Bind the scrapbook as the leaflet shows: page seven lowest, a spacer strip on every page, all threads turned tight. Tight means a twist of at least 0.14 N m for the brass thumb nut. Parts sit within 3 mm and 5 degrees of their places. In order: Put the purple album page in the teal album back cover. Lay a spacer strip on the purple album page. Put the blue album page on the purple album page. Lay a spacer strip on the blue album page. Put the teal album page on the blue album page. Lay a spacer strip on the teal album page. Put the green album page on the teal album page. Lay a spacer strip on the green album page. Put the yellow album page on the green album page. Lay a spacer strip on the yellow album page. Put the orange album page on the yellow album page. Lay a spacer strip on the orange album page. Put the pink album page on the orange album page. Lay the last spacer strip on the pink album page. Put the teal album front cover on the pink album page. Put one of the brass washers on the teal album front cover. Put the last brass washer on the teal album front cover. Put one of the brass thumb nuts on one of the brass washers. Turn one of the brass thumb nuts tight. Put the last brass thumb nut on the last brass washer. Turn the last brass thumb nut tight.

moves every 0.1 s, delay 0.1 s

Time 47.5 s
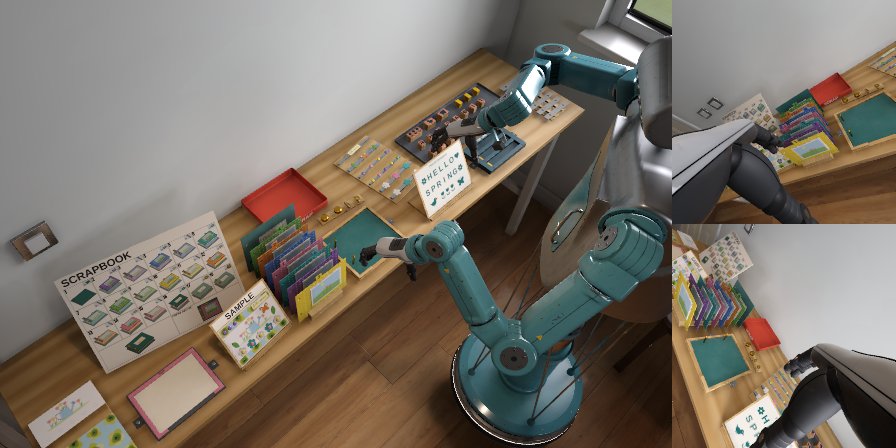C554 R581795520500600500409500541096t515488623i521606624m504606625e645759570 L533799432500600500591500459096t515512623i521394624m504394625e596793379

hold
B503502499
B511507498
B521515496
B530522494
B538527492
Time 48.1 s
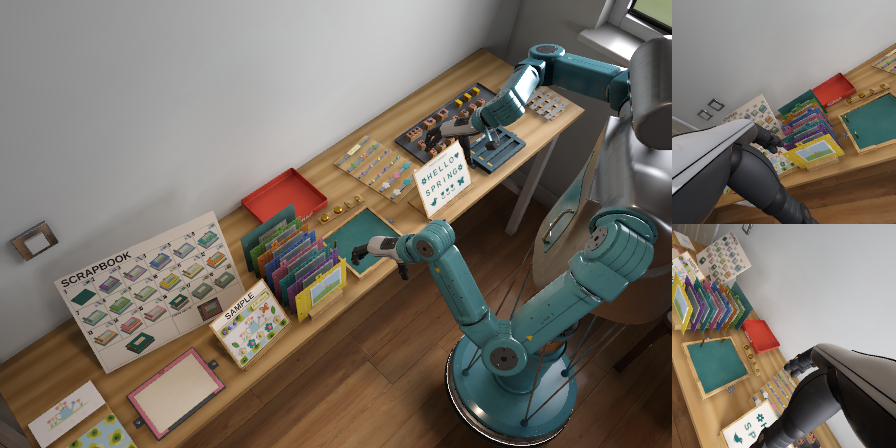C554 R574794520500600500409500542096t515488623i521606624m504606625e640759569 L526799432500600500591500458096t515512623i521394624m504394625e589793379

B545531491
B549534490
B550535489
B550535489
B547533490
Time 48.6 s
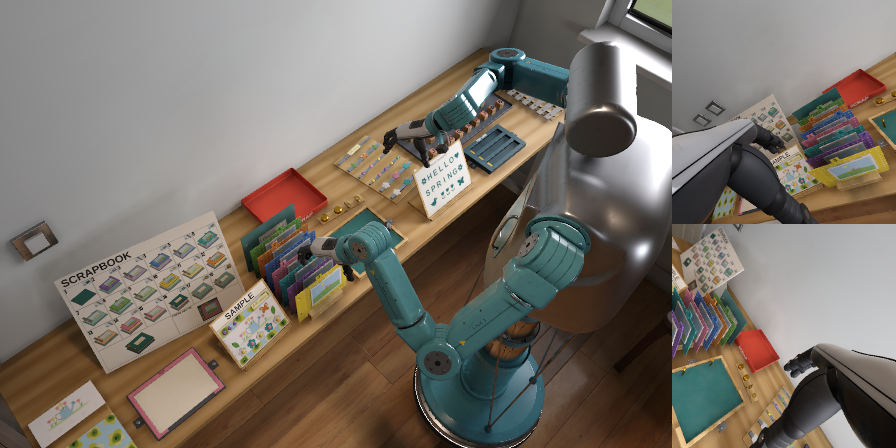C554 R545795517500600500411500545096t515488623i521606624m504606625e614759564 L493799432500600500589500455096t515512623i521394624m504394625e557793376

B542529491
B535524493
B526519495
B516512496
B507505498
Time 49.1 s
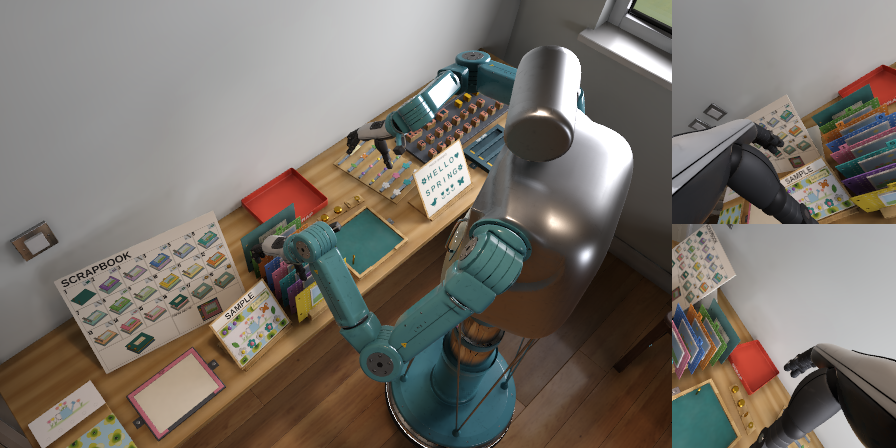C554 R522795517500600500412500548096t515488623i521606624m504606625e591759561 L468800433500600500588500452096t515512623i521394624m504394625e528793375

hold
hold
hold
hold
hold
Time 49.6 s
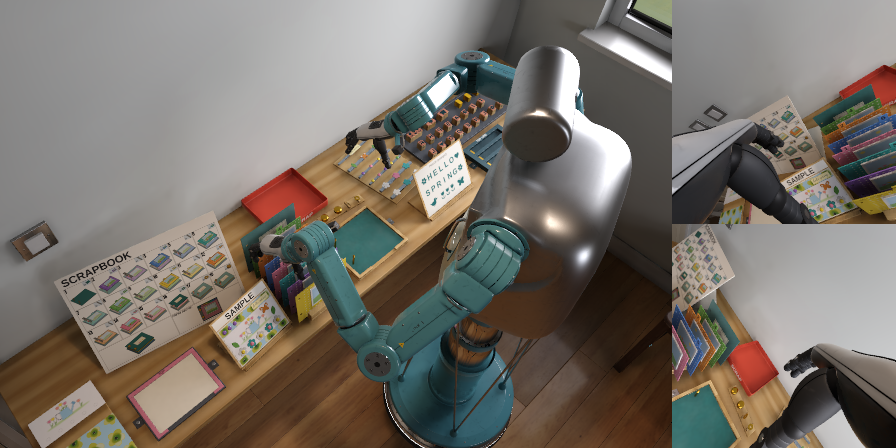C554 R522795517500600500412500548096t515488623i521606624m504606625e590759561 L468799433500600500588500452096t515512623i521394624m504394625e526793375

hold
hold
hold
R497503498498501501500
R493507494495502504500
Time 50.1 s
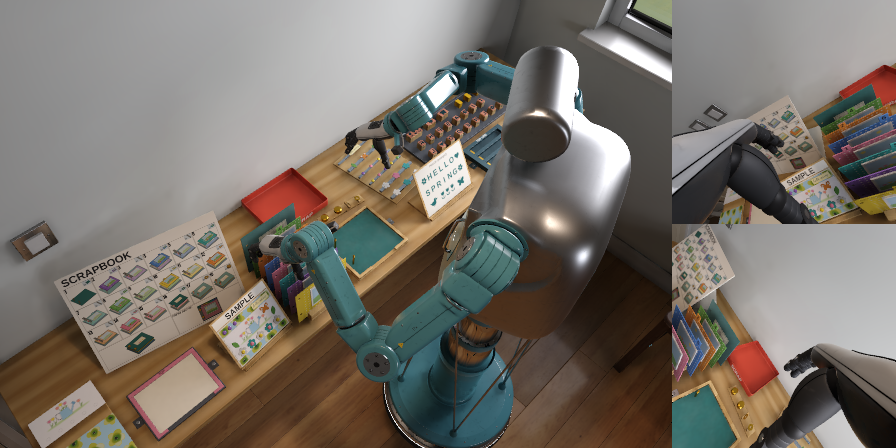C554 R522795517500600500412500548096t515488623i521606624m504606625e590759561 L467799433500600500588500452096t515512623i521394624m504394625e526793375

R488512490491502507500
R484516486488503510500e507524493
R482520483485505512500e510532490
R481523481482506513500e513536487
R482525481480507514500e517538485
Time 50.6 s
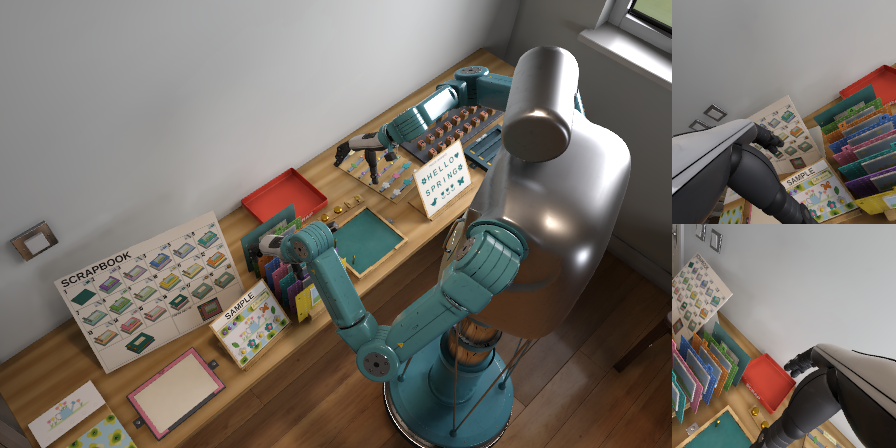C554 R513803509484597480416497554096t515488623i521606624m504606625e592768558 L467799433500600500588500452096t515512623i521394624m504394625e525793375

R484527481480508515500e522540482
R488529481479508516500e526540480
R493530482480507515500e530538478
R500531483481507514500e533536476
R506530483482506512500e535533474
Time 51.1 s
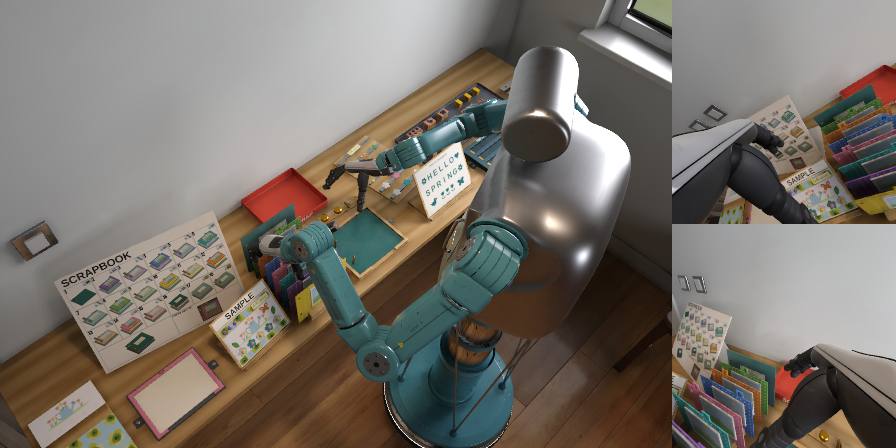C554 R506817498456576452424498565096t515488623i521606624m504606625e604788548 L467799433500600500588500452096t515512623i521394624m504394625e525793375

R511530484484504511500
R515528484486503509500
R518526484488502507500
R519522486490501505500
R517518488492501503500
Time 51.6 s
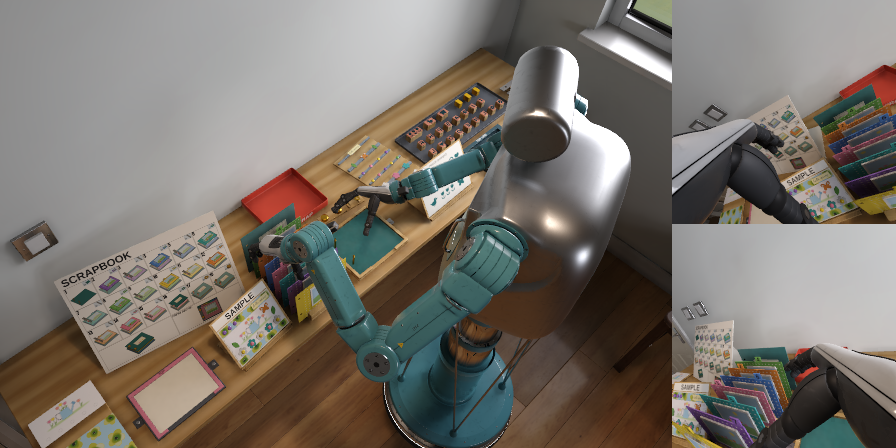C554 R513831489443553437428505570096t515488623i521606624m504606625e621802536 L467799433500600500588500452096t515512623i521394624m504394625e525793375

R513513490494500502500
R508509494
R503504498
hold
R500500500
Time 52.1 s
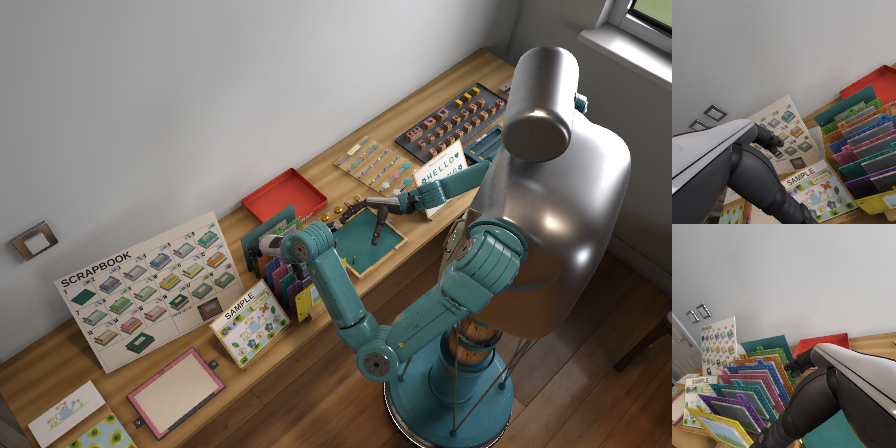C554 R517835485441547434428507569096t515488623i521606624m504606625e629805530 L467799433500600500588500452096t515512623i521394624m504394625e525793375

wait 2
R497505497t500504501i500496501m500496500
R493511493t500510501i500490501m500490500e494504491
R489519488499501500500t500511501i500488501m500488500e489506482
R485524485t500513500i500488500m500488500
R487521487t500512500i500489500m500488500
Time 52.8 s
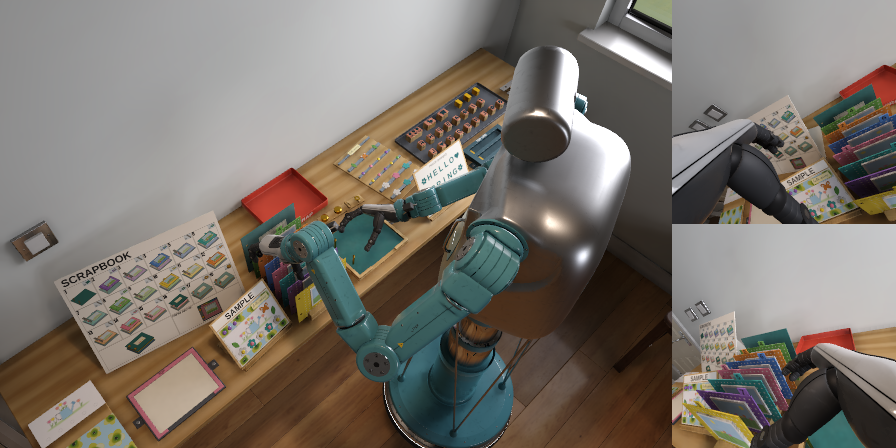C554 R514841482441546434429508570082t515498624i521594626m504596625e626807526 L467799433500600500588500452096t515512623i521394624m504394625e525793375

R492515491t500512500i500489500m500488500
R496507496t500513500i500489500m500488500
R499502499t500512500i500489500m500488500
R500500500t500510500i500488500m500488500
Rt500509500i500488500m500488500
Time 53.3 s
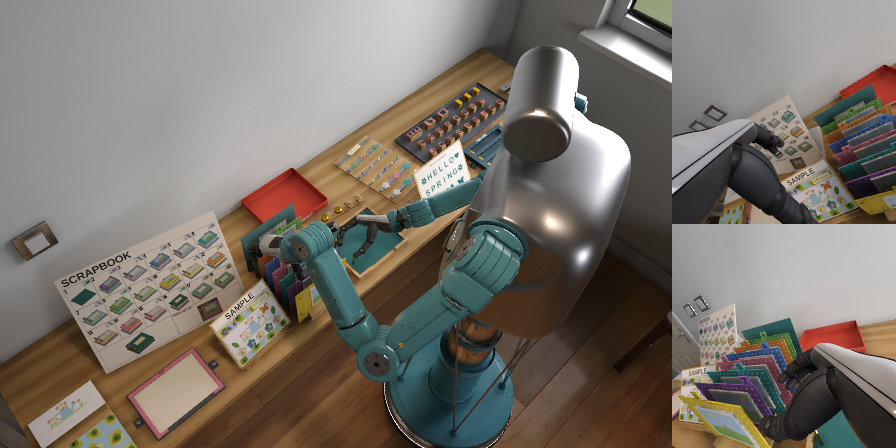C554 R511846478441546434429508570045t515517624i521577626m504577625e623809518 L467799433500600500588500452096t515512623i521394624m504394625e526793375

Rt500509500i500488500m500488500
Rt500510500i500494500m500495500
Rt500503500i500496500m500495500
Rt500504500
Rt500503499i500496499m500497499
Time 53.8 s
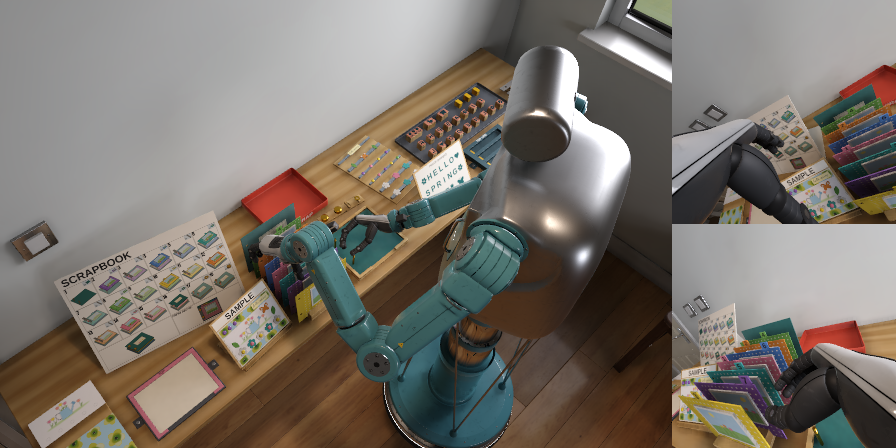C554 R511846478441546434429508570022t515528625i521564626m504565626e623809518 L467799433500600500588500452096t515512623i521394624m504394625e526793375

R499500499501502501500t500502500i500497500m500498500
R497500497502504501500t500502500i500498500m500499500
R494500493503506502500t501513496i500492497m500496498
R491500490504509503500t500501500i500499500m500498500
R489501488504510503500t500505499i500496499m500498500
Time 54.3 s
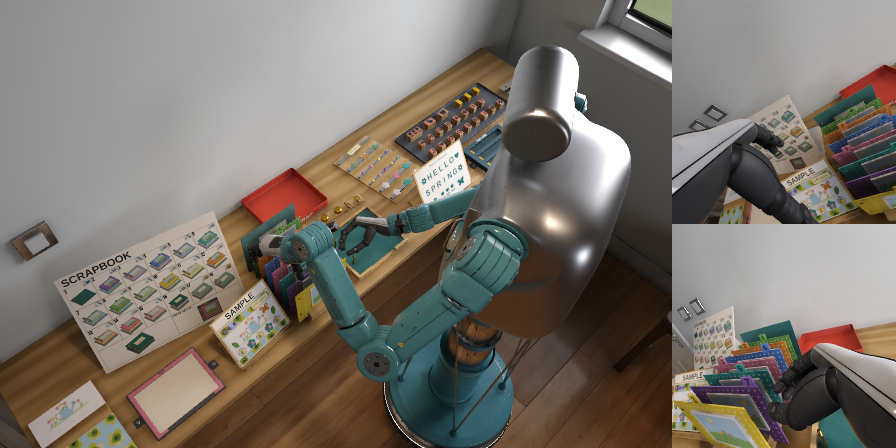C554 R508846477435547440433504574008t516536623i521558624m504561624e623810511 L467799433500600500588500452096t515512623i521394624m504394625e526793375

R488501487503507502500t501512496i499492497m500496499e493501467
R489500488t500499500i499500500m500499500e489499486
R491499492t499495502i500505502m500501501e489499496
R494500495e493499499
Re496500501
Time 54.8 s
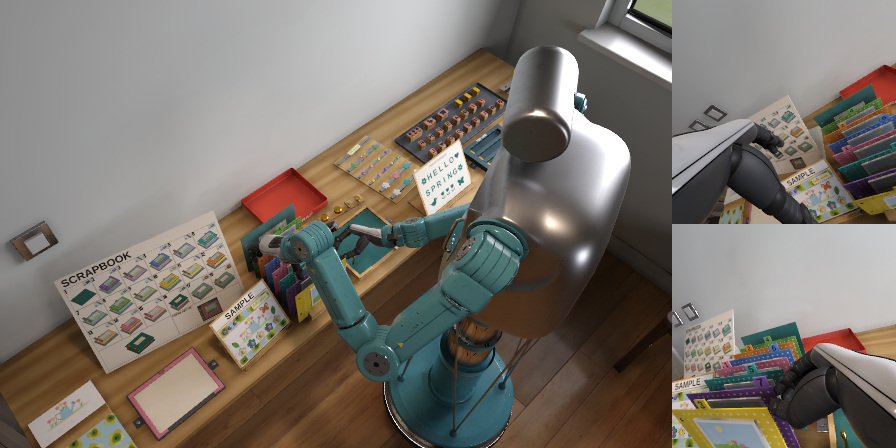C554 R503847471430547447440500580008t515536623i520558625m504559625e620811497 L467799433500600500588500452096t515512623i521394624m504394625e525793375

Rm500501500
hold
hold
Rt500506500i500494500m500495500
hold
Rt500506500i500493500m500495500
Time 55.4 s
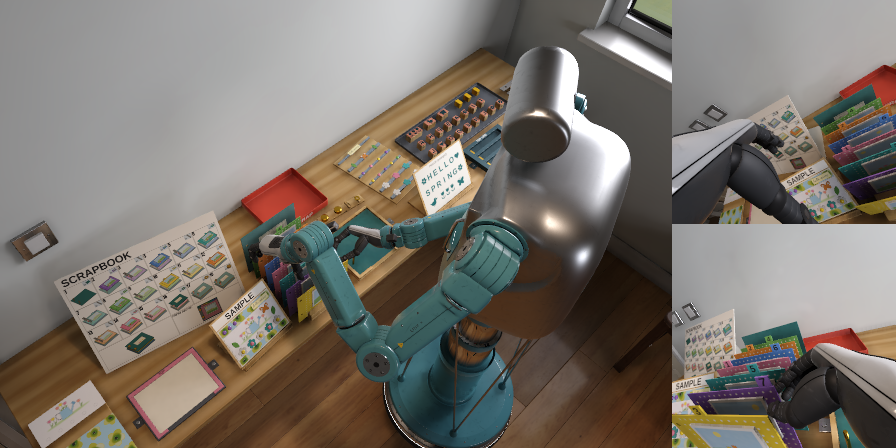C554 R503847471430547447440500580010t515534625i521559626m504560625e619811497 L467799433500600500588500452096t515512623i521394624m504394625e525793375

Rt500505500i500494500m500495500
R500496500t500505500m500495500
R500490500t501506498i500495498m500499499
R503480505t502512495i499492496m500498498
R509470512t502517492i499489494m500496497
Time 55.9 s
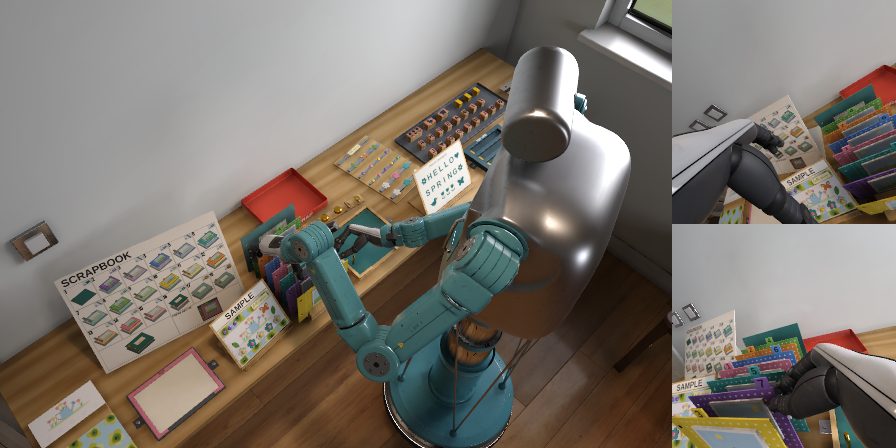C554 R502845471430547447440500580000t515539625i521553626m504553626e619811498 L467799433500600500588500452096t515512623i521394624m504394625e525793375

R519466520t502516493i499489495e518500532
R528469528t502516494i499488495m500495498e526498538
R535477533e533495538
R538487536e538491536
R540494538e541487534
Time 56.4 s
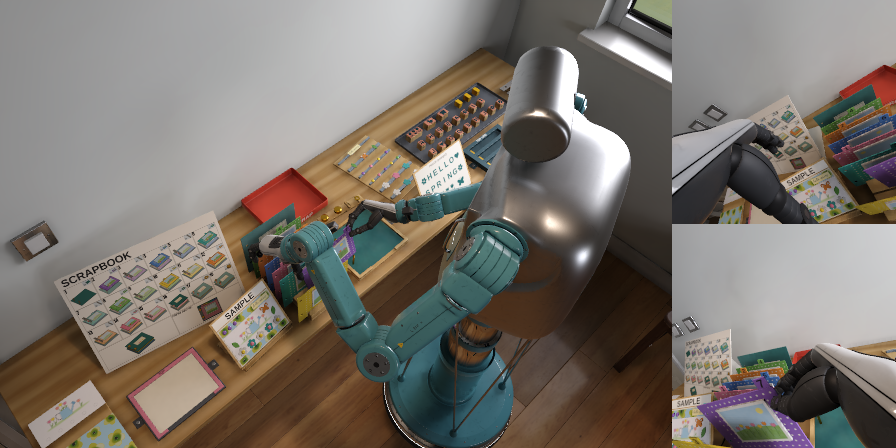C554 R514830483430548447440500580000t515541624i520553625m504553625e630810515 L467799433500600500588500452096t515512623i521394624m504394625e525793375

R540498538e543483532
R540499539499500500500e542479531
R539499539498500499500e540475531
R529499535495500496500e526474534
R513500528490500492500e505476538
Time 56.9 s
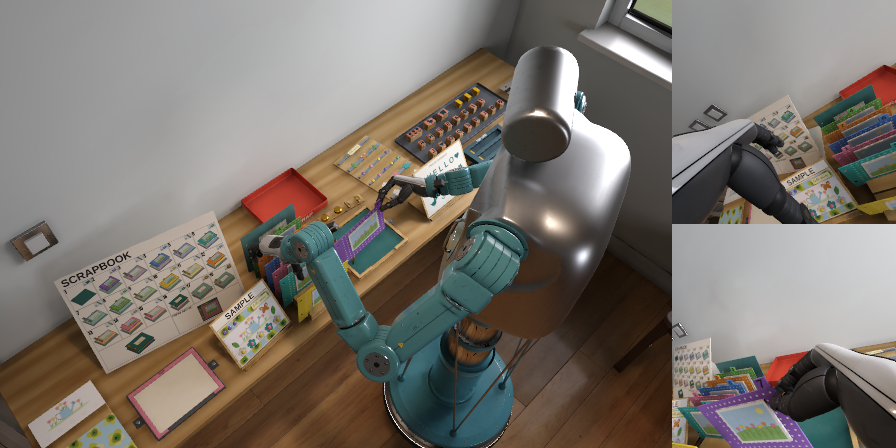C554 R536828503430548446440501580000t515541624i520553625m504553625e652800532 L467799433500600500588500452096t515512623i521394624m504394625e526793375

R500502523486500489500e489478538
R493503519485500488500e481479536
R492502516485500487500
R492502515485500487500
R492503515485499487500
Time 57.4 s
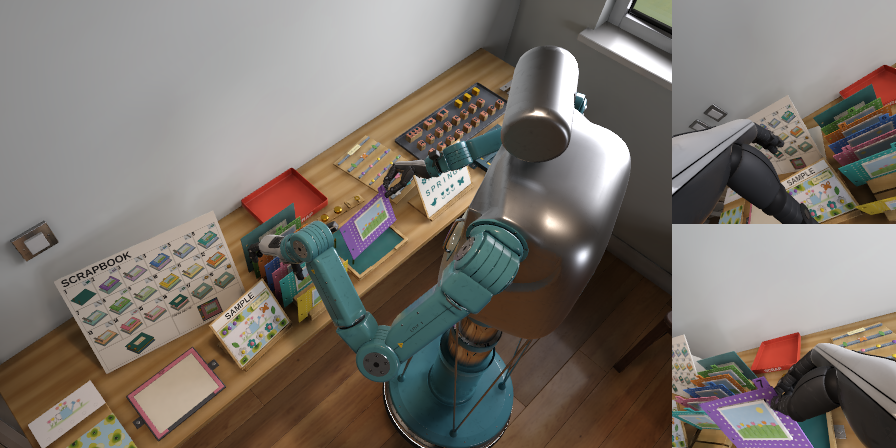C554 R537829515439546435443531576000t514541624i520553625m504553625e648788551 L467799433500600500588500452096t515512623i521394624m504394625e525793375

R492503516484499487500
R492503515484500488500
R493504514485500488500
R494506512485499487500
R494508511485499487500
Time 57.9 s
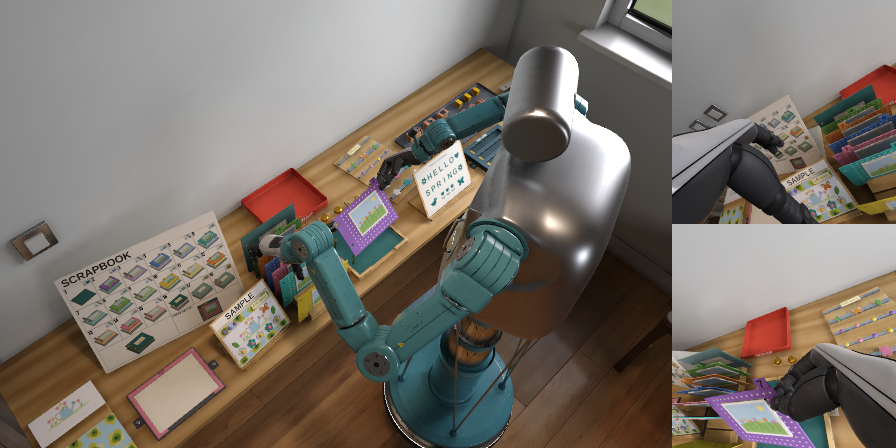C554 R533830522449538423453563562000t514541624i520553625m504553625e637778563 L467799433500600500588500452096t515512623i521394624m504394625e525793375

R495509509484500487500
R496511507484500487500
R497513505485500487500
R497514503485500488500
R498516502484500488500
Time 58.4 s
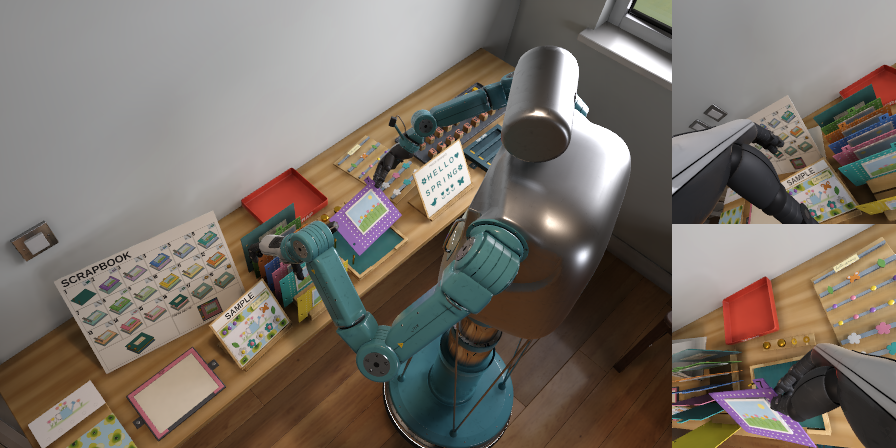C554 R531835526458526413471587540000t514541624i520552625m504553625e627776564 L467799433500600500588500452096t515512623i521394624m504394625e525793375

R499518501484500488500
R500518501485500488500
R500519500485500487500
R499521500486500488500
R499524500487499489500
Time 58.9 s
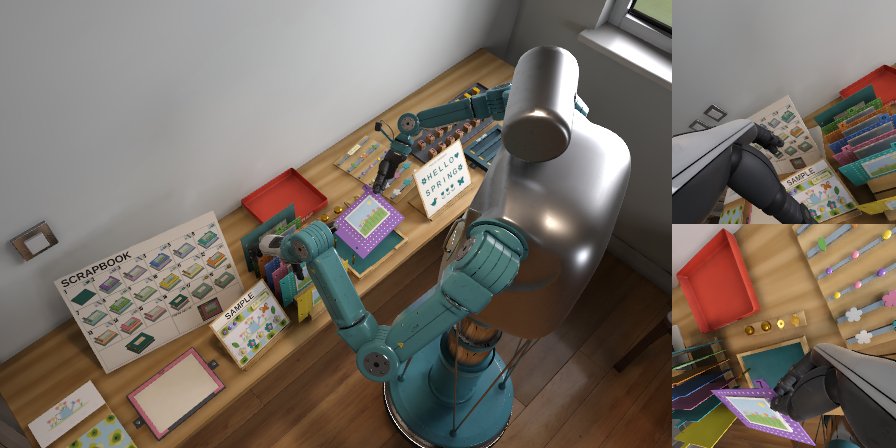C554 R531844527462509408492599513000t514541624i520552625m504553625e617783558 L467799433500600500588500452096t515512623i521394624m504394625e525793375

R500524500490499491500
R501521500494500495500
R501514500
hold
hold
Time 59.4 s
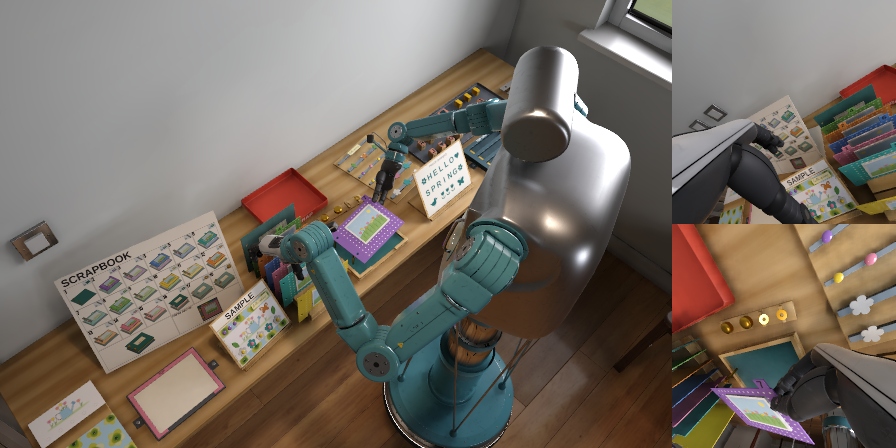C554 R531854527463499407504600497000t514541624i520552625m504553625e604788549 L467799433500600500588500452096t515512623i521394624m504394625e525793375

hold
hold
R501502500499502499500
R502504501498504498500
R502505501498505498500
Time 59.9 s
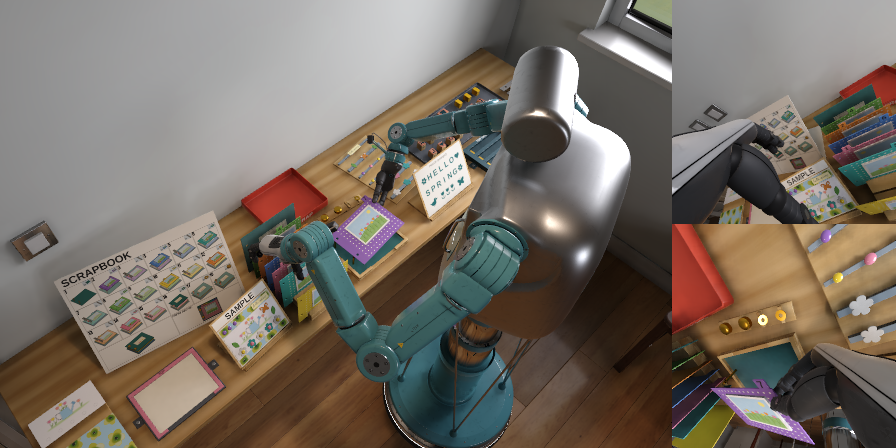C554 R531855527462499407505600497000t514541624i520552625m504553625e604788549 L467799433500600500588500452096t515512623i521394624m504394625e525793375

R502504501499505498500
Rt501517494
R501501500
hold
hold
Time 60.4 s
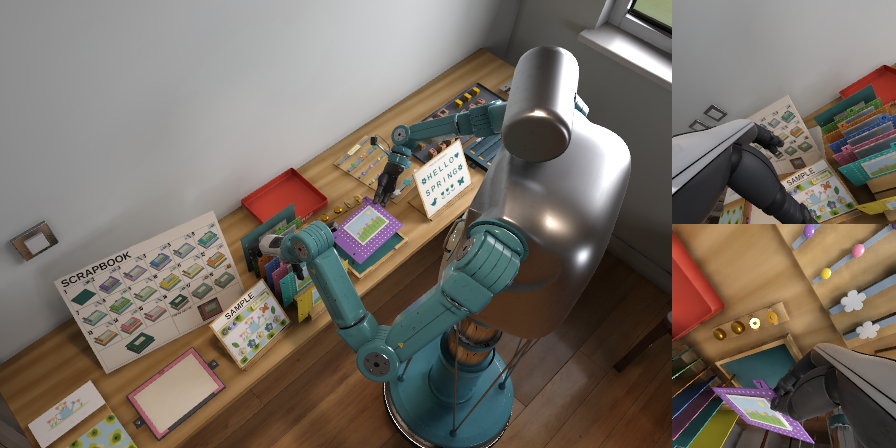C554 R532857527456499410507600495000t514541624i520552625m504554625e606789549 L467799433500600500588500452096t515512623i521394624m504394625e525793375

hold
R500500499499501499500
R500501499499501498500
R500503499500500498500
R499504499501500498500
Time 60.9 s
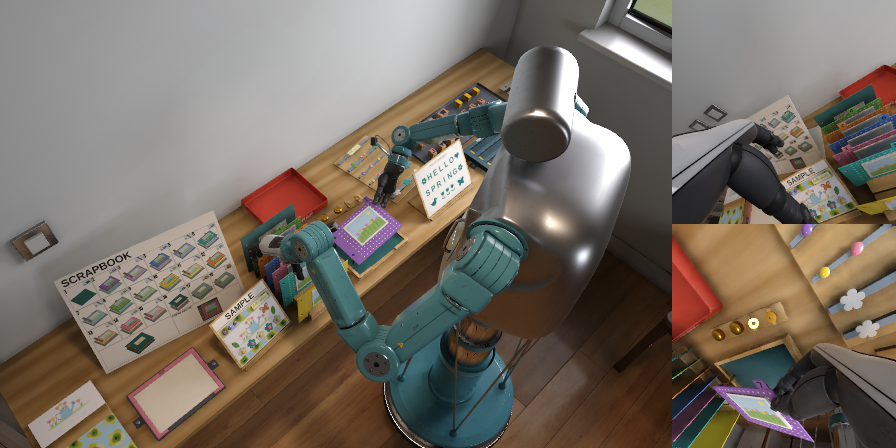C554 R532857527456499410509599494000t514541624i520552625m504554625e606789549 L467799433500600500588500452096t515512623i521394624m504394625e525793375

R499505499501500498500
R499505500502500498500
hold
R499501499
hold
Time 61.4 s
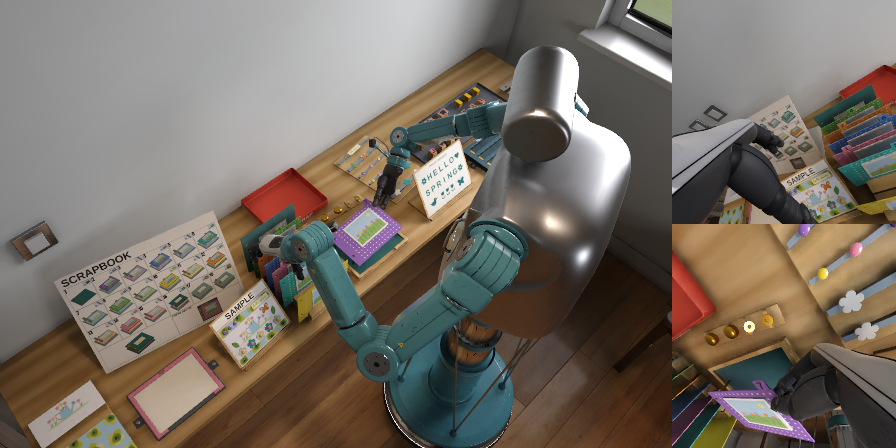C554 R532859527456502410512599497000t514541624i520552625m504554625e605789548 L467799433500600500588500452096t515512623i521394624m504394625e525793375

hold
hold
R501501500
R501501500500501500500
hold
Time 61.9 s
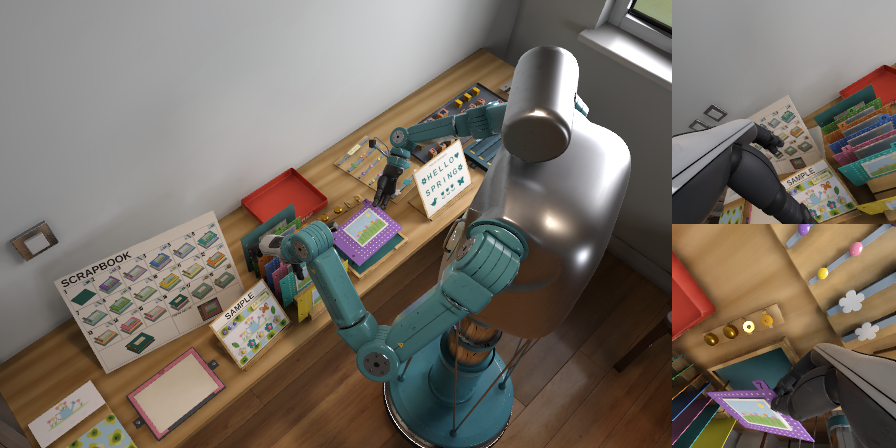C554 R532860527456503410512599497000t514541624i520552625m504554625e605790548 L467799433500600500588500452096t515512623i521394624m504394625e525793375

hold
hold
R500501501
R500502501500500499500
R500503500501500498500
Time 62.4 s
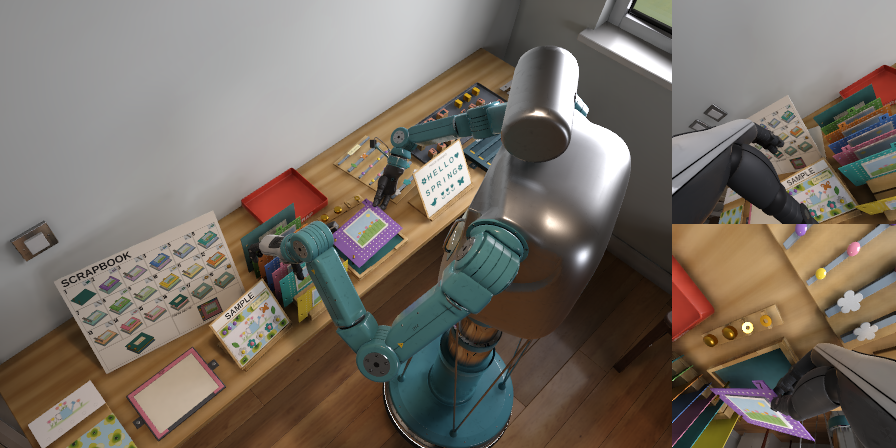C554 R532860527455503411512599497000t514541624i520552625m504554625e605790548 L467799433500600500588500452096t515512623i521394624m504394625e525793375

R500502500t503517493i500490496
hold
hold
R500500500503499500500t502513495i500492497m501496498
R500500501506497500500t500504498i500497499m500499499
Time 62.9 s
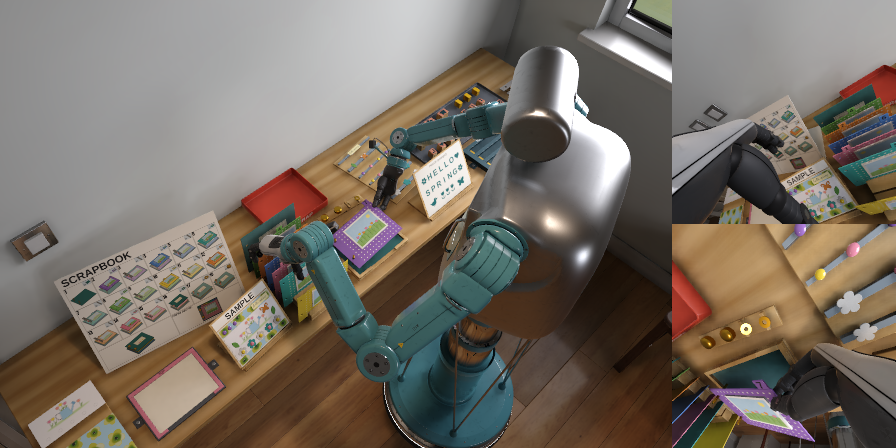C554 R532861527455505411514599498000t514541624i520552625m504554625e604790547 L467799433500600500588500452096t515512623i521394624m504394625e525793375

R500500501510495500500t500499500i500501500m500501500
R499500501513494500500t500499500m500501500
R499500502514493500500t500499500i499502500m500502500
R499500502515493500500t500498500i499502500m500502500e500488512
R500501502516494499500t500495500i500506500m500505500
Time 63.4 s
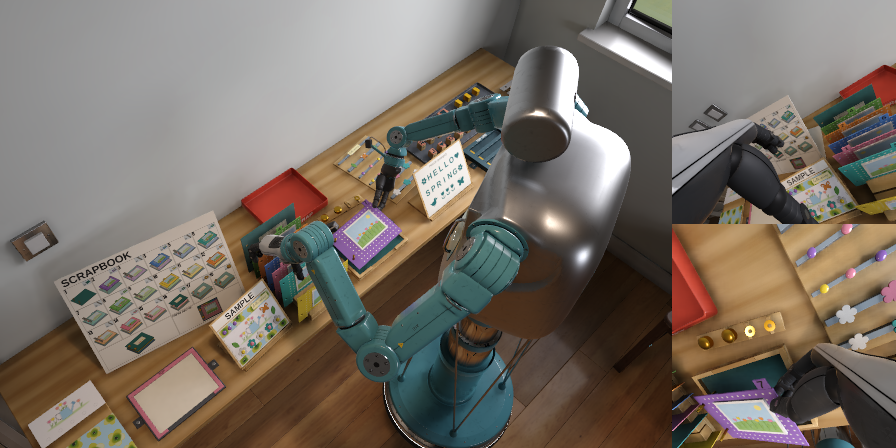C554 R532862528465524410513597521001t514538624i520554626m504556625e606787552 L467799433500600500588500452096t515512623i521394624m504394625e525793375

R500501502516496497500t501489500i500512500m500510500
R501502504517498495500t501490500i501511500m500510500
R502503505518499494500
R503502507516500495500
R503501508514500495500
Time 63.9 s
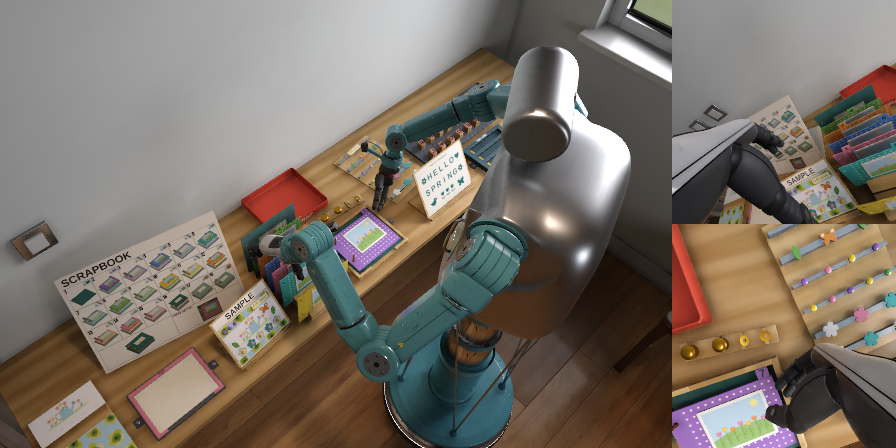C554 R533864530472553420518585550024t515528624i521567626m504567625e605780557 L467799433500600500588500452096t515512623i521394624m504394625e525793375

R503500510513500495500
R503498511512500496500
R504496511512500496500
R504495511512499495500
R504493512513498495500
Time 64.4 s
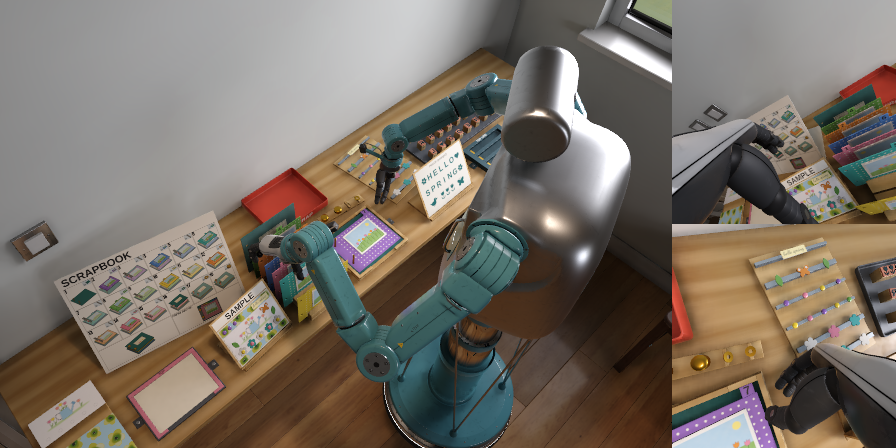C554 R535863536477572435524569568025t515527624i521567626m504567625e604776559 L467799433500600500588500452096t515512623i521394624m504394625e525793375

R505491514515496496500e494488505
R506491517515492497500
R505492519514489498500
R505494517511488498500
R505495515509489498500
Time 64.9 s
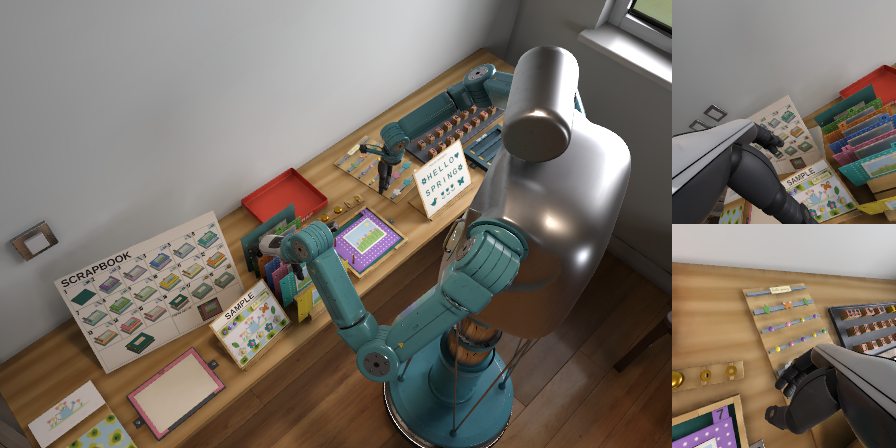C554 R538860546489588454517548586025t515527624i521567626m504567625e602771562 L467799433500600500588500452096t515512623i521394624m504394625e525793375

R507495519511486499500
R511494526513482500500
R518494535515478500500
R524494543516476501500e525484516
R530497547514477502500e533483517
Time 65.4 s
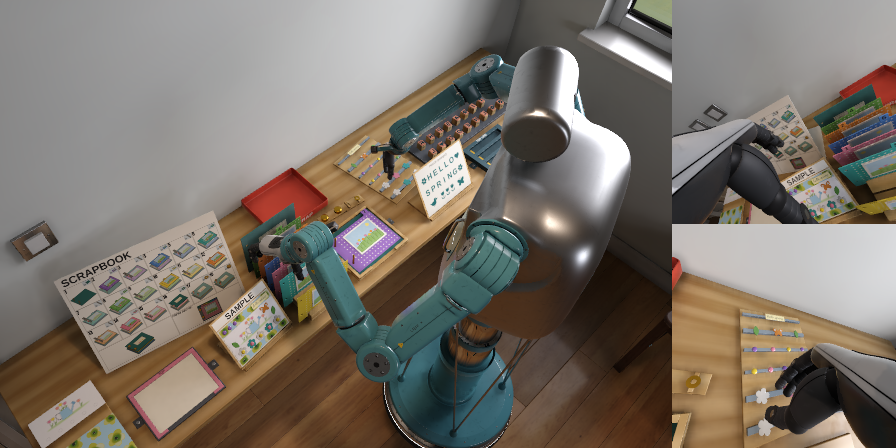C554 R545857561501597474488526596025t515527624i521567626m504567625e606767566 L467799433500600500588500452096t515512623i521394624m504394625e526793375

R534499549512478503500e540485515
R537501550510479504500e544487511
R538501549509480504500e543487508
R540503548508482503500e539488505
R540504546506484503500e534490502
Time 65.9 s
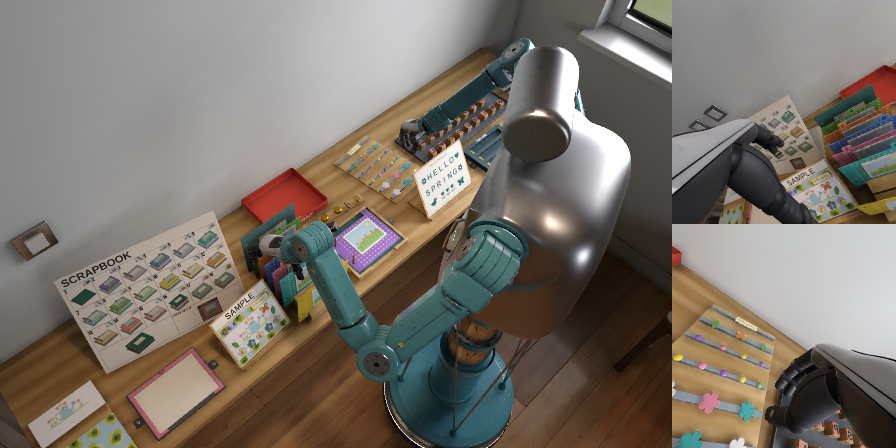C554 R564857588502600495450505586025t515527624i521567626m504567625e627758573 L468799433500600500588500452096t515512623i521394624m504394625e525793375

R538506541504487502500
R534506534502490501500
R524505523500494500500
R514503514500497500500
R506502506
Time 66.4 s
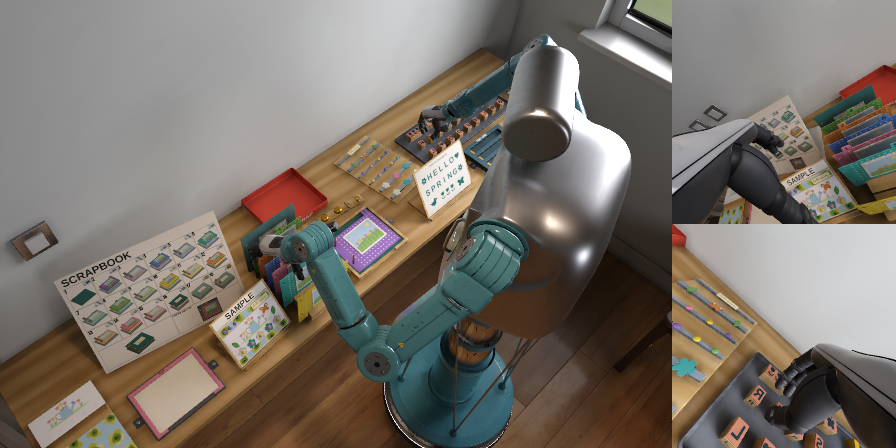C554 R580860605500600500434500575025t515527624i521567626m504567625e639755573 L468799433500600500588500452096t515512623i521394624m504394625e526792375

R502500502
hold
hold
hold
B499498500
B497492500
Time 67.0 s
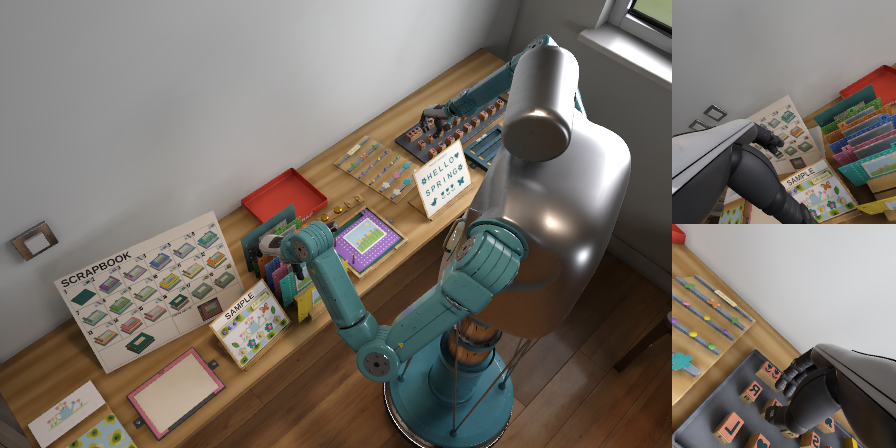C554 R582860606500600500434500575025t515527624i521567626m504567625e640755573 L467799433500600500588500452096t515512623i521394624m504394625e526792375

B495484500
B492476500
B489468500
B487461500
B485455500
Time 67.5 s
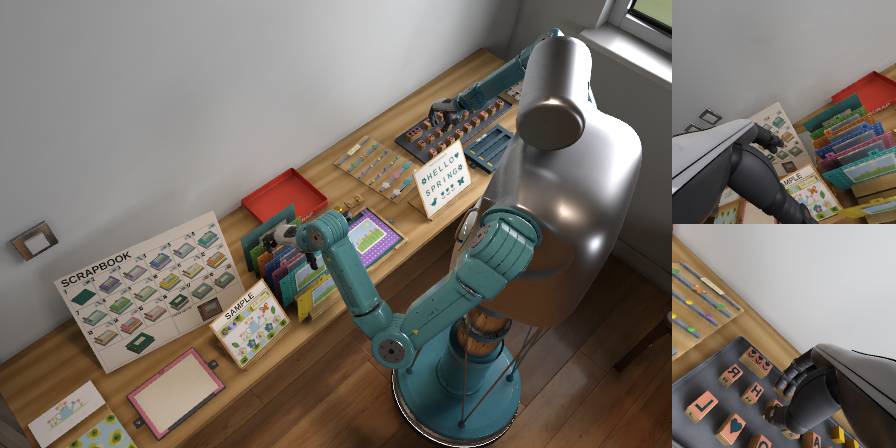C554 R591860615500600500434500575025t515527624i521567626m504567625e648755580 L477799442500600500588500452096t515512623i521394624m504394625e534792383

B483450500
B481445500
B480441500
B479439499
B478437499
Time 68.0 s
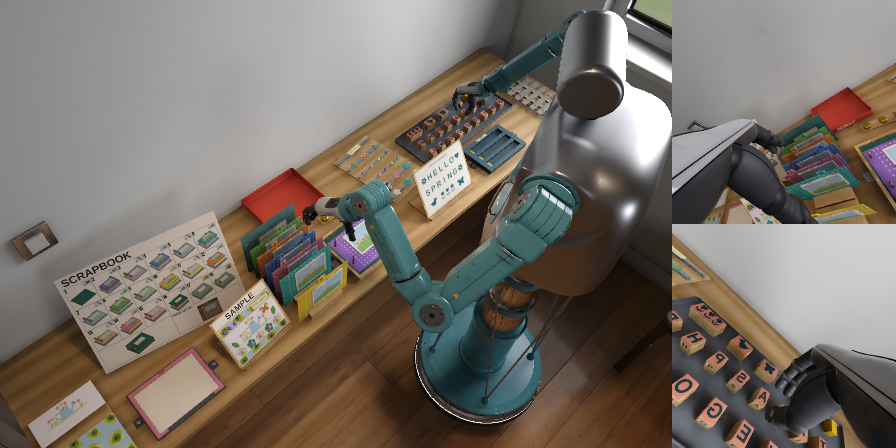C554 R615860637500600500434500575025t515527624i521567626m504567625e671755601 L501799464500600500588500452096t515512623i521394624m504394625e556792403

B478436500
R500500500 B479437500
B479439500
B480441500
B481444500
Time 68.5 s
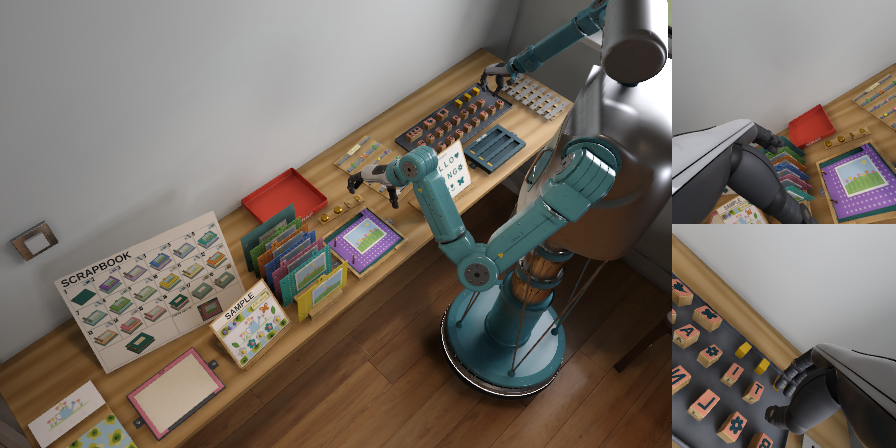C554 R643860663500600500434500575025t515527624i521567626m504567625e699755626 L529799489500600500588500452096t515512623i521394624m504394625e584792429

B483449500
B485455500
B486461500
B488467500
B491474500
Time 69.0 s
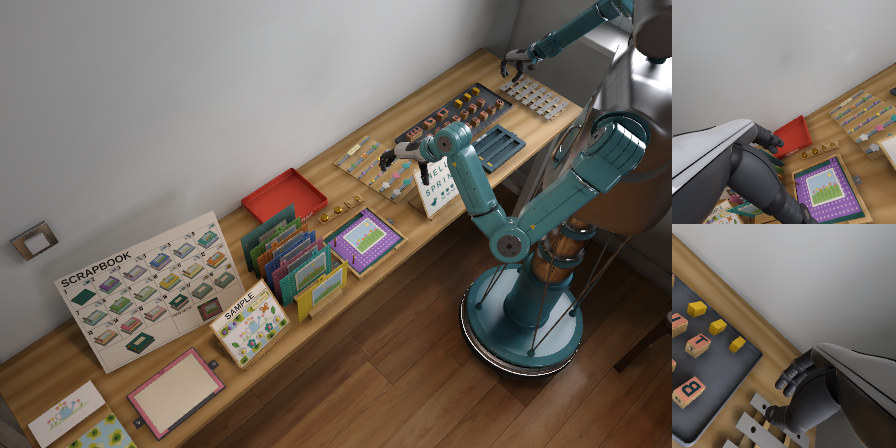C554 R663860681500600500434500575025t515527624i521567626m504567625e720755646 L549799508500600500588500452096t515512623i521394624m504394625e605792448

B495482499
B497491499
hold
hold
hold
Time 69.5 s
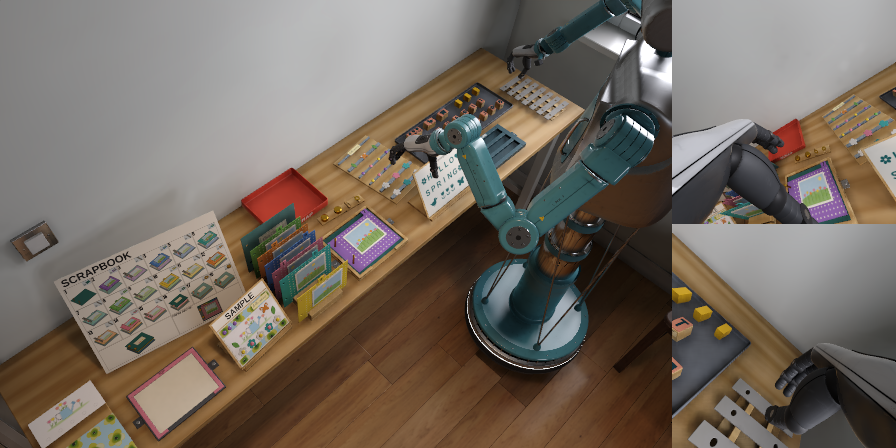C554 R669860686500600500434500575025t515527624i521567626m504567625e727755652 L554799513500600500588500452096t515512623i521394624m504394625e612792455

hold
hold
hold
hold
R500505503
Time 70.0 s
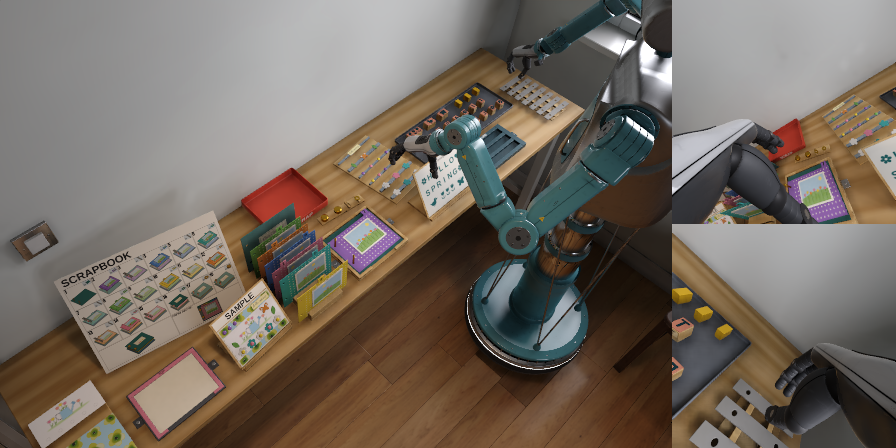C554 R669860686500600500434500575025t515527624i521567626m504567625e727755652 L554799513500600500588500452096t515512623i521394624m504394625e612792455

R500512506500499500500
R499519508
R499522509500498500500
R499521506
R499518504
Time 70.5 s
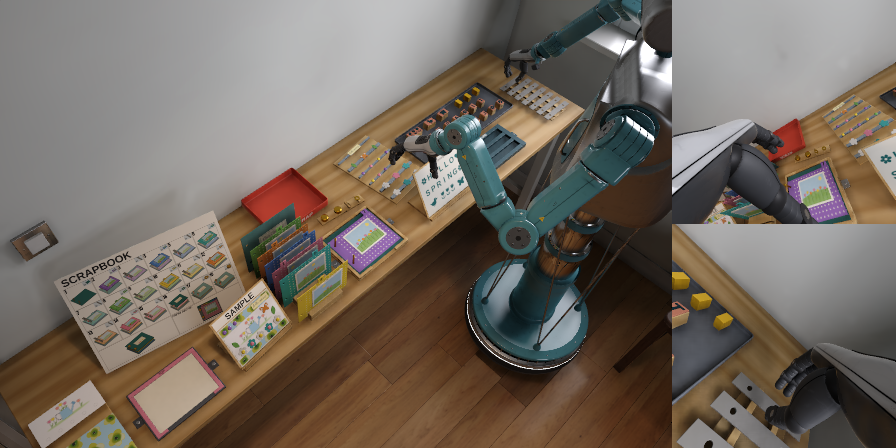C554 R668868689500600500433500574025t515527624i521567626m504567625e723761650 L554799513500600500588500452096t515512623i521394624m504394625e612792455

R499514502
R499509501
R499504501
hold
hold
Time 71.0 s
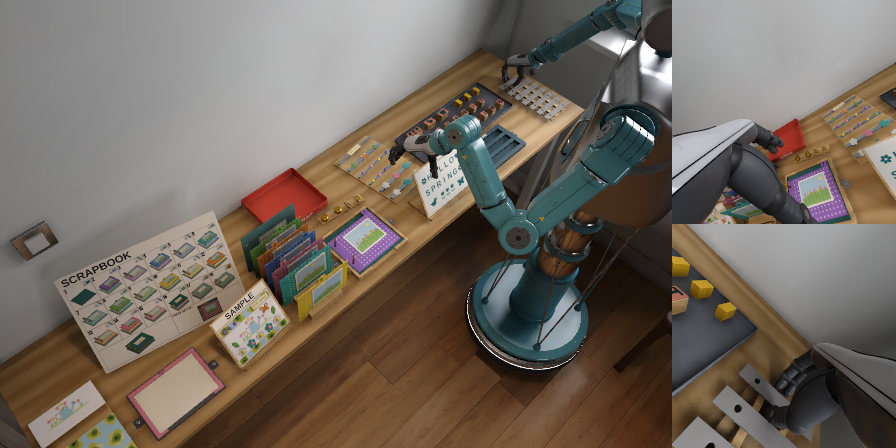C554 R668874690500600500432500574025t515527624i521567626m504567625e720768648 L554799513500600500588500452096t515512623i521394624m504394625e612792455

hold
Rt500506500i500494500m500495500
hold
Ri500494500m500495500
Rt500499500i500499500m500495500
Rt500503499i500497499m500499499
Rt501508498i500494498m501499499
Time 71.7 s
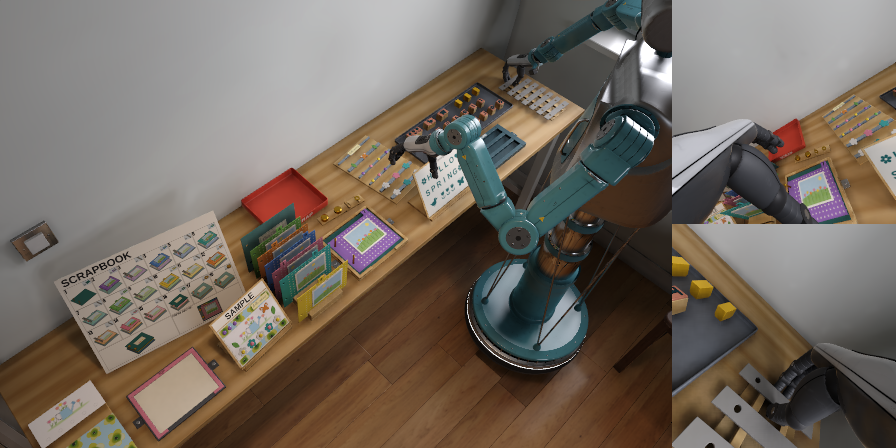C554 R668873690500600500432500574017t515530625i521563626m504562626e720768648 L554799513500600500588500452096t515512623i521394624m504394625e612792455

Rt501513497i500493498m501499499
Ri500493498m500497499
hold
R500498500i499492498
R500493500
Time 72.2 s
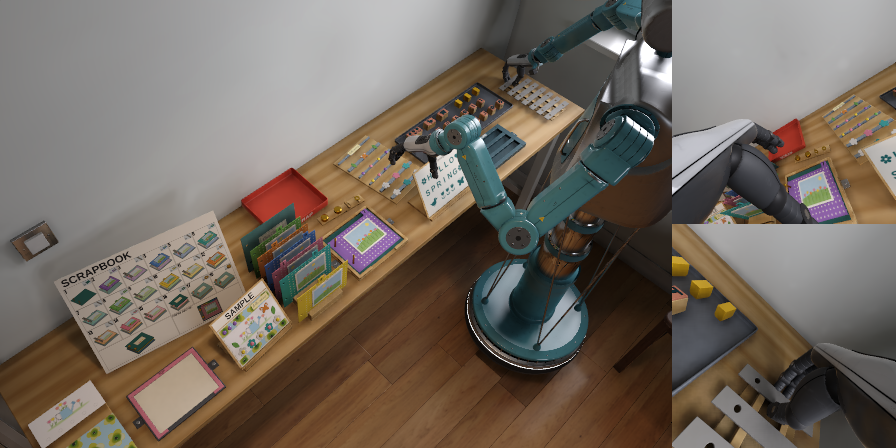C554 R668873690500600500432500574015t515532625i521562626m504563625e720768648 L554799513500600500588500452096t515512623i521394624m504394625e612792455

R500485501
R499473500
R498459498500498500500
R494453488500493500500
R487454472499485500500
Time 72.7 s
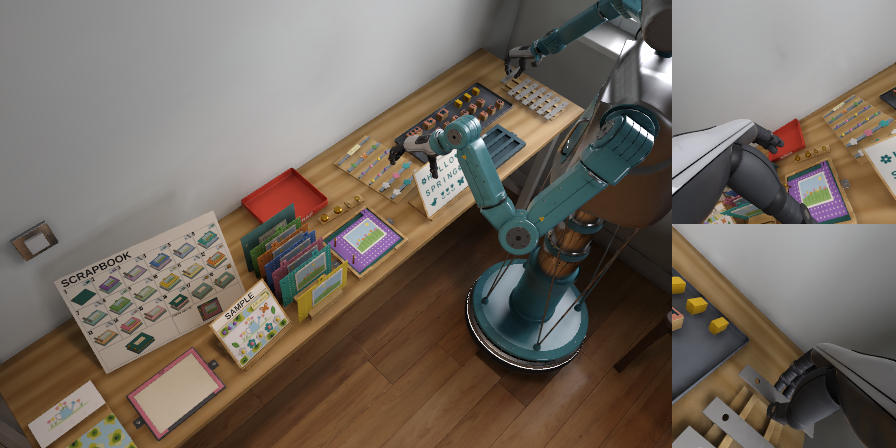C554 R667862690500600501432500573015t515532625i521562626m504563625e724758651 L554799513500600500588500452096t515512623i521394624m504394625e612792455

R479460459499477500500e512469504
R475468452499472500500e508478502
R473474448500469500500e504487501
R472477445500469500500e500492501
R472478445499470500500e493494502
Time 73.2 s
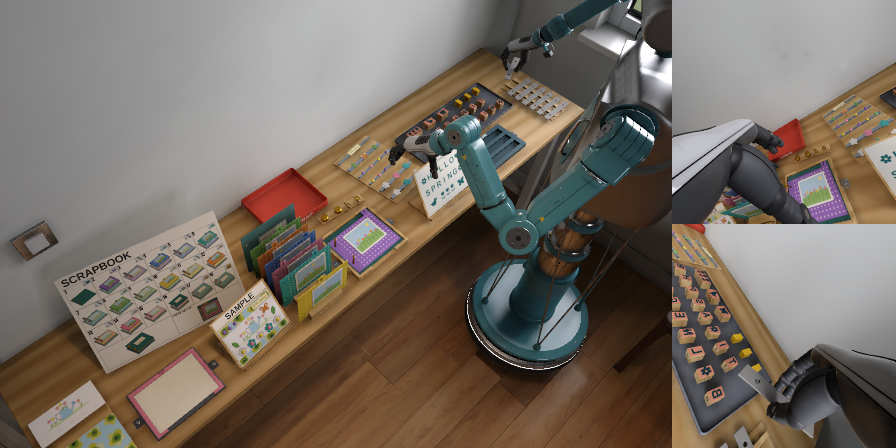C554 R657842669500600501408500540015t515532625i521562626m504563625e731744653 L554799513500600500588500452096t515512623i521394624m504394625e612793455

R473480443499470500500e487495503
R473482442499471500500e483498503
R474485441500472500500
R476488440500473500500
R477490440499474500500
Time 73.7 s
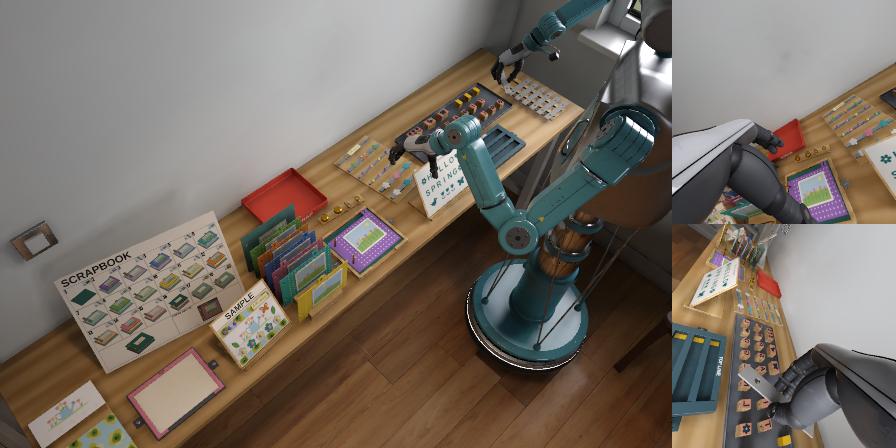C554 R643832639500600500401500487015t515532625i521562626m504563625e724742655 L554799513500600500588500452096t515512623i521394624m504394625e612793455

R479492443499477500500
R482495449500480500500e461497498
R486496460500485500500e467496497
R491497473499490500500
R496499485499495500500
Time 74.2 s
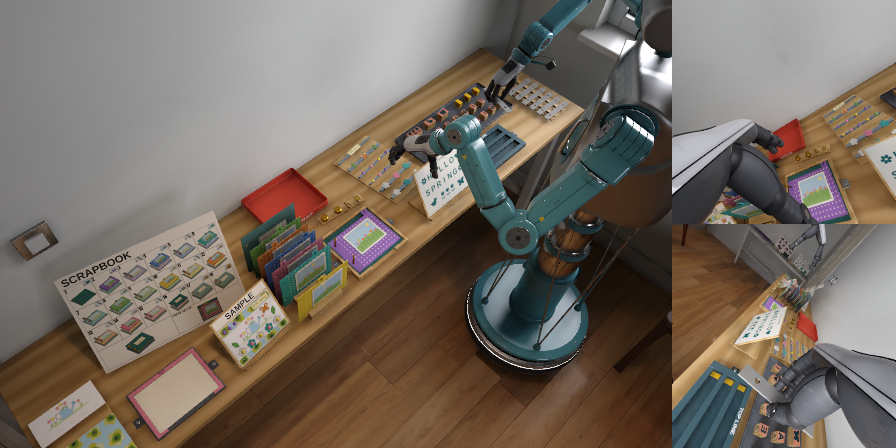C554 R632828611500600501413500450015t515532625i521562626m504563625e705740654 L554799513500600500588500452096t515512623i521394624m504394625e612792455

hold
R499500499
hold
hold
B500501500
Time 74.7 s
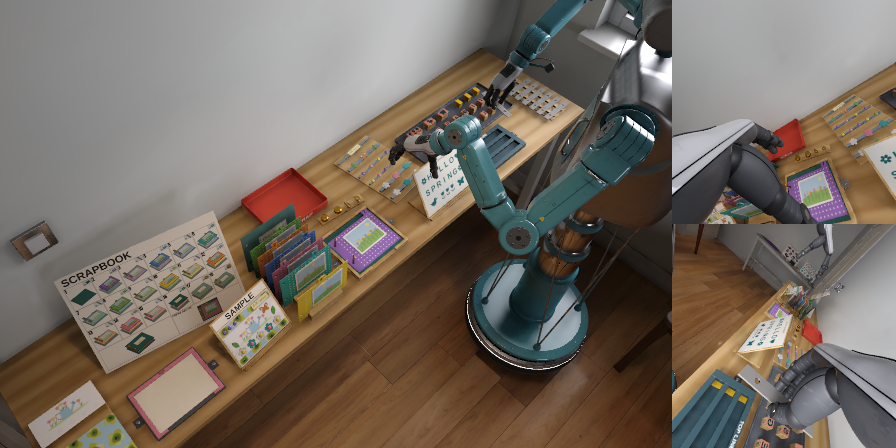C554 R631827607500600500416500446015t515532625i521562626m504563625e702740654 L554799513500600500588500452096t515512623i521394624m504394625e612792455

B502504501
B505510502
R499500500500499500500 B508517504
B511524505
B514531507
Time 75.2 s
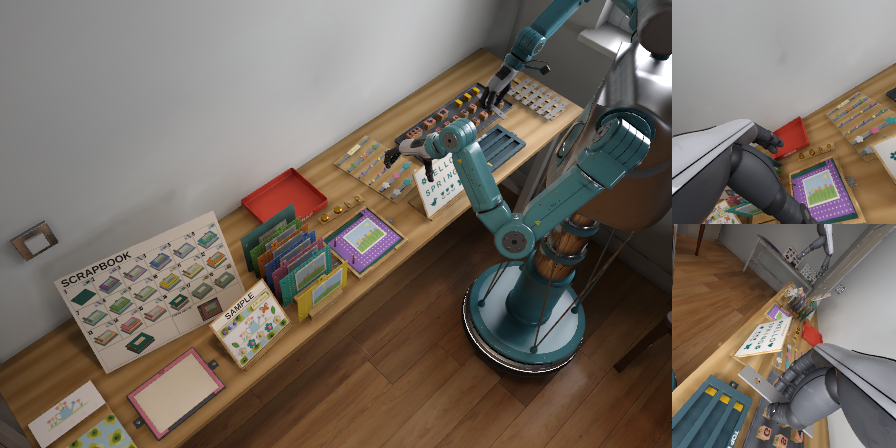C554 R625828604500600500417500445015t515532625i521562626m504563625e697740651 L549799508500600500588500453096t515512623i521394624m504394625e609792451

B517537508
R499500499 B519543510
B521547511
B523552512
B525555512
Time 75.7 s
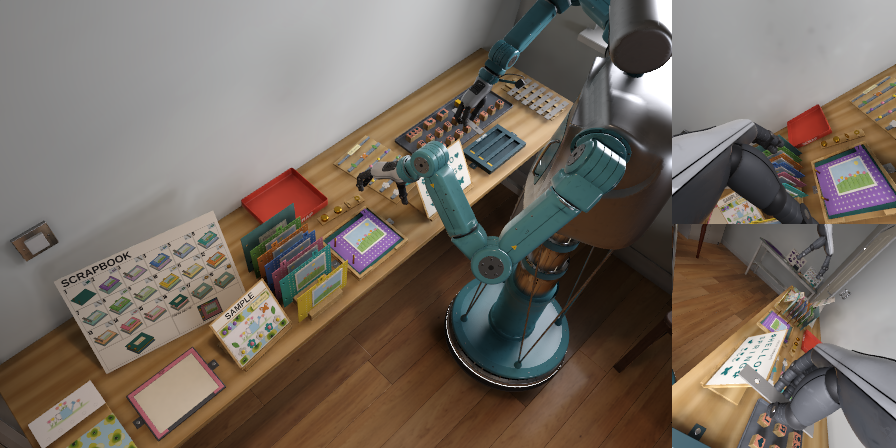C554 R602828585500600500419500442015t515532625i521562626m504563625e674740637 L530799487500600500590500456096t515512623i521394624m504394625e592792434

B527558513
B527561513
B528562514
B528562514
B528562514
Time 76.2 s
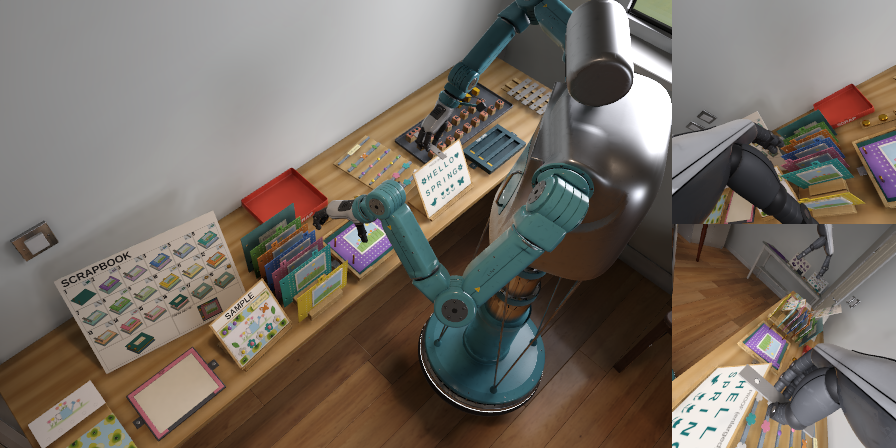C554 R569827557500600500422500438015t515532625i521562626m504563625e639740613 L502799456500600500592500461096t515512623i521394624m504394625e568792407

B527562514
B526560513
B526557513
B524553512
B522549511
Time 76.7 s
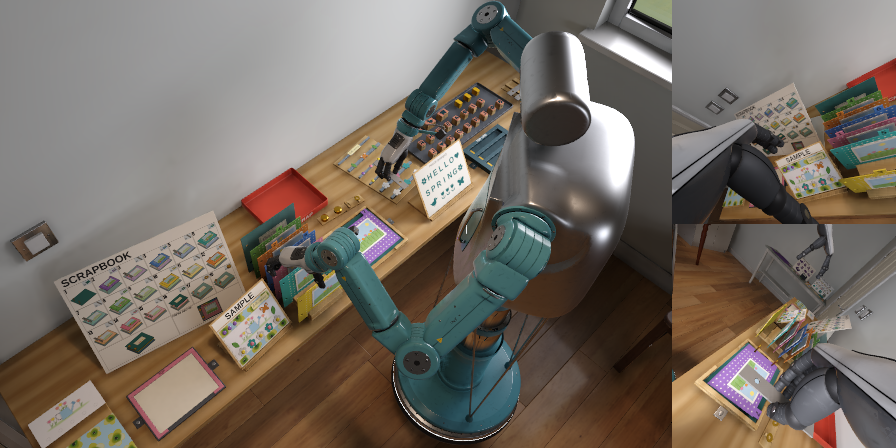C554 R539827528500600500425500433015t515532625i521562626m504563625e605740587 L477799423500600500594500465096t515512623i521394624m504394625e545792377

B520545510
B518540509
B516534508
B513527506
B509520504
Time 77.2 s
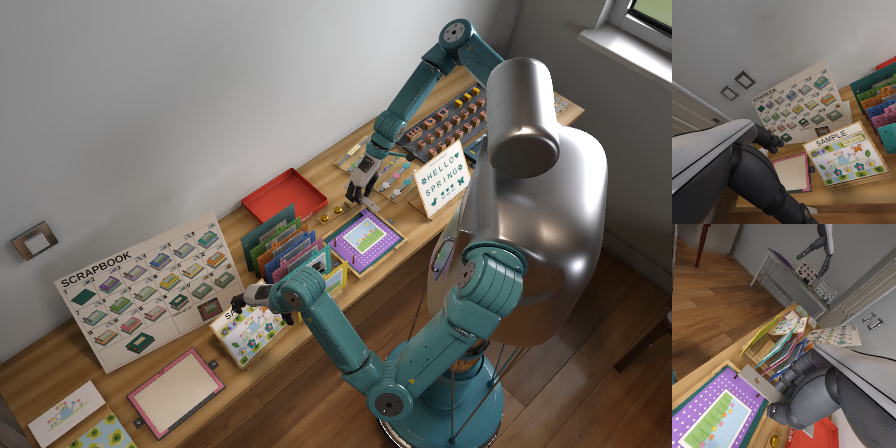C554 R519827507500600500428500431015t515532625i521562626m504563625e581740568 L461800400500600500595500469096t515512623i521394624m504394625e530792355

B506513503
B503507502
hold
hold
hold
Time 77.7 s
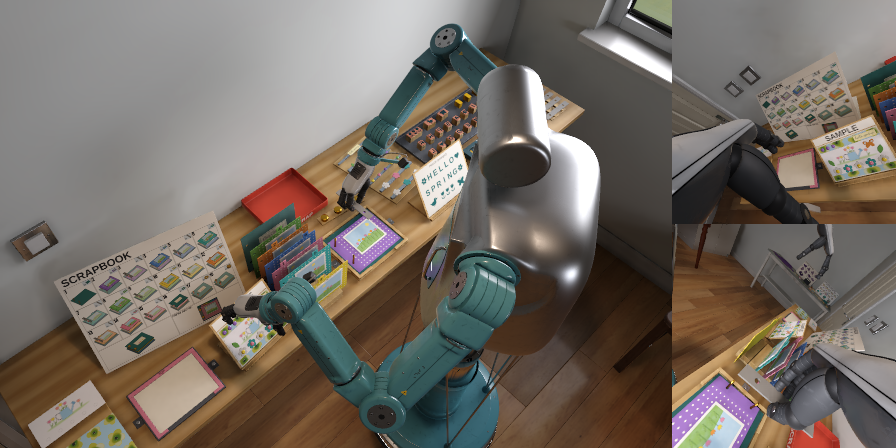C554 R514828503500600500428500430015t515532625i521562626m504563625e575740562 L457799395500600500595500470096t515512623i521394624m504394625e525792349

hold
hold
R498505497
R497511493
R495521487
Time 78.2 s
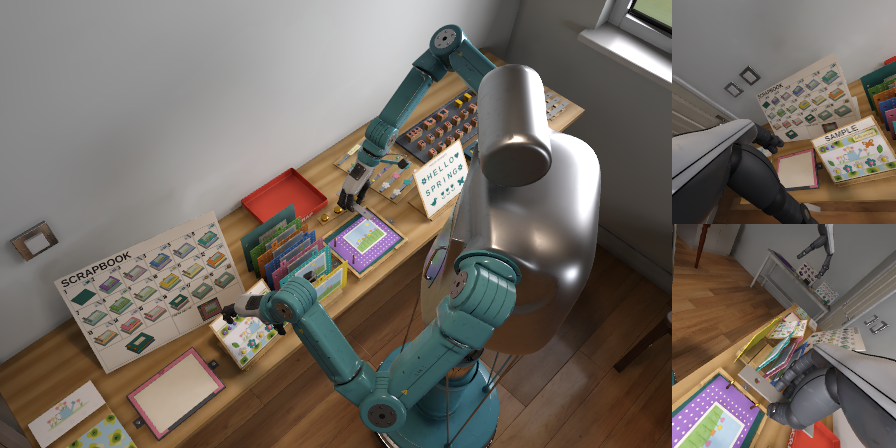C554 R514829502500600500428500430015t515532625i521562626m504563625e574741562 L457799395500600500595500470096t515512623i521394624m504394625e526792349

R492530482500499500500
R490536479
R489539479
R491539483500499501500
R494537488
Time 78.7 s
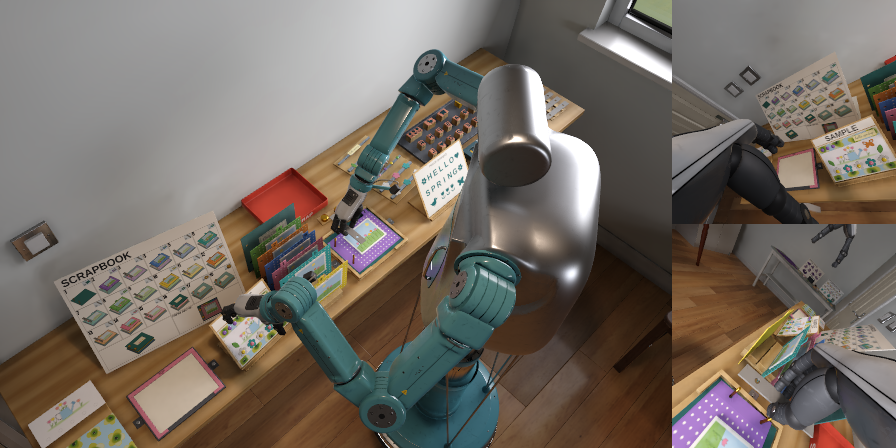C554 R510846492501600500429500430015t515532625i521562626m504563625e565754555 L457799395500600500595500470096t515512623i521394624m504394625e525792349

R497529493
R498518497
R499508500
hold
hold
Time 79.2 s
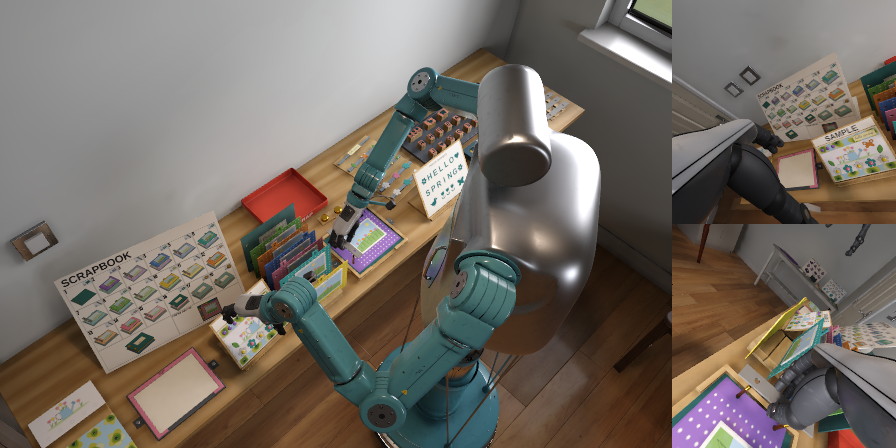C554 R508857490500600500430500429015t515532625i521562626m504563625e562764549 L457799395500600500595500470096t515512623i521394624m504394625e525792349

R500500500
hold
R500502500500501500500
R500506500500502499500
R500509501499503499500
R500509501499503499500
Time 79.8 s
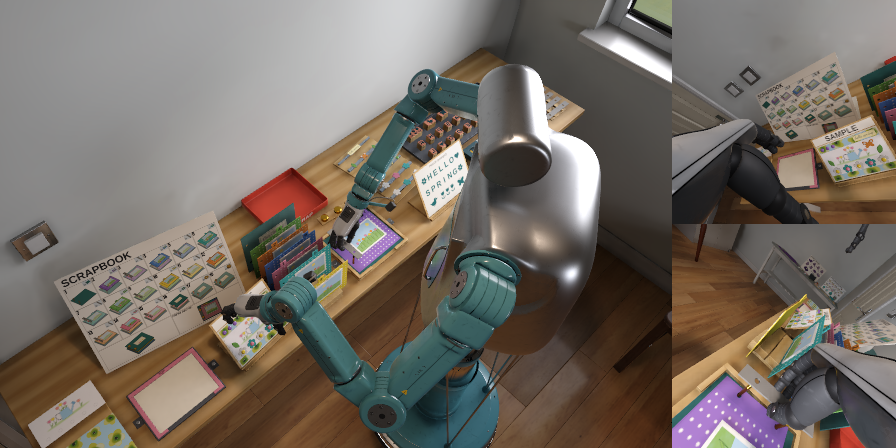C554 R508859490500600500428500430015t515532625i521562626m504563625e563765549 L457799395500600500595500470096t515512623i521394624m504394625e525792349

R500507500499503499500
R500504500
hold
hold
R500502500
R500504500
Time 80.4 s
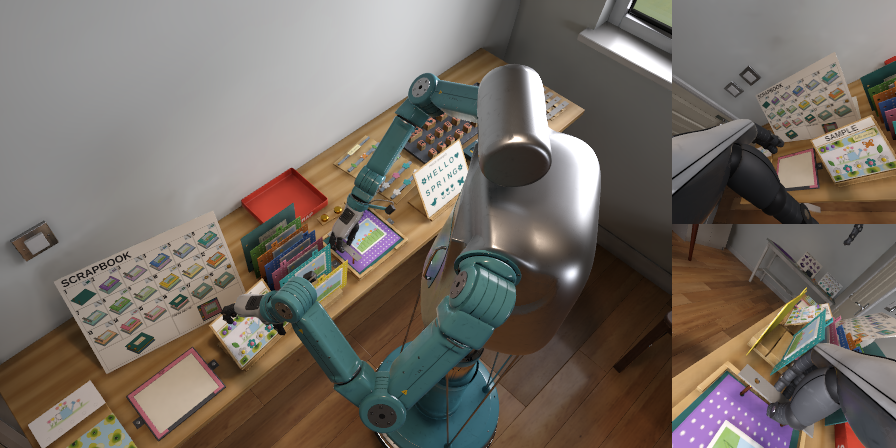C554 R508861490501600498426500433015t515532625i521562626m504563625e563767548 L457799395500600500595500470096t515512623i521394624m504394625e525792349

R500505499t502511497i500492497
R500505499500499500500
R500503500
hold
hold
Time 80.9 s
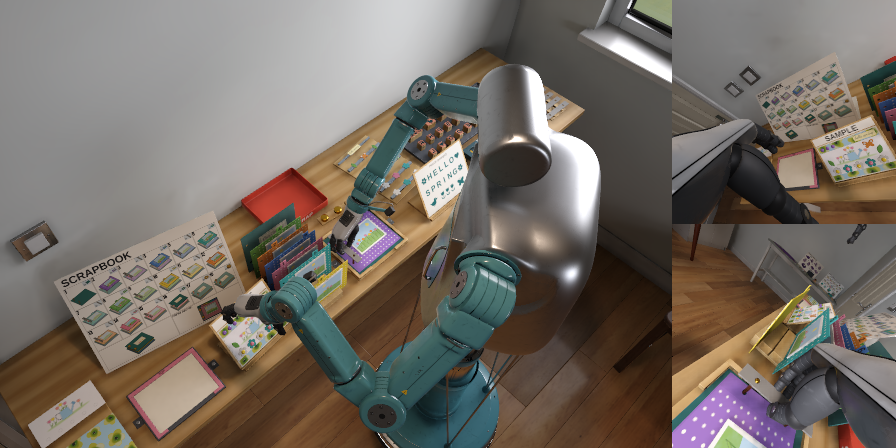C554 R508864490501600498427500432015t515531625i521562625m504563625e562768547 L457799395500600500595500470096t515512623i521394624m504394625e525792349

R500501500501501501500
R501502500502501502500
R501503500502501502500
R500502501
R499502500
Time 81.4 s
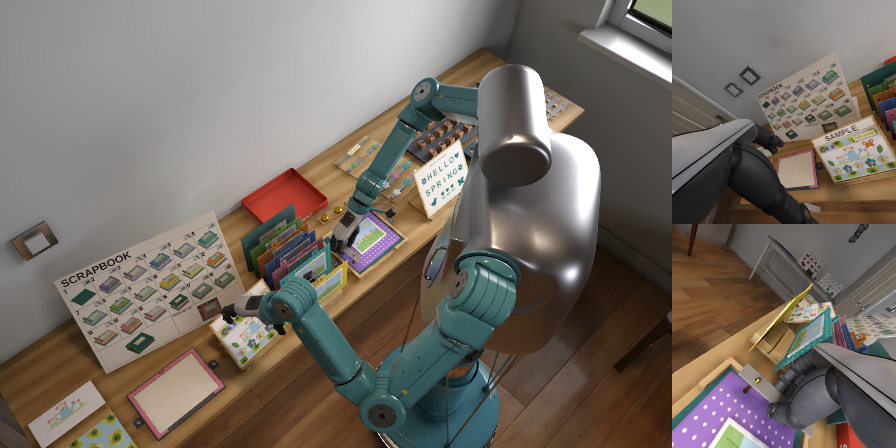C554 R508864490499600500426500433015t515531625i521562625m504563625e565771547 L457799395500600500595500470096t515512623i521394624m504394625e525792349

R499502500
R499502499
R500503500
R500504500
R501506500
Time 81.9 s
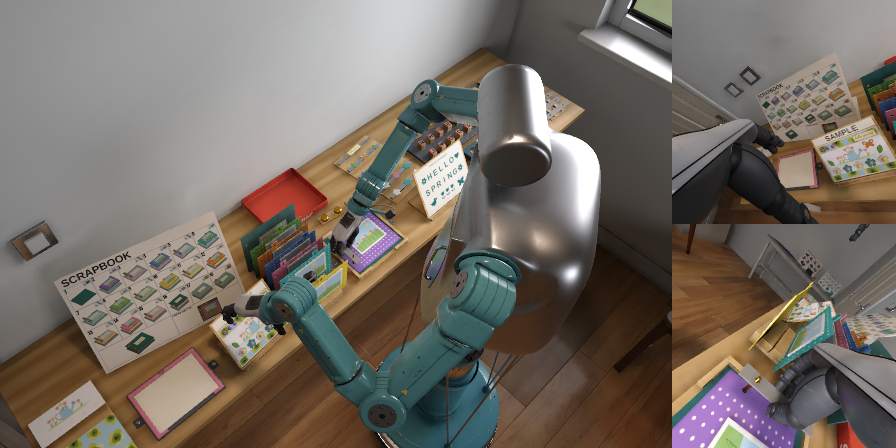C554 R508865490499600501426500433015t515531625i521561625m504562625e565772546 L457799395500600500595500470096t515512623i521394624m504394625e525792349

R501509500
R500510500t500504499i500498500m500498500
R500509500
R500507500t498497502i500501502m500497501
R500504500i500500502m500497501
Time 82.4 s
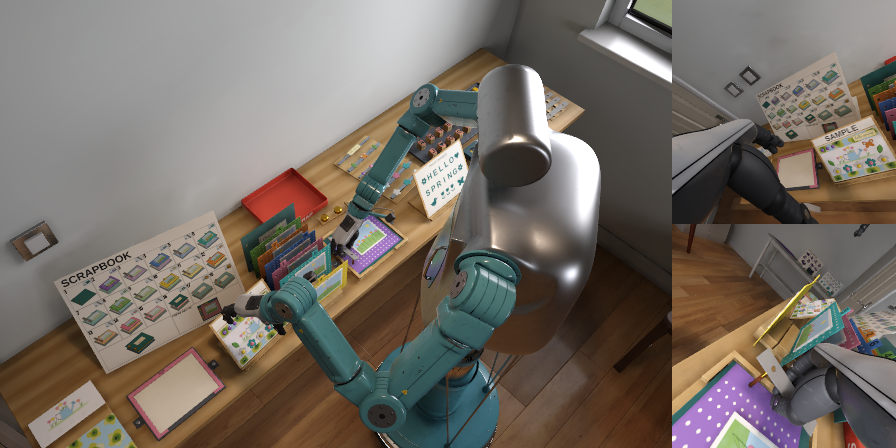C554 R508869490499600501426500433000t516541622i521554624m504559624e565774544 L457799395500600500595500470096t515512623i521394624m504394625e525792349

Rt499499502i500499501m500496501
Rt500502501i500495500m500495500
Rt500504501m500494500
Rt500501499i500499499m500499499
Rt500501499i500500499m500501500
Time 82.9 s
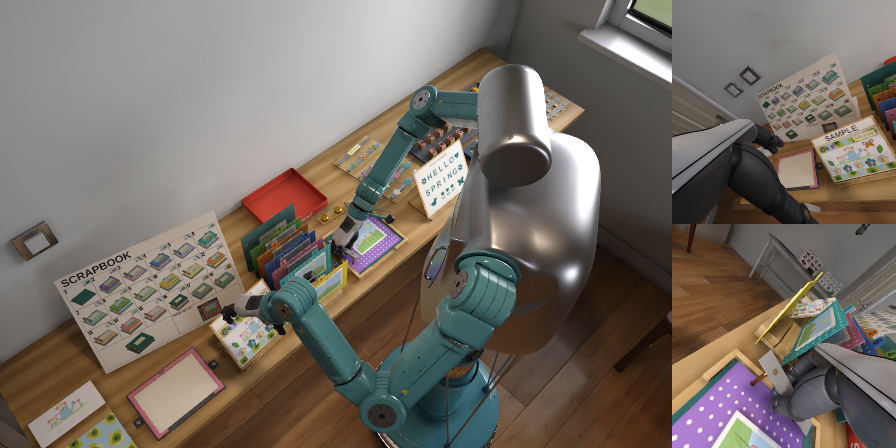C554 R508870490499600501426500433000t515539625i521553626m504553626e565775544 L457799395500600500595500470096t515512623i521394624m504394625e525792349

Rt500501499m500503500
Rt500499500i500502501m500503501
Rt500498500i500503500m500503500
Rt500497500i500503500m500503500
Rt500496500i500503500m500504500
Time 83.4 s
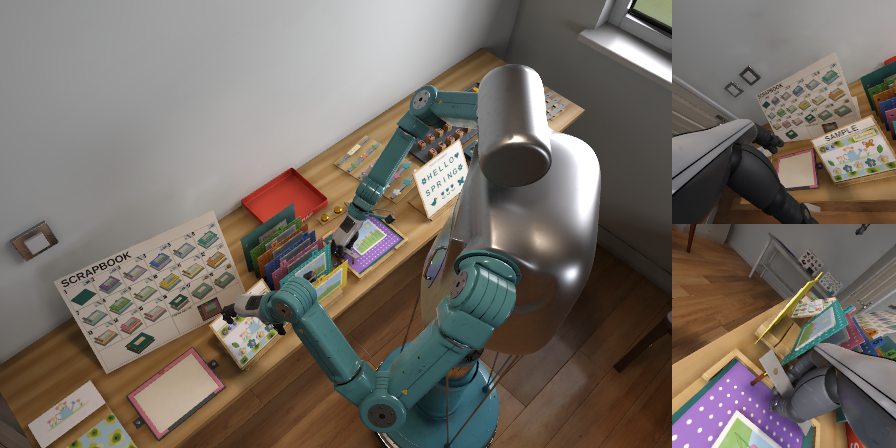C554 R508870490499600501426500433001t515538624i521555626m504555626e565775544 L457799395500600500595500470096t515512623i521394624m504394625e525792349

Rt500492500i500508500m500508500
Rt500488500i500513500m500512500
Ri500511500
hold
hold
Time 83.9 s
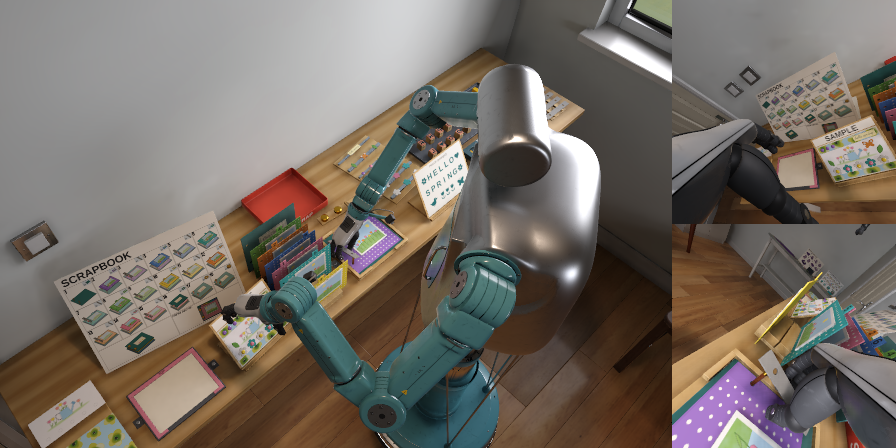C554 R508870490499600501426500433025t515527624i521567625m504567625e565775544 L457799395500600500595500470096t515512623i521394624m504394625e525792349

hold
hold
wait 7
R500499501496500500500
R500497501492501500500
R500496502489502501500
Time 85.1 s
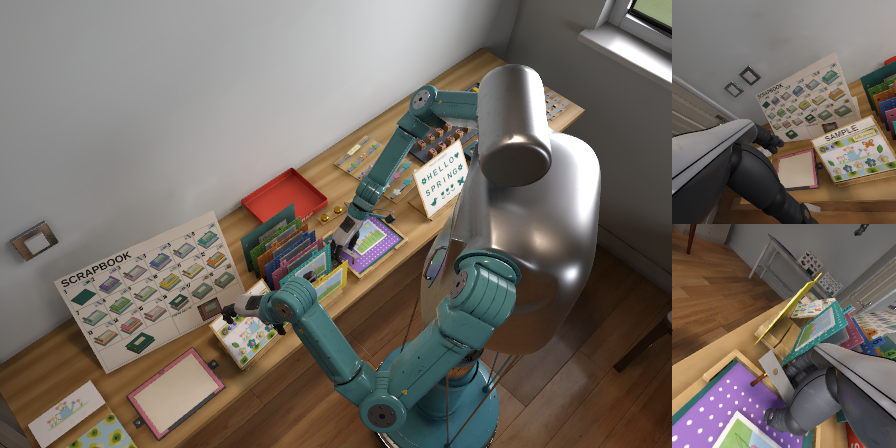C554 R508870490499600499426498433029t515524624i521569625m504569625e564774544 L457799395500600500595500470096t515512623i521394624m504394625e525792349

R500496502488502501500
R500496503488502501500
R499496502488502501500
R500496503487502500500
R500496502487502500500
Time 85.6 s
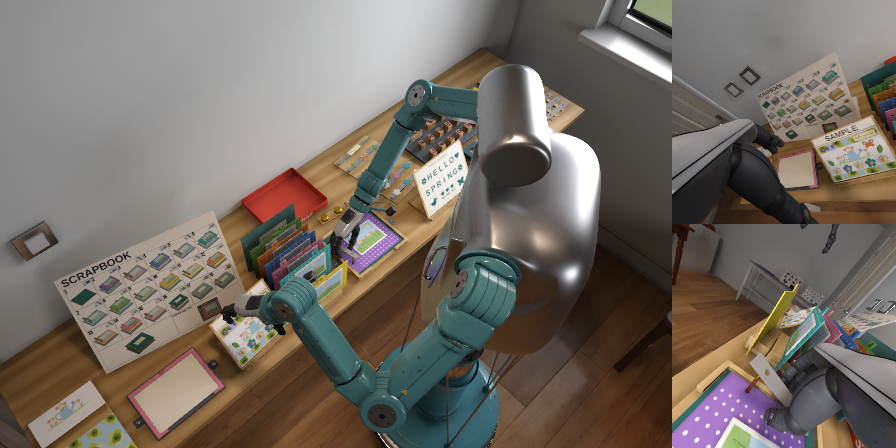C554 R508868491497597478423483438029t515524624i521569625m504569625e561769545 L457799395500600500595500470096t515512623i521394624m504394625e525792349

R500496502488502501500e502504499
R500496502488502501500e506509500
R500497502489502501500e506509499
R500498502491502500500
R500499501495501500500
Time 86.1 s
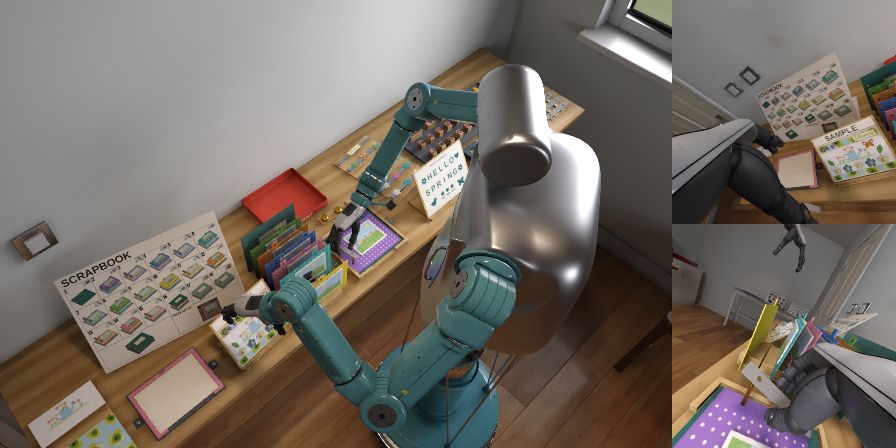C554 R508866491494590457422469446029t515524624i521569625m504569625e561771544 L457799395500600500595500470096t515512623i521394624m504394625e525792349

hold
hold
hold
Rt500506500i500495500m500495500
hold
Ri500495500m500494500
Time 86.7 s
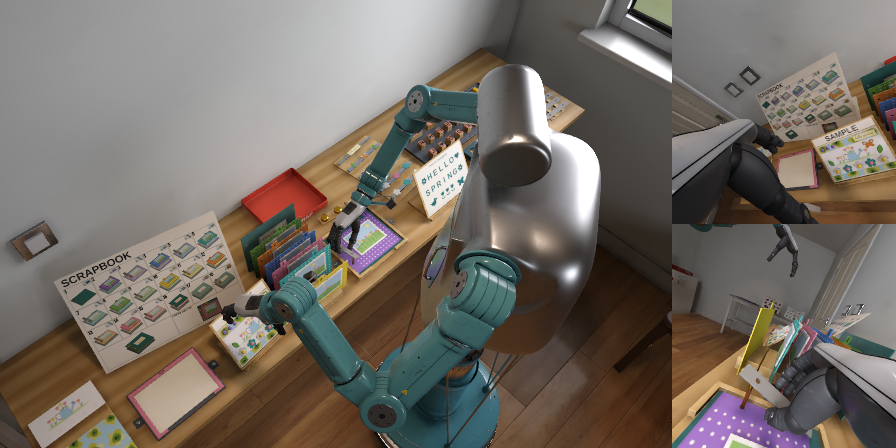C554 R508865491494588453421467448025t515527624i521567625m504567626e561772543 L457799395500600500595500470096t515512623i521394624m504394625e525792349

Rt500505500i500495500m500494500
Rt500504500i500495500m500494500
Rt500499500i500494500m500499500
Rt501503499i500498499m500498499
Rt501508497i500497498m501497498
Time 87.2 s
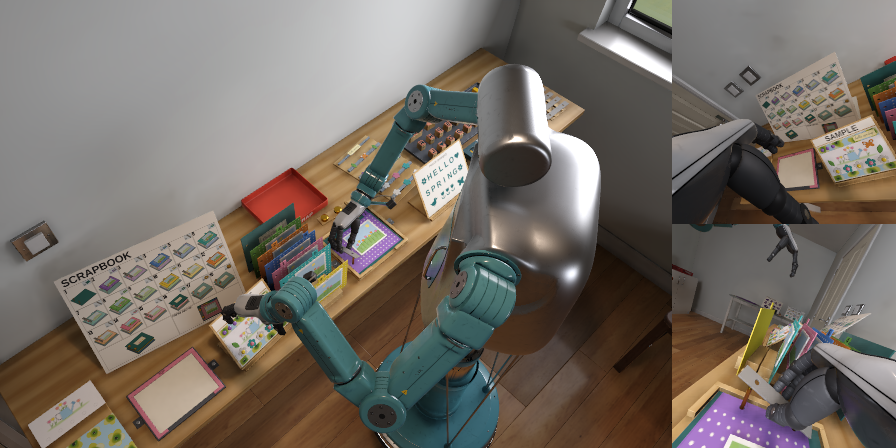C554 R508865491494588453421467448017t515529625i521561626m504562626e561772543 L457799395500600500595500470096t515512623i521394624m504394625e525792349

Rt502513496i500496498m501496498
Rt501512497i499495498
Ri499494498m500495498
hold
hold
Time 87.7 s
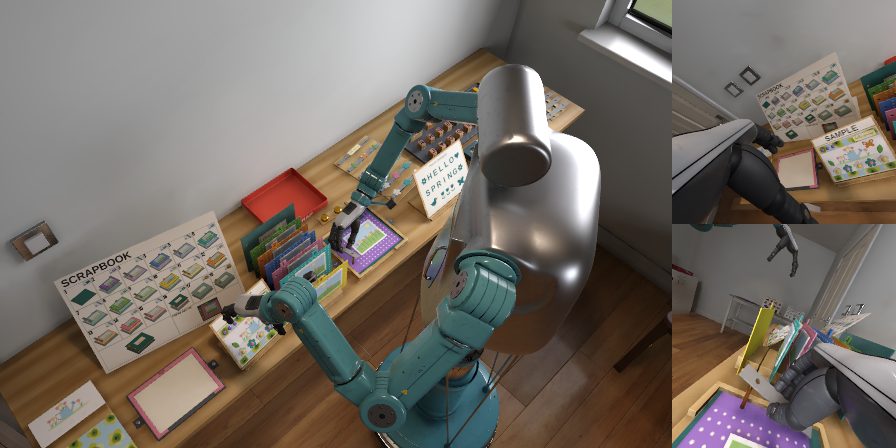C554 R508865491494588453421467448015t515531624i521562625m504562626e561772543 L457799395500600500595500470096t515512623i521394624m504394625e525792349

hold
R499500500502499497500e498497500
R499499499505497494500
R498499498508496492500
R498499498509495492500
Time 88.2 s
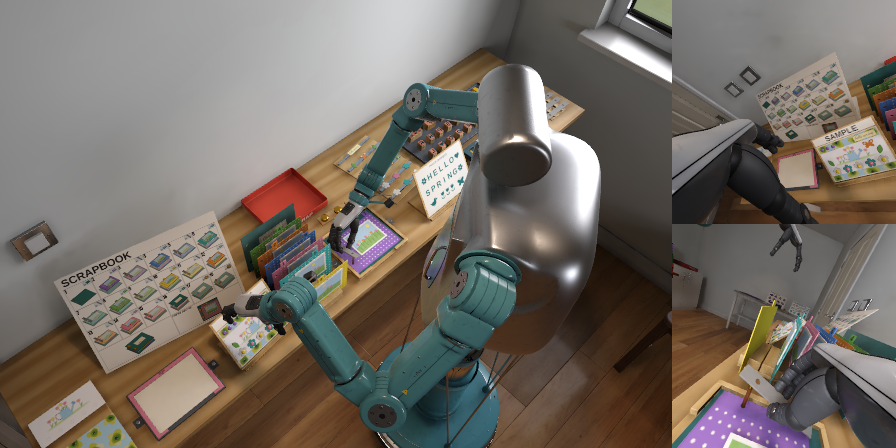C554 R508865491500590457421474444015t515531624i521562625m504562626e560770543 L457799395500600500595500470096t515512623i521394624m504394625e526792349

R498498499509495493500
R499497498510496494500
R500497498510497496500
R500497498510497498500
R500497498509498500500
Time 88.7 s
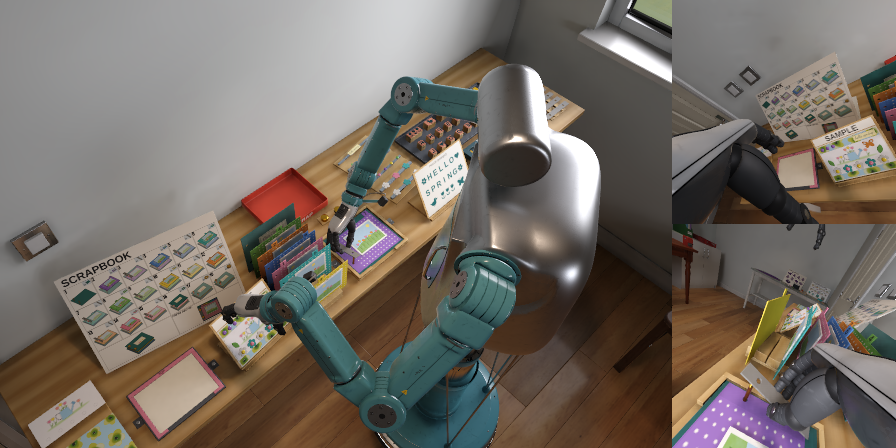C554 R508864491512596474423492436015t515531624i521561625m504562626e551761540 L457799395500600500595500470096t515512623i521394624m504394625e526792349

R500496498509498501500
R501496499509499503500
R502496498508499505500
R503497498507499506500
R502496498506500506500
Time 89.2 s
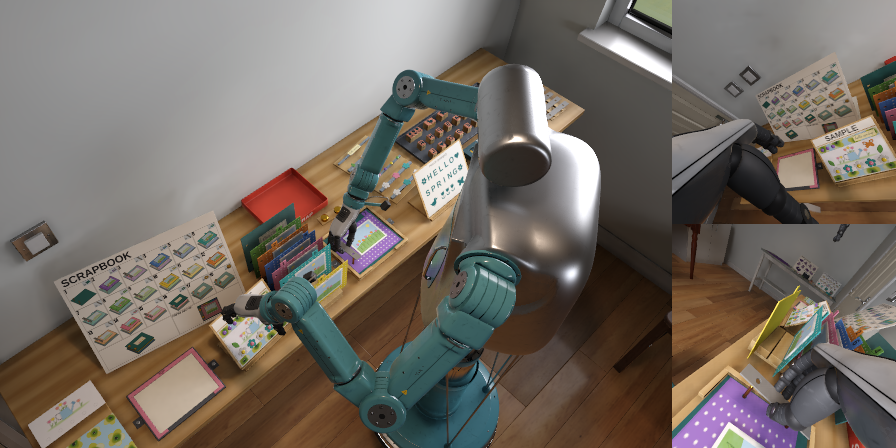C554 R508863490508599490425499433015t515531624i521561625m504562626e552759542 L457799395500600500595500470096t515512623i521394624m504394625e526792349

R501496499506500506500
R501497499506500505500
R501497499505500505500
R501498499503500504500
R500499500
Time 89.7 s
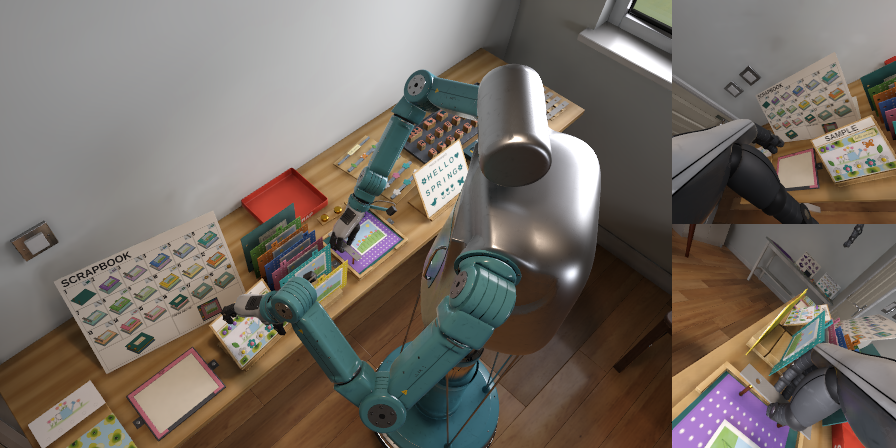C554 R508861490498600500425499433015t515531624i521561625m504562626e560764547 L457799395500600500595500470096t515512623i521394624m504394625e526792349

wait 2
R500500500
hold
R500500500501500501500
R501502499502499502500
R501504499502498501500
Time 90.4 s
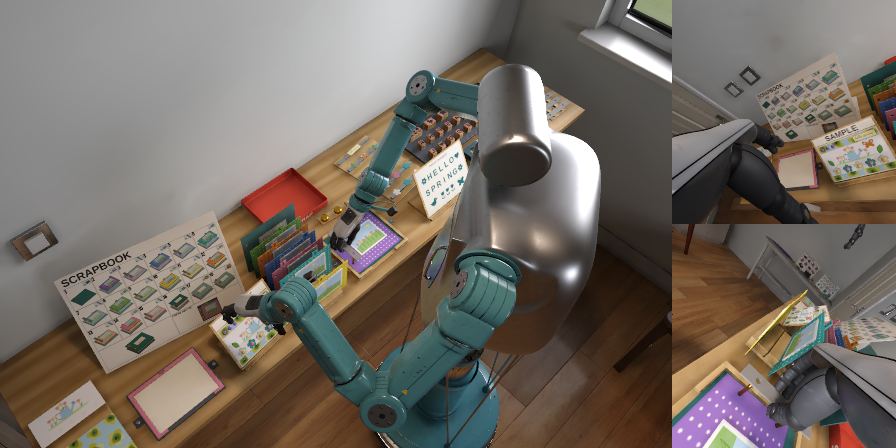C554 R508861490497600501426498433015t515531624i521561625m504562626e561765548 L457799395500600500595500470096t515512623i521394624m504394625e526792349

R501505499
R500504500
R500504500
R499503500
hold
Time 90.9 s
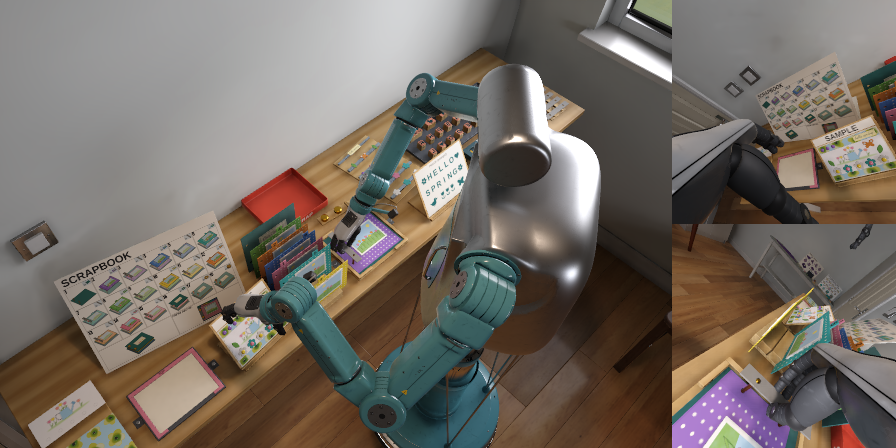C554 R508863490496600503427499432015t515531624i521561625m504562626e562767547 L457799395500600500595500470096t515512623i521394624m504394625e526792349

hold
hold
R501501500
R501502499
R500502500
R500502500
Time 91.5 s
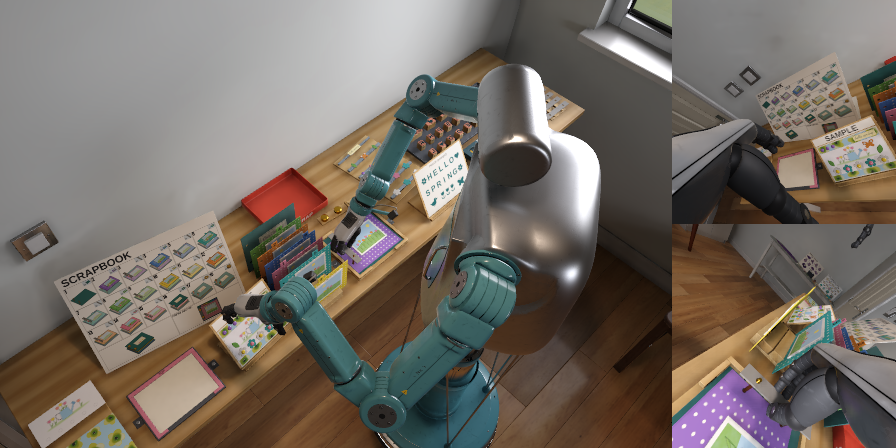C554 R509864490496600503427499432015t515531624i521561625m504562626e562767547 L457799395500600500595500470096t515512623i521394624m504394625e526792349

hold
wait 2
R499500500
hold
R499501500500499500500
hold
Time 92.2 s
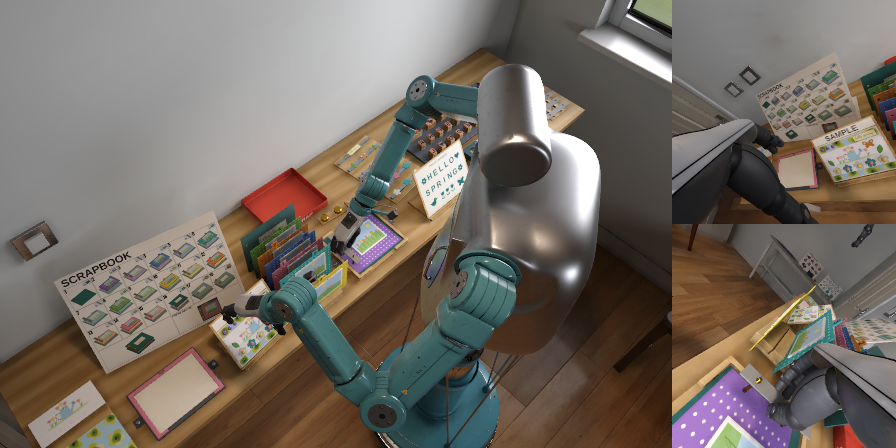C554 R508864490496600503427499432015t515531624i521561625m504562626e562768546 L457799395500600500595500470096t515512623i521394624m504394625e526792349

R500502500
hold
hold
R501501500
hold
hold
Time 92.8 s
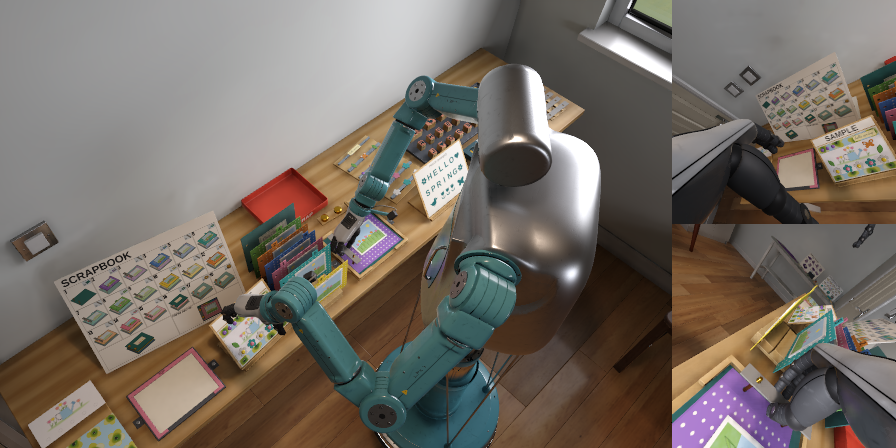C554 R508865490496600503427499431015t515531624i521561625m504562625e561768546 L457799395500600500595500470096t515512623i521394624m504394625e526792349

R500499500
R500498500
R500498500
hold
R500500500
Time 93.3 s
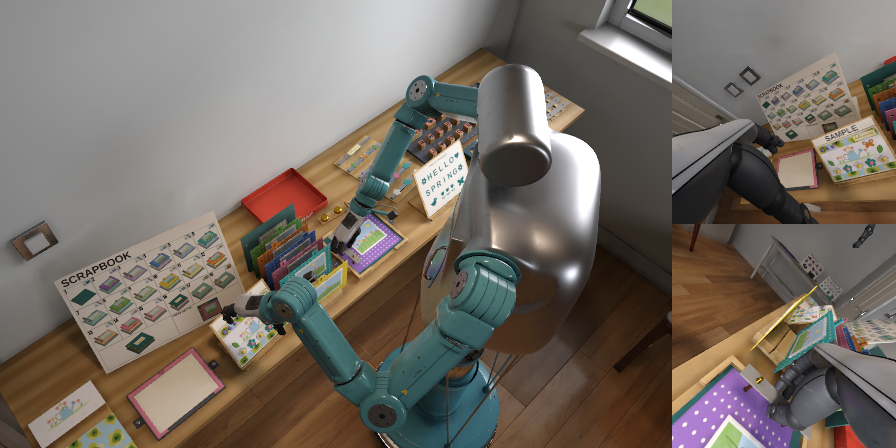C554 R509865490496600503427499431015t515531624i521561625m504562625e561768546 L457799395500600500595500470096t515512623i521394624m504394625e526792349

R500501500t500511497i501495499
R500502500
hold
R500501500
hold
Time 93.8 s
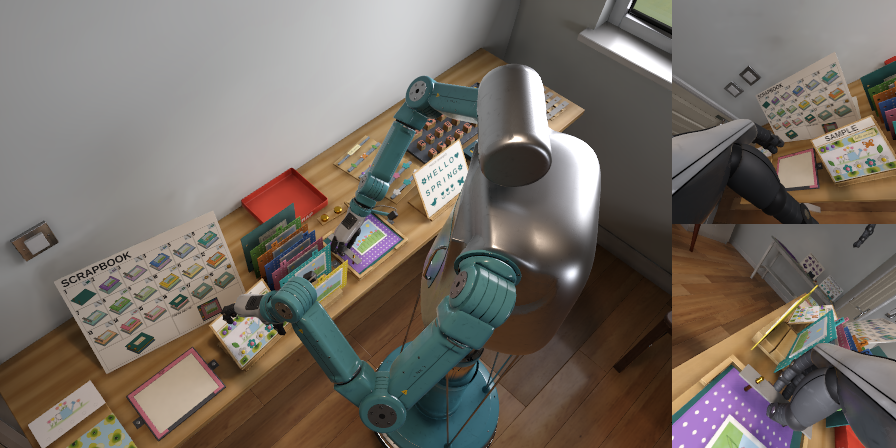C554 R509865490496600503427499431015t515531624i522562625m504562626e561768546 L457799395500600500595500470096t515512623i521394624m504394625e526792349

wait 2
R499501500
R499503500
R500504500
R500505500
R500506500
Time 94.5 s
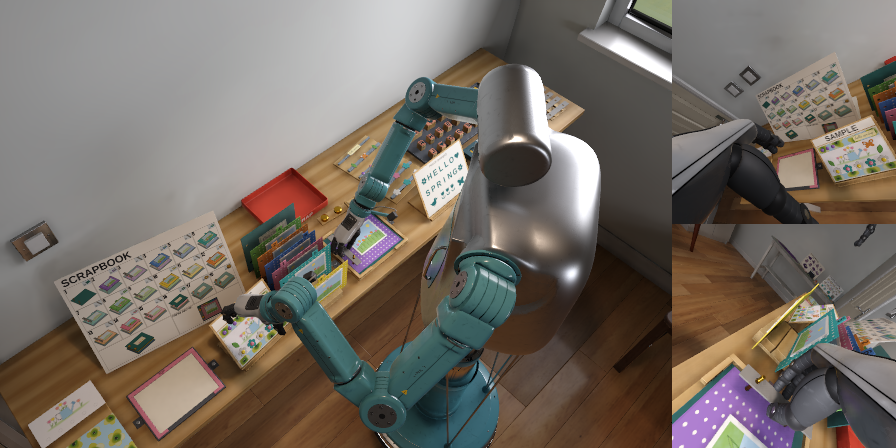C554 R508866490496600503427499431015t515531624i522562625m504562626e561769545 L457799395500600500595500470096t515512623i521394624m504394625e526792349

R500508500
R500508500
R500507500
R500505500
R500503500
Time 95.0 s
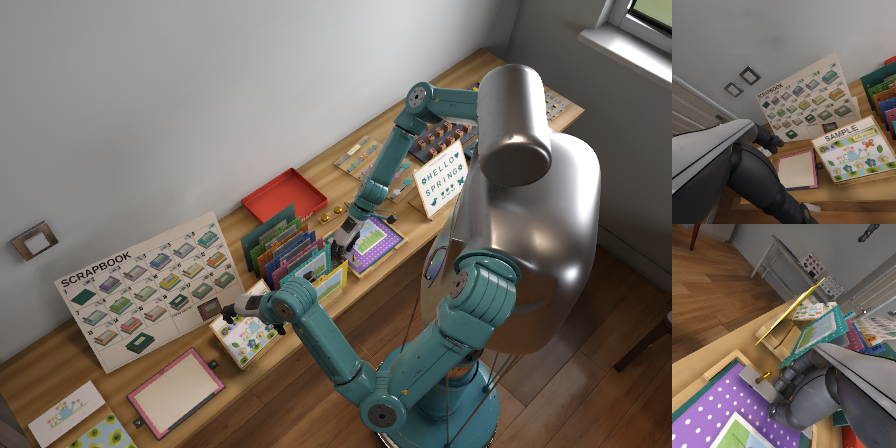C554 R508870490496600503427499431015t515531624i522562625m504562626e561771544 L457799395500600500595500470096t515512623i521394624m504394625e526792349

hold
hold
Rt500506498i499497499m500498499
Rt500499500i500499500m500499500
Ri500501500m500501500
Rt500499500i500502500m500502500
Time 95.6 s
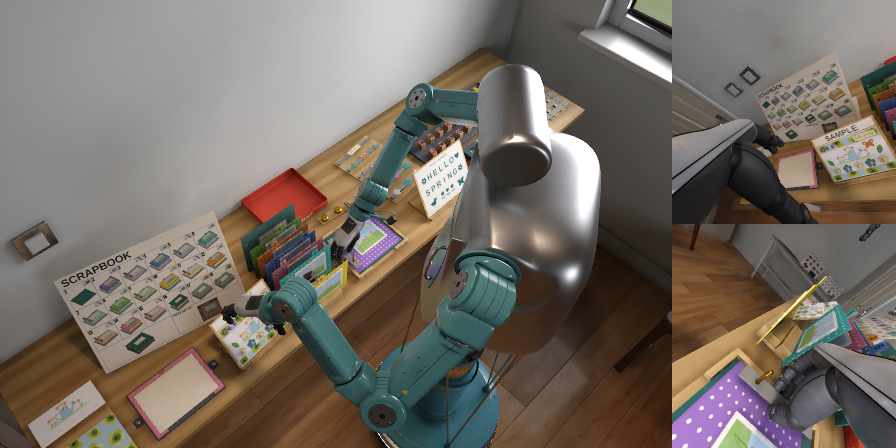C554 R508870490496600502427499431017t515529624i522562625m504562626e562772544 L457799395500600500595500470096t515512623i521394624m504394625e526792349

Rt500499500i500503500m500503500
Rt500498500i500504500m500503500
Rt500497500i501505500m500503500
Rt500498500
Ri501504501
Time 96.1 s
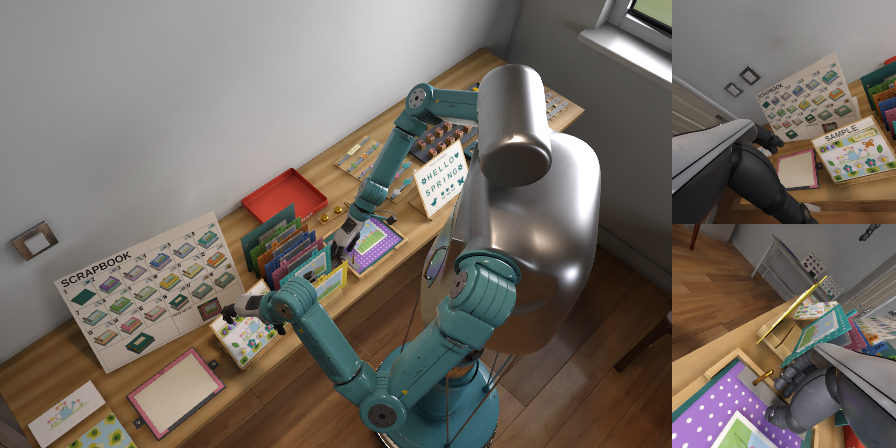C554 R508871490496600503427499431024t515527625i522566625m504566626e562772544 L457799395500600500595500470096t515512623i521394624m504394625e526792349

hold
R500497500
R500491500i500501500
R500481500499501500500i499499500
R500469501498503500500
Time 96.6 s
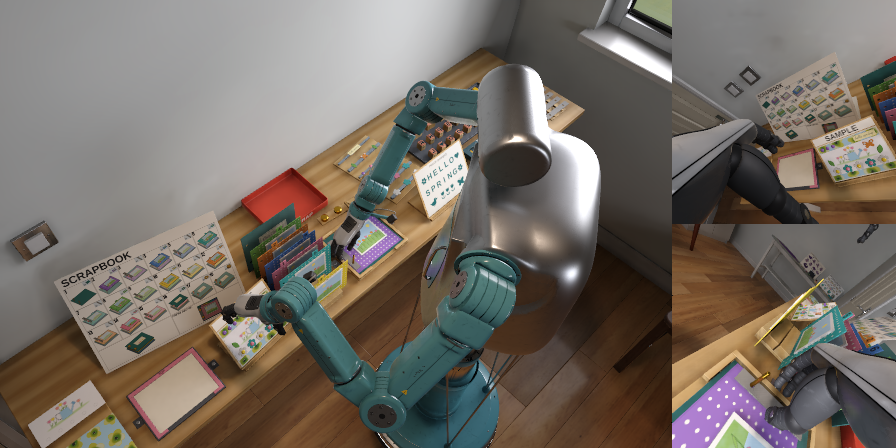C554 R508868490496600502427499431026t515526624i523568626m504567626e562771544 L457799395500600500595500470096t515512623i521394624m504394625e526792349

R499467505493508500500
R497475508486516499500i499499500
R497485510481521498500
R497490511479522499500
R496492511479523499500
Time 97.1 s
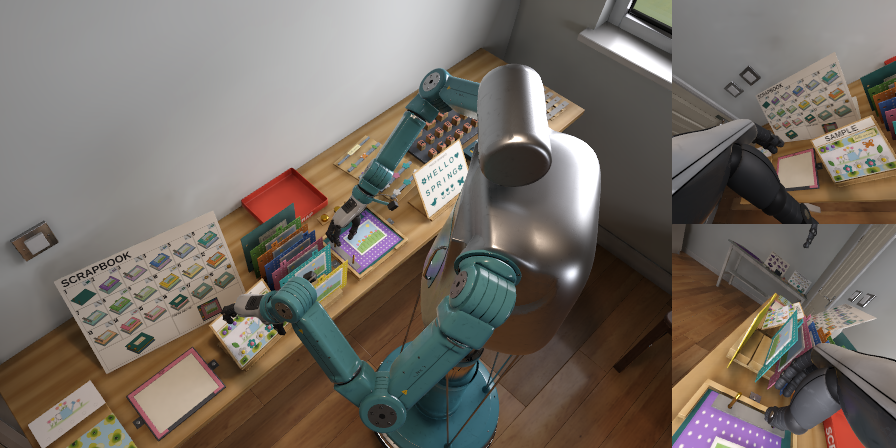C554 R507855492495598482413487453025t515526624i521567626m504567626e571768552 L457799395500600500595500470096t515512623i521394624m504394625e526792349

R496494510479523499500
R495494509479523499500
R495495508480523499500
R494495507480523499500
R492496505480523499500
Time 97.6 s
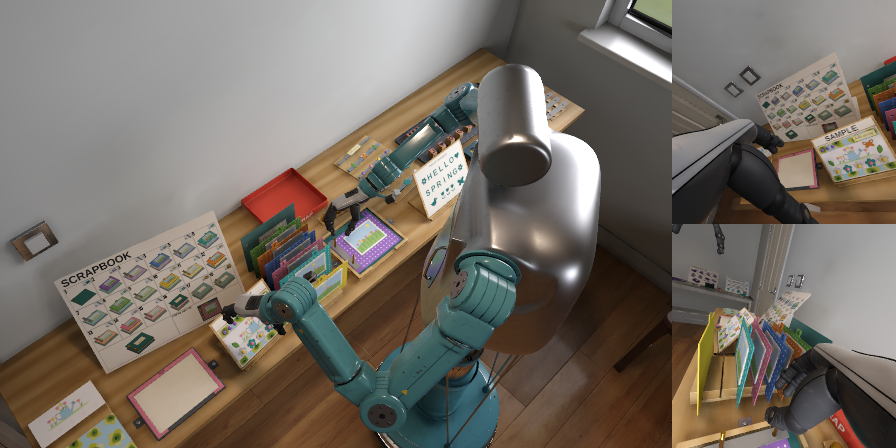C554 R504851496483585450402480500025t515526624i521567626m504567626e589779552 L457799395500600500595500470096t515512623i521394624m504394625e526792349

R491496503480523499500
R490497501480523499500
R489498501480523499500
R488498500480523500500
R488498498481522500500
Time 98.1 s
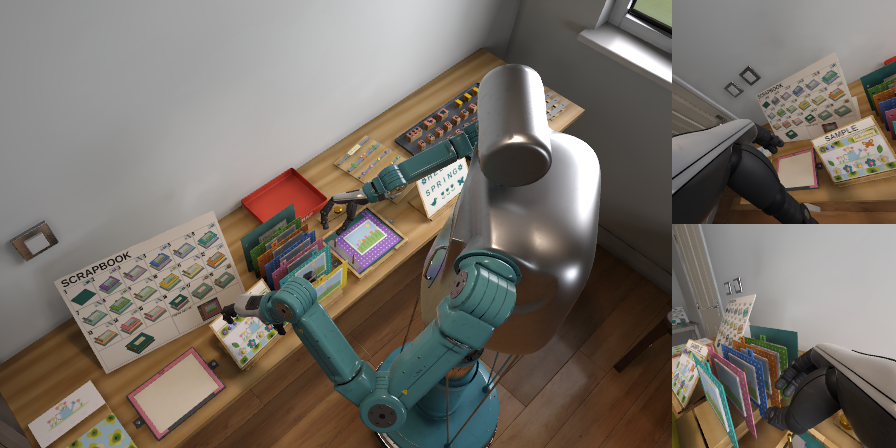C554 R498848496460563434411492546025t515526624i521567626m504567626e603795539 L457799395500600500595500470096t515512623i521394624m504394625e526792349

R490498498483519499500
R492498498487515499500
R494499499491510500500
R497500499495506500500
hold
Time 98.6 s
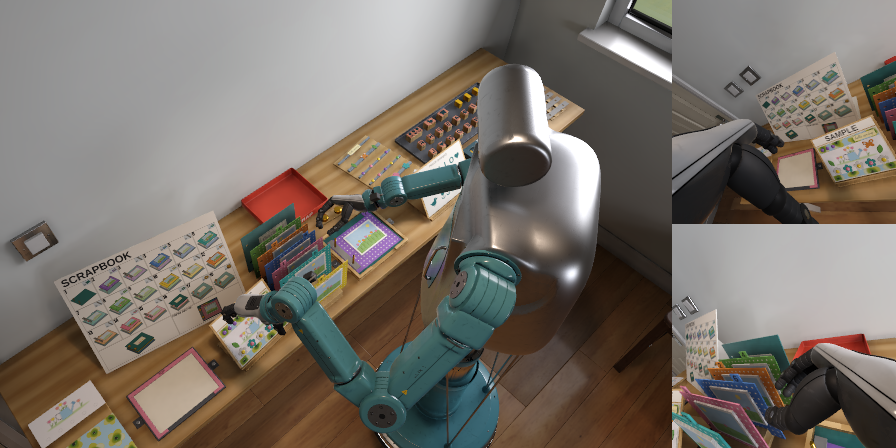C554 R494847496442547433427507568025t515526624i521567626m504567626e609805520 L457799395500600500595500470096t515512623i521394624m504394625e526792349

hold
hold
R498499497501502501500t500505500i500494500m500494500
R496499494502505502500
R493499490504508503500t500505500
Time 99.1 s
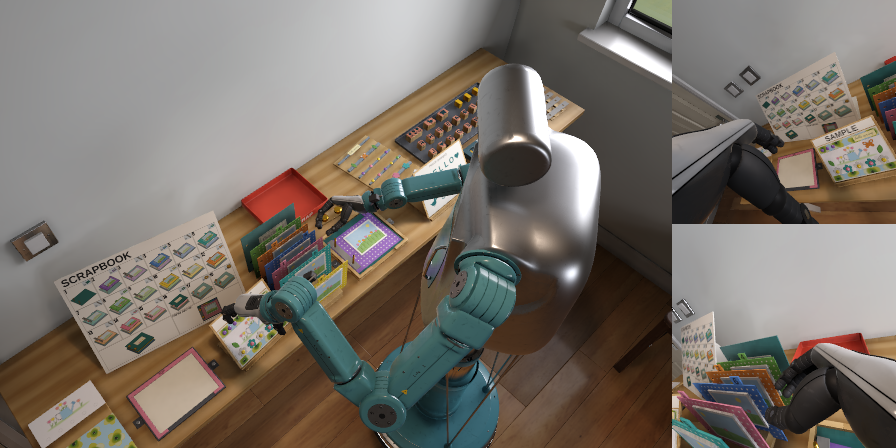C554 R493847495440547435430507571020t515528625i521564626m504564626e609806517 L457799395500600500595500470096t515512623i521394624m504394625e526792349

R491499488505510503500i500497499m500498499
R490500487504509502500t501506499i500495499m500497499
R489501488502505501500t500502500i500500499m500499500
R489500490i500501500
R492499493m500501500
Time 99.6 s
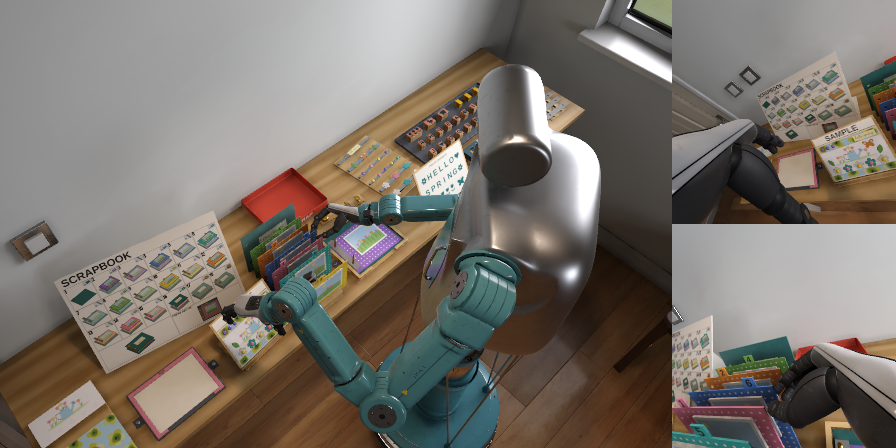C554 R488847489431548446439500579010t515534624i521559625m504560625e607811494 L457799395500600500595500470096t515512623i521394624m504394625e526792349

R496500496t500499500m500501500
R499500499
hold
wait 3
Rt500503500i500498500m500497500
Rt500505500i500496500m500495500
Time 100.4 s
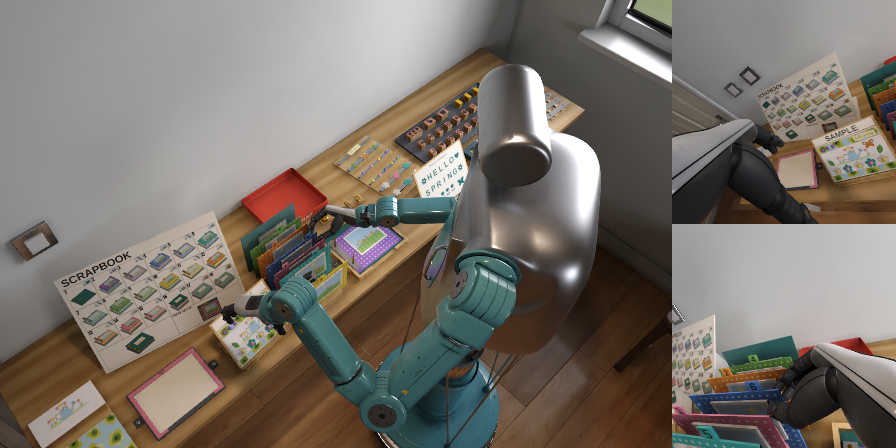C554 R486846488430548446439500579012t515533624i521560625m504560625e605811492 L457799395500600500595500470096t515512623i521394624m504394625e526792349

Rt500505500i500496500m500495500
Rt500505500i500495500m500495500
Rt500504500i500495500m500495500
Rt500504500i500495500m500495500
Rt500503499i500499499m500499499
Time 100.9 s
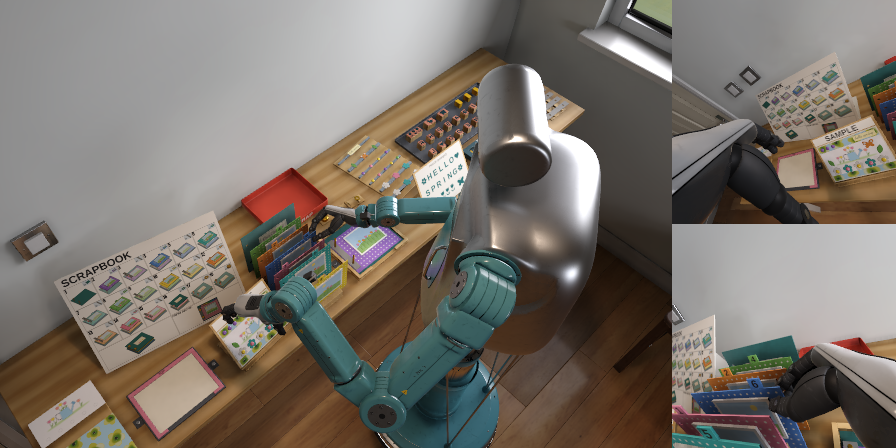C554 R486846488430548446439500579000t515539625i521554626m504554626e605811492 L457799395500600500595500470096t515512623i521394624m504394625e526792349

Rt501510496i499495498m500497498
Rt502518493i499491496m501495497
Rt502519492i499489495m501493496
R500499500i499488495m501492496
R500493500
R501485502e504500505
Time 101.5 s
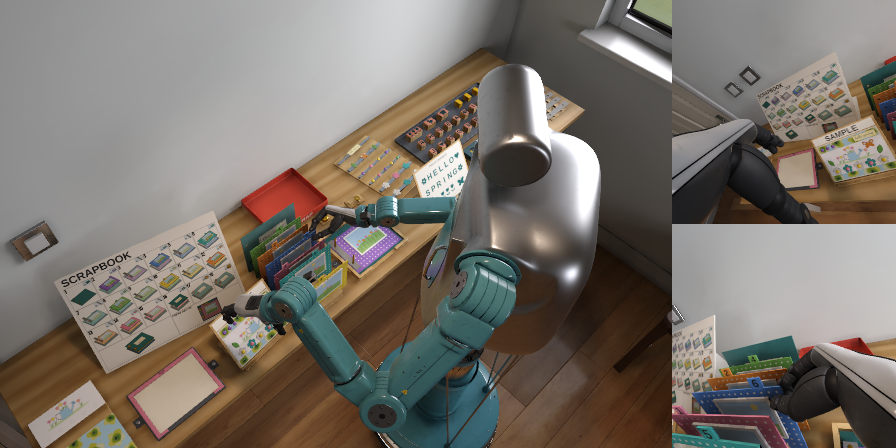C554 R486846488430548446439500579000t515541624i521553625m505553625e605811492 L457799395500600500595500470096t515512623i521394624m504394625e526792349

R506475508e510500512
R513467515e517498519
R523467524e525495527
R531473531e532491533
R537482535e537487536
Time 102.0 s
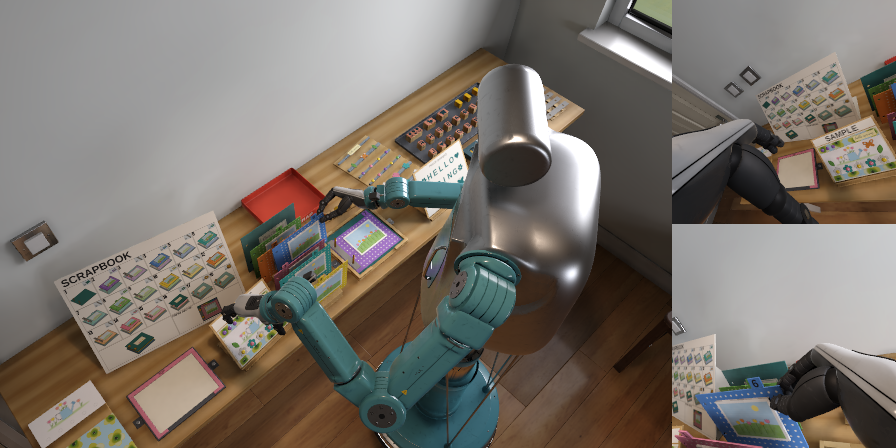C554 R493832496430548447439500579000t515541624i520553625m505553625e613810500 L457799395500600500595500470096t515512623i521394624m504394625e525792349

R539490537e539482537
R540496538e539478536
R540498538e538473535
R540499538499500499500e536468534
R538499536497500498500e531465534
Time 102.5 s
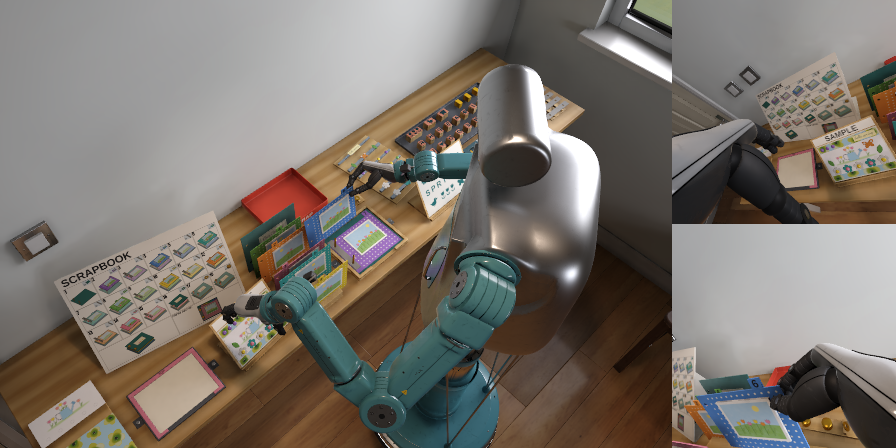C554 R515828516431548446439500579000t515541624i520553625m505553625e633800519 L457799395500600500595500470096t515512623i521394624m504394625e525793349

R528501525492500494500e519467534
R516502514488500490500e505472534
R508502507485500488500e496476532
R505502504485500488500e492477531
R504502502485500488500e489476531
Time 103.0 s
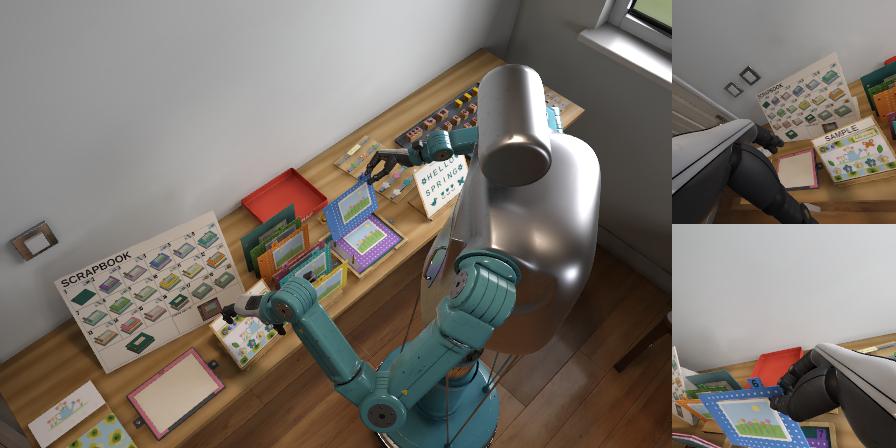C554 R526828525438547437441524577000t515541624i520553625m505553625e641783536 L457799395500600500595500470096t515512623i521394624m504394625e526792349

R504503502485500488500
R504503502485500488500
R504503502484500487500
R504504502484500487500
R503505502485500488500
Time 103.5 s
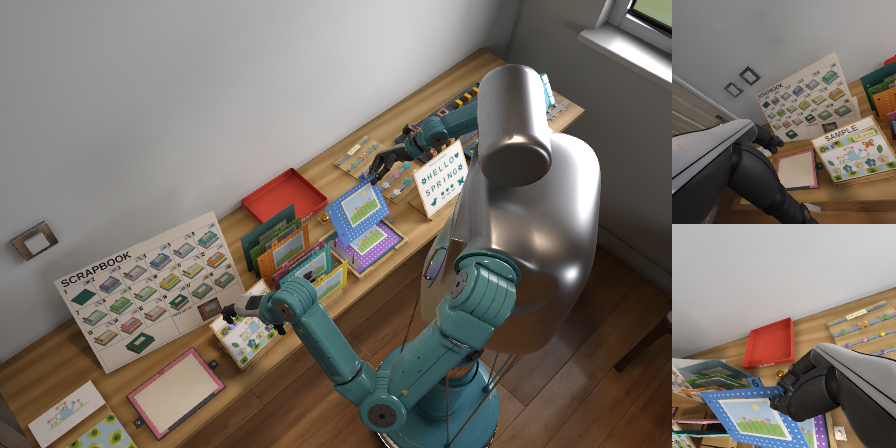C554 R528830526447540425450558565000t515541624i520553625m505553625e633770552 L457799395500600500595500470096t515512623i521394624m504394625e525792349

R503507502485500488500
R503509502485500487500
R502511502485500488500
R501512501484500488500
R501514500484500488500
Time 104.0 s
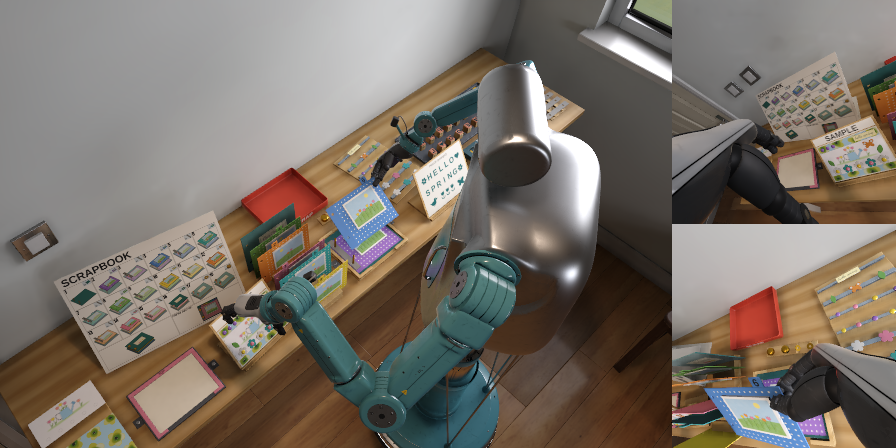C554 R530834527455528415466582546000t515541624i520553625m505553625e625765558 L457799395500600500595500470096t515512623i521394624m504394625e525792349

R500515500485499488500
R500517499485499488500
R500519500485500488500
R500520500485500487500
R499520500485500488500
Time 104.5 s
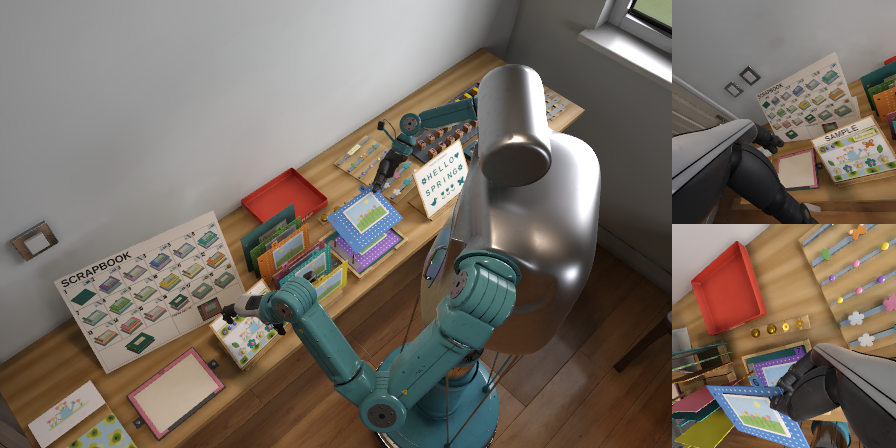C554 R530842526460512409487597519000t515541624i520553625m505553625e618777554 L457799395500600500595500470096t515512623i521394624m504394625e525792349

R499523500486500489500
R500525499488500490500
R500523499492500493500
R500517499496500497500
R500509500499500499500
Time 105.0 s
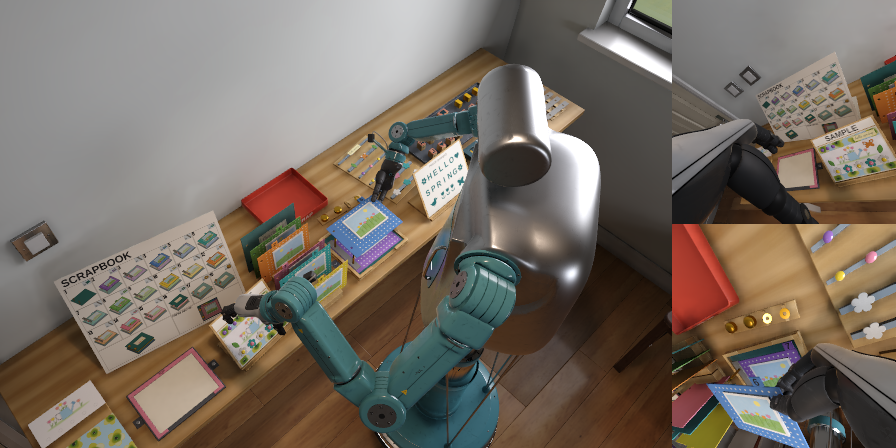C554 R530854526461499408503600498000t515541624i520553625m505553625e605788547 L457799395500600500595500470096t515512623i521394624m504394625e525792349

R500503500
hold
hold
hold
hold
R500501501
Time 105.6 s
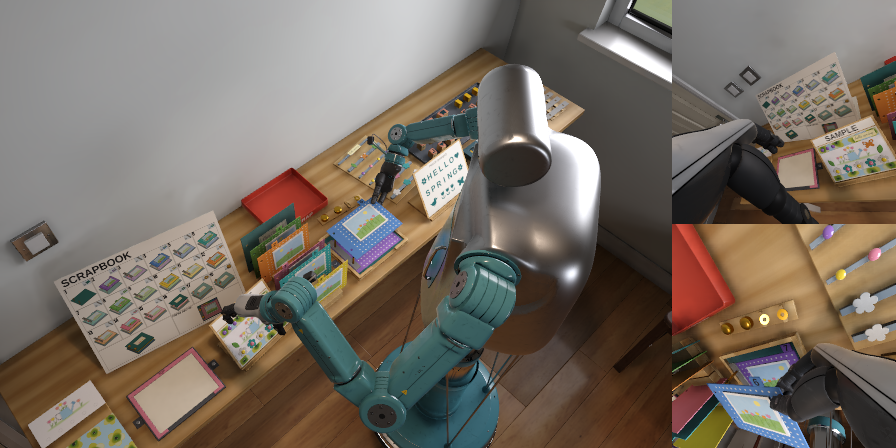C554 R530855526461499408504600497000t515541624i520553625m505553625e603789546 L457799395500600500595500470096t515512623i521394624m504394625e525792349

hold
R500500501
hold
hold
R500502500501499501500
R500504500502498501500
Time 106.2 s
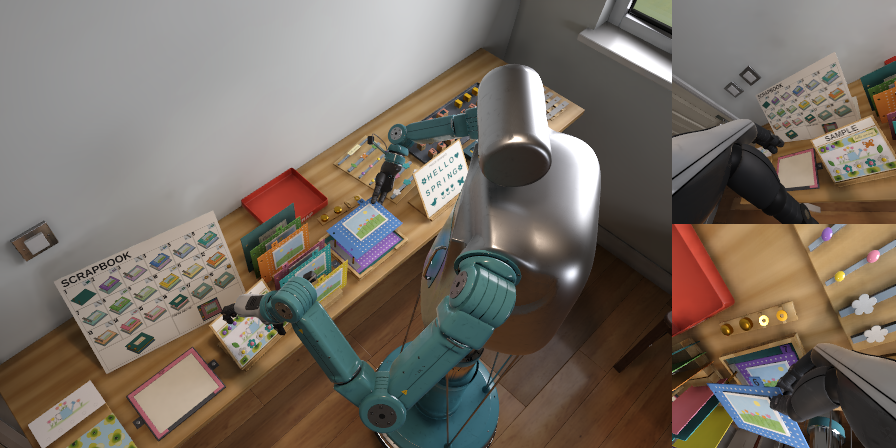C554 R530855526461499408504600498000t515541624i520553625m505553625e603789546 L457799395500600500595500470096t515512623i521394624m504394625e525792349

R500505500503497502500
R500505500503497502500
hold
hold
R500500500
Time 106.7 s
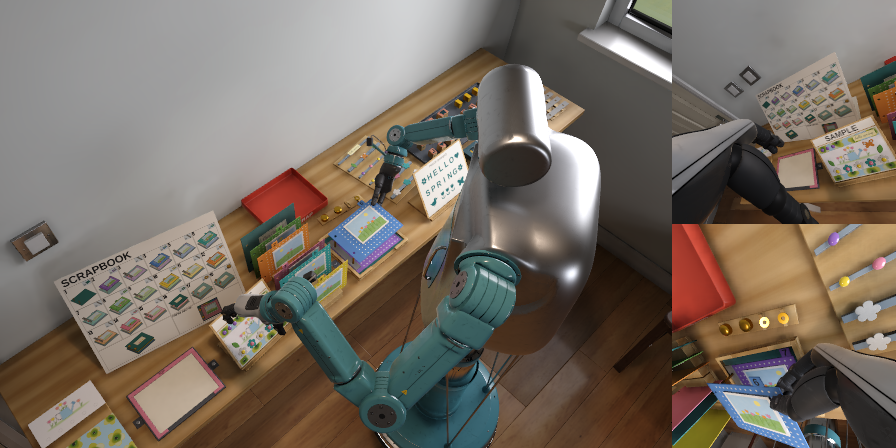C554 R530858526465502406501600502000t515541624i520553625m505553625e602789545 L457799395500600500595500470096t515512623i521394624m504394625e525792349

hold
hold
R500505500
R500508499
R499508499501500499500m499494497
R499507500502500499500
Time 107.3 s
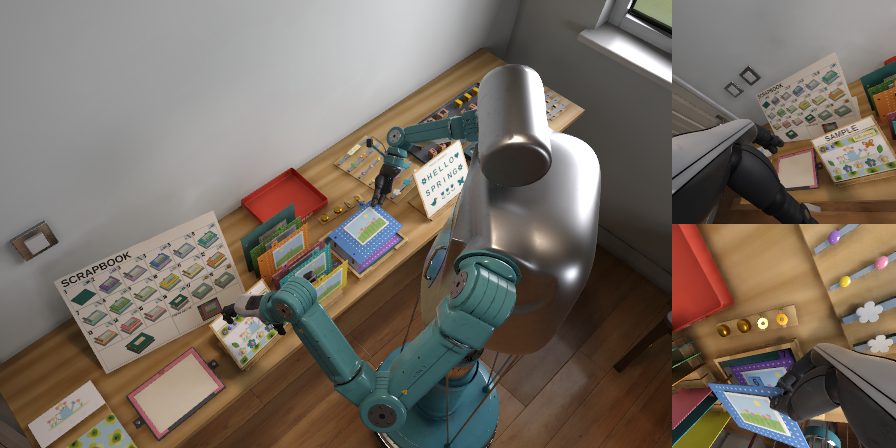C554 R530859526465502406501600502000t515541624i520553625m505553625e600790544 L457799395500600500595500470096t515512623i521394624m504394625e525792349

R500505500503500498500
R500502499503500497500m501495498
R500500500502500497500
hold
hold
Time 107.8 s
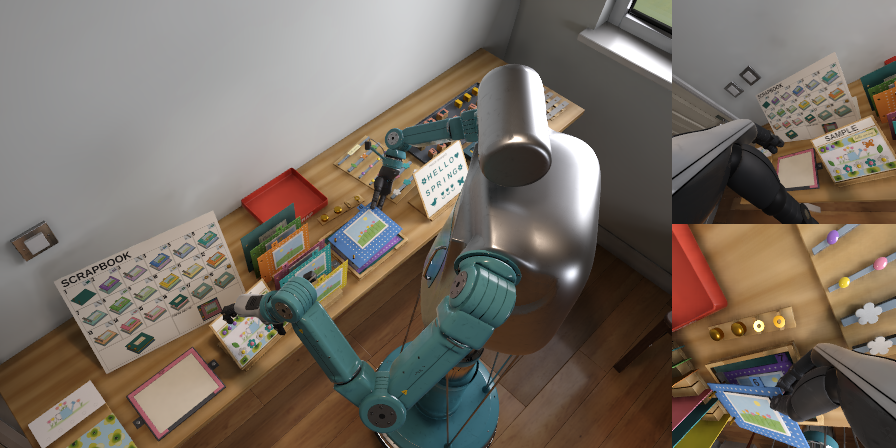C554 R530862526465508407505600506000t515541624i520553625m504553625e600790544 L457799395500600500595500470096t515512623i521394624m504394625e525792349

hold
R500500500503500499500t501509497i500494498m500497499
R500500500506499498500t499500500i500499500m500499500
R501500501511499497500t500499500i500501500m500501500
R501500501514499497500t500499500i500502500m500502500
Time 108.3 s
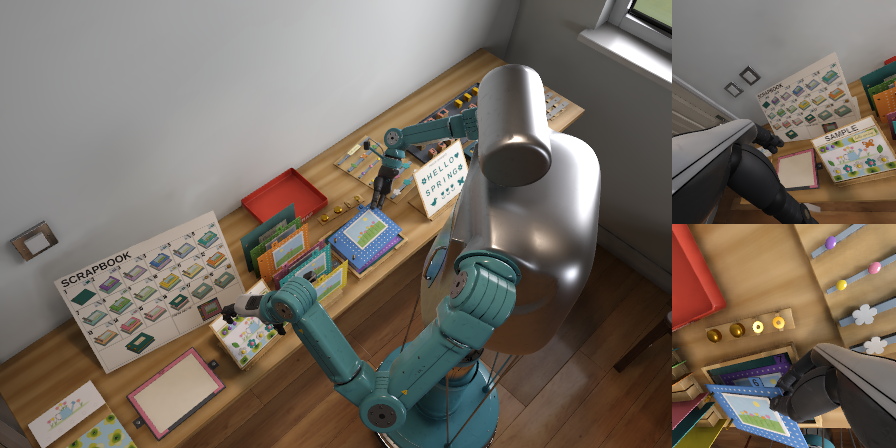C554 R530862526466514407507599513000t515539624i521553625m504553626e601789545 L457799395500600500595500470096t515512623i521394624m504394625e525792349

R501500501515498496500t500499500i500503500m500503500
R501500501516498496500t500498500i500503500m500503500
R501501502517499495500t500492500i500508500m500509500
R502501503517500494500t500489500i500510500m500511500
R503501505517500494500
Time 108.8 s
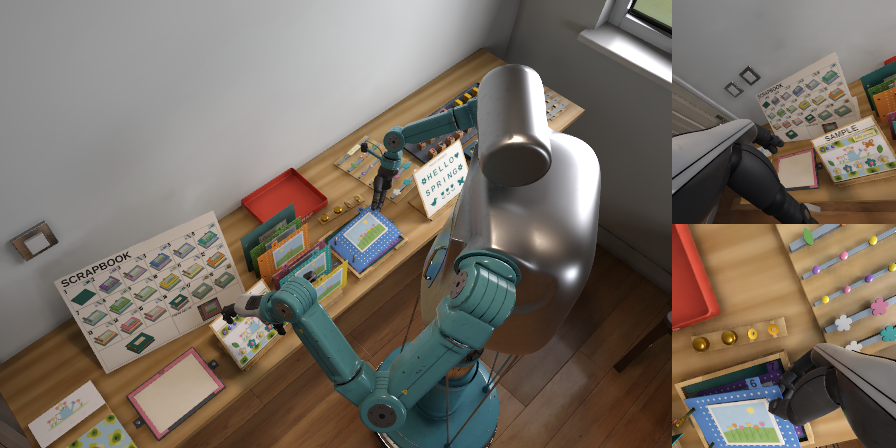C554 R531863527471544415514590541010t515535624i521560625m504560626e605783551 L457799395500600500595500470096t515512623i521394624m504394625e525792349

R505501507516500495500
R505500508513500496500
R504499508511500496500
R505497511511500495500
R505495514513500495500
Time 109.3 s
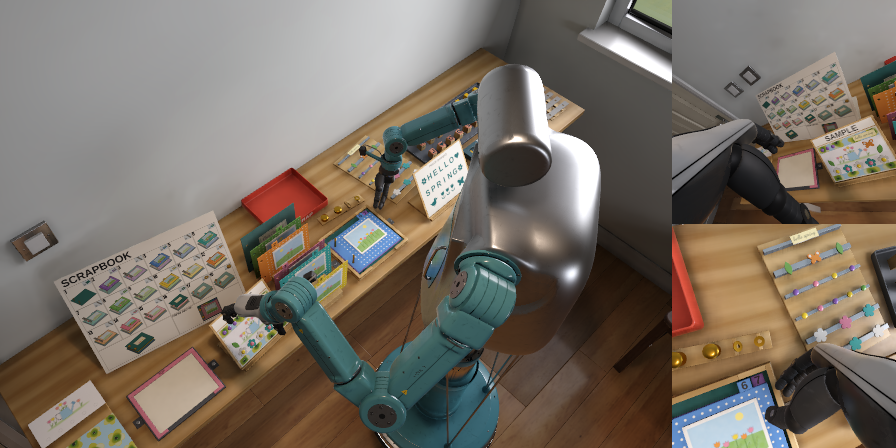C554 R534864532476566429522575563024t515527624i521566625m504567626e605780553 L457799395500600500595500470096t515512623i521394624m504394625e525792349

R504494515513499496500
R504493515513497497500
R505492519514493497500
R505491522515489497500e497489507
R505492519513488498500
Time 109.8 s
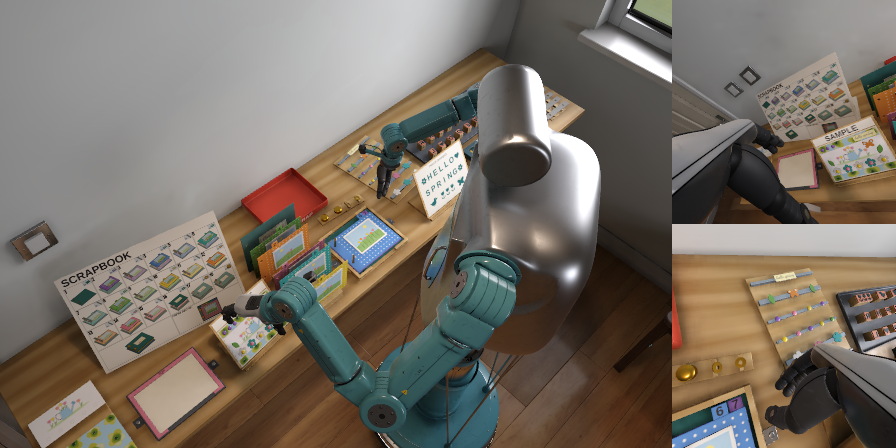C554 R536861542484583447521555581024t515527624i521566625m504567626e605776556 L457799395500600500595500470096t515512623i521394624m504394625e525792349

R504494516510488499500
R504496514509488499500
R505496516509486500500
R506495521511481500500
R508495527514477501500
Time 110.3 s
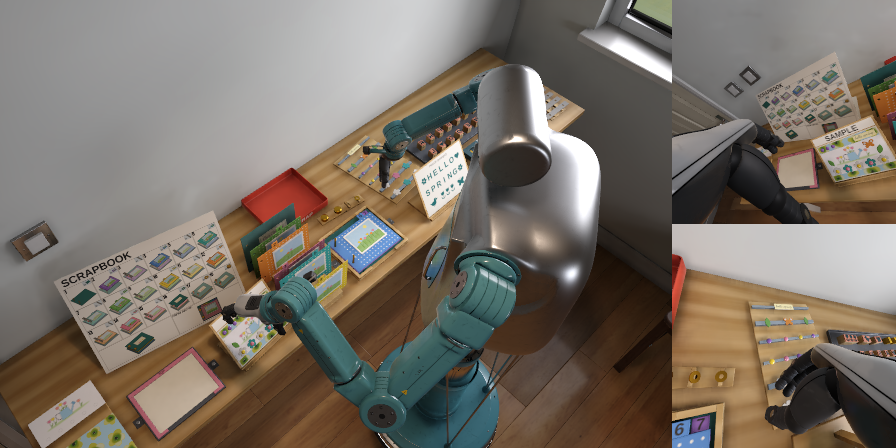C554 R539858551497592462500538592024t515527624i521566625m504567626e605772558 L457799395500600500595500470096t515512623i521394624m504394625e525792349

R508495530515475502500
R509496531514476503500
R508498527512479503500
R506499523509483503500
R506500520507486503500
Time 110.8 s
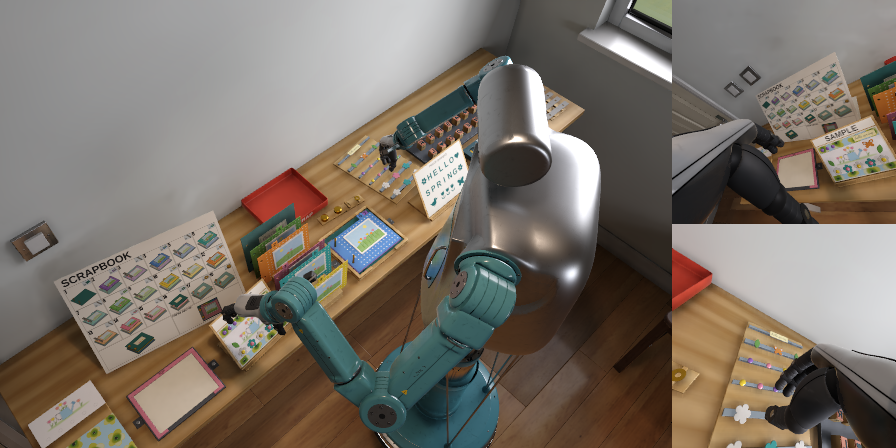C554 R544857568504599486459514590024t515527624i521566625m504567626e611764562 L457799395500600500595500470096t515512623i521394624m504394625e525792349

R507501520506487503500
R513503528506485503500
R521505536507482504500
R527506537505484503500
R529506532502488501500
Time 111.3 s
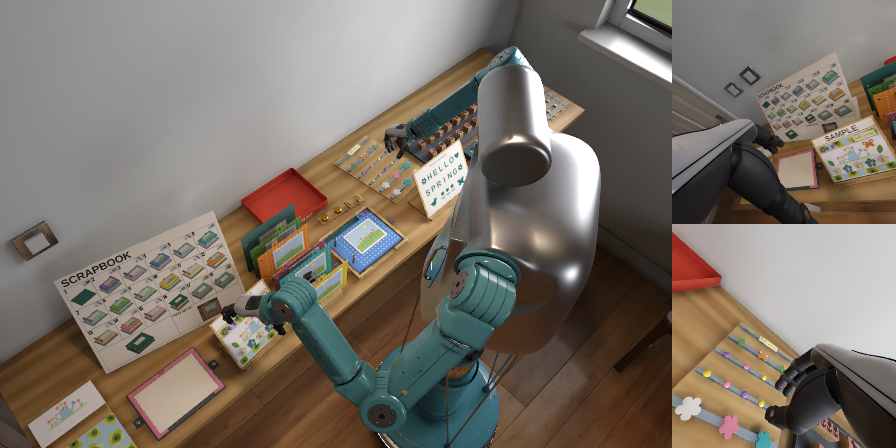C554 R551858583501600499435501576024t515527624i521566625m504567626e617758563 L457799395500600500595500470096t515512623i521394624m504394625e525792349

R522505523501492501500
R514503514500496501500
R507502506
R502500502500500500500
R500500500
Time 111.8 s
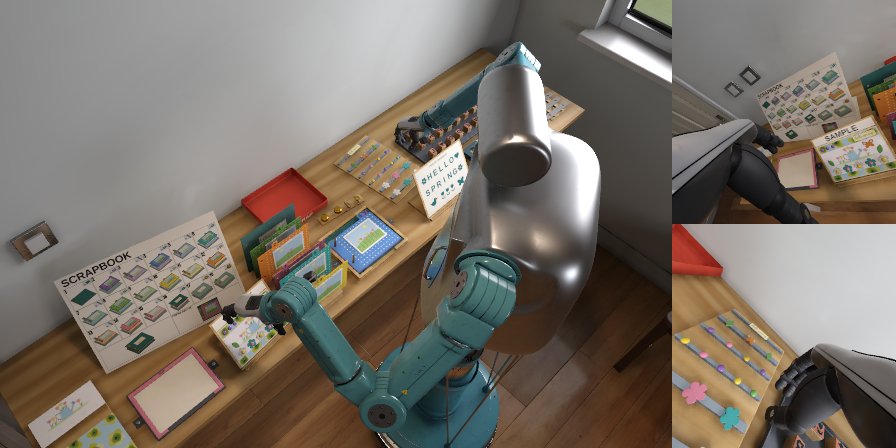C554 R560860592500600500427500569024t515527624i521566625m504567626e620755563 L457799395500600500595500470096t515512623i521394624m504394625e525792349

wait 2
B499498500
B497493500
B493487499
B490480499
B487473498
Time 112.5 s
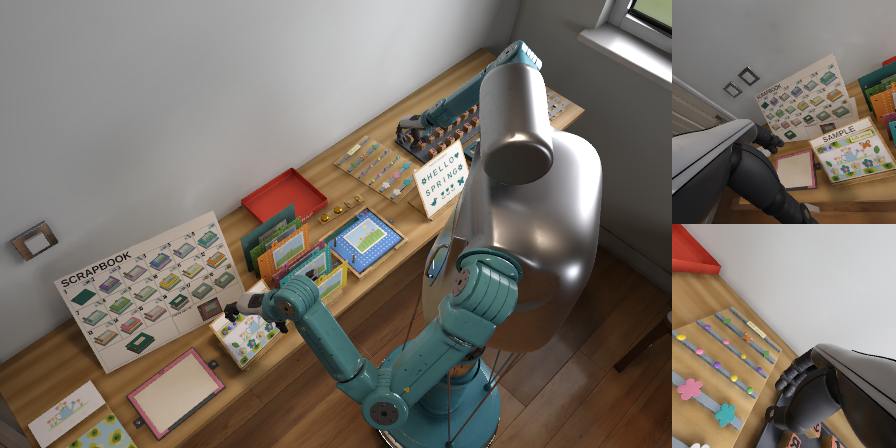C554 R562860594500600500427500569024t515527624i521566625m504567626e622755566 L459800397500600500595500469096t515512623i521394624m504394625e528792352

B483467498
B480462498
B478457498
B476453497
B474449497
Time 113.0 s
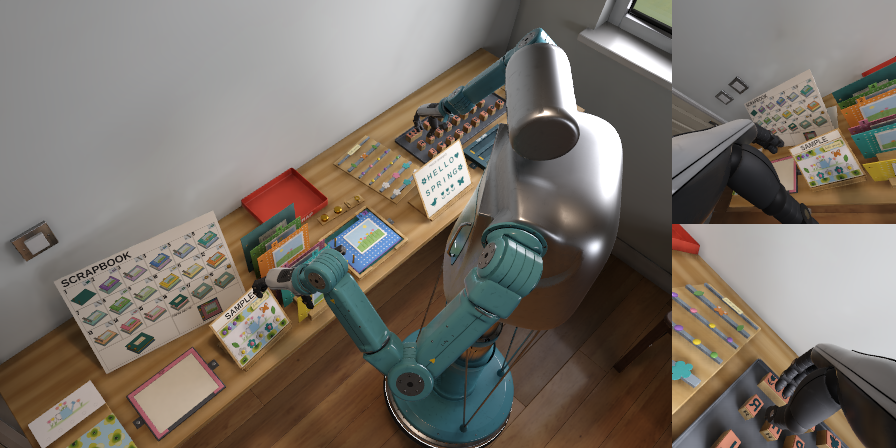C554 R579860610500600500428500569024t515527624i521566625m504567626e639755581 L475799414500600500595500469096t515512623i521394624m504394625e542792368

B472445497
B471442497
B470440496
B469439496
B468439497
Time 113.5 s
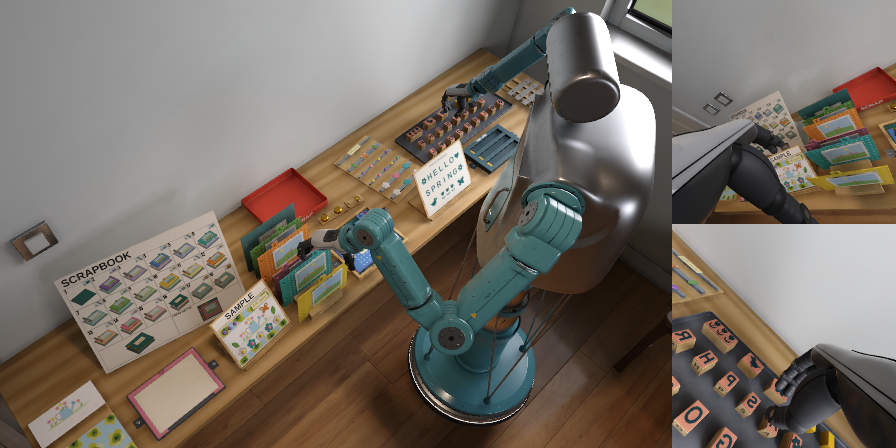C554 R606860635500600500429500570024t515527624i521566625m504567626e665755605 L499799441500600500595500467096t515512623i521394624m504394625e566792393

B469439497
B470440496
B471442496
B472445497
B473448497
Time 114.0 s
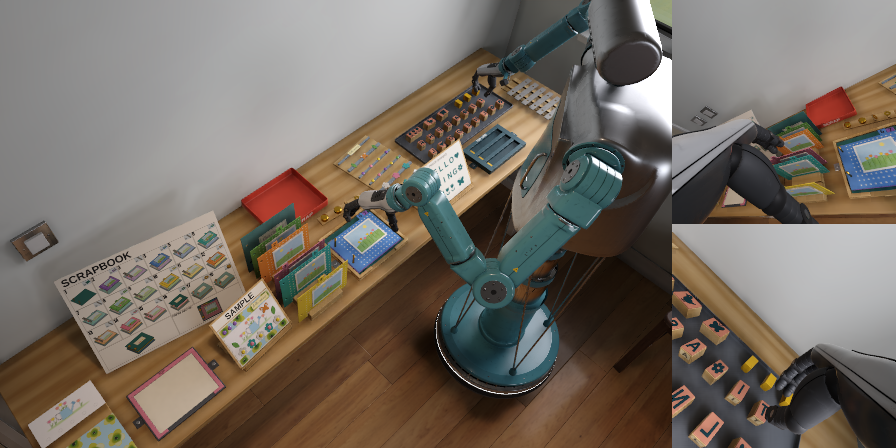C554 R636860662500600500430500571024t515527624i521566625m504567626e695755631 L526799469500600500594500466096t515512623i521394624m504394625e593792421

B475452497
B478456498
B480461498
B483467498
B486473498
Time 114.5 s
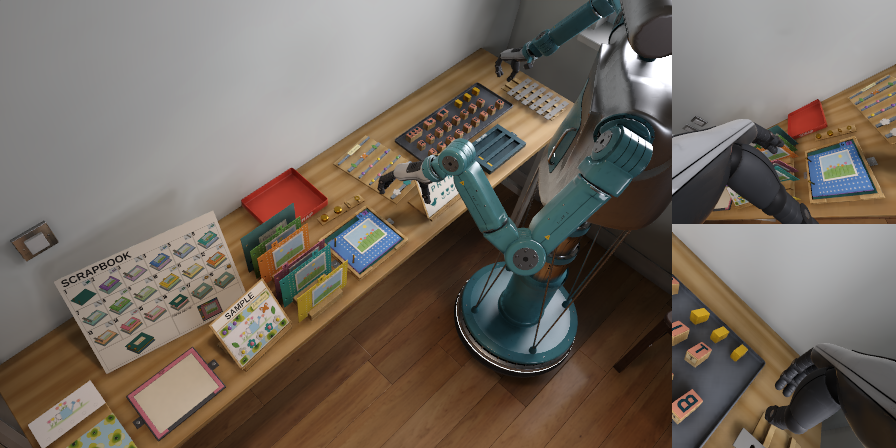C554 R659860682500600500431500572024t515527624i521566625m504567626e718755651 L548799491500600500594500465096t515512623i521394624m504394625e614792442

B489479499
B493485499
B496492500
hold
hold
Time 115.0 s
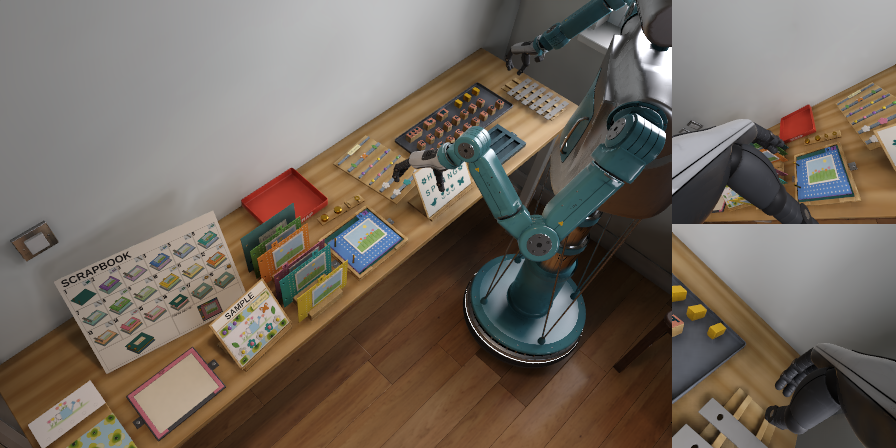C554 R668860691499600500431500572024t515527624i521566625m504567626e727755659 L557799499500600500594500465096t515512623i521394624m504394625e622792450

hold
hold
hold
R503504497
R506508493500501500500
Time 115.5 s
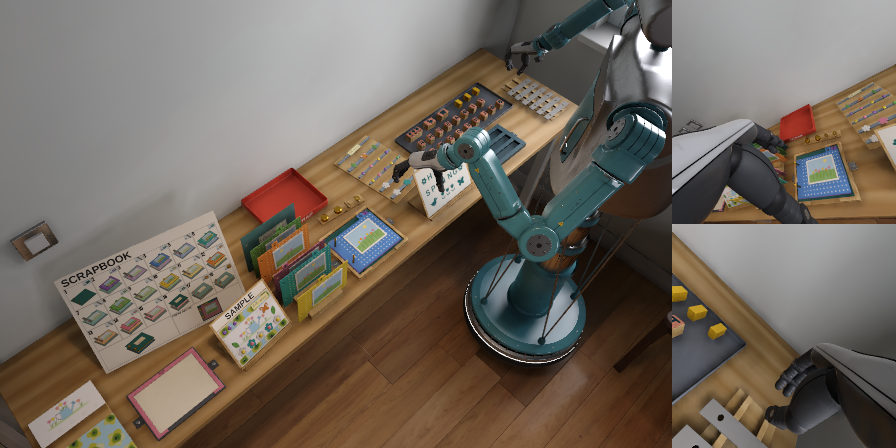C554 R668860690500600500431500572024t515527624i521566625m504567626e727755659 L556799499500600500594500465096t515512623i521394624m504394625e622792450

R510514489
R513518486500502500500
R512516488
R508511491
R504505496
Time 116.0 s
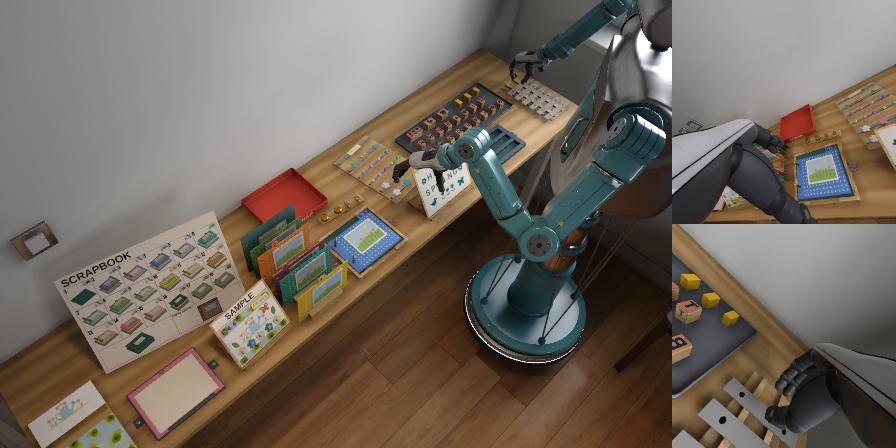C554 R673867685500600500433500574024t515527624i521566625m504567626e729759657 L556799499500600500594500465096t515512623i521394624m504394625e622792450

hold
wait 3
R500500499
R499500498
hold
hold
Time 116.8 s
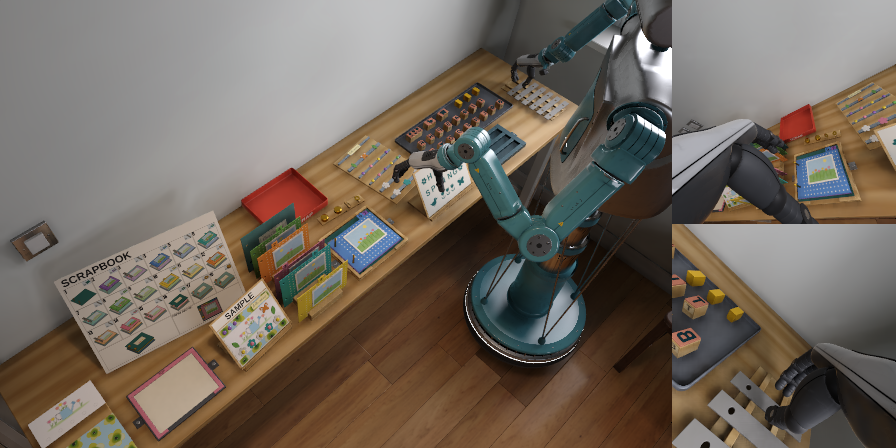C554 R674868683500600500433500574024t515527624i521566625m504567626e729760656 L556799499500600500594500465096t515512623i521394624m504394625e622792450

hold
R500504500500500499500
R500508500
R500510501
R499510502501501500500
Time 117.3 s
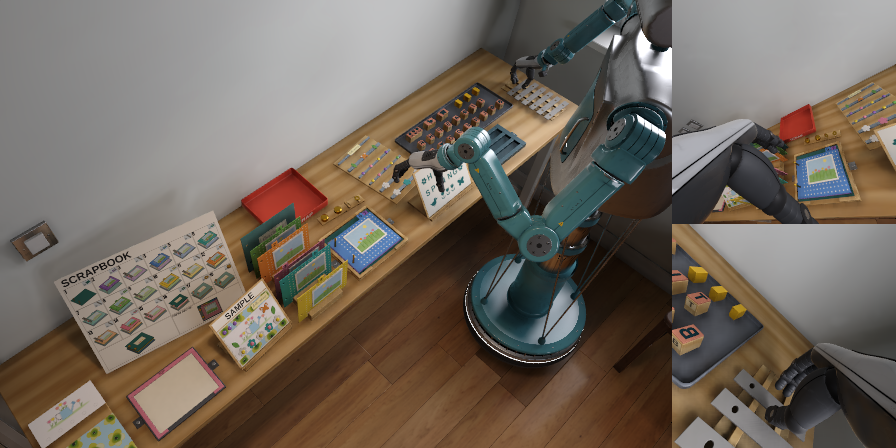C554 R674871683501600500433501574024t515527624i521566625m504567626e729761656 L556799499500600500594500465096t515512623i521394624m504394625e622792450

R498508502
R498506502
hold
hold
hold
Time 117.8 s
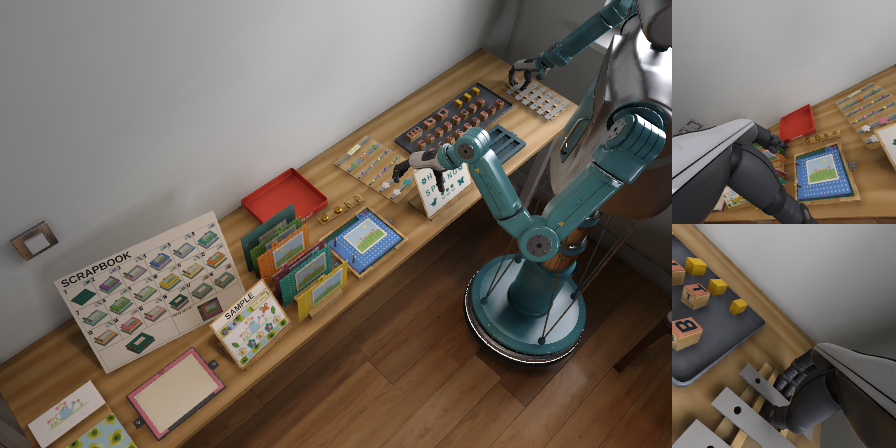C554 R673874684500600501433500574024t515527624i521566625m504567626e728765655 L556799499500600500594500465096t515512623i521394624m504394625e622792450

Rt500506500i500495500m500494500
hold
Ri500494500m500494500
Rt500501500i500499500m500499500
Rt501505499i500497499m500498499
Rt501509497i500495498m500497498
Rt501512496i500493497m500496498
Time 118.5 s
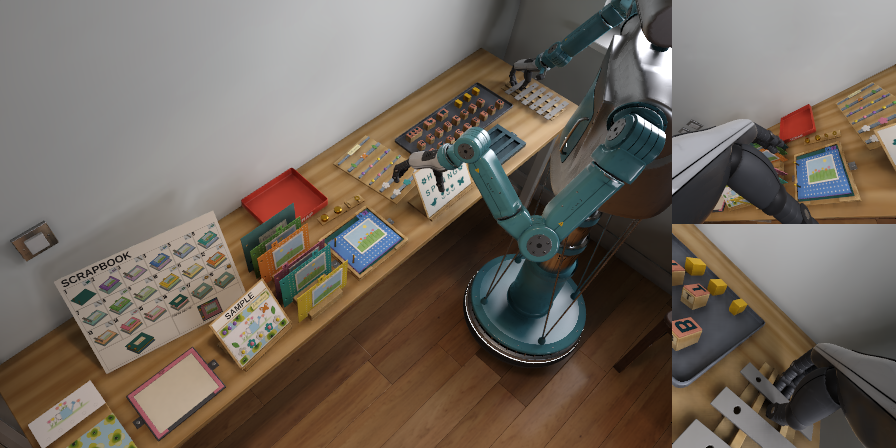C554 R673874684501600501433500574017t515530625i521563626m504562626e728765655 L556799499500600500594500465096t515512623i521394624m504394625e622792450

R500501500i500493498
R500500500m500496498
R500498500
R500494500
R500487500
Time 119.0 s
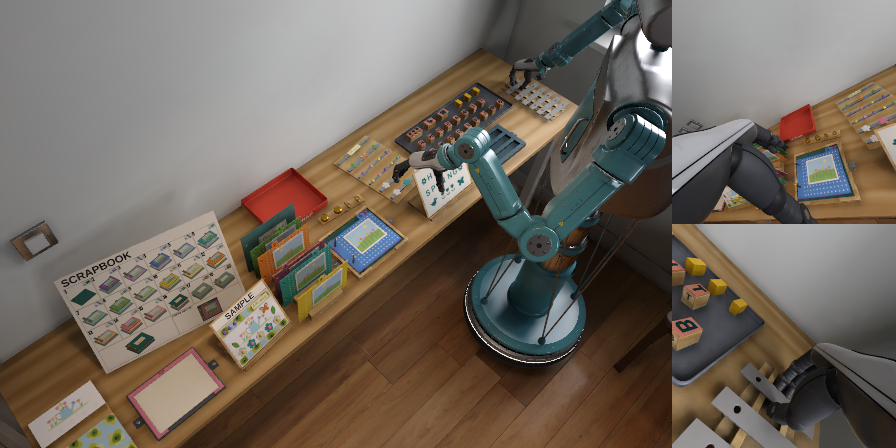C554 R674873684501600501433500574015t515532624i521562625m504562625e728765655 L556799499500600500594500465096t515512623i521394624m504394625e622792450

R499476500
R499463499500499500500
R494455492500495500500
R485454480499488500500
R476459468499481500500
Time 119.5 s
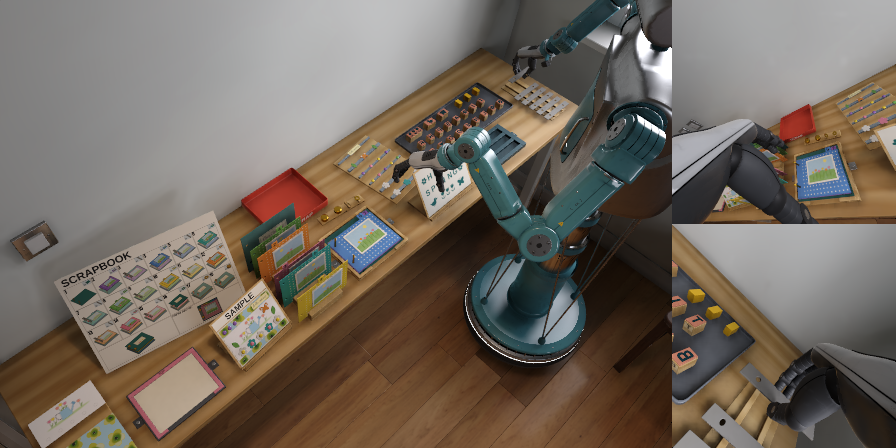C554 R672856682500600501429500571015t515532624i521562625m504562625e730751659 L556799499500600500594500465096t515512623i521394624m504394625e622792450

R469468459499475500500
R466475455500473500500
R464478455500472500500
R465479453499472500500
R465480452499471500500
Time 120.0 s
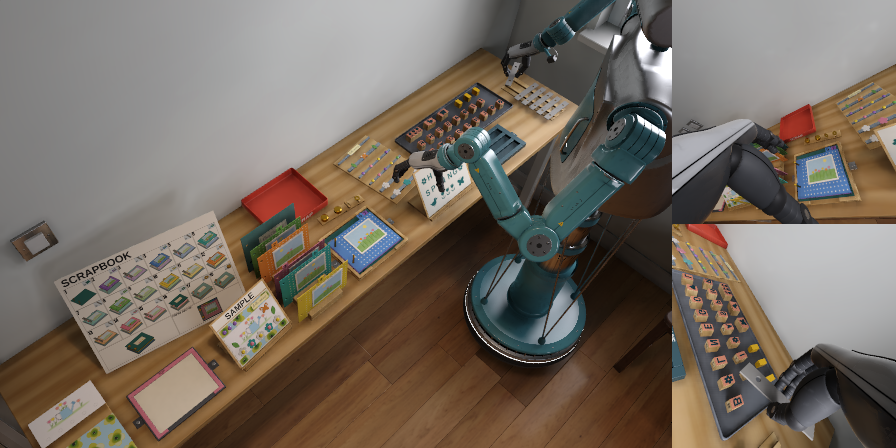C554 R655840659500600501405500532015t515532624i521562625m504562625e729741661 L556799499500600500594500465096t515512623i521394624m504394625e622792450

R466482452500471500500
R466484450500471500500
R467486449500470500500
R468488448500470500500e474531498
R469490447499470500500e467531497
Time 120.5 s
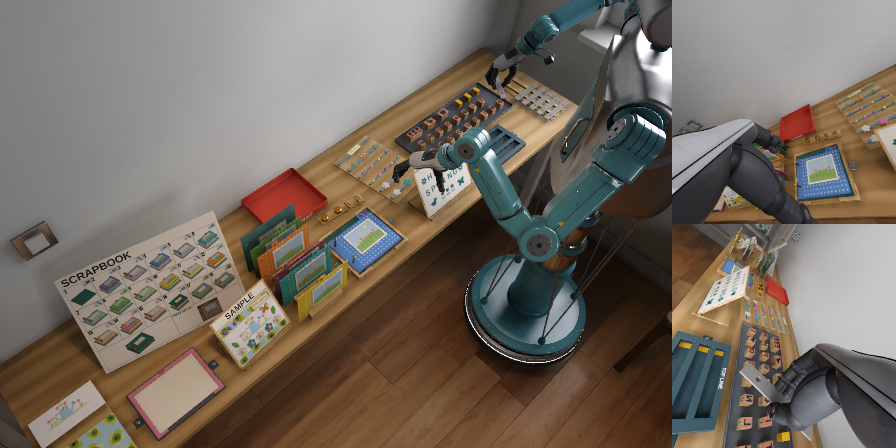C554 R637832633500600501402501479015t515532624i521562625m504562625e724753660 L556799499500600500594500465096t515512623i521394624m504394625e622792450

R469492447499469500500e461532494
R472494450500471500500e459530491
R475495456500475501500e460524489
R481497466500481501500
R488498478500487500500
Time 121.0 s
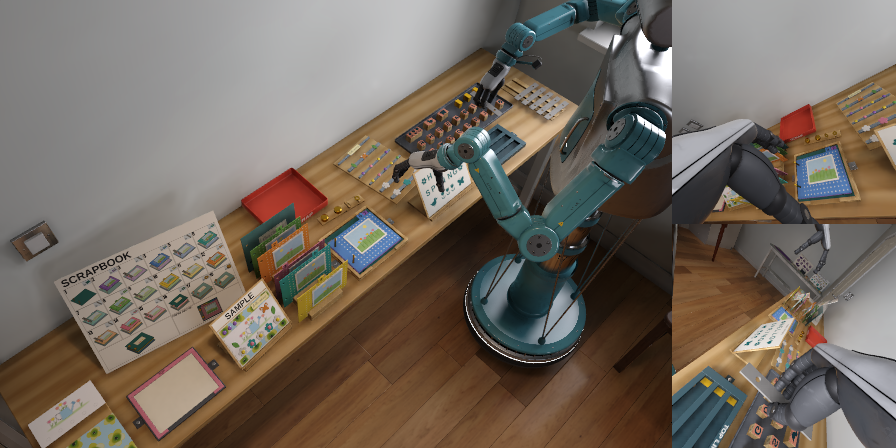C554 R621828607500600501424500434015t515532624i521562625m504562625e704768657 L556799499500600500594500465096t515512623i521394624m504394625e622792450

R493499488500493500500
hold
hold
hold
hold
B500501500
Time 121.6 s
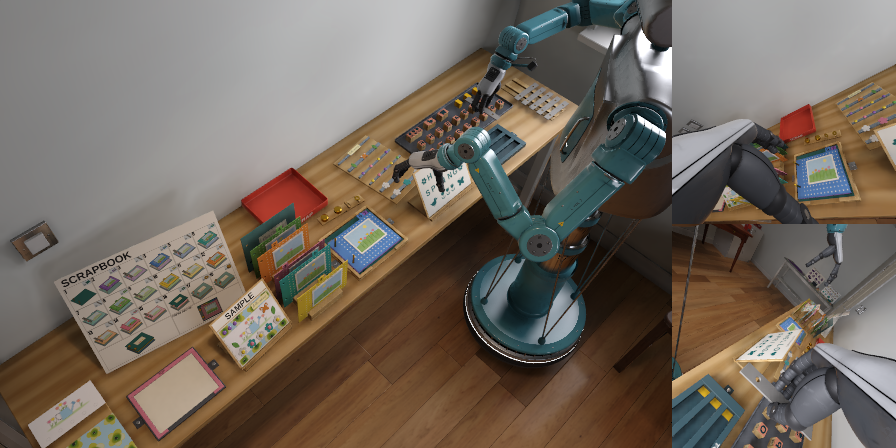C554 R619828602500600501431500428015t515532624i521562625m504562625e697771654 L556799499500600500594500465096t515512623i521394624m504394625e622792450

B502504500
B505509500
Rt500510497i499492497m501496499 B507516500
B510523500
B513529500
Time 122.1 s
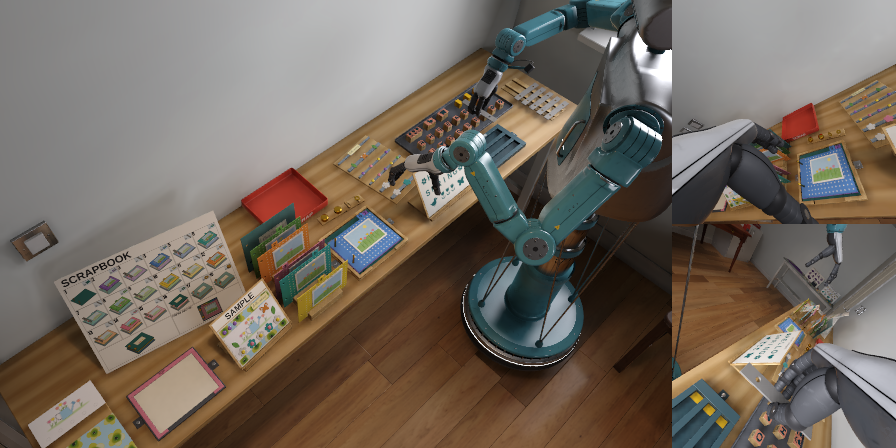C554 R615828599500600500431500428015t515531624i521562625m504562625e694771651 L552799495500600500594500465096t515512623i521394624m504394625e619792447

B516534499
B519539499
B521544499
B523549500
B525553500
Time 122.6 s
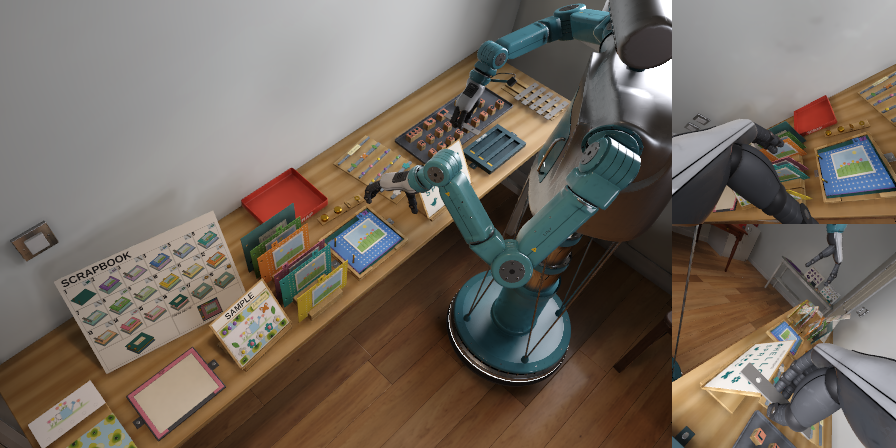C554 R598828582500600500430500428015t515531624i520561625m505562625e678771636 L535799479500600500594500465096t515512623i521394624m504394625e603792431

B526556499
B527559499
B528561499
B529562499
B529563499
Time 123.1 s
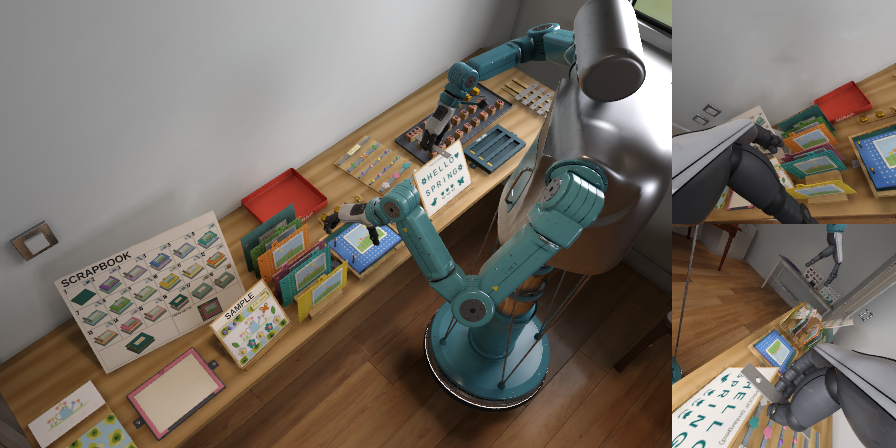C554 R572828557500600501430500428015t515531624i520561625m505562625e653771611 L509799453500600500593500464096t515512623i521394624m504394625e577792407

B529563500
B529562500
Ri500494499 B529560499
B528558499
B526556499
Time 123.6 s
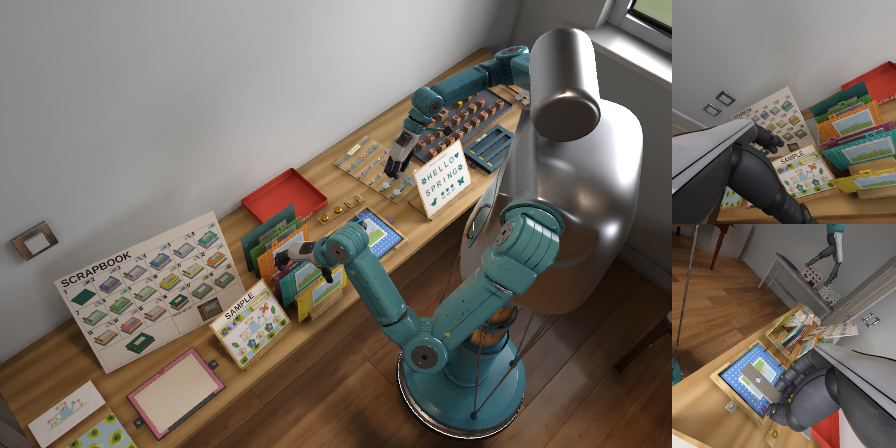C554 R545828530500600501430500429015t515531624i520562625m505562625e626771584 L481799427500600500593500464096t515512623i521394624m504394625e549792380

B524553499
B523549499
B521544500
R500500501 B518539500
B516534500
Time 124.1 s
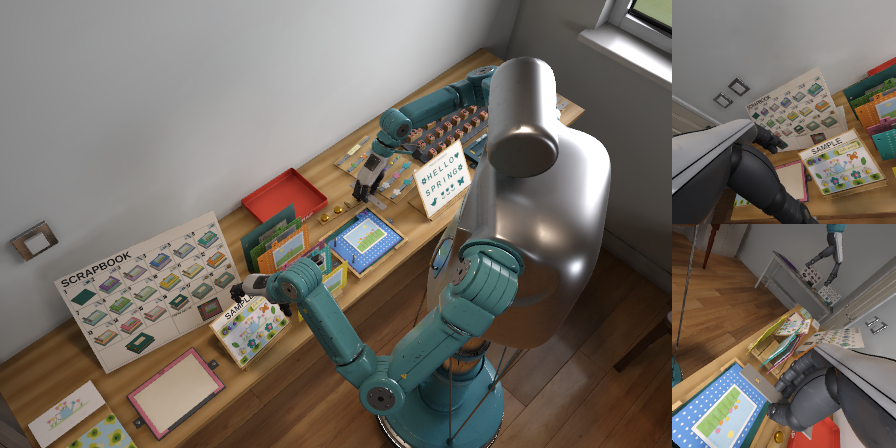C554 R522828509500600501430500429015t515531624i521562626m505562625e603771562 L459799406500600500593500464096t515512623i521394624m504394625e526792358

B513529499
B510523499
B507516500
B505509500
hold
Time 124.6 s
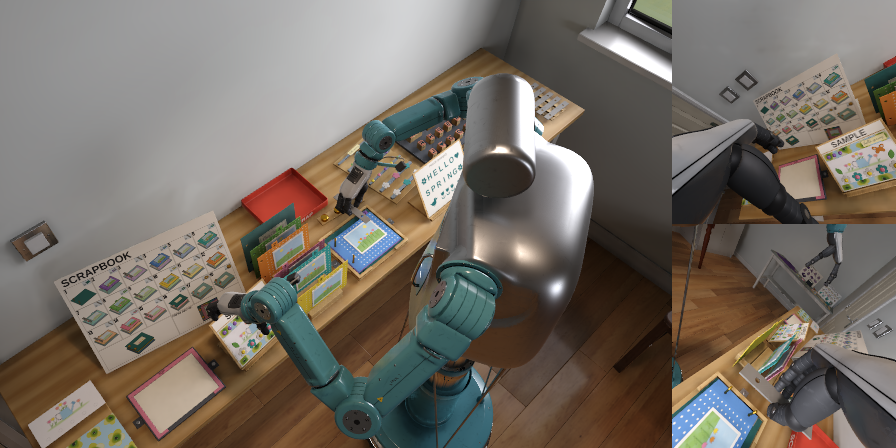C554 R512827499500600501430500429015t515531624i521562626m505562625e591771550 L448800396500600500593500464096t515512623i521394624m504394625e514792347

hold
hold
hold
hold
Rt502511498i500493498
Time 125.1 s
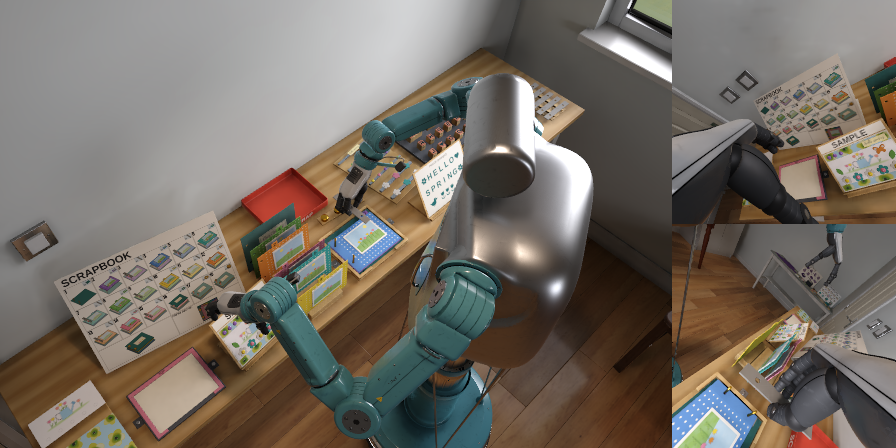C554 R512827499500600501430500429015t515531624i521562626m505562625e591771550 L448799396500600500593500464096t515512623i521394624m504394625e513792346

hold
hold
hold
R500501500
R499505498
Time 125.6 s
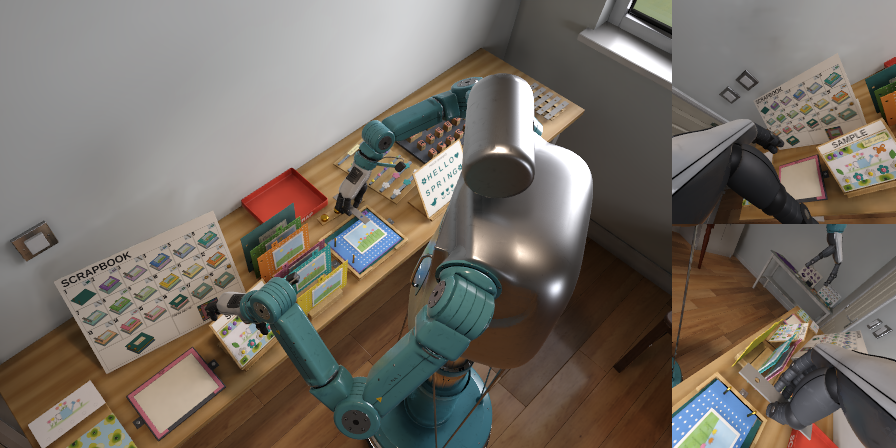C554 R512828499500600501430500429015t515531625i521562626m505562625e591771550 L448799396500600500593500464096t515512623i521394624m504394625e513792346

R498511495
R497521491
R495530488
R495537486500501500500
R494540485
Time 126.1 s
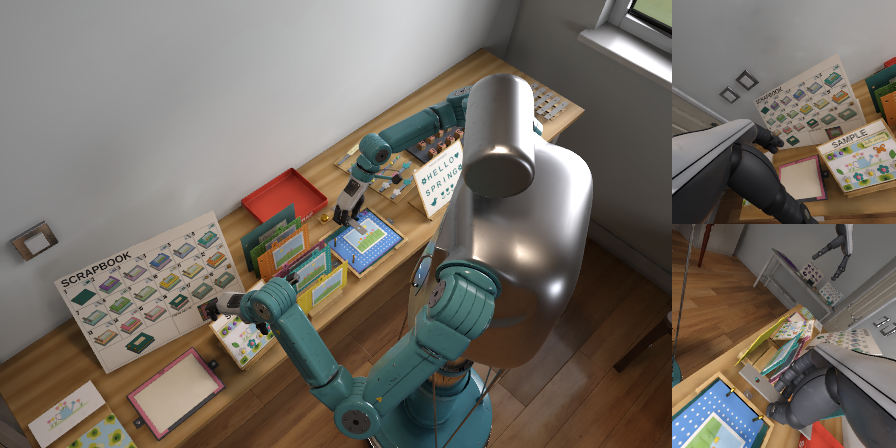C554 R510838495500600500430500429015t516531625i521562626m505562625e589776547 L448799396500600500593500464096t515512623i521394624m504394625e513792346

R495540488
R496537492
R498527495
R499517498
R500508500
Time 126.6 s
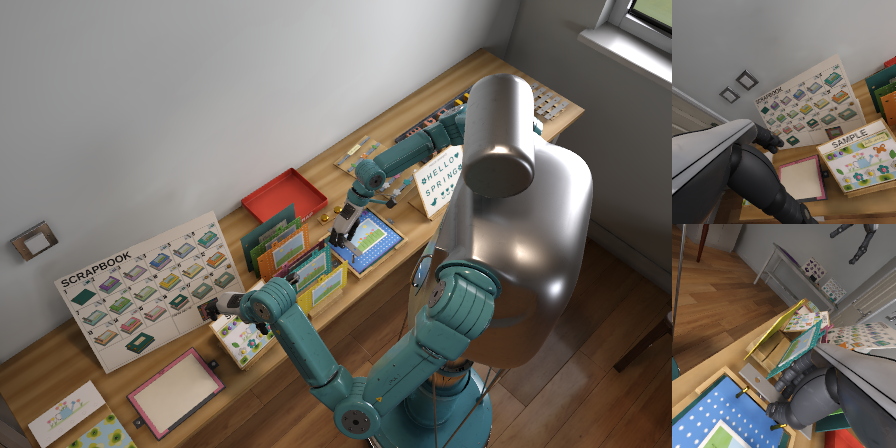C554 R508856490500600500429500429015t516531625i521562626m505562625e585785539 L448799396500600500593500464096t515512623i521394624m504394625e513792346

hold
hold
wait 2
R499506500500501501500
R499511500
R499512500
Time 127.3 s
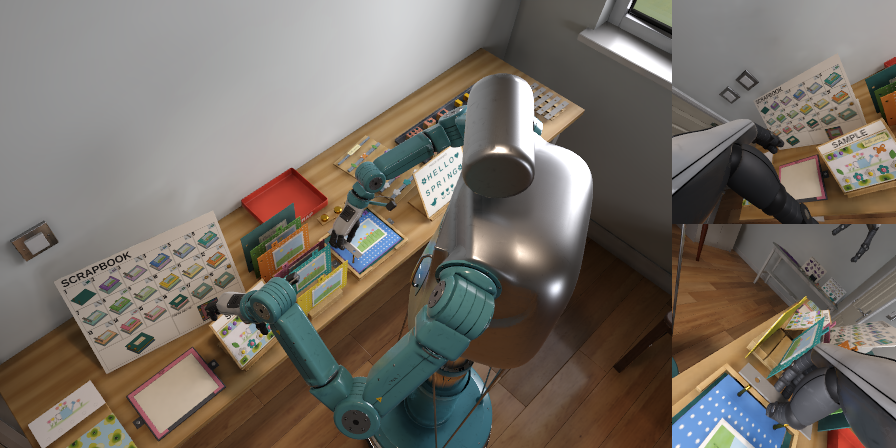C554 R508858490499600501429500430015t516531625i521562626m505562625e585786538 L448799396500600500593500464096t515512623i521394624m504394625e513792346

R499510500
R500508500501501500500
R500506500
R500504500500500500500t500512496m499497499
hold
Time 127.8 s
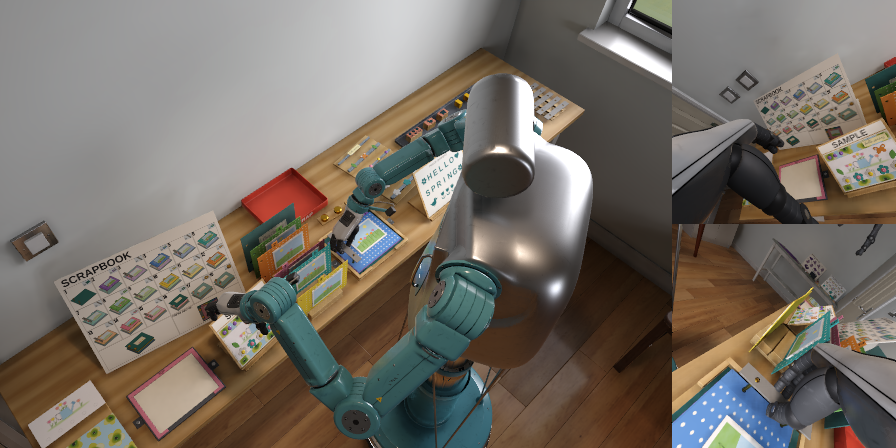C554 R508863490499600501428500431015t516531625i521562626m505562625e584788536 L448799396500600500593500464096t515512623i521394624m504394625e513792346

hold
R500501500
R500502500
R500503500
R500503500
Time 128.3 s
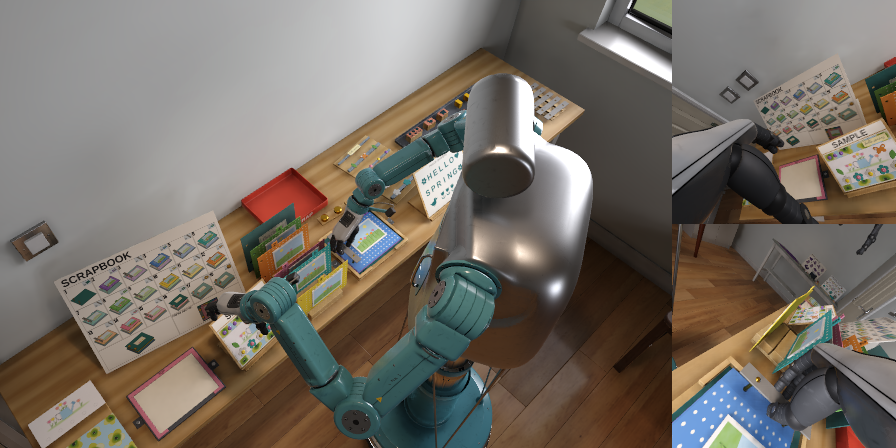C554 R508864490499600501428500430015t515532624i521562626m504562626e584789535 L448799396500600500593500464096t515512623i521394624m504394625e513792346

R500503500
R500502500
R500502500
hold
hold
R501499500
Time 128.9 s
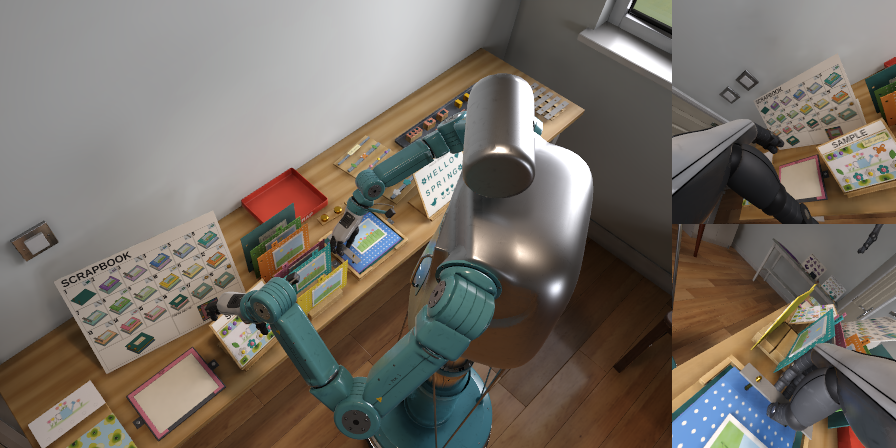C554 R508865490499600501428500430015t515532624i521562626m504562626e584789535 L448799396500600500593500464096t515512623i521394624m504394625e513792346

R501498500
hold
R500499500
R500500500
R500501500
R500502500
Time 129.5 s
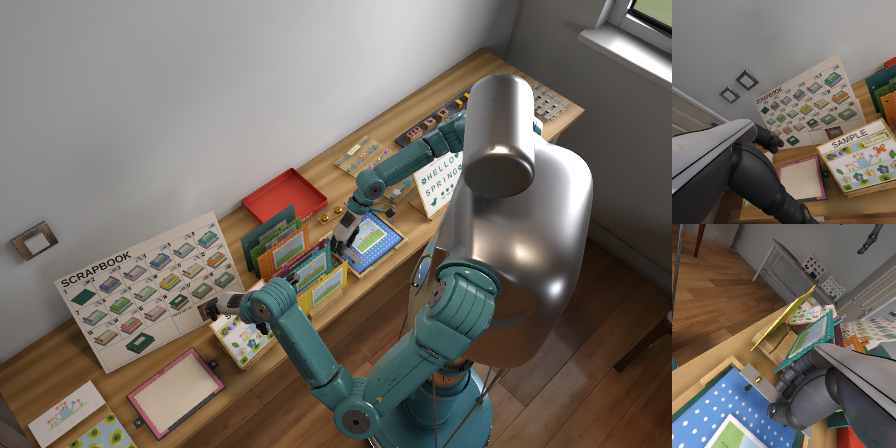C554 R508865490499600501428500430015t515532624i521562626m504562626e584789535 L448799396500600500593500464096t515512623i521394624m504394625e513792346

R500502500
hold
hold
hold
R500502500
R500503500
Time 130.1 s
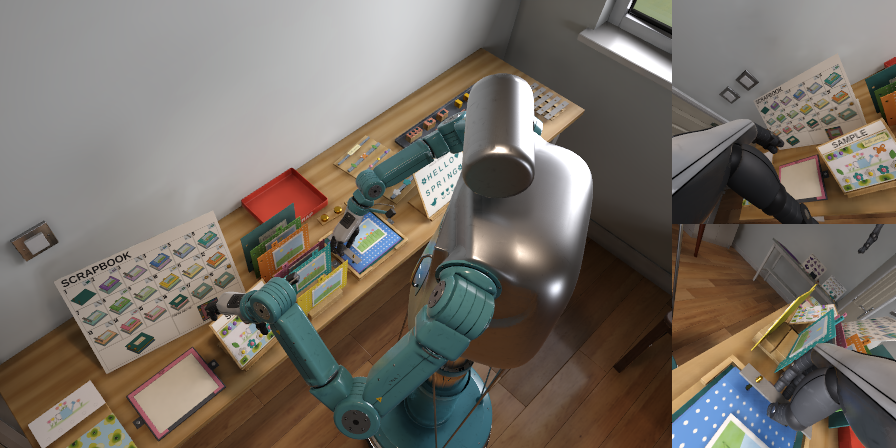C554 R508865490499600501428500430015t515532624i521562626m504562626e584789535 L448799396500600500593500464096t515512623i521394624m504394625e513792346

R500505500500501501500
R500506500
R500508500
R500509500
R500507499
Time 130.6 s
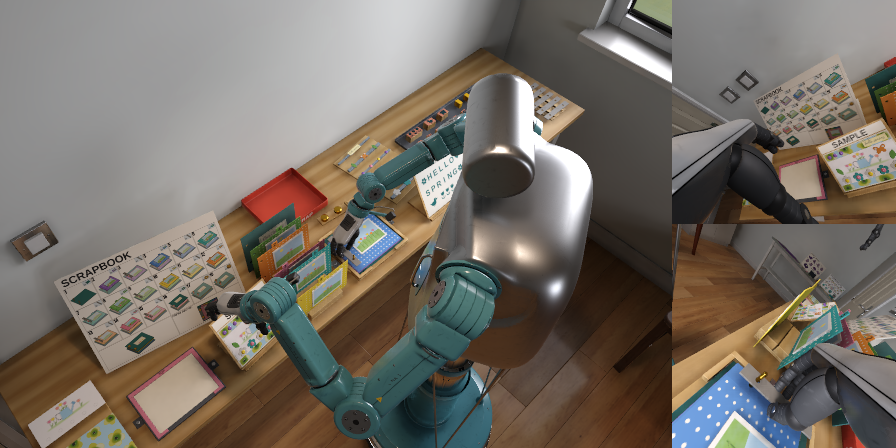C554 R508869490498600501428499431015t515532624i521562626m504562626e584790534 L448799396500600500593500464096t515512623i521394624m504394625e513792346

R500505500
hold
hold
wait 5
Rt501505499i500496499m500498500
Rt500499500i500499500m500499500
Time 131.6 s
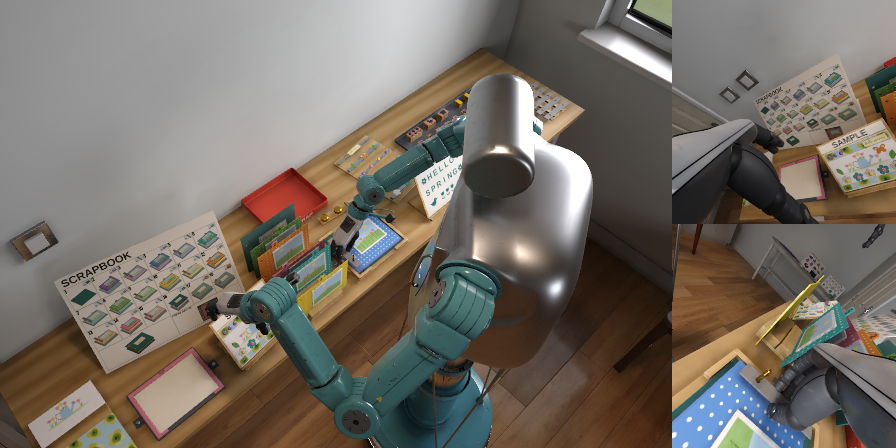C554 R508870490498600501428499431015t515532624i521562626m504562626e584791533 L448799396500600500593500464096t515512623i521394624m504394625e513792346

Ri500501500m500501500
Rt500499500i500502500m500502500
Rt500498500i500503500m500503500
Rt500497500i500503500m500503500
Rt500496500i500503500m500503500
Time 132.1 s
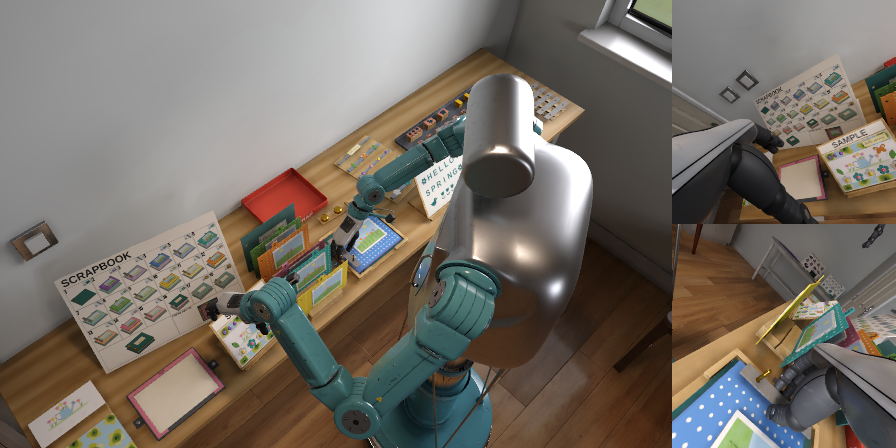C554 R508870490498600501428499431019t515530624i521564626m504564626e584791533 L448799396500600500593500464096t515512623i521394624m504394625e513792346

Rt500496500
hold
R501500500
R501497500
R500491500
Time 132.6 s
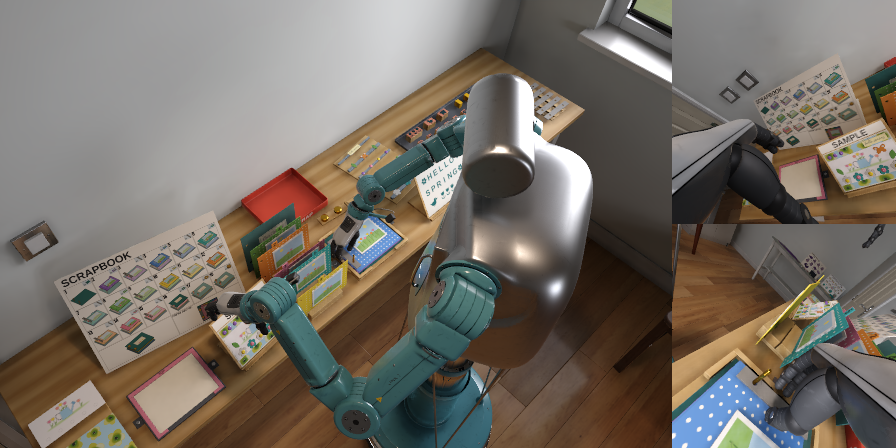C554 R508870490498600501428499431027t514525624i521567626m503567626e584791533 L448799396500600500593500464096t515512623i521394624m504394625e513792346

R500480500499501500500t500501500
R500468501498503499500t501502500m500500499
R501467502493508499500
R502476503486516499500
R503486504481521499500m501500500
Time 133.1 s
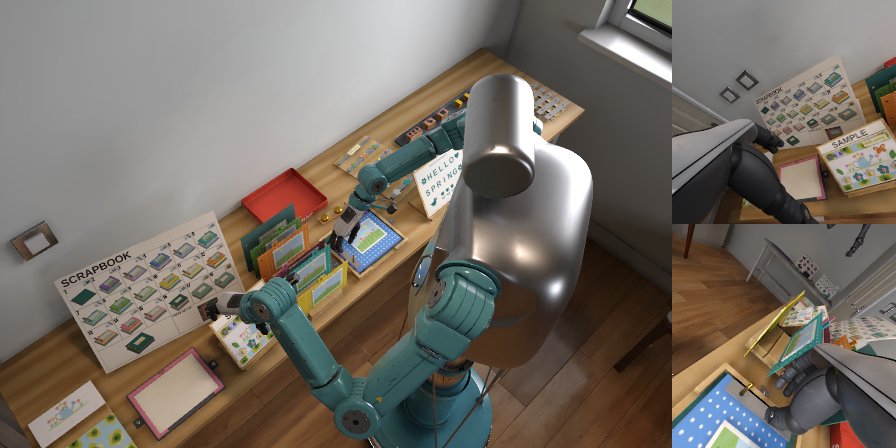C554 R509859490499600497424497435025t515527624i521567626m504567625e587787537 L448799396500600500593500464096t515512623i521394624m504394625e513792346

R503491504480523499500
R503493504480523499500
R502493502480523499500
R502494502480523499500
R501494500480523499500
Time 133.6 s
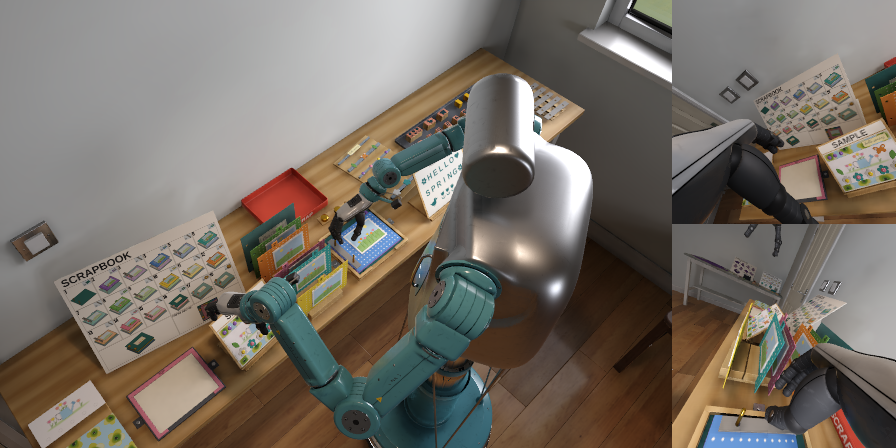C554 R510853491492593463405482475025t515527624i521567626m504567625e599788538 L448799396500600500593500464096t515512623i521394624m504394625e513792346

R500495499480523499500
R499496497480524499500
R498496495480524499500
R497497494480523499500
R496498493480523499500
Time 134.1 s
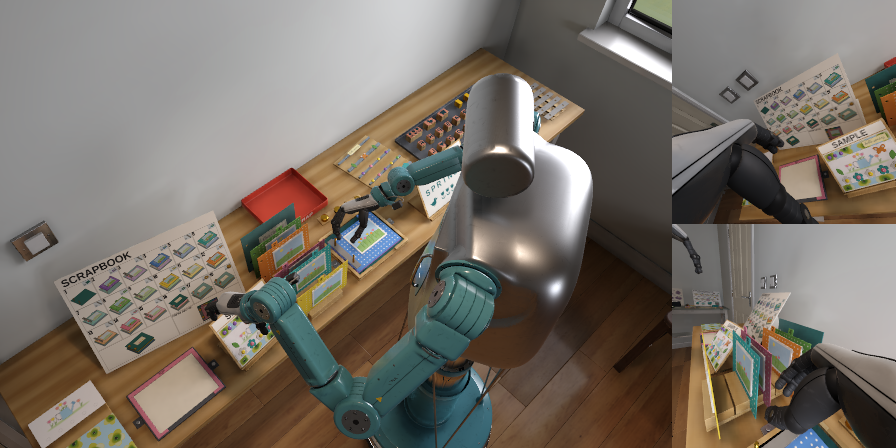C554 R509849489472574439404484524025t515527624i521567626m504567625e612795528 L448799396500600500593500464096t515512623i521394624m504394625e513792346

R495498492481523499500
R495498492482522499500
R496499493484520499500
R497499494488515499500
R498499496492510500500
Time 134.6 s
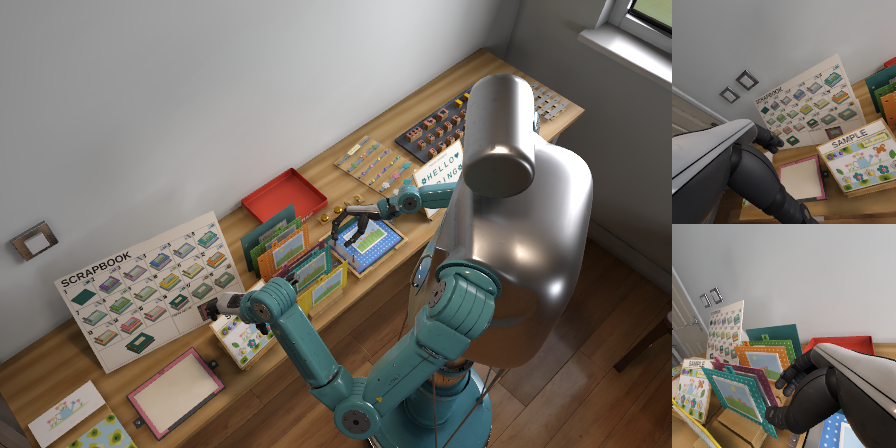C554 R505847485447552433422502563025t515527624i521567626m504567625e620806501 L448799396500600500593500464096t515512623i521394624m504394625e513792346

R498500498496506500500
hold
hold
hold
Re500499507
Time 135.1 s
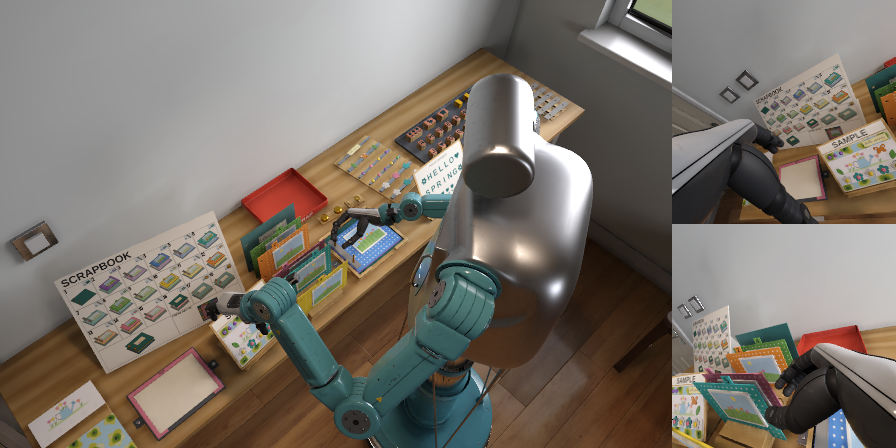C554 R505847484441547435429507570025t515527624i521567626m504567625e621807491 L448799396500600500593500464096t515512623i521394624m504394625e513792346

Re501497518
Re500496524
R500500500499500500500e500496524
Re499496522
Re498495520
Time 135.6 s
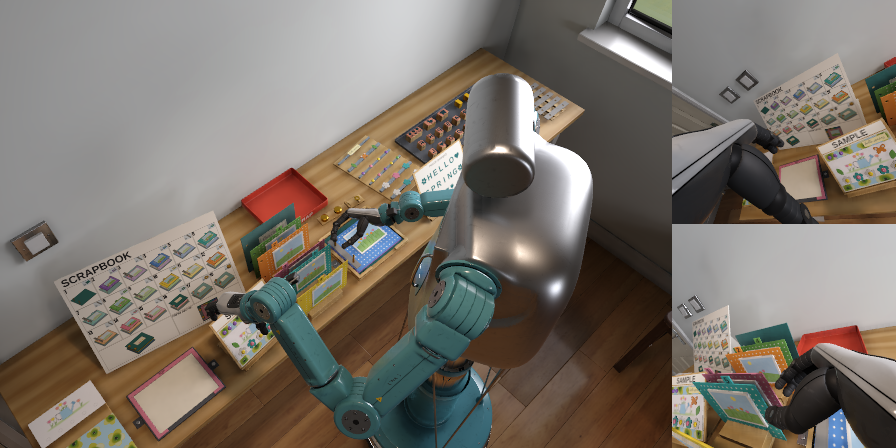C554 R505847484441547435429507570025t515527624i521567626m504567625e621806500 L448799396500600500593500464096t515512623i521394624m504394625e513792346

Re498495518
Re497495517
Re497495516
Re496495516
Re496495517
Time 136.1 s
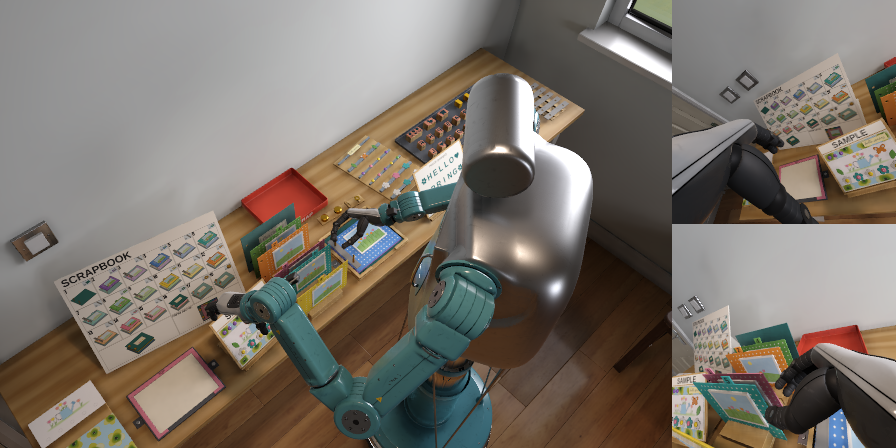C554 R504847484441547435429507570025t515527624i521567626m504567625e619804509 L448799396500600500593500464096t515512623i521394624m504394625e513792346

Re495495517
Re494494517
Rt500501500i500496499m500498500e493493517
R499499498501502501500t500505500i500493499m500495500
R498500496502504501500
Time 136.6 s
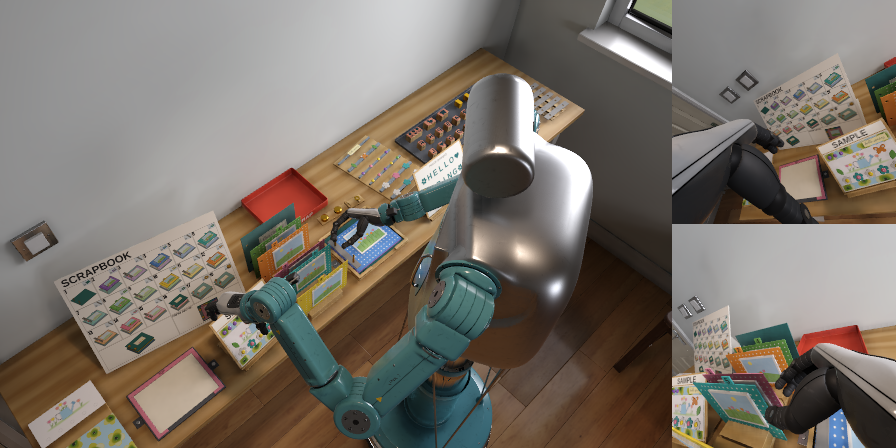C554 R504846484441547435429507570024t515527624i521567626m504567625e616801518 L448799396500600500593500464096t515512623i521394624m504394625e513792346

R495500492503508503500t500504500m500495500e505512470
R493500489504512504500m500499500
R490500488504511503500t499500500m500499500
R489500487503508502500t500502499m500499499
R489500489502504501500t500506498i500497499m500497499
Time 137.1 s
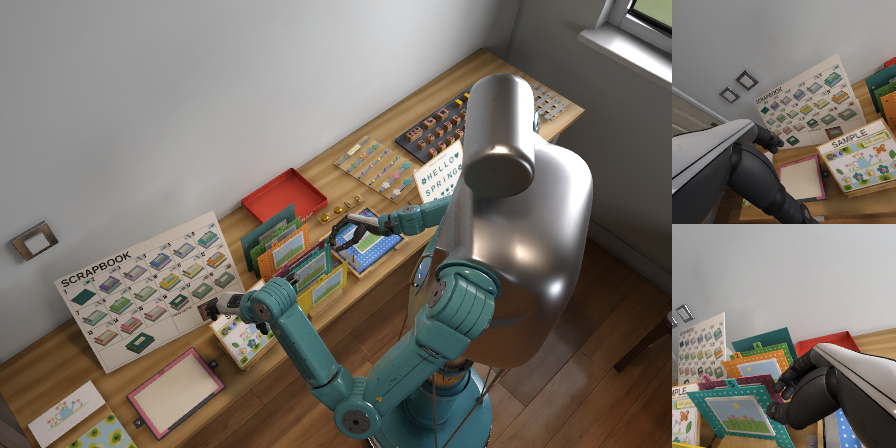C554 R501846480430547447440500580014t515532624i521560625m505562625e618806501 L448799396500600500593500464096t515512623i521394624m504394625e513792346

R491500491t500501500i500501500m499500500
R494500495t500503500i500499500m500499500
Rt501505499i500497500m500499500
Rt500498501i500501501m500500501
hold
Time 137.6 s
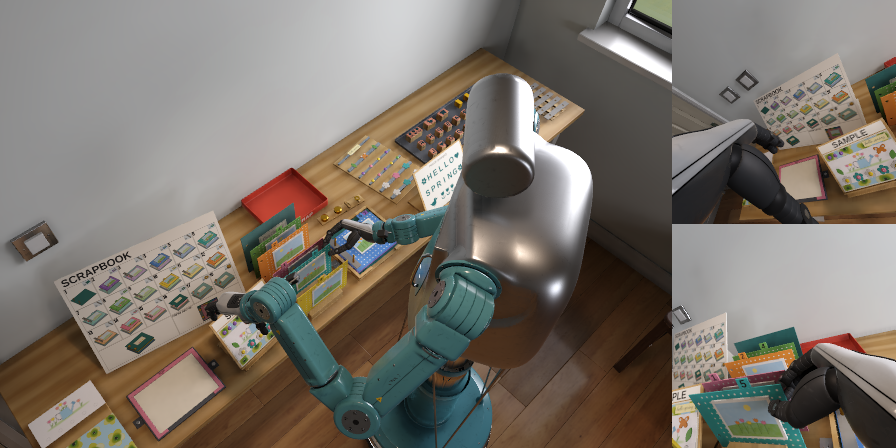C554 R497846476428548450443498582008t515536623i521559625m504560625e615808494 L448799396500600500593500464096t515512623i521394624m504394625e513792346

Rm500501500
Rt500503500i500495500m500495500
Rt500505500m500494500
Rt500506500i500494500
Rt500505500i500494500m500494500
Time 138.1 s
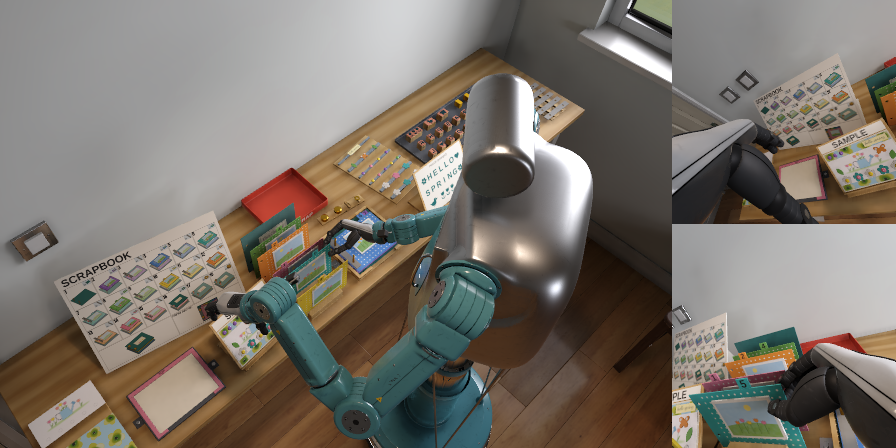C554 R497846476428548450442498582005t515536624i521557626m504557626e615808495 L448799396500600500593500464096t515512623i521394624m504394625e513792346

Rt500505500e501501495
Rt500502499i500497499m500498499e503501483
Rt501510496i499494497m500497497e504501474
Rt502517493i499490495m500495496e503501473
Rt502520492i499489495m501494497e502501476
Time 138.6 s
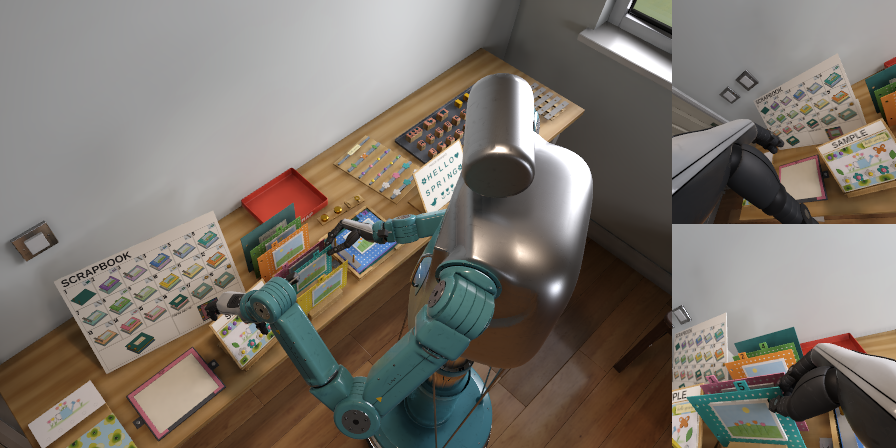C554 R497846476428548450442498582000t515539625i521552626m504553626e616809489 L448799396500600500593500464096t515512623i521394624m504394625e513792346

Ri499488495m501493497e501500479
Re500499481
Re499499483
Re499499484
Re499499485
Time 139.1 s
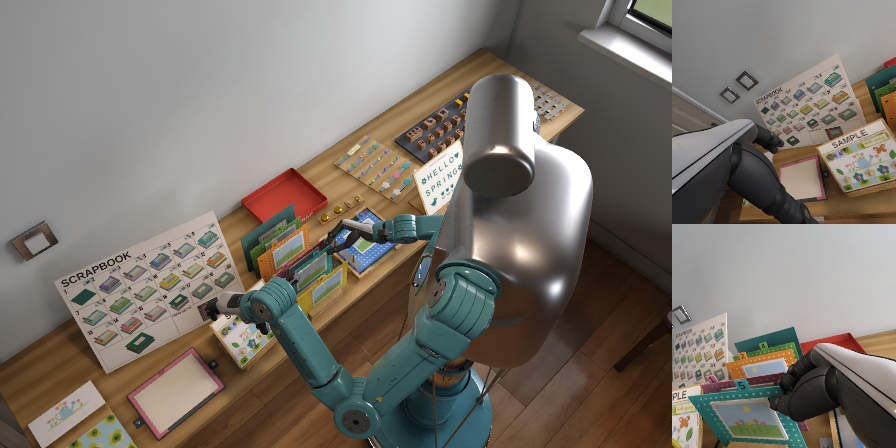C554 R497846476428548450442498582000t515541624i521552625m505553625e616809478 L448799396500600500593500464096t515512623i521394624m504394625e513792346

R500497500
R500491500
R503482504
R508471510
R516467518
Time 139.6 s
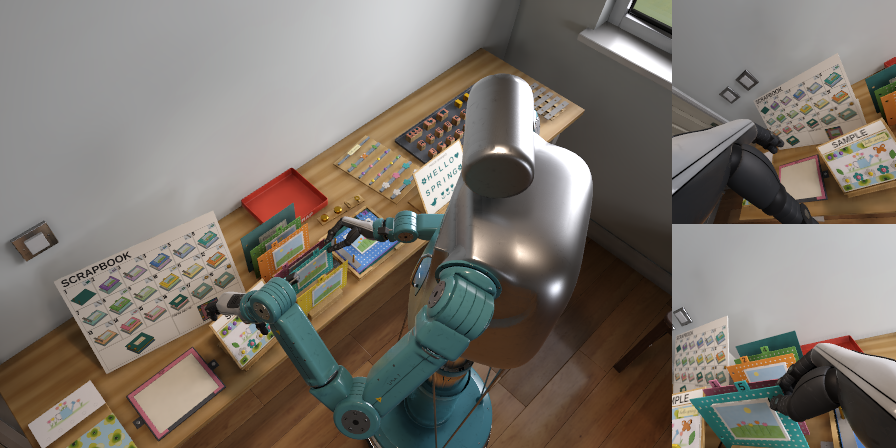C554 R497843477428548450442498582000t515541624i521552625m505553625e617808474 L448799396500600500593500464096t515512623i521394624m504394625e513792346

R525469526
R532476532
R536486534
R537493535
R538497536
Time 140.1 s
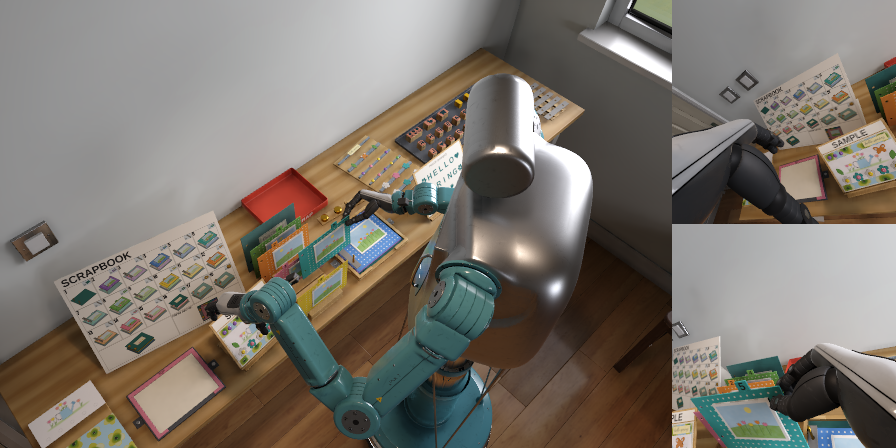C554 R511829491428548450443498582000t515541624i521552625m505553625e632803488 L448799396500600500593500464096t515512623i521394624m504394625e513792346

R538498537
R538499536
R533499533497500498500
R523501529492500494500
R511501523488500491500
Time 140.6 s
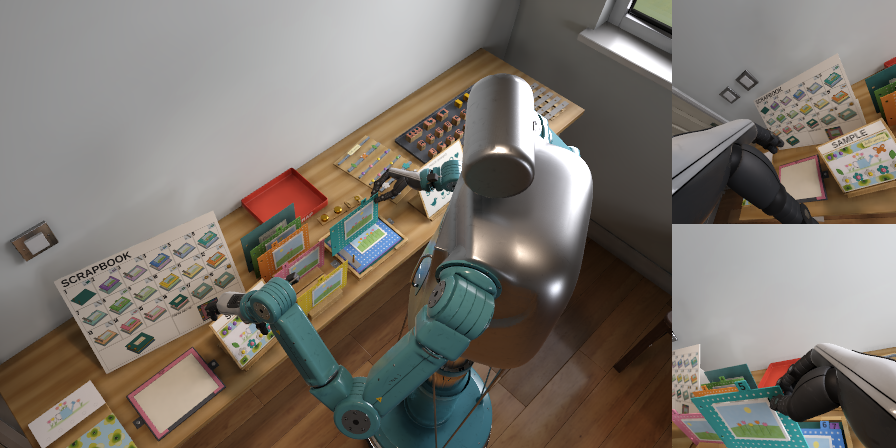C554 R531828510428548449442500582000t515541624i521552625m505553625e649787507 L448799396500600500593500464096t515512623i521394624m504394625e513792346

R501502516486500489500
R497502512485500488500
R496502510485499488500
R496503510485499489500
R495503510485499489500
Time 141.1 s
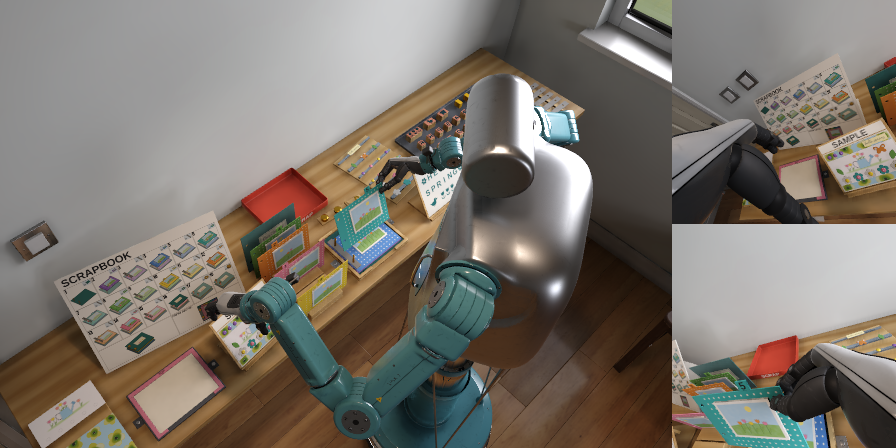C554 R533828518438546437445532577000t515541624i521552625m505553625e645776528 L448799396500600500593500464096t515512623i521394624m504394625e513792346

R496503510485499488500
R496503509485499488500
R496504509486499488500e466468532
R497505511487500488500e476483518
R498507510486500488500
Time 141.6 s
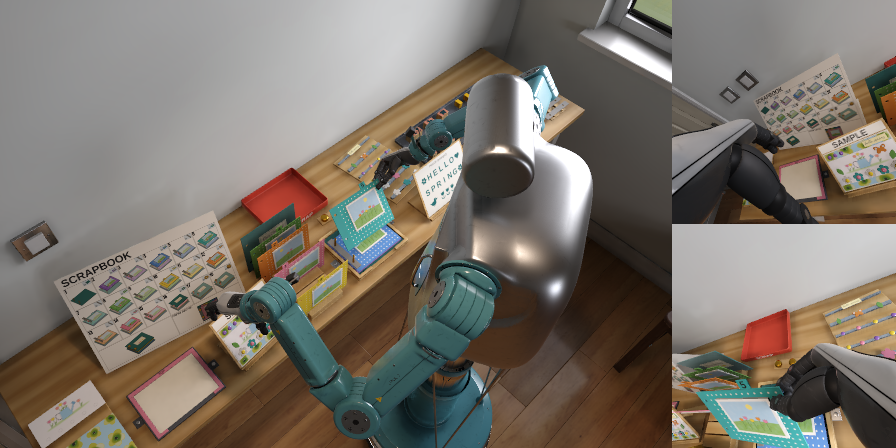C554 R531830522448539424454562563000t515541624i521552625m505553625e630759549 L448799396500600500593500464096t515512623i521394624m504394625e513792346

R498508506485500489500
R498509504485499489500
R498511504485499489500
R498513503485500488500
R499515502485500488500
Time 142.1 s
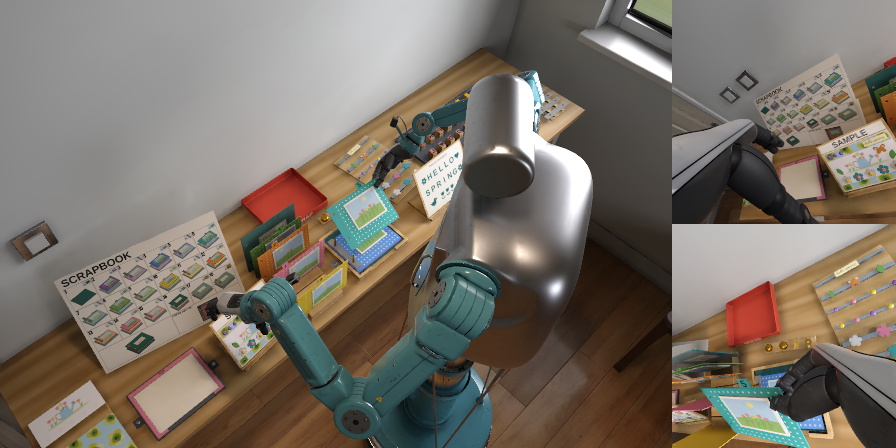C554 R531834526456528415469584543000t515541624i521552625m505553625e624766548 L448799396500600500593500464096t515512623i521394624m504394625e513792346

R499516501485499489500
R500518500485499489500
R500519500486499488500
R500519500486499488500
R499520500486500489500
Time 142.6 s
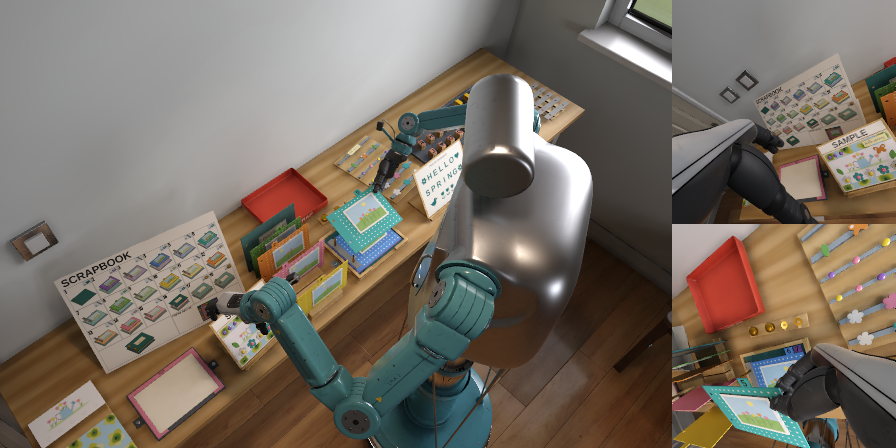C554 R531843526461512408488598517000t515541624i521552625m505553625e614778544 L448799396500600500593500464096t515512623i521394624m504394625e513792346

R500523500487500490500
R500523499490499492500
R499519499495499495500
R500514500498500498500
hold
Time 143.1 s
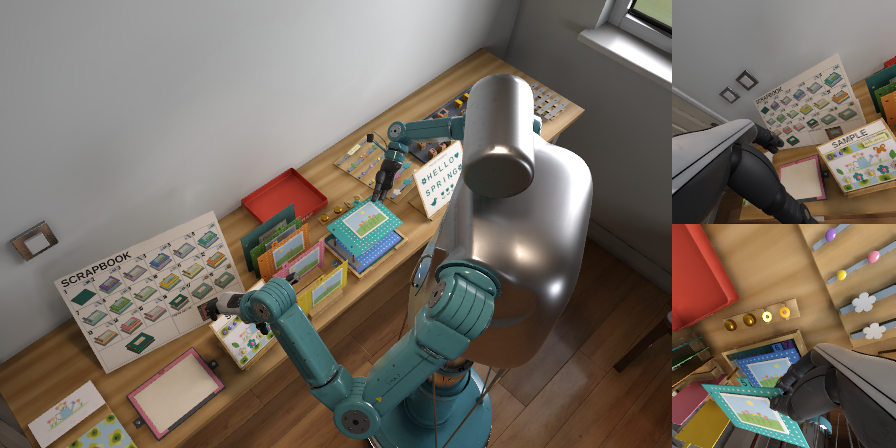C554 R531853526463498407504600497000t515541624i521552625m505553625e599788539 L448799396500600500593500464096t515512623i521394624m504394625e513792346

hold
R500500500
Rt503519492
hold
R500503500501499500500
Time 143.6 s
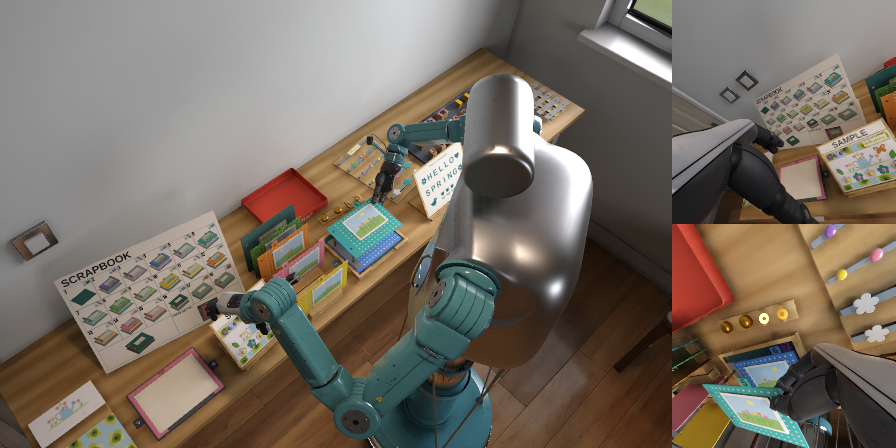C554 R531855526463498407504600496000t515541624i521552625m505553625e597788538 L448799396500600500593500464096t515512623i521394624m504394625e513792346

R500507501502497500500
R499509501502497500500
R498509501502497500500
R499506500
hold
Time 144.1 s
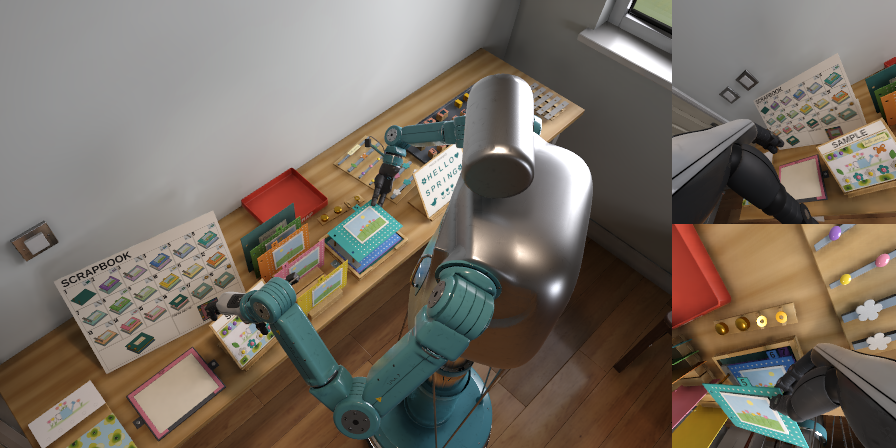C554 R531859526467501406504600499000t516541624i521552625m505553625e593789537 L448799396500600500593500464096t515512623i521394624m504394625e513792346

hold
hold
R501503501
R501505501501500499500
R500505500502499498500
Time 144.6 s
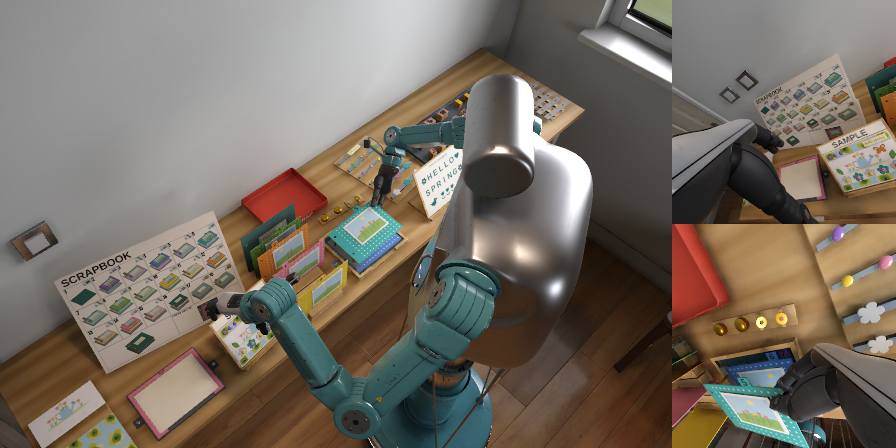C554 R531860526467501406504600500000t516541624i521552625m505553625e592790536 L448799396500600500593500464096t515512623i521394624m504394625e513792346

R500504500503500497500
R500502500503500497500
R500501500502500497500
R500500500501500498500
hold
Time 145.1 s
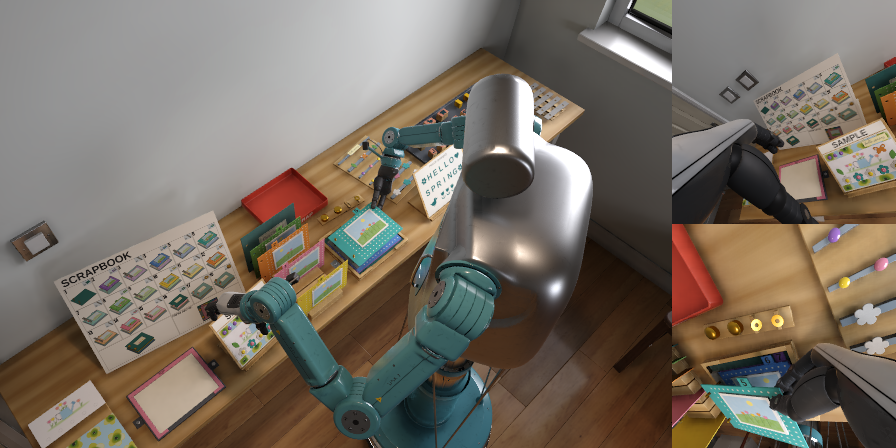C554 R531862526468507406509599504000t516541624i521552625m505553625e592789536 L448799396500600500593500464096t515512623i521394624m504394625e513792346

hold
hold
R499501499
hold
hold
hold
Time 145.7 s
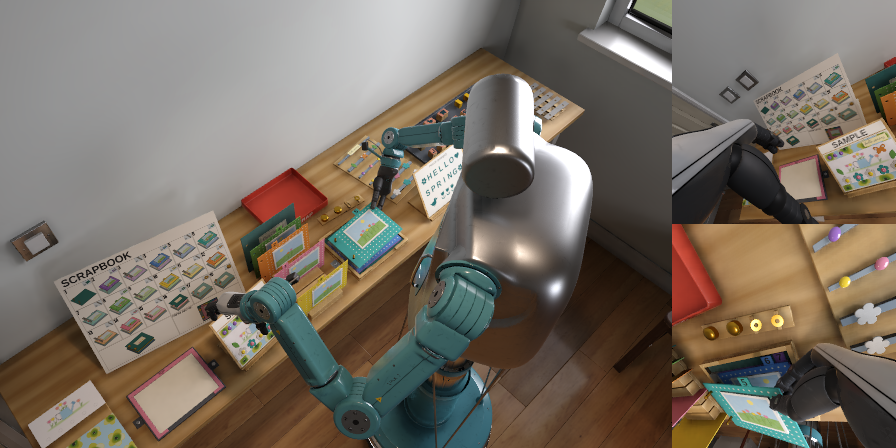C554 R530862526468508406510599505000t516541624i521552625m505553625e592789536 L448799396500600500593500464096t515512623i521394624m504394625e513792346

R500500500503500500500t501512496i499493497m500496498
R500500501507499500500t500502500i500499500m500499500
R501500501511499499500t500499500i500501500m500501500
R501499501514500499500t500499500i500502500m500502500
R502499501516500499500t500499499i500502499m500502499
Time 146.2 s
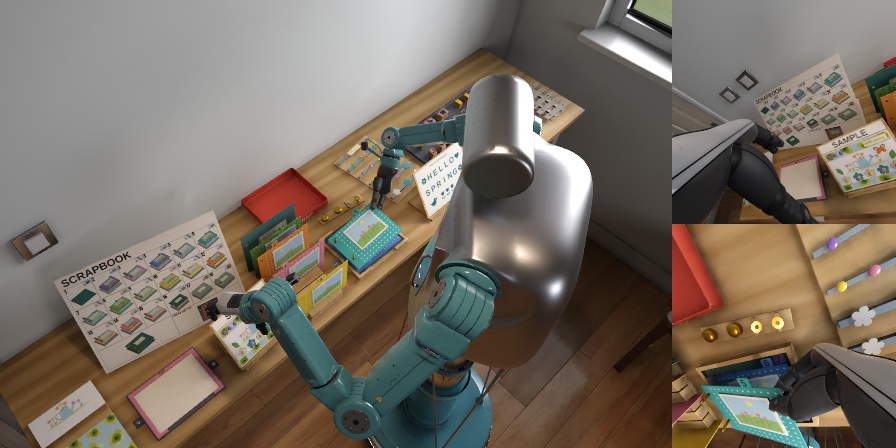C554 R530862526469517406510598514000t515539625i521553626m504553626e596788538 L448799396500600500593500464096t515512623i521394624m504394625e513792346

R502500501516499498500t500498500i500503500m500503500
R502501501517499496500t500493500i500508500m500508500
R502501502517500495500t500489500i500512500m500511500e506486511
R504501504517500495500
R504500507516500495500
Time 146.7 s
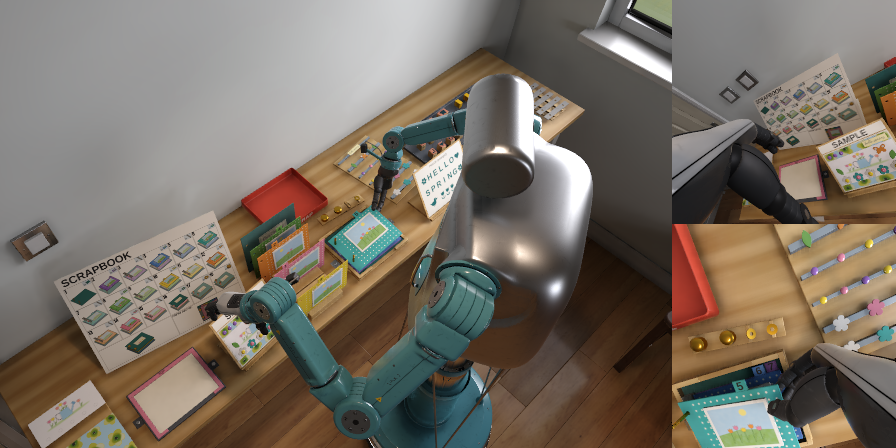C554 R532864527472546416515589543014t515533624i521561625m504562625e603781544 L448799396500600500593500464096t515512623i521394624m504394625e513792346

R504499508514500495500
R504499508511500496500
R505498510511500496500
R505496514513500495500
R504494515513500496500
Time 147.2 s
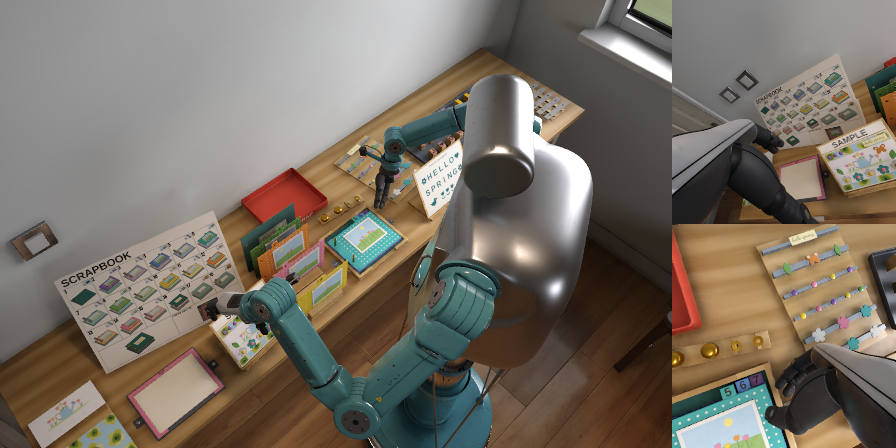C554 R534864532476567430522574564024t515527624i521567625m504566625e604777547 L448799396500600500593500464096t515512623i521394624m504394625e513792346

R504493514512498496500
R504492518514494496500
R505491522516491497500
R505492520514489498500
R505494516510489499500
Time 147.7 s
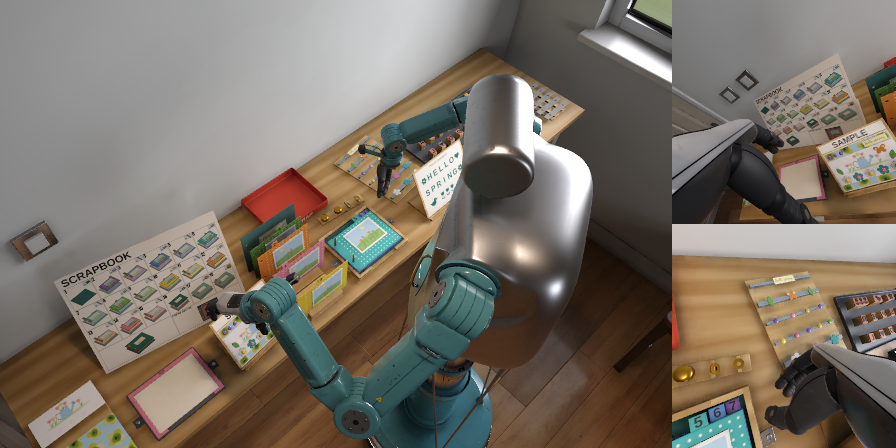C554 R537861542486585449521553582024t515527624i521567625m504566625e604774549 L448799396500600500593500464096t515512623i521394624m504394625e513792346

R505495516509489499500
R506495517510487499500
R509495522512482500500
R513495526514478500500
R517495528515476501500
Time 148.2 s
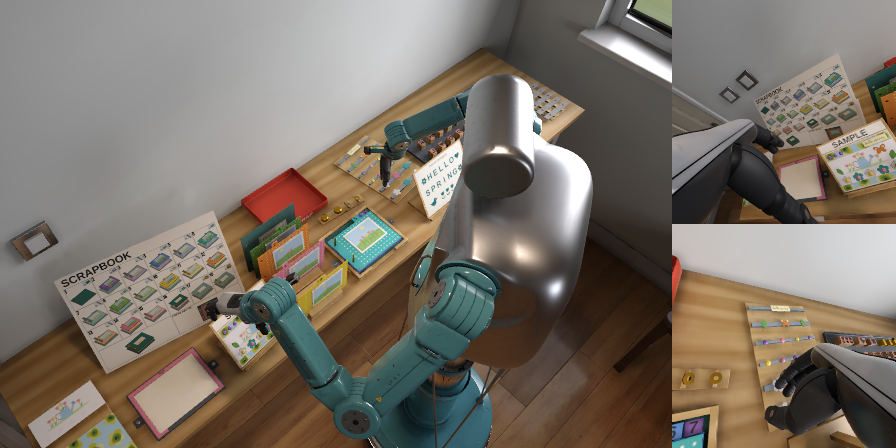C554 R541858553498594465499535594024t515527624i521567625m504566625e607769551 L448799396500600500593500464096t515512623i521394624m504394625e513792346

R519496528515477502500
R518498523512480503500
R516500518508484503500
R515501515506487503500
R518501516506487503500
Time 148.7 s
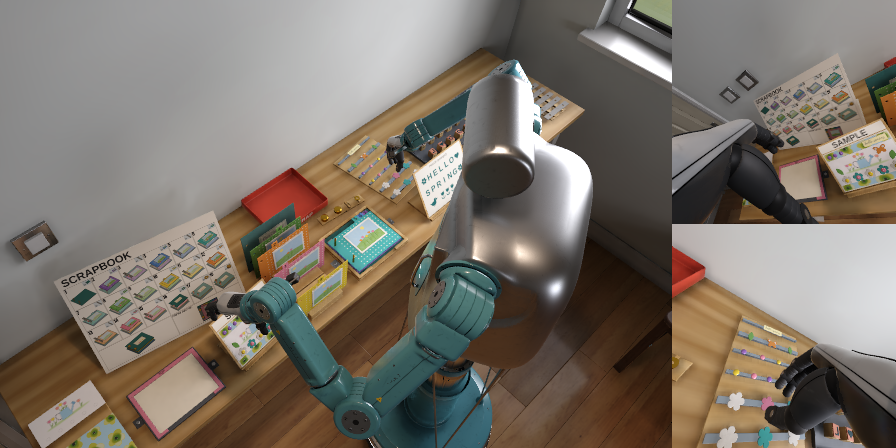C554 R550857567504599488462512592024t515527624i521567625m504566625e615760554 L448799396500600500593500464096t515512623i521394624m504394625e513792346

R528503522507484503500
R537505527507482503500
R541506526505485502500
R538506522502489501500
R528504516501493500500
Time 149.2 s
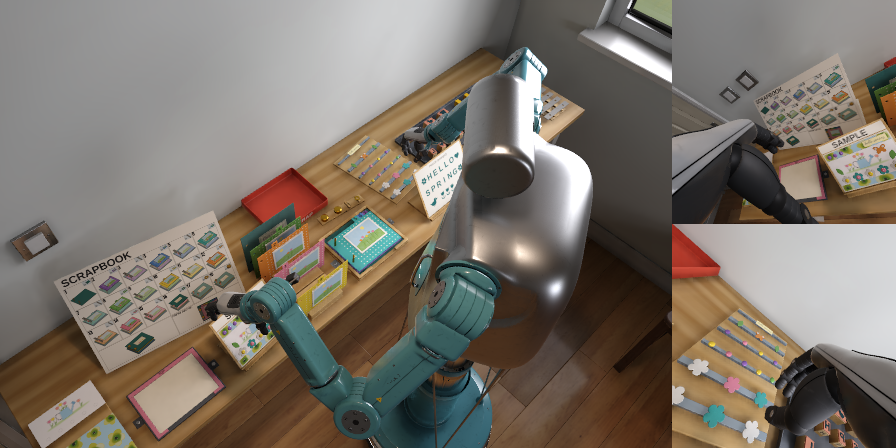C554 R566858579500600500437500578024t515527624i521567625m504566625e622751554 L448799396500600500593500464096t515512623i521394624m504394625e513792346

R518503509500496500500
R508502504
hold
hold
hold
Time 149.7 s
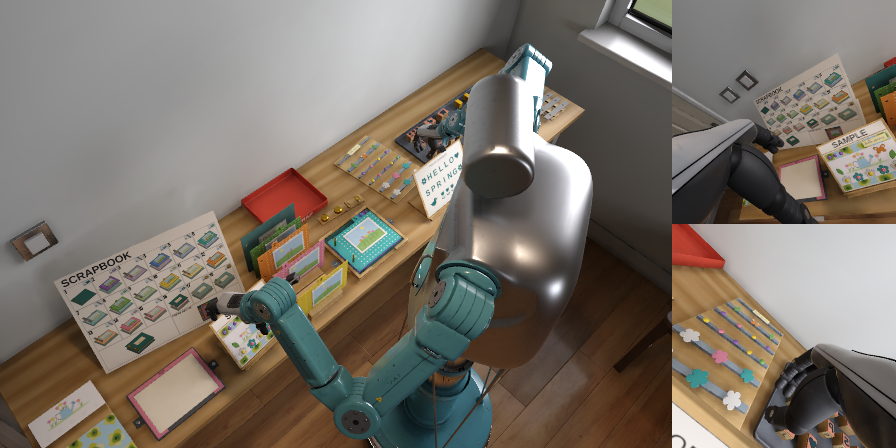C554 R574860583500600500432500573024t515527624i521567625m504566625e624749554 L448799396500600500593500464096t515512623i521394624m504394625e513792346

R500500500
B499498500
B497494500
B494487500
B490480499
B487473499
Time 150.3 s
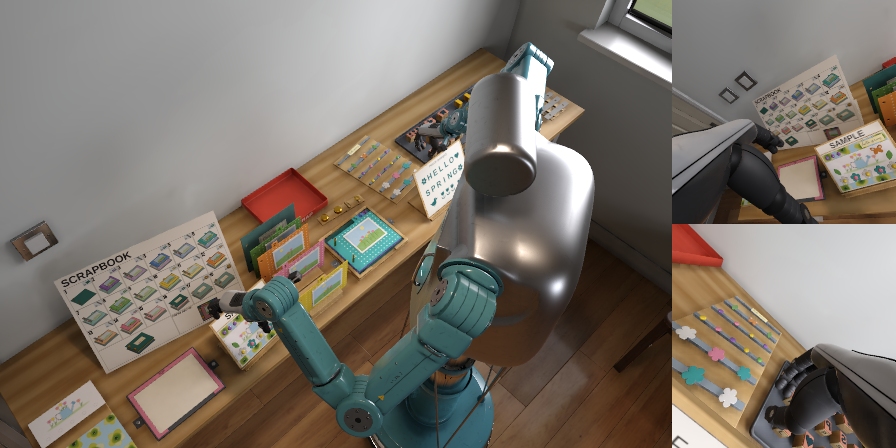C554 R576860585500600500432500573024t515527624i521567625m504566625e626749556 L450800398500600500593500464096t515512623i521394624m504394625e516792348

B484467499
B481462499
B478457498
B476452498
B475448498
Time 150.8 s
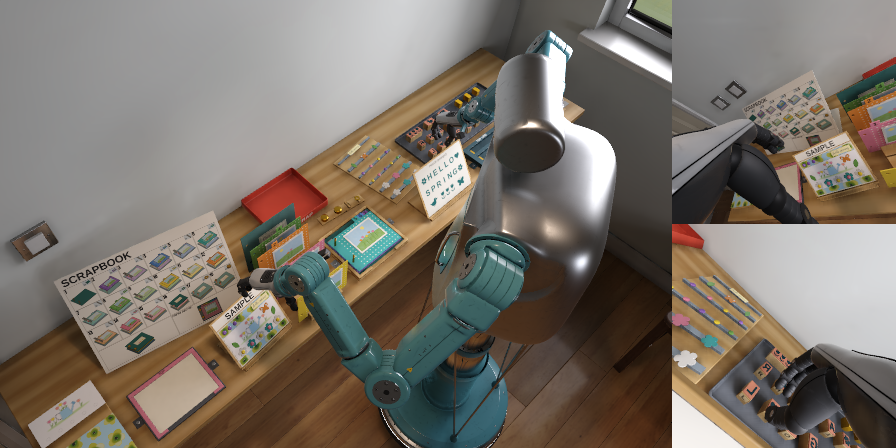C554 R593860600500600500432500574024t515527624i521567625m504566625e643749571 L466800413500600500593500463096t515512623i521394624m504394625e531792363

B473445498
R500500500 B472442498
B471440498
B470439498
B469438498
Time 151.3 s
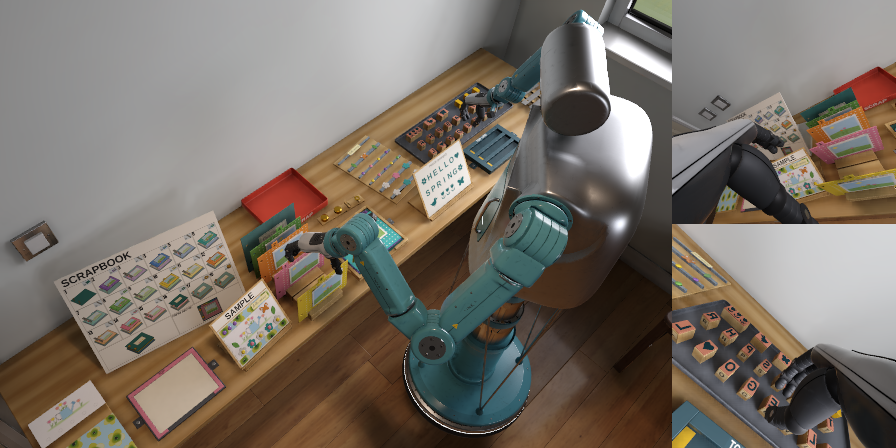C554 R621860624500600500433500574024t515527624i521567625m504566625e670749594 L492799438500600500593500463096t515512623i521394624m504394625e557792388

B469439498
B470440498
B471441498
B472443498
B474447498
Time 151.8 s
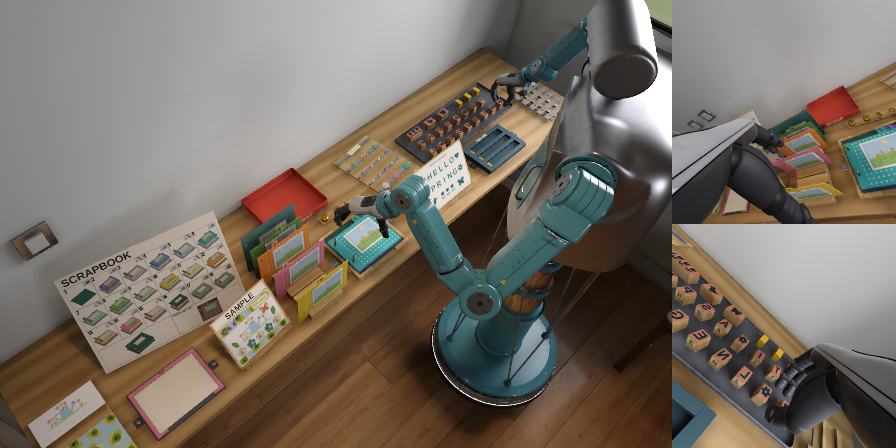C554 R651860649500600500434500575024t515527624i521567625m504566625e700749619 L521799465500600500592500462096t515512623i521394624m504394625e585792414

B476451498
B478455498
B480460499
B483466499
B486471499
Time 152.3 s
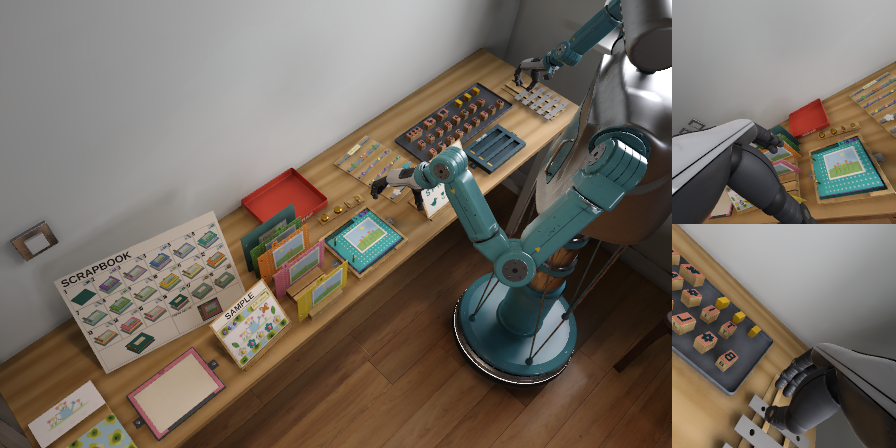C554 R674860669500600500434500575024t515527624i521567625m504566625e723749639 L543799486500600500592500461096t515512623i521394624m504394625e607792434

B489477499
B492484499
B496491500
hold
hold
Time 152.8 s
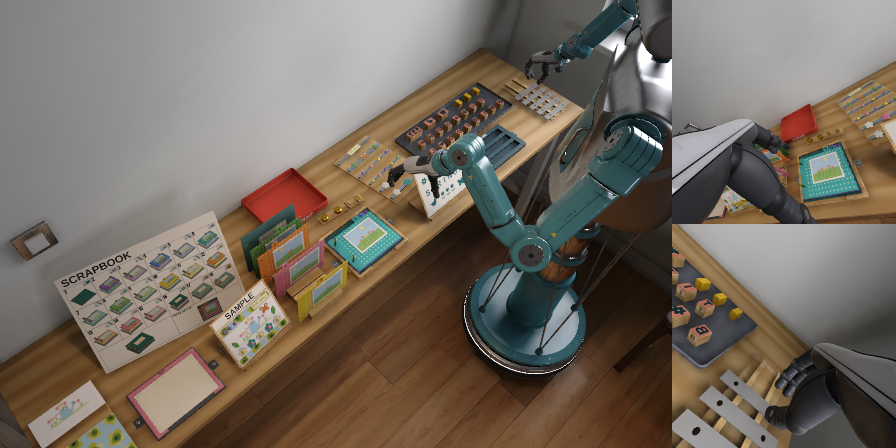C554 R685860678500600500434500575024t515527624i521567625m504566625e733749647 L553799495500600500592500461096t515512623i521394624m504394625e616792442

hold
hold
hold
hold
hold
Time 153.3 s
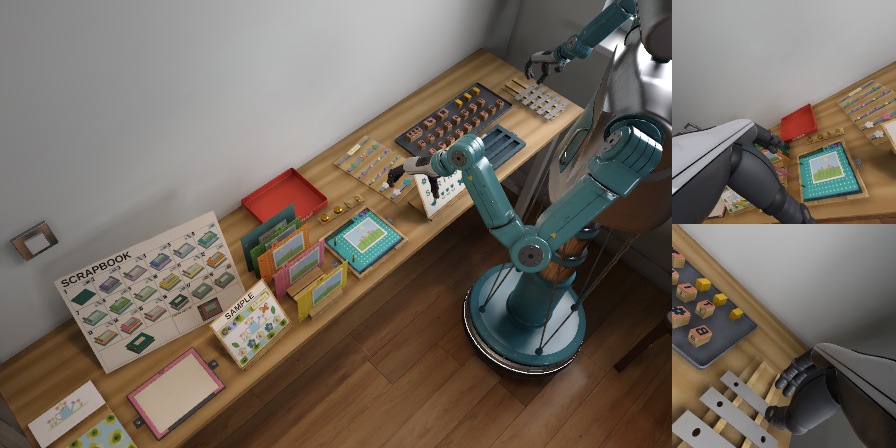C554 R684860678500600500434500575024t515527624i521567625m504566625e733749647 L553799494500600500592500461096t515512623i521394624m504394625e616792442

R497505499
R494512499500499500500
R491519499
R489522499500498500500
R491522499
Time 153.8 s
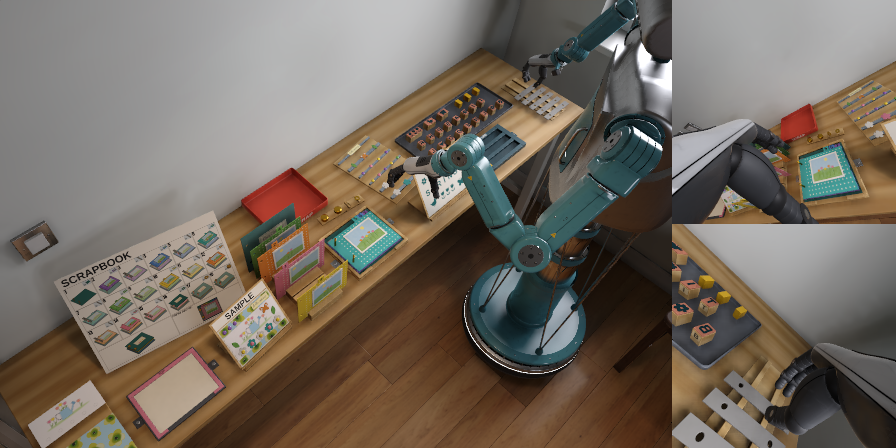C554 R682865677500600500434500575024t515527624i521567625m504566625e732754646 L553799494500600500592500461096t515512623i521394624m504394625e616792442

R496519500
R498514502
R498509502
R499504501
hold
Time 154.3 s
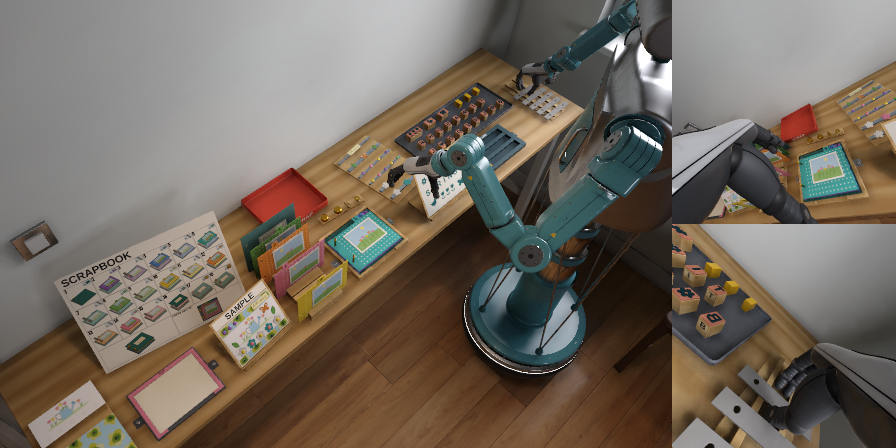C554 R679873678500600500433500574024t515527624i521567625m504566625e730764643 L553799494500600500592500461096t515512623i521394624m504394625e616792442

hold
Rt500505500i500496500m500495500
hold
Ri500496500
Rt500499500i500495500m500495500
Rt500501500i500499500m500499500
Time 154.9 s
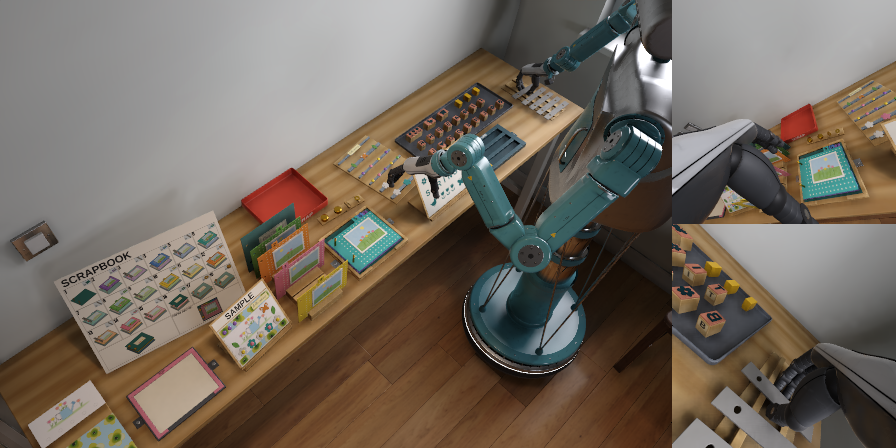C554 R679874678500600500433500574018t515530624i521564625m504563625e730764643 L552799494500600500592500461096t515512623i521394624m504394625e616792442

Rt500506498i500498499m500499499
Rt501512497i499497499m500499499
Rt501512497i499495499m500498499
Ri499494498m500496498
R500499500t500509498i500493498
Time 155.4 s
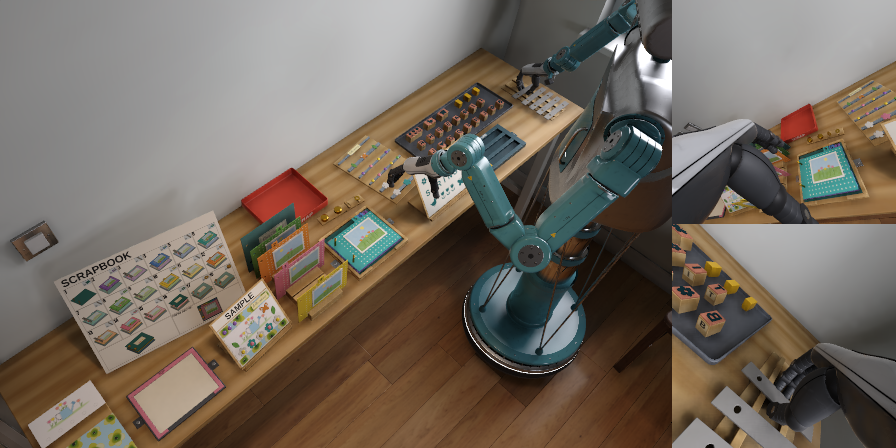C554 R679874678500600500433500574016t516532624i521563626m504562625e730764643 L552799494500600500592500461096t515512623i521394624m504394625e616792442

R500494500
R500487500m500496499
R500476500
R499464499
R493456492500496500500
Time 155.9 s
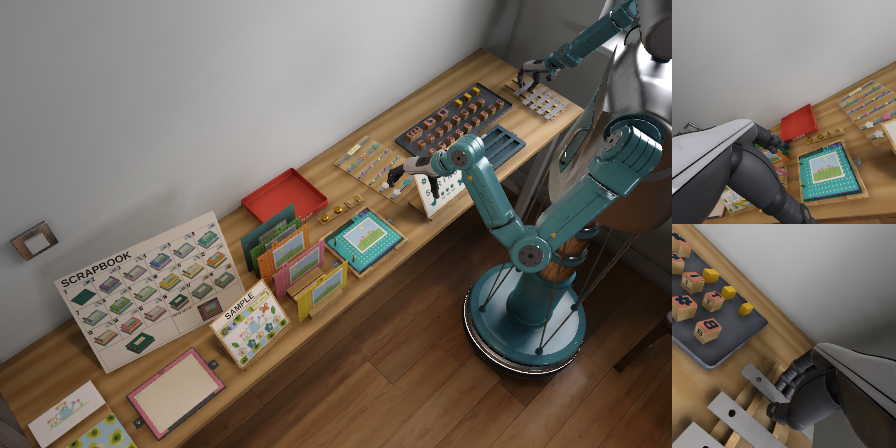C554 R679868678500600500433500574015t515531624i521562625m504562625e731759645 L552799494500600500592500461096t515512623i521394624m504394625e616792442

R483455481500489500500
R474460470499483500500
R467470461499479500500
R463477457500476500500
R462480456500475500500
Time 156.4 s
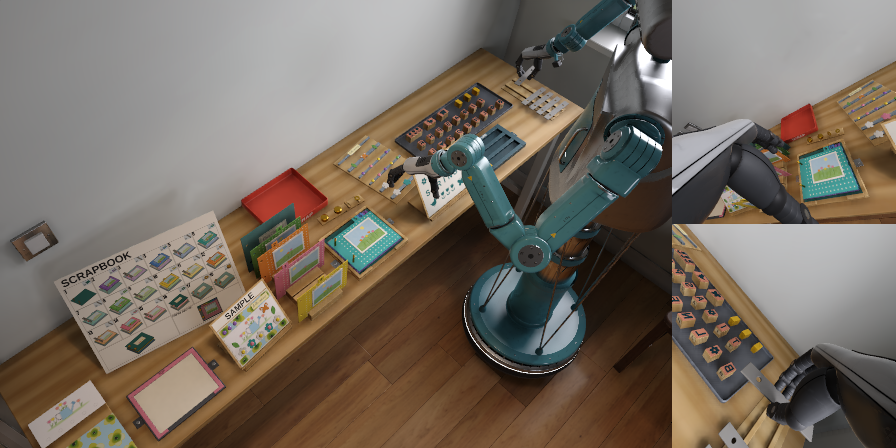C554 R669847666500600500418500557015t515531624i521562625m504562625e732741648 L552799494500600500592500461096t515512623i521394624m504394625e616792442

R462480456499475500500
R463481455499475500500
R463482454500475500500
R463484453500475500500
R463486452500474500500
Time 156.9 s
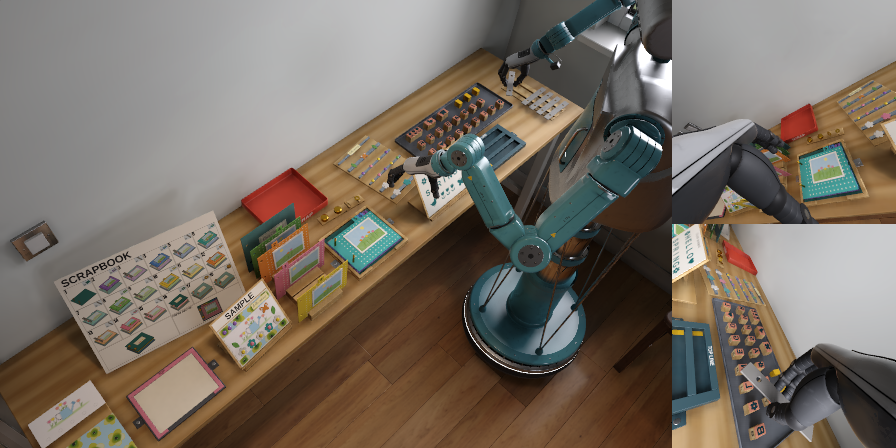C554 R649836642500600500401500516015t515531624i521562625m504562625e730745649 L552799494500600500592500461096t515512623i521394624m504394625e616792442

R464488452500474500500
R465489451499474500500e470528499
R466491450499474500500e464528498
R466493449500474501500e459529495
R466494448500475500500
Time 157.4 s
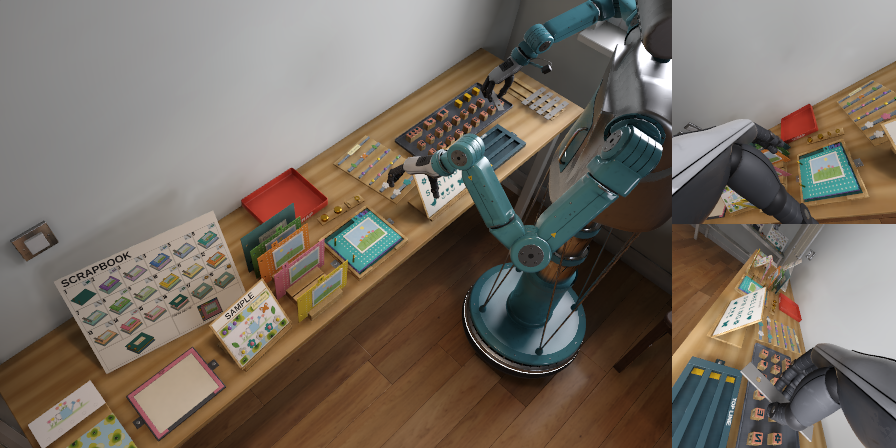C554 R630830616500600500405500469015t515531624i521562625m504562625e717760648 L553799494500600500592500461096t515512623i521394624m504394625e616792442

R468495452500477500500
R473496458500479500500
R480497468500484501500
R487497479500490501500
R493499488500495500500
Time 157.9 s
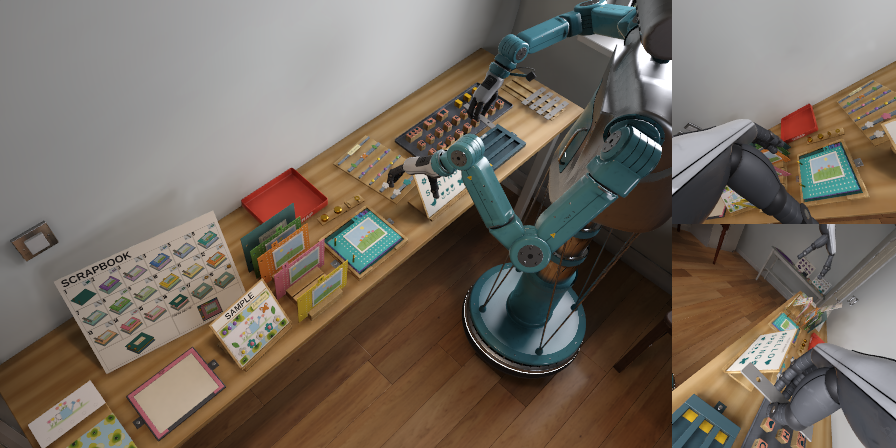C554 R614828592500600501425500434015t515531624i521562625m504562625e694772642 L552799494500600500592500461096t515512623i521394624m504394625e616793442

R497500496499498500500
R499500500
hold
hold
B501502500
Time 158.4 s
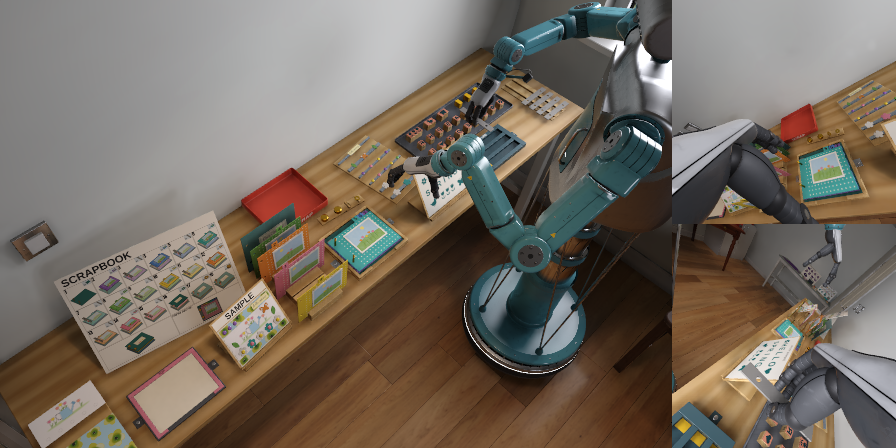C554 R612827589500600500428500431015t515531624i521562625m504562625e691773641 L552799494500600500592500461096t515512623i521394624m504394625e616793442

B503507500
B506514500
B510521500
B513527500
B516533501
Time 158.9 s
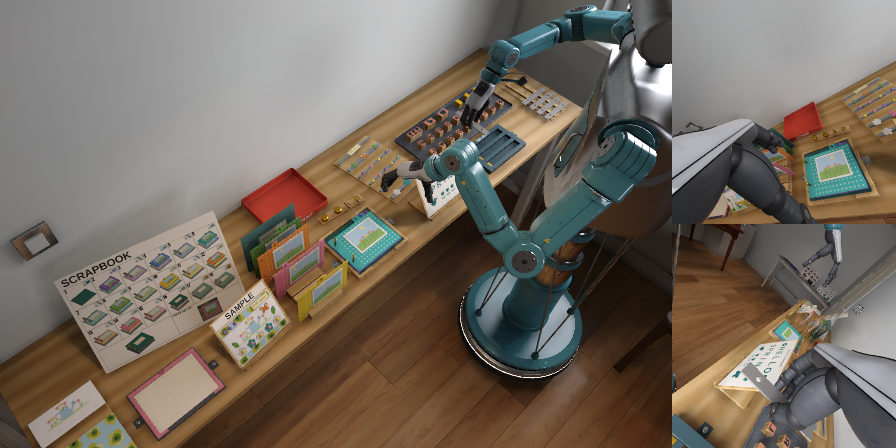C554 R607827584500600500428499431015t515531624i521562625m504562625e687773637 L547799489500600500592500461096t515512623i521394624m504394625e611793438

B518540501
B520545500
B523549500
B525553501
B526557501
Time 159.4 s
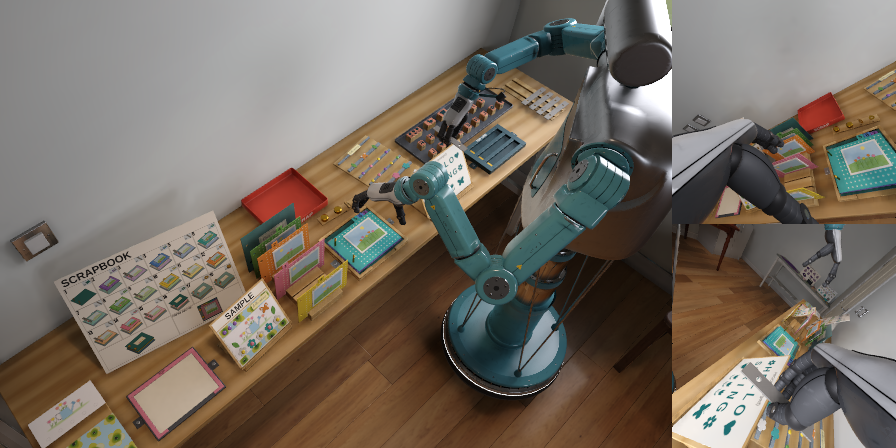C554 R587827566500600500428499431015t515531624i521562625m504562625e668773620 L527799470500600500592500461096t515512623i521394624m504394625e593793421

B527559500
B528561500
B529562501
B529562501
B529561500
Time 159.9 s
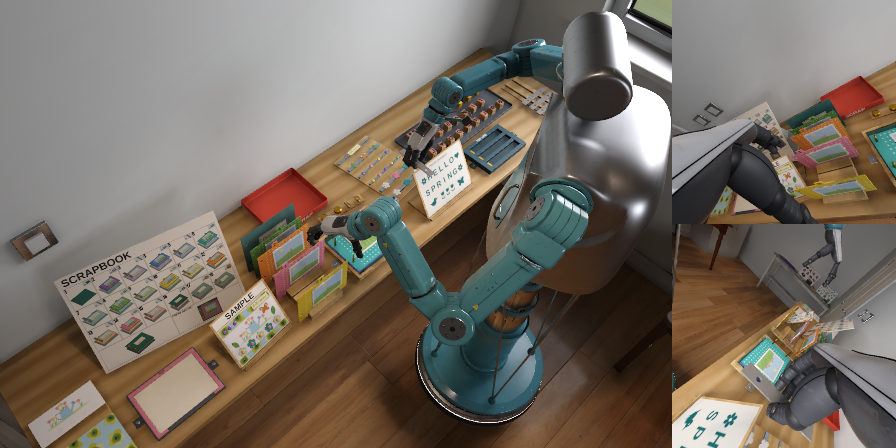C554 R558827540500600500428500430015t515531624i521562625m504562625e640773595 L499799445500600500592500461096t515512623i521394624m504394625e565793396

B528560500
B527558501
B525555501
B524551500
B522547500
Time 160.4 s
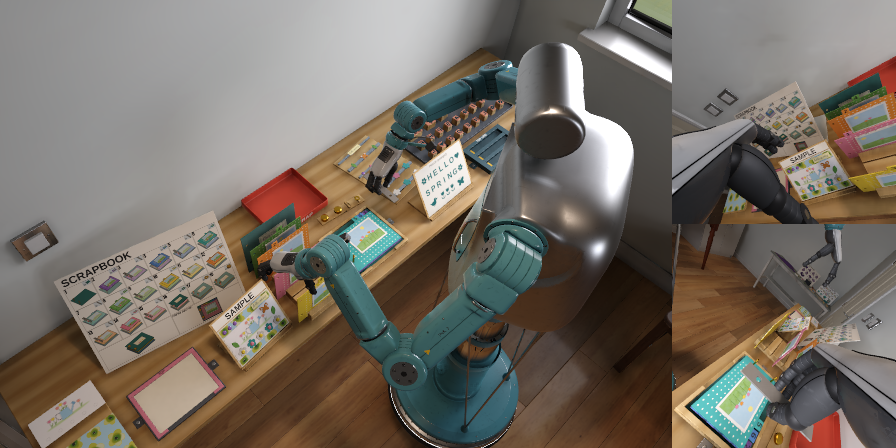C554 R531827516500600500428500430015t515531624i521562625m504562625e613773570 L472799420500600500592500462096t515512623i521394624m504394625e538793371

B519542501
B516537501
B514530500
B511524500
B508517500
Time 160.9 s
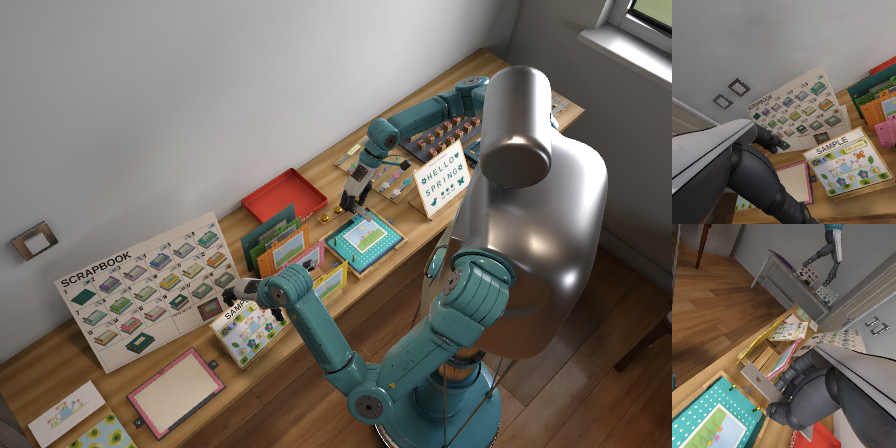C554 R514827500500600500428500430015t515531624i521562625m504562625e594773553 L455799404500600500592500462096t515512623i521394624m504394625e520793354

B505510500
hold
hold
hold
hold
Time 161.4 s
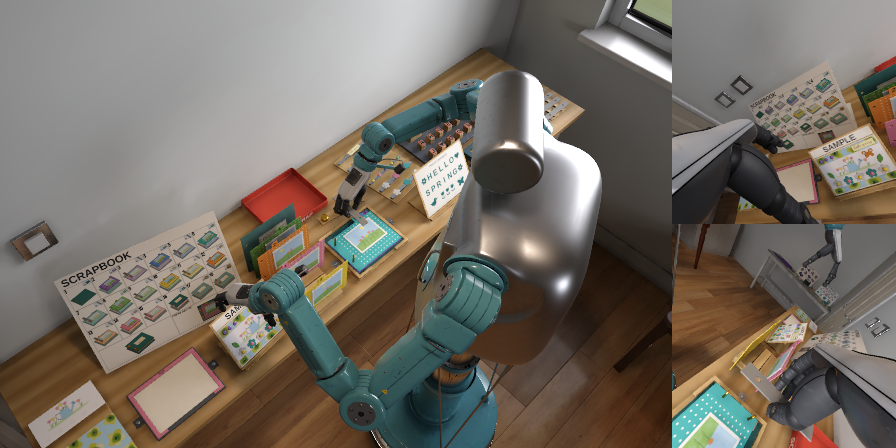C554 R512827497500600500428500430015t515531624i521562625m504562625e590773550 L452799402500600500592500462096t515512623i521394624m504394625e516793350

hold
R499505498
R499512497
R498522493
R496531489
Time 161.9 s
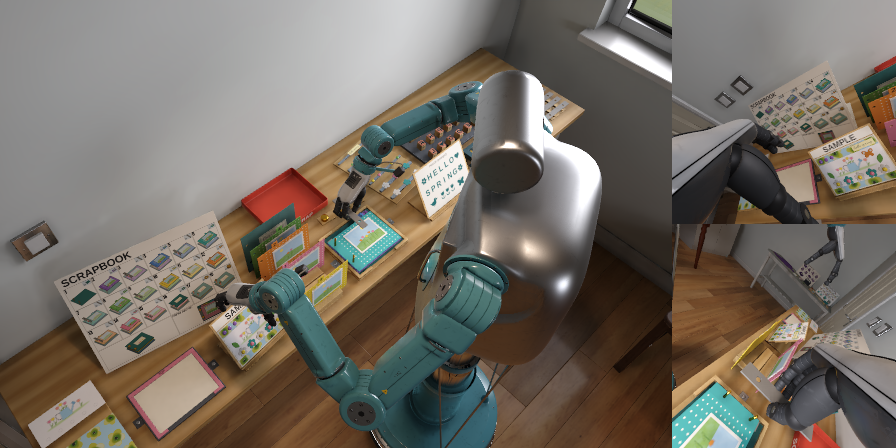C554 R511831496500600500428500430015t515531624i521562625m504562625e590774549 L452799402500600500592500462096t515512623i521394624m504394625e516793350

R495538487500499500500
R495541488
R496540490
R497536493
R497526496501500501500
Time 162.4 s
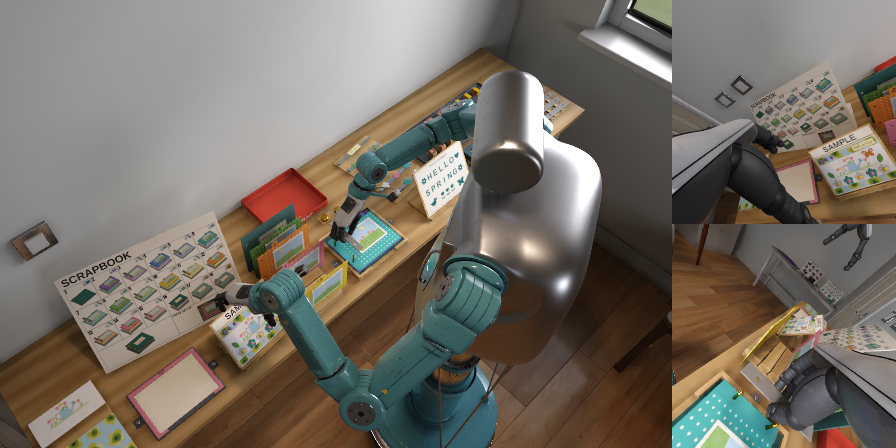C554 R509851490500600499429500429015t515531624i521562625m504562625e586783541 L452799402500600500592500462096t515512623i521394624m504394625e516793350

R499517498
R499508499
hold
hold
hold
R501503501500499500500
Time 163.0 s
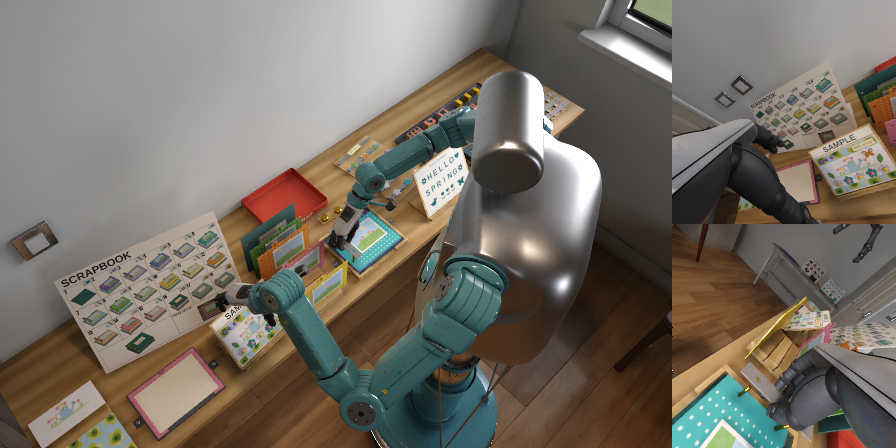C554 R508857490499600500429500429015t515531624i521562625m504562625e585787538 L452799402500600500592500462096t515512623i521394624m504394625e516793350

R501507502
R501510502500499500500
R501511501500499500500
R501509500
R500507500
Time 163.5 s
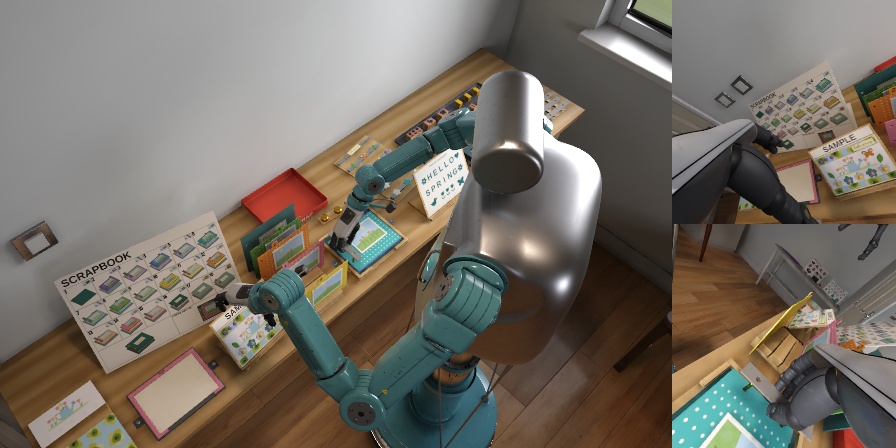C554 R509862490499600500430500428015t515531624i521562625m504562625e585788537 L452799402500600500592500462096t515512623i521394624m504394625e516793350

R500505500
R500504500
hold
R500501500
hold
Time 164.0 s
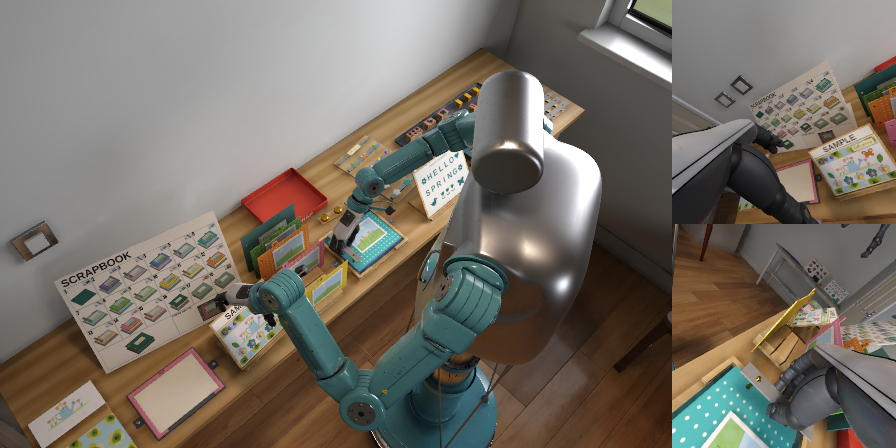C554 R508864490499600500430500428015t515531624i521562625m504562625e584788536 L452799402500600500592500462096t515512623i521394624m504394625e516793350

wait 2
R500501500
R500502499
R500503499499500499500
hold
R500502500500500500500
R500503500
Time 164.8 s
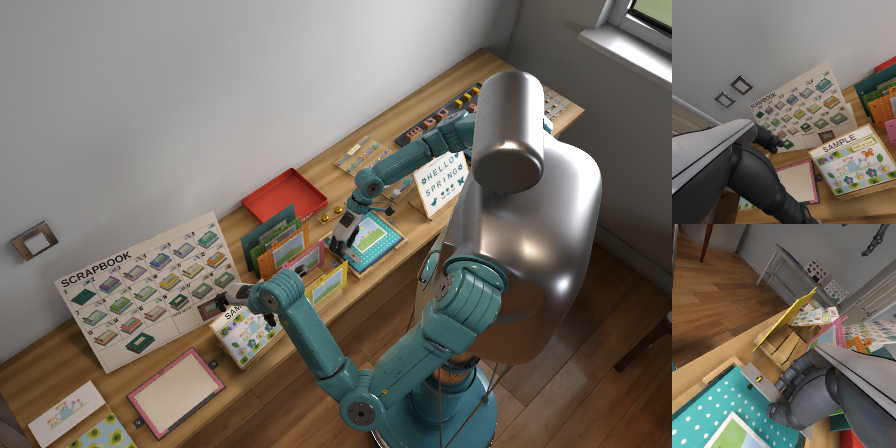C554 R508865490500600500430500428015t515531624i521562625m504562625e584789535 L452799402500600500592500462096t515512623i521394624m504394625e516793350

hold
hold
hold
R500501500
R500503500
R500505500
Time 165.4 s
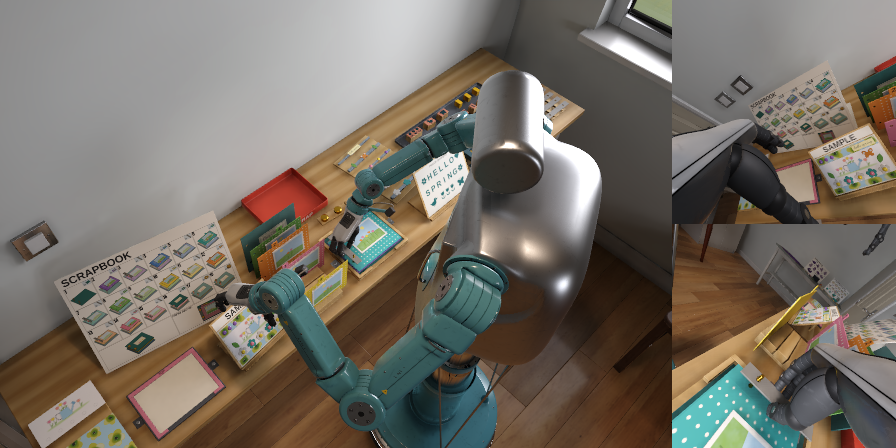C554 R508866490500600500430500428015t515531624i521562625m504562625e584789535 L452799402500600500592500462096t515512623i521394624m504394625e516793350

R500506499
R500507500t502510497
R500506500
R500504500
hold
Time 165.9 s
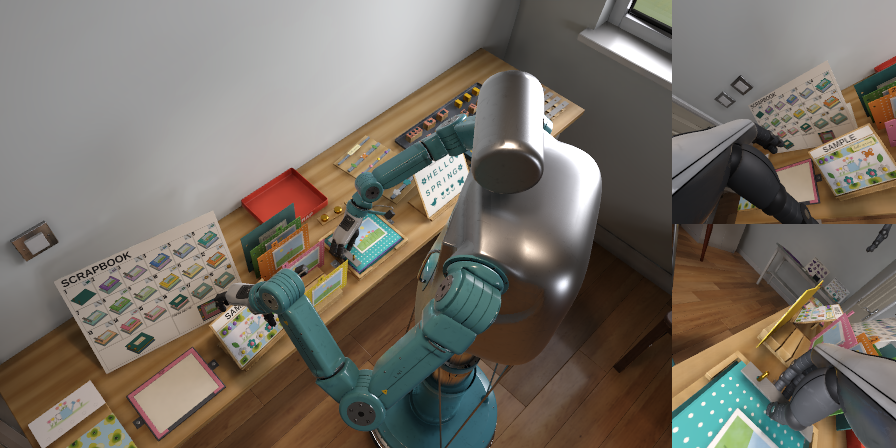C554 R508869490500600500430500428015t516532624i521562625m504562625e583790533 L452799402500600500592500462096t515512623i521394624m504394625e516793350

hold
hold
Rt500505499i500497499m500498499
Rt501500500i500499500m500499500
Rt500499500i500501500m500501500
Rt500498500i500502500m500502500
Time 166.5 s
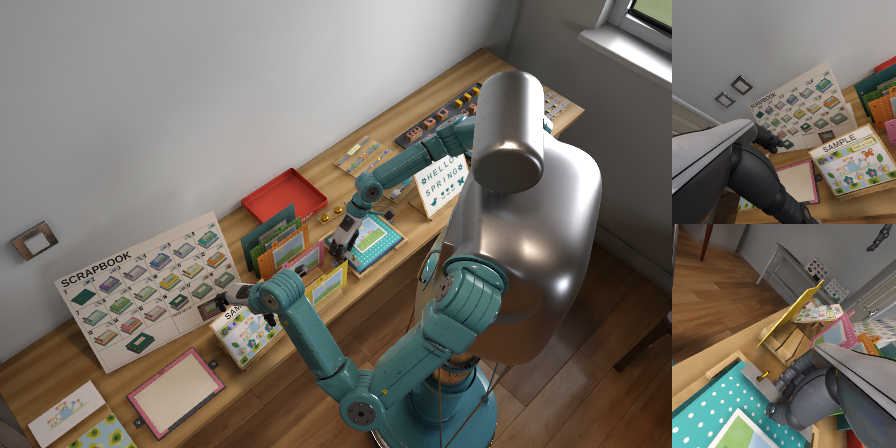C554 R508869490500600500430500428017t516530624i521563625m504562626e583790533 L452799402500600500592500462096t515512623i521394624m504394625e516793350

Rt500498500i500503500m500503500
Rt500497500i500503500m500503500
Ri500502500
hold
R500497500t500498500
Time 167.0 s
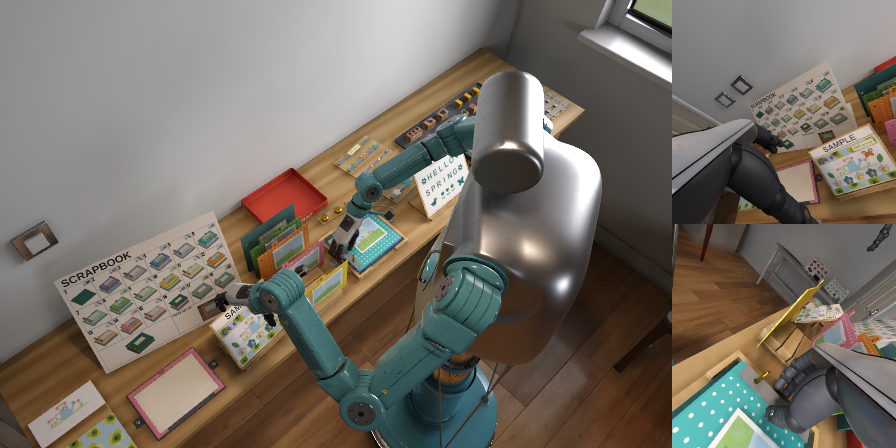C554 R508869490500600500430500428023t516528624i521567625m504566626e583790533 L452799402500600500592500462096t515512623i521394624m504394625e516793350

R500491500
R499480502499501500500t500499500m500501500
R498469504497504500500t500501500
R495469508492510500500t500501500
R493479513486517499500
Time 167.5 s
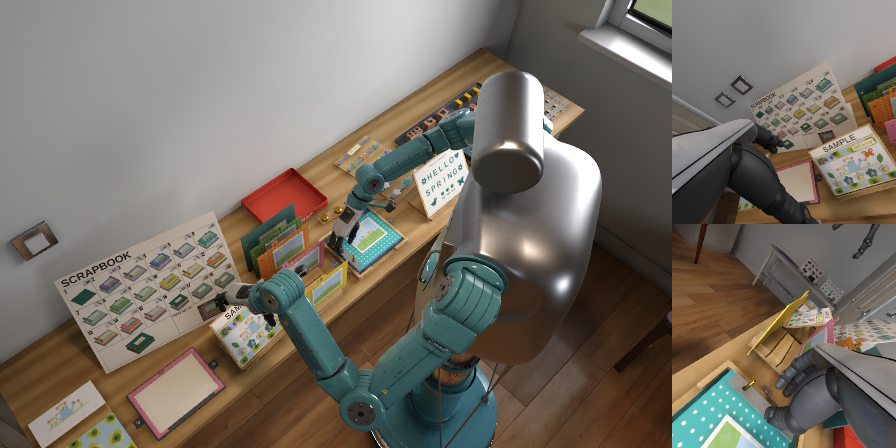C554 R508859491500600497427497431025t516527624i521567625m504567626e585788537 L452799402500600500592500462096t515512623i521394624m504394625e516793350

R491488516481522498500
R490491518480524498500
R490493517480524499500
R490494516481523499500
R490494515481523498500e510503499
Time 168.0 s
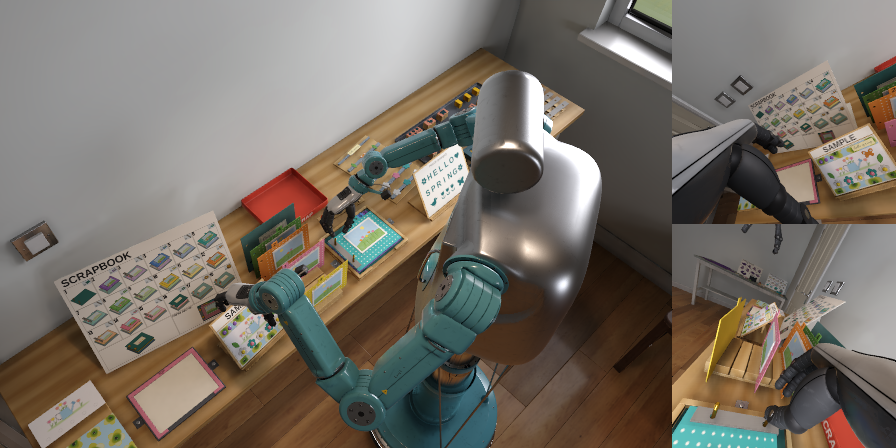C554 R503853498494593464406482469024t516527624i521567625m504567626e592788539 L452799402500600500592500462096t515512623i521394624m504394625e516793350

R488494514480524498500e509504498
R487496512481524499500
R486496510481523499500
R486496509481523499500
R485497508481524499500
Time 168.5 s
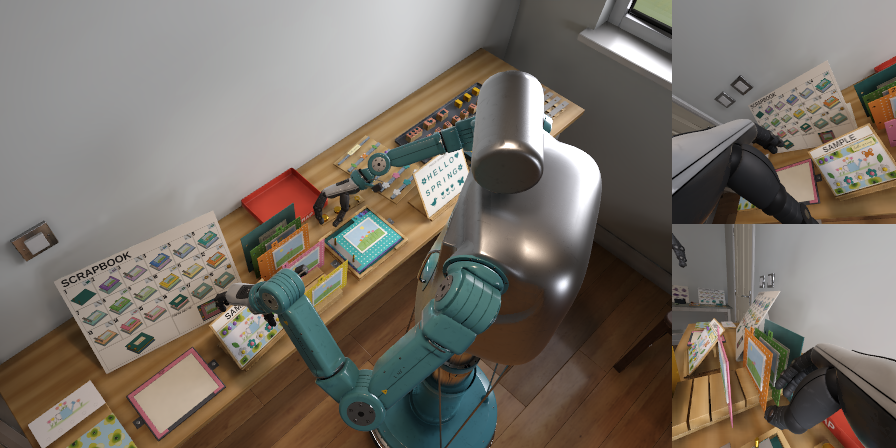C554 R495849504476576440403483518024t516527624i521567625m504567626e596791537 L452799402500600500592500462096t515512623i521394624m504394625e516793350

R484498507482523498500
R484499505483521498500e497506492
R484497503484520499500e502518477
R486498502485519499500e506526464
R488499504486517499500e505526461
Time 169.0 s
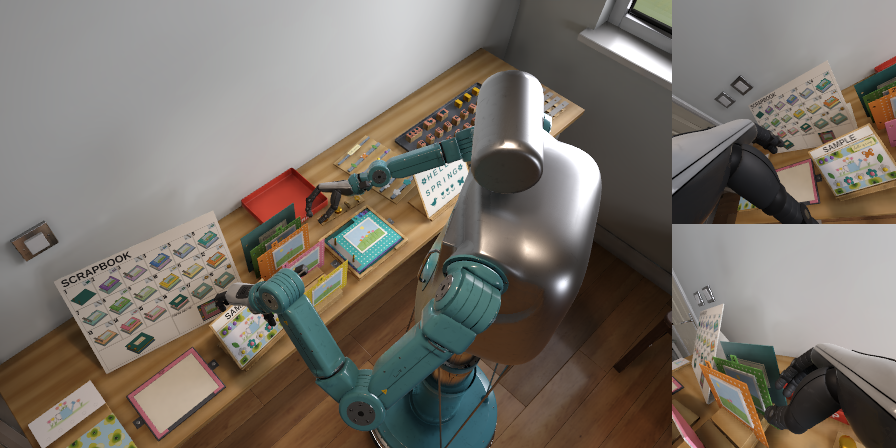C554 R486847506452556432418498557024t516527624i521567625m504567626e596795531 L452799402500600500592500462096t515512623i521394624m504394625e516793350

R492501503490512499500e503519469
R495501502494508500500e501511480
R498500501498504500500
hold
R500500500
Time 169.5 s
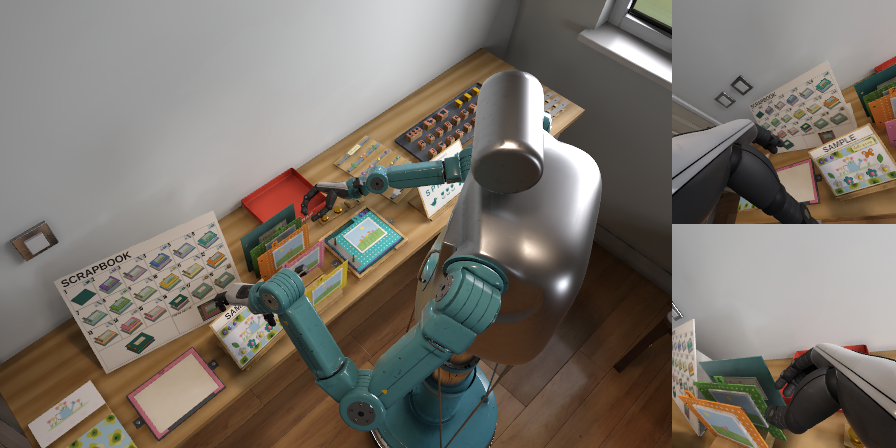C554 R483846508441548434428507569024t516527624i521567625m504567626e598803518 L452799402500600500592500462096t515512623i521394624m504394625e516793350

hold
Ri500499500m500499500
R499500498500501501500t499505500i500495500m500494500
R498500496501504502500
R495500493503508503500i500495500
R493500490505512504500t500502499i500498499m500499499
R492501488504512503500t501506499i500495499m500497499
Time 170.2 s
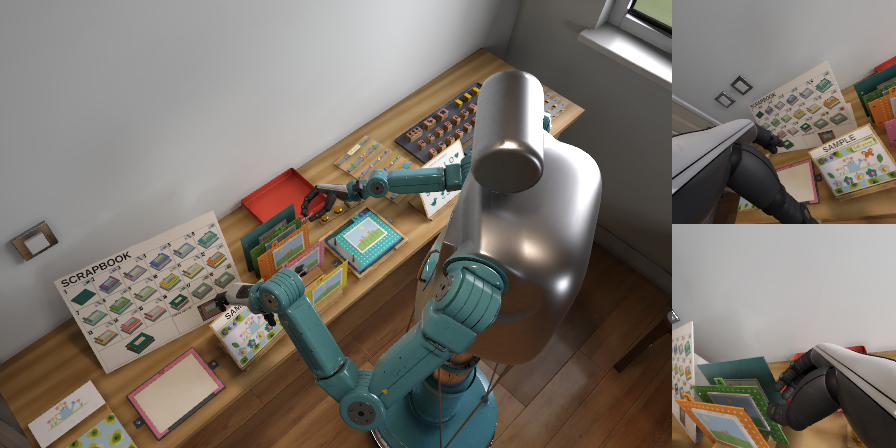C554 R481846506436547439432504573015t515531624i521562625m504561626e598807510 L452799402500600500592500462096t515512623i521394624m504394625e516793350

R490501487503509502500t500501500i500499500m500499500
R488501488502505501500t500504499i500497499m500498499
R490501490t500498501i500502501m500501501
R494500494
R497499498i500502501m500501501
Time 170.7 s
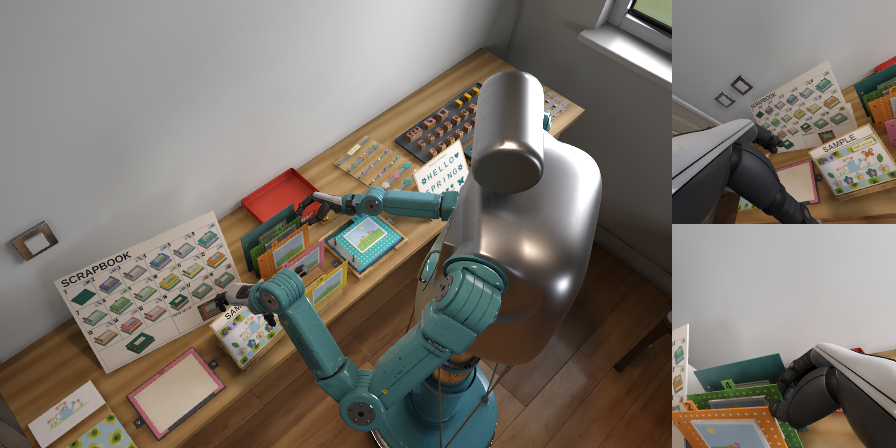C554 R476847500428548450442498582008t515535624i521558625m504559625e594810490 L452799402500600500592500462096t515512623i521394624m504394625e516793350

Rm500501500
hold
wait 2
R500500500t500502500i500499500
Rt500506500i500494500m500496501
Rm500496500
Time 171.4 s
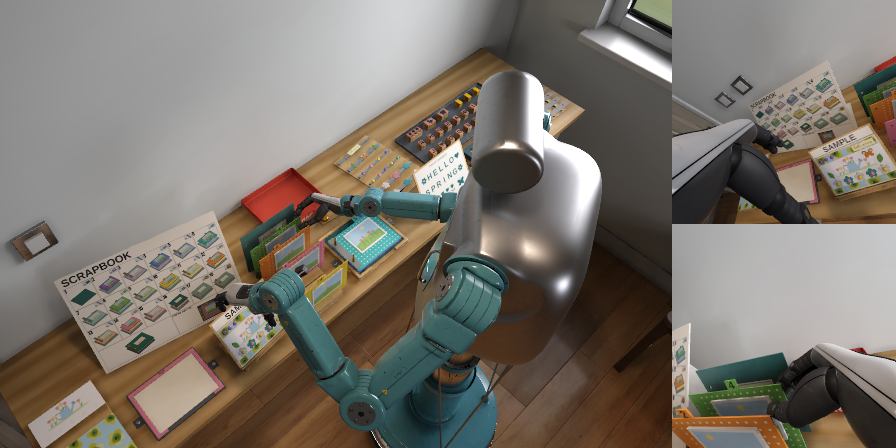C554 R475847500427548450443498582011t515534625i521560626m504559625e593810489 L452799402500600500592500462096t515512623i521394624m504394625e516793350

Rt500506500i500494500m500495500
Rt500506500i500494500m500494500
R500496500m500495500
R500490500t500506498i499496498m500499499
R503481504t501514494i499492496m500498497
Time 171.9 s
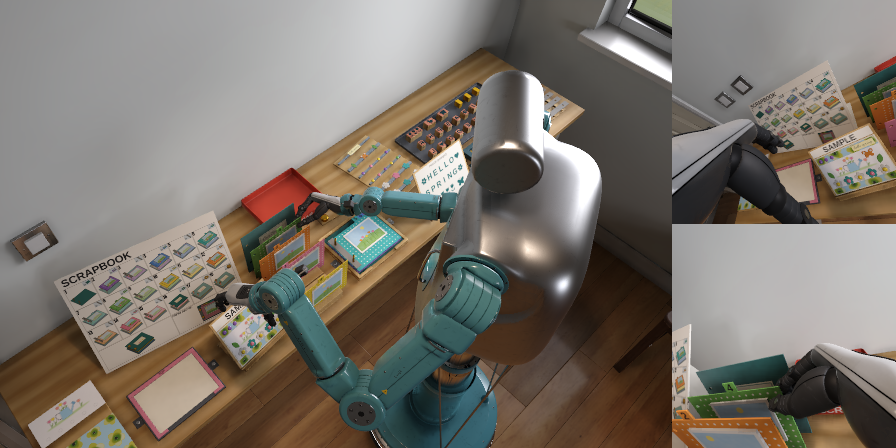C554 R475845500427548450443498582000t515539626i522553626m504553626e593810489 L452799402500600500592500462096t515512623i521394624m504394625e516793350

R509471510t502521491i499488494m500496497
R517467519t503522490i499490494m500496497e519502509
R526469527i499491495m501497498e528500528
R533478533t504521491m501496498e535497538
R536487535t503518493i499488495e538494539
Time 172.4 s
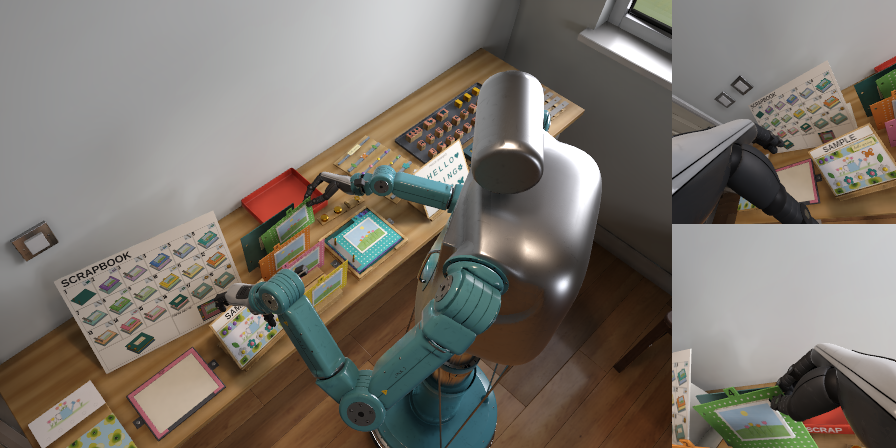C554 R484831509428548451443498582000t515542624i521553626m504555625e601811493 L452799402500600500592500462096t515512623i521394624m504394625e516793350

R538493535e538490538
R538497536
R539499537
R539499537
R535499530496500498500
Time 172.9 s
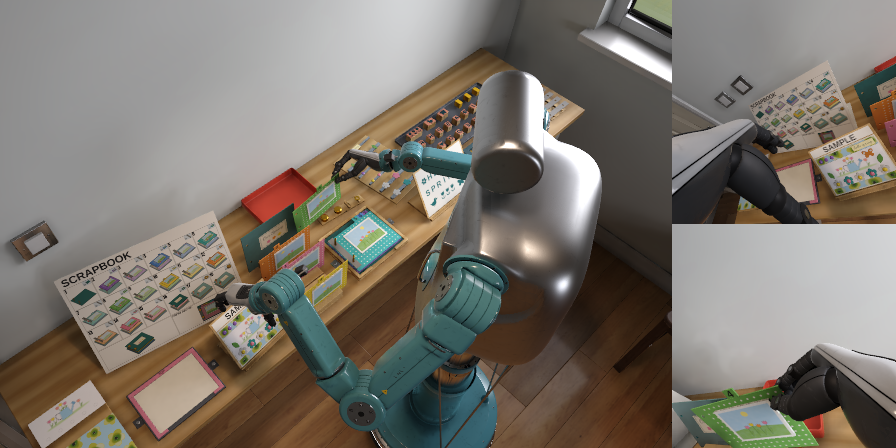C554 R504828528428548450443498582000t515541624i522552626m505555625e621804513 L452799402500600500592500462096t515512623i521394624m504394625e516793350

R530500518491500494500
R523501506488499490500
R516501498486499489500
R513502495485499488500t504518493i497488494m500494497
R512502494485499488500
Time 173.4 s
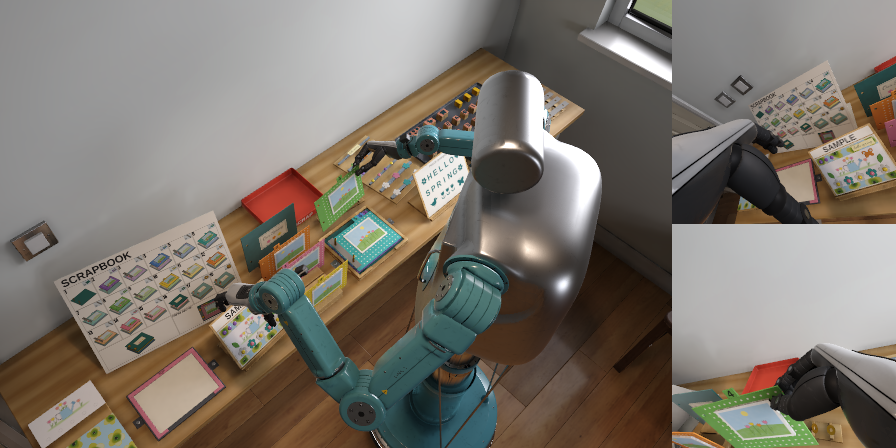C554 R518828534435547441444522580000t515541624i522552626m505555625e633794525 L452799402500600500592500462096t515512623i521394624m504394625e516793350

R511502494485499488500
R511502494485499488500
R511502493486499489500
R511503493486499489500
R511504494485499488500
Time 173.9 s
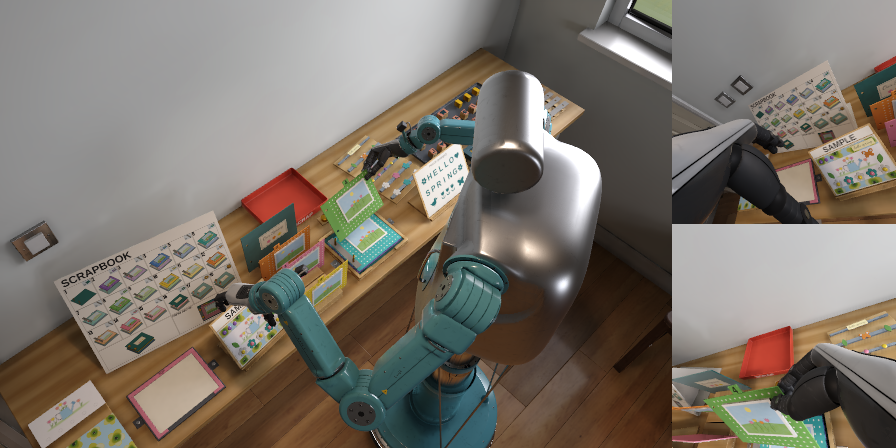C554 R524829530445542428451553569000t515541624i519553625m504554624e634789531 L452799402500600500592500462096t515512623i521394624m504394625e516793350

R509506495485499488500
R508508496485499488500
R507509497485499488500
R505510498486499489500
R504512498486499489500
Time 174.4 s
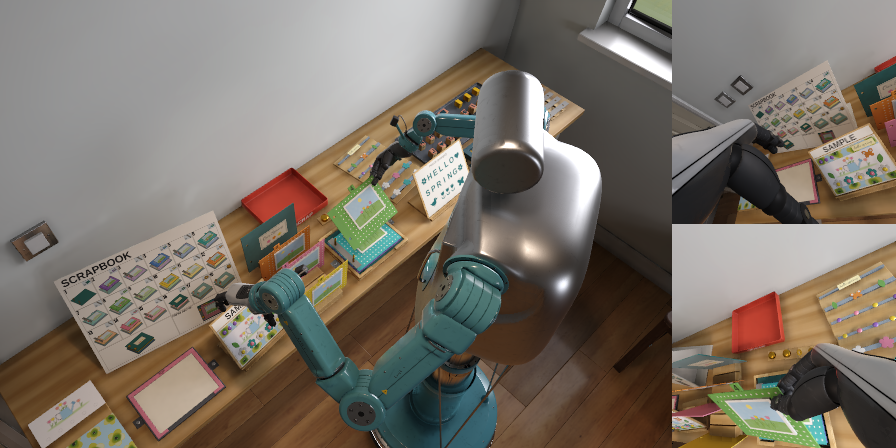C554 R529833527455531417465580549000t515541624i519553625m504554624e631787535 L452799402500600500592500462096t515512623i521394624m504394625e516793350

R503514498485499488500
R502516499485499488500
R500517500486499488500
R500518500486499489500
R500518500485499489500
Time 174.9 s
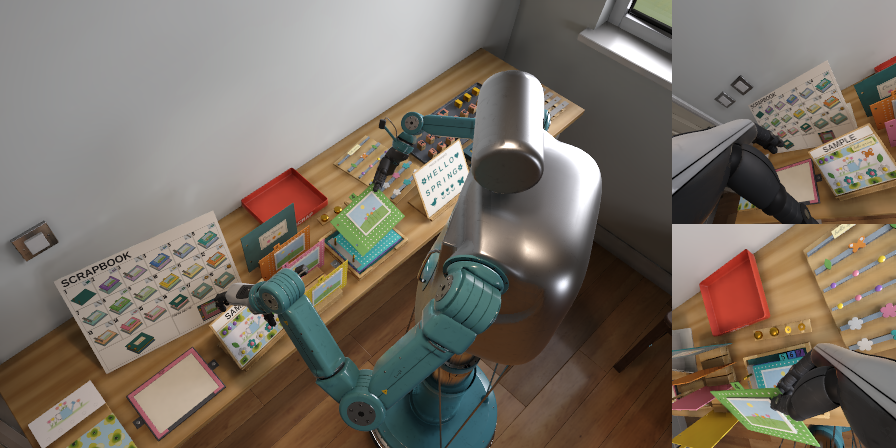C554 R530840526461517409483595525000t515541624i519553625m504554624e621789537 L452799402500600500592500462096t515512623i521394624m504394625e516793350

R500518500485499488500
R499520501487499489500
R500524501488499490500
R500523499491500492500t505519492m500496498
R500519499496500495500
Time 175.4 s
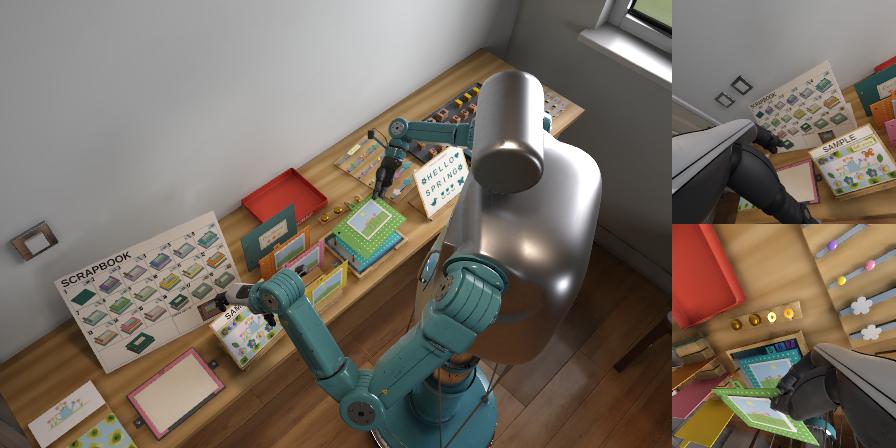C554 R531851526464500407502600499000t515541624i519552625m504554624e604793535 L452799402500600500592500462096t515512623i521394624m504394625e516793350

R501512500499500498500
R501505500
R500501500
hold
hold
R500503500500502499500
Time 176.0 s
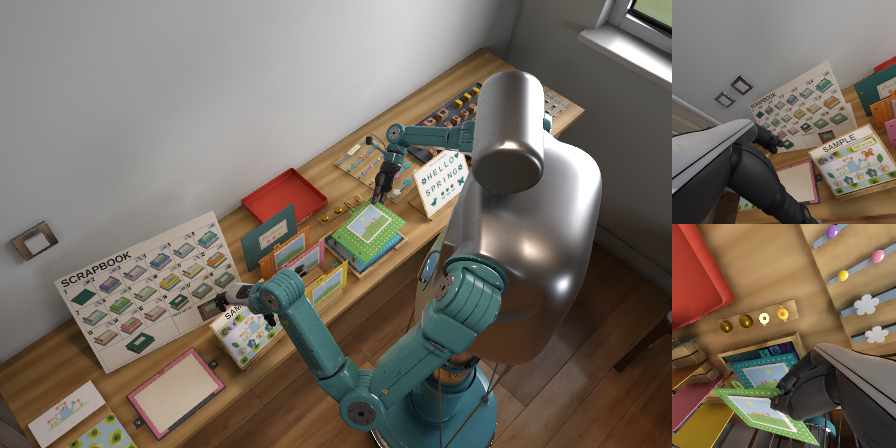C554 R531855526464499407505600497000t515541624i519553625m504554624e598794533 L452799402500600500592500462096t515512623i521394624m504394625e516793350

R500505501500504499500
R500505500499505499500
R499505500499505498500
hold
R500501500
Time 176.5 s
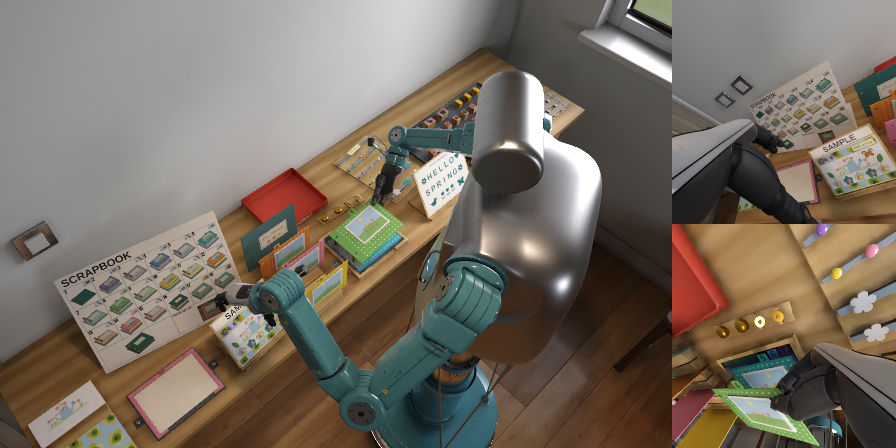C554 R530857526458499409507600496000t515541624i519553625m504554624e599795533 L452799402500600500592500462096t515512623i521394624m504394625e516793350

R500500500500501500500
R500500500
hold
R500501500
R500504499
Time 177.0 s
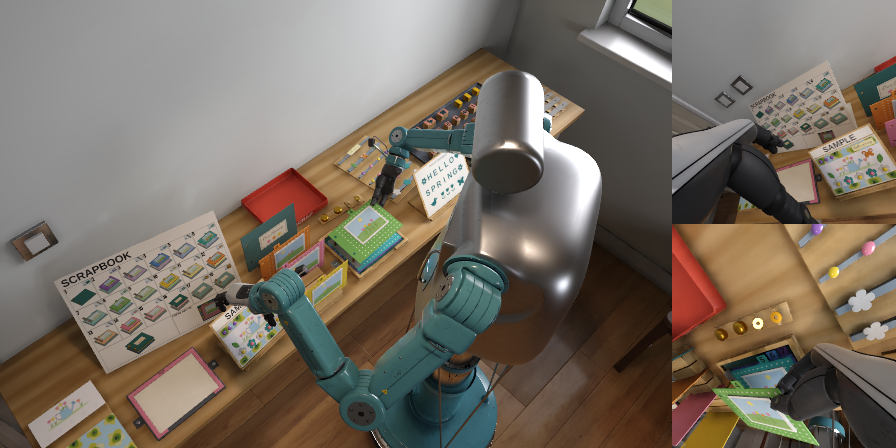C554 R530858526457499410507600496000t515541624i519553625m504554624e599795532 L452799402500600500592500462096t515512623i521394624m504394625e516793350

R500506499501501500500
R500507500501501499500t504519492m500496499
R501506500501500498500
R500504500502500497500
R500503500
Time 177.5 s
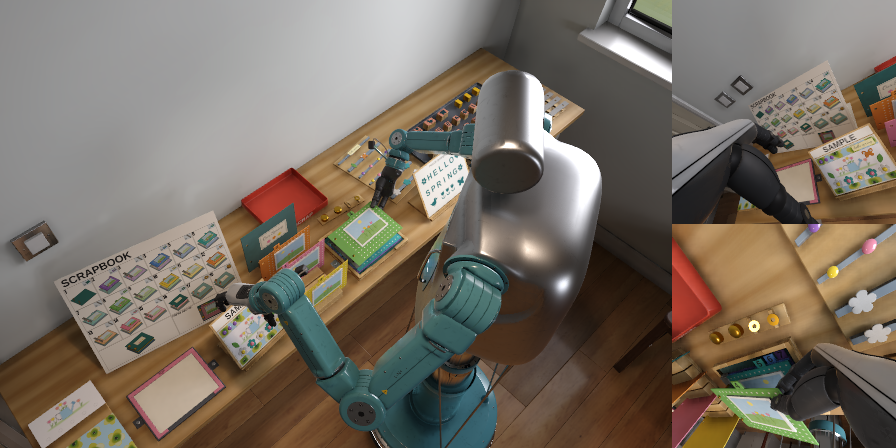C554 R530860526456501410508600497000t514541624i519553625m504554625e598795532 L452799402500600500592500462096t515512623i521394624m504394625e516793350

R500501500501500499500
hold
hold
hold
R500500500503499500500t502510496i500493497m500498499
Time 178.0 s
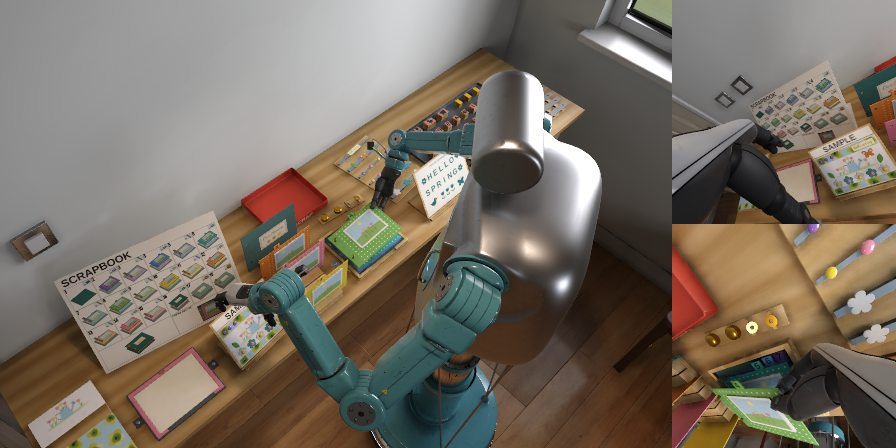C554 R530861526456504410511599499000t514541624i519553625m504554625e598795532 L452799402500600500592500462096t515512623i521394624m504394625e516793350

R500500500506498500500t500499500i500499500m500499500
R500500500510496499500i500501500m500501500
R500500501513494499500t500499500i500502500m500502500
R500500501515494499500t500499500i500502500m500503500
R500500501515494498500t500498500i500503500m500503500
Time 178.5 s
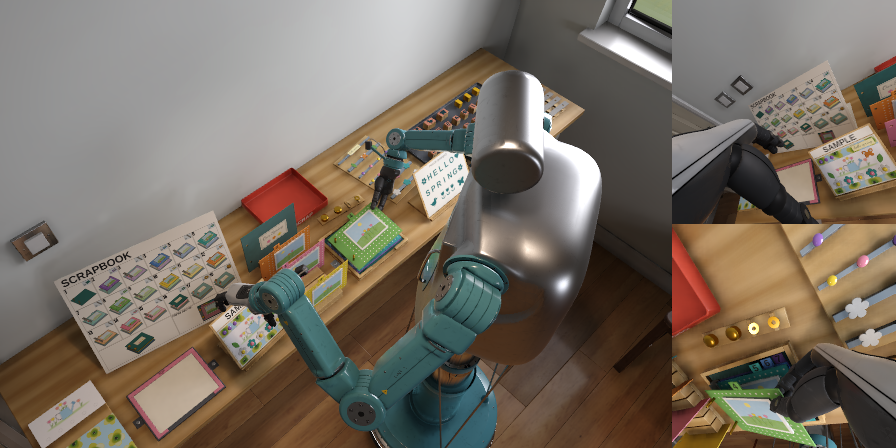C554 R530862526462517409511598513001t514539624i519554625m504555625e602794533 L452799402500600500592500462096t515512623i521394624m504394625e516793350

R501501501516495497500t501492500i500509500m500508500
R501501502516496496500t501489500i501511500m500510500
R502501503517498495500
R502501504517500495500
R504501506516500495500i501501500e505493508
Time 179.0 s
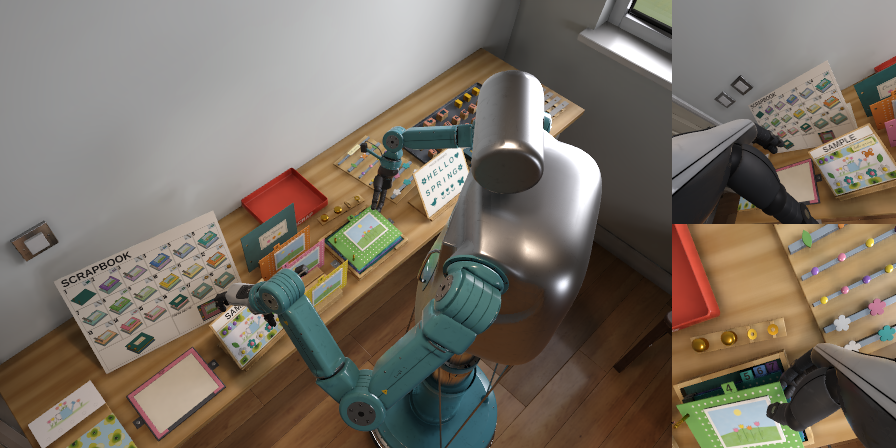C554 R531863527471545416515589543021t515529624i520566625m504566625e607792536 L452799402500600500592500462096t515512623i521394624m504394625e516793350

R505500507514500495500
R505499510512500495500
R505498511512500496500
R504496512512500496500
R504494513512499496500
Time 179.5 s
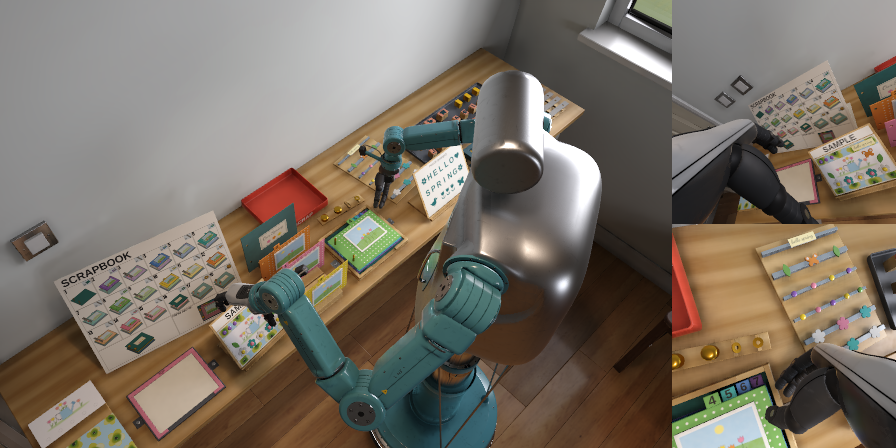C554 R534864532476568431522573564024t515527624i521567626m504567625e609789540 L452799402500600500592500462096t515512623i521394624m504394625e516793350

R504489516513498496500
R504484516515496496500
R504479513514494496500
R504476511513492497500
R504476508511490498500
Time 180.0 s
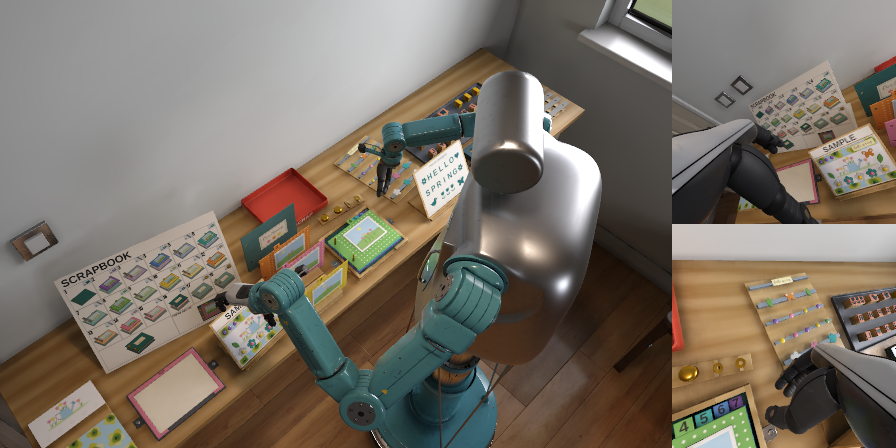C554 R536858541484584449523554581024t515527624i521567625m504567625e609785543 L452799402500600500592500462096t515512623i521394624m504394625e516793350

R505475507510488498500
R510469511512484498500
R517463515515481499500
R526464518515479500500
R531470520513480500500
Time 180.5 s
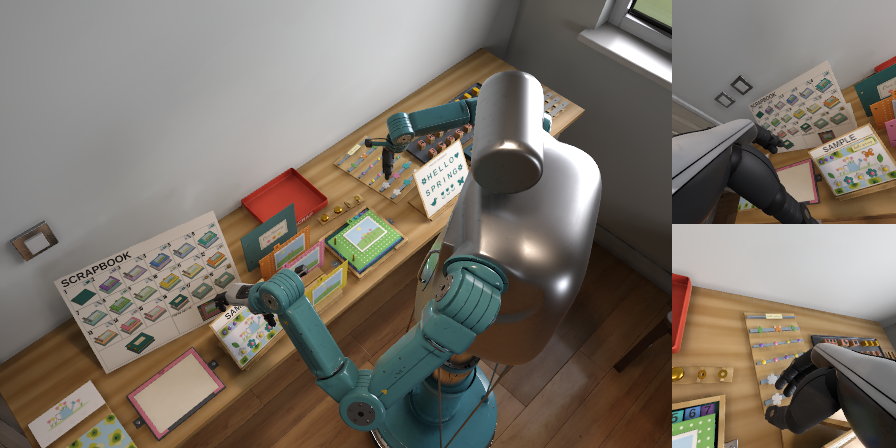C554 R542842547497595468501532595024t515527624i521567625m504567625e614775550 L452799402500600500592500462096t515512623i521394624m504394625e516793350

R528479517510484500500
R524487514507489500500
R525490515505489501500
R529491518505487502500
R537491525507482503500
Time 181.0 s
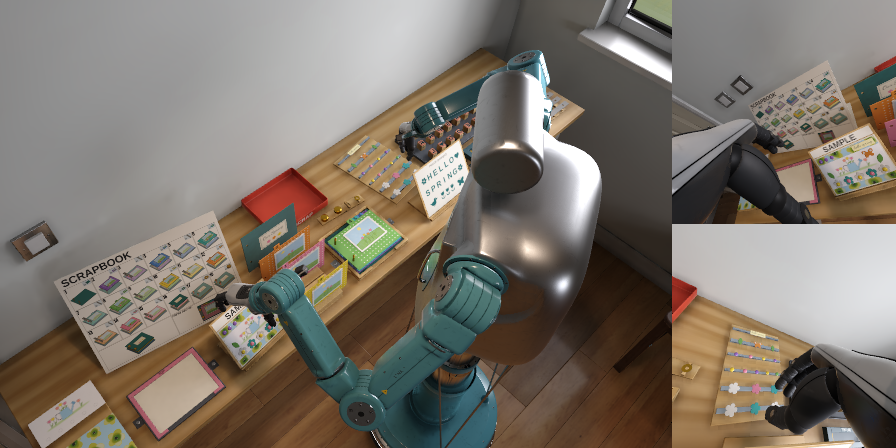C554 R556832557503599486474514595024t515527624i521567625m504567625e627751557 L452799402500600500592500462096t515512623i521394624m504394625e516793350

R543491530508478503500e503421498
R542492529506477503500e503437492
R537495527504480502500e505460491
R528498520503485501500
R517500513502490501500
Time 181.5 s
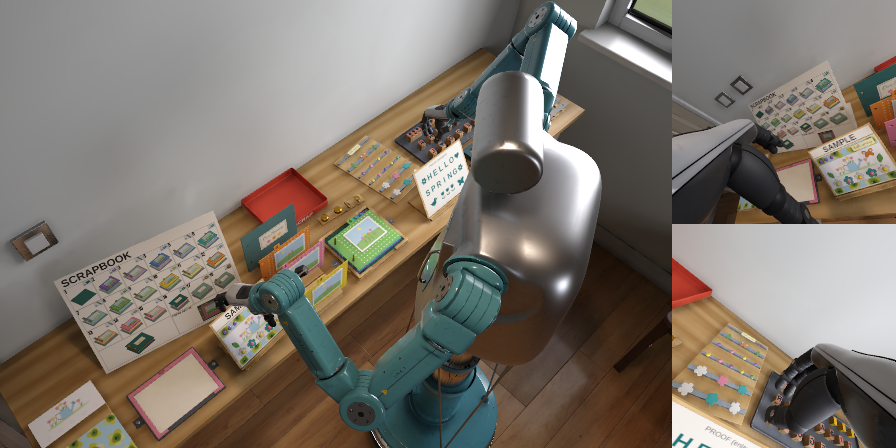C554 R577828572501600498440502580024t515527624i521567625m504567625e630718555 L452799401500600500592500462096t515512623i521394624m504394625e516793350

R507501506501495501500
R502500502500498500500
hold
hold
hold
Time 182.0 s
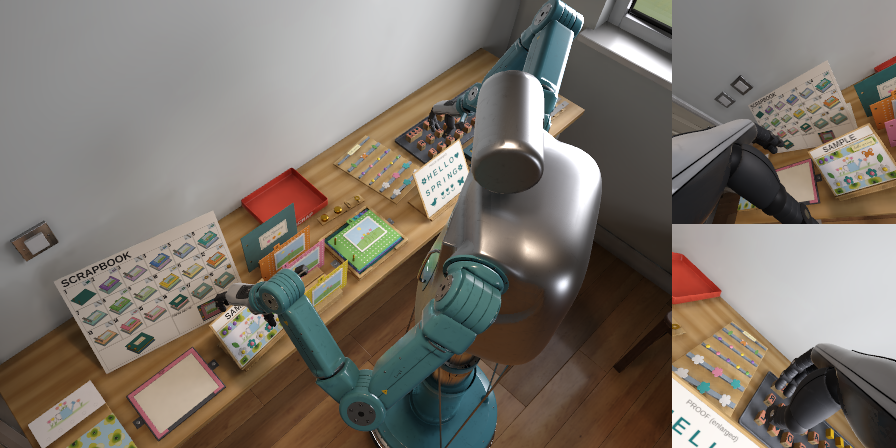C554 R581827575500600500433500574024t515527624i521567625m504567625e632716554 L452799402500600500592500462096t515512623i521394624m504394625e516793350

B499498500
B497493500
B494487500
R501501501 B491480500
B488473500
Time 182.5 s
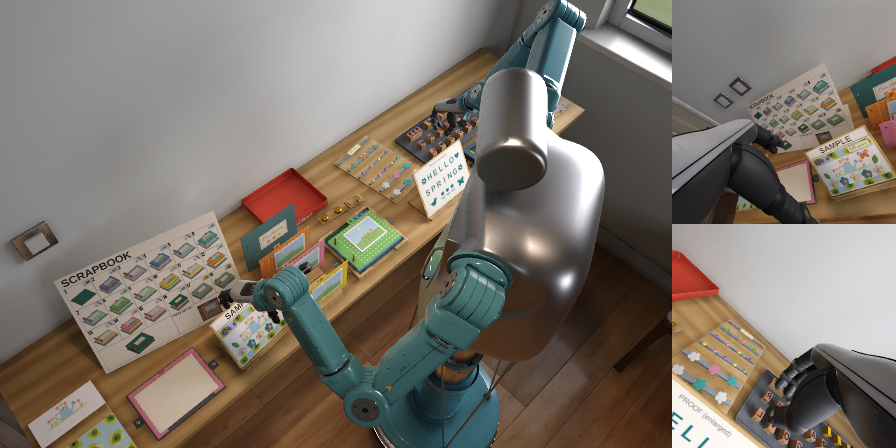C554 R584827578500600500433500574024t515527624i521567625m504567625e635716556 L455800404500600500592500462096t515512623i521394624m504394625e519793352

B485467500
B482462501
B480457501
B478452500
B476448500
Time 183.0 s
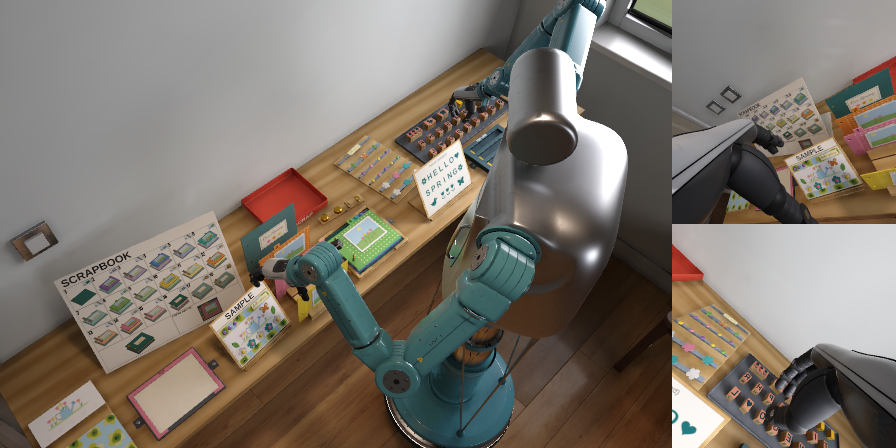C554 R601827594500600500433500574024t515527624i521567625m504567625e650716571 L472799420500600500592500462096t515512623i521394624m504394625e534793367

B474445501
B473442501
B472440500
B472438500
B472437501
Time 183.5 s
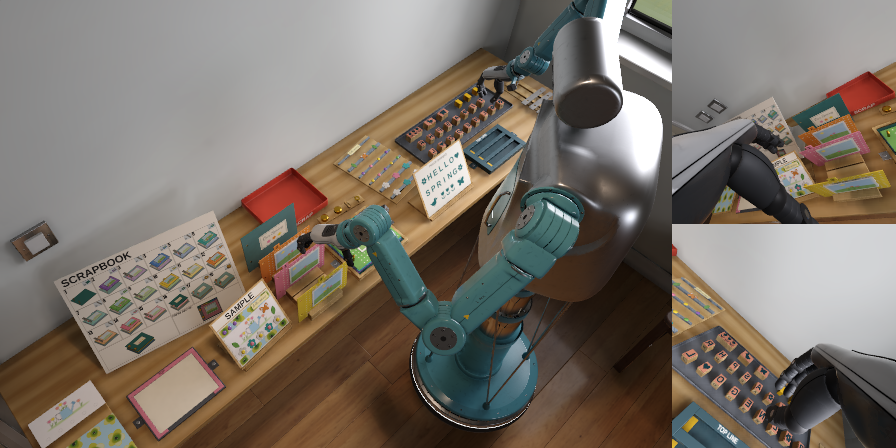C554 R627827618500600500433500574024t515527624i521567625m504567625e676716594 L499799444500600500592500462096t515512623i521394624m504394625e560793390

B471437501
B471438500
B472440500
B474442501
B475445501
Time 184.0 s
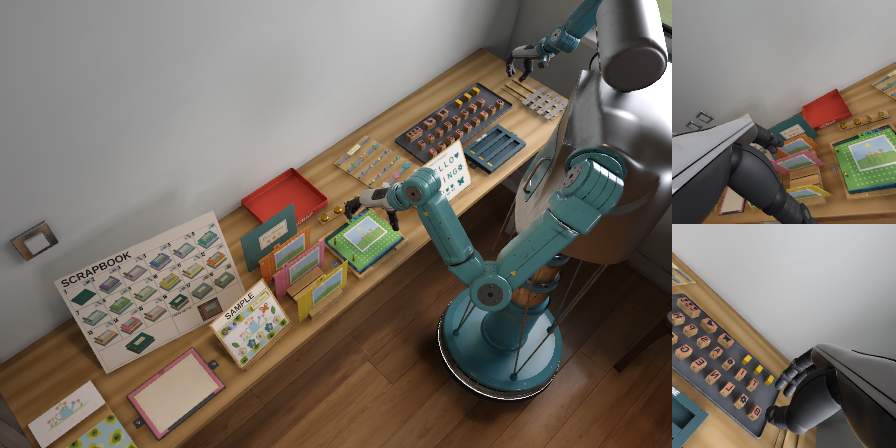C554 R655827644500600500432500574024t515527624i521567625m504567625e704716621 L527799470500600500593500462096t515512623i521394624m504394625e589793417

B476449500
B478453500
B481457500
B483463501
B485469501
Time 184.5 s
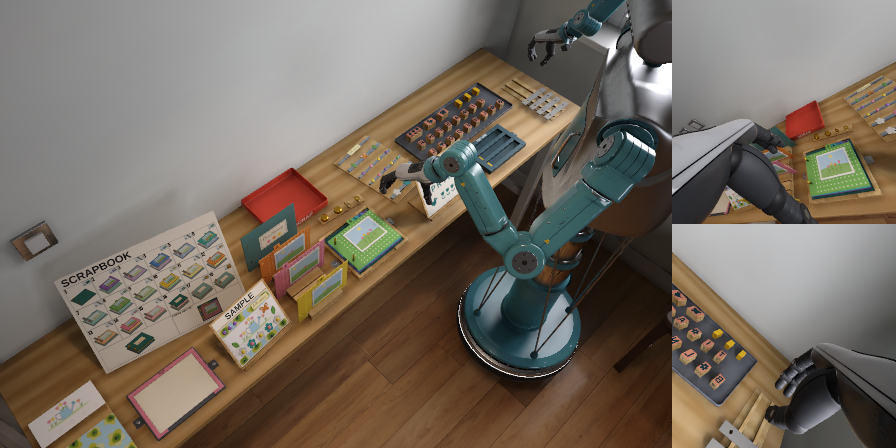C554 R677828665500600500432500574024t515527624i521567625m504567625e726716642 L549799490500600500593500462096t515512623i521394624m504394625e611793438

B488474500
B491480500
B494488500
B498495500
hold
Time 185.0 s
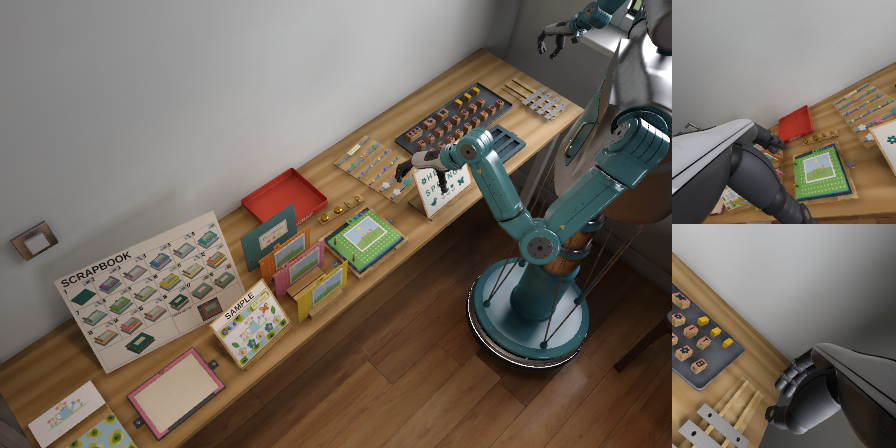C554 R686828673500600500432500574024t515527624i521567625m504567625e736716652 L558799499500600500593500462096t515512623i521394624m504394625e622793447

hold
hold
hold
hold
hold
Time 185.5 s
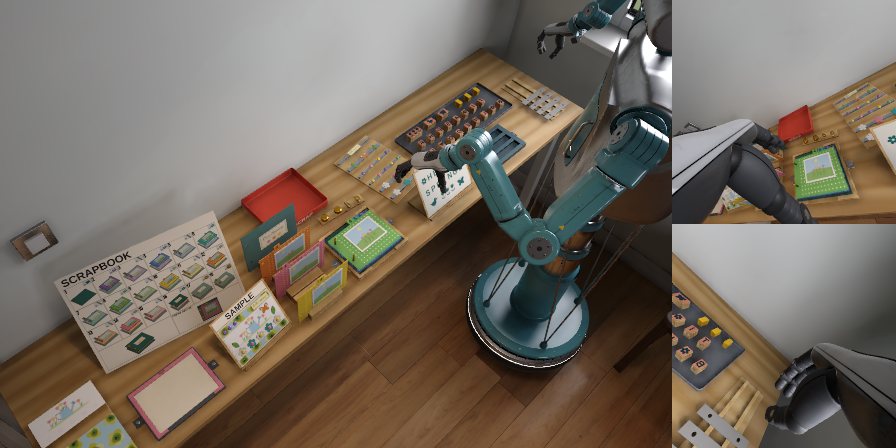C554 R685828673500600500432500574024t515527624i521567625m504567625e736716652 L558799498500600500593500462096t515512623i521394624m504394625e622793448

R500505499
R500512499
R500522499
R500531499
R500540498
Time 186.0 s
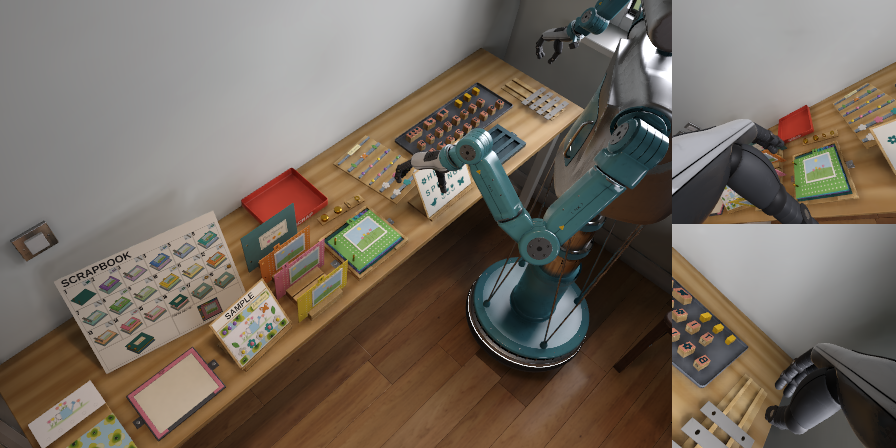C554 R685834672500600500432500574024t515527624i521567625m504567625e737721653 L558799498500600500593500462096t515512623i521394624m504394625e622793448

R500545498
R501547498
R501546497
R500542497
R500536498501501500500
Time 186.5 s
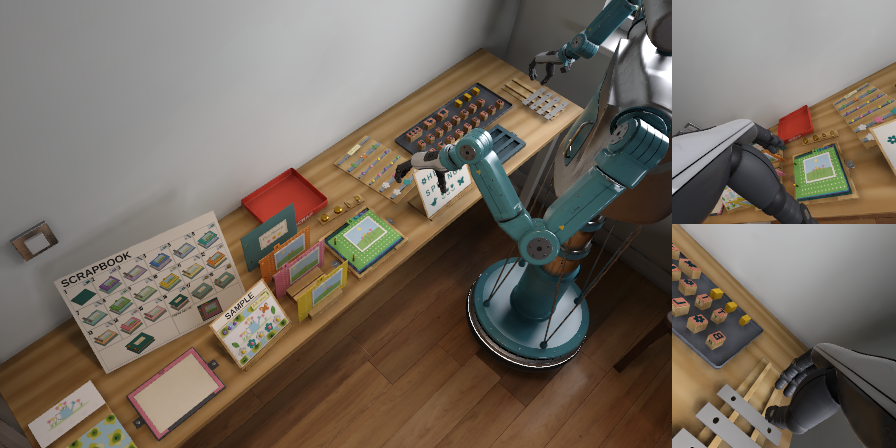C554 R685858671500600500432500573024t515527624i521567625m504567625e736744655 L558799498500600500593500462096t515512623i521394624m504394625e622793448

R500526499
R500516499
R500507499
hold
hold
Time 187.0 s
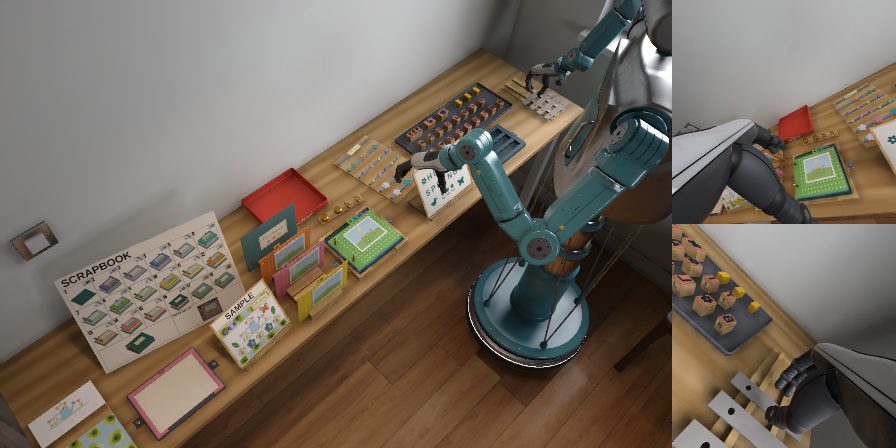C554 R685868671500600501433499574024t515527624i521567625m504567625e734756653 L558799498500600500593500462096t515512623i521394624m504394625e622793448

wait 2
R500503500
R500507500499500499500
R499510501
R499511502
R498509502
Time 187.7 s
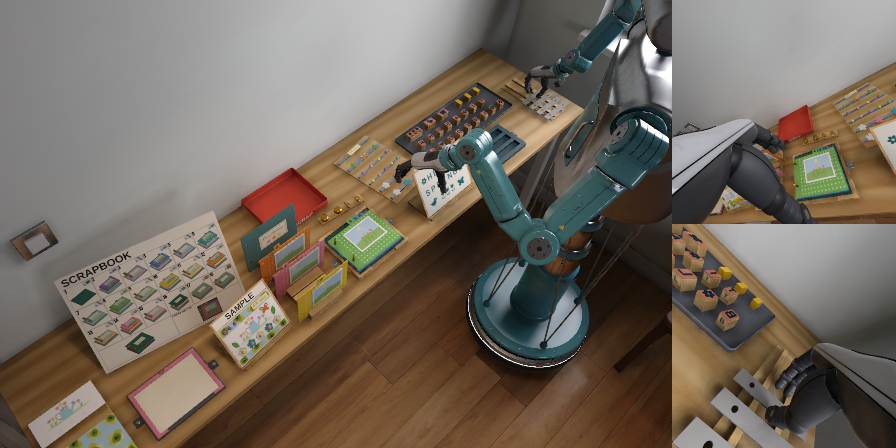C554 R685871671501600500433501574024t515527624i521567625m504567625e734758652 L558799498500600500593500462096t515512623i521394624m504394625e622793448

R499506501
R499503501
hold
hold
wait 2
Rt500503500i500497500m501498500
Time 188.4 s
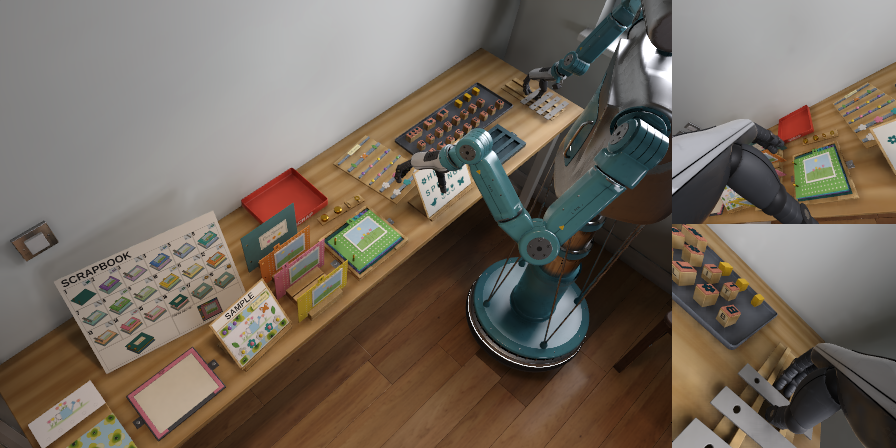C554 R685874671501600500433501574024t515527624i521567625m504567625e733761651 L558799498500600500593500462096t515512623i521394624m504394625e622793448

Rt500505500i500495500m501496500
Rt500505500i500495500m500496500
Rt500505500i500494500m500496500
Rt500499500i500499500m500495500
Rt500503499i500497499m500499500
Rt501508498i500495498
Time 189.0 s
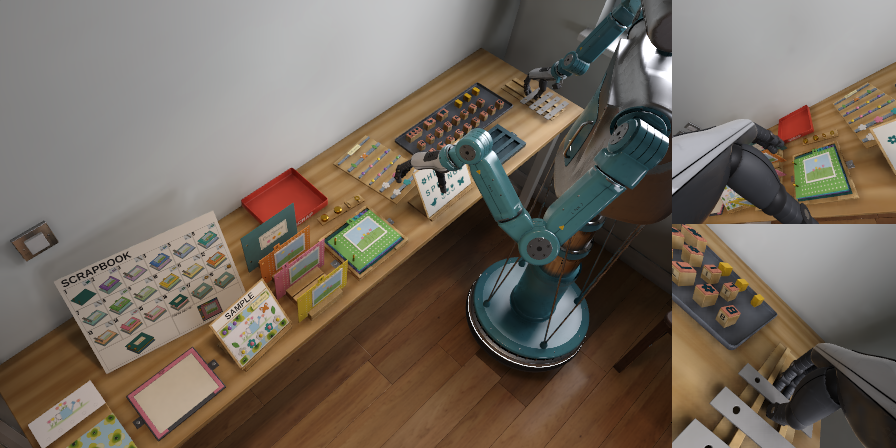C554 R685874671501600500433501574017t515530625i521563626m504563625e733761651 L558799498500600500593500462096t515512623i521394624m504394625e622793448

Rt501513497i500493498m500500499
Rt501512497m500498499
R500499500t501512497i499492498m500496499
R500497500
R500491500m500496498
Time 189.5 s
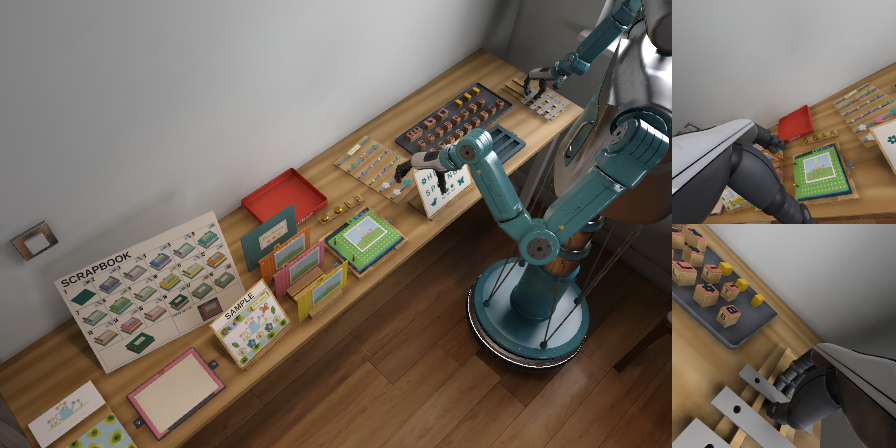C554 R685874671501600500433501574016t515532624i522562626m504563625e733761651 L558799498500600500593500462096t515512623i521394624m504394625e622793448

R500482500
R499468500
R496457497500498500500
R486453487500491500500
R475456475500484500500
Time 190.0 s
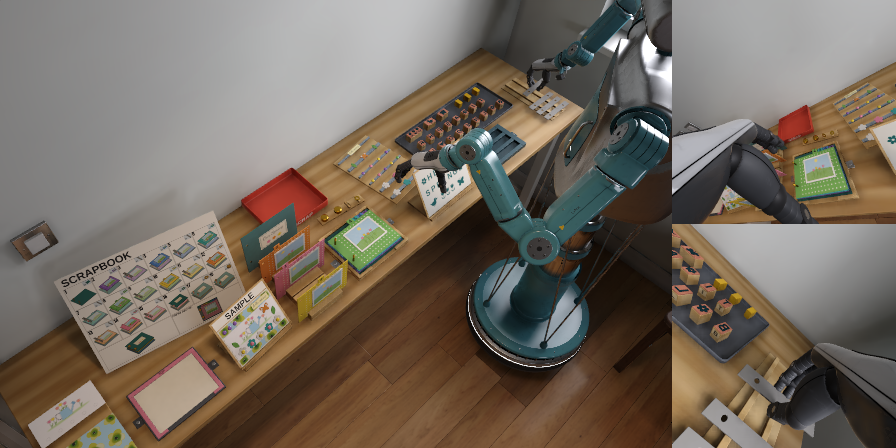C554 R684861671501600500432500573015t515532625i521562626m504563625e735749654 L558799498500600500593500462096t515512623i521394624m504394625e622793448

R466465466499478500500
R460473461499475500500
R458477459500473500500
R457478458500473500500
R457480457499472500500
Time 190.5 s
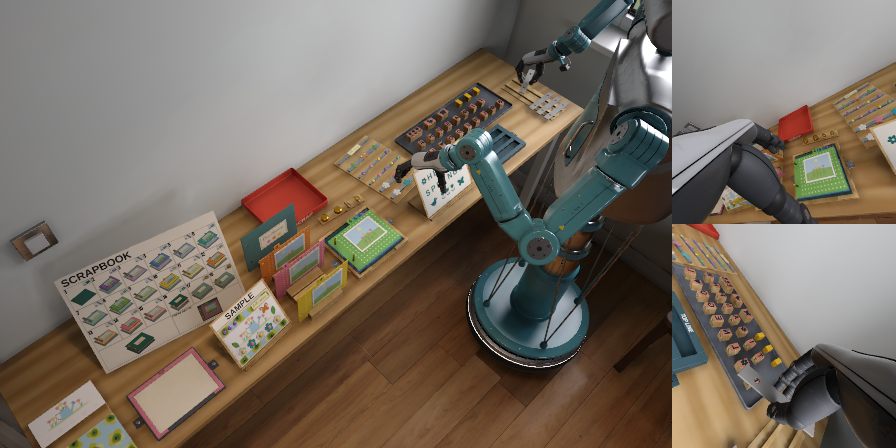C554 R666843653501600500409501542015t515532625i521562626m504563625e735740655 L558799498500600500593500462096t515512623i521394624m504394625e622793448

R458481456499472501500
R458483455500471501500
R459485454500471500500
R459487452500471500500
R460489451500471500500e461531498
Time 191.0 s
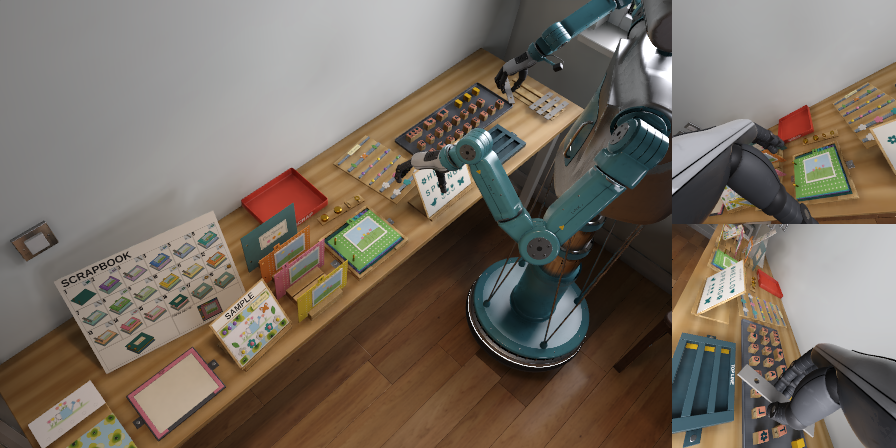C554 R644833630501600500400501492015t515532625i521562626m504563625e728752656 L558799498500600500593500462096t515512623i521394624m504394625e622793448

R461492451500471500500
R462493451500471500500
R466494454500473500500
R470495461500477500500
R479497472500484500500
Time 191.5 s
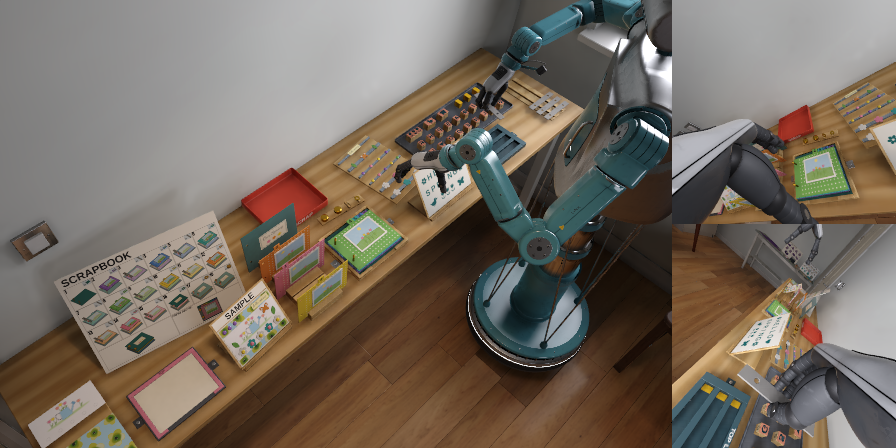C554 R623828604501600501418501443015t515532625i521562626m504563625e704768652 L558799498500600500593500462096t515512623i521394624m504394625e622793448

R487498483499490501500
R494500492499495501500
R498500498
hold
hold
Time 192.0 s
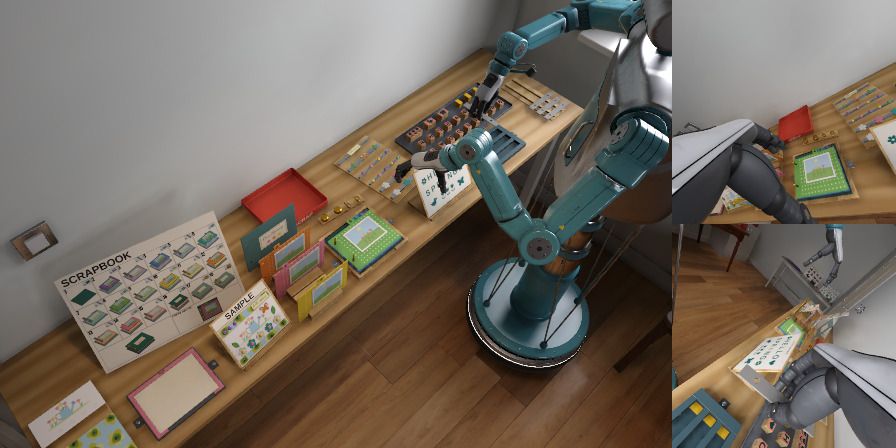C554 R617827595500600500429500429015t515532625i521562626m504563625e694771649 L558799498500600500593500462096t515512623i521394624m504394625e622793448

B501502500
B503506500
B506512500
B509519500
B512526500
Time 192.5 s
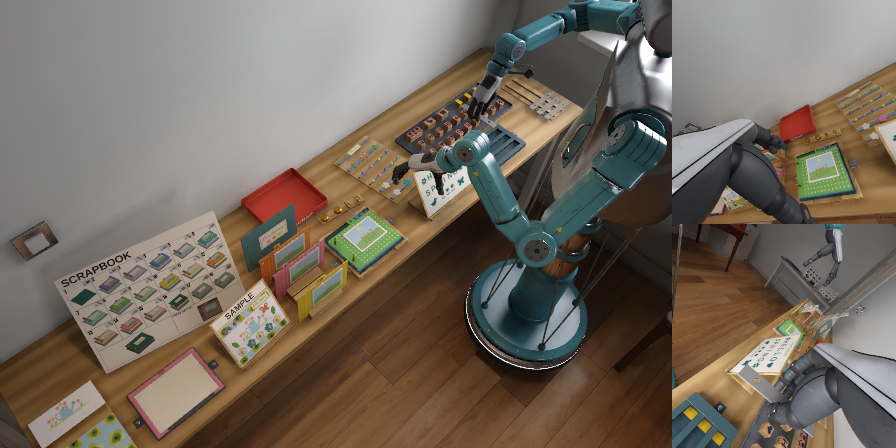C554 R614827593500600500429500429015t515532625i521562626m504563625e692771647 L555799496500600500593500462096t515512623i521394624m504394625e620793446

B515533500
B518538500
B520543500
B523548500
B525552500
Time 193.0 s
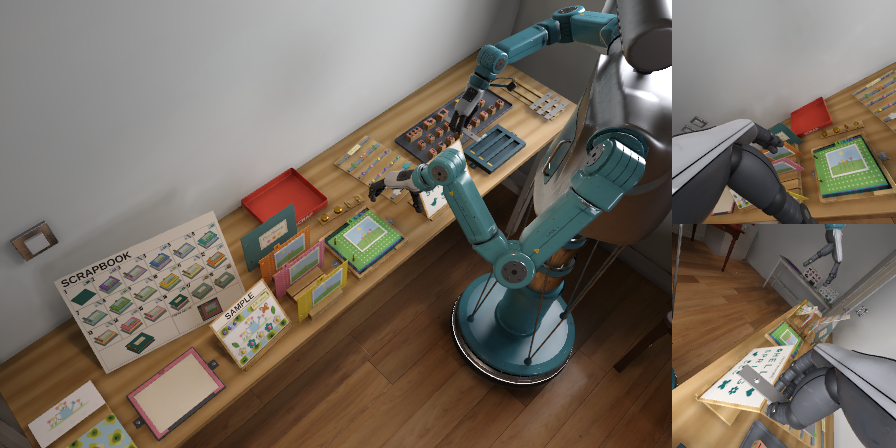C554 R597827577500600500429500429015t515532625i521562626m504563625e676771632 L538799480500600500593500462096t515512623i521394624m504394625e604793431

B526556500
B527558500
B528560500
B529562500
B530562499
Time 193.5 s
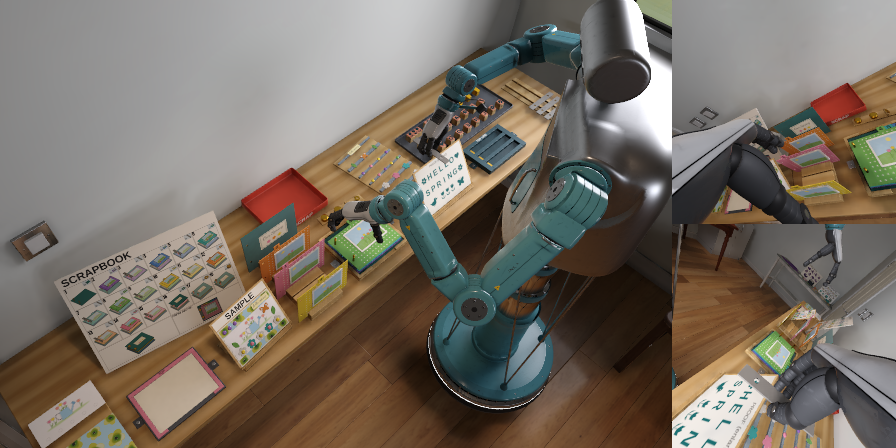C554 R570827552500600500429500429015t515532625i521562626m504563625e650771609 L511799456500600500593500462096t515512623i521394624m504394625e578793407

B530562499
B529561500
B527560500
B526557500
B525554500
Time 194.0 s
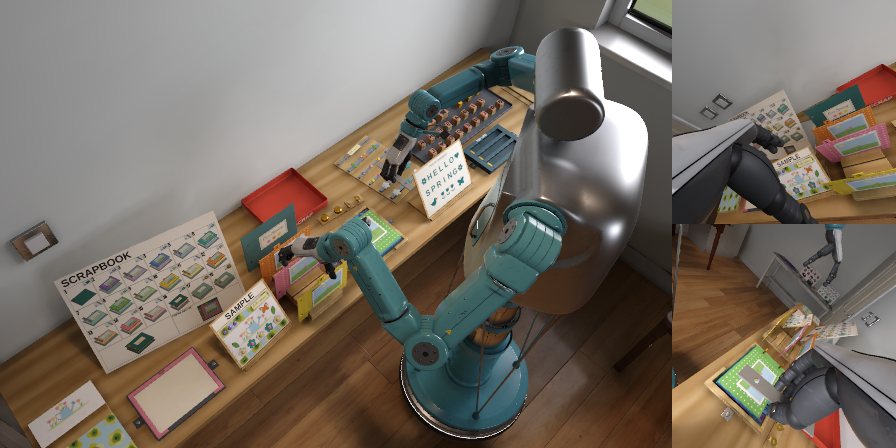C554 R542827527500600500429500430015t515532625i521562626m504563625e622771583 L483799430500600500593500462096t515512623i521394624m504394625e550793381

B524550500
B522546500
B520541500
B517536500
B514530500
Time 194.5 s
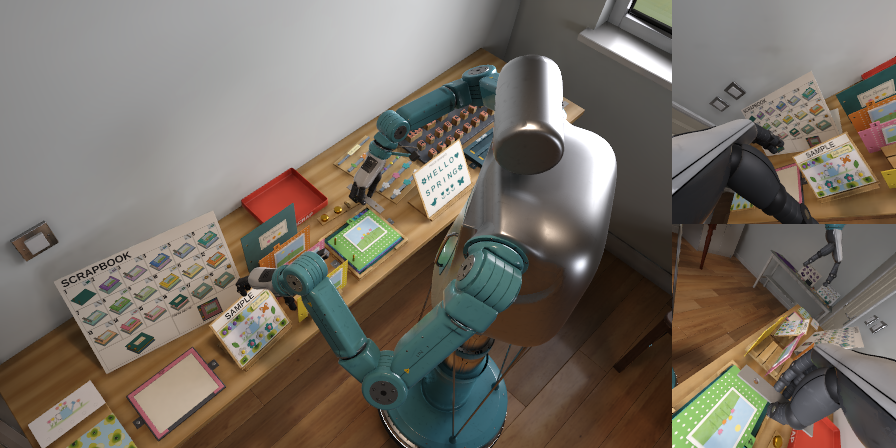C554 R521827507500600500429500430015t515532625i521562626m504563625e600771562 L462799410500600500593500462096t515512623i521394624m504394625e528793361

Rm500498499 B511523500
B507516500
B504510500
hold
hold
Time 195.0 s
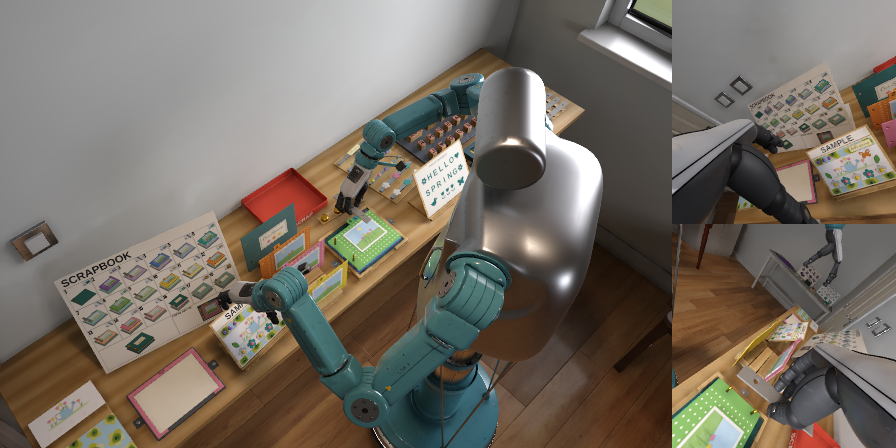C554 R513827499500600500429500430015t515532625i521562626m504563625e590771553 L454799403500600500593500462096t515512623i521394624m504394625e518793352

hold
hold
hold
hold
hold
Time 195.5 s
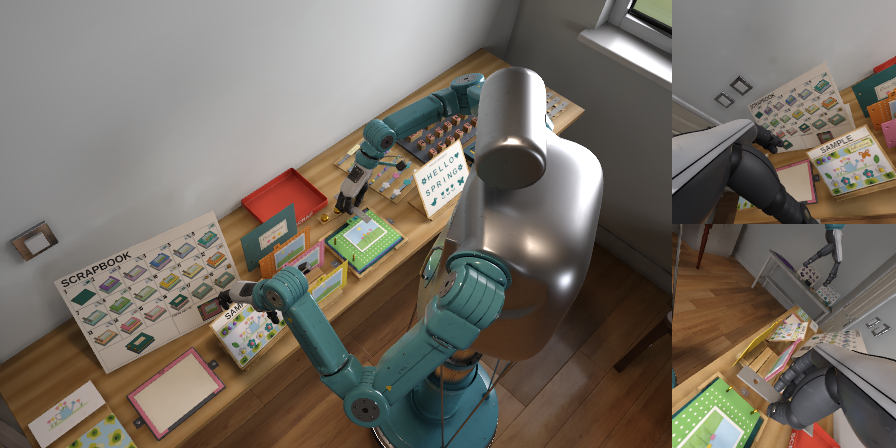C554 R513827500500600500429500430015t515532625i521562626m504563625e591771553 L454799403500600500593500462096t515512623i521394624m504394625e518793352

R500501500
R499505498
R498511495
R496521491
R494531487
R493538484
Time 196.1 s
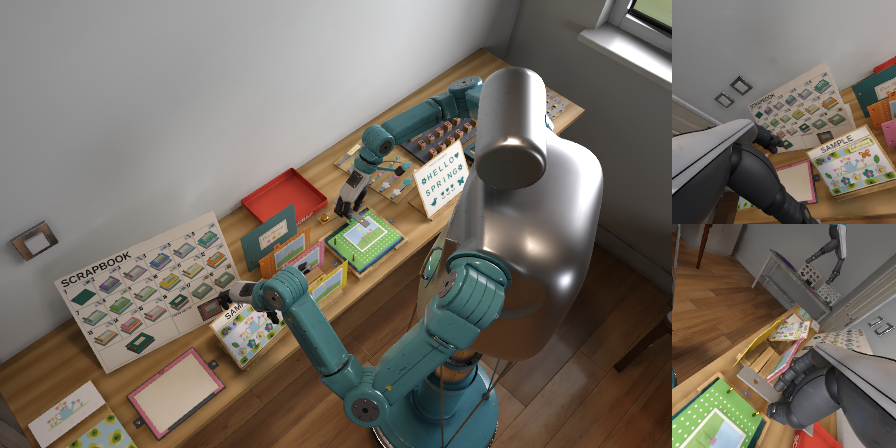C554 R512832498500600500429500430015t515532625i521562626m504563625e589774551 L454799403500600500593500462096t515512623i521394624m504394625e518793352

R493540484
R494539487
R496536491500500501500
R498528495
R498517498
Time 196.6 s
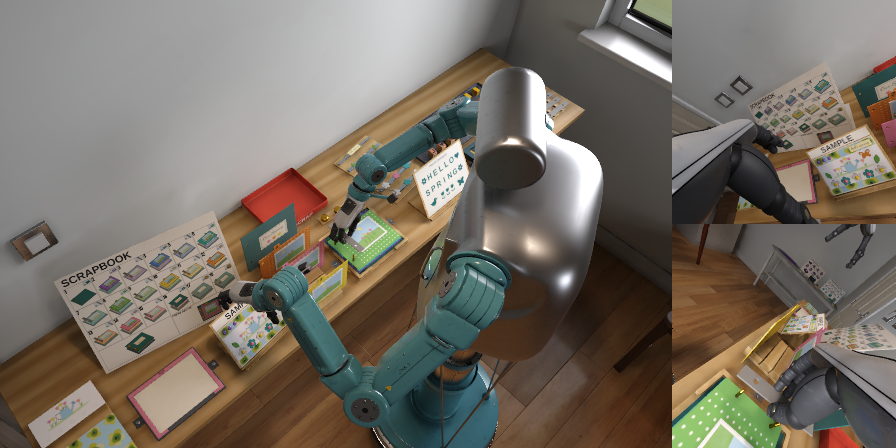C554 R509853490500600500429500429015t515532625i521562626m504563625e584784542 L454799403500600500593500462096t515512623i521394624m504394625e518793352

R499508500
hold
hold
hold
R500503500500502500500
R500507500499504499500
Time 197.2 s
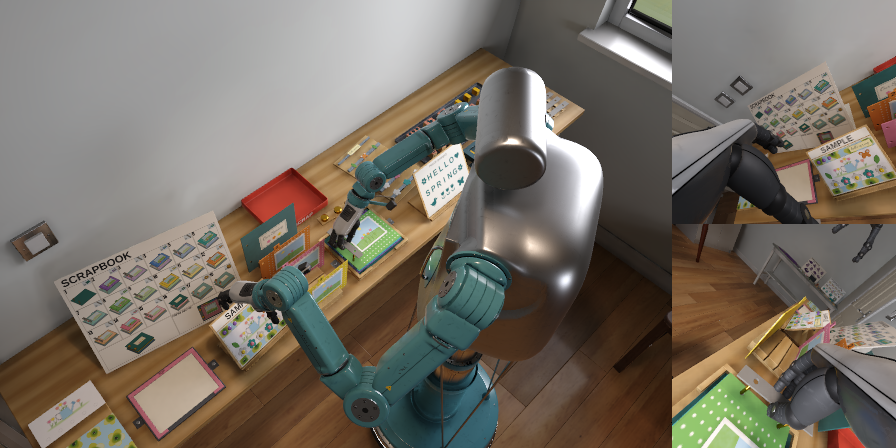C554 R508857490500600500429500429015t515532625i521562626m504563625e584786540 L454799403500600500593500462096t515512623i521394624m504394625e518793352

R500509500499504498500
R500508501499504499500
R499505500499503500500
hold
R500500500
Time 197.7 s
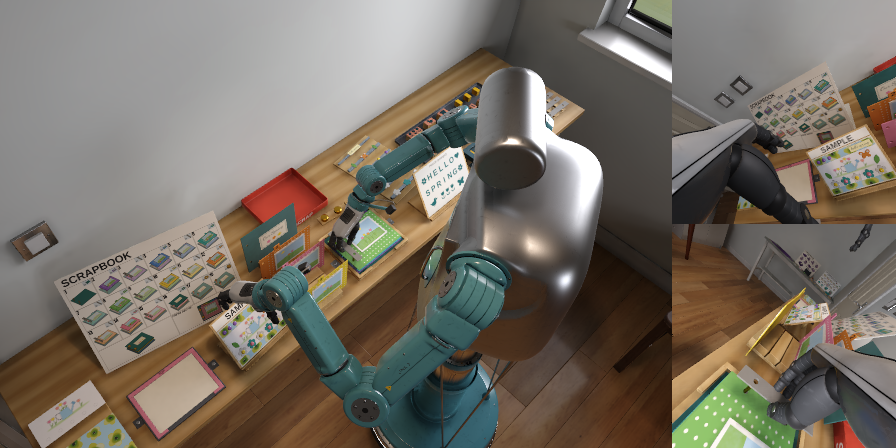C554 R508861490501600498425500434015t515532625i521562626m504563625e584787538 L454799403500600500593500462096t515512623i521394624m504394625e518793352

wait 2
R500501501
R500503501
R500504500
R500504500500500499500
R500504501
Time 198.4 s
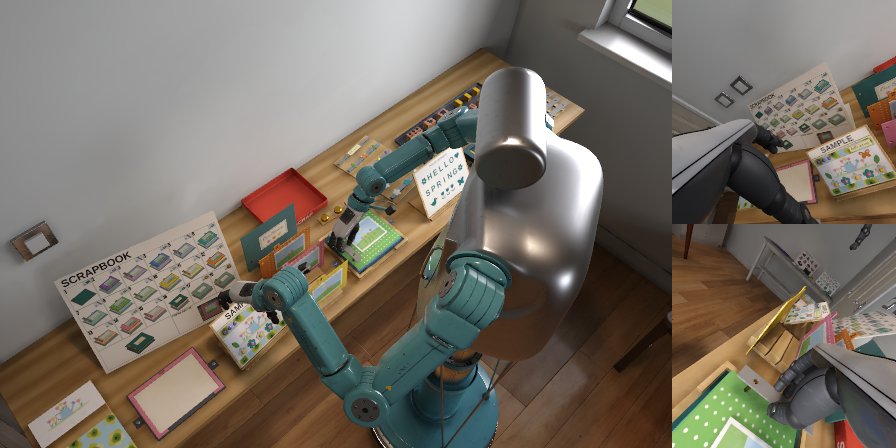C554 R508862490501600498424500434015t515532625i521562626m504563625e584788538 L454799403500600500593500462096t515512623i521394624m504394625e518793352

R500503501
R500502500
hold
hold
hold
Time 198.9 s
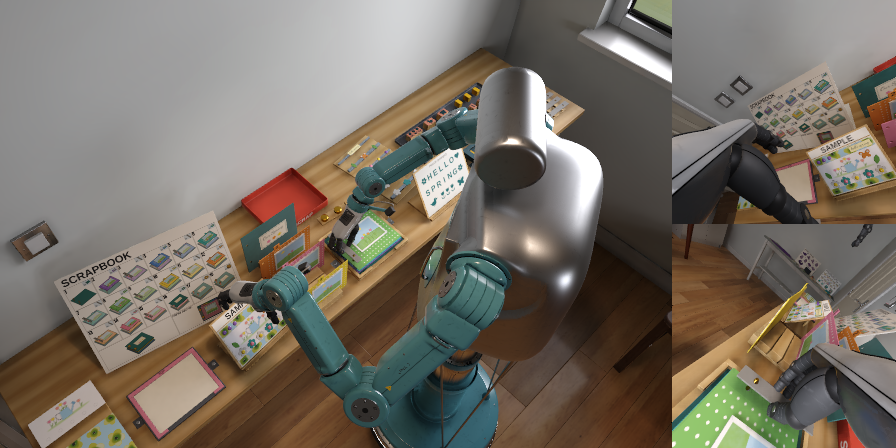C554 R508863490502600498424500434015t515532625i521562626m504563625e584788538 L454799403500600500593500462096t515512623i521394624m504394625e518793352

R500501500
R500502499499500500500
R500503499
R500503500
R500503500
R500503500
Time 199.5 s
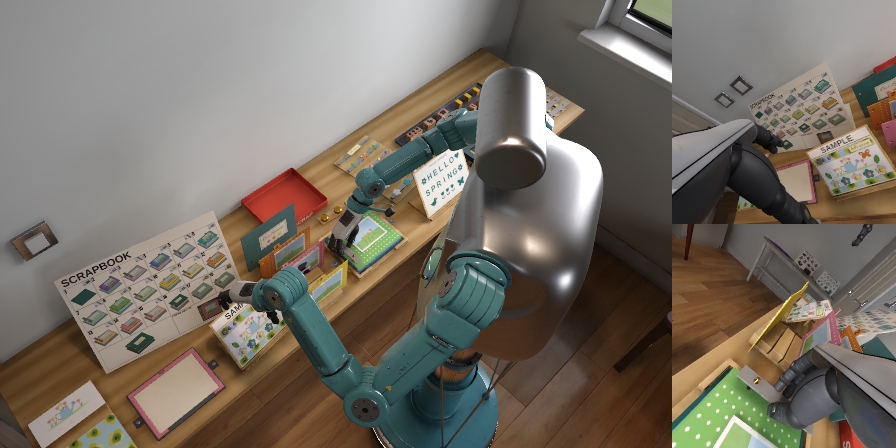C554 R508865490502600497424500434015t515532625i521562626m504563625e584788537 L454799403500600500593500462096t515512623i521394624m504394625e518793352

hold
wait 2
R500501499
R500503499
R500506500
R500507500
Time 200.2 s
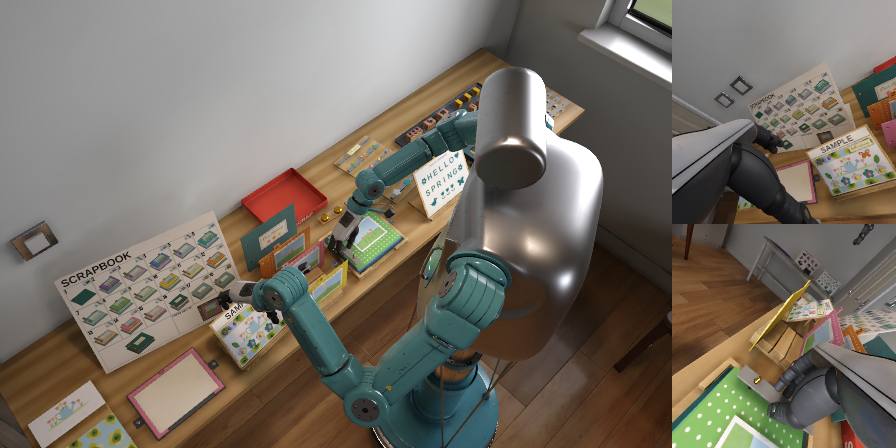C554 R508866490502600497424500434015t515532625i521562626m504563625e583789536 L454799403500600500593500462096t515512623i521394624m504394625e518793352

hold
hold
hold
Rt500506499i500495499m500499500
Rt500499500i500499500m500499500
Ri500501500m500501500
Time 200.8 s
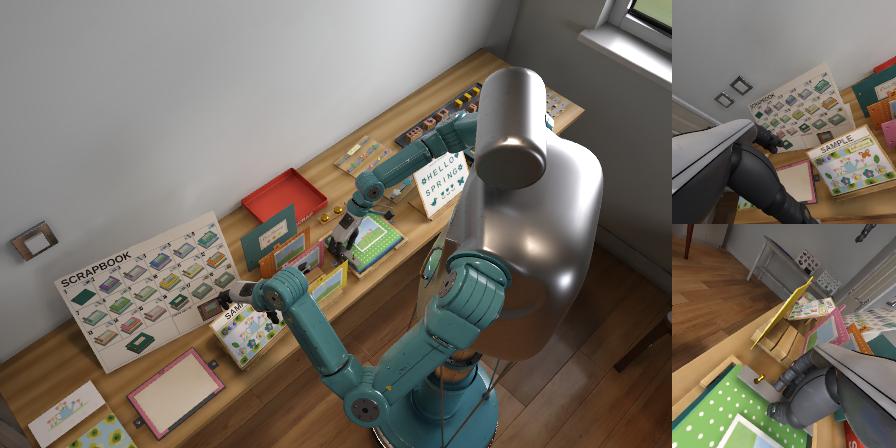C554 R508868490502600497424500434016t514532625i521562626m504563625e583790536 L454799403500600500593500462096t515512623i521394624m504394625e518793352

Rt500499500i500502500m500502500
Rt500499500i500503500m500503500
Rt500498500i500503500m500503500
Rt500497500i500503500
Rt501497500
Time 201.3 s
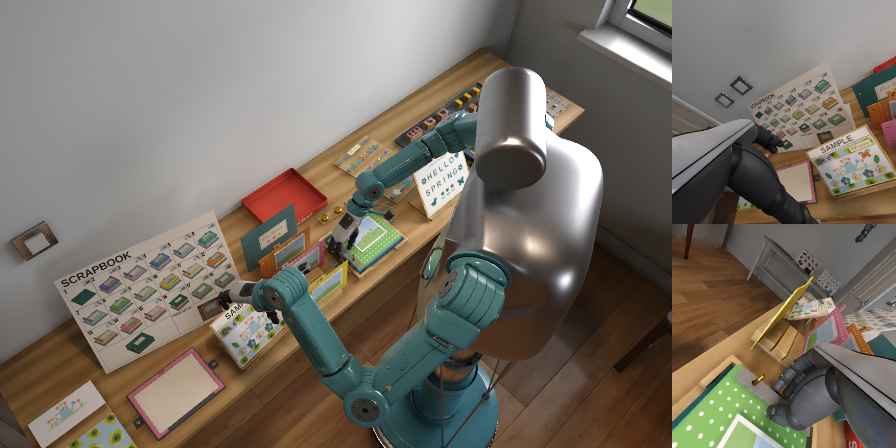C554 R508868490502600497424500434021t514529625i521565626m504566625e583790536 L454799403500600500593500462096t515512623i521394624m504394625e518793352

Ri500501499m500499500
Rm500499500
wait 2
R500497500
R501492500
R501483500499502500500
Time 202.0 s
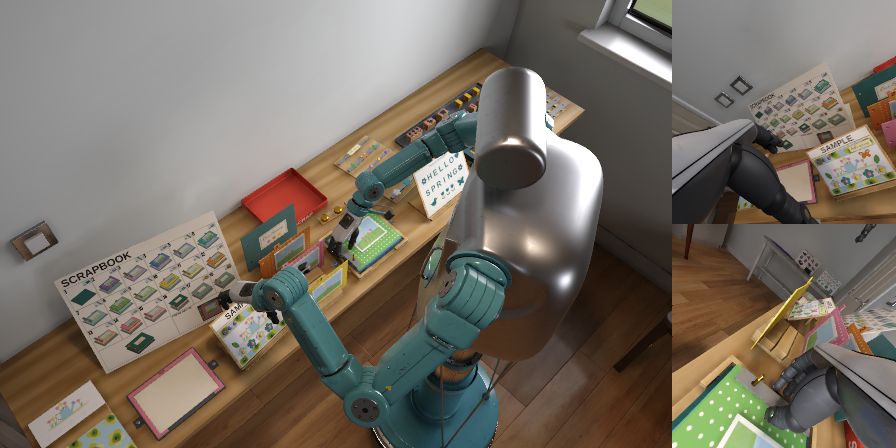C554 R508867490502600497424500434025t515527625i521567625m504566625e583789536 L454799403500600500593500462096t515512623i521394624m504394625e518793352

R502474500496505500500
R504473499492511500500
R507481499486517499500
R508488498482521499500
R509491498481522499500
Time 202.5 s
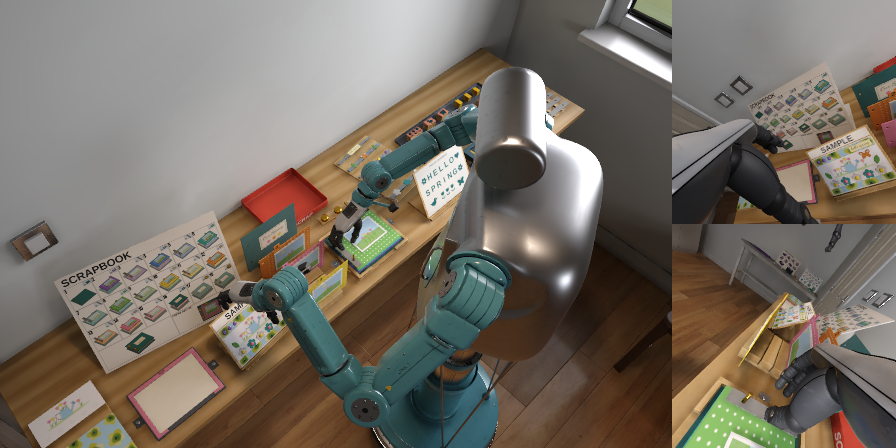C554 R510856489501599485415493447025t515526625i521567625m504566625e590788540 L454799403500600500593500462096t515512623i521394624m504394625e518793352

R509493496481522500500m500501500
R509494496481523500500
R508494494481523499500
R507495493482522499500
R505496491482522500500
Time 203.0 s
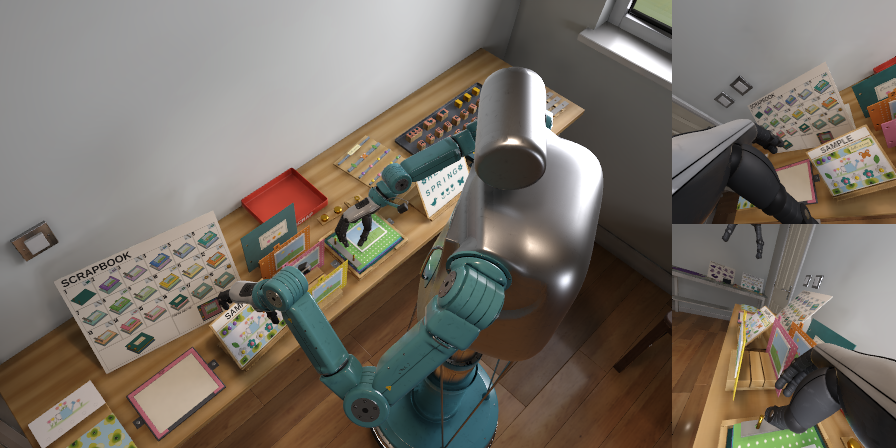C554 R514851486489588454402483491025t515526625i521567625m504567625e607793538 L454799403500600500593500462096t515512623i521394624m504394625e518793352

R504496490481523500500
R504496489481523499500
R503497488482522499500
R502498487482523499500
R501498485482523500500
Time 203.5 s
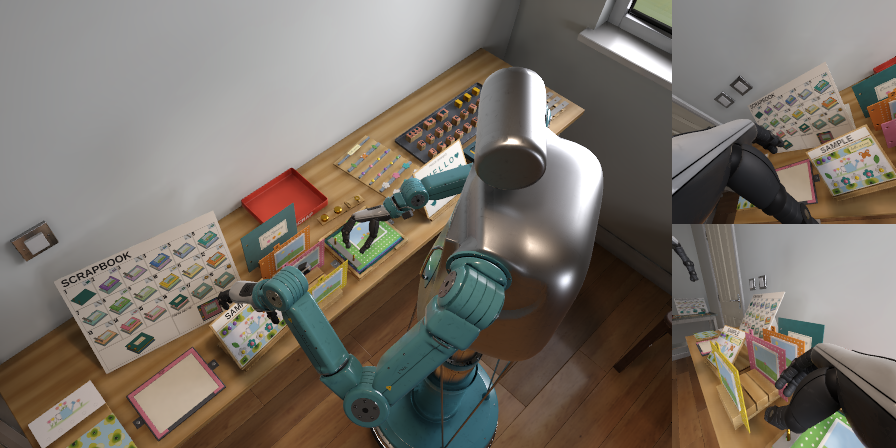C554 R516848480467569435407489536025t515526625i521567625m504567625e623803518 L454799403500600500593500462096t515512623i521394624m504394625e518793352

R501499486484521500500
R501499488486518499500
R501499491489514499500
R500499493493510500500
R500500496496505500500
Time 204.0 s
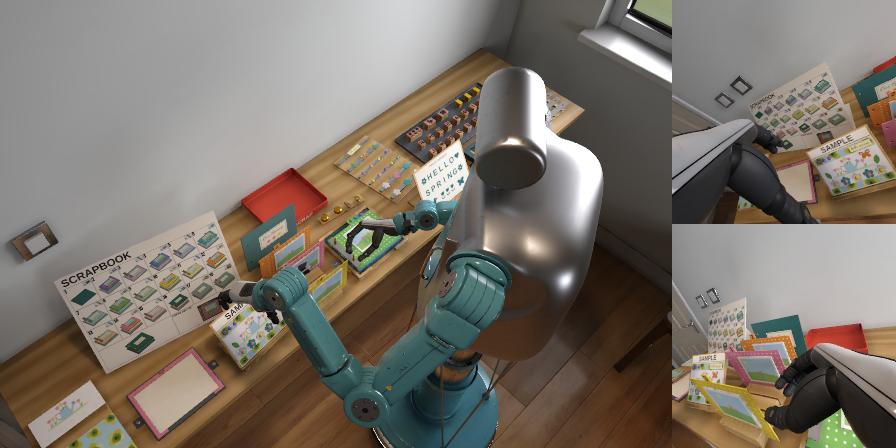C554 R515847474444551434426505567025t515526625i521567625m504567625e631807488 L454799403500600500593500462096t515512623i521394624m504394625e518793352

R500500498498502500500
hold
hold
hold
hold
R497500494501499502500t500505499i500498500m500498500
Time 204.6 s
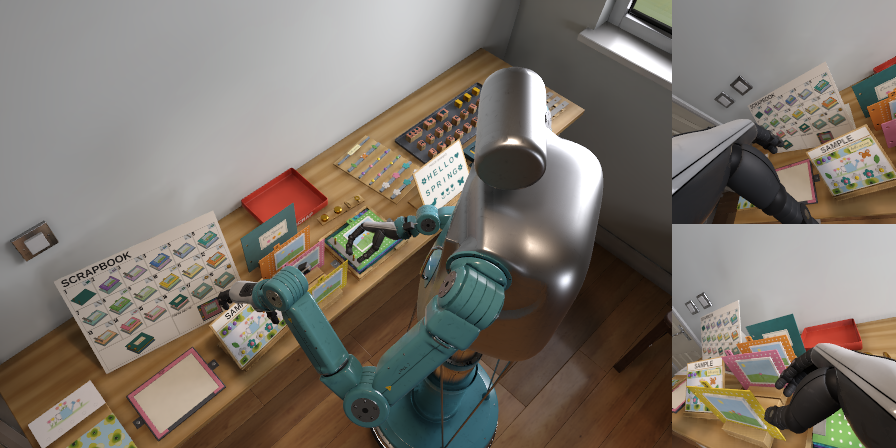C554 R515847473441548435429508570025t515526625i521567625m504567625e632807483 L454799403500600500593500462096t515512623i521394624m504394625e518793352

R494500488503499503500t500507499i500496500m500495500
R490499484503500503500t500506500i500496500
R487499483502500503500t500503500i500495500m500495500
R487500485t500502500i500498500m500499500
R490500489t501506498i500496499m500498499
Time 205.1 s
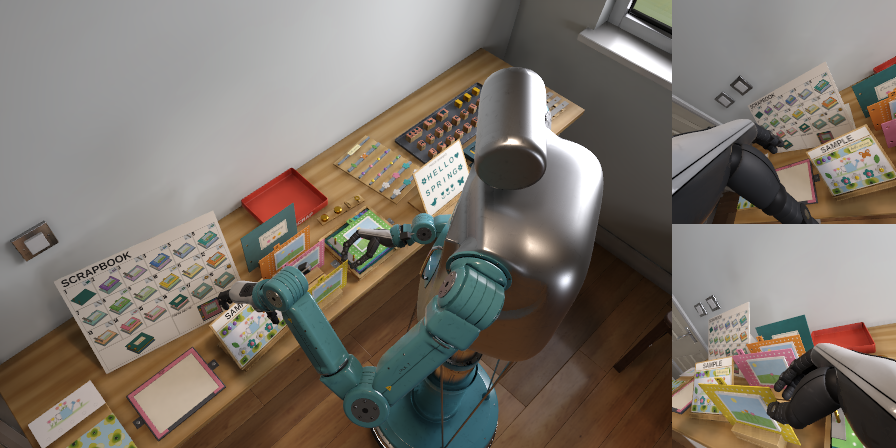C554 R511846466439547437429502570014t515533624i521562625m504562625e628807479 L454799403500600500593500462096t515512623i521394624m504394625e518793352

R495500494t500501500i500499500m500499500
Rt500503499i500497499m500498500
Rt500506499i500496499m500498500
Rt500498500i500501500m500500501
Rt500496501i500502501m500501500
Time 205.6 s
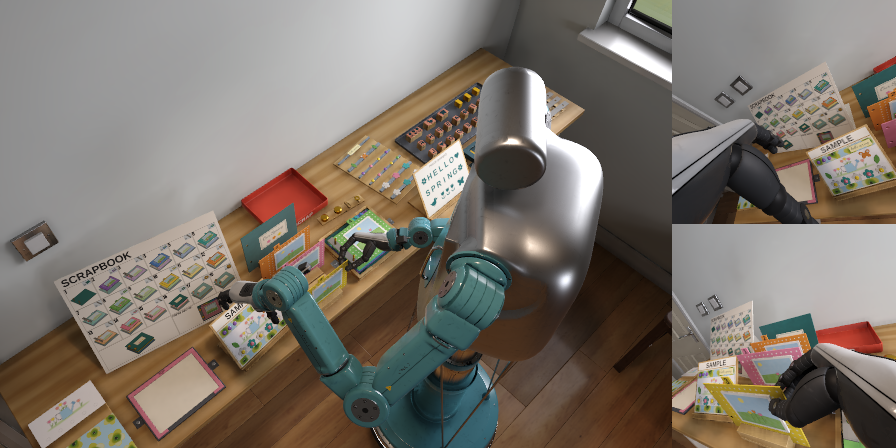C554 R509847464439547437429502570005t516538623i521558624m504559625e626808476 L454799403500600500593500462096t515512623i521394624m504394625e518793352

Rt499500501i500499501m500495500
Rt500502501
Rt500504500i500495500
Rt500504500i500495500m500495500
Rt500504500i500495500m500495500
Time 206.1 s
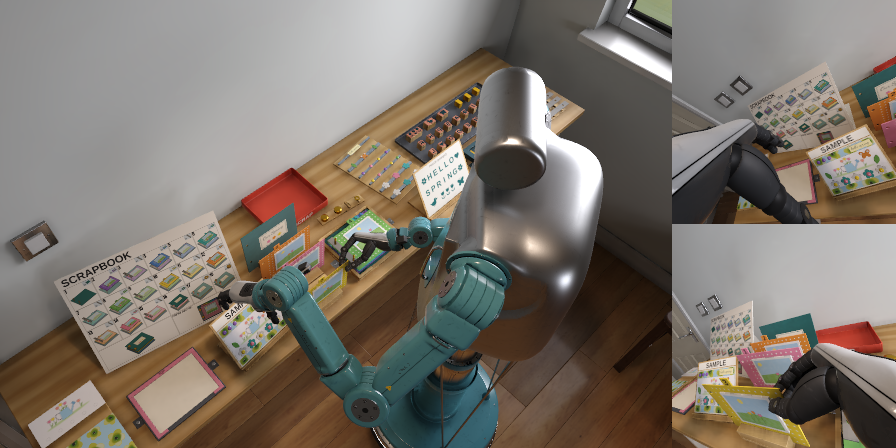C554 R509846464439547436429502570002t515538624i521556625m504555625e626808476 L454799403500600500593500462096t515512623i521394624m504394625e518793352

Rt500504500i500495500m500498500
Rt500506498i500497499m501498499
Rt501514494i499493496m501496497
Rt502519491i499489494m501494496
Rt502518492
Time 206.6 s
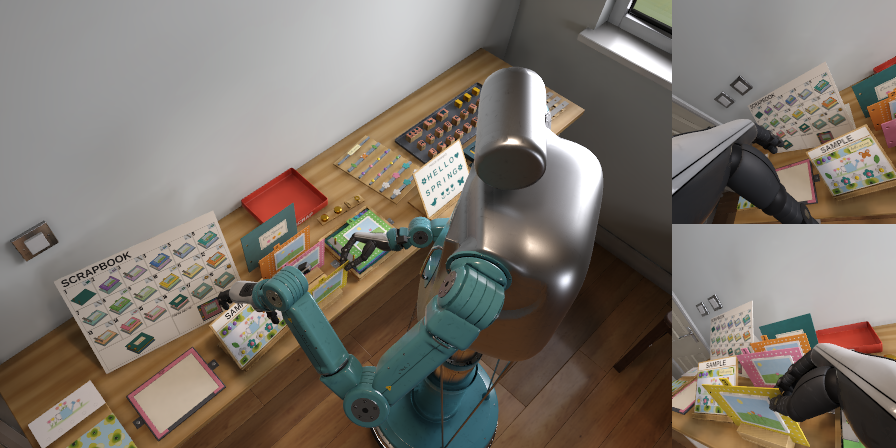C554 R509847464439547437429502570000t515540624i521553625m504553625e626808476 L454799403500600500593500462096t515512623i521394624m504394625e518793352

R500496500t502518493m500493497
R500490500
R504480504e508498502
R511470510
R520467518
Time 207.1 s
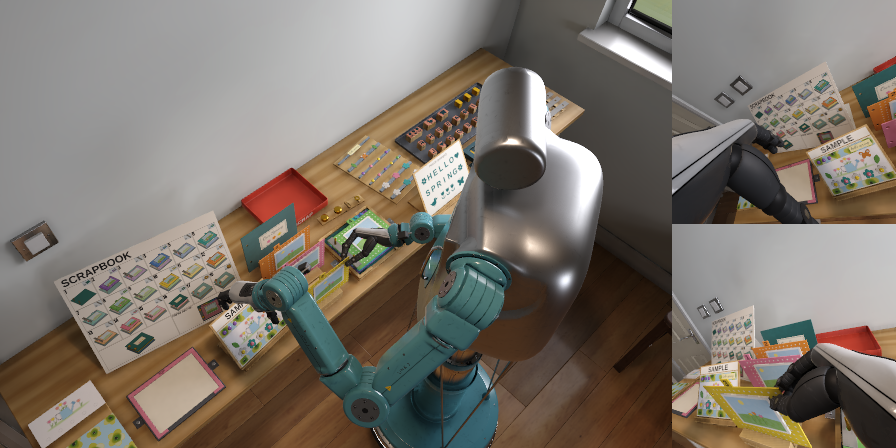C554 R510840465439548437429502570000t515541624i522552625m504553625e627807475 L454799403500600500593500462096t515512623i521394624m504394625e518793352

R529469527
R535477533
R538487536
R540495537
R541498537
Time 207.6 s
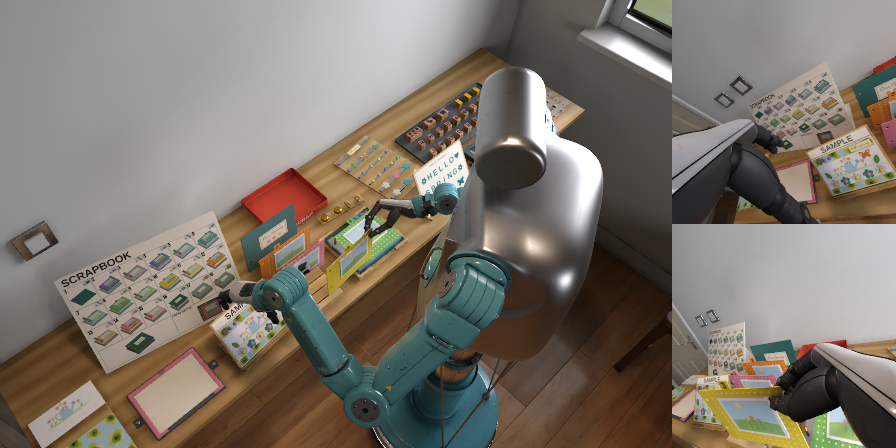C554 R527828481439548437429502570000t515541624i522552625m504553625e644801487 L454799403500600500593500462096t515512623i521394624m504394625e518793352

R540498538
R538499539499500500500
R527499537496500496500
R509501533491501491500
R495502527487501488500
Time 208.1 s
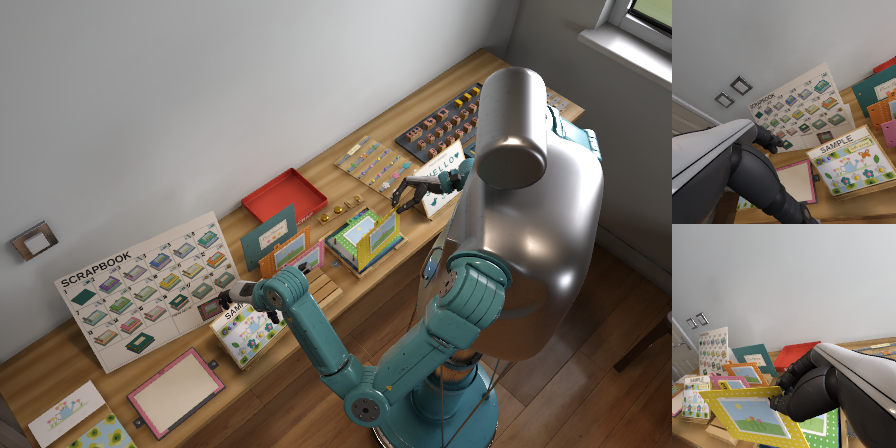C554 R545828501441547435429508570000t515541624i522552625m504553625e660783513 L454799403500600500593500462096t515512623i521394624m504394625e518793352

R488503523486501487500
R487503522486501486500
R486502522486501486500
R486503521486501487500
R486503521486501487500
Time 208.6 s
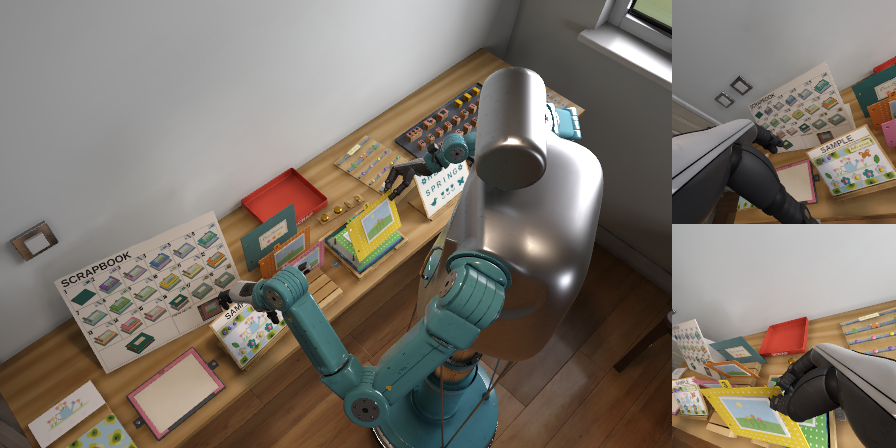C554 R539829512451542424436542564000t515541624i522552625m504553625e650779532 L454799403500600500593500462096t515512623i521394624m504394625e518793352

R487503521486502486500e475497521
R488504520486502486500e476502515
R489506517486501487500
R490508515486501487500
R492509512486501487500
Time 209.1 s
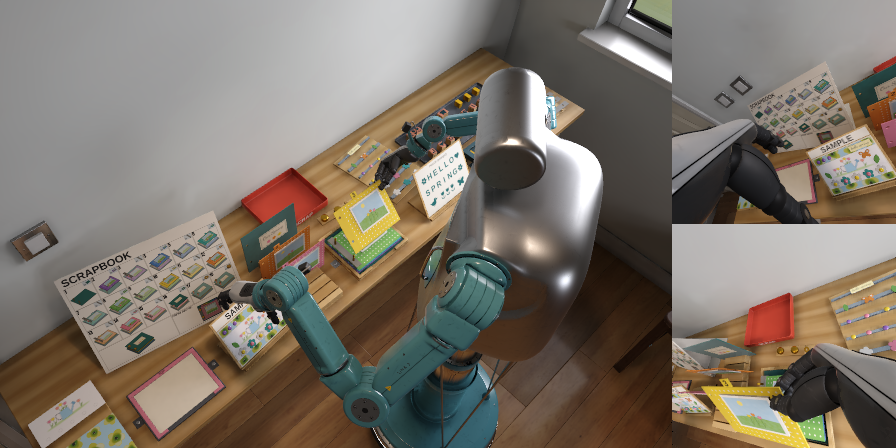C554 R533831522458532415452572550000t515541624i522552625m504553625e637779543 L454799403500600500593500462096t515512623i521394624m504394625e518793352

R494511509486501487500
R496514507486501486500
R497516505486501486500
R498517503486501487500
R499518501486501487500
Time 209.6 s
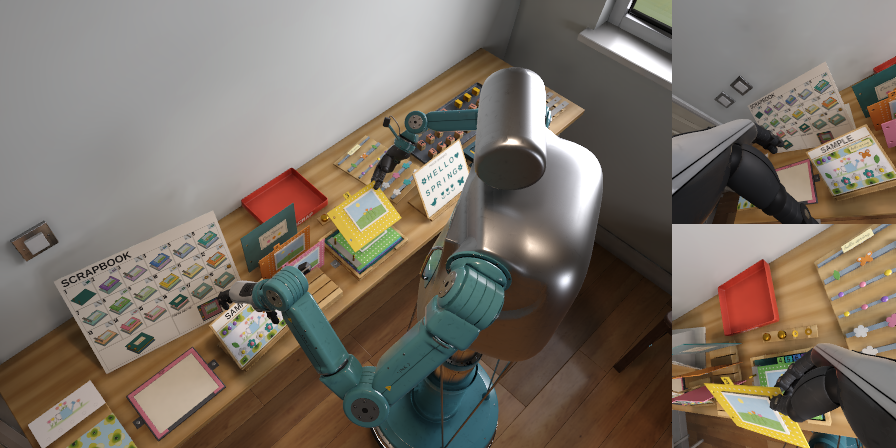C554 R531838526462518409473592529000t515541624i522552625m504553625e624784544 L454799403500600500593500462096t515512623i521394624m504394625e518793352

R500519500486501487500
R500520500486501486500
R500522501487501487500
R500524501488501488500
R500524499491500491500
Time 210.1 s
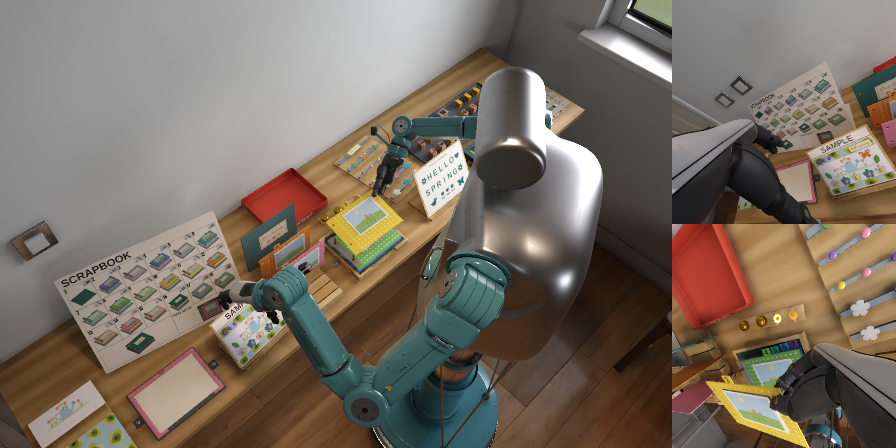C554 R531848526463502407497600504000t515541624i522552625m504553625e611790541 L454799403500600500593500462096t515512623i521394624m504394625e518793352

R500520499495500495500t503518493i498489496m501493496
R500514500
R500506500500500499500
hold
R500500500
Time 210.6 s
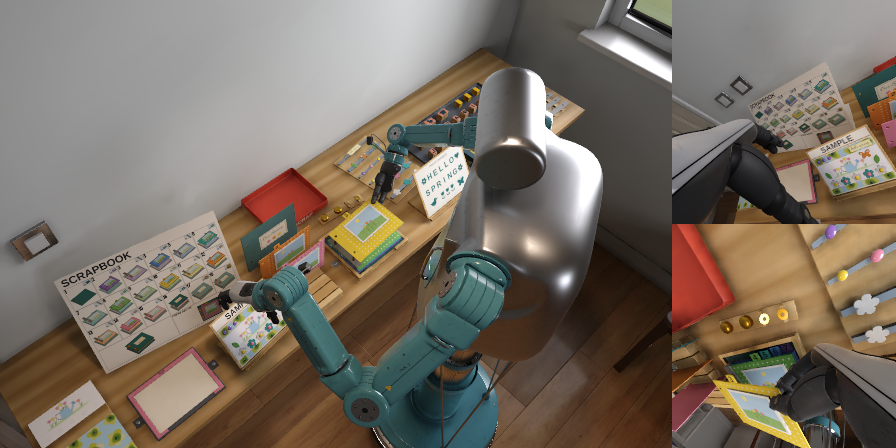C554 R530855526463498407504600497000t516541624i520553625m505552625e600793538 L454799403500600500593500462096t515512623i521394624m504394625e518793352

hold
hold
R500500500501500501500
R500499500502500501500
R499499500503500501500
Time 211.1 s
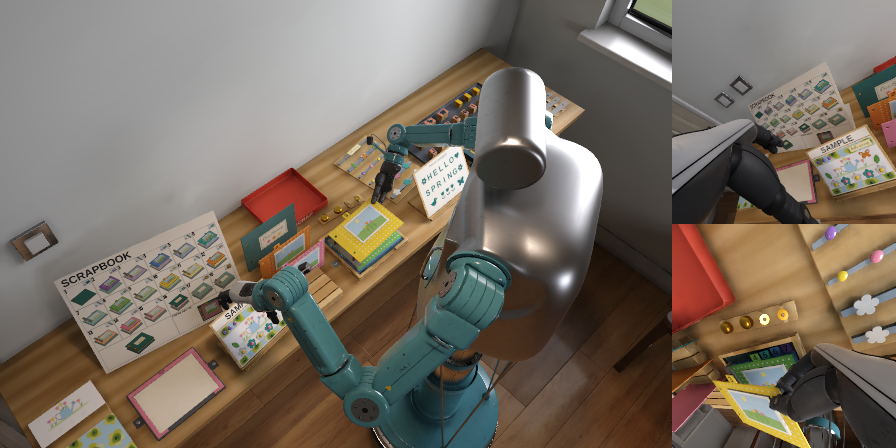C554 R530855526463499407503600498000t516541624i520553625m505552624e601793538 L454799403500600500593500462096t515512623i521394624m504394625e518793352

R499500500503500501500
hold
hold
R500502500500501501500
R500505500
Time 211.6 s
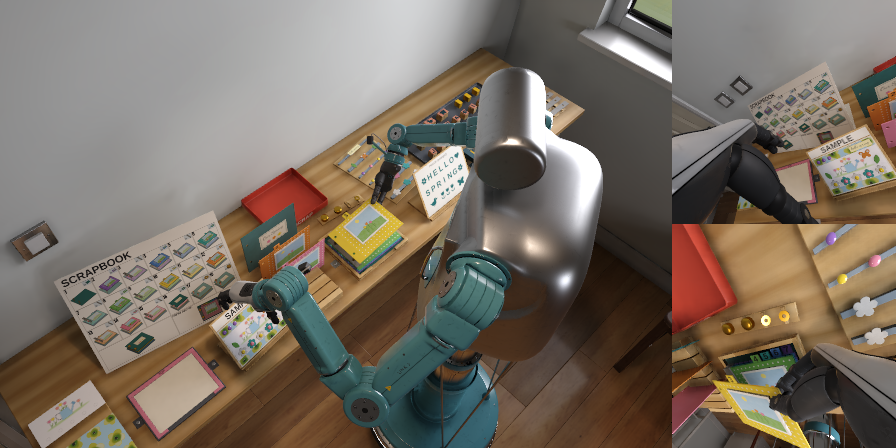C554 R530855526463502407502600501000t516541624i520553625m505552624e602792538 L454799403500600500593500462096t515512623i521394624m504394625e518793352

R500507499
R500506499
R500507500
R500507500
R500507500
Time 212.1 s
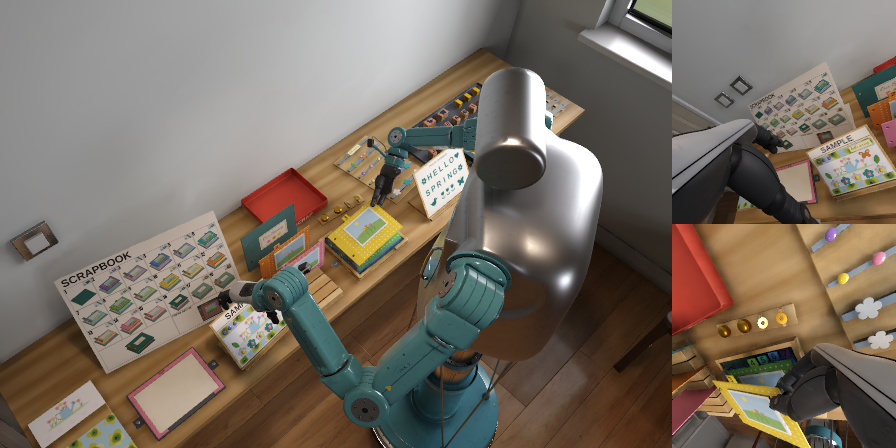C554 R530859526462502407501600501000t516541624i520553625m505552624e601793537 L454799403500600500593500462096t515512623i521394624m504394625e518793352

R500506500
R500504500
hold
hold
hold
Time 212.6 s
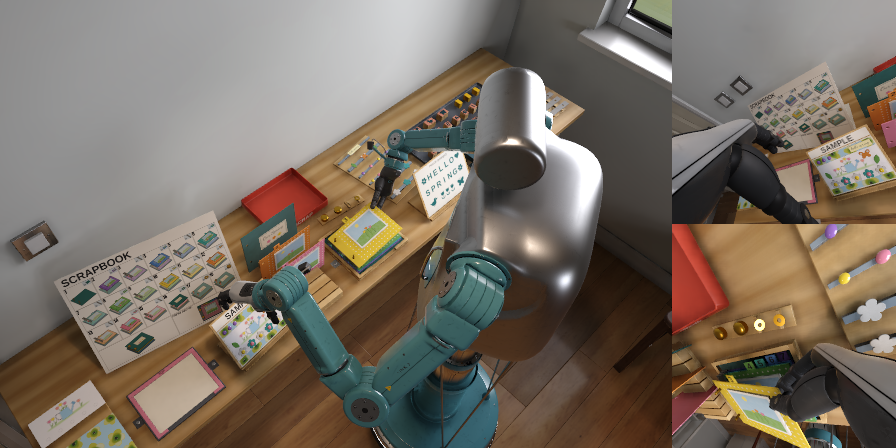C554 R530861526462502407501600501000t516541624i520553625m505552624e598794536 L454799403500600500593500462096t515512623i521394624m504394625e518793352

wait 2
Rt502519492m499494497
R500500500501500500500t501514494i500492496m500496498
R500500500503499499500t500505499i500497499m500499500
R500500501506499498500t500499500i500501500m501500500
R500500501510498496500t500499500m501501500
R501500501514498495500t500498500i500502500m500502500
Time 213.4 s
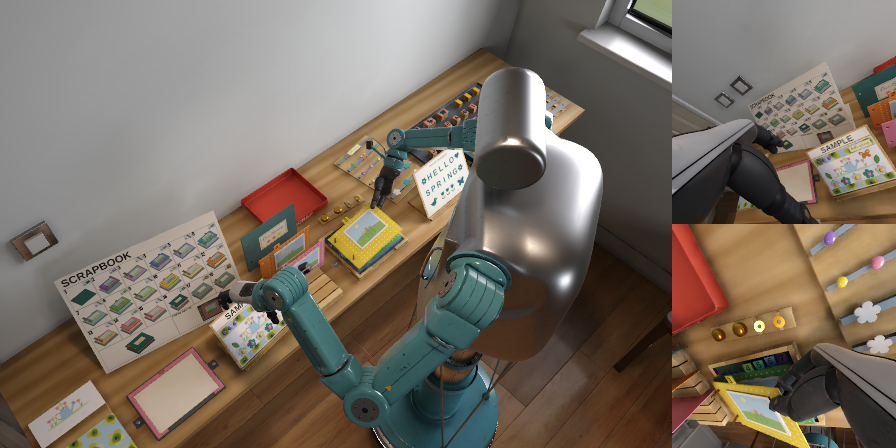C554 R530861526464509407504600508000t516539625i521554625m505553625e600794536 L454799403500600500593500462096t515512623i521394624m504394625e518793352

R501499501515498495500t500498500i500502500m500503500
R500499500515498495500t500495500i500507500m500506500
R501500501516498494500t500489500i500511500m500511500
R502501502517498494500i500510500
R503501504518499494500m499507500
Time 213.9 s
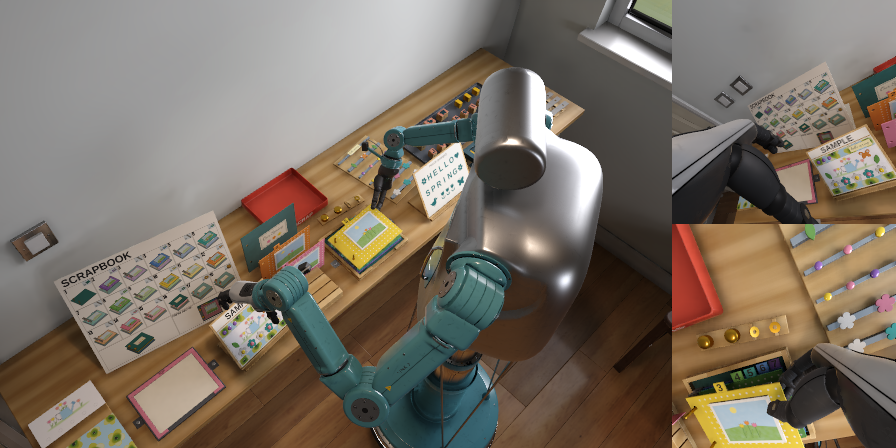C554 R531862527470538413513592536016t515531624i521563625m505562625e606790541 L454799403500600500593500462096t515512623i521394624m504394625e518793352

R503501505518500494500
R504500506515500495500
R504499508512500496500
R505498510512500496500
R506497512513500495500
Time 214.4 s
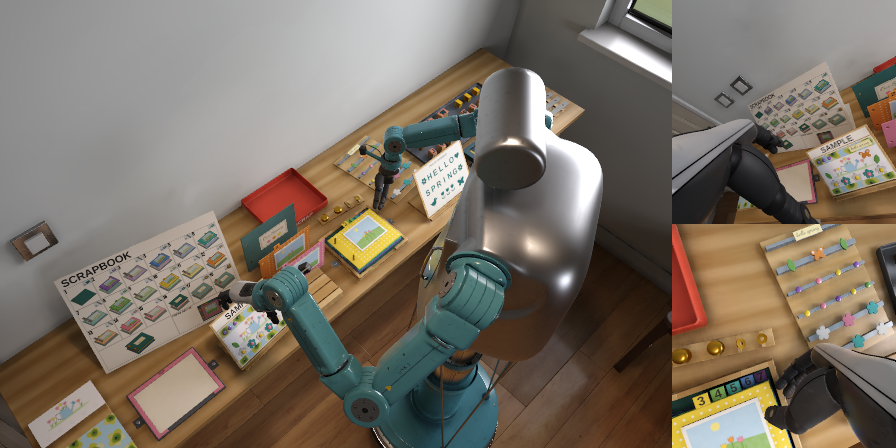C554 R533863531475564427521577560025t515527624i521567625m504567625e608787544 L454799403500600500593500462096t515512623i521394624m504394625e518793352

R505496513512500495500e498492506
R503493513512499496500
R503487515514497496500
R504481516515495496500
R504478513514493497500
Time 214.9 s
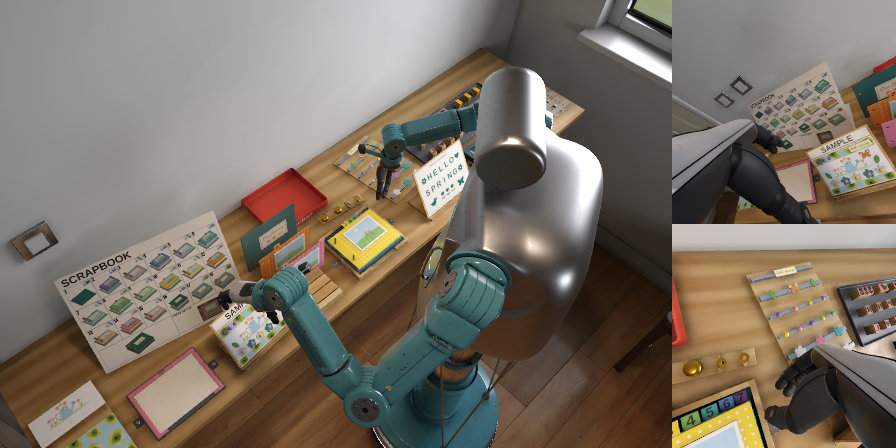C554 R536859539482581445524558578025t515527624i521567625m504567625e608783547 L454799403500600500593500462096t515512623i521394624m504394625e518792352

R504477510512491497500
R504476508510489498500
R507473508511487498500
R514466512514482499500
R521462517515479499500
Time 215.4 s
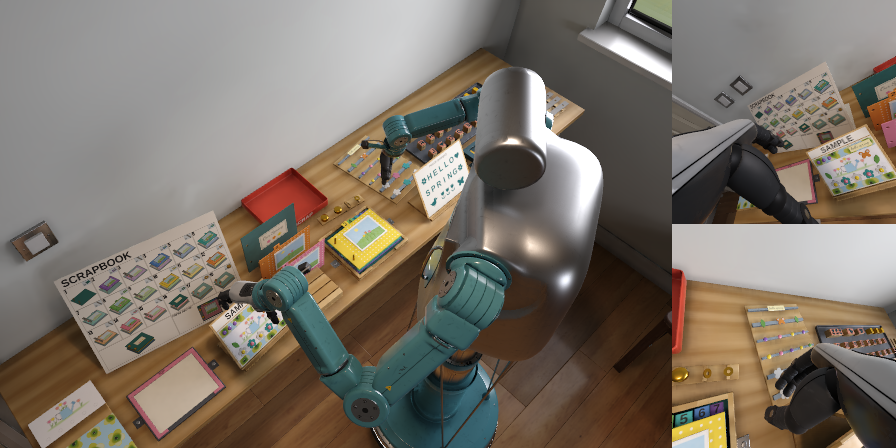C554 R539846545495593463509538592025t515527624i521567625m504567625e610776552 L454799403500600500593500462096t515512623i521394624m504394625e518792352

R528467519514479499500
R530475519512482500500
R527484516508487501500
R524489514505490501500
R528491516505488501500
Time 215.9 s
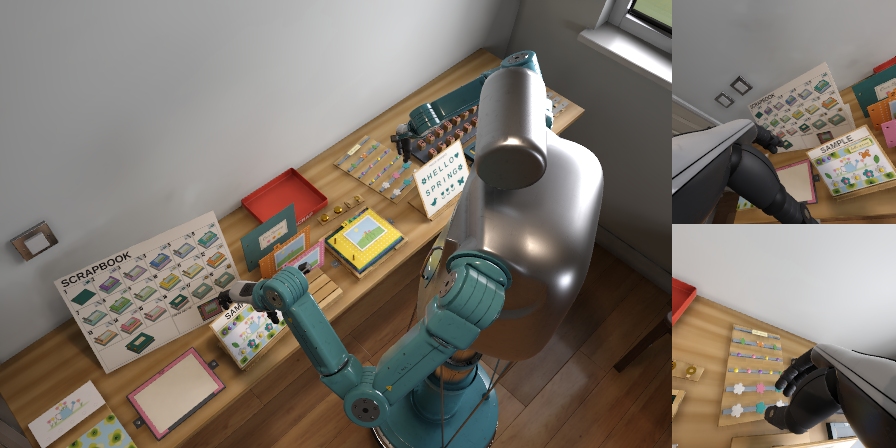C554 R554832555503599484478516596025t515527624i521567625m504567625e623757559 L454799403500600500593500462096t515512623i521394624m504394625e518792352

R536490519507485502500
R546491523508481503500
R552492524507479503500e514429492
R550494522505479502500e509443489
R544496518503481502500e510463488
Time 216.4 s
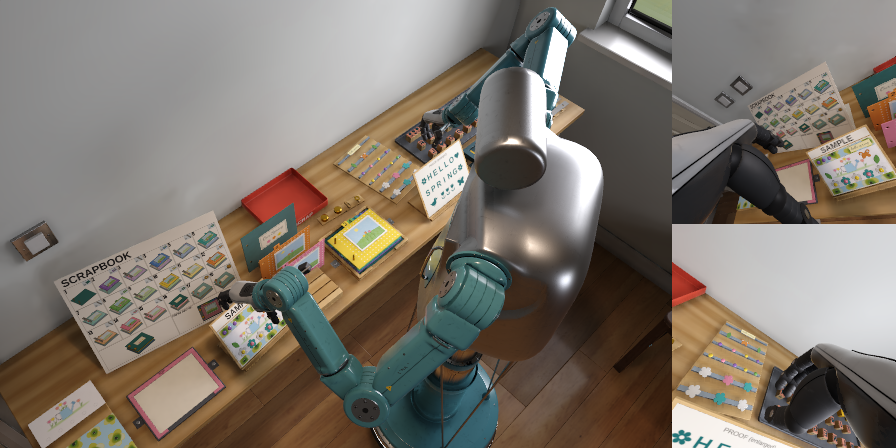C554 R576828567501600498448503585025t515527624i521567625m504567625e633726559 L454799403500600500593500462096t515512623i521394624m504394625e518793352

R533499512502486501500e509480491
R520500507501491501500
R509501503
hold
hold
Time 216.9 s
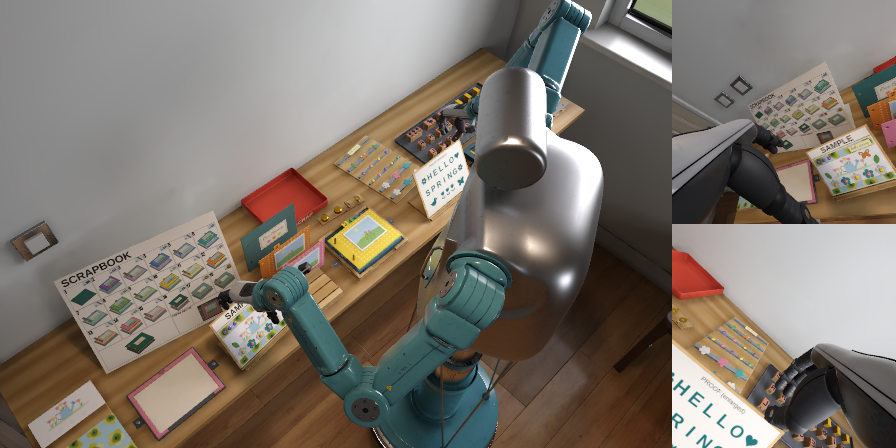C554 R589827572500600500433500574025t515527624i521567625m504567625e637715555 L454799403500600500593500462096t515512623i521394624m504394625e518793352

hold
hold
B499498500
B497494500
B494487500
B491480500
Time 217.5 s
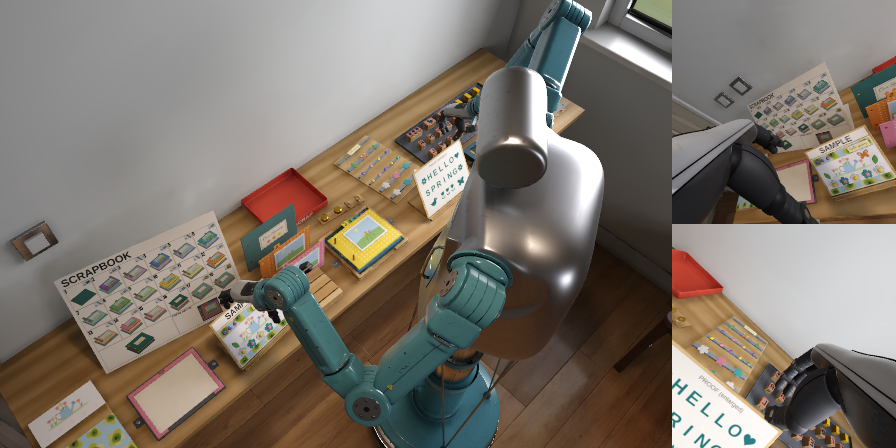C554 R590827573500600500433500574025t515527624i521567625m504567625e638715555 L455800404500600500593500462096t515512623i521394624m504394625e519792353

B487473500
B484467500
R501500501 B482461500
B480456500
B478452500
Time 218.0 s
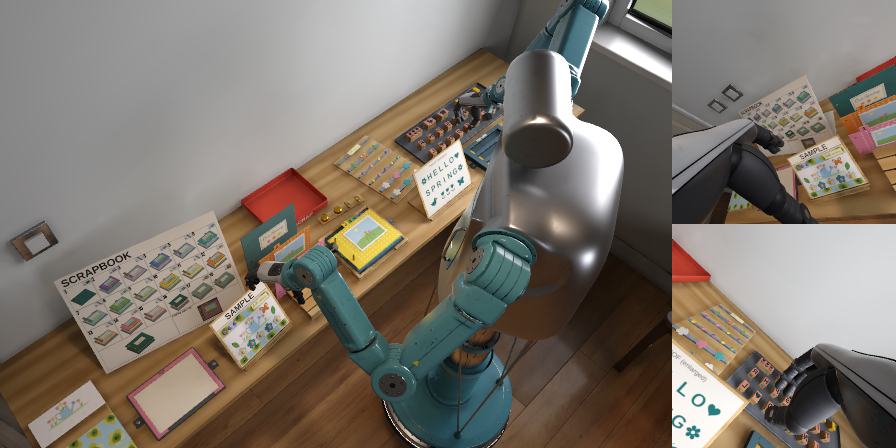C554 R604827586500600500433500574025t515527624i521567625m504567625e651715568 L470799417500600500593500462096t515512623i521394624m504394625e532792365

B476448500
B474445500
B472442500
B471440500
B471438500
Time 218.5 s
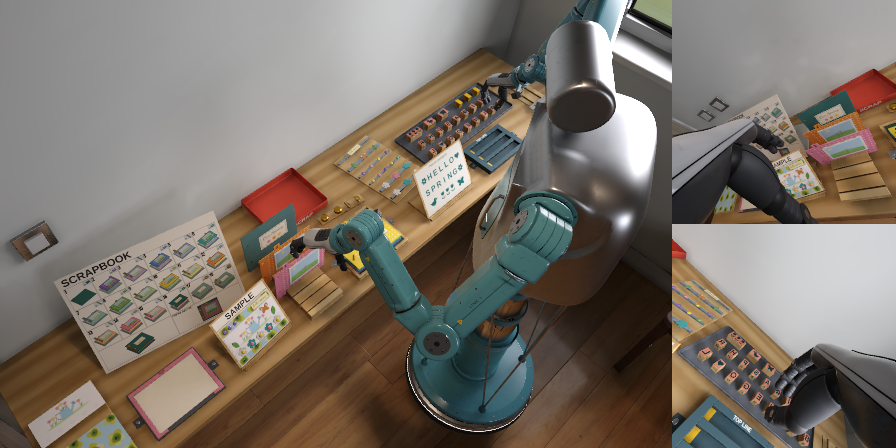C554 R629827610500600500433500574025t515527624i521567625m504567625e675715590 L495799441500600500593500462096t515512623i521394624m504394625e556792387

B471437500
B471438500
B472439500
B472440500
B473442500
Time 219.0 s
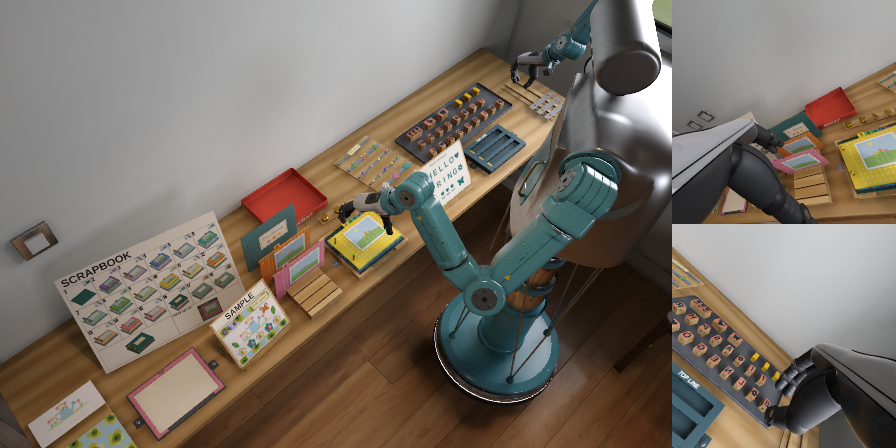C554 R658827636500600500433500574025t515527624i521567625m504567625e703715616 L523799467500600500593500462096t515512623i521394624m504394625e585792414

B475446500
B476450500
B478454500
B481459500
B483464500
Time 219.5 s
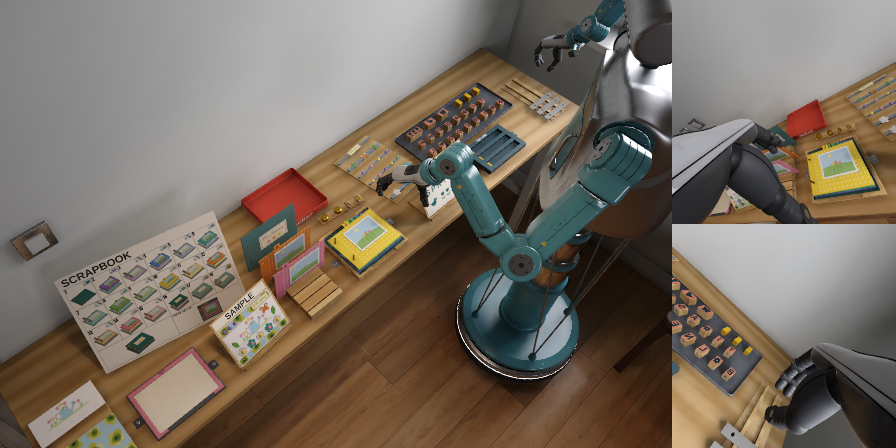C554 R681827657500600500433500574025t515527624i521567625m504567625e728715639 L547799489500600500593500462096t515512623i521394624m504394625e609792436

B486470500
B489476500
B492483500
B495489500
hold
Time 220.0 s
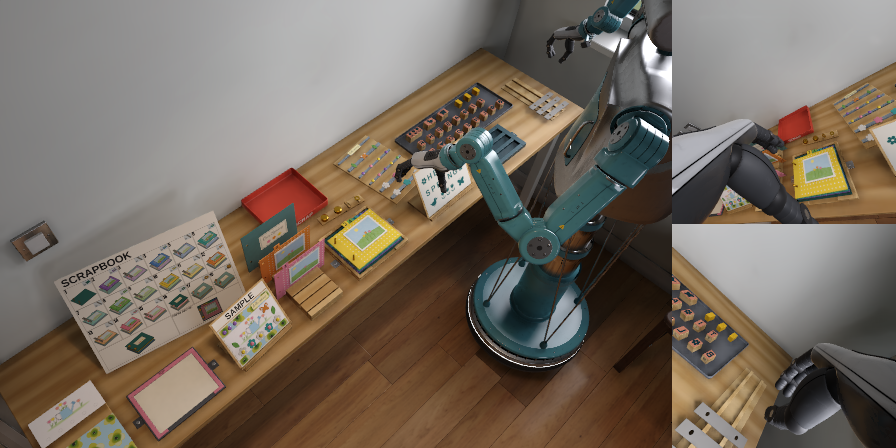C554 R693828668500600500433500574025t515527624i521567625m504567625e740715650 L558799499500600500593500462096t515512623i521394624m504394625e622792448

hold
hold
hold
hold
hold
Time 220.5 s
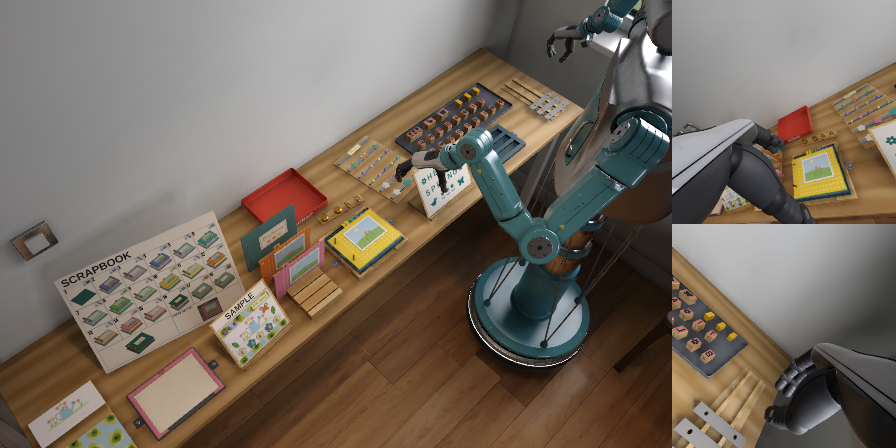C554 R693827668500600500433500574025t515527624i521567625m504567625e741715651 L558799499500600500593500462096t515512623i521394624m504394625e623792448

hold
hold
R500505499
R500512499
R499522498
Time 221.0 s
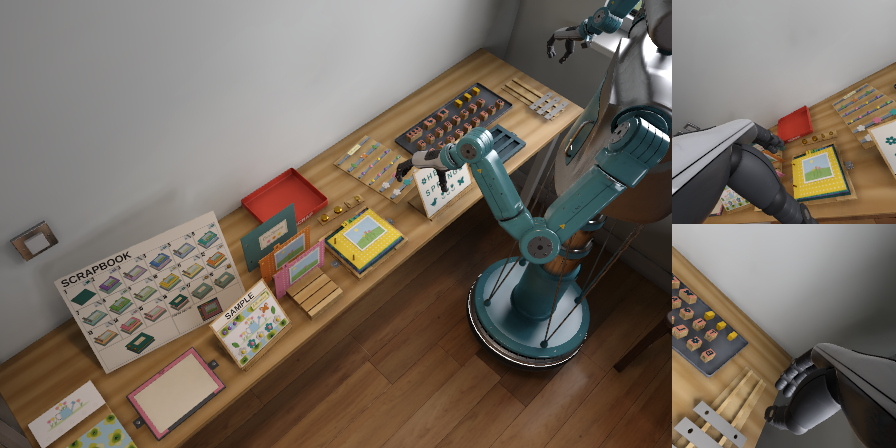C554 R693829668500600500433500574025t515527624i521567625m504567625e741715651 L558799499500600500593500462096t515512623i521394624m504394625e623792449

R498531497
R498540497
R499545496
R499547495
R498547495
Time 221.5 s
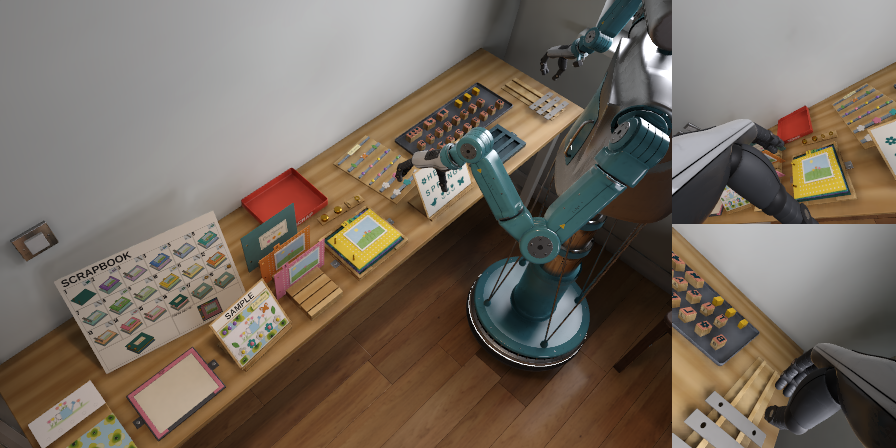C554 R692848666500600500433500574025t515527624i521567625m504567625e739733655 L558799500500600500593500462096t515512623i521394624m504394625e623792449

R498543496
R499536496
R499525497
R499515498
R500507499
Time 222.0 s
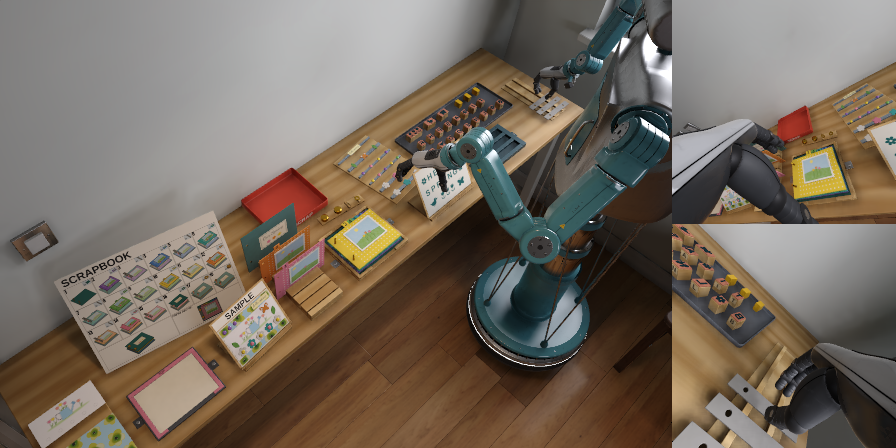C554 R691867664500600500433500574025t515527624i521567625m504567625e735752654 L558799500500600500593500462096t515512623i521394624m504394625e623792449

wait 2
R500500500
hold
R500502500
R500506500500499499500
R499509500
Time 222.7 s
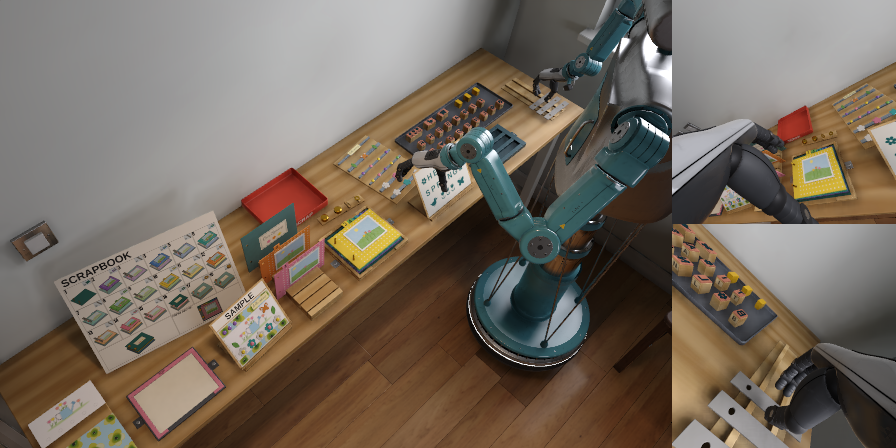C554 R691869664500600500433500574025t515527624i521567625m504567625e735754654 L558799499500600500593500462096t515512623i521394624m504394625e623792449

R499510501
R498509501
R499508502
R499505502
hold
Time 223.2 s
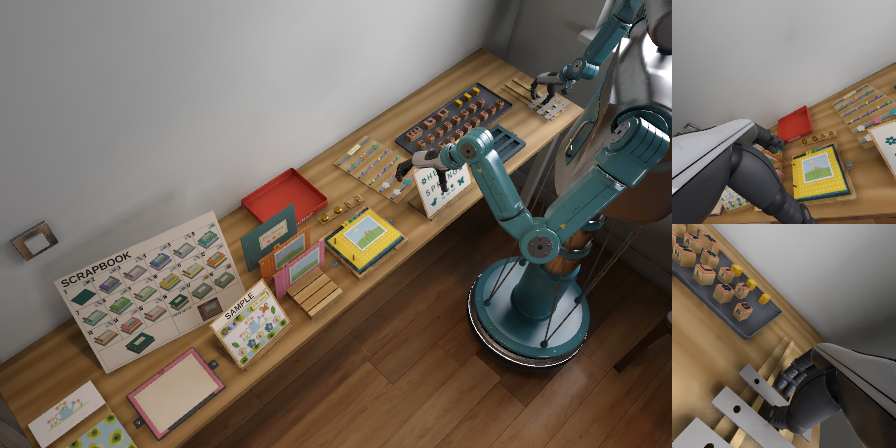C554 R691874665501600500432500574025t515527624i521567625m504567625e734759653 L558799499500600500593500462096t515512623i521394624m504394625e623792449

hold
hold
Rt500506500i500495500m500495500
hold
Ri500495500m500495500
Rt499500500i500499500m500495500
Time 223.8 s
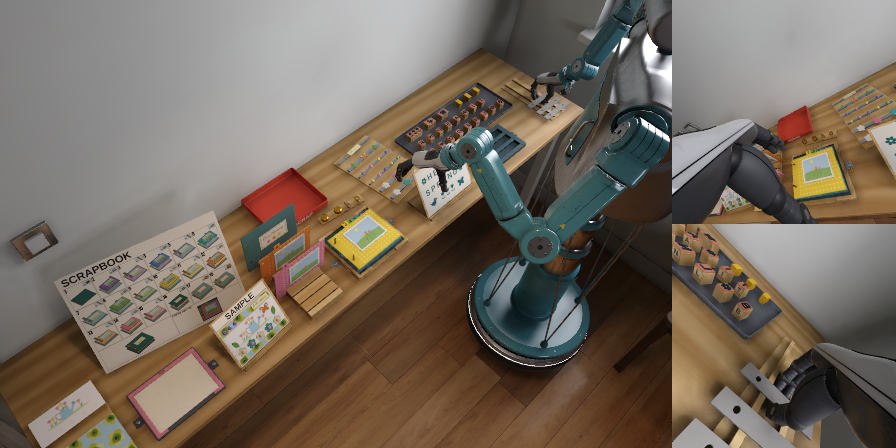C554 R690874665501600500432500574018t515531625i521564626m504563625e734759653 L558799499500600500593500462096t515512623i521394624m504394625e623792449

Rt500503499i500497499m500499500
Rt500508498i500495498m500499499
Rt501513497i500493498m500499499
Rm500498498
Rt501511497m500496499
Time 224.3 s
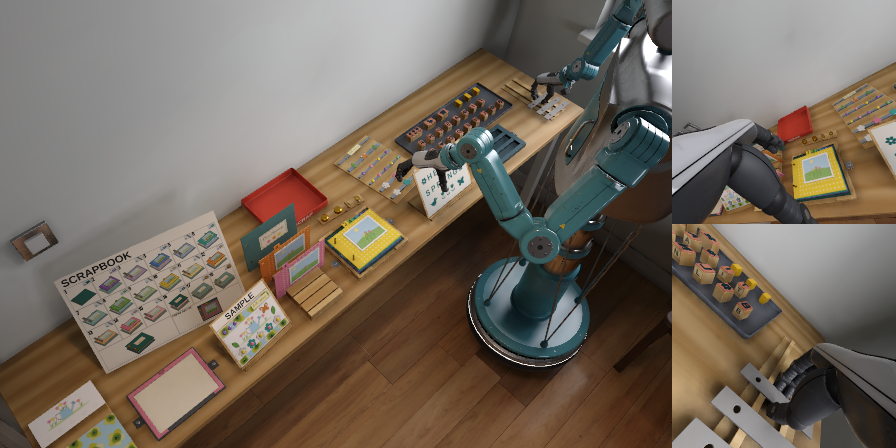C554 R691874665501600500432500574016t515532624i521562625m504563625e734759653 L558799499500600500593500462096t515512623i521394624m504394625e623792449

R500498500i500492498
R500493500m500496499
R500486500
R499475500
R497462499500499500500
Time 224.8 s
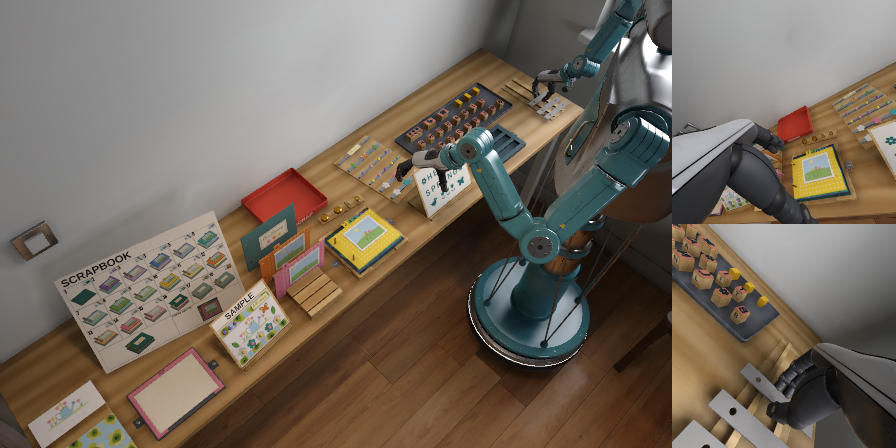C554 R691869665501600500432500574015t515532625i521562626m504562626e734756654 L558799500500600500593500462096t515512623i521394624m504394625e623792449

R490455492500495500500
R478455481499489500500
R466462472499483500500
R458472466500478500500
R455478463500476500500
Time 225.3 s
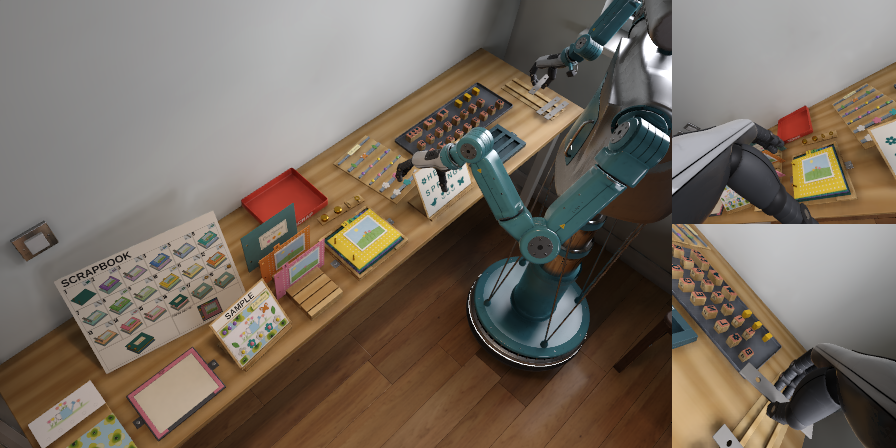C554 R680848656501600500420501560015t515532625i521562626m504562625e737740656 L558799499500600500593500462096t515512623i521394624m504394625e623792449

R454480461499476500500
R454480461499476500500
R453481461500475501500
R454482460500475501500
R454484459500475500500
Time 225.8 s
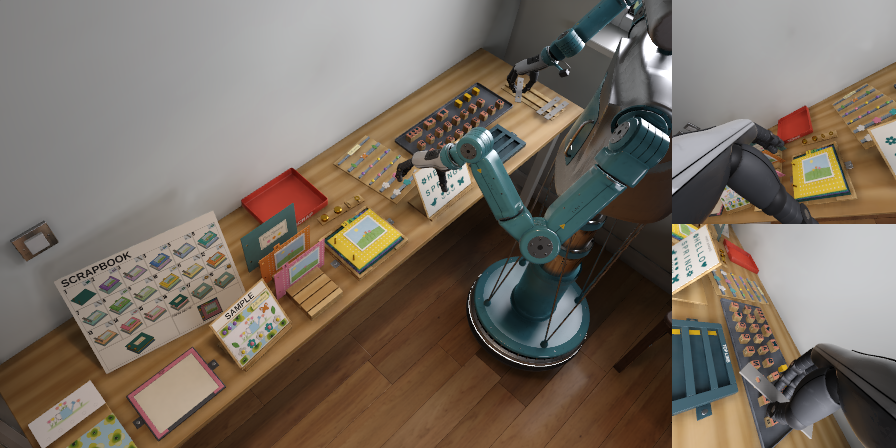C554 R655837635500600500402500519015t515532625i521562626m504562625e733746656 L558799499500600500593500462096t515512623i521394624m504394625e623792449

R455486458500475500500e468527501
R455488458500475500500
R456489457500474500500
R456491455500474500500
R457493454500474501500
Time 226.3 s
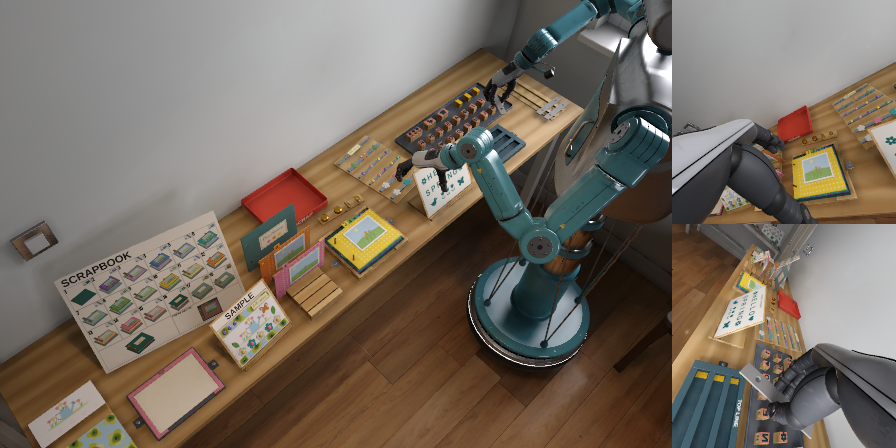C554 R631831613501600501404501473015t515532625i521562626m504562625e716760656 L558799500500600500593500462096t515512623i521394624m504394625e623793449

R457494454500474500500
R460495457500476500500
R464496462499479500500
R473497471499484501500e461501485
R482498480500489501500
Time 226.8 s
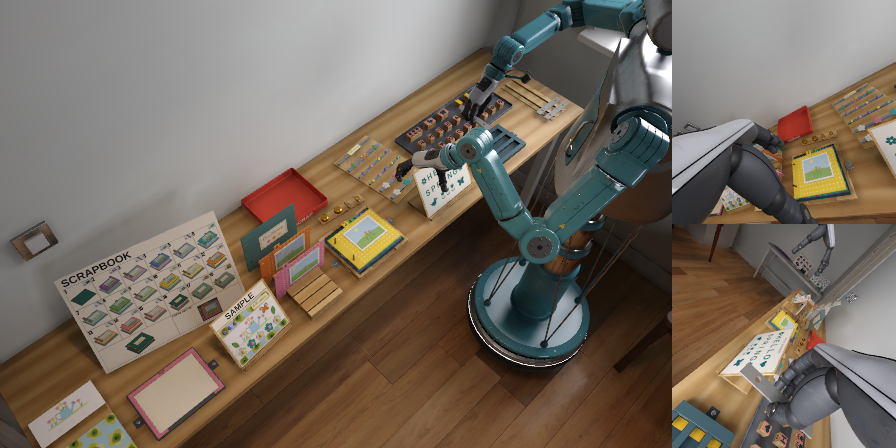C554 R610828590501600500424501435015t515532625i521562626m504562625e687768649 L558799499500600500593500462096t515512623i521394624m504394625e623793449

R490499489500494501500
hold
Rt502511497i499493498m500496498
R501499500500500500500
hold
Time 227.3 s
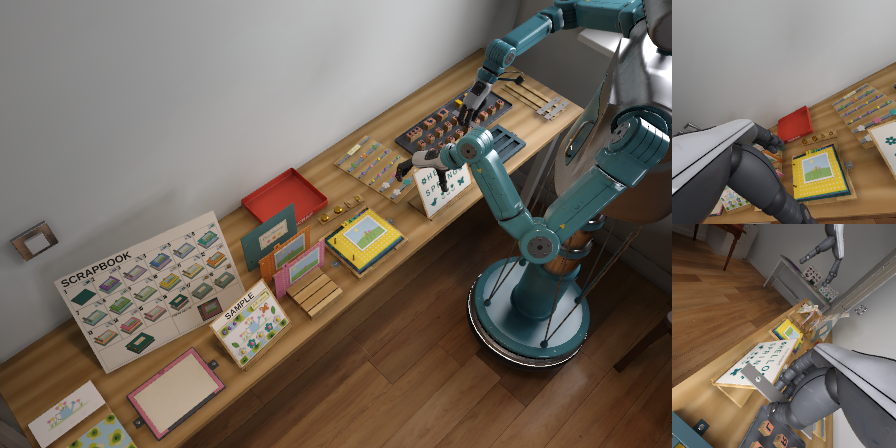C554 R606828586500600500429500430015t516532625i521562626m504562625e679768646 L558799500500600500593500462096t515512623i521394624m504394625e622793449

R500500500
B502504500
B505510500
B508518500
B512525500
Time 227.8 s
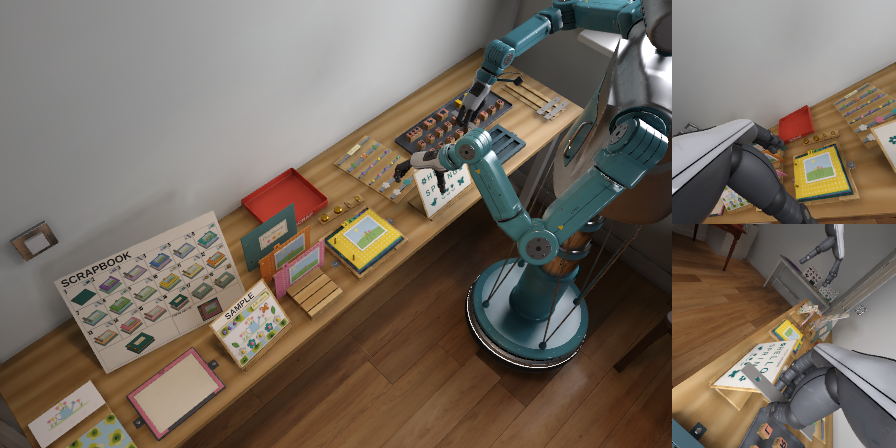C554 R604827584500600500429500430015t516532625i521562626m504562625e678768644 L556799498500600500593500462096t515512623i521394624m504394625e621793447

B515532501
B517537501
R499500500 B520543501
B523548500
B524552500
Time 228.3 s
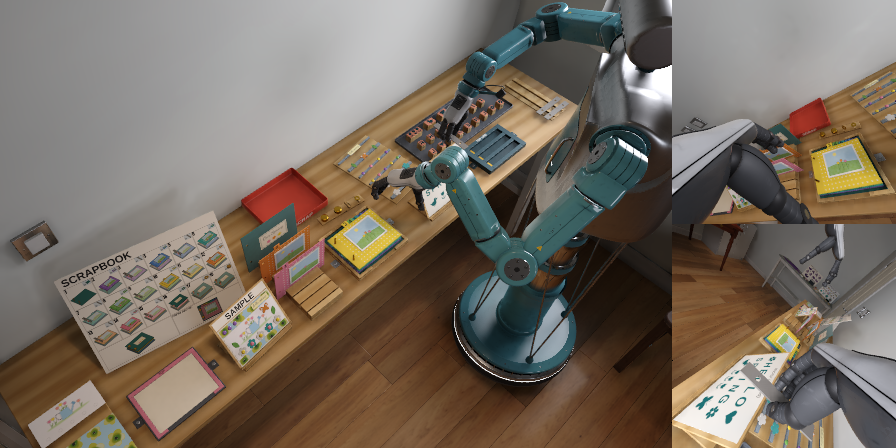C554 R587827569500600500429500429015t516532625i521562626m504562625e662768630 L540799482500600500593500463096t515512623i521394624m504394625e606793433

B526555501
B527558501
B528561501
B529562501
B529562501
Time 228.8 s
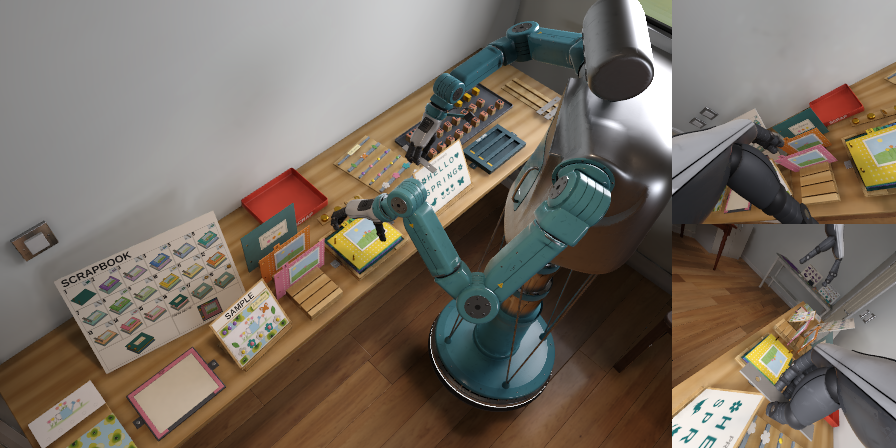C554 R561827544500600500429500429015t516532625i521562626m504562625e637768606 L513799457500600500593500463096t515512623i521394624m504394625e580793409

B529561501
B528560501
Rt500511497 B527558501
B526555501
B524551501
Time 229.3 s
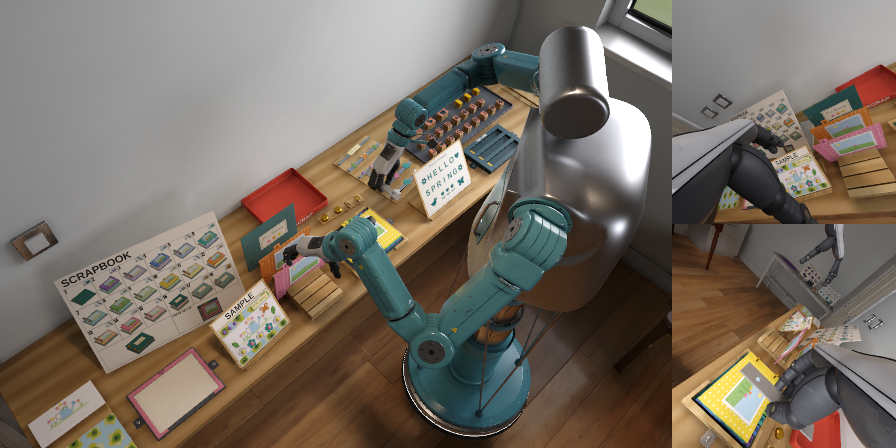C554 R533827518500600501430500429015t516532625i521562626m504562625e608768580 L486799430500600500593500463096t515512623i521394624m504394625e553793383

B522546500
B519541500
B516536501
B514530501
B511523500
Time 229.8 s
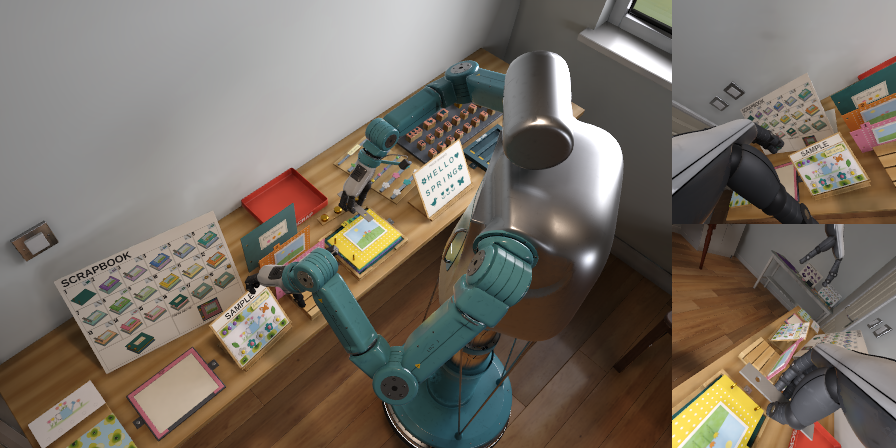C554 R514827499500600501430500429015t515532625i521562626m504562625e588768561 L467799412500600500593500463096t515512623i521394624m504394625e533793363

B508516500
B504509500
hold
hold
hold
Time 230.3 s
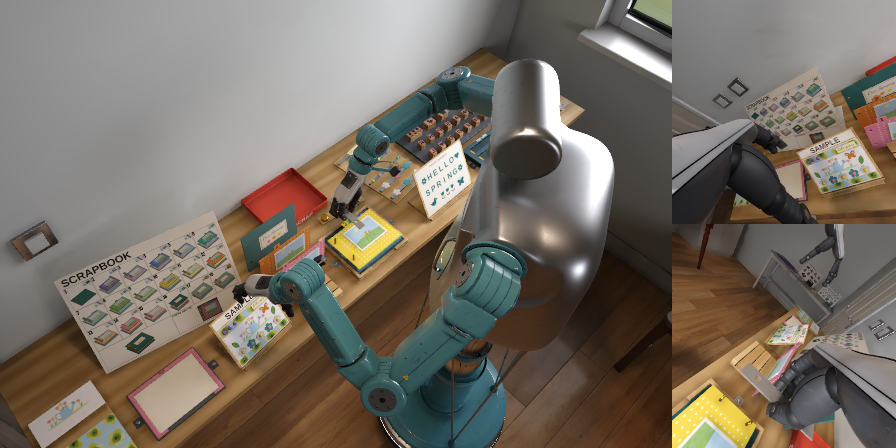C554 R509827495500600501430500429015t515532625i521562626m504562625e581768555 L462799407500600500593500463096t515512623i521394624m504394625e527793357

hold
hold
hold
hold
R500505499
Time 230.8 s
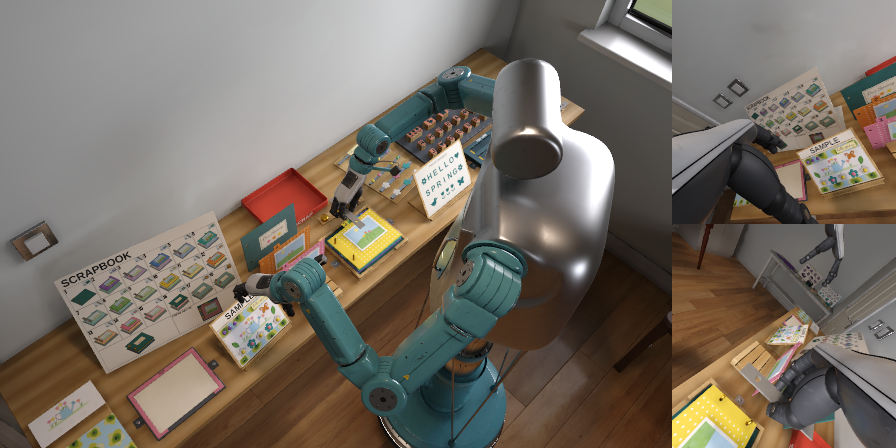C554 R509827495500600500430500429015t515532625i521562626m504562625e582768555 L462799408500600500593500463096t515512623i521394624m504394625e527793358

R500512497
R500522495
R500531494
R501539493
R500542492500501501500
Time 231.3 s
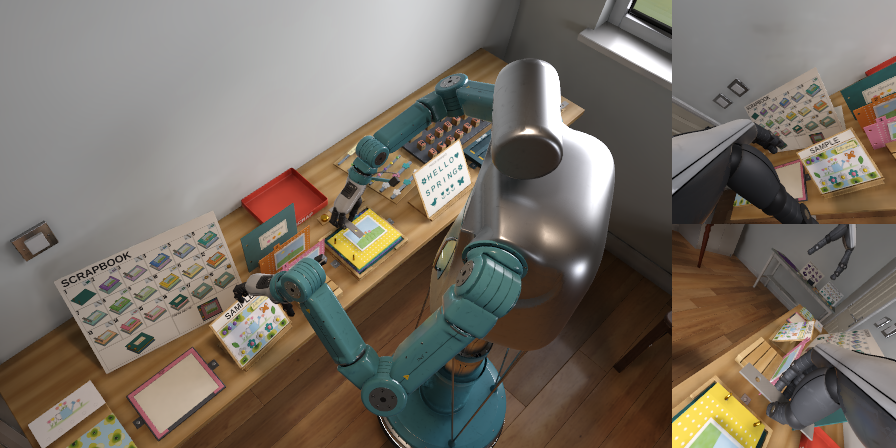C554 R509838493500600500430500429015t515532625i521562626m504562625e581772553 L462799408500600500593500463096t515512623i521394624m504394625e527793358

R499540493
R499535495
R499526497
R499516498
R499507500
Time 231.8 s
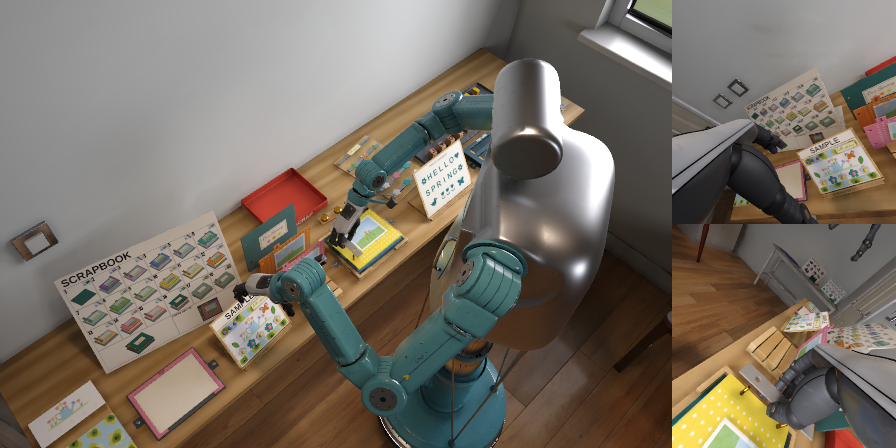C554 R509856490500600500429500429015t515532625i521562626m504562625e580781545 L462799408500600500593500463096t515512623i521394624m504394625e527793358

hold
R500500500
hold
R500500500
R500502500
R499506501499500499500
R499509501498499498500
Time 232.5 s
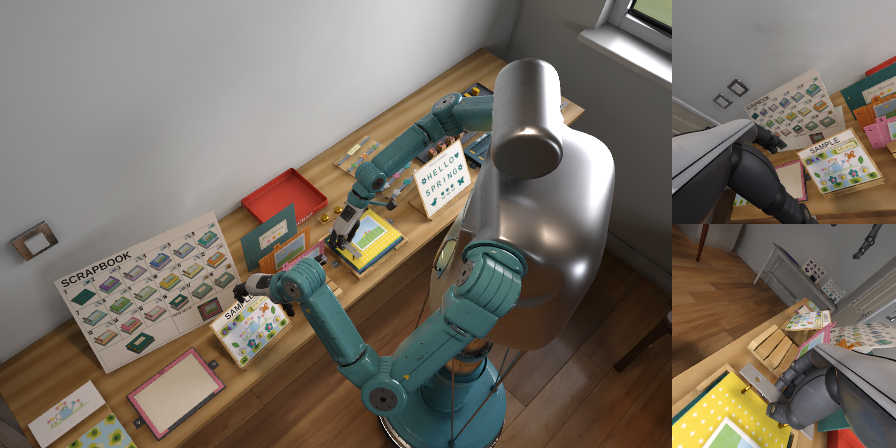C554 R508858490499600500429500429015t515532625i521562626m504562625e580782544 L462799408500600500593500463096t515512623i521394624m504394625e527793358

R499511501
R500510500
R501508500499500500500
R500506500
R500505500
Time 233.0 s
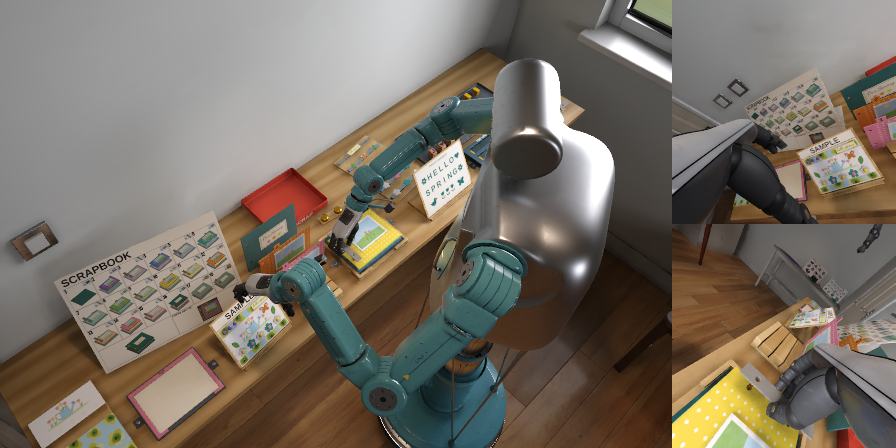C554 R508862490501600498430499429015t515532625i521562626m504562625e579783542 L462799408500600500593500463096t515512623i521394624m504394625e527793358

R500503500
hold
hold
R500501500
R500502500
R500503500
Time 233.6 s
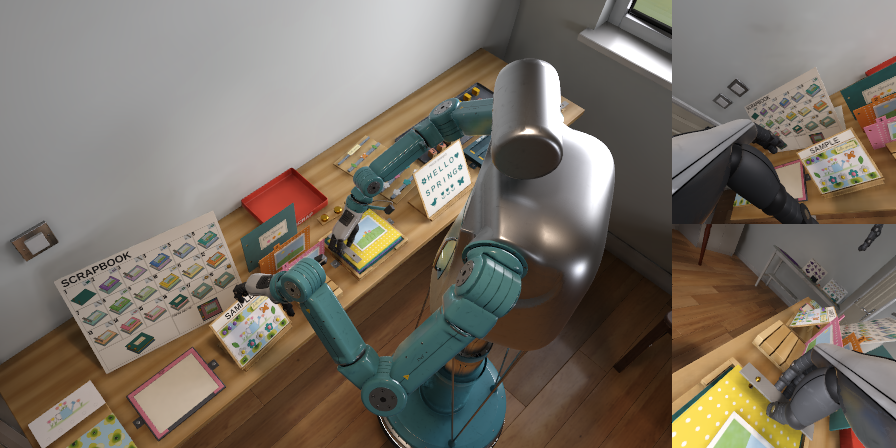C554 R508864490501600498430499429015t515532625i521562626m504562625e579784541 L462799408500600500593500463096t515512623i521394624m504394625e527793358

R500503500
R500503500
R500503500
R500503500
R501503500
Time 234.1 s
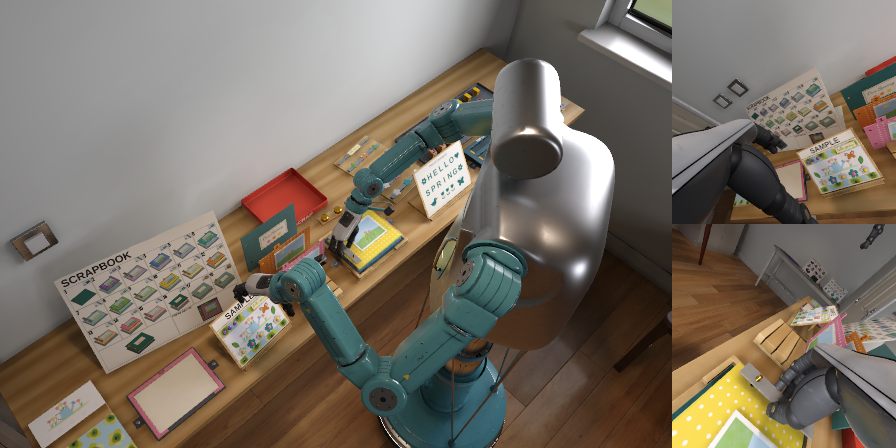C554 R508866490501600498430499429015t515532625i521562626m504562625e579784541 L462799408500600500593500463096t515512623i521394624m504394625e527793358

hold
hold
hold
Rt500506499i500496499m500499500
Rt500499500i500499500m500499500
Ri500501500m500501500
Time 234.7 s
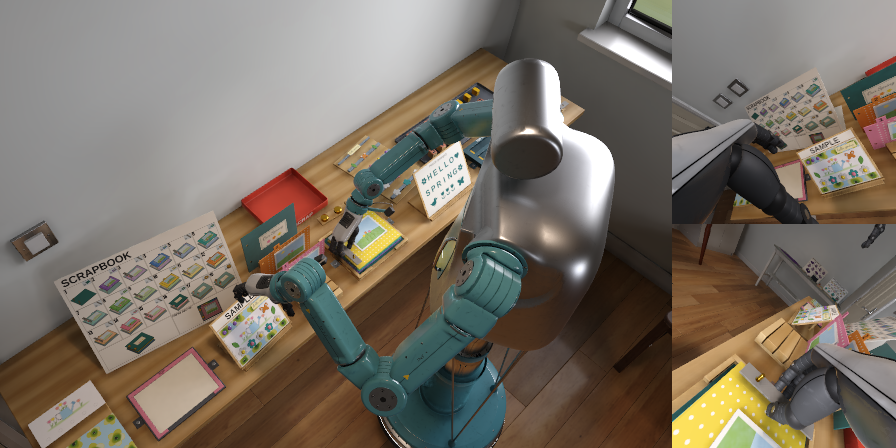C554 R508866490501600498430499429016t515531625i521562626m504562625e579785540 L462799408500600500593500463096t515512623i521394624m504394625e527793358

Rt500499500i500502500m500502500
Rt500498500i500503500m500503500
Rt500497500i500503500m500503500
Rt500496500i500503500
Rt500498500
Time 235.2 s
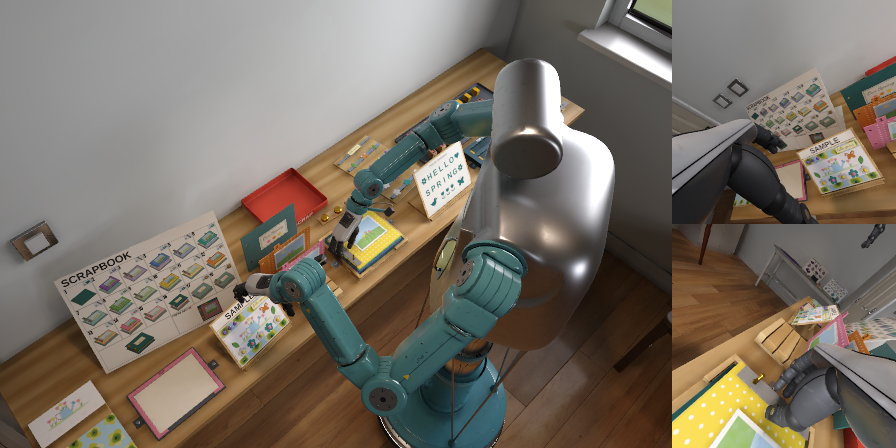C554 R508866490501600498430499429023t515528625i521566626m504566625e579785540 L462799408500600500593500463096t515512623i521394624m504394625e527793358

hold
Ri500500499
R500497500i500499500
R500491500
R499483501498502499500e500491509
R497476504495507499500
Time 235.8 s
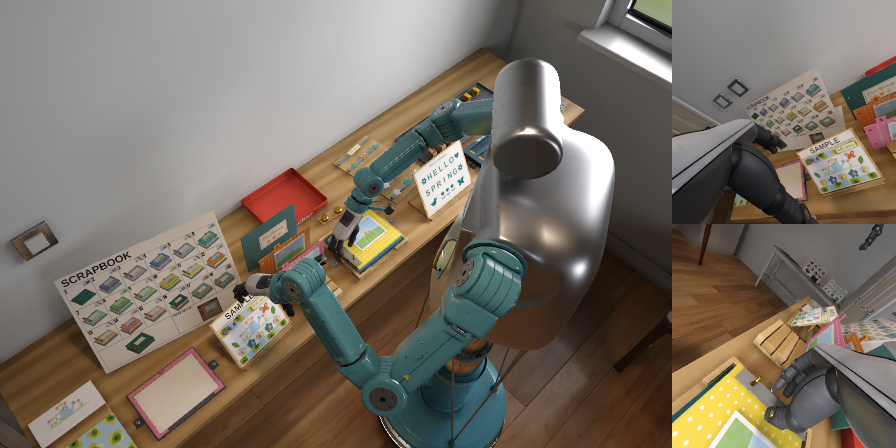C554 R508864490501600498430499429025t515526625i521567626m504566625e579784541 L462799408500600500593500463096t515512623i521394624m504394625e527793358

R496476508490513499500
R495483512485518499500
R494490514482522499500
R494492514481523499500
R493493513481523498500
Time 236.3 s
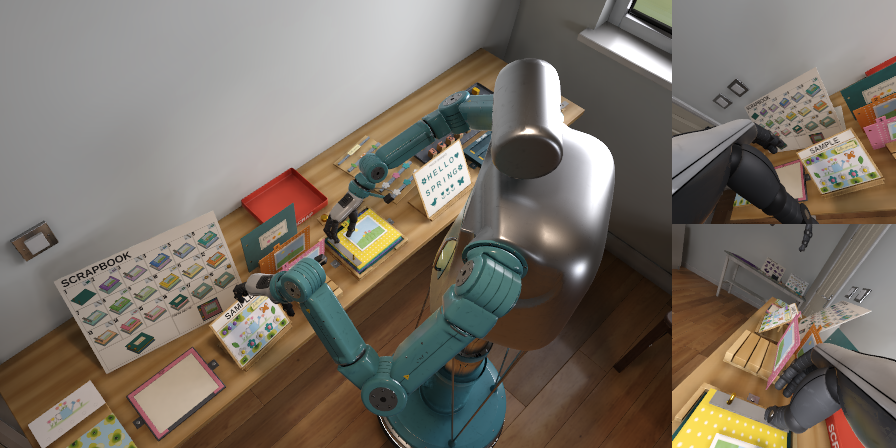C554 R506854495499596474412487455025t515526625i521567626m504566625e585782547 L462799408500600500593500463096t515512623i521394624m504394625e527793358

R493494512481523498500
R492495511481523499500
R491495510481523499500
R490496509481523499500
R489496507482523499500
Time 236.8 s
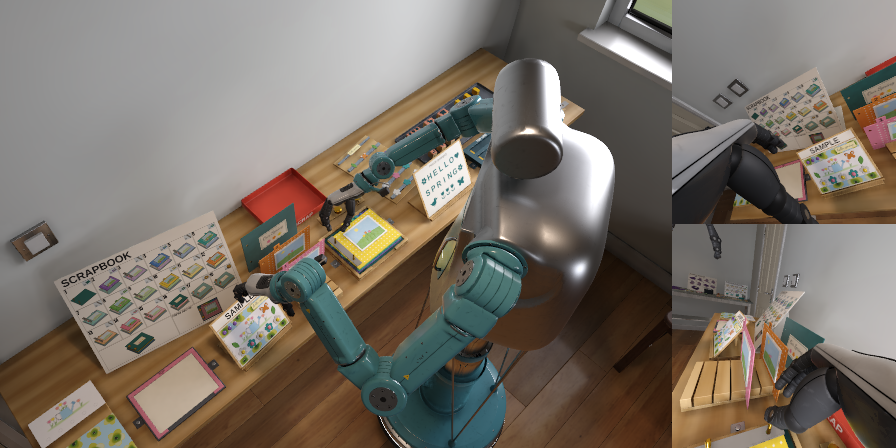C554 R501850499484582445402482501025t515526625i521567626m504566625e594786547 L462799408500600500593500463096t515512623i521394624m504394625e527793358

R488496504482523498500
R487496502481523498500
R487498502481524499500
R486499503482524499500
R487500503483522498500
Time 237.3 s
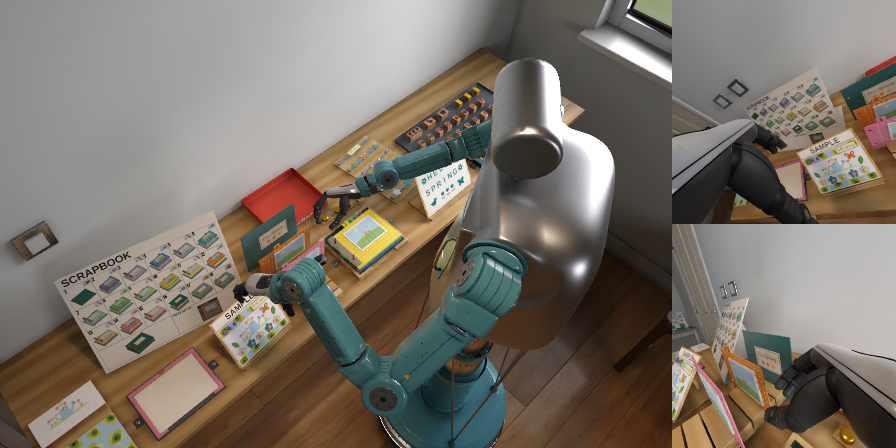C554 R493847501459561432412493546025t515526625i521567626m504566625e601798536 L462799408500600500593500463096t515512623i521394624m504394625e527793358

R489500502485519498500
R492500501489515499500
R494500500493510500500
R497500499496506500500
hold
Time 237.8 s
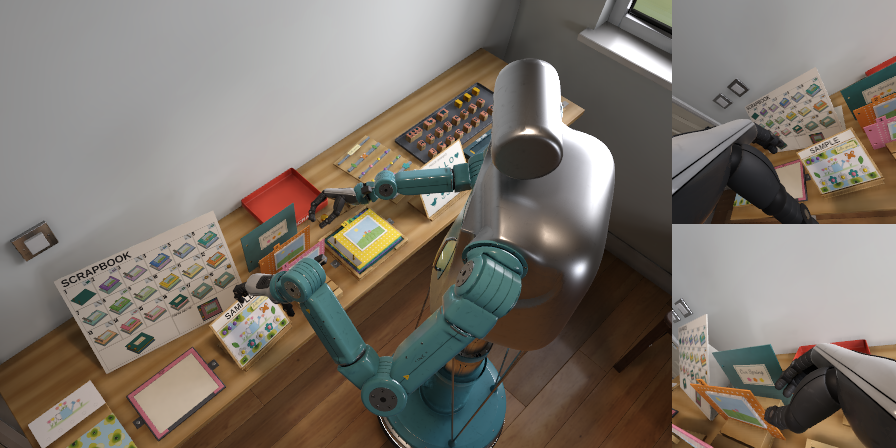C554 R488847502442547434428507569025t515526625i521567626m504566625e604808516 L462799408500600500593500463096t515512623i521394624m504394625e527793358

R499500500
hold
hold
R498500494502500501500t500505500i500496500m500497500
R495499488503500503500t500507500i500494500m500495500
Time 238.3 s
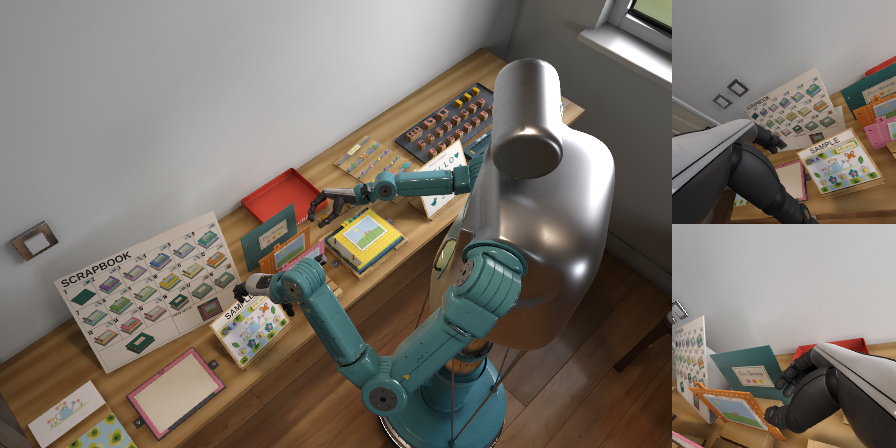C554 R487847502441547434429507570025t515527625i521566626m504566625e604808513 L462799408500600500593500463096t515512623i521394624m504394625e527793358

R492500483504500503500m500495500
R489500481504500503500t500505499i500496499m500498500
R488500484t500501500i500499500m500498500
R490500489
R494500495t500499500
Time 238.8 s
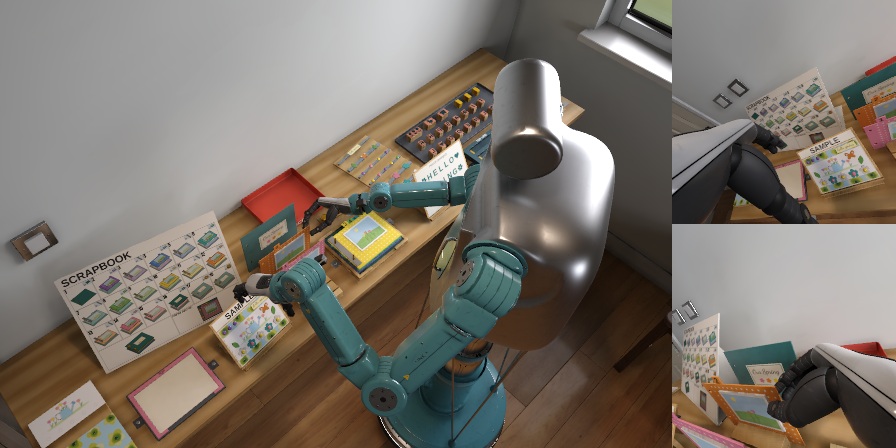C554 R482846493439547437428500570012t515534625i521560626m504561625e600809505 L462799408500600500593500463096t515512623i521394624m504394625e527793358

hold
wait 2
Rt500505500i500493500m500495500
hold
Rt500505500i500492499m500495500
Rt500505500i500494499m500494500
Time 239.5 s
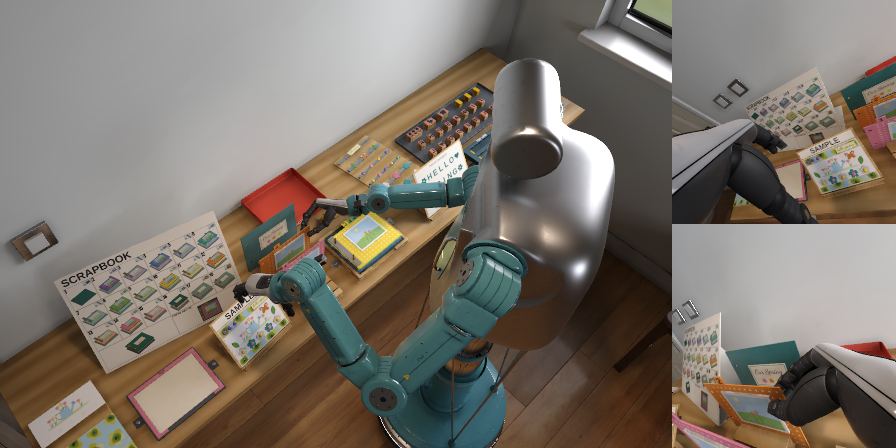C554 R481846493439548437428500570005t515536625i521556626m504557626e599809504 L462799408500600500593500463096t515512623i521394624m504394625e527793358

R500497500t500505500
R500490500t500503499i500497499m500499499
R504480503t501511496i499493497m501498498
R512470510t502518492i499488495m501496497
R521466518t502519491i499487494m501495497e525502509
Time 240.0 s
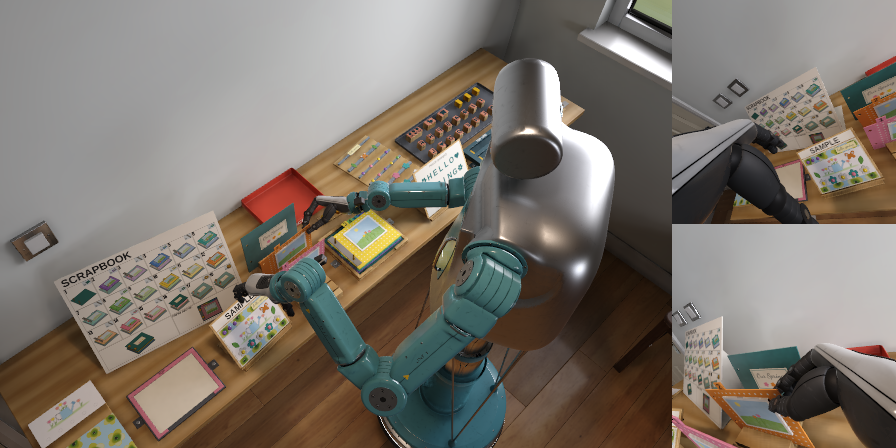C554 R482842493439548437428500570000t515539625i521552626m504553625e601810503 L462799408500600500593500463096t515512623i521394624m504394625e527793358

R529469527t502519492i499486494m500494497e531500521
R535478532e536497530
R539487535e539493535
R540494537e540487538
R540497538e540482539
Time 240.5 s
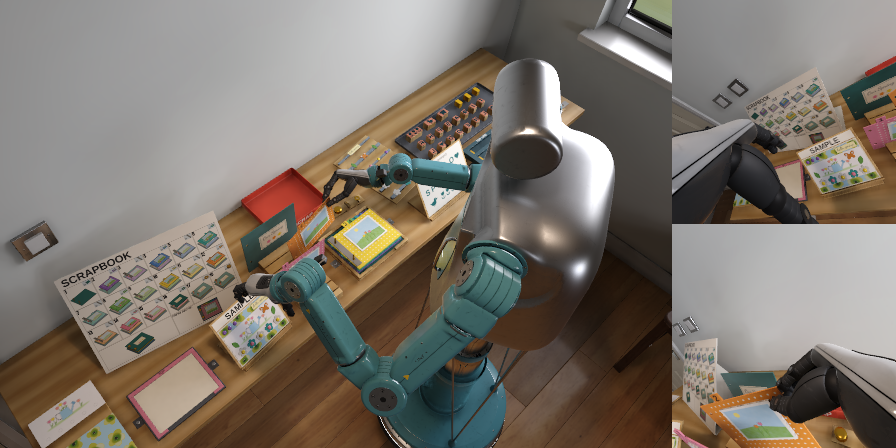C554 R498829508439548437429500570000t515540624i521551625m504553625e617809514 L462799408500600500593500463096t515512623i521394624m504394625e527793358

R540499538499500500500e539476541
R541499537498500499500e538470542
R535500530495500496500e529471536
R523501517490501491500e516479523
R513501507487501488500e505488514
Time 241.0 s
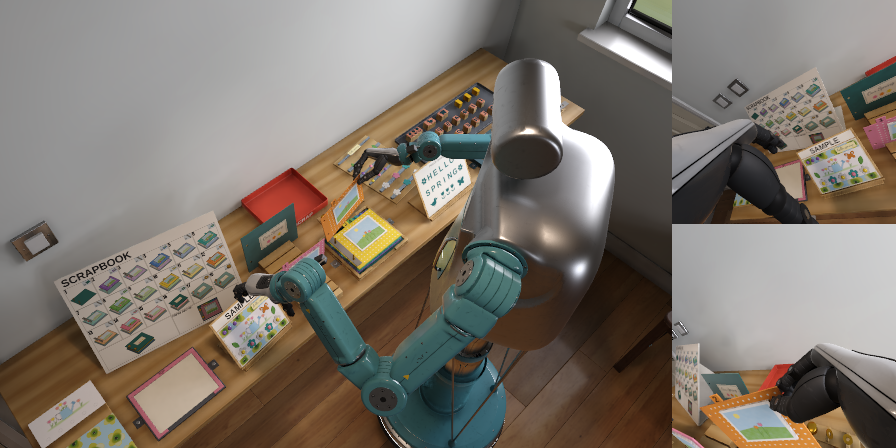C554 R519828526440547436429505570000t515540624i521551625m504553625e637796534 L462799408500600500593500463096t515512623i521394624m504394625e527793358

R509502501486501486500
R507503500486501486500
R507503499486501487500
R507503499486501487500
R507502499486501486500
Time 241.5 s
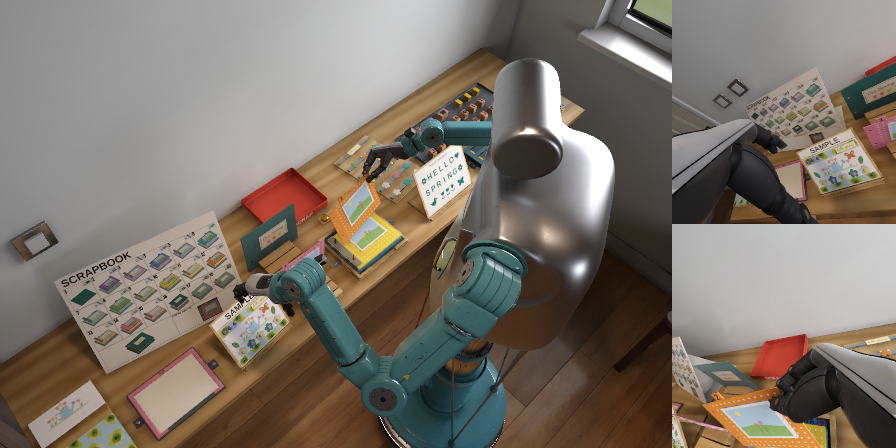C554 R525829528449543425436538566000t515540624i521551625m504553625e638792539 L462799408500600500593500463096t515512623i521394624m504394625e527793358

R506503499485501486500
R506505499485501486500
R506507500486500487500
R505508500486500487500
R504509500486501487500
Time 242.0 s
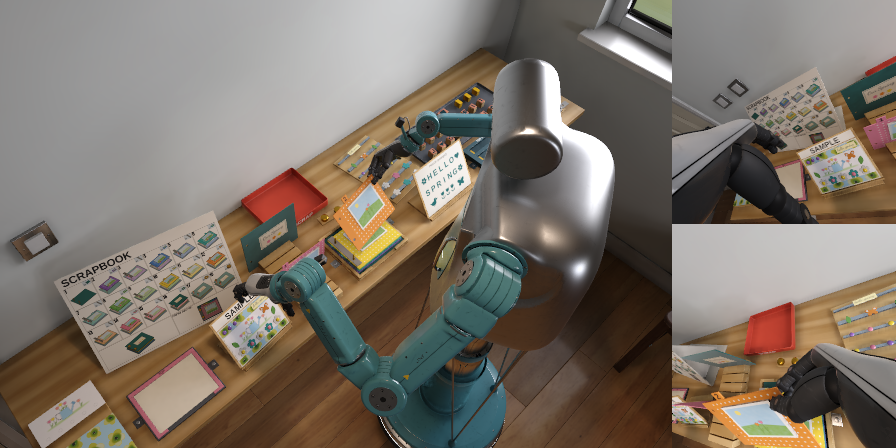C554 R529831527457533416450569553000t515540624i521551625m504553625e634790543 L462799408500600500593500463096t515512623i521394624m504394625e527793358

R503511500486501486500
R502514500486501486500
R501515499486501487500
R501516500486501487500
R501518500486501487500
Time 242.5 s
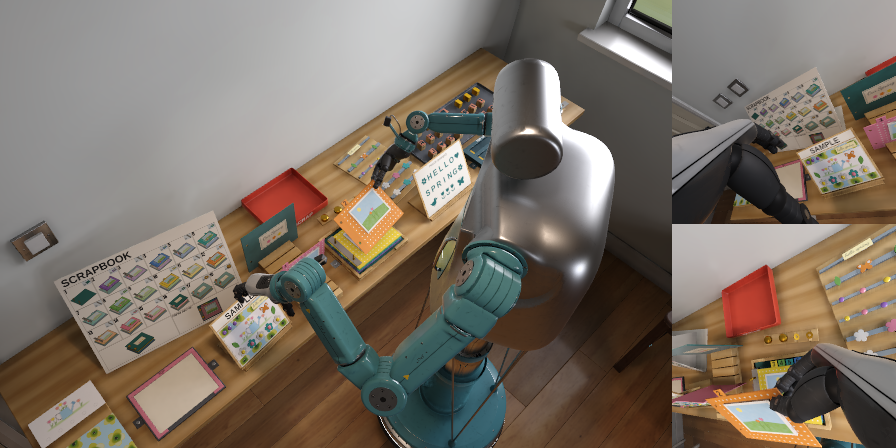C554 R530837526462520410471590532000t515540624i521551625m504553625e626791545 L462799408500600500593500463096t515512623i521394624m504394625e527793358

R500519500486501486500
R500520500486501486500
R500521500487501487500
R500525500488501488500t503519492m501495498
R500524500490500491500
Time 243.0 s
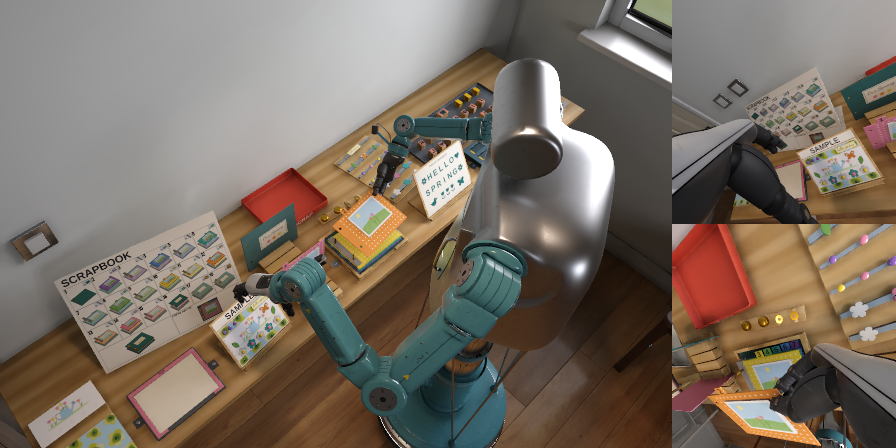C554 R531847526463505407495600507000t515540624i521551625m504553625e614794542 L462799408500600500593500463096t515512623i521394624m504394625e527793358

R500520500495500495500
R500514499499500498500
R500506500500500499500
R500501500
hold
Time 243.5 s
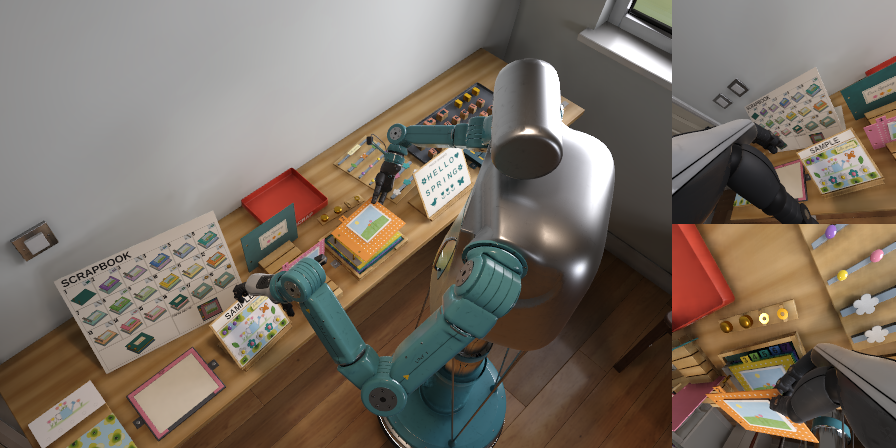C554 R531855526464499407504600497000t515540624i522551625m505553625e604796540 L462799408500600500593500463096t515512623i521394624m504394625e527793358

hold
R500505500499503498500
R500510501498505497500
R500511500498505496500
R500510500499504496500t504519493
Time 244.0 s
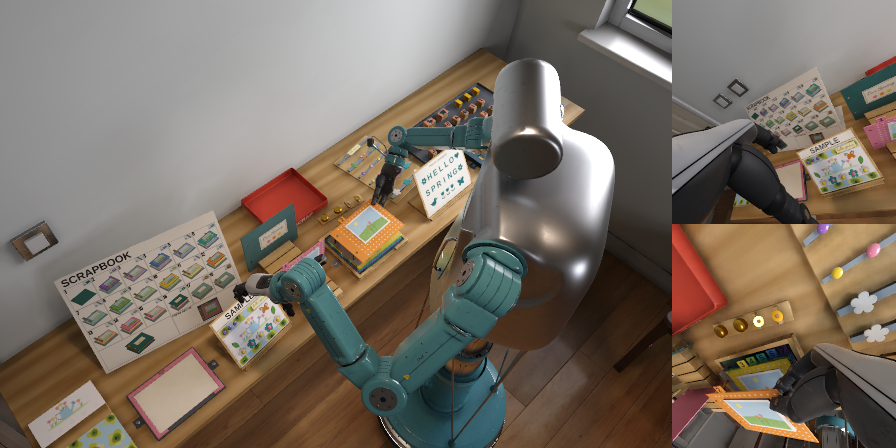C554 R531858526459498409507600495000t515540624i522551625m505553625e603796539 L462799408500600500593500463096t515512623i521394624m504394625e527793358

R501507500499503498500
hold
hold
hold
R499500500501500499500
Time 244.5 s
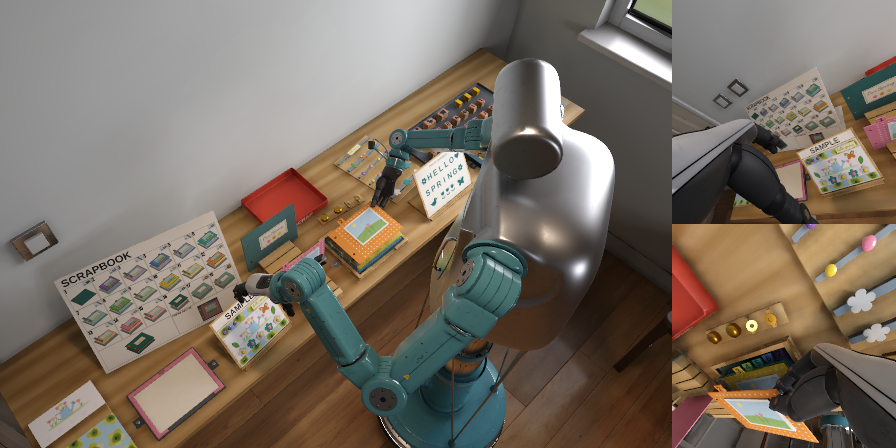C554 R531860526456498410510599494000t516540624i522551625m505553625e602797538 L462799408500600500593500463096t515512623i521394624m504394625e527793358

R499500500502500497500
R499500500504500496500
R499501499505500495500
R500501499504500496500
R499500500503500497500
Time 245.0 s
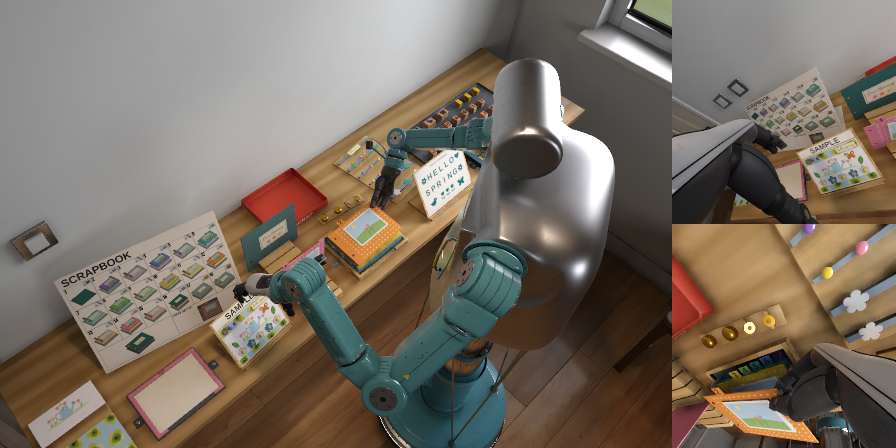C554 R530861526456507410516599500000t516540624i522551625m505553625e604796539 L462799408500600500593500463096t515512623i521394624m504394625e527793358

hold
hold
hold
R500499500502499500500t502510497i499493498m500497499
R500499500505497501500t500501500i500499500m500499500
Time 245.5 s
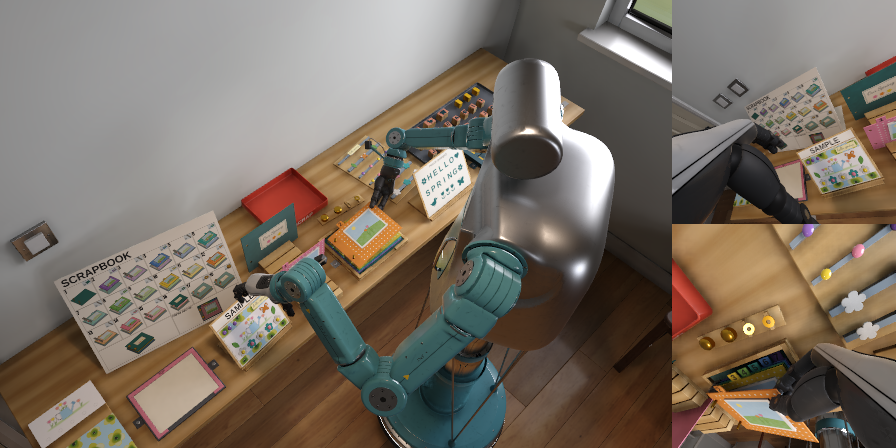C554 R530861526457510410518598502000t516540624i522551625m505553625e604796539 L462799408500600500593500463096t515512623i521394624m504394625e527793358

R501499500510495501500t500499500i500501500m500501500
R500499501513493502500t500499500i500502500m500502500
R500498501514493502500t500499499i500502499m500503499
R500498501514493501500t500498499i500503499m500503499
R501500502515494499500t500492500i500511499m500508500
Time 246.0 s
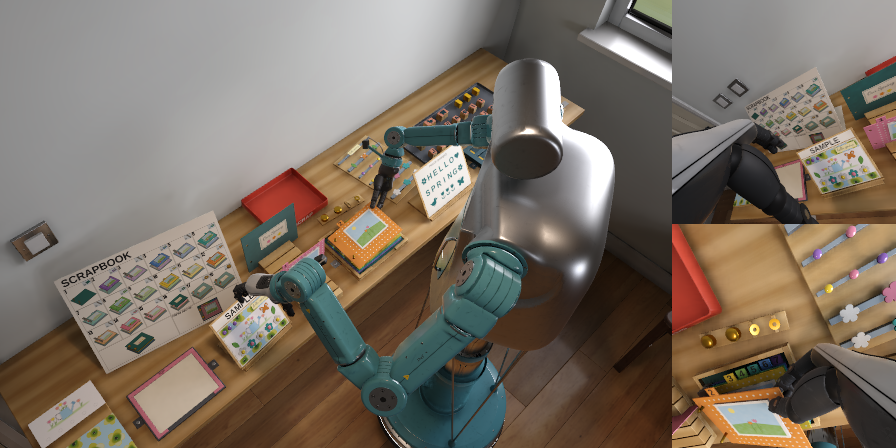C554 R530861526466527410514596524002t515538624i522554625m505556625e607795541 L462799408500600500593500463096t515512623i521394624m504394625e527793358

R502501502517496497500t500489500i500514500m500510501
R503501504518498496500i500510500
R503501505517500495500t500495500
R504500506515500495500
R504499507512500495500i499500500
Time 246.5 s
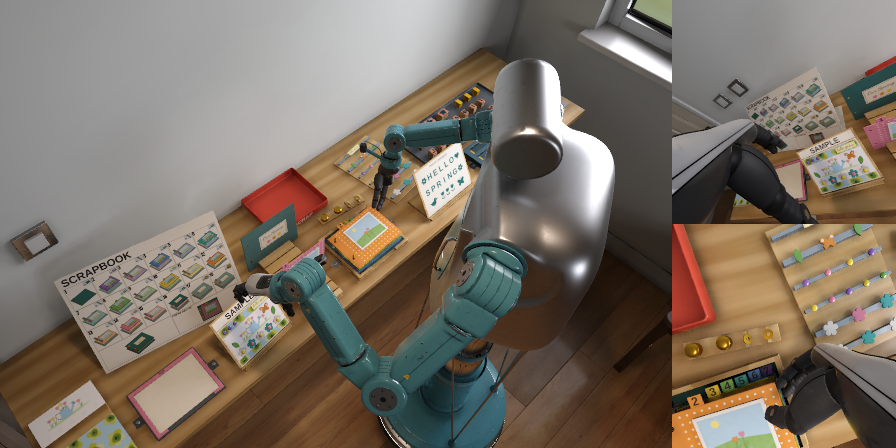C554 R532862529473556421518583553024t515527624i522567625m505566626e610792545 L462799408500600500593500463096t515512623i521394624m504394625e527793358

R505498510512500496500
R505497513513500496500
R504495513512500496500
R504493513511500496500
R504488515514497495500e497491509
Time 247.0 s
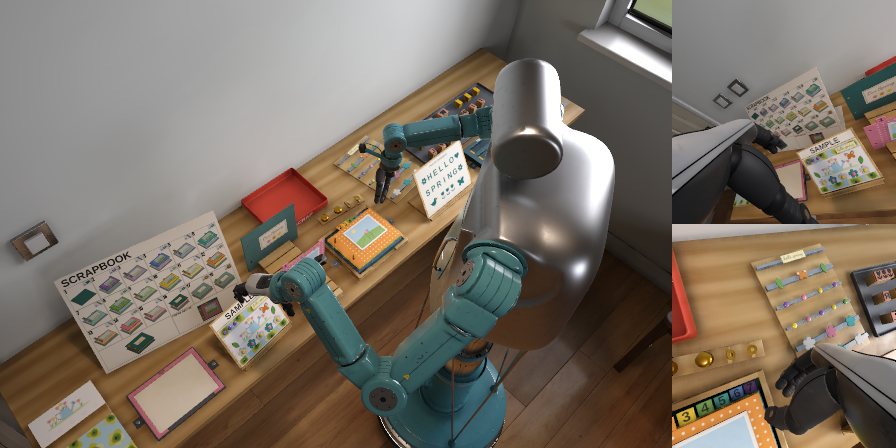C554 R535861535478574436524568570025t515526624i521567625m505566626e610790547 L462799408500600500593500463096t515512623i521394624m504394625e527793358

R504482516516494495500e496488511
R504479513514493497500
R504479509511491498500
R504479507510489498500
R505475508510487498500
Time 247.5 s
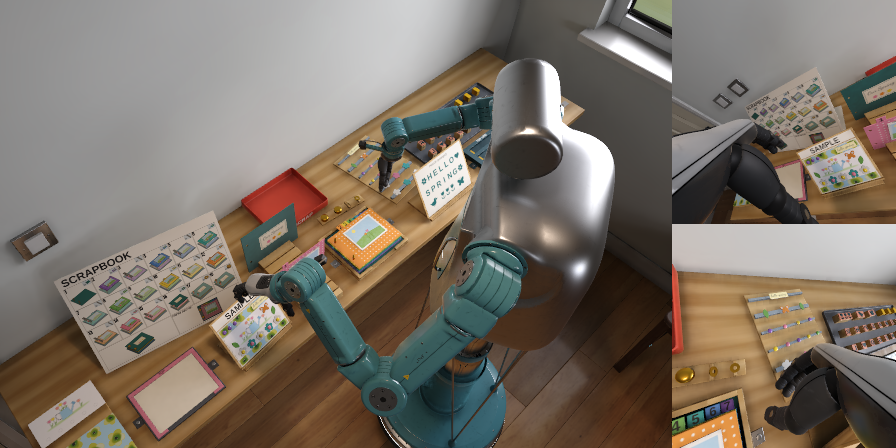C554 R537852543489588454518547586025t515526624i521567625m505566626e610785552 L462799408500600500593500463096t515512623i521394624m504394625e527793358

R512469512513483499500
R520465515515480499500
R527467518515479500500
R531474519513481500500
R528483516509486500500
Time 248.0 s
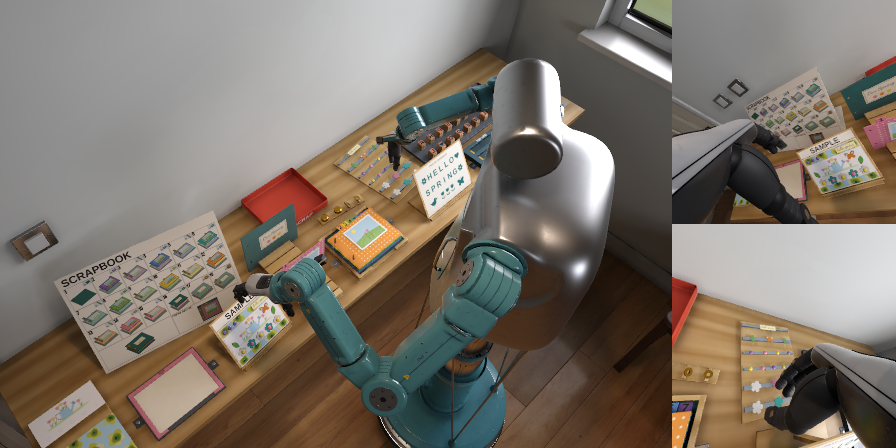C554 R547836551501597477487523596025t515526624i521567625m505566626e617774560 L462799408500600500593500463096t515512623i521394624m504394625e527793358

R524489514505490501500
R526491515505490501500
R533491518506488501500
R543491522506485502500
R551491525506482503500
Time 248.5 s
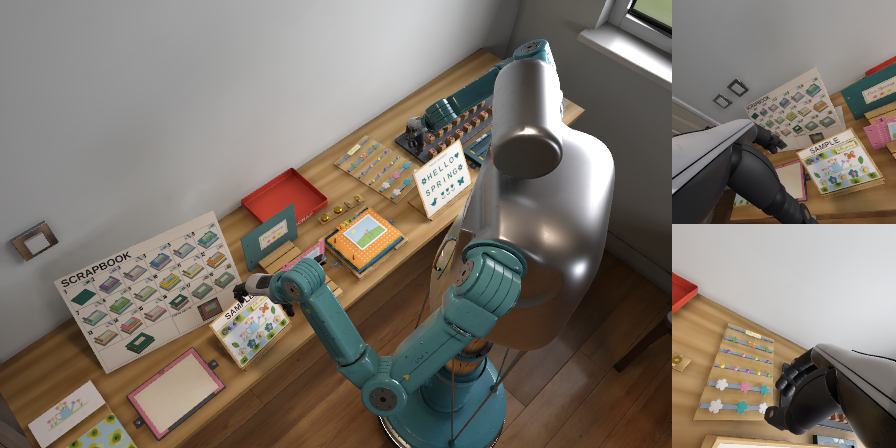C554 R563830561503599490465510593025t515526624i521567625m505566626e632754566 L462799408500600500593500463096t515512623i521394624m504394625e527793358

R555493525505482503500e512418495
R555496524504483502500
R551498522503485501500
R544499518502487501500
R532500513501490501500
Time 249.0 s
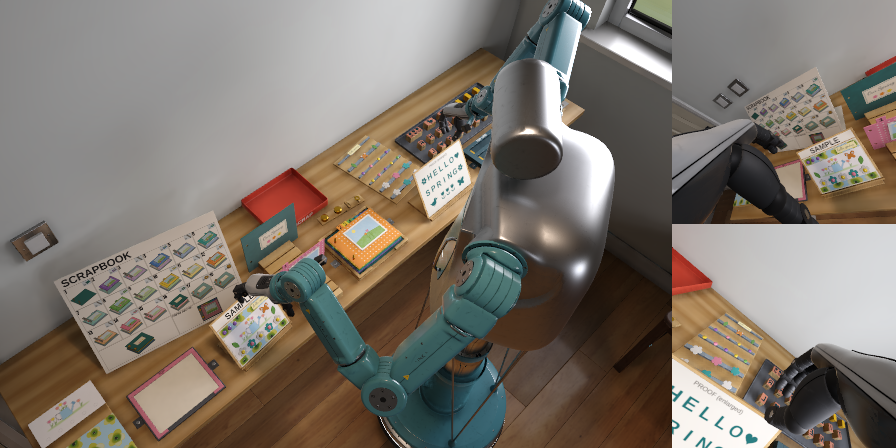C554 R591827574501600499438501579025t515526624i521567625m505566626e640717563 L462799408500600500593500463096t515512623i521394624m504394625e527793357

R520500508501494500500
R508500503
R502500501
R500500500500500500500
hold
R499500501
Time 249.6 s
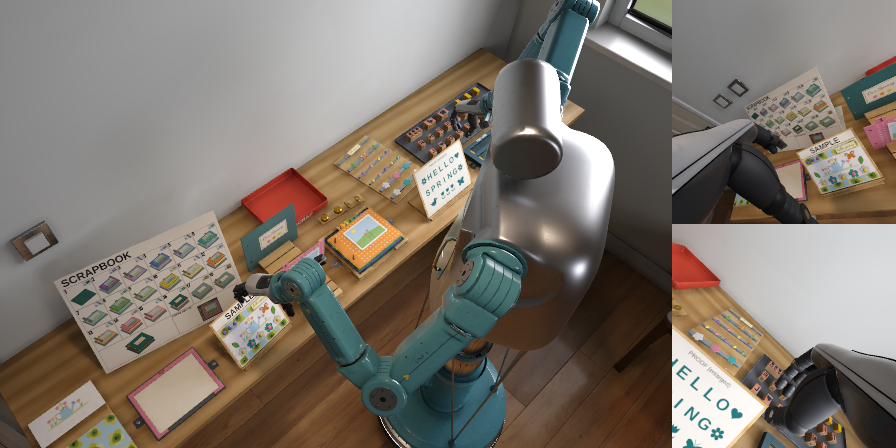C554 R599827576500600500432500574025t515526624i521567625m505566626e643713561 L462799408500600500593500463096t515512623i521394624m504394625e527793358

B499498500
B497493500
B493487500
B489479500
B485472499
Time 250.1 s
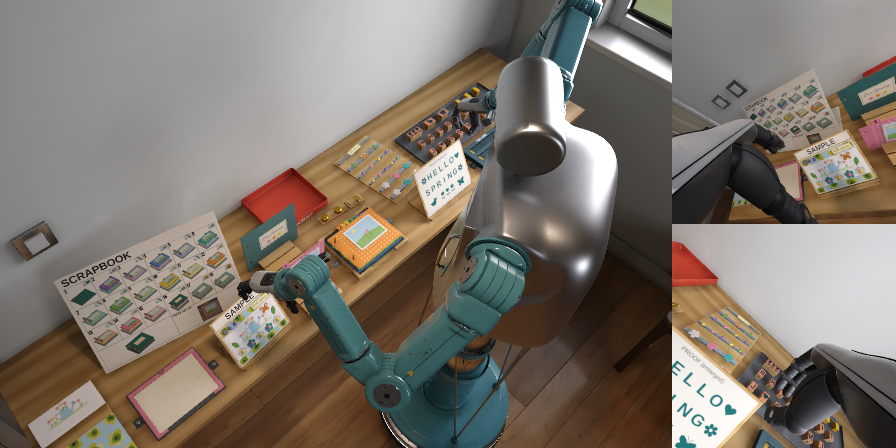C554 R602827579501600500432500574025t515526624i521567625m505566626e645713563 L465800410500600500593500463096t515512623i521394624m504394625e529793360

B482466499
B480461499
B477456499
B475451499
B473447500
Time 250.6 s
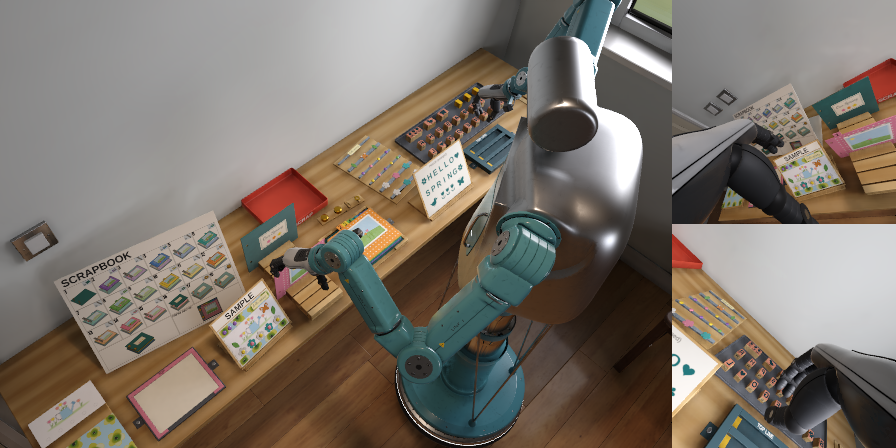C554 R621827595501600500433500574025t515526624i521567625m505566626e663713578 L484800427500600500593500463096t515512623i521394624m504394625e546793375

B471444499
B469442499
B468440499
B468440499
B469440499
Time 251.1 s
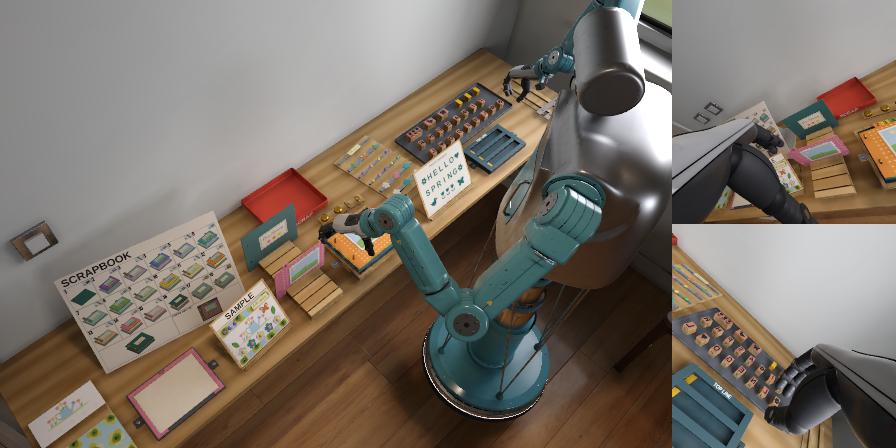C554 R649827619500600500433500574025t515526624i521567625m505566626e690713601 L512799451500600500593500463096t515512623i521394624m504394625e573793398

B469440499
B470442499
B471445499
B473448499
B475452499
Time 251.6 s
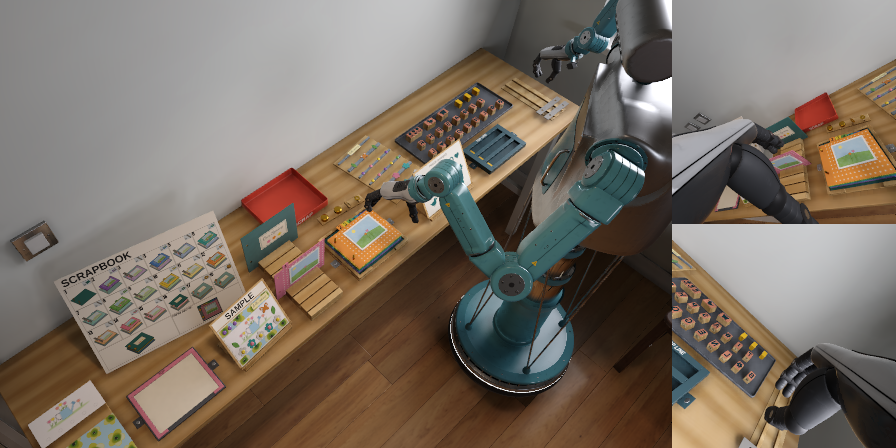C554 R678827643500600500433500574025t515526624i521567625m505566626e719713625 L540799476500600500593500462096t515512623i521394624m504394625e601793423

B478457499
B481462499
B483468500
B486474500
B490481500
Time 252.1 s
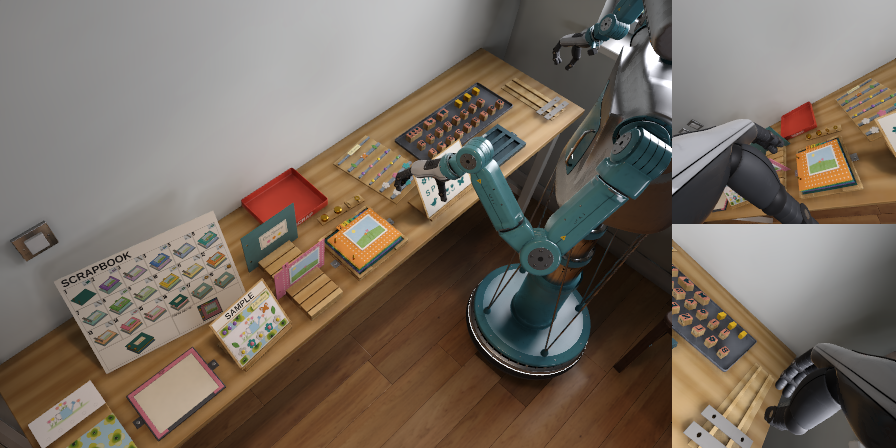C554 R697828659500600500433500575025t515526624i521567625m505566626e740713642 L558799492500600500593500462096t515512623i521394624m504394625e621793440

B494488500
B497495500
hold
hold
hold
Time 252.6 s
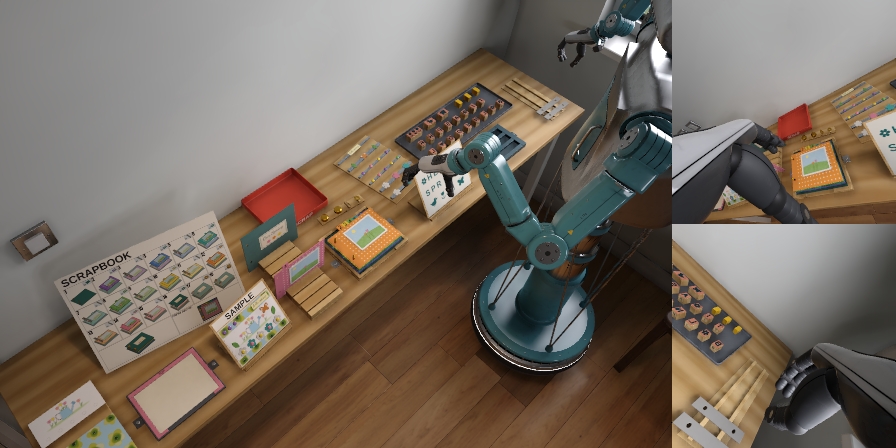C554 R701827662500600500433500575025t515526624i521567625m505566626e745713646 L562799495500600500593500462096t515512623i521394624m504394625e626793444

hold
R500505500
R499512499
R498522498
R497532497
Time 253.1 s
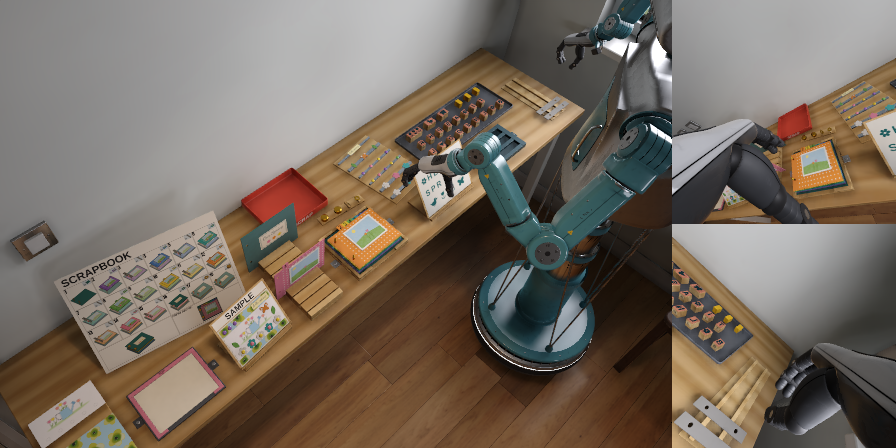C554 R700831662500600500433500575025t515526624i521567625m505566626e745715647 L562799495500600500593500462096t515512623i521394624m504394625e626793444

R496540496
R496545495
R496548495500499500500
R496547495
R496542496
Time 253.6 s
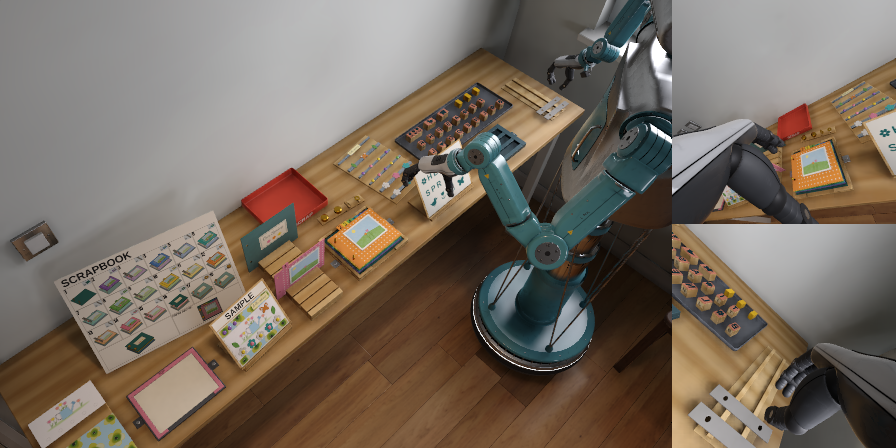C554 R698854660500600500433500574025t515526624i521567625m505566626e742737651 L562799495500600500593500462096t515512623i521394624m504394625e626793444

R497536496
R498526497
R499516498
R499507500
hold
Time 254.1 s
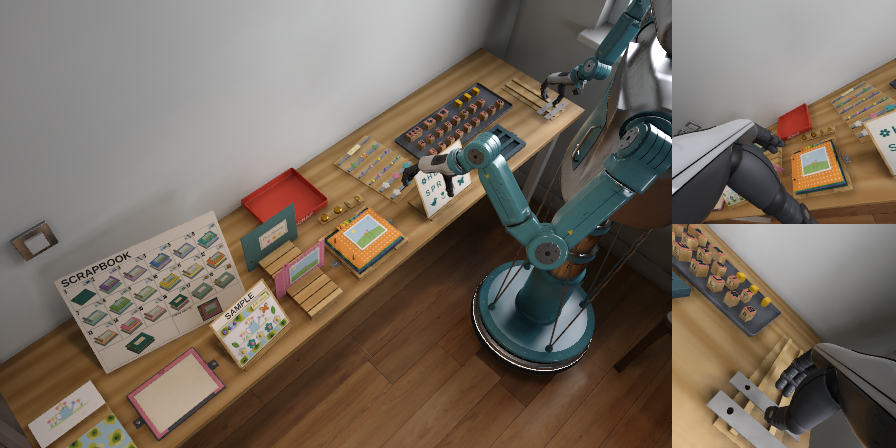C554 R697868658500600500433500574025t515526624i521567625m505566626e740753650 L562799495500600500593500462096t515512623i521394624m504394625e626793444

hold
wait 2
R500503499
R500507499
R500510500
R499510500
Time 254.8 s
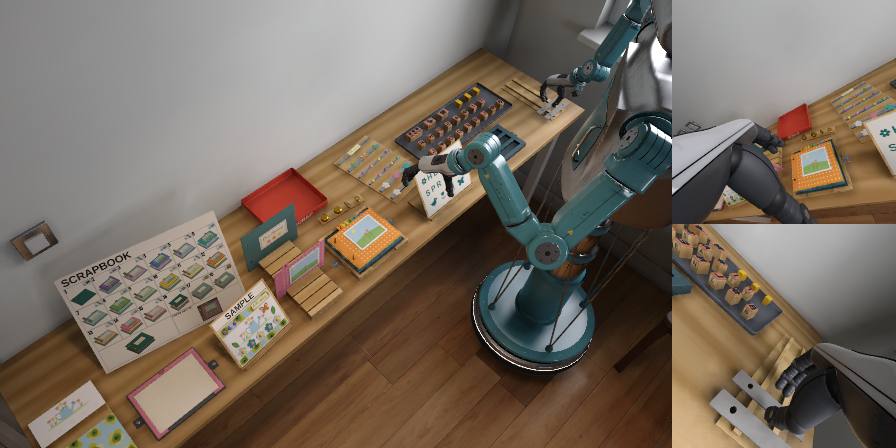C554 R697870658500600500433500574025t515526624i521567625m505566626e739755649 L562799495500600500593500462096t515512623i521394624m504394625e626793444

R498509501
R498507501
hold
hold
hold
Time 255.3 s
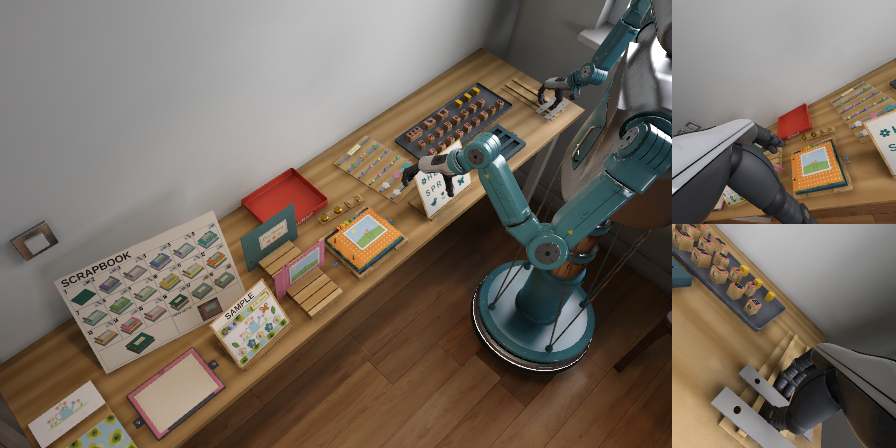C554 R696874659500600500433500574025t515526624i521567625m505566626e738759648 L562799495500600500593500462096t515512623i521394624m504394625e626793444

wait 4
Rt500505500i500496500m499494499
hold
Rt500505500m500495500
Rt499500500i500496500
Rt500502500i501500500m501500500
Rt500506498i500498499m500499499
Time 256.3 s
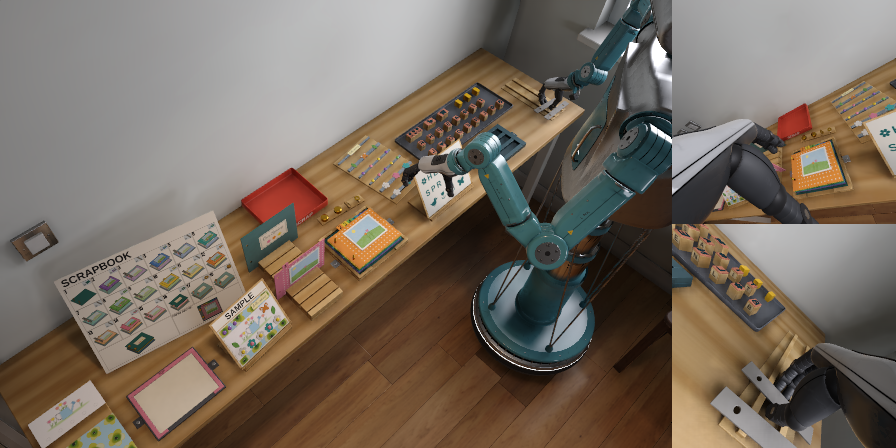C554 R696874659500600500433500574018t515529625i521563625m504561626e738759648 L562799495500600500593500462096t515512623i521394624m504394625e626793444

Rt501511497i500497498m500497498
Rt501511497i499495499
R499499500i500494499
R499498500m500496499
R500493500
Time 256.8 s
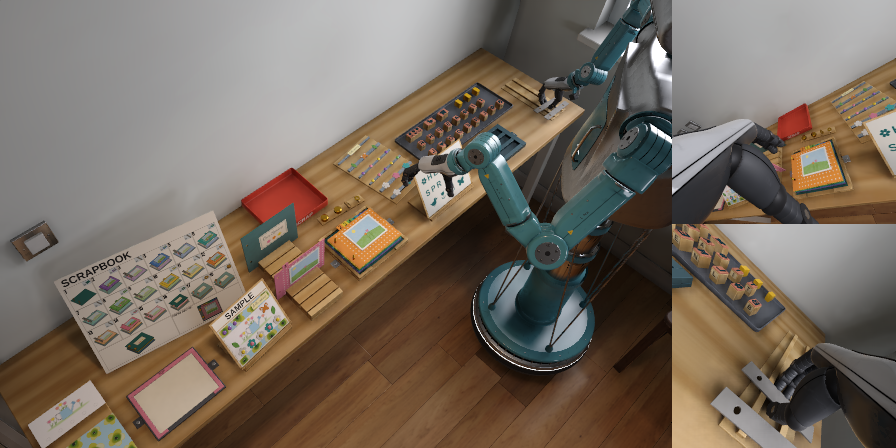C554 R696873659500600500433500574015t516532624i521563625m504562625e738759648 L562799495500600500593500462096t515512623i521394624m504394625e626793444

R500487500
R500475499
R498462498500499500500
R491454493500494500500
R478454483500487500500
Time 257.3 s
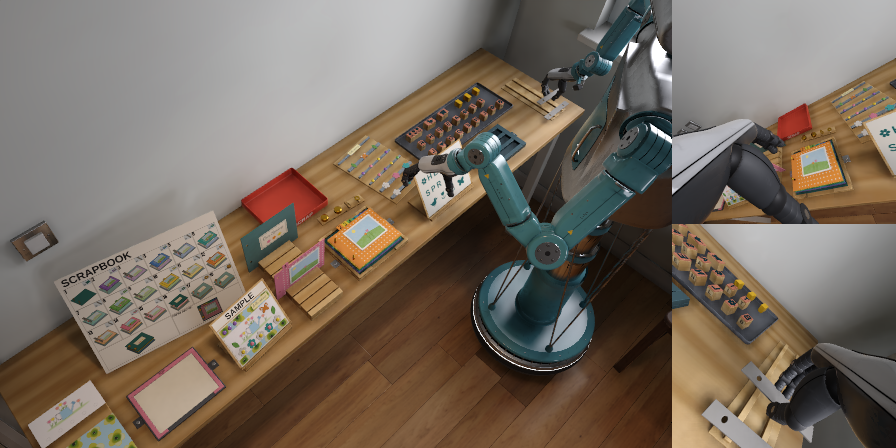C554 R695860658500600500432500573015t516532624i521563625m504562625e740749650 L562799495500600500593500462096t515512623i521394624m504394625e626793444

R466460474500481500500
R458470467500476500500
R455476464499474500500
R454478464499473501500
R453479463500472501500
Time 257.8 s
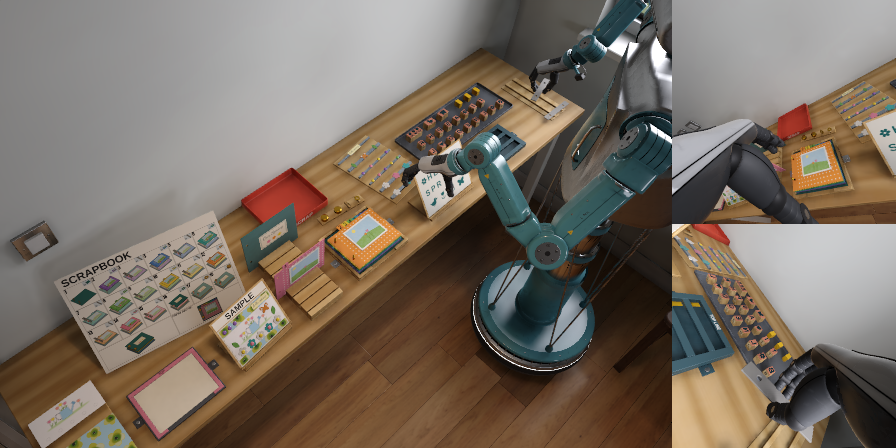C554 R676842642501600500409500541015t516532624i521563625m504562625e741738651 L562799495500600500593500462096t515512623i521394624m504394625e626793444

R453480461500472500500
R454482460500472500500
R454484460500471500500
R455486459500471500500
R455488457499471500500e462529501
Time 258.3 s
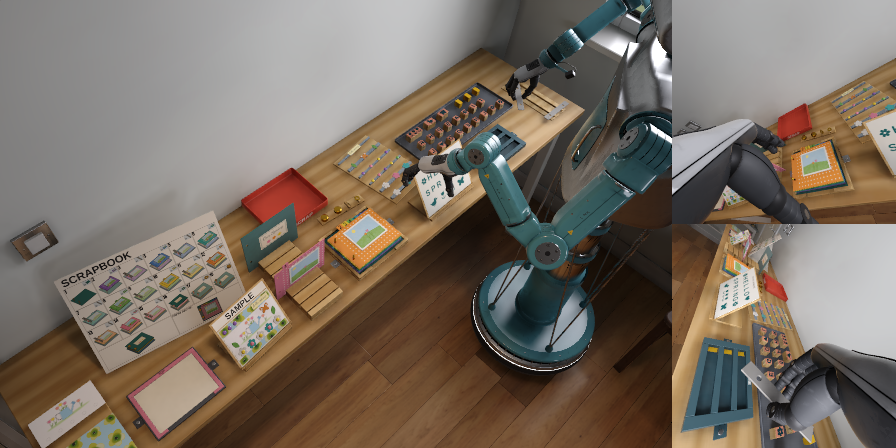C554 R651833621500600500400500491015t516532624i521563625m504562625e734749652 L562799495500600500593500462096t515512623i521394624m504394625e626793444

R456490456499470500500
R456492455500470501500
R460494457500472501500
R465495462500476500500
R473496471500481500500
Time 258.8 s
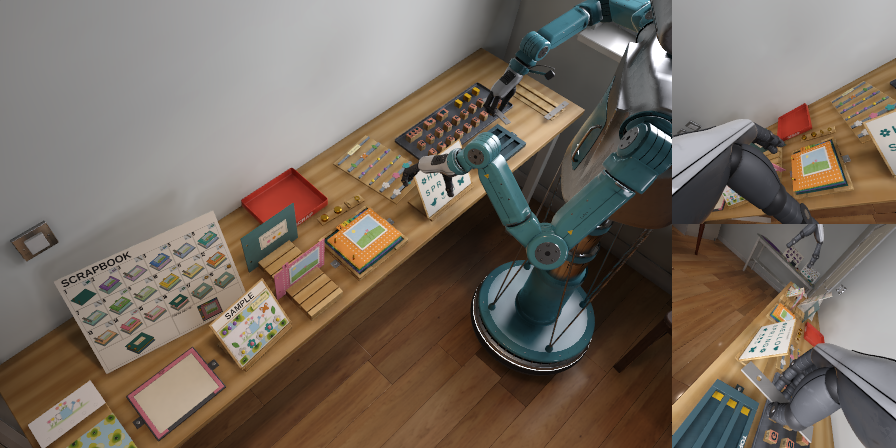C554 R628828598500600500418500442015t516532624i521563625m504562625e710764650 L562799495500600500593500462096t515512623i521394624m504394625e626793444

R482498480500487500500
R490499489500493500500t501509498m500495498
hold
hold
hold
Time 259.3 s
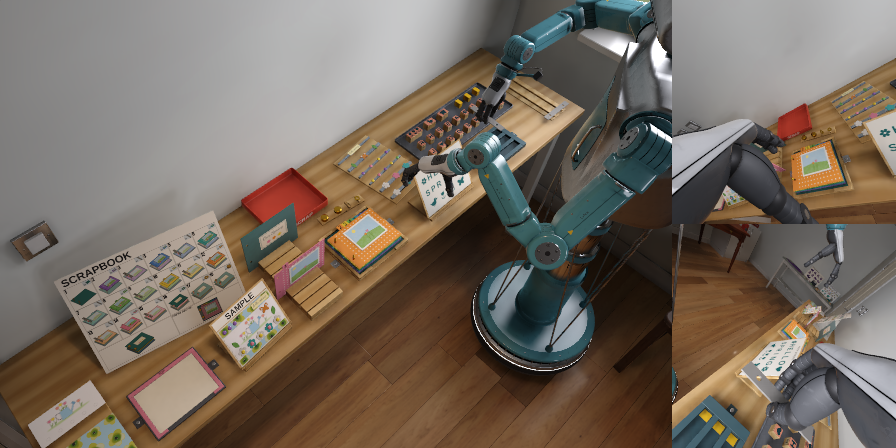C554 R621827591500600500429500429015t516531624i521563625m504561625e697767646 L562799495500600500593500462096t515512623i521394624m504394625e626793444

hold
B500501500
B502504500
B505509500
B508516501
B511523501
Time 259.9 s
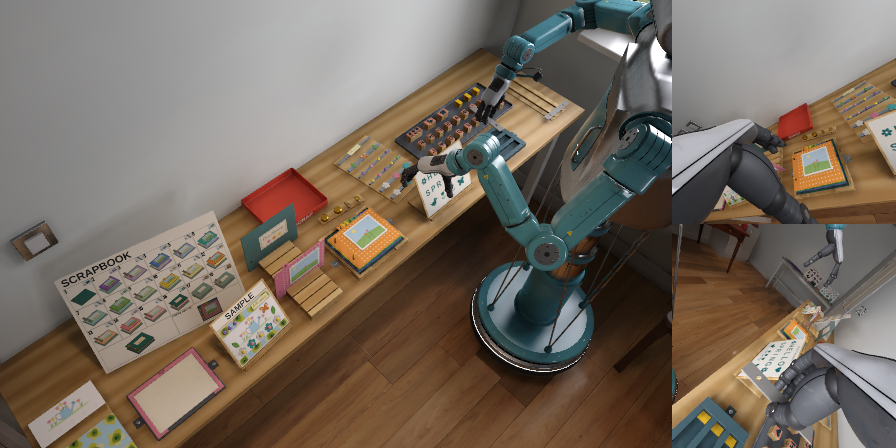C554 R620827590500600500429500430015t516531624i521563625m504561625e695767645 L561799494500600500593500462096t515512623i521394624m504394625e625793443

B514529501
B517534501
B520539501
B522544501
B524549501
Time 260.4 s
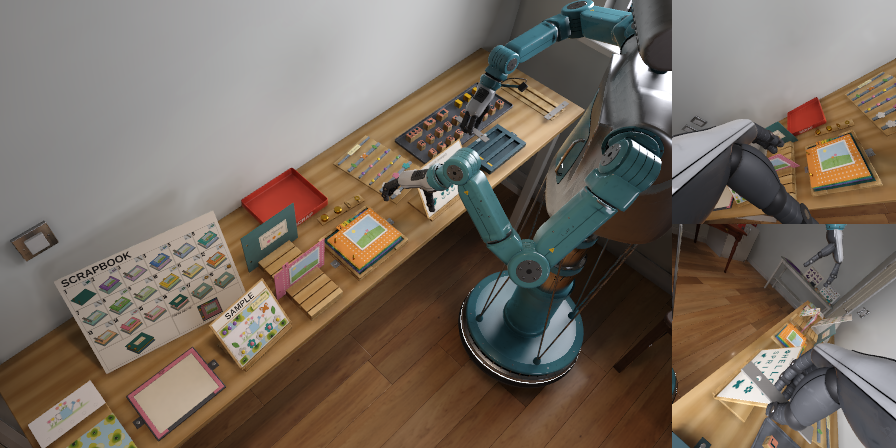C554 R605827577500600500429500429015t516531624i521563625m504561625e680767633 L547799481500600500593500463096t515512623i521394624m504394625e611793430

B526553501
B527556501
B529558502
B530560502
B530561502
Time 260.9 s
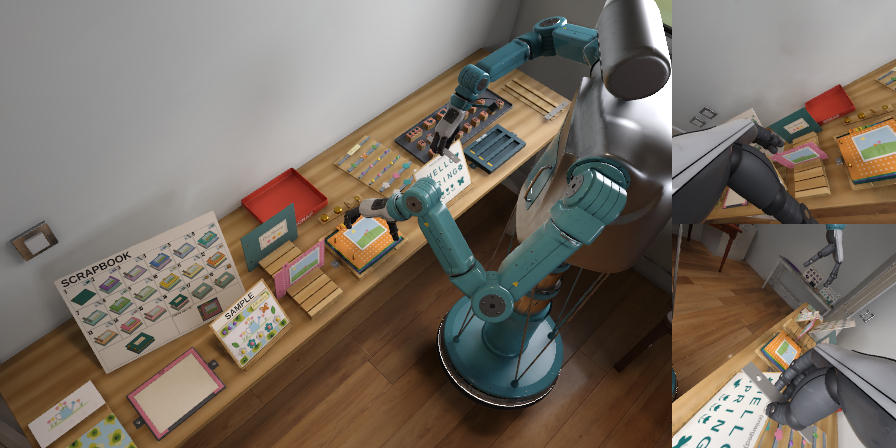C554 R580827554500600500430500429015t516531624i521563625m504561625e655767610 L521799458500600500593500463096t515512623i521394624m504394625e586793407

B530562501
B531562501
B531561502
B529559502
B528557501
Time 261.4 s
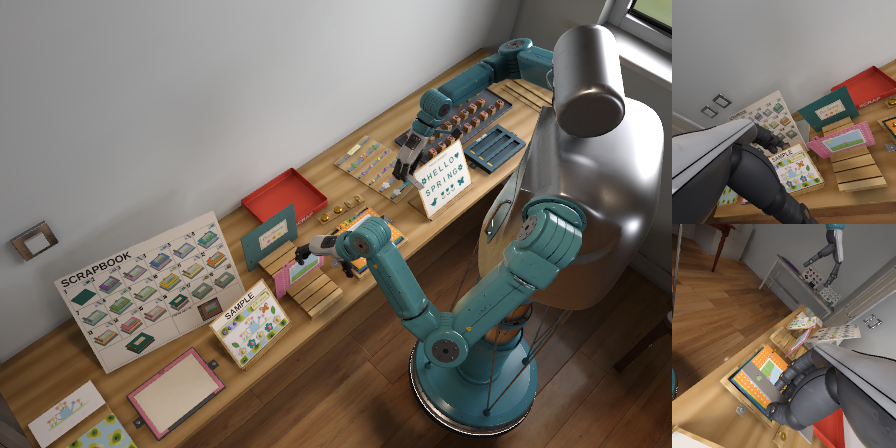C554 R550827527500600500430500428015t516531624i521563625m504561625e625767584 L492799431500600500593500464096t515512623i521394624m504394625e557793381

B527554501
B525551502
B523547502
B521542501
B519537501
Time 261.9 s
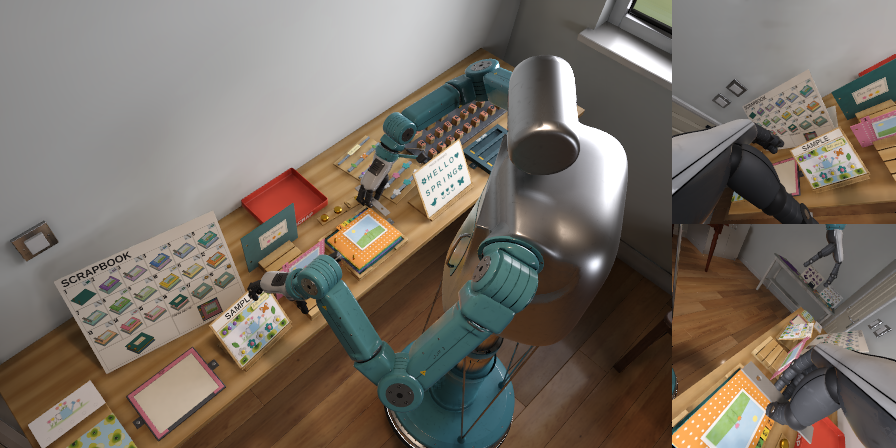C554 R525827504500600500431500428015t516531624i521563625m504561625e600767562 L468799407500600500593500464096t515512623i521394624m504394625e533793358

B516532501
B513526500
B509520500
B506513500
B503507500
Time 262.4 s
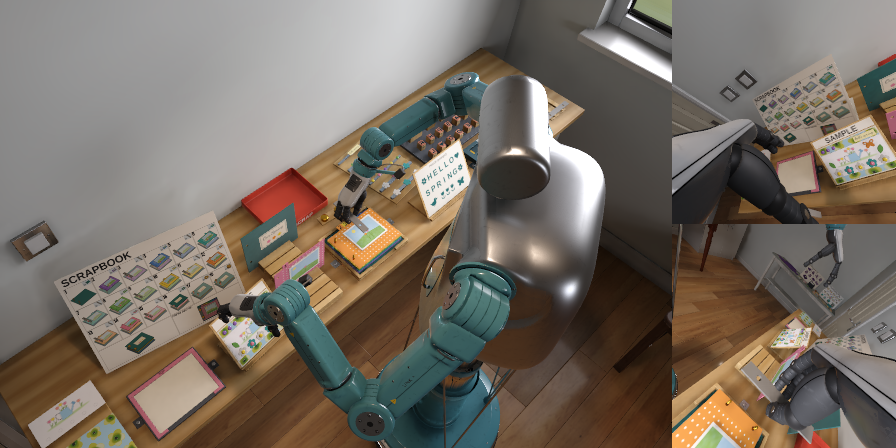C554 R511827491500600500431500428015t516531624i521563625m504561625e586767549 L454800394500600500593500464096t515512623i521394624m504394625e520793345

hold
hold
hold
hold
hold
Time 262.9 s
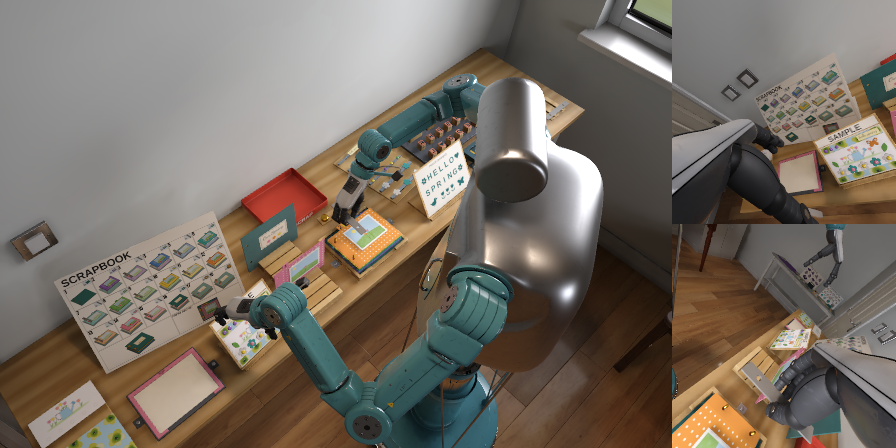C554 R510827490500600500431500428015t516531624i521563625m504561625e584767548 L453799393500600500593500464096t515512623i521394624m504394625e519793344

R500505500
R500512500
R499522500500501500500
R498531500
R498539500500501501500
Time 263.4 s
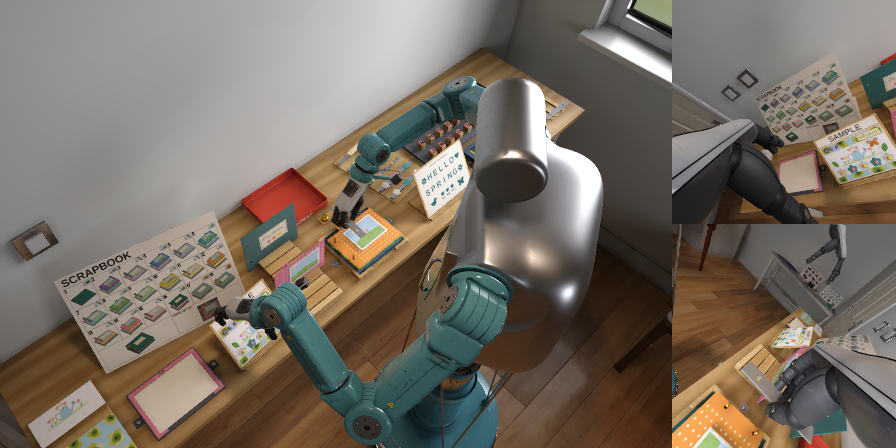C554 R510832490500600500430500428015t516531624i521563625m504561625e584770546 L453799393500600500593500464096t515512623i521394624m504394625e519793344

R497542501
R497540500
R498535498500501500500
R498526498
R499516499
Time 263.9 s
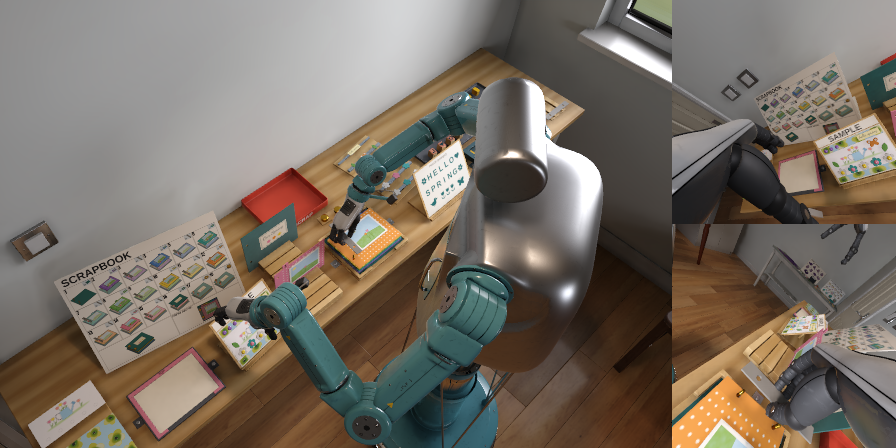C554 R508853490500600500429500429015t516531624i521563625m504561625e582778540 L453799393500600500593500464096t515512623i521394624m504394625e518793344

R500508500
hold
hold
hold
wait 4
R500503501500498500500
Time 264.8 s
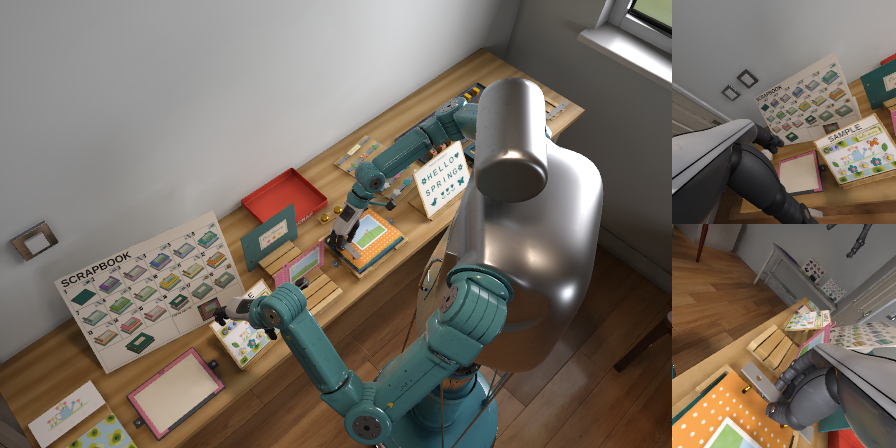C554 R508857490500600500429500429015t516531624i521563625m504561625e582780539 L453799393500600500593500464096t515512623i521394624m504394625e518793344

R500507502500496500500
R500509501499495500500
R500509500499496500500
R500505500
R500502500500499500500
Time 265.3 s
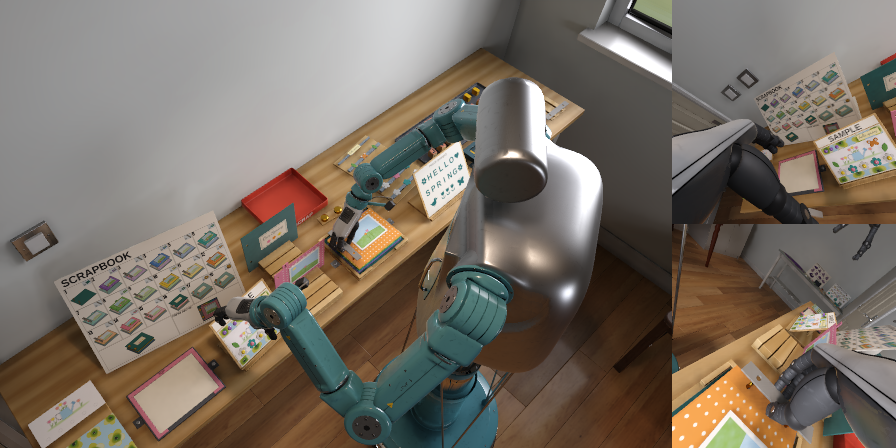C554 R508861490500600499433499425015t516531624i521563625m504561625e580781537 L453799393500600500593500464096t515512623i521394624m504394625e518793344

hold
hold
hold
R500501500
R500503500500500499500
R500504500
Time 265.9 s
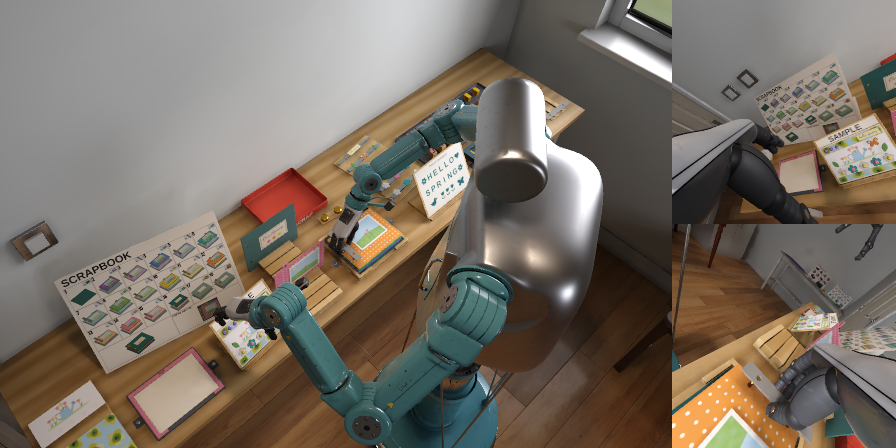C554 R508862490500600499434499425015t516531624i521563625m504561625e580781537 L453799393500600500593500464096t515512623i521394624m504394625e518793344

R500504500
R500504500
R500504500
hold
hold
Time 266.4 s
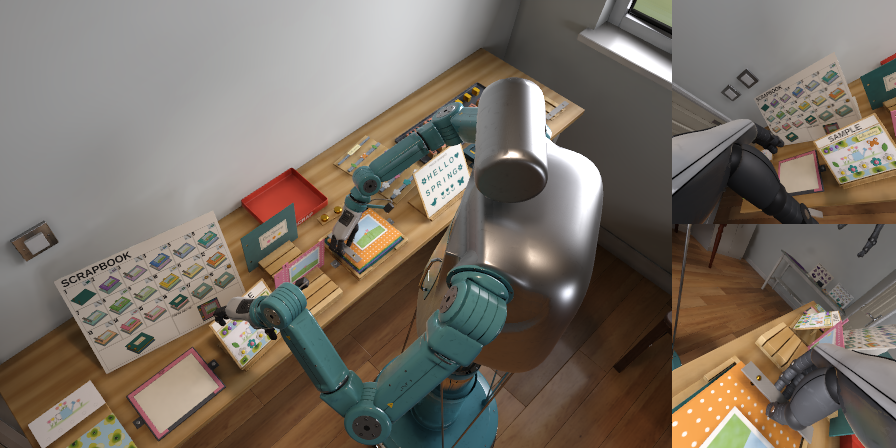C554 R508864490501600499434500425015t516531624i521563625m504561625e580782536 L453799393500600500593500464096t515512623i521394624m504394625e518793344

hold
R500501500
R500502500
R500503500
R500503500
R500503500
R500502500
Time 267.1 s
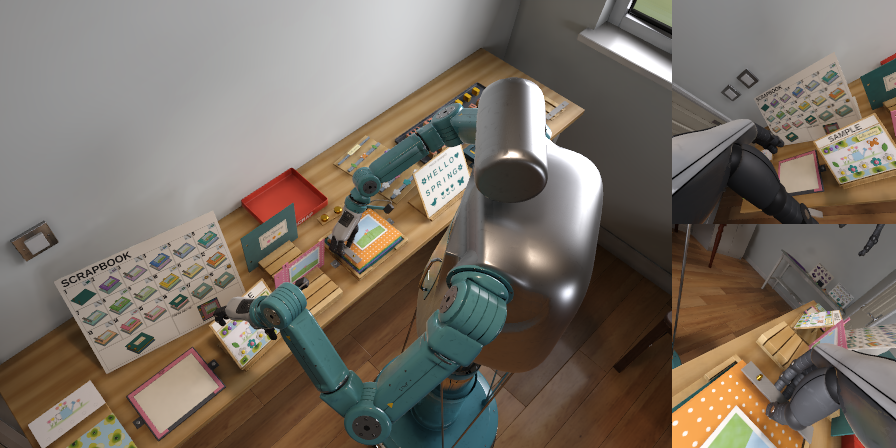C554 R508865490501600499434500425015t516531624i521563625m504561625e579783535 L453799393500600500593500464096t515512623i521394624m504394625e518793344

R500501500
hold
hold
Rt500505499i499497499m500497499
Rt500501500i500499500m500499500
Rt500499500i500501500m500501500
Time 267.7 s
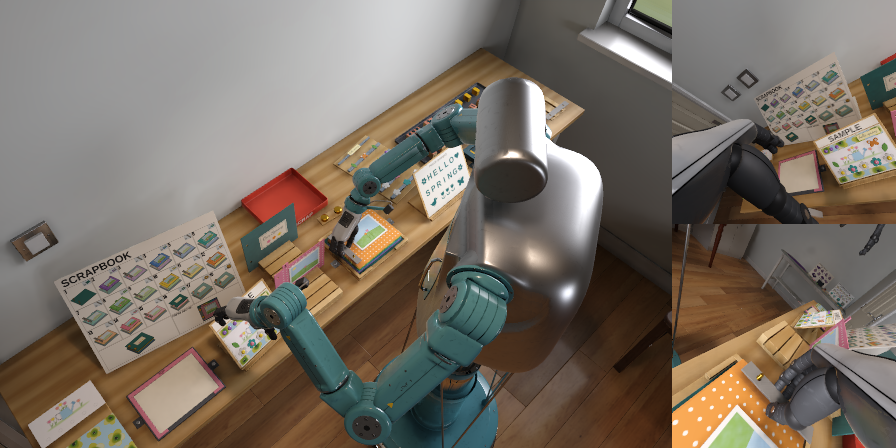C554 R508865490501600499434500425016t516531625i521563625m504561625e579783535 L453799393500600500593500464096t515512623i521394624m504394625e518793344

Rt500499500i500502500m500502500
Rt500498500i500502500m500503500
Rt500497500i500503500m500503500
Rt500496500
Ri500501500
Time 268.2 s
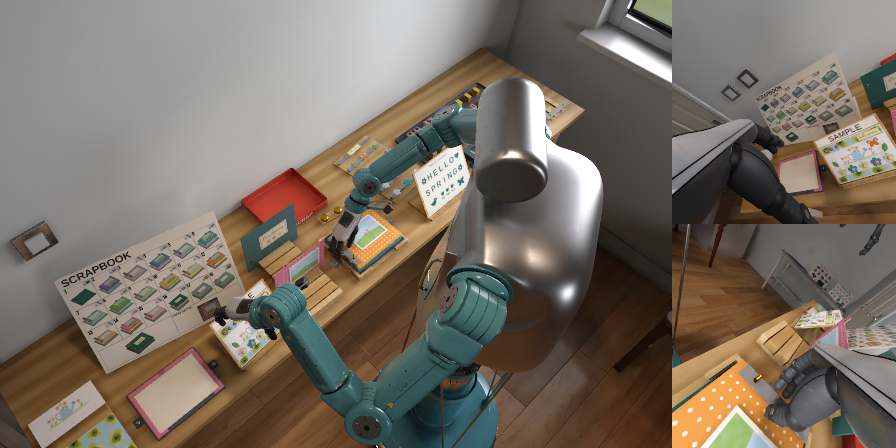C554 R508865490501600499434500425022t516528625i521566625m504565626e579783535 L453799393500600500593500464096t515512623i521394624m504394625e518793344

Rt500497500
hold
R500498500
R500492500
R500484501498502500500t500501500m500502500e502491509
R500478503494507500500
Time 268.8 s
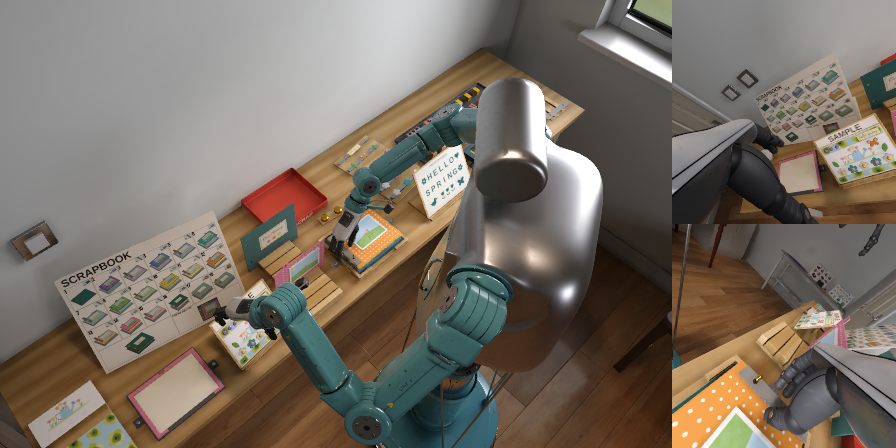C554 R508864490501600499434500425025t516525625i521566625m504565626e580783536 L453799393500600500593500464096t515512623i521394624m504394625e518793344

R500478504489513499500m500501500
R501485505484519499500
R501490506482522499500t499501500
R501492506481523499500
R500493506481523499500
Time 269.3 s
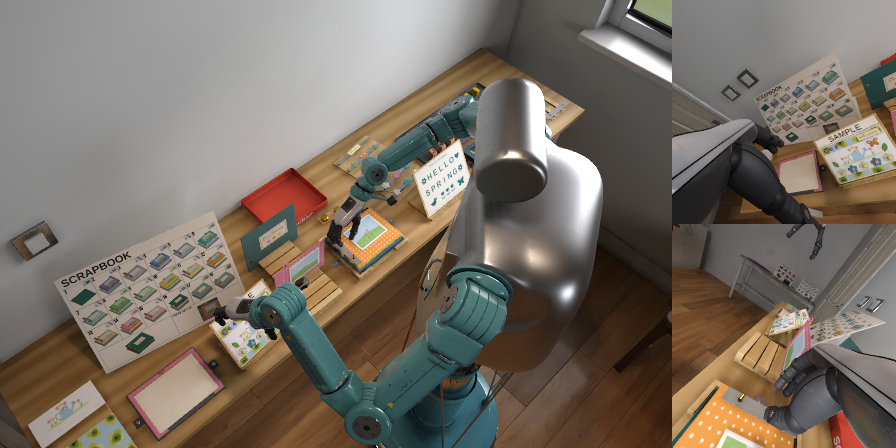C554 R508855492499597478417487446025t516526625i521566625m504567626e587780541 L453799393500600500593500464096t515512623i521394624m504394625e518793344

R500494505481523499500
R499495503481524499500
R498495502481524500500
R497496500481523500500
R497497499481523499500
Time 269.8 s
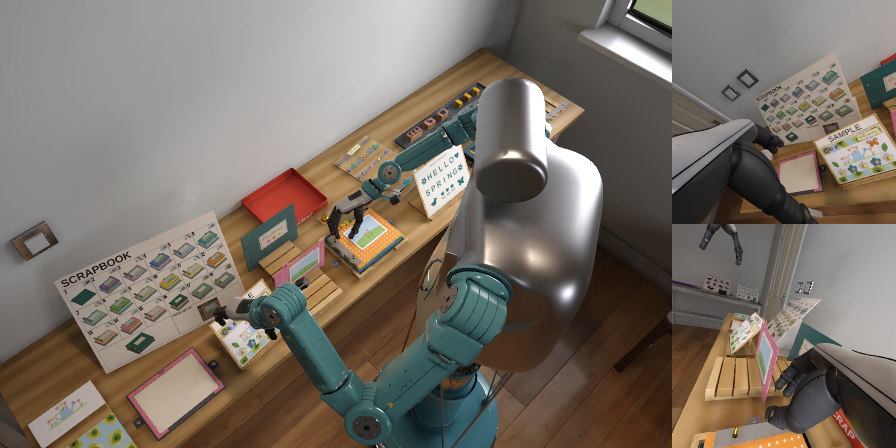C554 R507851493484584448403477493024t515527625i521566625m504567626e598783540 L453799393500600500593500464096t515512623i521394624m504394625e518793344

R495497498481523499500
R494497497482523499500
R494497495482523499500e502506494
R493498495482523499500e504512488
R494499493483522499500e504515486
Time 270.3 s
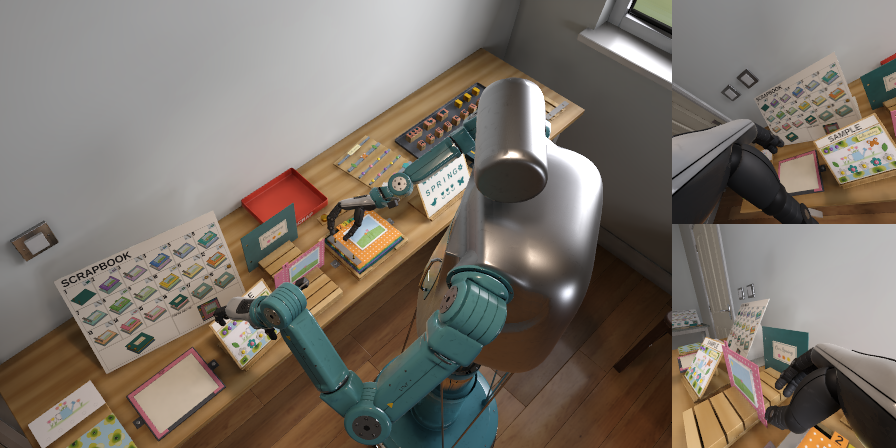C554 R504848491460564435410485541024t515527625i521566625m504567626e602787537 L453799393500600500593500464096t515512623i521394624m504394625e518793344

R494498494485519500500e502513487
R495499496488515500500e502511488
R496499497492510500500
R498500498496506500500
hold
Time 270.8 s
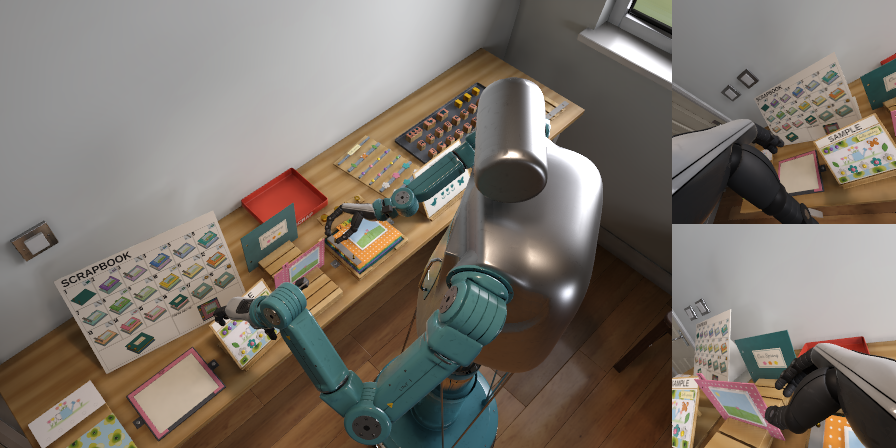C554 R500847489440548436427499569024t515527625i521566625m504567626e604793531 L453799393500600500593500464096t515512623i521394624m504394625e518793344

hold
R496499496500500500500t500503500i500498500m500497500
R491499492t500505500i500495500m500494500
R487499488500500499500t500505500i500495500
R485500486t500503499i500498499m500499499
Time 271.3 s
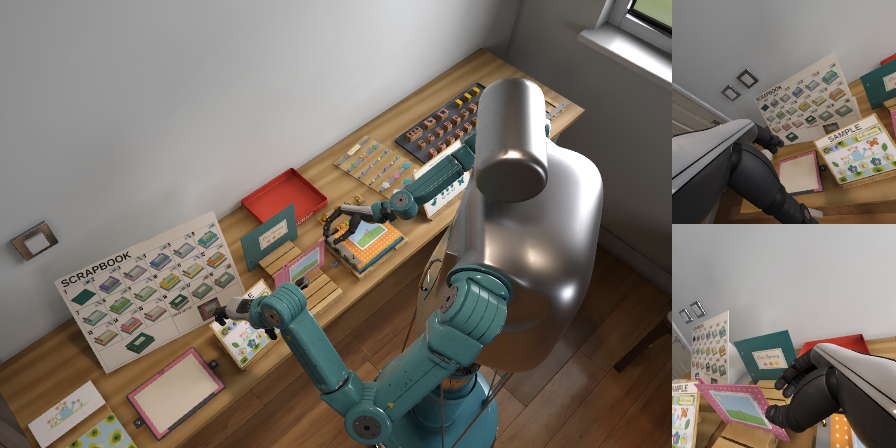C554 R498847487438547437429500570020t515529625i521565625m504564626e602794530 L453799393500600500593500464096t515512623i521394624m504394625e518793344

R486500487t501507498i500496499m500498499
R490500491t500501500i500499500m500499500
R495500495t500503500i500497500m500497500
Rt500505499i500496499m500497499
Rt500499500i500501500m500501500
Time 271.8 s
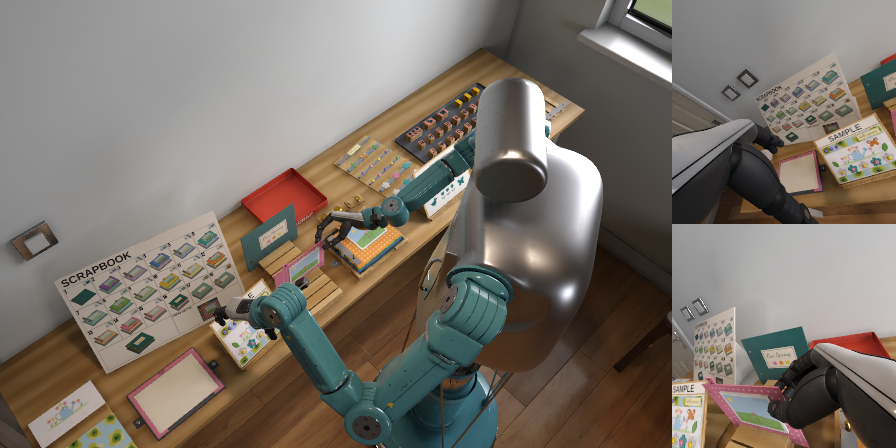C554 R492847481439548437429501570010t516534624i521560625m504560625e596796527 L453799393500600500593500464096t515512623i521394624m504394625e518793344

Ri500502501m500501501
Rm500502501
Rt500502501i500497500m500495500
Ri500495500
Rt500504501i500495500m500495500
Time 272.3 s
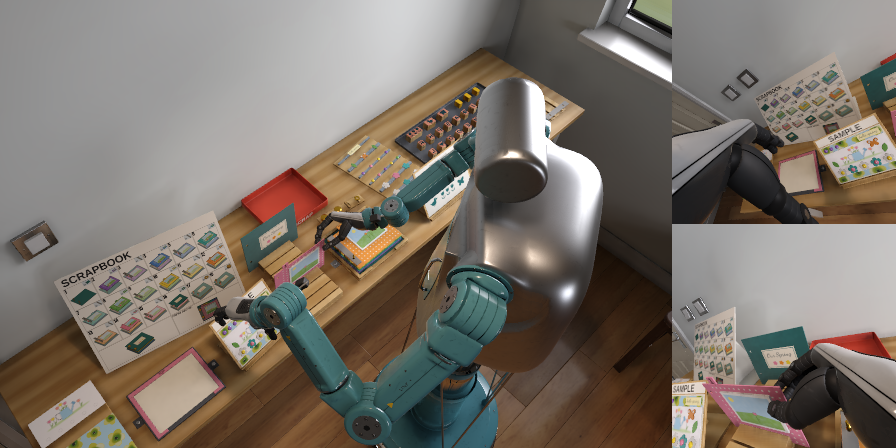C554 R492847481439548437429501570010t515534624i521560625m504560625e596796527 L453799393500600500593500464096t515512623i521394624m504394625e518793344

Rt500505500i500495500m500495500
Rt500505500i500494500m500495500
Rt500502499i500498499m500499499
R500496500t500508497i499495498m501498498
R500490500t501516493i499492496m501496497
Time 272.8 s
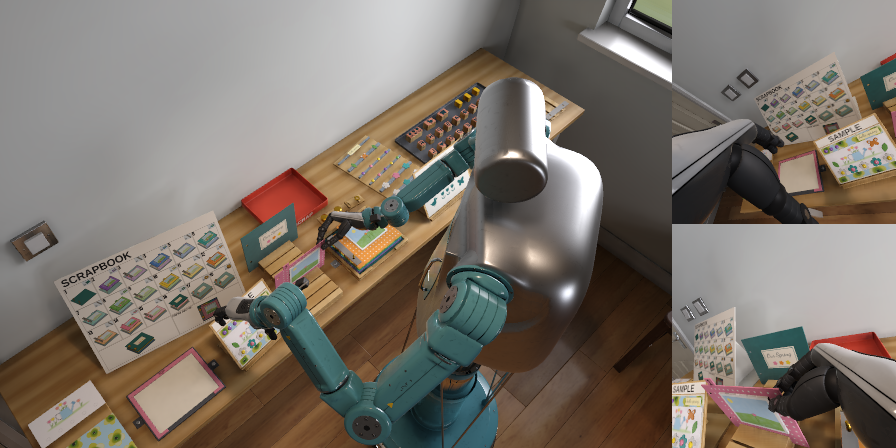C554 R492846481439548437429501570000t516539625i521553626m504553626e596796527 L453799393500600500593500464096t515512623i521394624m504394625e518793344

R504480504t502520492i499489495m501494497
R511470510
R521467518
R529469526i499489495
R535477533t502517493
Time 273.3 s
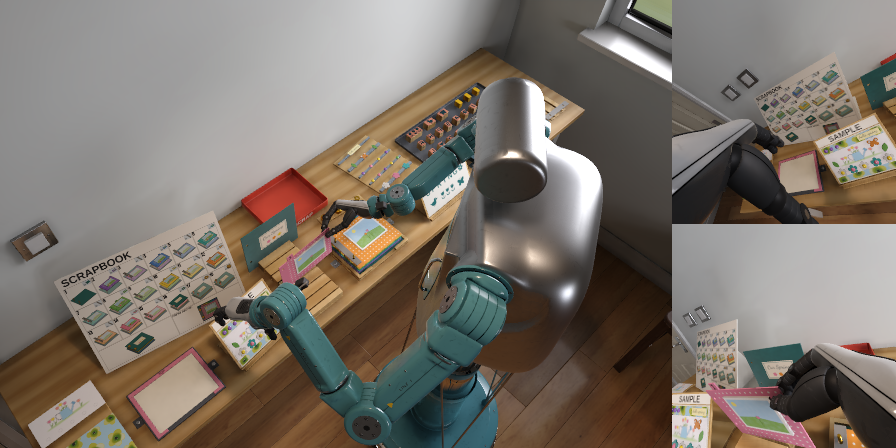C554 R497835485438548437429501570000t516541624i521553625m505553625e600788536 L453799393500600500593500464096t515512623i521394624m504394625e518793344

R538487536
R540494537
R540498537
R540499538499499500500
R539500539498500499500
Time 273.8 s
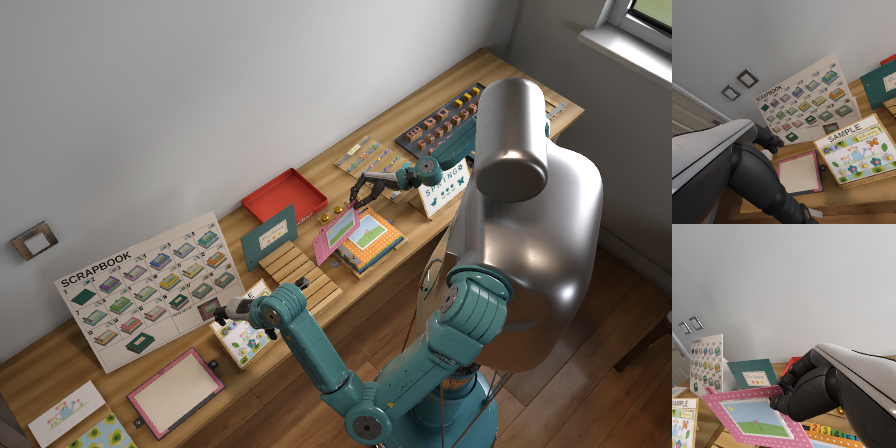C554 R517828504439548437429501570000t516541624i521553625m505553625e619771547 L453799393500600500593500464096t515512623i521394624m504394625e519793344

R531500533495500496500
R518501522490501492500
R507501515486501488500
R501502511485501487500
R499502508487501488500
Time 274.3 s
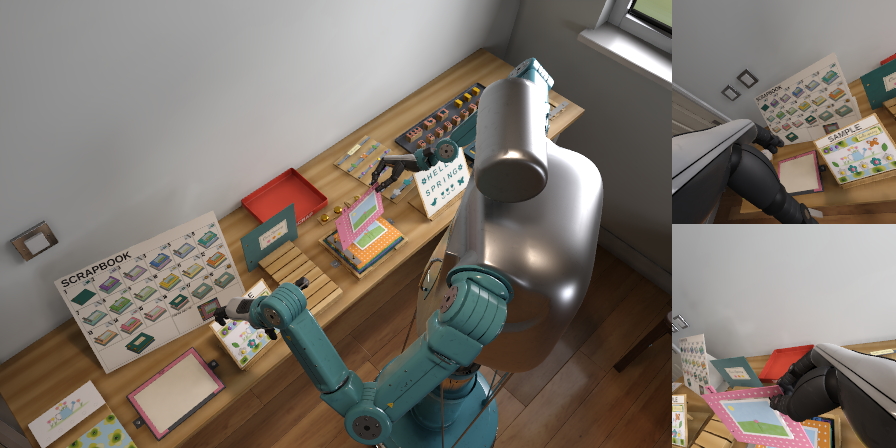C554 R531828519444546431430518569000t516541624i521553625m505553625e627756551 L453799393500600500593500464096t515512623i521394624m504394625e519793344

R498501505489501490500
R498501504491501491500e501502499
R499502505491501491500e508511494
R500503506489501490500e508513493
R500503508487502488500e502510496
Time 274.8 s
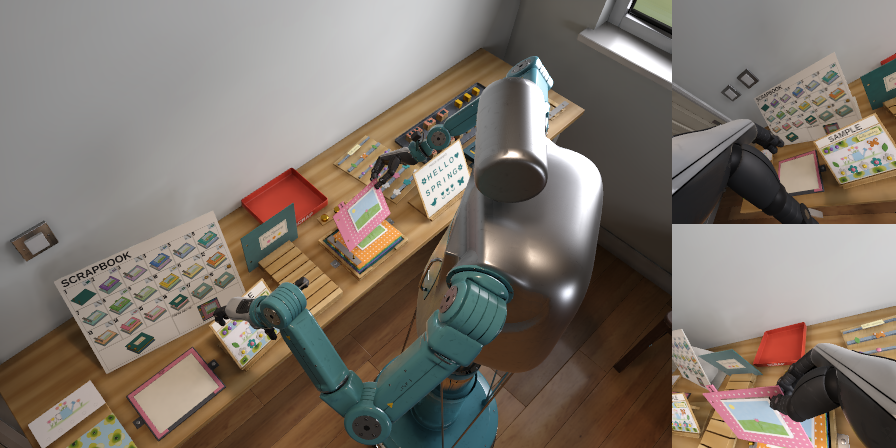C554 R530829522451541423437545564000t516541624i521553625m505553625e627757550 L453799393500600500593500464096t515512623i521394624m504394625e519792344

R498502507486501487500
R498505506486501487500
R499507505486501487500
R500509504486501487500
R500511504486501487500
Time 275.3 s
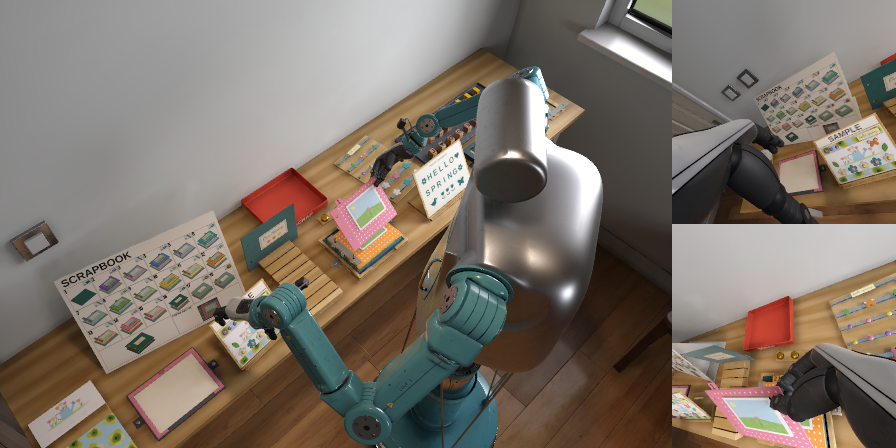C554 R530831525457531415453572550000t516541624i521553625m505553625e626763549 L453799393500600500593500464096t515512623i521394624m504394625e518793344

R499513504486501487500
R499514502486501486500
R500516501486501486500
R500518501486501487500
R500519501486502487500
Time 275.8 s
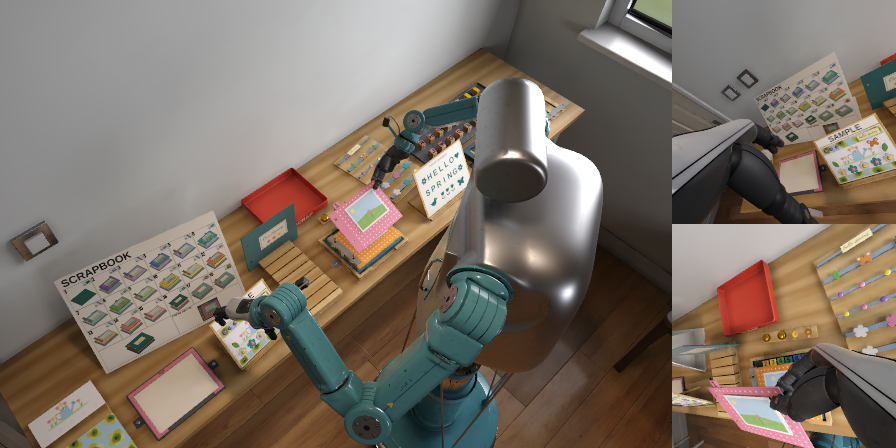C554 R530838526462518409474592529000t516541624i521553625m505553625e618772546 L453799393500600500593500464096t515512623i521394624m504394625e518793344

R500519500486501486500
R500520500486501487500
R500523500487501488500
R500525499489501489500
R500522499493500493500
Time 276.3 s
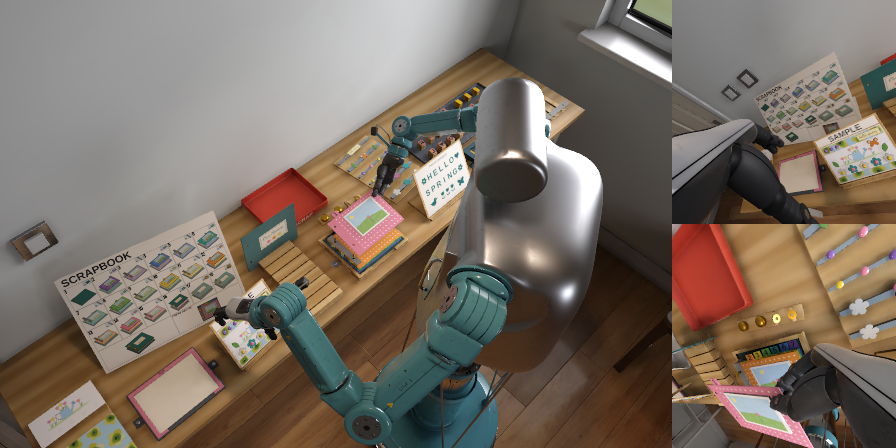C554 R531848526462502408498600504000t516541624i521553625m505553625e605783541 L453799393500600500593500464096t515512623i521394624m504394625e518793344

R500517499497500497500
R500509500
hold
hold
hold
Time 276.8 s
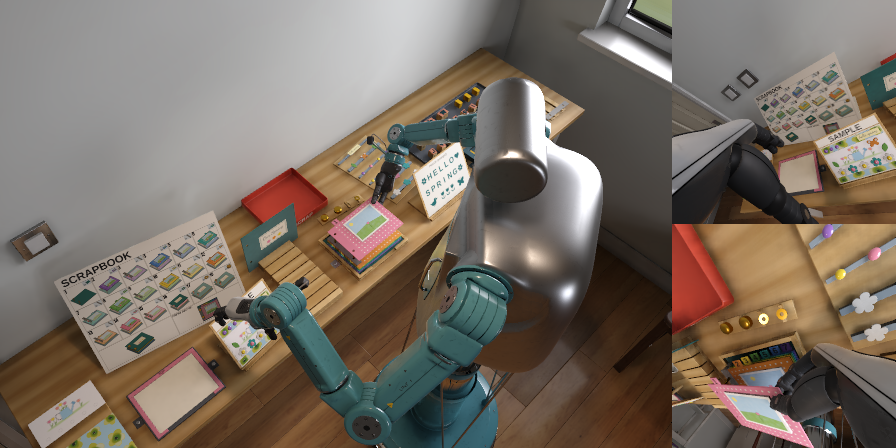C554 R530855526462499408504600497000t516541624i521553625m505553625e596787537 L453799393500600500593500464096t515512623i521394624m504394625e518793344

R500502500501500500500
R500505500
R500506499502499500500
R499505499
R499503500
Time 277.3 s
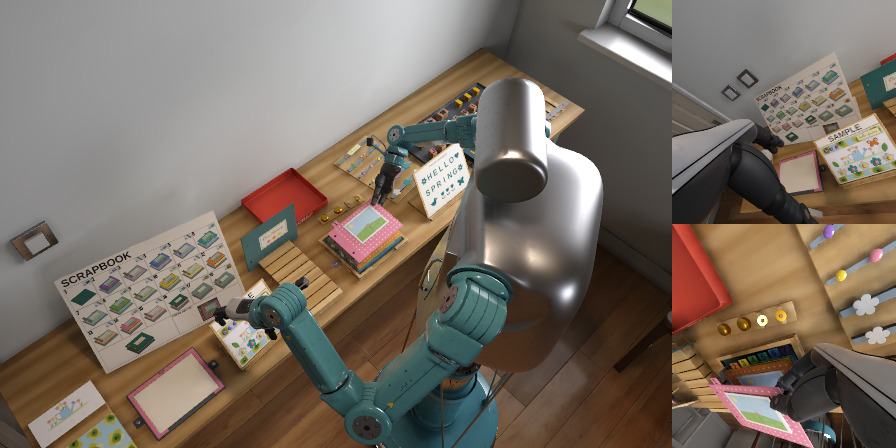C554 R530857526463501407504600499000t516541624i521553625m505553625e595787536 L453799393500600500593500464096t515512623i521394624m504394625e518793344

hold
hold
hold
R501502500
R501504500501500499500
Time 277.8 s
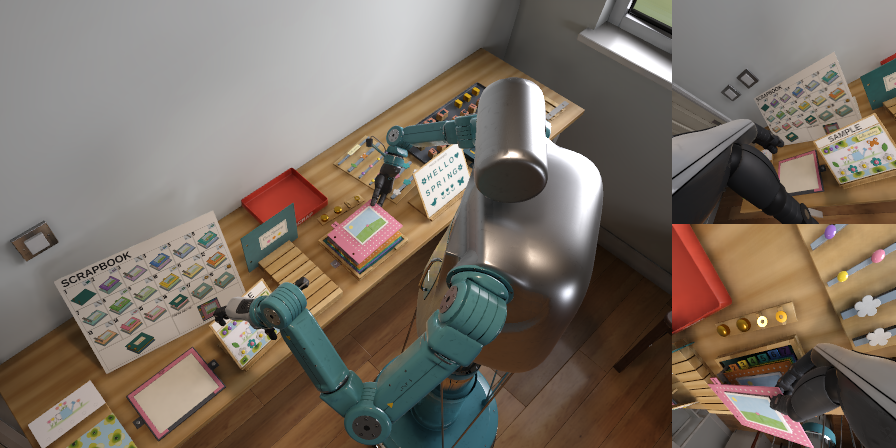C554 R530858526463501407504600499000t516541624i521553625m505553625e594788536 L453799393500600500593500464096t515512623i521394624m504394625e518793344

R500504500503500497500
R500503499504500496500
R500502499504500496500
R500500499502500497500
hold
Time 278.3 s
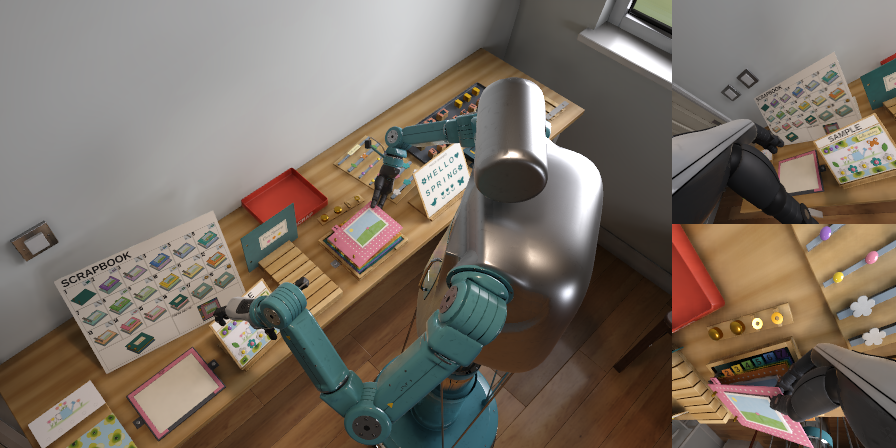C554 R530859526463508408510599505000t516541624i521553625m505553625e595787536 L453799393500600500593500464096t515512623i521394624m504394625e518793344

hold
hold
R500500501504500499500t502510496i500493497m500497498
R500500501508499499500t500502500i500499500m500499500
R501499501511499499500t500499500i500501500m500501500
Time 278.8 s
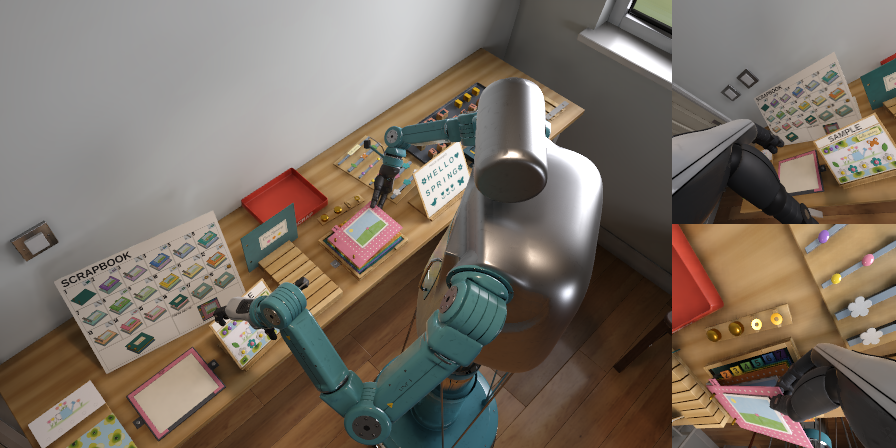C554 R530860526463512408511599509000t516541624i521553625m505553625e596786537 L453799393500600500593500464096t515512623i521394624m504394625e518793344

R501498501514499499500t500499500i499502500m500502500
R501498501516499498500t500498500i500502500m500502500
R501499501517499497500t500498500i500502500m500503500e511483513
R502500501517500495500t500493500i500508500m500507500
R503500503518500494500t500489500i500510500m500510500
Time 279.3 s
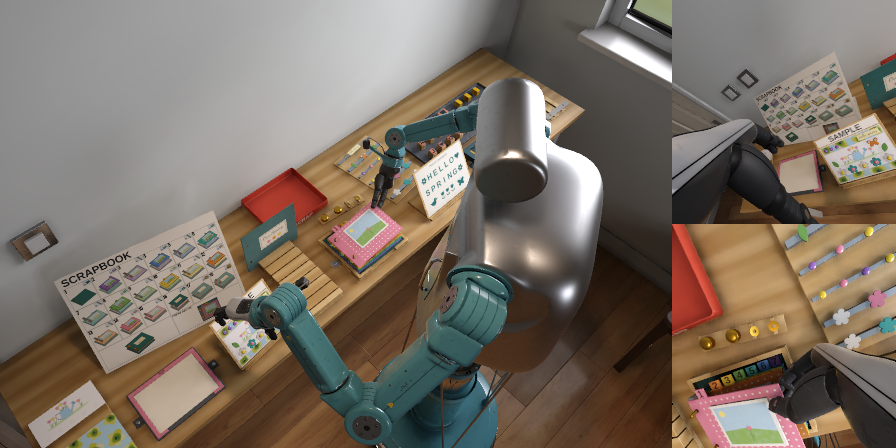C554 R531860526466539414515592536004t516538624i521557625m505557625e604780543 L453799393500600500593500464096t515512623i521394624m504394625e518793344

R504501505517499494500
R504500507516498494500m499505500
R505499508513498495500
R504498509511498496500i500501500
R505497511511498495500
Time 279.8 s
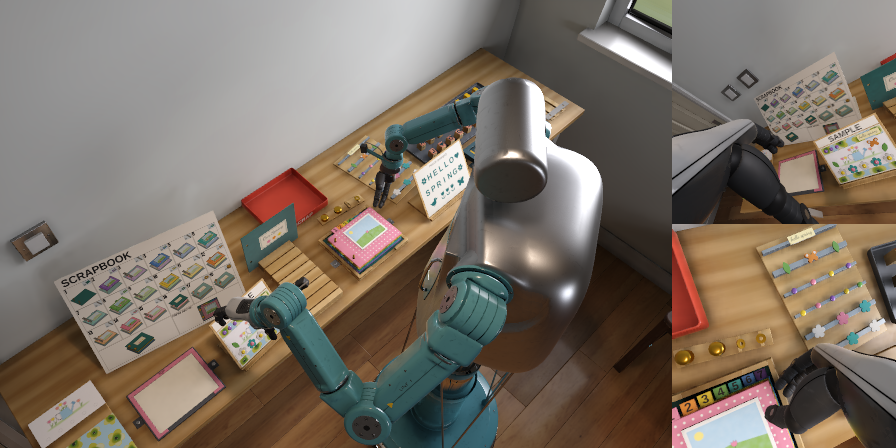C554 R533861530473564428522577560023t516528624i521566625m504566625e605774547 L453799393500600500593500464096t515512623i521394624m504394625e518793344

R505495514512498495500
R504492515513497495500
R504489515514497496500
R503483515515494496500
R503478514515491497500
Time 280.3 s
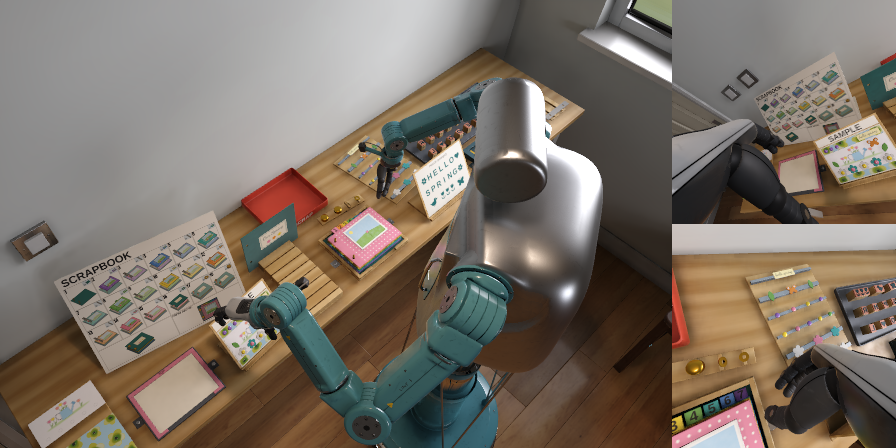C554 R536857539482582445524558578024t516527624i521567625m504566625e604771549 L453799393500600500593500464096t515512623i521394624m504394625e518793344

R503478511512490498500
R504480508510489498500
R507475510511486498500
R513468514514482499500
R522466518515479500500
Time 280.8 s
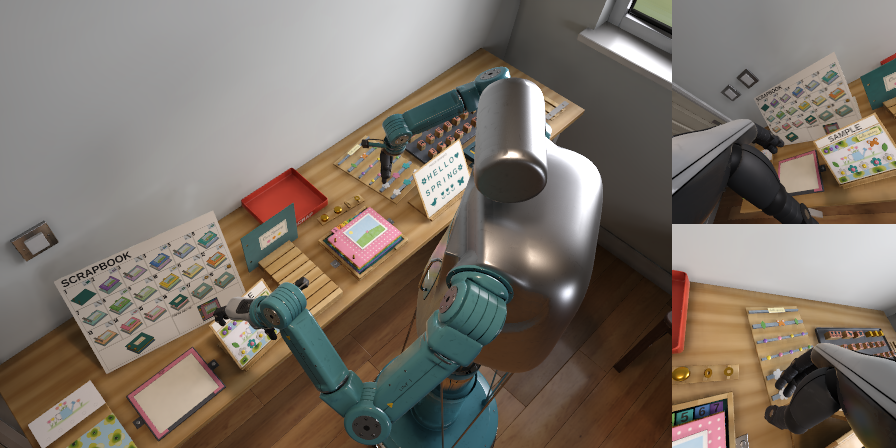C554 R539845545496593463507537593024t516527624i521567625m504566625e606765552 L453799393500600500593500464096t515512623i521394624m504394625e518793344

R529469520515478500500
R529477519512482500500
R526485515508487500500
R526490513505489501500
R530491514505489502500
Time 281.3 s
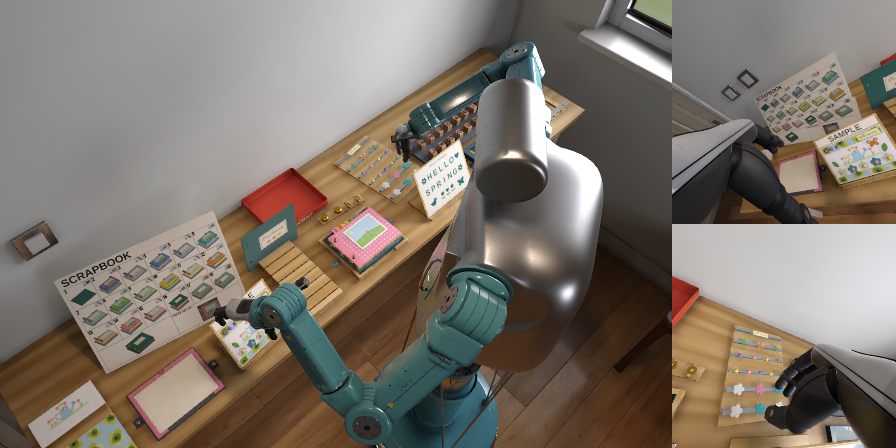C554 R554832556503599485476516596024t516527624i521567625m504566625e620748555 L453799393500600500593500464096t515512623i521394624m504394625e518793344

R541491514506486502500
R552490513507483502500
R560492508507481503500e527447484
R562495502505481503500e526456481
R557498497503483502500
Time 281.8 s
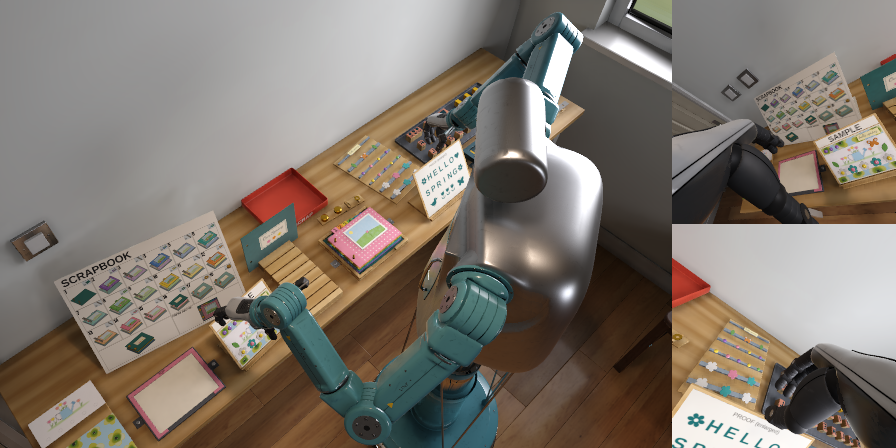C554 R579828562501600497448503585024t516527624i521567625m504566625e634723550 L453799393500600500593500464096t515512623i521394624m504394625e518793344

R549500495502485501500
R535501496501489501500
R522501498501494500500
R510500499500497500500
R503500500500499500500
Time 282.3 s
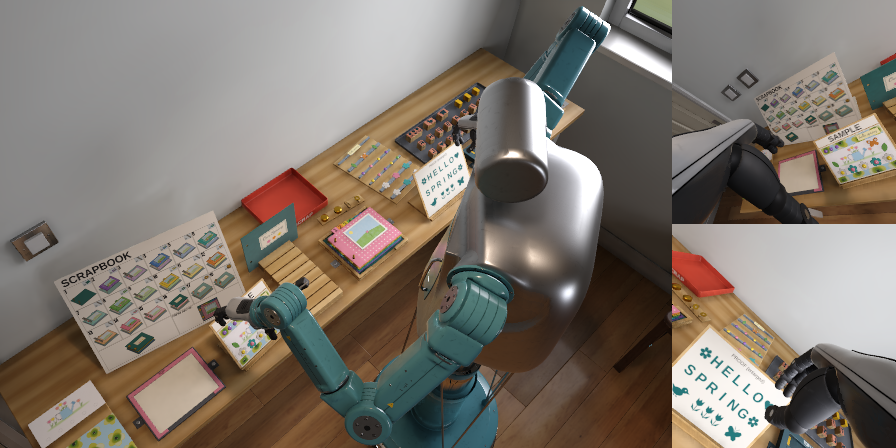C554 R599828560500600501432500573024t516527624i521567625m504566625e644714542 L453799393500600500593500464096t515512623i521394624m504394625e519792344

hold
hold
hold
B499498500
B496493500
B493487500
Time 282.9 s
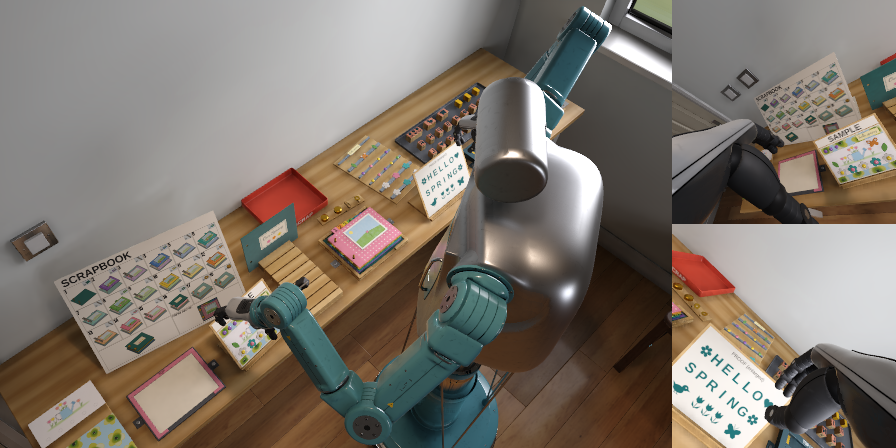C554 R600827560500600501432500573024t516527624i521567625m504566625e645714542 L453800393500600500593500464096t515512623i521394624m504394625e519792344

B490480500
B486473499
B482467499
B480462499
B477457500
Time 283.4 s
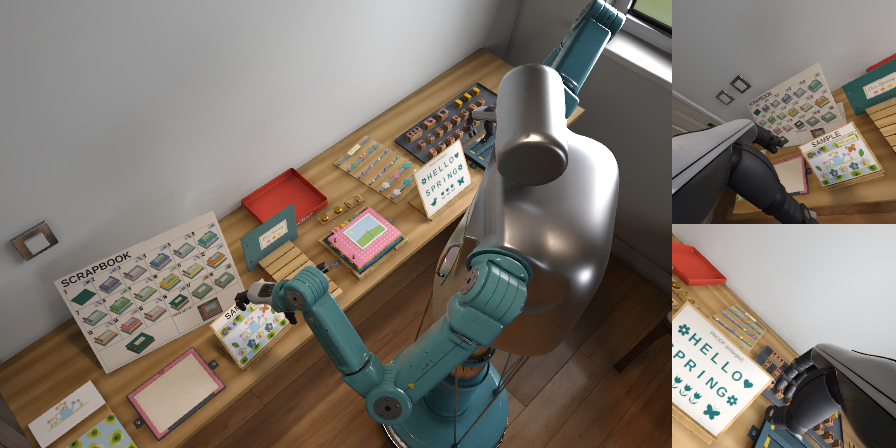C554 R612827571500600501432500573024t516527624i521567625m504566625e656714551 L466799404500600500593500464096t515512623i521394624m504394625e529792353

B475453500
B473449499
B471445499
B469443499
B468441499
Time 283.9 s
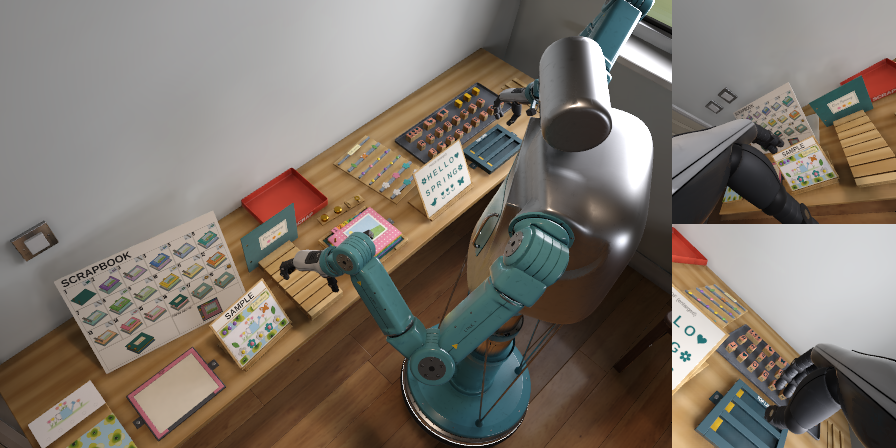C554 R637827592500600500432500573024t516527624i521567625m504566625e679714571 L490799426500600500593500464096t515512623i521394624m504394625e552792374

B468440499
B468439499
B468440499
B469441499
B470443499
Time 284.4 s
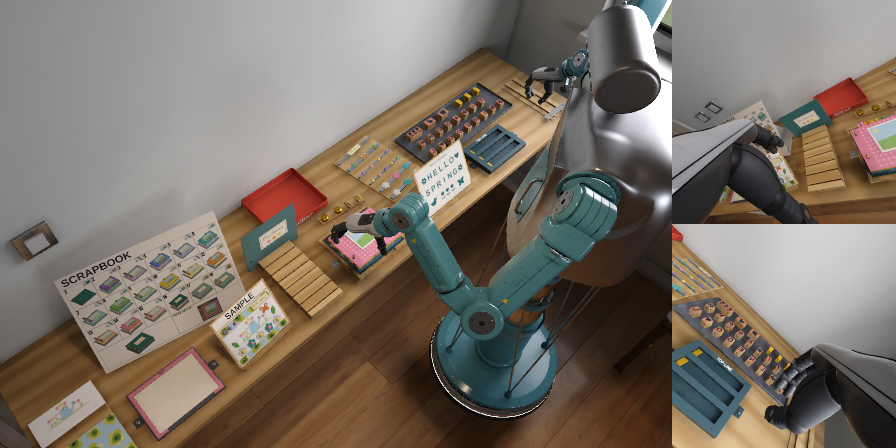C554 R667828617500600500432500574024t516527624i521567625m504566625e709714596 L519799452500600500593500464096t515512623i521394624m504394625e581792399

B471446499
B473449499
B475453499
B477457500
B480463500
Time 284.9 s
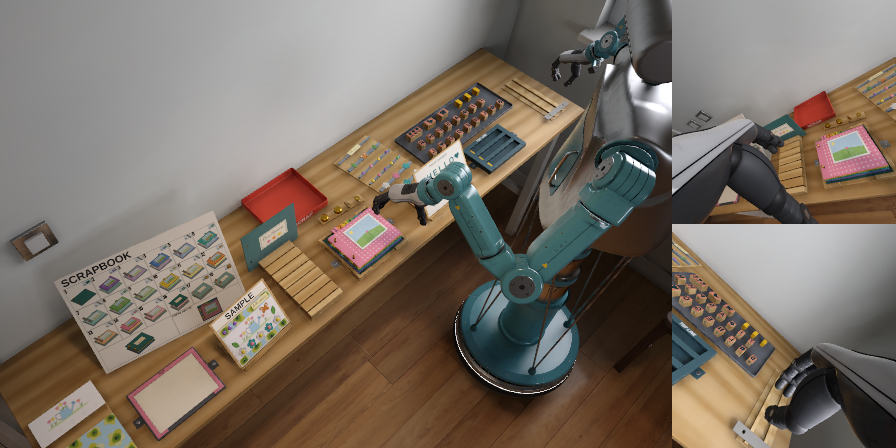C554 R692828639500600500433500574024t516527624i521567625m504566625e735714618 L544799474500600500593500463096t515512623i521394624m504394625e607792421

B483469499
B486475499
B490480500
B494487500
B497494500
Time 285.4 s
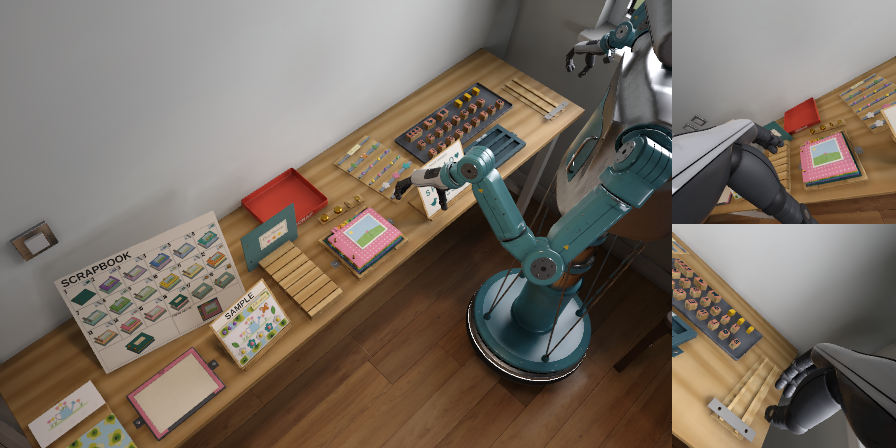C554 R705828650500600500433499574024t516527624i521567625m504566625e750714630 L557799485500600500593500463096t515512623i521394624m504394625e621792434

hold
hold
hold
hold
R500505501
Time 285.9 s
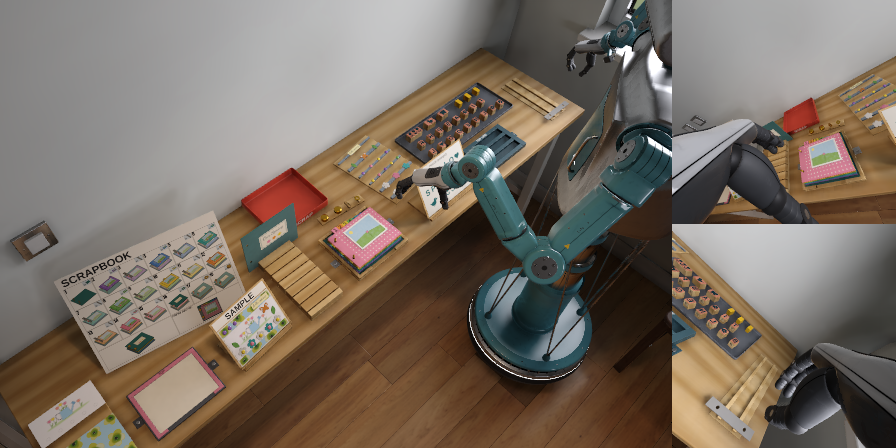C554 R706828650500600500433499574024t516527624i521567625m504566625e751714631 L557799485500600500593500463096t515512623i521394624m504394625e622792435

R499511500
R498522501
R498532501
R497540502
R496545503
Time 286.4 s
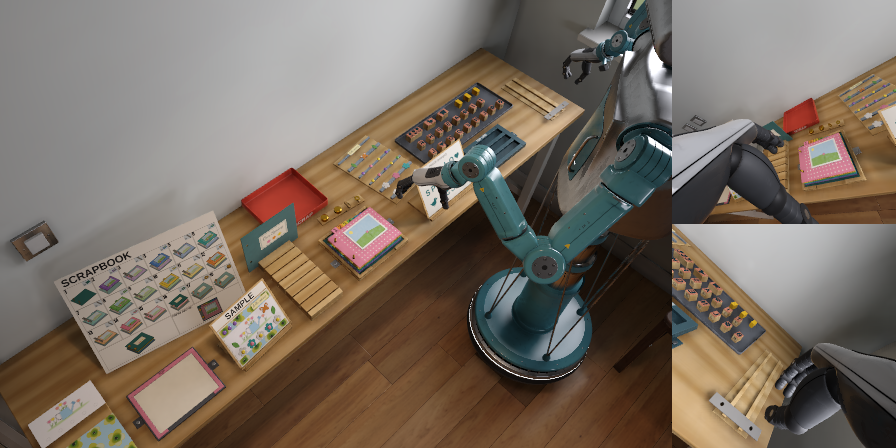C554 R705838651500600500433500574024t516527624i521567625m504566625e748722635 L558799485500600500593500463096t515512623i521394624m504394625e622792435

R496547502
R497547502
R498543502500500499500
R498536501
R498525501
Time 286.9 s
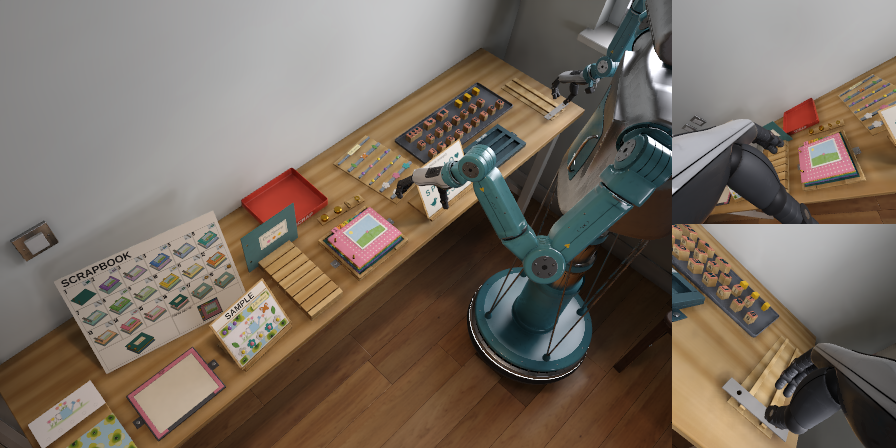C554 R703862652500600500433500574024t516527624i521567625m504566625e736743642 L558799485500600500593500463096t515512623i521394624m504394625e622792435

R499515501
R499507500
hold
hold
R500500500
hold
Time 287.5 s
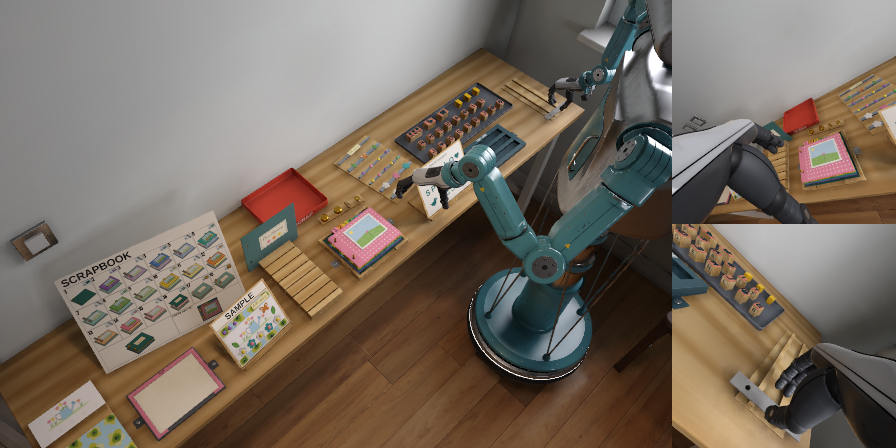C554 R703868652500600500433500574024t516527624i521567625m504566625e731750643 L558799485500600500593500463096t515512623i521394624m504394625e622792435

R500502500
R500505499500499500500
R500508499
R500510499
R500510499
R500508500
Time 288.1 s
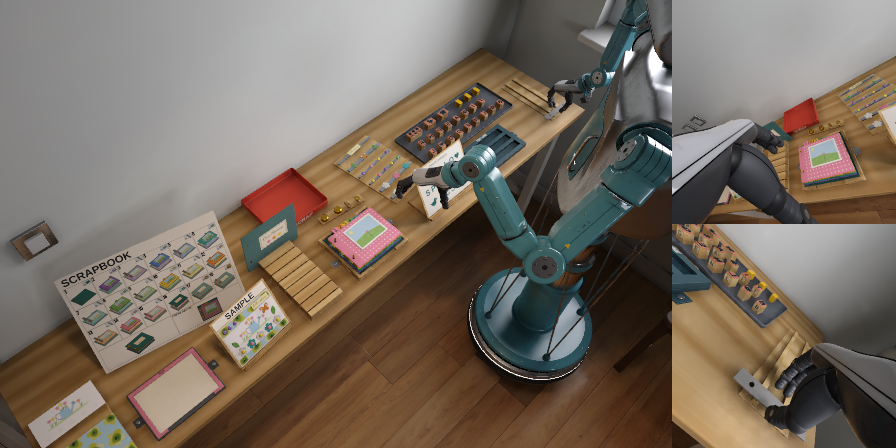C554 R703871652500600500432500573024t516527624i521567625m504566625e730753642 L558799485500600500593500463096t515512623i521394624m504394625e622792435

R500505500
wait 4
R500501500
R500501499
hold
hold
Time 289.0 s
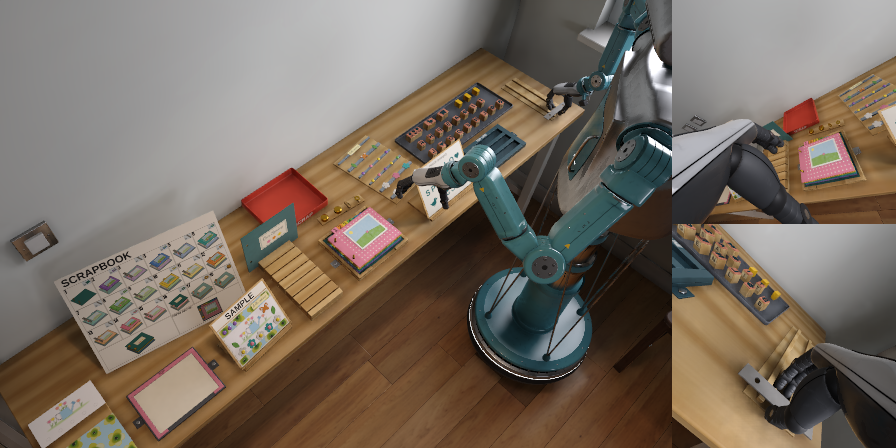C554 R703874652500600500432500574024t516527624i521567625m504566625e729756642 L558799485500600500593500463096t515512623i521394624m504394625e622792435

hold
Rt499505500i500495500m500496500
hold
Ri500494500m500496501
Rt500504500i500493499m500496500
Rt500499500i500493499m500501500
Rt500503499i500497499m500499499
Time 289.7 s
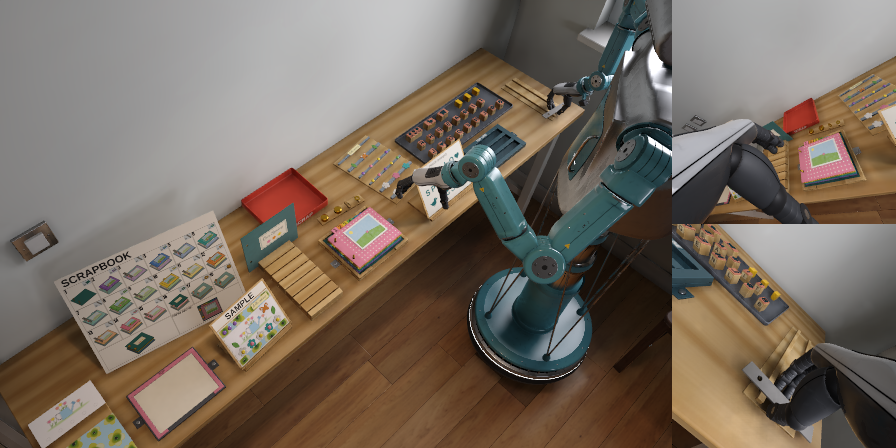C554 R702874652500600501432500574017t515531625i521564626m504563626e729756642 L558799485500600500593500463096t515512623i521394624m504394625e622792435

Rt501508498i500496499m500498499
Rt501512497i500494498m500496499
R501500500i500492498
R501499500t501511497m501496499
R500495500
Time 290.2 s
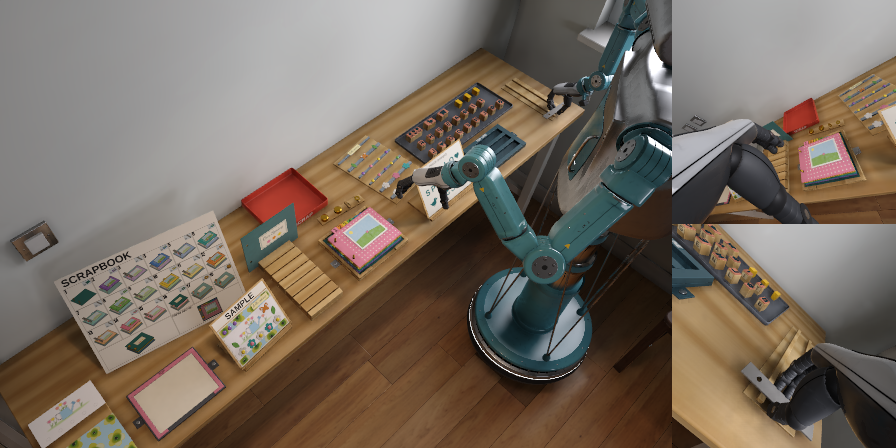C554 R703874651500600500432500574015t515532624i521563626m504562625e729756642 L558799485500600500593500463096t515512623i521394624m504394625e622792435

R499488500
R499476500
R499463500
R492456494500496500500
R480455485499489500500
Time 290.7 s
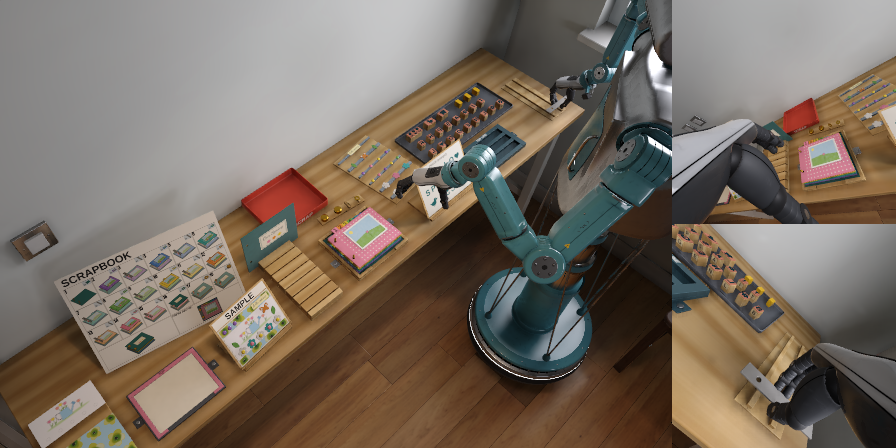C554 R702864651500600501432500574015t515532624i522562626m505562625e734746643 L558799485500600500593500463096t515512623i521394624m504394625e622792435

R467460477499483500500
R458470471500479500500
R454478468500477501500
R453480467499476501500
R452480466499476500500
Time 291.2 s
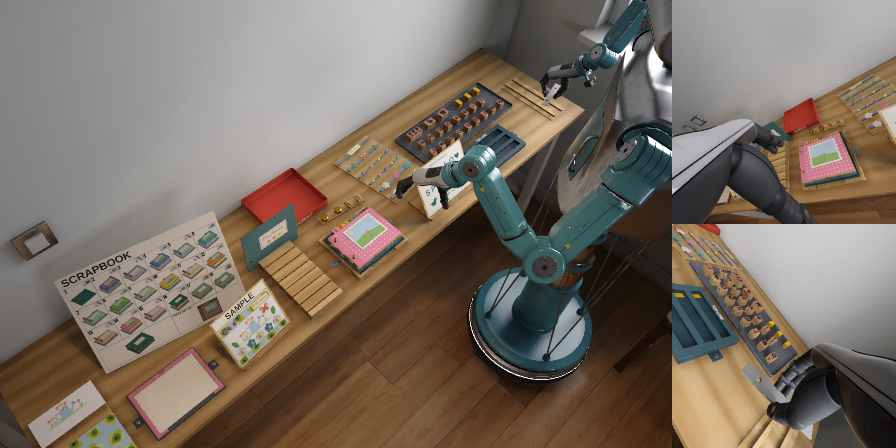C554 R685845639500600501413500550015t515532624i522562626m505562625e740735641 L558799485500600500593500463096t515512623i521394624m504394625e622792435

R452481465500475500500
R453482465500475500500
R453484464500475500500
R453486463500474500500
R453487462500474500500
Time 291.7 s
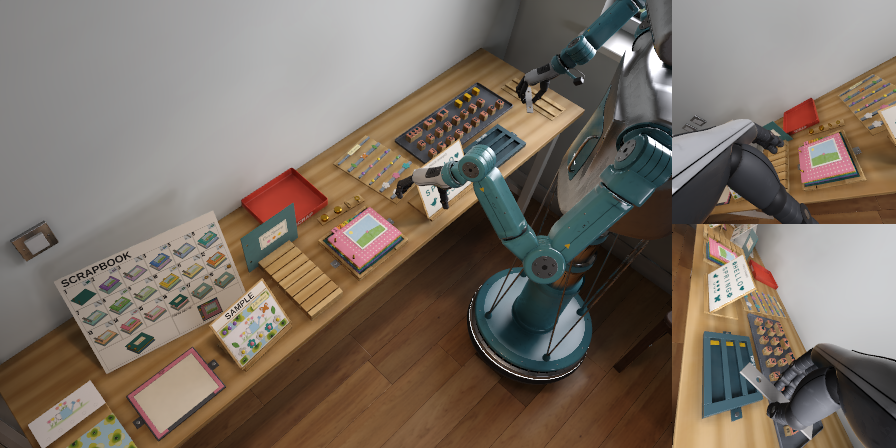C554 R660835620501600500400501507015t515532624i522562626m505562625e734740643 L558799485500600500593500463096t515512623i521394624m504394625e622792435

R454489461500474500500e461524505
R455491460499473500500t502511497m500495498
R455492460500473501500
R456494459500474500500
R459495460500475500500
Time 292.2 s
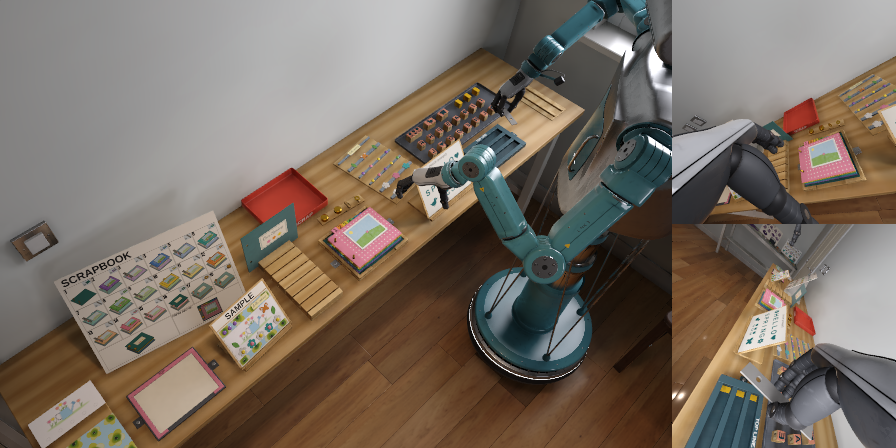C554 R635830599500600500409501459015t515532624i522562626m504562625e712752645 L558799485500600500593500463096t515512623i521394624m504394625e622792435

R463495465500478500500
R472497474500483500500
R482498483499489501500
R491499491499494501500
R496499496
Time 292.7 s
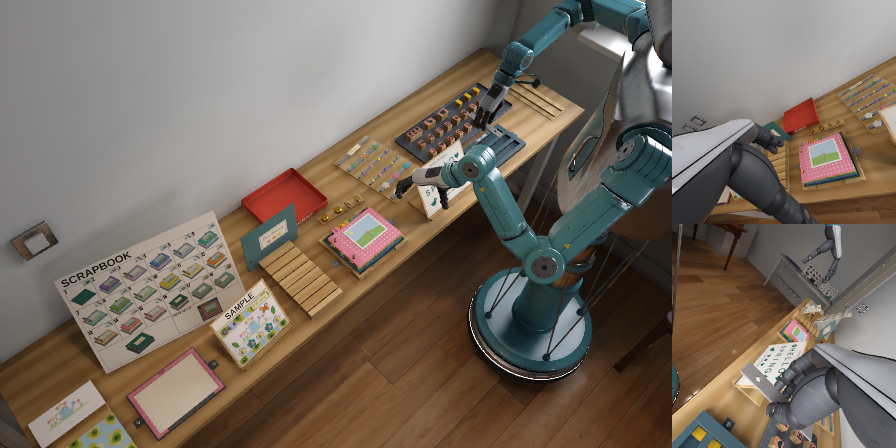C554 R618828583501600500428501430015t516532624i522562626m504562625e689757641 L557799485500600500593500463096t515512623i521394624m504394625e622792435

hold
hold
hold
hold
B500501500
B502504500
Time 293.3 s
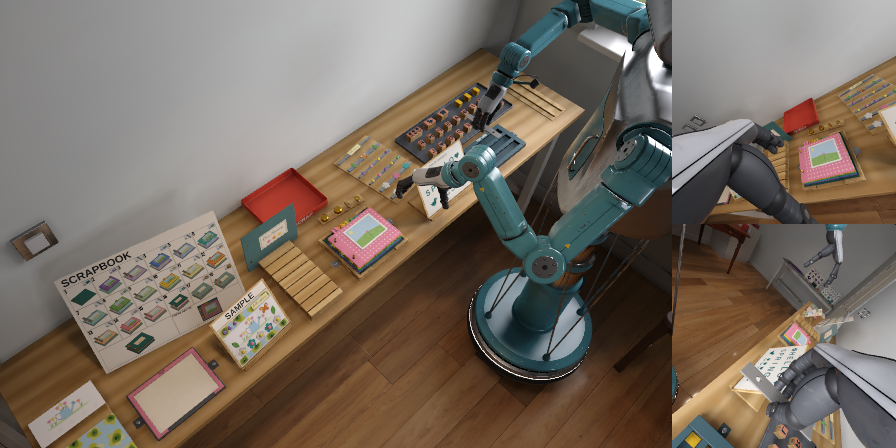C554 R617827582500600500430500429015t516532624i522562626m504562625e688757641 L558799485500600500593500463096t515512623i521394624m504394625e622792435

B506510500
B510517500
B514524500
R499500499 B517530500
B520536500
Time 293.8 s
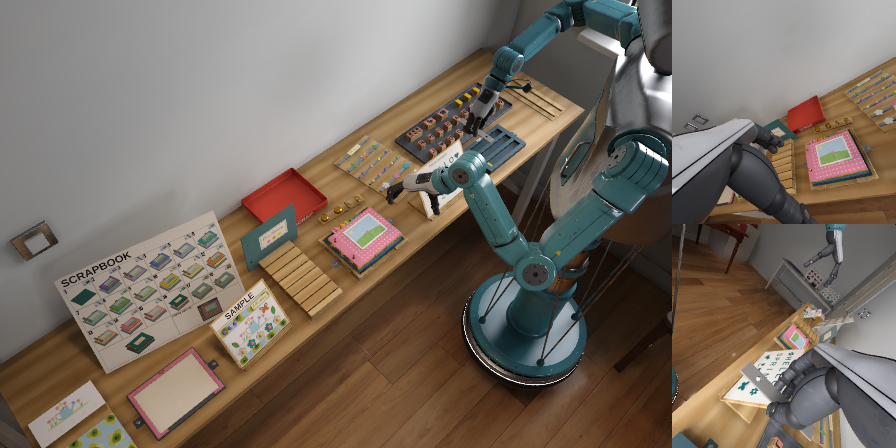C554 R609827576500600500430500429015t516532624i522562626m504562625e681757636 L550799479500600500593500463096t515512623i521394624m504394625e616792430

B524541500
B527546500
B529550500
B530553500
B532556500
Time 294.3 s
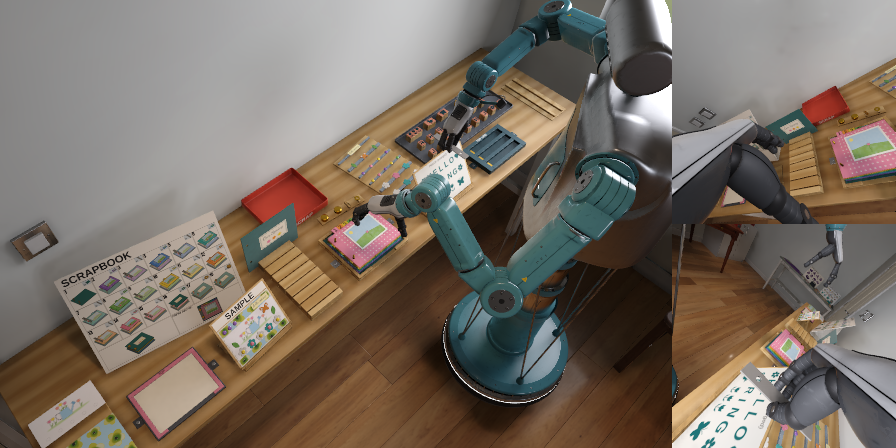C554 R586828558500600500430500429015t516532624i522562626m504562625e660757618 L527799461500600500593500463096t515512623i521394624m504394625e594792412

B533558500
B534559500
B534559500
B534559500
B533557500
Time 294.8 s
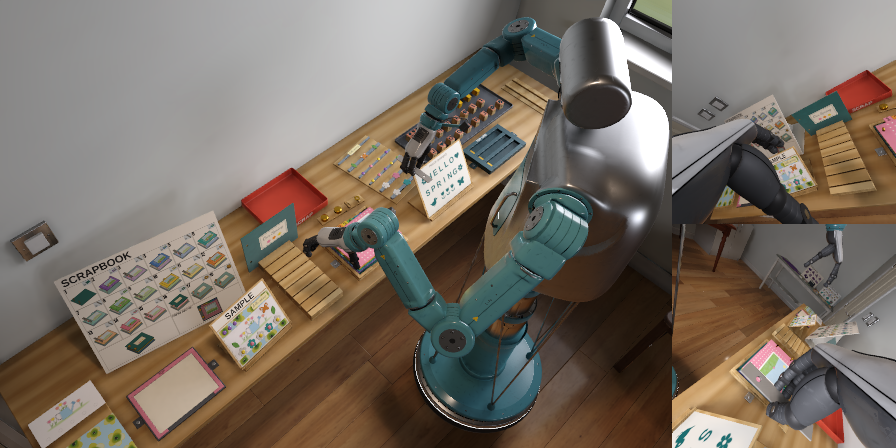C554 R556827534500600500430500429015t516532624i522562626m504562625e630757595 L497799437500600500593500463096t515512623i521394624m504394625e565792389

B531555500
B530552500
B528549500
B525544500
B522539500
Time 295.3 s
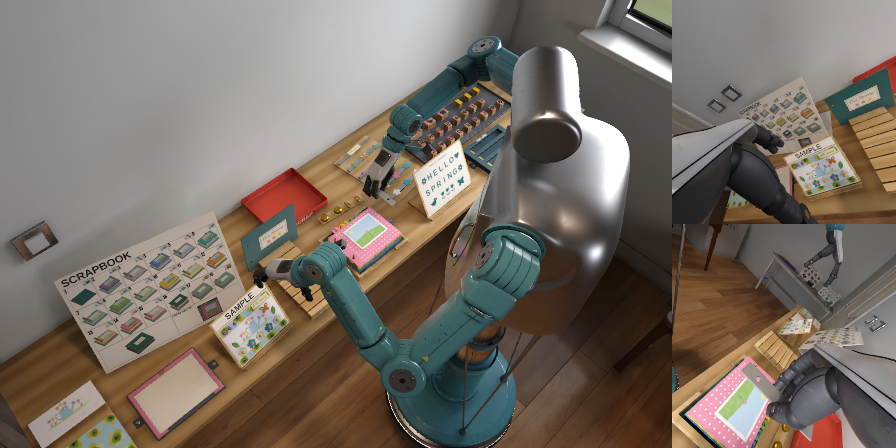C554 R529828513500600500430500429015t516532624i522562626m504562625e603757573 L470799416500600500593500463096t515512623i521394624m504394625e537792367

B520534500
B516528500
B512521500
B509515500
B505508500
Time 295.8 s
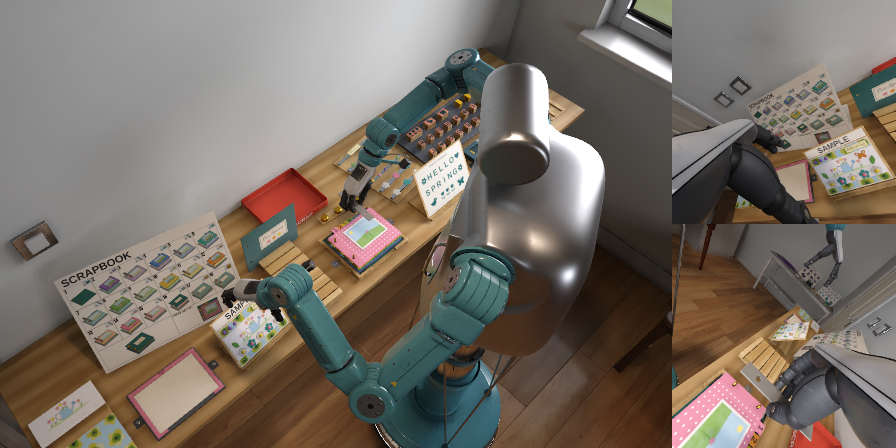C554 R515827501500600500430500429015t516532624i522562626m504562625e587757560 L455800404500600500593500463096t515512623i521394624m504394625e521792354

hold
hold
R500505498
R498511495
R495522490
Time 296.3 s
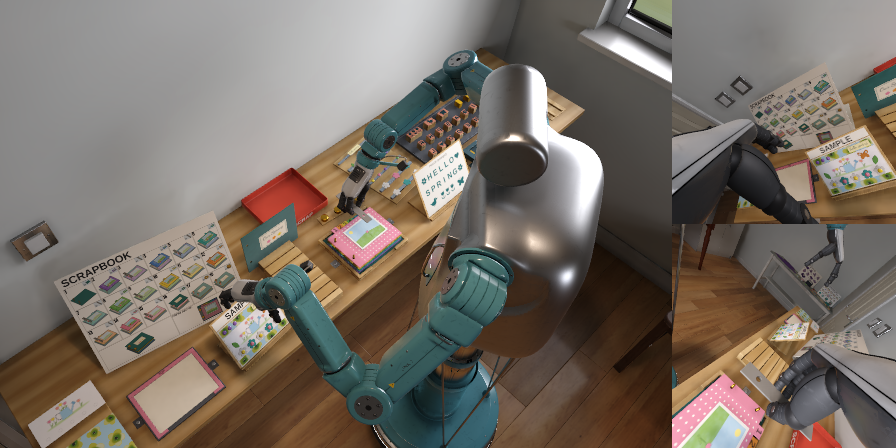C554 R514829500500600500430500429015t516532624i522562626m504562625e584758559 L455799404500600500593500463096t515512623i521394624m504394625e519792353

R493531486
R493537484500501501500
R493540483
R494540486
R495537490
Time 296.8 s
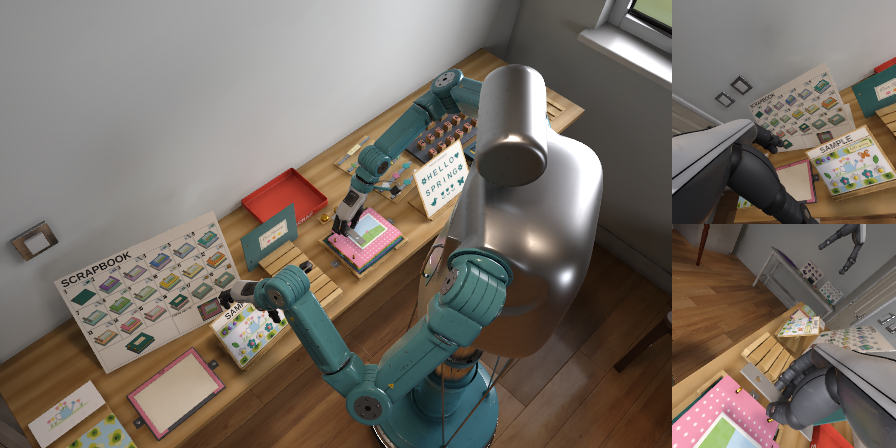C554 R510847492500600500429500429015t516532624i522562626m504562625e578768552 L455799403500600500593500463096t515512623i521394624m504394625e519792353

R497527495
R499517498
R499508500
hold
hold
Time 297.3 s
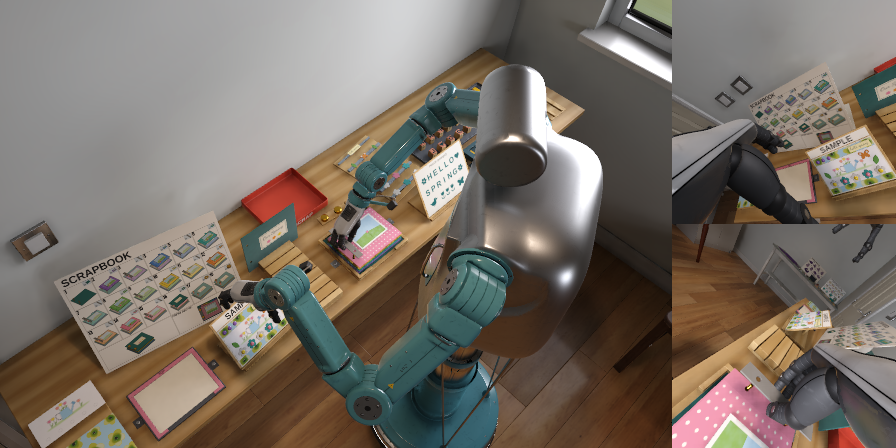C554 R509857490499600500429500429015t516532624i522562626m504562625e575775546 L455799403500600500593500463096t515512623i521394624m504394625e519792353

hold
R500505500501499500500
R499511500501498501500
R499513500
R500511500
R500508500
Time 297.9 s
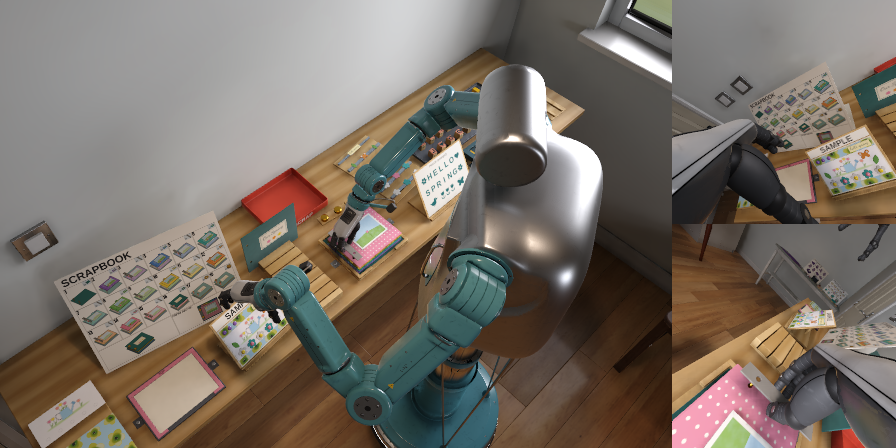C554 R508861490499600501430500428015t516532624i522562626m504562625e574776545 L454799403500600500593500463096t515512623i521394624m504394625e519792353

R500506500
hold
hold
hold
R500501500499500499500
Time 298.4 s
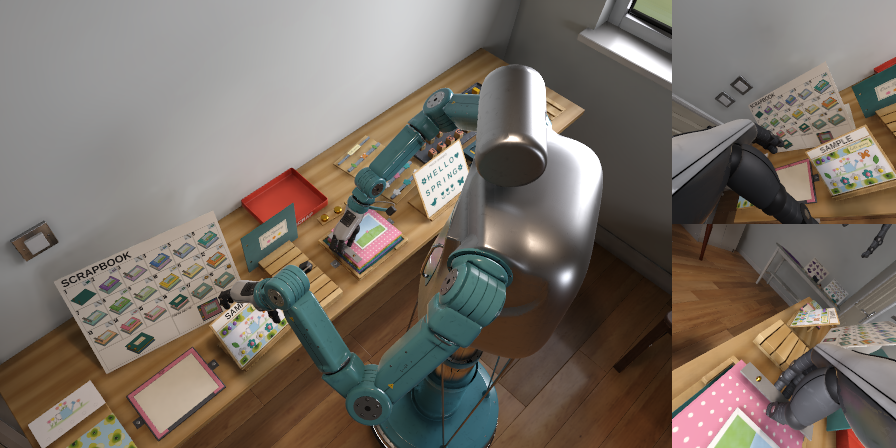C554 R509864490499600501430500428015t516532624i522562626m504562625e574777544 L454799403500600500593500463096t515512623i521394624m504394625e519792353

R499502500e494496500
R499501500499500499500e495496500
hold
hold
hold
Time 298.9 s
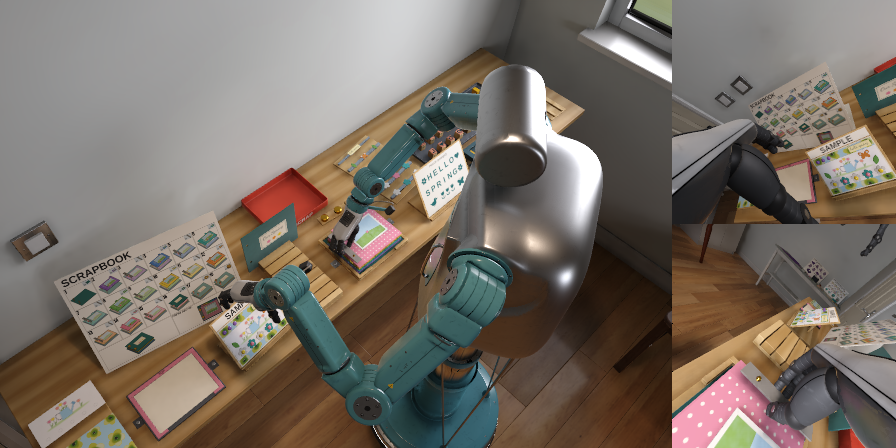C554 R508864490500600499430499428015t516532625i522562626m504562625e572776544 L454799403500600500593500463096t515512623i521394624m504394625e519792353

Rt501508498i499495499m500496499
Rt500503499i500498499m500499499
Rt500499500i500501500m500501500
Rt500499500m500502500
Rt500498500i500502500m500502500
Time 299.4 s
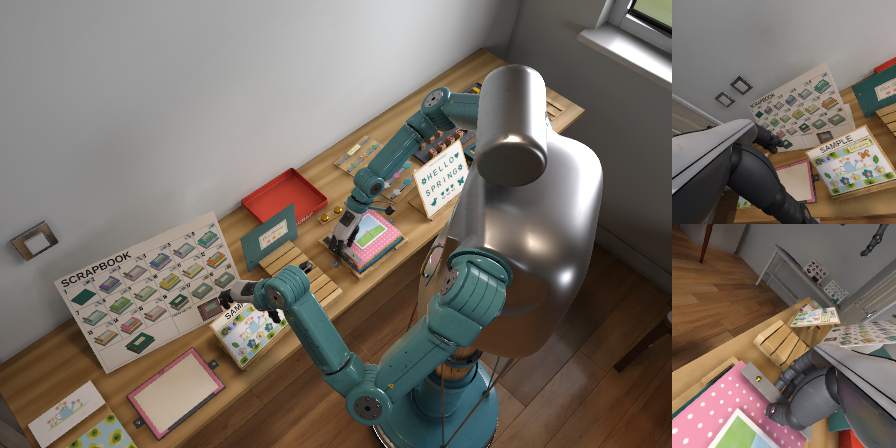C554 R508864490500600499430499428018t516530625i522563626m504563625e572776544 L455799403500600500593500463096t515512623i521394624m504394625e519792353

Rt500498500i500502500m500503500
Rt500496500i500504500m500503500
Ri500503500
Rt500498500
hold
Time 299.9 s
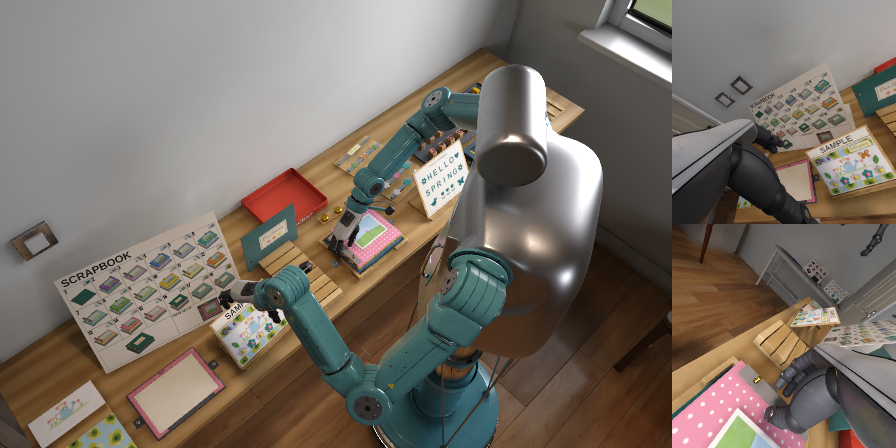C554 R508864490500600499430499428026t515526625i522568626m504567625e572776544 L455799403500600500593500463096t515512623i521394624m504394625e519792353

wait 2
R500494501
R500488502499501500500
R497483506495506500500
R493481510490512499500
R490484516485517498500
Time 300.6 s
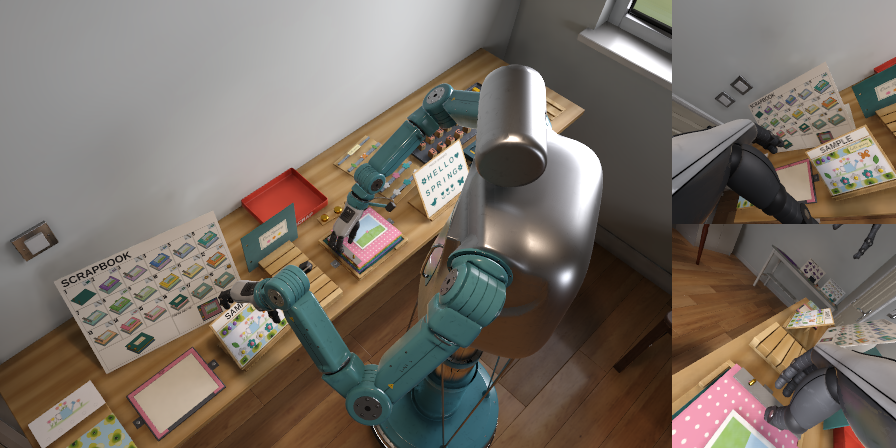C554 R508860491500600496428497431026t515526625i522568626m504567625e574775546 L454799403500600500593500463096t515512623i521394624m504394625e519792353

R488489519482521498500t500501500i500499500
R488493520481522499500
R488493520480523499500
R488494519480523499500
R487494518481523499500
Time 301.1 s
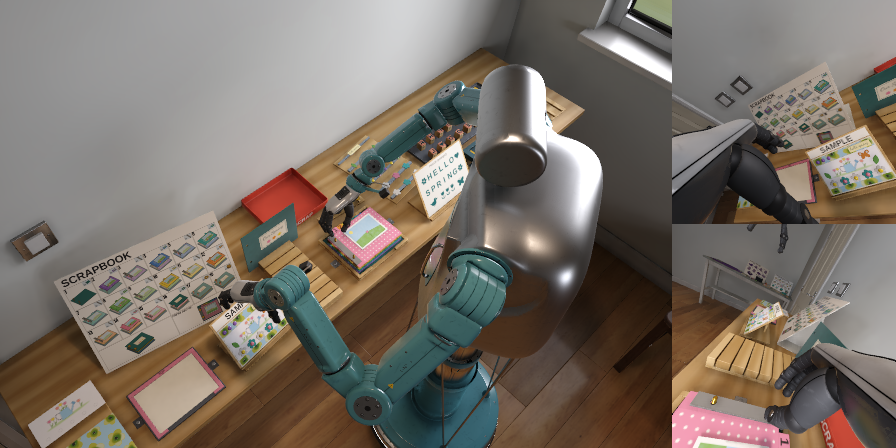C554 R502853499496594465408483465024t516527625i522567626m504567625e582776549 L455799403500600500593500463096t515512623i521394624m504394625e519792353

R486495516481522498500
R485495515481522498500
R484496514481523499500
R483496513481523499500
R482497511481523499500
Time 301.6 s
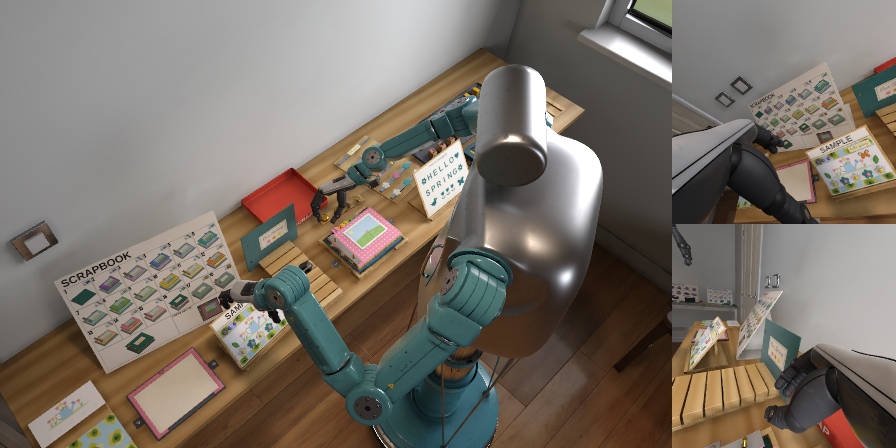C554 R493850507478577440402482512024t516527625i522567626m504567625e590785545 L454799403500600500593500463096t515512623i521394624m504394625e519792353

R481497510481523499500
R480498508481523498500
R481498507482522498500
R483498506484520499500
R486498505486517499500
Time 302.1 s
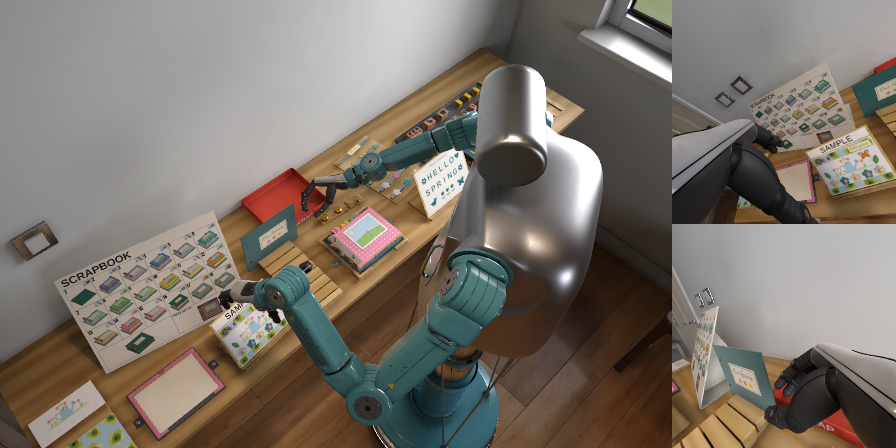C554 R482847512453555431416497555024t516527625i522567626m504567625e590791538 L455799403500600500593500463096t515512623i521394624m504394625e519792353

R490498504490512499500
R493499503495507500500
R497500501498503500500
hold
hold
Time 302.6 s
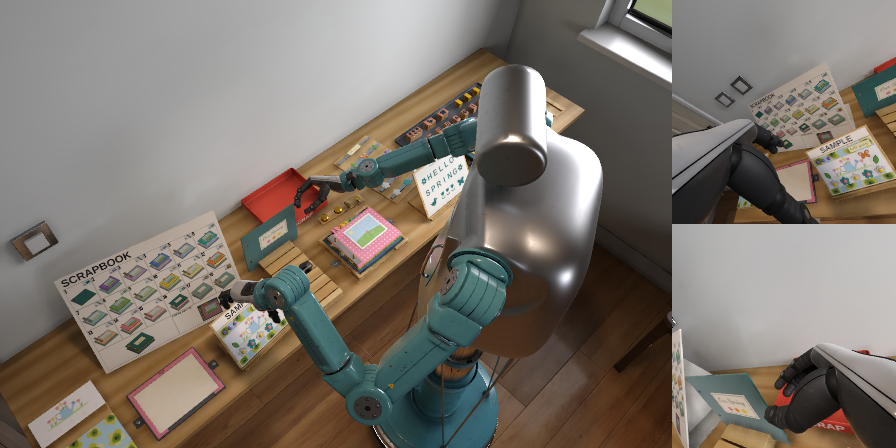C554 R477846514440544433429508570024t516527625i522567626m504567625e588793535 L454799403500600500593500463096t515512623i521394624m504394625e519792353

hold
R497500496t500506500i500494500m500495500
R493499492
R490499489500501501500m500495500
R487499487t500504499i499496499m500499500
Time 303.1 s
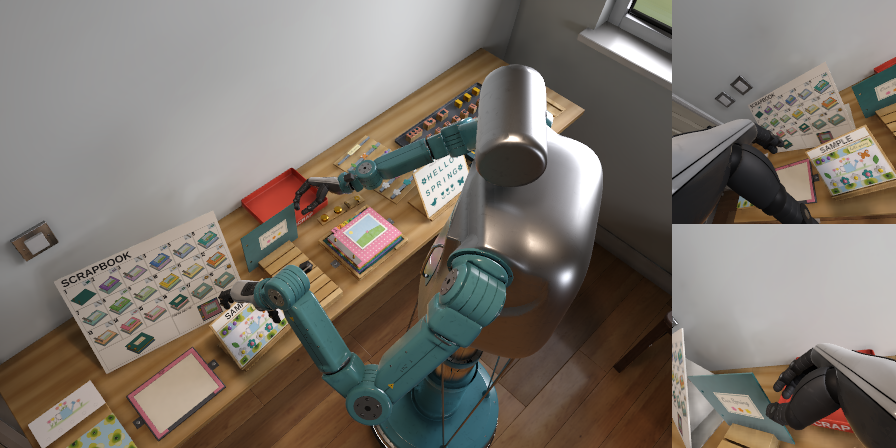C554 R475846512440544433429508570015t516532625i522562626m504562625e587793534 L455799403500600500593500463096t515512623i521394624m504394625e519792353

R487500486t499501500i500499500m500499500
R487500488
R490500490i500501500
R492499493
R495500496
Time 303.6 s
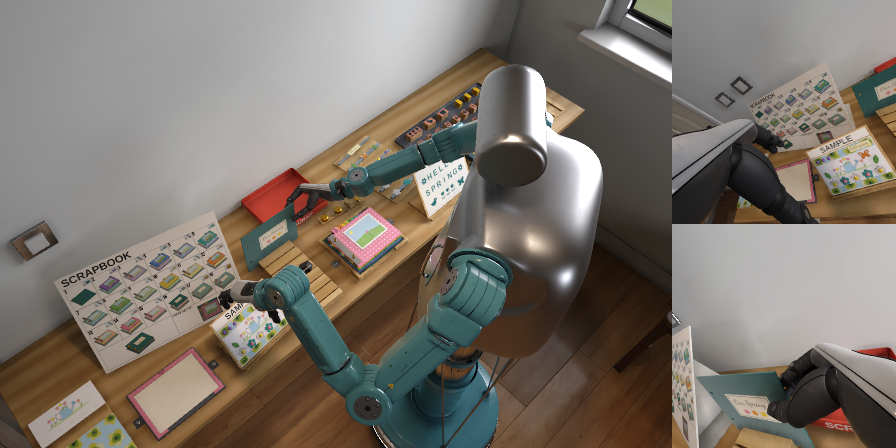C554 R469846506439544434429507570012t515533625i521560626m504561625e580794530 L454799403500600500593500463096t515512623i521394624m504394625e519792353

hold
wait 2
Rt500506500i500494500m500495500
hold
Rt500506500i500494500m500495500
Rt500506500i500494500m500495500
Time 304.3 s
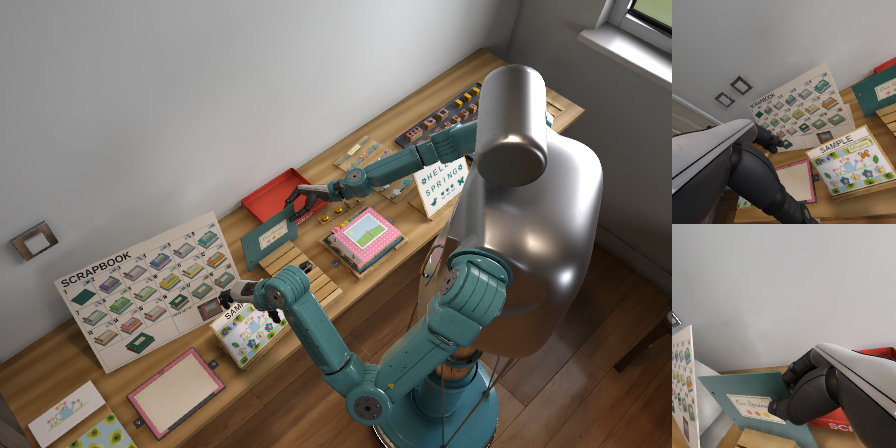C554 R468846505439544434429507570005t515537625i521557626m504558626e579794529 L455799403500600500593500463096t515512623i521394624m504394625e519792353

R500497500m500495500
R500490500t500505498i500496498m500499499
R502480504t502515494i499491495m500497497e502485521
R509471511t503523490i499486493m500495496e506475533
R518467519t503525489i498484493m500493497e512467541
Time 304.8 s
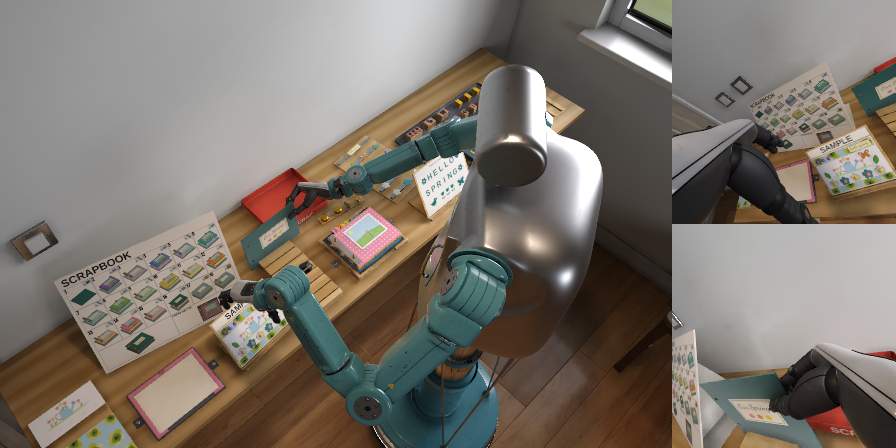C554 R468841506439544434429507570000t515540625i521553626m504554625e579791534 L454799403500600500593500463096t515512623i521394624m504394625e519792353

R527469528t503523490e521466540
R534477533
R538485536499499500500
R539493531496499497500i502483492
R539498521492500493500
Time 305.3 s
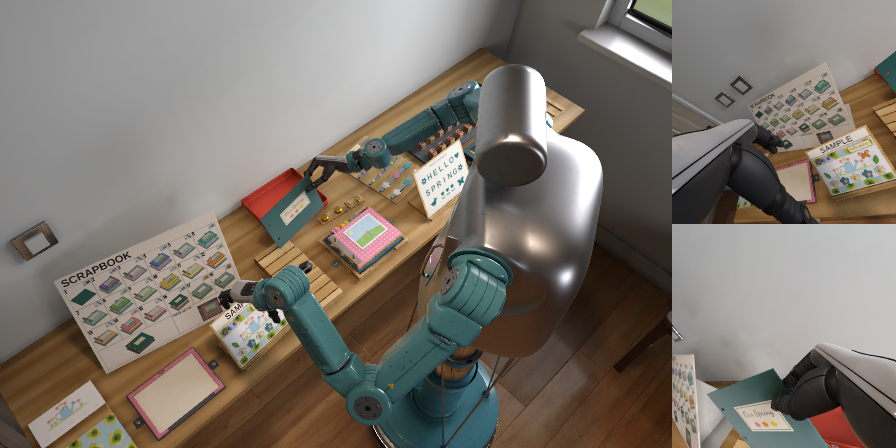C554 R483828520439544434429507570000t514541624i517554626m504553625e592776552 L454799403500600500593500463096t515512623i521394624m504394625e519792353

R537501510488501490500e520473517
R534502503486501488500e512471515
R532503501486501487500e509474512
R531504500486500487500e509476510
R531504500486500487500e508478508
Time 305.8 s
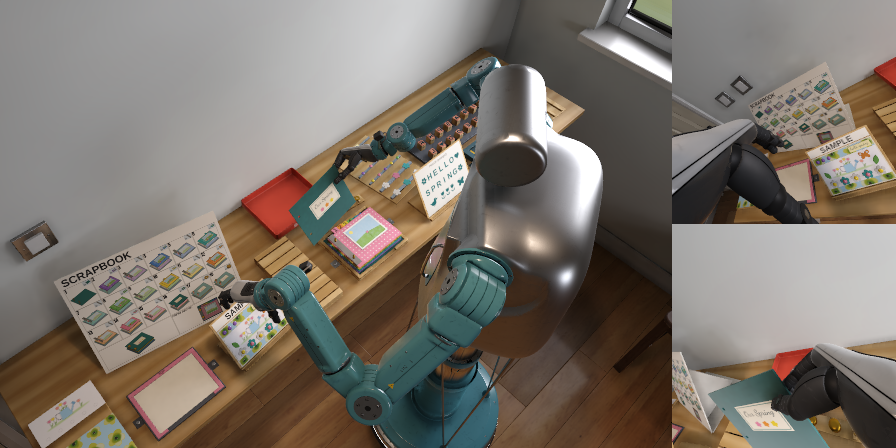C554 R503828526446540426434534567000t513541624i517553625m504553625e603763560 L454799403500600500593500463096t515512623i521394624m504394625e519792353

R531503499485501487500
R531504499485501487500
R530504499486501487500
R527506500486500487500e511492502
R523508500486500487500e511502499
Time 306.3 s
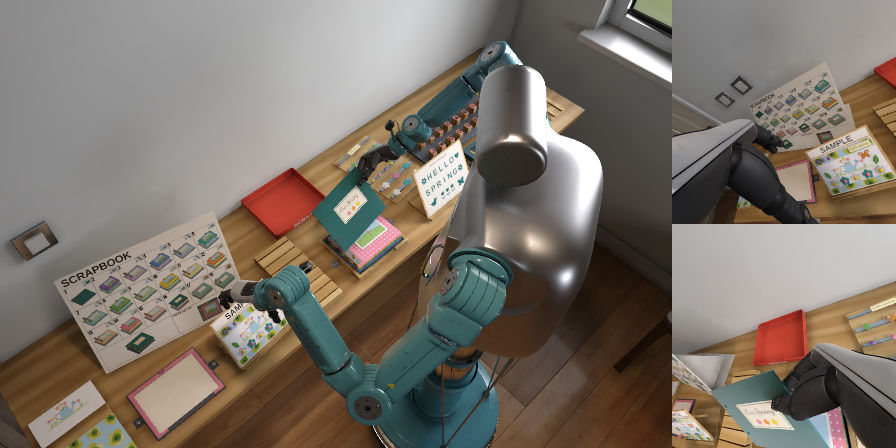C554 R519830525453532418448565555000t513541624i517553625m504553625e609753563 L455799403500600500593500463096t515512623i521394624m504394625e519792353

R519511500486501487500
R514512500486501487500
R509514500486501487500
R506516500486501487500e492513497
R504517499486501487500t504523490i503483493m501495498e491518495
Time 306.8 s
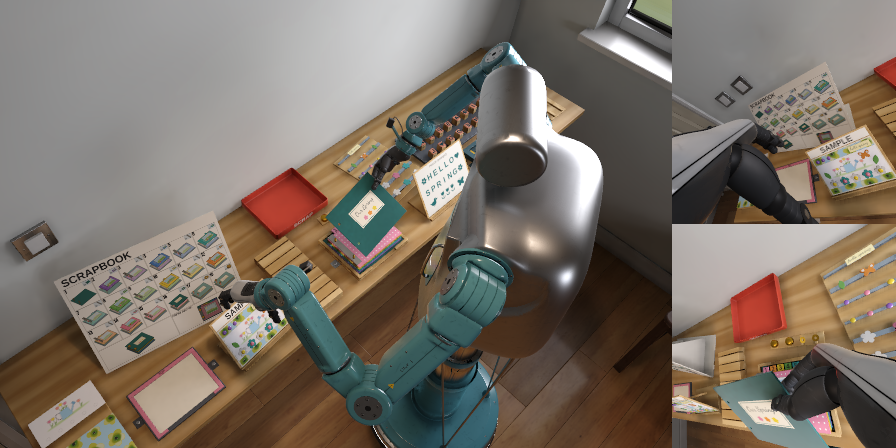C554 R529835525458520412467587536000t513541624i517553625m504553625e611755563 L455799403500600500593500463096t515512623i521394624m504394625e519792353

R502518499486501487500e490522493
R500518500486501487500e488524491
R500519500486501487500e487526489
R500522500487501488500e485527487
R501525500488501488500e482530484
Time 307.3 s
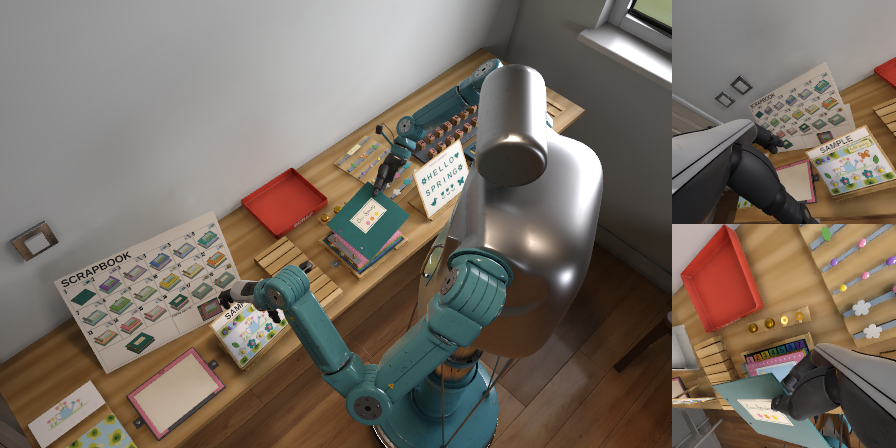C554 R530844524459506409490599511000t513541624i518553625m505554625e605767559 L454799403500600500593500463096t515512623i521394624m504394625e519792353

R501524500490501491500e484528483
R500520499494500495500e489522485
R500513499e494514490
hold
hold
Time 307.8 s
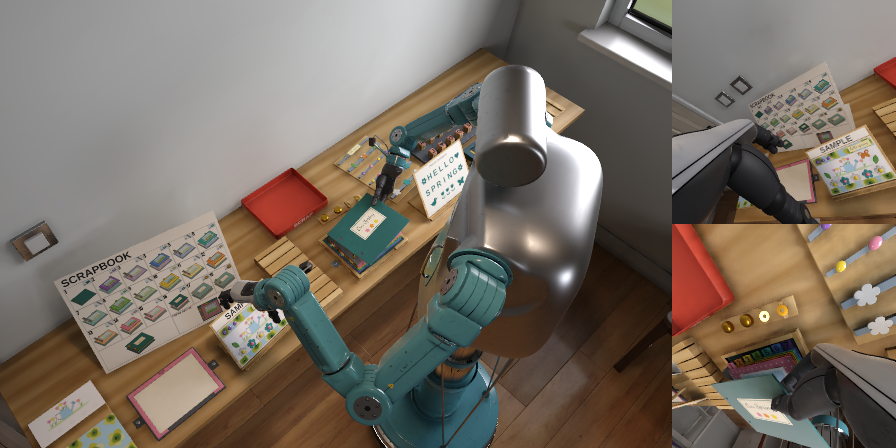C554 R530855524459498409503600496000t513541624i518553625m505554625e598779551 L455799403500600500593500463096t515512623i521394624m504394625e519793353

Rt503523490m500494497
hold
R500500500500501500500
R499502500500503500500
R499503500500506500500
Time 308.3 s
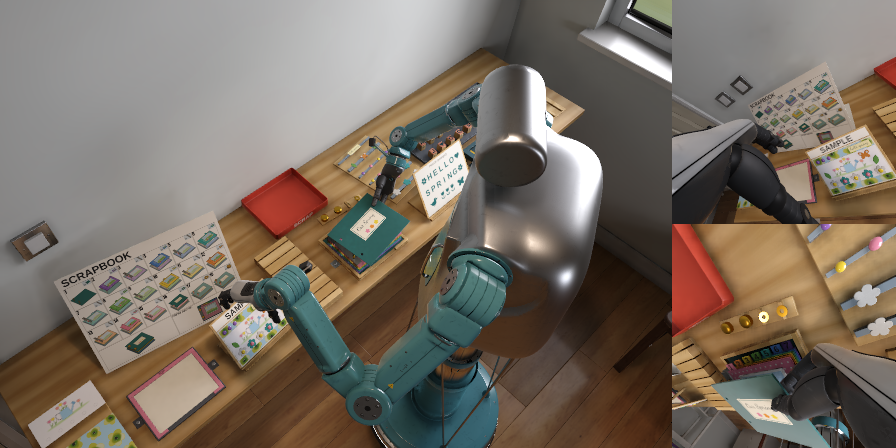C554 R530855524458499409503600497000t513541624i518553625m504554625e599779551 L454799403500600500593500463096t515512623i521394624m504394625e519792353

R499503500501507499500
R500502500501506499500
R500501500500504500500
hold
hold
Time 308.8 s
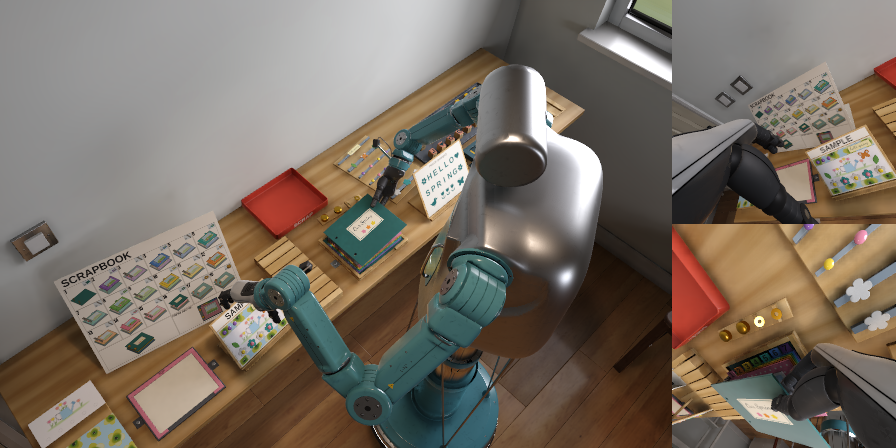C554 R530857524450500414504600498000t513541624i518553625m504554625e602779551 L455799403500600500593500463096t515512623i521394624m504394625e519792353

R500500500
hold
R500501500501500499500
R500502499502501497500
R500501499503502496500
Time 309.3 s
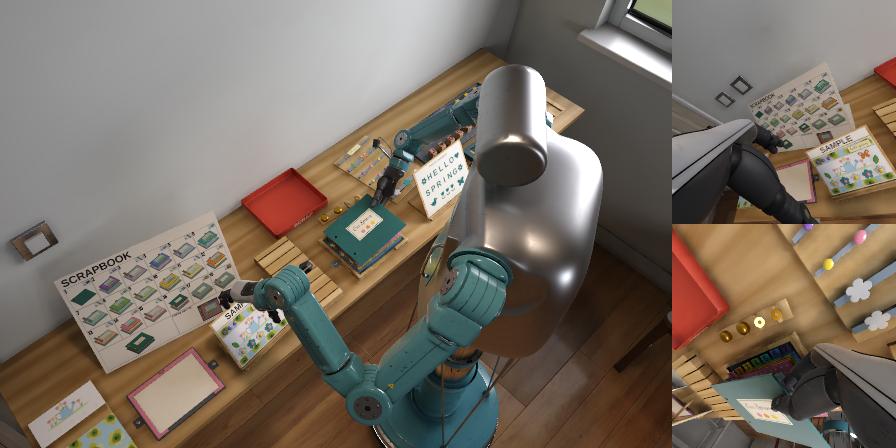C554 R529857524449500414504600498000t513541624i518553625m504554625e602779552 L455799403500600500593500463096t515512623i521394624m504394625e519792353

R499500500504501496500
R499499500503500497500
hold
hold
hold
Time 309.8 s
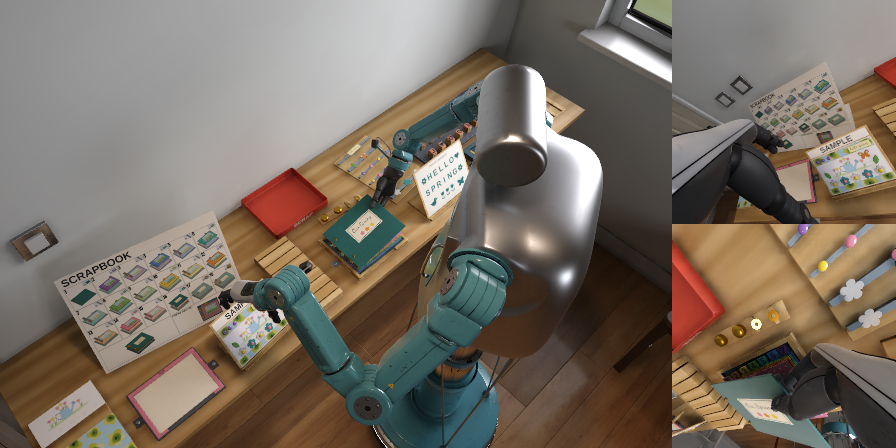C554 R529857524448508415510599503000t513541624i518553625m504554625e602777553 L454799403500600500593500463096t515512623i521394624m504394625e519792353

R501500501503500499500t502512495i502490496m500497498
R501500501507500498500t500501500i500499500m500499500
R502499502511499496500t500499500i499501500m500501500
R503499503515499495500t500499500i499502500m500502500
R504500504517499494500t500499500i499502500m500502500
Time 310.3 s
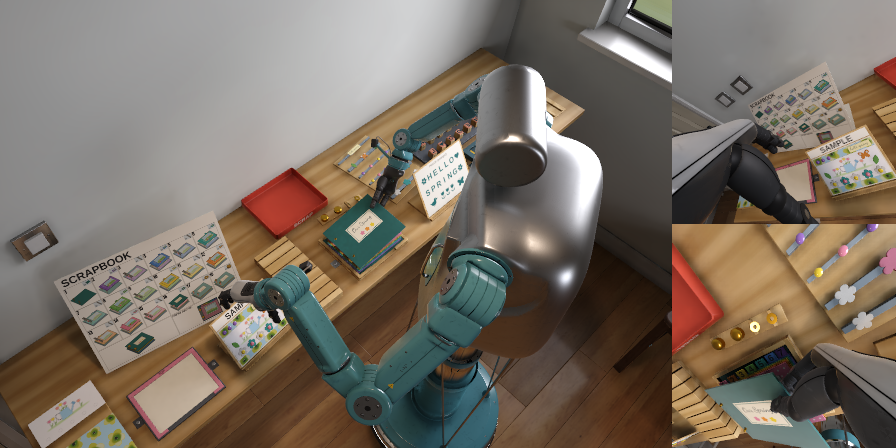C554 R530858524449517416513598512001t513539625i518554626m504555625e603773555 L455799403500600500593500463096t515512623i521394624m504394625e519792353

R505500505517499493500t500498500i499503500m500503500
R505501505516499492500t501492500i501509500m500508500
R505502507516498491500t502489500i502512500m500510500
R504503509517495491500i502508500
R503503512517491491500i503504500
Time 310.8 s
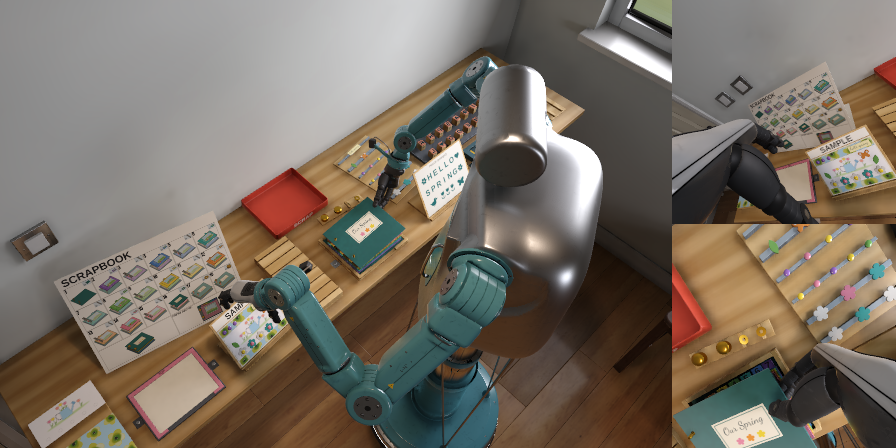C554 R533859528456548424525588541015t514532625i518563626m504563625e599763560 L455799403500600500593500463096t515512623i521394624m504394625e519792353

R502501514517489491500i502501499
R502498515516490492500i502500500
R502495514514493494500i501500500
R502492513512496496500
R501488511513494497500
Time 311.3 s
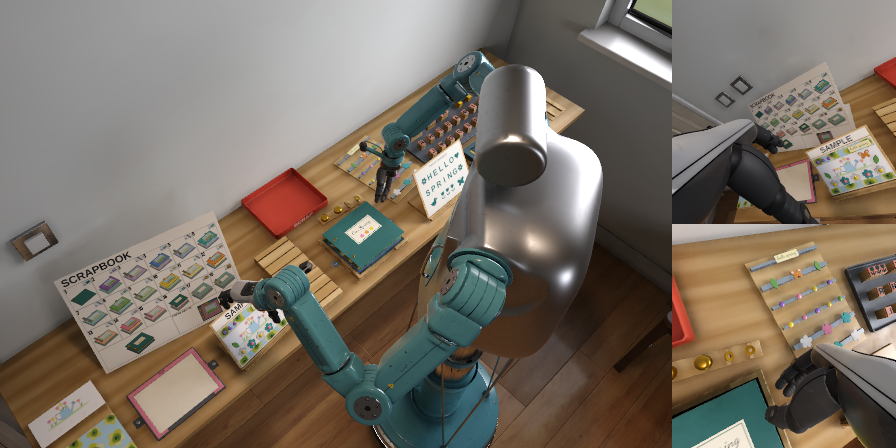C554 R535860535476574437527567569025t515527625i521567626m504567625e593760560 L454799403500600500593500463096t515512623i521394624m504394625e519792353

R497484511516489498500
R492481508516481501500
R489479504514475503500
R488479502513473504500
R486480502512472504500
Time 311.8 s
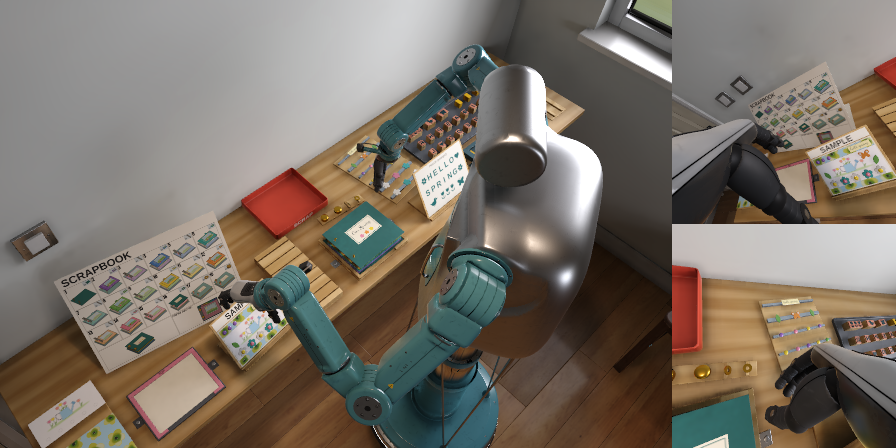C554 R533852541490588455506546589025t515527625i521567626m504567625e592755562 L454799403500600500593500463096t515512623i521394624m504394625e519792353

R485482502512472504500
R485483502513472504500e496491501
R485484502513472504500e496491501
R484485501512472504500e497492501
R484487502512473504500
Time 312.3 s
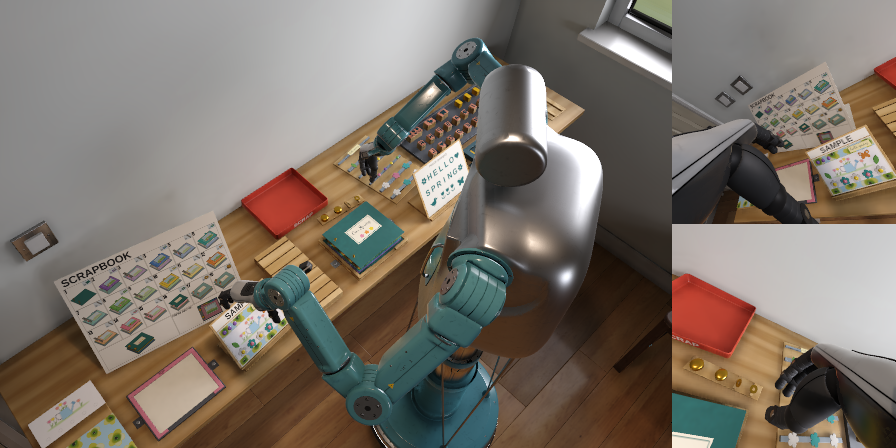C554 R525842543502597475456523587025t515527625i521567626m504567625e590751562 L454799403500600500593500463096t515512623i521394624m504394625e519792353

R484488502512473505500
R486490502511476504500
R488492502509479503500
R491494501506485503500
R495497501504491502500
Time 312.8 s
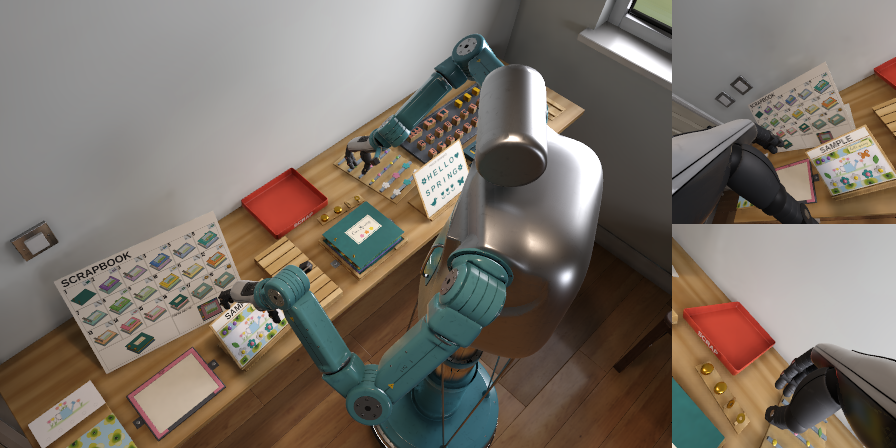C554 R518836545502600497420503560025t515527625i521567626m504567625e590748563 L455799403500600500593500463096t515512623i521394624m504394625e519792353

R498499501502496501500
hold
hold
hold
R500502499e502505500 L500502500
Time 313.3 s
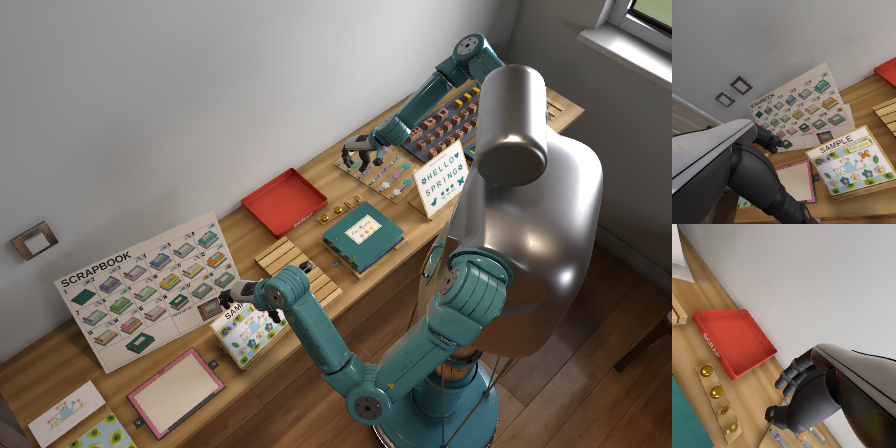C554 R516835545500600501415500553025t515527625i521567626m504567625e591748563 L455799403500600500593500463096t515512623i521394624m504394625e519792353

R500508499e509522500 L500509500e499507497
R500517500e515539499 L500517500e498514496
R501524501e515546498 L500524500e499520495
R500528501500500500500e513547496 L499527501e500522495
R500525500e510542496 L499525500e499521496
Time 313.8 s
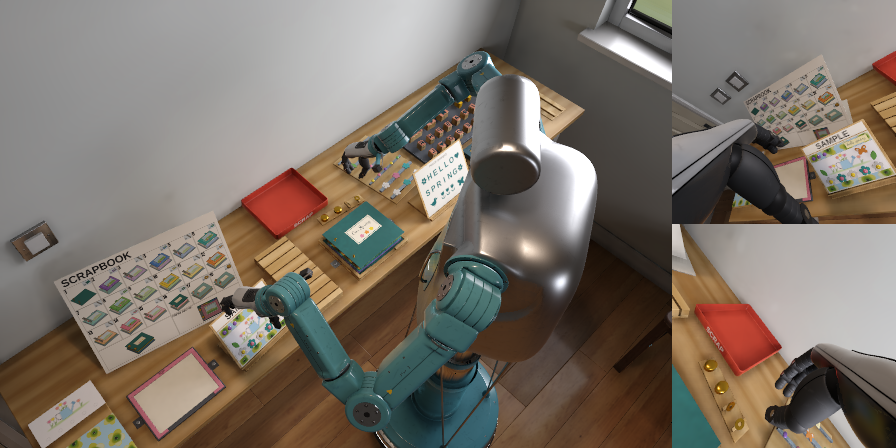C554 R516844545500600500415500553025t515527625i521567626m504567625e596762562 L455808403500600500593500463096t515512623i521394624m504394625e519798351

R500522500e508537497 L500522499e498520497
R500520500e508536497 L500521500e498520497
R500519500e509536496 L500518500e496519497
R500513500e509532496 L500512500e494515497
Re507522496 L500504500e495506497
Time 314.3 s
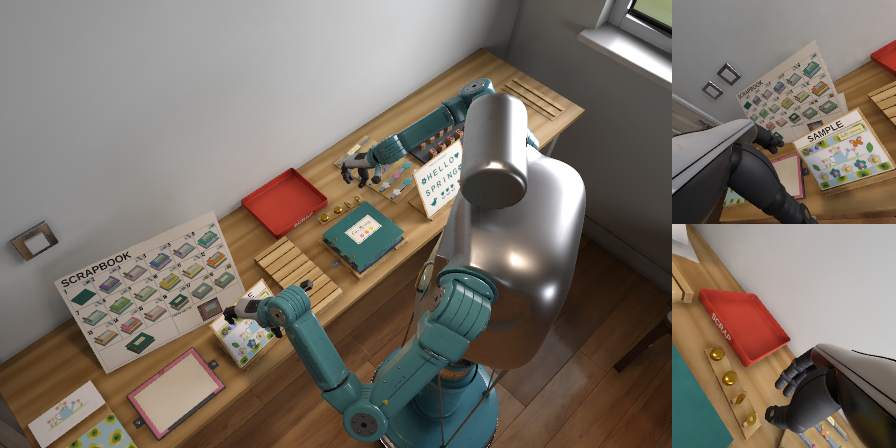C554 R516855545500600500415500553025t515527625i521567626m504567625e601782561 L454819403500600500593500463096t515512623i521394624m504394625e518809349

R500500500
hold
hold
hold
hold
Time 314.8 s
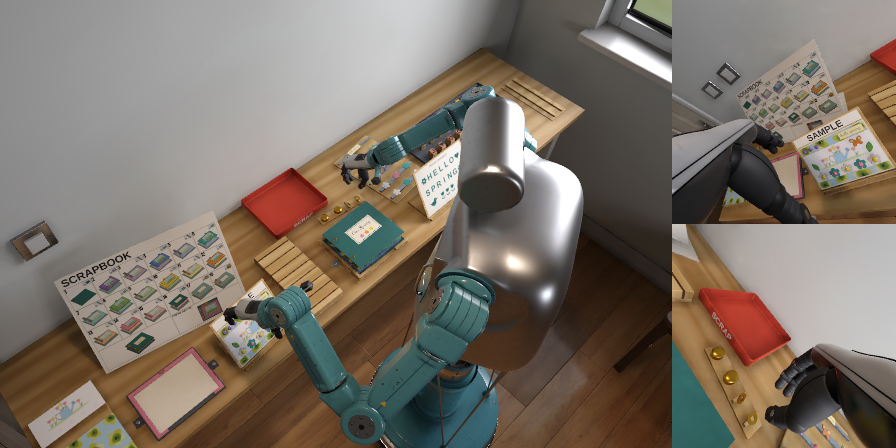C554 R516855545500600500415500553025t515527625i521567626m504567625e603788560 L454819403500600500593500463096t515512623i521394624m504394625e517810349

Rt500497500i499503501m500498499
Rt500488501i499514502m500488491
Rt500474501i496527501m501481474
Rt501470500i495532498m502479457
Rt501473498i496525496m502489462
Rt500483497m501499478
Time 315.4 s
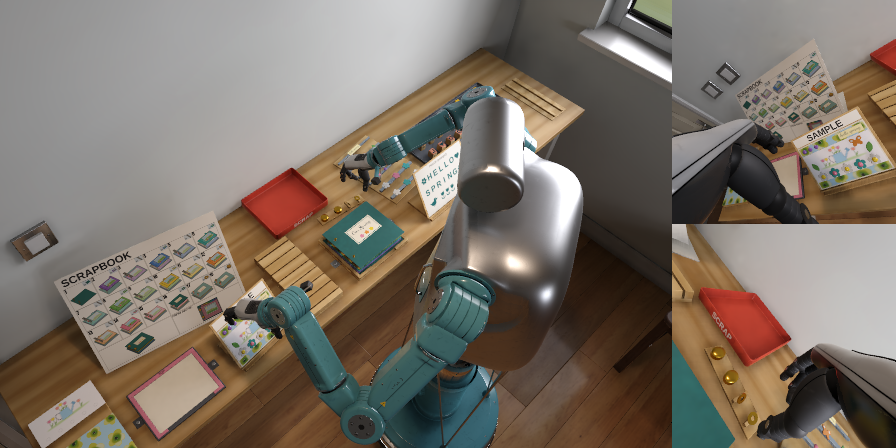C554 R516855545500600500415500553050t515505626i518593627m505547599e603788560 L454819403500600500593500463096t515512623i521394624m504394625e517810349

Rm500500491
hold
Rt500501500i499499500m500499498
R500502500t500507501i499494501
R500505500t500512501i499489501
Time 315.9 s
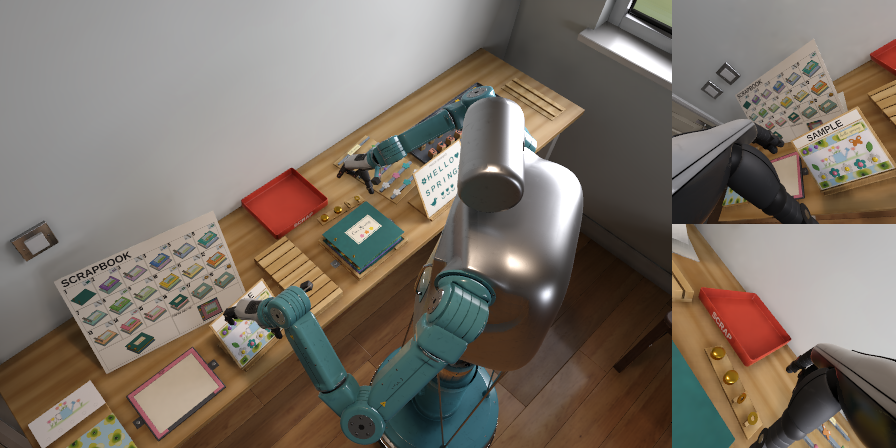C554 R516855545500600500415500553071t515488623i516605624m506543575e603788560 L454819403500600500593500463096t515512623i521394624m504394625e517810349

R500509500500501500500t500513500i500486500
R500511500t500512495i500486493
R500513499500502500500t500512488i500486486
R499513500t501512489i500492493m500500499
R499514500500502500500t500509499i500495501m500500498
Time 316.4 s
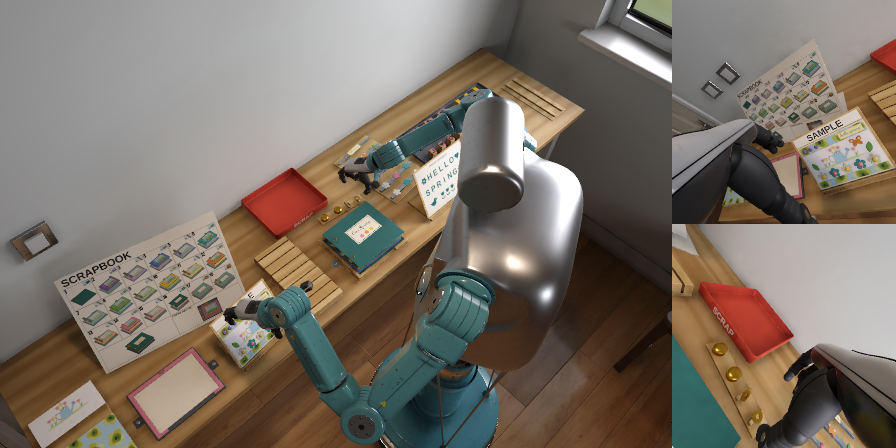C554 R516860545500600500416500555041t515508620i515583618m506544575e602790558 L454819403500600500593500463096t515512623i521394624m504394625e517810349

R500514500t499500497i500499496m500500499
R500514500500501500500t499501496i500499499
R500513500500501500500t500507493i501494497m500500498
R500513500t500500496i500501496m500500501
R500512500t500500501i500499498m500500501
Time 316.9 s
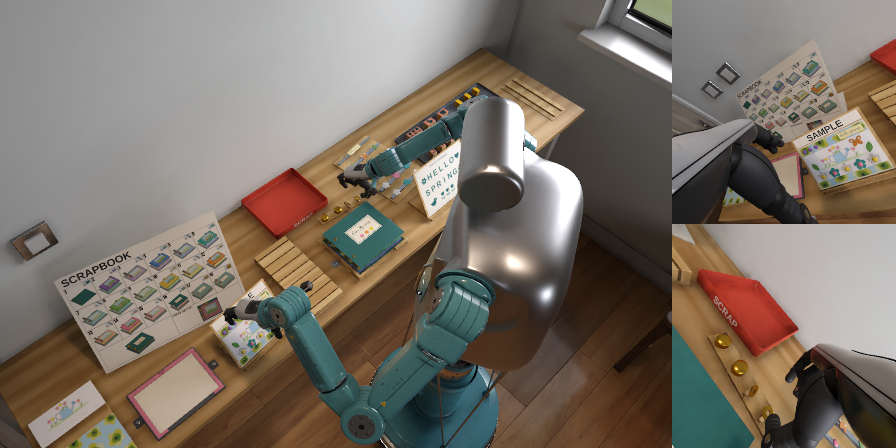C554 R516867545500600500418500557030t515516611i515578614m506544573e601794556 L454819403500600500593500463096t515512623i521394624m504394625e517810349

R500510500t500494501i500505499
R500509500t500499501i500500499
R500508500t501506499i501494498m500500498
R500507500t500500498i500500499m500500501
R500504500t500504498i500497499m500500499
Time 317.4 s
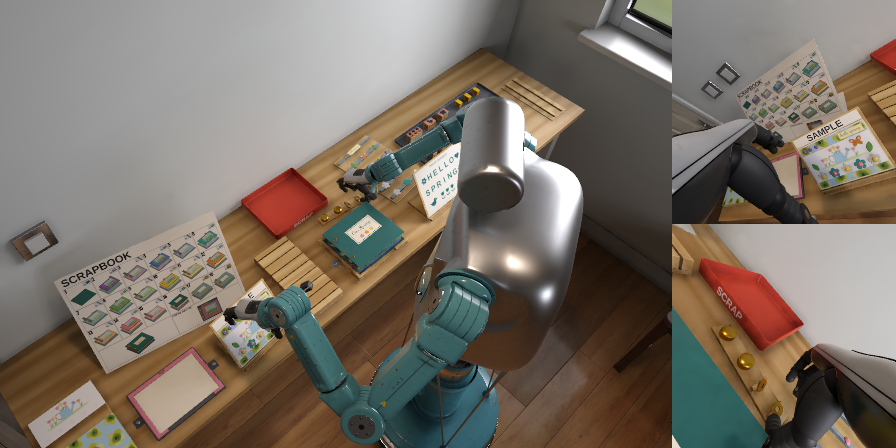C554 R516873545500600500418500557030t515515611i516577611m506544574e600797554 L454819403500600500593500463096t515512623i521394624m504394625e517810349

R500503500t500496500i500504500m500500501
Rt500502500i500498499m500500499
Rt500506499i501494498m500500497
hold
Rt500496499i499504500m500500502
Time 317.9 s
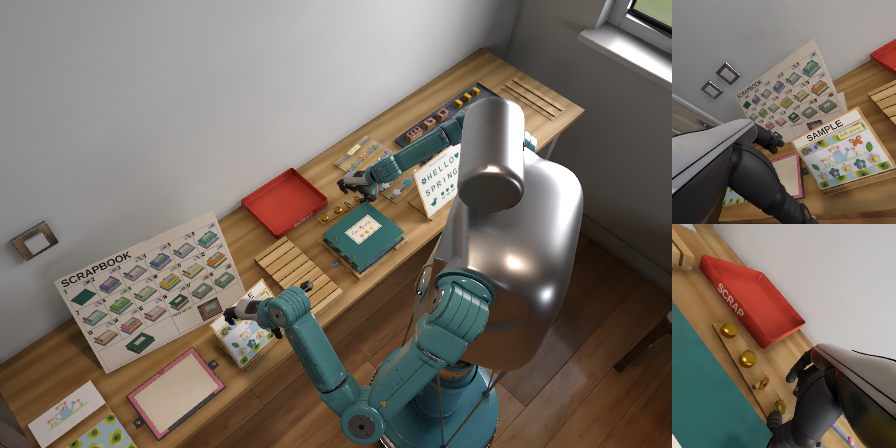C554 R516874545500600500418500557026t515518610i516575609m506544573e600797554 L454819403500600500593500463096t515512623i521394624m504394625e517810349

hold
Rm500500503
Ri500503500
R504500501501500502500
R508501503503499504500
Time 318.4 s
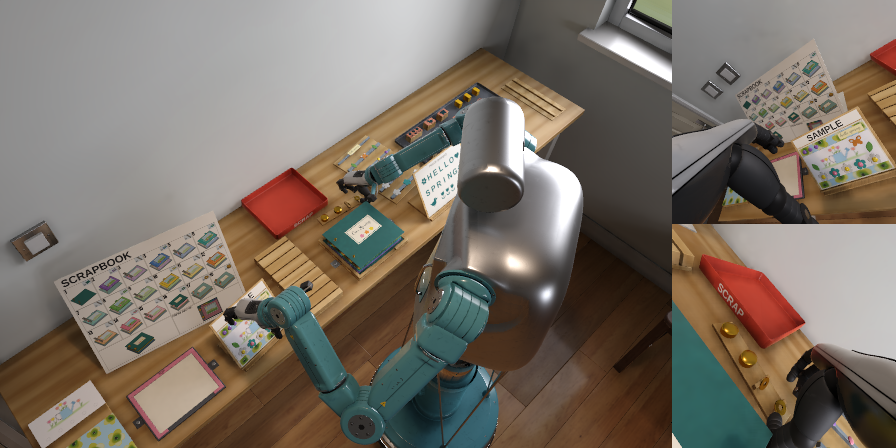C554 R516874545500600500418500557031t515515609i516579609m506544574e600797554 L454819403500600500593500463096t515512623i521394624m504394625e517810349

R510504503503498504500 L501500500
R509508502502498504500
R506510501
R503510501501499501500
R500506500
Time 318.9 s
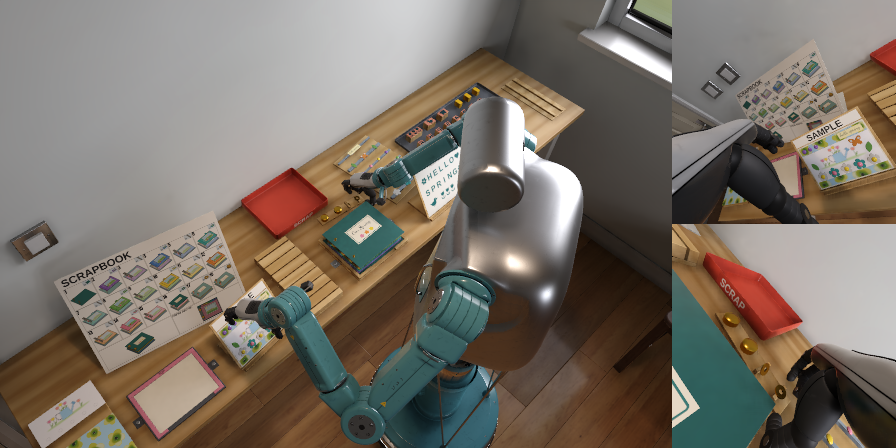C554 R520877546494600504417493555032t516514608i516579609m506544574e605798554 L455819403500600500593500463096t515512623i521394624m504394625e517810349

R499503501500500500500
R498501503
R496501505
R495501506
R494501506
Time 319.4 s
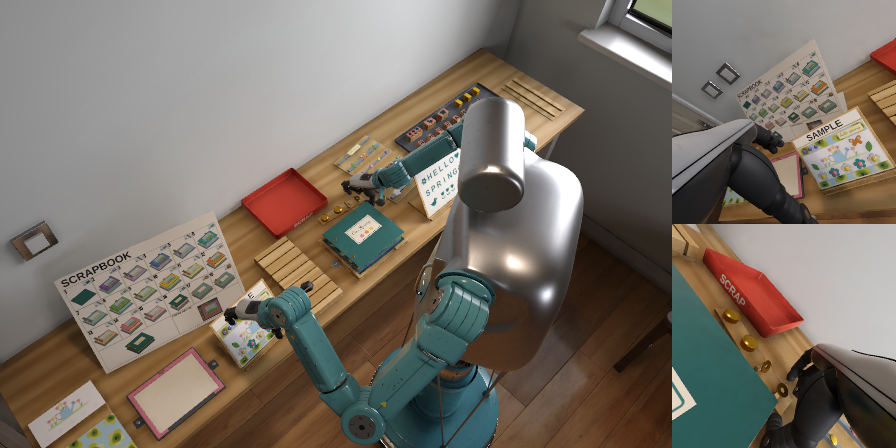C554 R519878547494600504417493555032t515514608i516579609m506544574e604798553 L455819403500600500593500463096t515512623i521394624m504394625e517810349

R494501506
R494501507
R494501507
R495501506
hold
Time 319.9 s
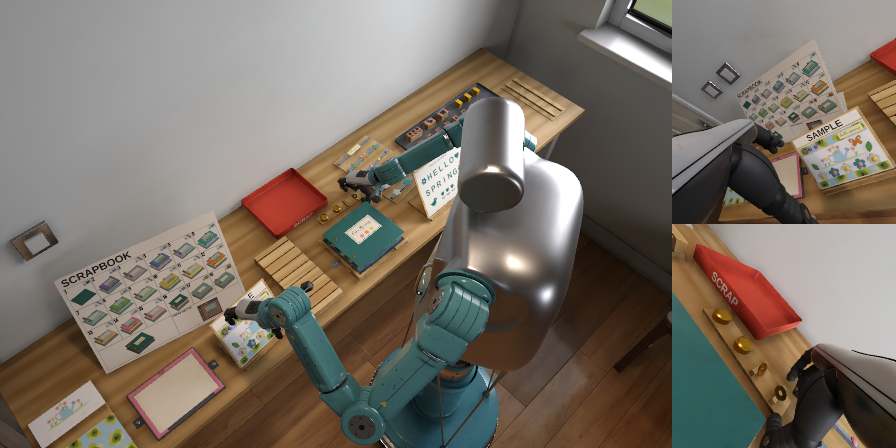C554 R516878551494600504417493555032t515514608i516579609m506544574e602798553 L455819403500600500593500463096t515512623i521394624m504394625e517810349

R500500500
R500497498
R500493498
R499489499498504498500
R498487500496508495500
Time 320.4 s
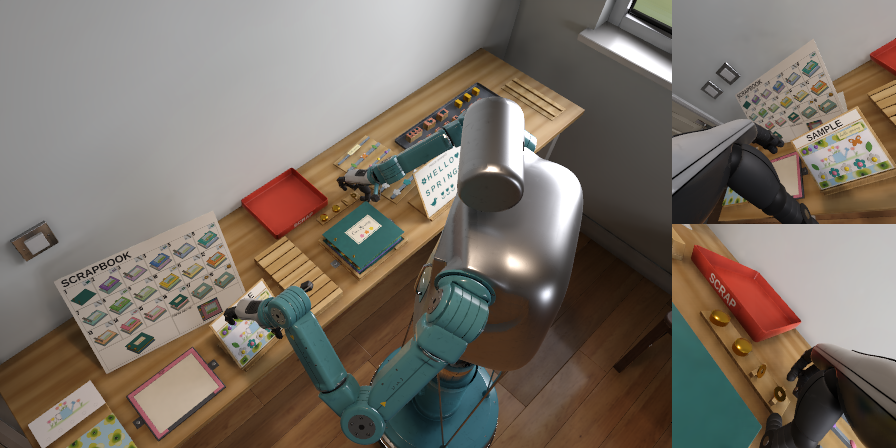C554 R516877551494600504417493555032t515514608i516579609m506544574e602798554 L455819403500600500593500463096t515512623i521394624m504394625e517810349

R498490499497507495500
hold
hold
hold
R501500500500501500500t500502498i500498498e498497502
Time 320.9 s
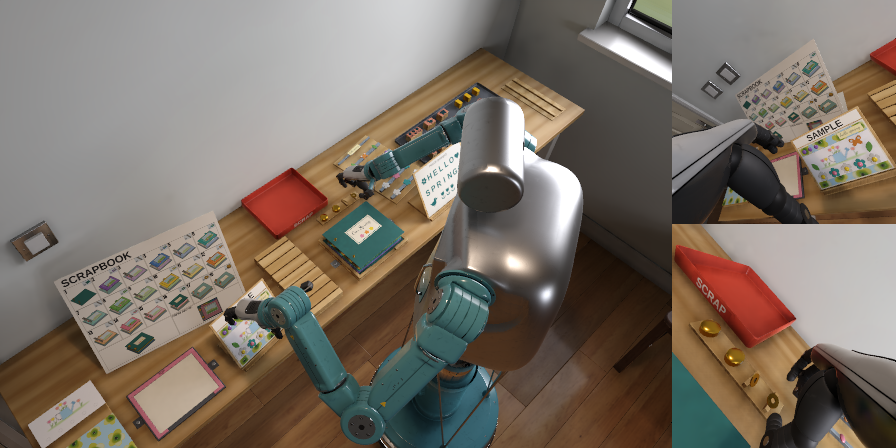C554 R515873550499600501421499562032t515514608i516580609m506544574e600797554 L455819403500600500593500463096t515512623i521394624m504394625e517810349

Rt501507498i501493498
R501500501500501500500t502512498i502488499
R501500500500502500500t502512499i502488500
R502500500500503500500t501509500i500495500
R502500499499504500500i500495500
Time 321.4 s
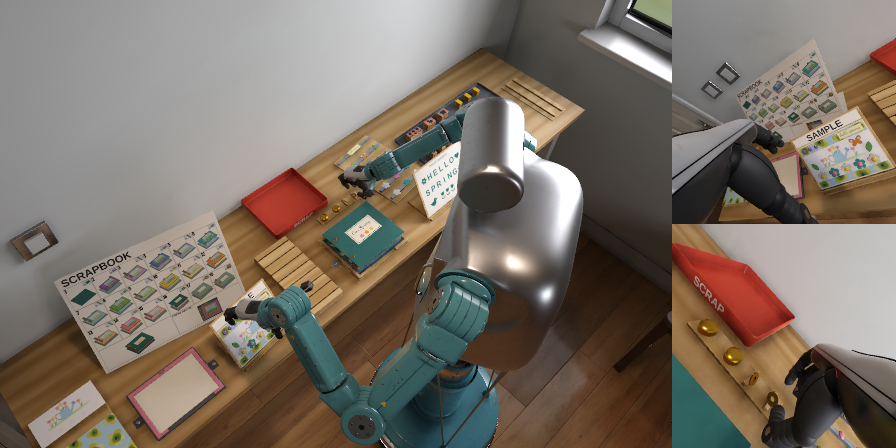C554 R516873550500600501423499563016t517524606i518569608m506544574e600796555 L455819403500600500593500463096t515512623i521394624m504394625e517810349

R503500499499505499500t499495500i500498499m500500499
R503499499500505499500t499495500i500498500m501500500
R503499499500505500500t500501500i500499500m500500501
R503500499500505500500t501503500m500500501
R503501499500504500500t501504499i500499500
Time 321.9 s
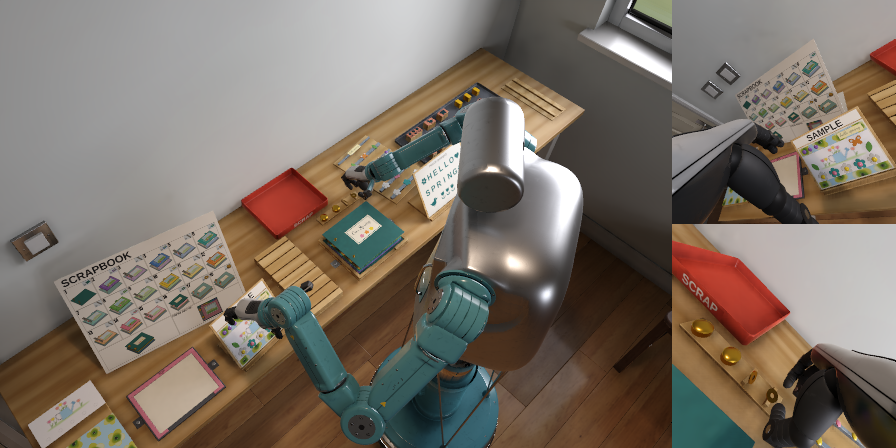C554 R517873550500600500428500570014t517525607i517565608m507544574e600797554 L455819403500600500593500463096t515512623i521394624m504394625e517810349

R502500499500503500500t501503498i501496498m500500499
R501500500500502500500t501507497i502491497m500500497
Rt500501500i500499500m500500499
R500500500i499503501m500500501
Ri499505502
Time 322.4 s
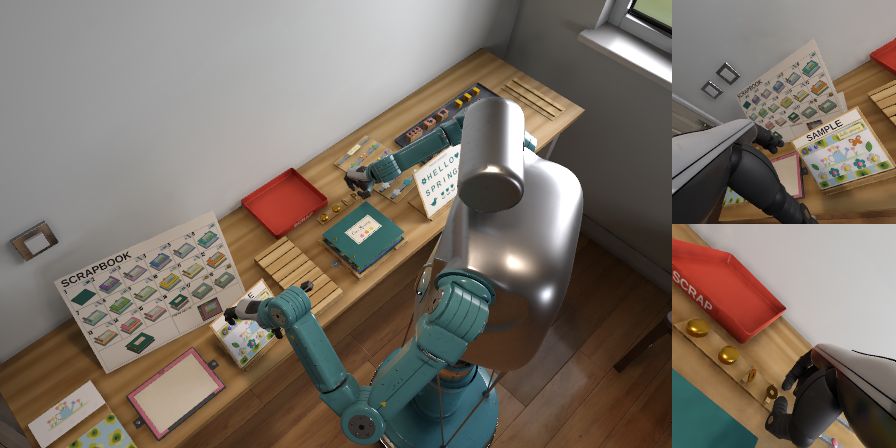C554 R518873550500600500432500573004t518532605i519559606m506543573e600798554 L455819403500600500593500463096t515512623i521394624m504394625e517810349

Rt500499501
R499501499
R497502498
R496502498
R496502498
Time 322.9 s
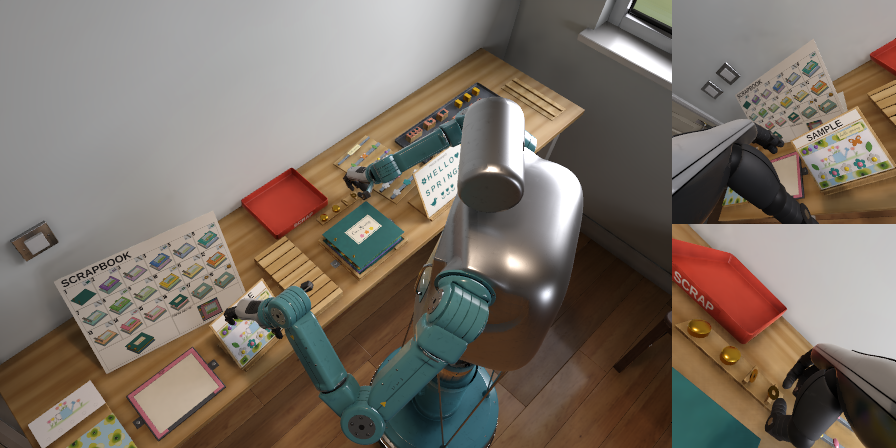C554 R518874549500600500432500573008t518530606i518564608m506543574e600798553 L455819403500600500593500463096t515512623i521394624m504394625e517810349

R496503497
R496503497
R498504499
R500505500
R501506500
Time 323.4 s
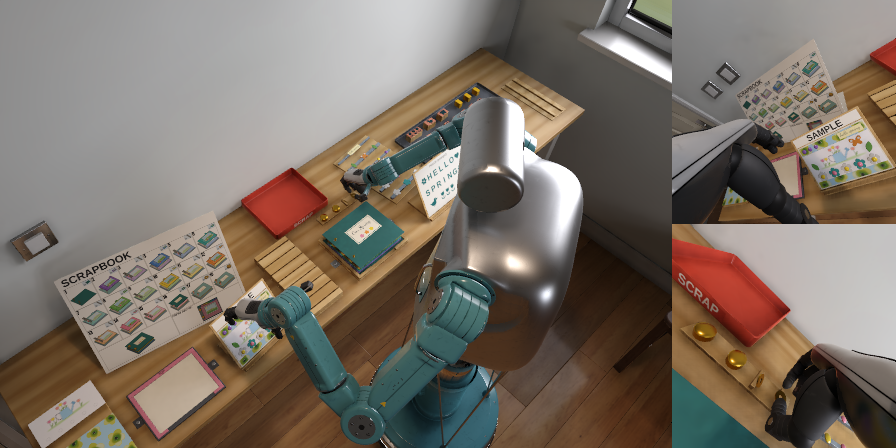C554 R516875548500600500432500573008t518530606i518564608m506543574e598800552 L455819403500600500593500463096t515512623i521394624m504394625e517810349

R500505500
R500500500
hold
hold
hold
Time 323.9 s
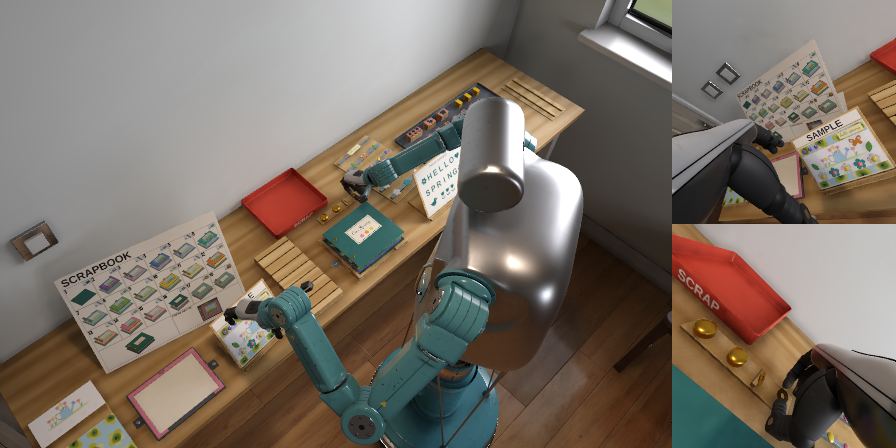C554 R516876548500600500432500573008t518530606i518563607m506543574e598800552 L455819403500600500593500463096t515512623i521394624m504394625e517810349

hold
Ri499501500
Rt500501500i499500500
R499500499t500505500i500496500
hold
R500501500i501495500
Rt500499500i500499500
R500502500t500501498i500497498m500500498
Rt500502498m500500497
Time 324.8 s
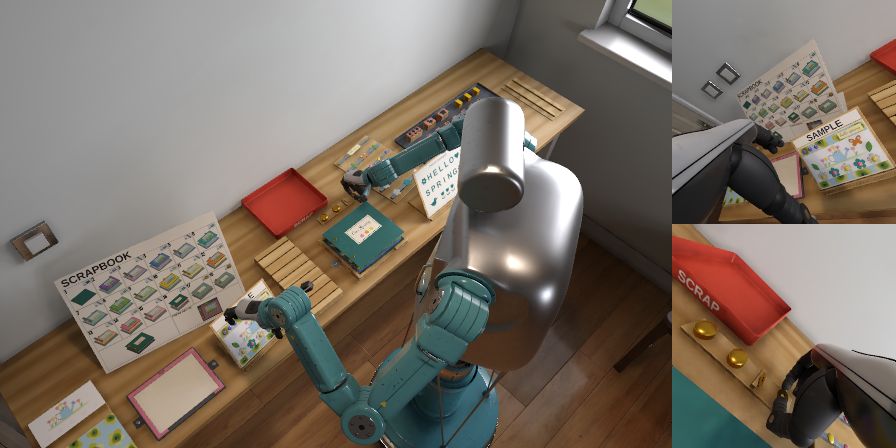C554 R516876548500600500432500573005t518533607i518561608m506543574e598800552 L455819403500600500593500463096t515512623i521394624m504394625e517810349

Rt501503498i501496498m500500497
Ri501497499m500500497
Rm500500497
Rt500503499m500500497
hold
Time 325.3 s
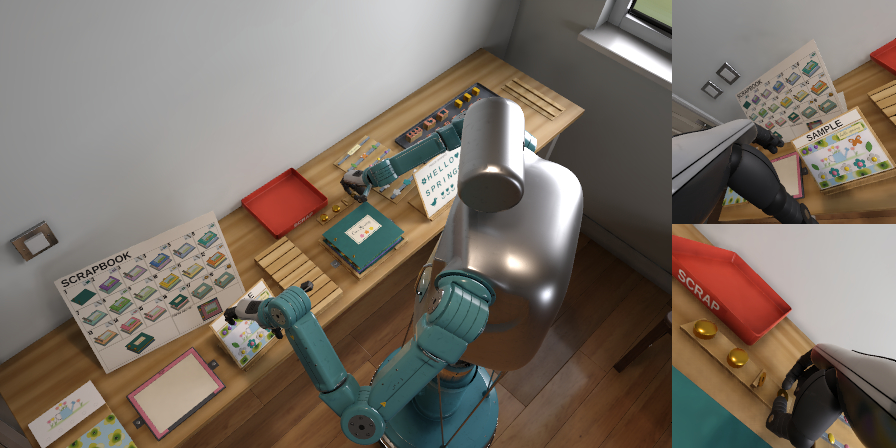C554 R516876548500600500432500573005t518532606i519561607m506544569e598801552 L455819403500600500593500463096t515512623i521394624m504394625e517810349

R500499500m500500497
R500496500
R500491500
R500482500i500496499m500501498
R500473498500498500500
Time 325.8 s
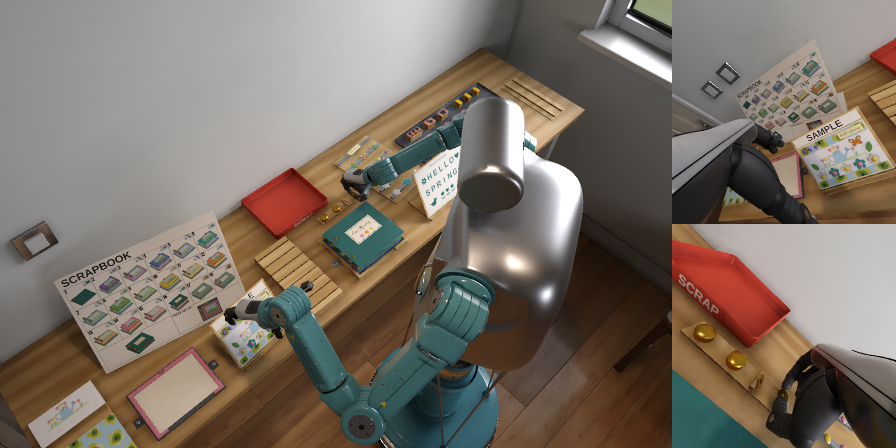C554 R516874548500600500432500573005t518532606i519561608m506544566e598800552 L455819403500600500593500463096t515512623i521394624m504394625e517810349

R497462492500492500500
R495460484500485499500
R492472474500477499500t500504498
R489488467500471500500
R488497465500469500500e493495502
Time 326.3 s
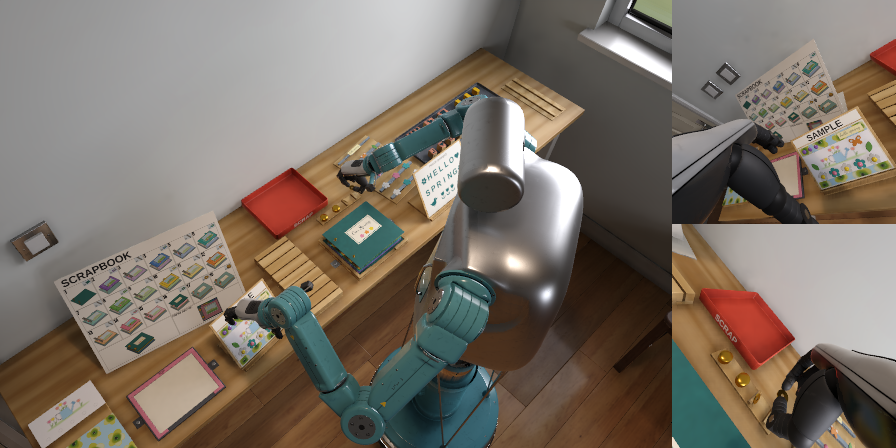C554 R513857539501600500415500553005t518532606i518561608m506545565e599793557 L455819403500600500593500463096t515512623i521394624m504394625e517810349

R488499465500468500500e490495502
R489500465500468500500e488496501
R489500464499469500500
R488500464499469500500
R488500465499468500500
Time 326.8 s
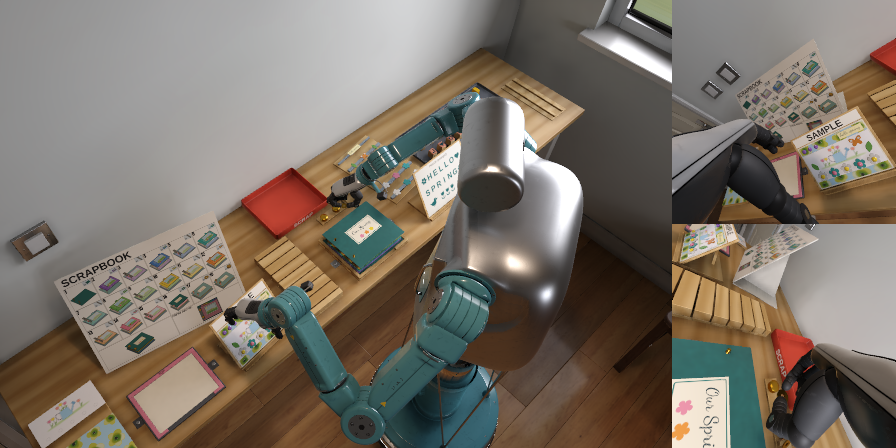C554 R507857520500600501400500497005t518532606i518561608m506545565e593791557 L455819403500600500593500463096t515512623i521394624m504394625e517810349

R489500465500468500500
R489502466500470500500
R490507469500473500500
R492512475500478500500t500503499
R495514485499486500500i501497498
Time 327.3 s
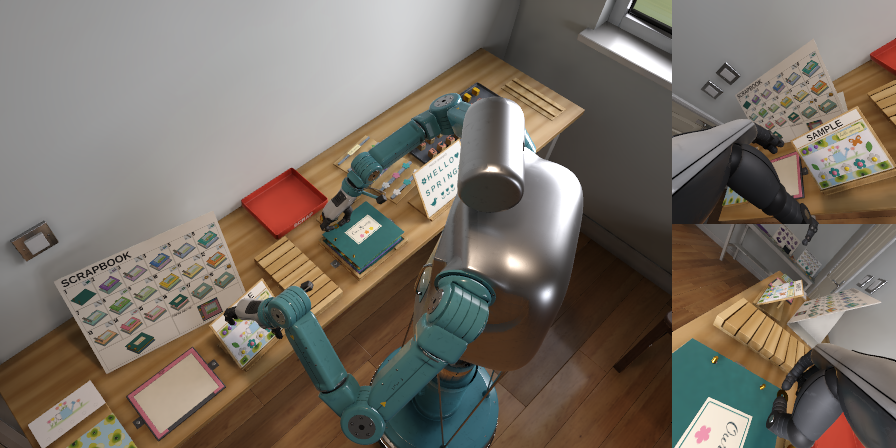C554 R501859503500600501416501446005t518532606i518561608m506545565e580790554 L455819403500600500593500463096t515512623i521394624m504394625e517810349

R498513493499493500500t500502499m500500501
R500508498m500500502
Ri500498499m500499502
Rm500499502
hold
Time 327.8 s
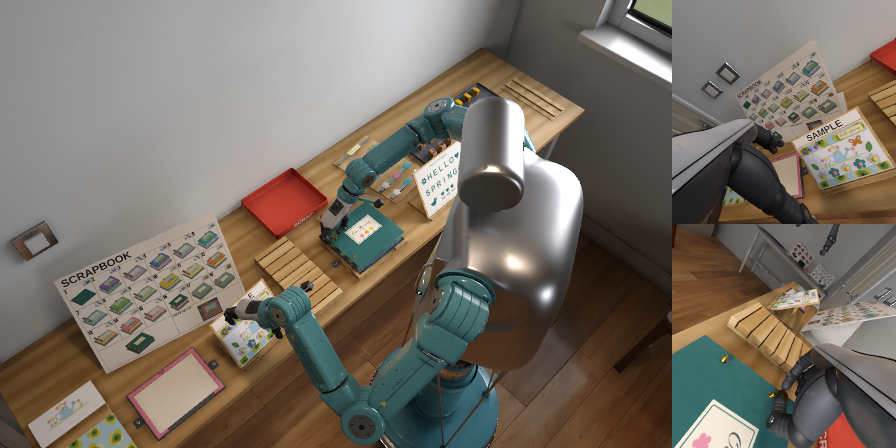C554 R500863500500600500421500438005t518532607i518561608m506544567e576792551 L455819403500600500593500463096t515512623i521394624m504394625e517810349

hold
R501502498
R503504494
R503505494
R501506497
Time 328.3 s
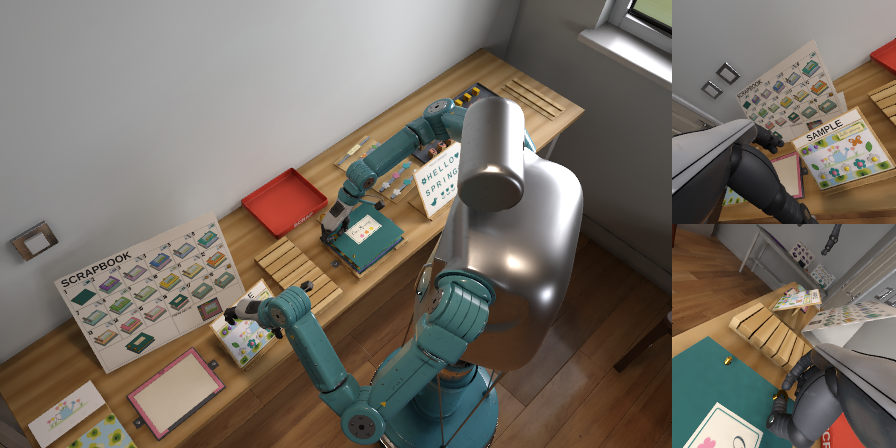C554 R501864498500600500421500438005t518532606i518561608m506544567e576792551 L455819403500600500593500463096t515512623i521394624m504394625e517810349

R500507500
R500507500
R500505500
hold
hold
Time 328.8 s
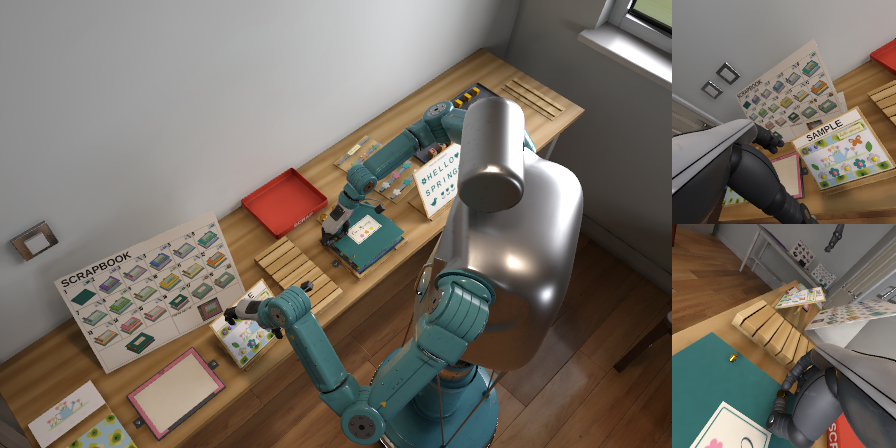C554 R501867498500600500421500438005t518532606i518561608m506544567e576794550 L455819403500600500593500463096t515512623i521394624m504394625e517810349

hold
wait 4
Rt500501500i500499500
Rt500499500i500501500
hold
Rt500498500i500502500
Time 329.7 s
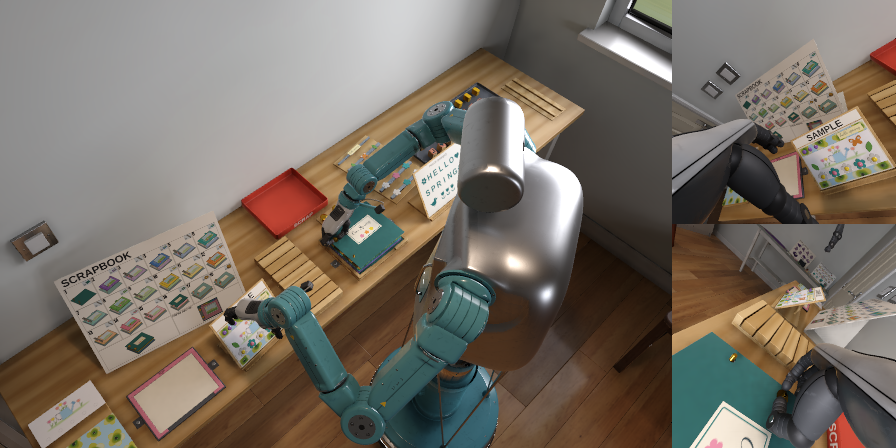C554 R501867498500600500421500438005t518532607i518561608m506544567e576794550 L455819403500600500593500463096t515512623i521394624m504394625e517810349

Ri500503500m500500503
R500499500m500500505
R500495500m500500505
R500488501m500500504e500492505
R502479510500504500500e506488510
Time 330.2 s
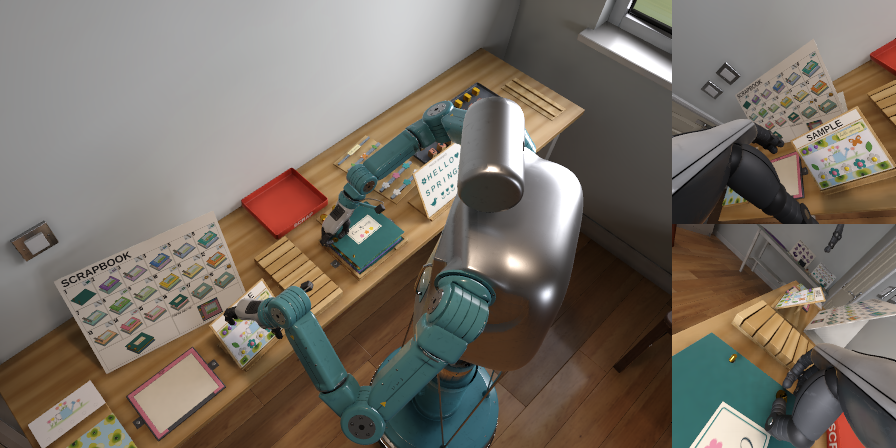C554 R501866498500600500421500438008t518530607i518564608m506543572e576794550 L455819403500600500593500463096t515512623i521394624m504394625e517810349

R504473521500510500500e515486515
R507479537500517500500e525487517
R510490552500524500500e533489516
R512497560500528500500
R512500562500529500500
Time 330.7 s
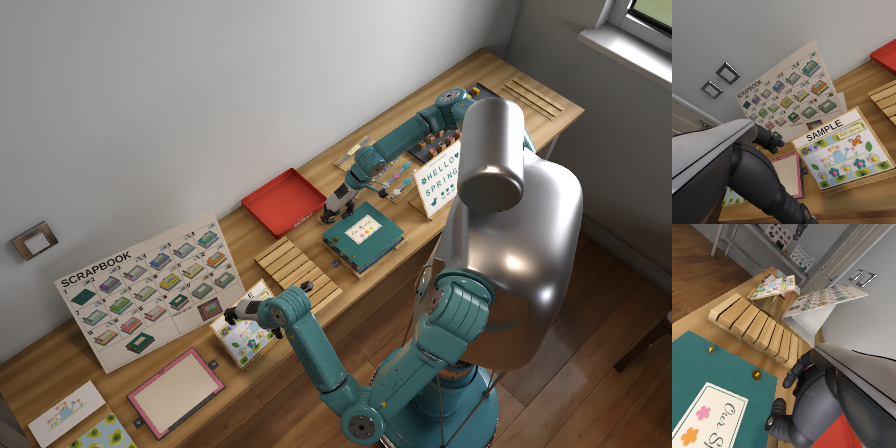C554 R504857513500600500409500459008t518530607i518564608m506543574e586787557 L455819403500600500593500463096t515512623i521394624m504394625e517811349

R511505561500528500500
R511511558500527500500
R508523542501519500500
R504535522501510500500
R501533507500504500500
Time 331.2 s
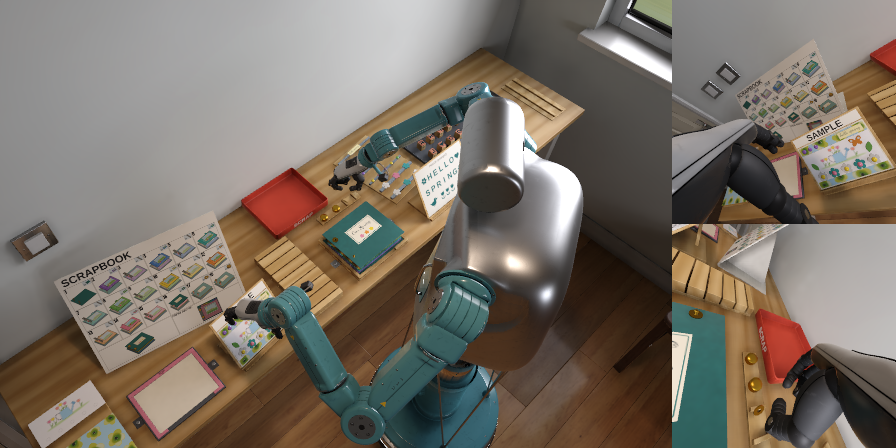C554 R510861543500600500400500505008t518530607i518564608m506543574e599786560 L455819403500600500593500463096t515512623i521394624m504394625e517810349

R500523502
R500511500
hold
hold
R500502494501500501500
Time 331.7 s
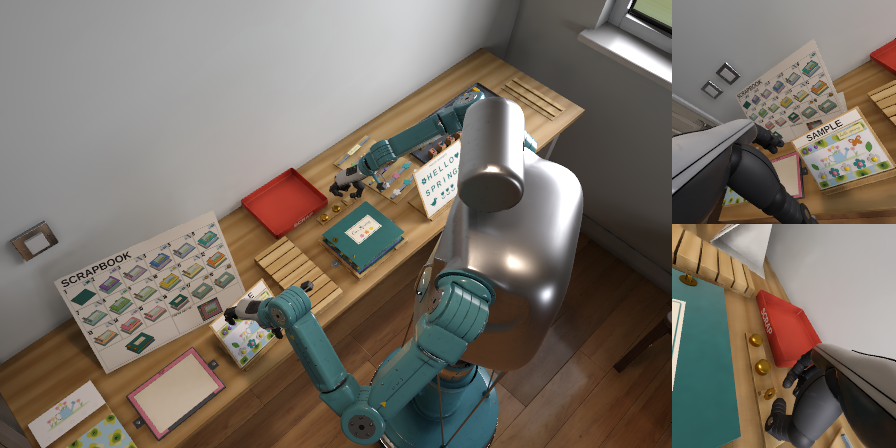C554 R510872545500600500400500509008t518530607i518564608m506543574e597791558 L455819403500600500593500463096t515512623i521394624m504394625e517810349

R500504489
R500506488
R500508490
R499508493
R500507497
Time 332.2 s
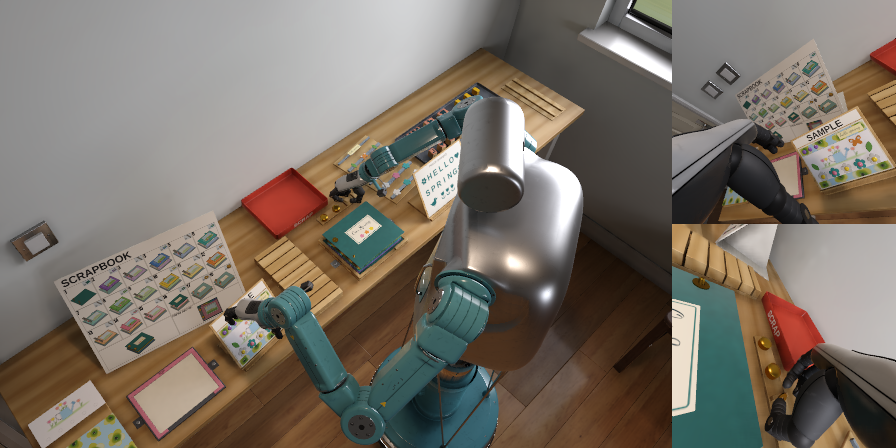C554 R510874540499600501400499509008t518530607i518564608m506543574e597794556 L455819403500600500593500463096t515512623i521394624m504394625e517810349

R501504499
R502502501
R502500502
R502499502
R502498502
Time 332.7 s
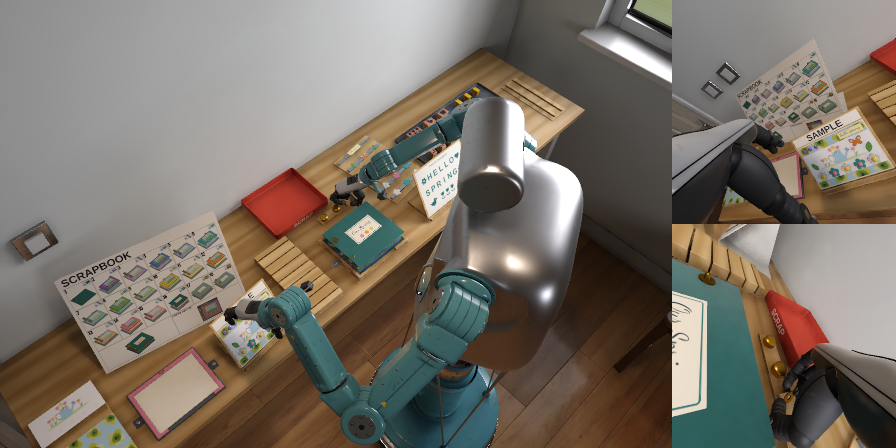C554 R510876540499600501400499509008t518530607i518564608m506543574e597795555 L455819403500600500593500463096t515512623i521394624m504394625e517810349

R502498503
R502498503
R503498502
R503499502
R503499503
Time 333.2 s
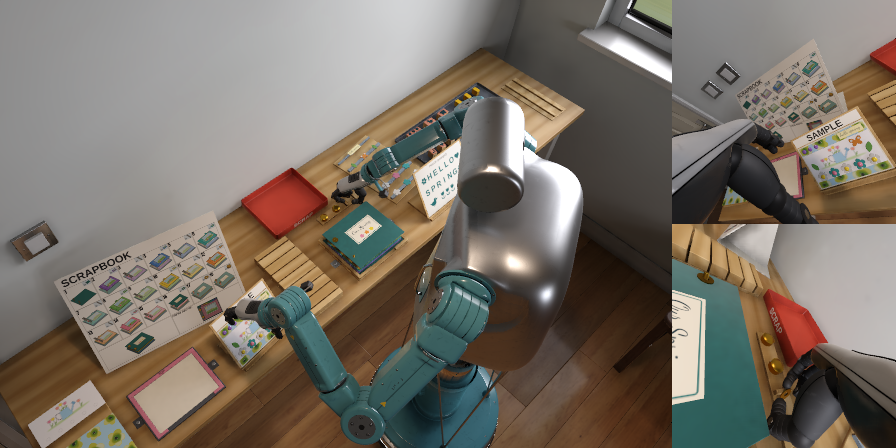C554 R512875541499600501400499509008t518530607i518564608m506543574e599794556 L455819403500600500593500463096t515512623i521394624m504394625e517810349

R503500503
R503500503
R503500504
R503500504500501500500
R503499503500505500500e501498501
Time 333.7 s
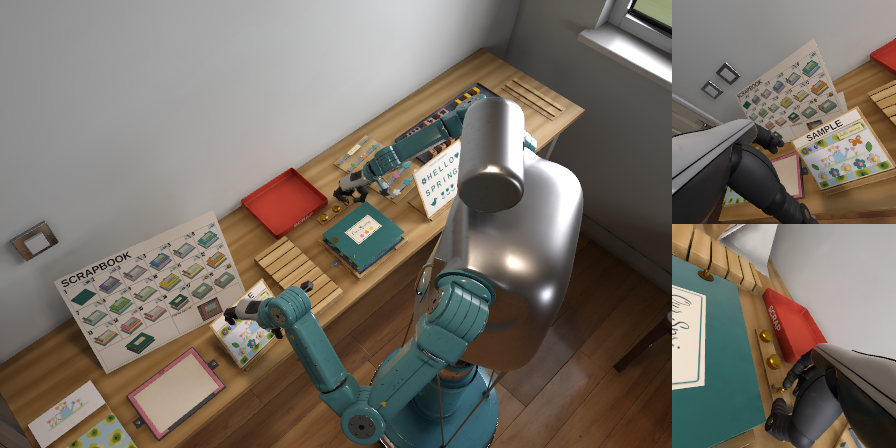C554 R513875542499600501400499509008t518530607i518564608m506543574e600793557 L455819403500600500593500463096t515512623i521394624m504394625e517810349

R502497503500510500500
R500497503500514500500
R500498503500516500500
R500499504500517500500
R501500503500517500500
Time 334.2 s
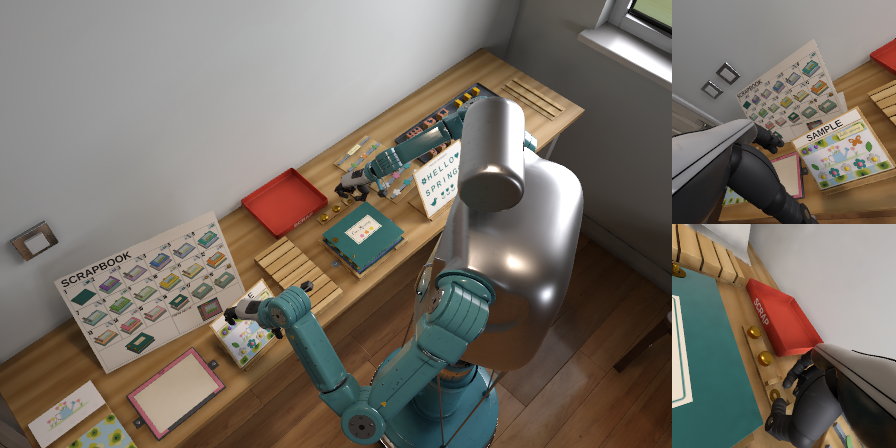C554 R514874544499600501404499527008t518530607i518564608m506543574e601795556 L455819403500600500593500463096t515512623i521394624m504394625e517810349

R501501502500517500500
R500502503500516500500
R500502503500515500500
R500501502500512500500
R501501501500507500500
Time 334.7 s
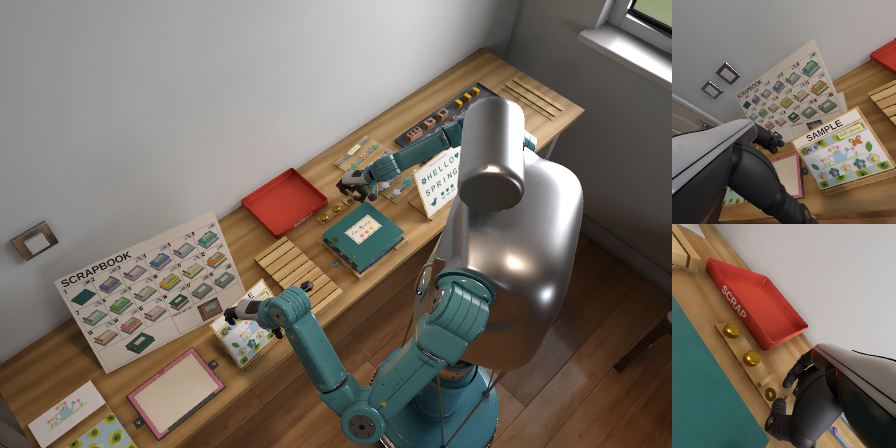C554 R514874546499600500416499555008t518530607i518564608m506543574e601800552 L455819403500600500593500463096t515512623i521394624m504394625e517810349

hold
hold
hold
R498501498501499499500
R497501496501498499500
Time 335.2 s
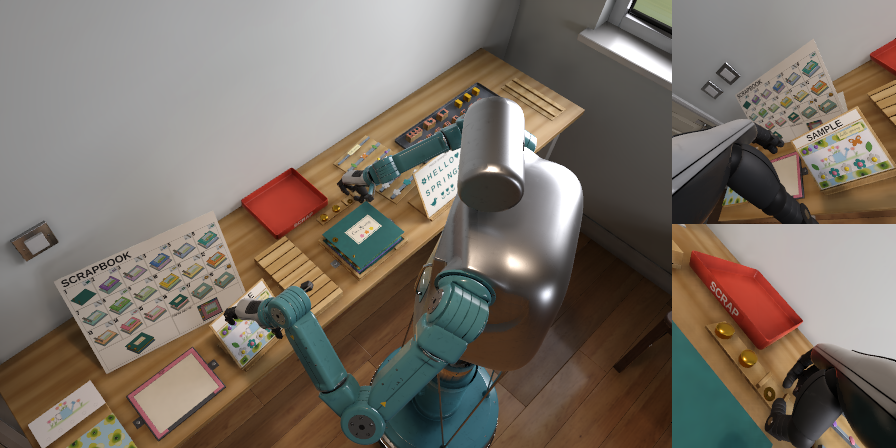C554 R514875546500600500420499560008t518530607i518564608m506543574e601801551 L455819403500600500593500463096t515512623i521394624m504394625e517810349

R497502496500497500500
R497502496500497500500
R497502495500498500500
R497503496500498500500
R499505498
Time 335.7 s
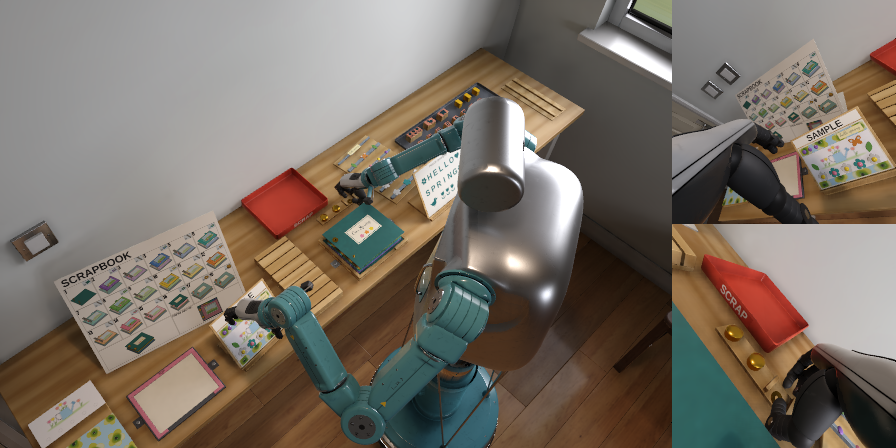C554 R513876544500600501417499556008t518530607i518564608m506543574e599802551 L455819403500600500593500463096t515512623i521394624m504394625e517810349

R500505499
R500506500
R500505500
R500504500
hold
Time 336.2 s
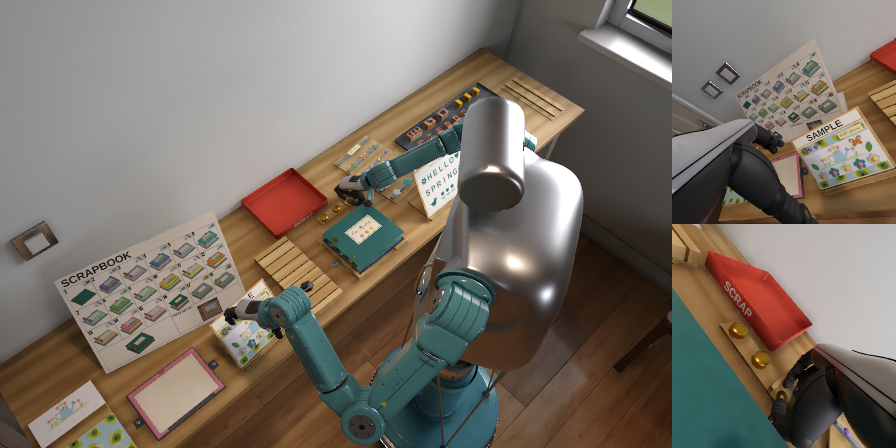C554 R512878544500600501417499556008t518530606i518564607m506543574e598803550 L455819403500600500593500463096t515512623i521394624m504394625e517810349

R500500500
Ri499500501
hold
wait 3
R501501500t500505500i501495500
hold
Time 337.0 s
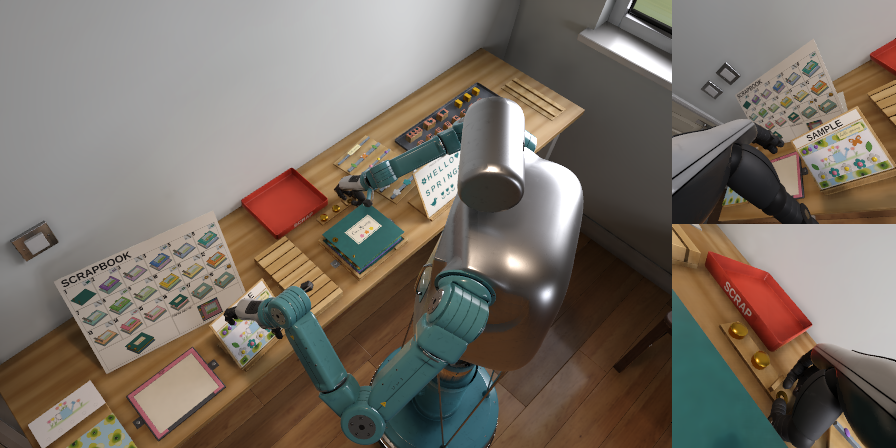C554 R512878544500600501417499556008t518530607i518564608m506543574e598803550 L455819403500600500593500463096t515512623i521394624m504394625e517810349

Ri501495500
Rt500498499i500499499
Rt500501498i500497498m500500499
Rt500502498m500500497
R500500499
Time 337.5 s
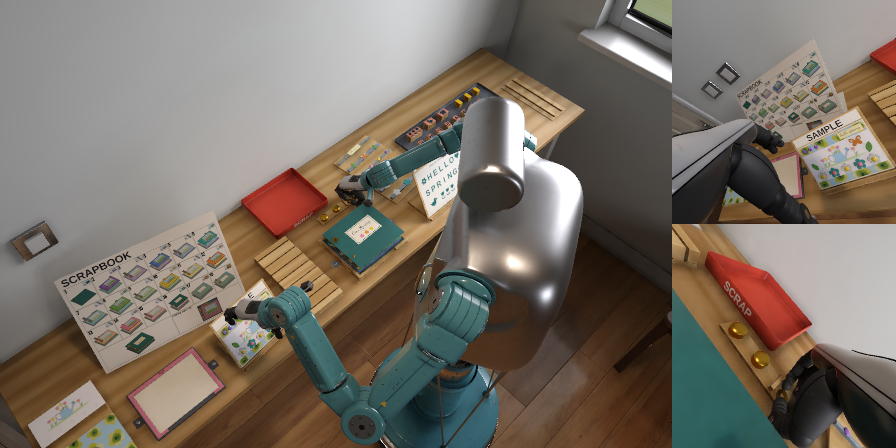C554 R513878544500600501417499556005t518532606i518561607m507543574e599803550 L455819403500600500593500463096t515512623i521394624m504394625e517810349

Rt500504498i500497499m500500497
Rm500500497
Rt500503499m500500497
Ri501496499m500500497
R500500500
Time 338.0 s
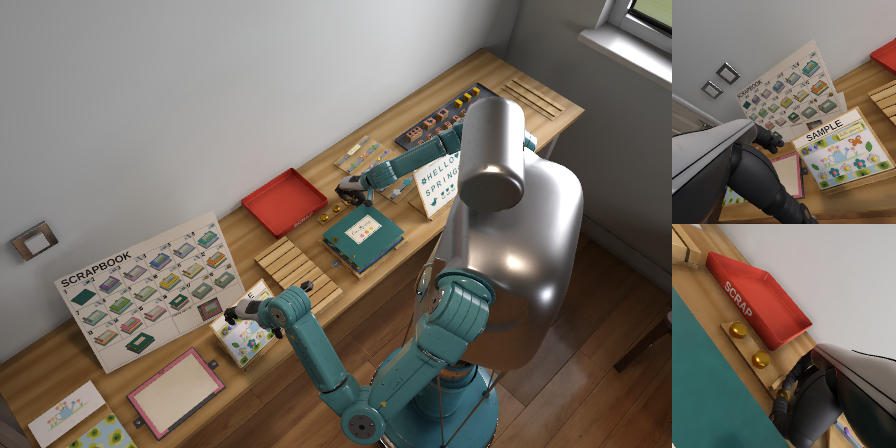C554 R513878544500600501417499556005t518532606i518561608m507543569e599803550 L455819403500600500593500463096t515512623i521394624m504394625e517810349

R500497500m500500497
R500494500
R500487501
R500480501
R499468498500499500500
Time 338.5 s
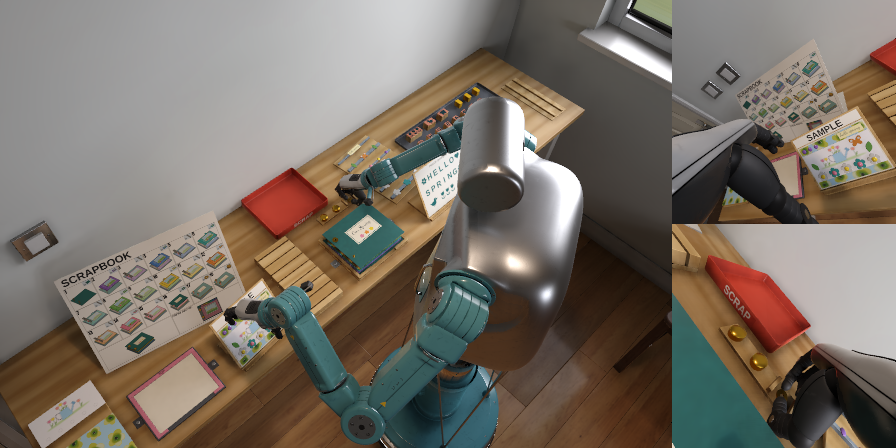C554 R513875544500600501417500556005t518532607i518560608m507543565e599802551 L455819403500600500593500463096t515512623i521394624m504394625e517810349

R500458494500497500500m500501499
R500462481500488499500
R501474465499478499500
R501486456499473500500
R501495453500471500500e495496502
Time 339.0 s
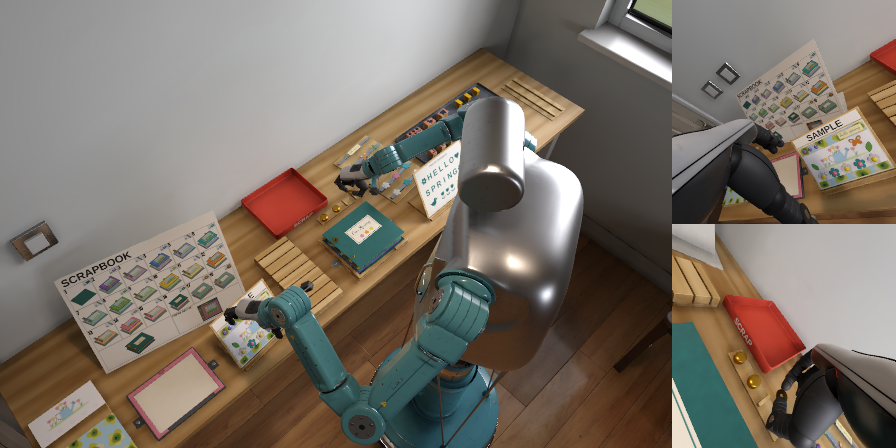C554 R513858535500600501409500541005t518532607i518560608m507544564e601795555 L455819403500600500593500463096t515512623i521394624m504394625e517810349

R501499453500470500500
R501500453499471500500
R501501453499471499500
R501500453499471499500
R501500453499471500500
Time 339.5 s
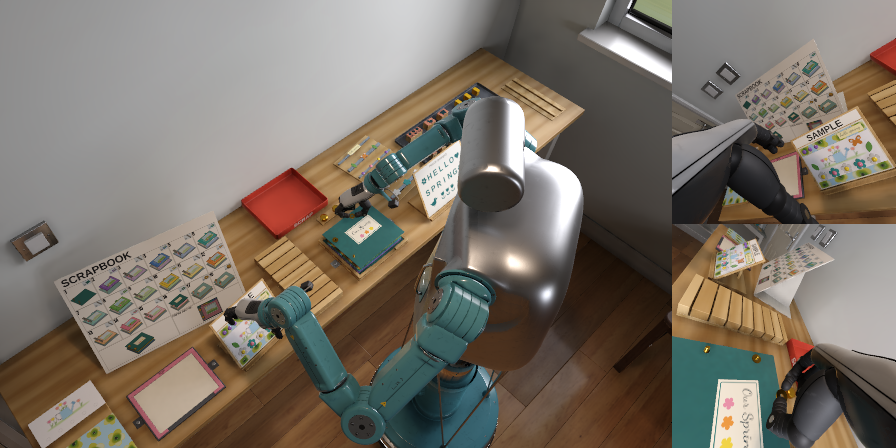C554 R513857510500600501401500488005t518532607i518560608m507544564e596795555 L455819403500600500593500463096t515512623i521394624m504394625e517810349

R501501454499471500500
R501506459500475500500
R500511467500479500500
R500514479500487500500
R500513491499494500500
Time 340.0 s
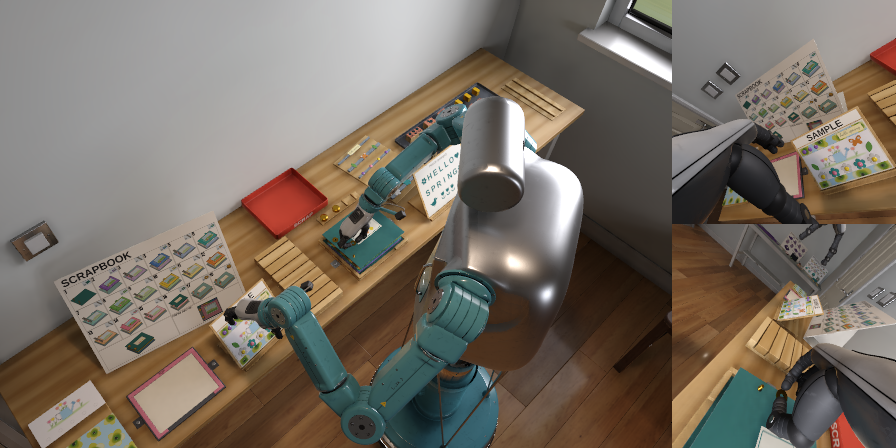C554 R514859488500600501418500443005t518532607i518560608m507544564e585798551 L455819403500600500593500463096t515512623i521394624m504394625e517810349

R501509497
hold
hold
hold
R501501496
R502503493
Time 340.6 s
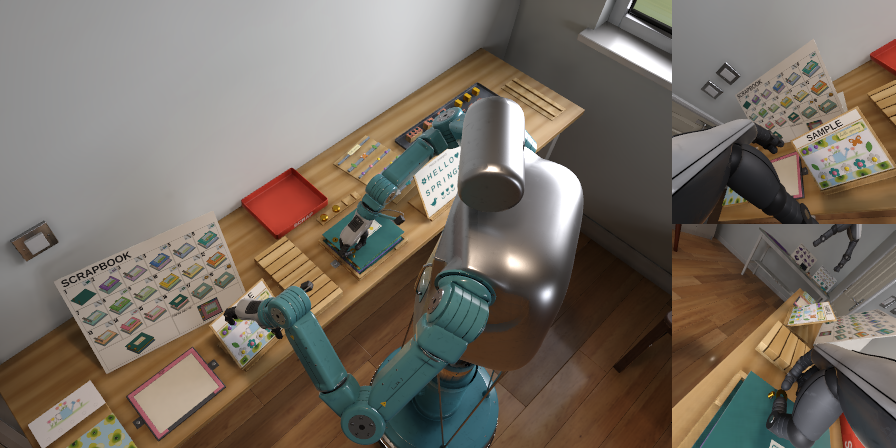C554 R514863485500600500421500439005t518532607i518560608m507544564e584799549 L455819403500600500593500463096t515512623i521394624m504394625e517810349

R502506494
R501507498
R501507500
R500506500e498500500
R500504500
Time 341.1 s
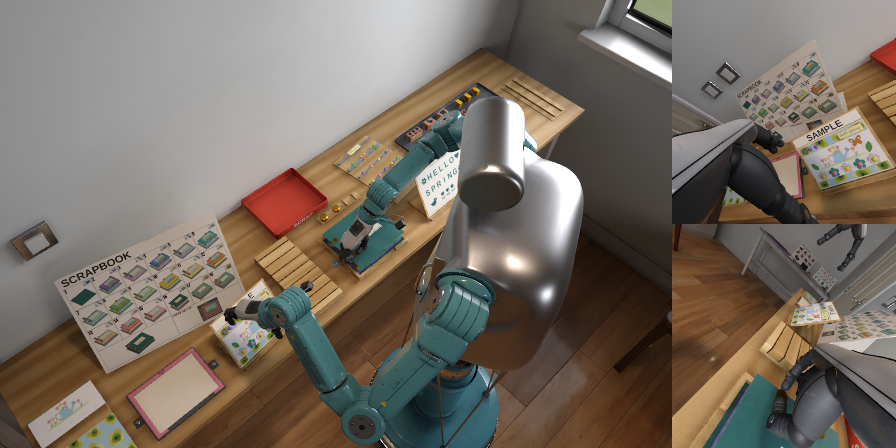C554 R514866483500600500421500439005t518532607i518560608m507544564e584801548 L455819403500600500593500463096t515512623i521394624m504394625e517810349

hold
hold
Rt501503499i500497499
Rt500501500i500499500
Rt500499500i500501500
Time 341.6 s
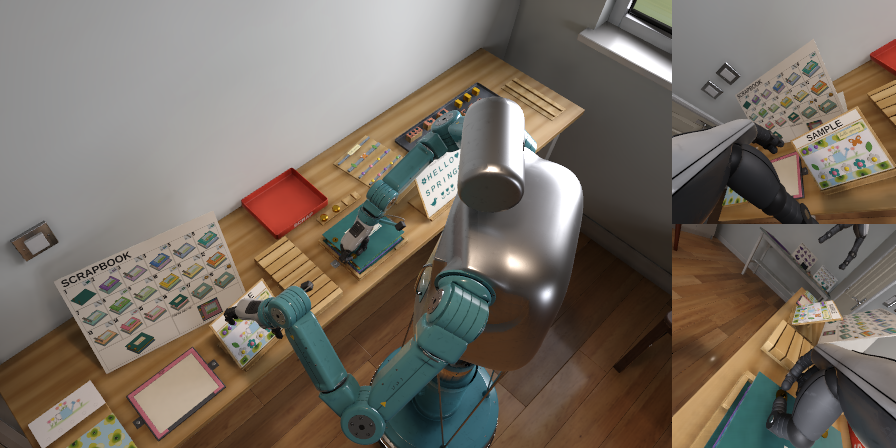C554 R514867483500600500421500439005t518532607i518560608m507544564e583801548 L455819403500600500593500463096t515512623i521394624m504394625e517810349

Rt500498500i500502500
Rt500497501i500503500
Rt499494500i499507500m500499504
Rt499492501i499509500m500500506
Rm500499507
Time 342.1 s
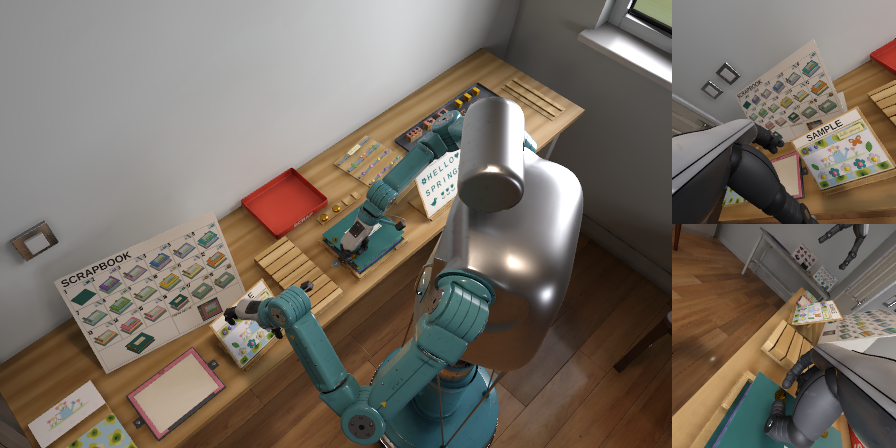C554 R514867483500600500421500439012t517527607i518565608m507544566e583801548 L455819403500600500593500463096t515512623i521394624m504394625e517810349

Rt499497499m500500506
Rt500500499
R500499500i500500499
R500494500m500500501
R499488502
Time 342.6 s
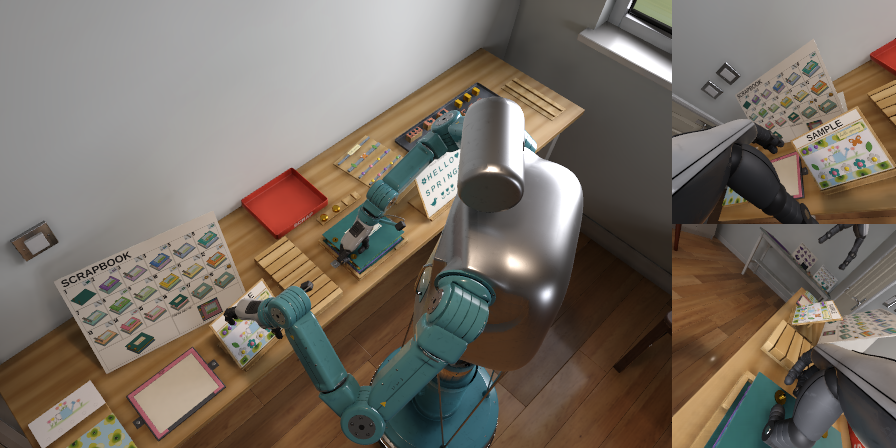C554 R514866483500600500421500439018t517523607i517571608m507544573e583801548 L455819403500600500593500463096t515512623i521394624m504394625e517810349

R497480510500503500500
R495475521500507500500
R492481536500511500500
R489491550500515499500
R486498557500517500500
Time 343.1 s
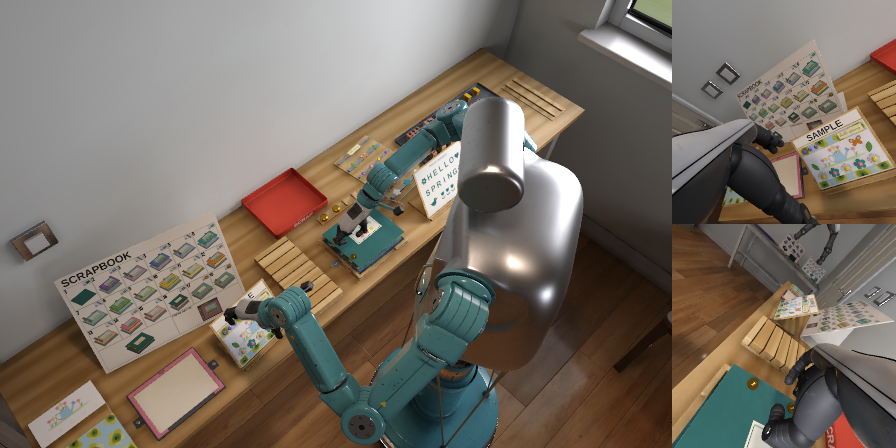C554 R512857495500600500414500449018t517524607i517571607m507543574e586796553 L455819403500600500593500463096t515512623i521394624m504394625e517810349

R486500558500518500500
R487500558500518500500
R486501557501517500500
R487509554501516500500
R489519548500515500500
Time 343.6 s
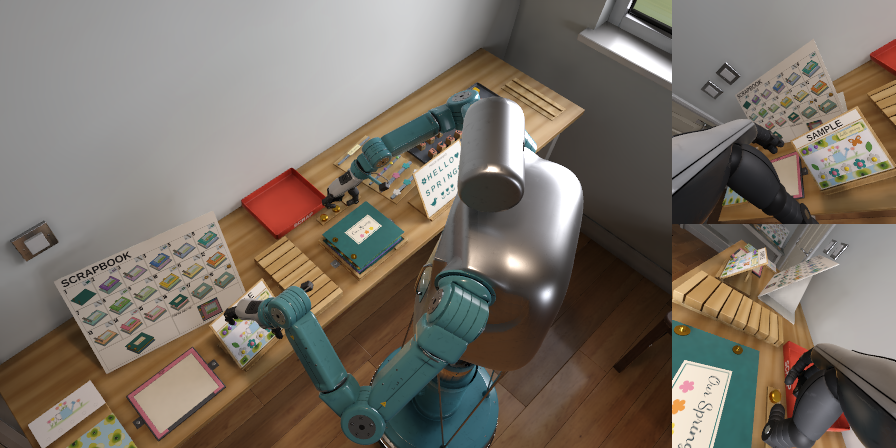C554 R504857525500600500402500479018t517524607i517571607m507543574e592790558 L455819403500600500593500463096t515512623i521394624m504394625e517810349

R493529531500510500500e496507496
R497534514e493511493
R499528503501501501500e495511492
R500518500
R500509499
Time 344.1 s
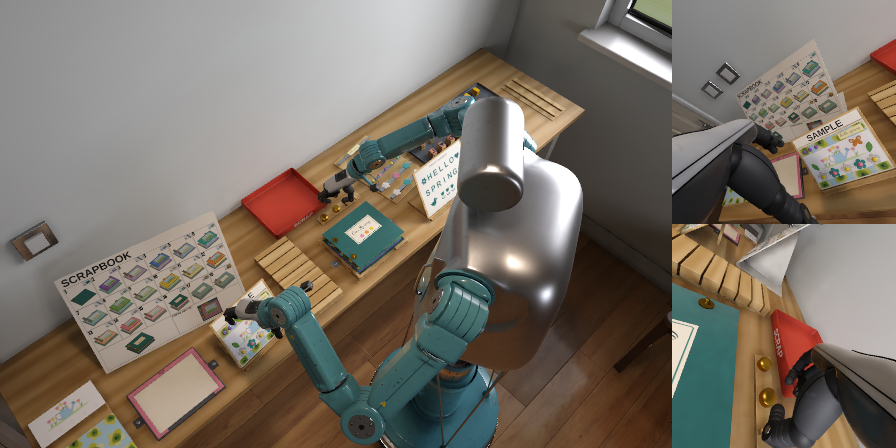C554 R502871537500600500400500491018t517524607i517571607m507543574e590793555 L454819403500600500593500463096t515512623i521394624m504394625e517810349

hold
hold
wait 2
R500503499
R499506498
R498510497
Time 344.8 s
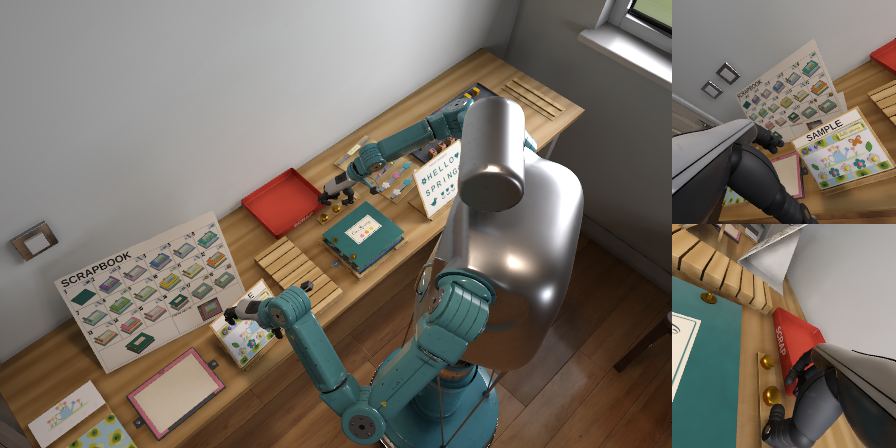C554 R502873537500600500400500491018t517524607i517571607m507543574e590795554 L455819403500600500593500463096t515512623i521394624m504394625e517810349

R498511497
R499510498499501500500
R500507499
R501507500500500499500
Rm499501501
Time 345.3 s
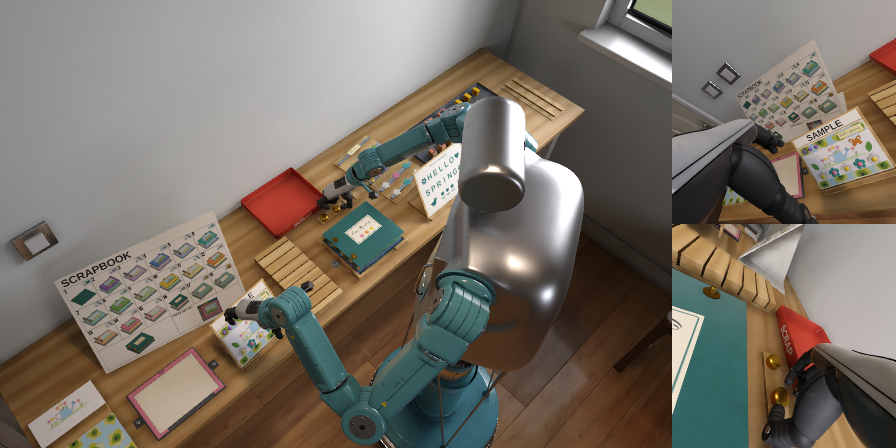C554 R501877535499600500400499491018t517524607i517571607m507543573e589797552 L455819403500600500593500463096t515512623i521394624m504394625e517810349

hold
hold
Rt500505500i500496501
hold
Ri500495501
Ri500495500
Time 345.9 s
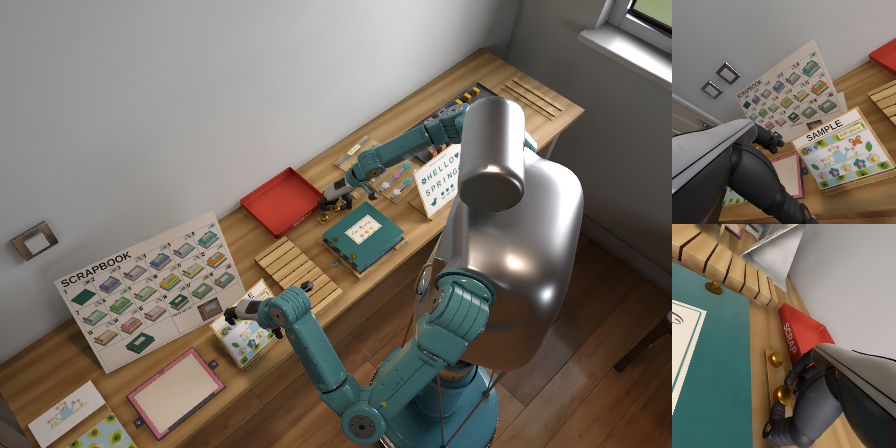C554 R501878535500600500400500491014t517526607i517568608m506544574e588797552 L455819403500600500593500463096t515512623i521394624m504394625e517810349

Rt500502500i500495500
Ri501494500
Rt500498499i500499499
R501501501t500500498i500497498m501500499
Rt501503498i501496497m501500497
Rt501505498i501495498
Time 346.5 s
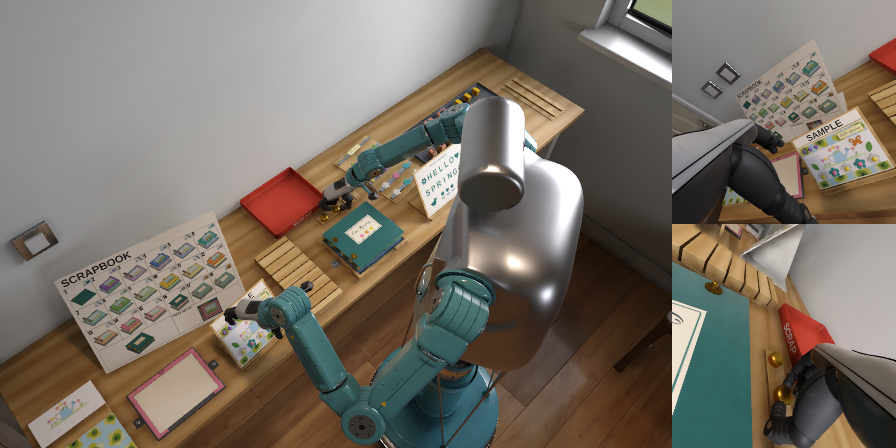C554 R501878535500600500400500491012t517527606i518564608m506544574e588797552 L455819403500600500593500463096t515512623i521394624m504394625e517810349

R499498500m500500497
R499494500t500503499m500500497
R500487500t499501500i500497499m500500497
R500480500m500500497
R500468499m500500497
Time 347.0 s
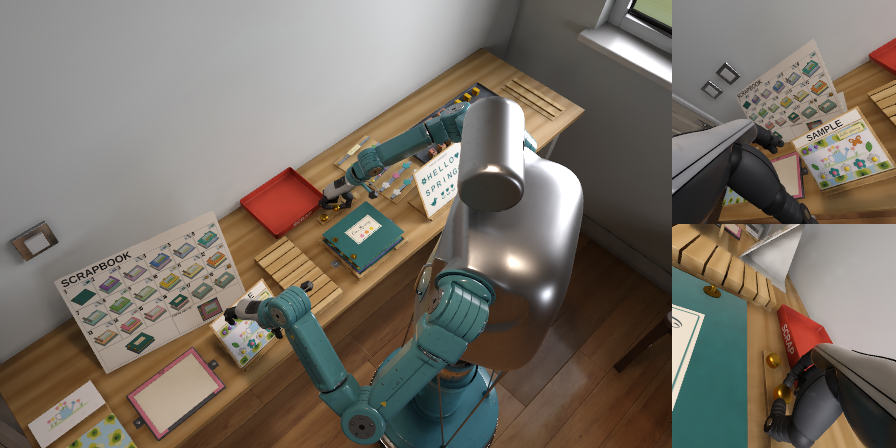C554 R501875536500600500400500491009t518529606i518564608m507544569e589796553 L455819403500600500593500463096t515512623i521394624m504394625e517810349

R500455499
R499457485500493500500
R499473462500483500500
R499489444500475499500t500502499i501496498
R498496438500471500500t500501500i501496499m500501499
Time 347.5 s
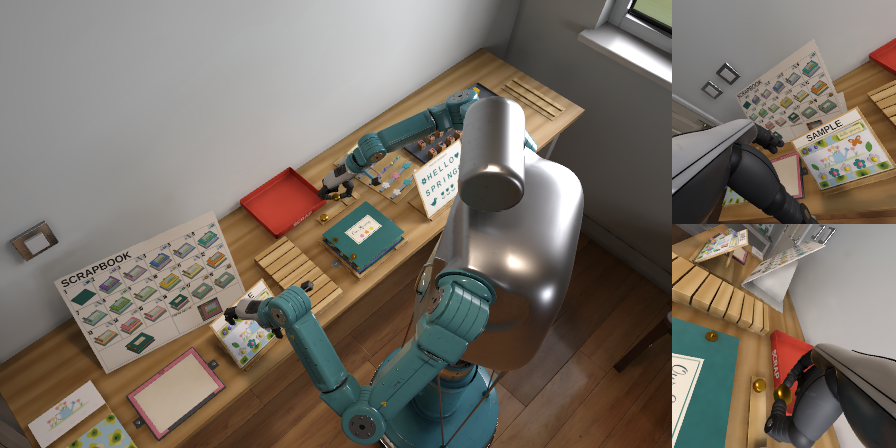C554 R501857528500600500402500480010t518529606i518564608m507544566e590789557 L455819403500600500593500463096t515512623i521394624m504394625e517810349

R498502442499472500500t500502499i501496498e474504490
R499507450499477500500t500501499e474505489
R499510465500484500500t500502499
R499513484t499501499m500500499
R500511496t499500500i500497499
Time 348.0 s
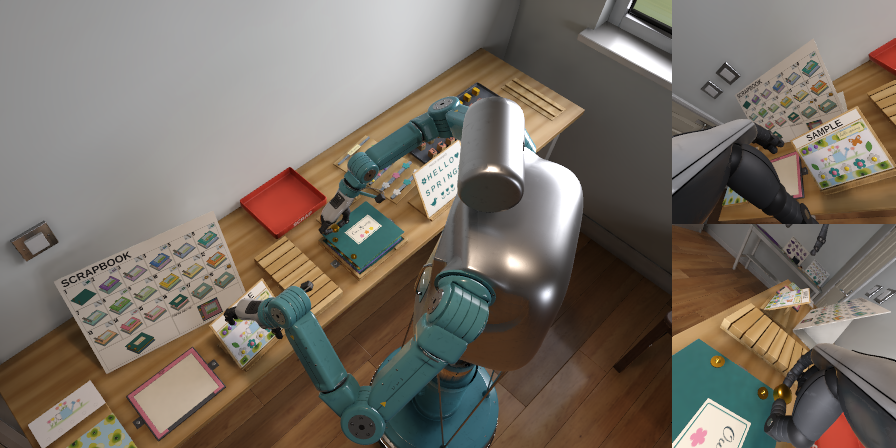C554 R500859501500600500420500440010t518529606i518564608m507545565e578792552 L455819403500600500593500463096t515512623i521394624m504394625e517810349

R501506500m500499501
R500502500
hold
hold
R501503497
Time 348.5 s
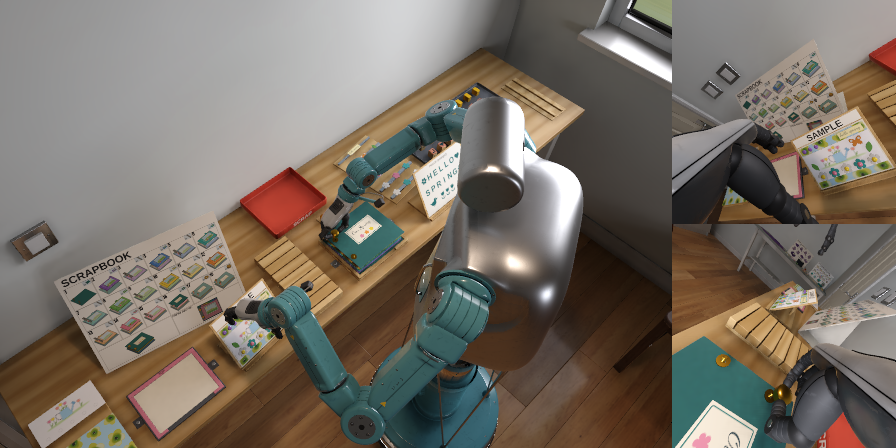C554 R500862500500600500421500439010t517529606i518564608m507544566e578794551 L455819403500600500593500463096t515512623i521394624m504394625e517810349

R502506494
R502507495
R501507498
R500506500
R500504500500501500500
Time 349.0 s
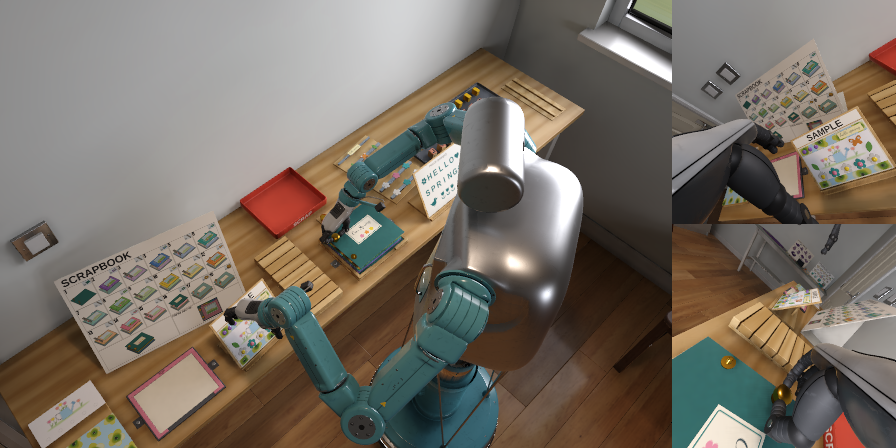C554 R501865498500600500421500439010t517529606i518564608m507544566e578795550 L455819403500600500593500463096t515512623i521394624m504394625e517810349

R500502500500507500500
R501501500500515500500
R501501500500525500500t500502499m500500501
R501501500500532500500i501496499
R501501500500536500500t501503499i501496498m500501499
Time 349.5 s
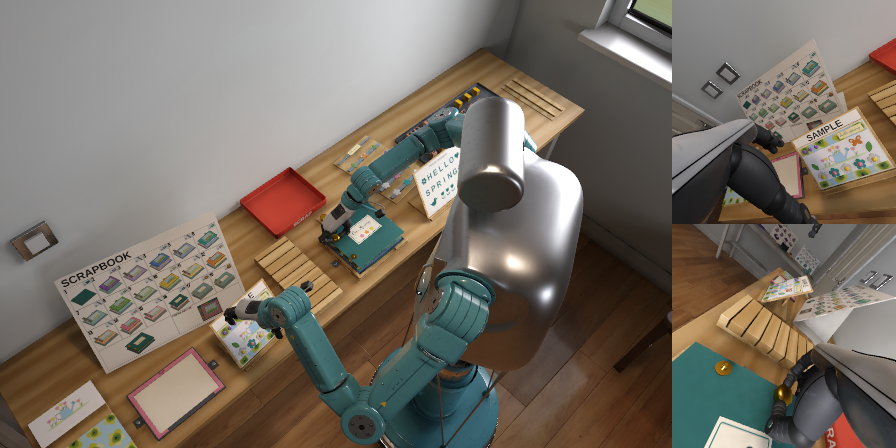C554 R501866498500600500410500457010t517529606i518564608m507544566e581800548 L455819403500600500593500463096t515512623i521394624m504394625e517810349

R501501500500538500500i501495498m500501498
R501501500500539500500t501504498i501494497m500500497
R501501500500539500500m500500498e498523472
R501501500501538500500m500500498
R501500499501534500500
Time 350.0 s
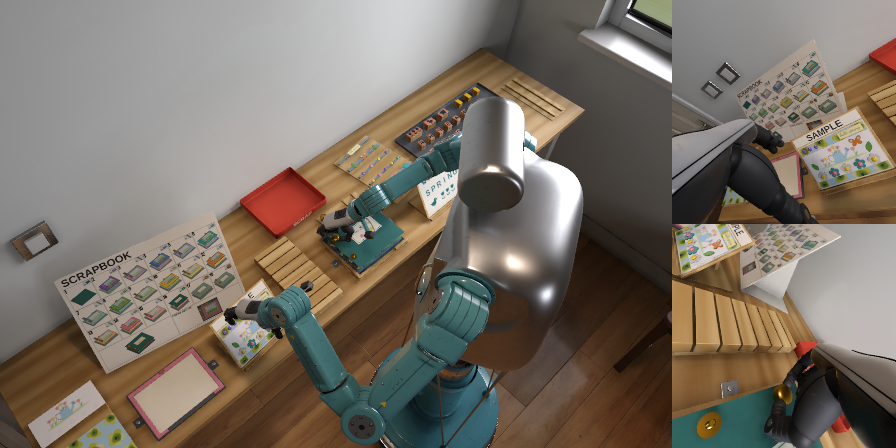C554 R501866498500600500403500523010t518529606i518564608m507544564e584813537 L455819403500600500593500463096t515512623i521394624m504394625e517810349

R500500499500521500500
R500500500500508500500
hold
Rt500503499i501495498
R500500500t499501500i500496499
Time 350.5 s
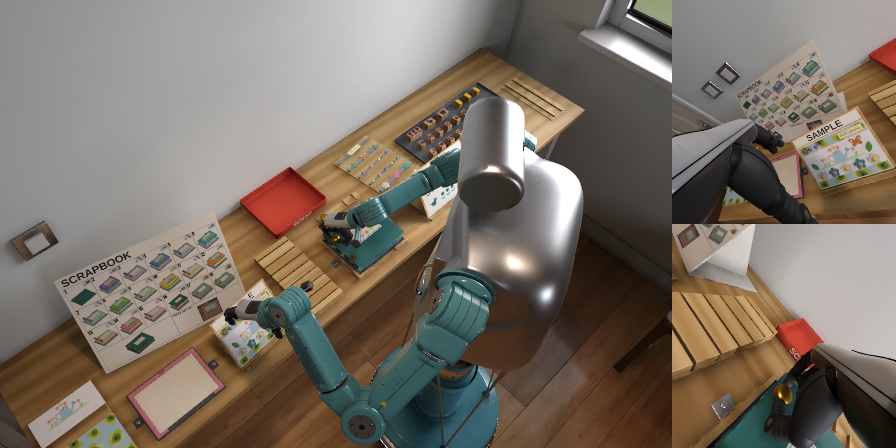C554 R501866498500600500415500553010t518529606i518564608m507545563e583818528 L455819403500600500593500463096t515512623i521394624m504394625e517810349

Ri500498500
Rt500500499i500499500
Rt500499500i500501500
Rt500498500i500502500
Rt500497500i500503499
Rt500497500i500503499
Ri500503500m500500501
Rm500499505
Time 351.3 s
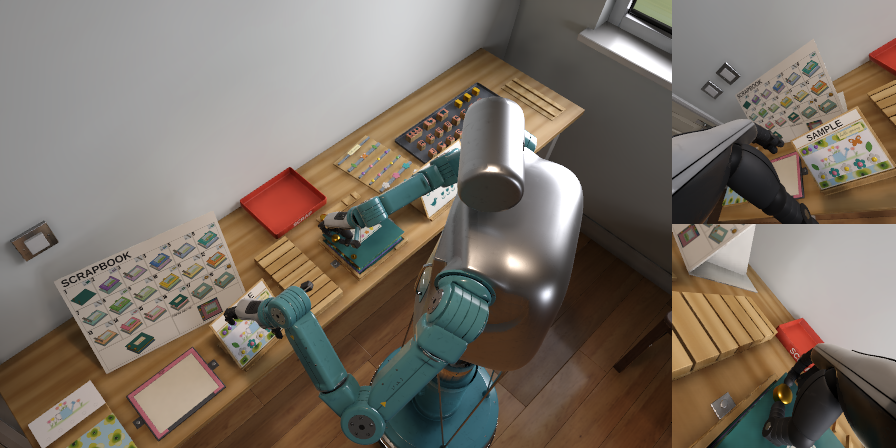C554 R501866498500600500415500553015t518526606i518567607m507545563e583818528 L455819403500600500593500463096t515512623i521394624m504394625e517810349

R501501494m500500506
R503501481500498500500t499500500m500500506
R504501481500497500500i499500500m500500506
R504501501500496499500m500499505
R507500518500496500500
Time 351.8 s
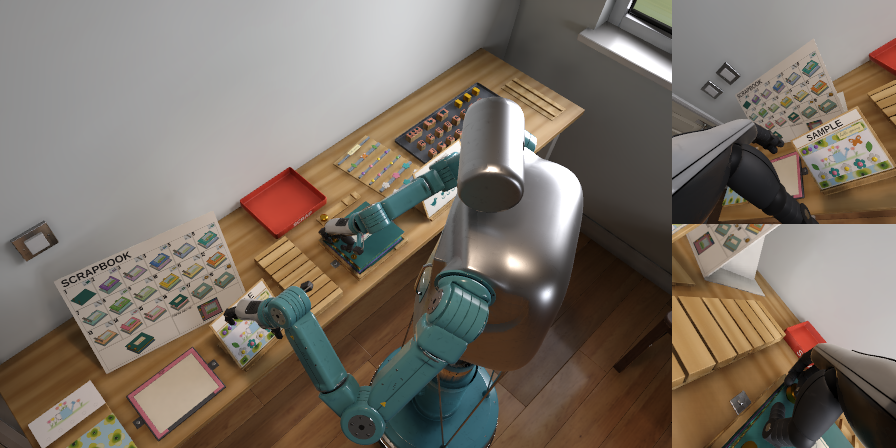C554 R502866493500600500414500551016t517525606i517569608m507544571e582819526 L455819403500600500593500463096t515512623i521394624m504394625e517810349

R514500522500497500500e516491522
R511502522500497499500
R490501521500497500500
R475500514500497500500
R481500495500497500500
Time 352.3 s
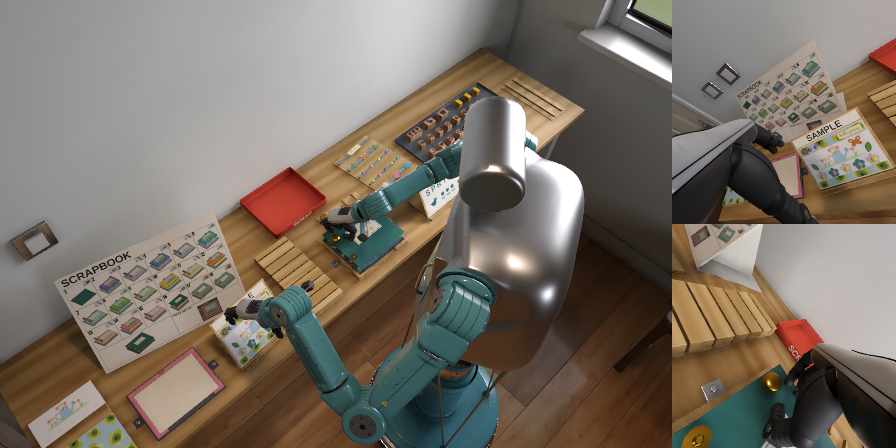C554 R502866504500600501411500545016t517525607i517569608m507543573e586815534 L455819403500600500593500463096t515512623i521394624m504394625e517810349

R490501481500496500500
R488500477500496501500t502500500m500500501
R492499474499496501500t506500500
R511499474500497500500
R523502485500497500500t509500501e513503504
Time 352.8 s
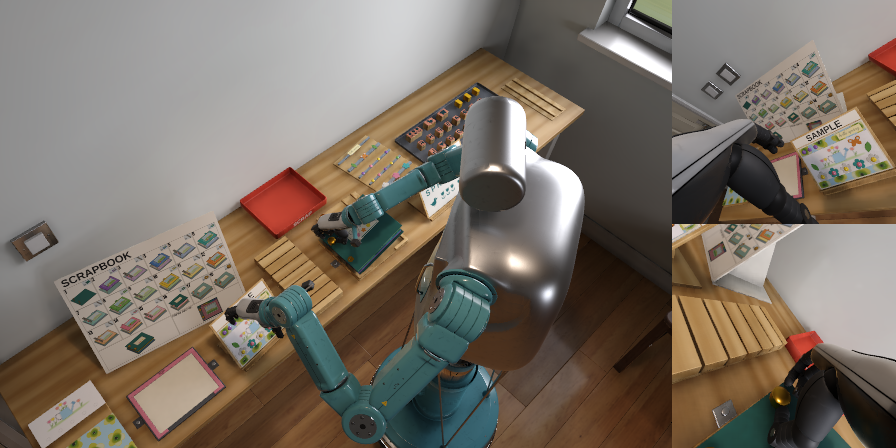C554 R498866495500600500408500539016t514525606i517569608m507543574e580816530 L455819403500600500593500463096t515512623i521394624m504394625e517810349

R517500507500497500500t503500500
R509500521500497500500t499500500
R510501523500497500500
R507502523500497499500
R487501519500497500500
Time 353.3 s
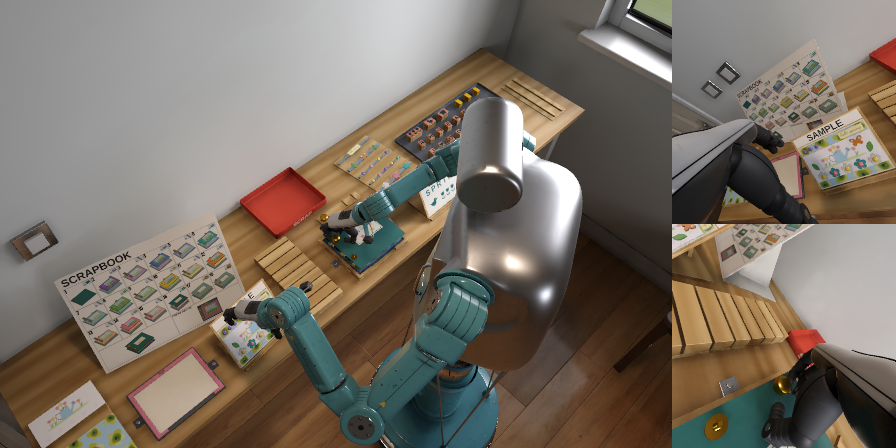C554 R505867500500600500406500533017t517525606i517571608m507543574e587814535 L454820403500600500593500463096t515512623i521394624m504394625e517810349

R474500510500497500500
R482500492500497500500
R493500480500496500500
R492500475500496500500
R497500473499496500500t506500501e490503490
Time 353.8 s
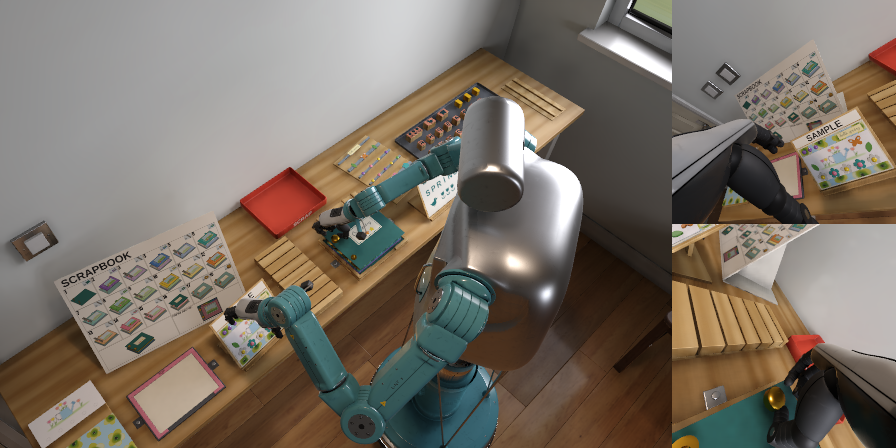C554 R498867500501600501404500527016t512525606i517569608m507543574e583813535 L455819404500600500593500463096t515512623i521394624m504394625e517810349

R515500475499497501500e506503498
R525502488500497500500t508500501
R515500509500497500500t502500500
R505500522500497500500
R507500525500497500500t498500500
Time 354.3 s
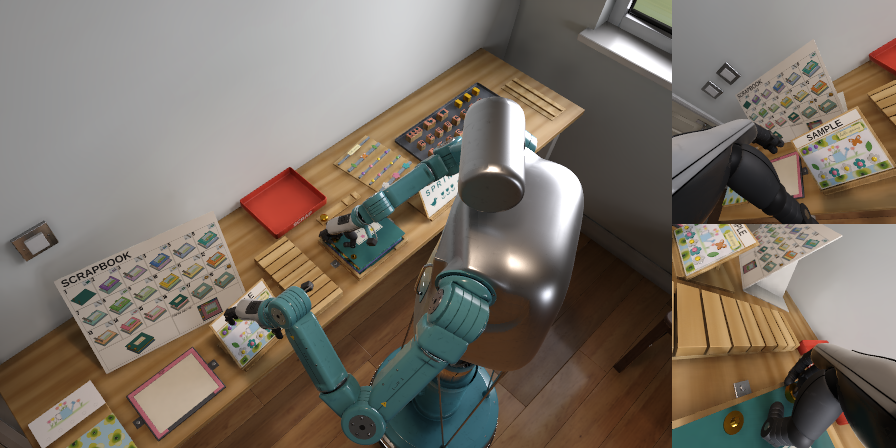C554 R503866495500600500402500520016t519525607i517570608m507543574e585814536 L455819403500600500593500463096t515512623i521394624m504394625e517810349

R503501524501497499500i500498499
R484501517500497500500i501497499
R473500506500497500500
R484500489500496500500
R496501478500496500500
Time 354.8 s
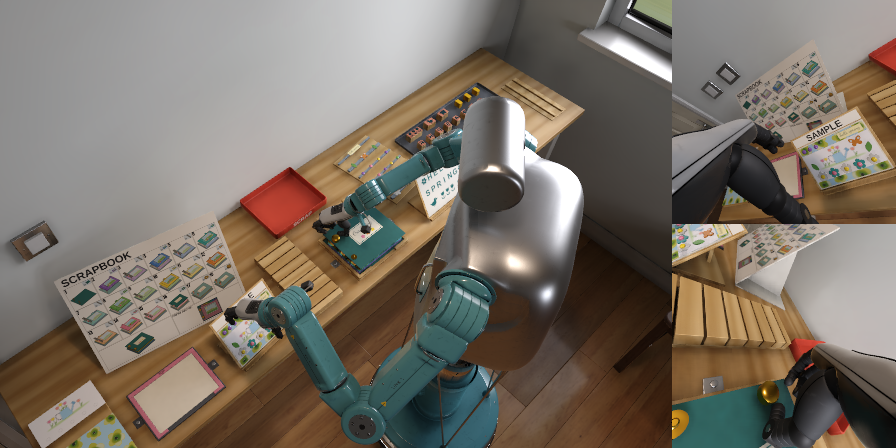C554 R498867503500600501401500515016t517525607i517569608m507543574e584810540 L454819403500600500593500463096t515512623i521394624m504394625e517810349

R496500474499497500500
R501499473499497500500t506501500
R518499478500496501500t508502499e508503501
R526501493500497500500t508503499
R514500512500497500500t502501500
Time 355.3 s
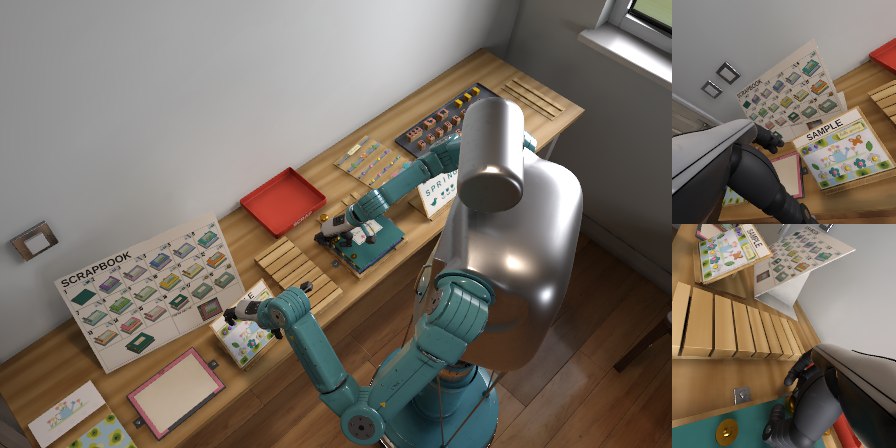C554 R502867493500600501400500508016t517524606i517569608m507543574e582812537 L454820403500600500593500463096t515512623i521394624m504394625e517810349

R501500522500497500500t499500500
R503501526500497500500i499500500
R500501525500497499500
R482501515500497500500
R472500502500497500500
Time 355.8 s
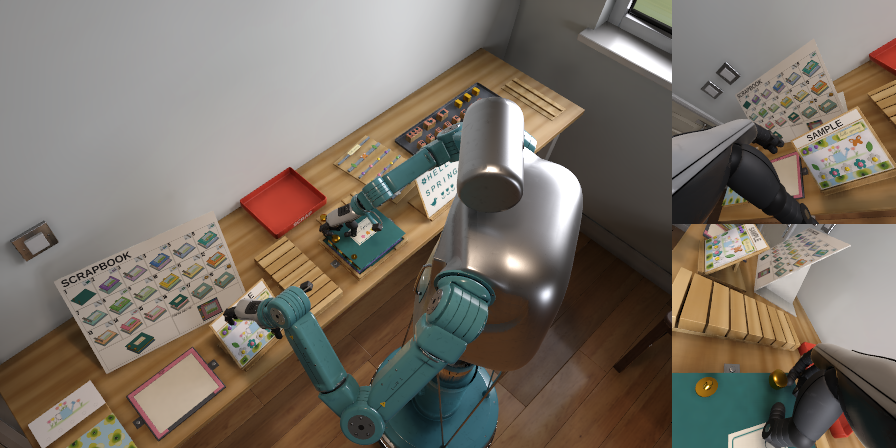C554 R503867503500600500400500502016t517525606i517570608m507543574e588807544 L455819404500600500593500463096t515512623i521394624m504394625e517810349

R485500487500497500500
R499501478500496500500
R501500473500496500500
R505500473499496500500t505500501
R520499480499497501500t508500501
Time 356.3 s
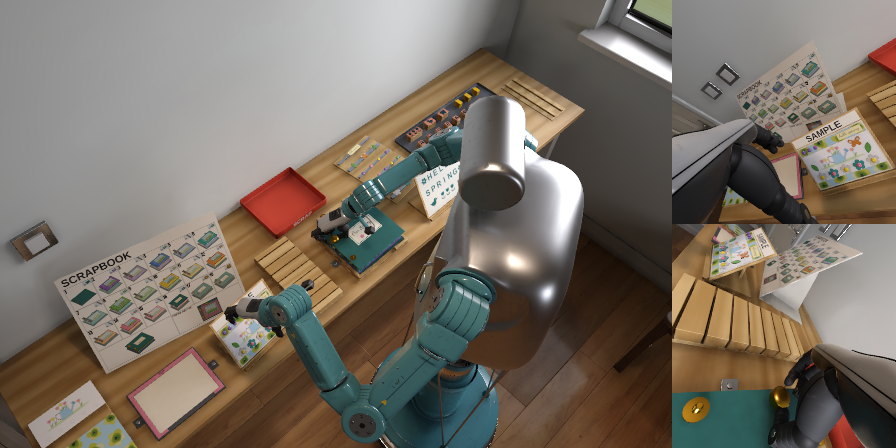C554 R498867497501600501400501495017t511524606i517569608m507543574e581808540 L455819404500600500593500463096t515512623i521394624m504394625e517810349

R526501496500497500500t507501501e519497511
R512500514500497500500t502500500
R498500523500497500500t499500500
R499501526500497500500
R497501524501497499500
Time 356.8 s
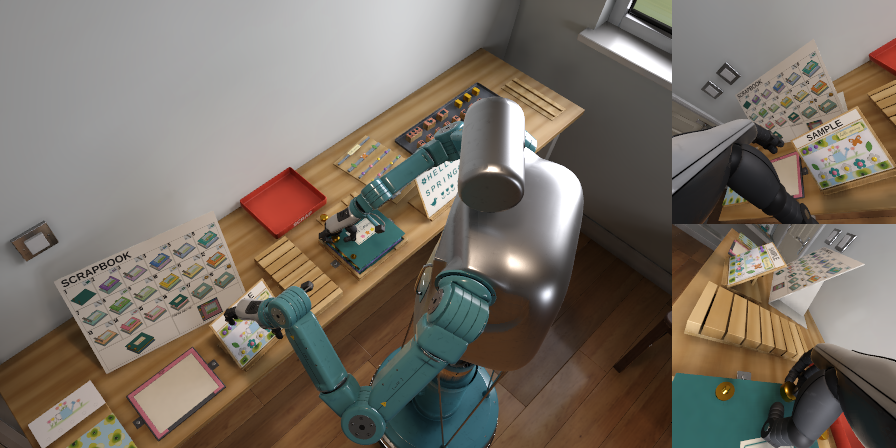C554 R503867499500600501401500488018t518525607i517572608m507543574e585807544 L454819403500600500593500463096t515512623i521394624m504394625e517810349

R480500512500497499500i500496499
R470500501500497500500i500499500
R480500498
hold
hold
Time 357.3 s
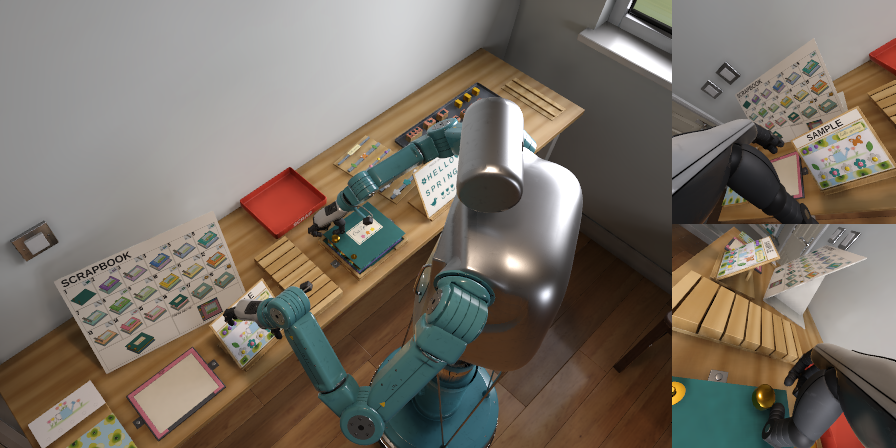C554 R495867503501600501401501484016t517524607i517569608m507543574e580804544 L454820403500600500593500463096t515512623i521394624m504394625e517810349

R500500500
R500500498
R505500491500499500500
R511500482500497500500
R508501475499495500500
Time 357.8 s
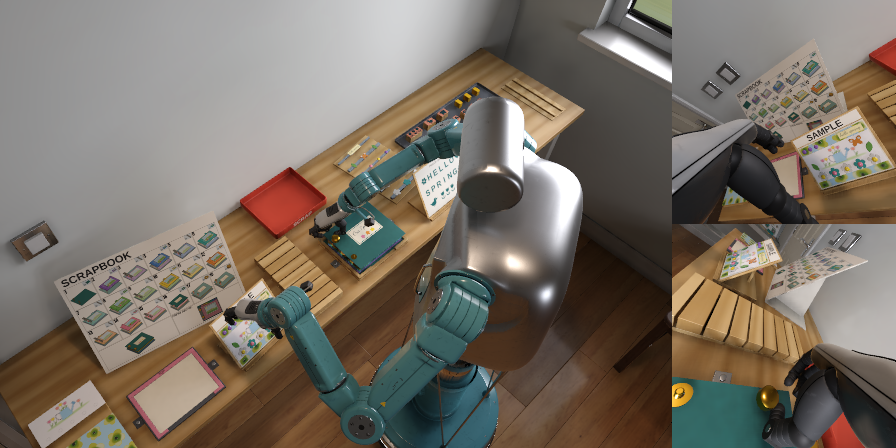C554 R496867501500600501401501483016t516525607i517569608m507543574e580804544 L454819403500600500593500463096t515512623i521394624m504394625e517810349

R503500472499495500500
R513498480499495500500t505502499
R526499494500495500500t505503499e518496511
R519500511500496500500e515490515
R500500519500496500500t500501500
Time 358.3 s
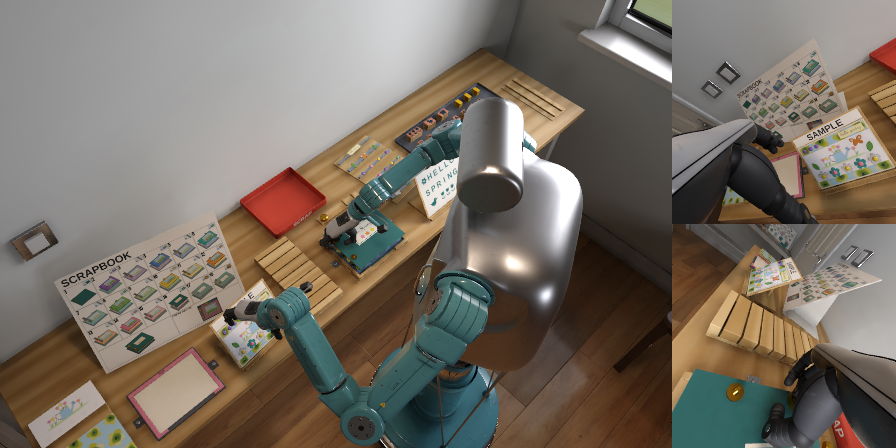C554 R505867494500600501403501474016t518525606i517569608m507543574e584805544 L454819403500600500593500463096t515512623i521394624m504394625e517810349

R492500523500496500500t499500500
R494500527500496500500
R485501518500496500500
R472501500500496500500i501496498
R480500485500495500500i500499499
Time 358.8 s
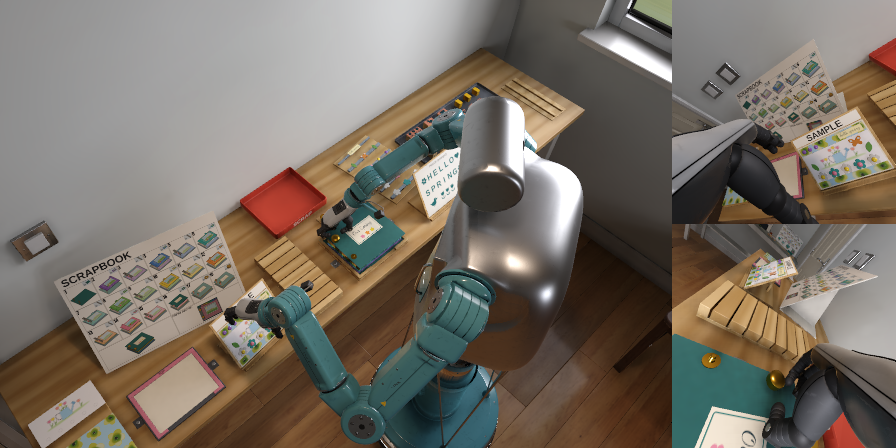C554 R500867503500600500406500467016t517525606i517570608m507543574e583800549 L455819404500600500593500463096t515512623i521394624m504394625e517810349

R501500480500495500500
R510501478500496500500
R510501474499496500500
R518499482499495500500t506501500
R527499499500495500500t506502499
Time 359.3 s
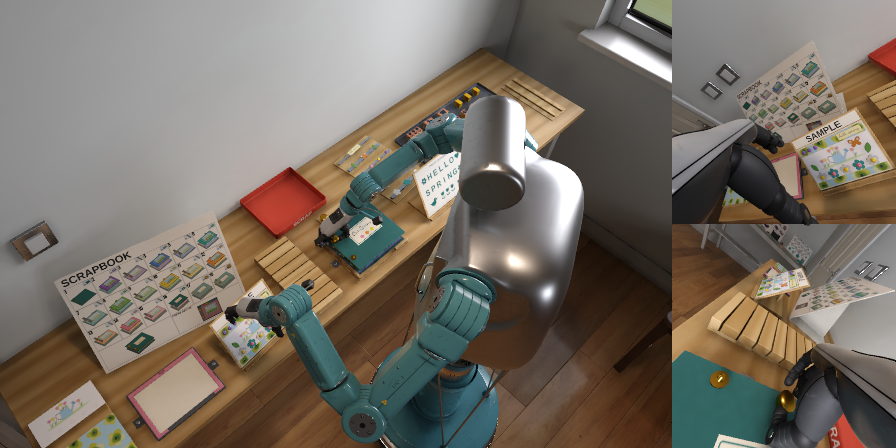C554 R500867494500600500409500458017t515523607i517569607m507543574e578802546 L455819404500600500593500463096t515512623i521394624m504394625e517810349

R516500515500496500500t502501499
R496500519499496500500t500501500
R488500521500495500500t499500500
R488500527501496500500i499500501
R482502514500496499500e484490501
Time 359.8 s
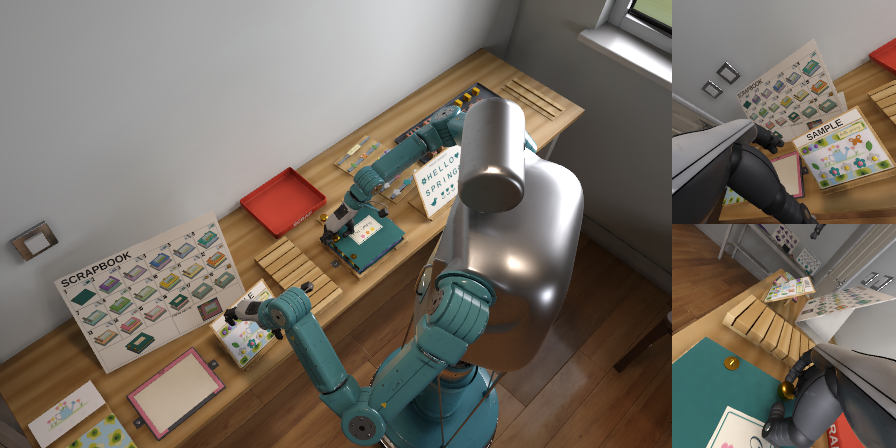C554 R502867500500600500413500450017t518525606i517572608m507543574e581798550 L454820403500600500593500463096t515512623i521394624m504394625e517810349

R473501494500496500500i500496500e472497489
R484499482500496500500i500499500
R505500481500496500500
R515501481500496500500
R515501476499495500500
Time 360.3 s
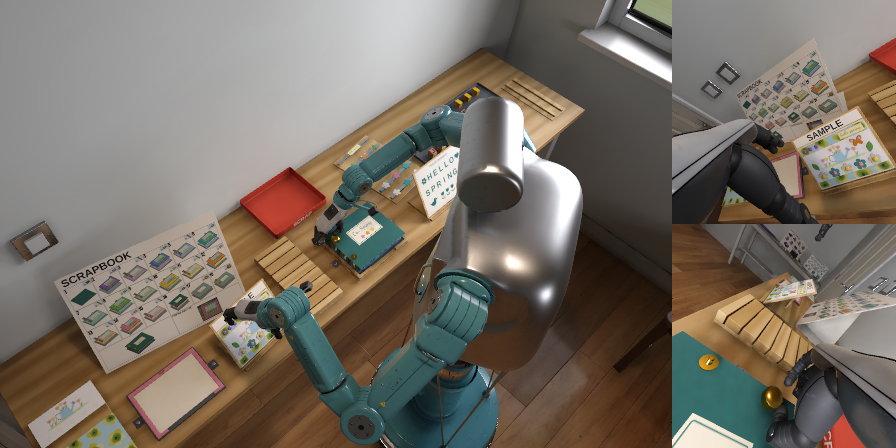C554 R497867498500600501417500444016t511525606i517569608m507543574e574796548 L454819404500600500593500463096t515512623i521394624m504394625e517810349

R521500485499495500500t507500500
R526499502499495500500t507502499
R514501517500496500500t502501500
R493500518500496500500t499501500
R484500519500496500500t498500500
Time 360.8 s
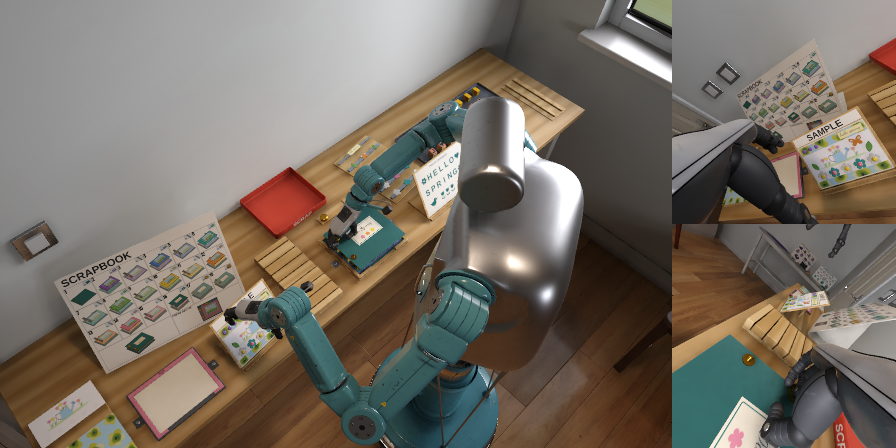C554 R506867498500600500423500437016t519525606i517569608m507543574e580795551 L455819403500600500593500463096t515512623i521394624m504394625e517810349

R484499523500496500500
R480501510500496500500i500497499
R475501488500496500500
R488499479500495500500
R508499483500495500500
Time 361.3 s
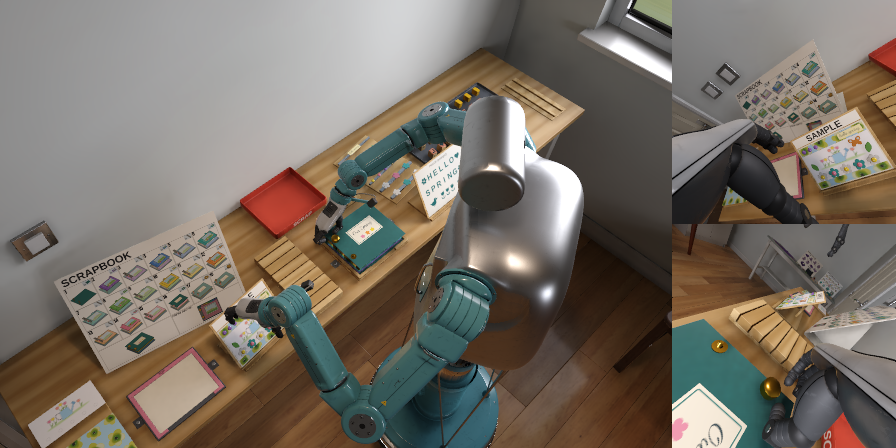C554 R495867499500600499428499431016t517524606i517569608m507543574e572793548 L455819404500600500593500463096t515512623i521394624m504394625e517810349

R518500484500496500500e504499504
R517501479500496500500t503501500
R509500490499495500500t506502500
R500499509499495500500t505504499
R498500517
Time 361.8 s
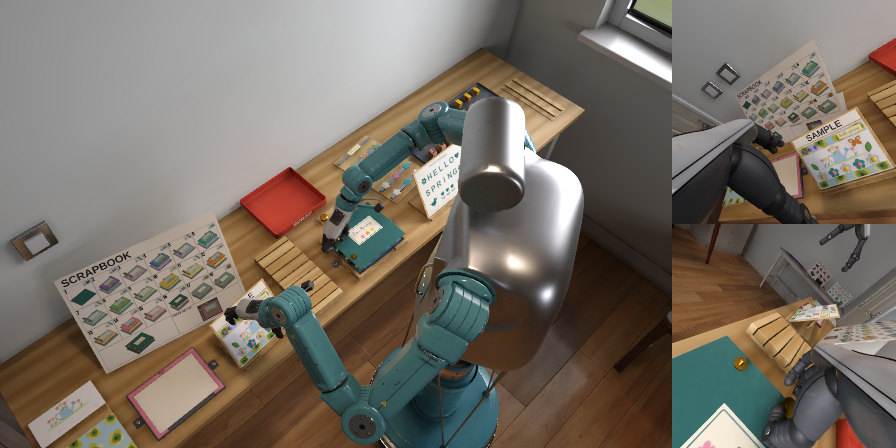C554 R501867494500600499434500424018t518523607i517569608m507543574e572793549 L455819403500600500593500463096t515512623i521394624m504394625e517811349

R499500510t500503499
Rt499501499
Rt498500500
Rt498499500
Rt499504500i500495500
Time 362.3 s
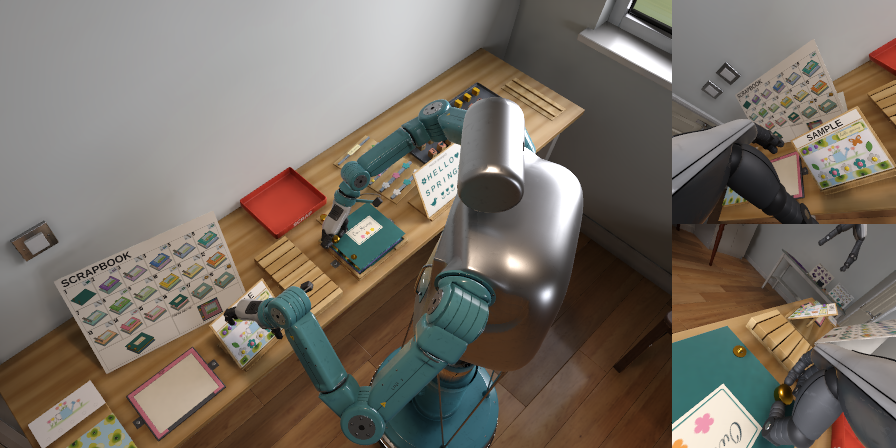C554 R501867498500600499435499424015t518526606i517569608m507543574e573792550 L455819403500600500593500463096t515512623i521394624m504394625e517810349

Ri501495500
Ri501495500
Rt500498500i501495500
Rt501503499i501495498m500500499
Rt501510496i502490495m500500497
Rt502516493i503486491
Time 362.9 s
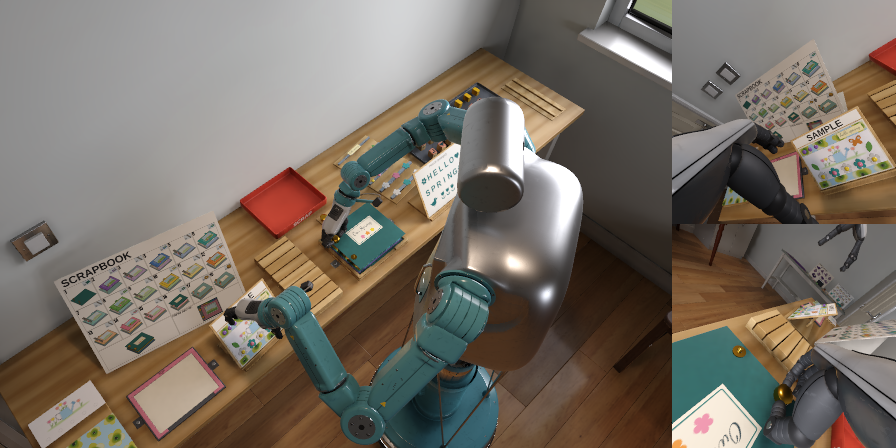C554 R501867498500600499435499424010t517528606i518563608m507543574e573792550 L455819403500600500593500463096t515512623i521394624m504394625e517810349

Ri502487492m500500497
Rt502516493i502485492m500500497
Rm500500497
R500499500500501500500m500500497
R500499499500504500500m500500497
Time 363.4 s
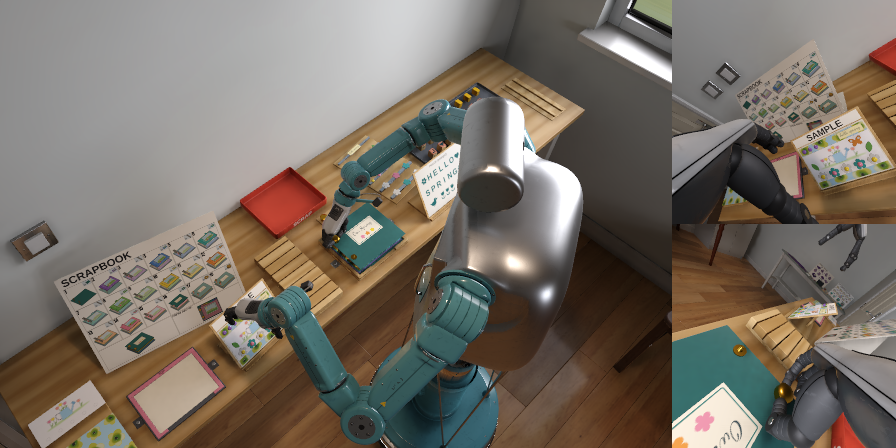C554 R501867498500600499435499424007t518531606i520563607m507543569e573792550 L455819403500600500593500463096t515512623i521394624m504394625e517810349

R500499499500507500500
R500499499500511500500m500500497
R500500499500513500500
R500500499500514500500
R500500499500515500500m500501498
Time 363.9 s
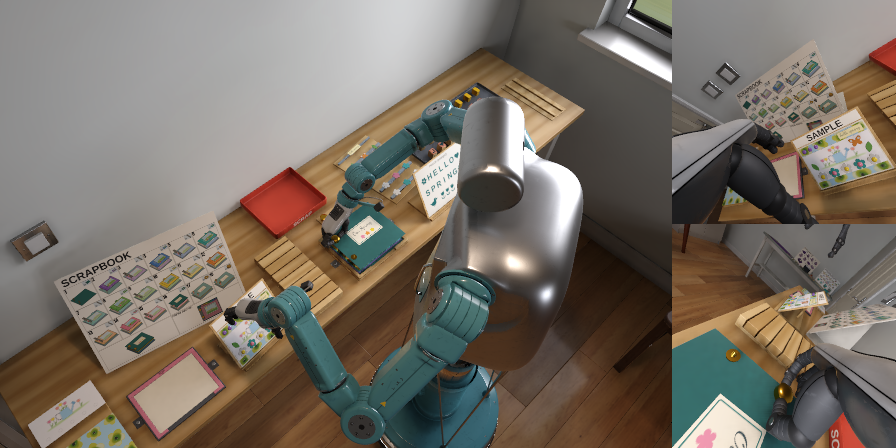C554 R501867498500600499423500436007t517531606i520562607m507543565e575793550 L455819403500600500593500463096t515512623i521394624m504394625e517810349

R500500499501515500500
R500500499501514500500
R500500499500514500500
R500500499500514501500
R500499499500515501500
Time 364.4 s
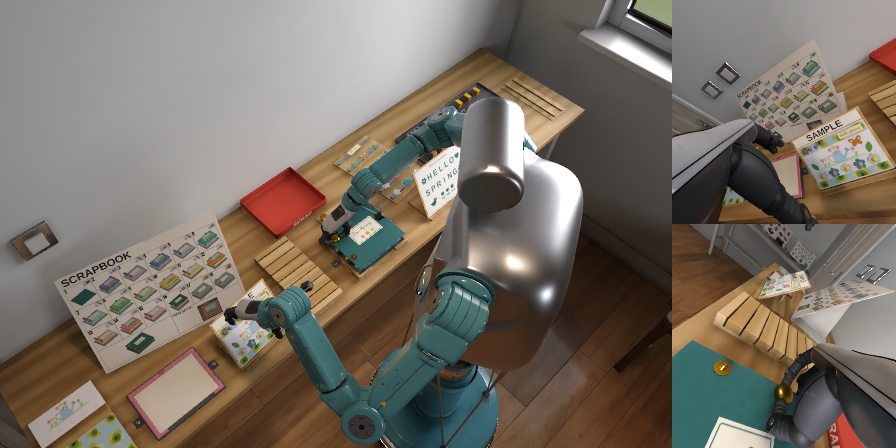C554 R501867498500600500409500458007t517531606i520562607m507544563e579798549 L455819403500600500593500463096t515512623i521394624m504394625e517810349

R500499499500515500500
R500500499500514500500
R500500499500514500500t504515492m500501499
R500499499500515500500
R500500499501515500500
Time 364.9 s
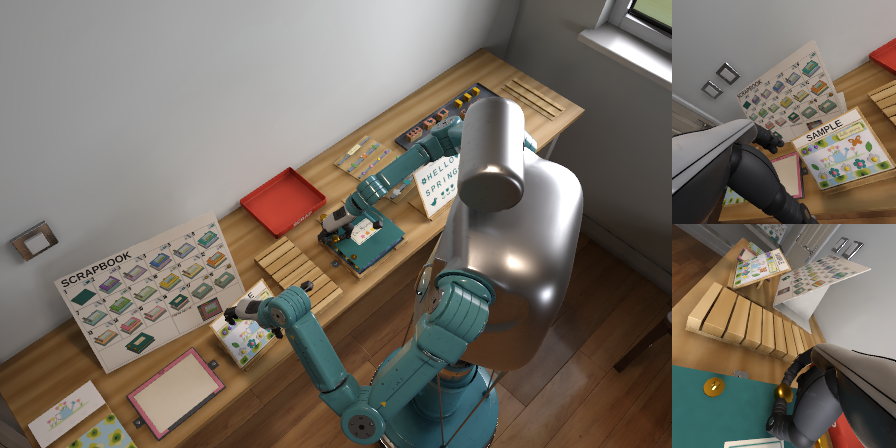C554 R501867498500600499401500483008t517531606i520563607m507545563e583804546 L455819403500600500593500463096t515512623i521394624m504394625e517810349

R500500499501514500500
R500499499500514500500
R500500499500514500500e499507492
R500500499500514500500
R500499499500515500500
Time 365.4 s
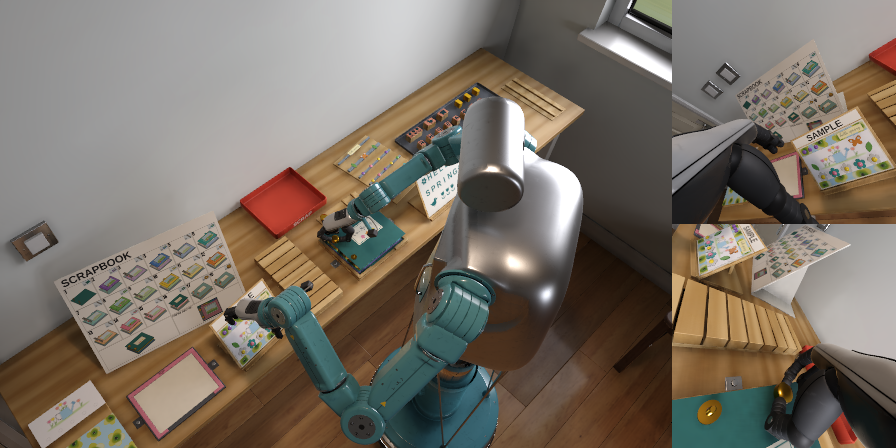C554 R501867498500600500400500509008t519531606i520563607m507545562e584809541 L455819403500600500593500463096t515512623i521394624m504394625e517810349

R500499499500515500500
R500500499501514500500
R500500499501514500500
R499499499500514500500
R499500499500515500500
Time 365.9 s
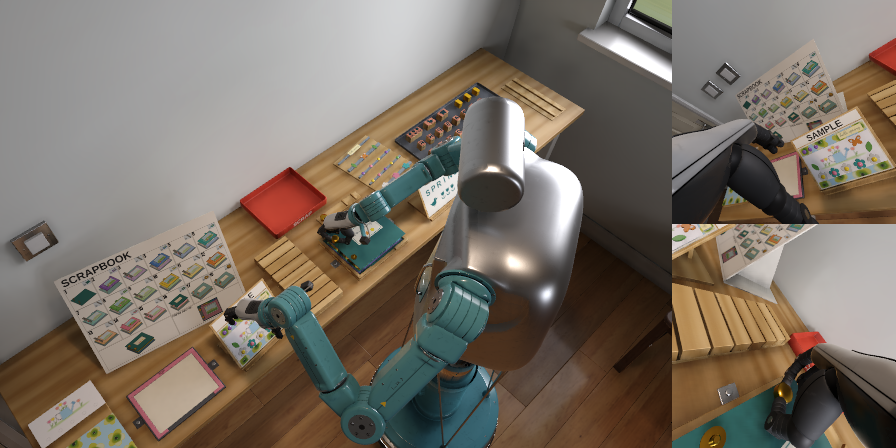C554 R501867498499600500406500535008t519531606i520563607m507545562e583813536 L455819403500600500593500463096t515512623i521394624m504394625e517810349

R499500499500515500500
R499499499501514500500
R499499499501514500500
R499500499500515500500
R499500499500515500500e492504488
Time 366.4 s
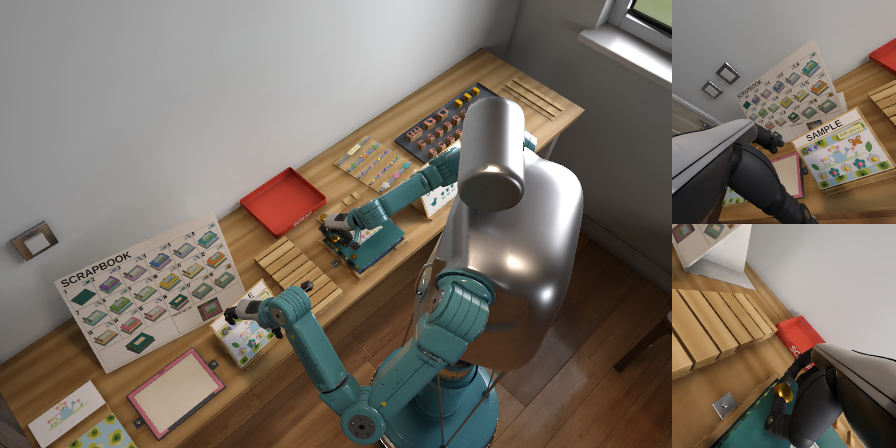C554 R502867498499600500418499558008t519531606i520563607m507545562e582817529 L455819403500600500593500463096t515512623i521394624m504394625e517810349

R499499499500512500500
hold
hold
R500500500
hold
hold
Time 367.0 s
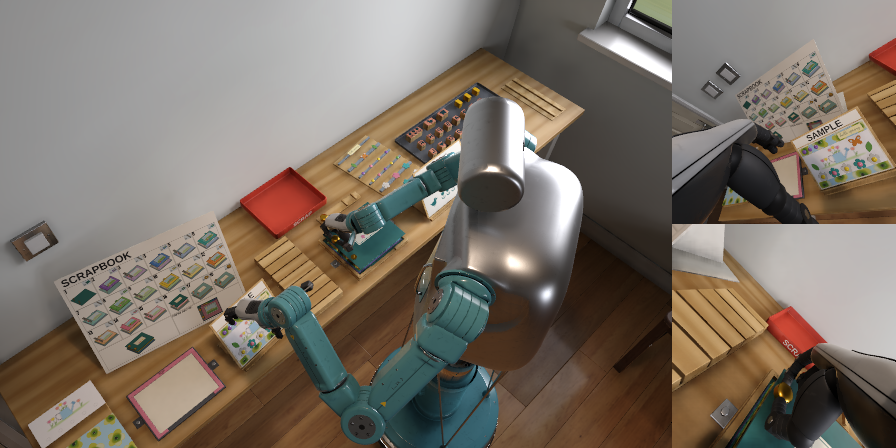C554 R502867498499600500427499568008t519531606i520563607m507545562e580819525 L455819403500600500593500463096t515512623i521394624m504394625e517810349

hold
Rt503514494
Rt501507497i500493497
Rt499500500i500499500
Rt499499500i500501500
Rt500498500i501501500
Rt500497500i500501499
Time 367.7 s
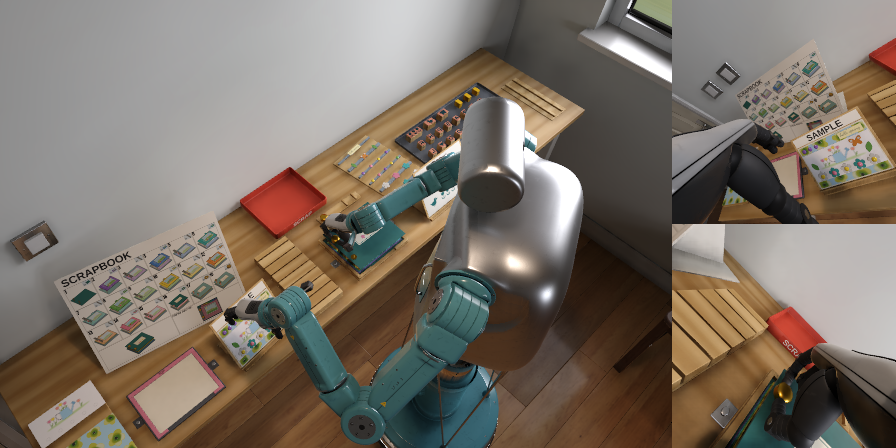C554 R502867498499600500427499568010t518529606i520565608m507545562e580819525 L455819403500600500593500463096t515512623i521394624m504394625e517810349

Rt500496501i500502499
Rt499495500i498505500m500499505
Rt499497500i498504500m500499506
Ri498502500m500500506
Ri498500500m500500506
R500500500500491500500m500500505
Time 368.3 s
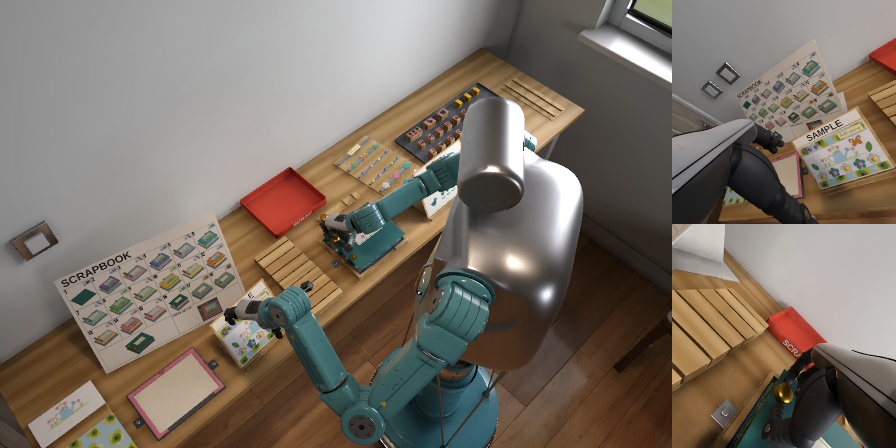C554 R502867498499600500427499568017t517524607i518569608m507544568e580819525 L455819403500600500593500463096t515512623i521394624m504394625e517810349

R499500500500476500500m500499505
R498499501500466500500
R498499501500464500500
R499500500500463500500e504478530
R499500500500463500500
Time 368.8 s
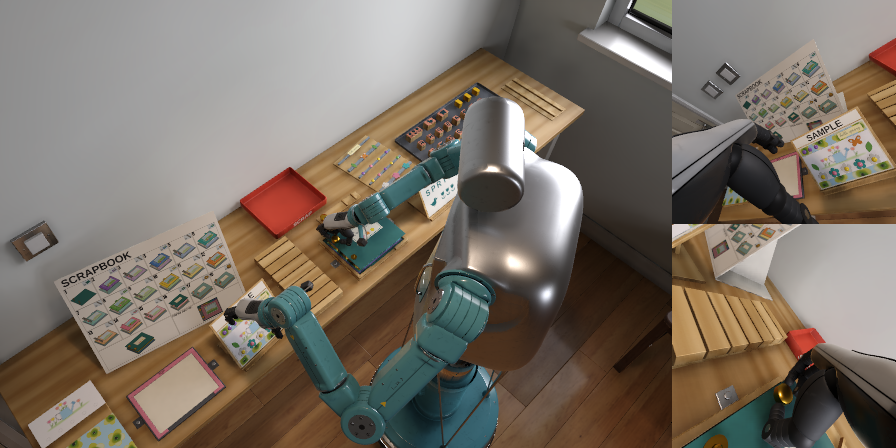C554 R501867498500600500405499532017t517524607i517569608m507544574e583813535 L455819403500600500593500463096t515512623i521394624m504394625e517810349

R499500500499463500500
R499500499499463499500
R499500499499463500500
R499500500499463500500
R499500500499464500500
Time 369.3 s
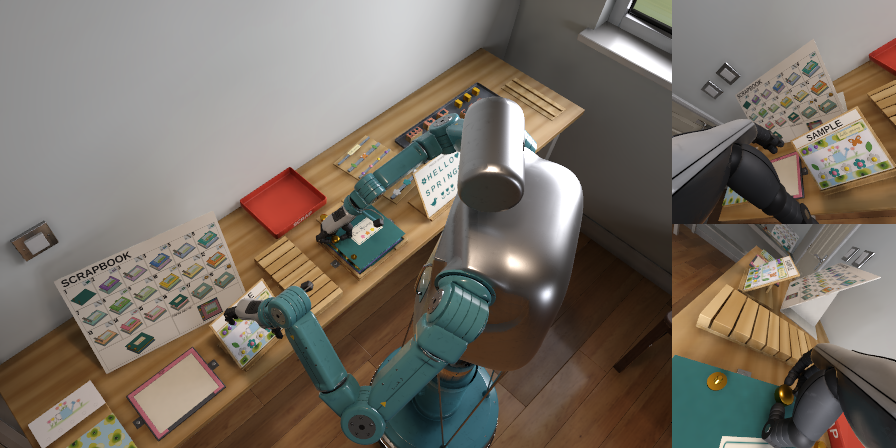C554 R501867498500600501406500465017t517524607i517569608m507543574e580801547 L455819403500600500593500463096t515512623i521394624m504394625e517810349

R499499501499465500500t500501500
R506498500500473500500
R520498499500486500500e505489509
R518499501500496500500
R498499505
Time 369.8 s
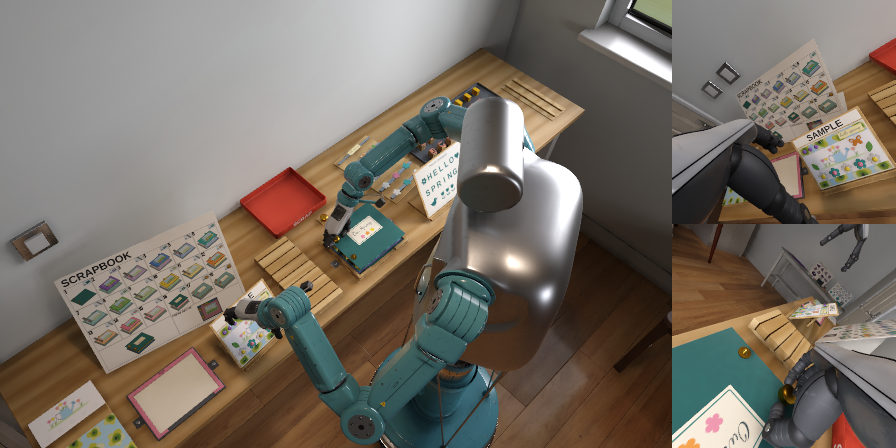C554 R504867497499600500435500424016t517525607i517570608m507544574e574790552 L454819403500600500593500463096t515512623i521394624m504394625e517810349

R483500510
R481500519
R489501514
R498501493i500497499
R502500480i500498499
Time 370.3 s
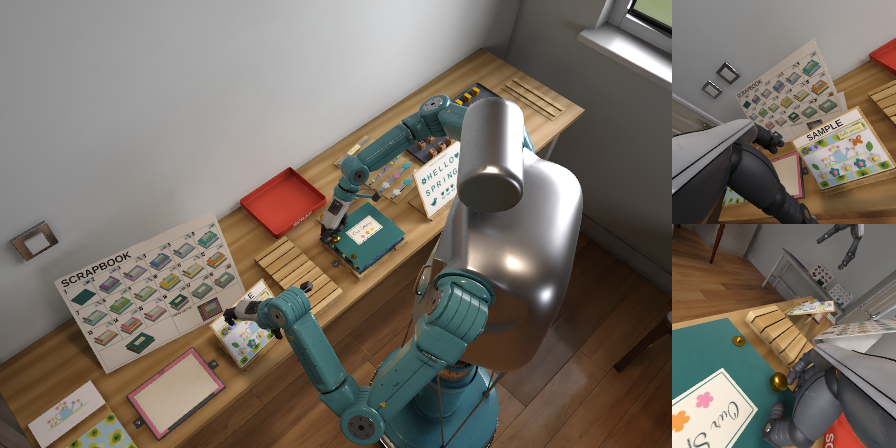C554 R500867503499600500436500423017t517525607i517570608m507544574e573790551 L454819403500600500593500463096t515512623i521394624m504394625e517810349

hold
R500500497
R500500500i500500501
hold
Rt500502500i500498500
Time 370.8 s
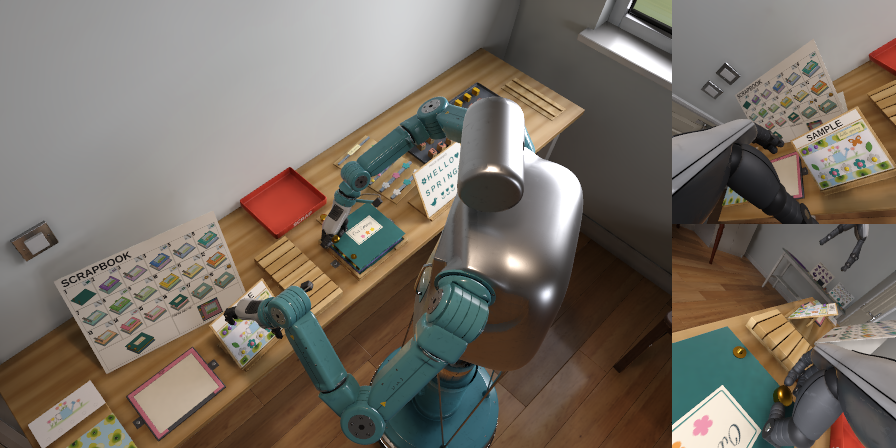C554 R501867498499600500435500424015t517525607i517568607m507544574e571790550 L455819404500600500593500463096t515512623i521394624m504394625e517810349

Rt500505500i501495500
Rt500500499i501495500
Rt500499500i501495500
Ri501495500
Ri500499500
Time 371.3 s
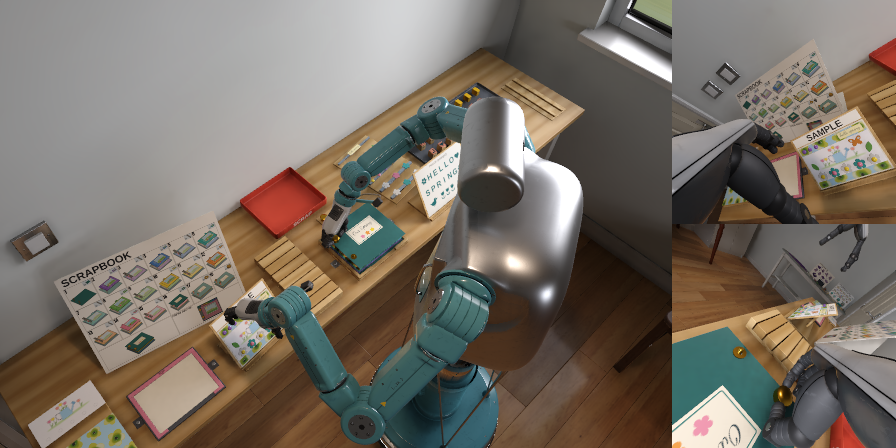C554 R500867497499600500436500424013t517525607i518563608m507544574e571790550 L455819403500600500593500463096t515512623i521394624m504394625e517810349

Rt500507498i500496498m500500498
Rt501512496i501492495m500500497
Rt501513495i502490494m500500497
Rt501512495i502489494m500500497
R499500501t501510496i502490495m500500497
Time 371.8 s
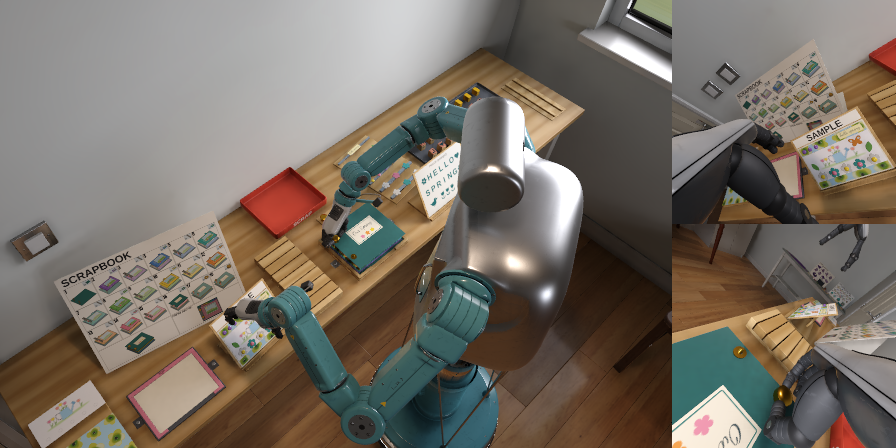C554 R501867498499600500435500424010t518528607i518562608m507544571e572790550 L455819403500600500593500463096t515512623i521394624m504394625e517810349

R499500501500503500500t501511495i502488494m500500497
R499500501500506500500t501513494i503487493m500500497
R500500501500510500500t501514492i503485491m500500497
R500501501500513500500t501513493i502486492m500500497
R500501500500514500500t501508495i501490494m500500497
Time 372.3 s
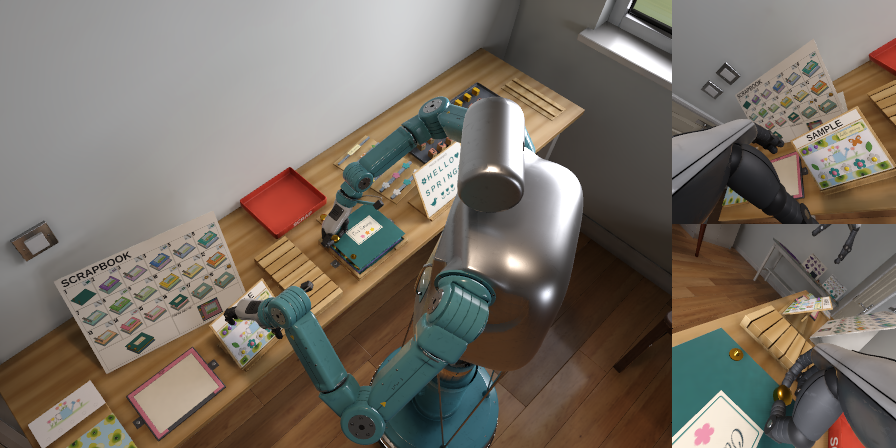C554 R501867498500600501428500431010t517528607i519563608m507544567e573791551 L455819403500600500593500463096t515512623i521394624m504394625e517810349

R500501501500514500500t501506496i501492496m500500497
R500500500500514500500t501505497i501493497
R500500500500514500500m500501498
R500500500500514500500
R500500500500514500500i502492496
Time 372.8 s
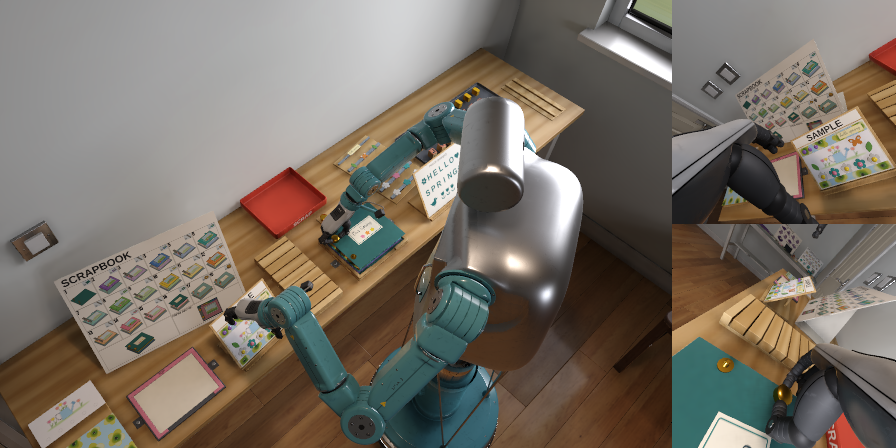C554 R501867498500600501412500452009t516529607i518563608m507544563e577795550 L455819403500600500593500463096t515512623i521394624m504394625e517810349

R500500500500514500500t502507496i502491495
R500500500500515500500t503509495i502489494
R500500500500515500500t503510495i502488494
R500500500500514500500t503512494i502486493e503508495
R500500500500514500500t503514493i502485492
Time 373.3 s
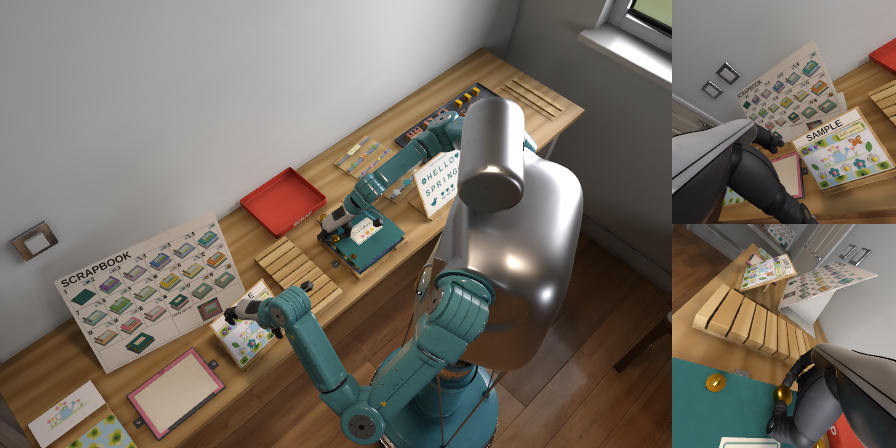C554 R501867498500600500403500476009t516529607i519563608m507545562e580801547 L455819403500600500593500463096t515512623i521394624m504394625e517810349

R501500500500514500500
R500500500500515500500
R500500501501514500500t505513492
R500500501501511500500
R500500501500507500500
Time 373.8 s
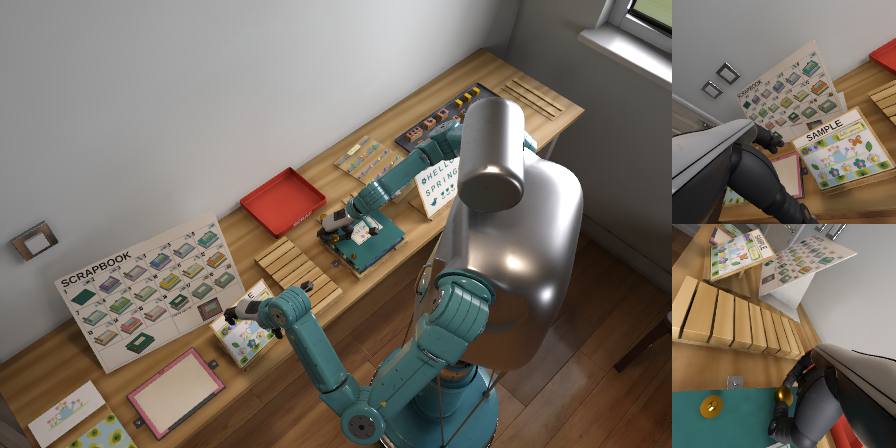C554 R501867498500600501400500501009t514529607i518563608m507545562e582805544 L455819403500600500593500463096t515512623i521394624m504394625e517811349

R500500501500506500500
R500500501500505500500
R500500501500505500500
R500500501500506500500
R500500500500500500500t507514492
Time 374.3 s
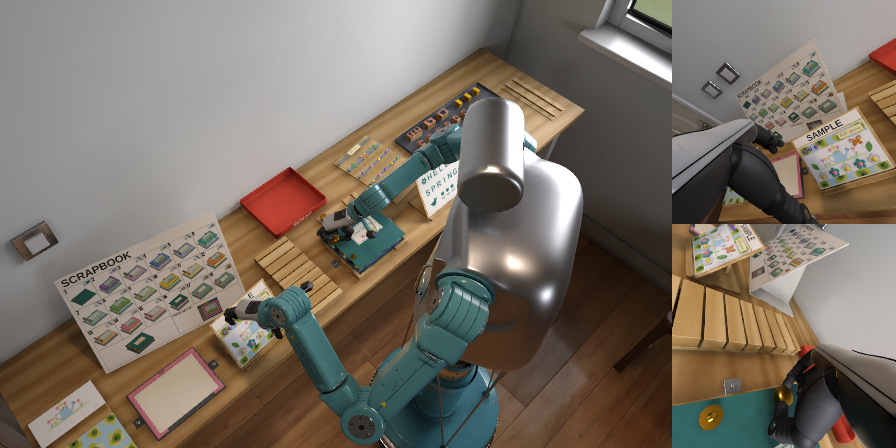C554 R501867498500600500400499510009t514529607i518563608m507545562e582807542 L455819403500600500593500463096t515512623i521394624m504394625e517810349

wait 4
Rt507513495i503487493
Rt503506497i501494497
Rt499500500i499500500
Rt499499500i499501500
Rt499498500i499502500
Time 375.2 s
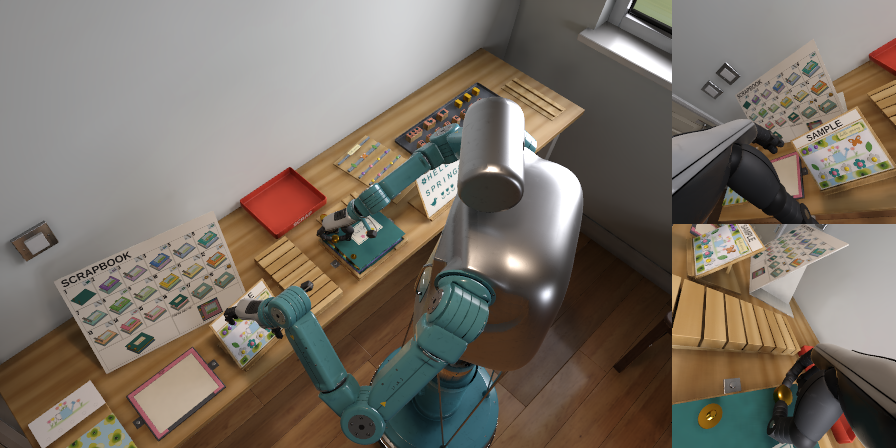C554 R501867498499600500400499508009t514529607i518563608m507545562e582807542 L455819403500600500593500463096t515512623i521394624m504394625e517811349

Rt500497500i500503500
Rt500496500i500504500
Rt501494500i499506500m500499505
Rt502497499m500499506
Rm500500506
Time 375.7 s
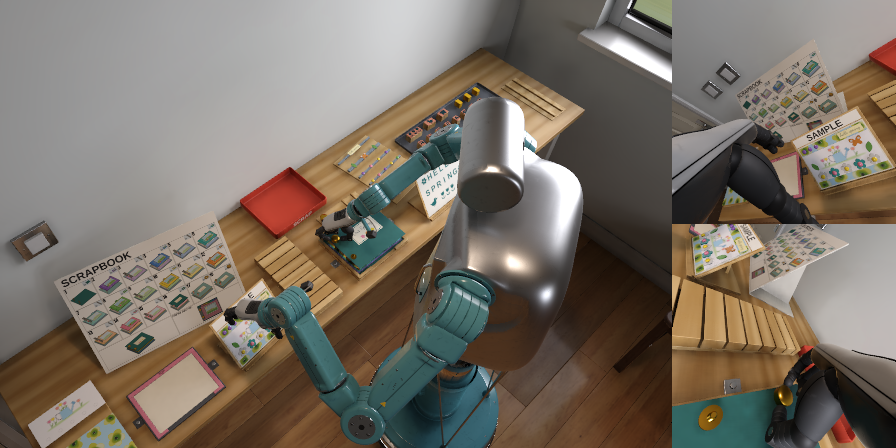C554 R501867498500600500400499509018t514523607i517569608m507544565e582808542 L455819403500600500593500463096t515512623i521394624m504394625e517811349

Rt502501499m500500506
R500495500i500500499m500500506
R500489500t501500500
R498480506500498500500
R495473515500495500500
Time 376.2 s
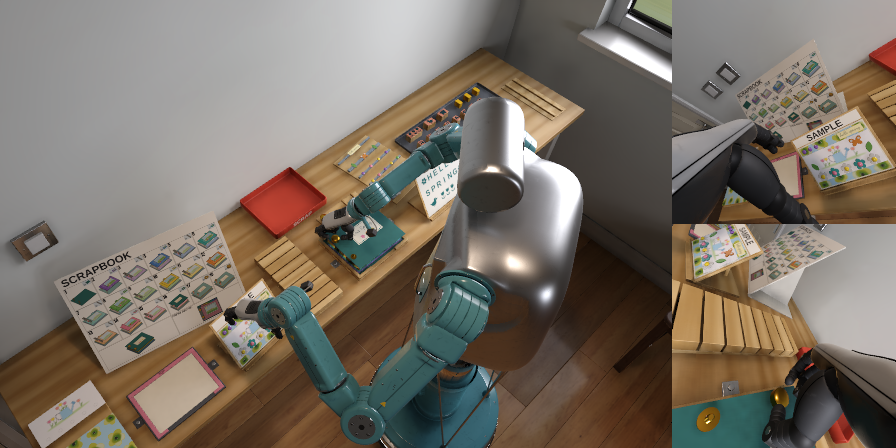C554 R501864498500600500400500508019t516523606i517571607m507544574e582807542 L455819403500600500593500463096t515512623i521394624m504394625e517811349

R490479532500489499500
R486491549500483499500
R483502558499481499500
R483508558499481500500
R487520541499487501500
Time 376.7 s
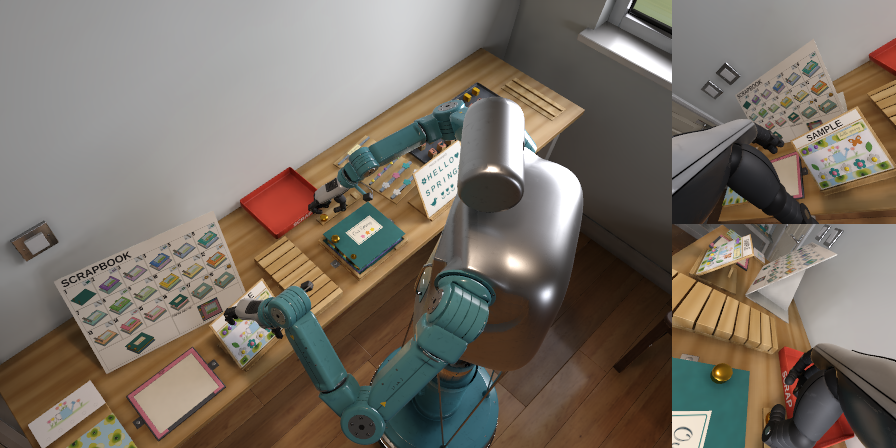C554 R494858520501600500401501483019t516523606i517571607m507544574e583794553 L455819403500600500593500463096t515512623i521394624m504394625e517811349

R494534518500494501500
R499536502e493511490
R500526500e495508493
R500513500
hold
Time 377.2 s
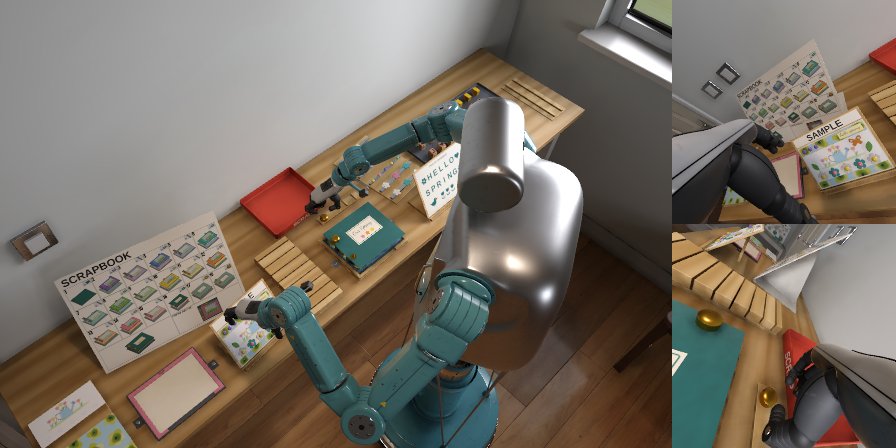C554 R492872528500600500403500474019t516523606i517571607m507544574e579795551 L455819403500600500593500463096t515512623i521394624m504394625e517810349

hold
hold
R500504498
R500507497
R500510496
R500511497
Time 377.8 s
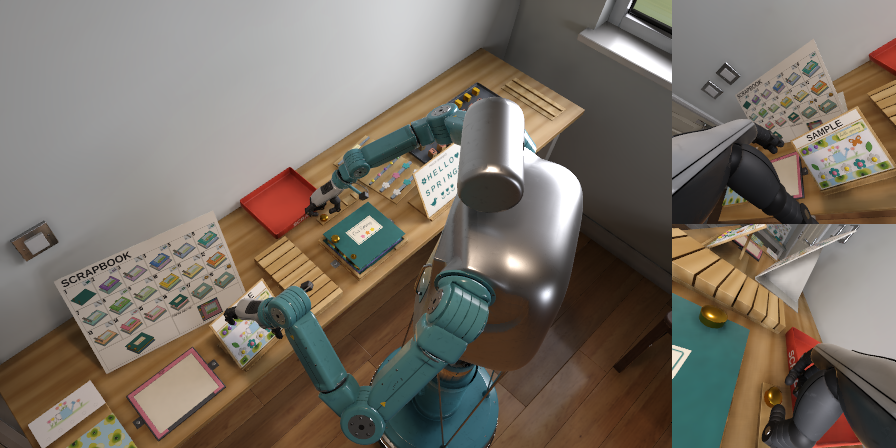C554 R492874527500600500403500474019t516523606i517571607m507544574e578796550 L455819403500600500593500463096t515512623i521394624m504394625e517811349

R500510498
R500507499
hold
hold
hold
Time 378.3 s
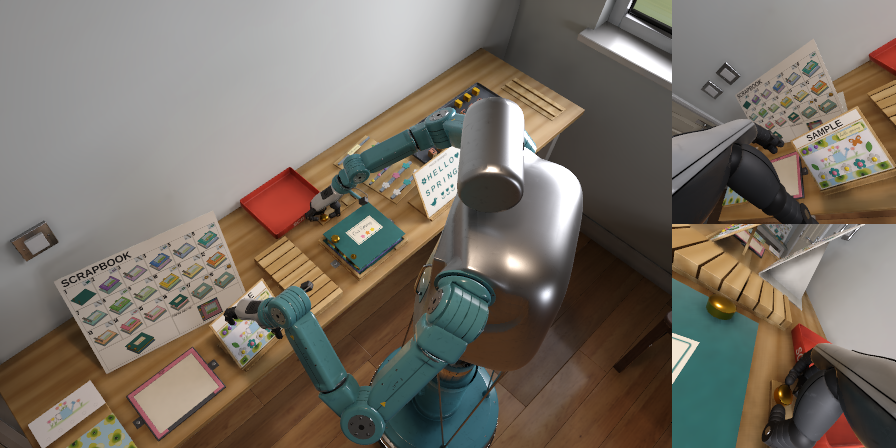C554 R492878526500600500403500474019t516523606i517571607m507544574e578798548 L455819403500600500593500463096t515512623i521394624m504394625e517811349

Rt501505500i501495500
hold
hold
Ri500496500
Rt500501500i500496500
Rt500502500i500496500
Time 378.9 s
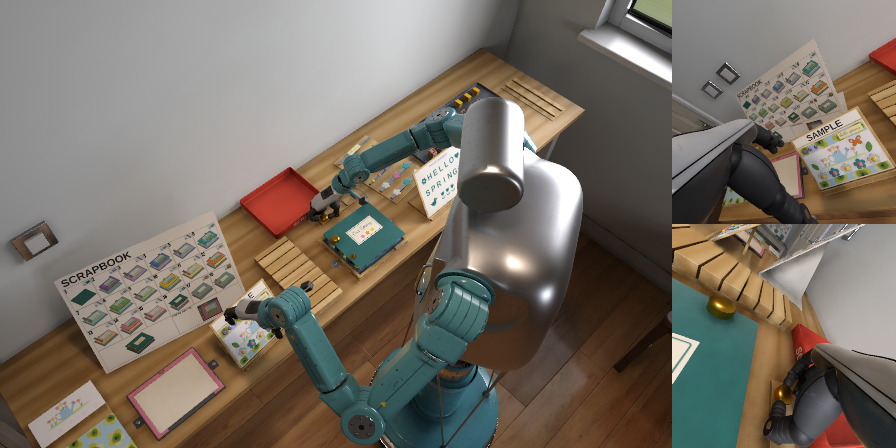C554 R492878526500600500403500474012t517528606i518565607m507544574e578798548 L455819403500600500593500463096t515512623i521394624m504394625e517811349

Rt500499500i500499500
Rt500501499i500498499m500500499
R500501500t500504498i501496498m500500497
hold
R500499500t501505499i501494498m500500497
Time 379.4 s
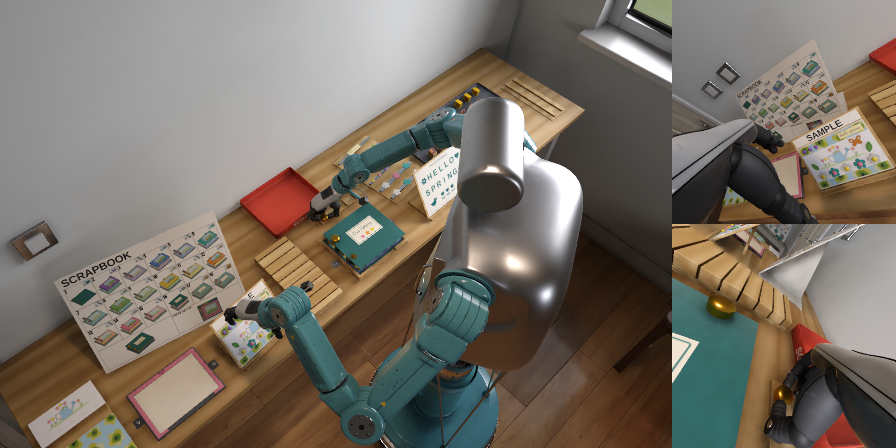C554 R492878526500600500403500474010t517529606i518563607m507544572e578798548 L455819403500600500593500463096t515512623i521394624m504394625e517811349

R500495500m500500497
R500489500m500500497
R500483500t500505498m500500497
R500473499m500500497
R501461497500499500500
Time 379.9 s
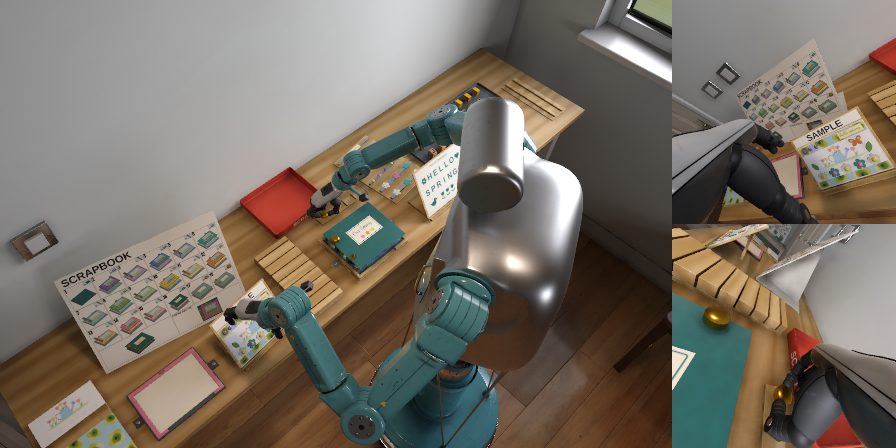C554 R492873526500600500403500474009t518529606i518563608m507544567e579797550 L455819403500600500593500463096t515512623i521394624m504394625e517811349

R507459487500496500500i501493497m500500497
R517468470499491500500
R524481456499488500500
R527493450500486500500m500501498e504500501
R528499448500485499500
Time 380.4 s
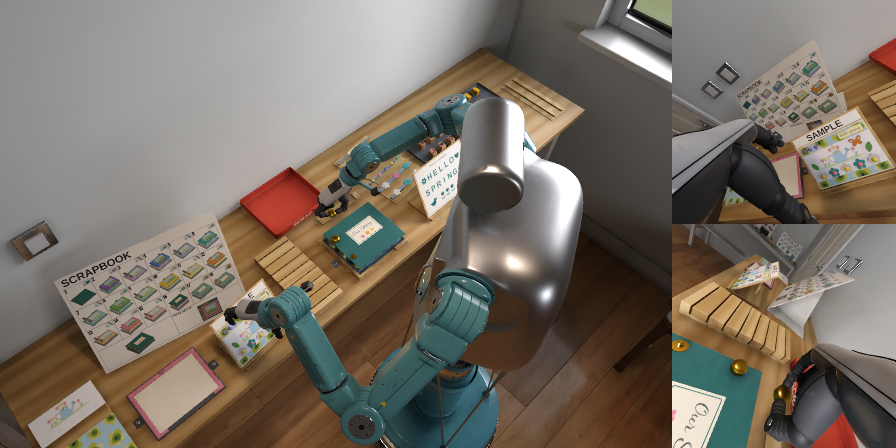C554 R499857512499600500408499462009t518529606i518563608m507544564e583791555 L455819403500600500593500463096t515512623i521394624m504394625e517811349

R528500447500485499500
R526503451500486500500
R522508460499489500500
R516512472499492500500
R508513485
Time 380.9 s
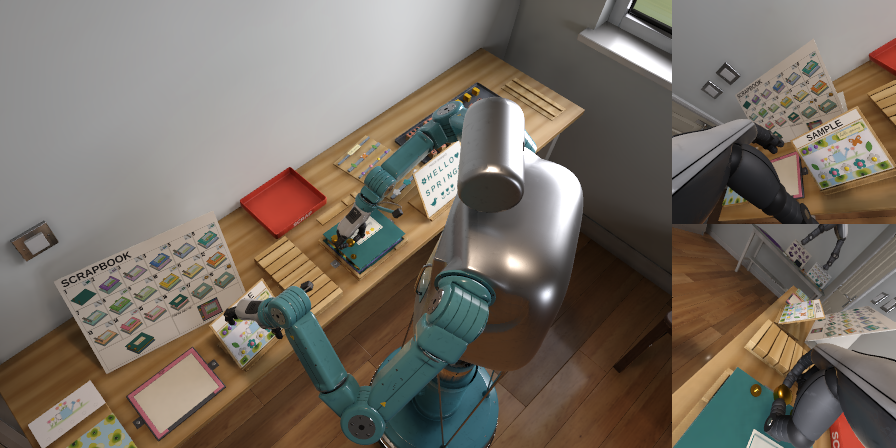C554 R513859488500600500419500441009t518529606i518563608m507545563e583796552 L455819403500600500593500463096t515512623i521394624m504394625e517810349

R503510494500498499500
hold
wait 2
R500500500
hold
R500503497
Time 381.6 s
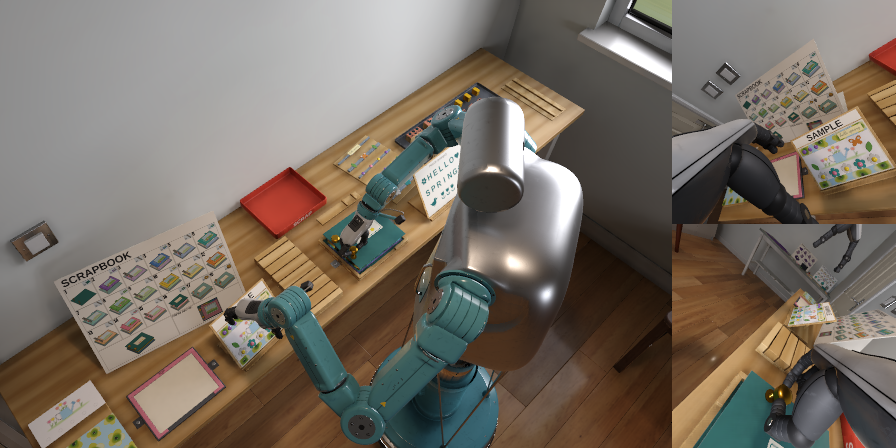C554 R514862485500600500421500439009t518529606i518563608m507545563e583798550 L455819403500600500593500463096t515512623i521394624m504394625e517810349

R501506494
R501508495
R500507498
R500505500
R500503500500501501500
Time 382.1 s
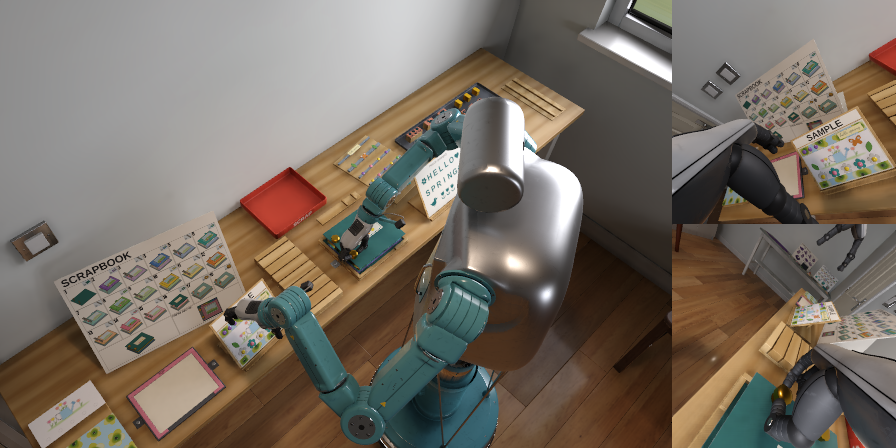C554 R514865483500600500421500439009t518529606i518563608m507545563e582800549 L455819403500600500593500463096t515512623i521394624m504394625e517811349

R500502500500508501500
R500501500500516500500
R500501500500525499500
R500501501500532500500t498504498
R501501501500537500500
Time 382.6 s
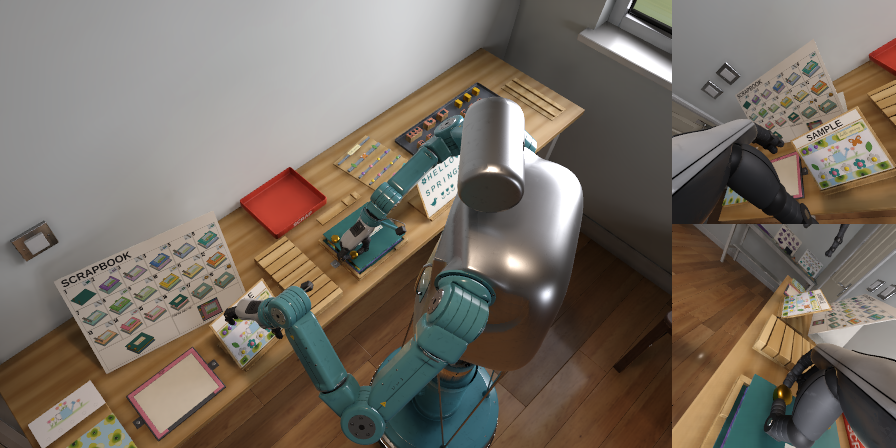C554 R514866483500600500410500457009t518529607i518563608m507545563e586805546 L455819403500600500593500463096t515512623i521394624m504394625e517810349

R501501501500538500500e508526473
R501501501500539500500
R501501501500539500500
R501501501501538500500
R501501501501534499500e495517466
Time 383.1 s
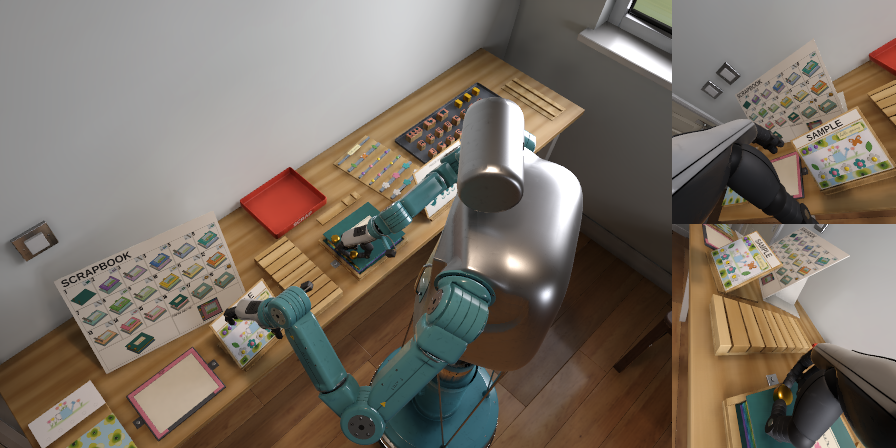C554 R515866483499600499403500523009t517529607i518563608m507545563e591819531 L455819403500600500593500463096t515512623i521394624m504394625e517811349

R501501501500521499500
R501501501500508500500
hold
hold
hold
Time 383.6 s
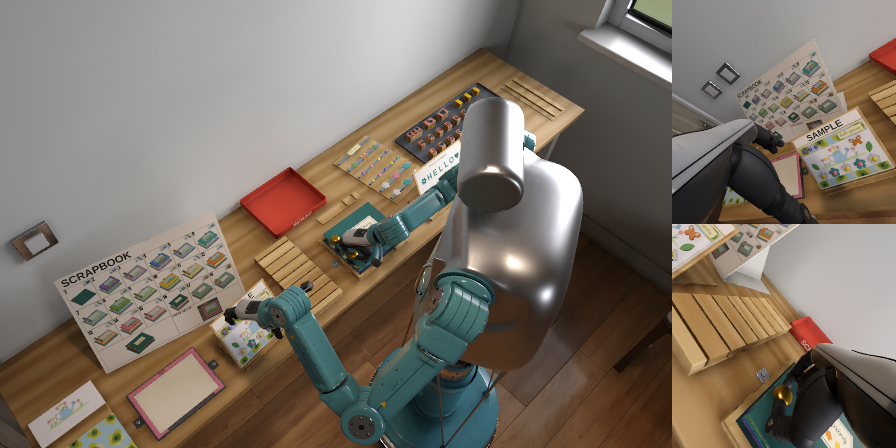C554 R515866484499600500416499554009t517529607i518563608m507545563e589824521 L455819403500600500593500463096t515512623i521394624m504394625e517811349

R500500500500500500500
hold
hold
hold
R500500500500500500500
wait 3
Rt500503499i501495498
Rt500501500i500498500
Rt500499500i500501500
Rt500498500i500502500
Rt500498500i500502500
Rt500497501i500503500
Rt499496500i499504500
Rt499498499m500499502
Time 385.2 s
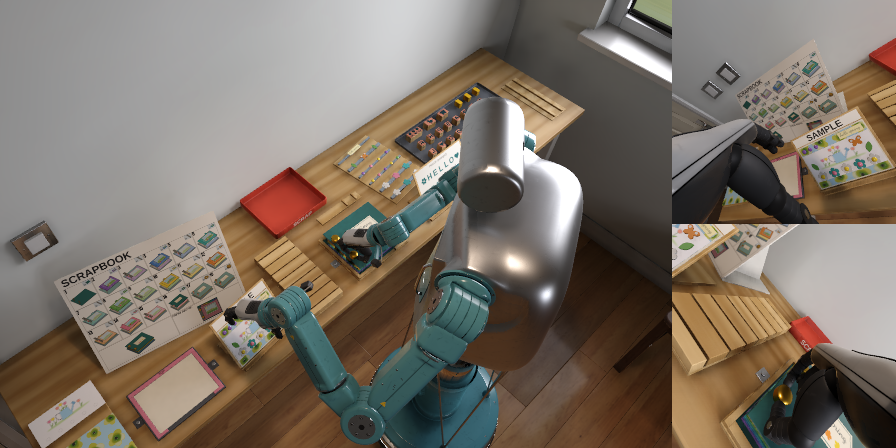C554 R515866484499600501416499554013t517527607i518566608m507545563e589824521 L455819403500600500593500463096t515512623i521394624m504394625e517811349

Rt500499499m500499506
Rm500500507
R501500497500499500500i500500499m500500506
R503501485500497500500m499500506
R505502479500496500500
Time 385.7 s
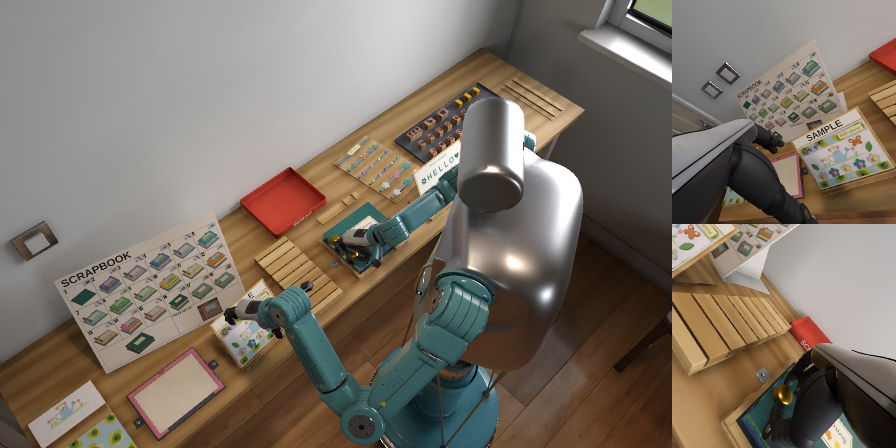C554 R515866483499600501416499554017t517524607i517569608m507544569e589824521 L455819403500600500593500463096t515512623i521394624m504394625e517811349

R505502495500497499500
R506501515500497499500m500500501
R512501522500496500500
R514501522500497500500
R497501520499497500500i500496500
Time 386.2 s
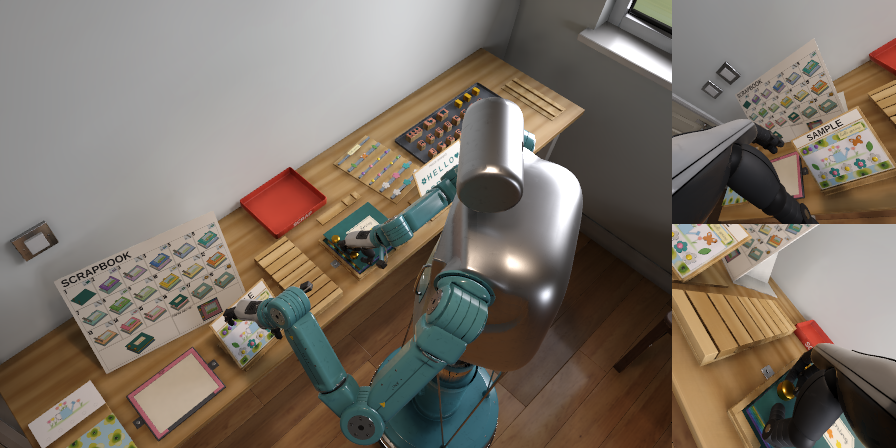C554 R517866483500600501412499548018t517524606i517572608m506544574e592823523 L454820403500600500593500463096t515512623i521394624m504394625e517811349

R477500517500497500500e487491512
R478501501500497500500i500499500
R488501485500496500500
R490500478500496500500i500501500
R489499476499496500500
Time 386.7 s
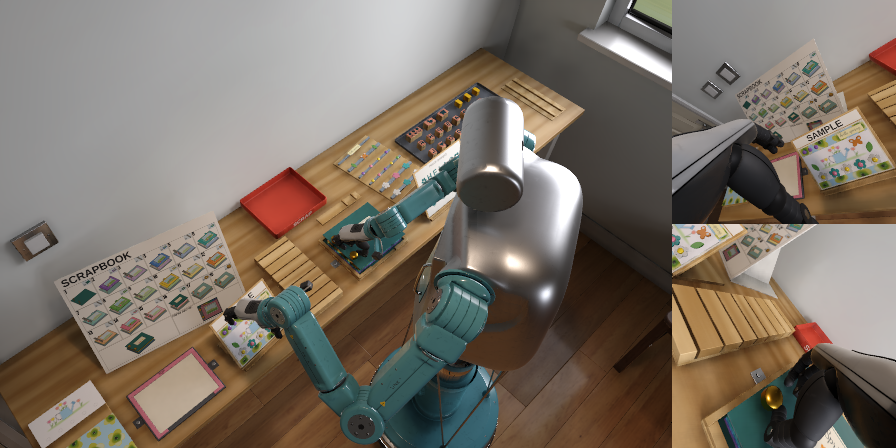C554 R513867487500600501409500542016t513524606i517568608m506544574e589821526 L454819404500600500593500463096t515512623i521394624m504394625e517810349

R504499475499497501500t507501500
R521501480500497500500t508501501
R520501500501497500500t505501500
R510500518500497500500t501500500
R509501523500497500500t499500500e512490524
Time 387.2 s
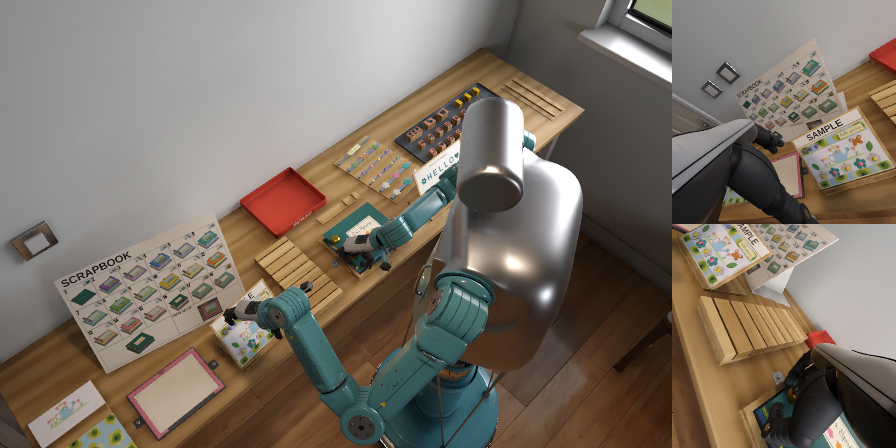C554 R517866479500600500407500536016t519525607i517569608m506544574e590823524 L455819403500600500593500463096t515512623i521394624m504394625e517810349

R510501523500497499500t498500500i500497499
R494501519500497500500
R475500514500497500500
R478500498500497500500
R491500483500497500500
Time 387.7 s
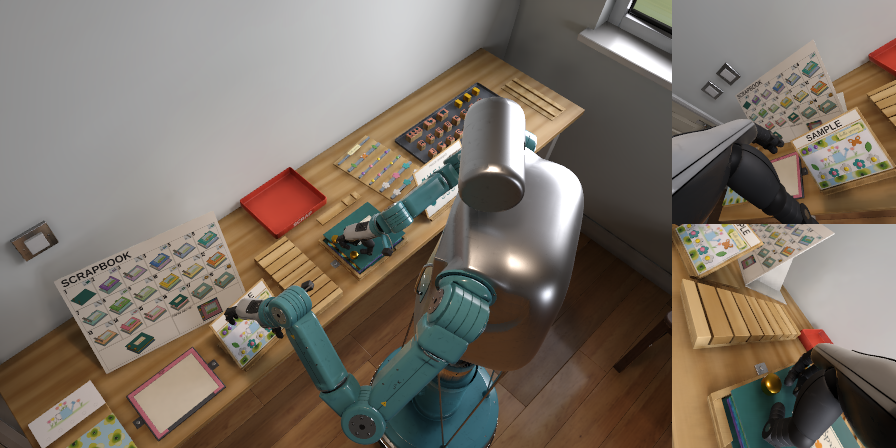C554 R514867489500600500405500530016t517525607i517569608m506544574e592818532 L455819403500600500593500463096t515512623i521394624m504394625e517811349

R494500476500496500500
R493500474499496500500
R507499475499497501500t508501500e499504492
R523501484500497500500t509502500e512502501
R519500504501497500500t504501499e514496512
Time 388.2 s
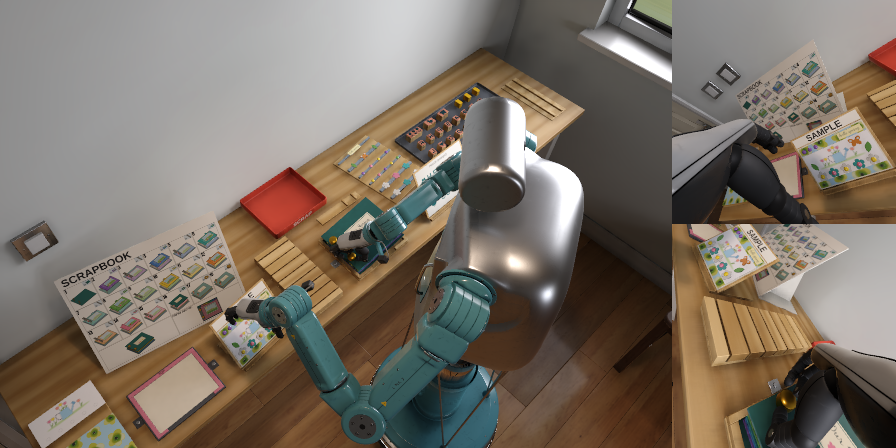C554 R512867479500600500403500524017t515524607i517569608m506544574e588820527 L455819403500600500593500463096t515512623i521394624m504394625e517811349

R507499519500497500500t500501500
R506500524500497500500t498500500
R507501525500497499500
R491501519500497499500
R473500510500497500500
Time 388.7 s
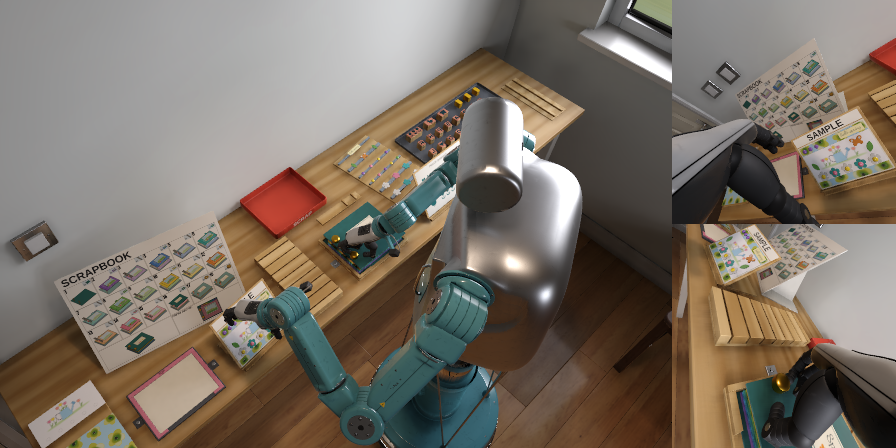C554 R518867487500600500402500518017t518525606i517570608m506544574e594816535 L454820403500600500593500463096t515512623i521394624m504394625e517810349

R479501494500496500500
R494501481500496501500
R497500476500497501500
R497500473499497500500e488506487
R511499475499496500500t508501500e500504495
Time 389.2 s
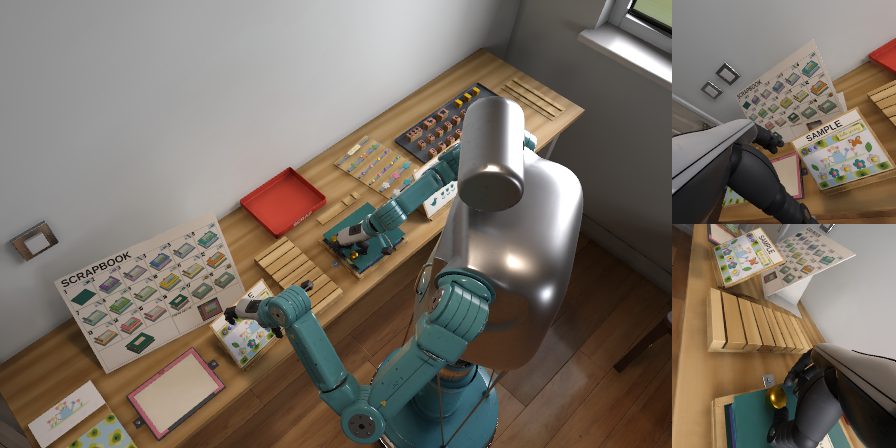C554 R512867485501600501401500512017t510524606i517569608m506544574e588817533 L455819404500600500593500463096t515512623i521394624m504394625e517810349

R525500485500496500500t509501500
R518501506500497500500
R504500520500497500500t500501500
R502500525500497500500t499500500
R503501527501498500500i499499500
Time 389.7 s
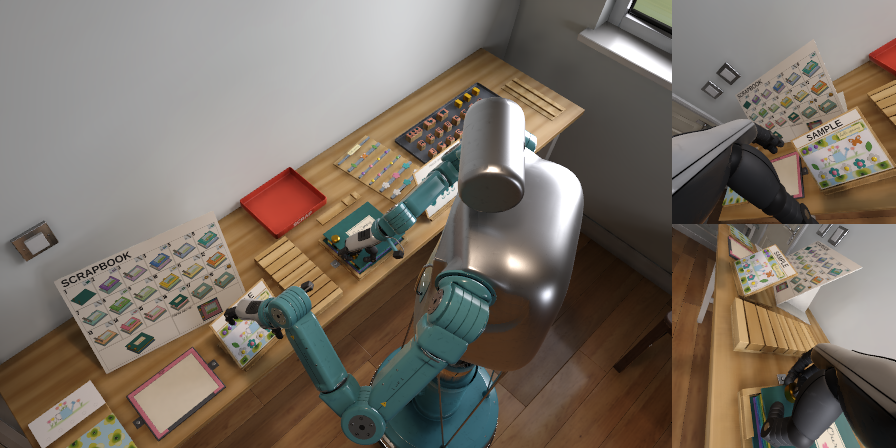C554 R517867481500600500400500504017t519525606i518570608m506544574e591816535 L455819403500600500593500463096t515512623i521394624m504394625e517811349

R489501518500497500500
R472500506499497500500t499500500i500498499
R479500491500497500500
R497501480500496500500
R502500475500496500500e490505490
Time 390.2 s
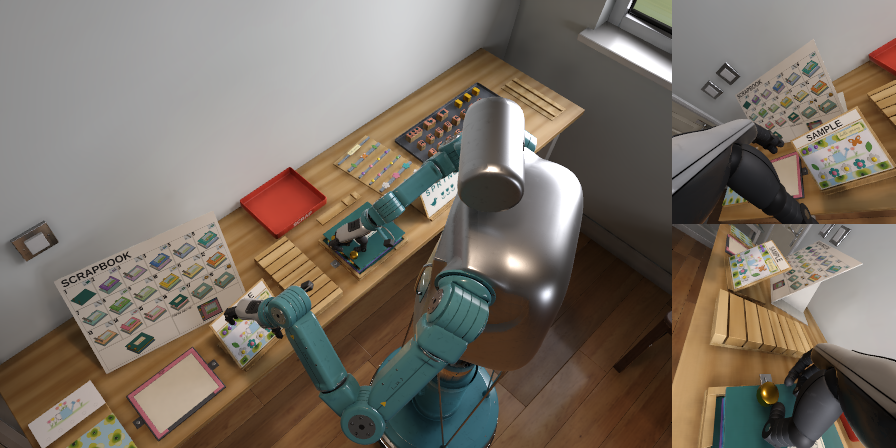C554 R510867488500600501400500499016t517525606i517569607m506544574e589813538 L454819403500600500593500463096t515512623i521394624m504394625e517811349

R501500473499496500500t504500500
R514498478499497500500t507501500
R526500489500497500500t509502499
R517501509500497500500
R501500521500497500500t500501500
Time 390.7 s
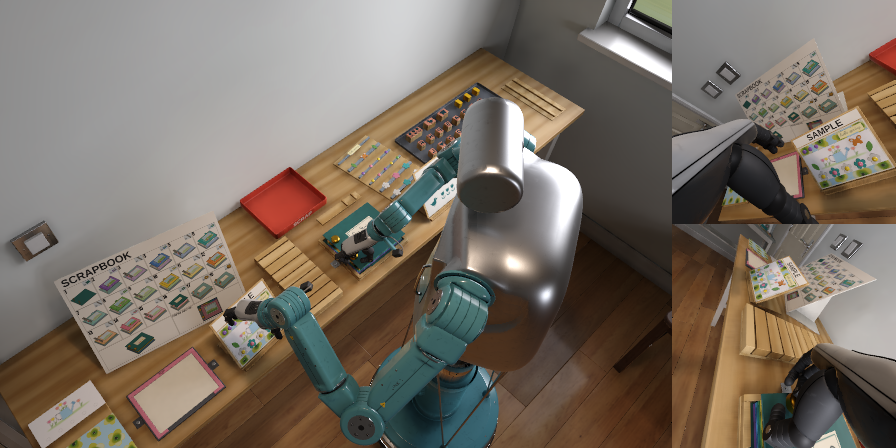C554 R517867479500600501400501492017t517524606i517569607m506544574e590815536 L454820403500600500593500463096t515512623i521394624m504394625e517811349

R498500526500497500500
R499501527501497500500
R486501515500497500500t499500500
R470500504500497500500i500497500
R475499498i500499500
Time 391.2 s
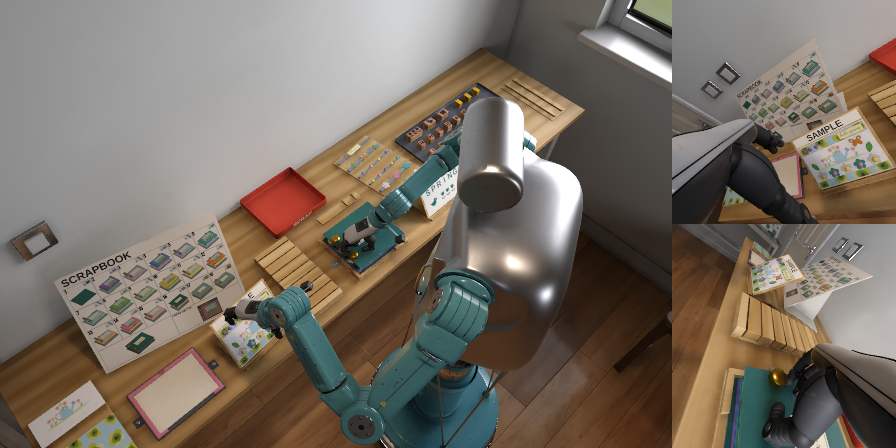C554 R515867489500600501401500486016t517525606i517569607m506544574e591809543 L455819404500600500593500463096t515512623i521394624m504394625e517811349

hold
R500500500i500501500
hold
hold
hold
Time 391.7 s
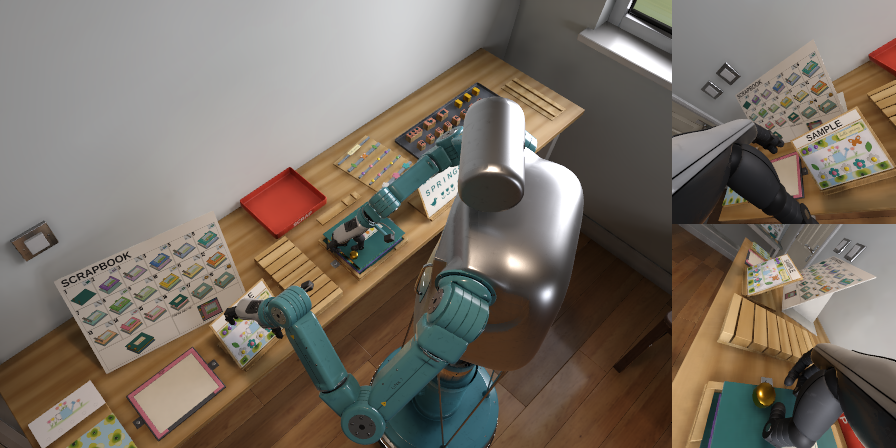C554 R509867489500600501401500484016t517525606i517569608m506544574e587810541 L455819403500600500593500463096t515512623i521394624m504394625e517811349

R506499490500498500500
R510499480500496500500e498503496
R506500474500495500500
R503499472499495500500
R515498479498495500500t507501500
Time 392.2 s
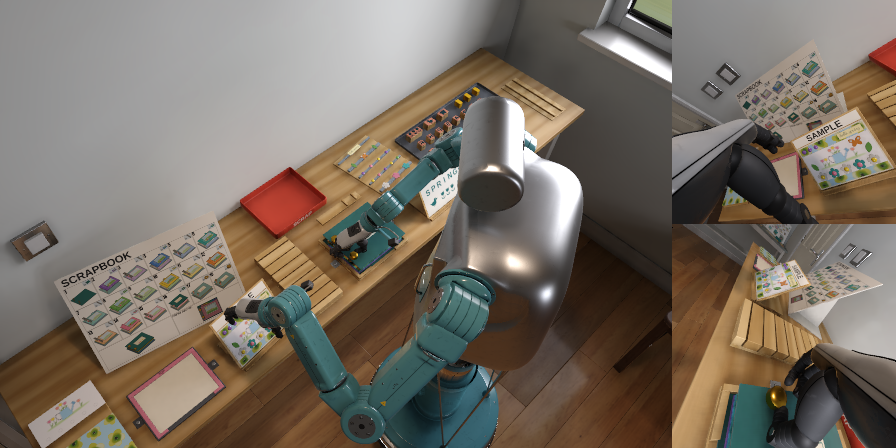C554 R512867484500600502402501480017t511524607i517569608m506544574e586810540 L455819404500600500593500463096t515512623i521394624m504394625e517810349

R527499493499495500500t508502499
R517500512501496500500t503501499
R498500520500496500500t500500499
R492500524500496500500t499500500
R493501528501496500500i499499500
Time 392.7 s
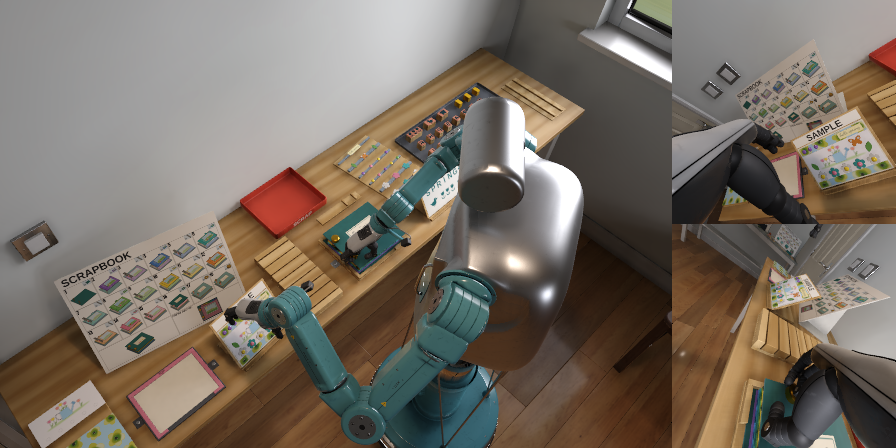C554 R518866481500600499404500471016t518525606i518570608m506544574e590809543 L455819403500600500593500463096t515512623i521394624m504394625e517811349

R484501515500496499500i500496499
R472501498500496500500t499500500i500496499
R482500485500495500500i500499500
R503501480500495500500e493502495
R510500477500496500500
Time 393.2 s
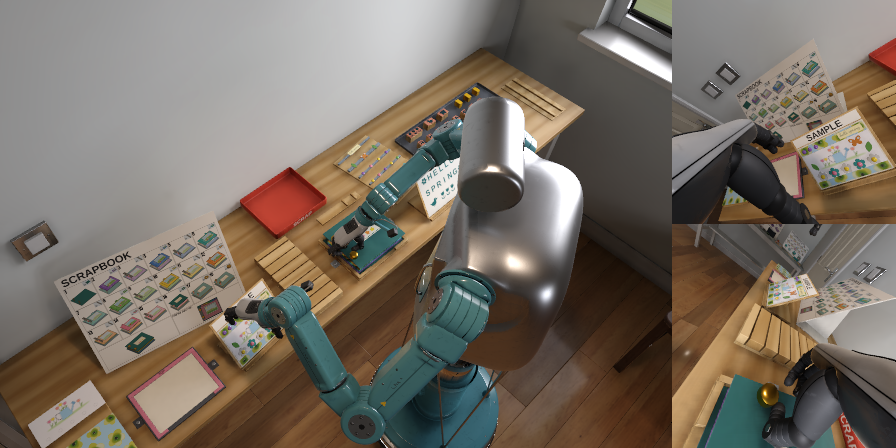C554 R509867486500600501407501464016t516525606i517569608m506544574e584806544 L454819403500600500593500463096t515512623i521394624m504394625e517811349

R510500474499496500500t504500501
R520499482498495500500t507501500
R527498497499495501500t508503499
R514500515501496500500t503501499
R494500520500496500500t500500499
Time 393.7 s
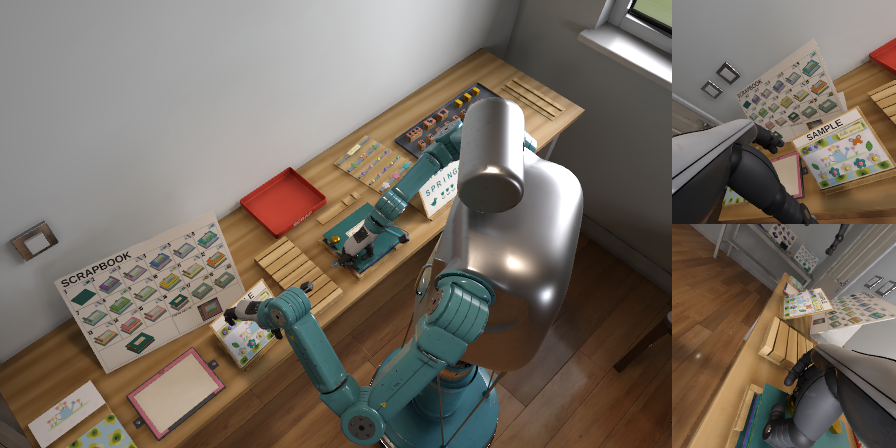C554 R518867479500600500410500456016t518525607i517569608m506544574e587806545 L454820403500600500593500463096t515512623i521394624m504394625e517810349

R488500522500495500500t499500500
R489500524501496500500
R482501510500496499500i500497499
R473501492499496499500t499500500i500497499
R486500482500495500500
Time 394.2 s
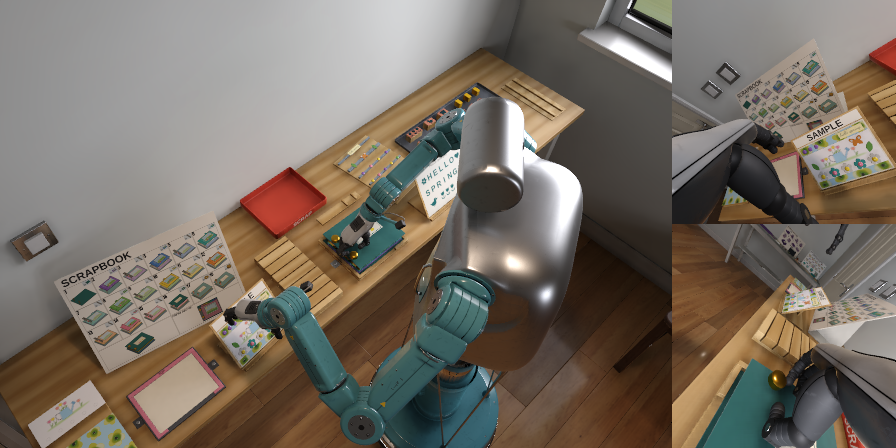C554 R513867488500600500414500448016t518525606i517569608m506544574e585800549 L455819404500600500593500463096t515512623i521394624m504394625e517810349

R507500482500495500500i500500499
R515500480500496500500i500501500
R516501476499496500500t505500500
R524500486498495500500t508500500
R528498501499495500500t509502499
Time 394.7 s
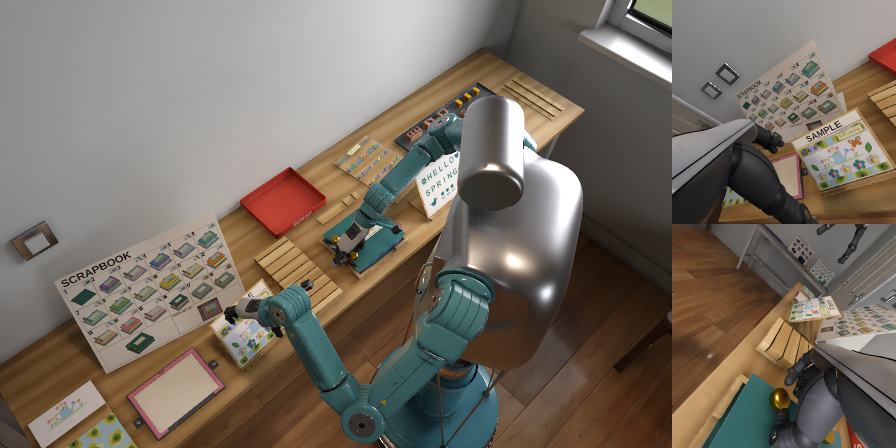C554 R513867481500600501419501442018t510523607i517569607m506544574e581802546 L455819404500600500593500463096t515512623i521394624m504394625e517810349

R511500516501496500500i500499500
R491501518500496500500t500501500e492486509
R484501520500495500500t499500500e488484508
R483500524501496500500
R480501507500496499500
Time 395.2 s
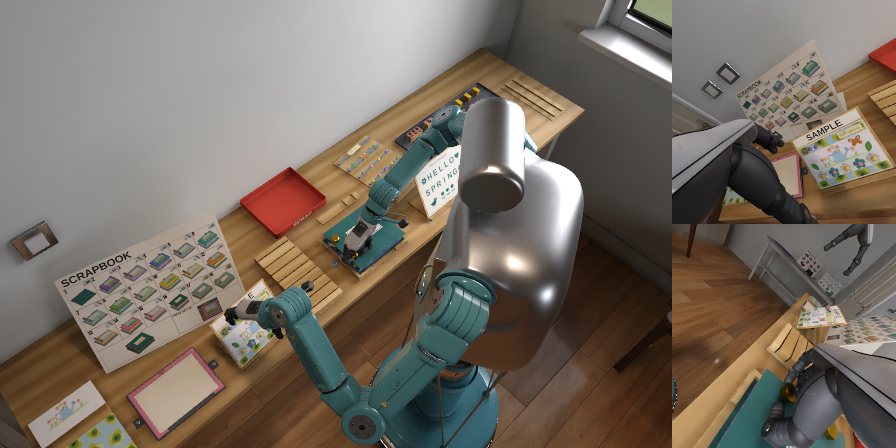C554 R516867485500600500425500434017t518525606i517572608m506544574e582797551 L455819403500600500593500463096t515512623i521394624m504394625e517811349

R476500487499496500500t499500500
R490499480500496500500
R510500483500496500500
R518500482500495500500
R518501480499495499500t505500501
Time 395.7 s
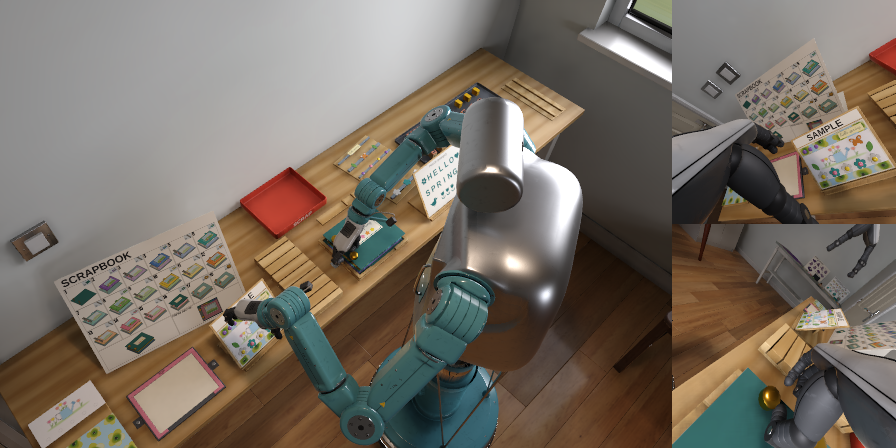C554 R510867483500600500430500428016t513525606i517569608m506544574e575797548 L454820403500600500593500463096t515512623i521394624m504394625e517810349

R513502492499495499500t508500501
R509504507499496499500
R506504509499498499500t513500501
Rt512501500
Rt504501500
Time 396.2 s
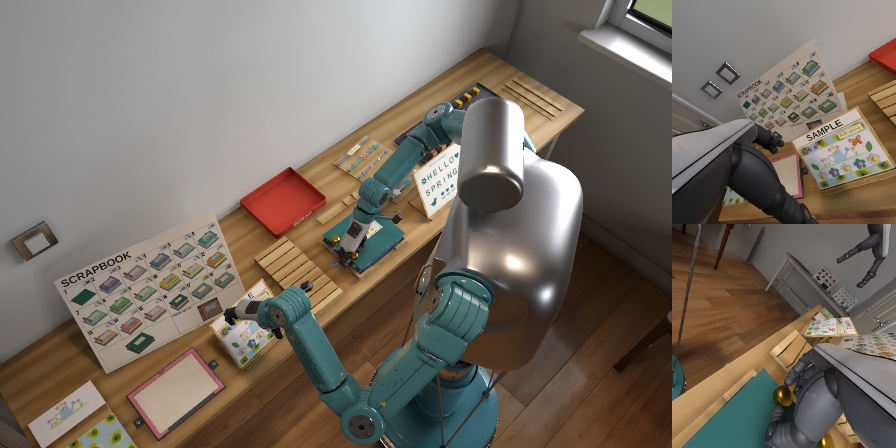C554 R514867483500600500436500423017t516524607i517569608m506544574e577795550 L455819403500600500593500463096t515512623i521394624m504394625e517811349

R500501501t499500500
Rt496500500
Rt497504500i500496500
Rt499505500i501495500
Ri501495500
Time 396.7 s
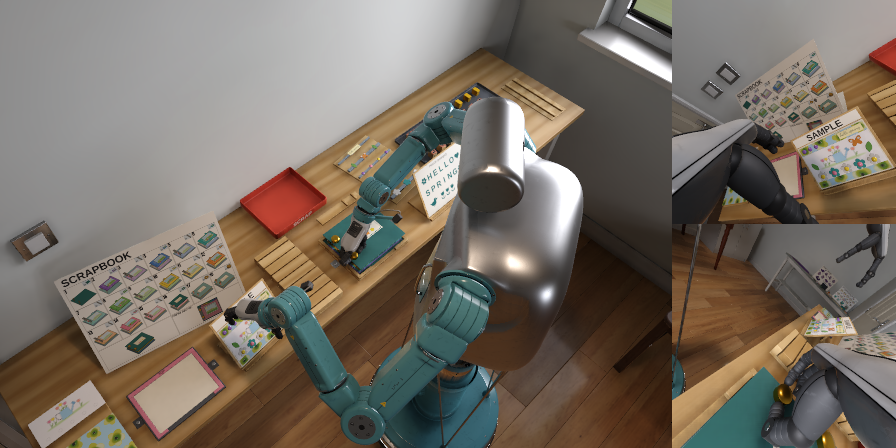C554 R514867483500600500436500423015t518526607i517568608m506544574e577795550 L455819403500600500593500463096t515512623i521394624m504394625e517810349

Rt499499499i500495500
Rt499500499i500498499
Rt500507496i501493496m500500498
Rt501514494i502488493m500500497
Rt502516493i503486492m500500497
R500499500t502516494i503485493m500500497
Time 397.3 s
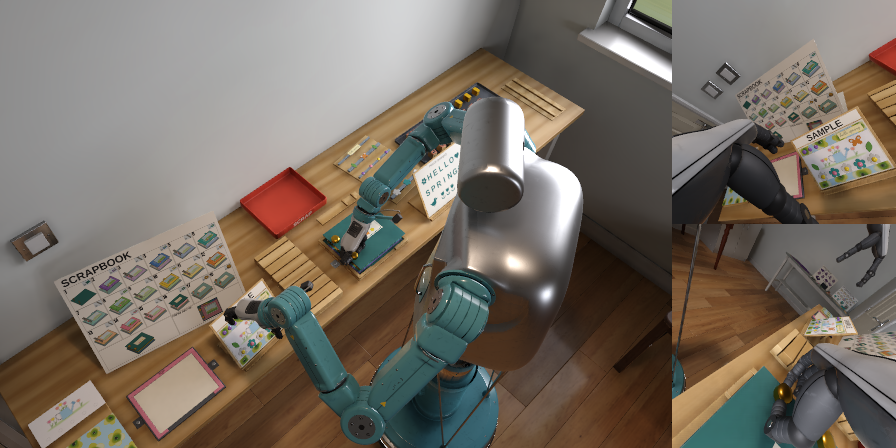C554 R514867483500600500436500423009t517529606i518563607m506544571e577795550 L455819403500600500593500463096t515512623i521394624m504394625e517810349

Rt501513496i502488495m500500497
R501499500500501500500t501511497i501490496m500500497
R501499501500504500500t501511495i501489495m500500497
R500499501500507500500m500500497
R500500501500511500500t502512495m500500497
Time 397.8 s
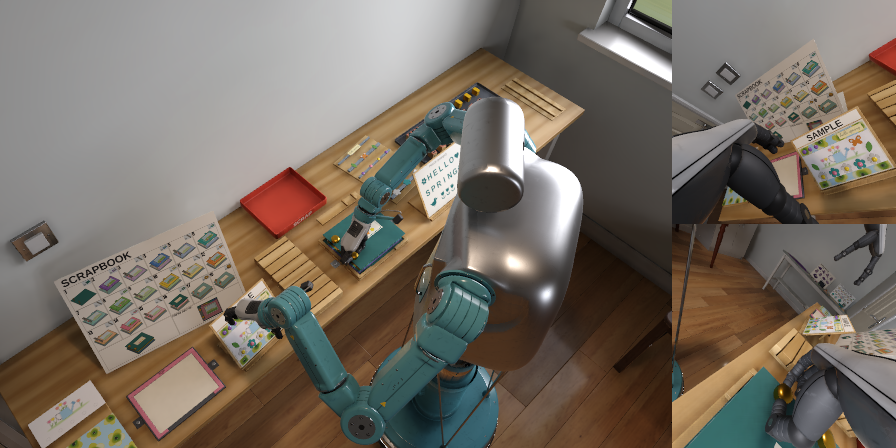C554 R514867483500600500433500426008t517530606i518563608m506544567e578795550 L455819403500600500593500463096t515512623i521394624m504394625e517810349

R500500501500513500500i503488494m500500497
R501500500500514500500t502512494m500501498
R501500500500514500500i503487493m500501498
R501500500500514500500t502514493i501486492
R501500500501514500500i501485491
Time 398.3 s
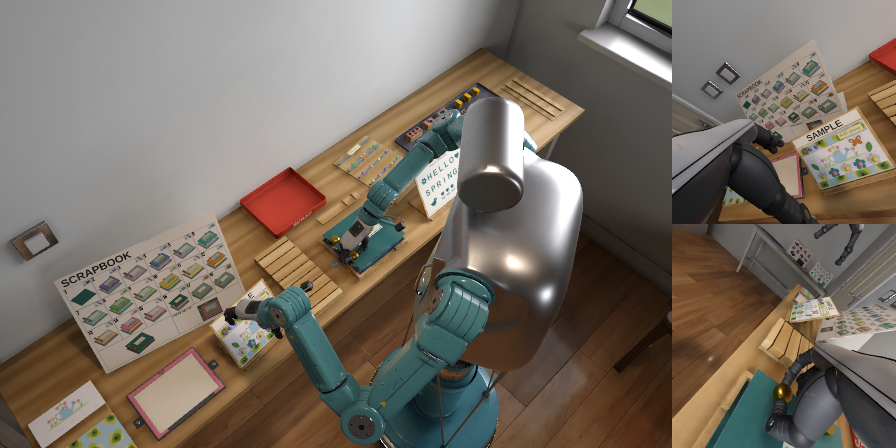C554 R514867484500600499417500444008t517530606i520563608m506545563e583800548 L455819403500600500593500463096t515512623i521394624m504394625e517810349

R500500500501514500500t503514493
R500499500500514500500i503485492
R500499500500514500500
R500499500500514500500e505509493
R501499500500514501500
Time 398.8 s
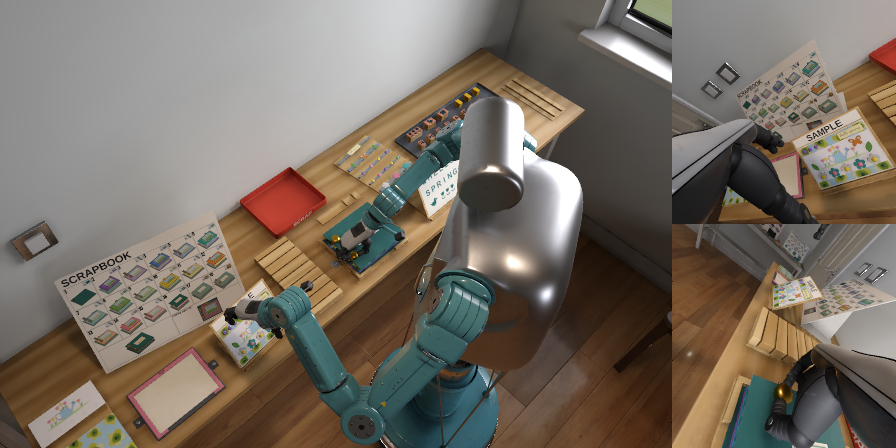C554 R514867484501600500405500467008t518530606i518562607m506545563e587806545 L455819403500600500593500463096t515512623i521394624m504394625e517810349

R501499500500514501500
R500499499500514500500
R500499499500514500500
R501499500500514500500
R501499500500514500500
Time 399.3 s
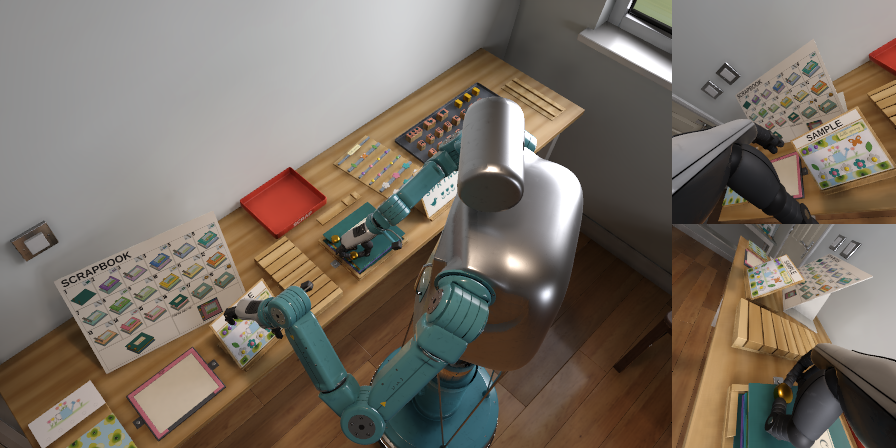C554 R515867484500600499400500493008t518531606i518562607m506545563e590812540 L455819403500600500593500463096t515512623i521394624m504394625e517810349

R500500500501514500500e499508490
R500500500501514500500
R500499500500514500500
R500499500500514500500
R500499500500514500500
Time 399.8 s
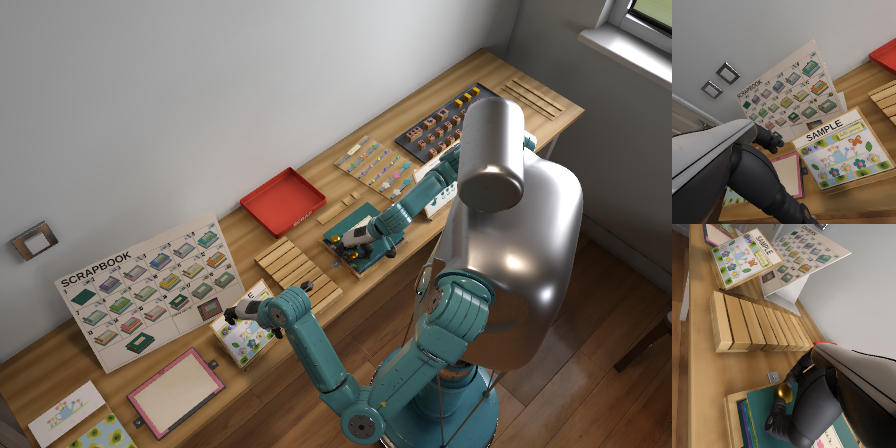C554 R515867484500600499402500519008t518531606i518562607m506545563e590817534 L455819403500600500593500463096t515512623i521394624m504394625e517811349

R501499500500514500500
R501499499500514500500
R500499499500514500500
R500499499500514500500
R500499500501514500500
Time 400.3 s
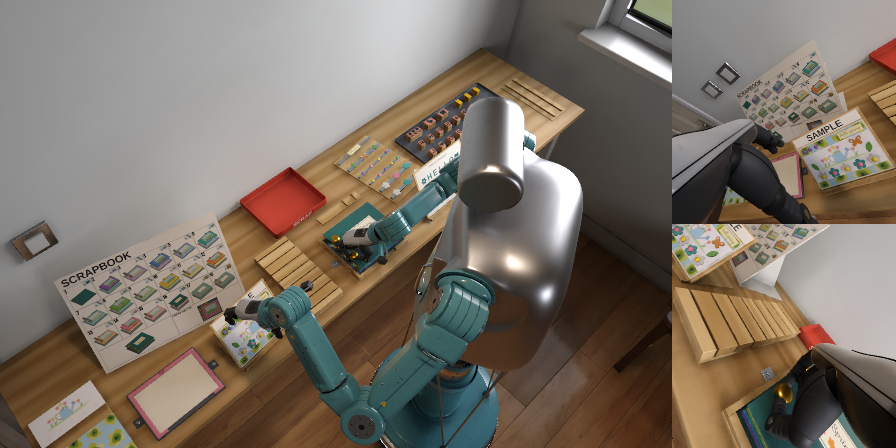C554 R515867484500600499410500544008t518531606i518562607m506545563e590821526 L455819403500600500593500463096t515512623i521394624m504394625e517810349

R500499500501514500500
R501500500500514500500e495505487
R501499500500514500500
R500499500500512500500
R500499500500507500500
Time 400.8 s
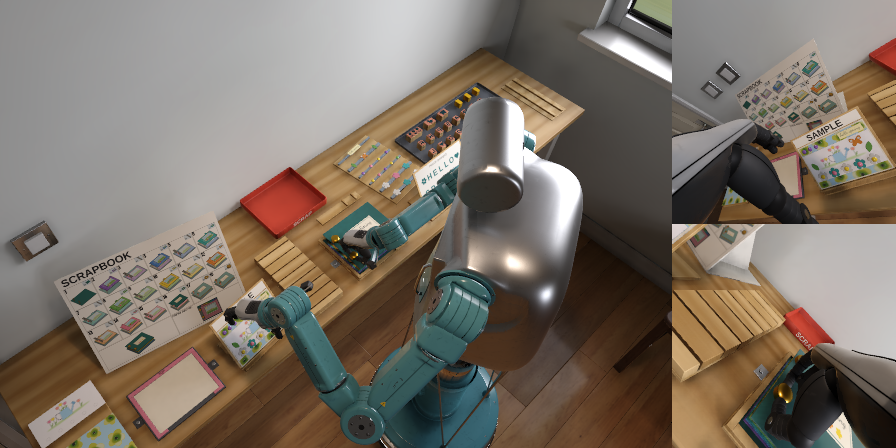C554 R515867484500600500424500565008t518531606i518562607m506545563e588824519 L455819403500600500593500463096t515512623i521394624m504394625e517811349

hold
hold
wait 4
R500499500500499500500t501509496i502490495
Rt500502499i500498499
R500499500500498500500t500499500i500501500
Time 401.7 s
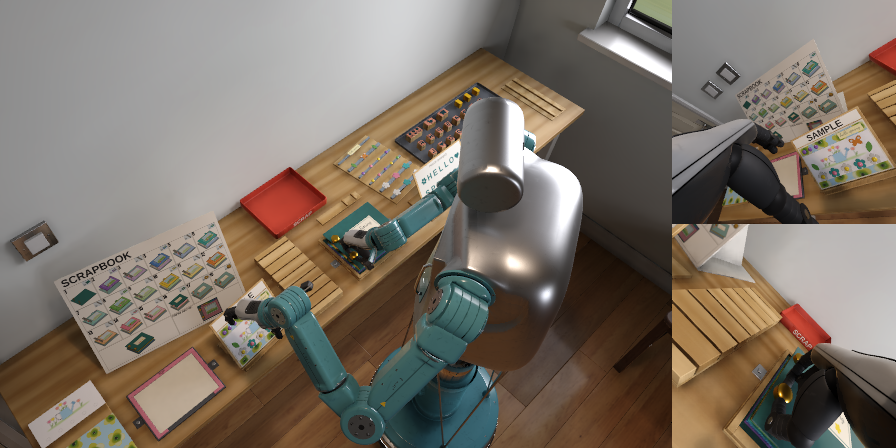C554 R515867484500600500426500568008t518530606i518563608m506545563e588825517 L455819403500600500593500463096t515512623i521394624m504394625e517811349

R500499500500495500500t500498500i500501500
R499499501500483500500t500497500i500501500
R499500501500471500500t500497499i500502499
R499500501500466500500t499494501i499505499m500499503e504482537
R499500500500464500500t498494501m500499506
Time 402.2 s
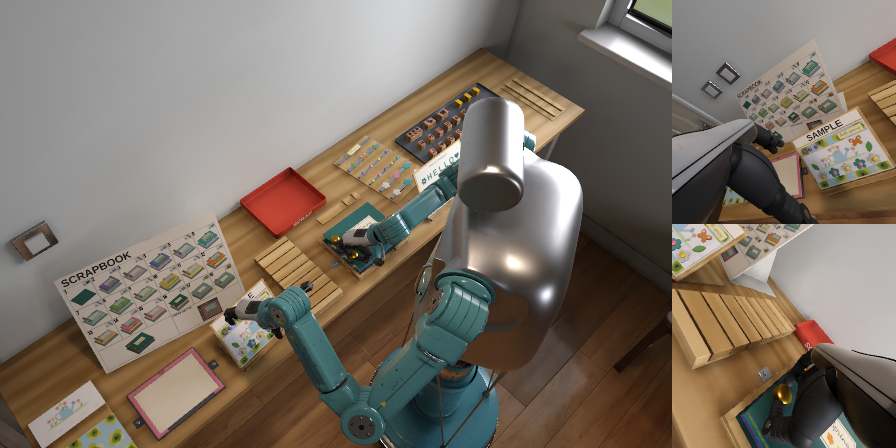C554 R515867484500600500410500543014t518526606i518566608m506545563e589822524 L455819403500600500593500463096t515512623i521394624m504394625e517811349

R499500500499464500500t498497500m500500507
R499500500499464499500t500500499m500500506
R499500499499464499500t500502499m500500506
R499500500499464500500e489472527
R500500499499464500500
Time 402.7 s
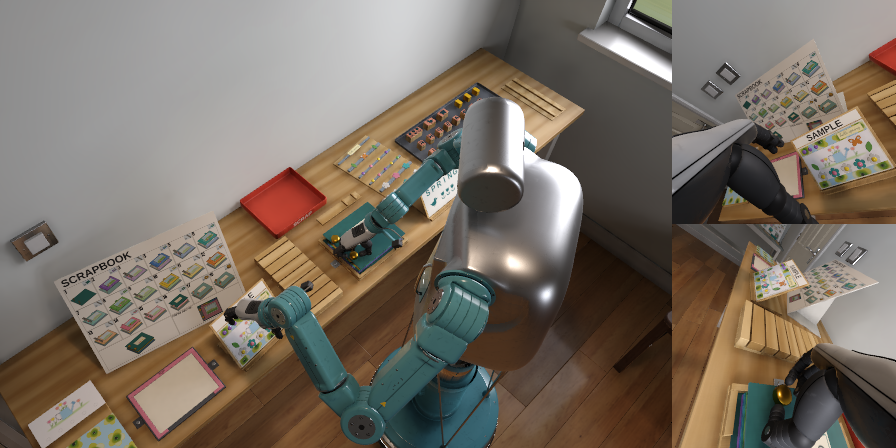C554 R514867484500600500402500478018t517523606i517570607m506544572e589811541 L455819403500600500593500463096t515512623i521394624m504394625e517811349

R500500500500464500500
R499500499500463499500
R499500499499466499500
R498500500499479500500
hold
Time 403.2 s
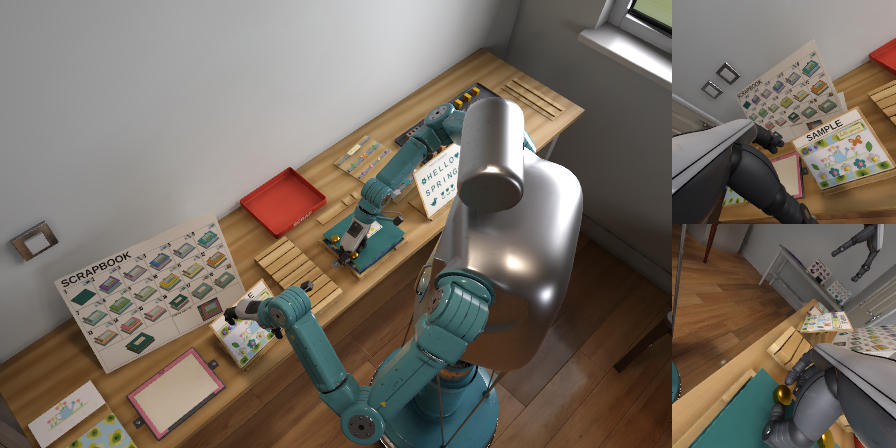C554 R514867483500600500434500425018t517524606i517570607m506544574e578796550 L454819403500600500593500463096t515512623i521394624m504394625e517811349

R501500500
hold
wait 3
R500501500
hold
hold
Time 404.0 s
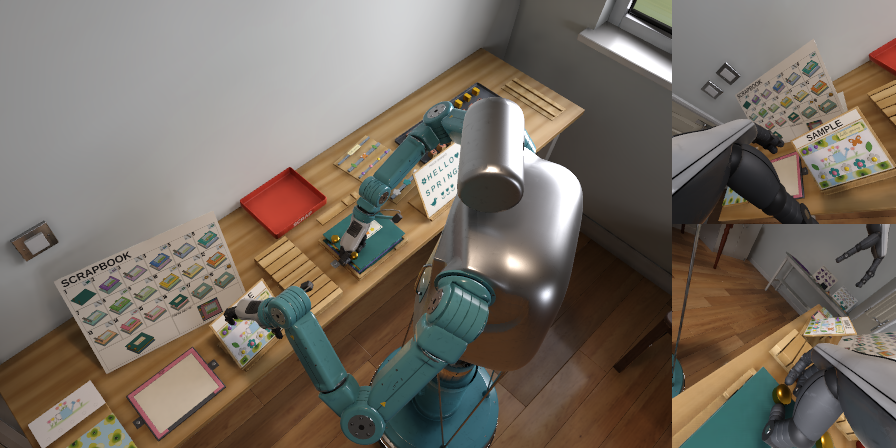C554 R514867483500600500436500423018t517524606i517570607m506544574e577795550 L455819403500600500593500463096t515512623i521394624m504394625e517811349

hold
Rt501504500i501495500
hold
hold
Rt500501500i500496500
Rt499497500i500496501
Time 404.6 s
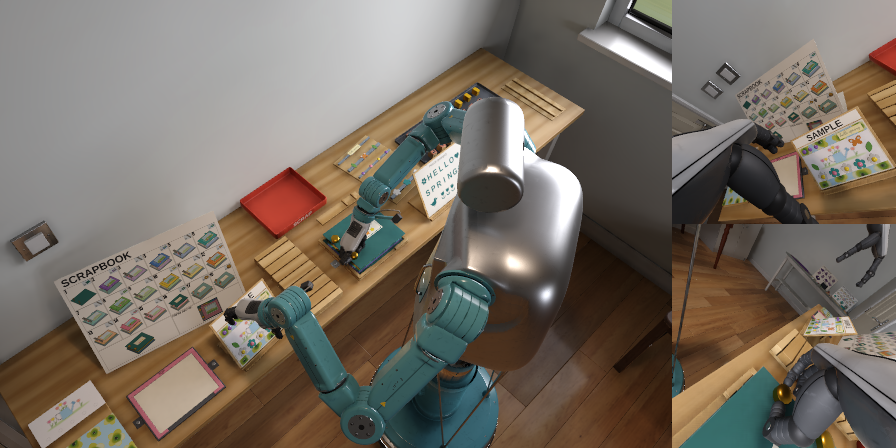C554 R514867483500600500436500423013t518527607i518565607m506544574e577795550 L455819403500600500593500463096t515512623i521394624m504394625e517811349

Ri500496501
Rt500500499i500500499
Rt501507498i501495497m500500499
Rt501514496i502490494m500500497
Rt502517494i503486492
Rm500500497
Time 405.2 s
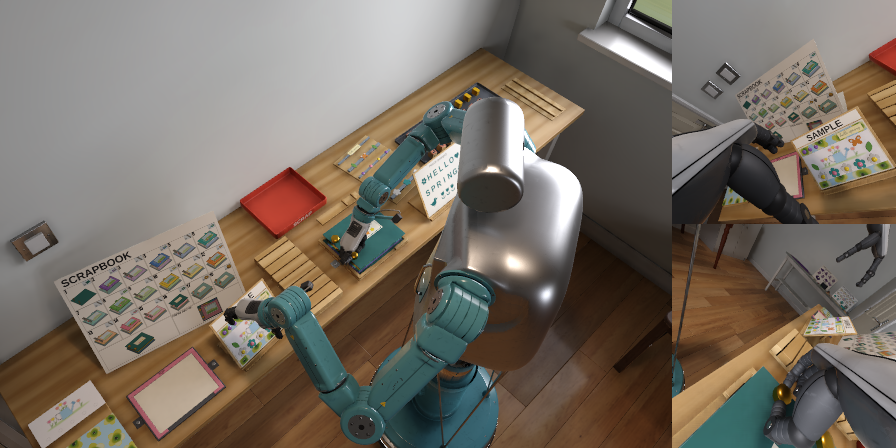C554 R514867483500600500436500423010t517528606i518562607m506544572e577795550 L455819403500600500593500463096t515512623i521394624m504394625e517811349

R501500499t502516493i503484492m500500497
R501500499500501500500m500500497
R501501499499504500500m500500497
R501501499500508500500t504515493m500500497
R501501499500511500500
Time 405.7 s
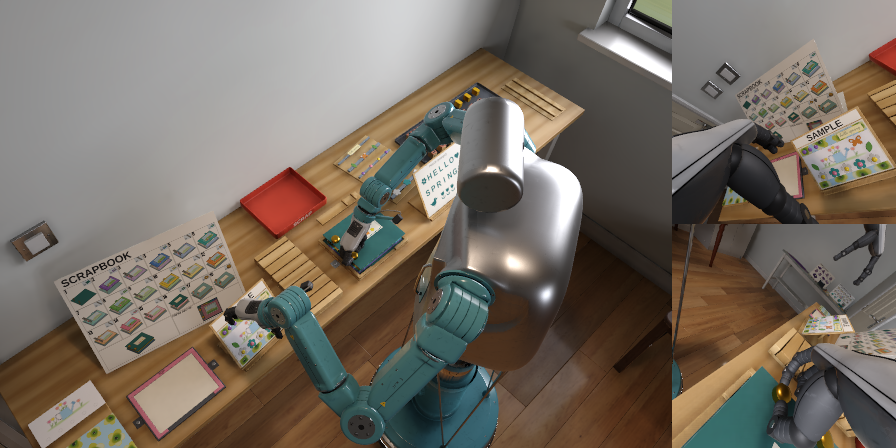C554 R514867483500600500433500426008t515530606i523562608m506544568e577795550 L455819403500600500593500463096t515512623i521394624m504394625e517811349

R501501499500513500500m500500497
R501501499500514499500
R501501499500515499500
R501501499500515500500t505514492m500501498
R501501498500514500500
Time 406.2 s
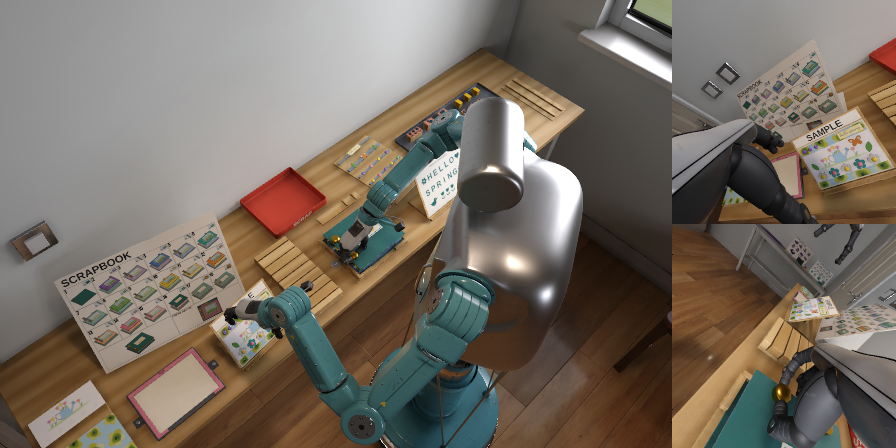C554 R514867484500600500417500445008t515530607i523562608m506544564e582800548 L455819403500600500593500463096t515512623i521394624m504394625e517811349

R501501498500514500500
R501501498500514500500
R501501498500514500500t506514492i498484490
R501501498500515500500
R501501498499515500500e504509491
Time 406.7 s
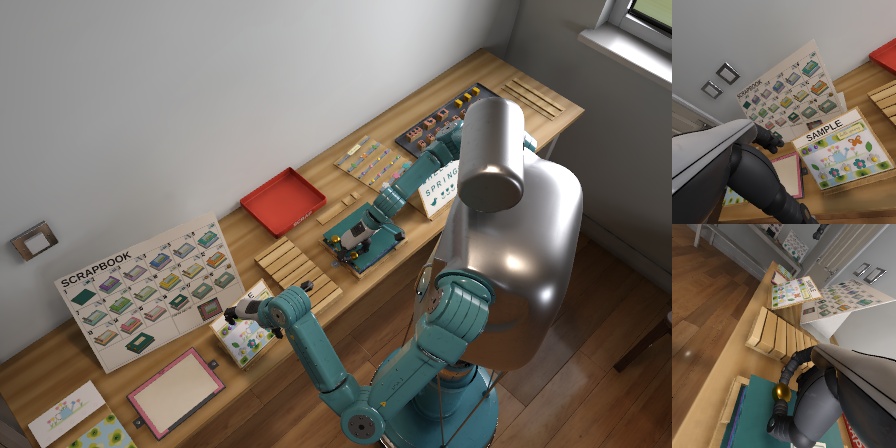C554 R514867484500600500405500468008t516530606i525562608m506545563e587806545 L455819403500600500593500463096t515512623i521394624m504394625e517811349

R501500497499514500500
R501500496500514500500t506514493i495484490
R501500496500514500500
R500501497500514501500
R500500499500514501500i503486492
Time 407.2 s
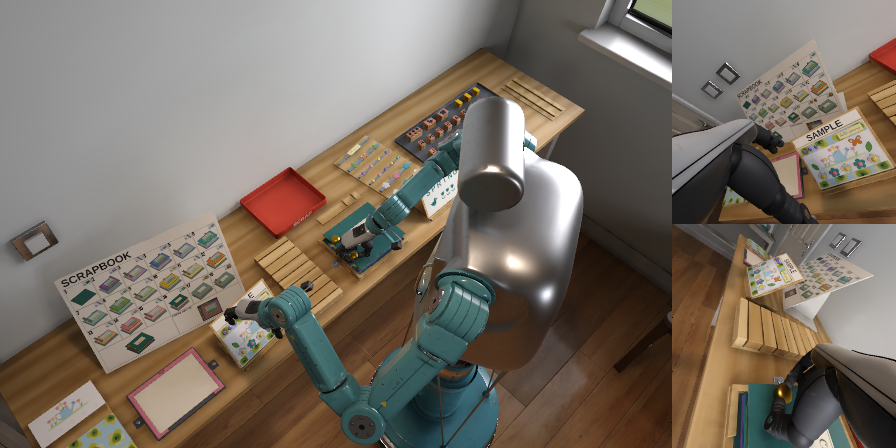C554 R515867484501600500400501494008t520531607i518562608m506545563e589811540 L455819403500600500593500463096t515512623i521394624m504394625e517810349

R500500498500514500500
R500500498500514500500
R500500498500515500500
R500500499500515500500
R500500499500514500500
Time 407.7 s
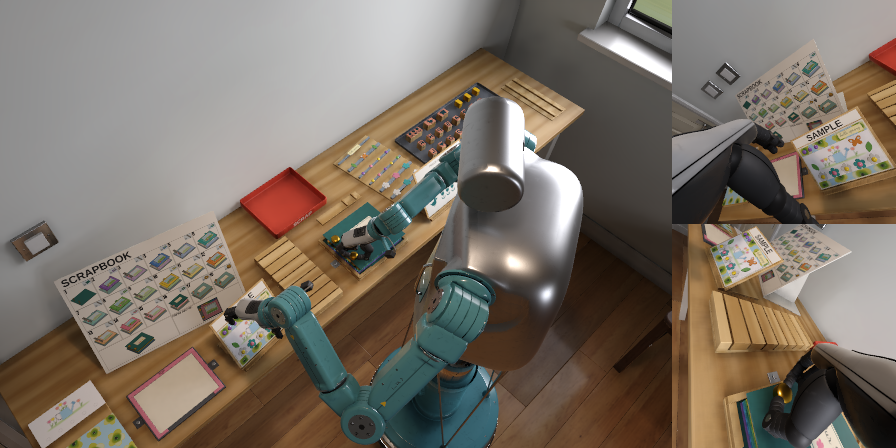C554 R515867484500600499402500520008t521531606i518562608m506545563e590817533 L455819403500600500593500463096t515512623i521394624m504394625e517810349

R500500498500514500500
R500499498501514500500e496508487
R500499498501514500500
R500500499500515500500
R500500499500515500500
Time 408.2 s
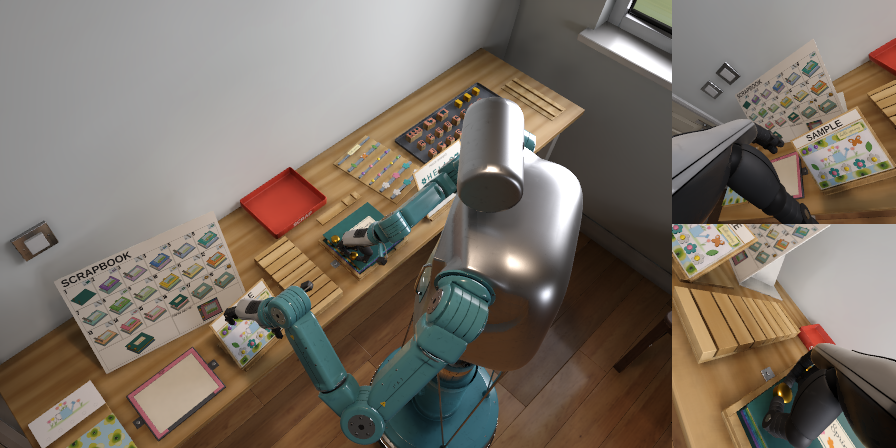C554 R515867484500600500410500544008t521531606i518562608m506545563e589821526 L455819403500600500593500463096t515512623i521394624m504394625e517811349

R500499499500514500500t500514493
R500500498500514500500
R500500499500514500500
R500499499500511500500
R499500499501506500500
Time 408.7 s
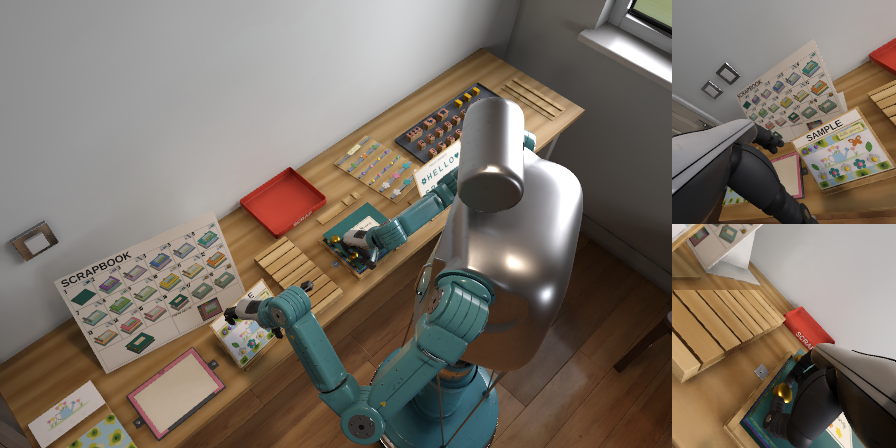C554 R515867484500600499425500566008t520531606i518562608m506545563e588825518 L455819403500600500593500463096t515512623i521394624m504394625e517811349

hold
Rt500513493i503485492
hold
Rt500512494i503487493
Rt500506497i501494497
R499499499499499500500t500499500i500499500
R499500499499498500500i499501500
R499500500500497500500t501498500i500501500
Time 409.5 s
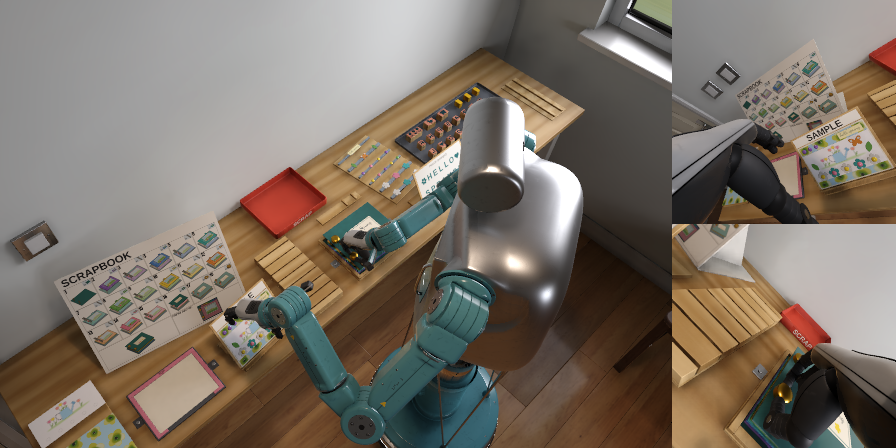C554 R515867483500600500426500568009t520530606i518563608m506545563e588825516 L455819403500600500593500463096t515512623i521394624m504394625e517811349

R500500500501487500500t500498500i500502500e501494516
R499500500500474500500t500496500i500503499
R499500501500466500500t498493500i499506499m500499505
R499500501500464500500t497496500m500499506
R499500500499464500500i500503500m500500507e501477535
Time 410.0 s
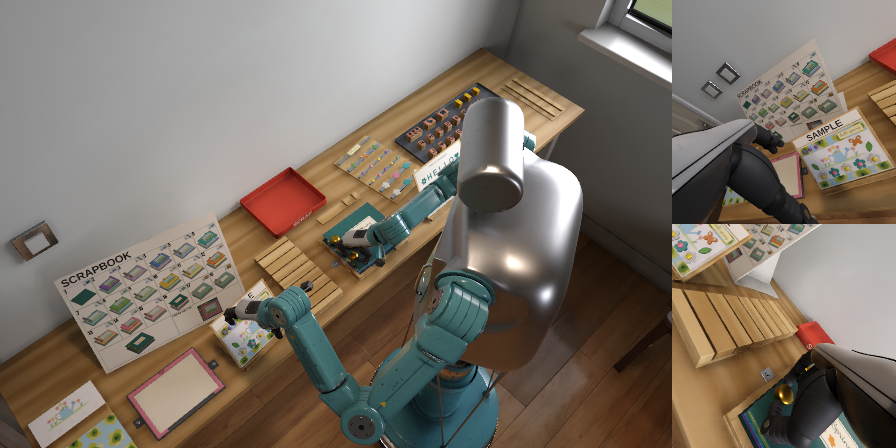C554 R515867483500600500408500540016t520525607i517567607m506545564e589821526 L455819403500600500593500463096t515512623i521394624m504394625e517811349

R499500500499464500500m500500506
R499500501499464500500t499501500m500500505
R499500501499464500500
R499499500500464500500m500500502
R499500499500464499500
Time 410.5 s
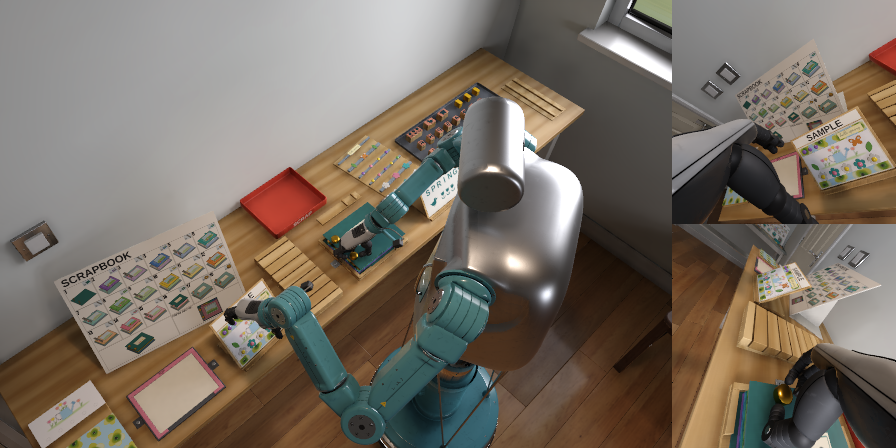C554 R514867483500600500403500475018t517524607i517571607m506544573e588809542 L455819403500600500593500463096t515512623i521394624m504394625e517810349

R499500499499464499500
R499500500499465500500
R499499501499475500500e478476508
R499499501499489500500
hold
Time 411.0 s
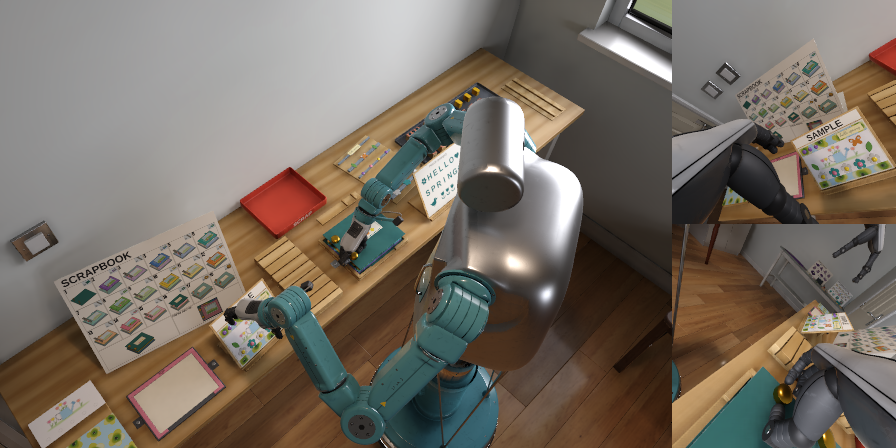C554 R514867483500600500434500425018t517524607i517571607m506544574e577795550 L455819403500600500593500463096t515512623i521394624m504394625e517810349

hold
hold
Rt501504500i500496500
Rt501505500i500495500
hold
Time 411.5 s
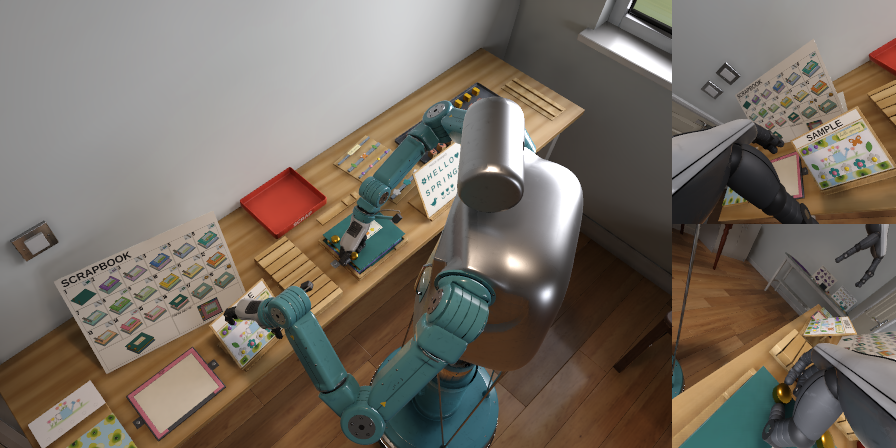C554 R514867483500600499436500424016t517525607i517569607m506544574e576794550 L455819403500600500593500463096t515512623i521394624m504394625e517810349

Ri500495501
Rt499497500i500495501
Ri501495500
Rt500500499i500499499
Rt501508497i502494496m500500498
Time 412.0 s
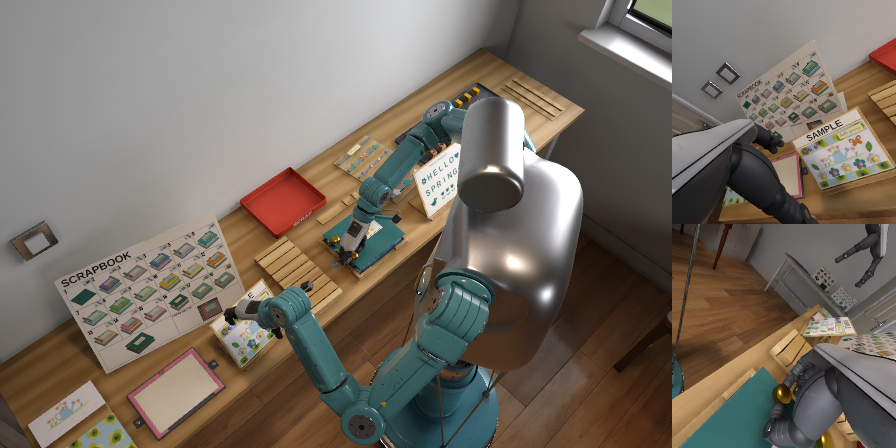C554 R514867483500600499436499424013t517525607i518563609m506544574e576794550 L455819403500600500593500463096t515512623i521394624m504394625e517810349

Rt501514495i502489493m500500497
Rt501509497i502491496m500500497
Rt501509497i502490496m500500497
R500500499i502490496m500500497
Rt501509496i501489495m500500497
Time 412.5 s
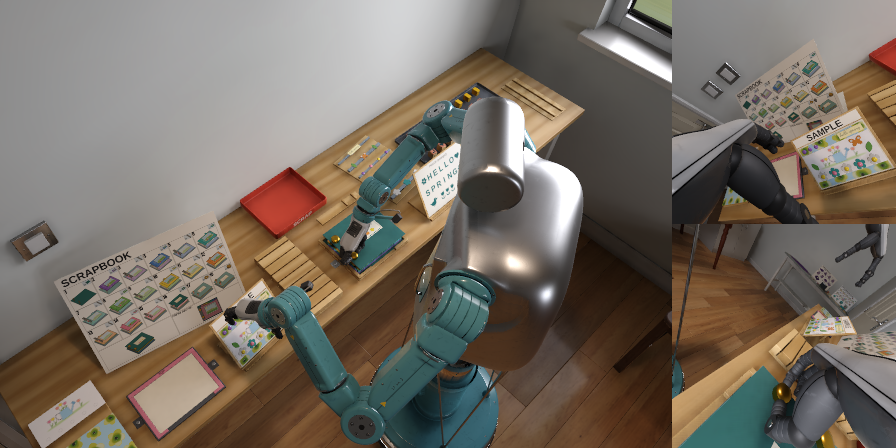C554 R514867483500600500435500424009t517529606i519563608m506544570e576794550 L455819403500600500593500463096t515512623i521394624m504394625e517810349

R501500498500503500500t501511495i501488493m500500497
R500500499500507500500t502512494i502486492m500500497
R500501499500510500500t502514493i503485491m500500497
R500500499500513500500t502515493i503484491m500500497
R500500499500514500500
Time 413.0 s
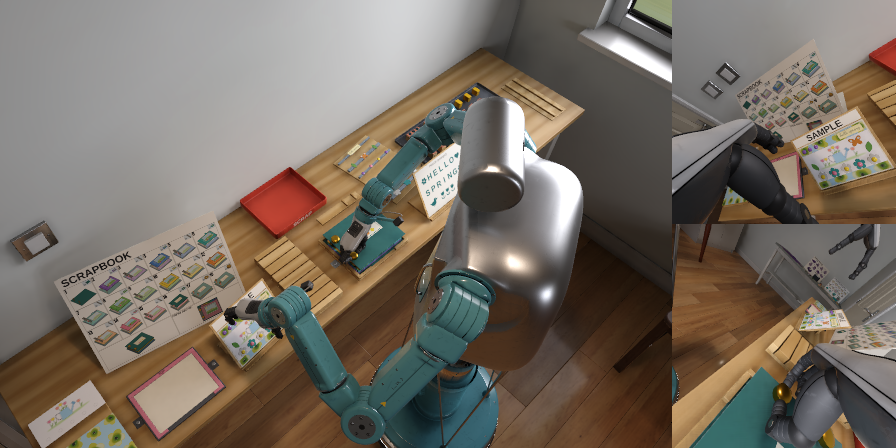C554 R514867483500600500428500431009t516529606i518563608m506544565e578796550 L455819403500600500593500463096t515512623i521394624m504394625e517810349

R500500499500515500500m500501498
R500500499500515500500
R500500499500514500500
R500501499500514501500
R500501499500515501500
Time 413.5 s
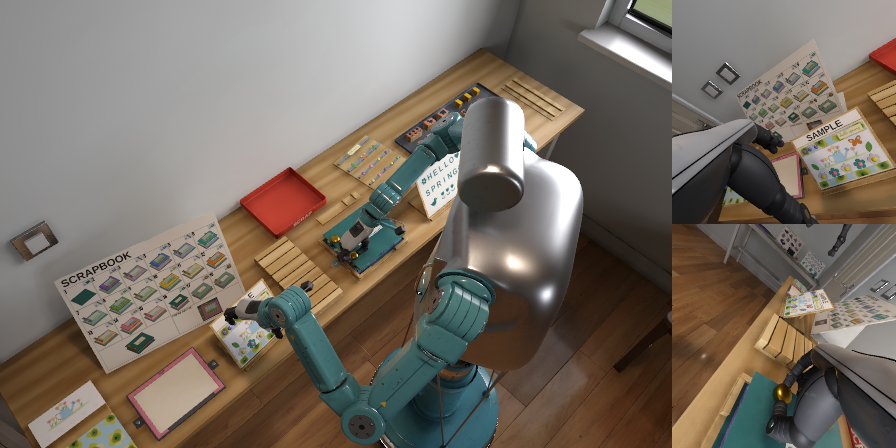C554 R514867483501600500412500452009t516529607i518563608m506545563e583802547 L455819403500600500593500463096t515512623i521394624m504394625e517810349

R500500499500515500500
R500500499500514500500
R500501499500514500500
R500501499500514500500
R500501499500515500500
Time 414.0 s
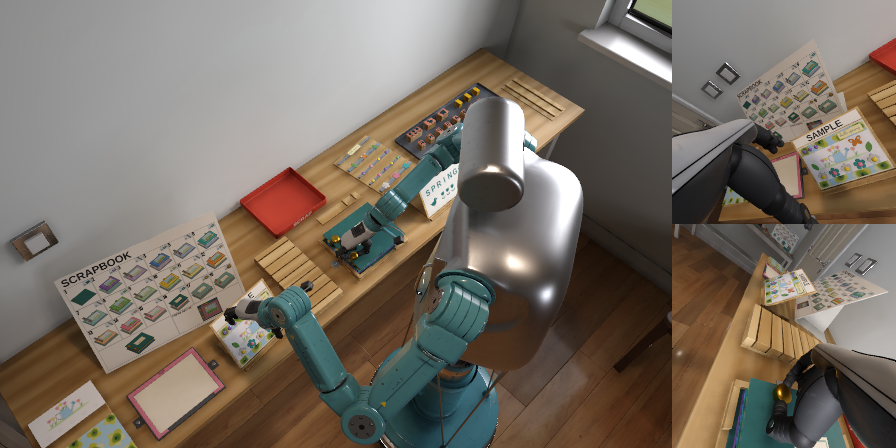C554 R514867484500600500403500477009t516529607i518563608m506545563e587808543 L455819403500600500593500463096t515512623i521394624m504394625e517810349

R500501499500515500500e501510490
R500501499500514500500
R500501499500514500500
R500501498500515500500t504515492
R500501498500515500500
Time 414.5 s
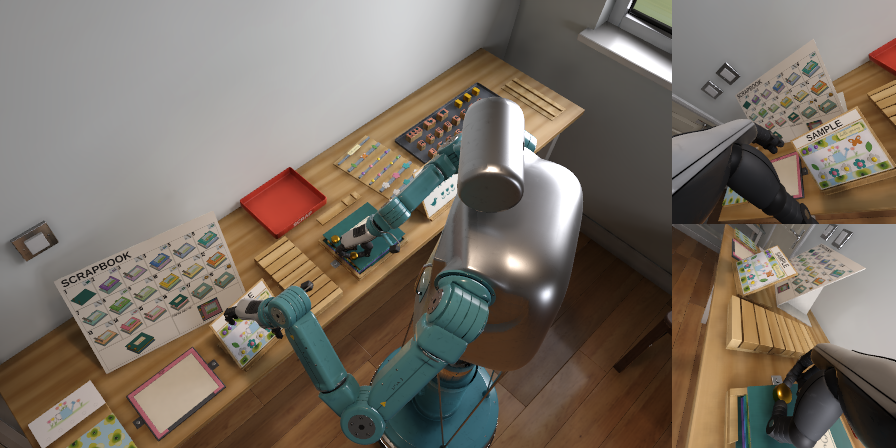C554 R515867484500600500400500503009t516529607i518563608m506545563e589813538 L455819403500600500593500463096t515512623i521394624m504394625e517811349

R499501498500514500500
R499500498500514500500
R499500498500514500500
R499501498500514500500
R499501498500515501500
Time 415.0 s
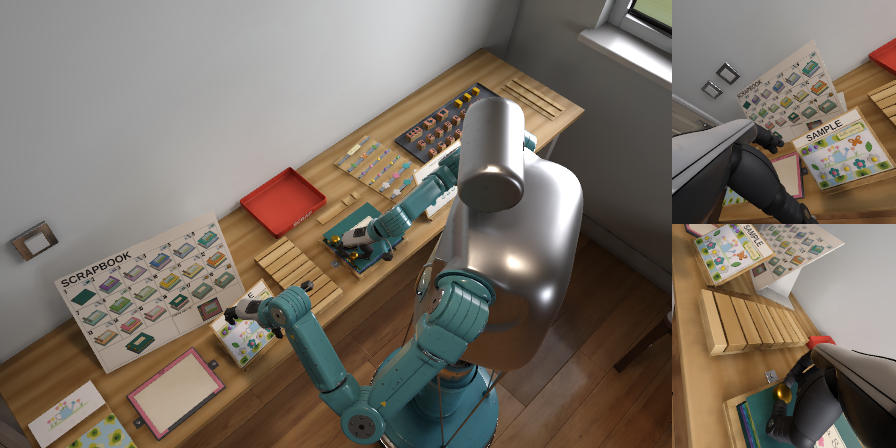C554 R515867484500600500404500528009t516529607i518563608m506545563e589818531 L455819403500600500593500463096t515512623i521394624m504394625e517811349

R499500498500515501500
R499500498500514500500e495506486
R499501498500514500500
R499501498500515500500
R499500499500515500500
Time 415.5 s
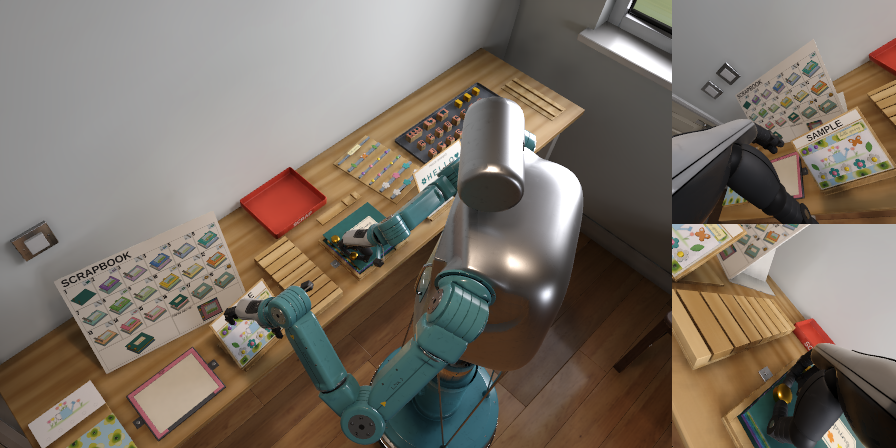C554 R515867483500600500415500552009t515530607i518563608m506545563e588822524 L455819403500600500593500463096t515512623i521394624m504394625e517810349

R499500499500515500500
R499501499500513500500
R499501499500508500500
hold
hold
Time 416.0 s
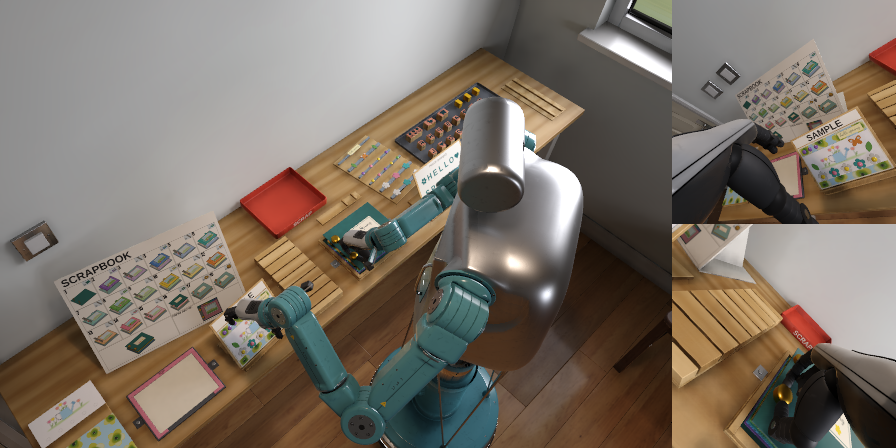C554 R515867483500600500426500567009t514530607i518563608m506545563e587825517 L455819403500600500593500463096t515512623i521394624m504394625e517811349

R499500499500504500500
R499500499500507500500t507515492
R499501499500508500500
R500501499500508500500
R500501499500508499500
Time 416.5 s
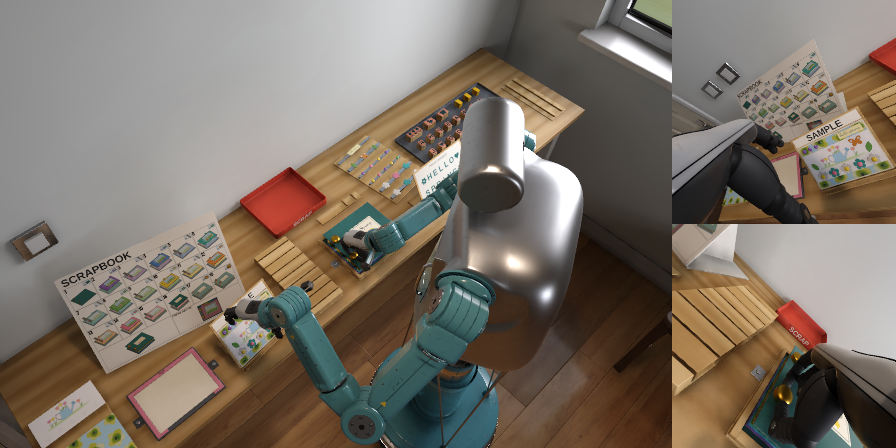C554 R515867483499600500432499573009t514530607i518563608m506545563e587826514 L455819403500600500593500463096t515512623i521394624m504394625e517811349

R500501499500508499500
R500500499500508500500
R500501499500507500500e496500495
R500500500500498500500t508515492i502485492
hold
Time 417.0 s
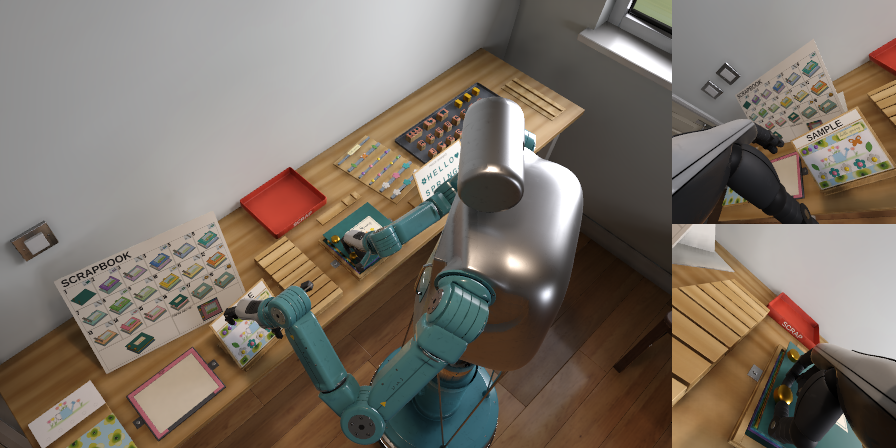C554 R515867483499600500440499580009t514530607i518563608m506545563e585826511 L455819403500600500593500463096t515512623i521394624m504394625e517810349

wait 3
Rt505510496i502489495
Rt501503499i500497499
Rt500499500i500501500
Rt500498500i500502500
Rt500497500i500502500
Rt500497501i500503500
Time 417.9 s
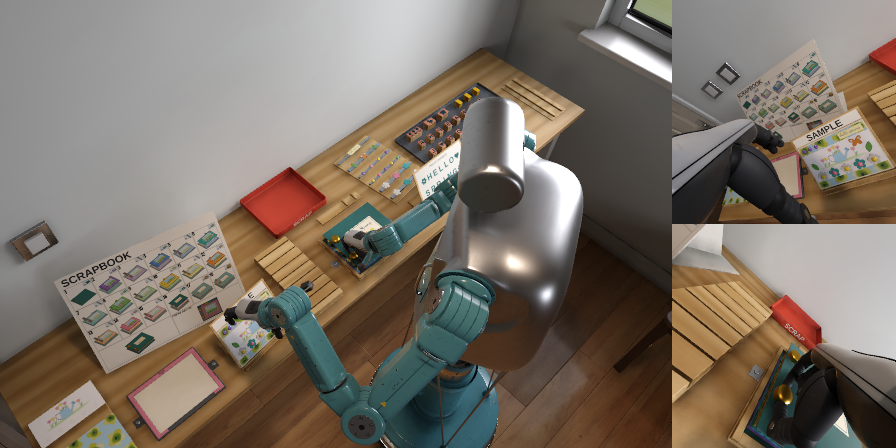C554 R515867483499600500437499578012t515528607i518565609m506545563e586826512 L455819403500600500593500463096t515512623i521394624m504394625e517810349

Rt500493501i499507500m500499503
Rt500490500i499512499m500499507
Rm500498507
Rm500500506
Rt501499499m500500505
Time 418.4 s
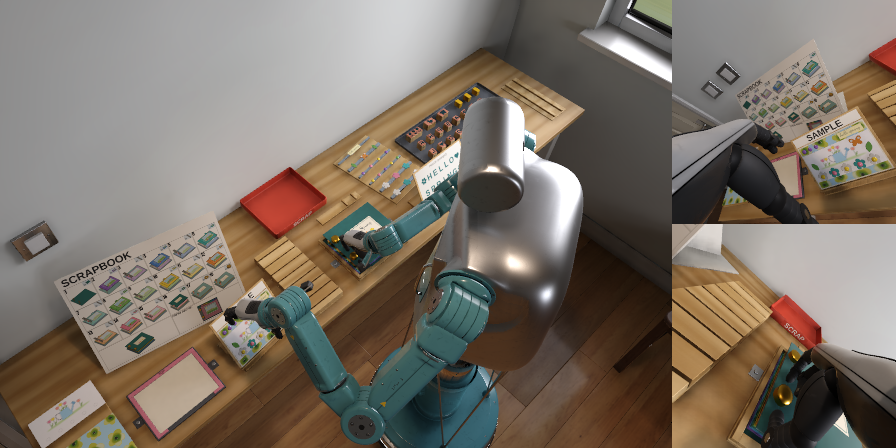C554 R515867483500600500438499578027t515517607i517576608m506543570e585826512 L455819403500600500593500463096t515512623i521394624m504394625e517810349

hold
R500498500
R500492500m500500501
R500483501500498500500
R500473504500490500500
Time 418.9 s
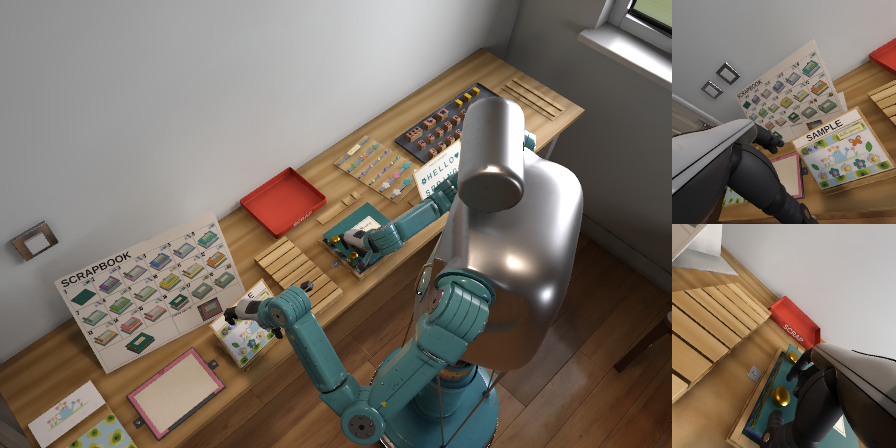C554 R515864483499600500437500578028t516517607i517577608m506543574e585826512 L455819403500600500593500463096t515512623i521394624m504394625e517810349

R500466508500482499500
R502466512500476499500
R504470515500473499500
R506474517500472500500
R507477519500472500500
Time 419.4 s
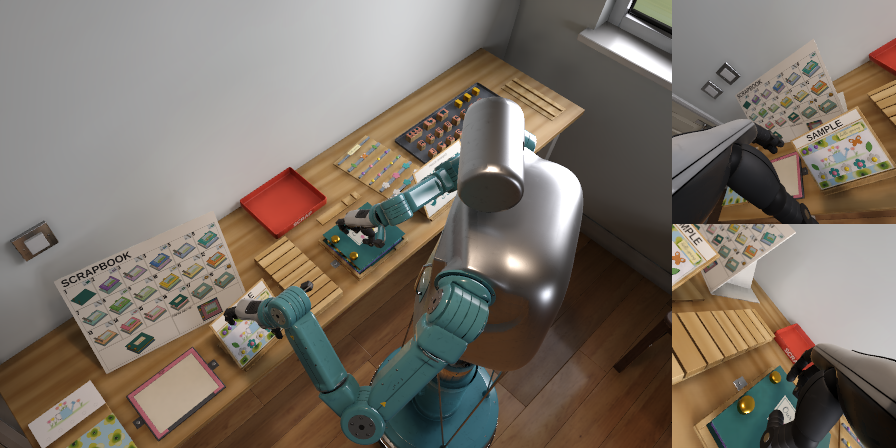C554 R516848489500600500413500549028t516517607i517577608m506543574e586820526 L455819403500600500593500463096t515512623i521394624m504394625e517810349

R508479520500472500500
R509480519499473500500
R509481518499474499500
R507483517500476499500
R505488513500483500500
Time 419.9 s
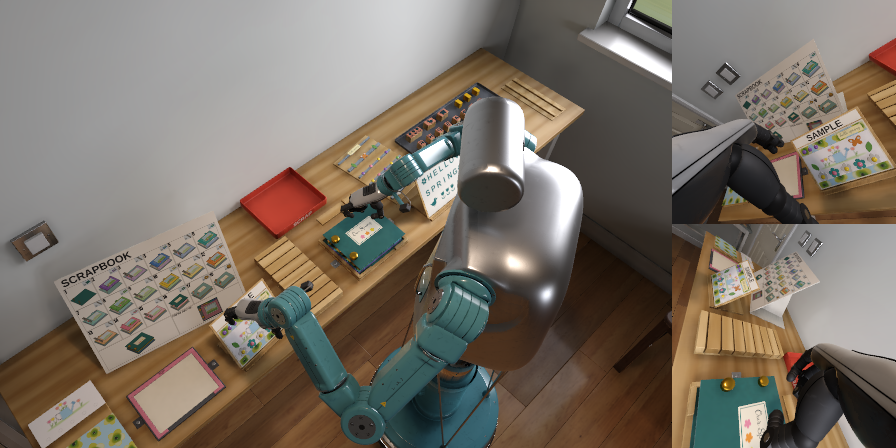C554 R521837499500600501400500500028t516517607i517577608m506543574e596806547 L455819403500600500593500463096t515512623i521394624m504394625e517810349

R503493507499490500500
R501497503
hold
R500500500500500500500
hold
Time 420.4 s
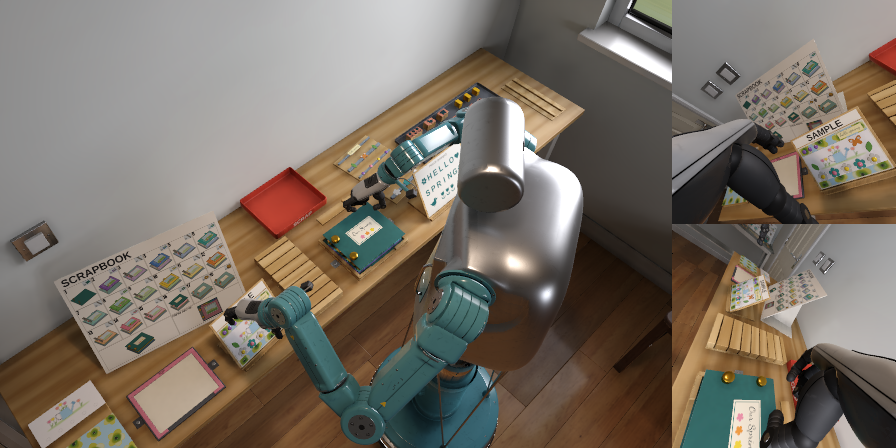C554 R522834502500600500401500487028t516517607i517577608m506543574e599798553 L455819403500600500593500463096t515512623i521394624m504394625e517810349

hold
hold
hold
hold
hold
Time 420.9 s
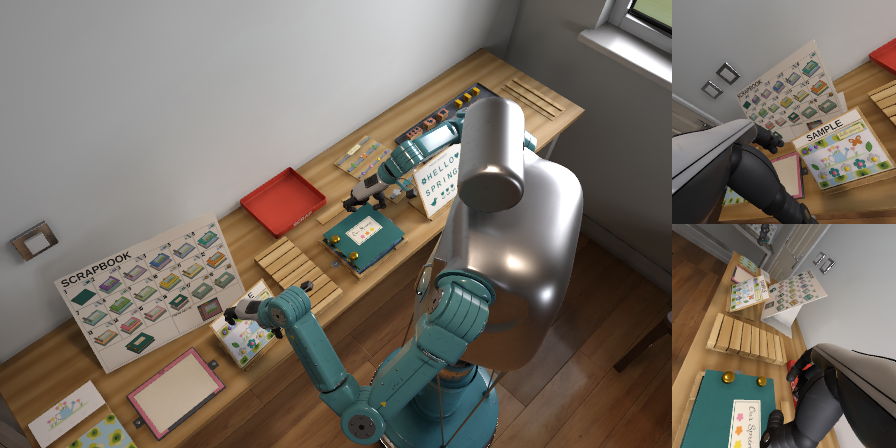C554 R522834502500600500401500487028t516517607i517577608m506543574e599798553 L455819403500600500593500463096t515512623i521394624m504394625e517810349

hold
hold
hold
hold
hold
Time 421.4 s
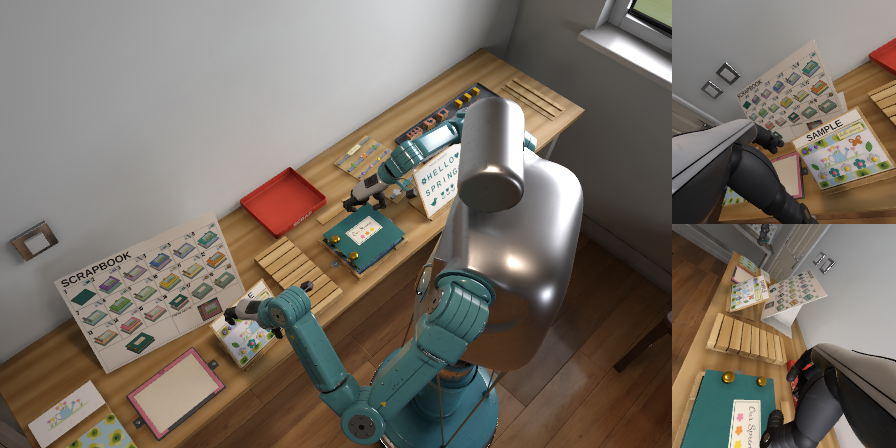C554 R522834502500600500401500487028t516517607i517577608m506543574e599798553 L455819403500600500593500463096t515512623i521394624m504394625e517810349

done
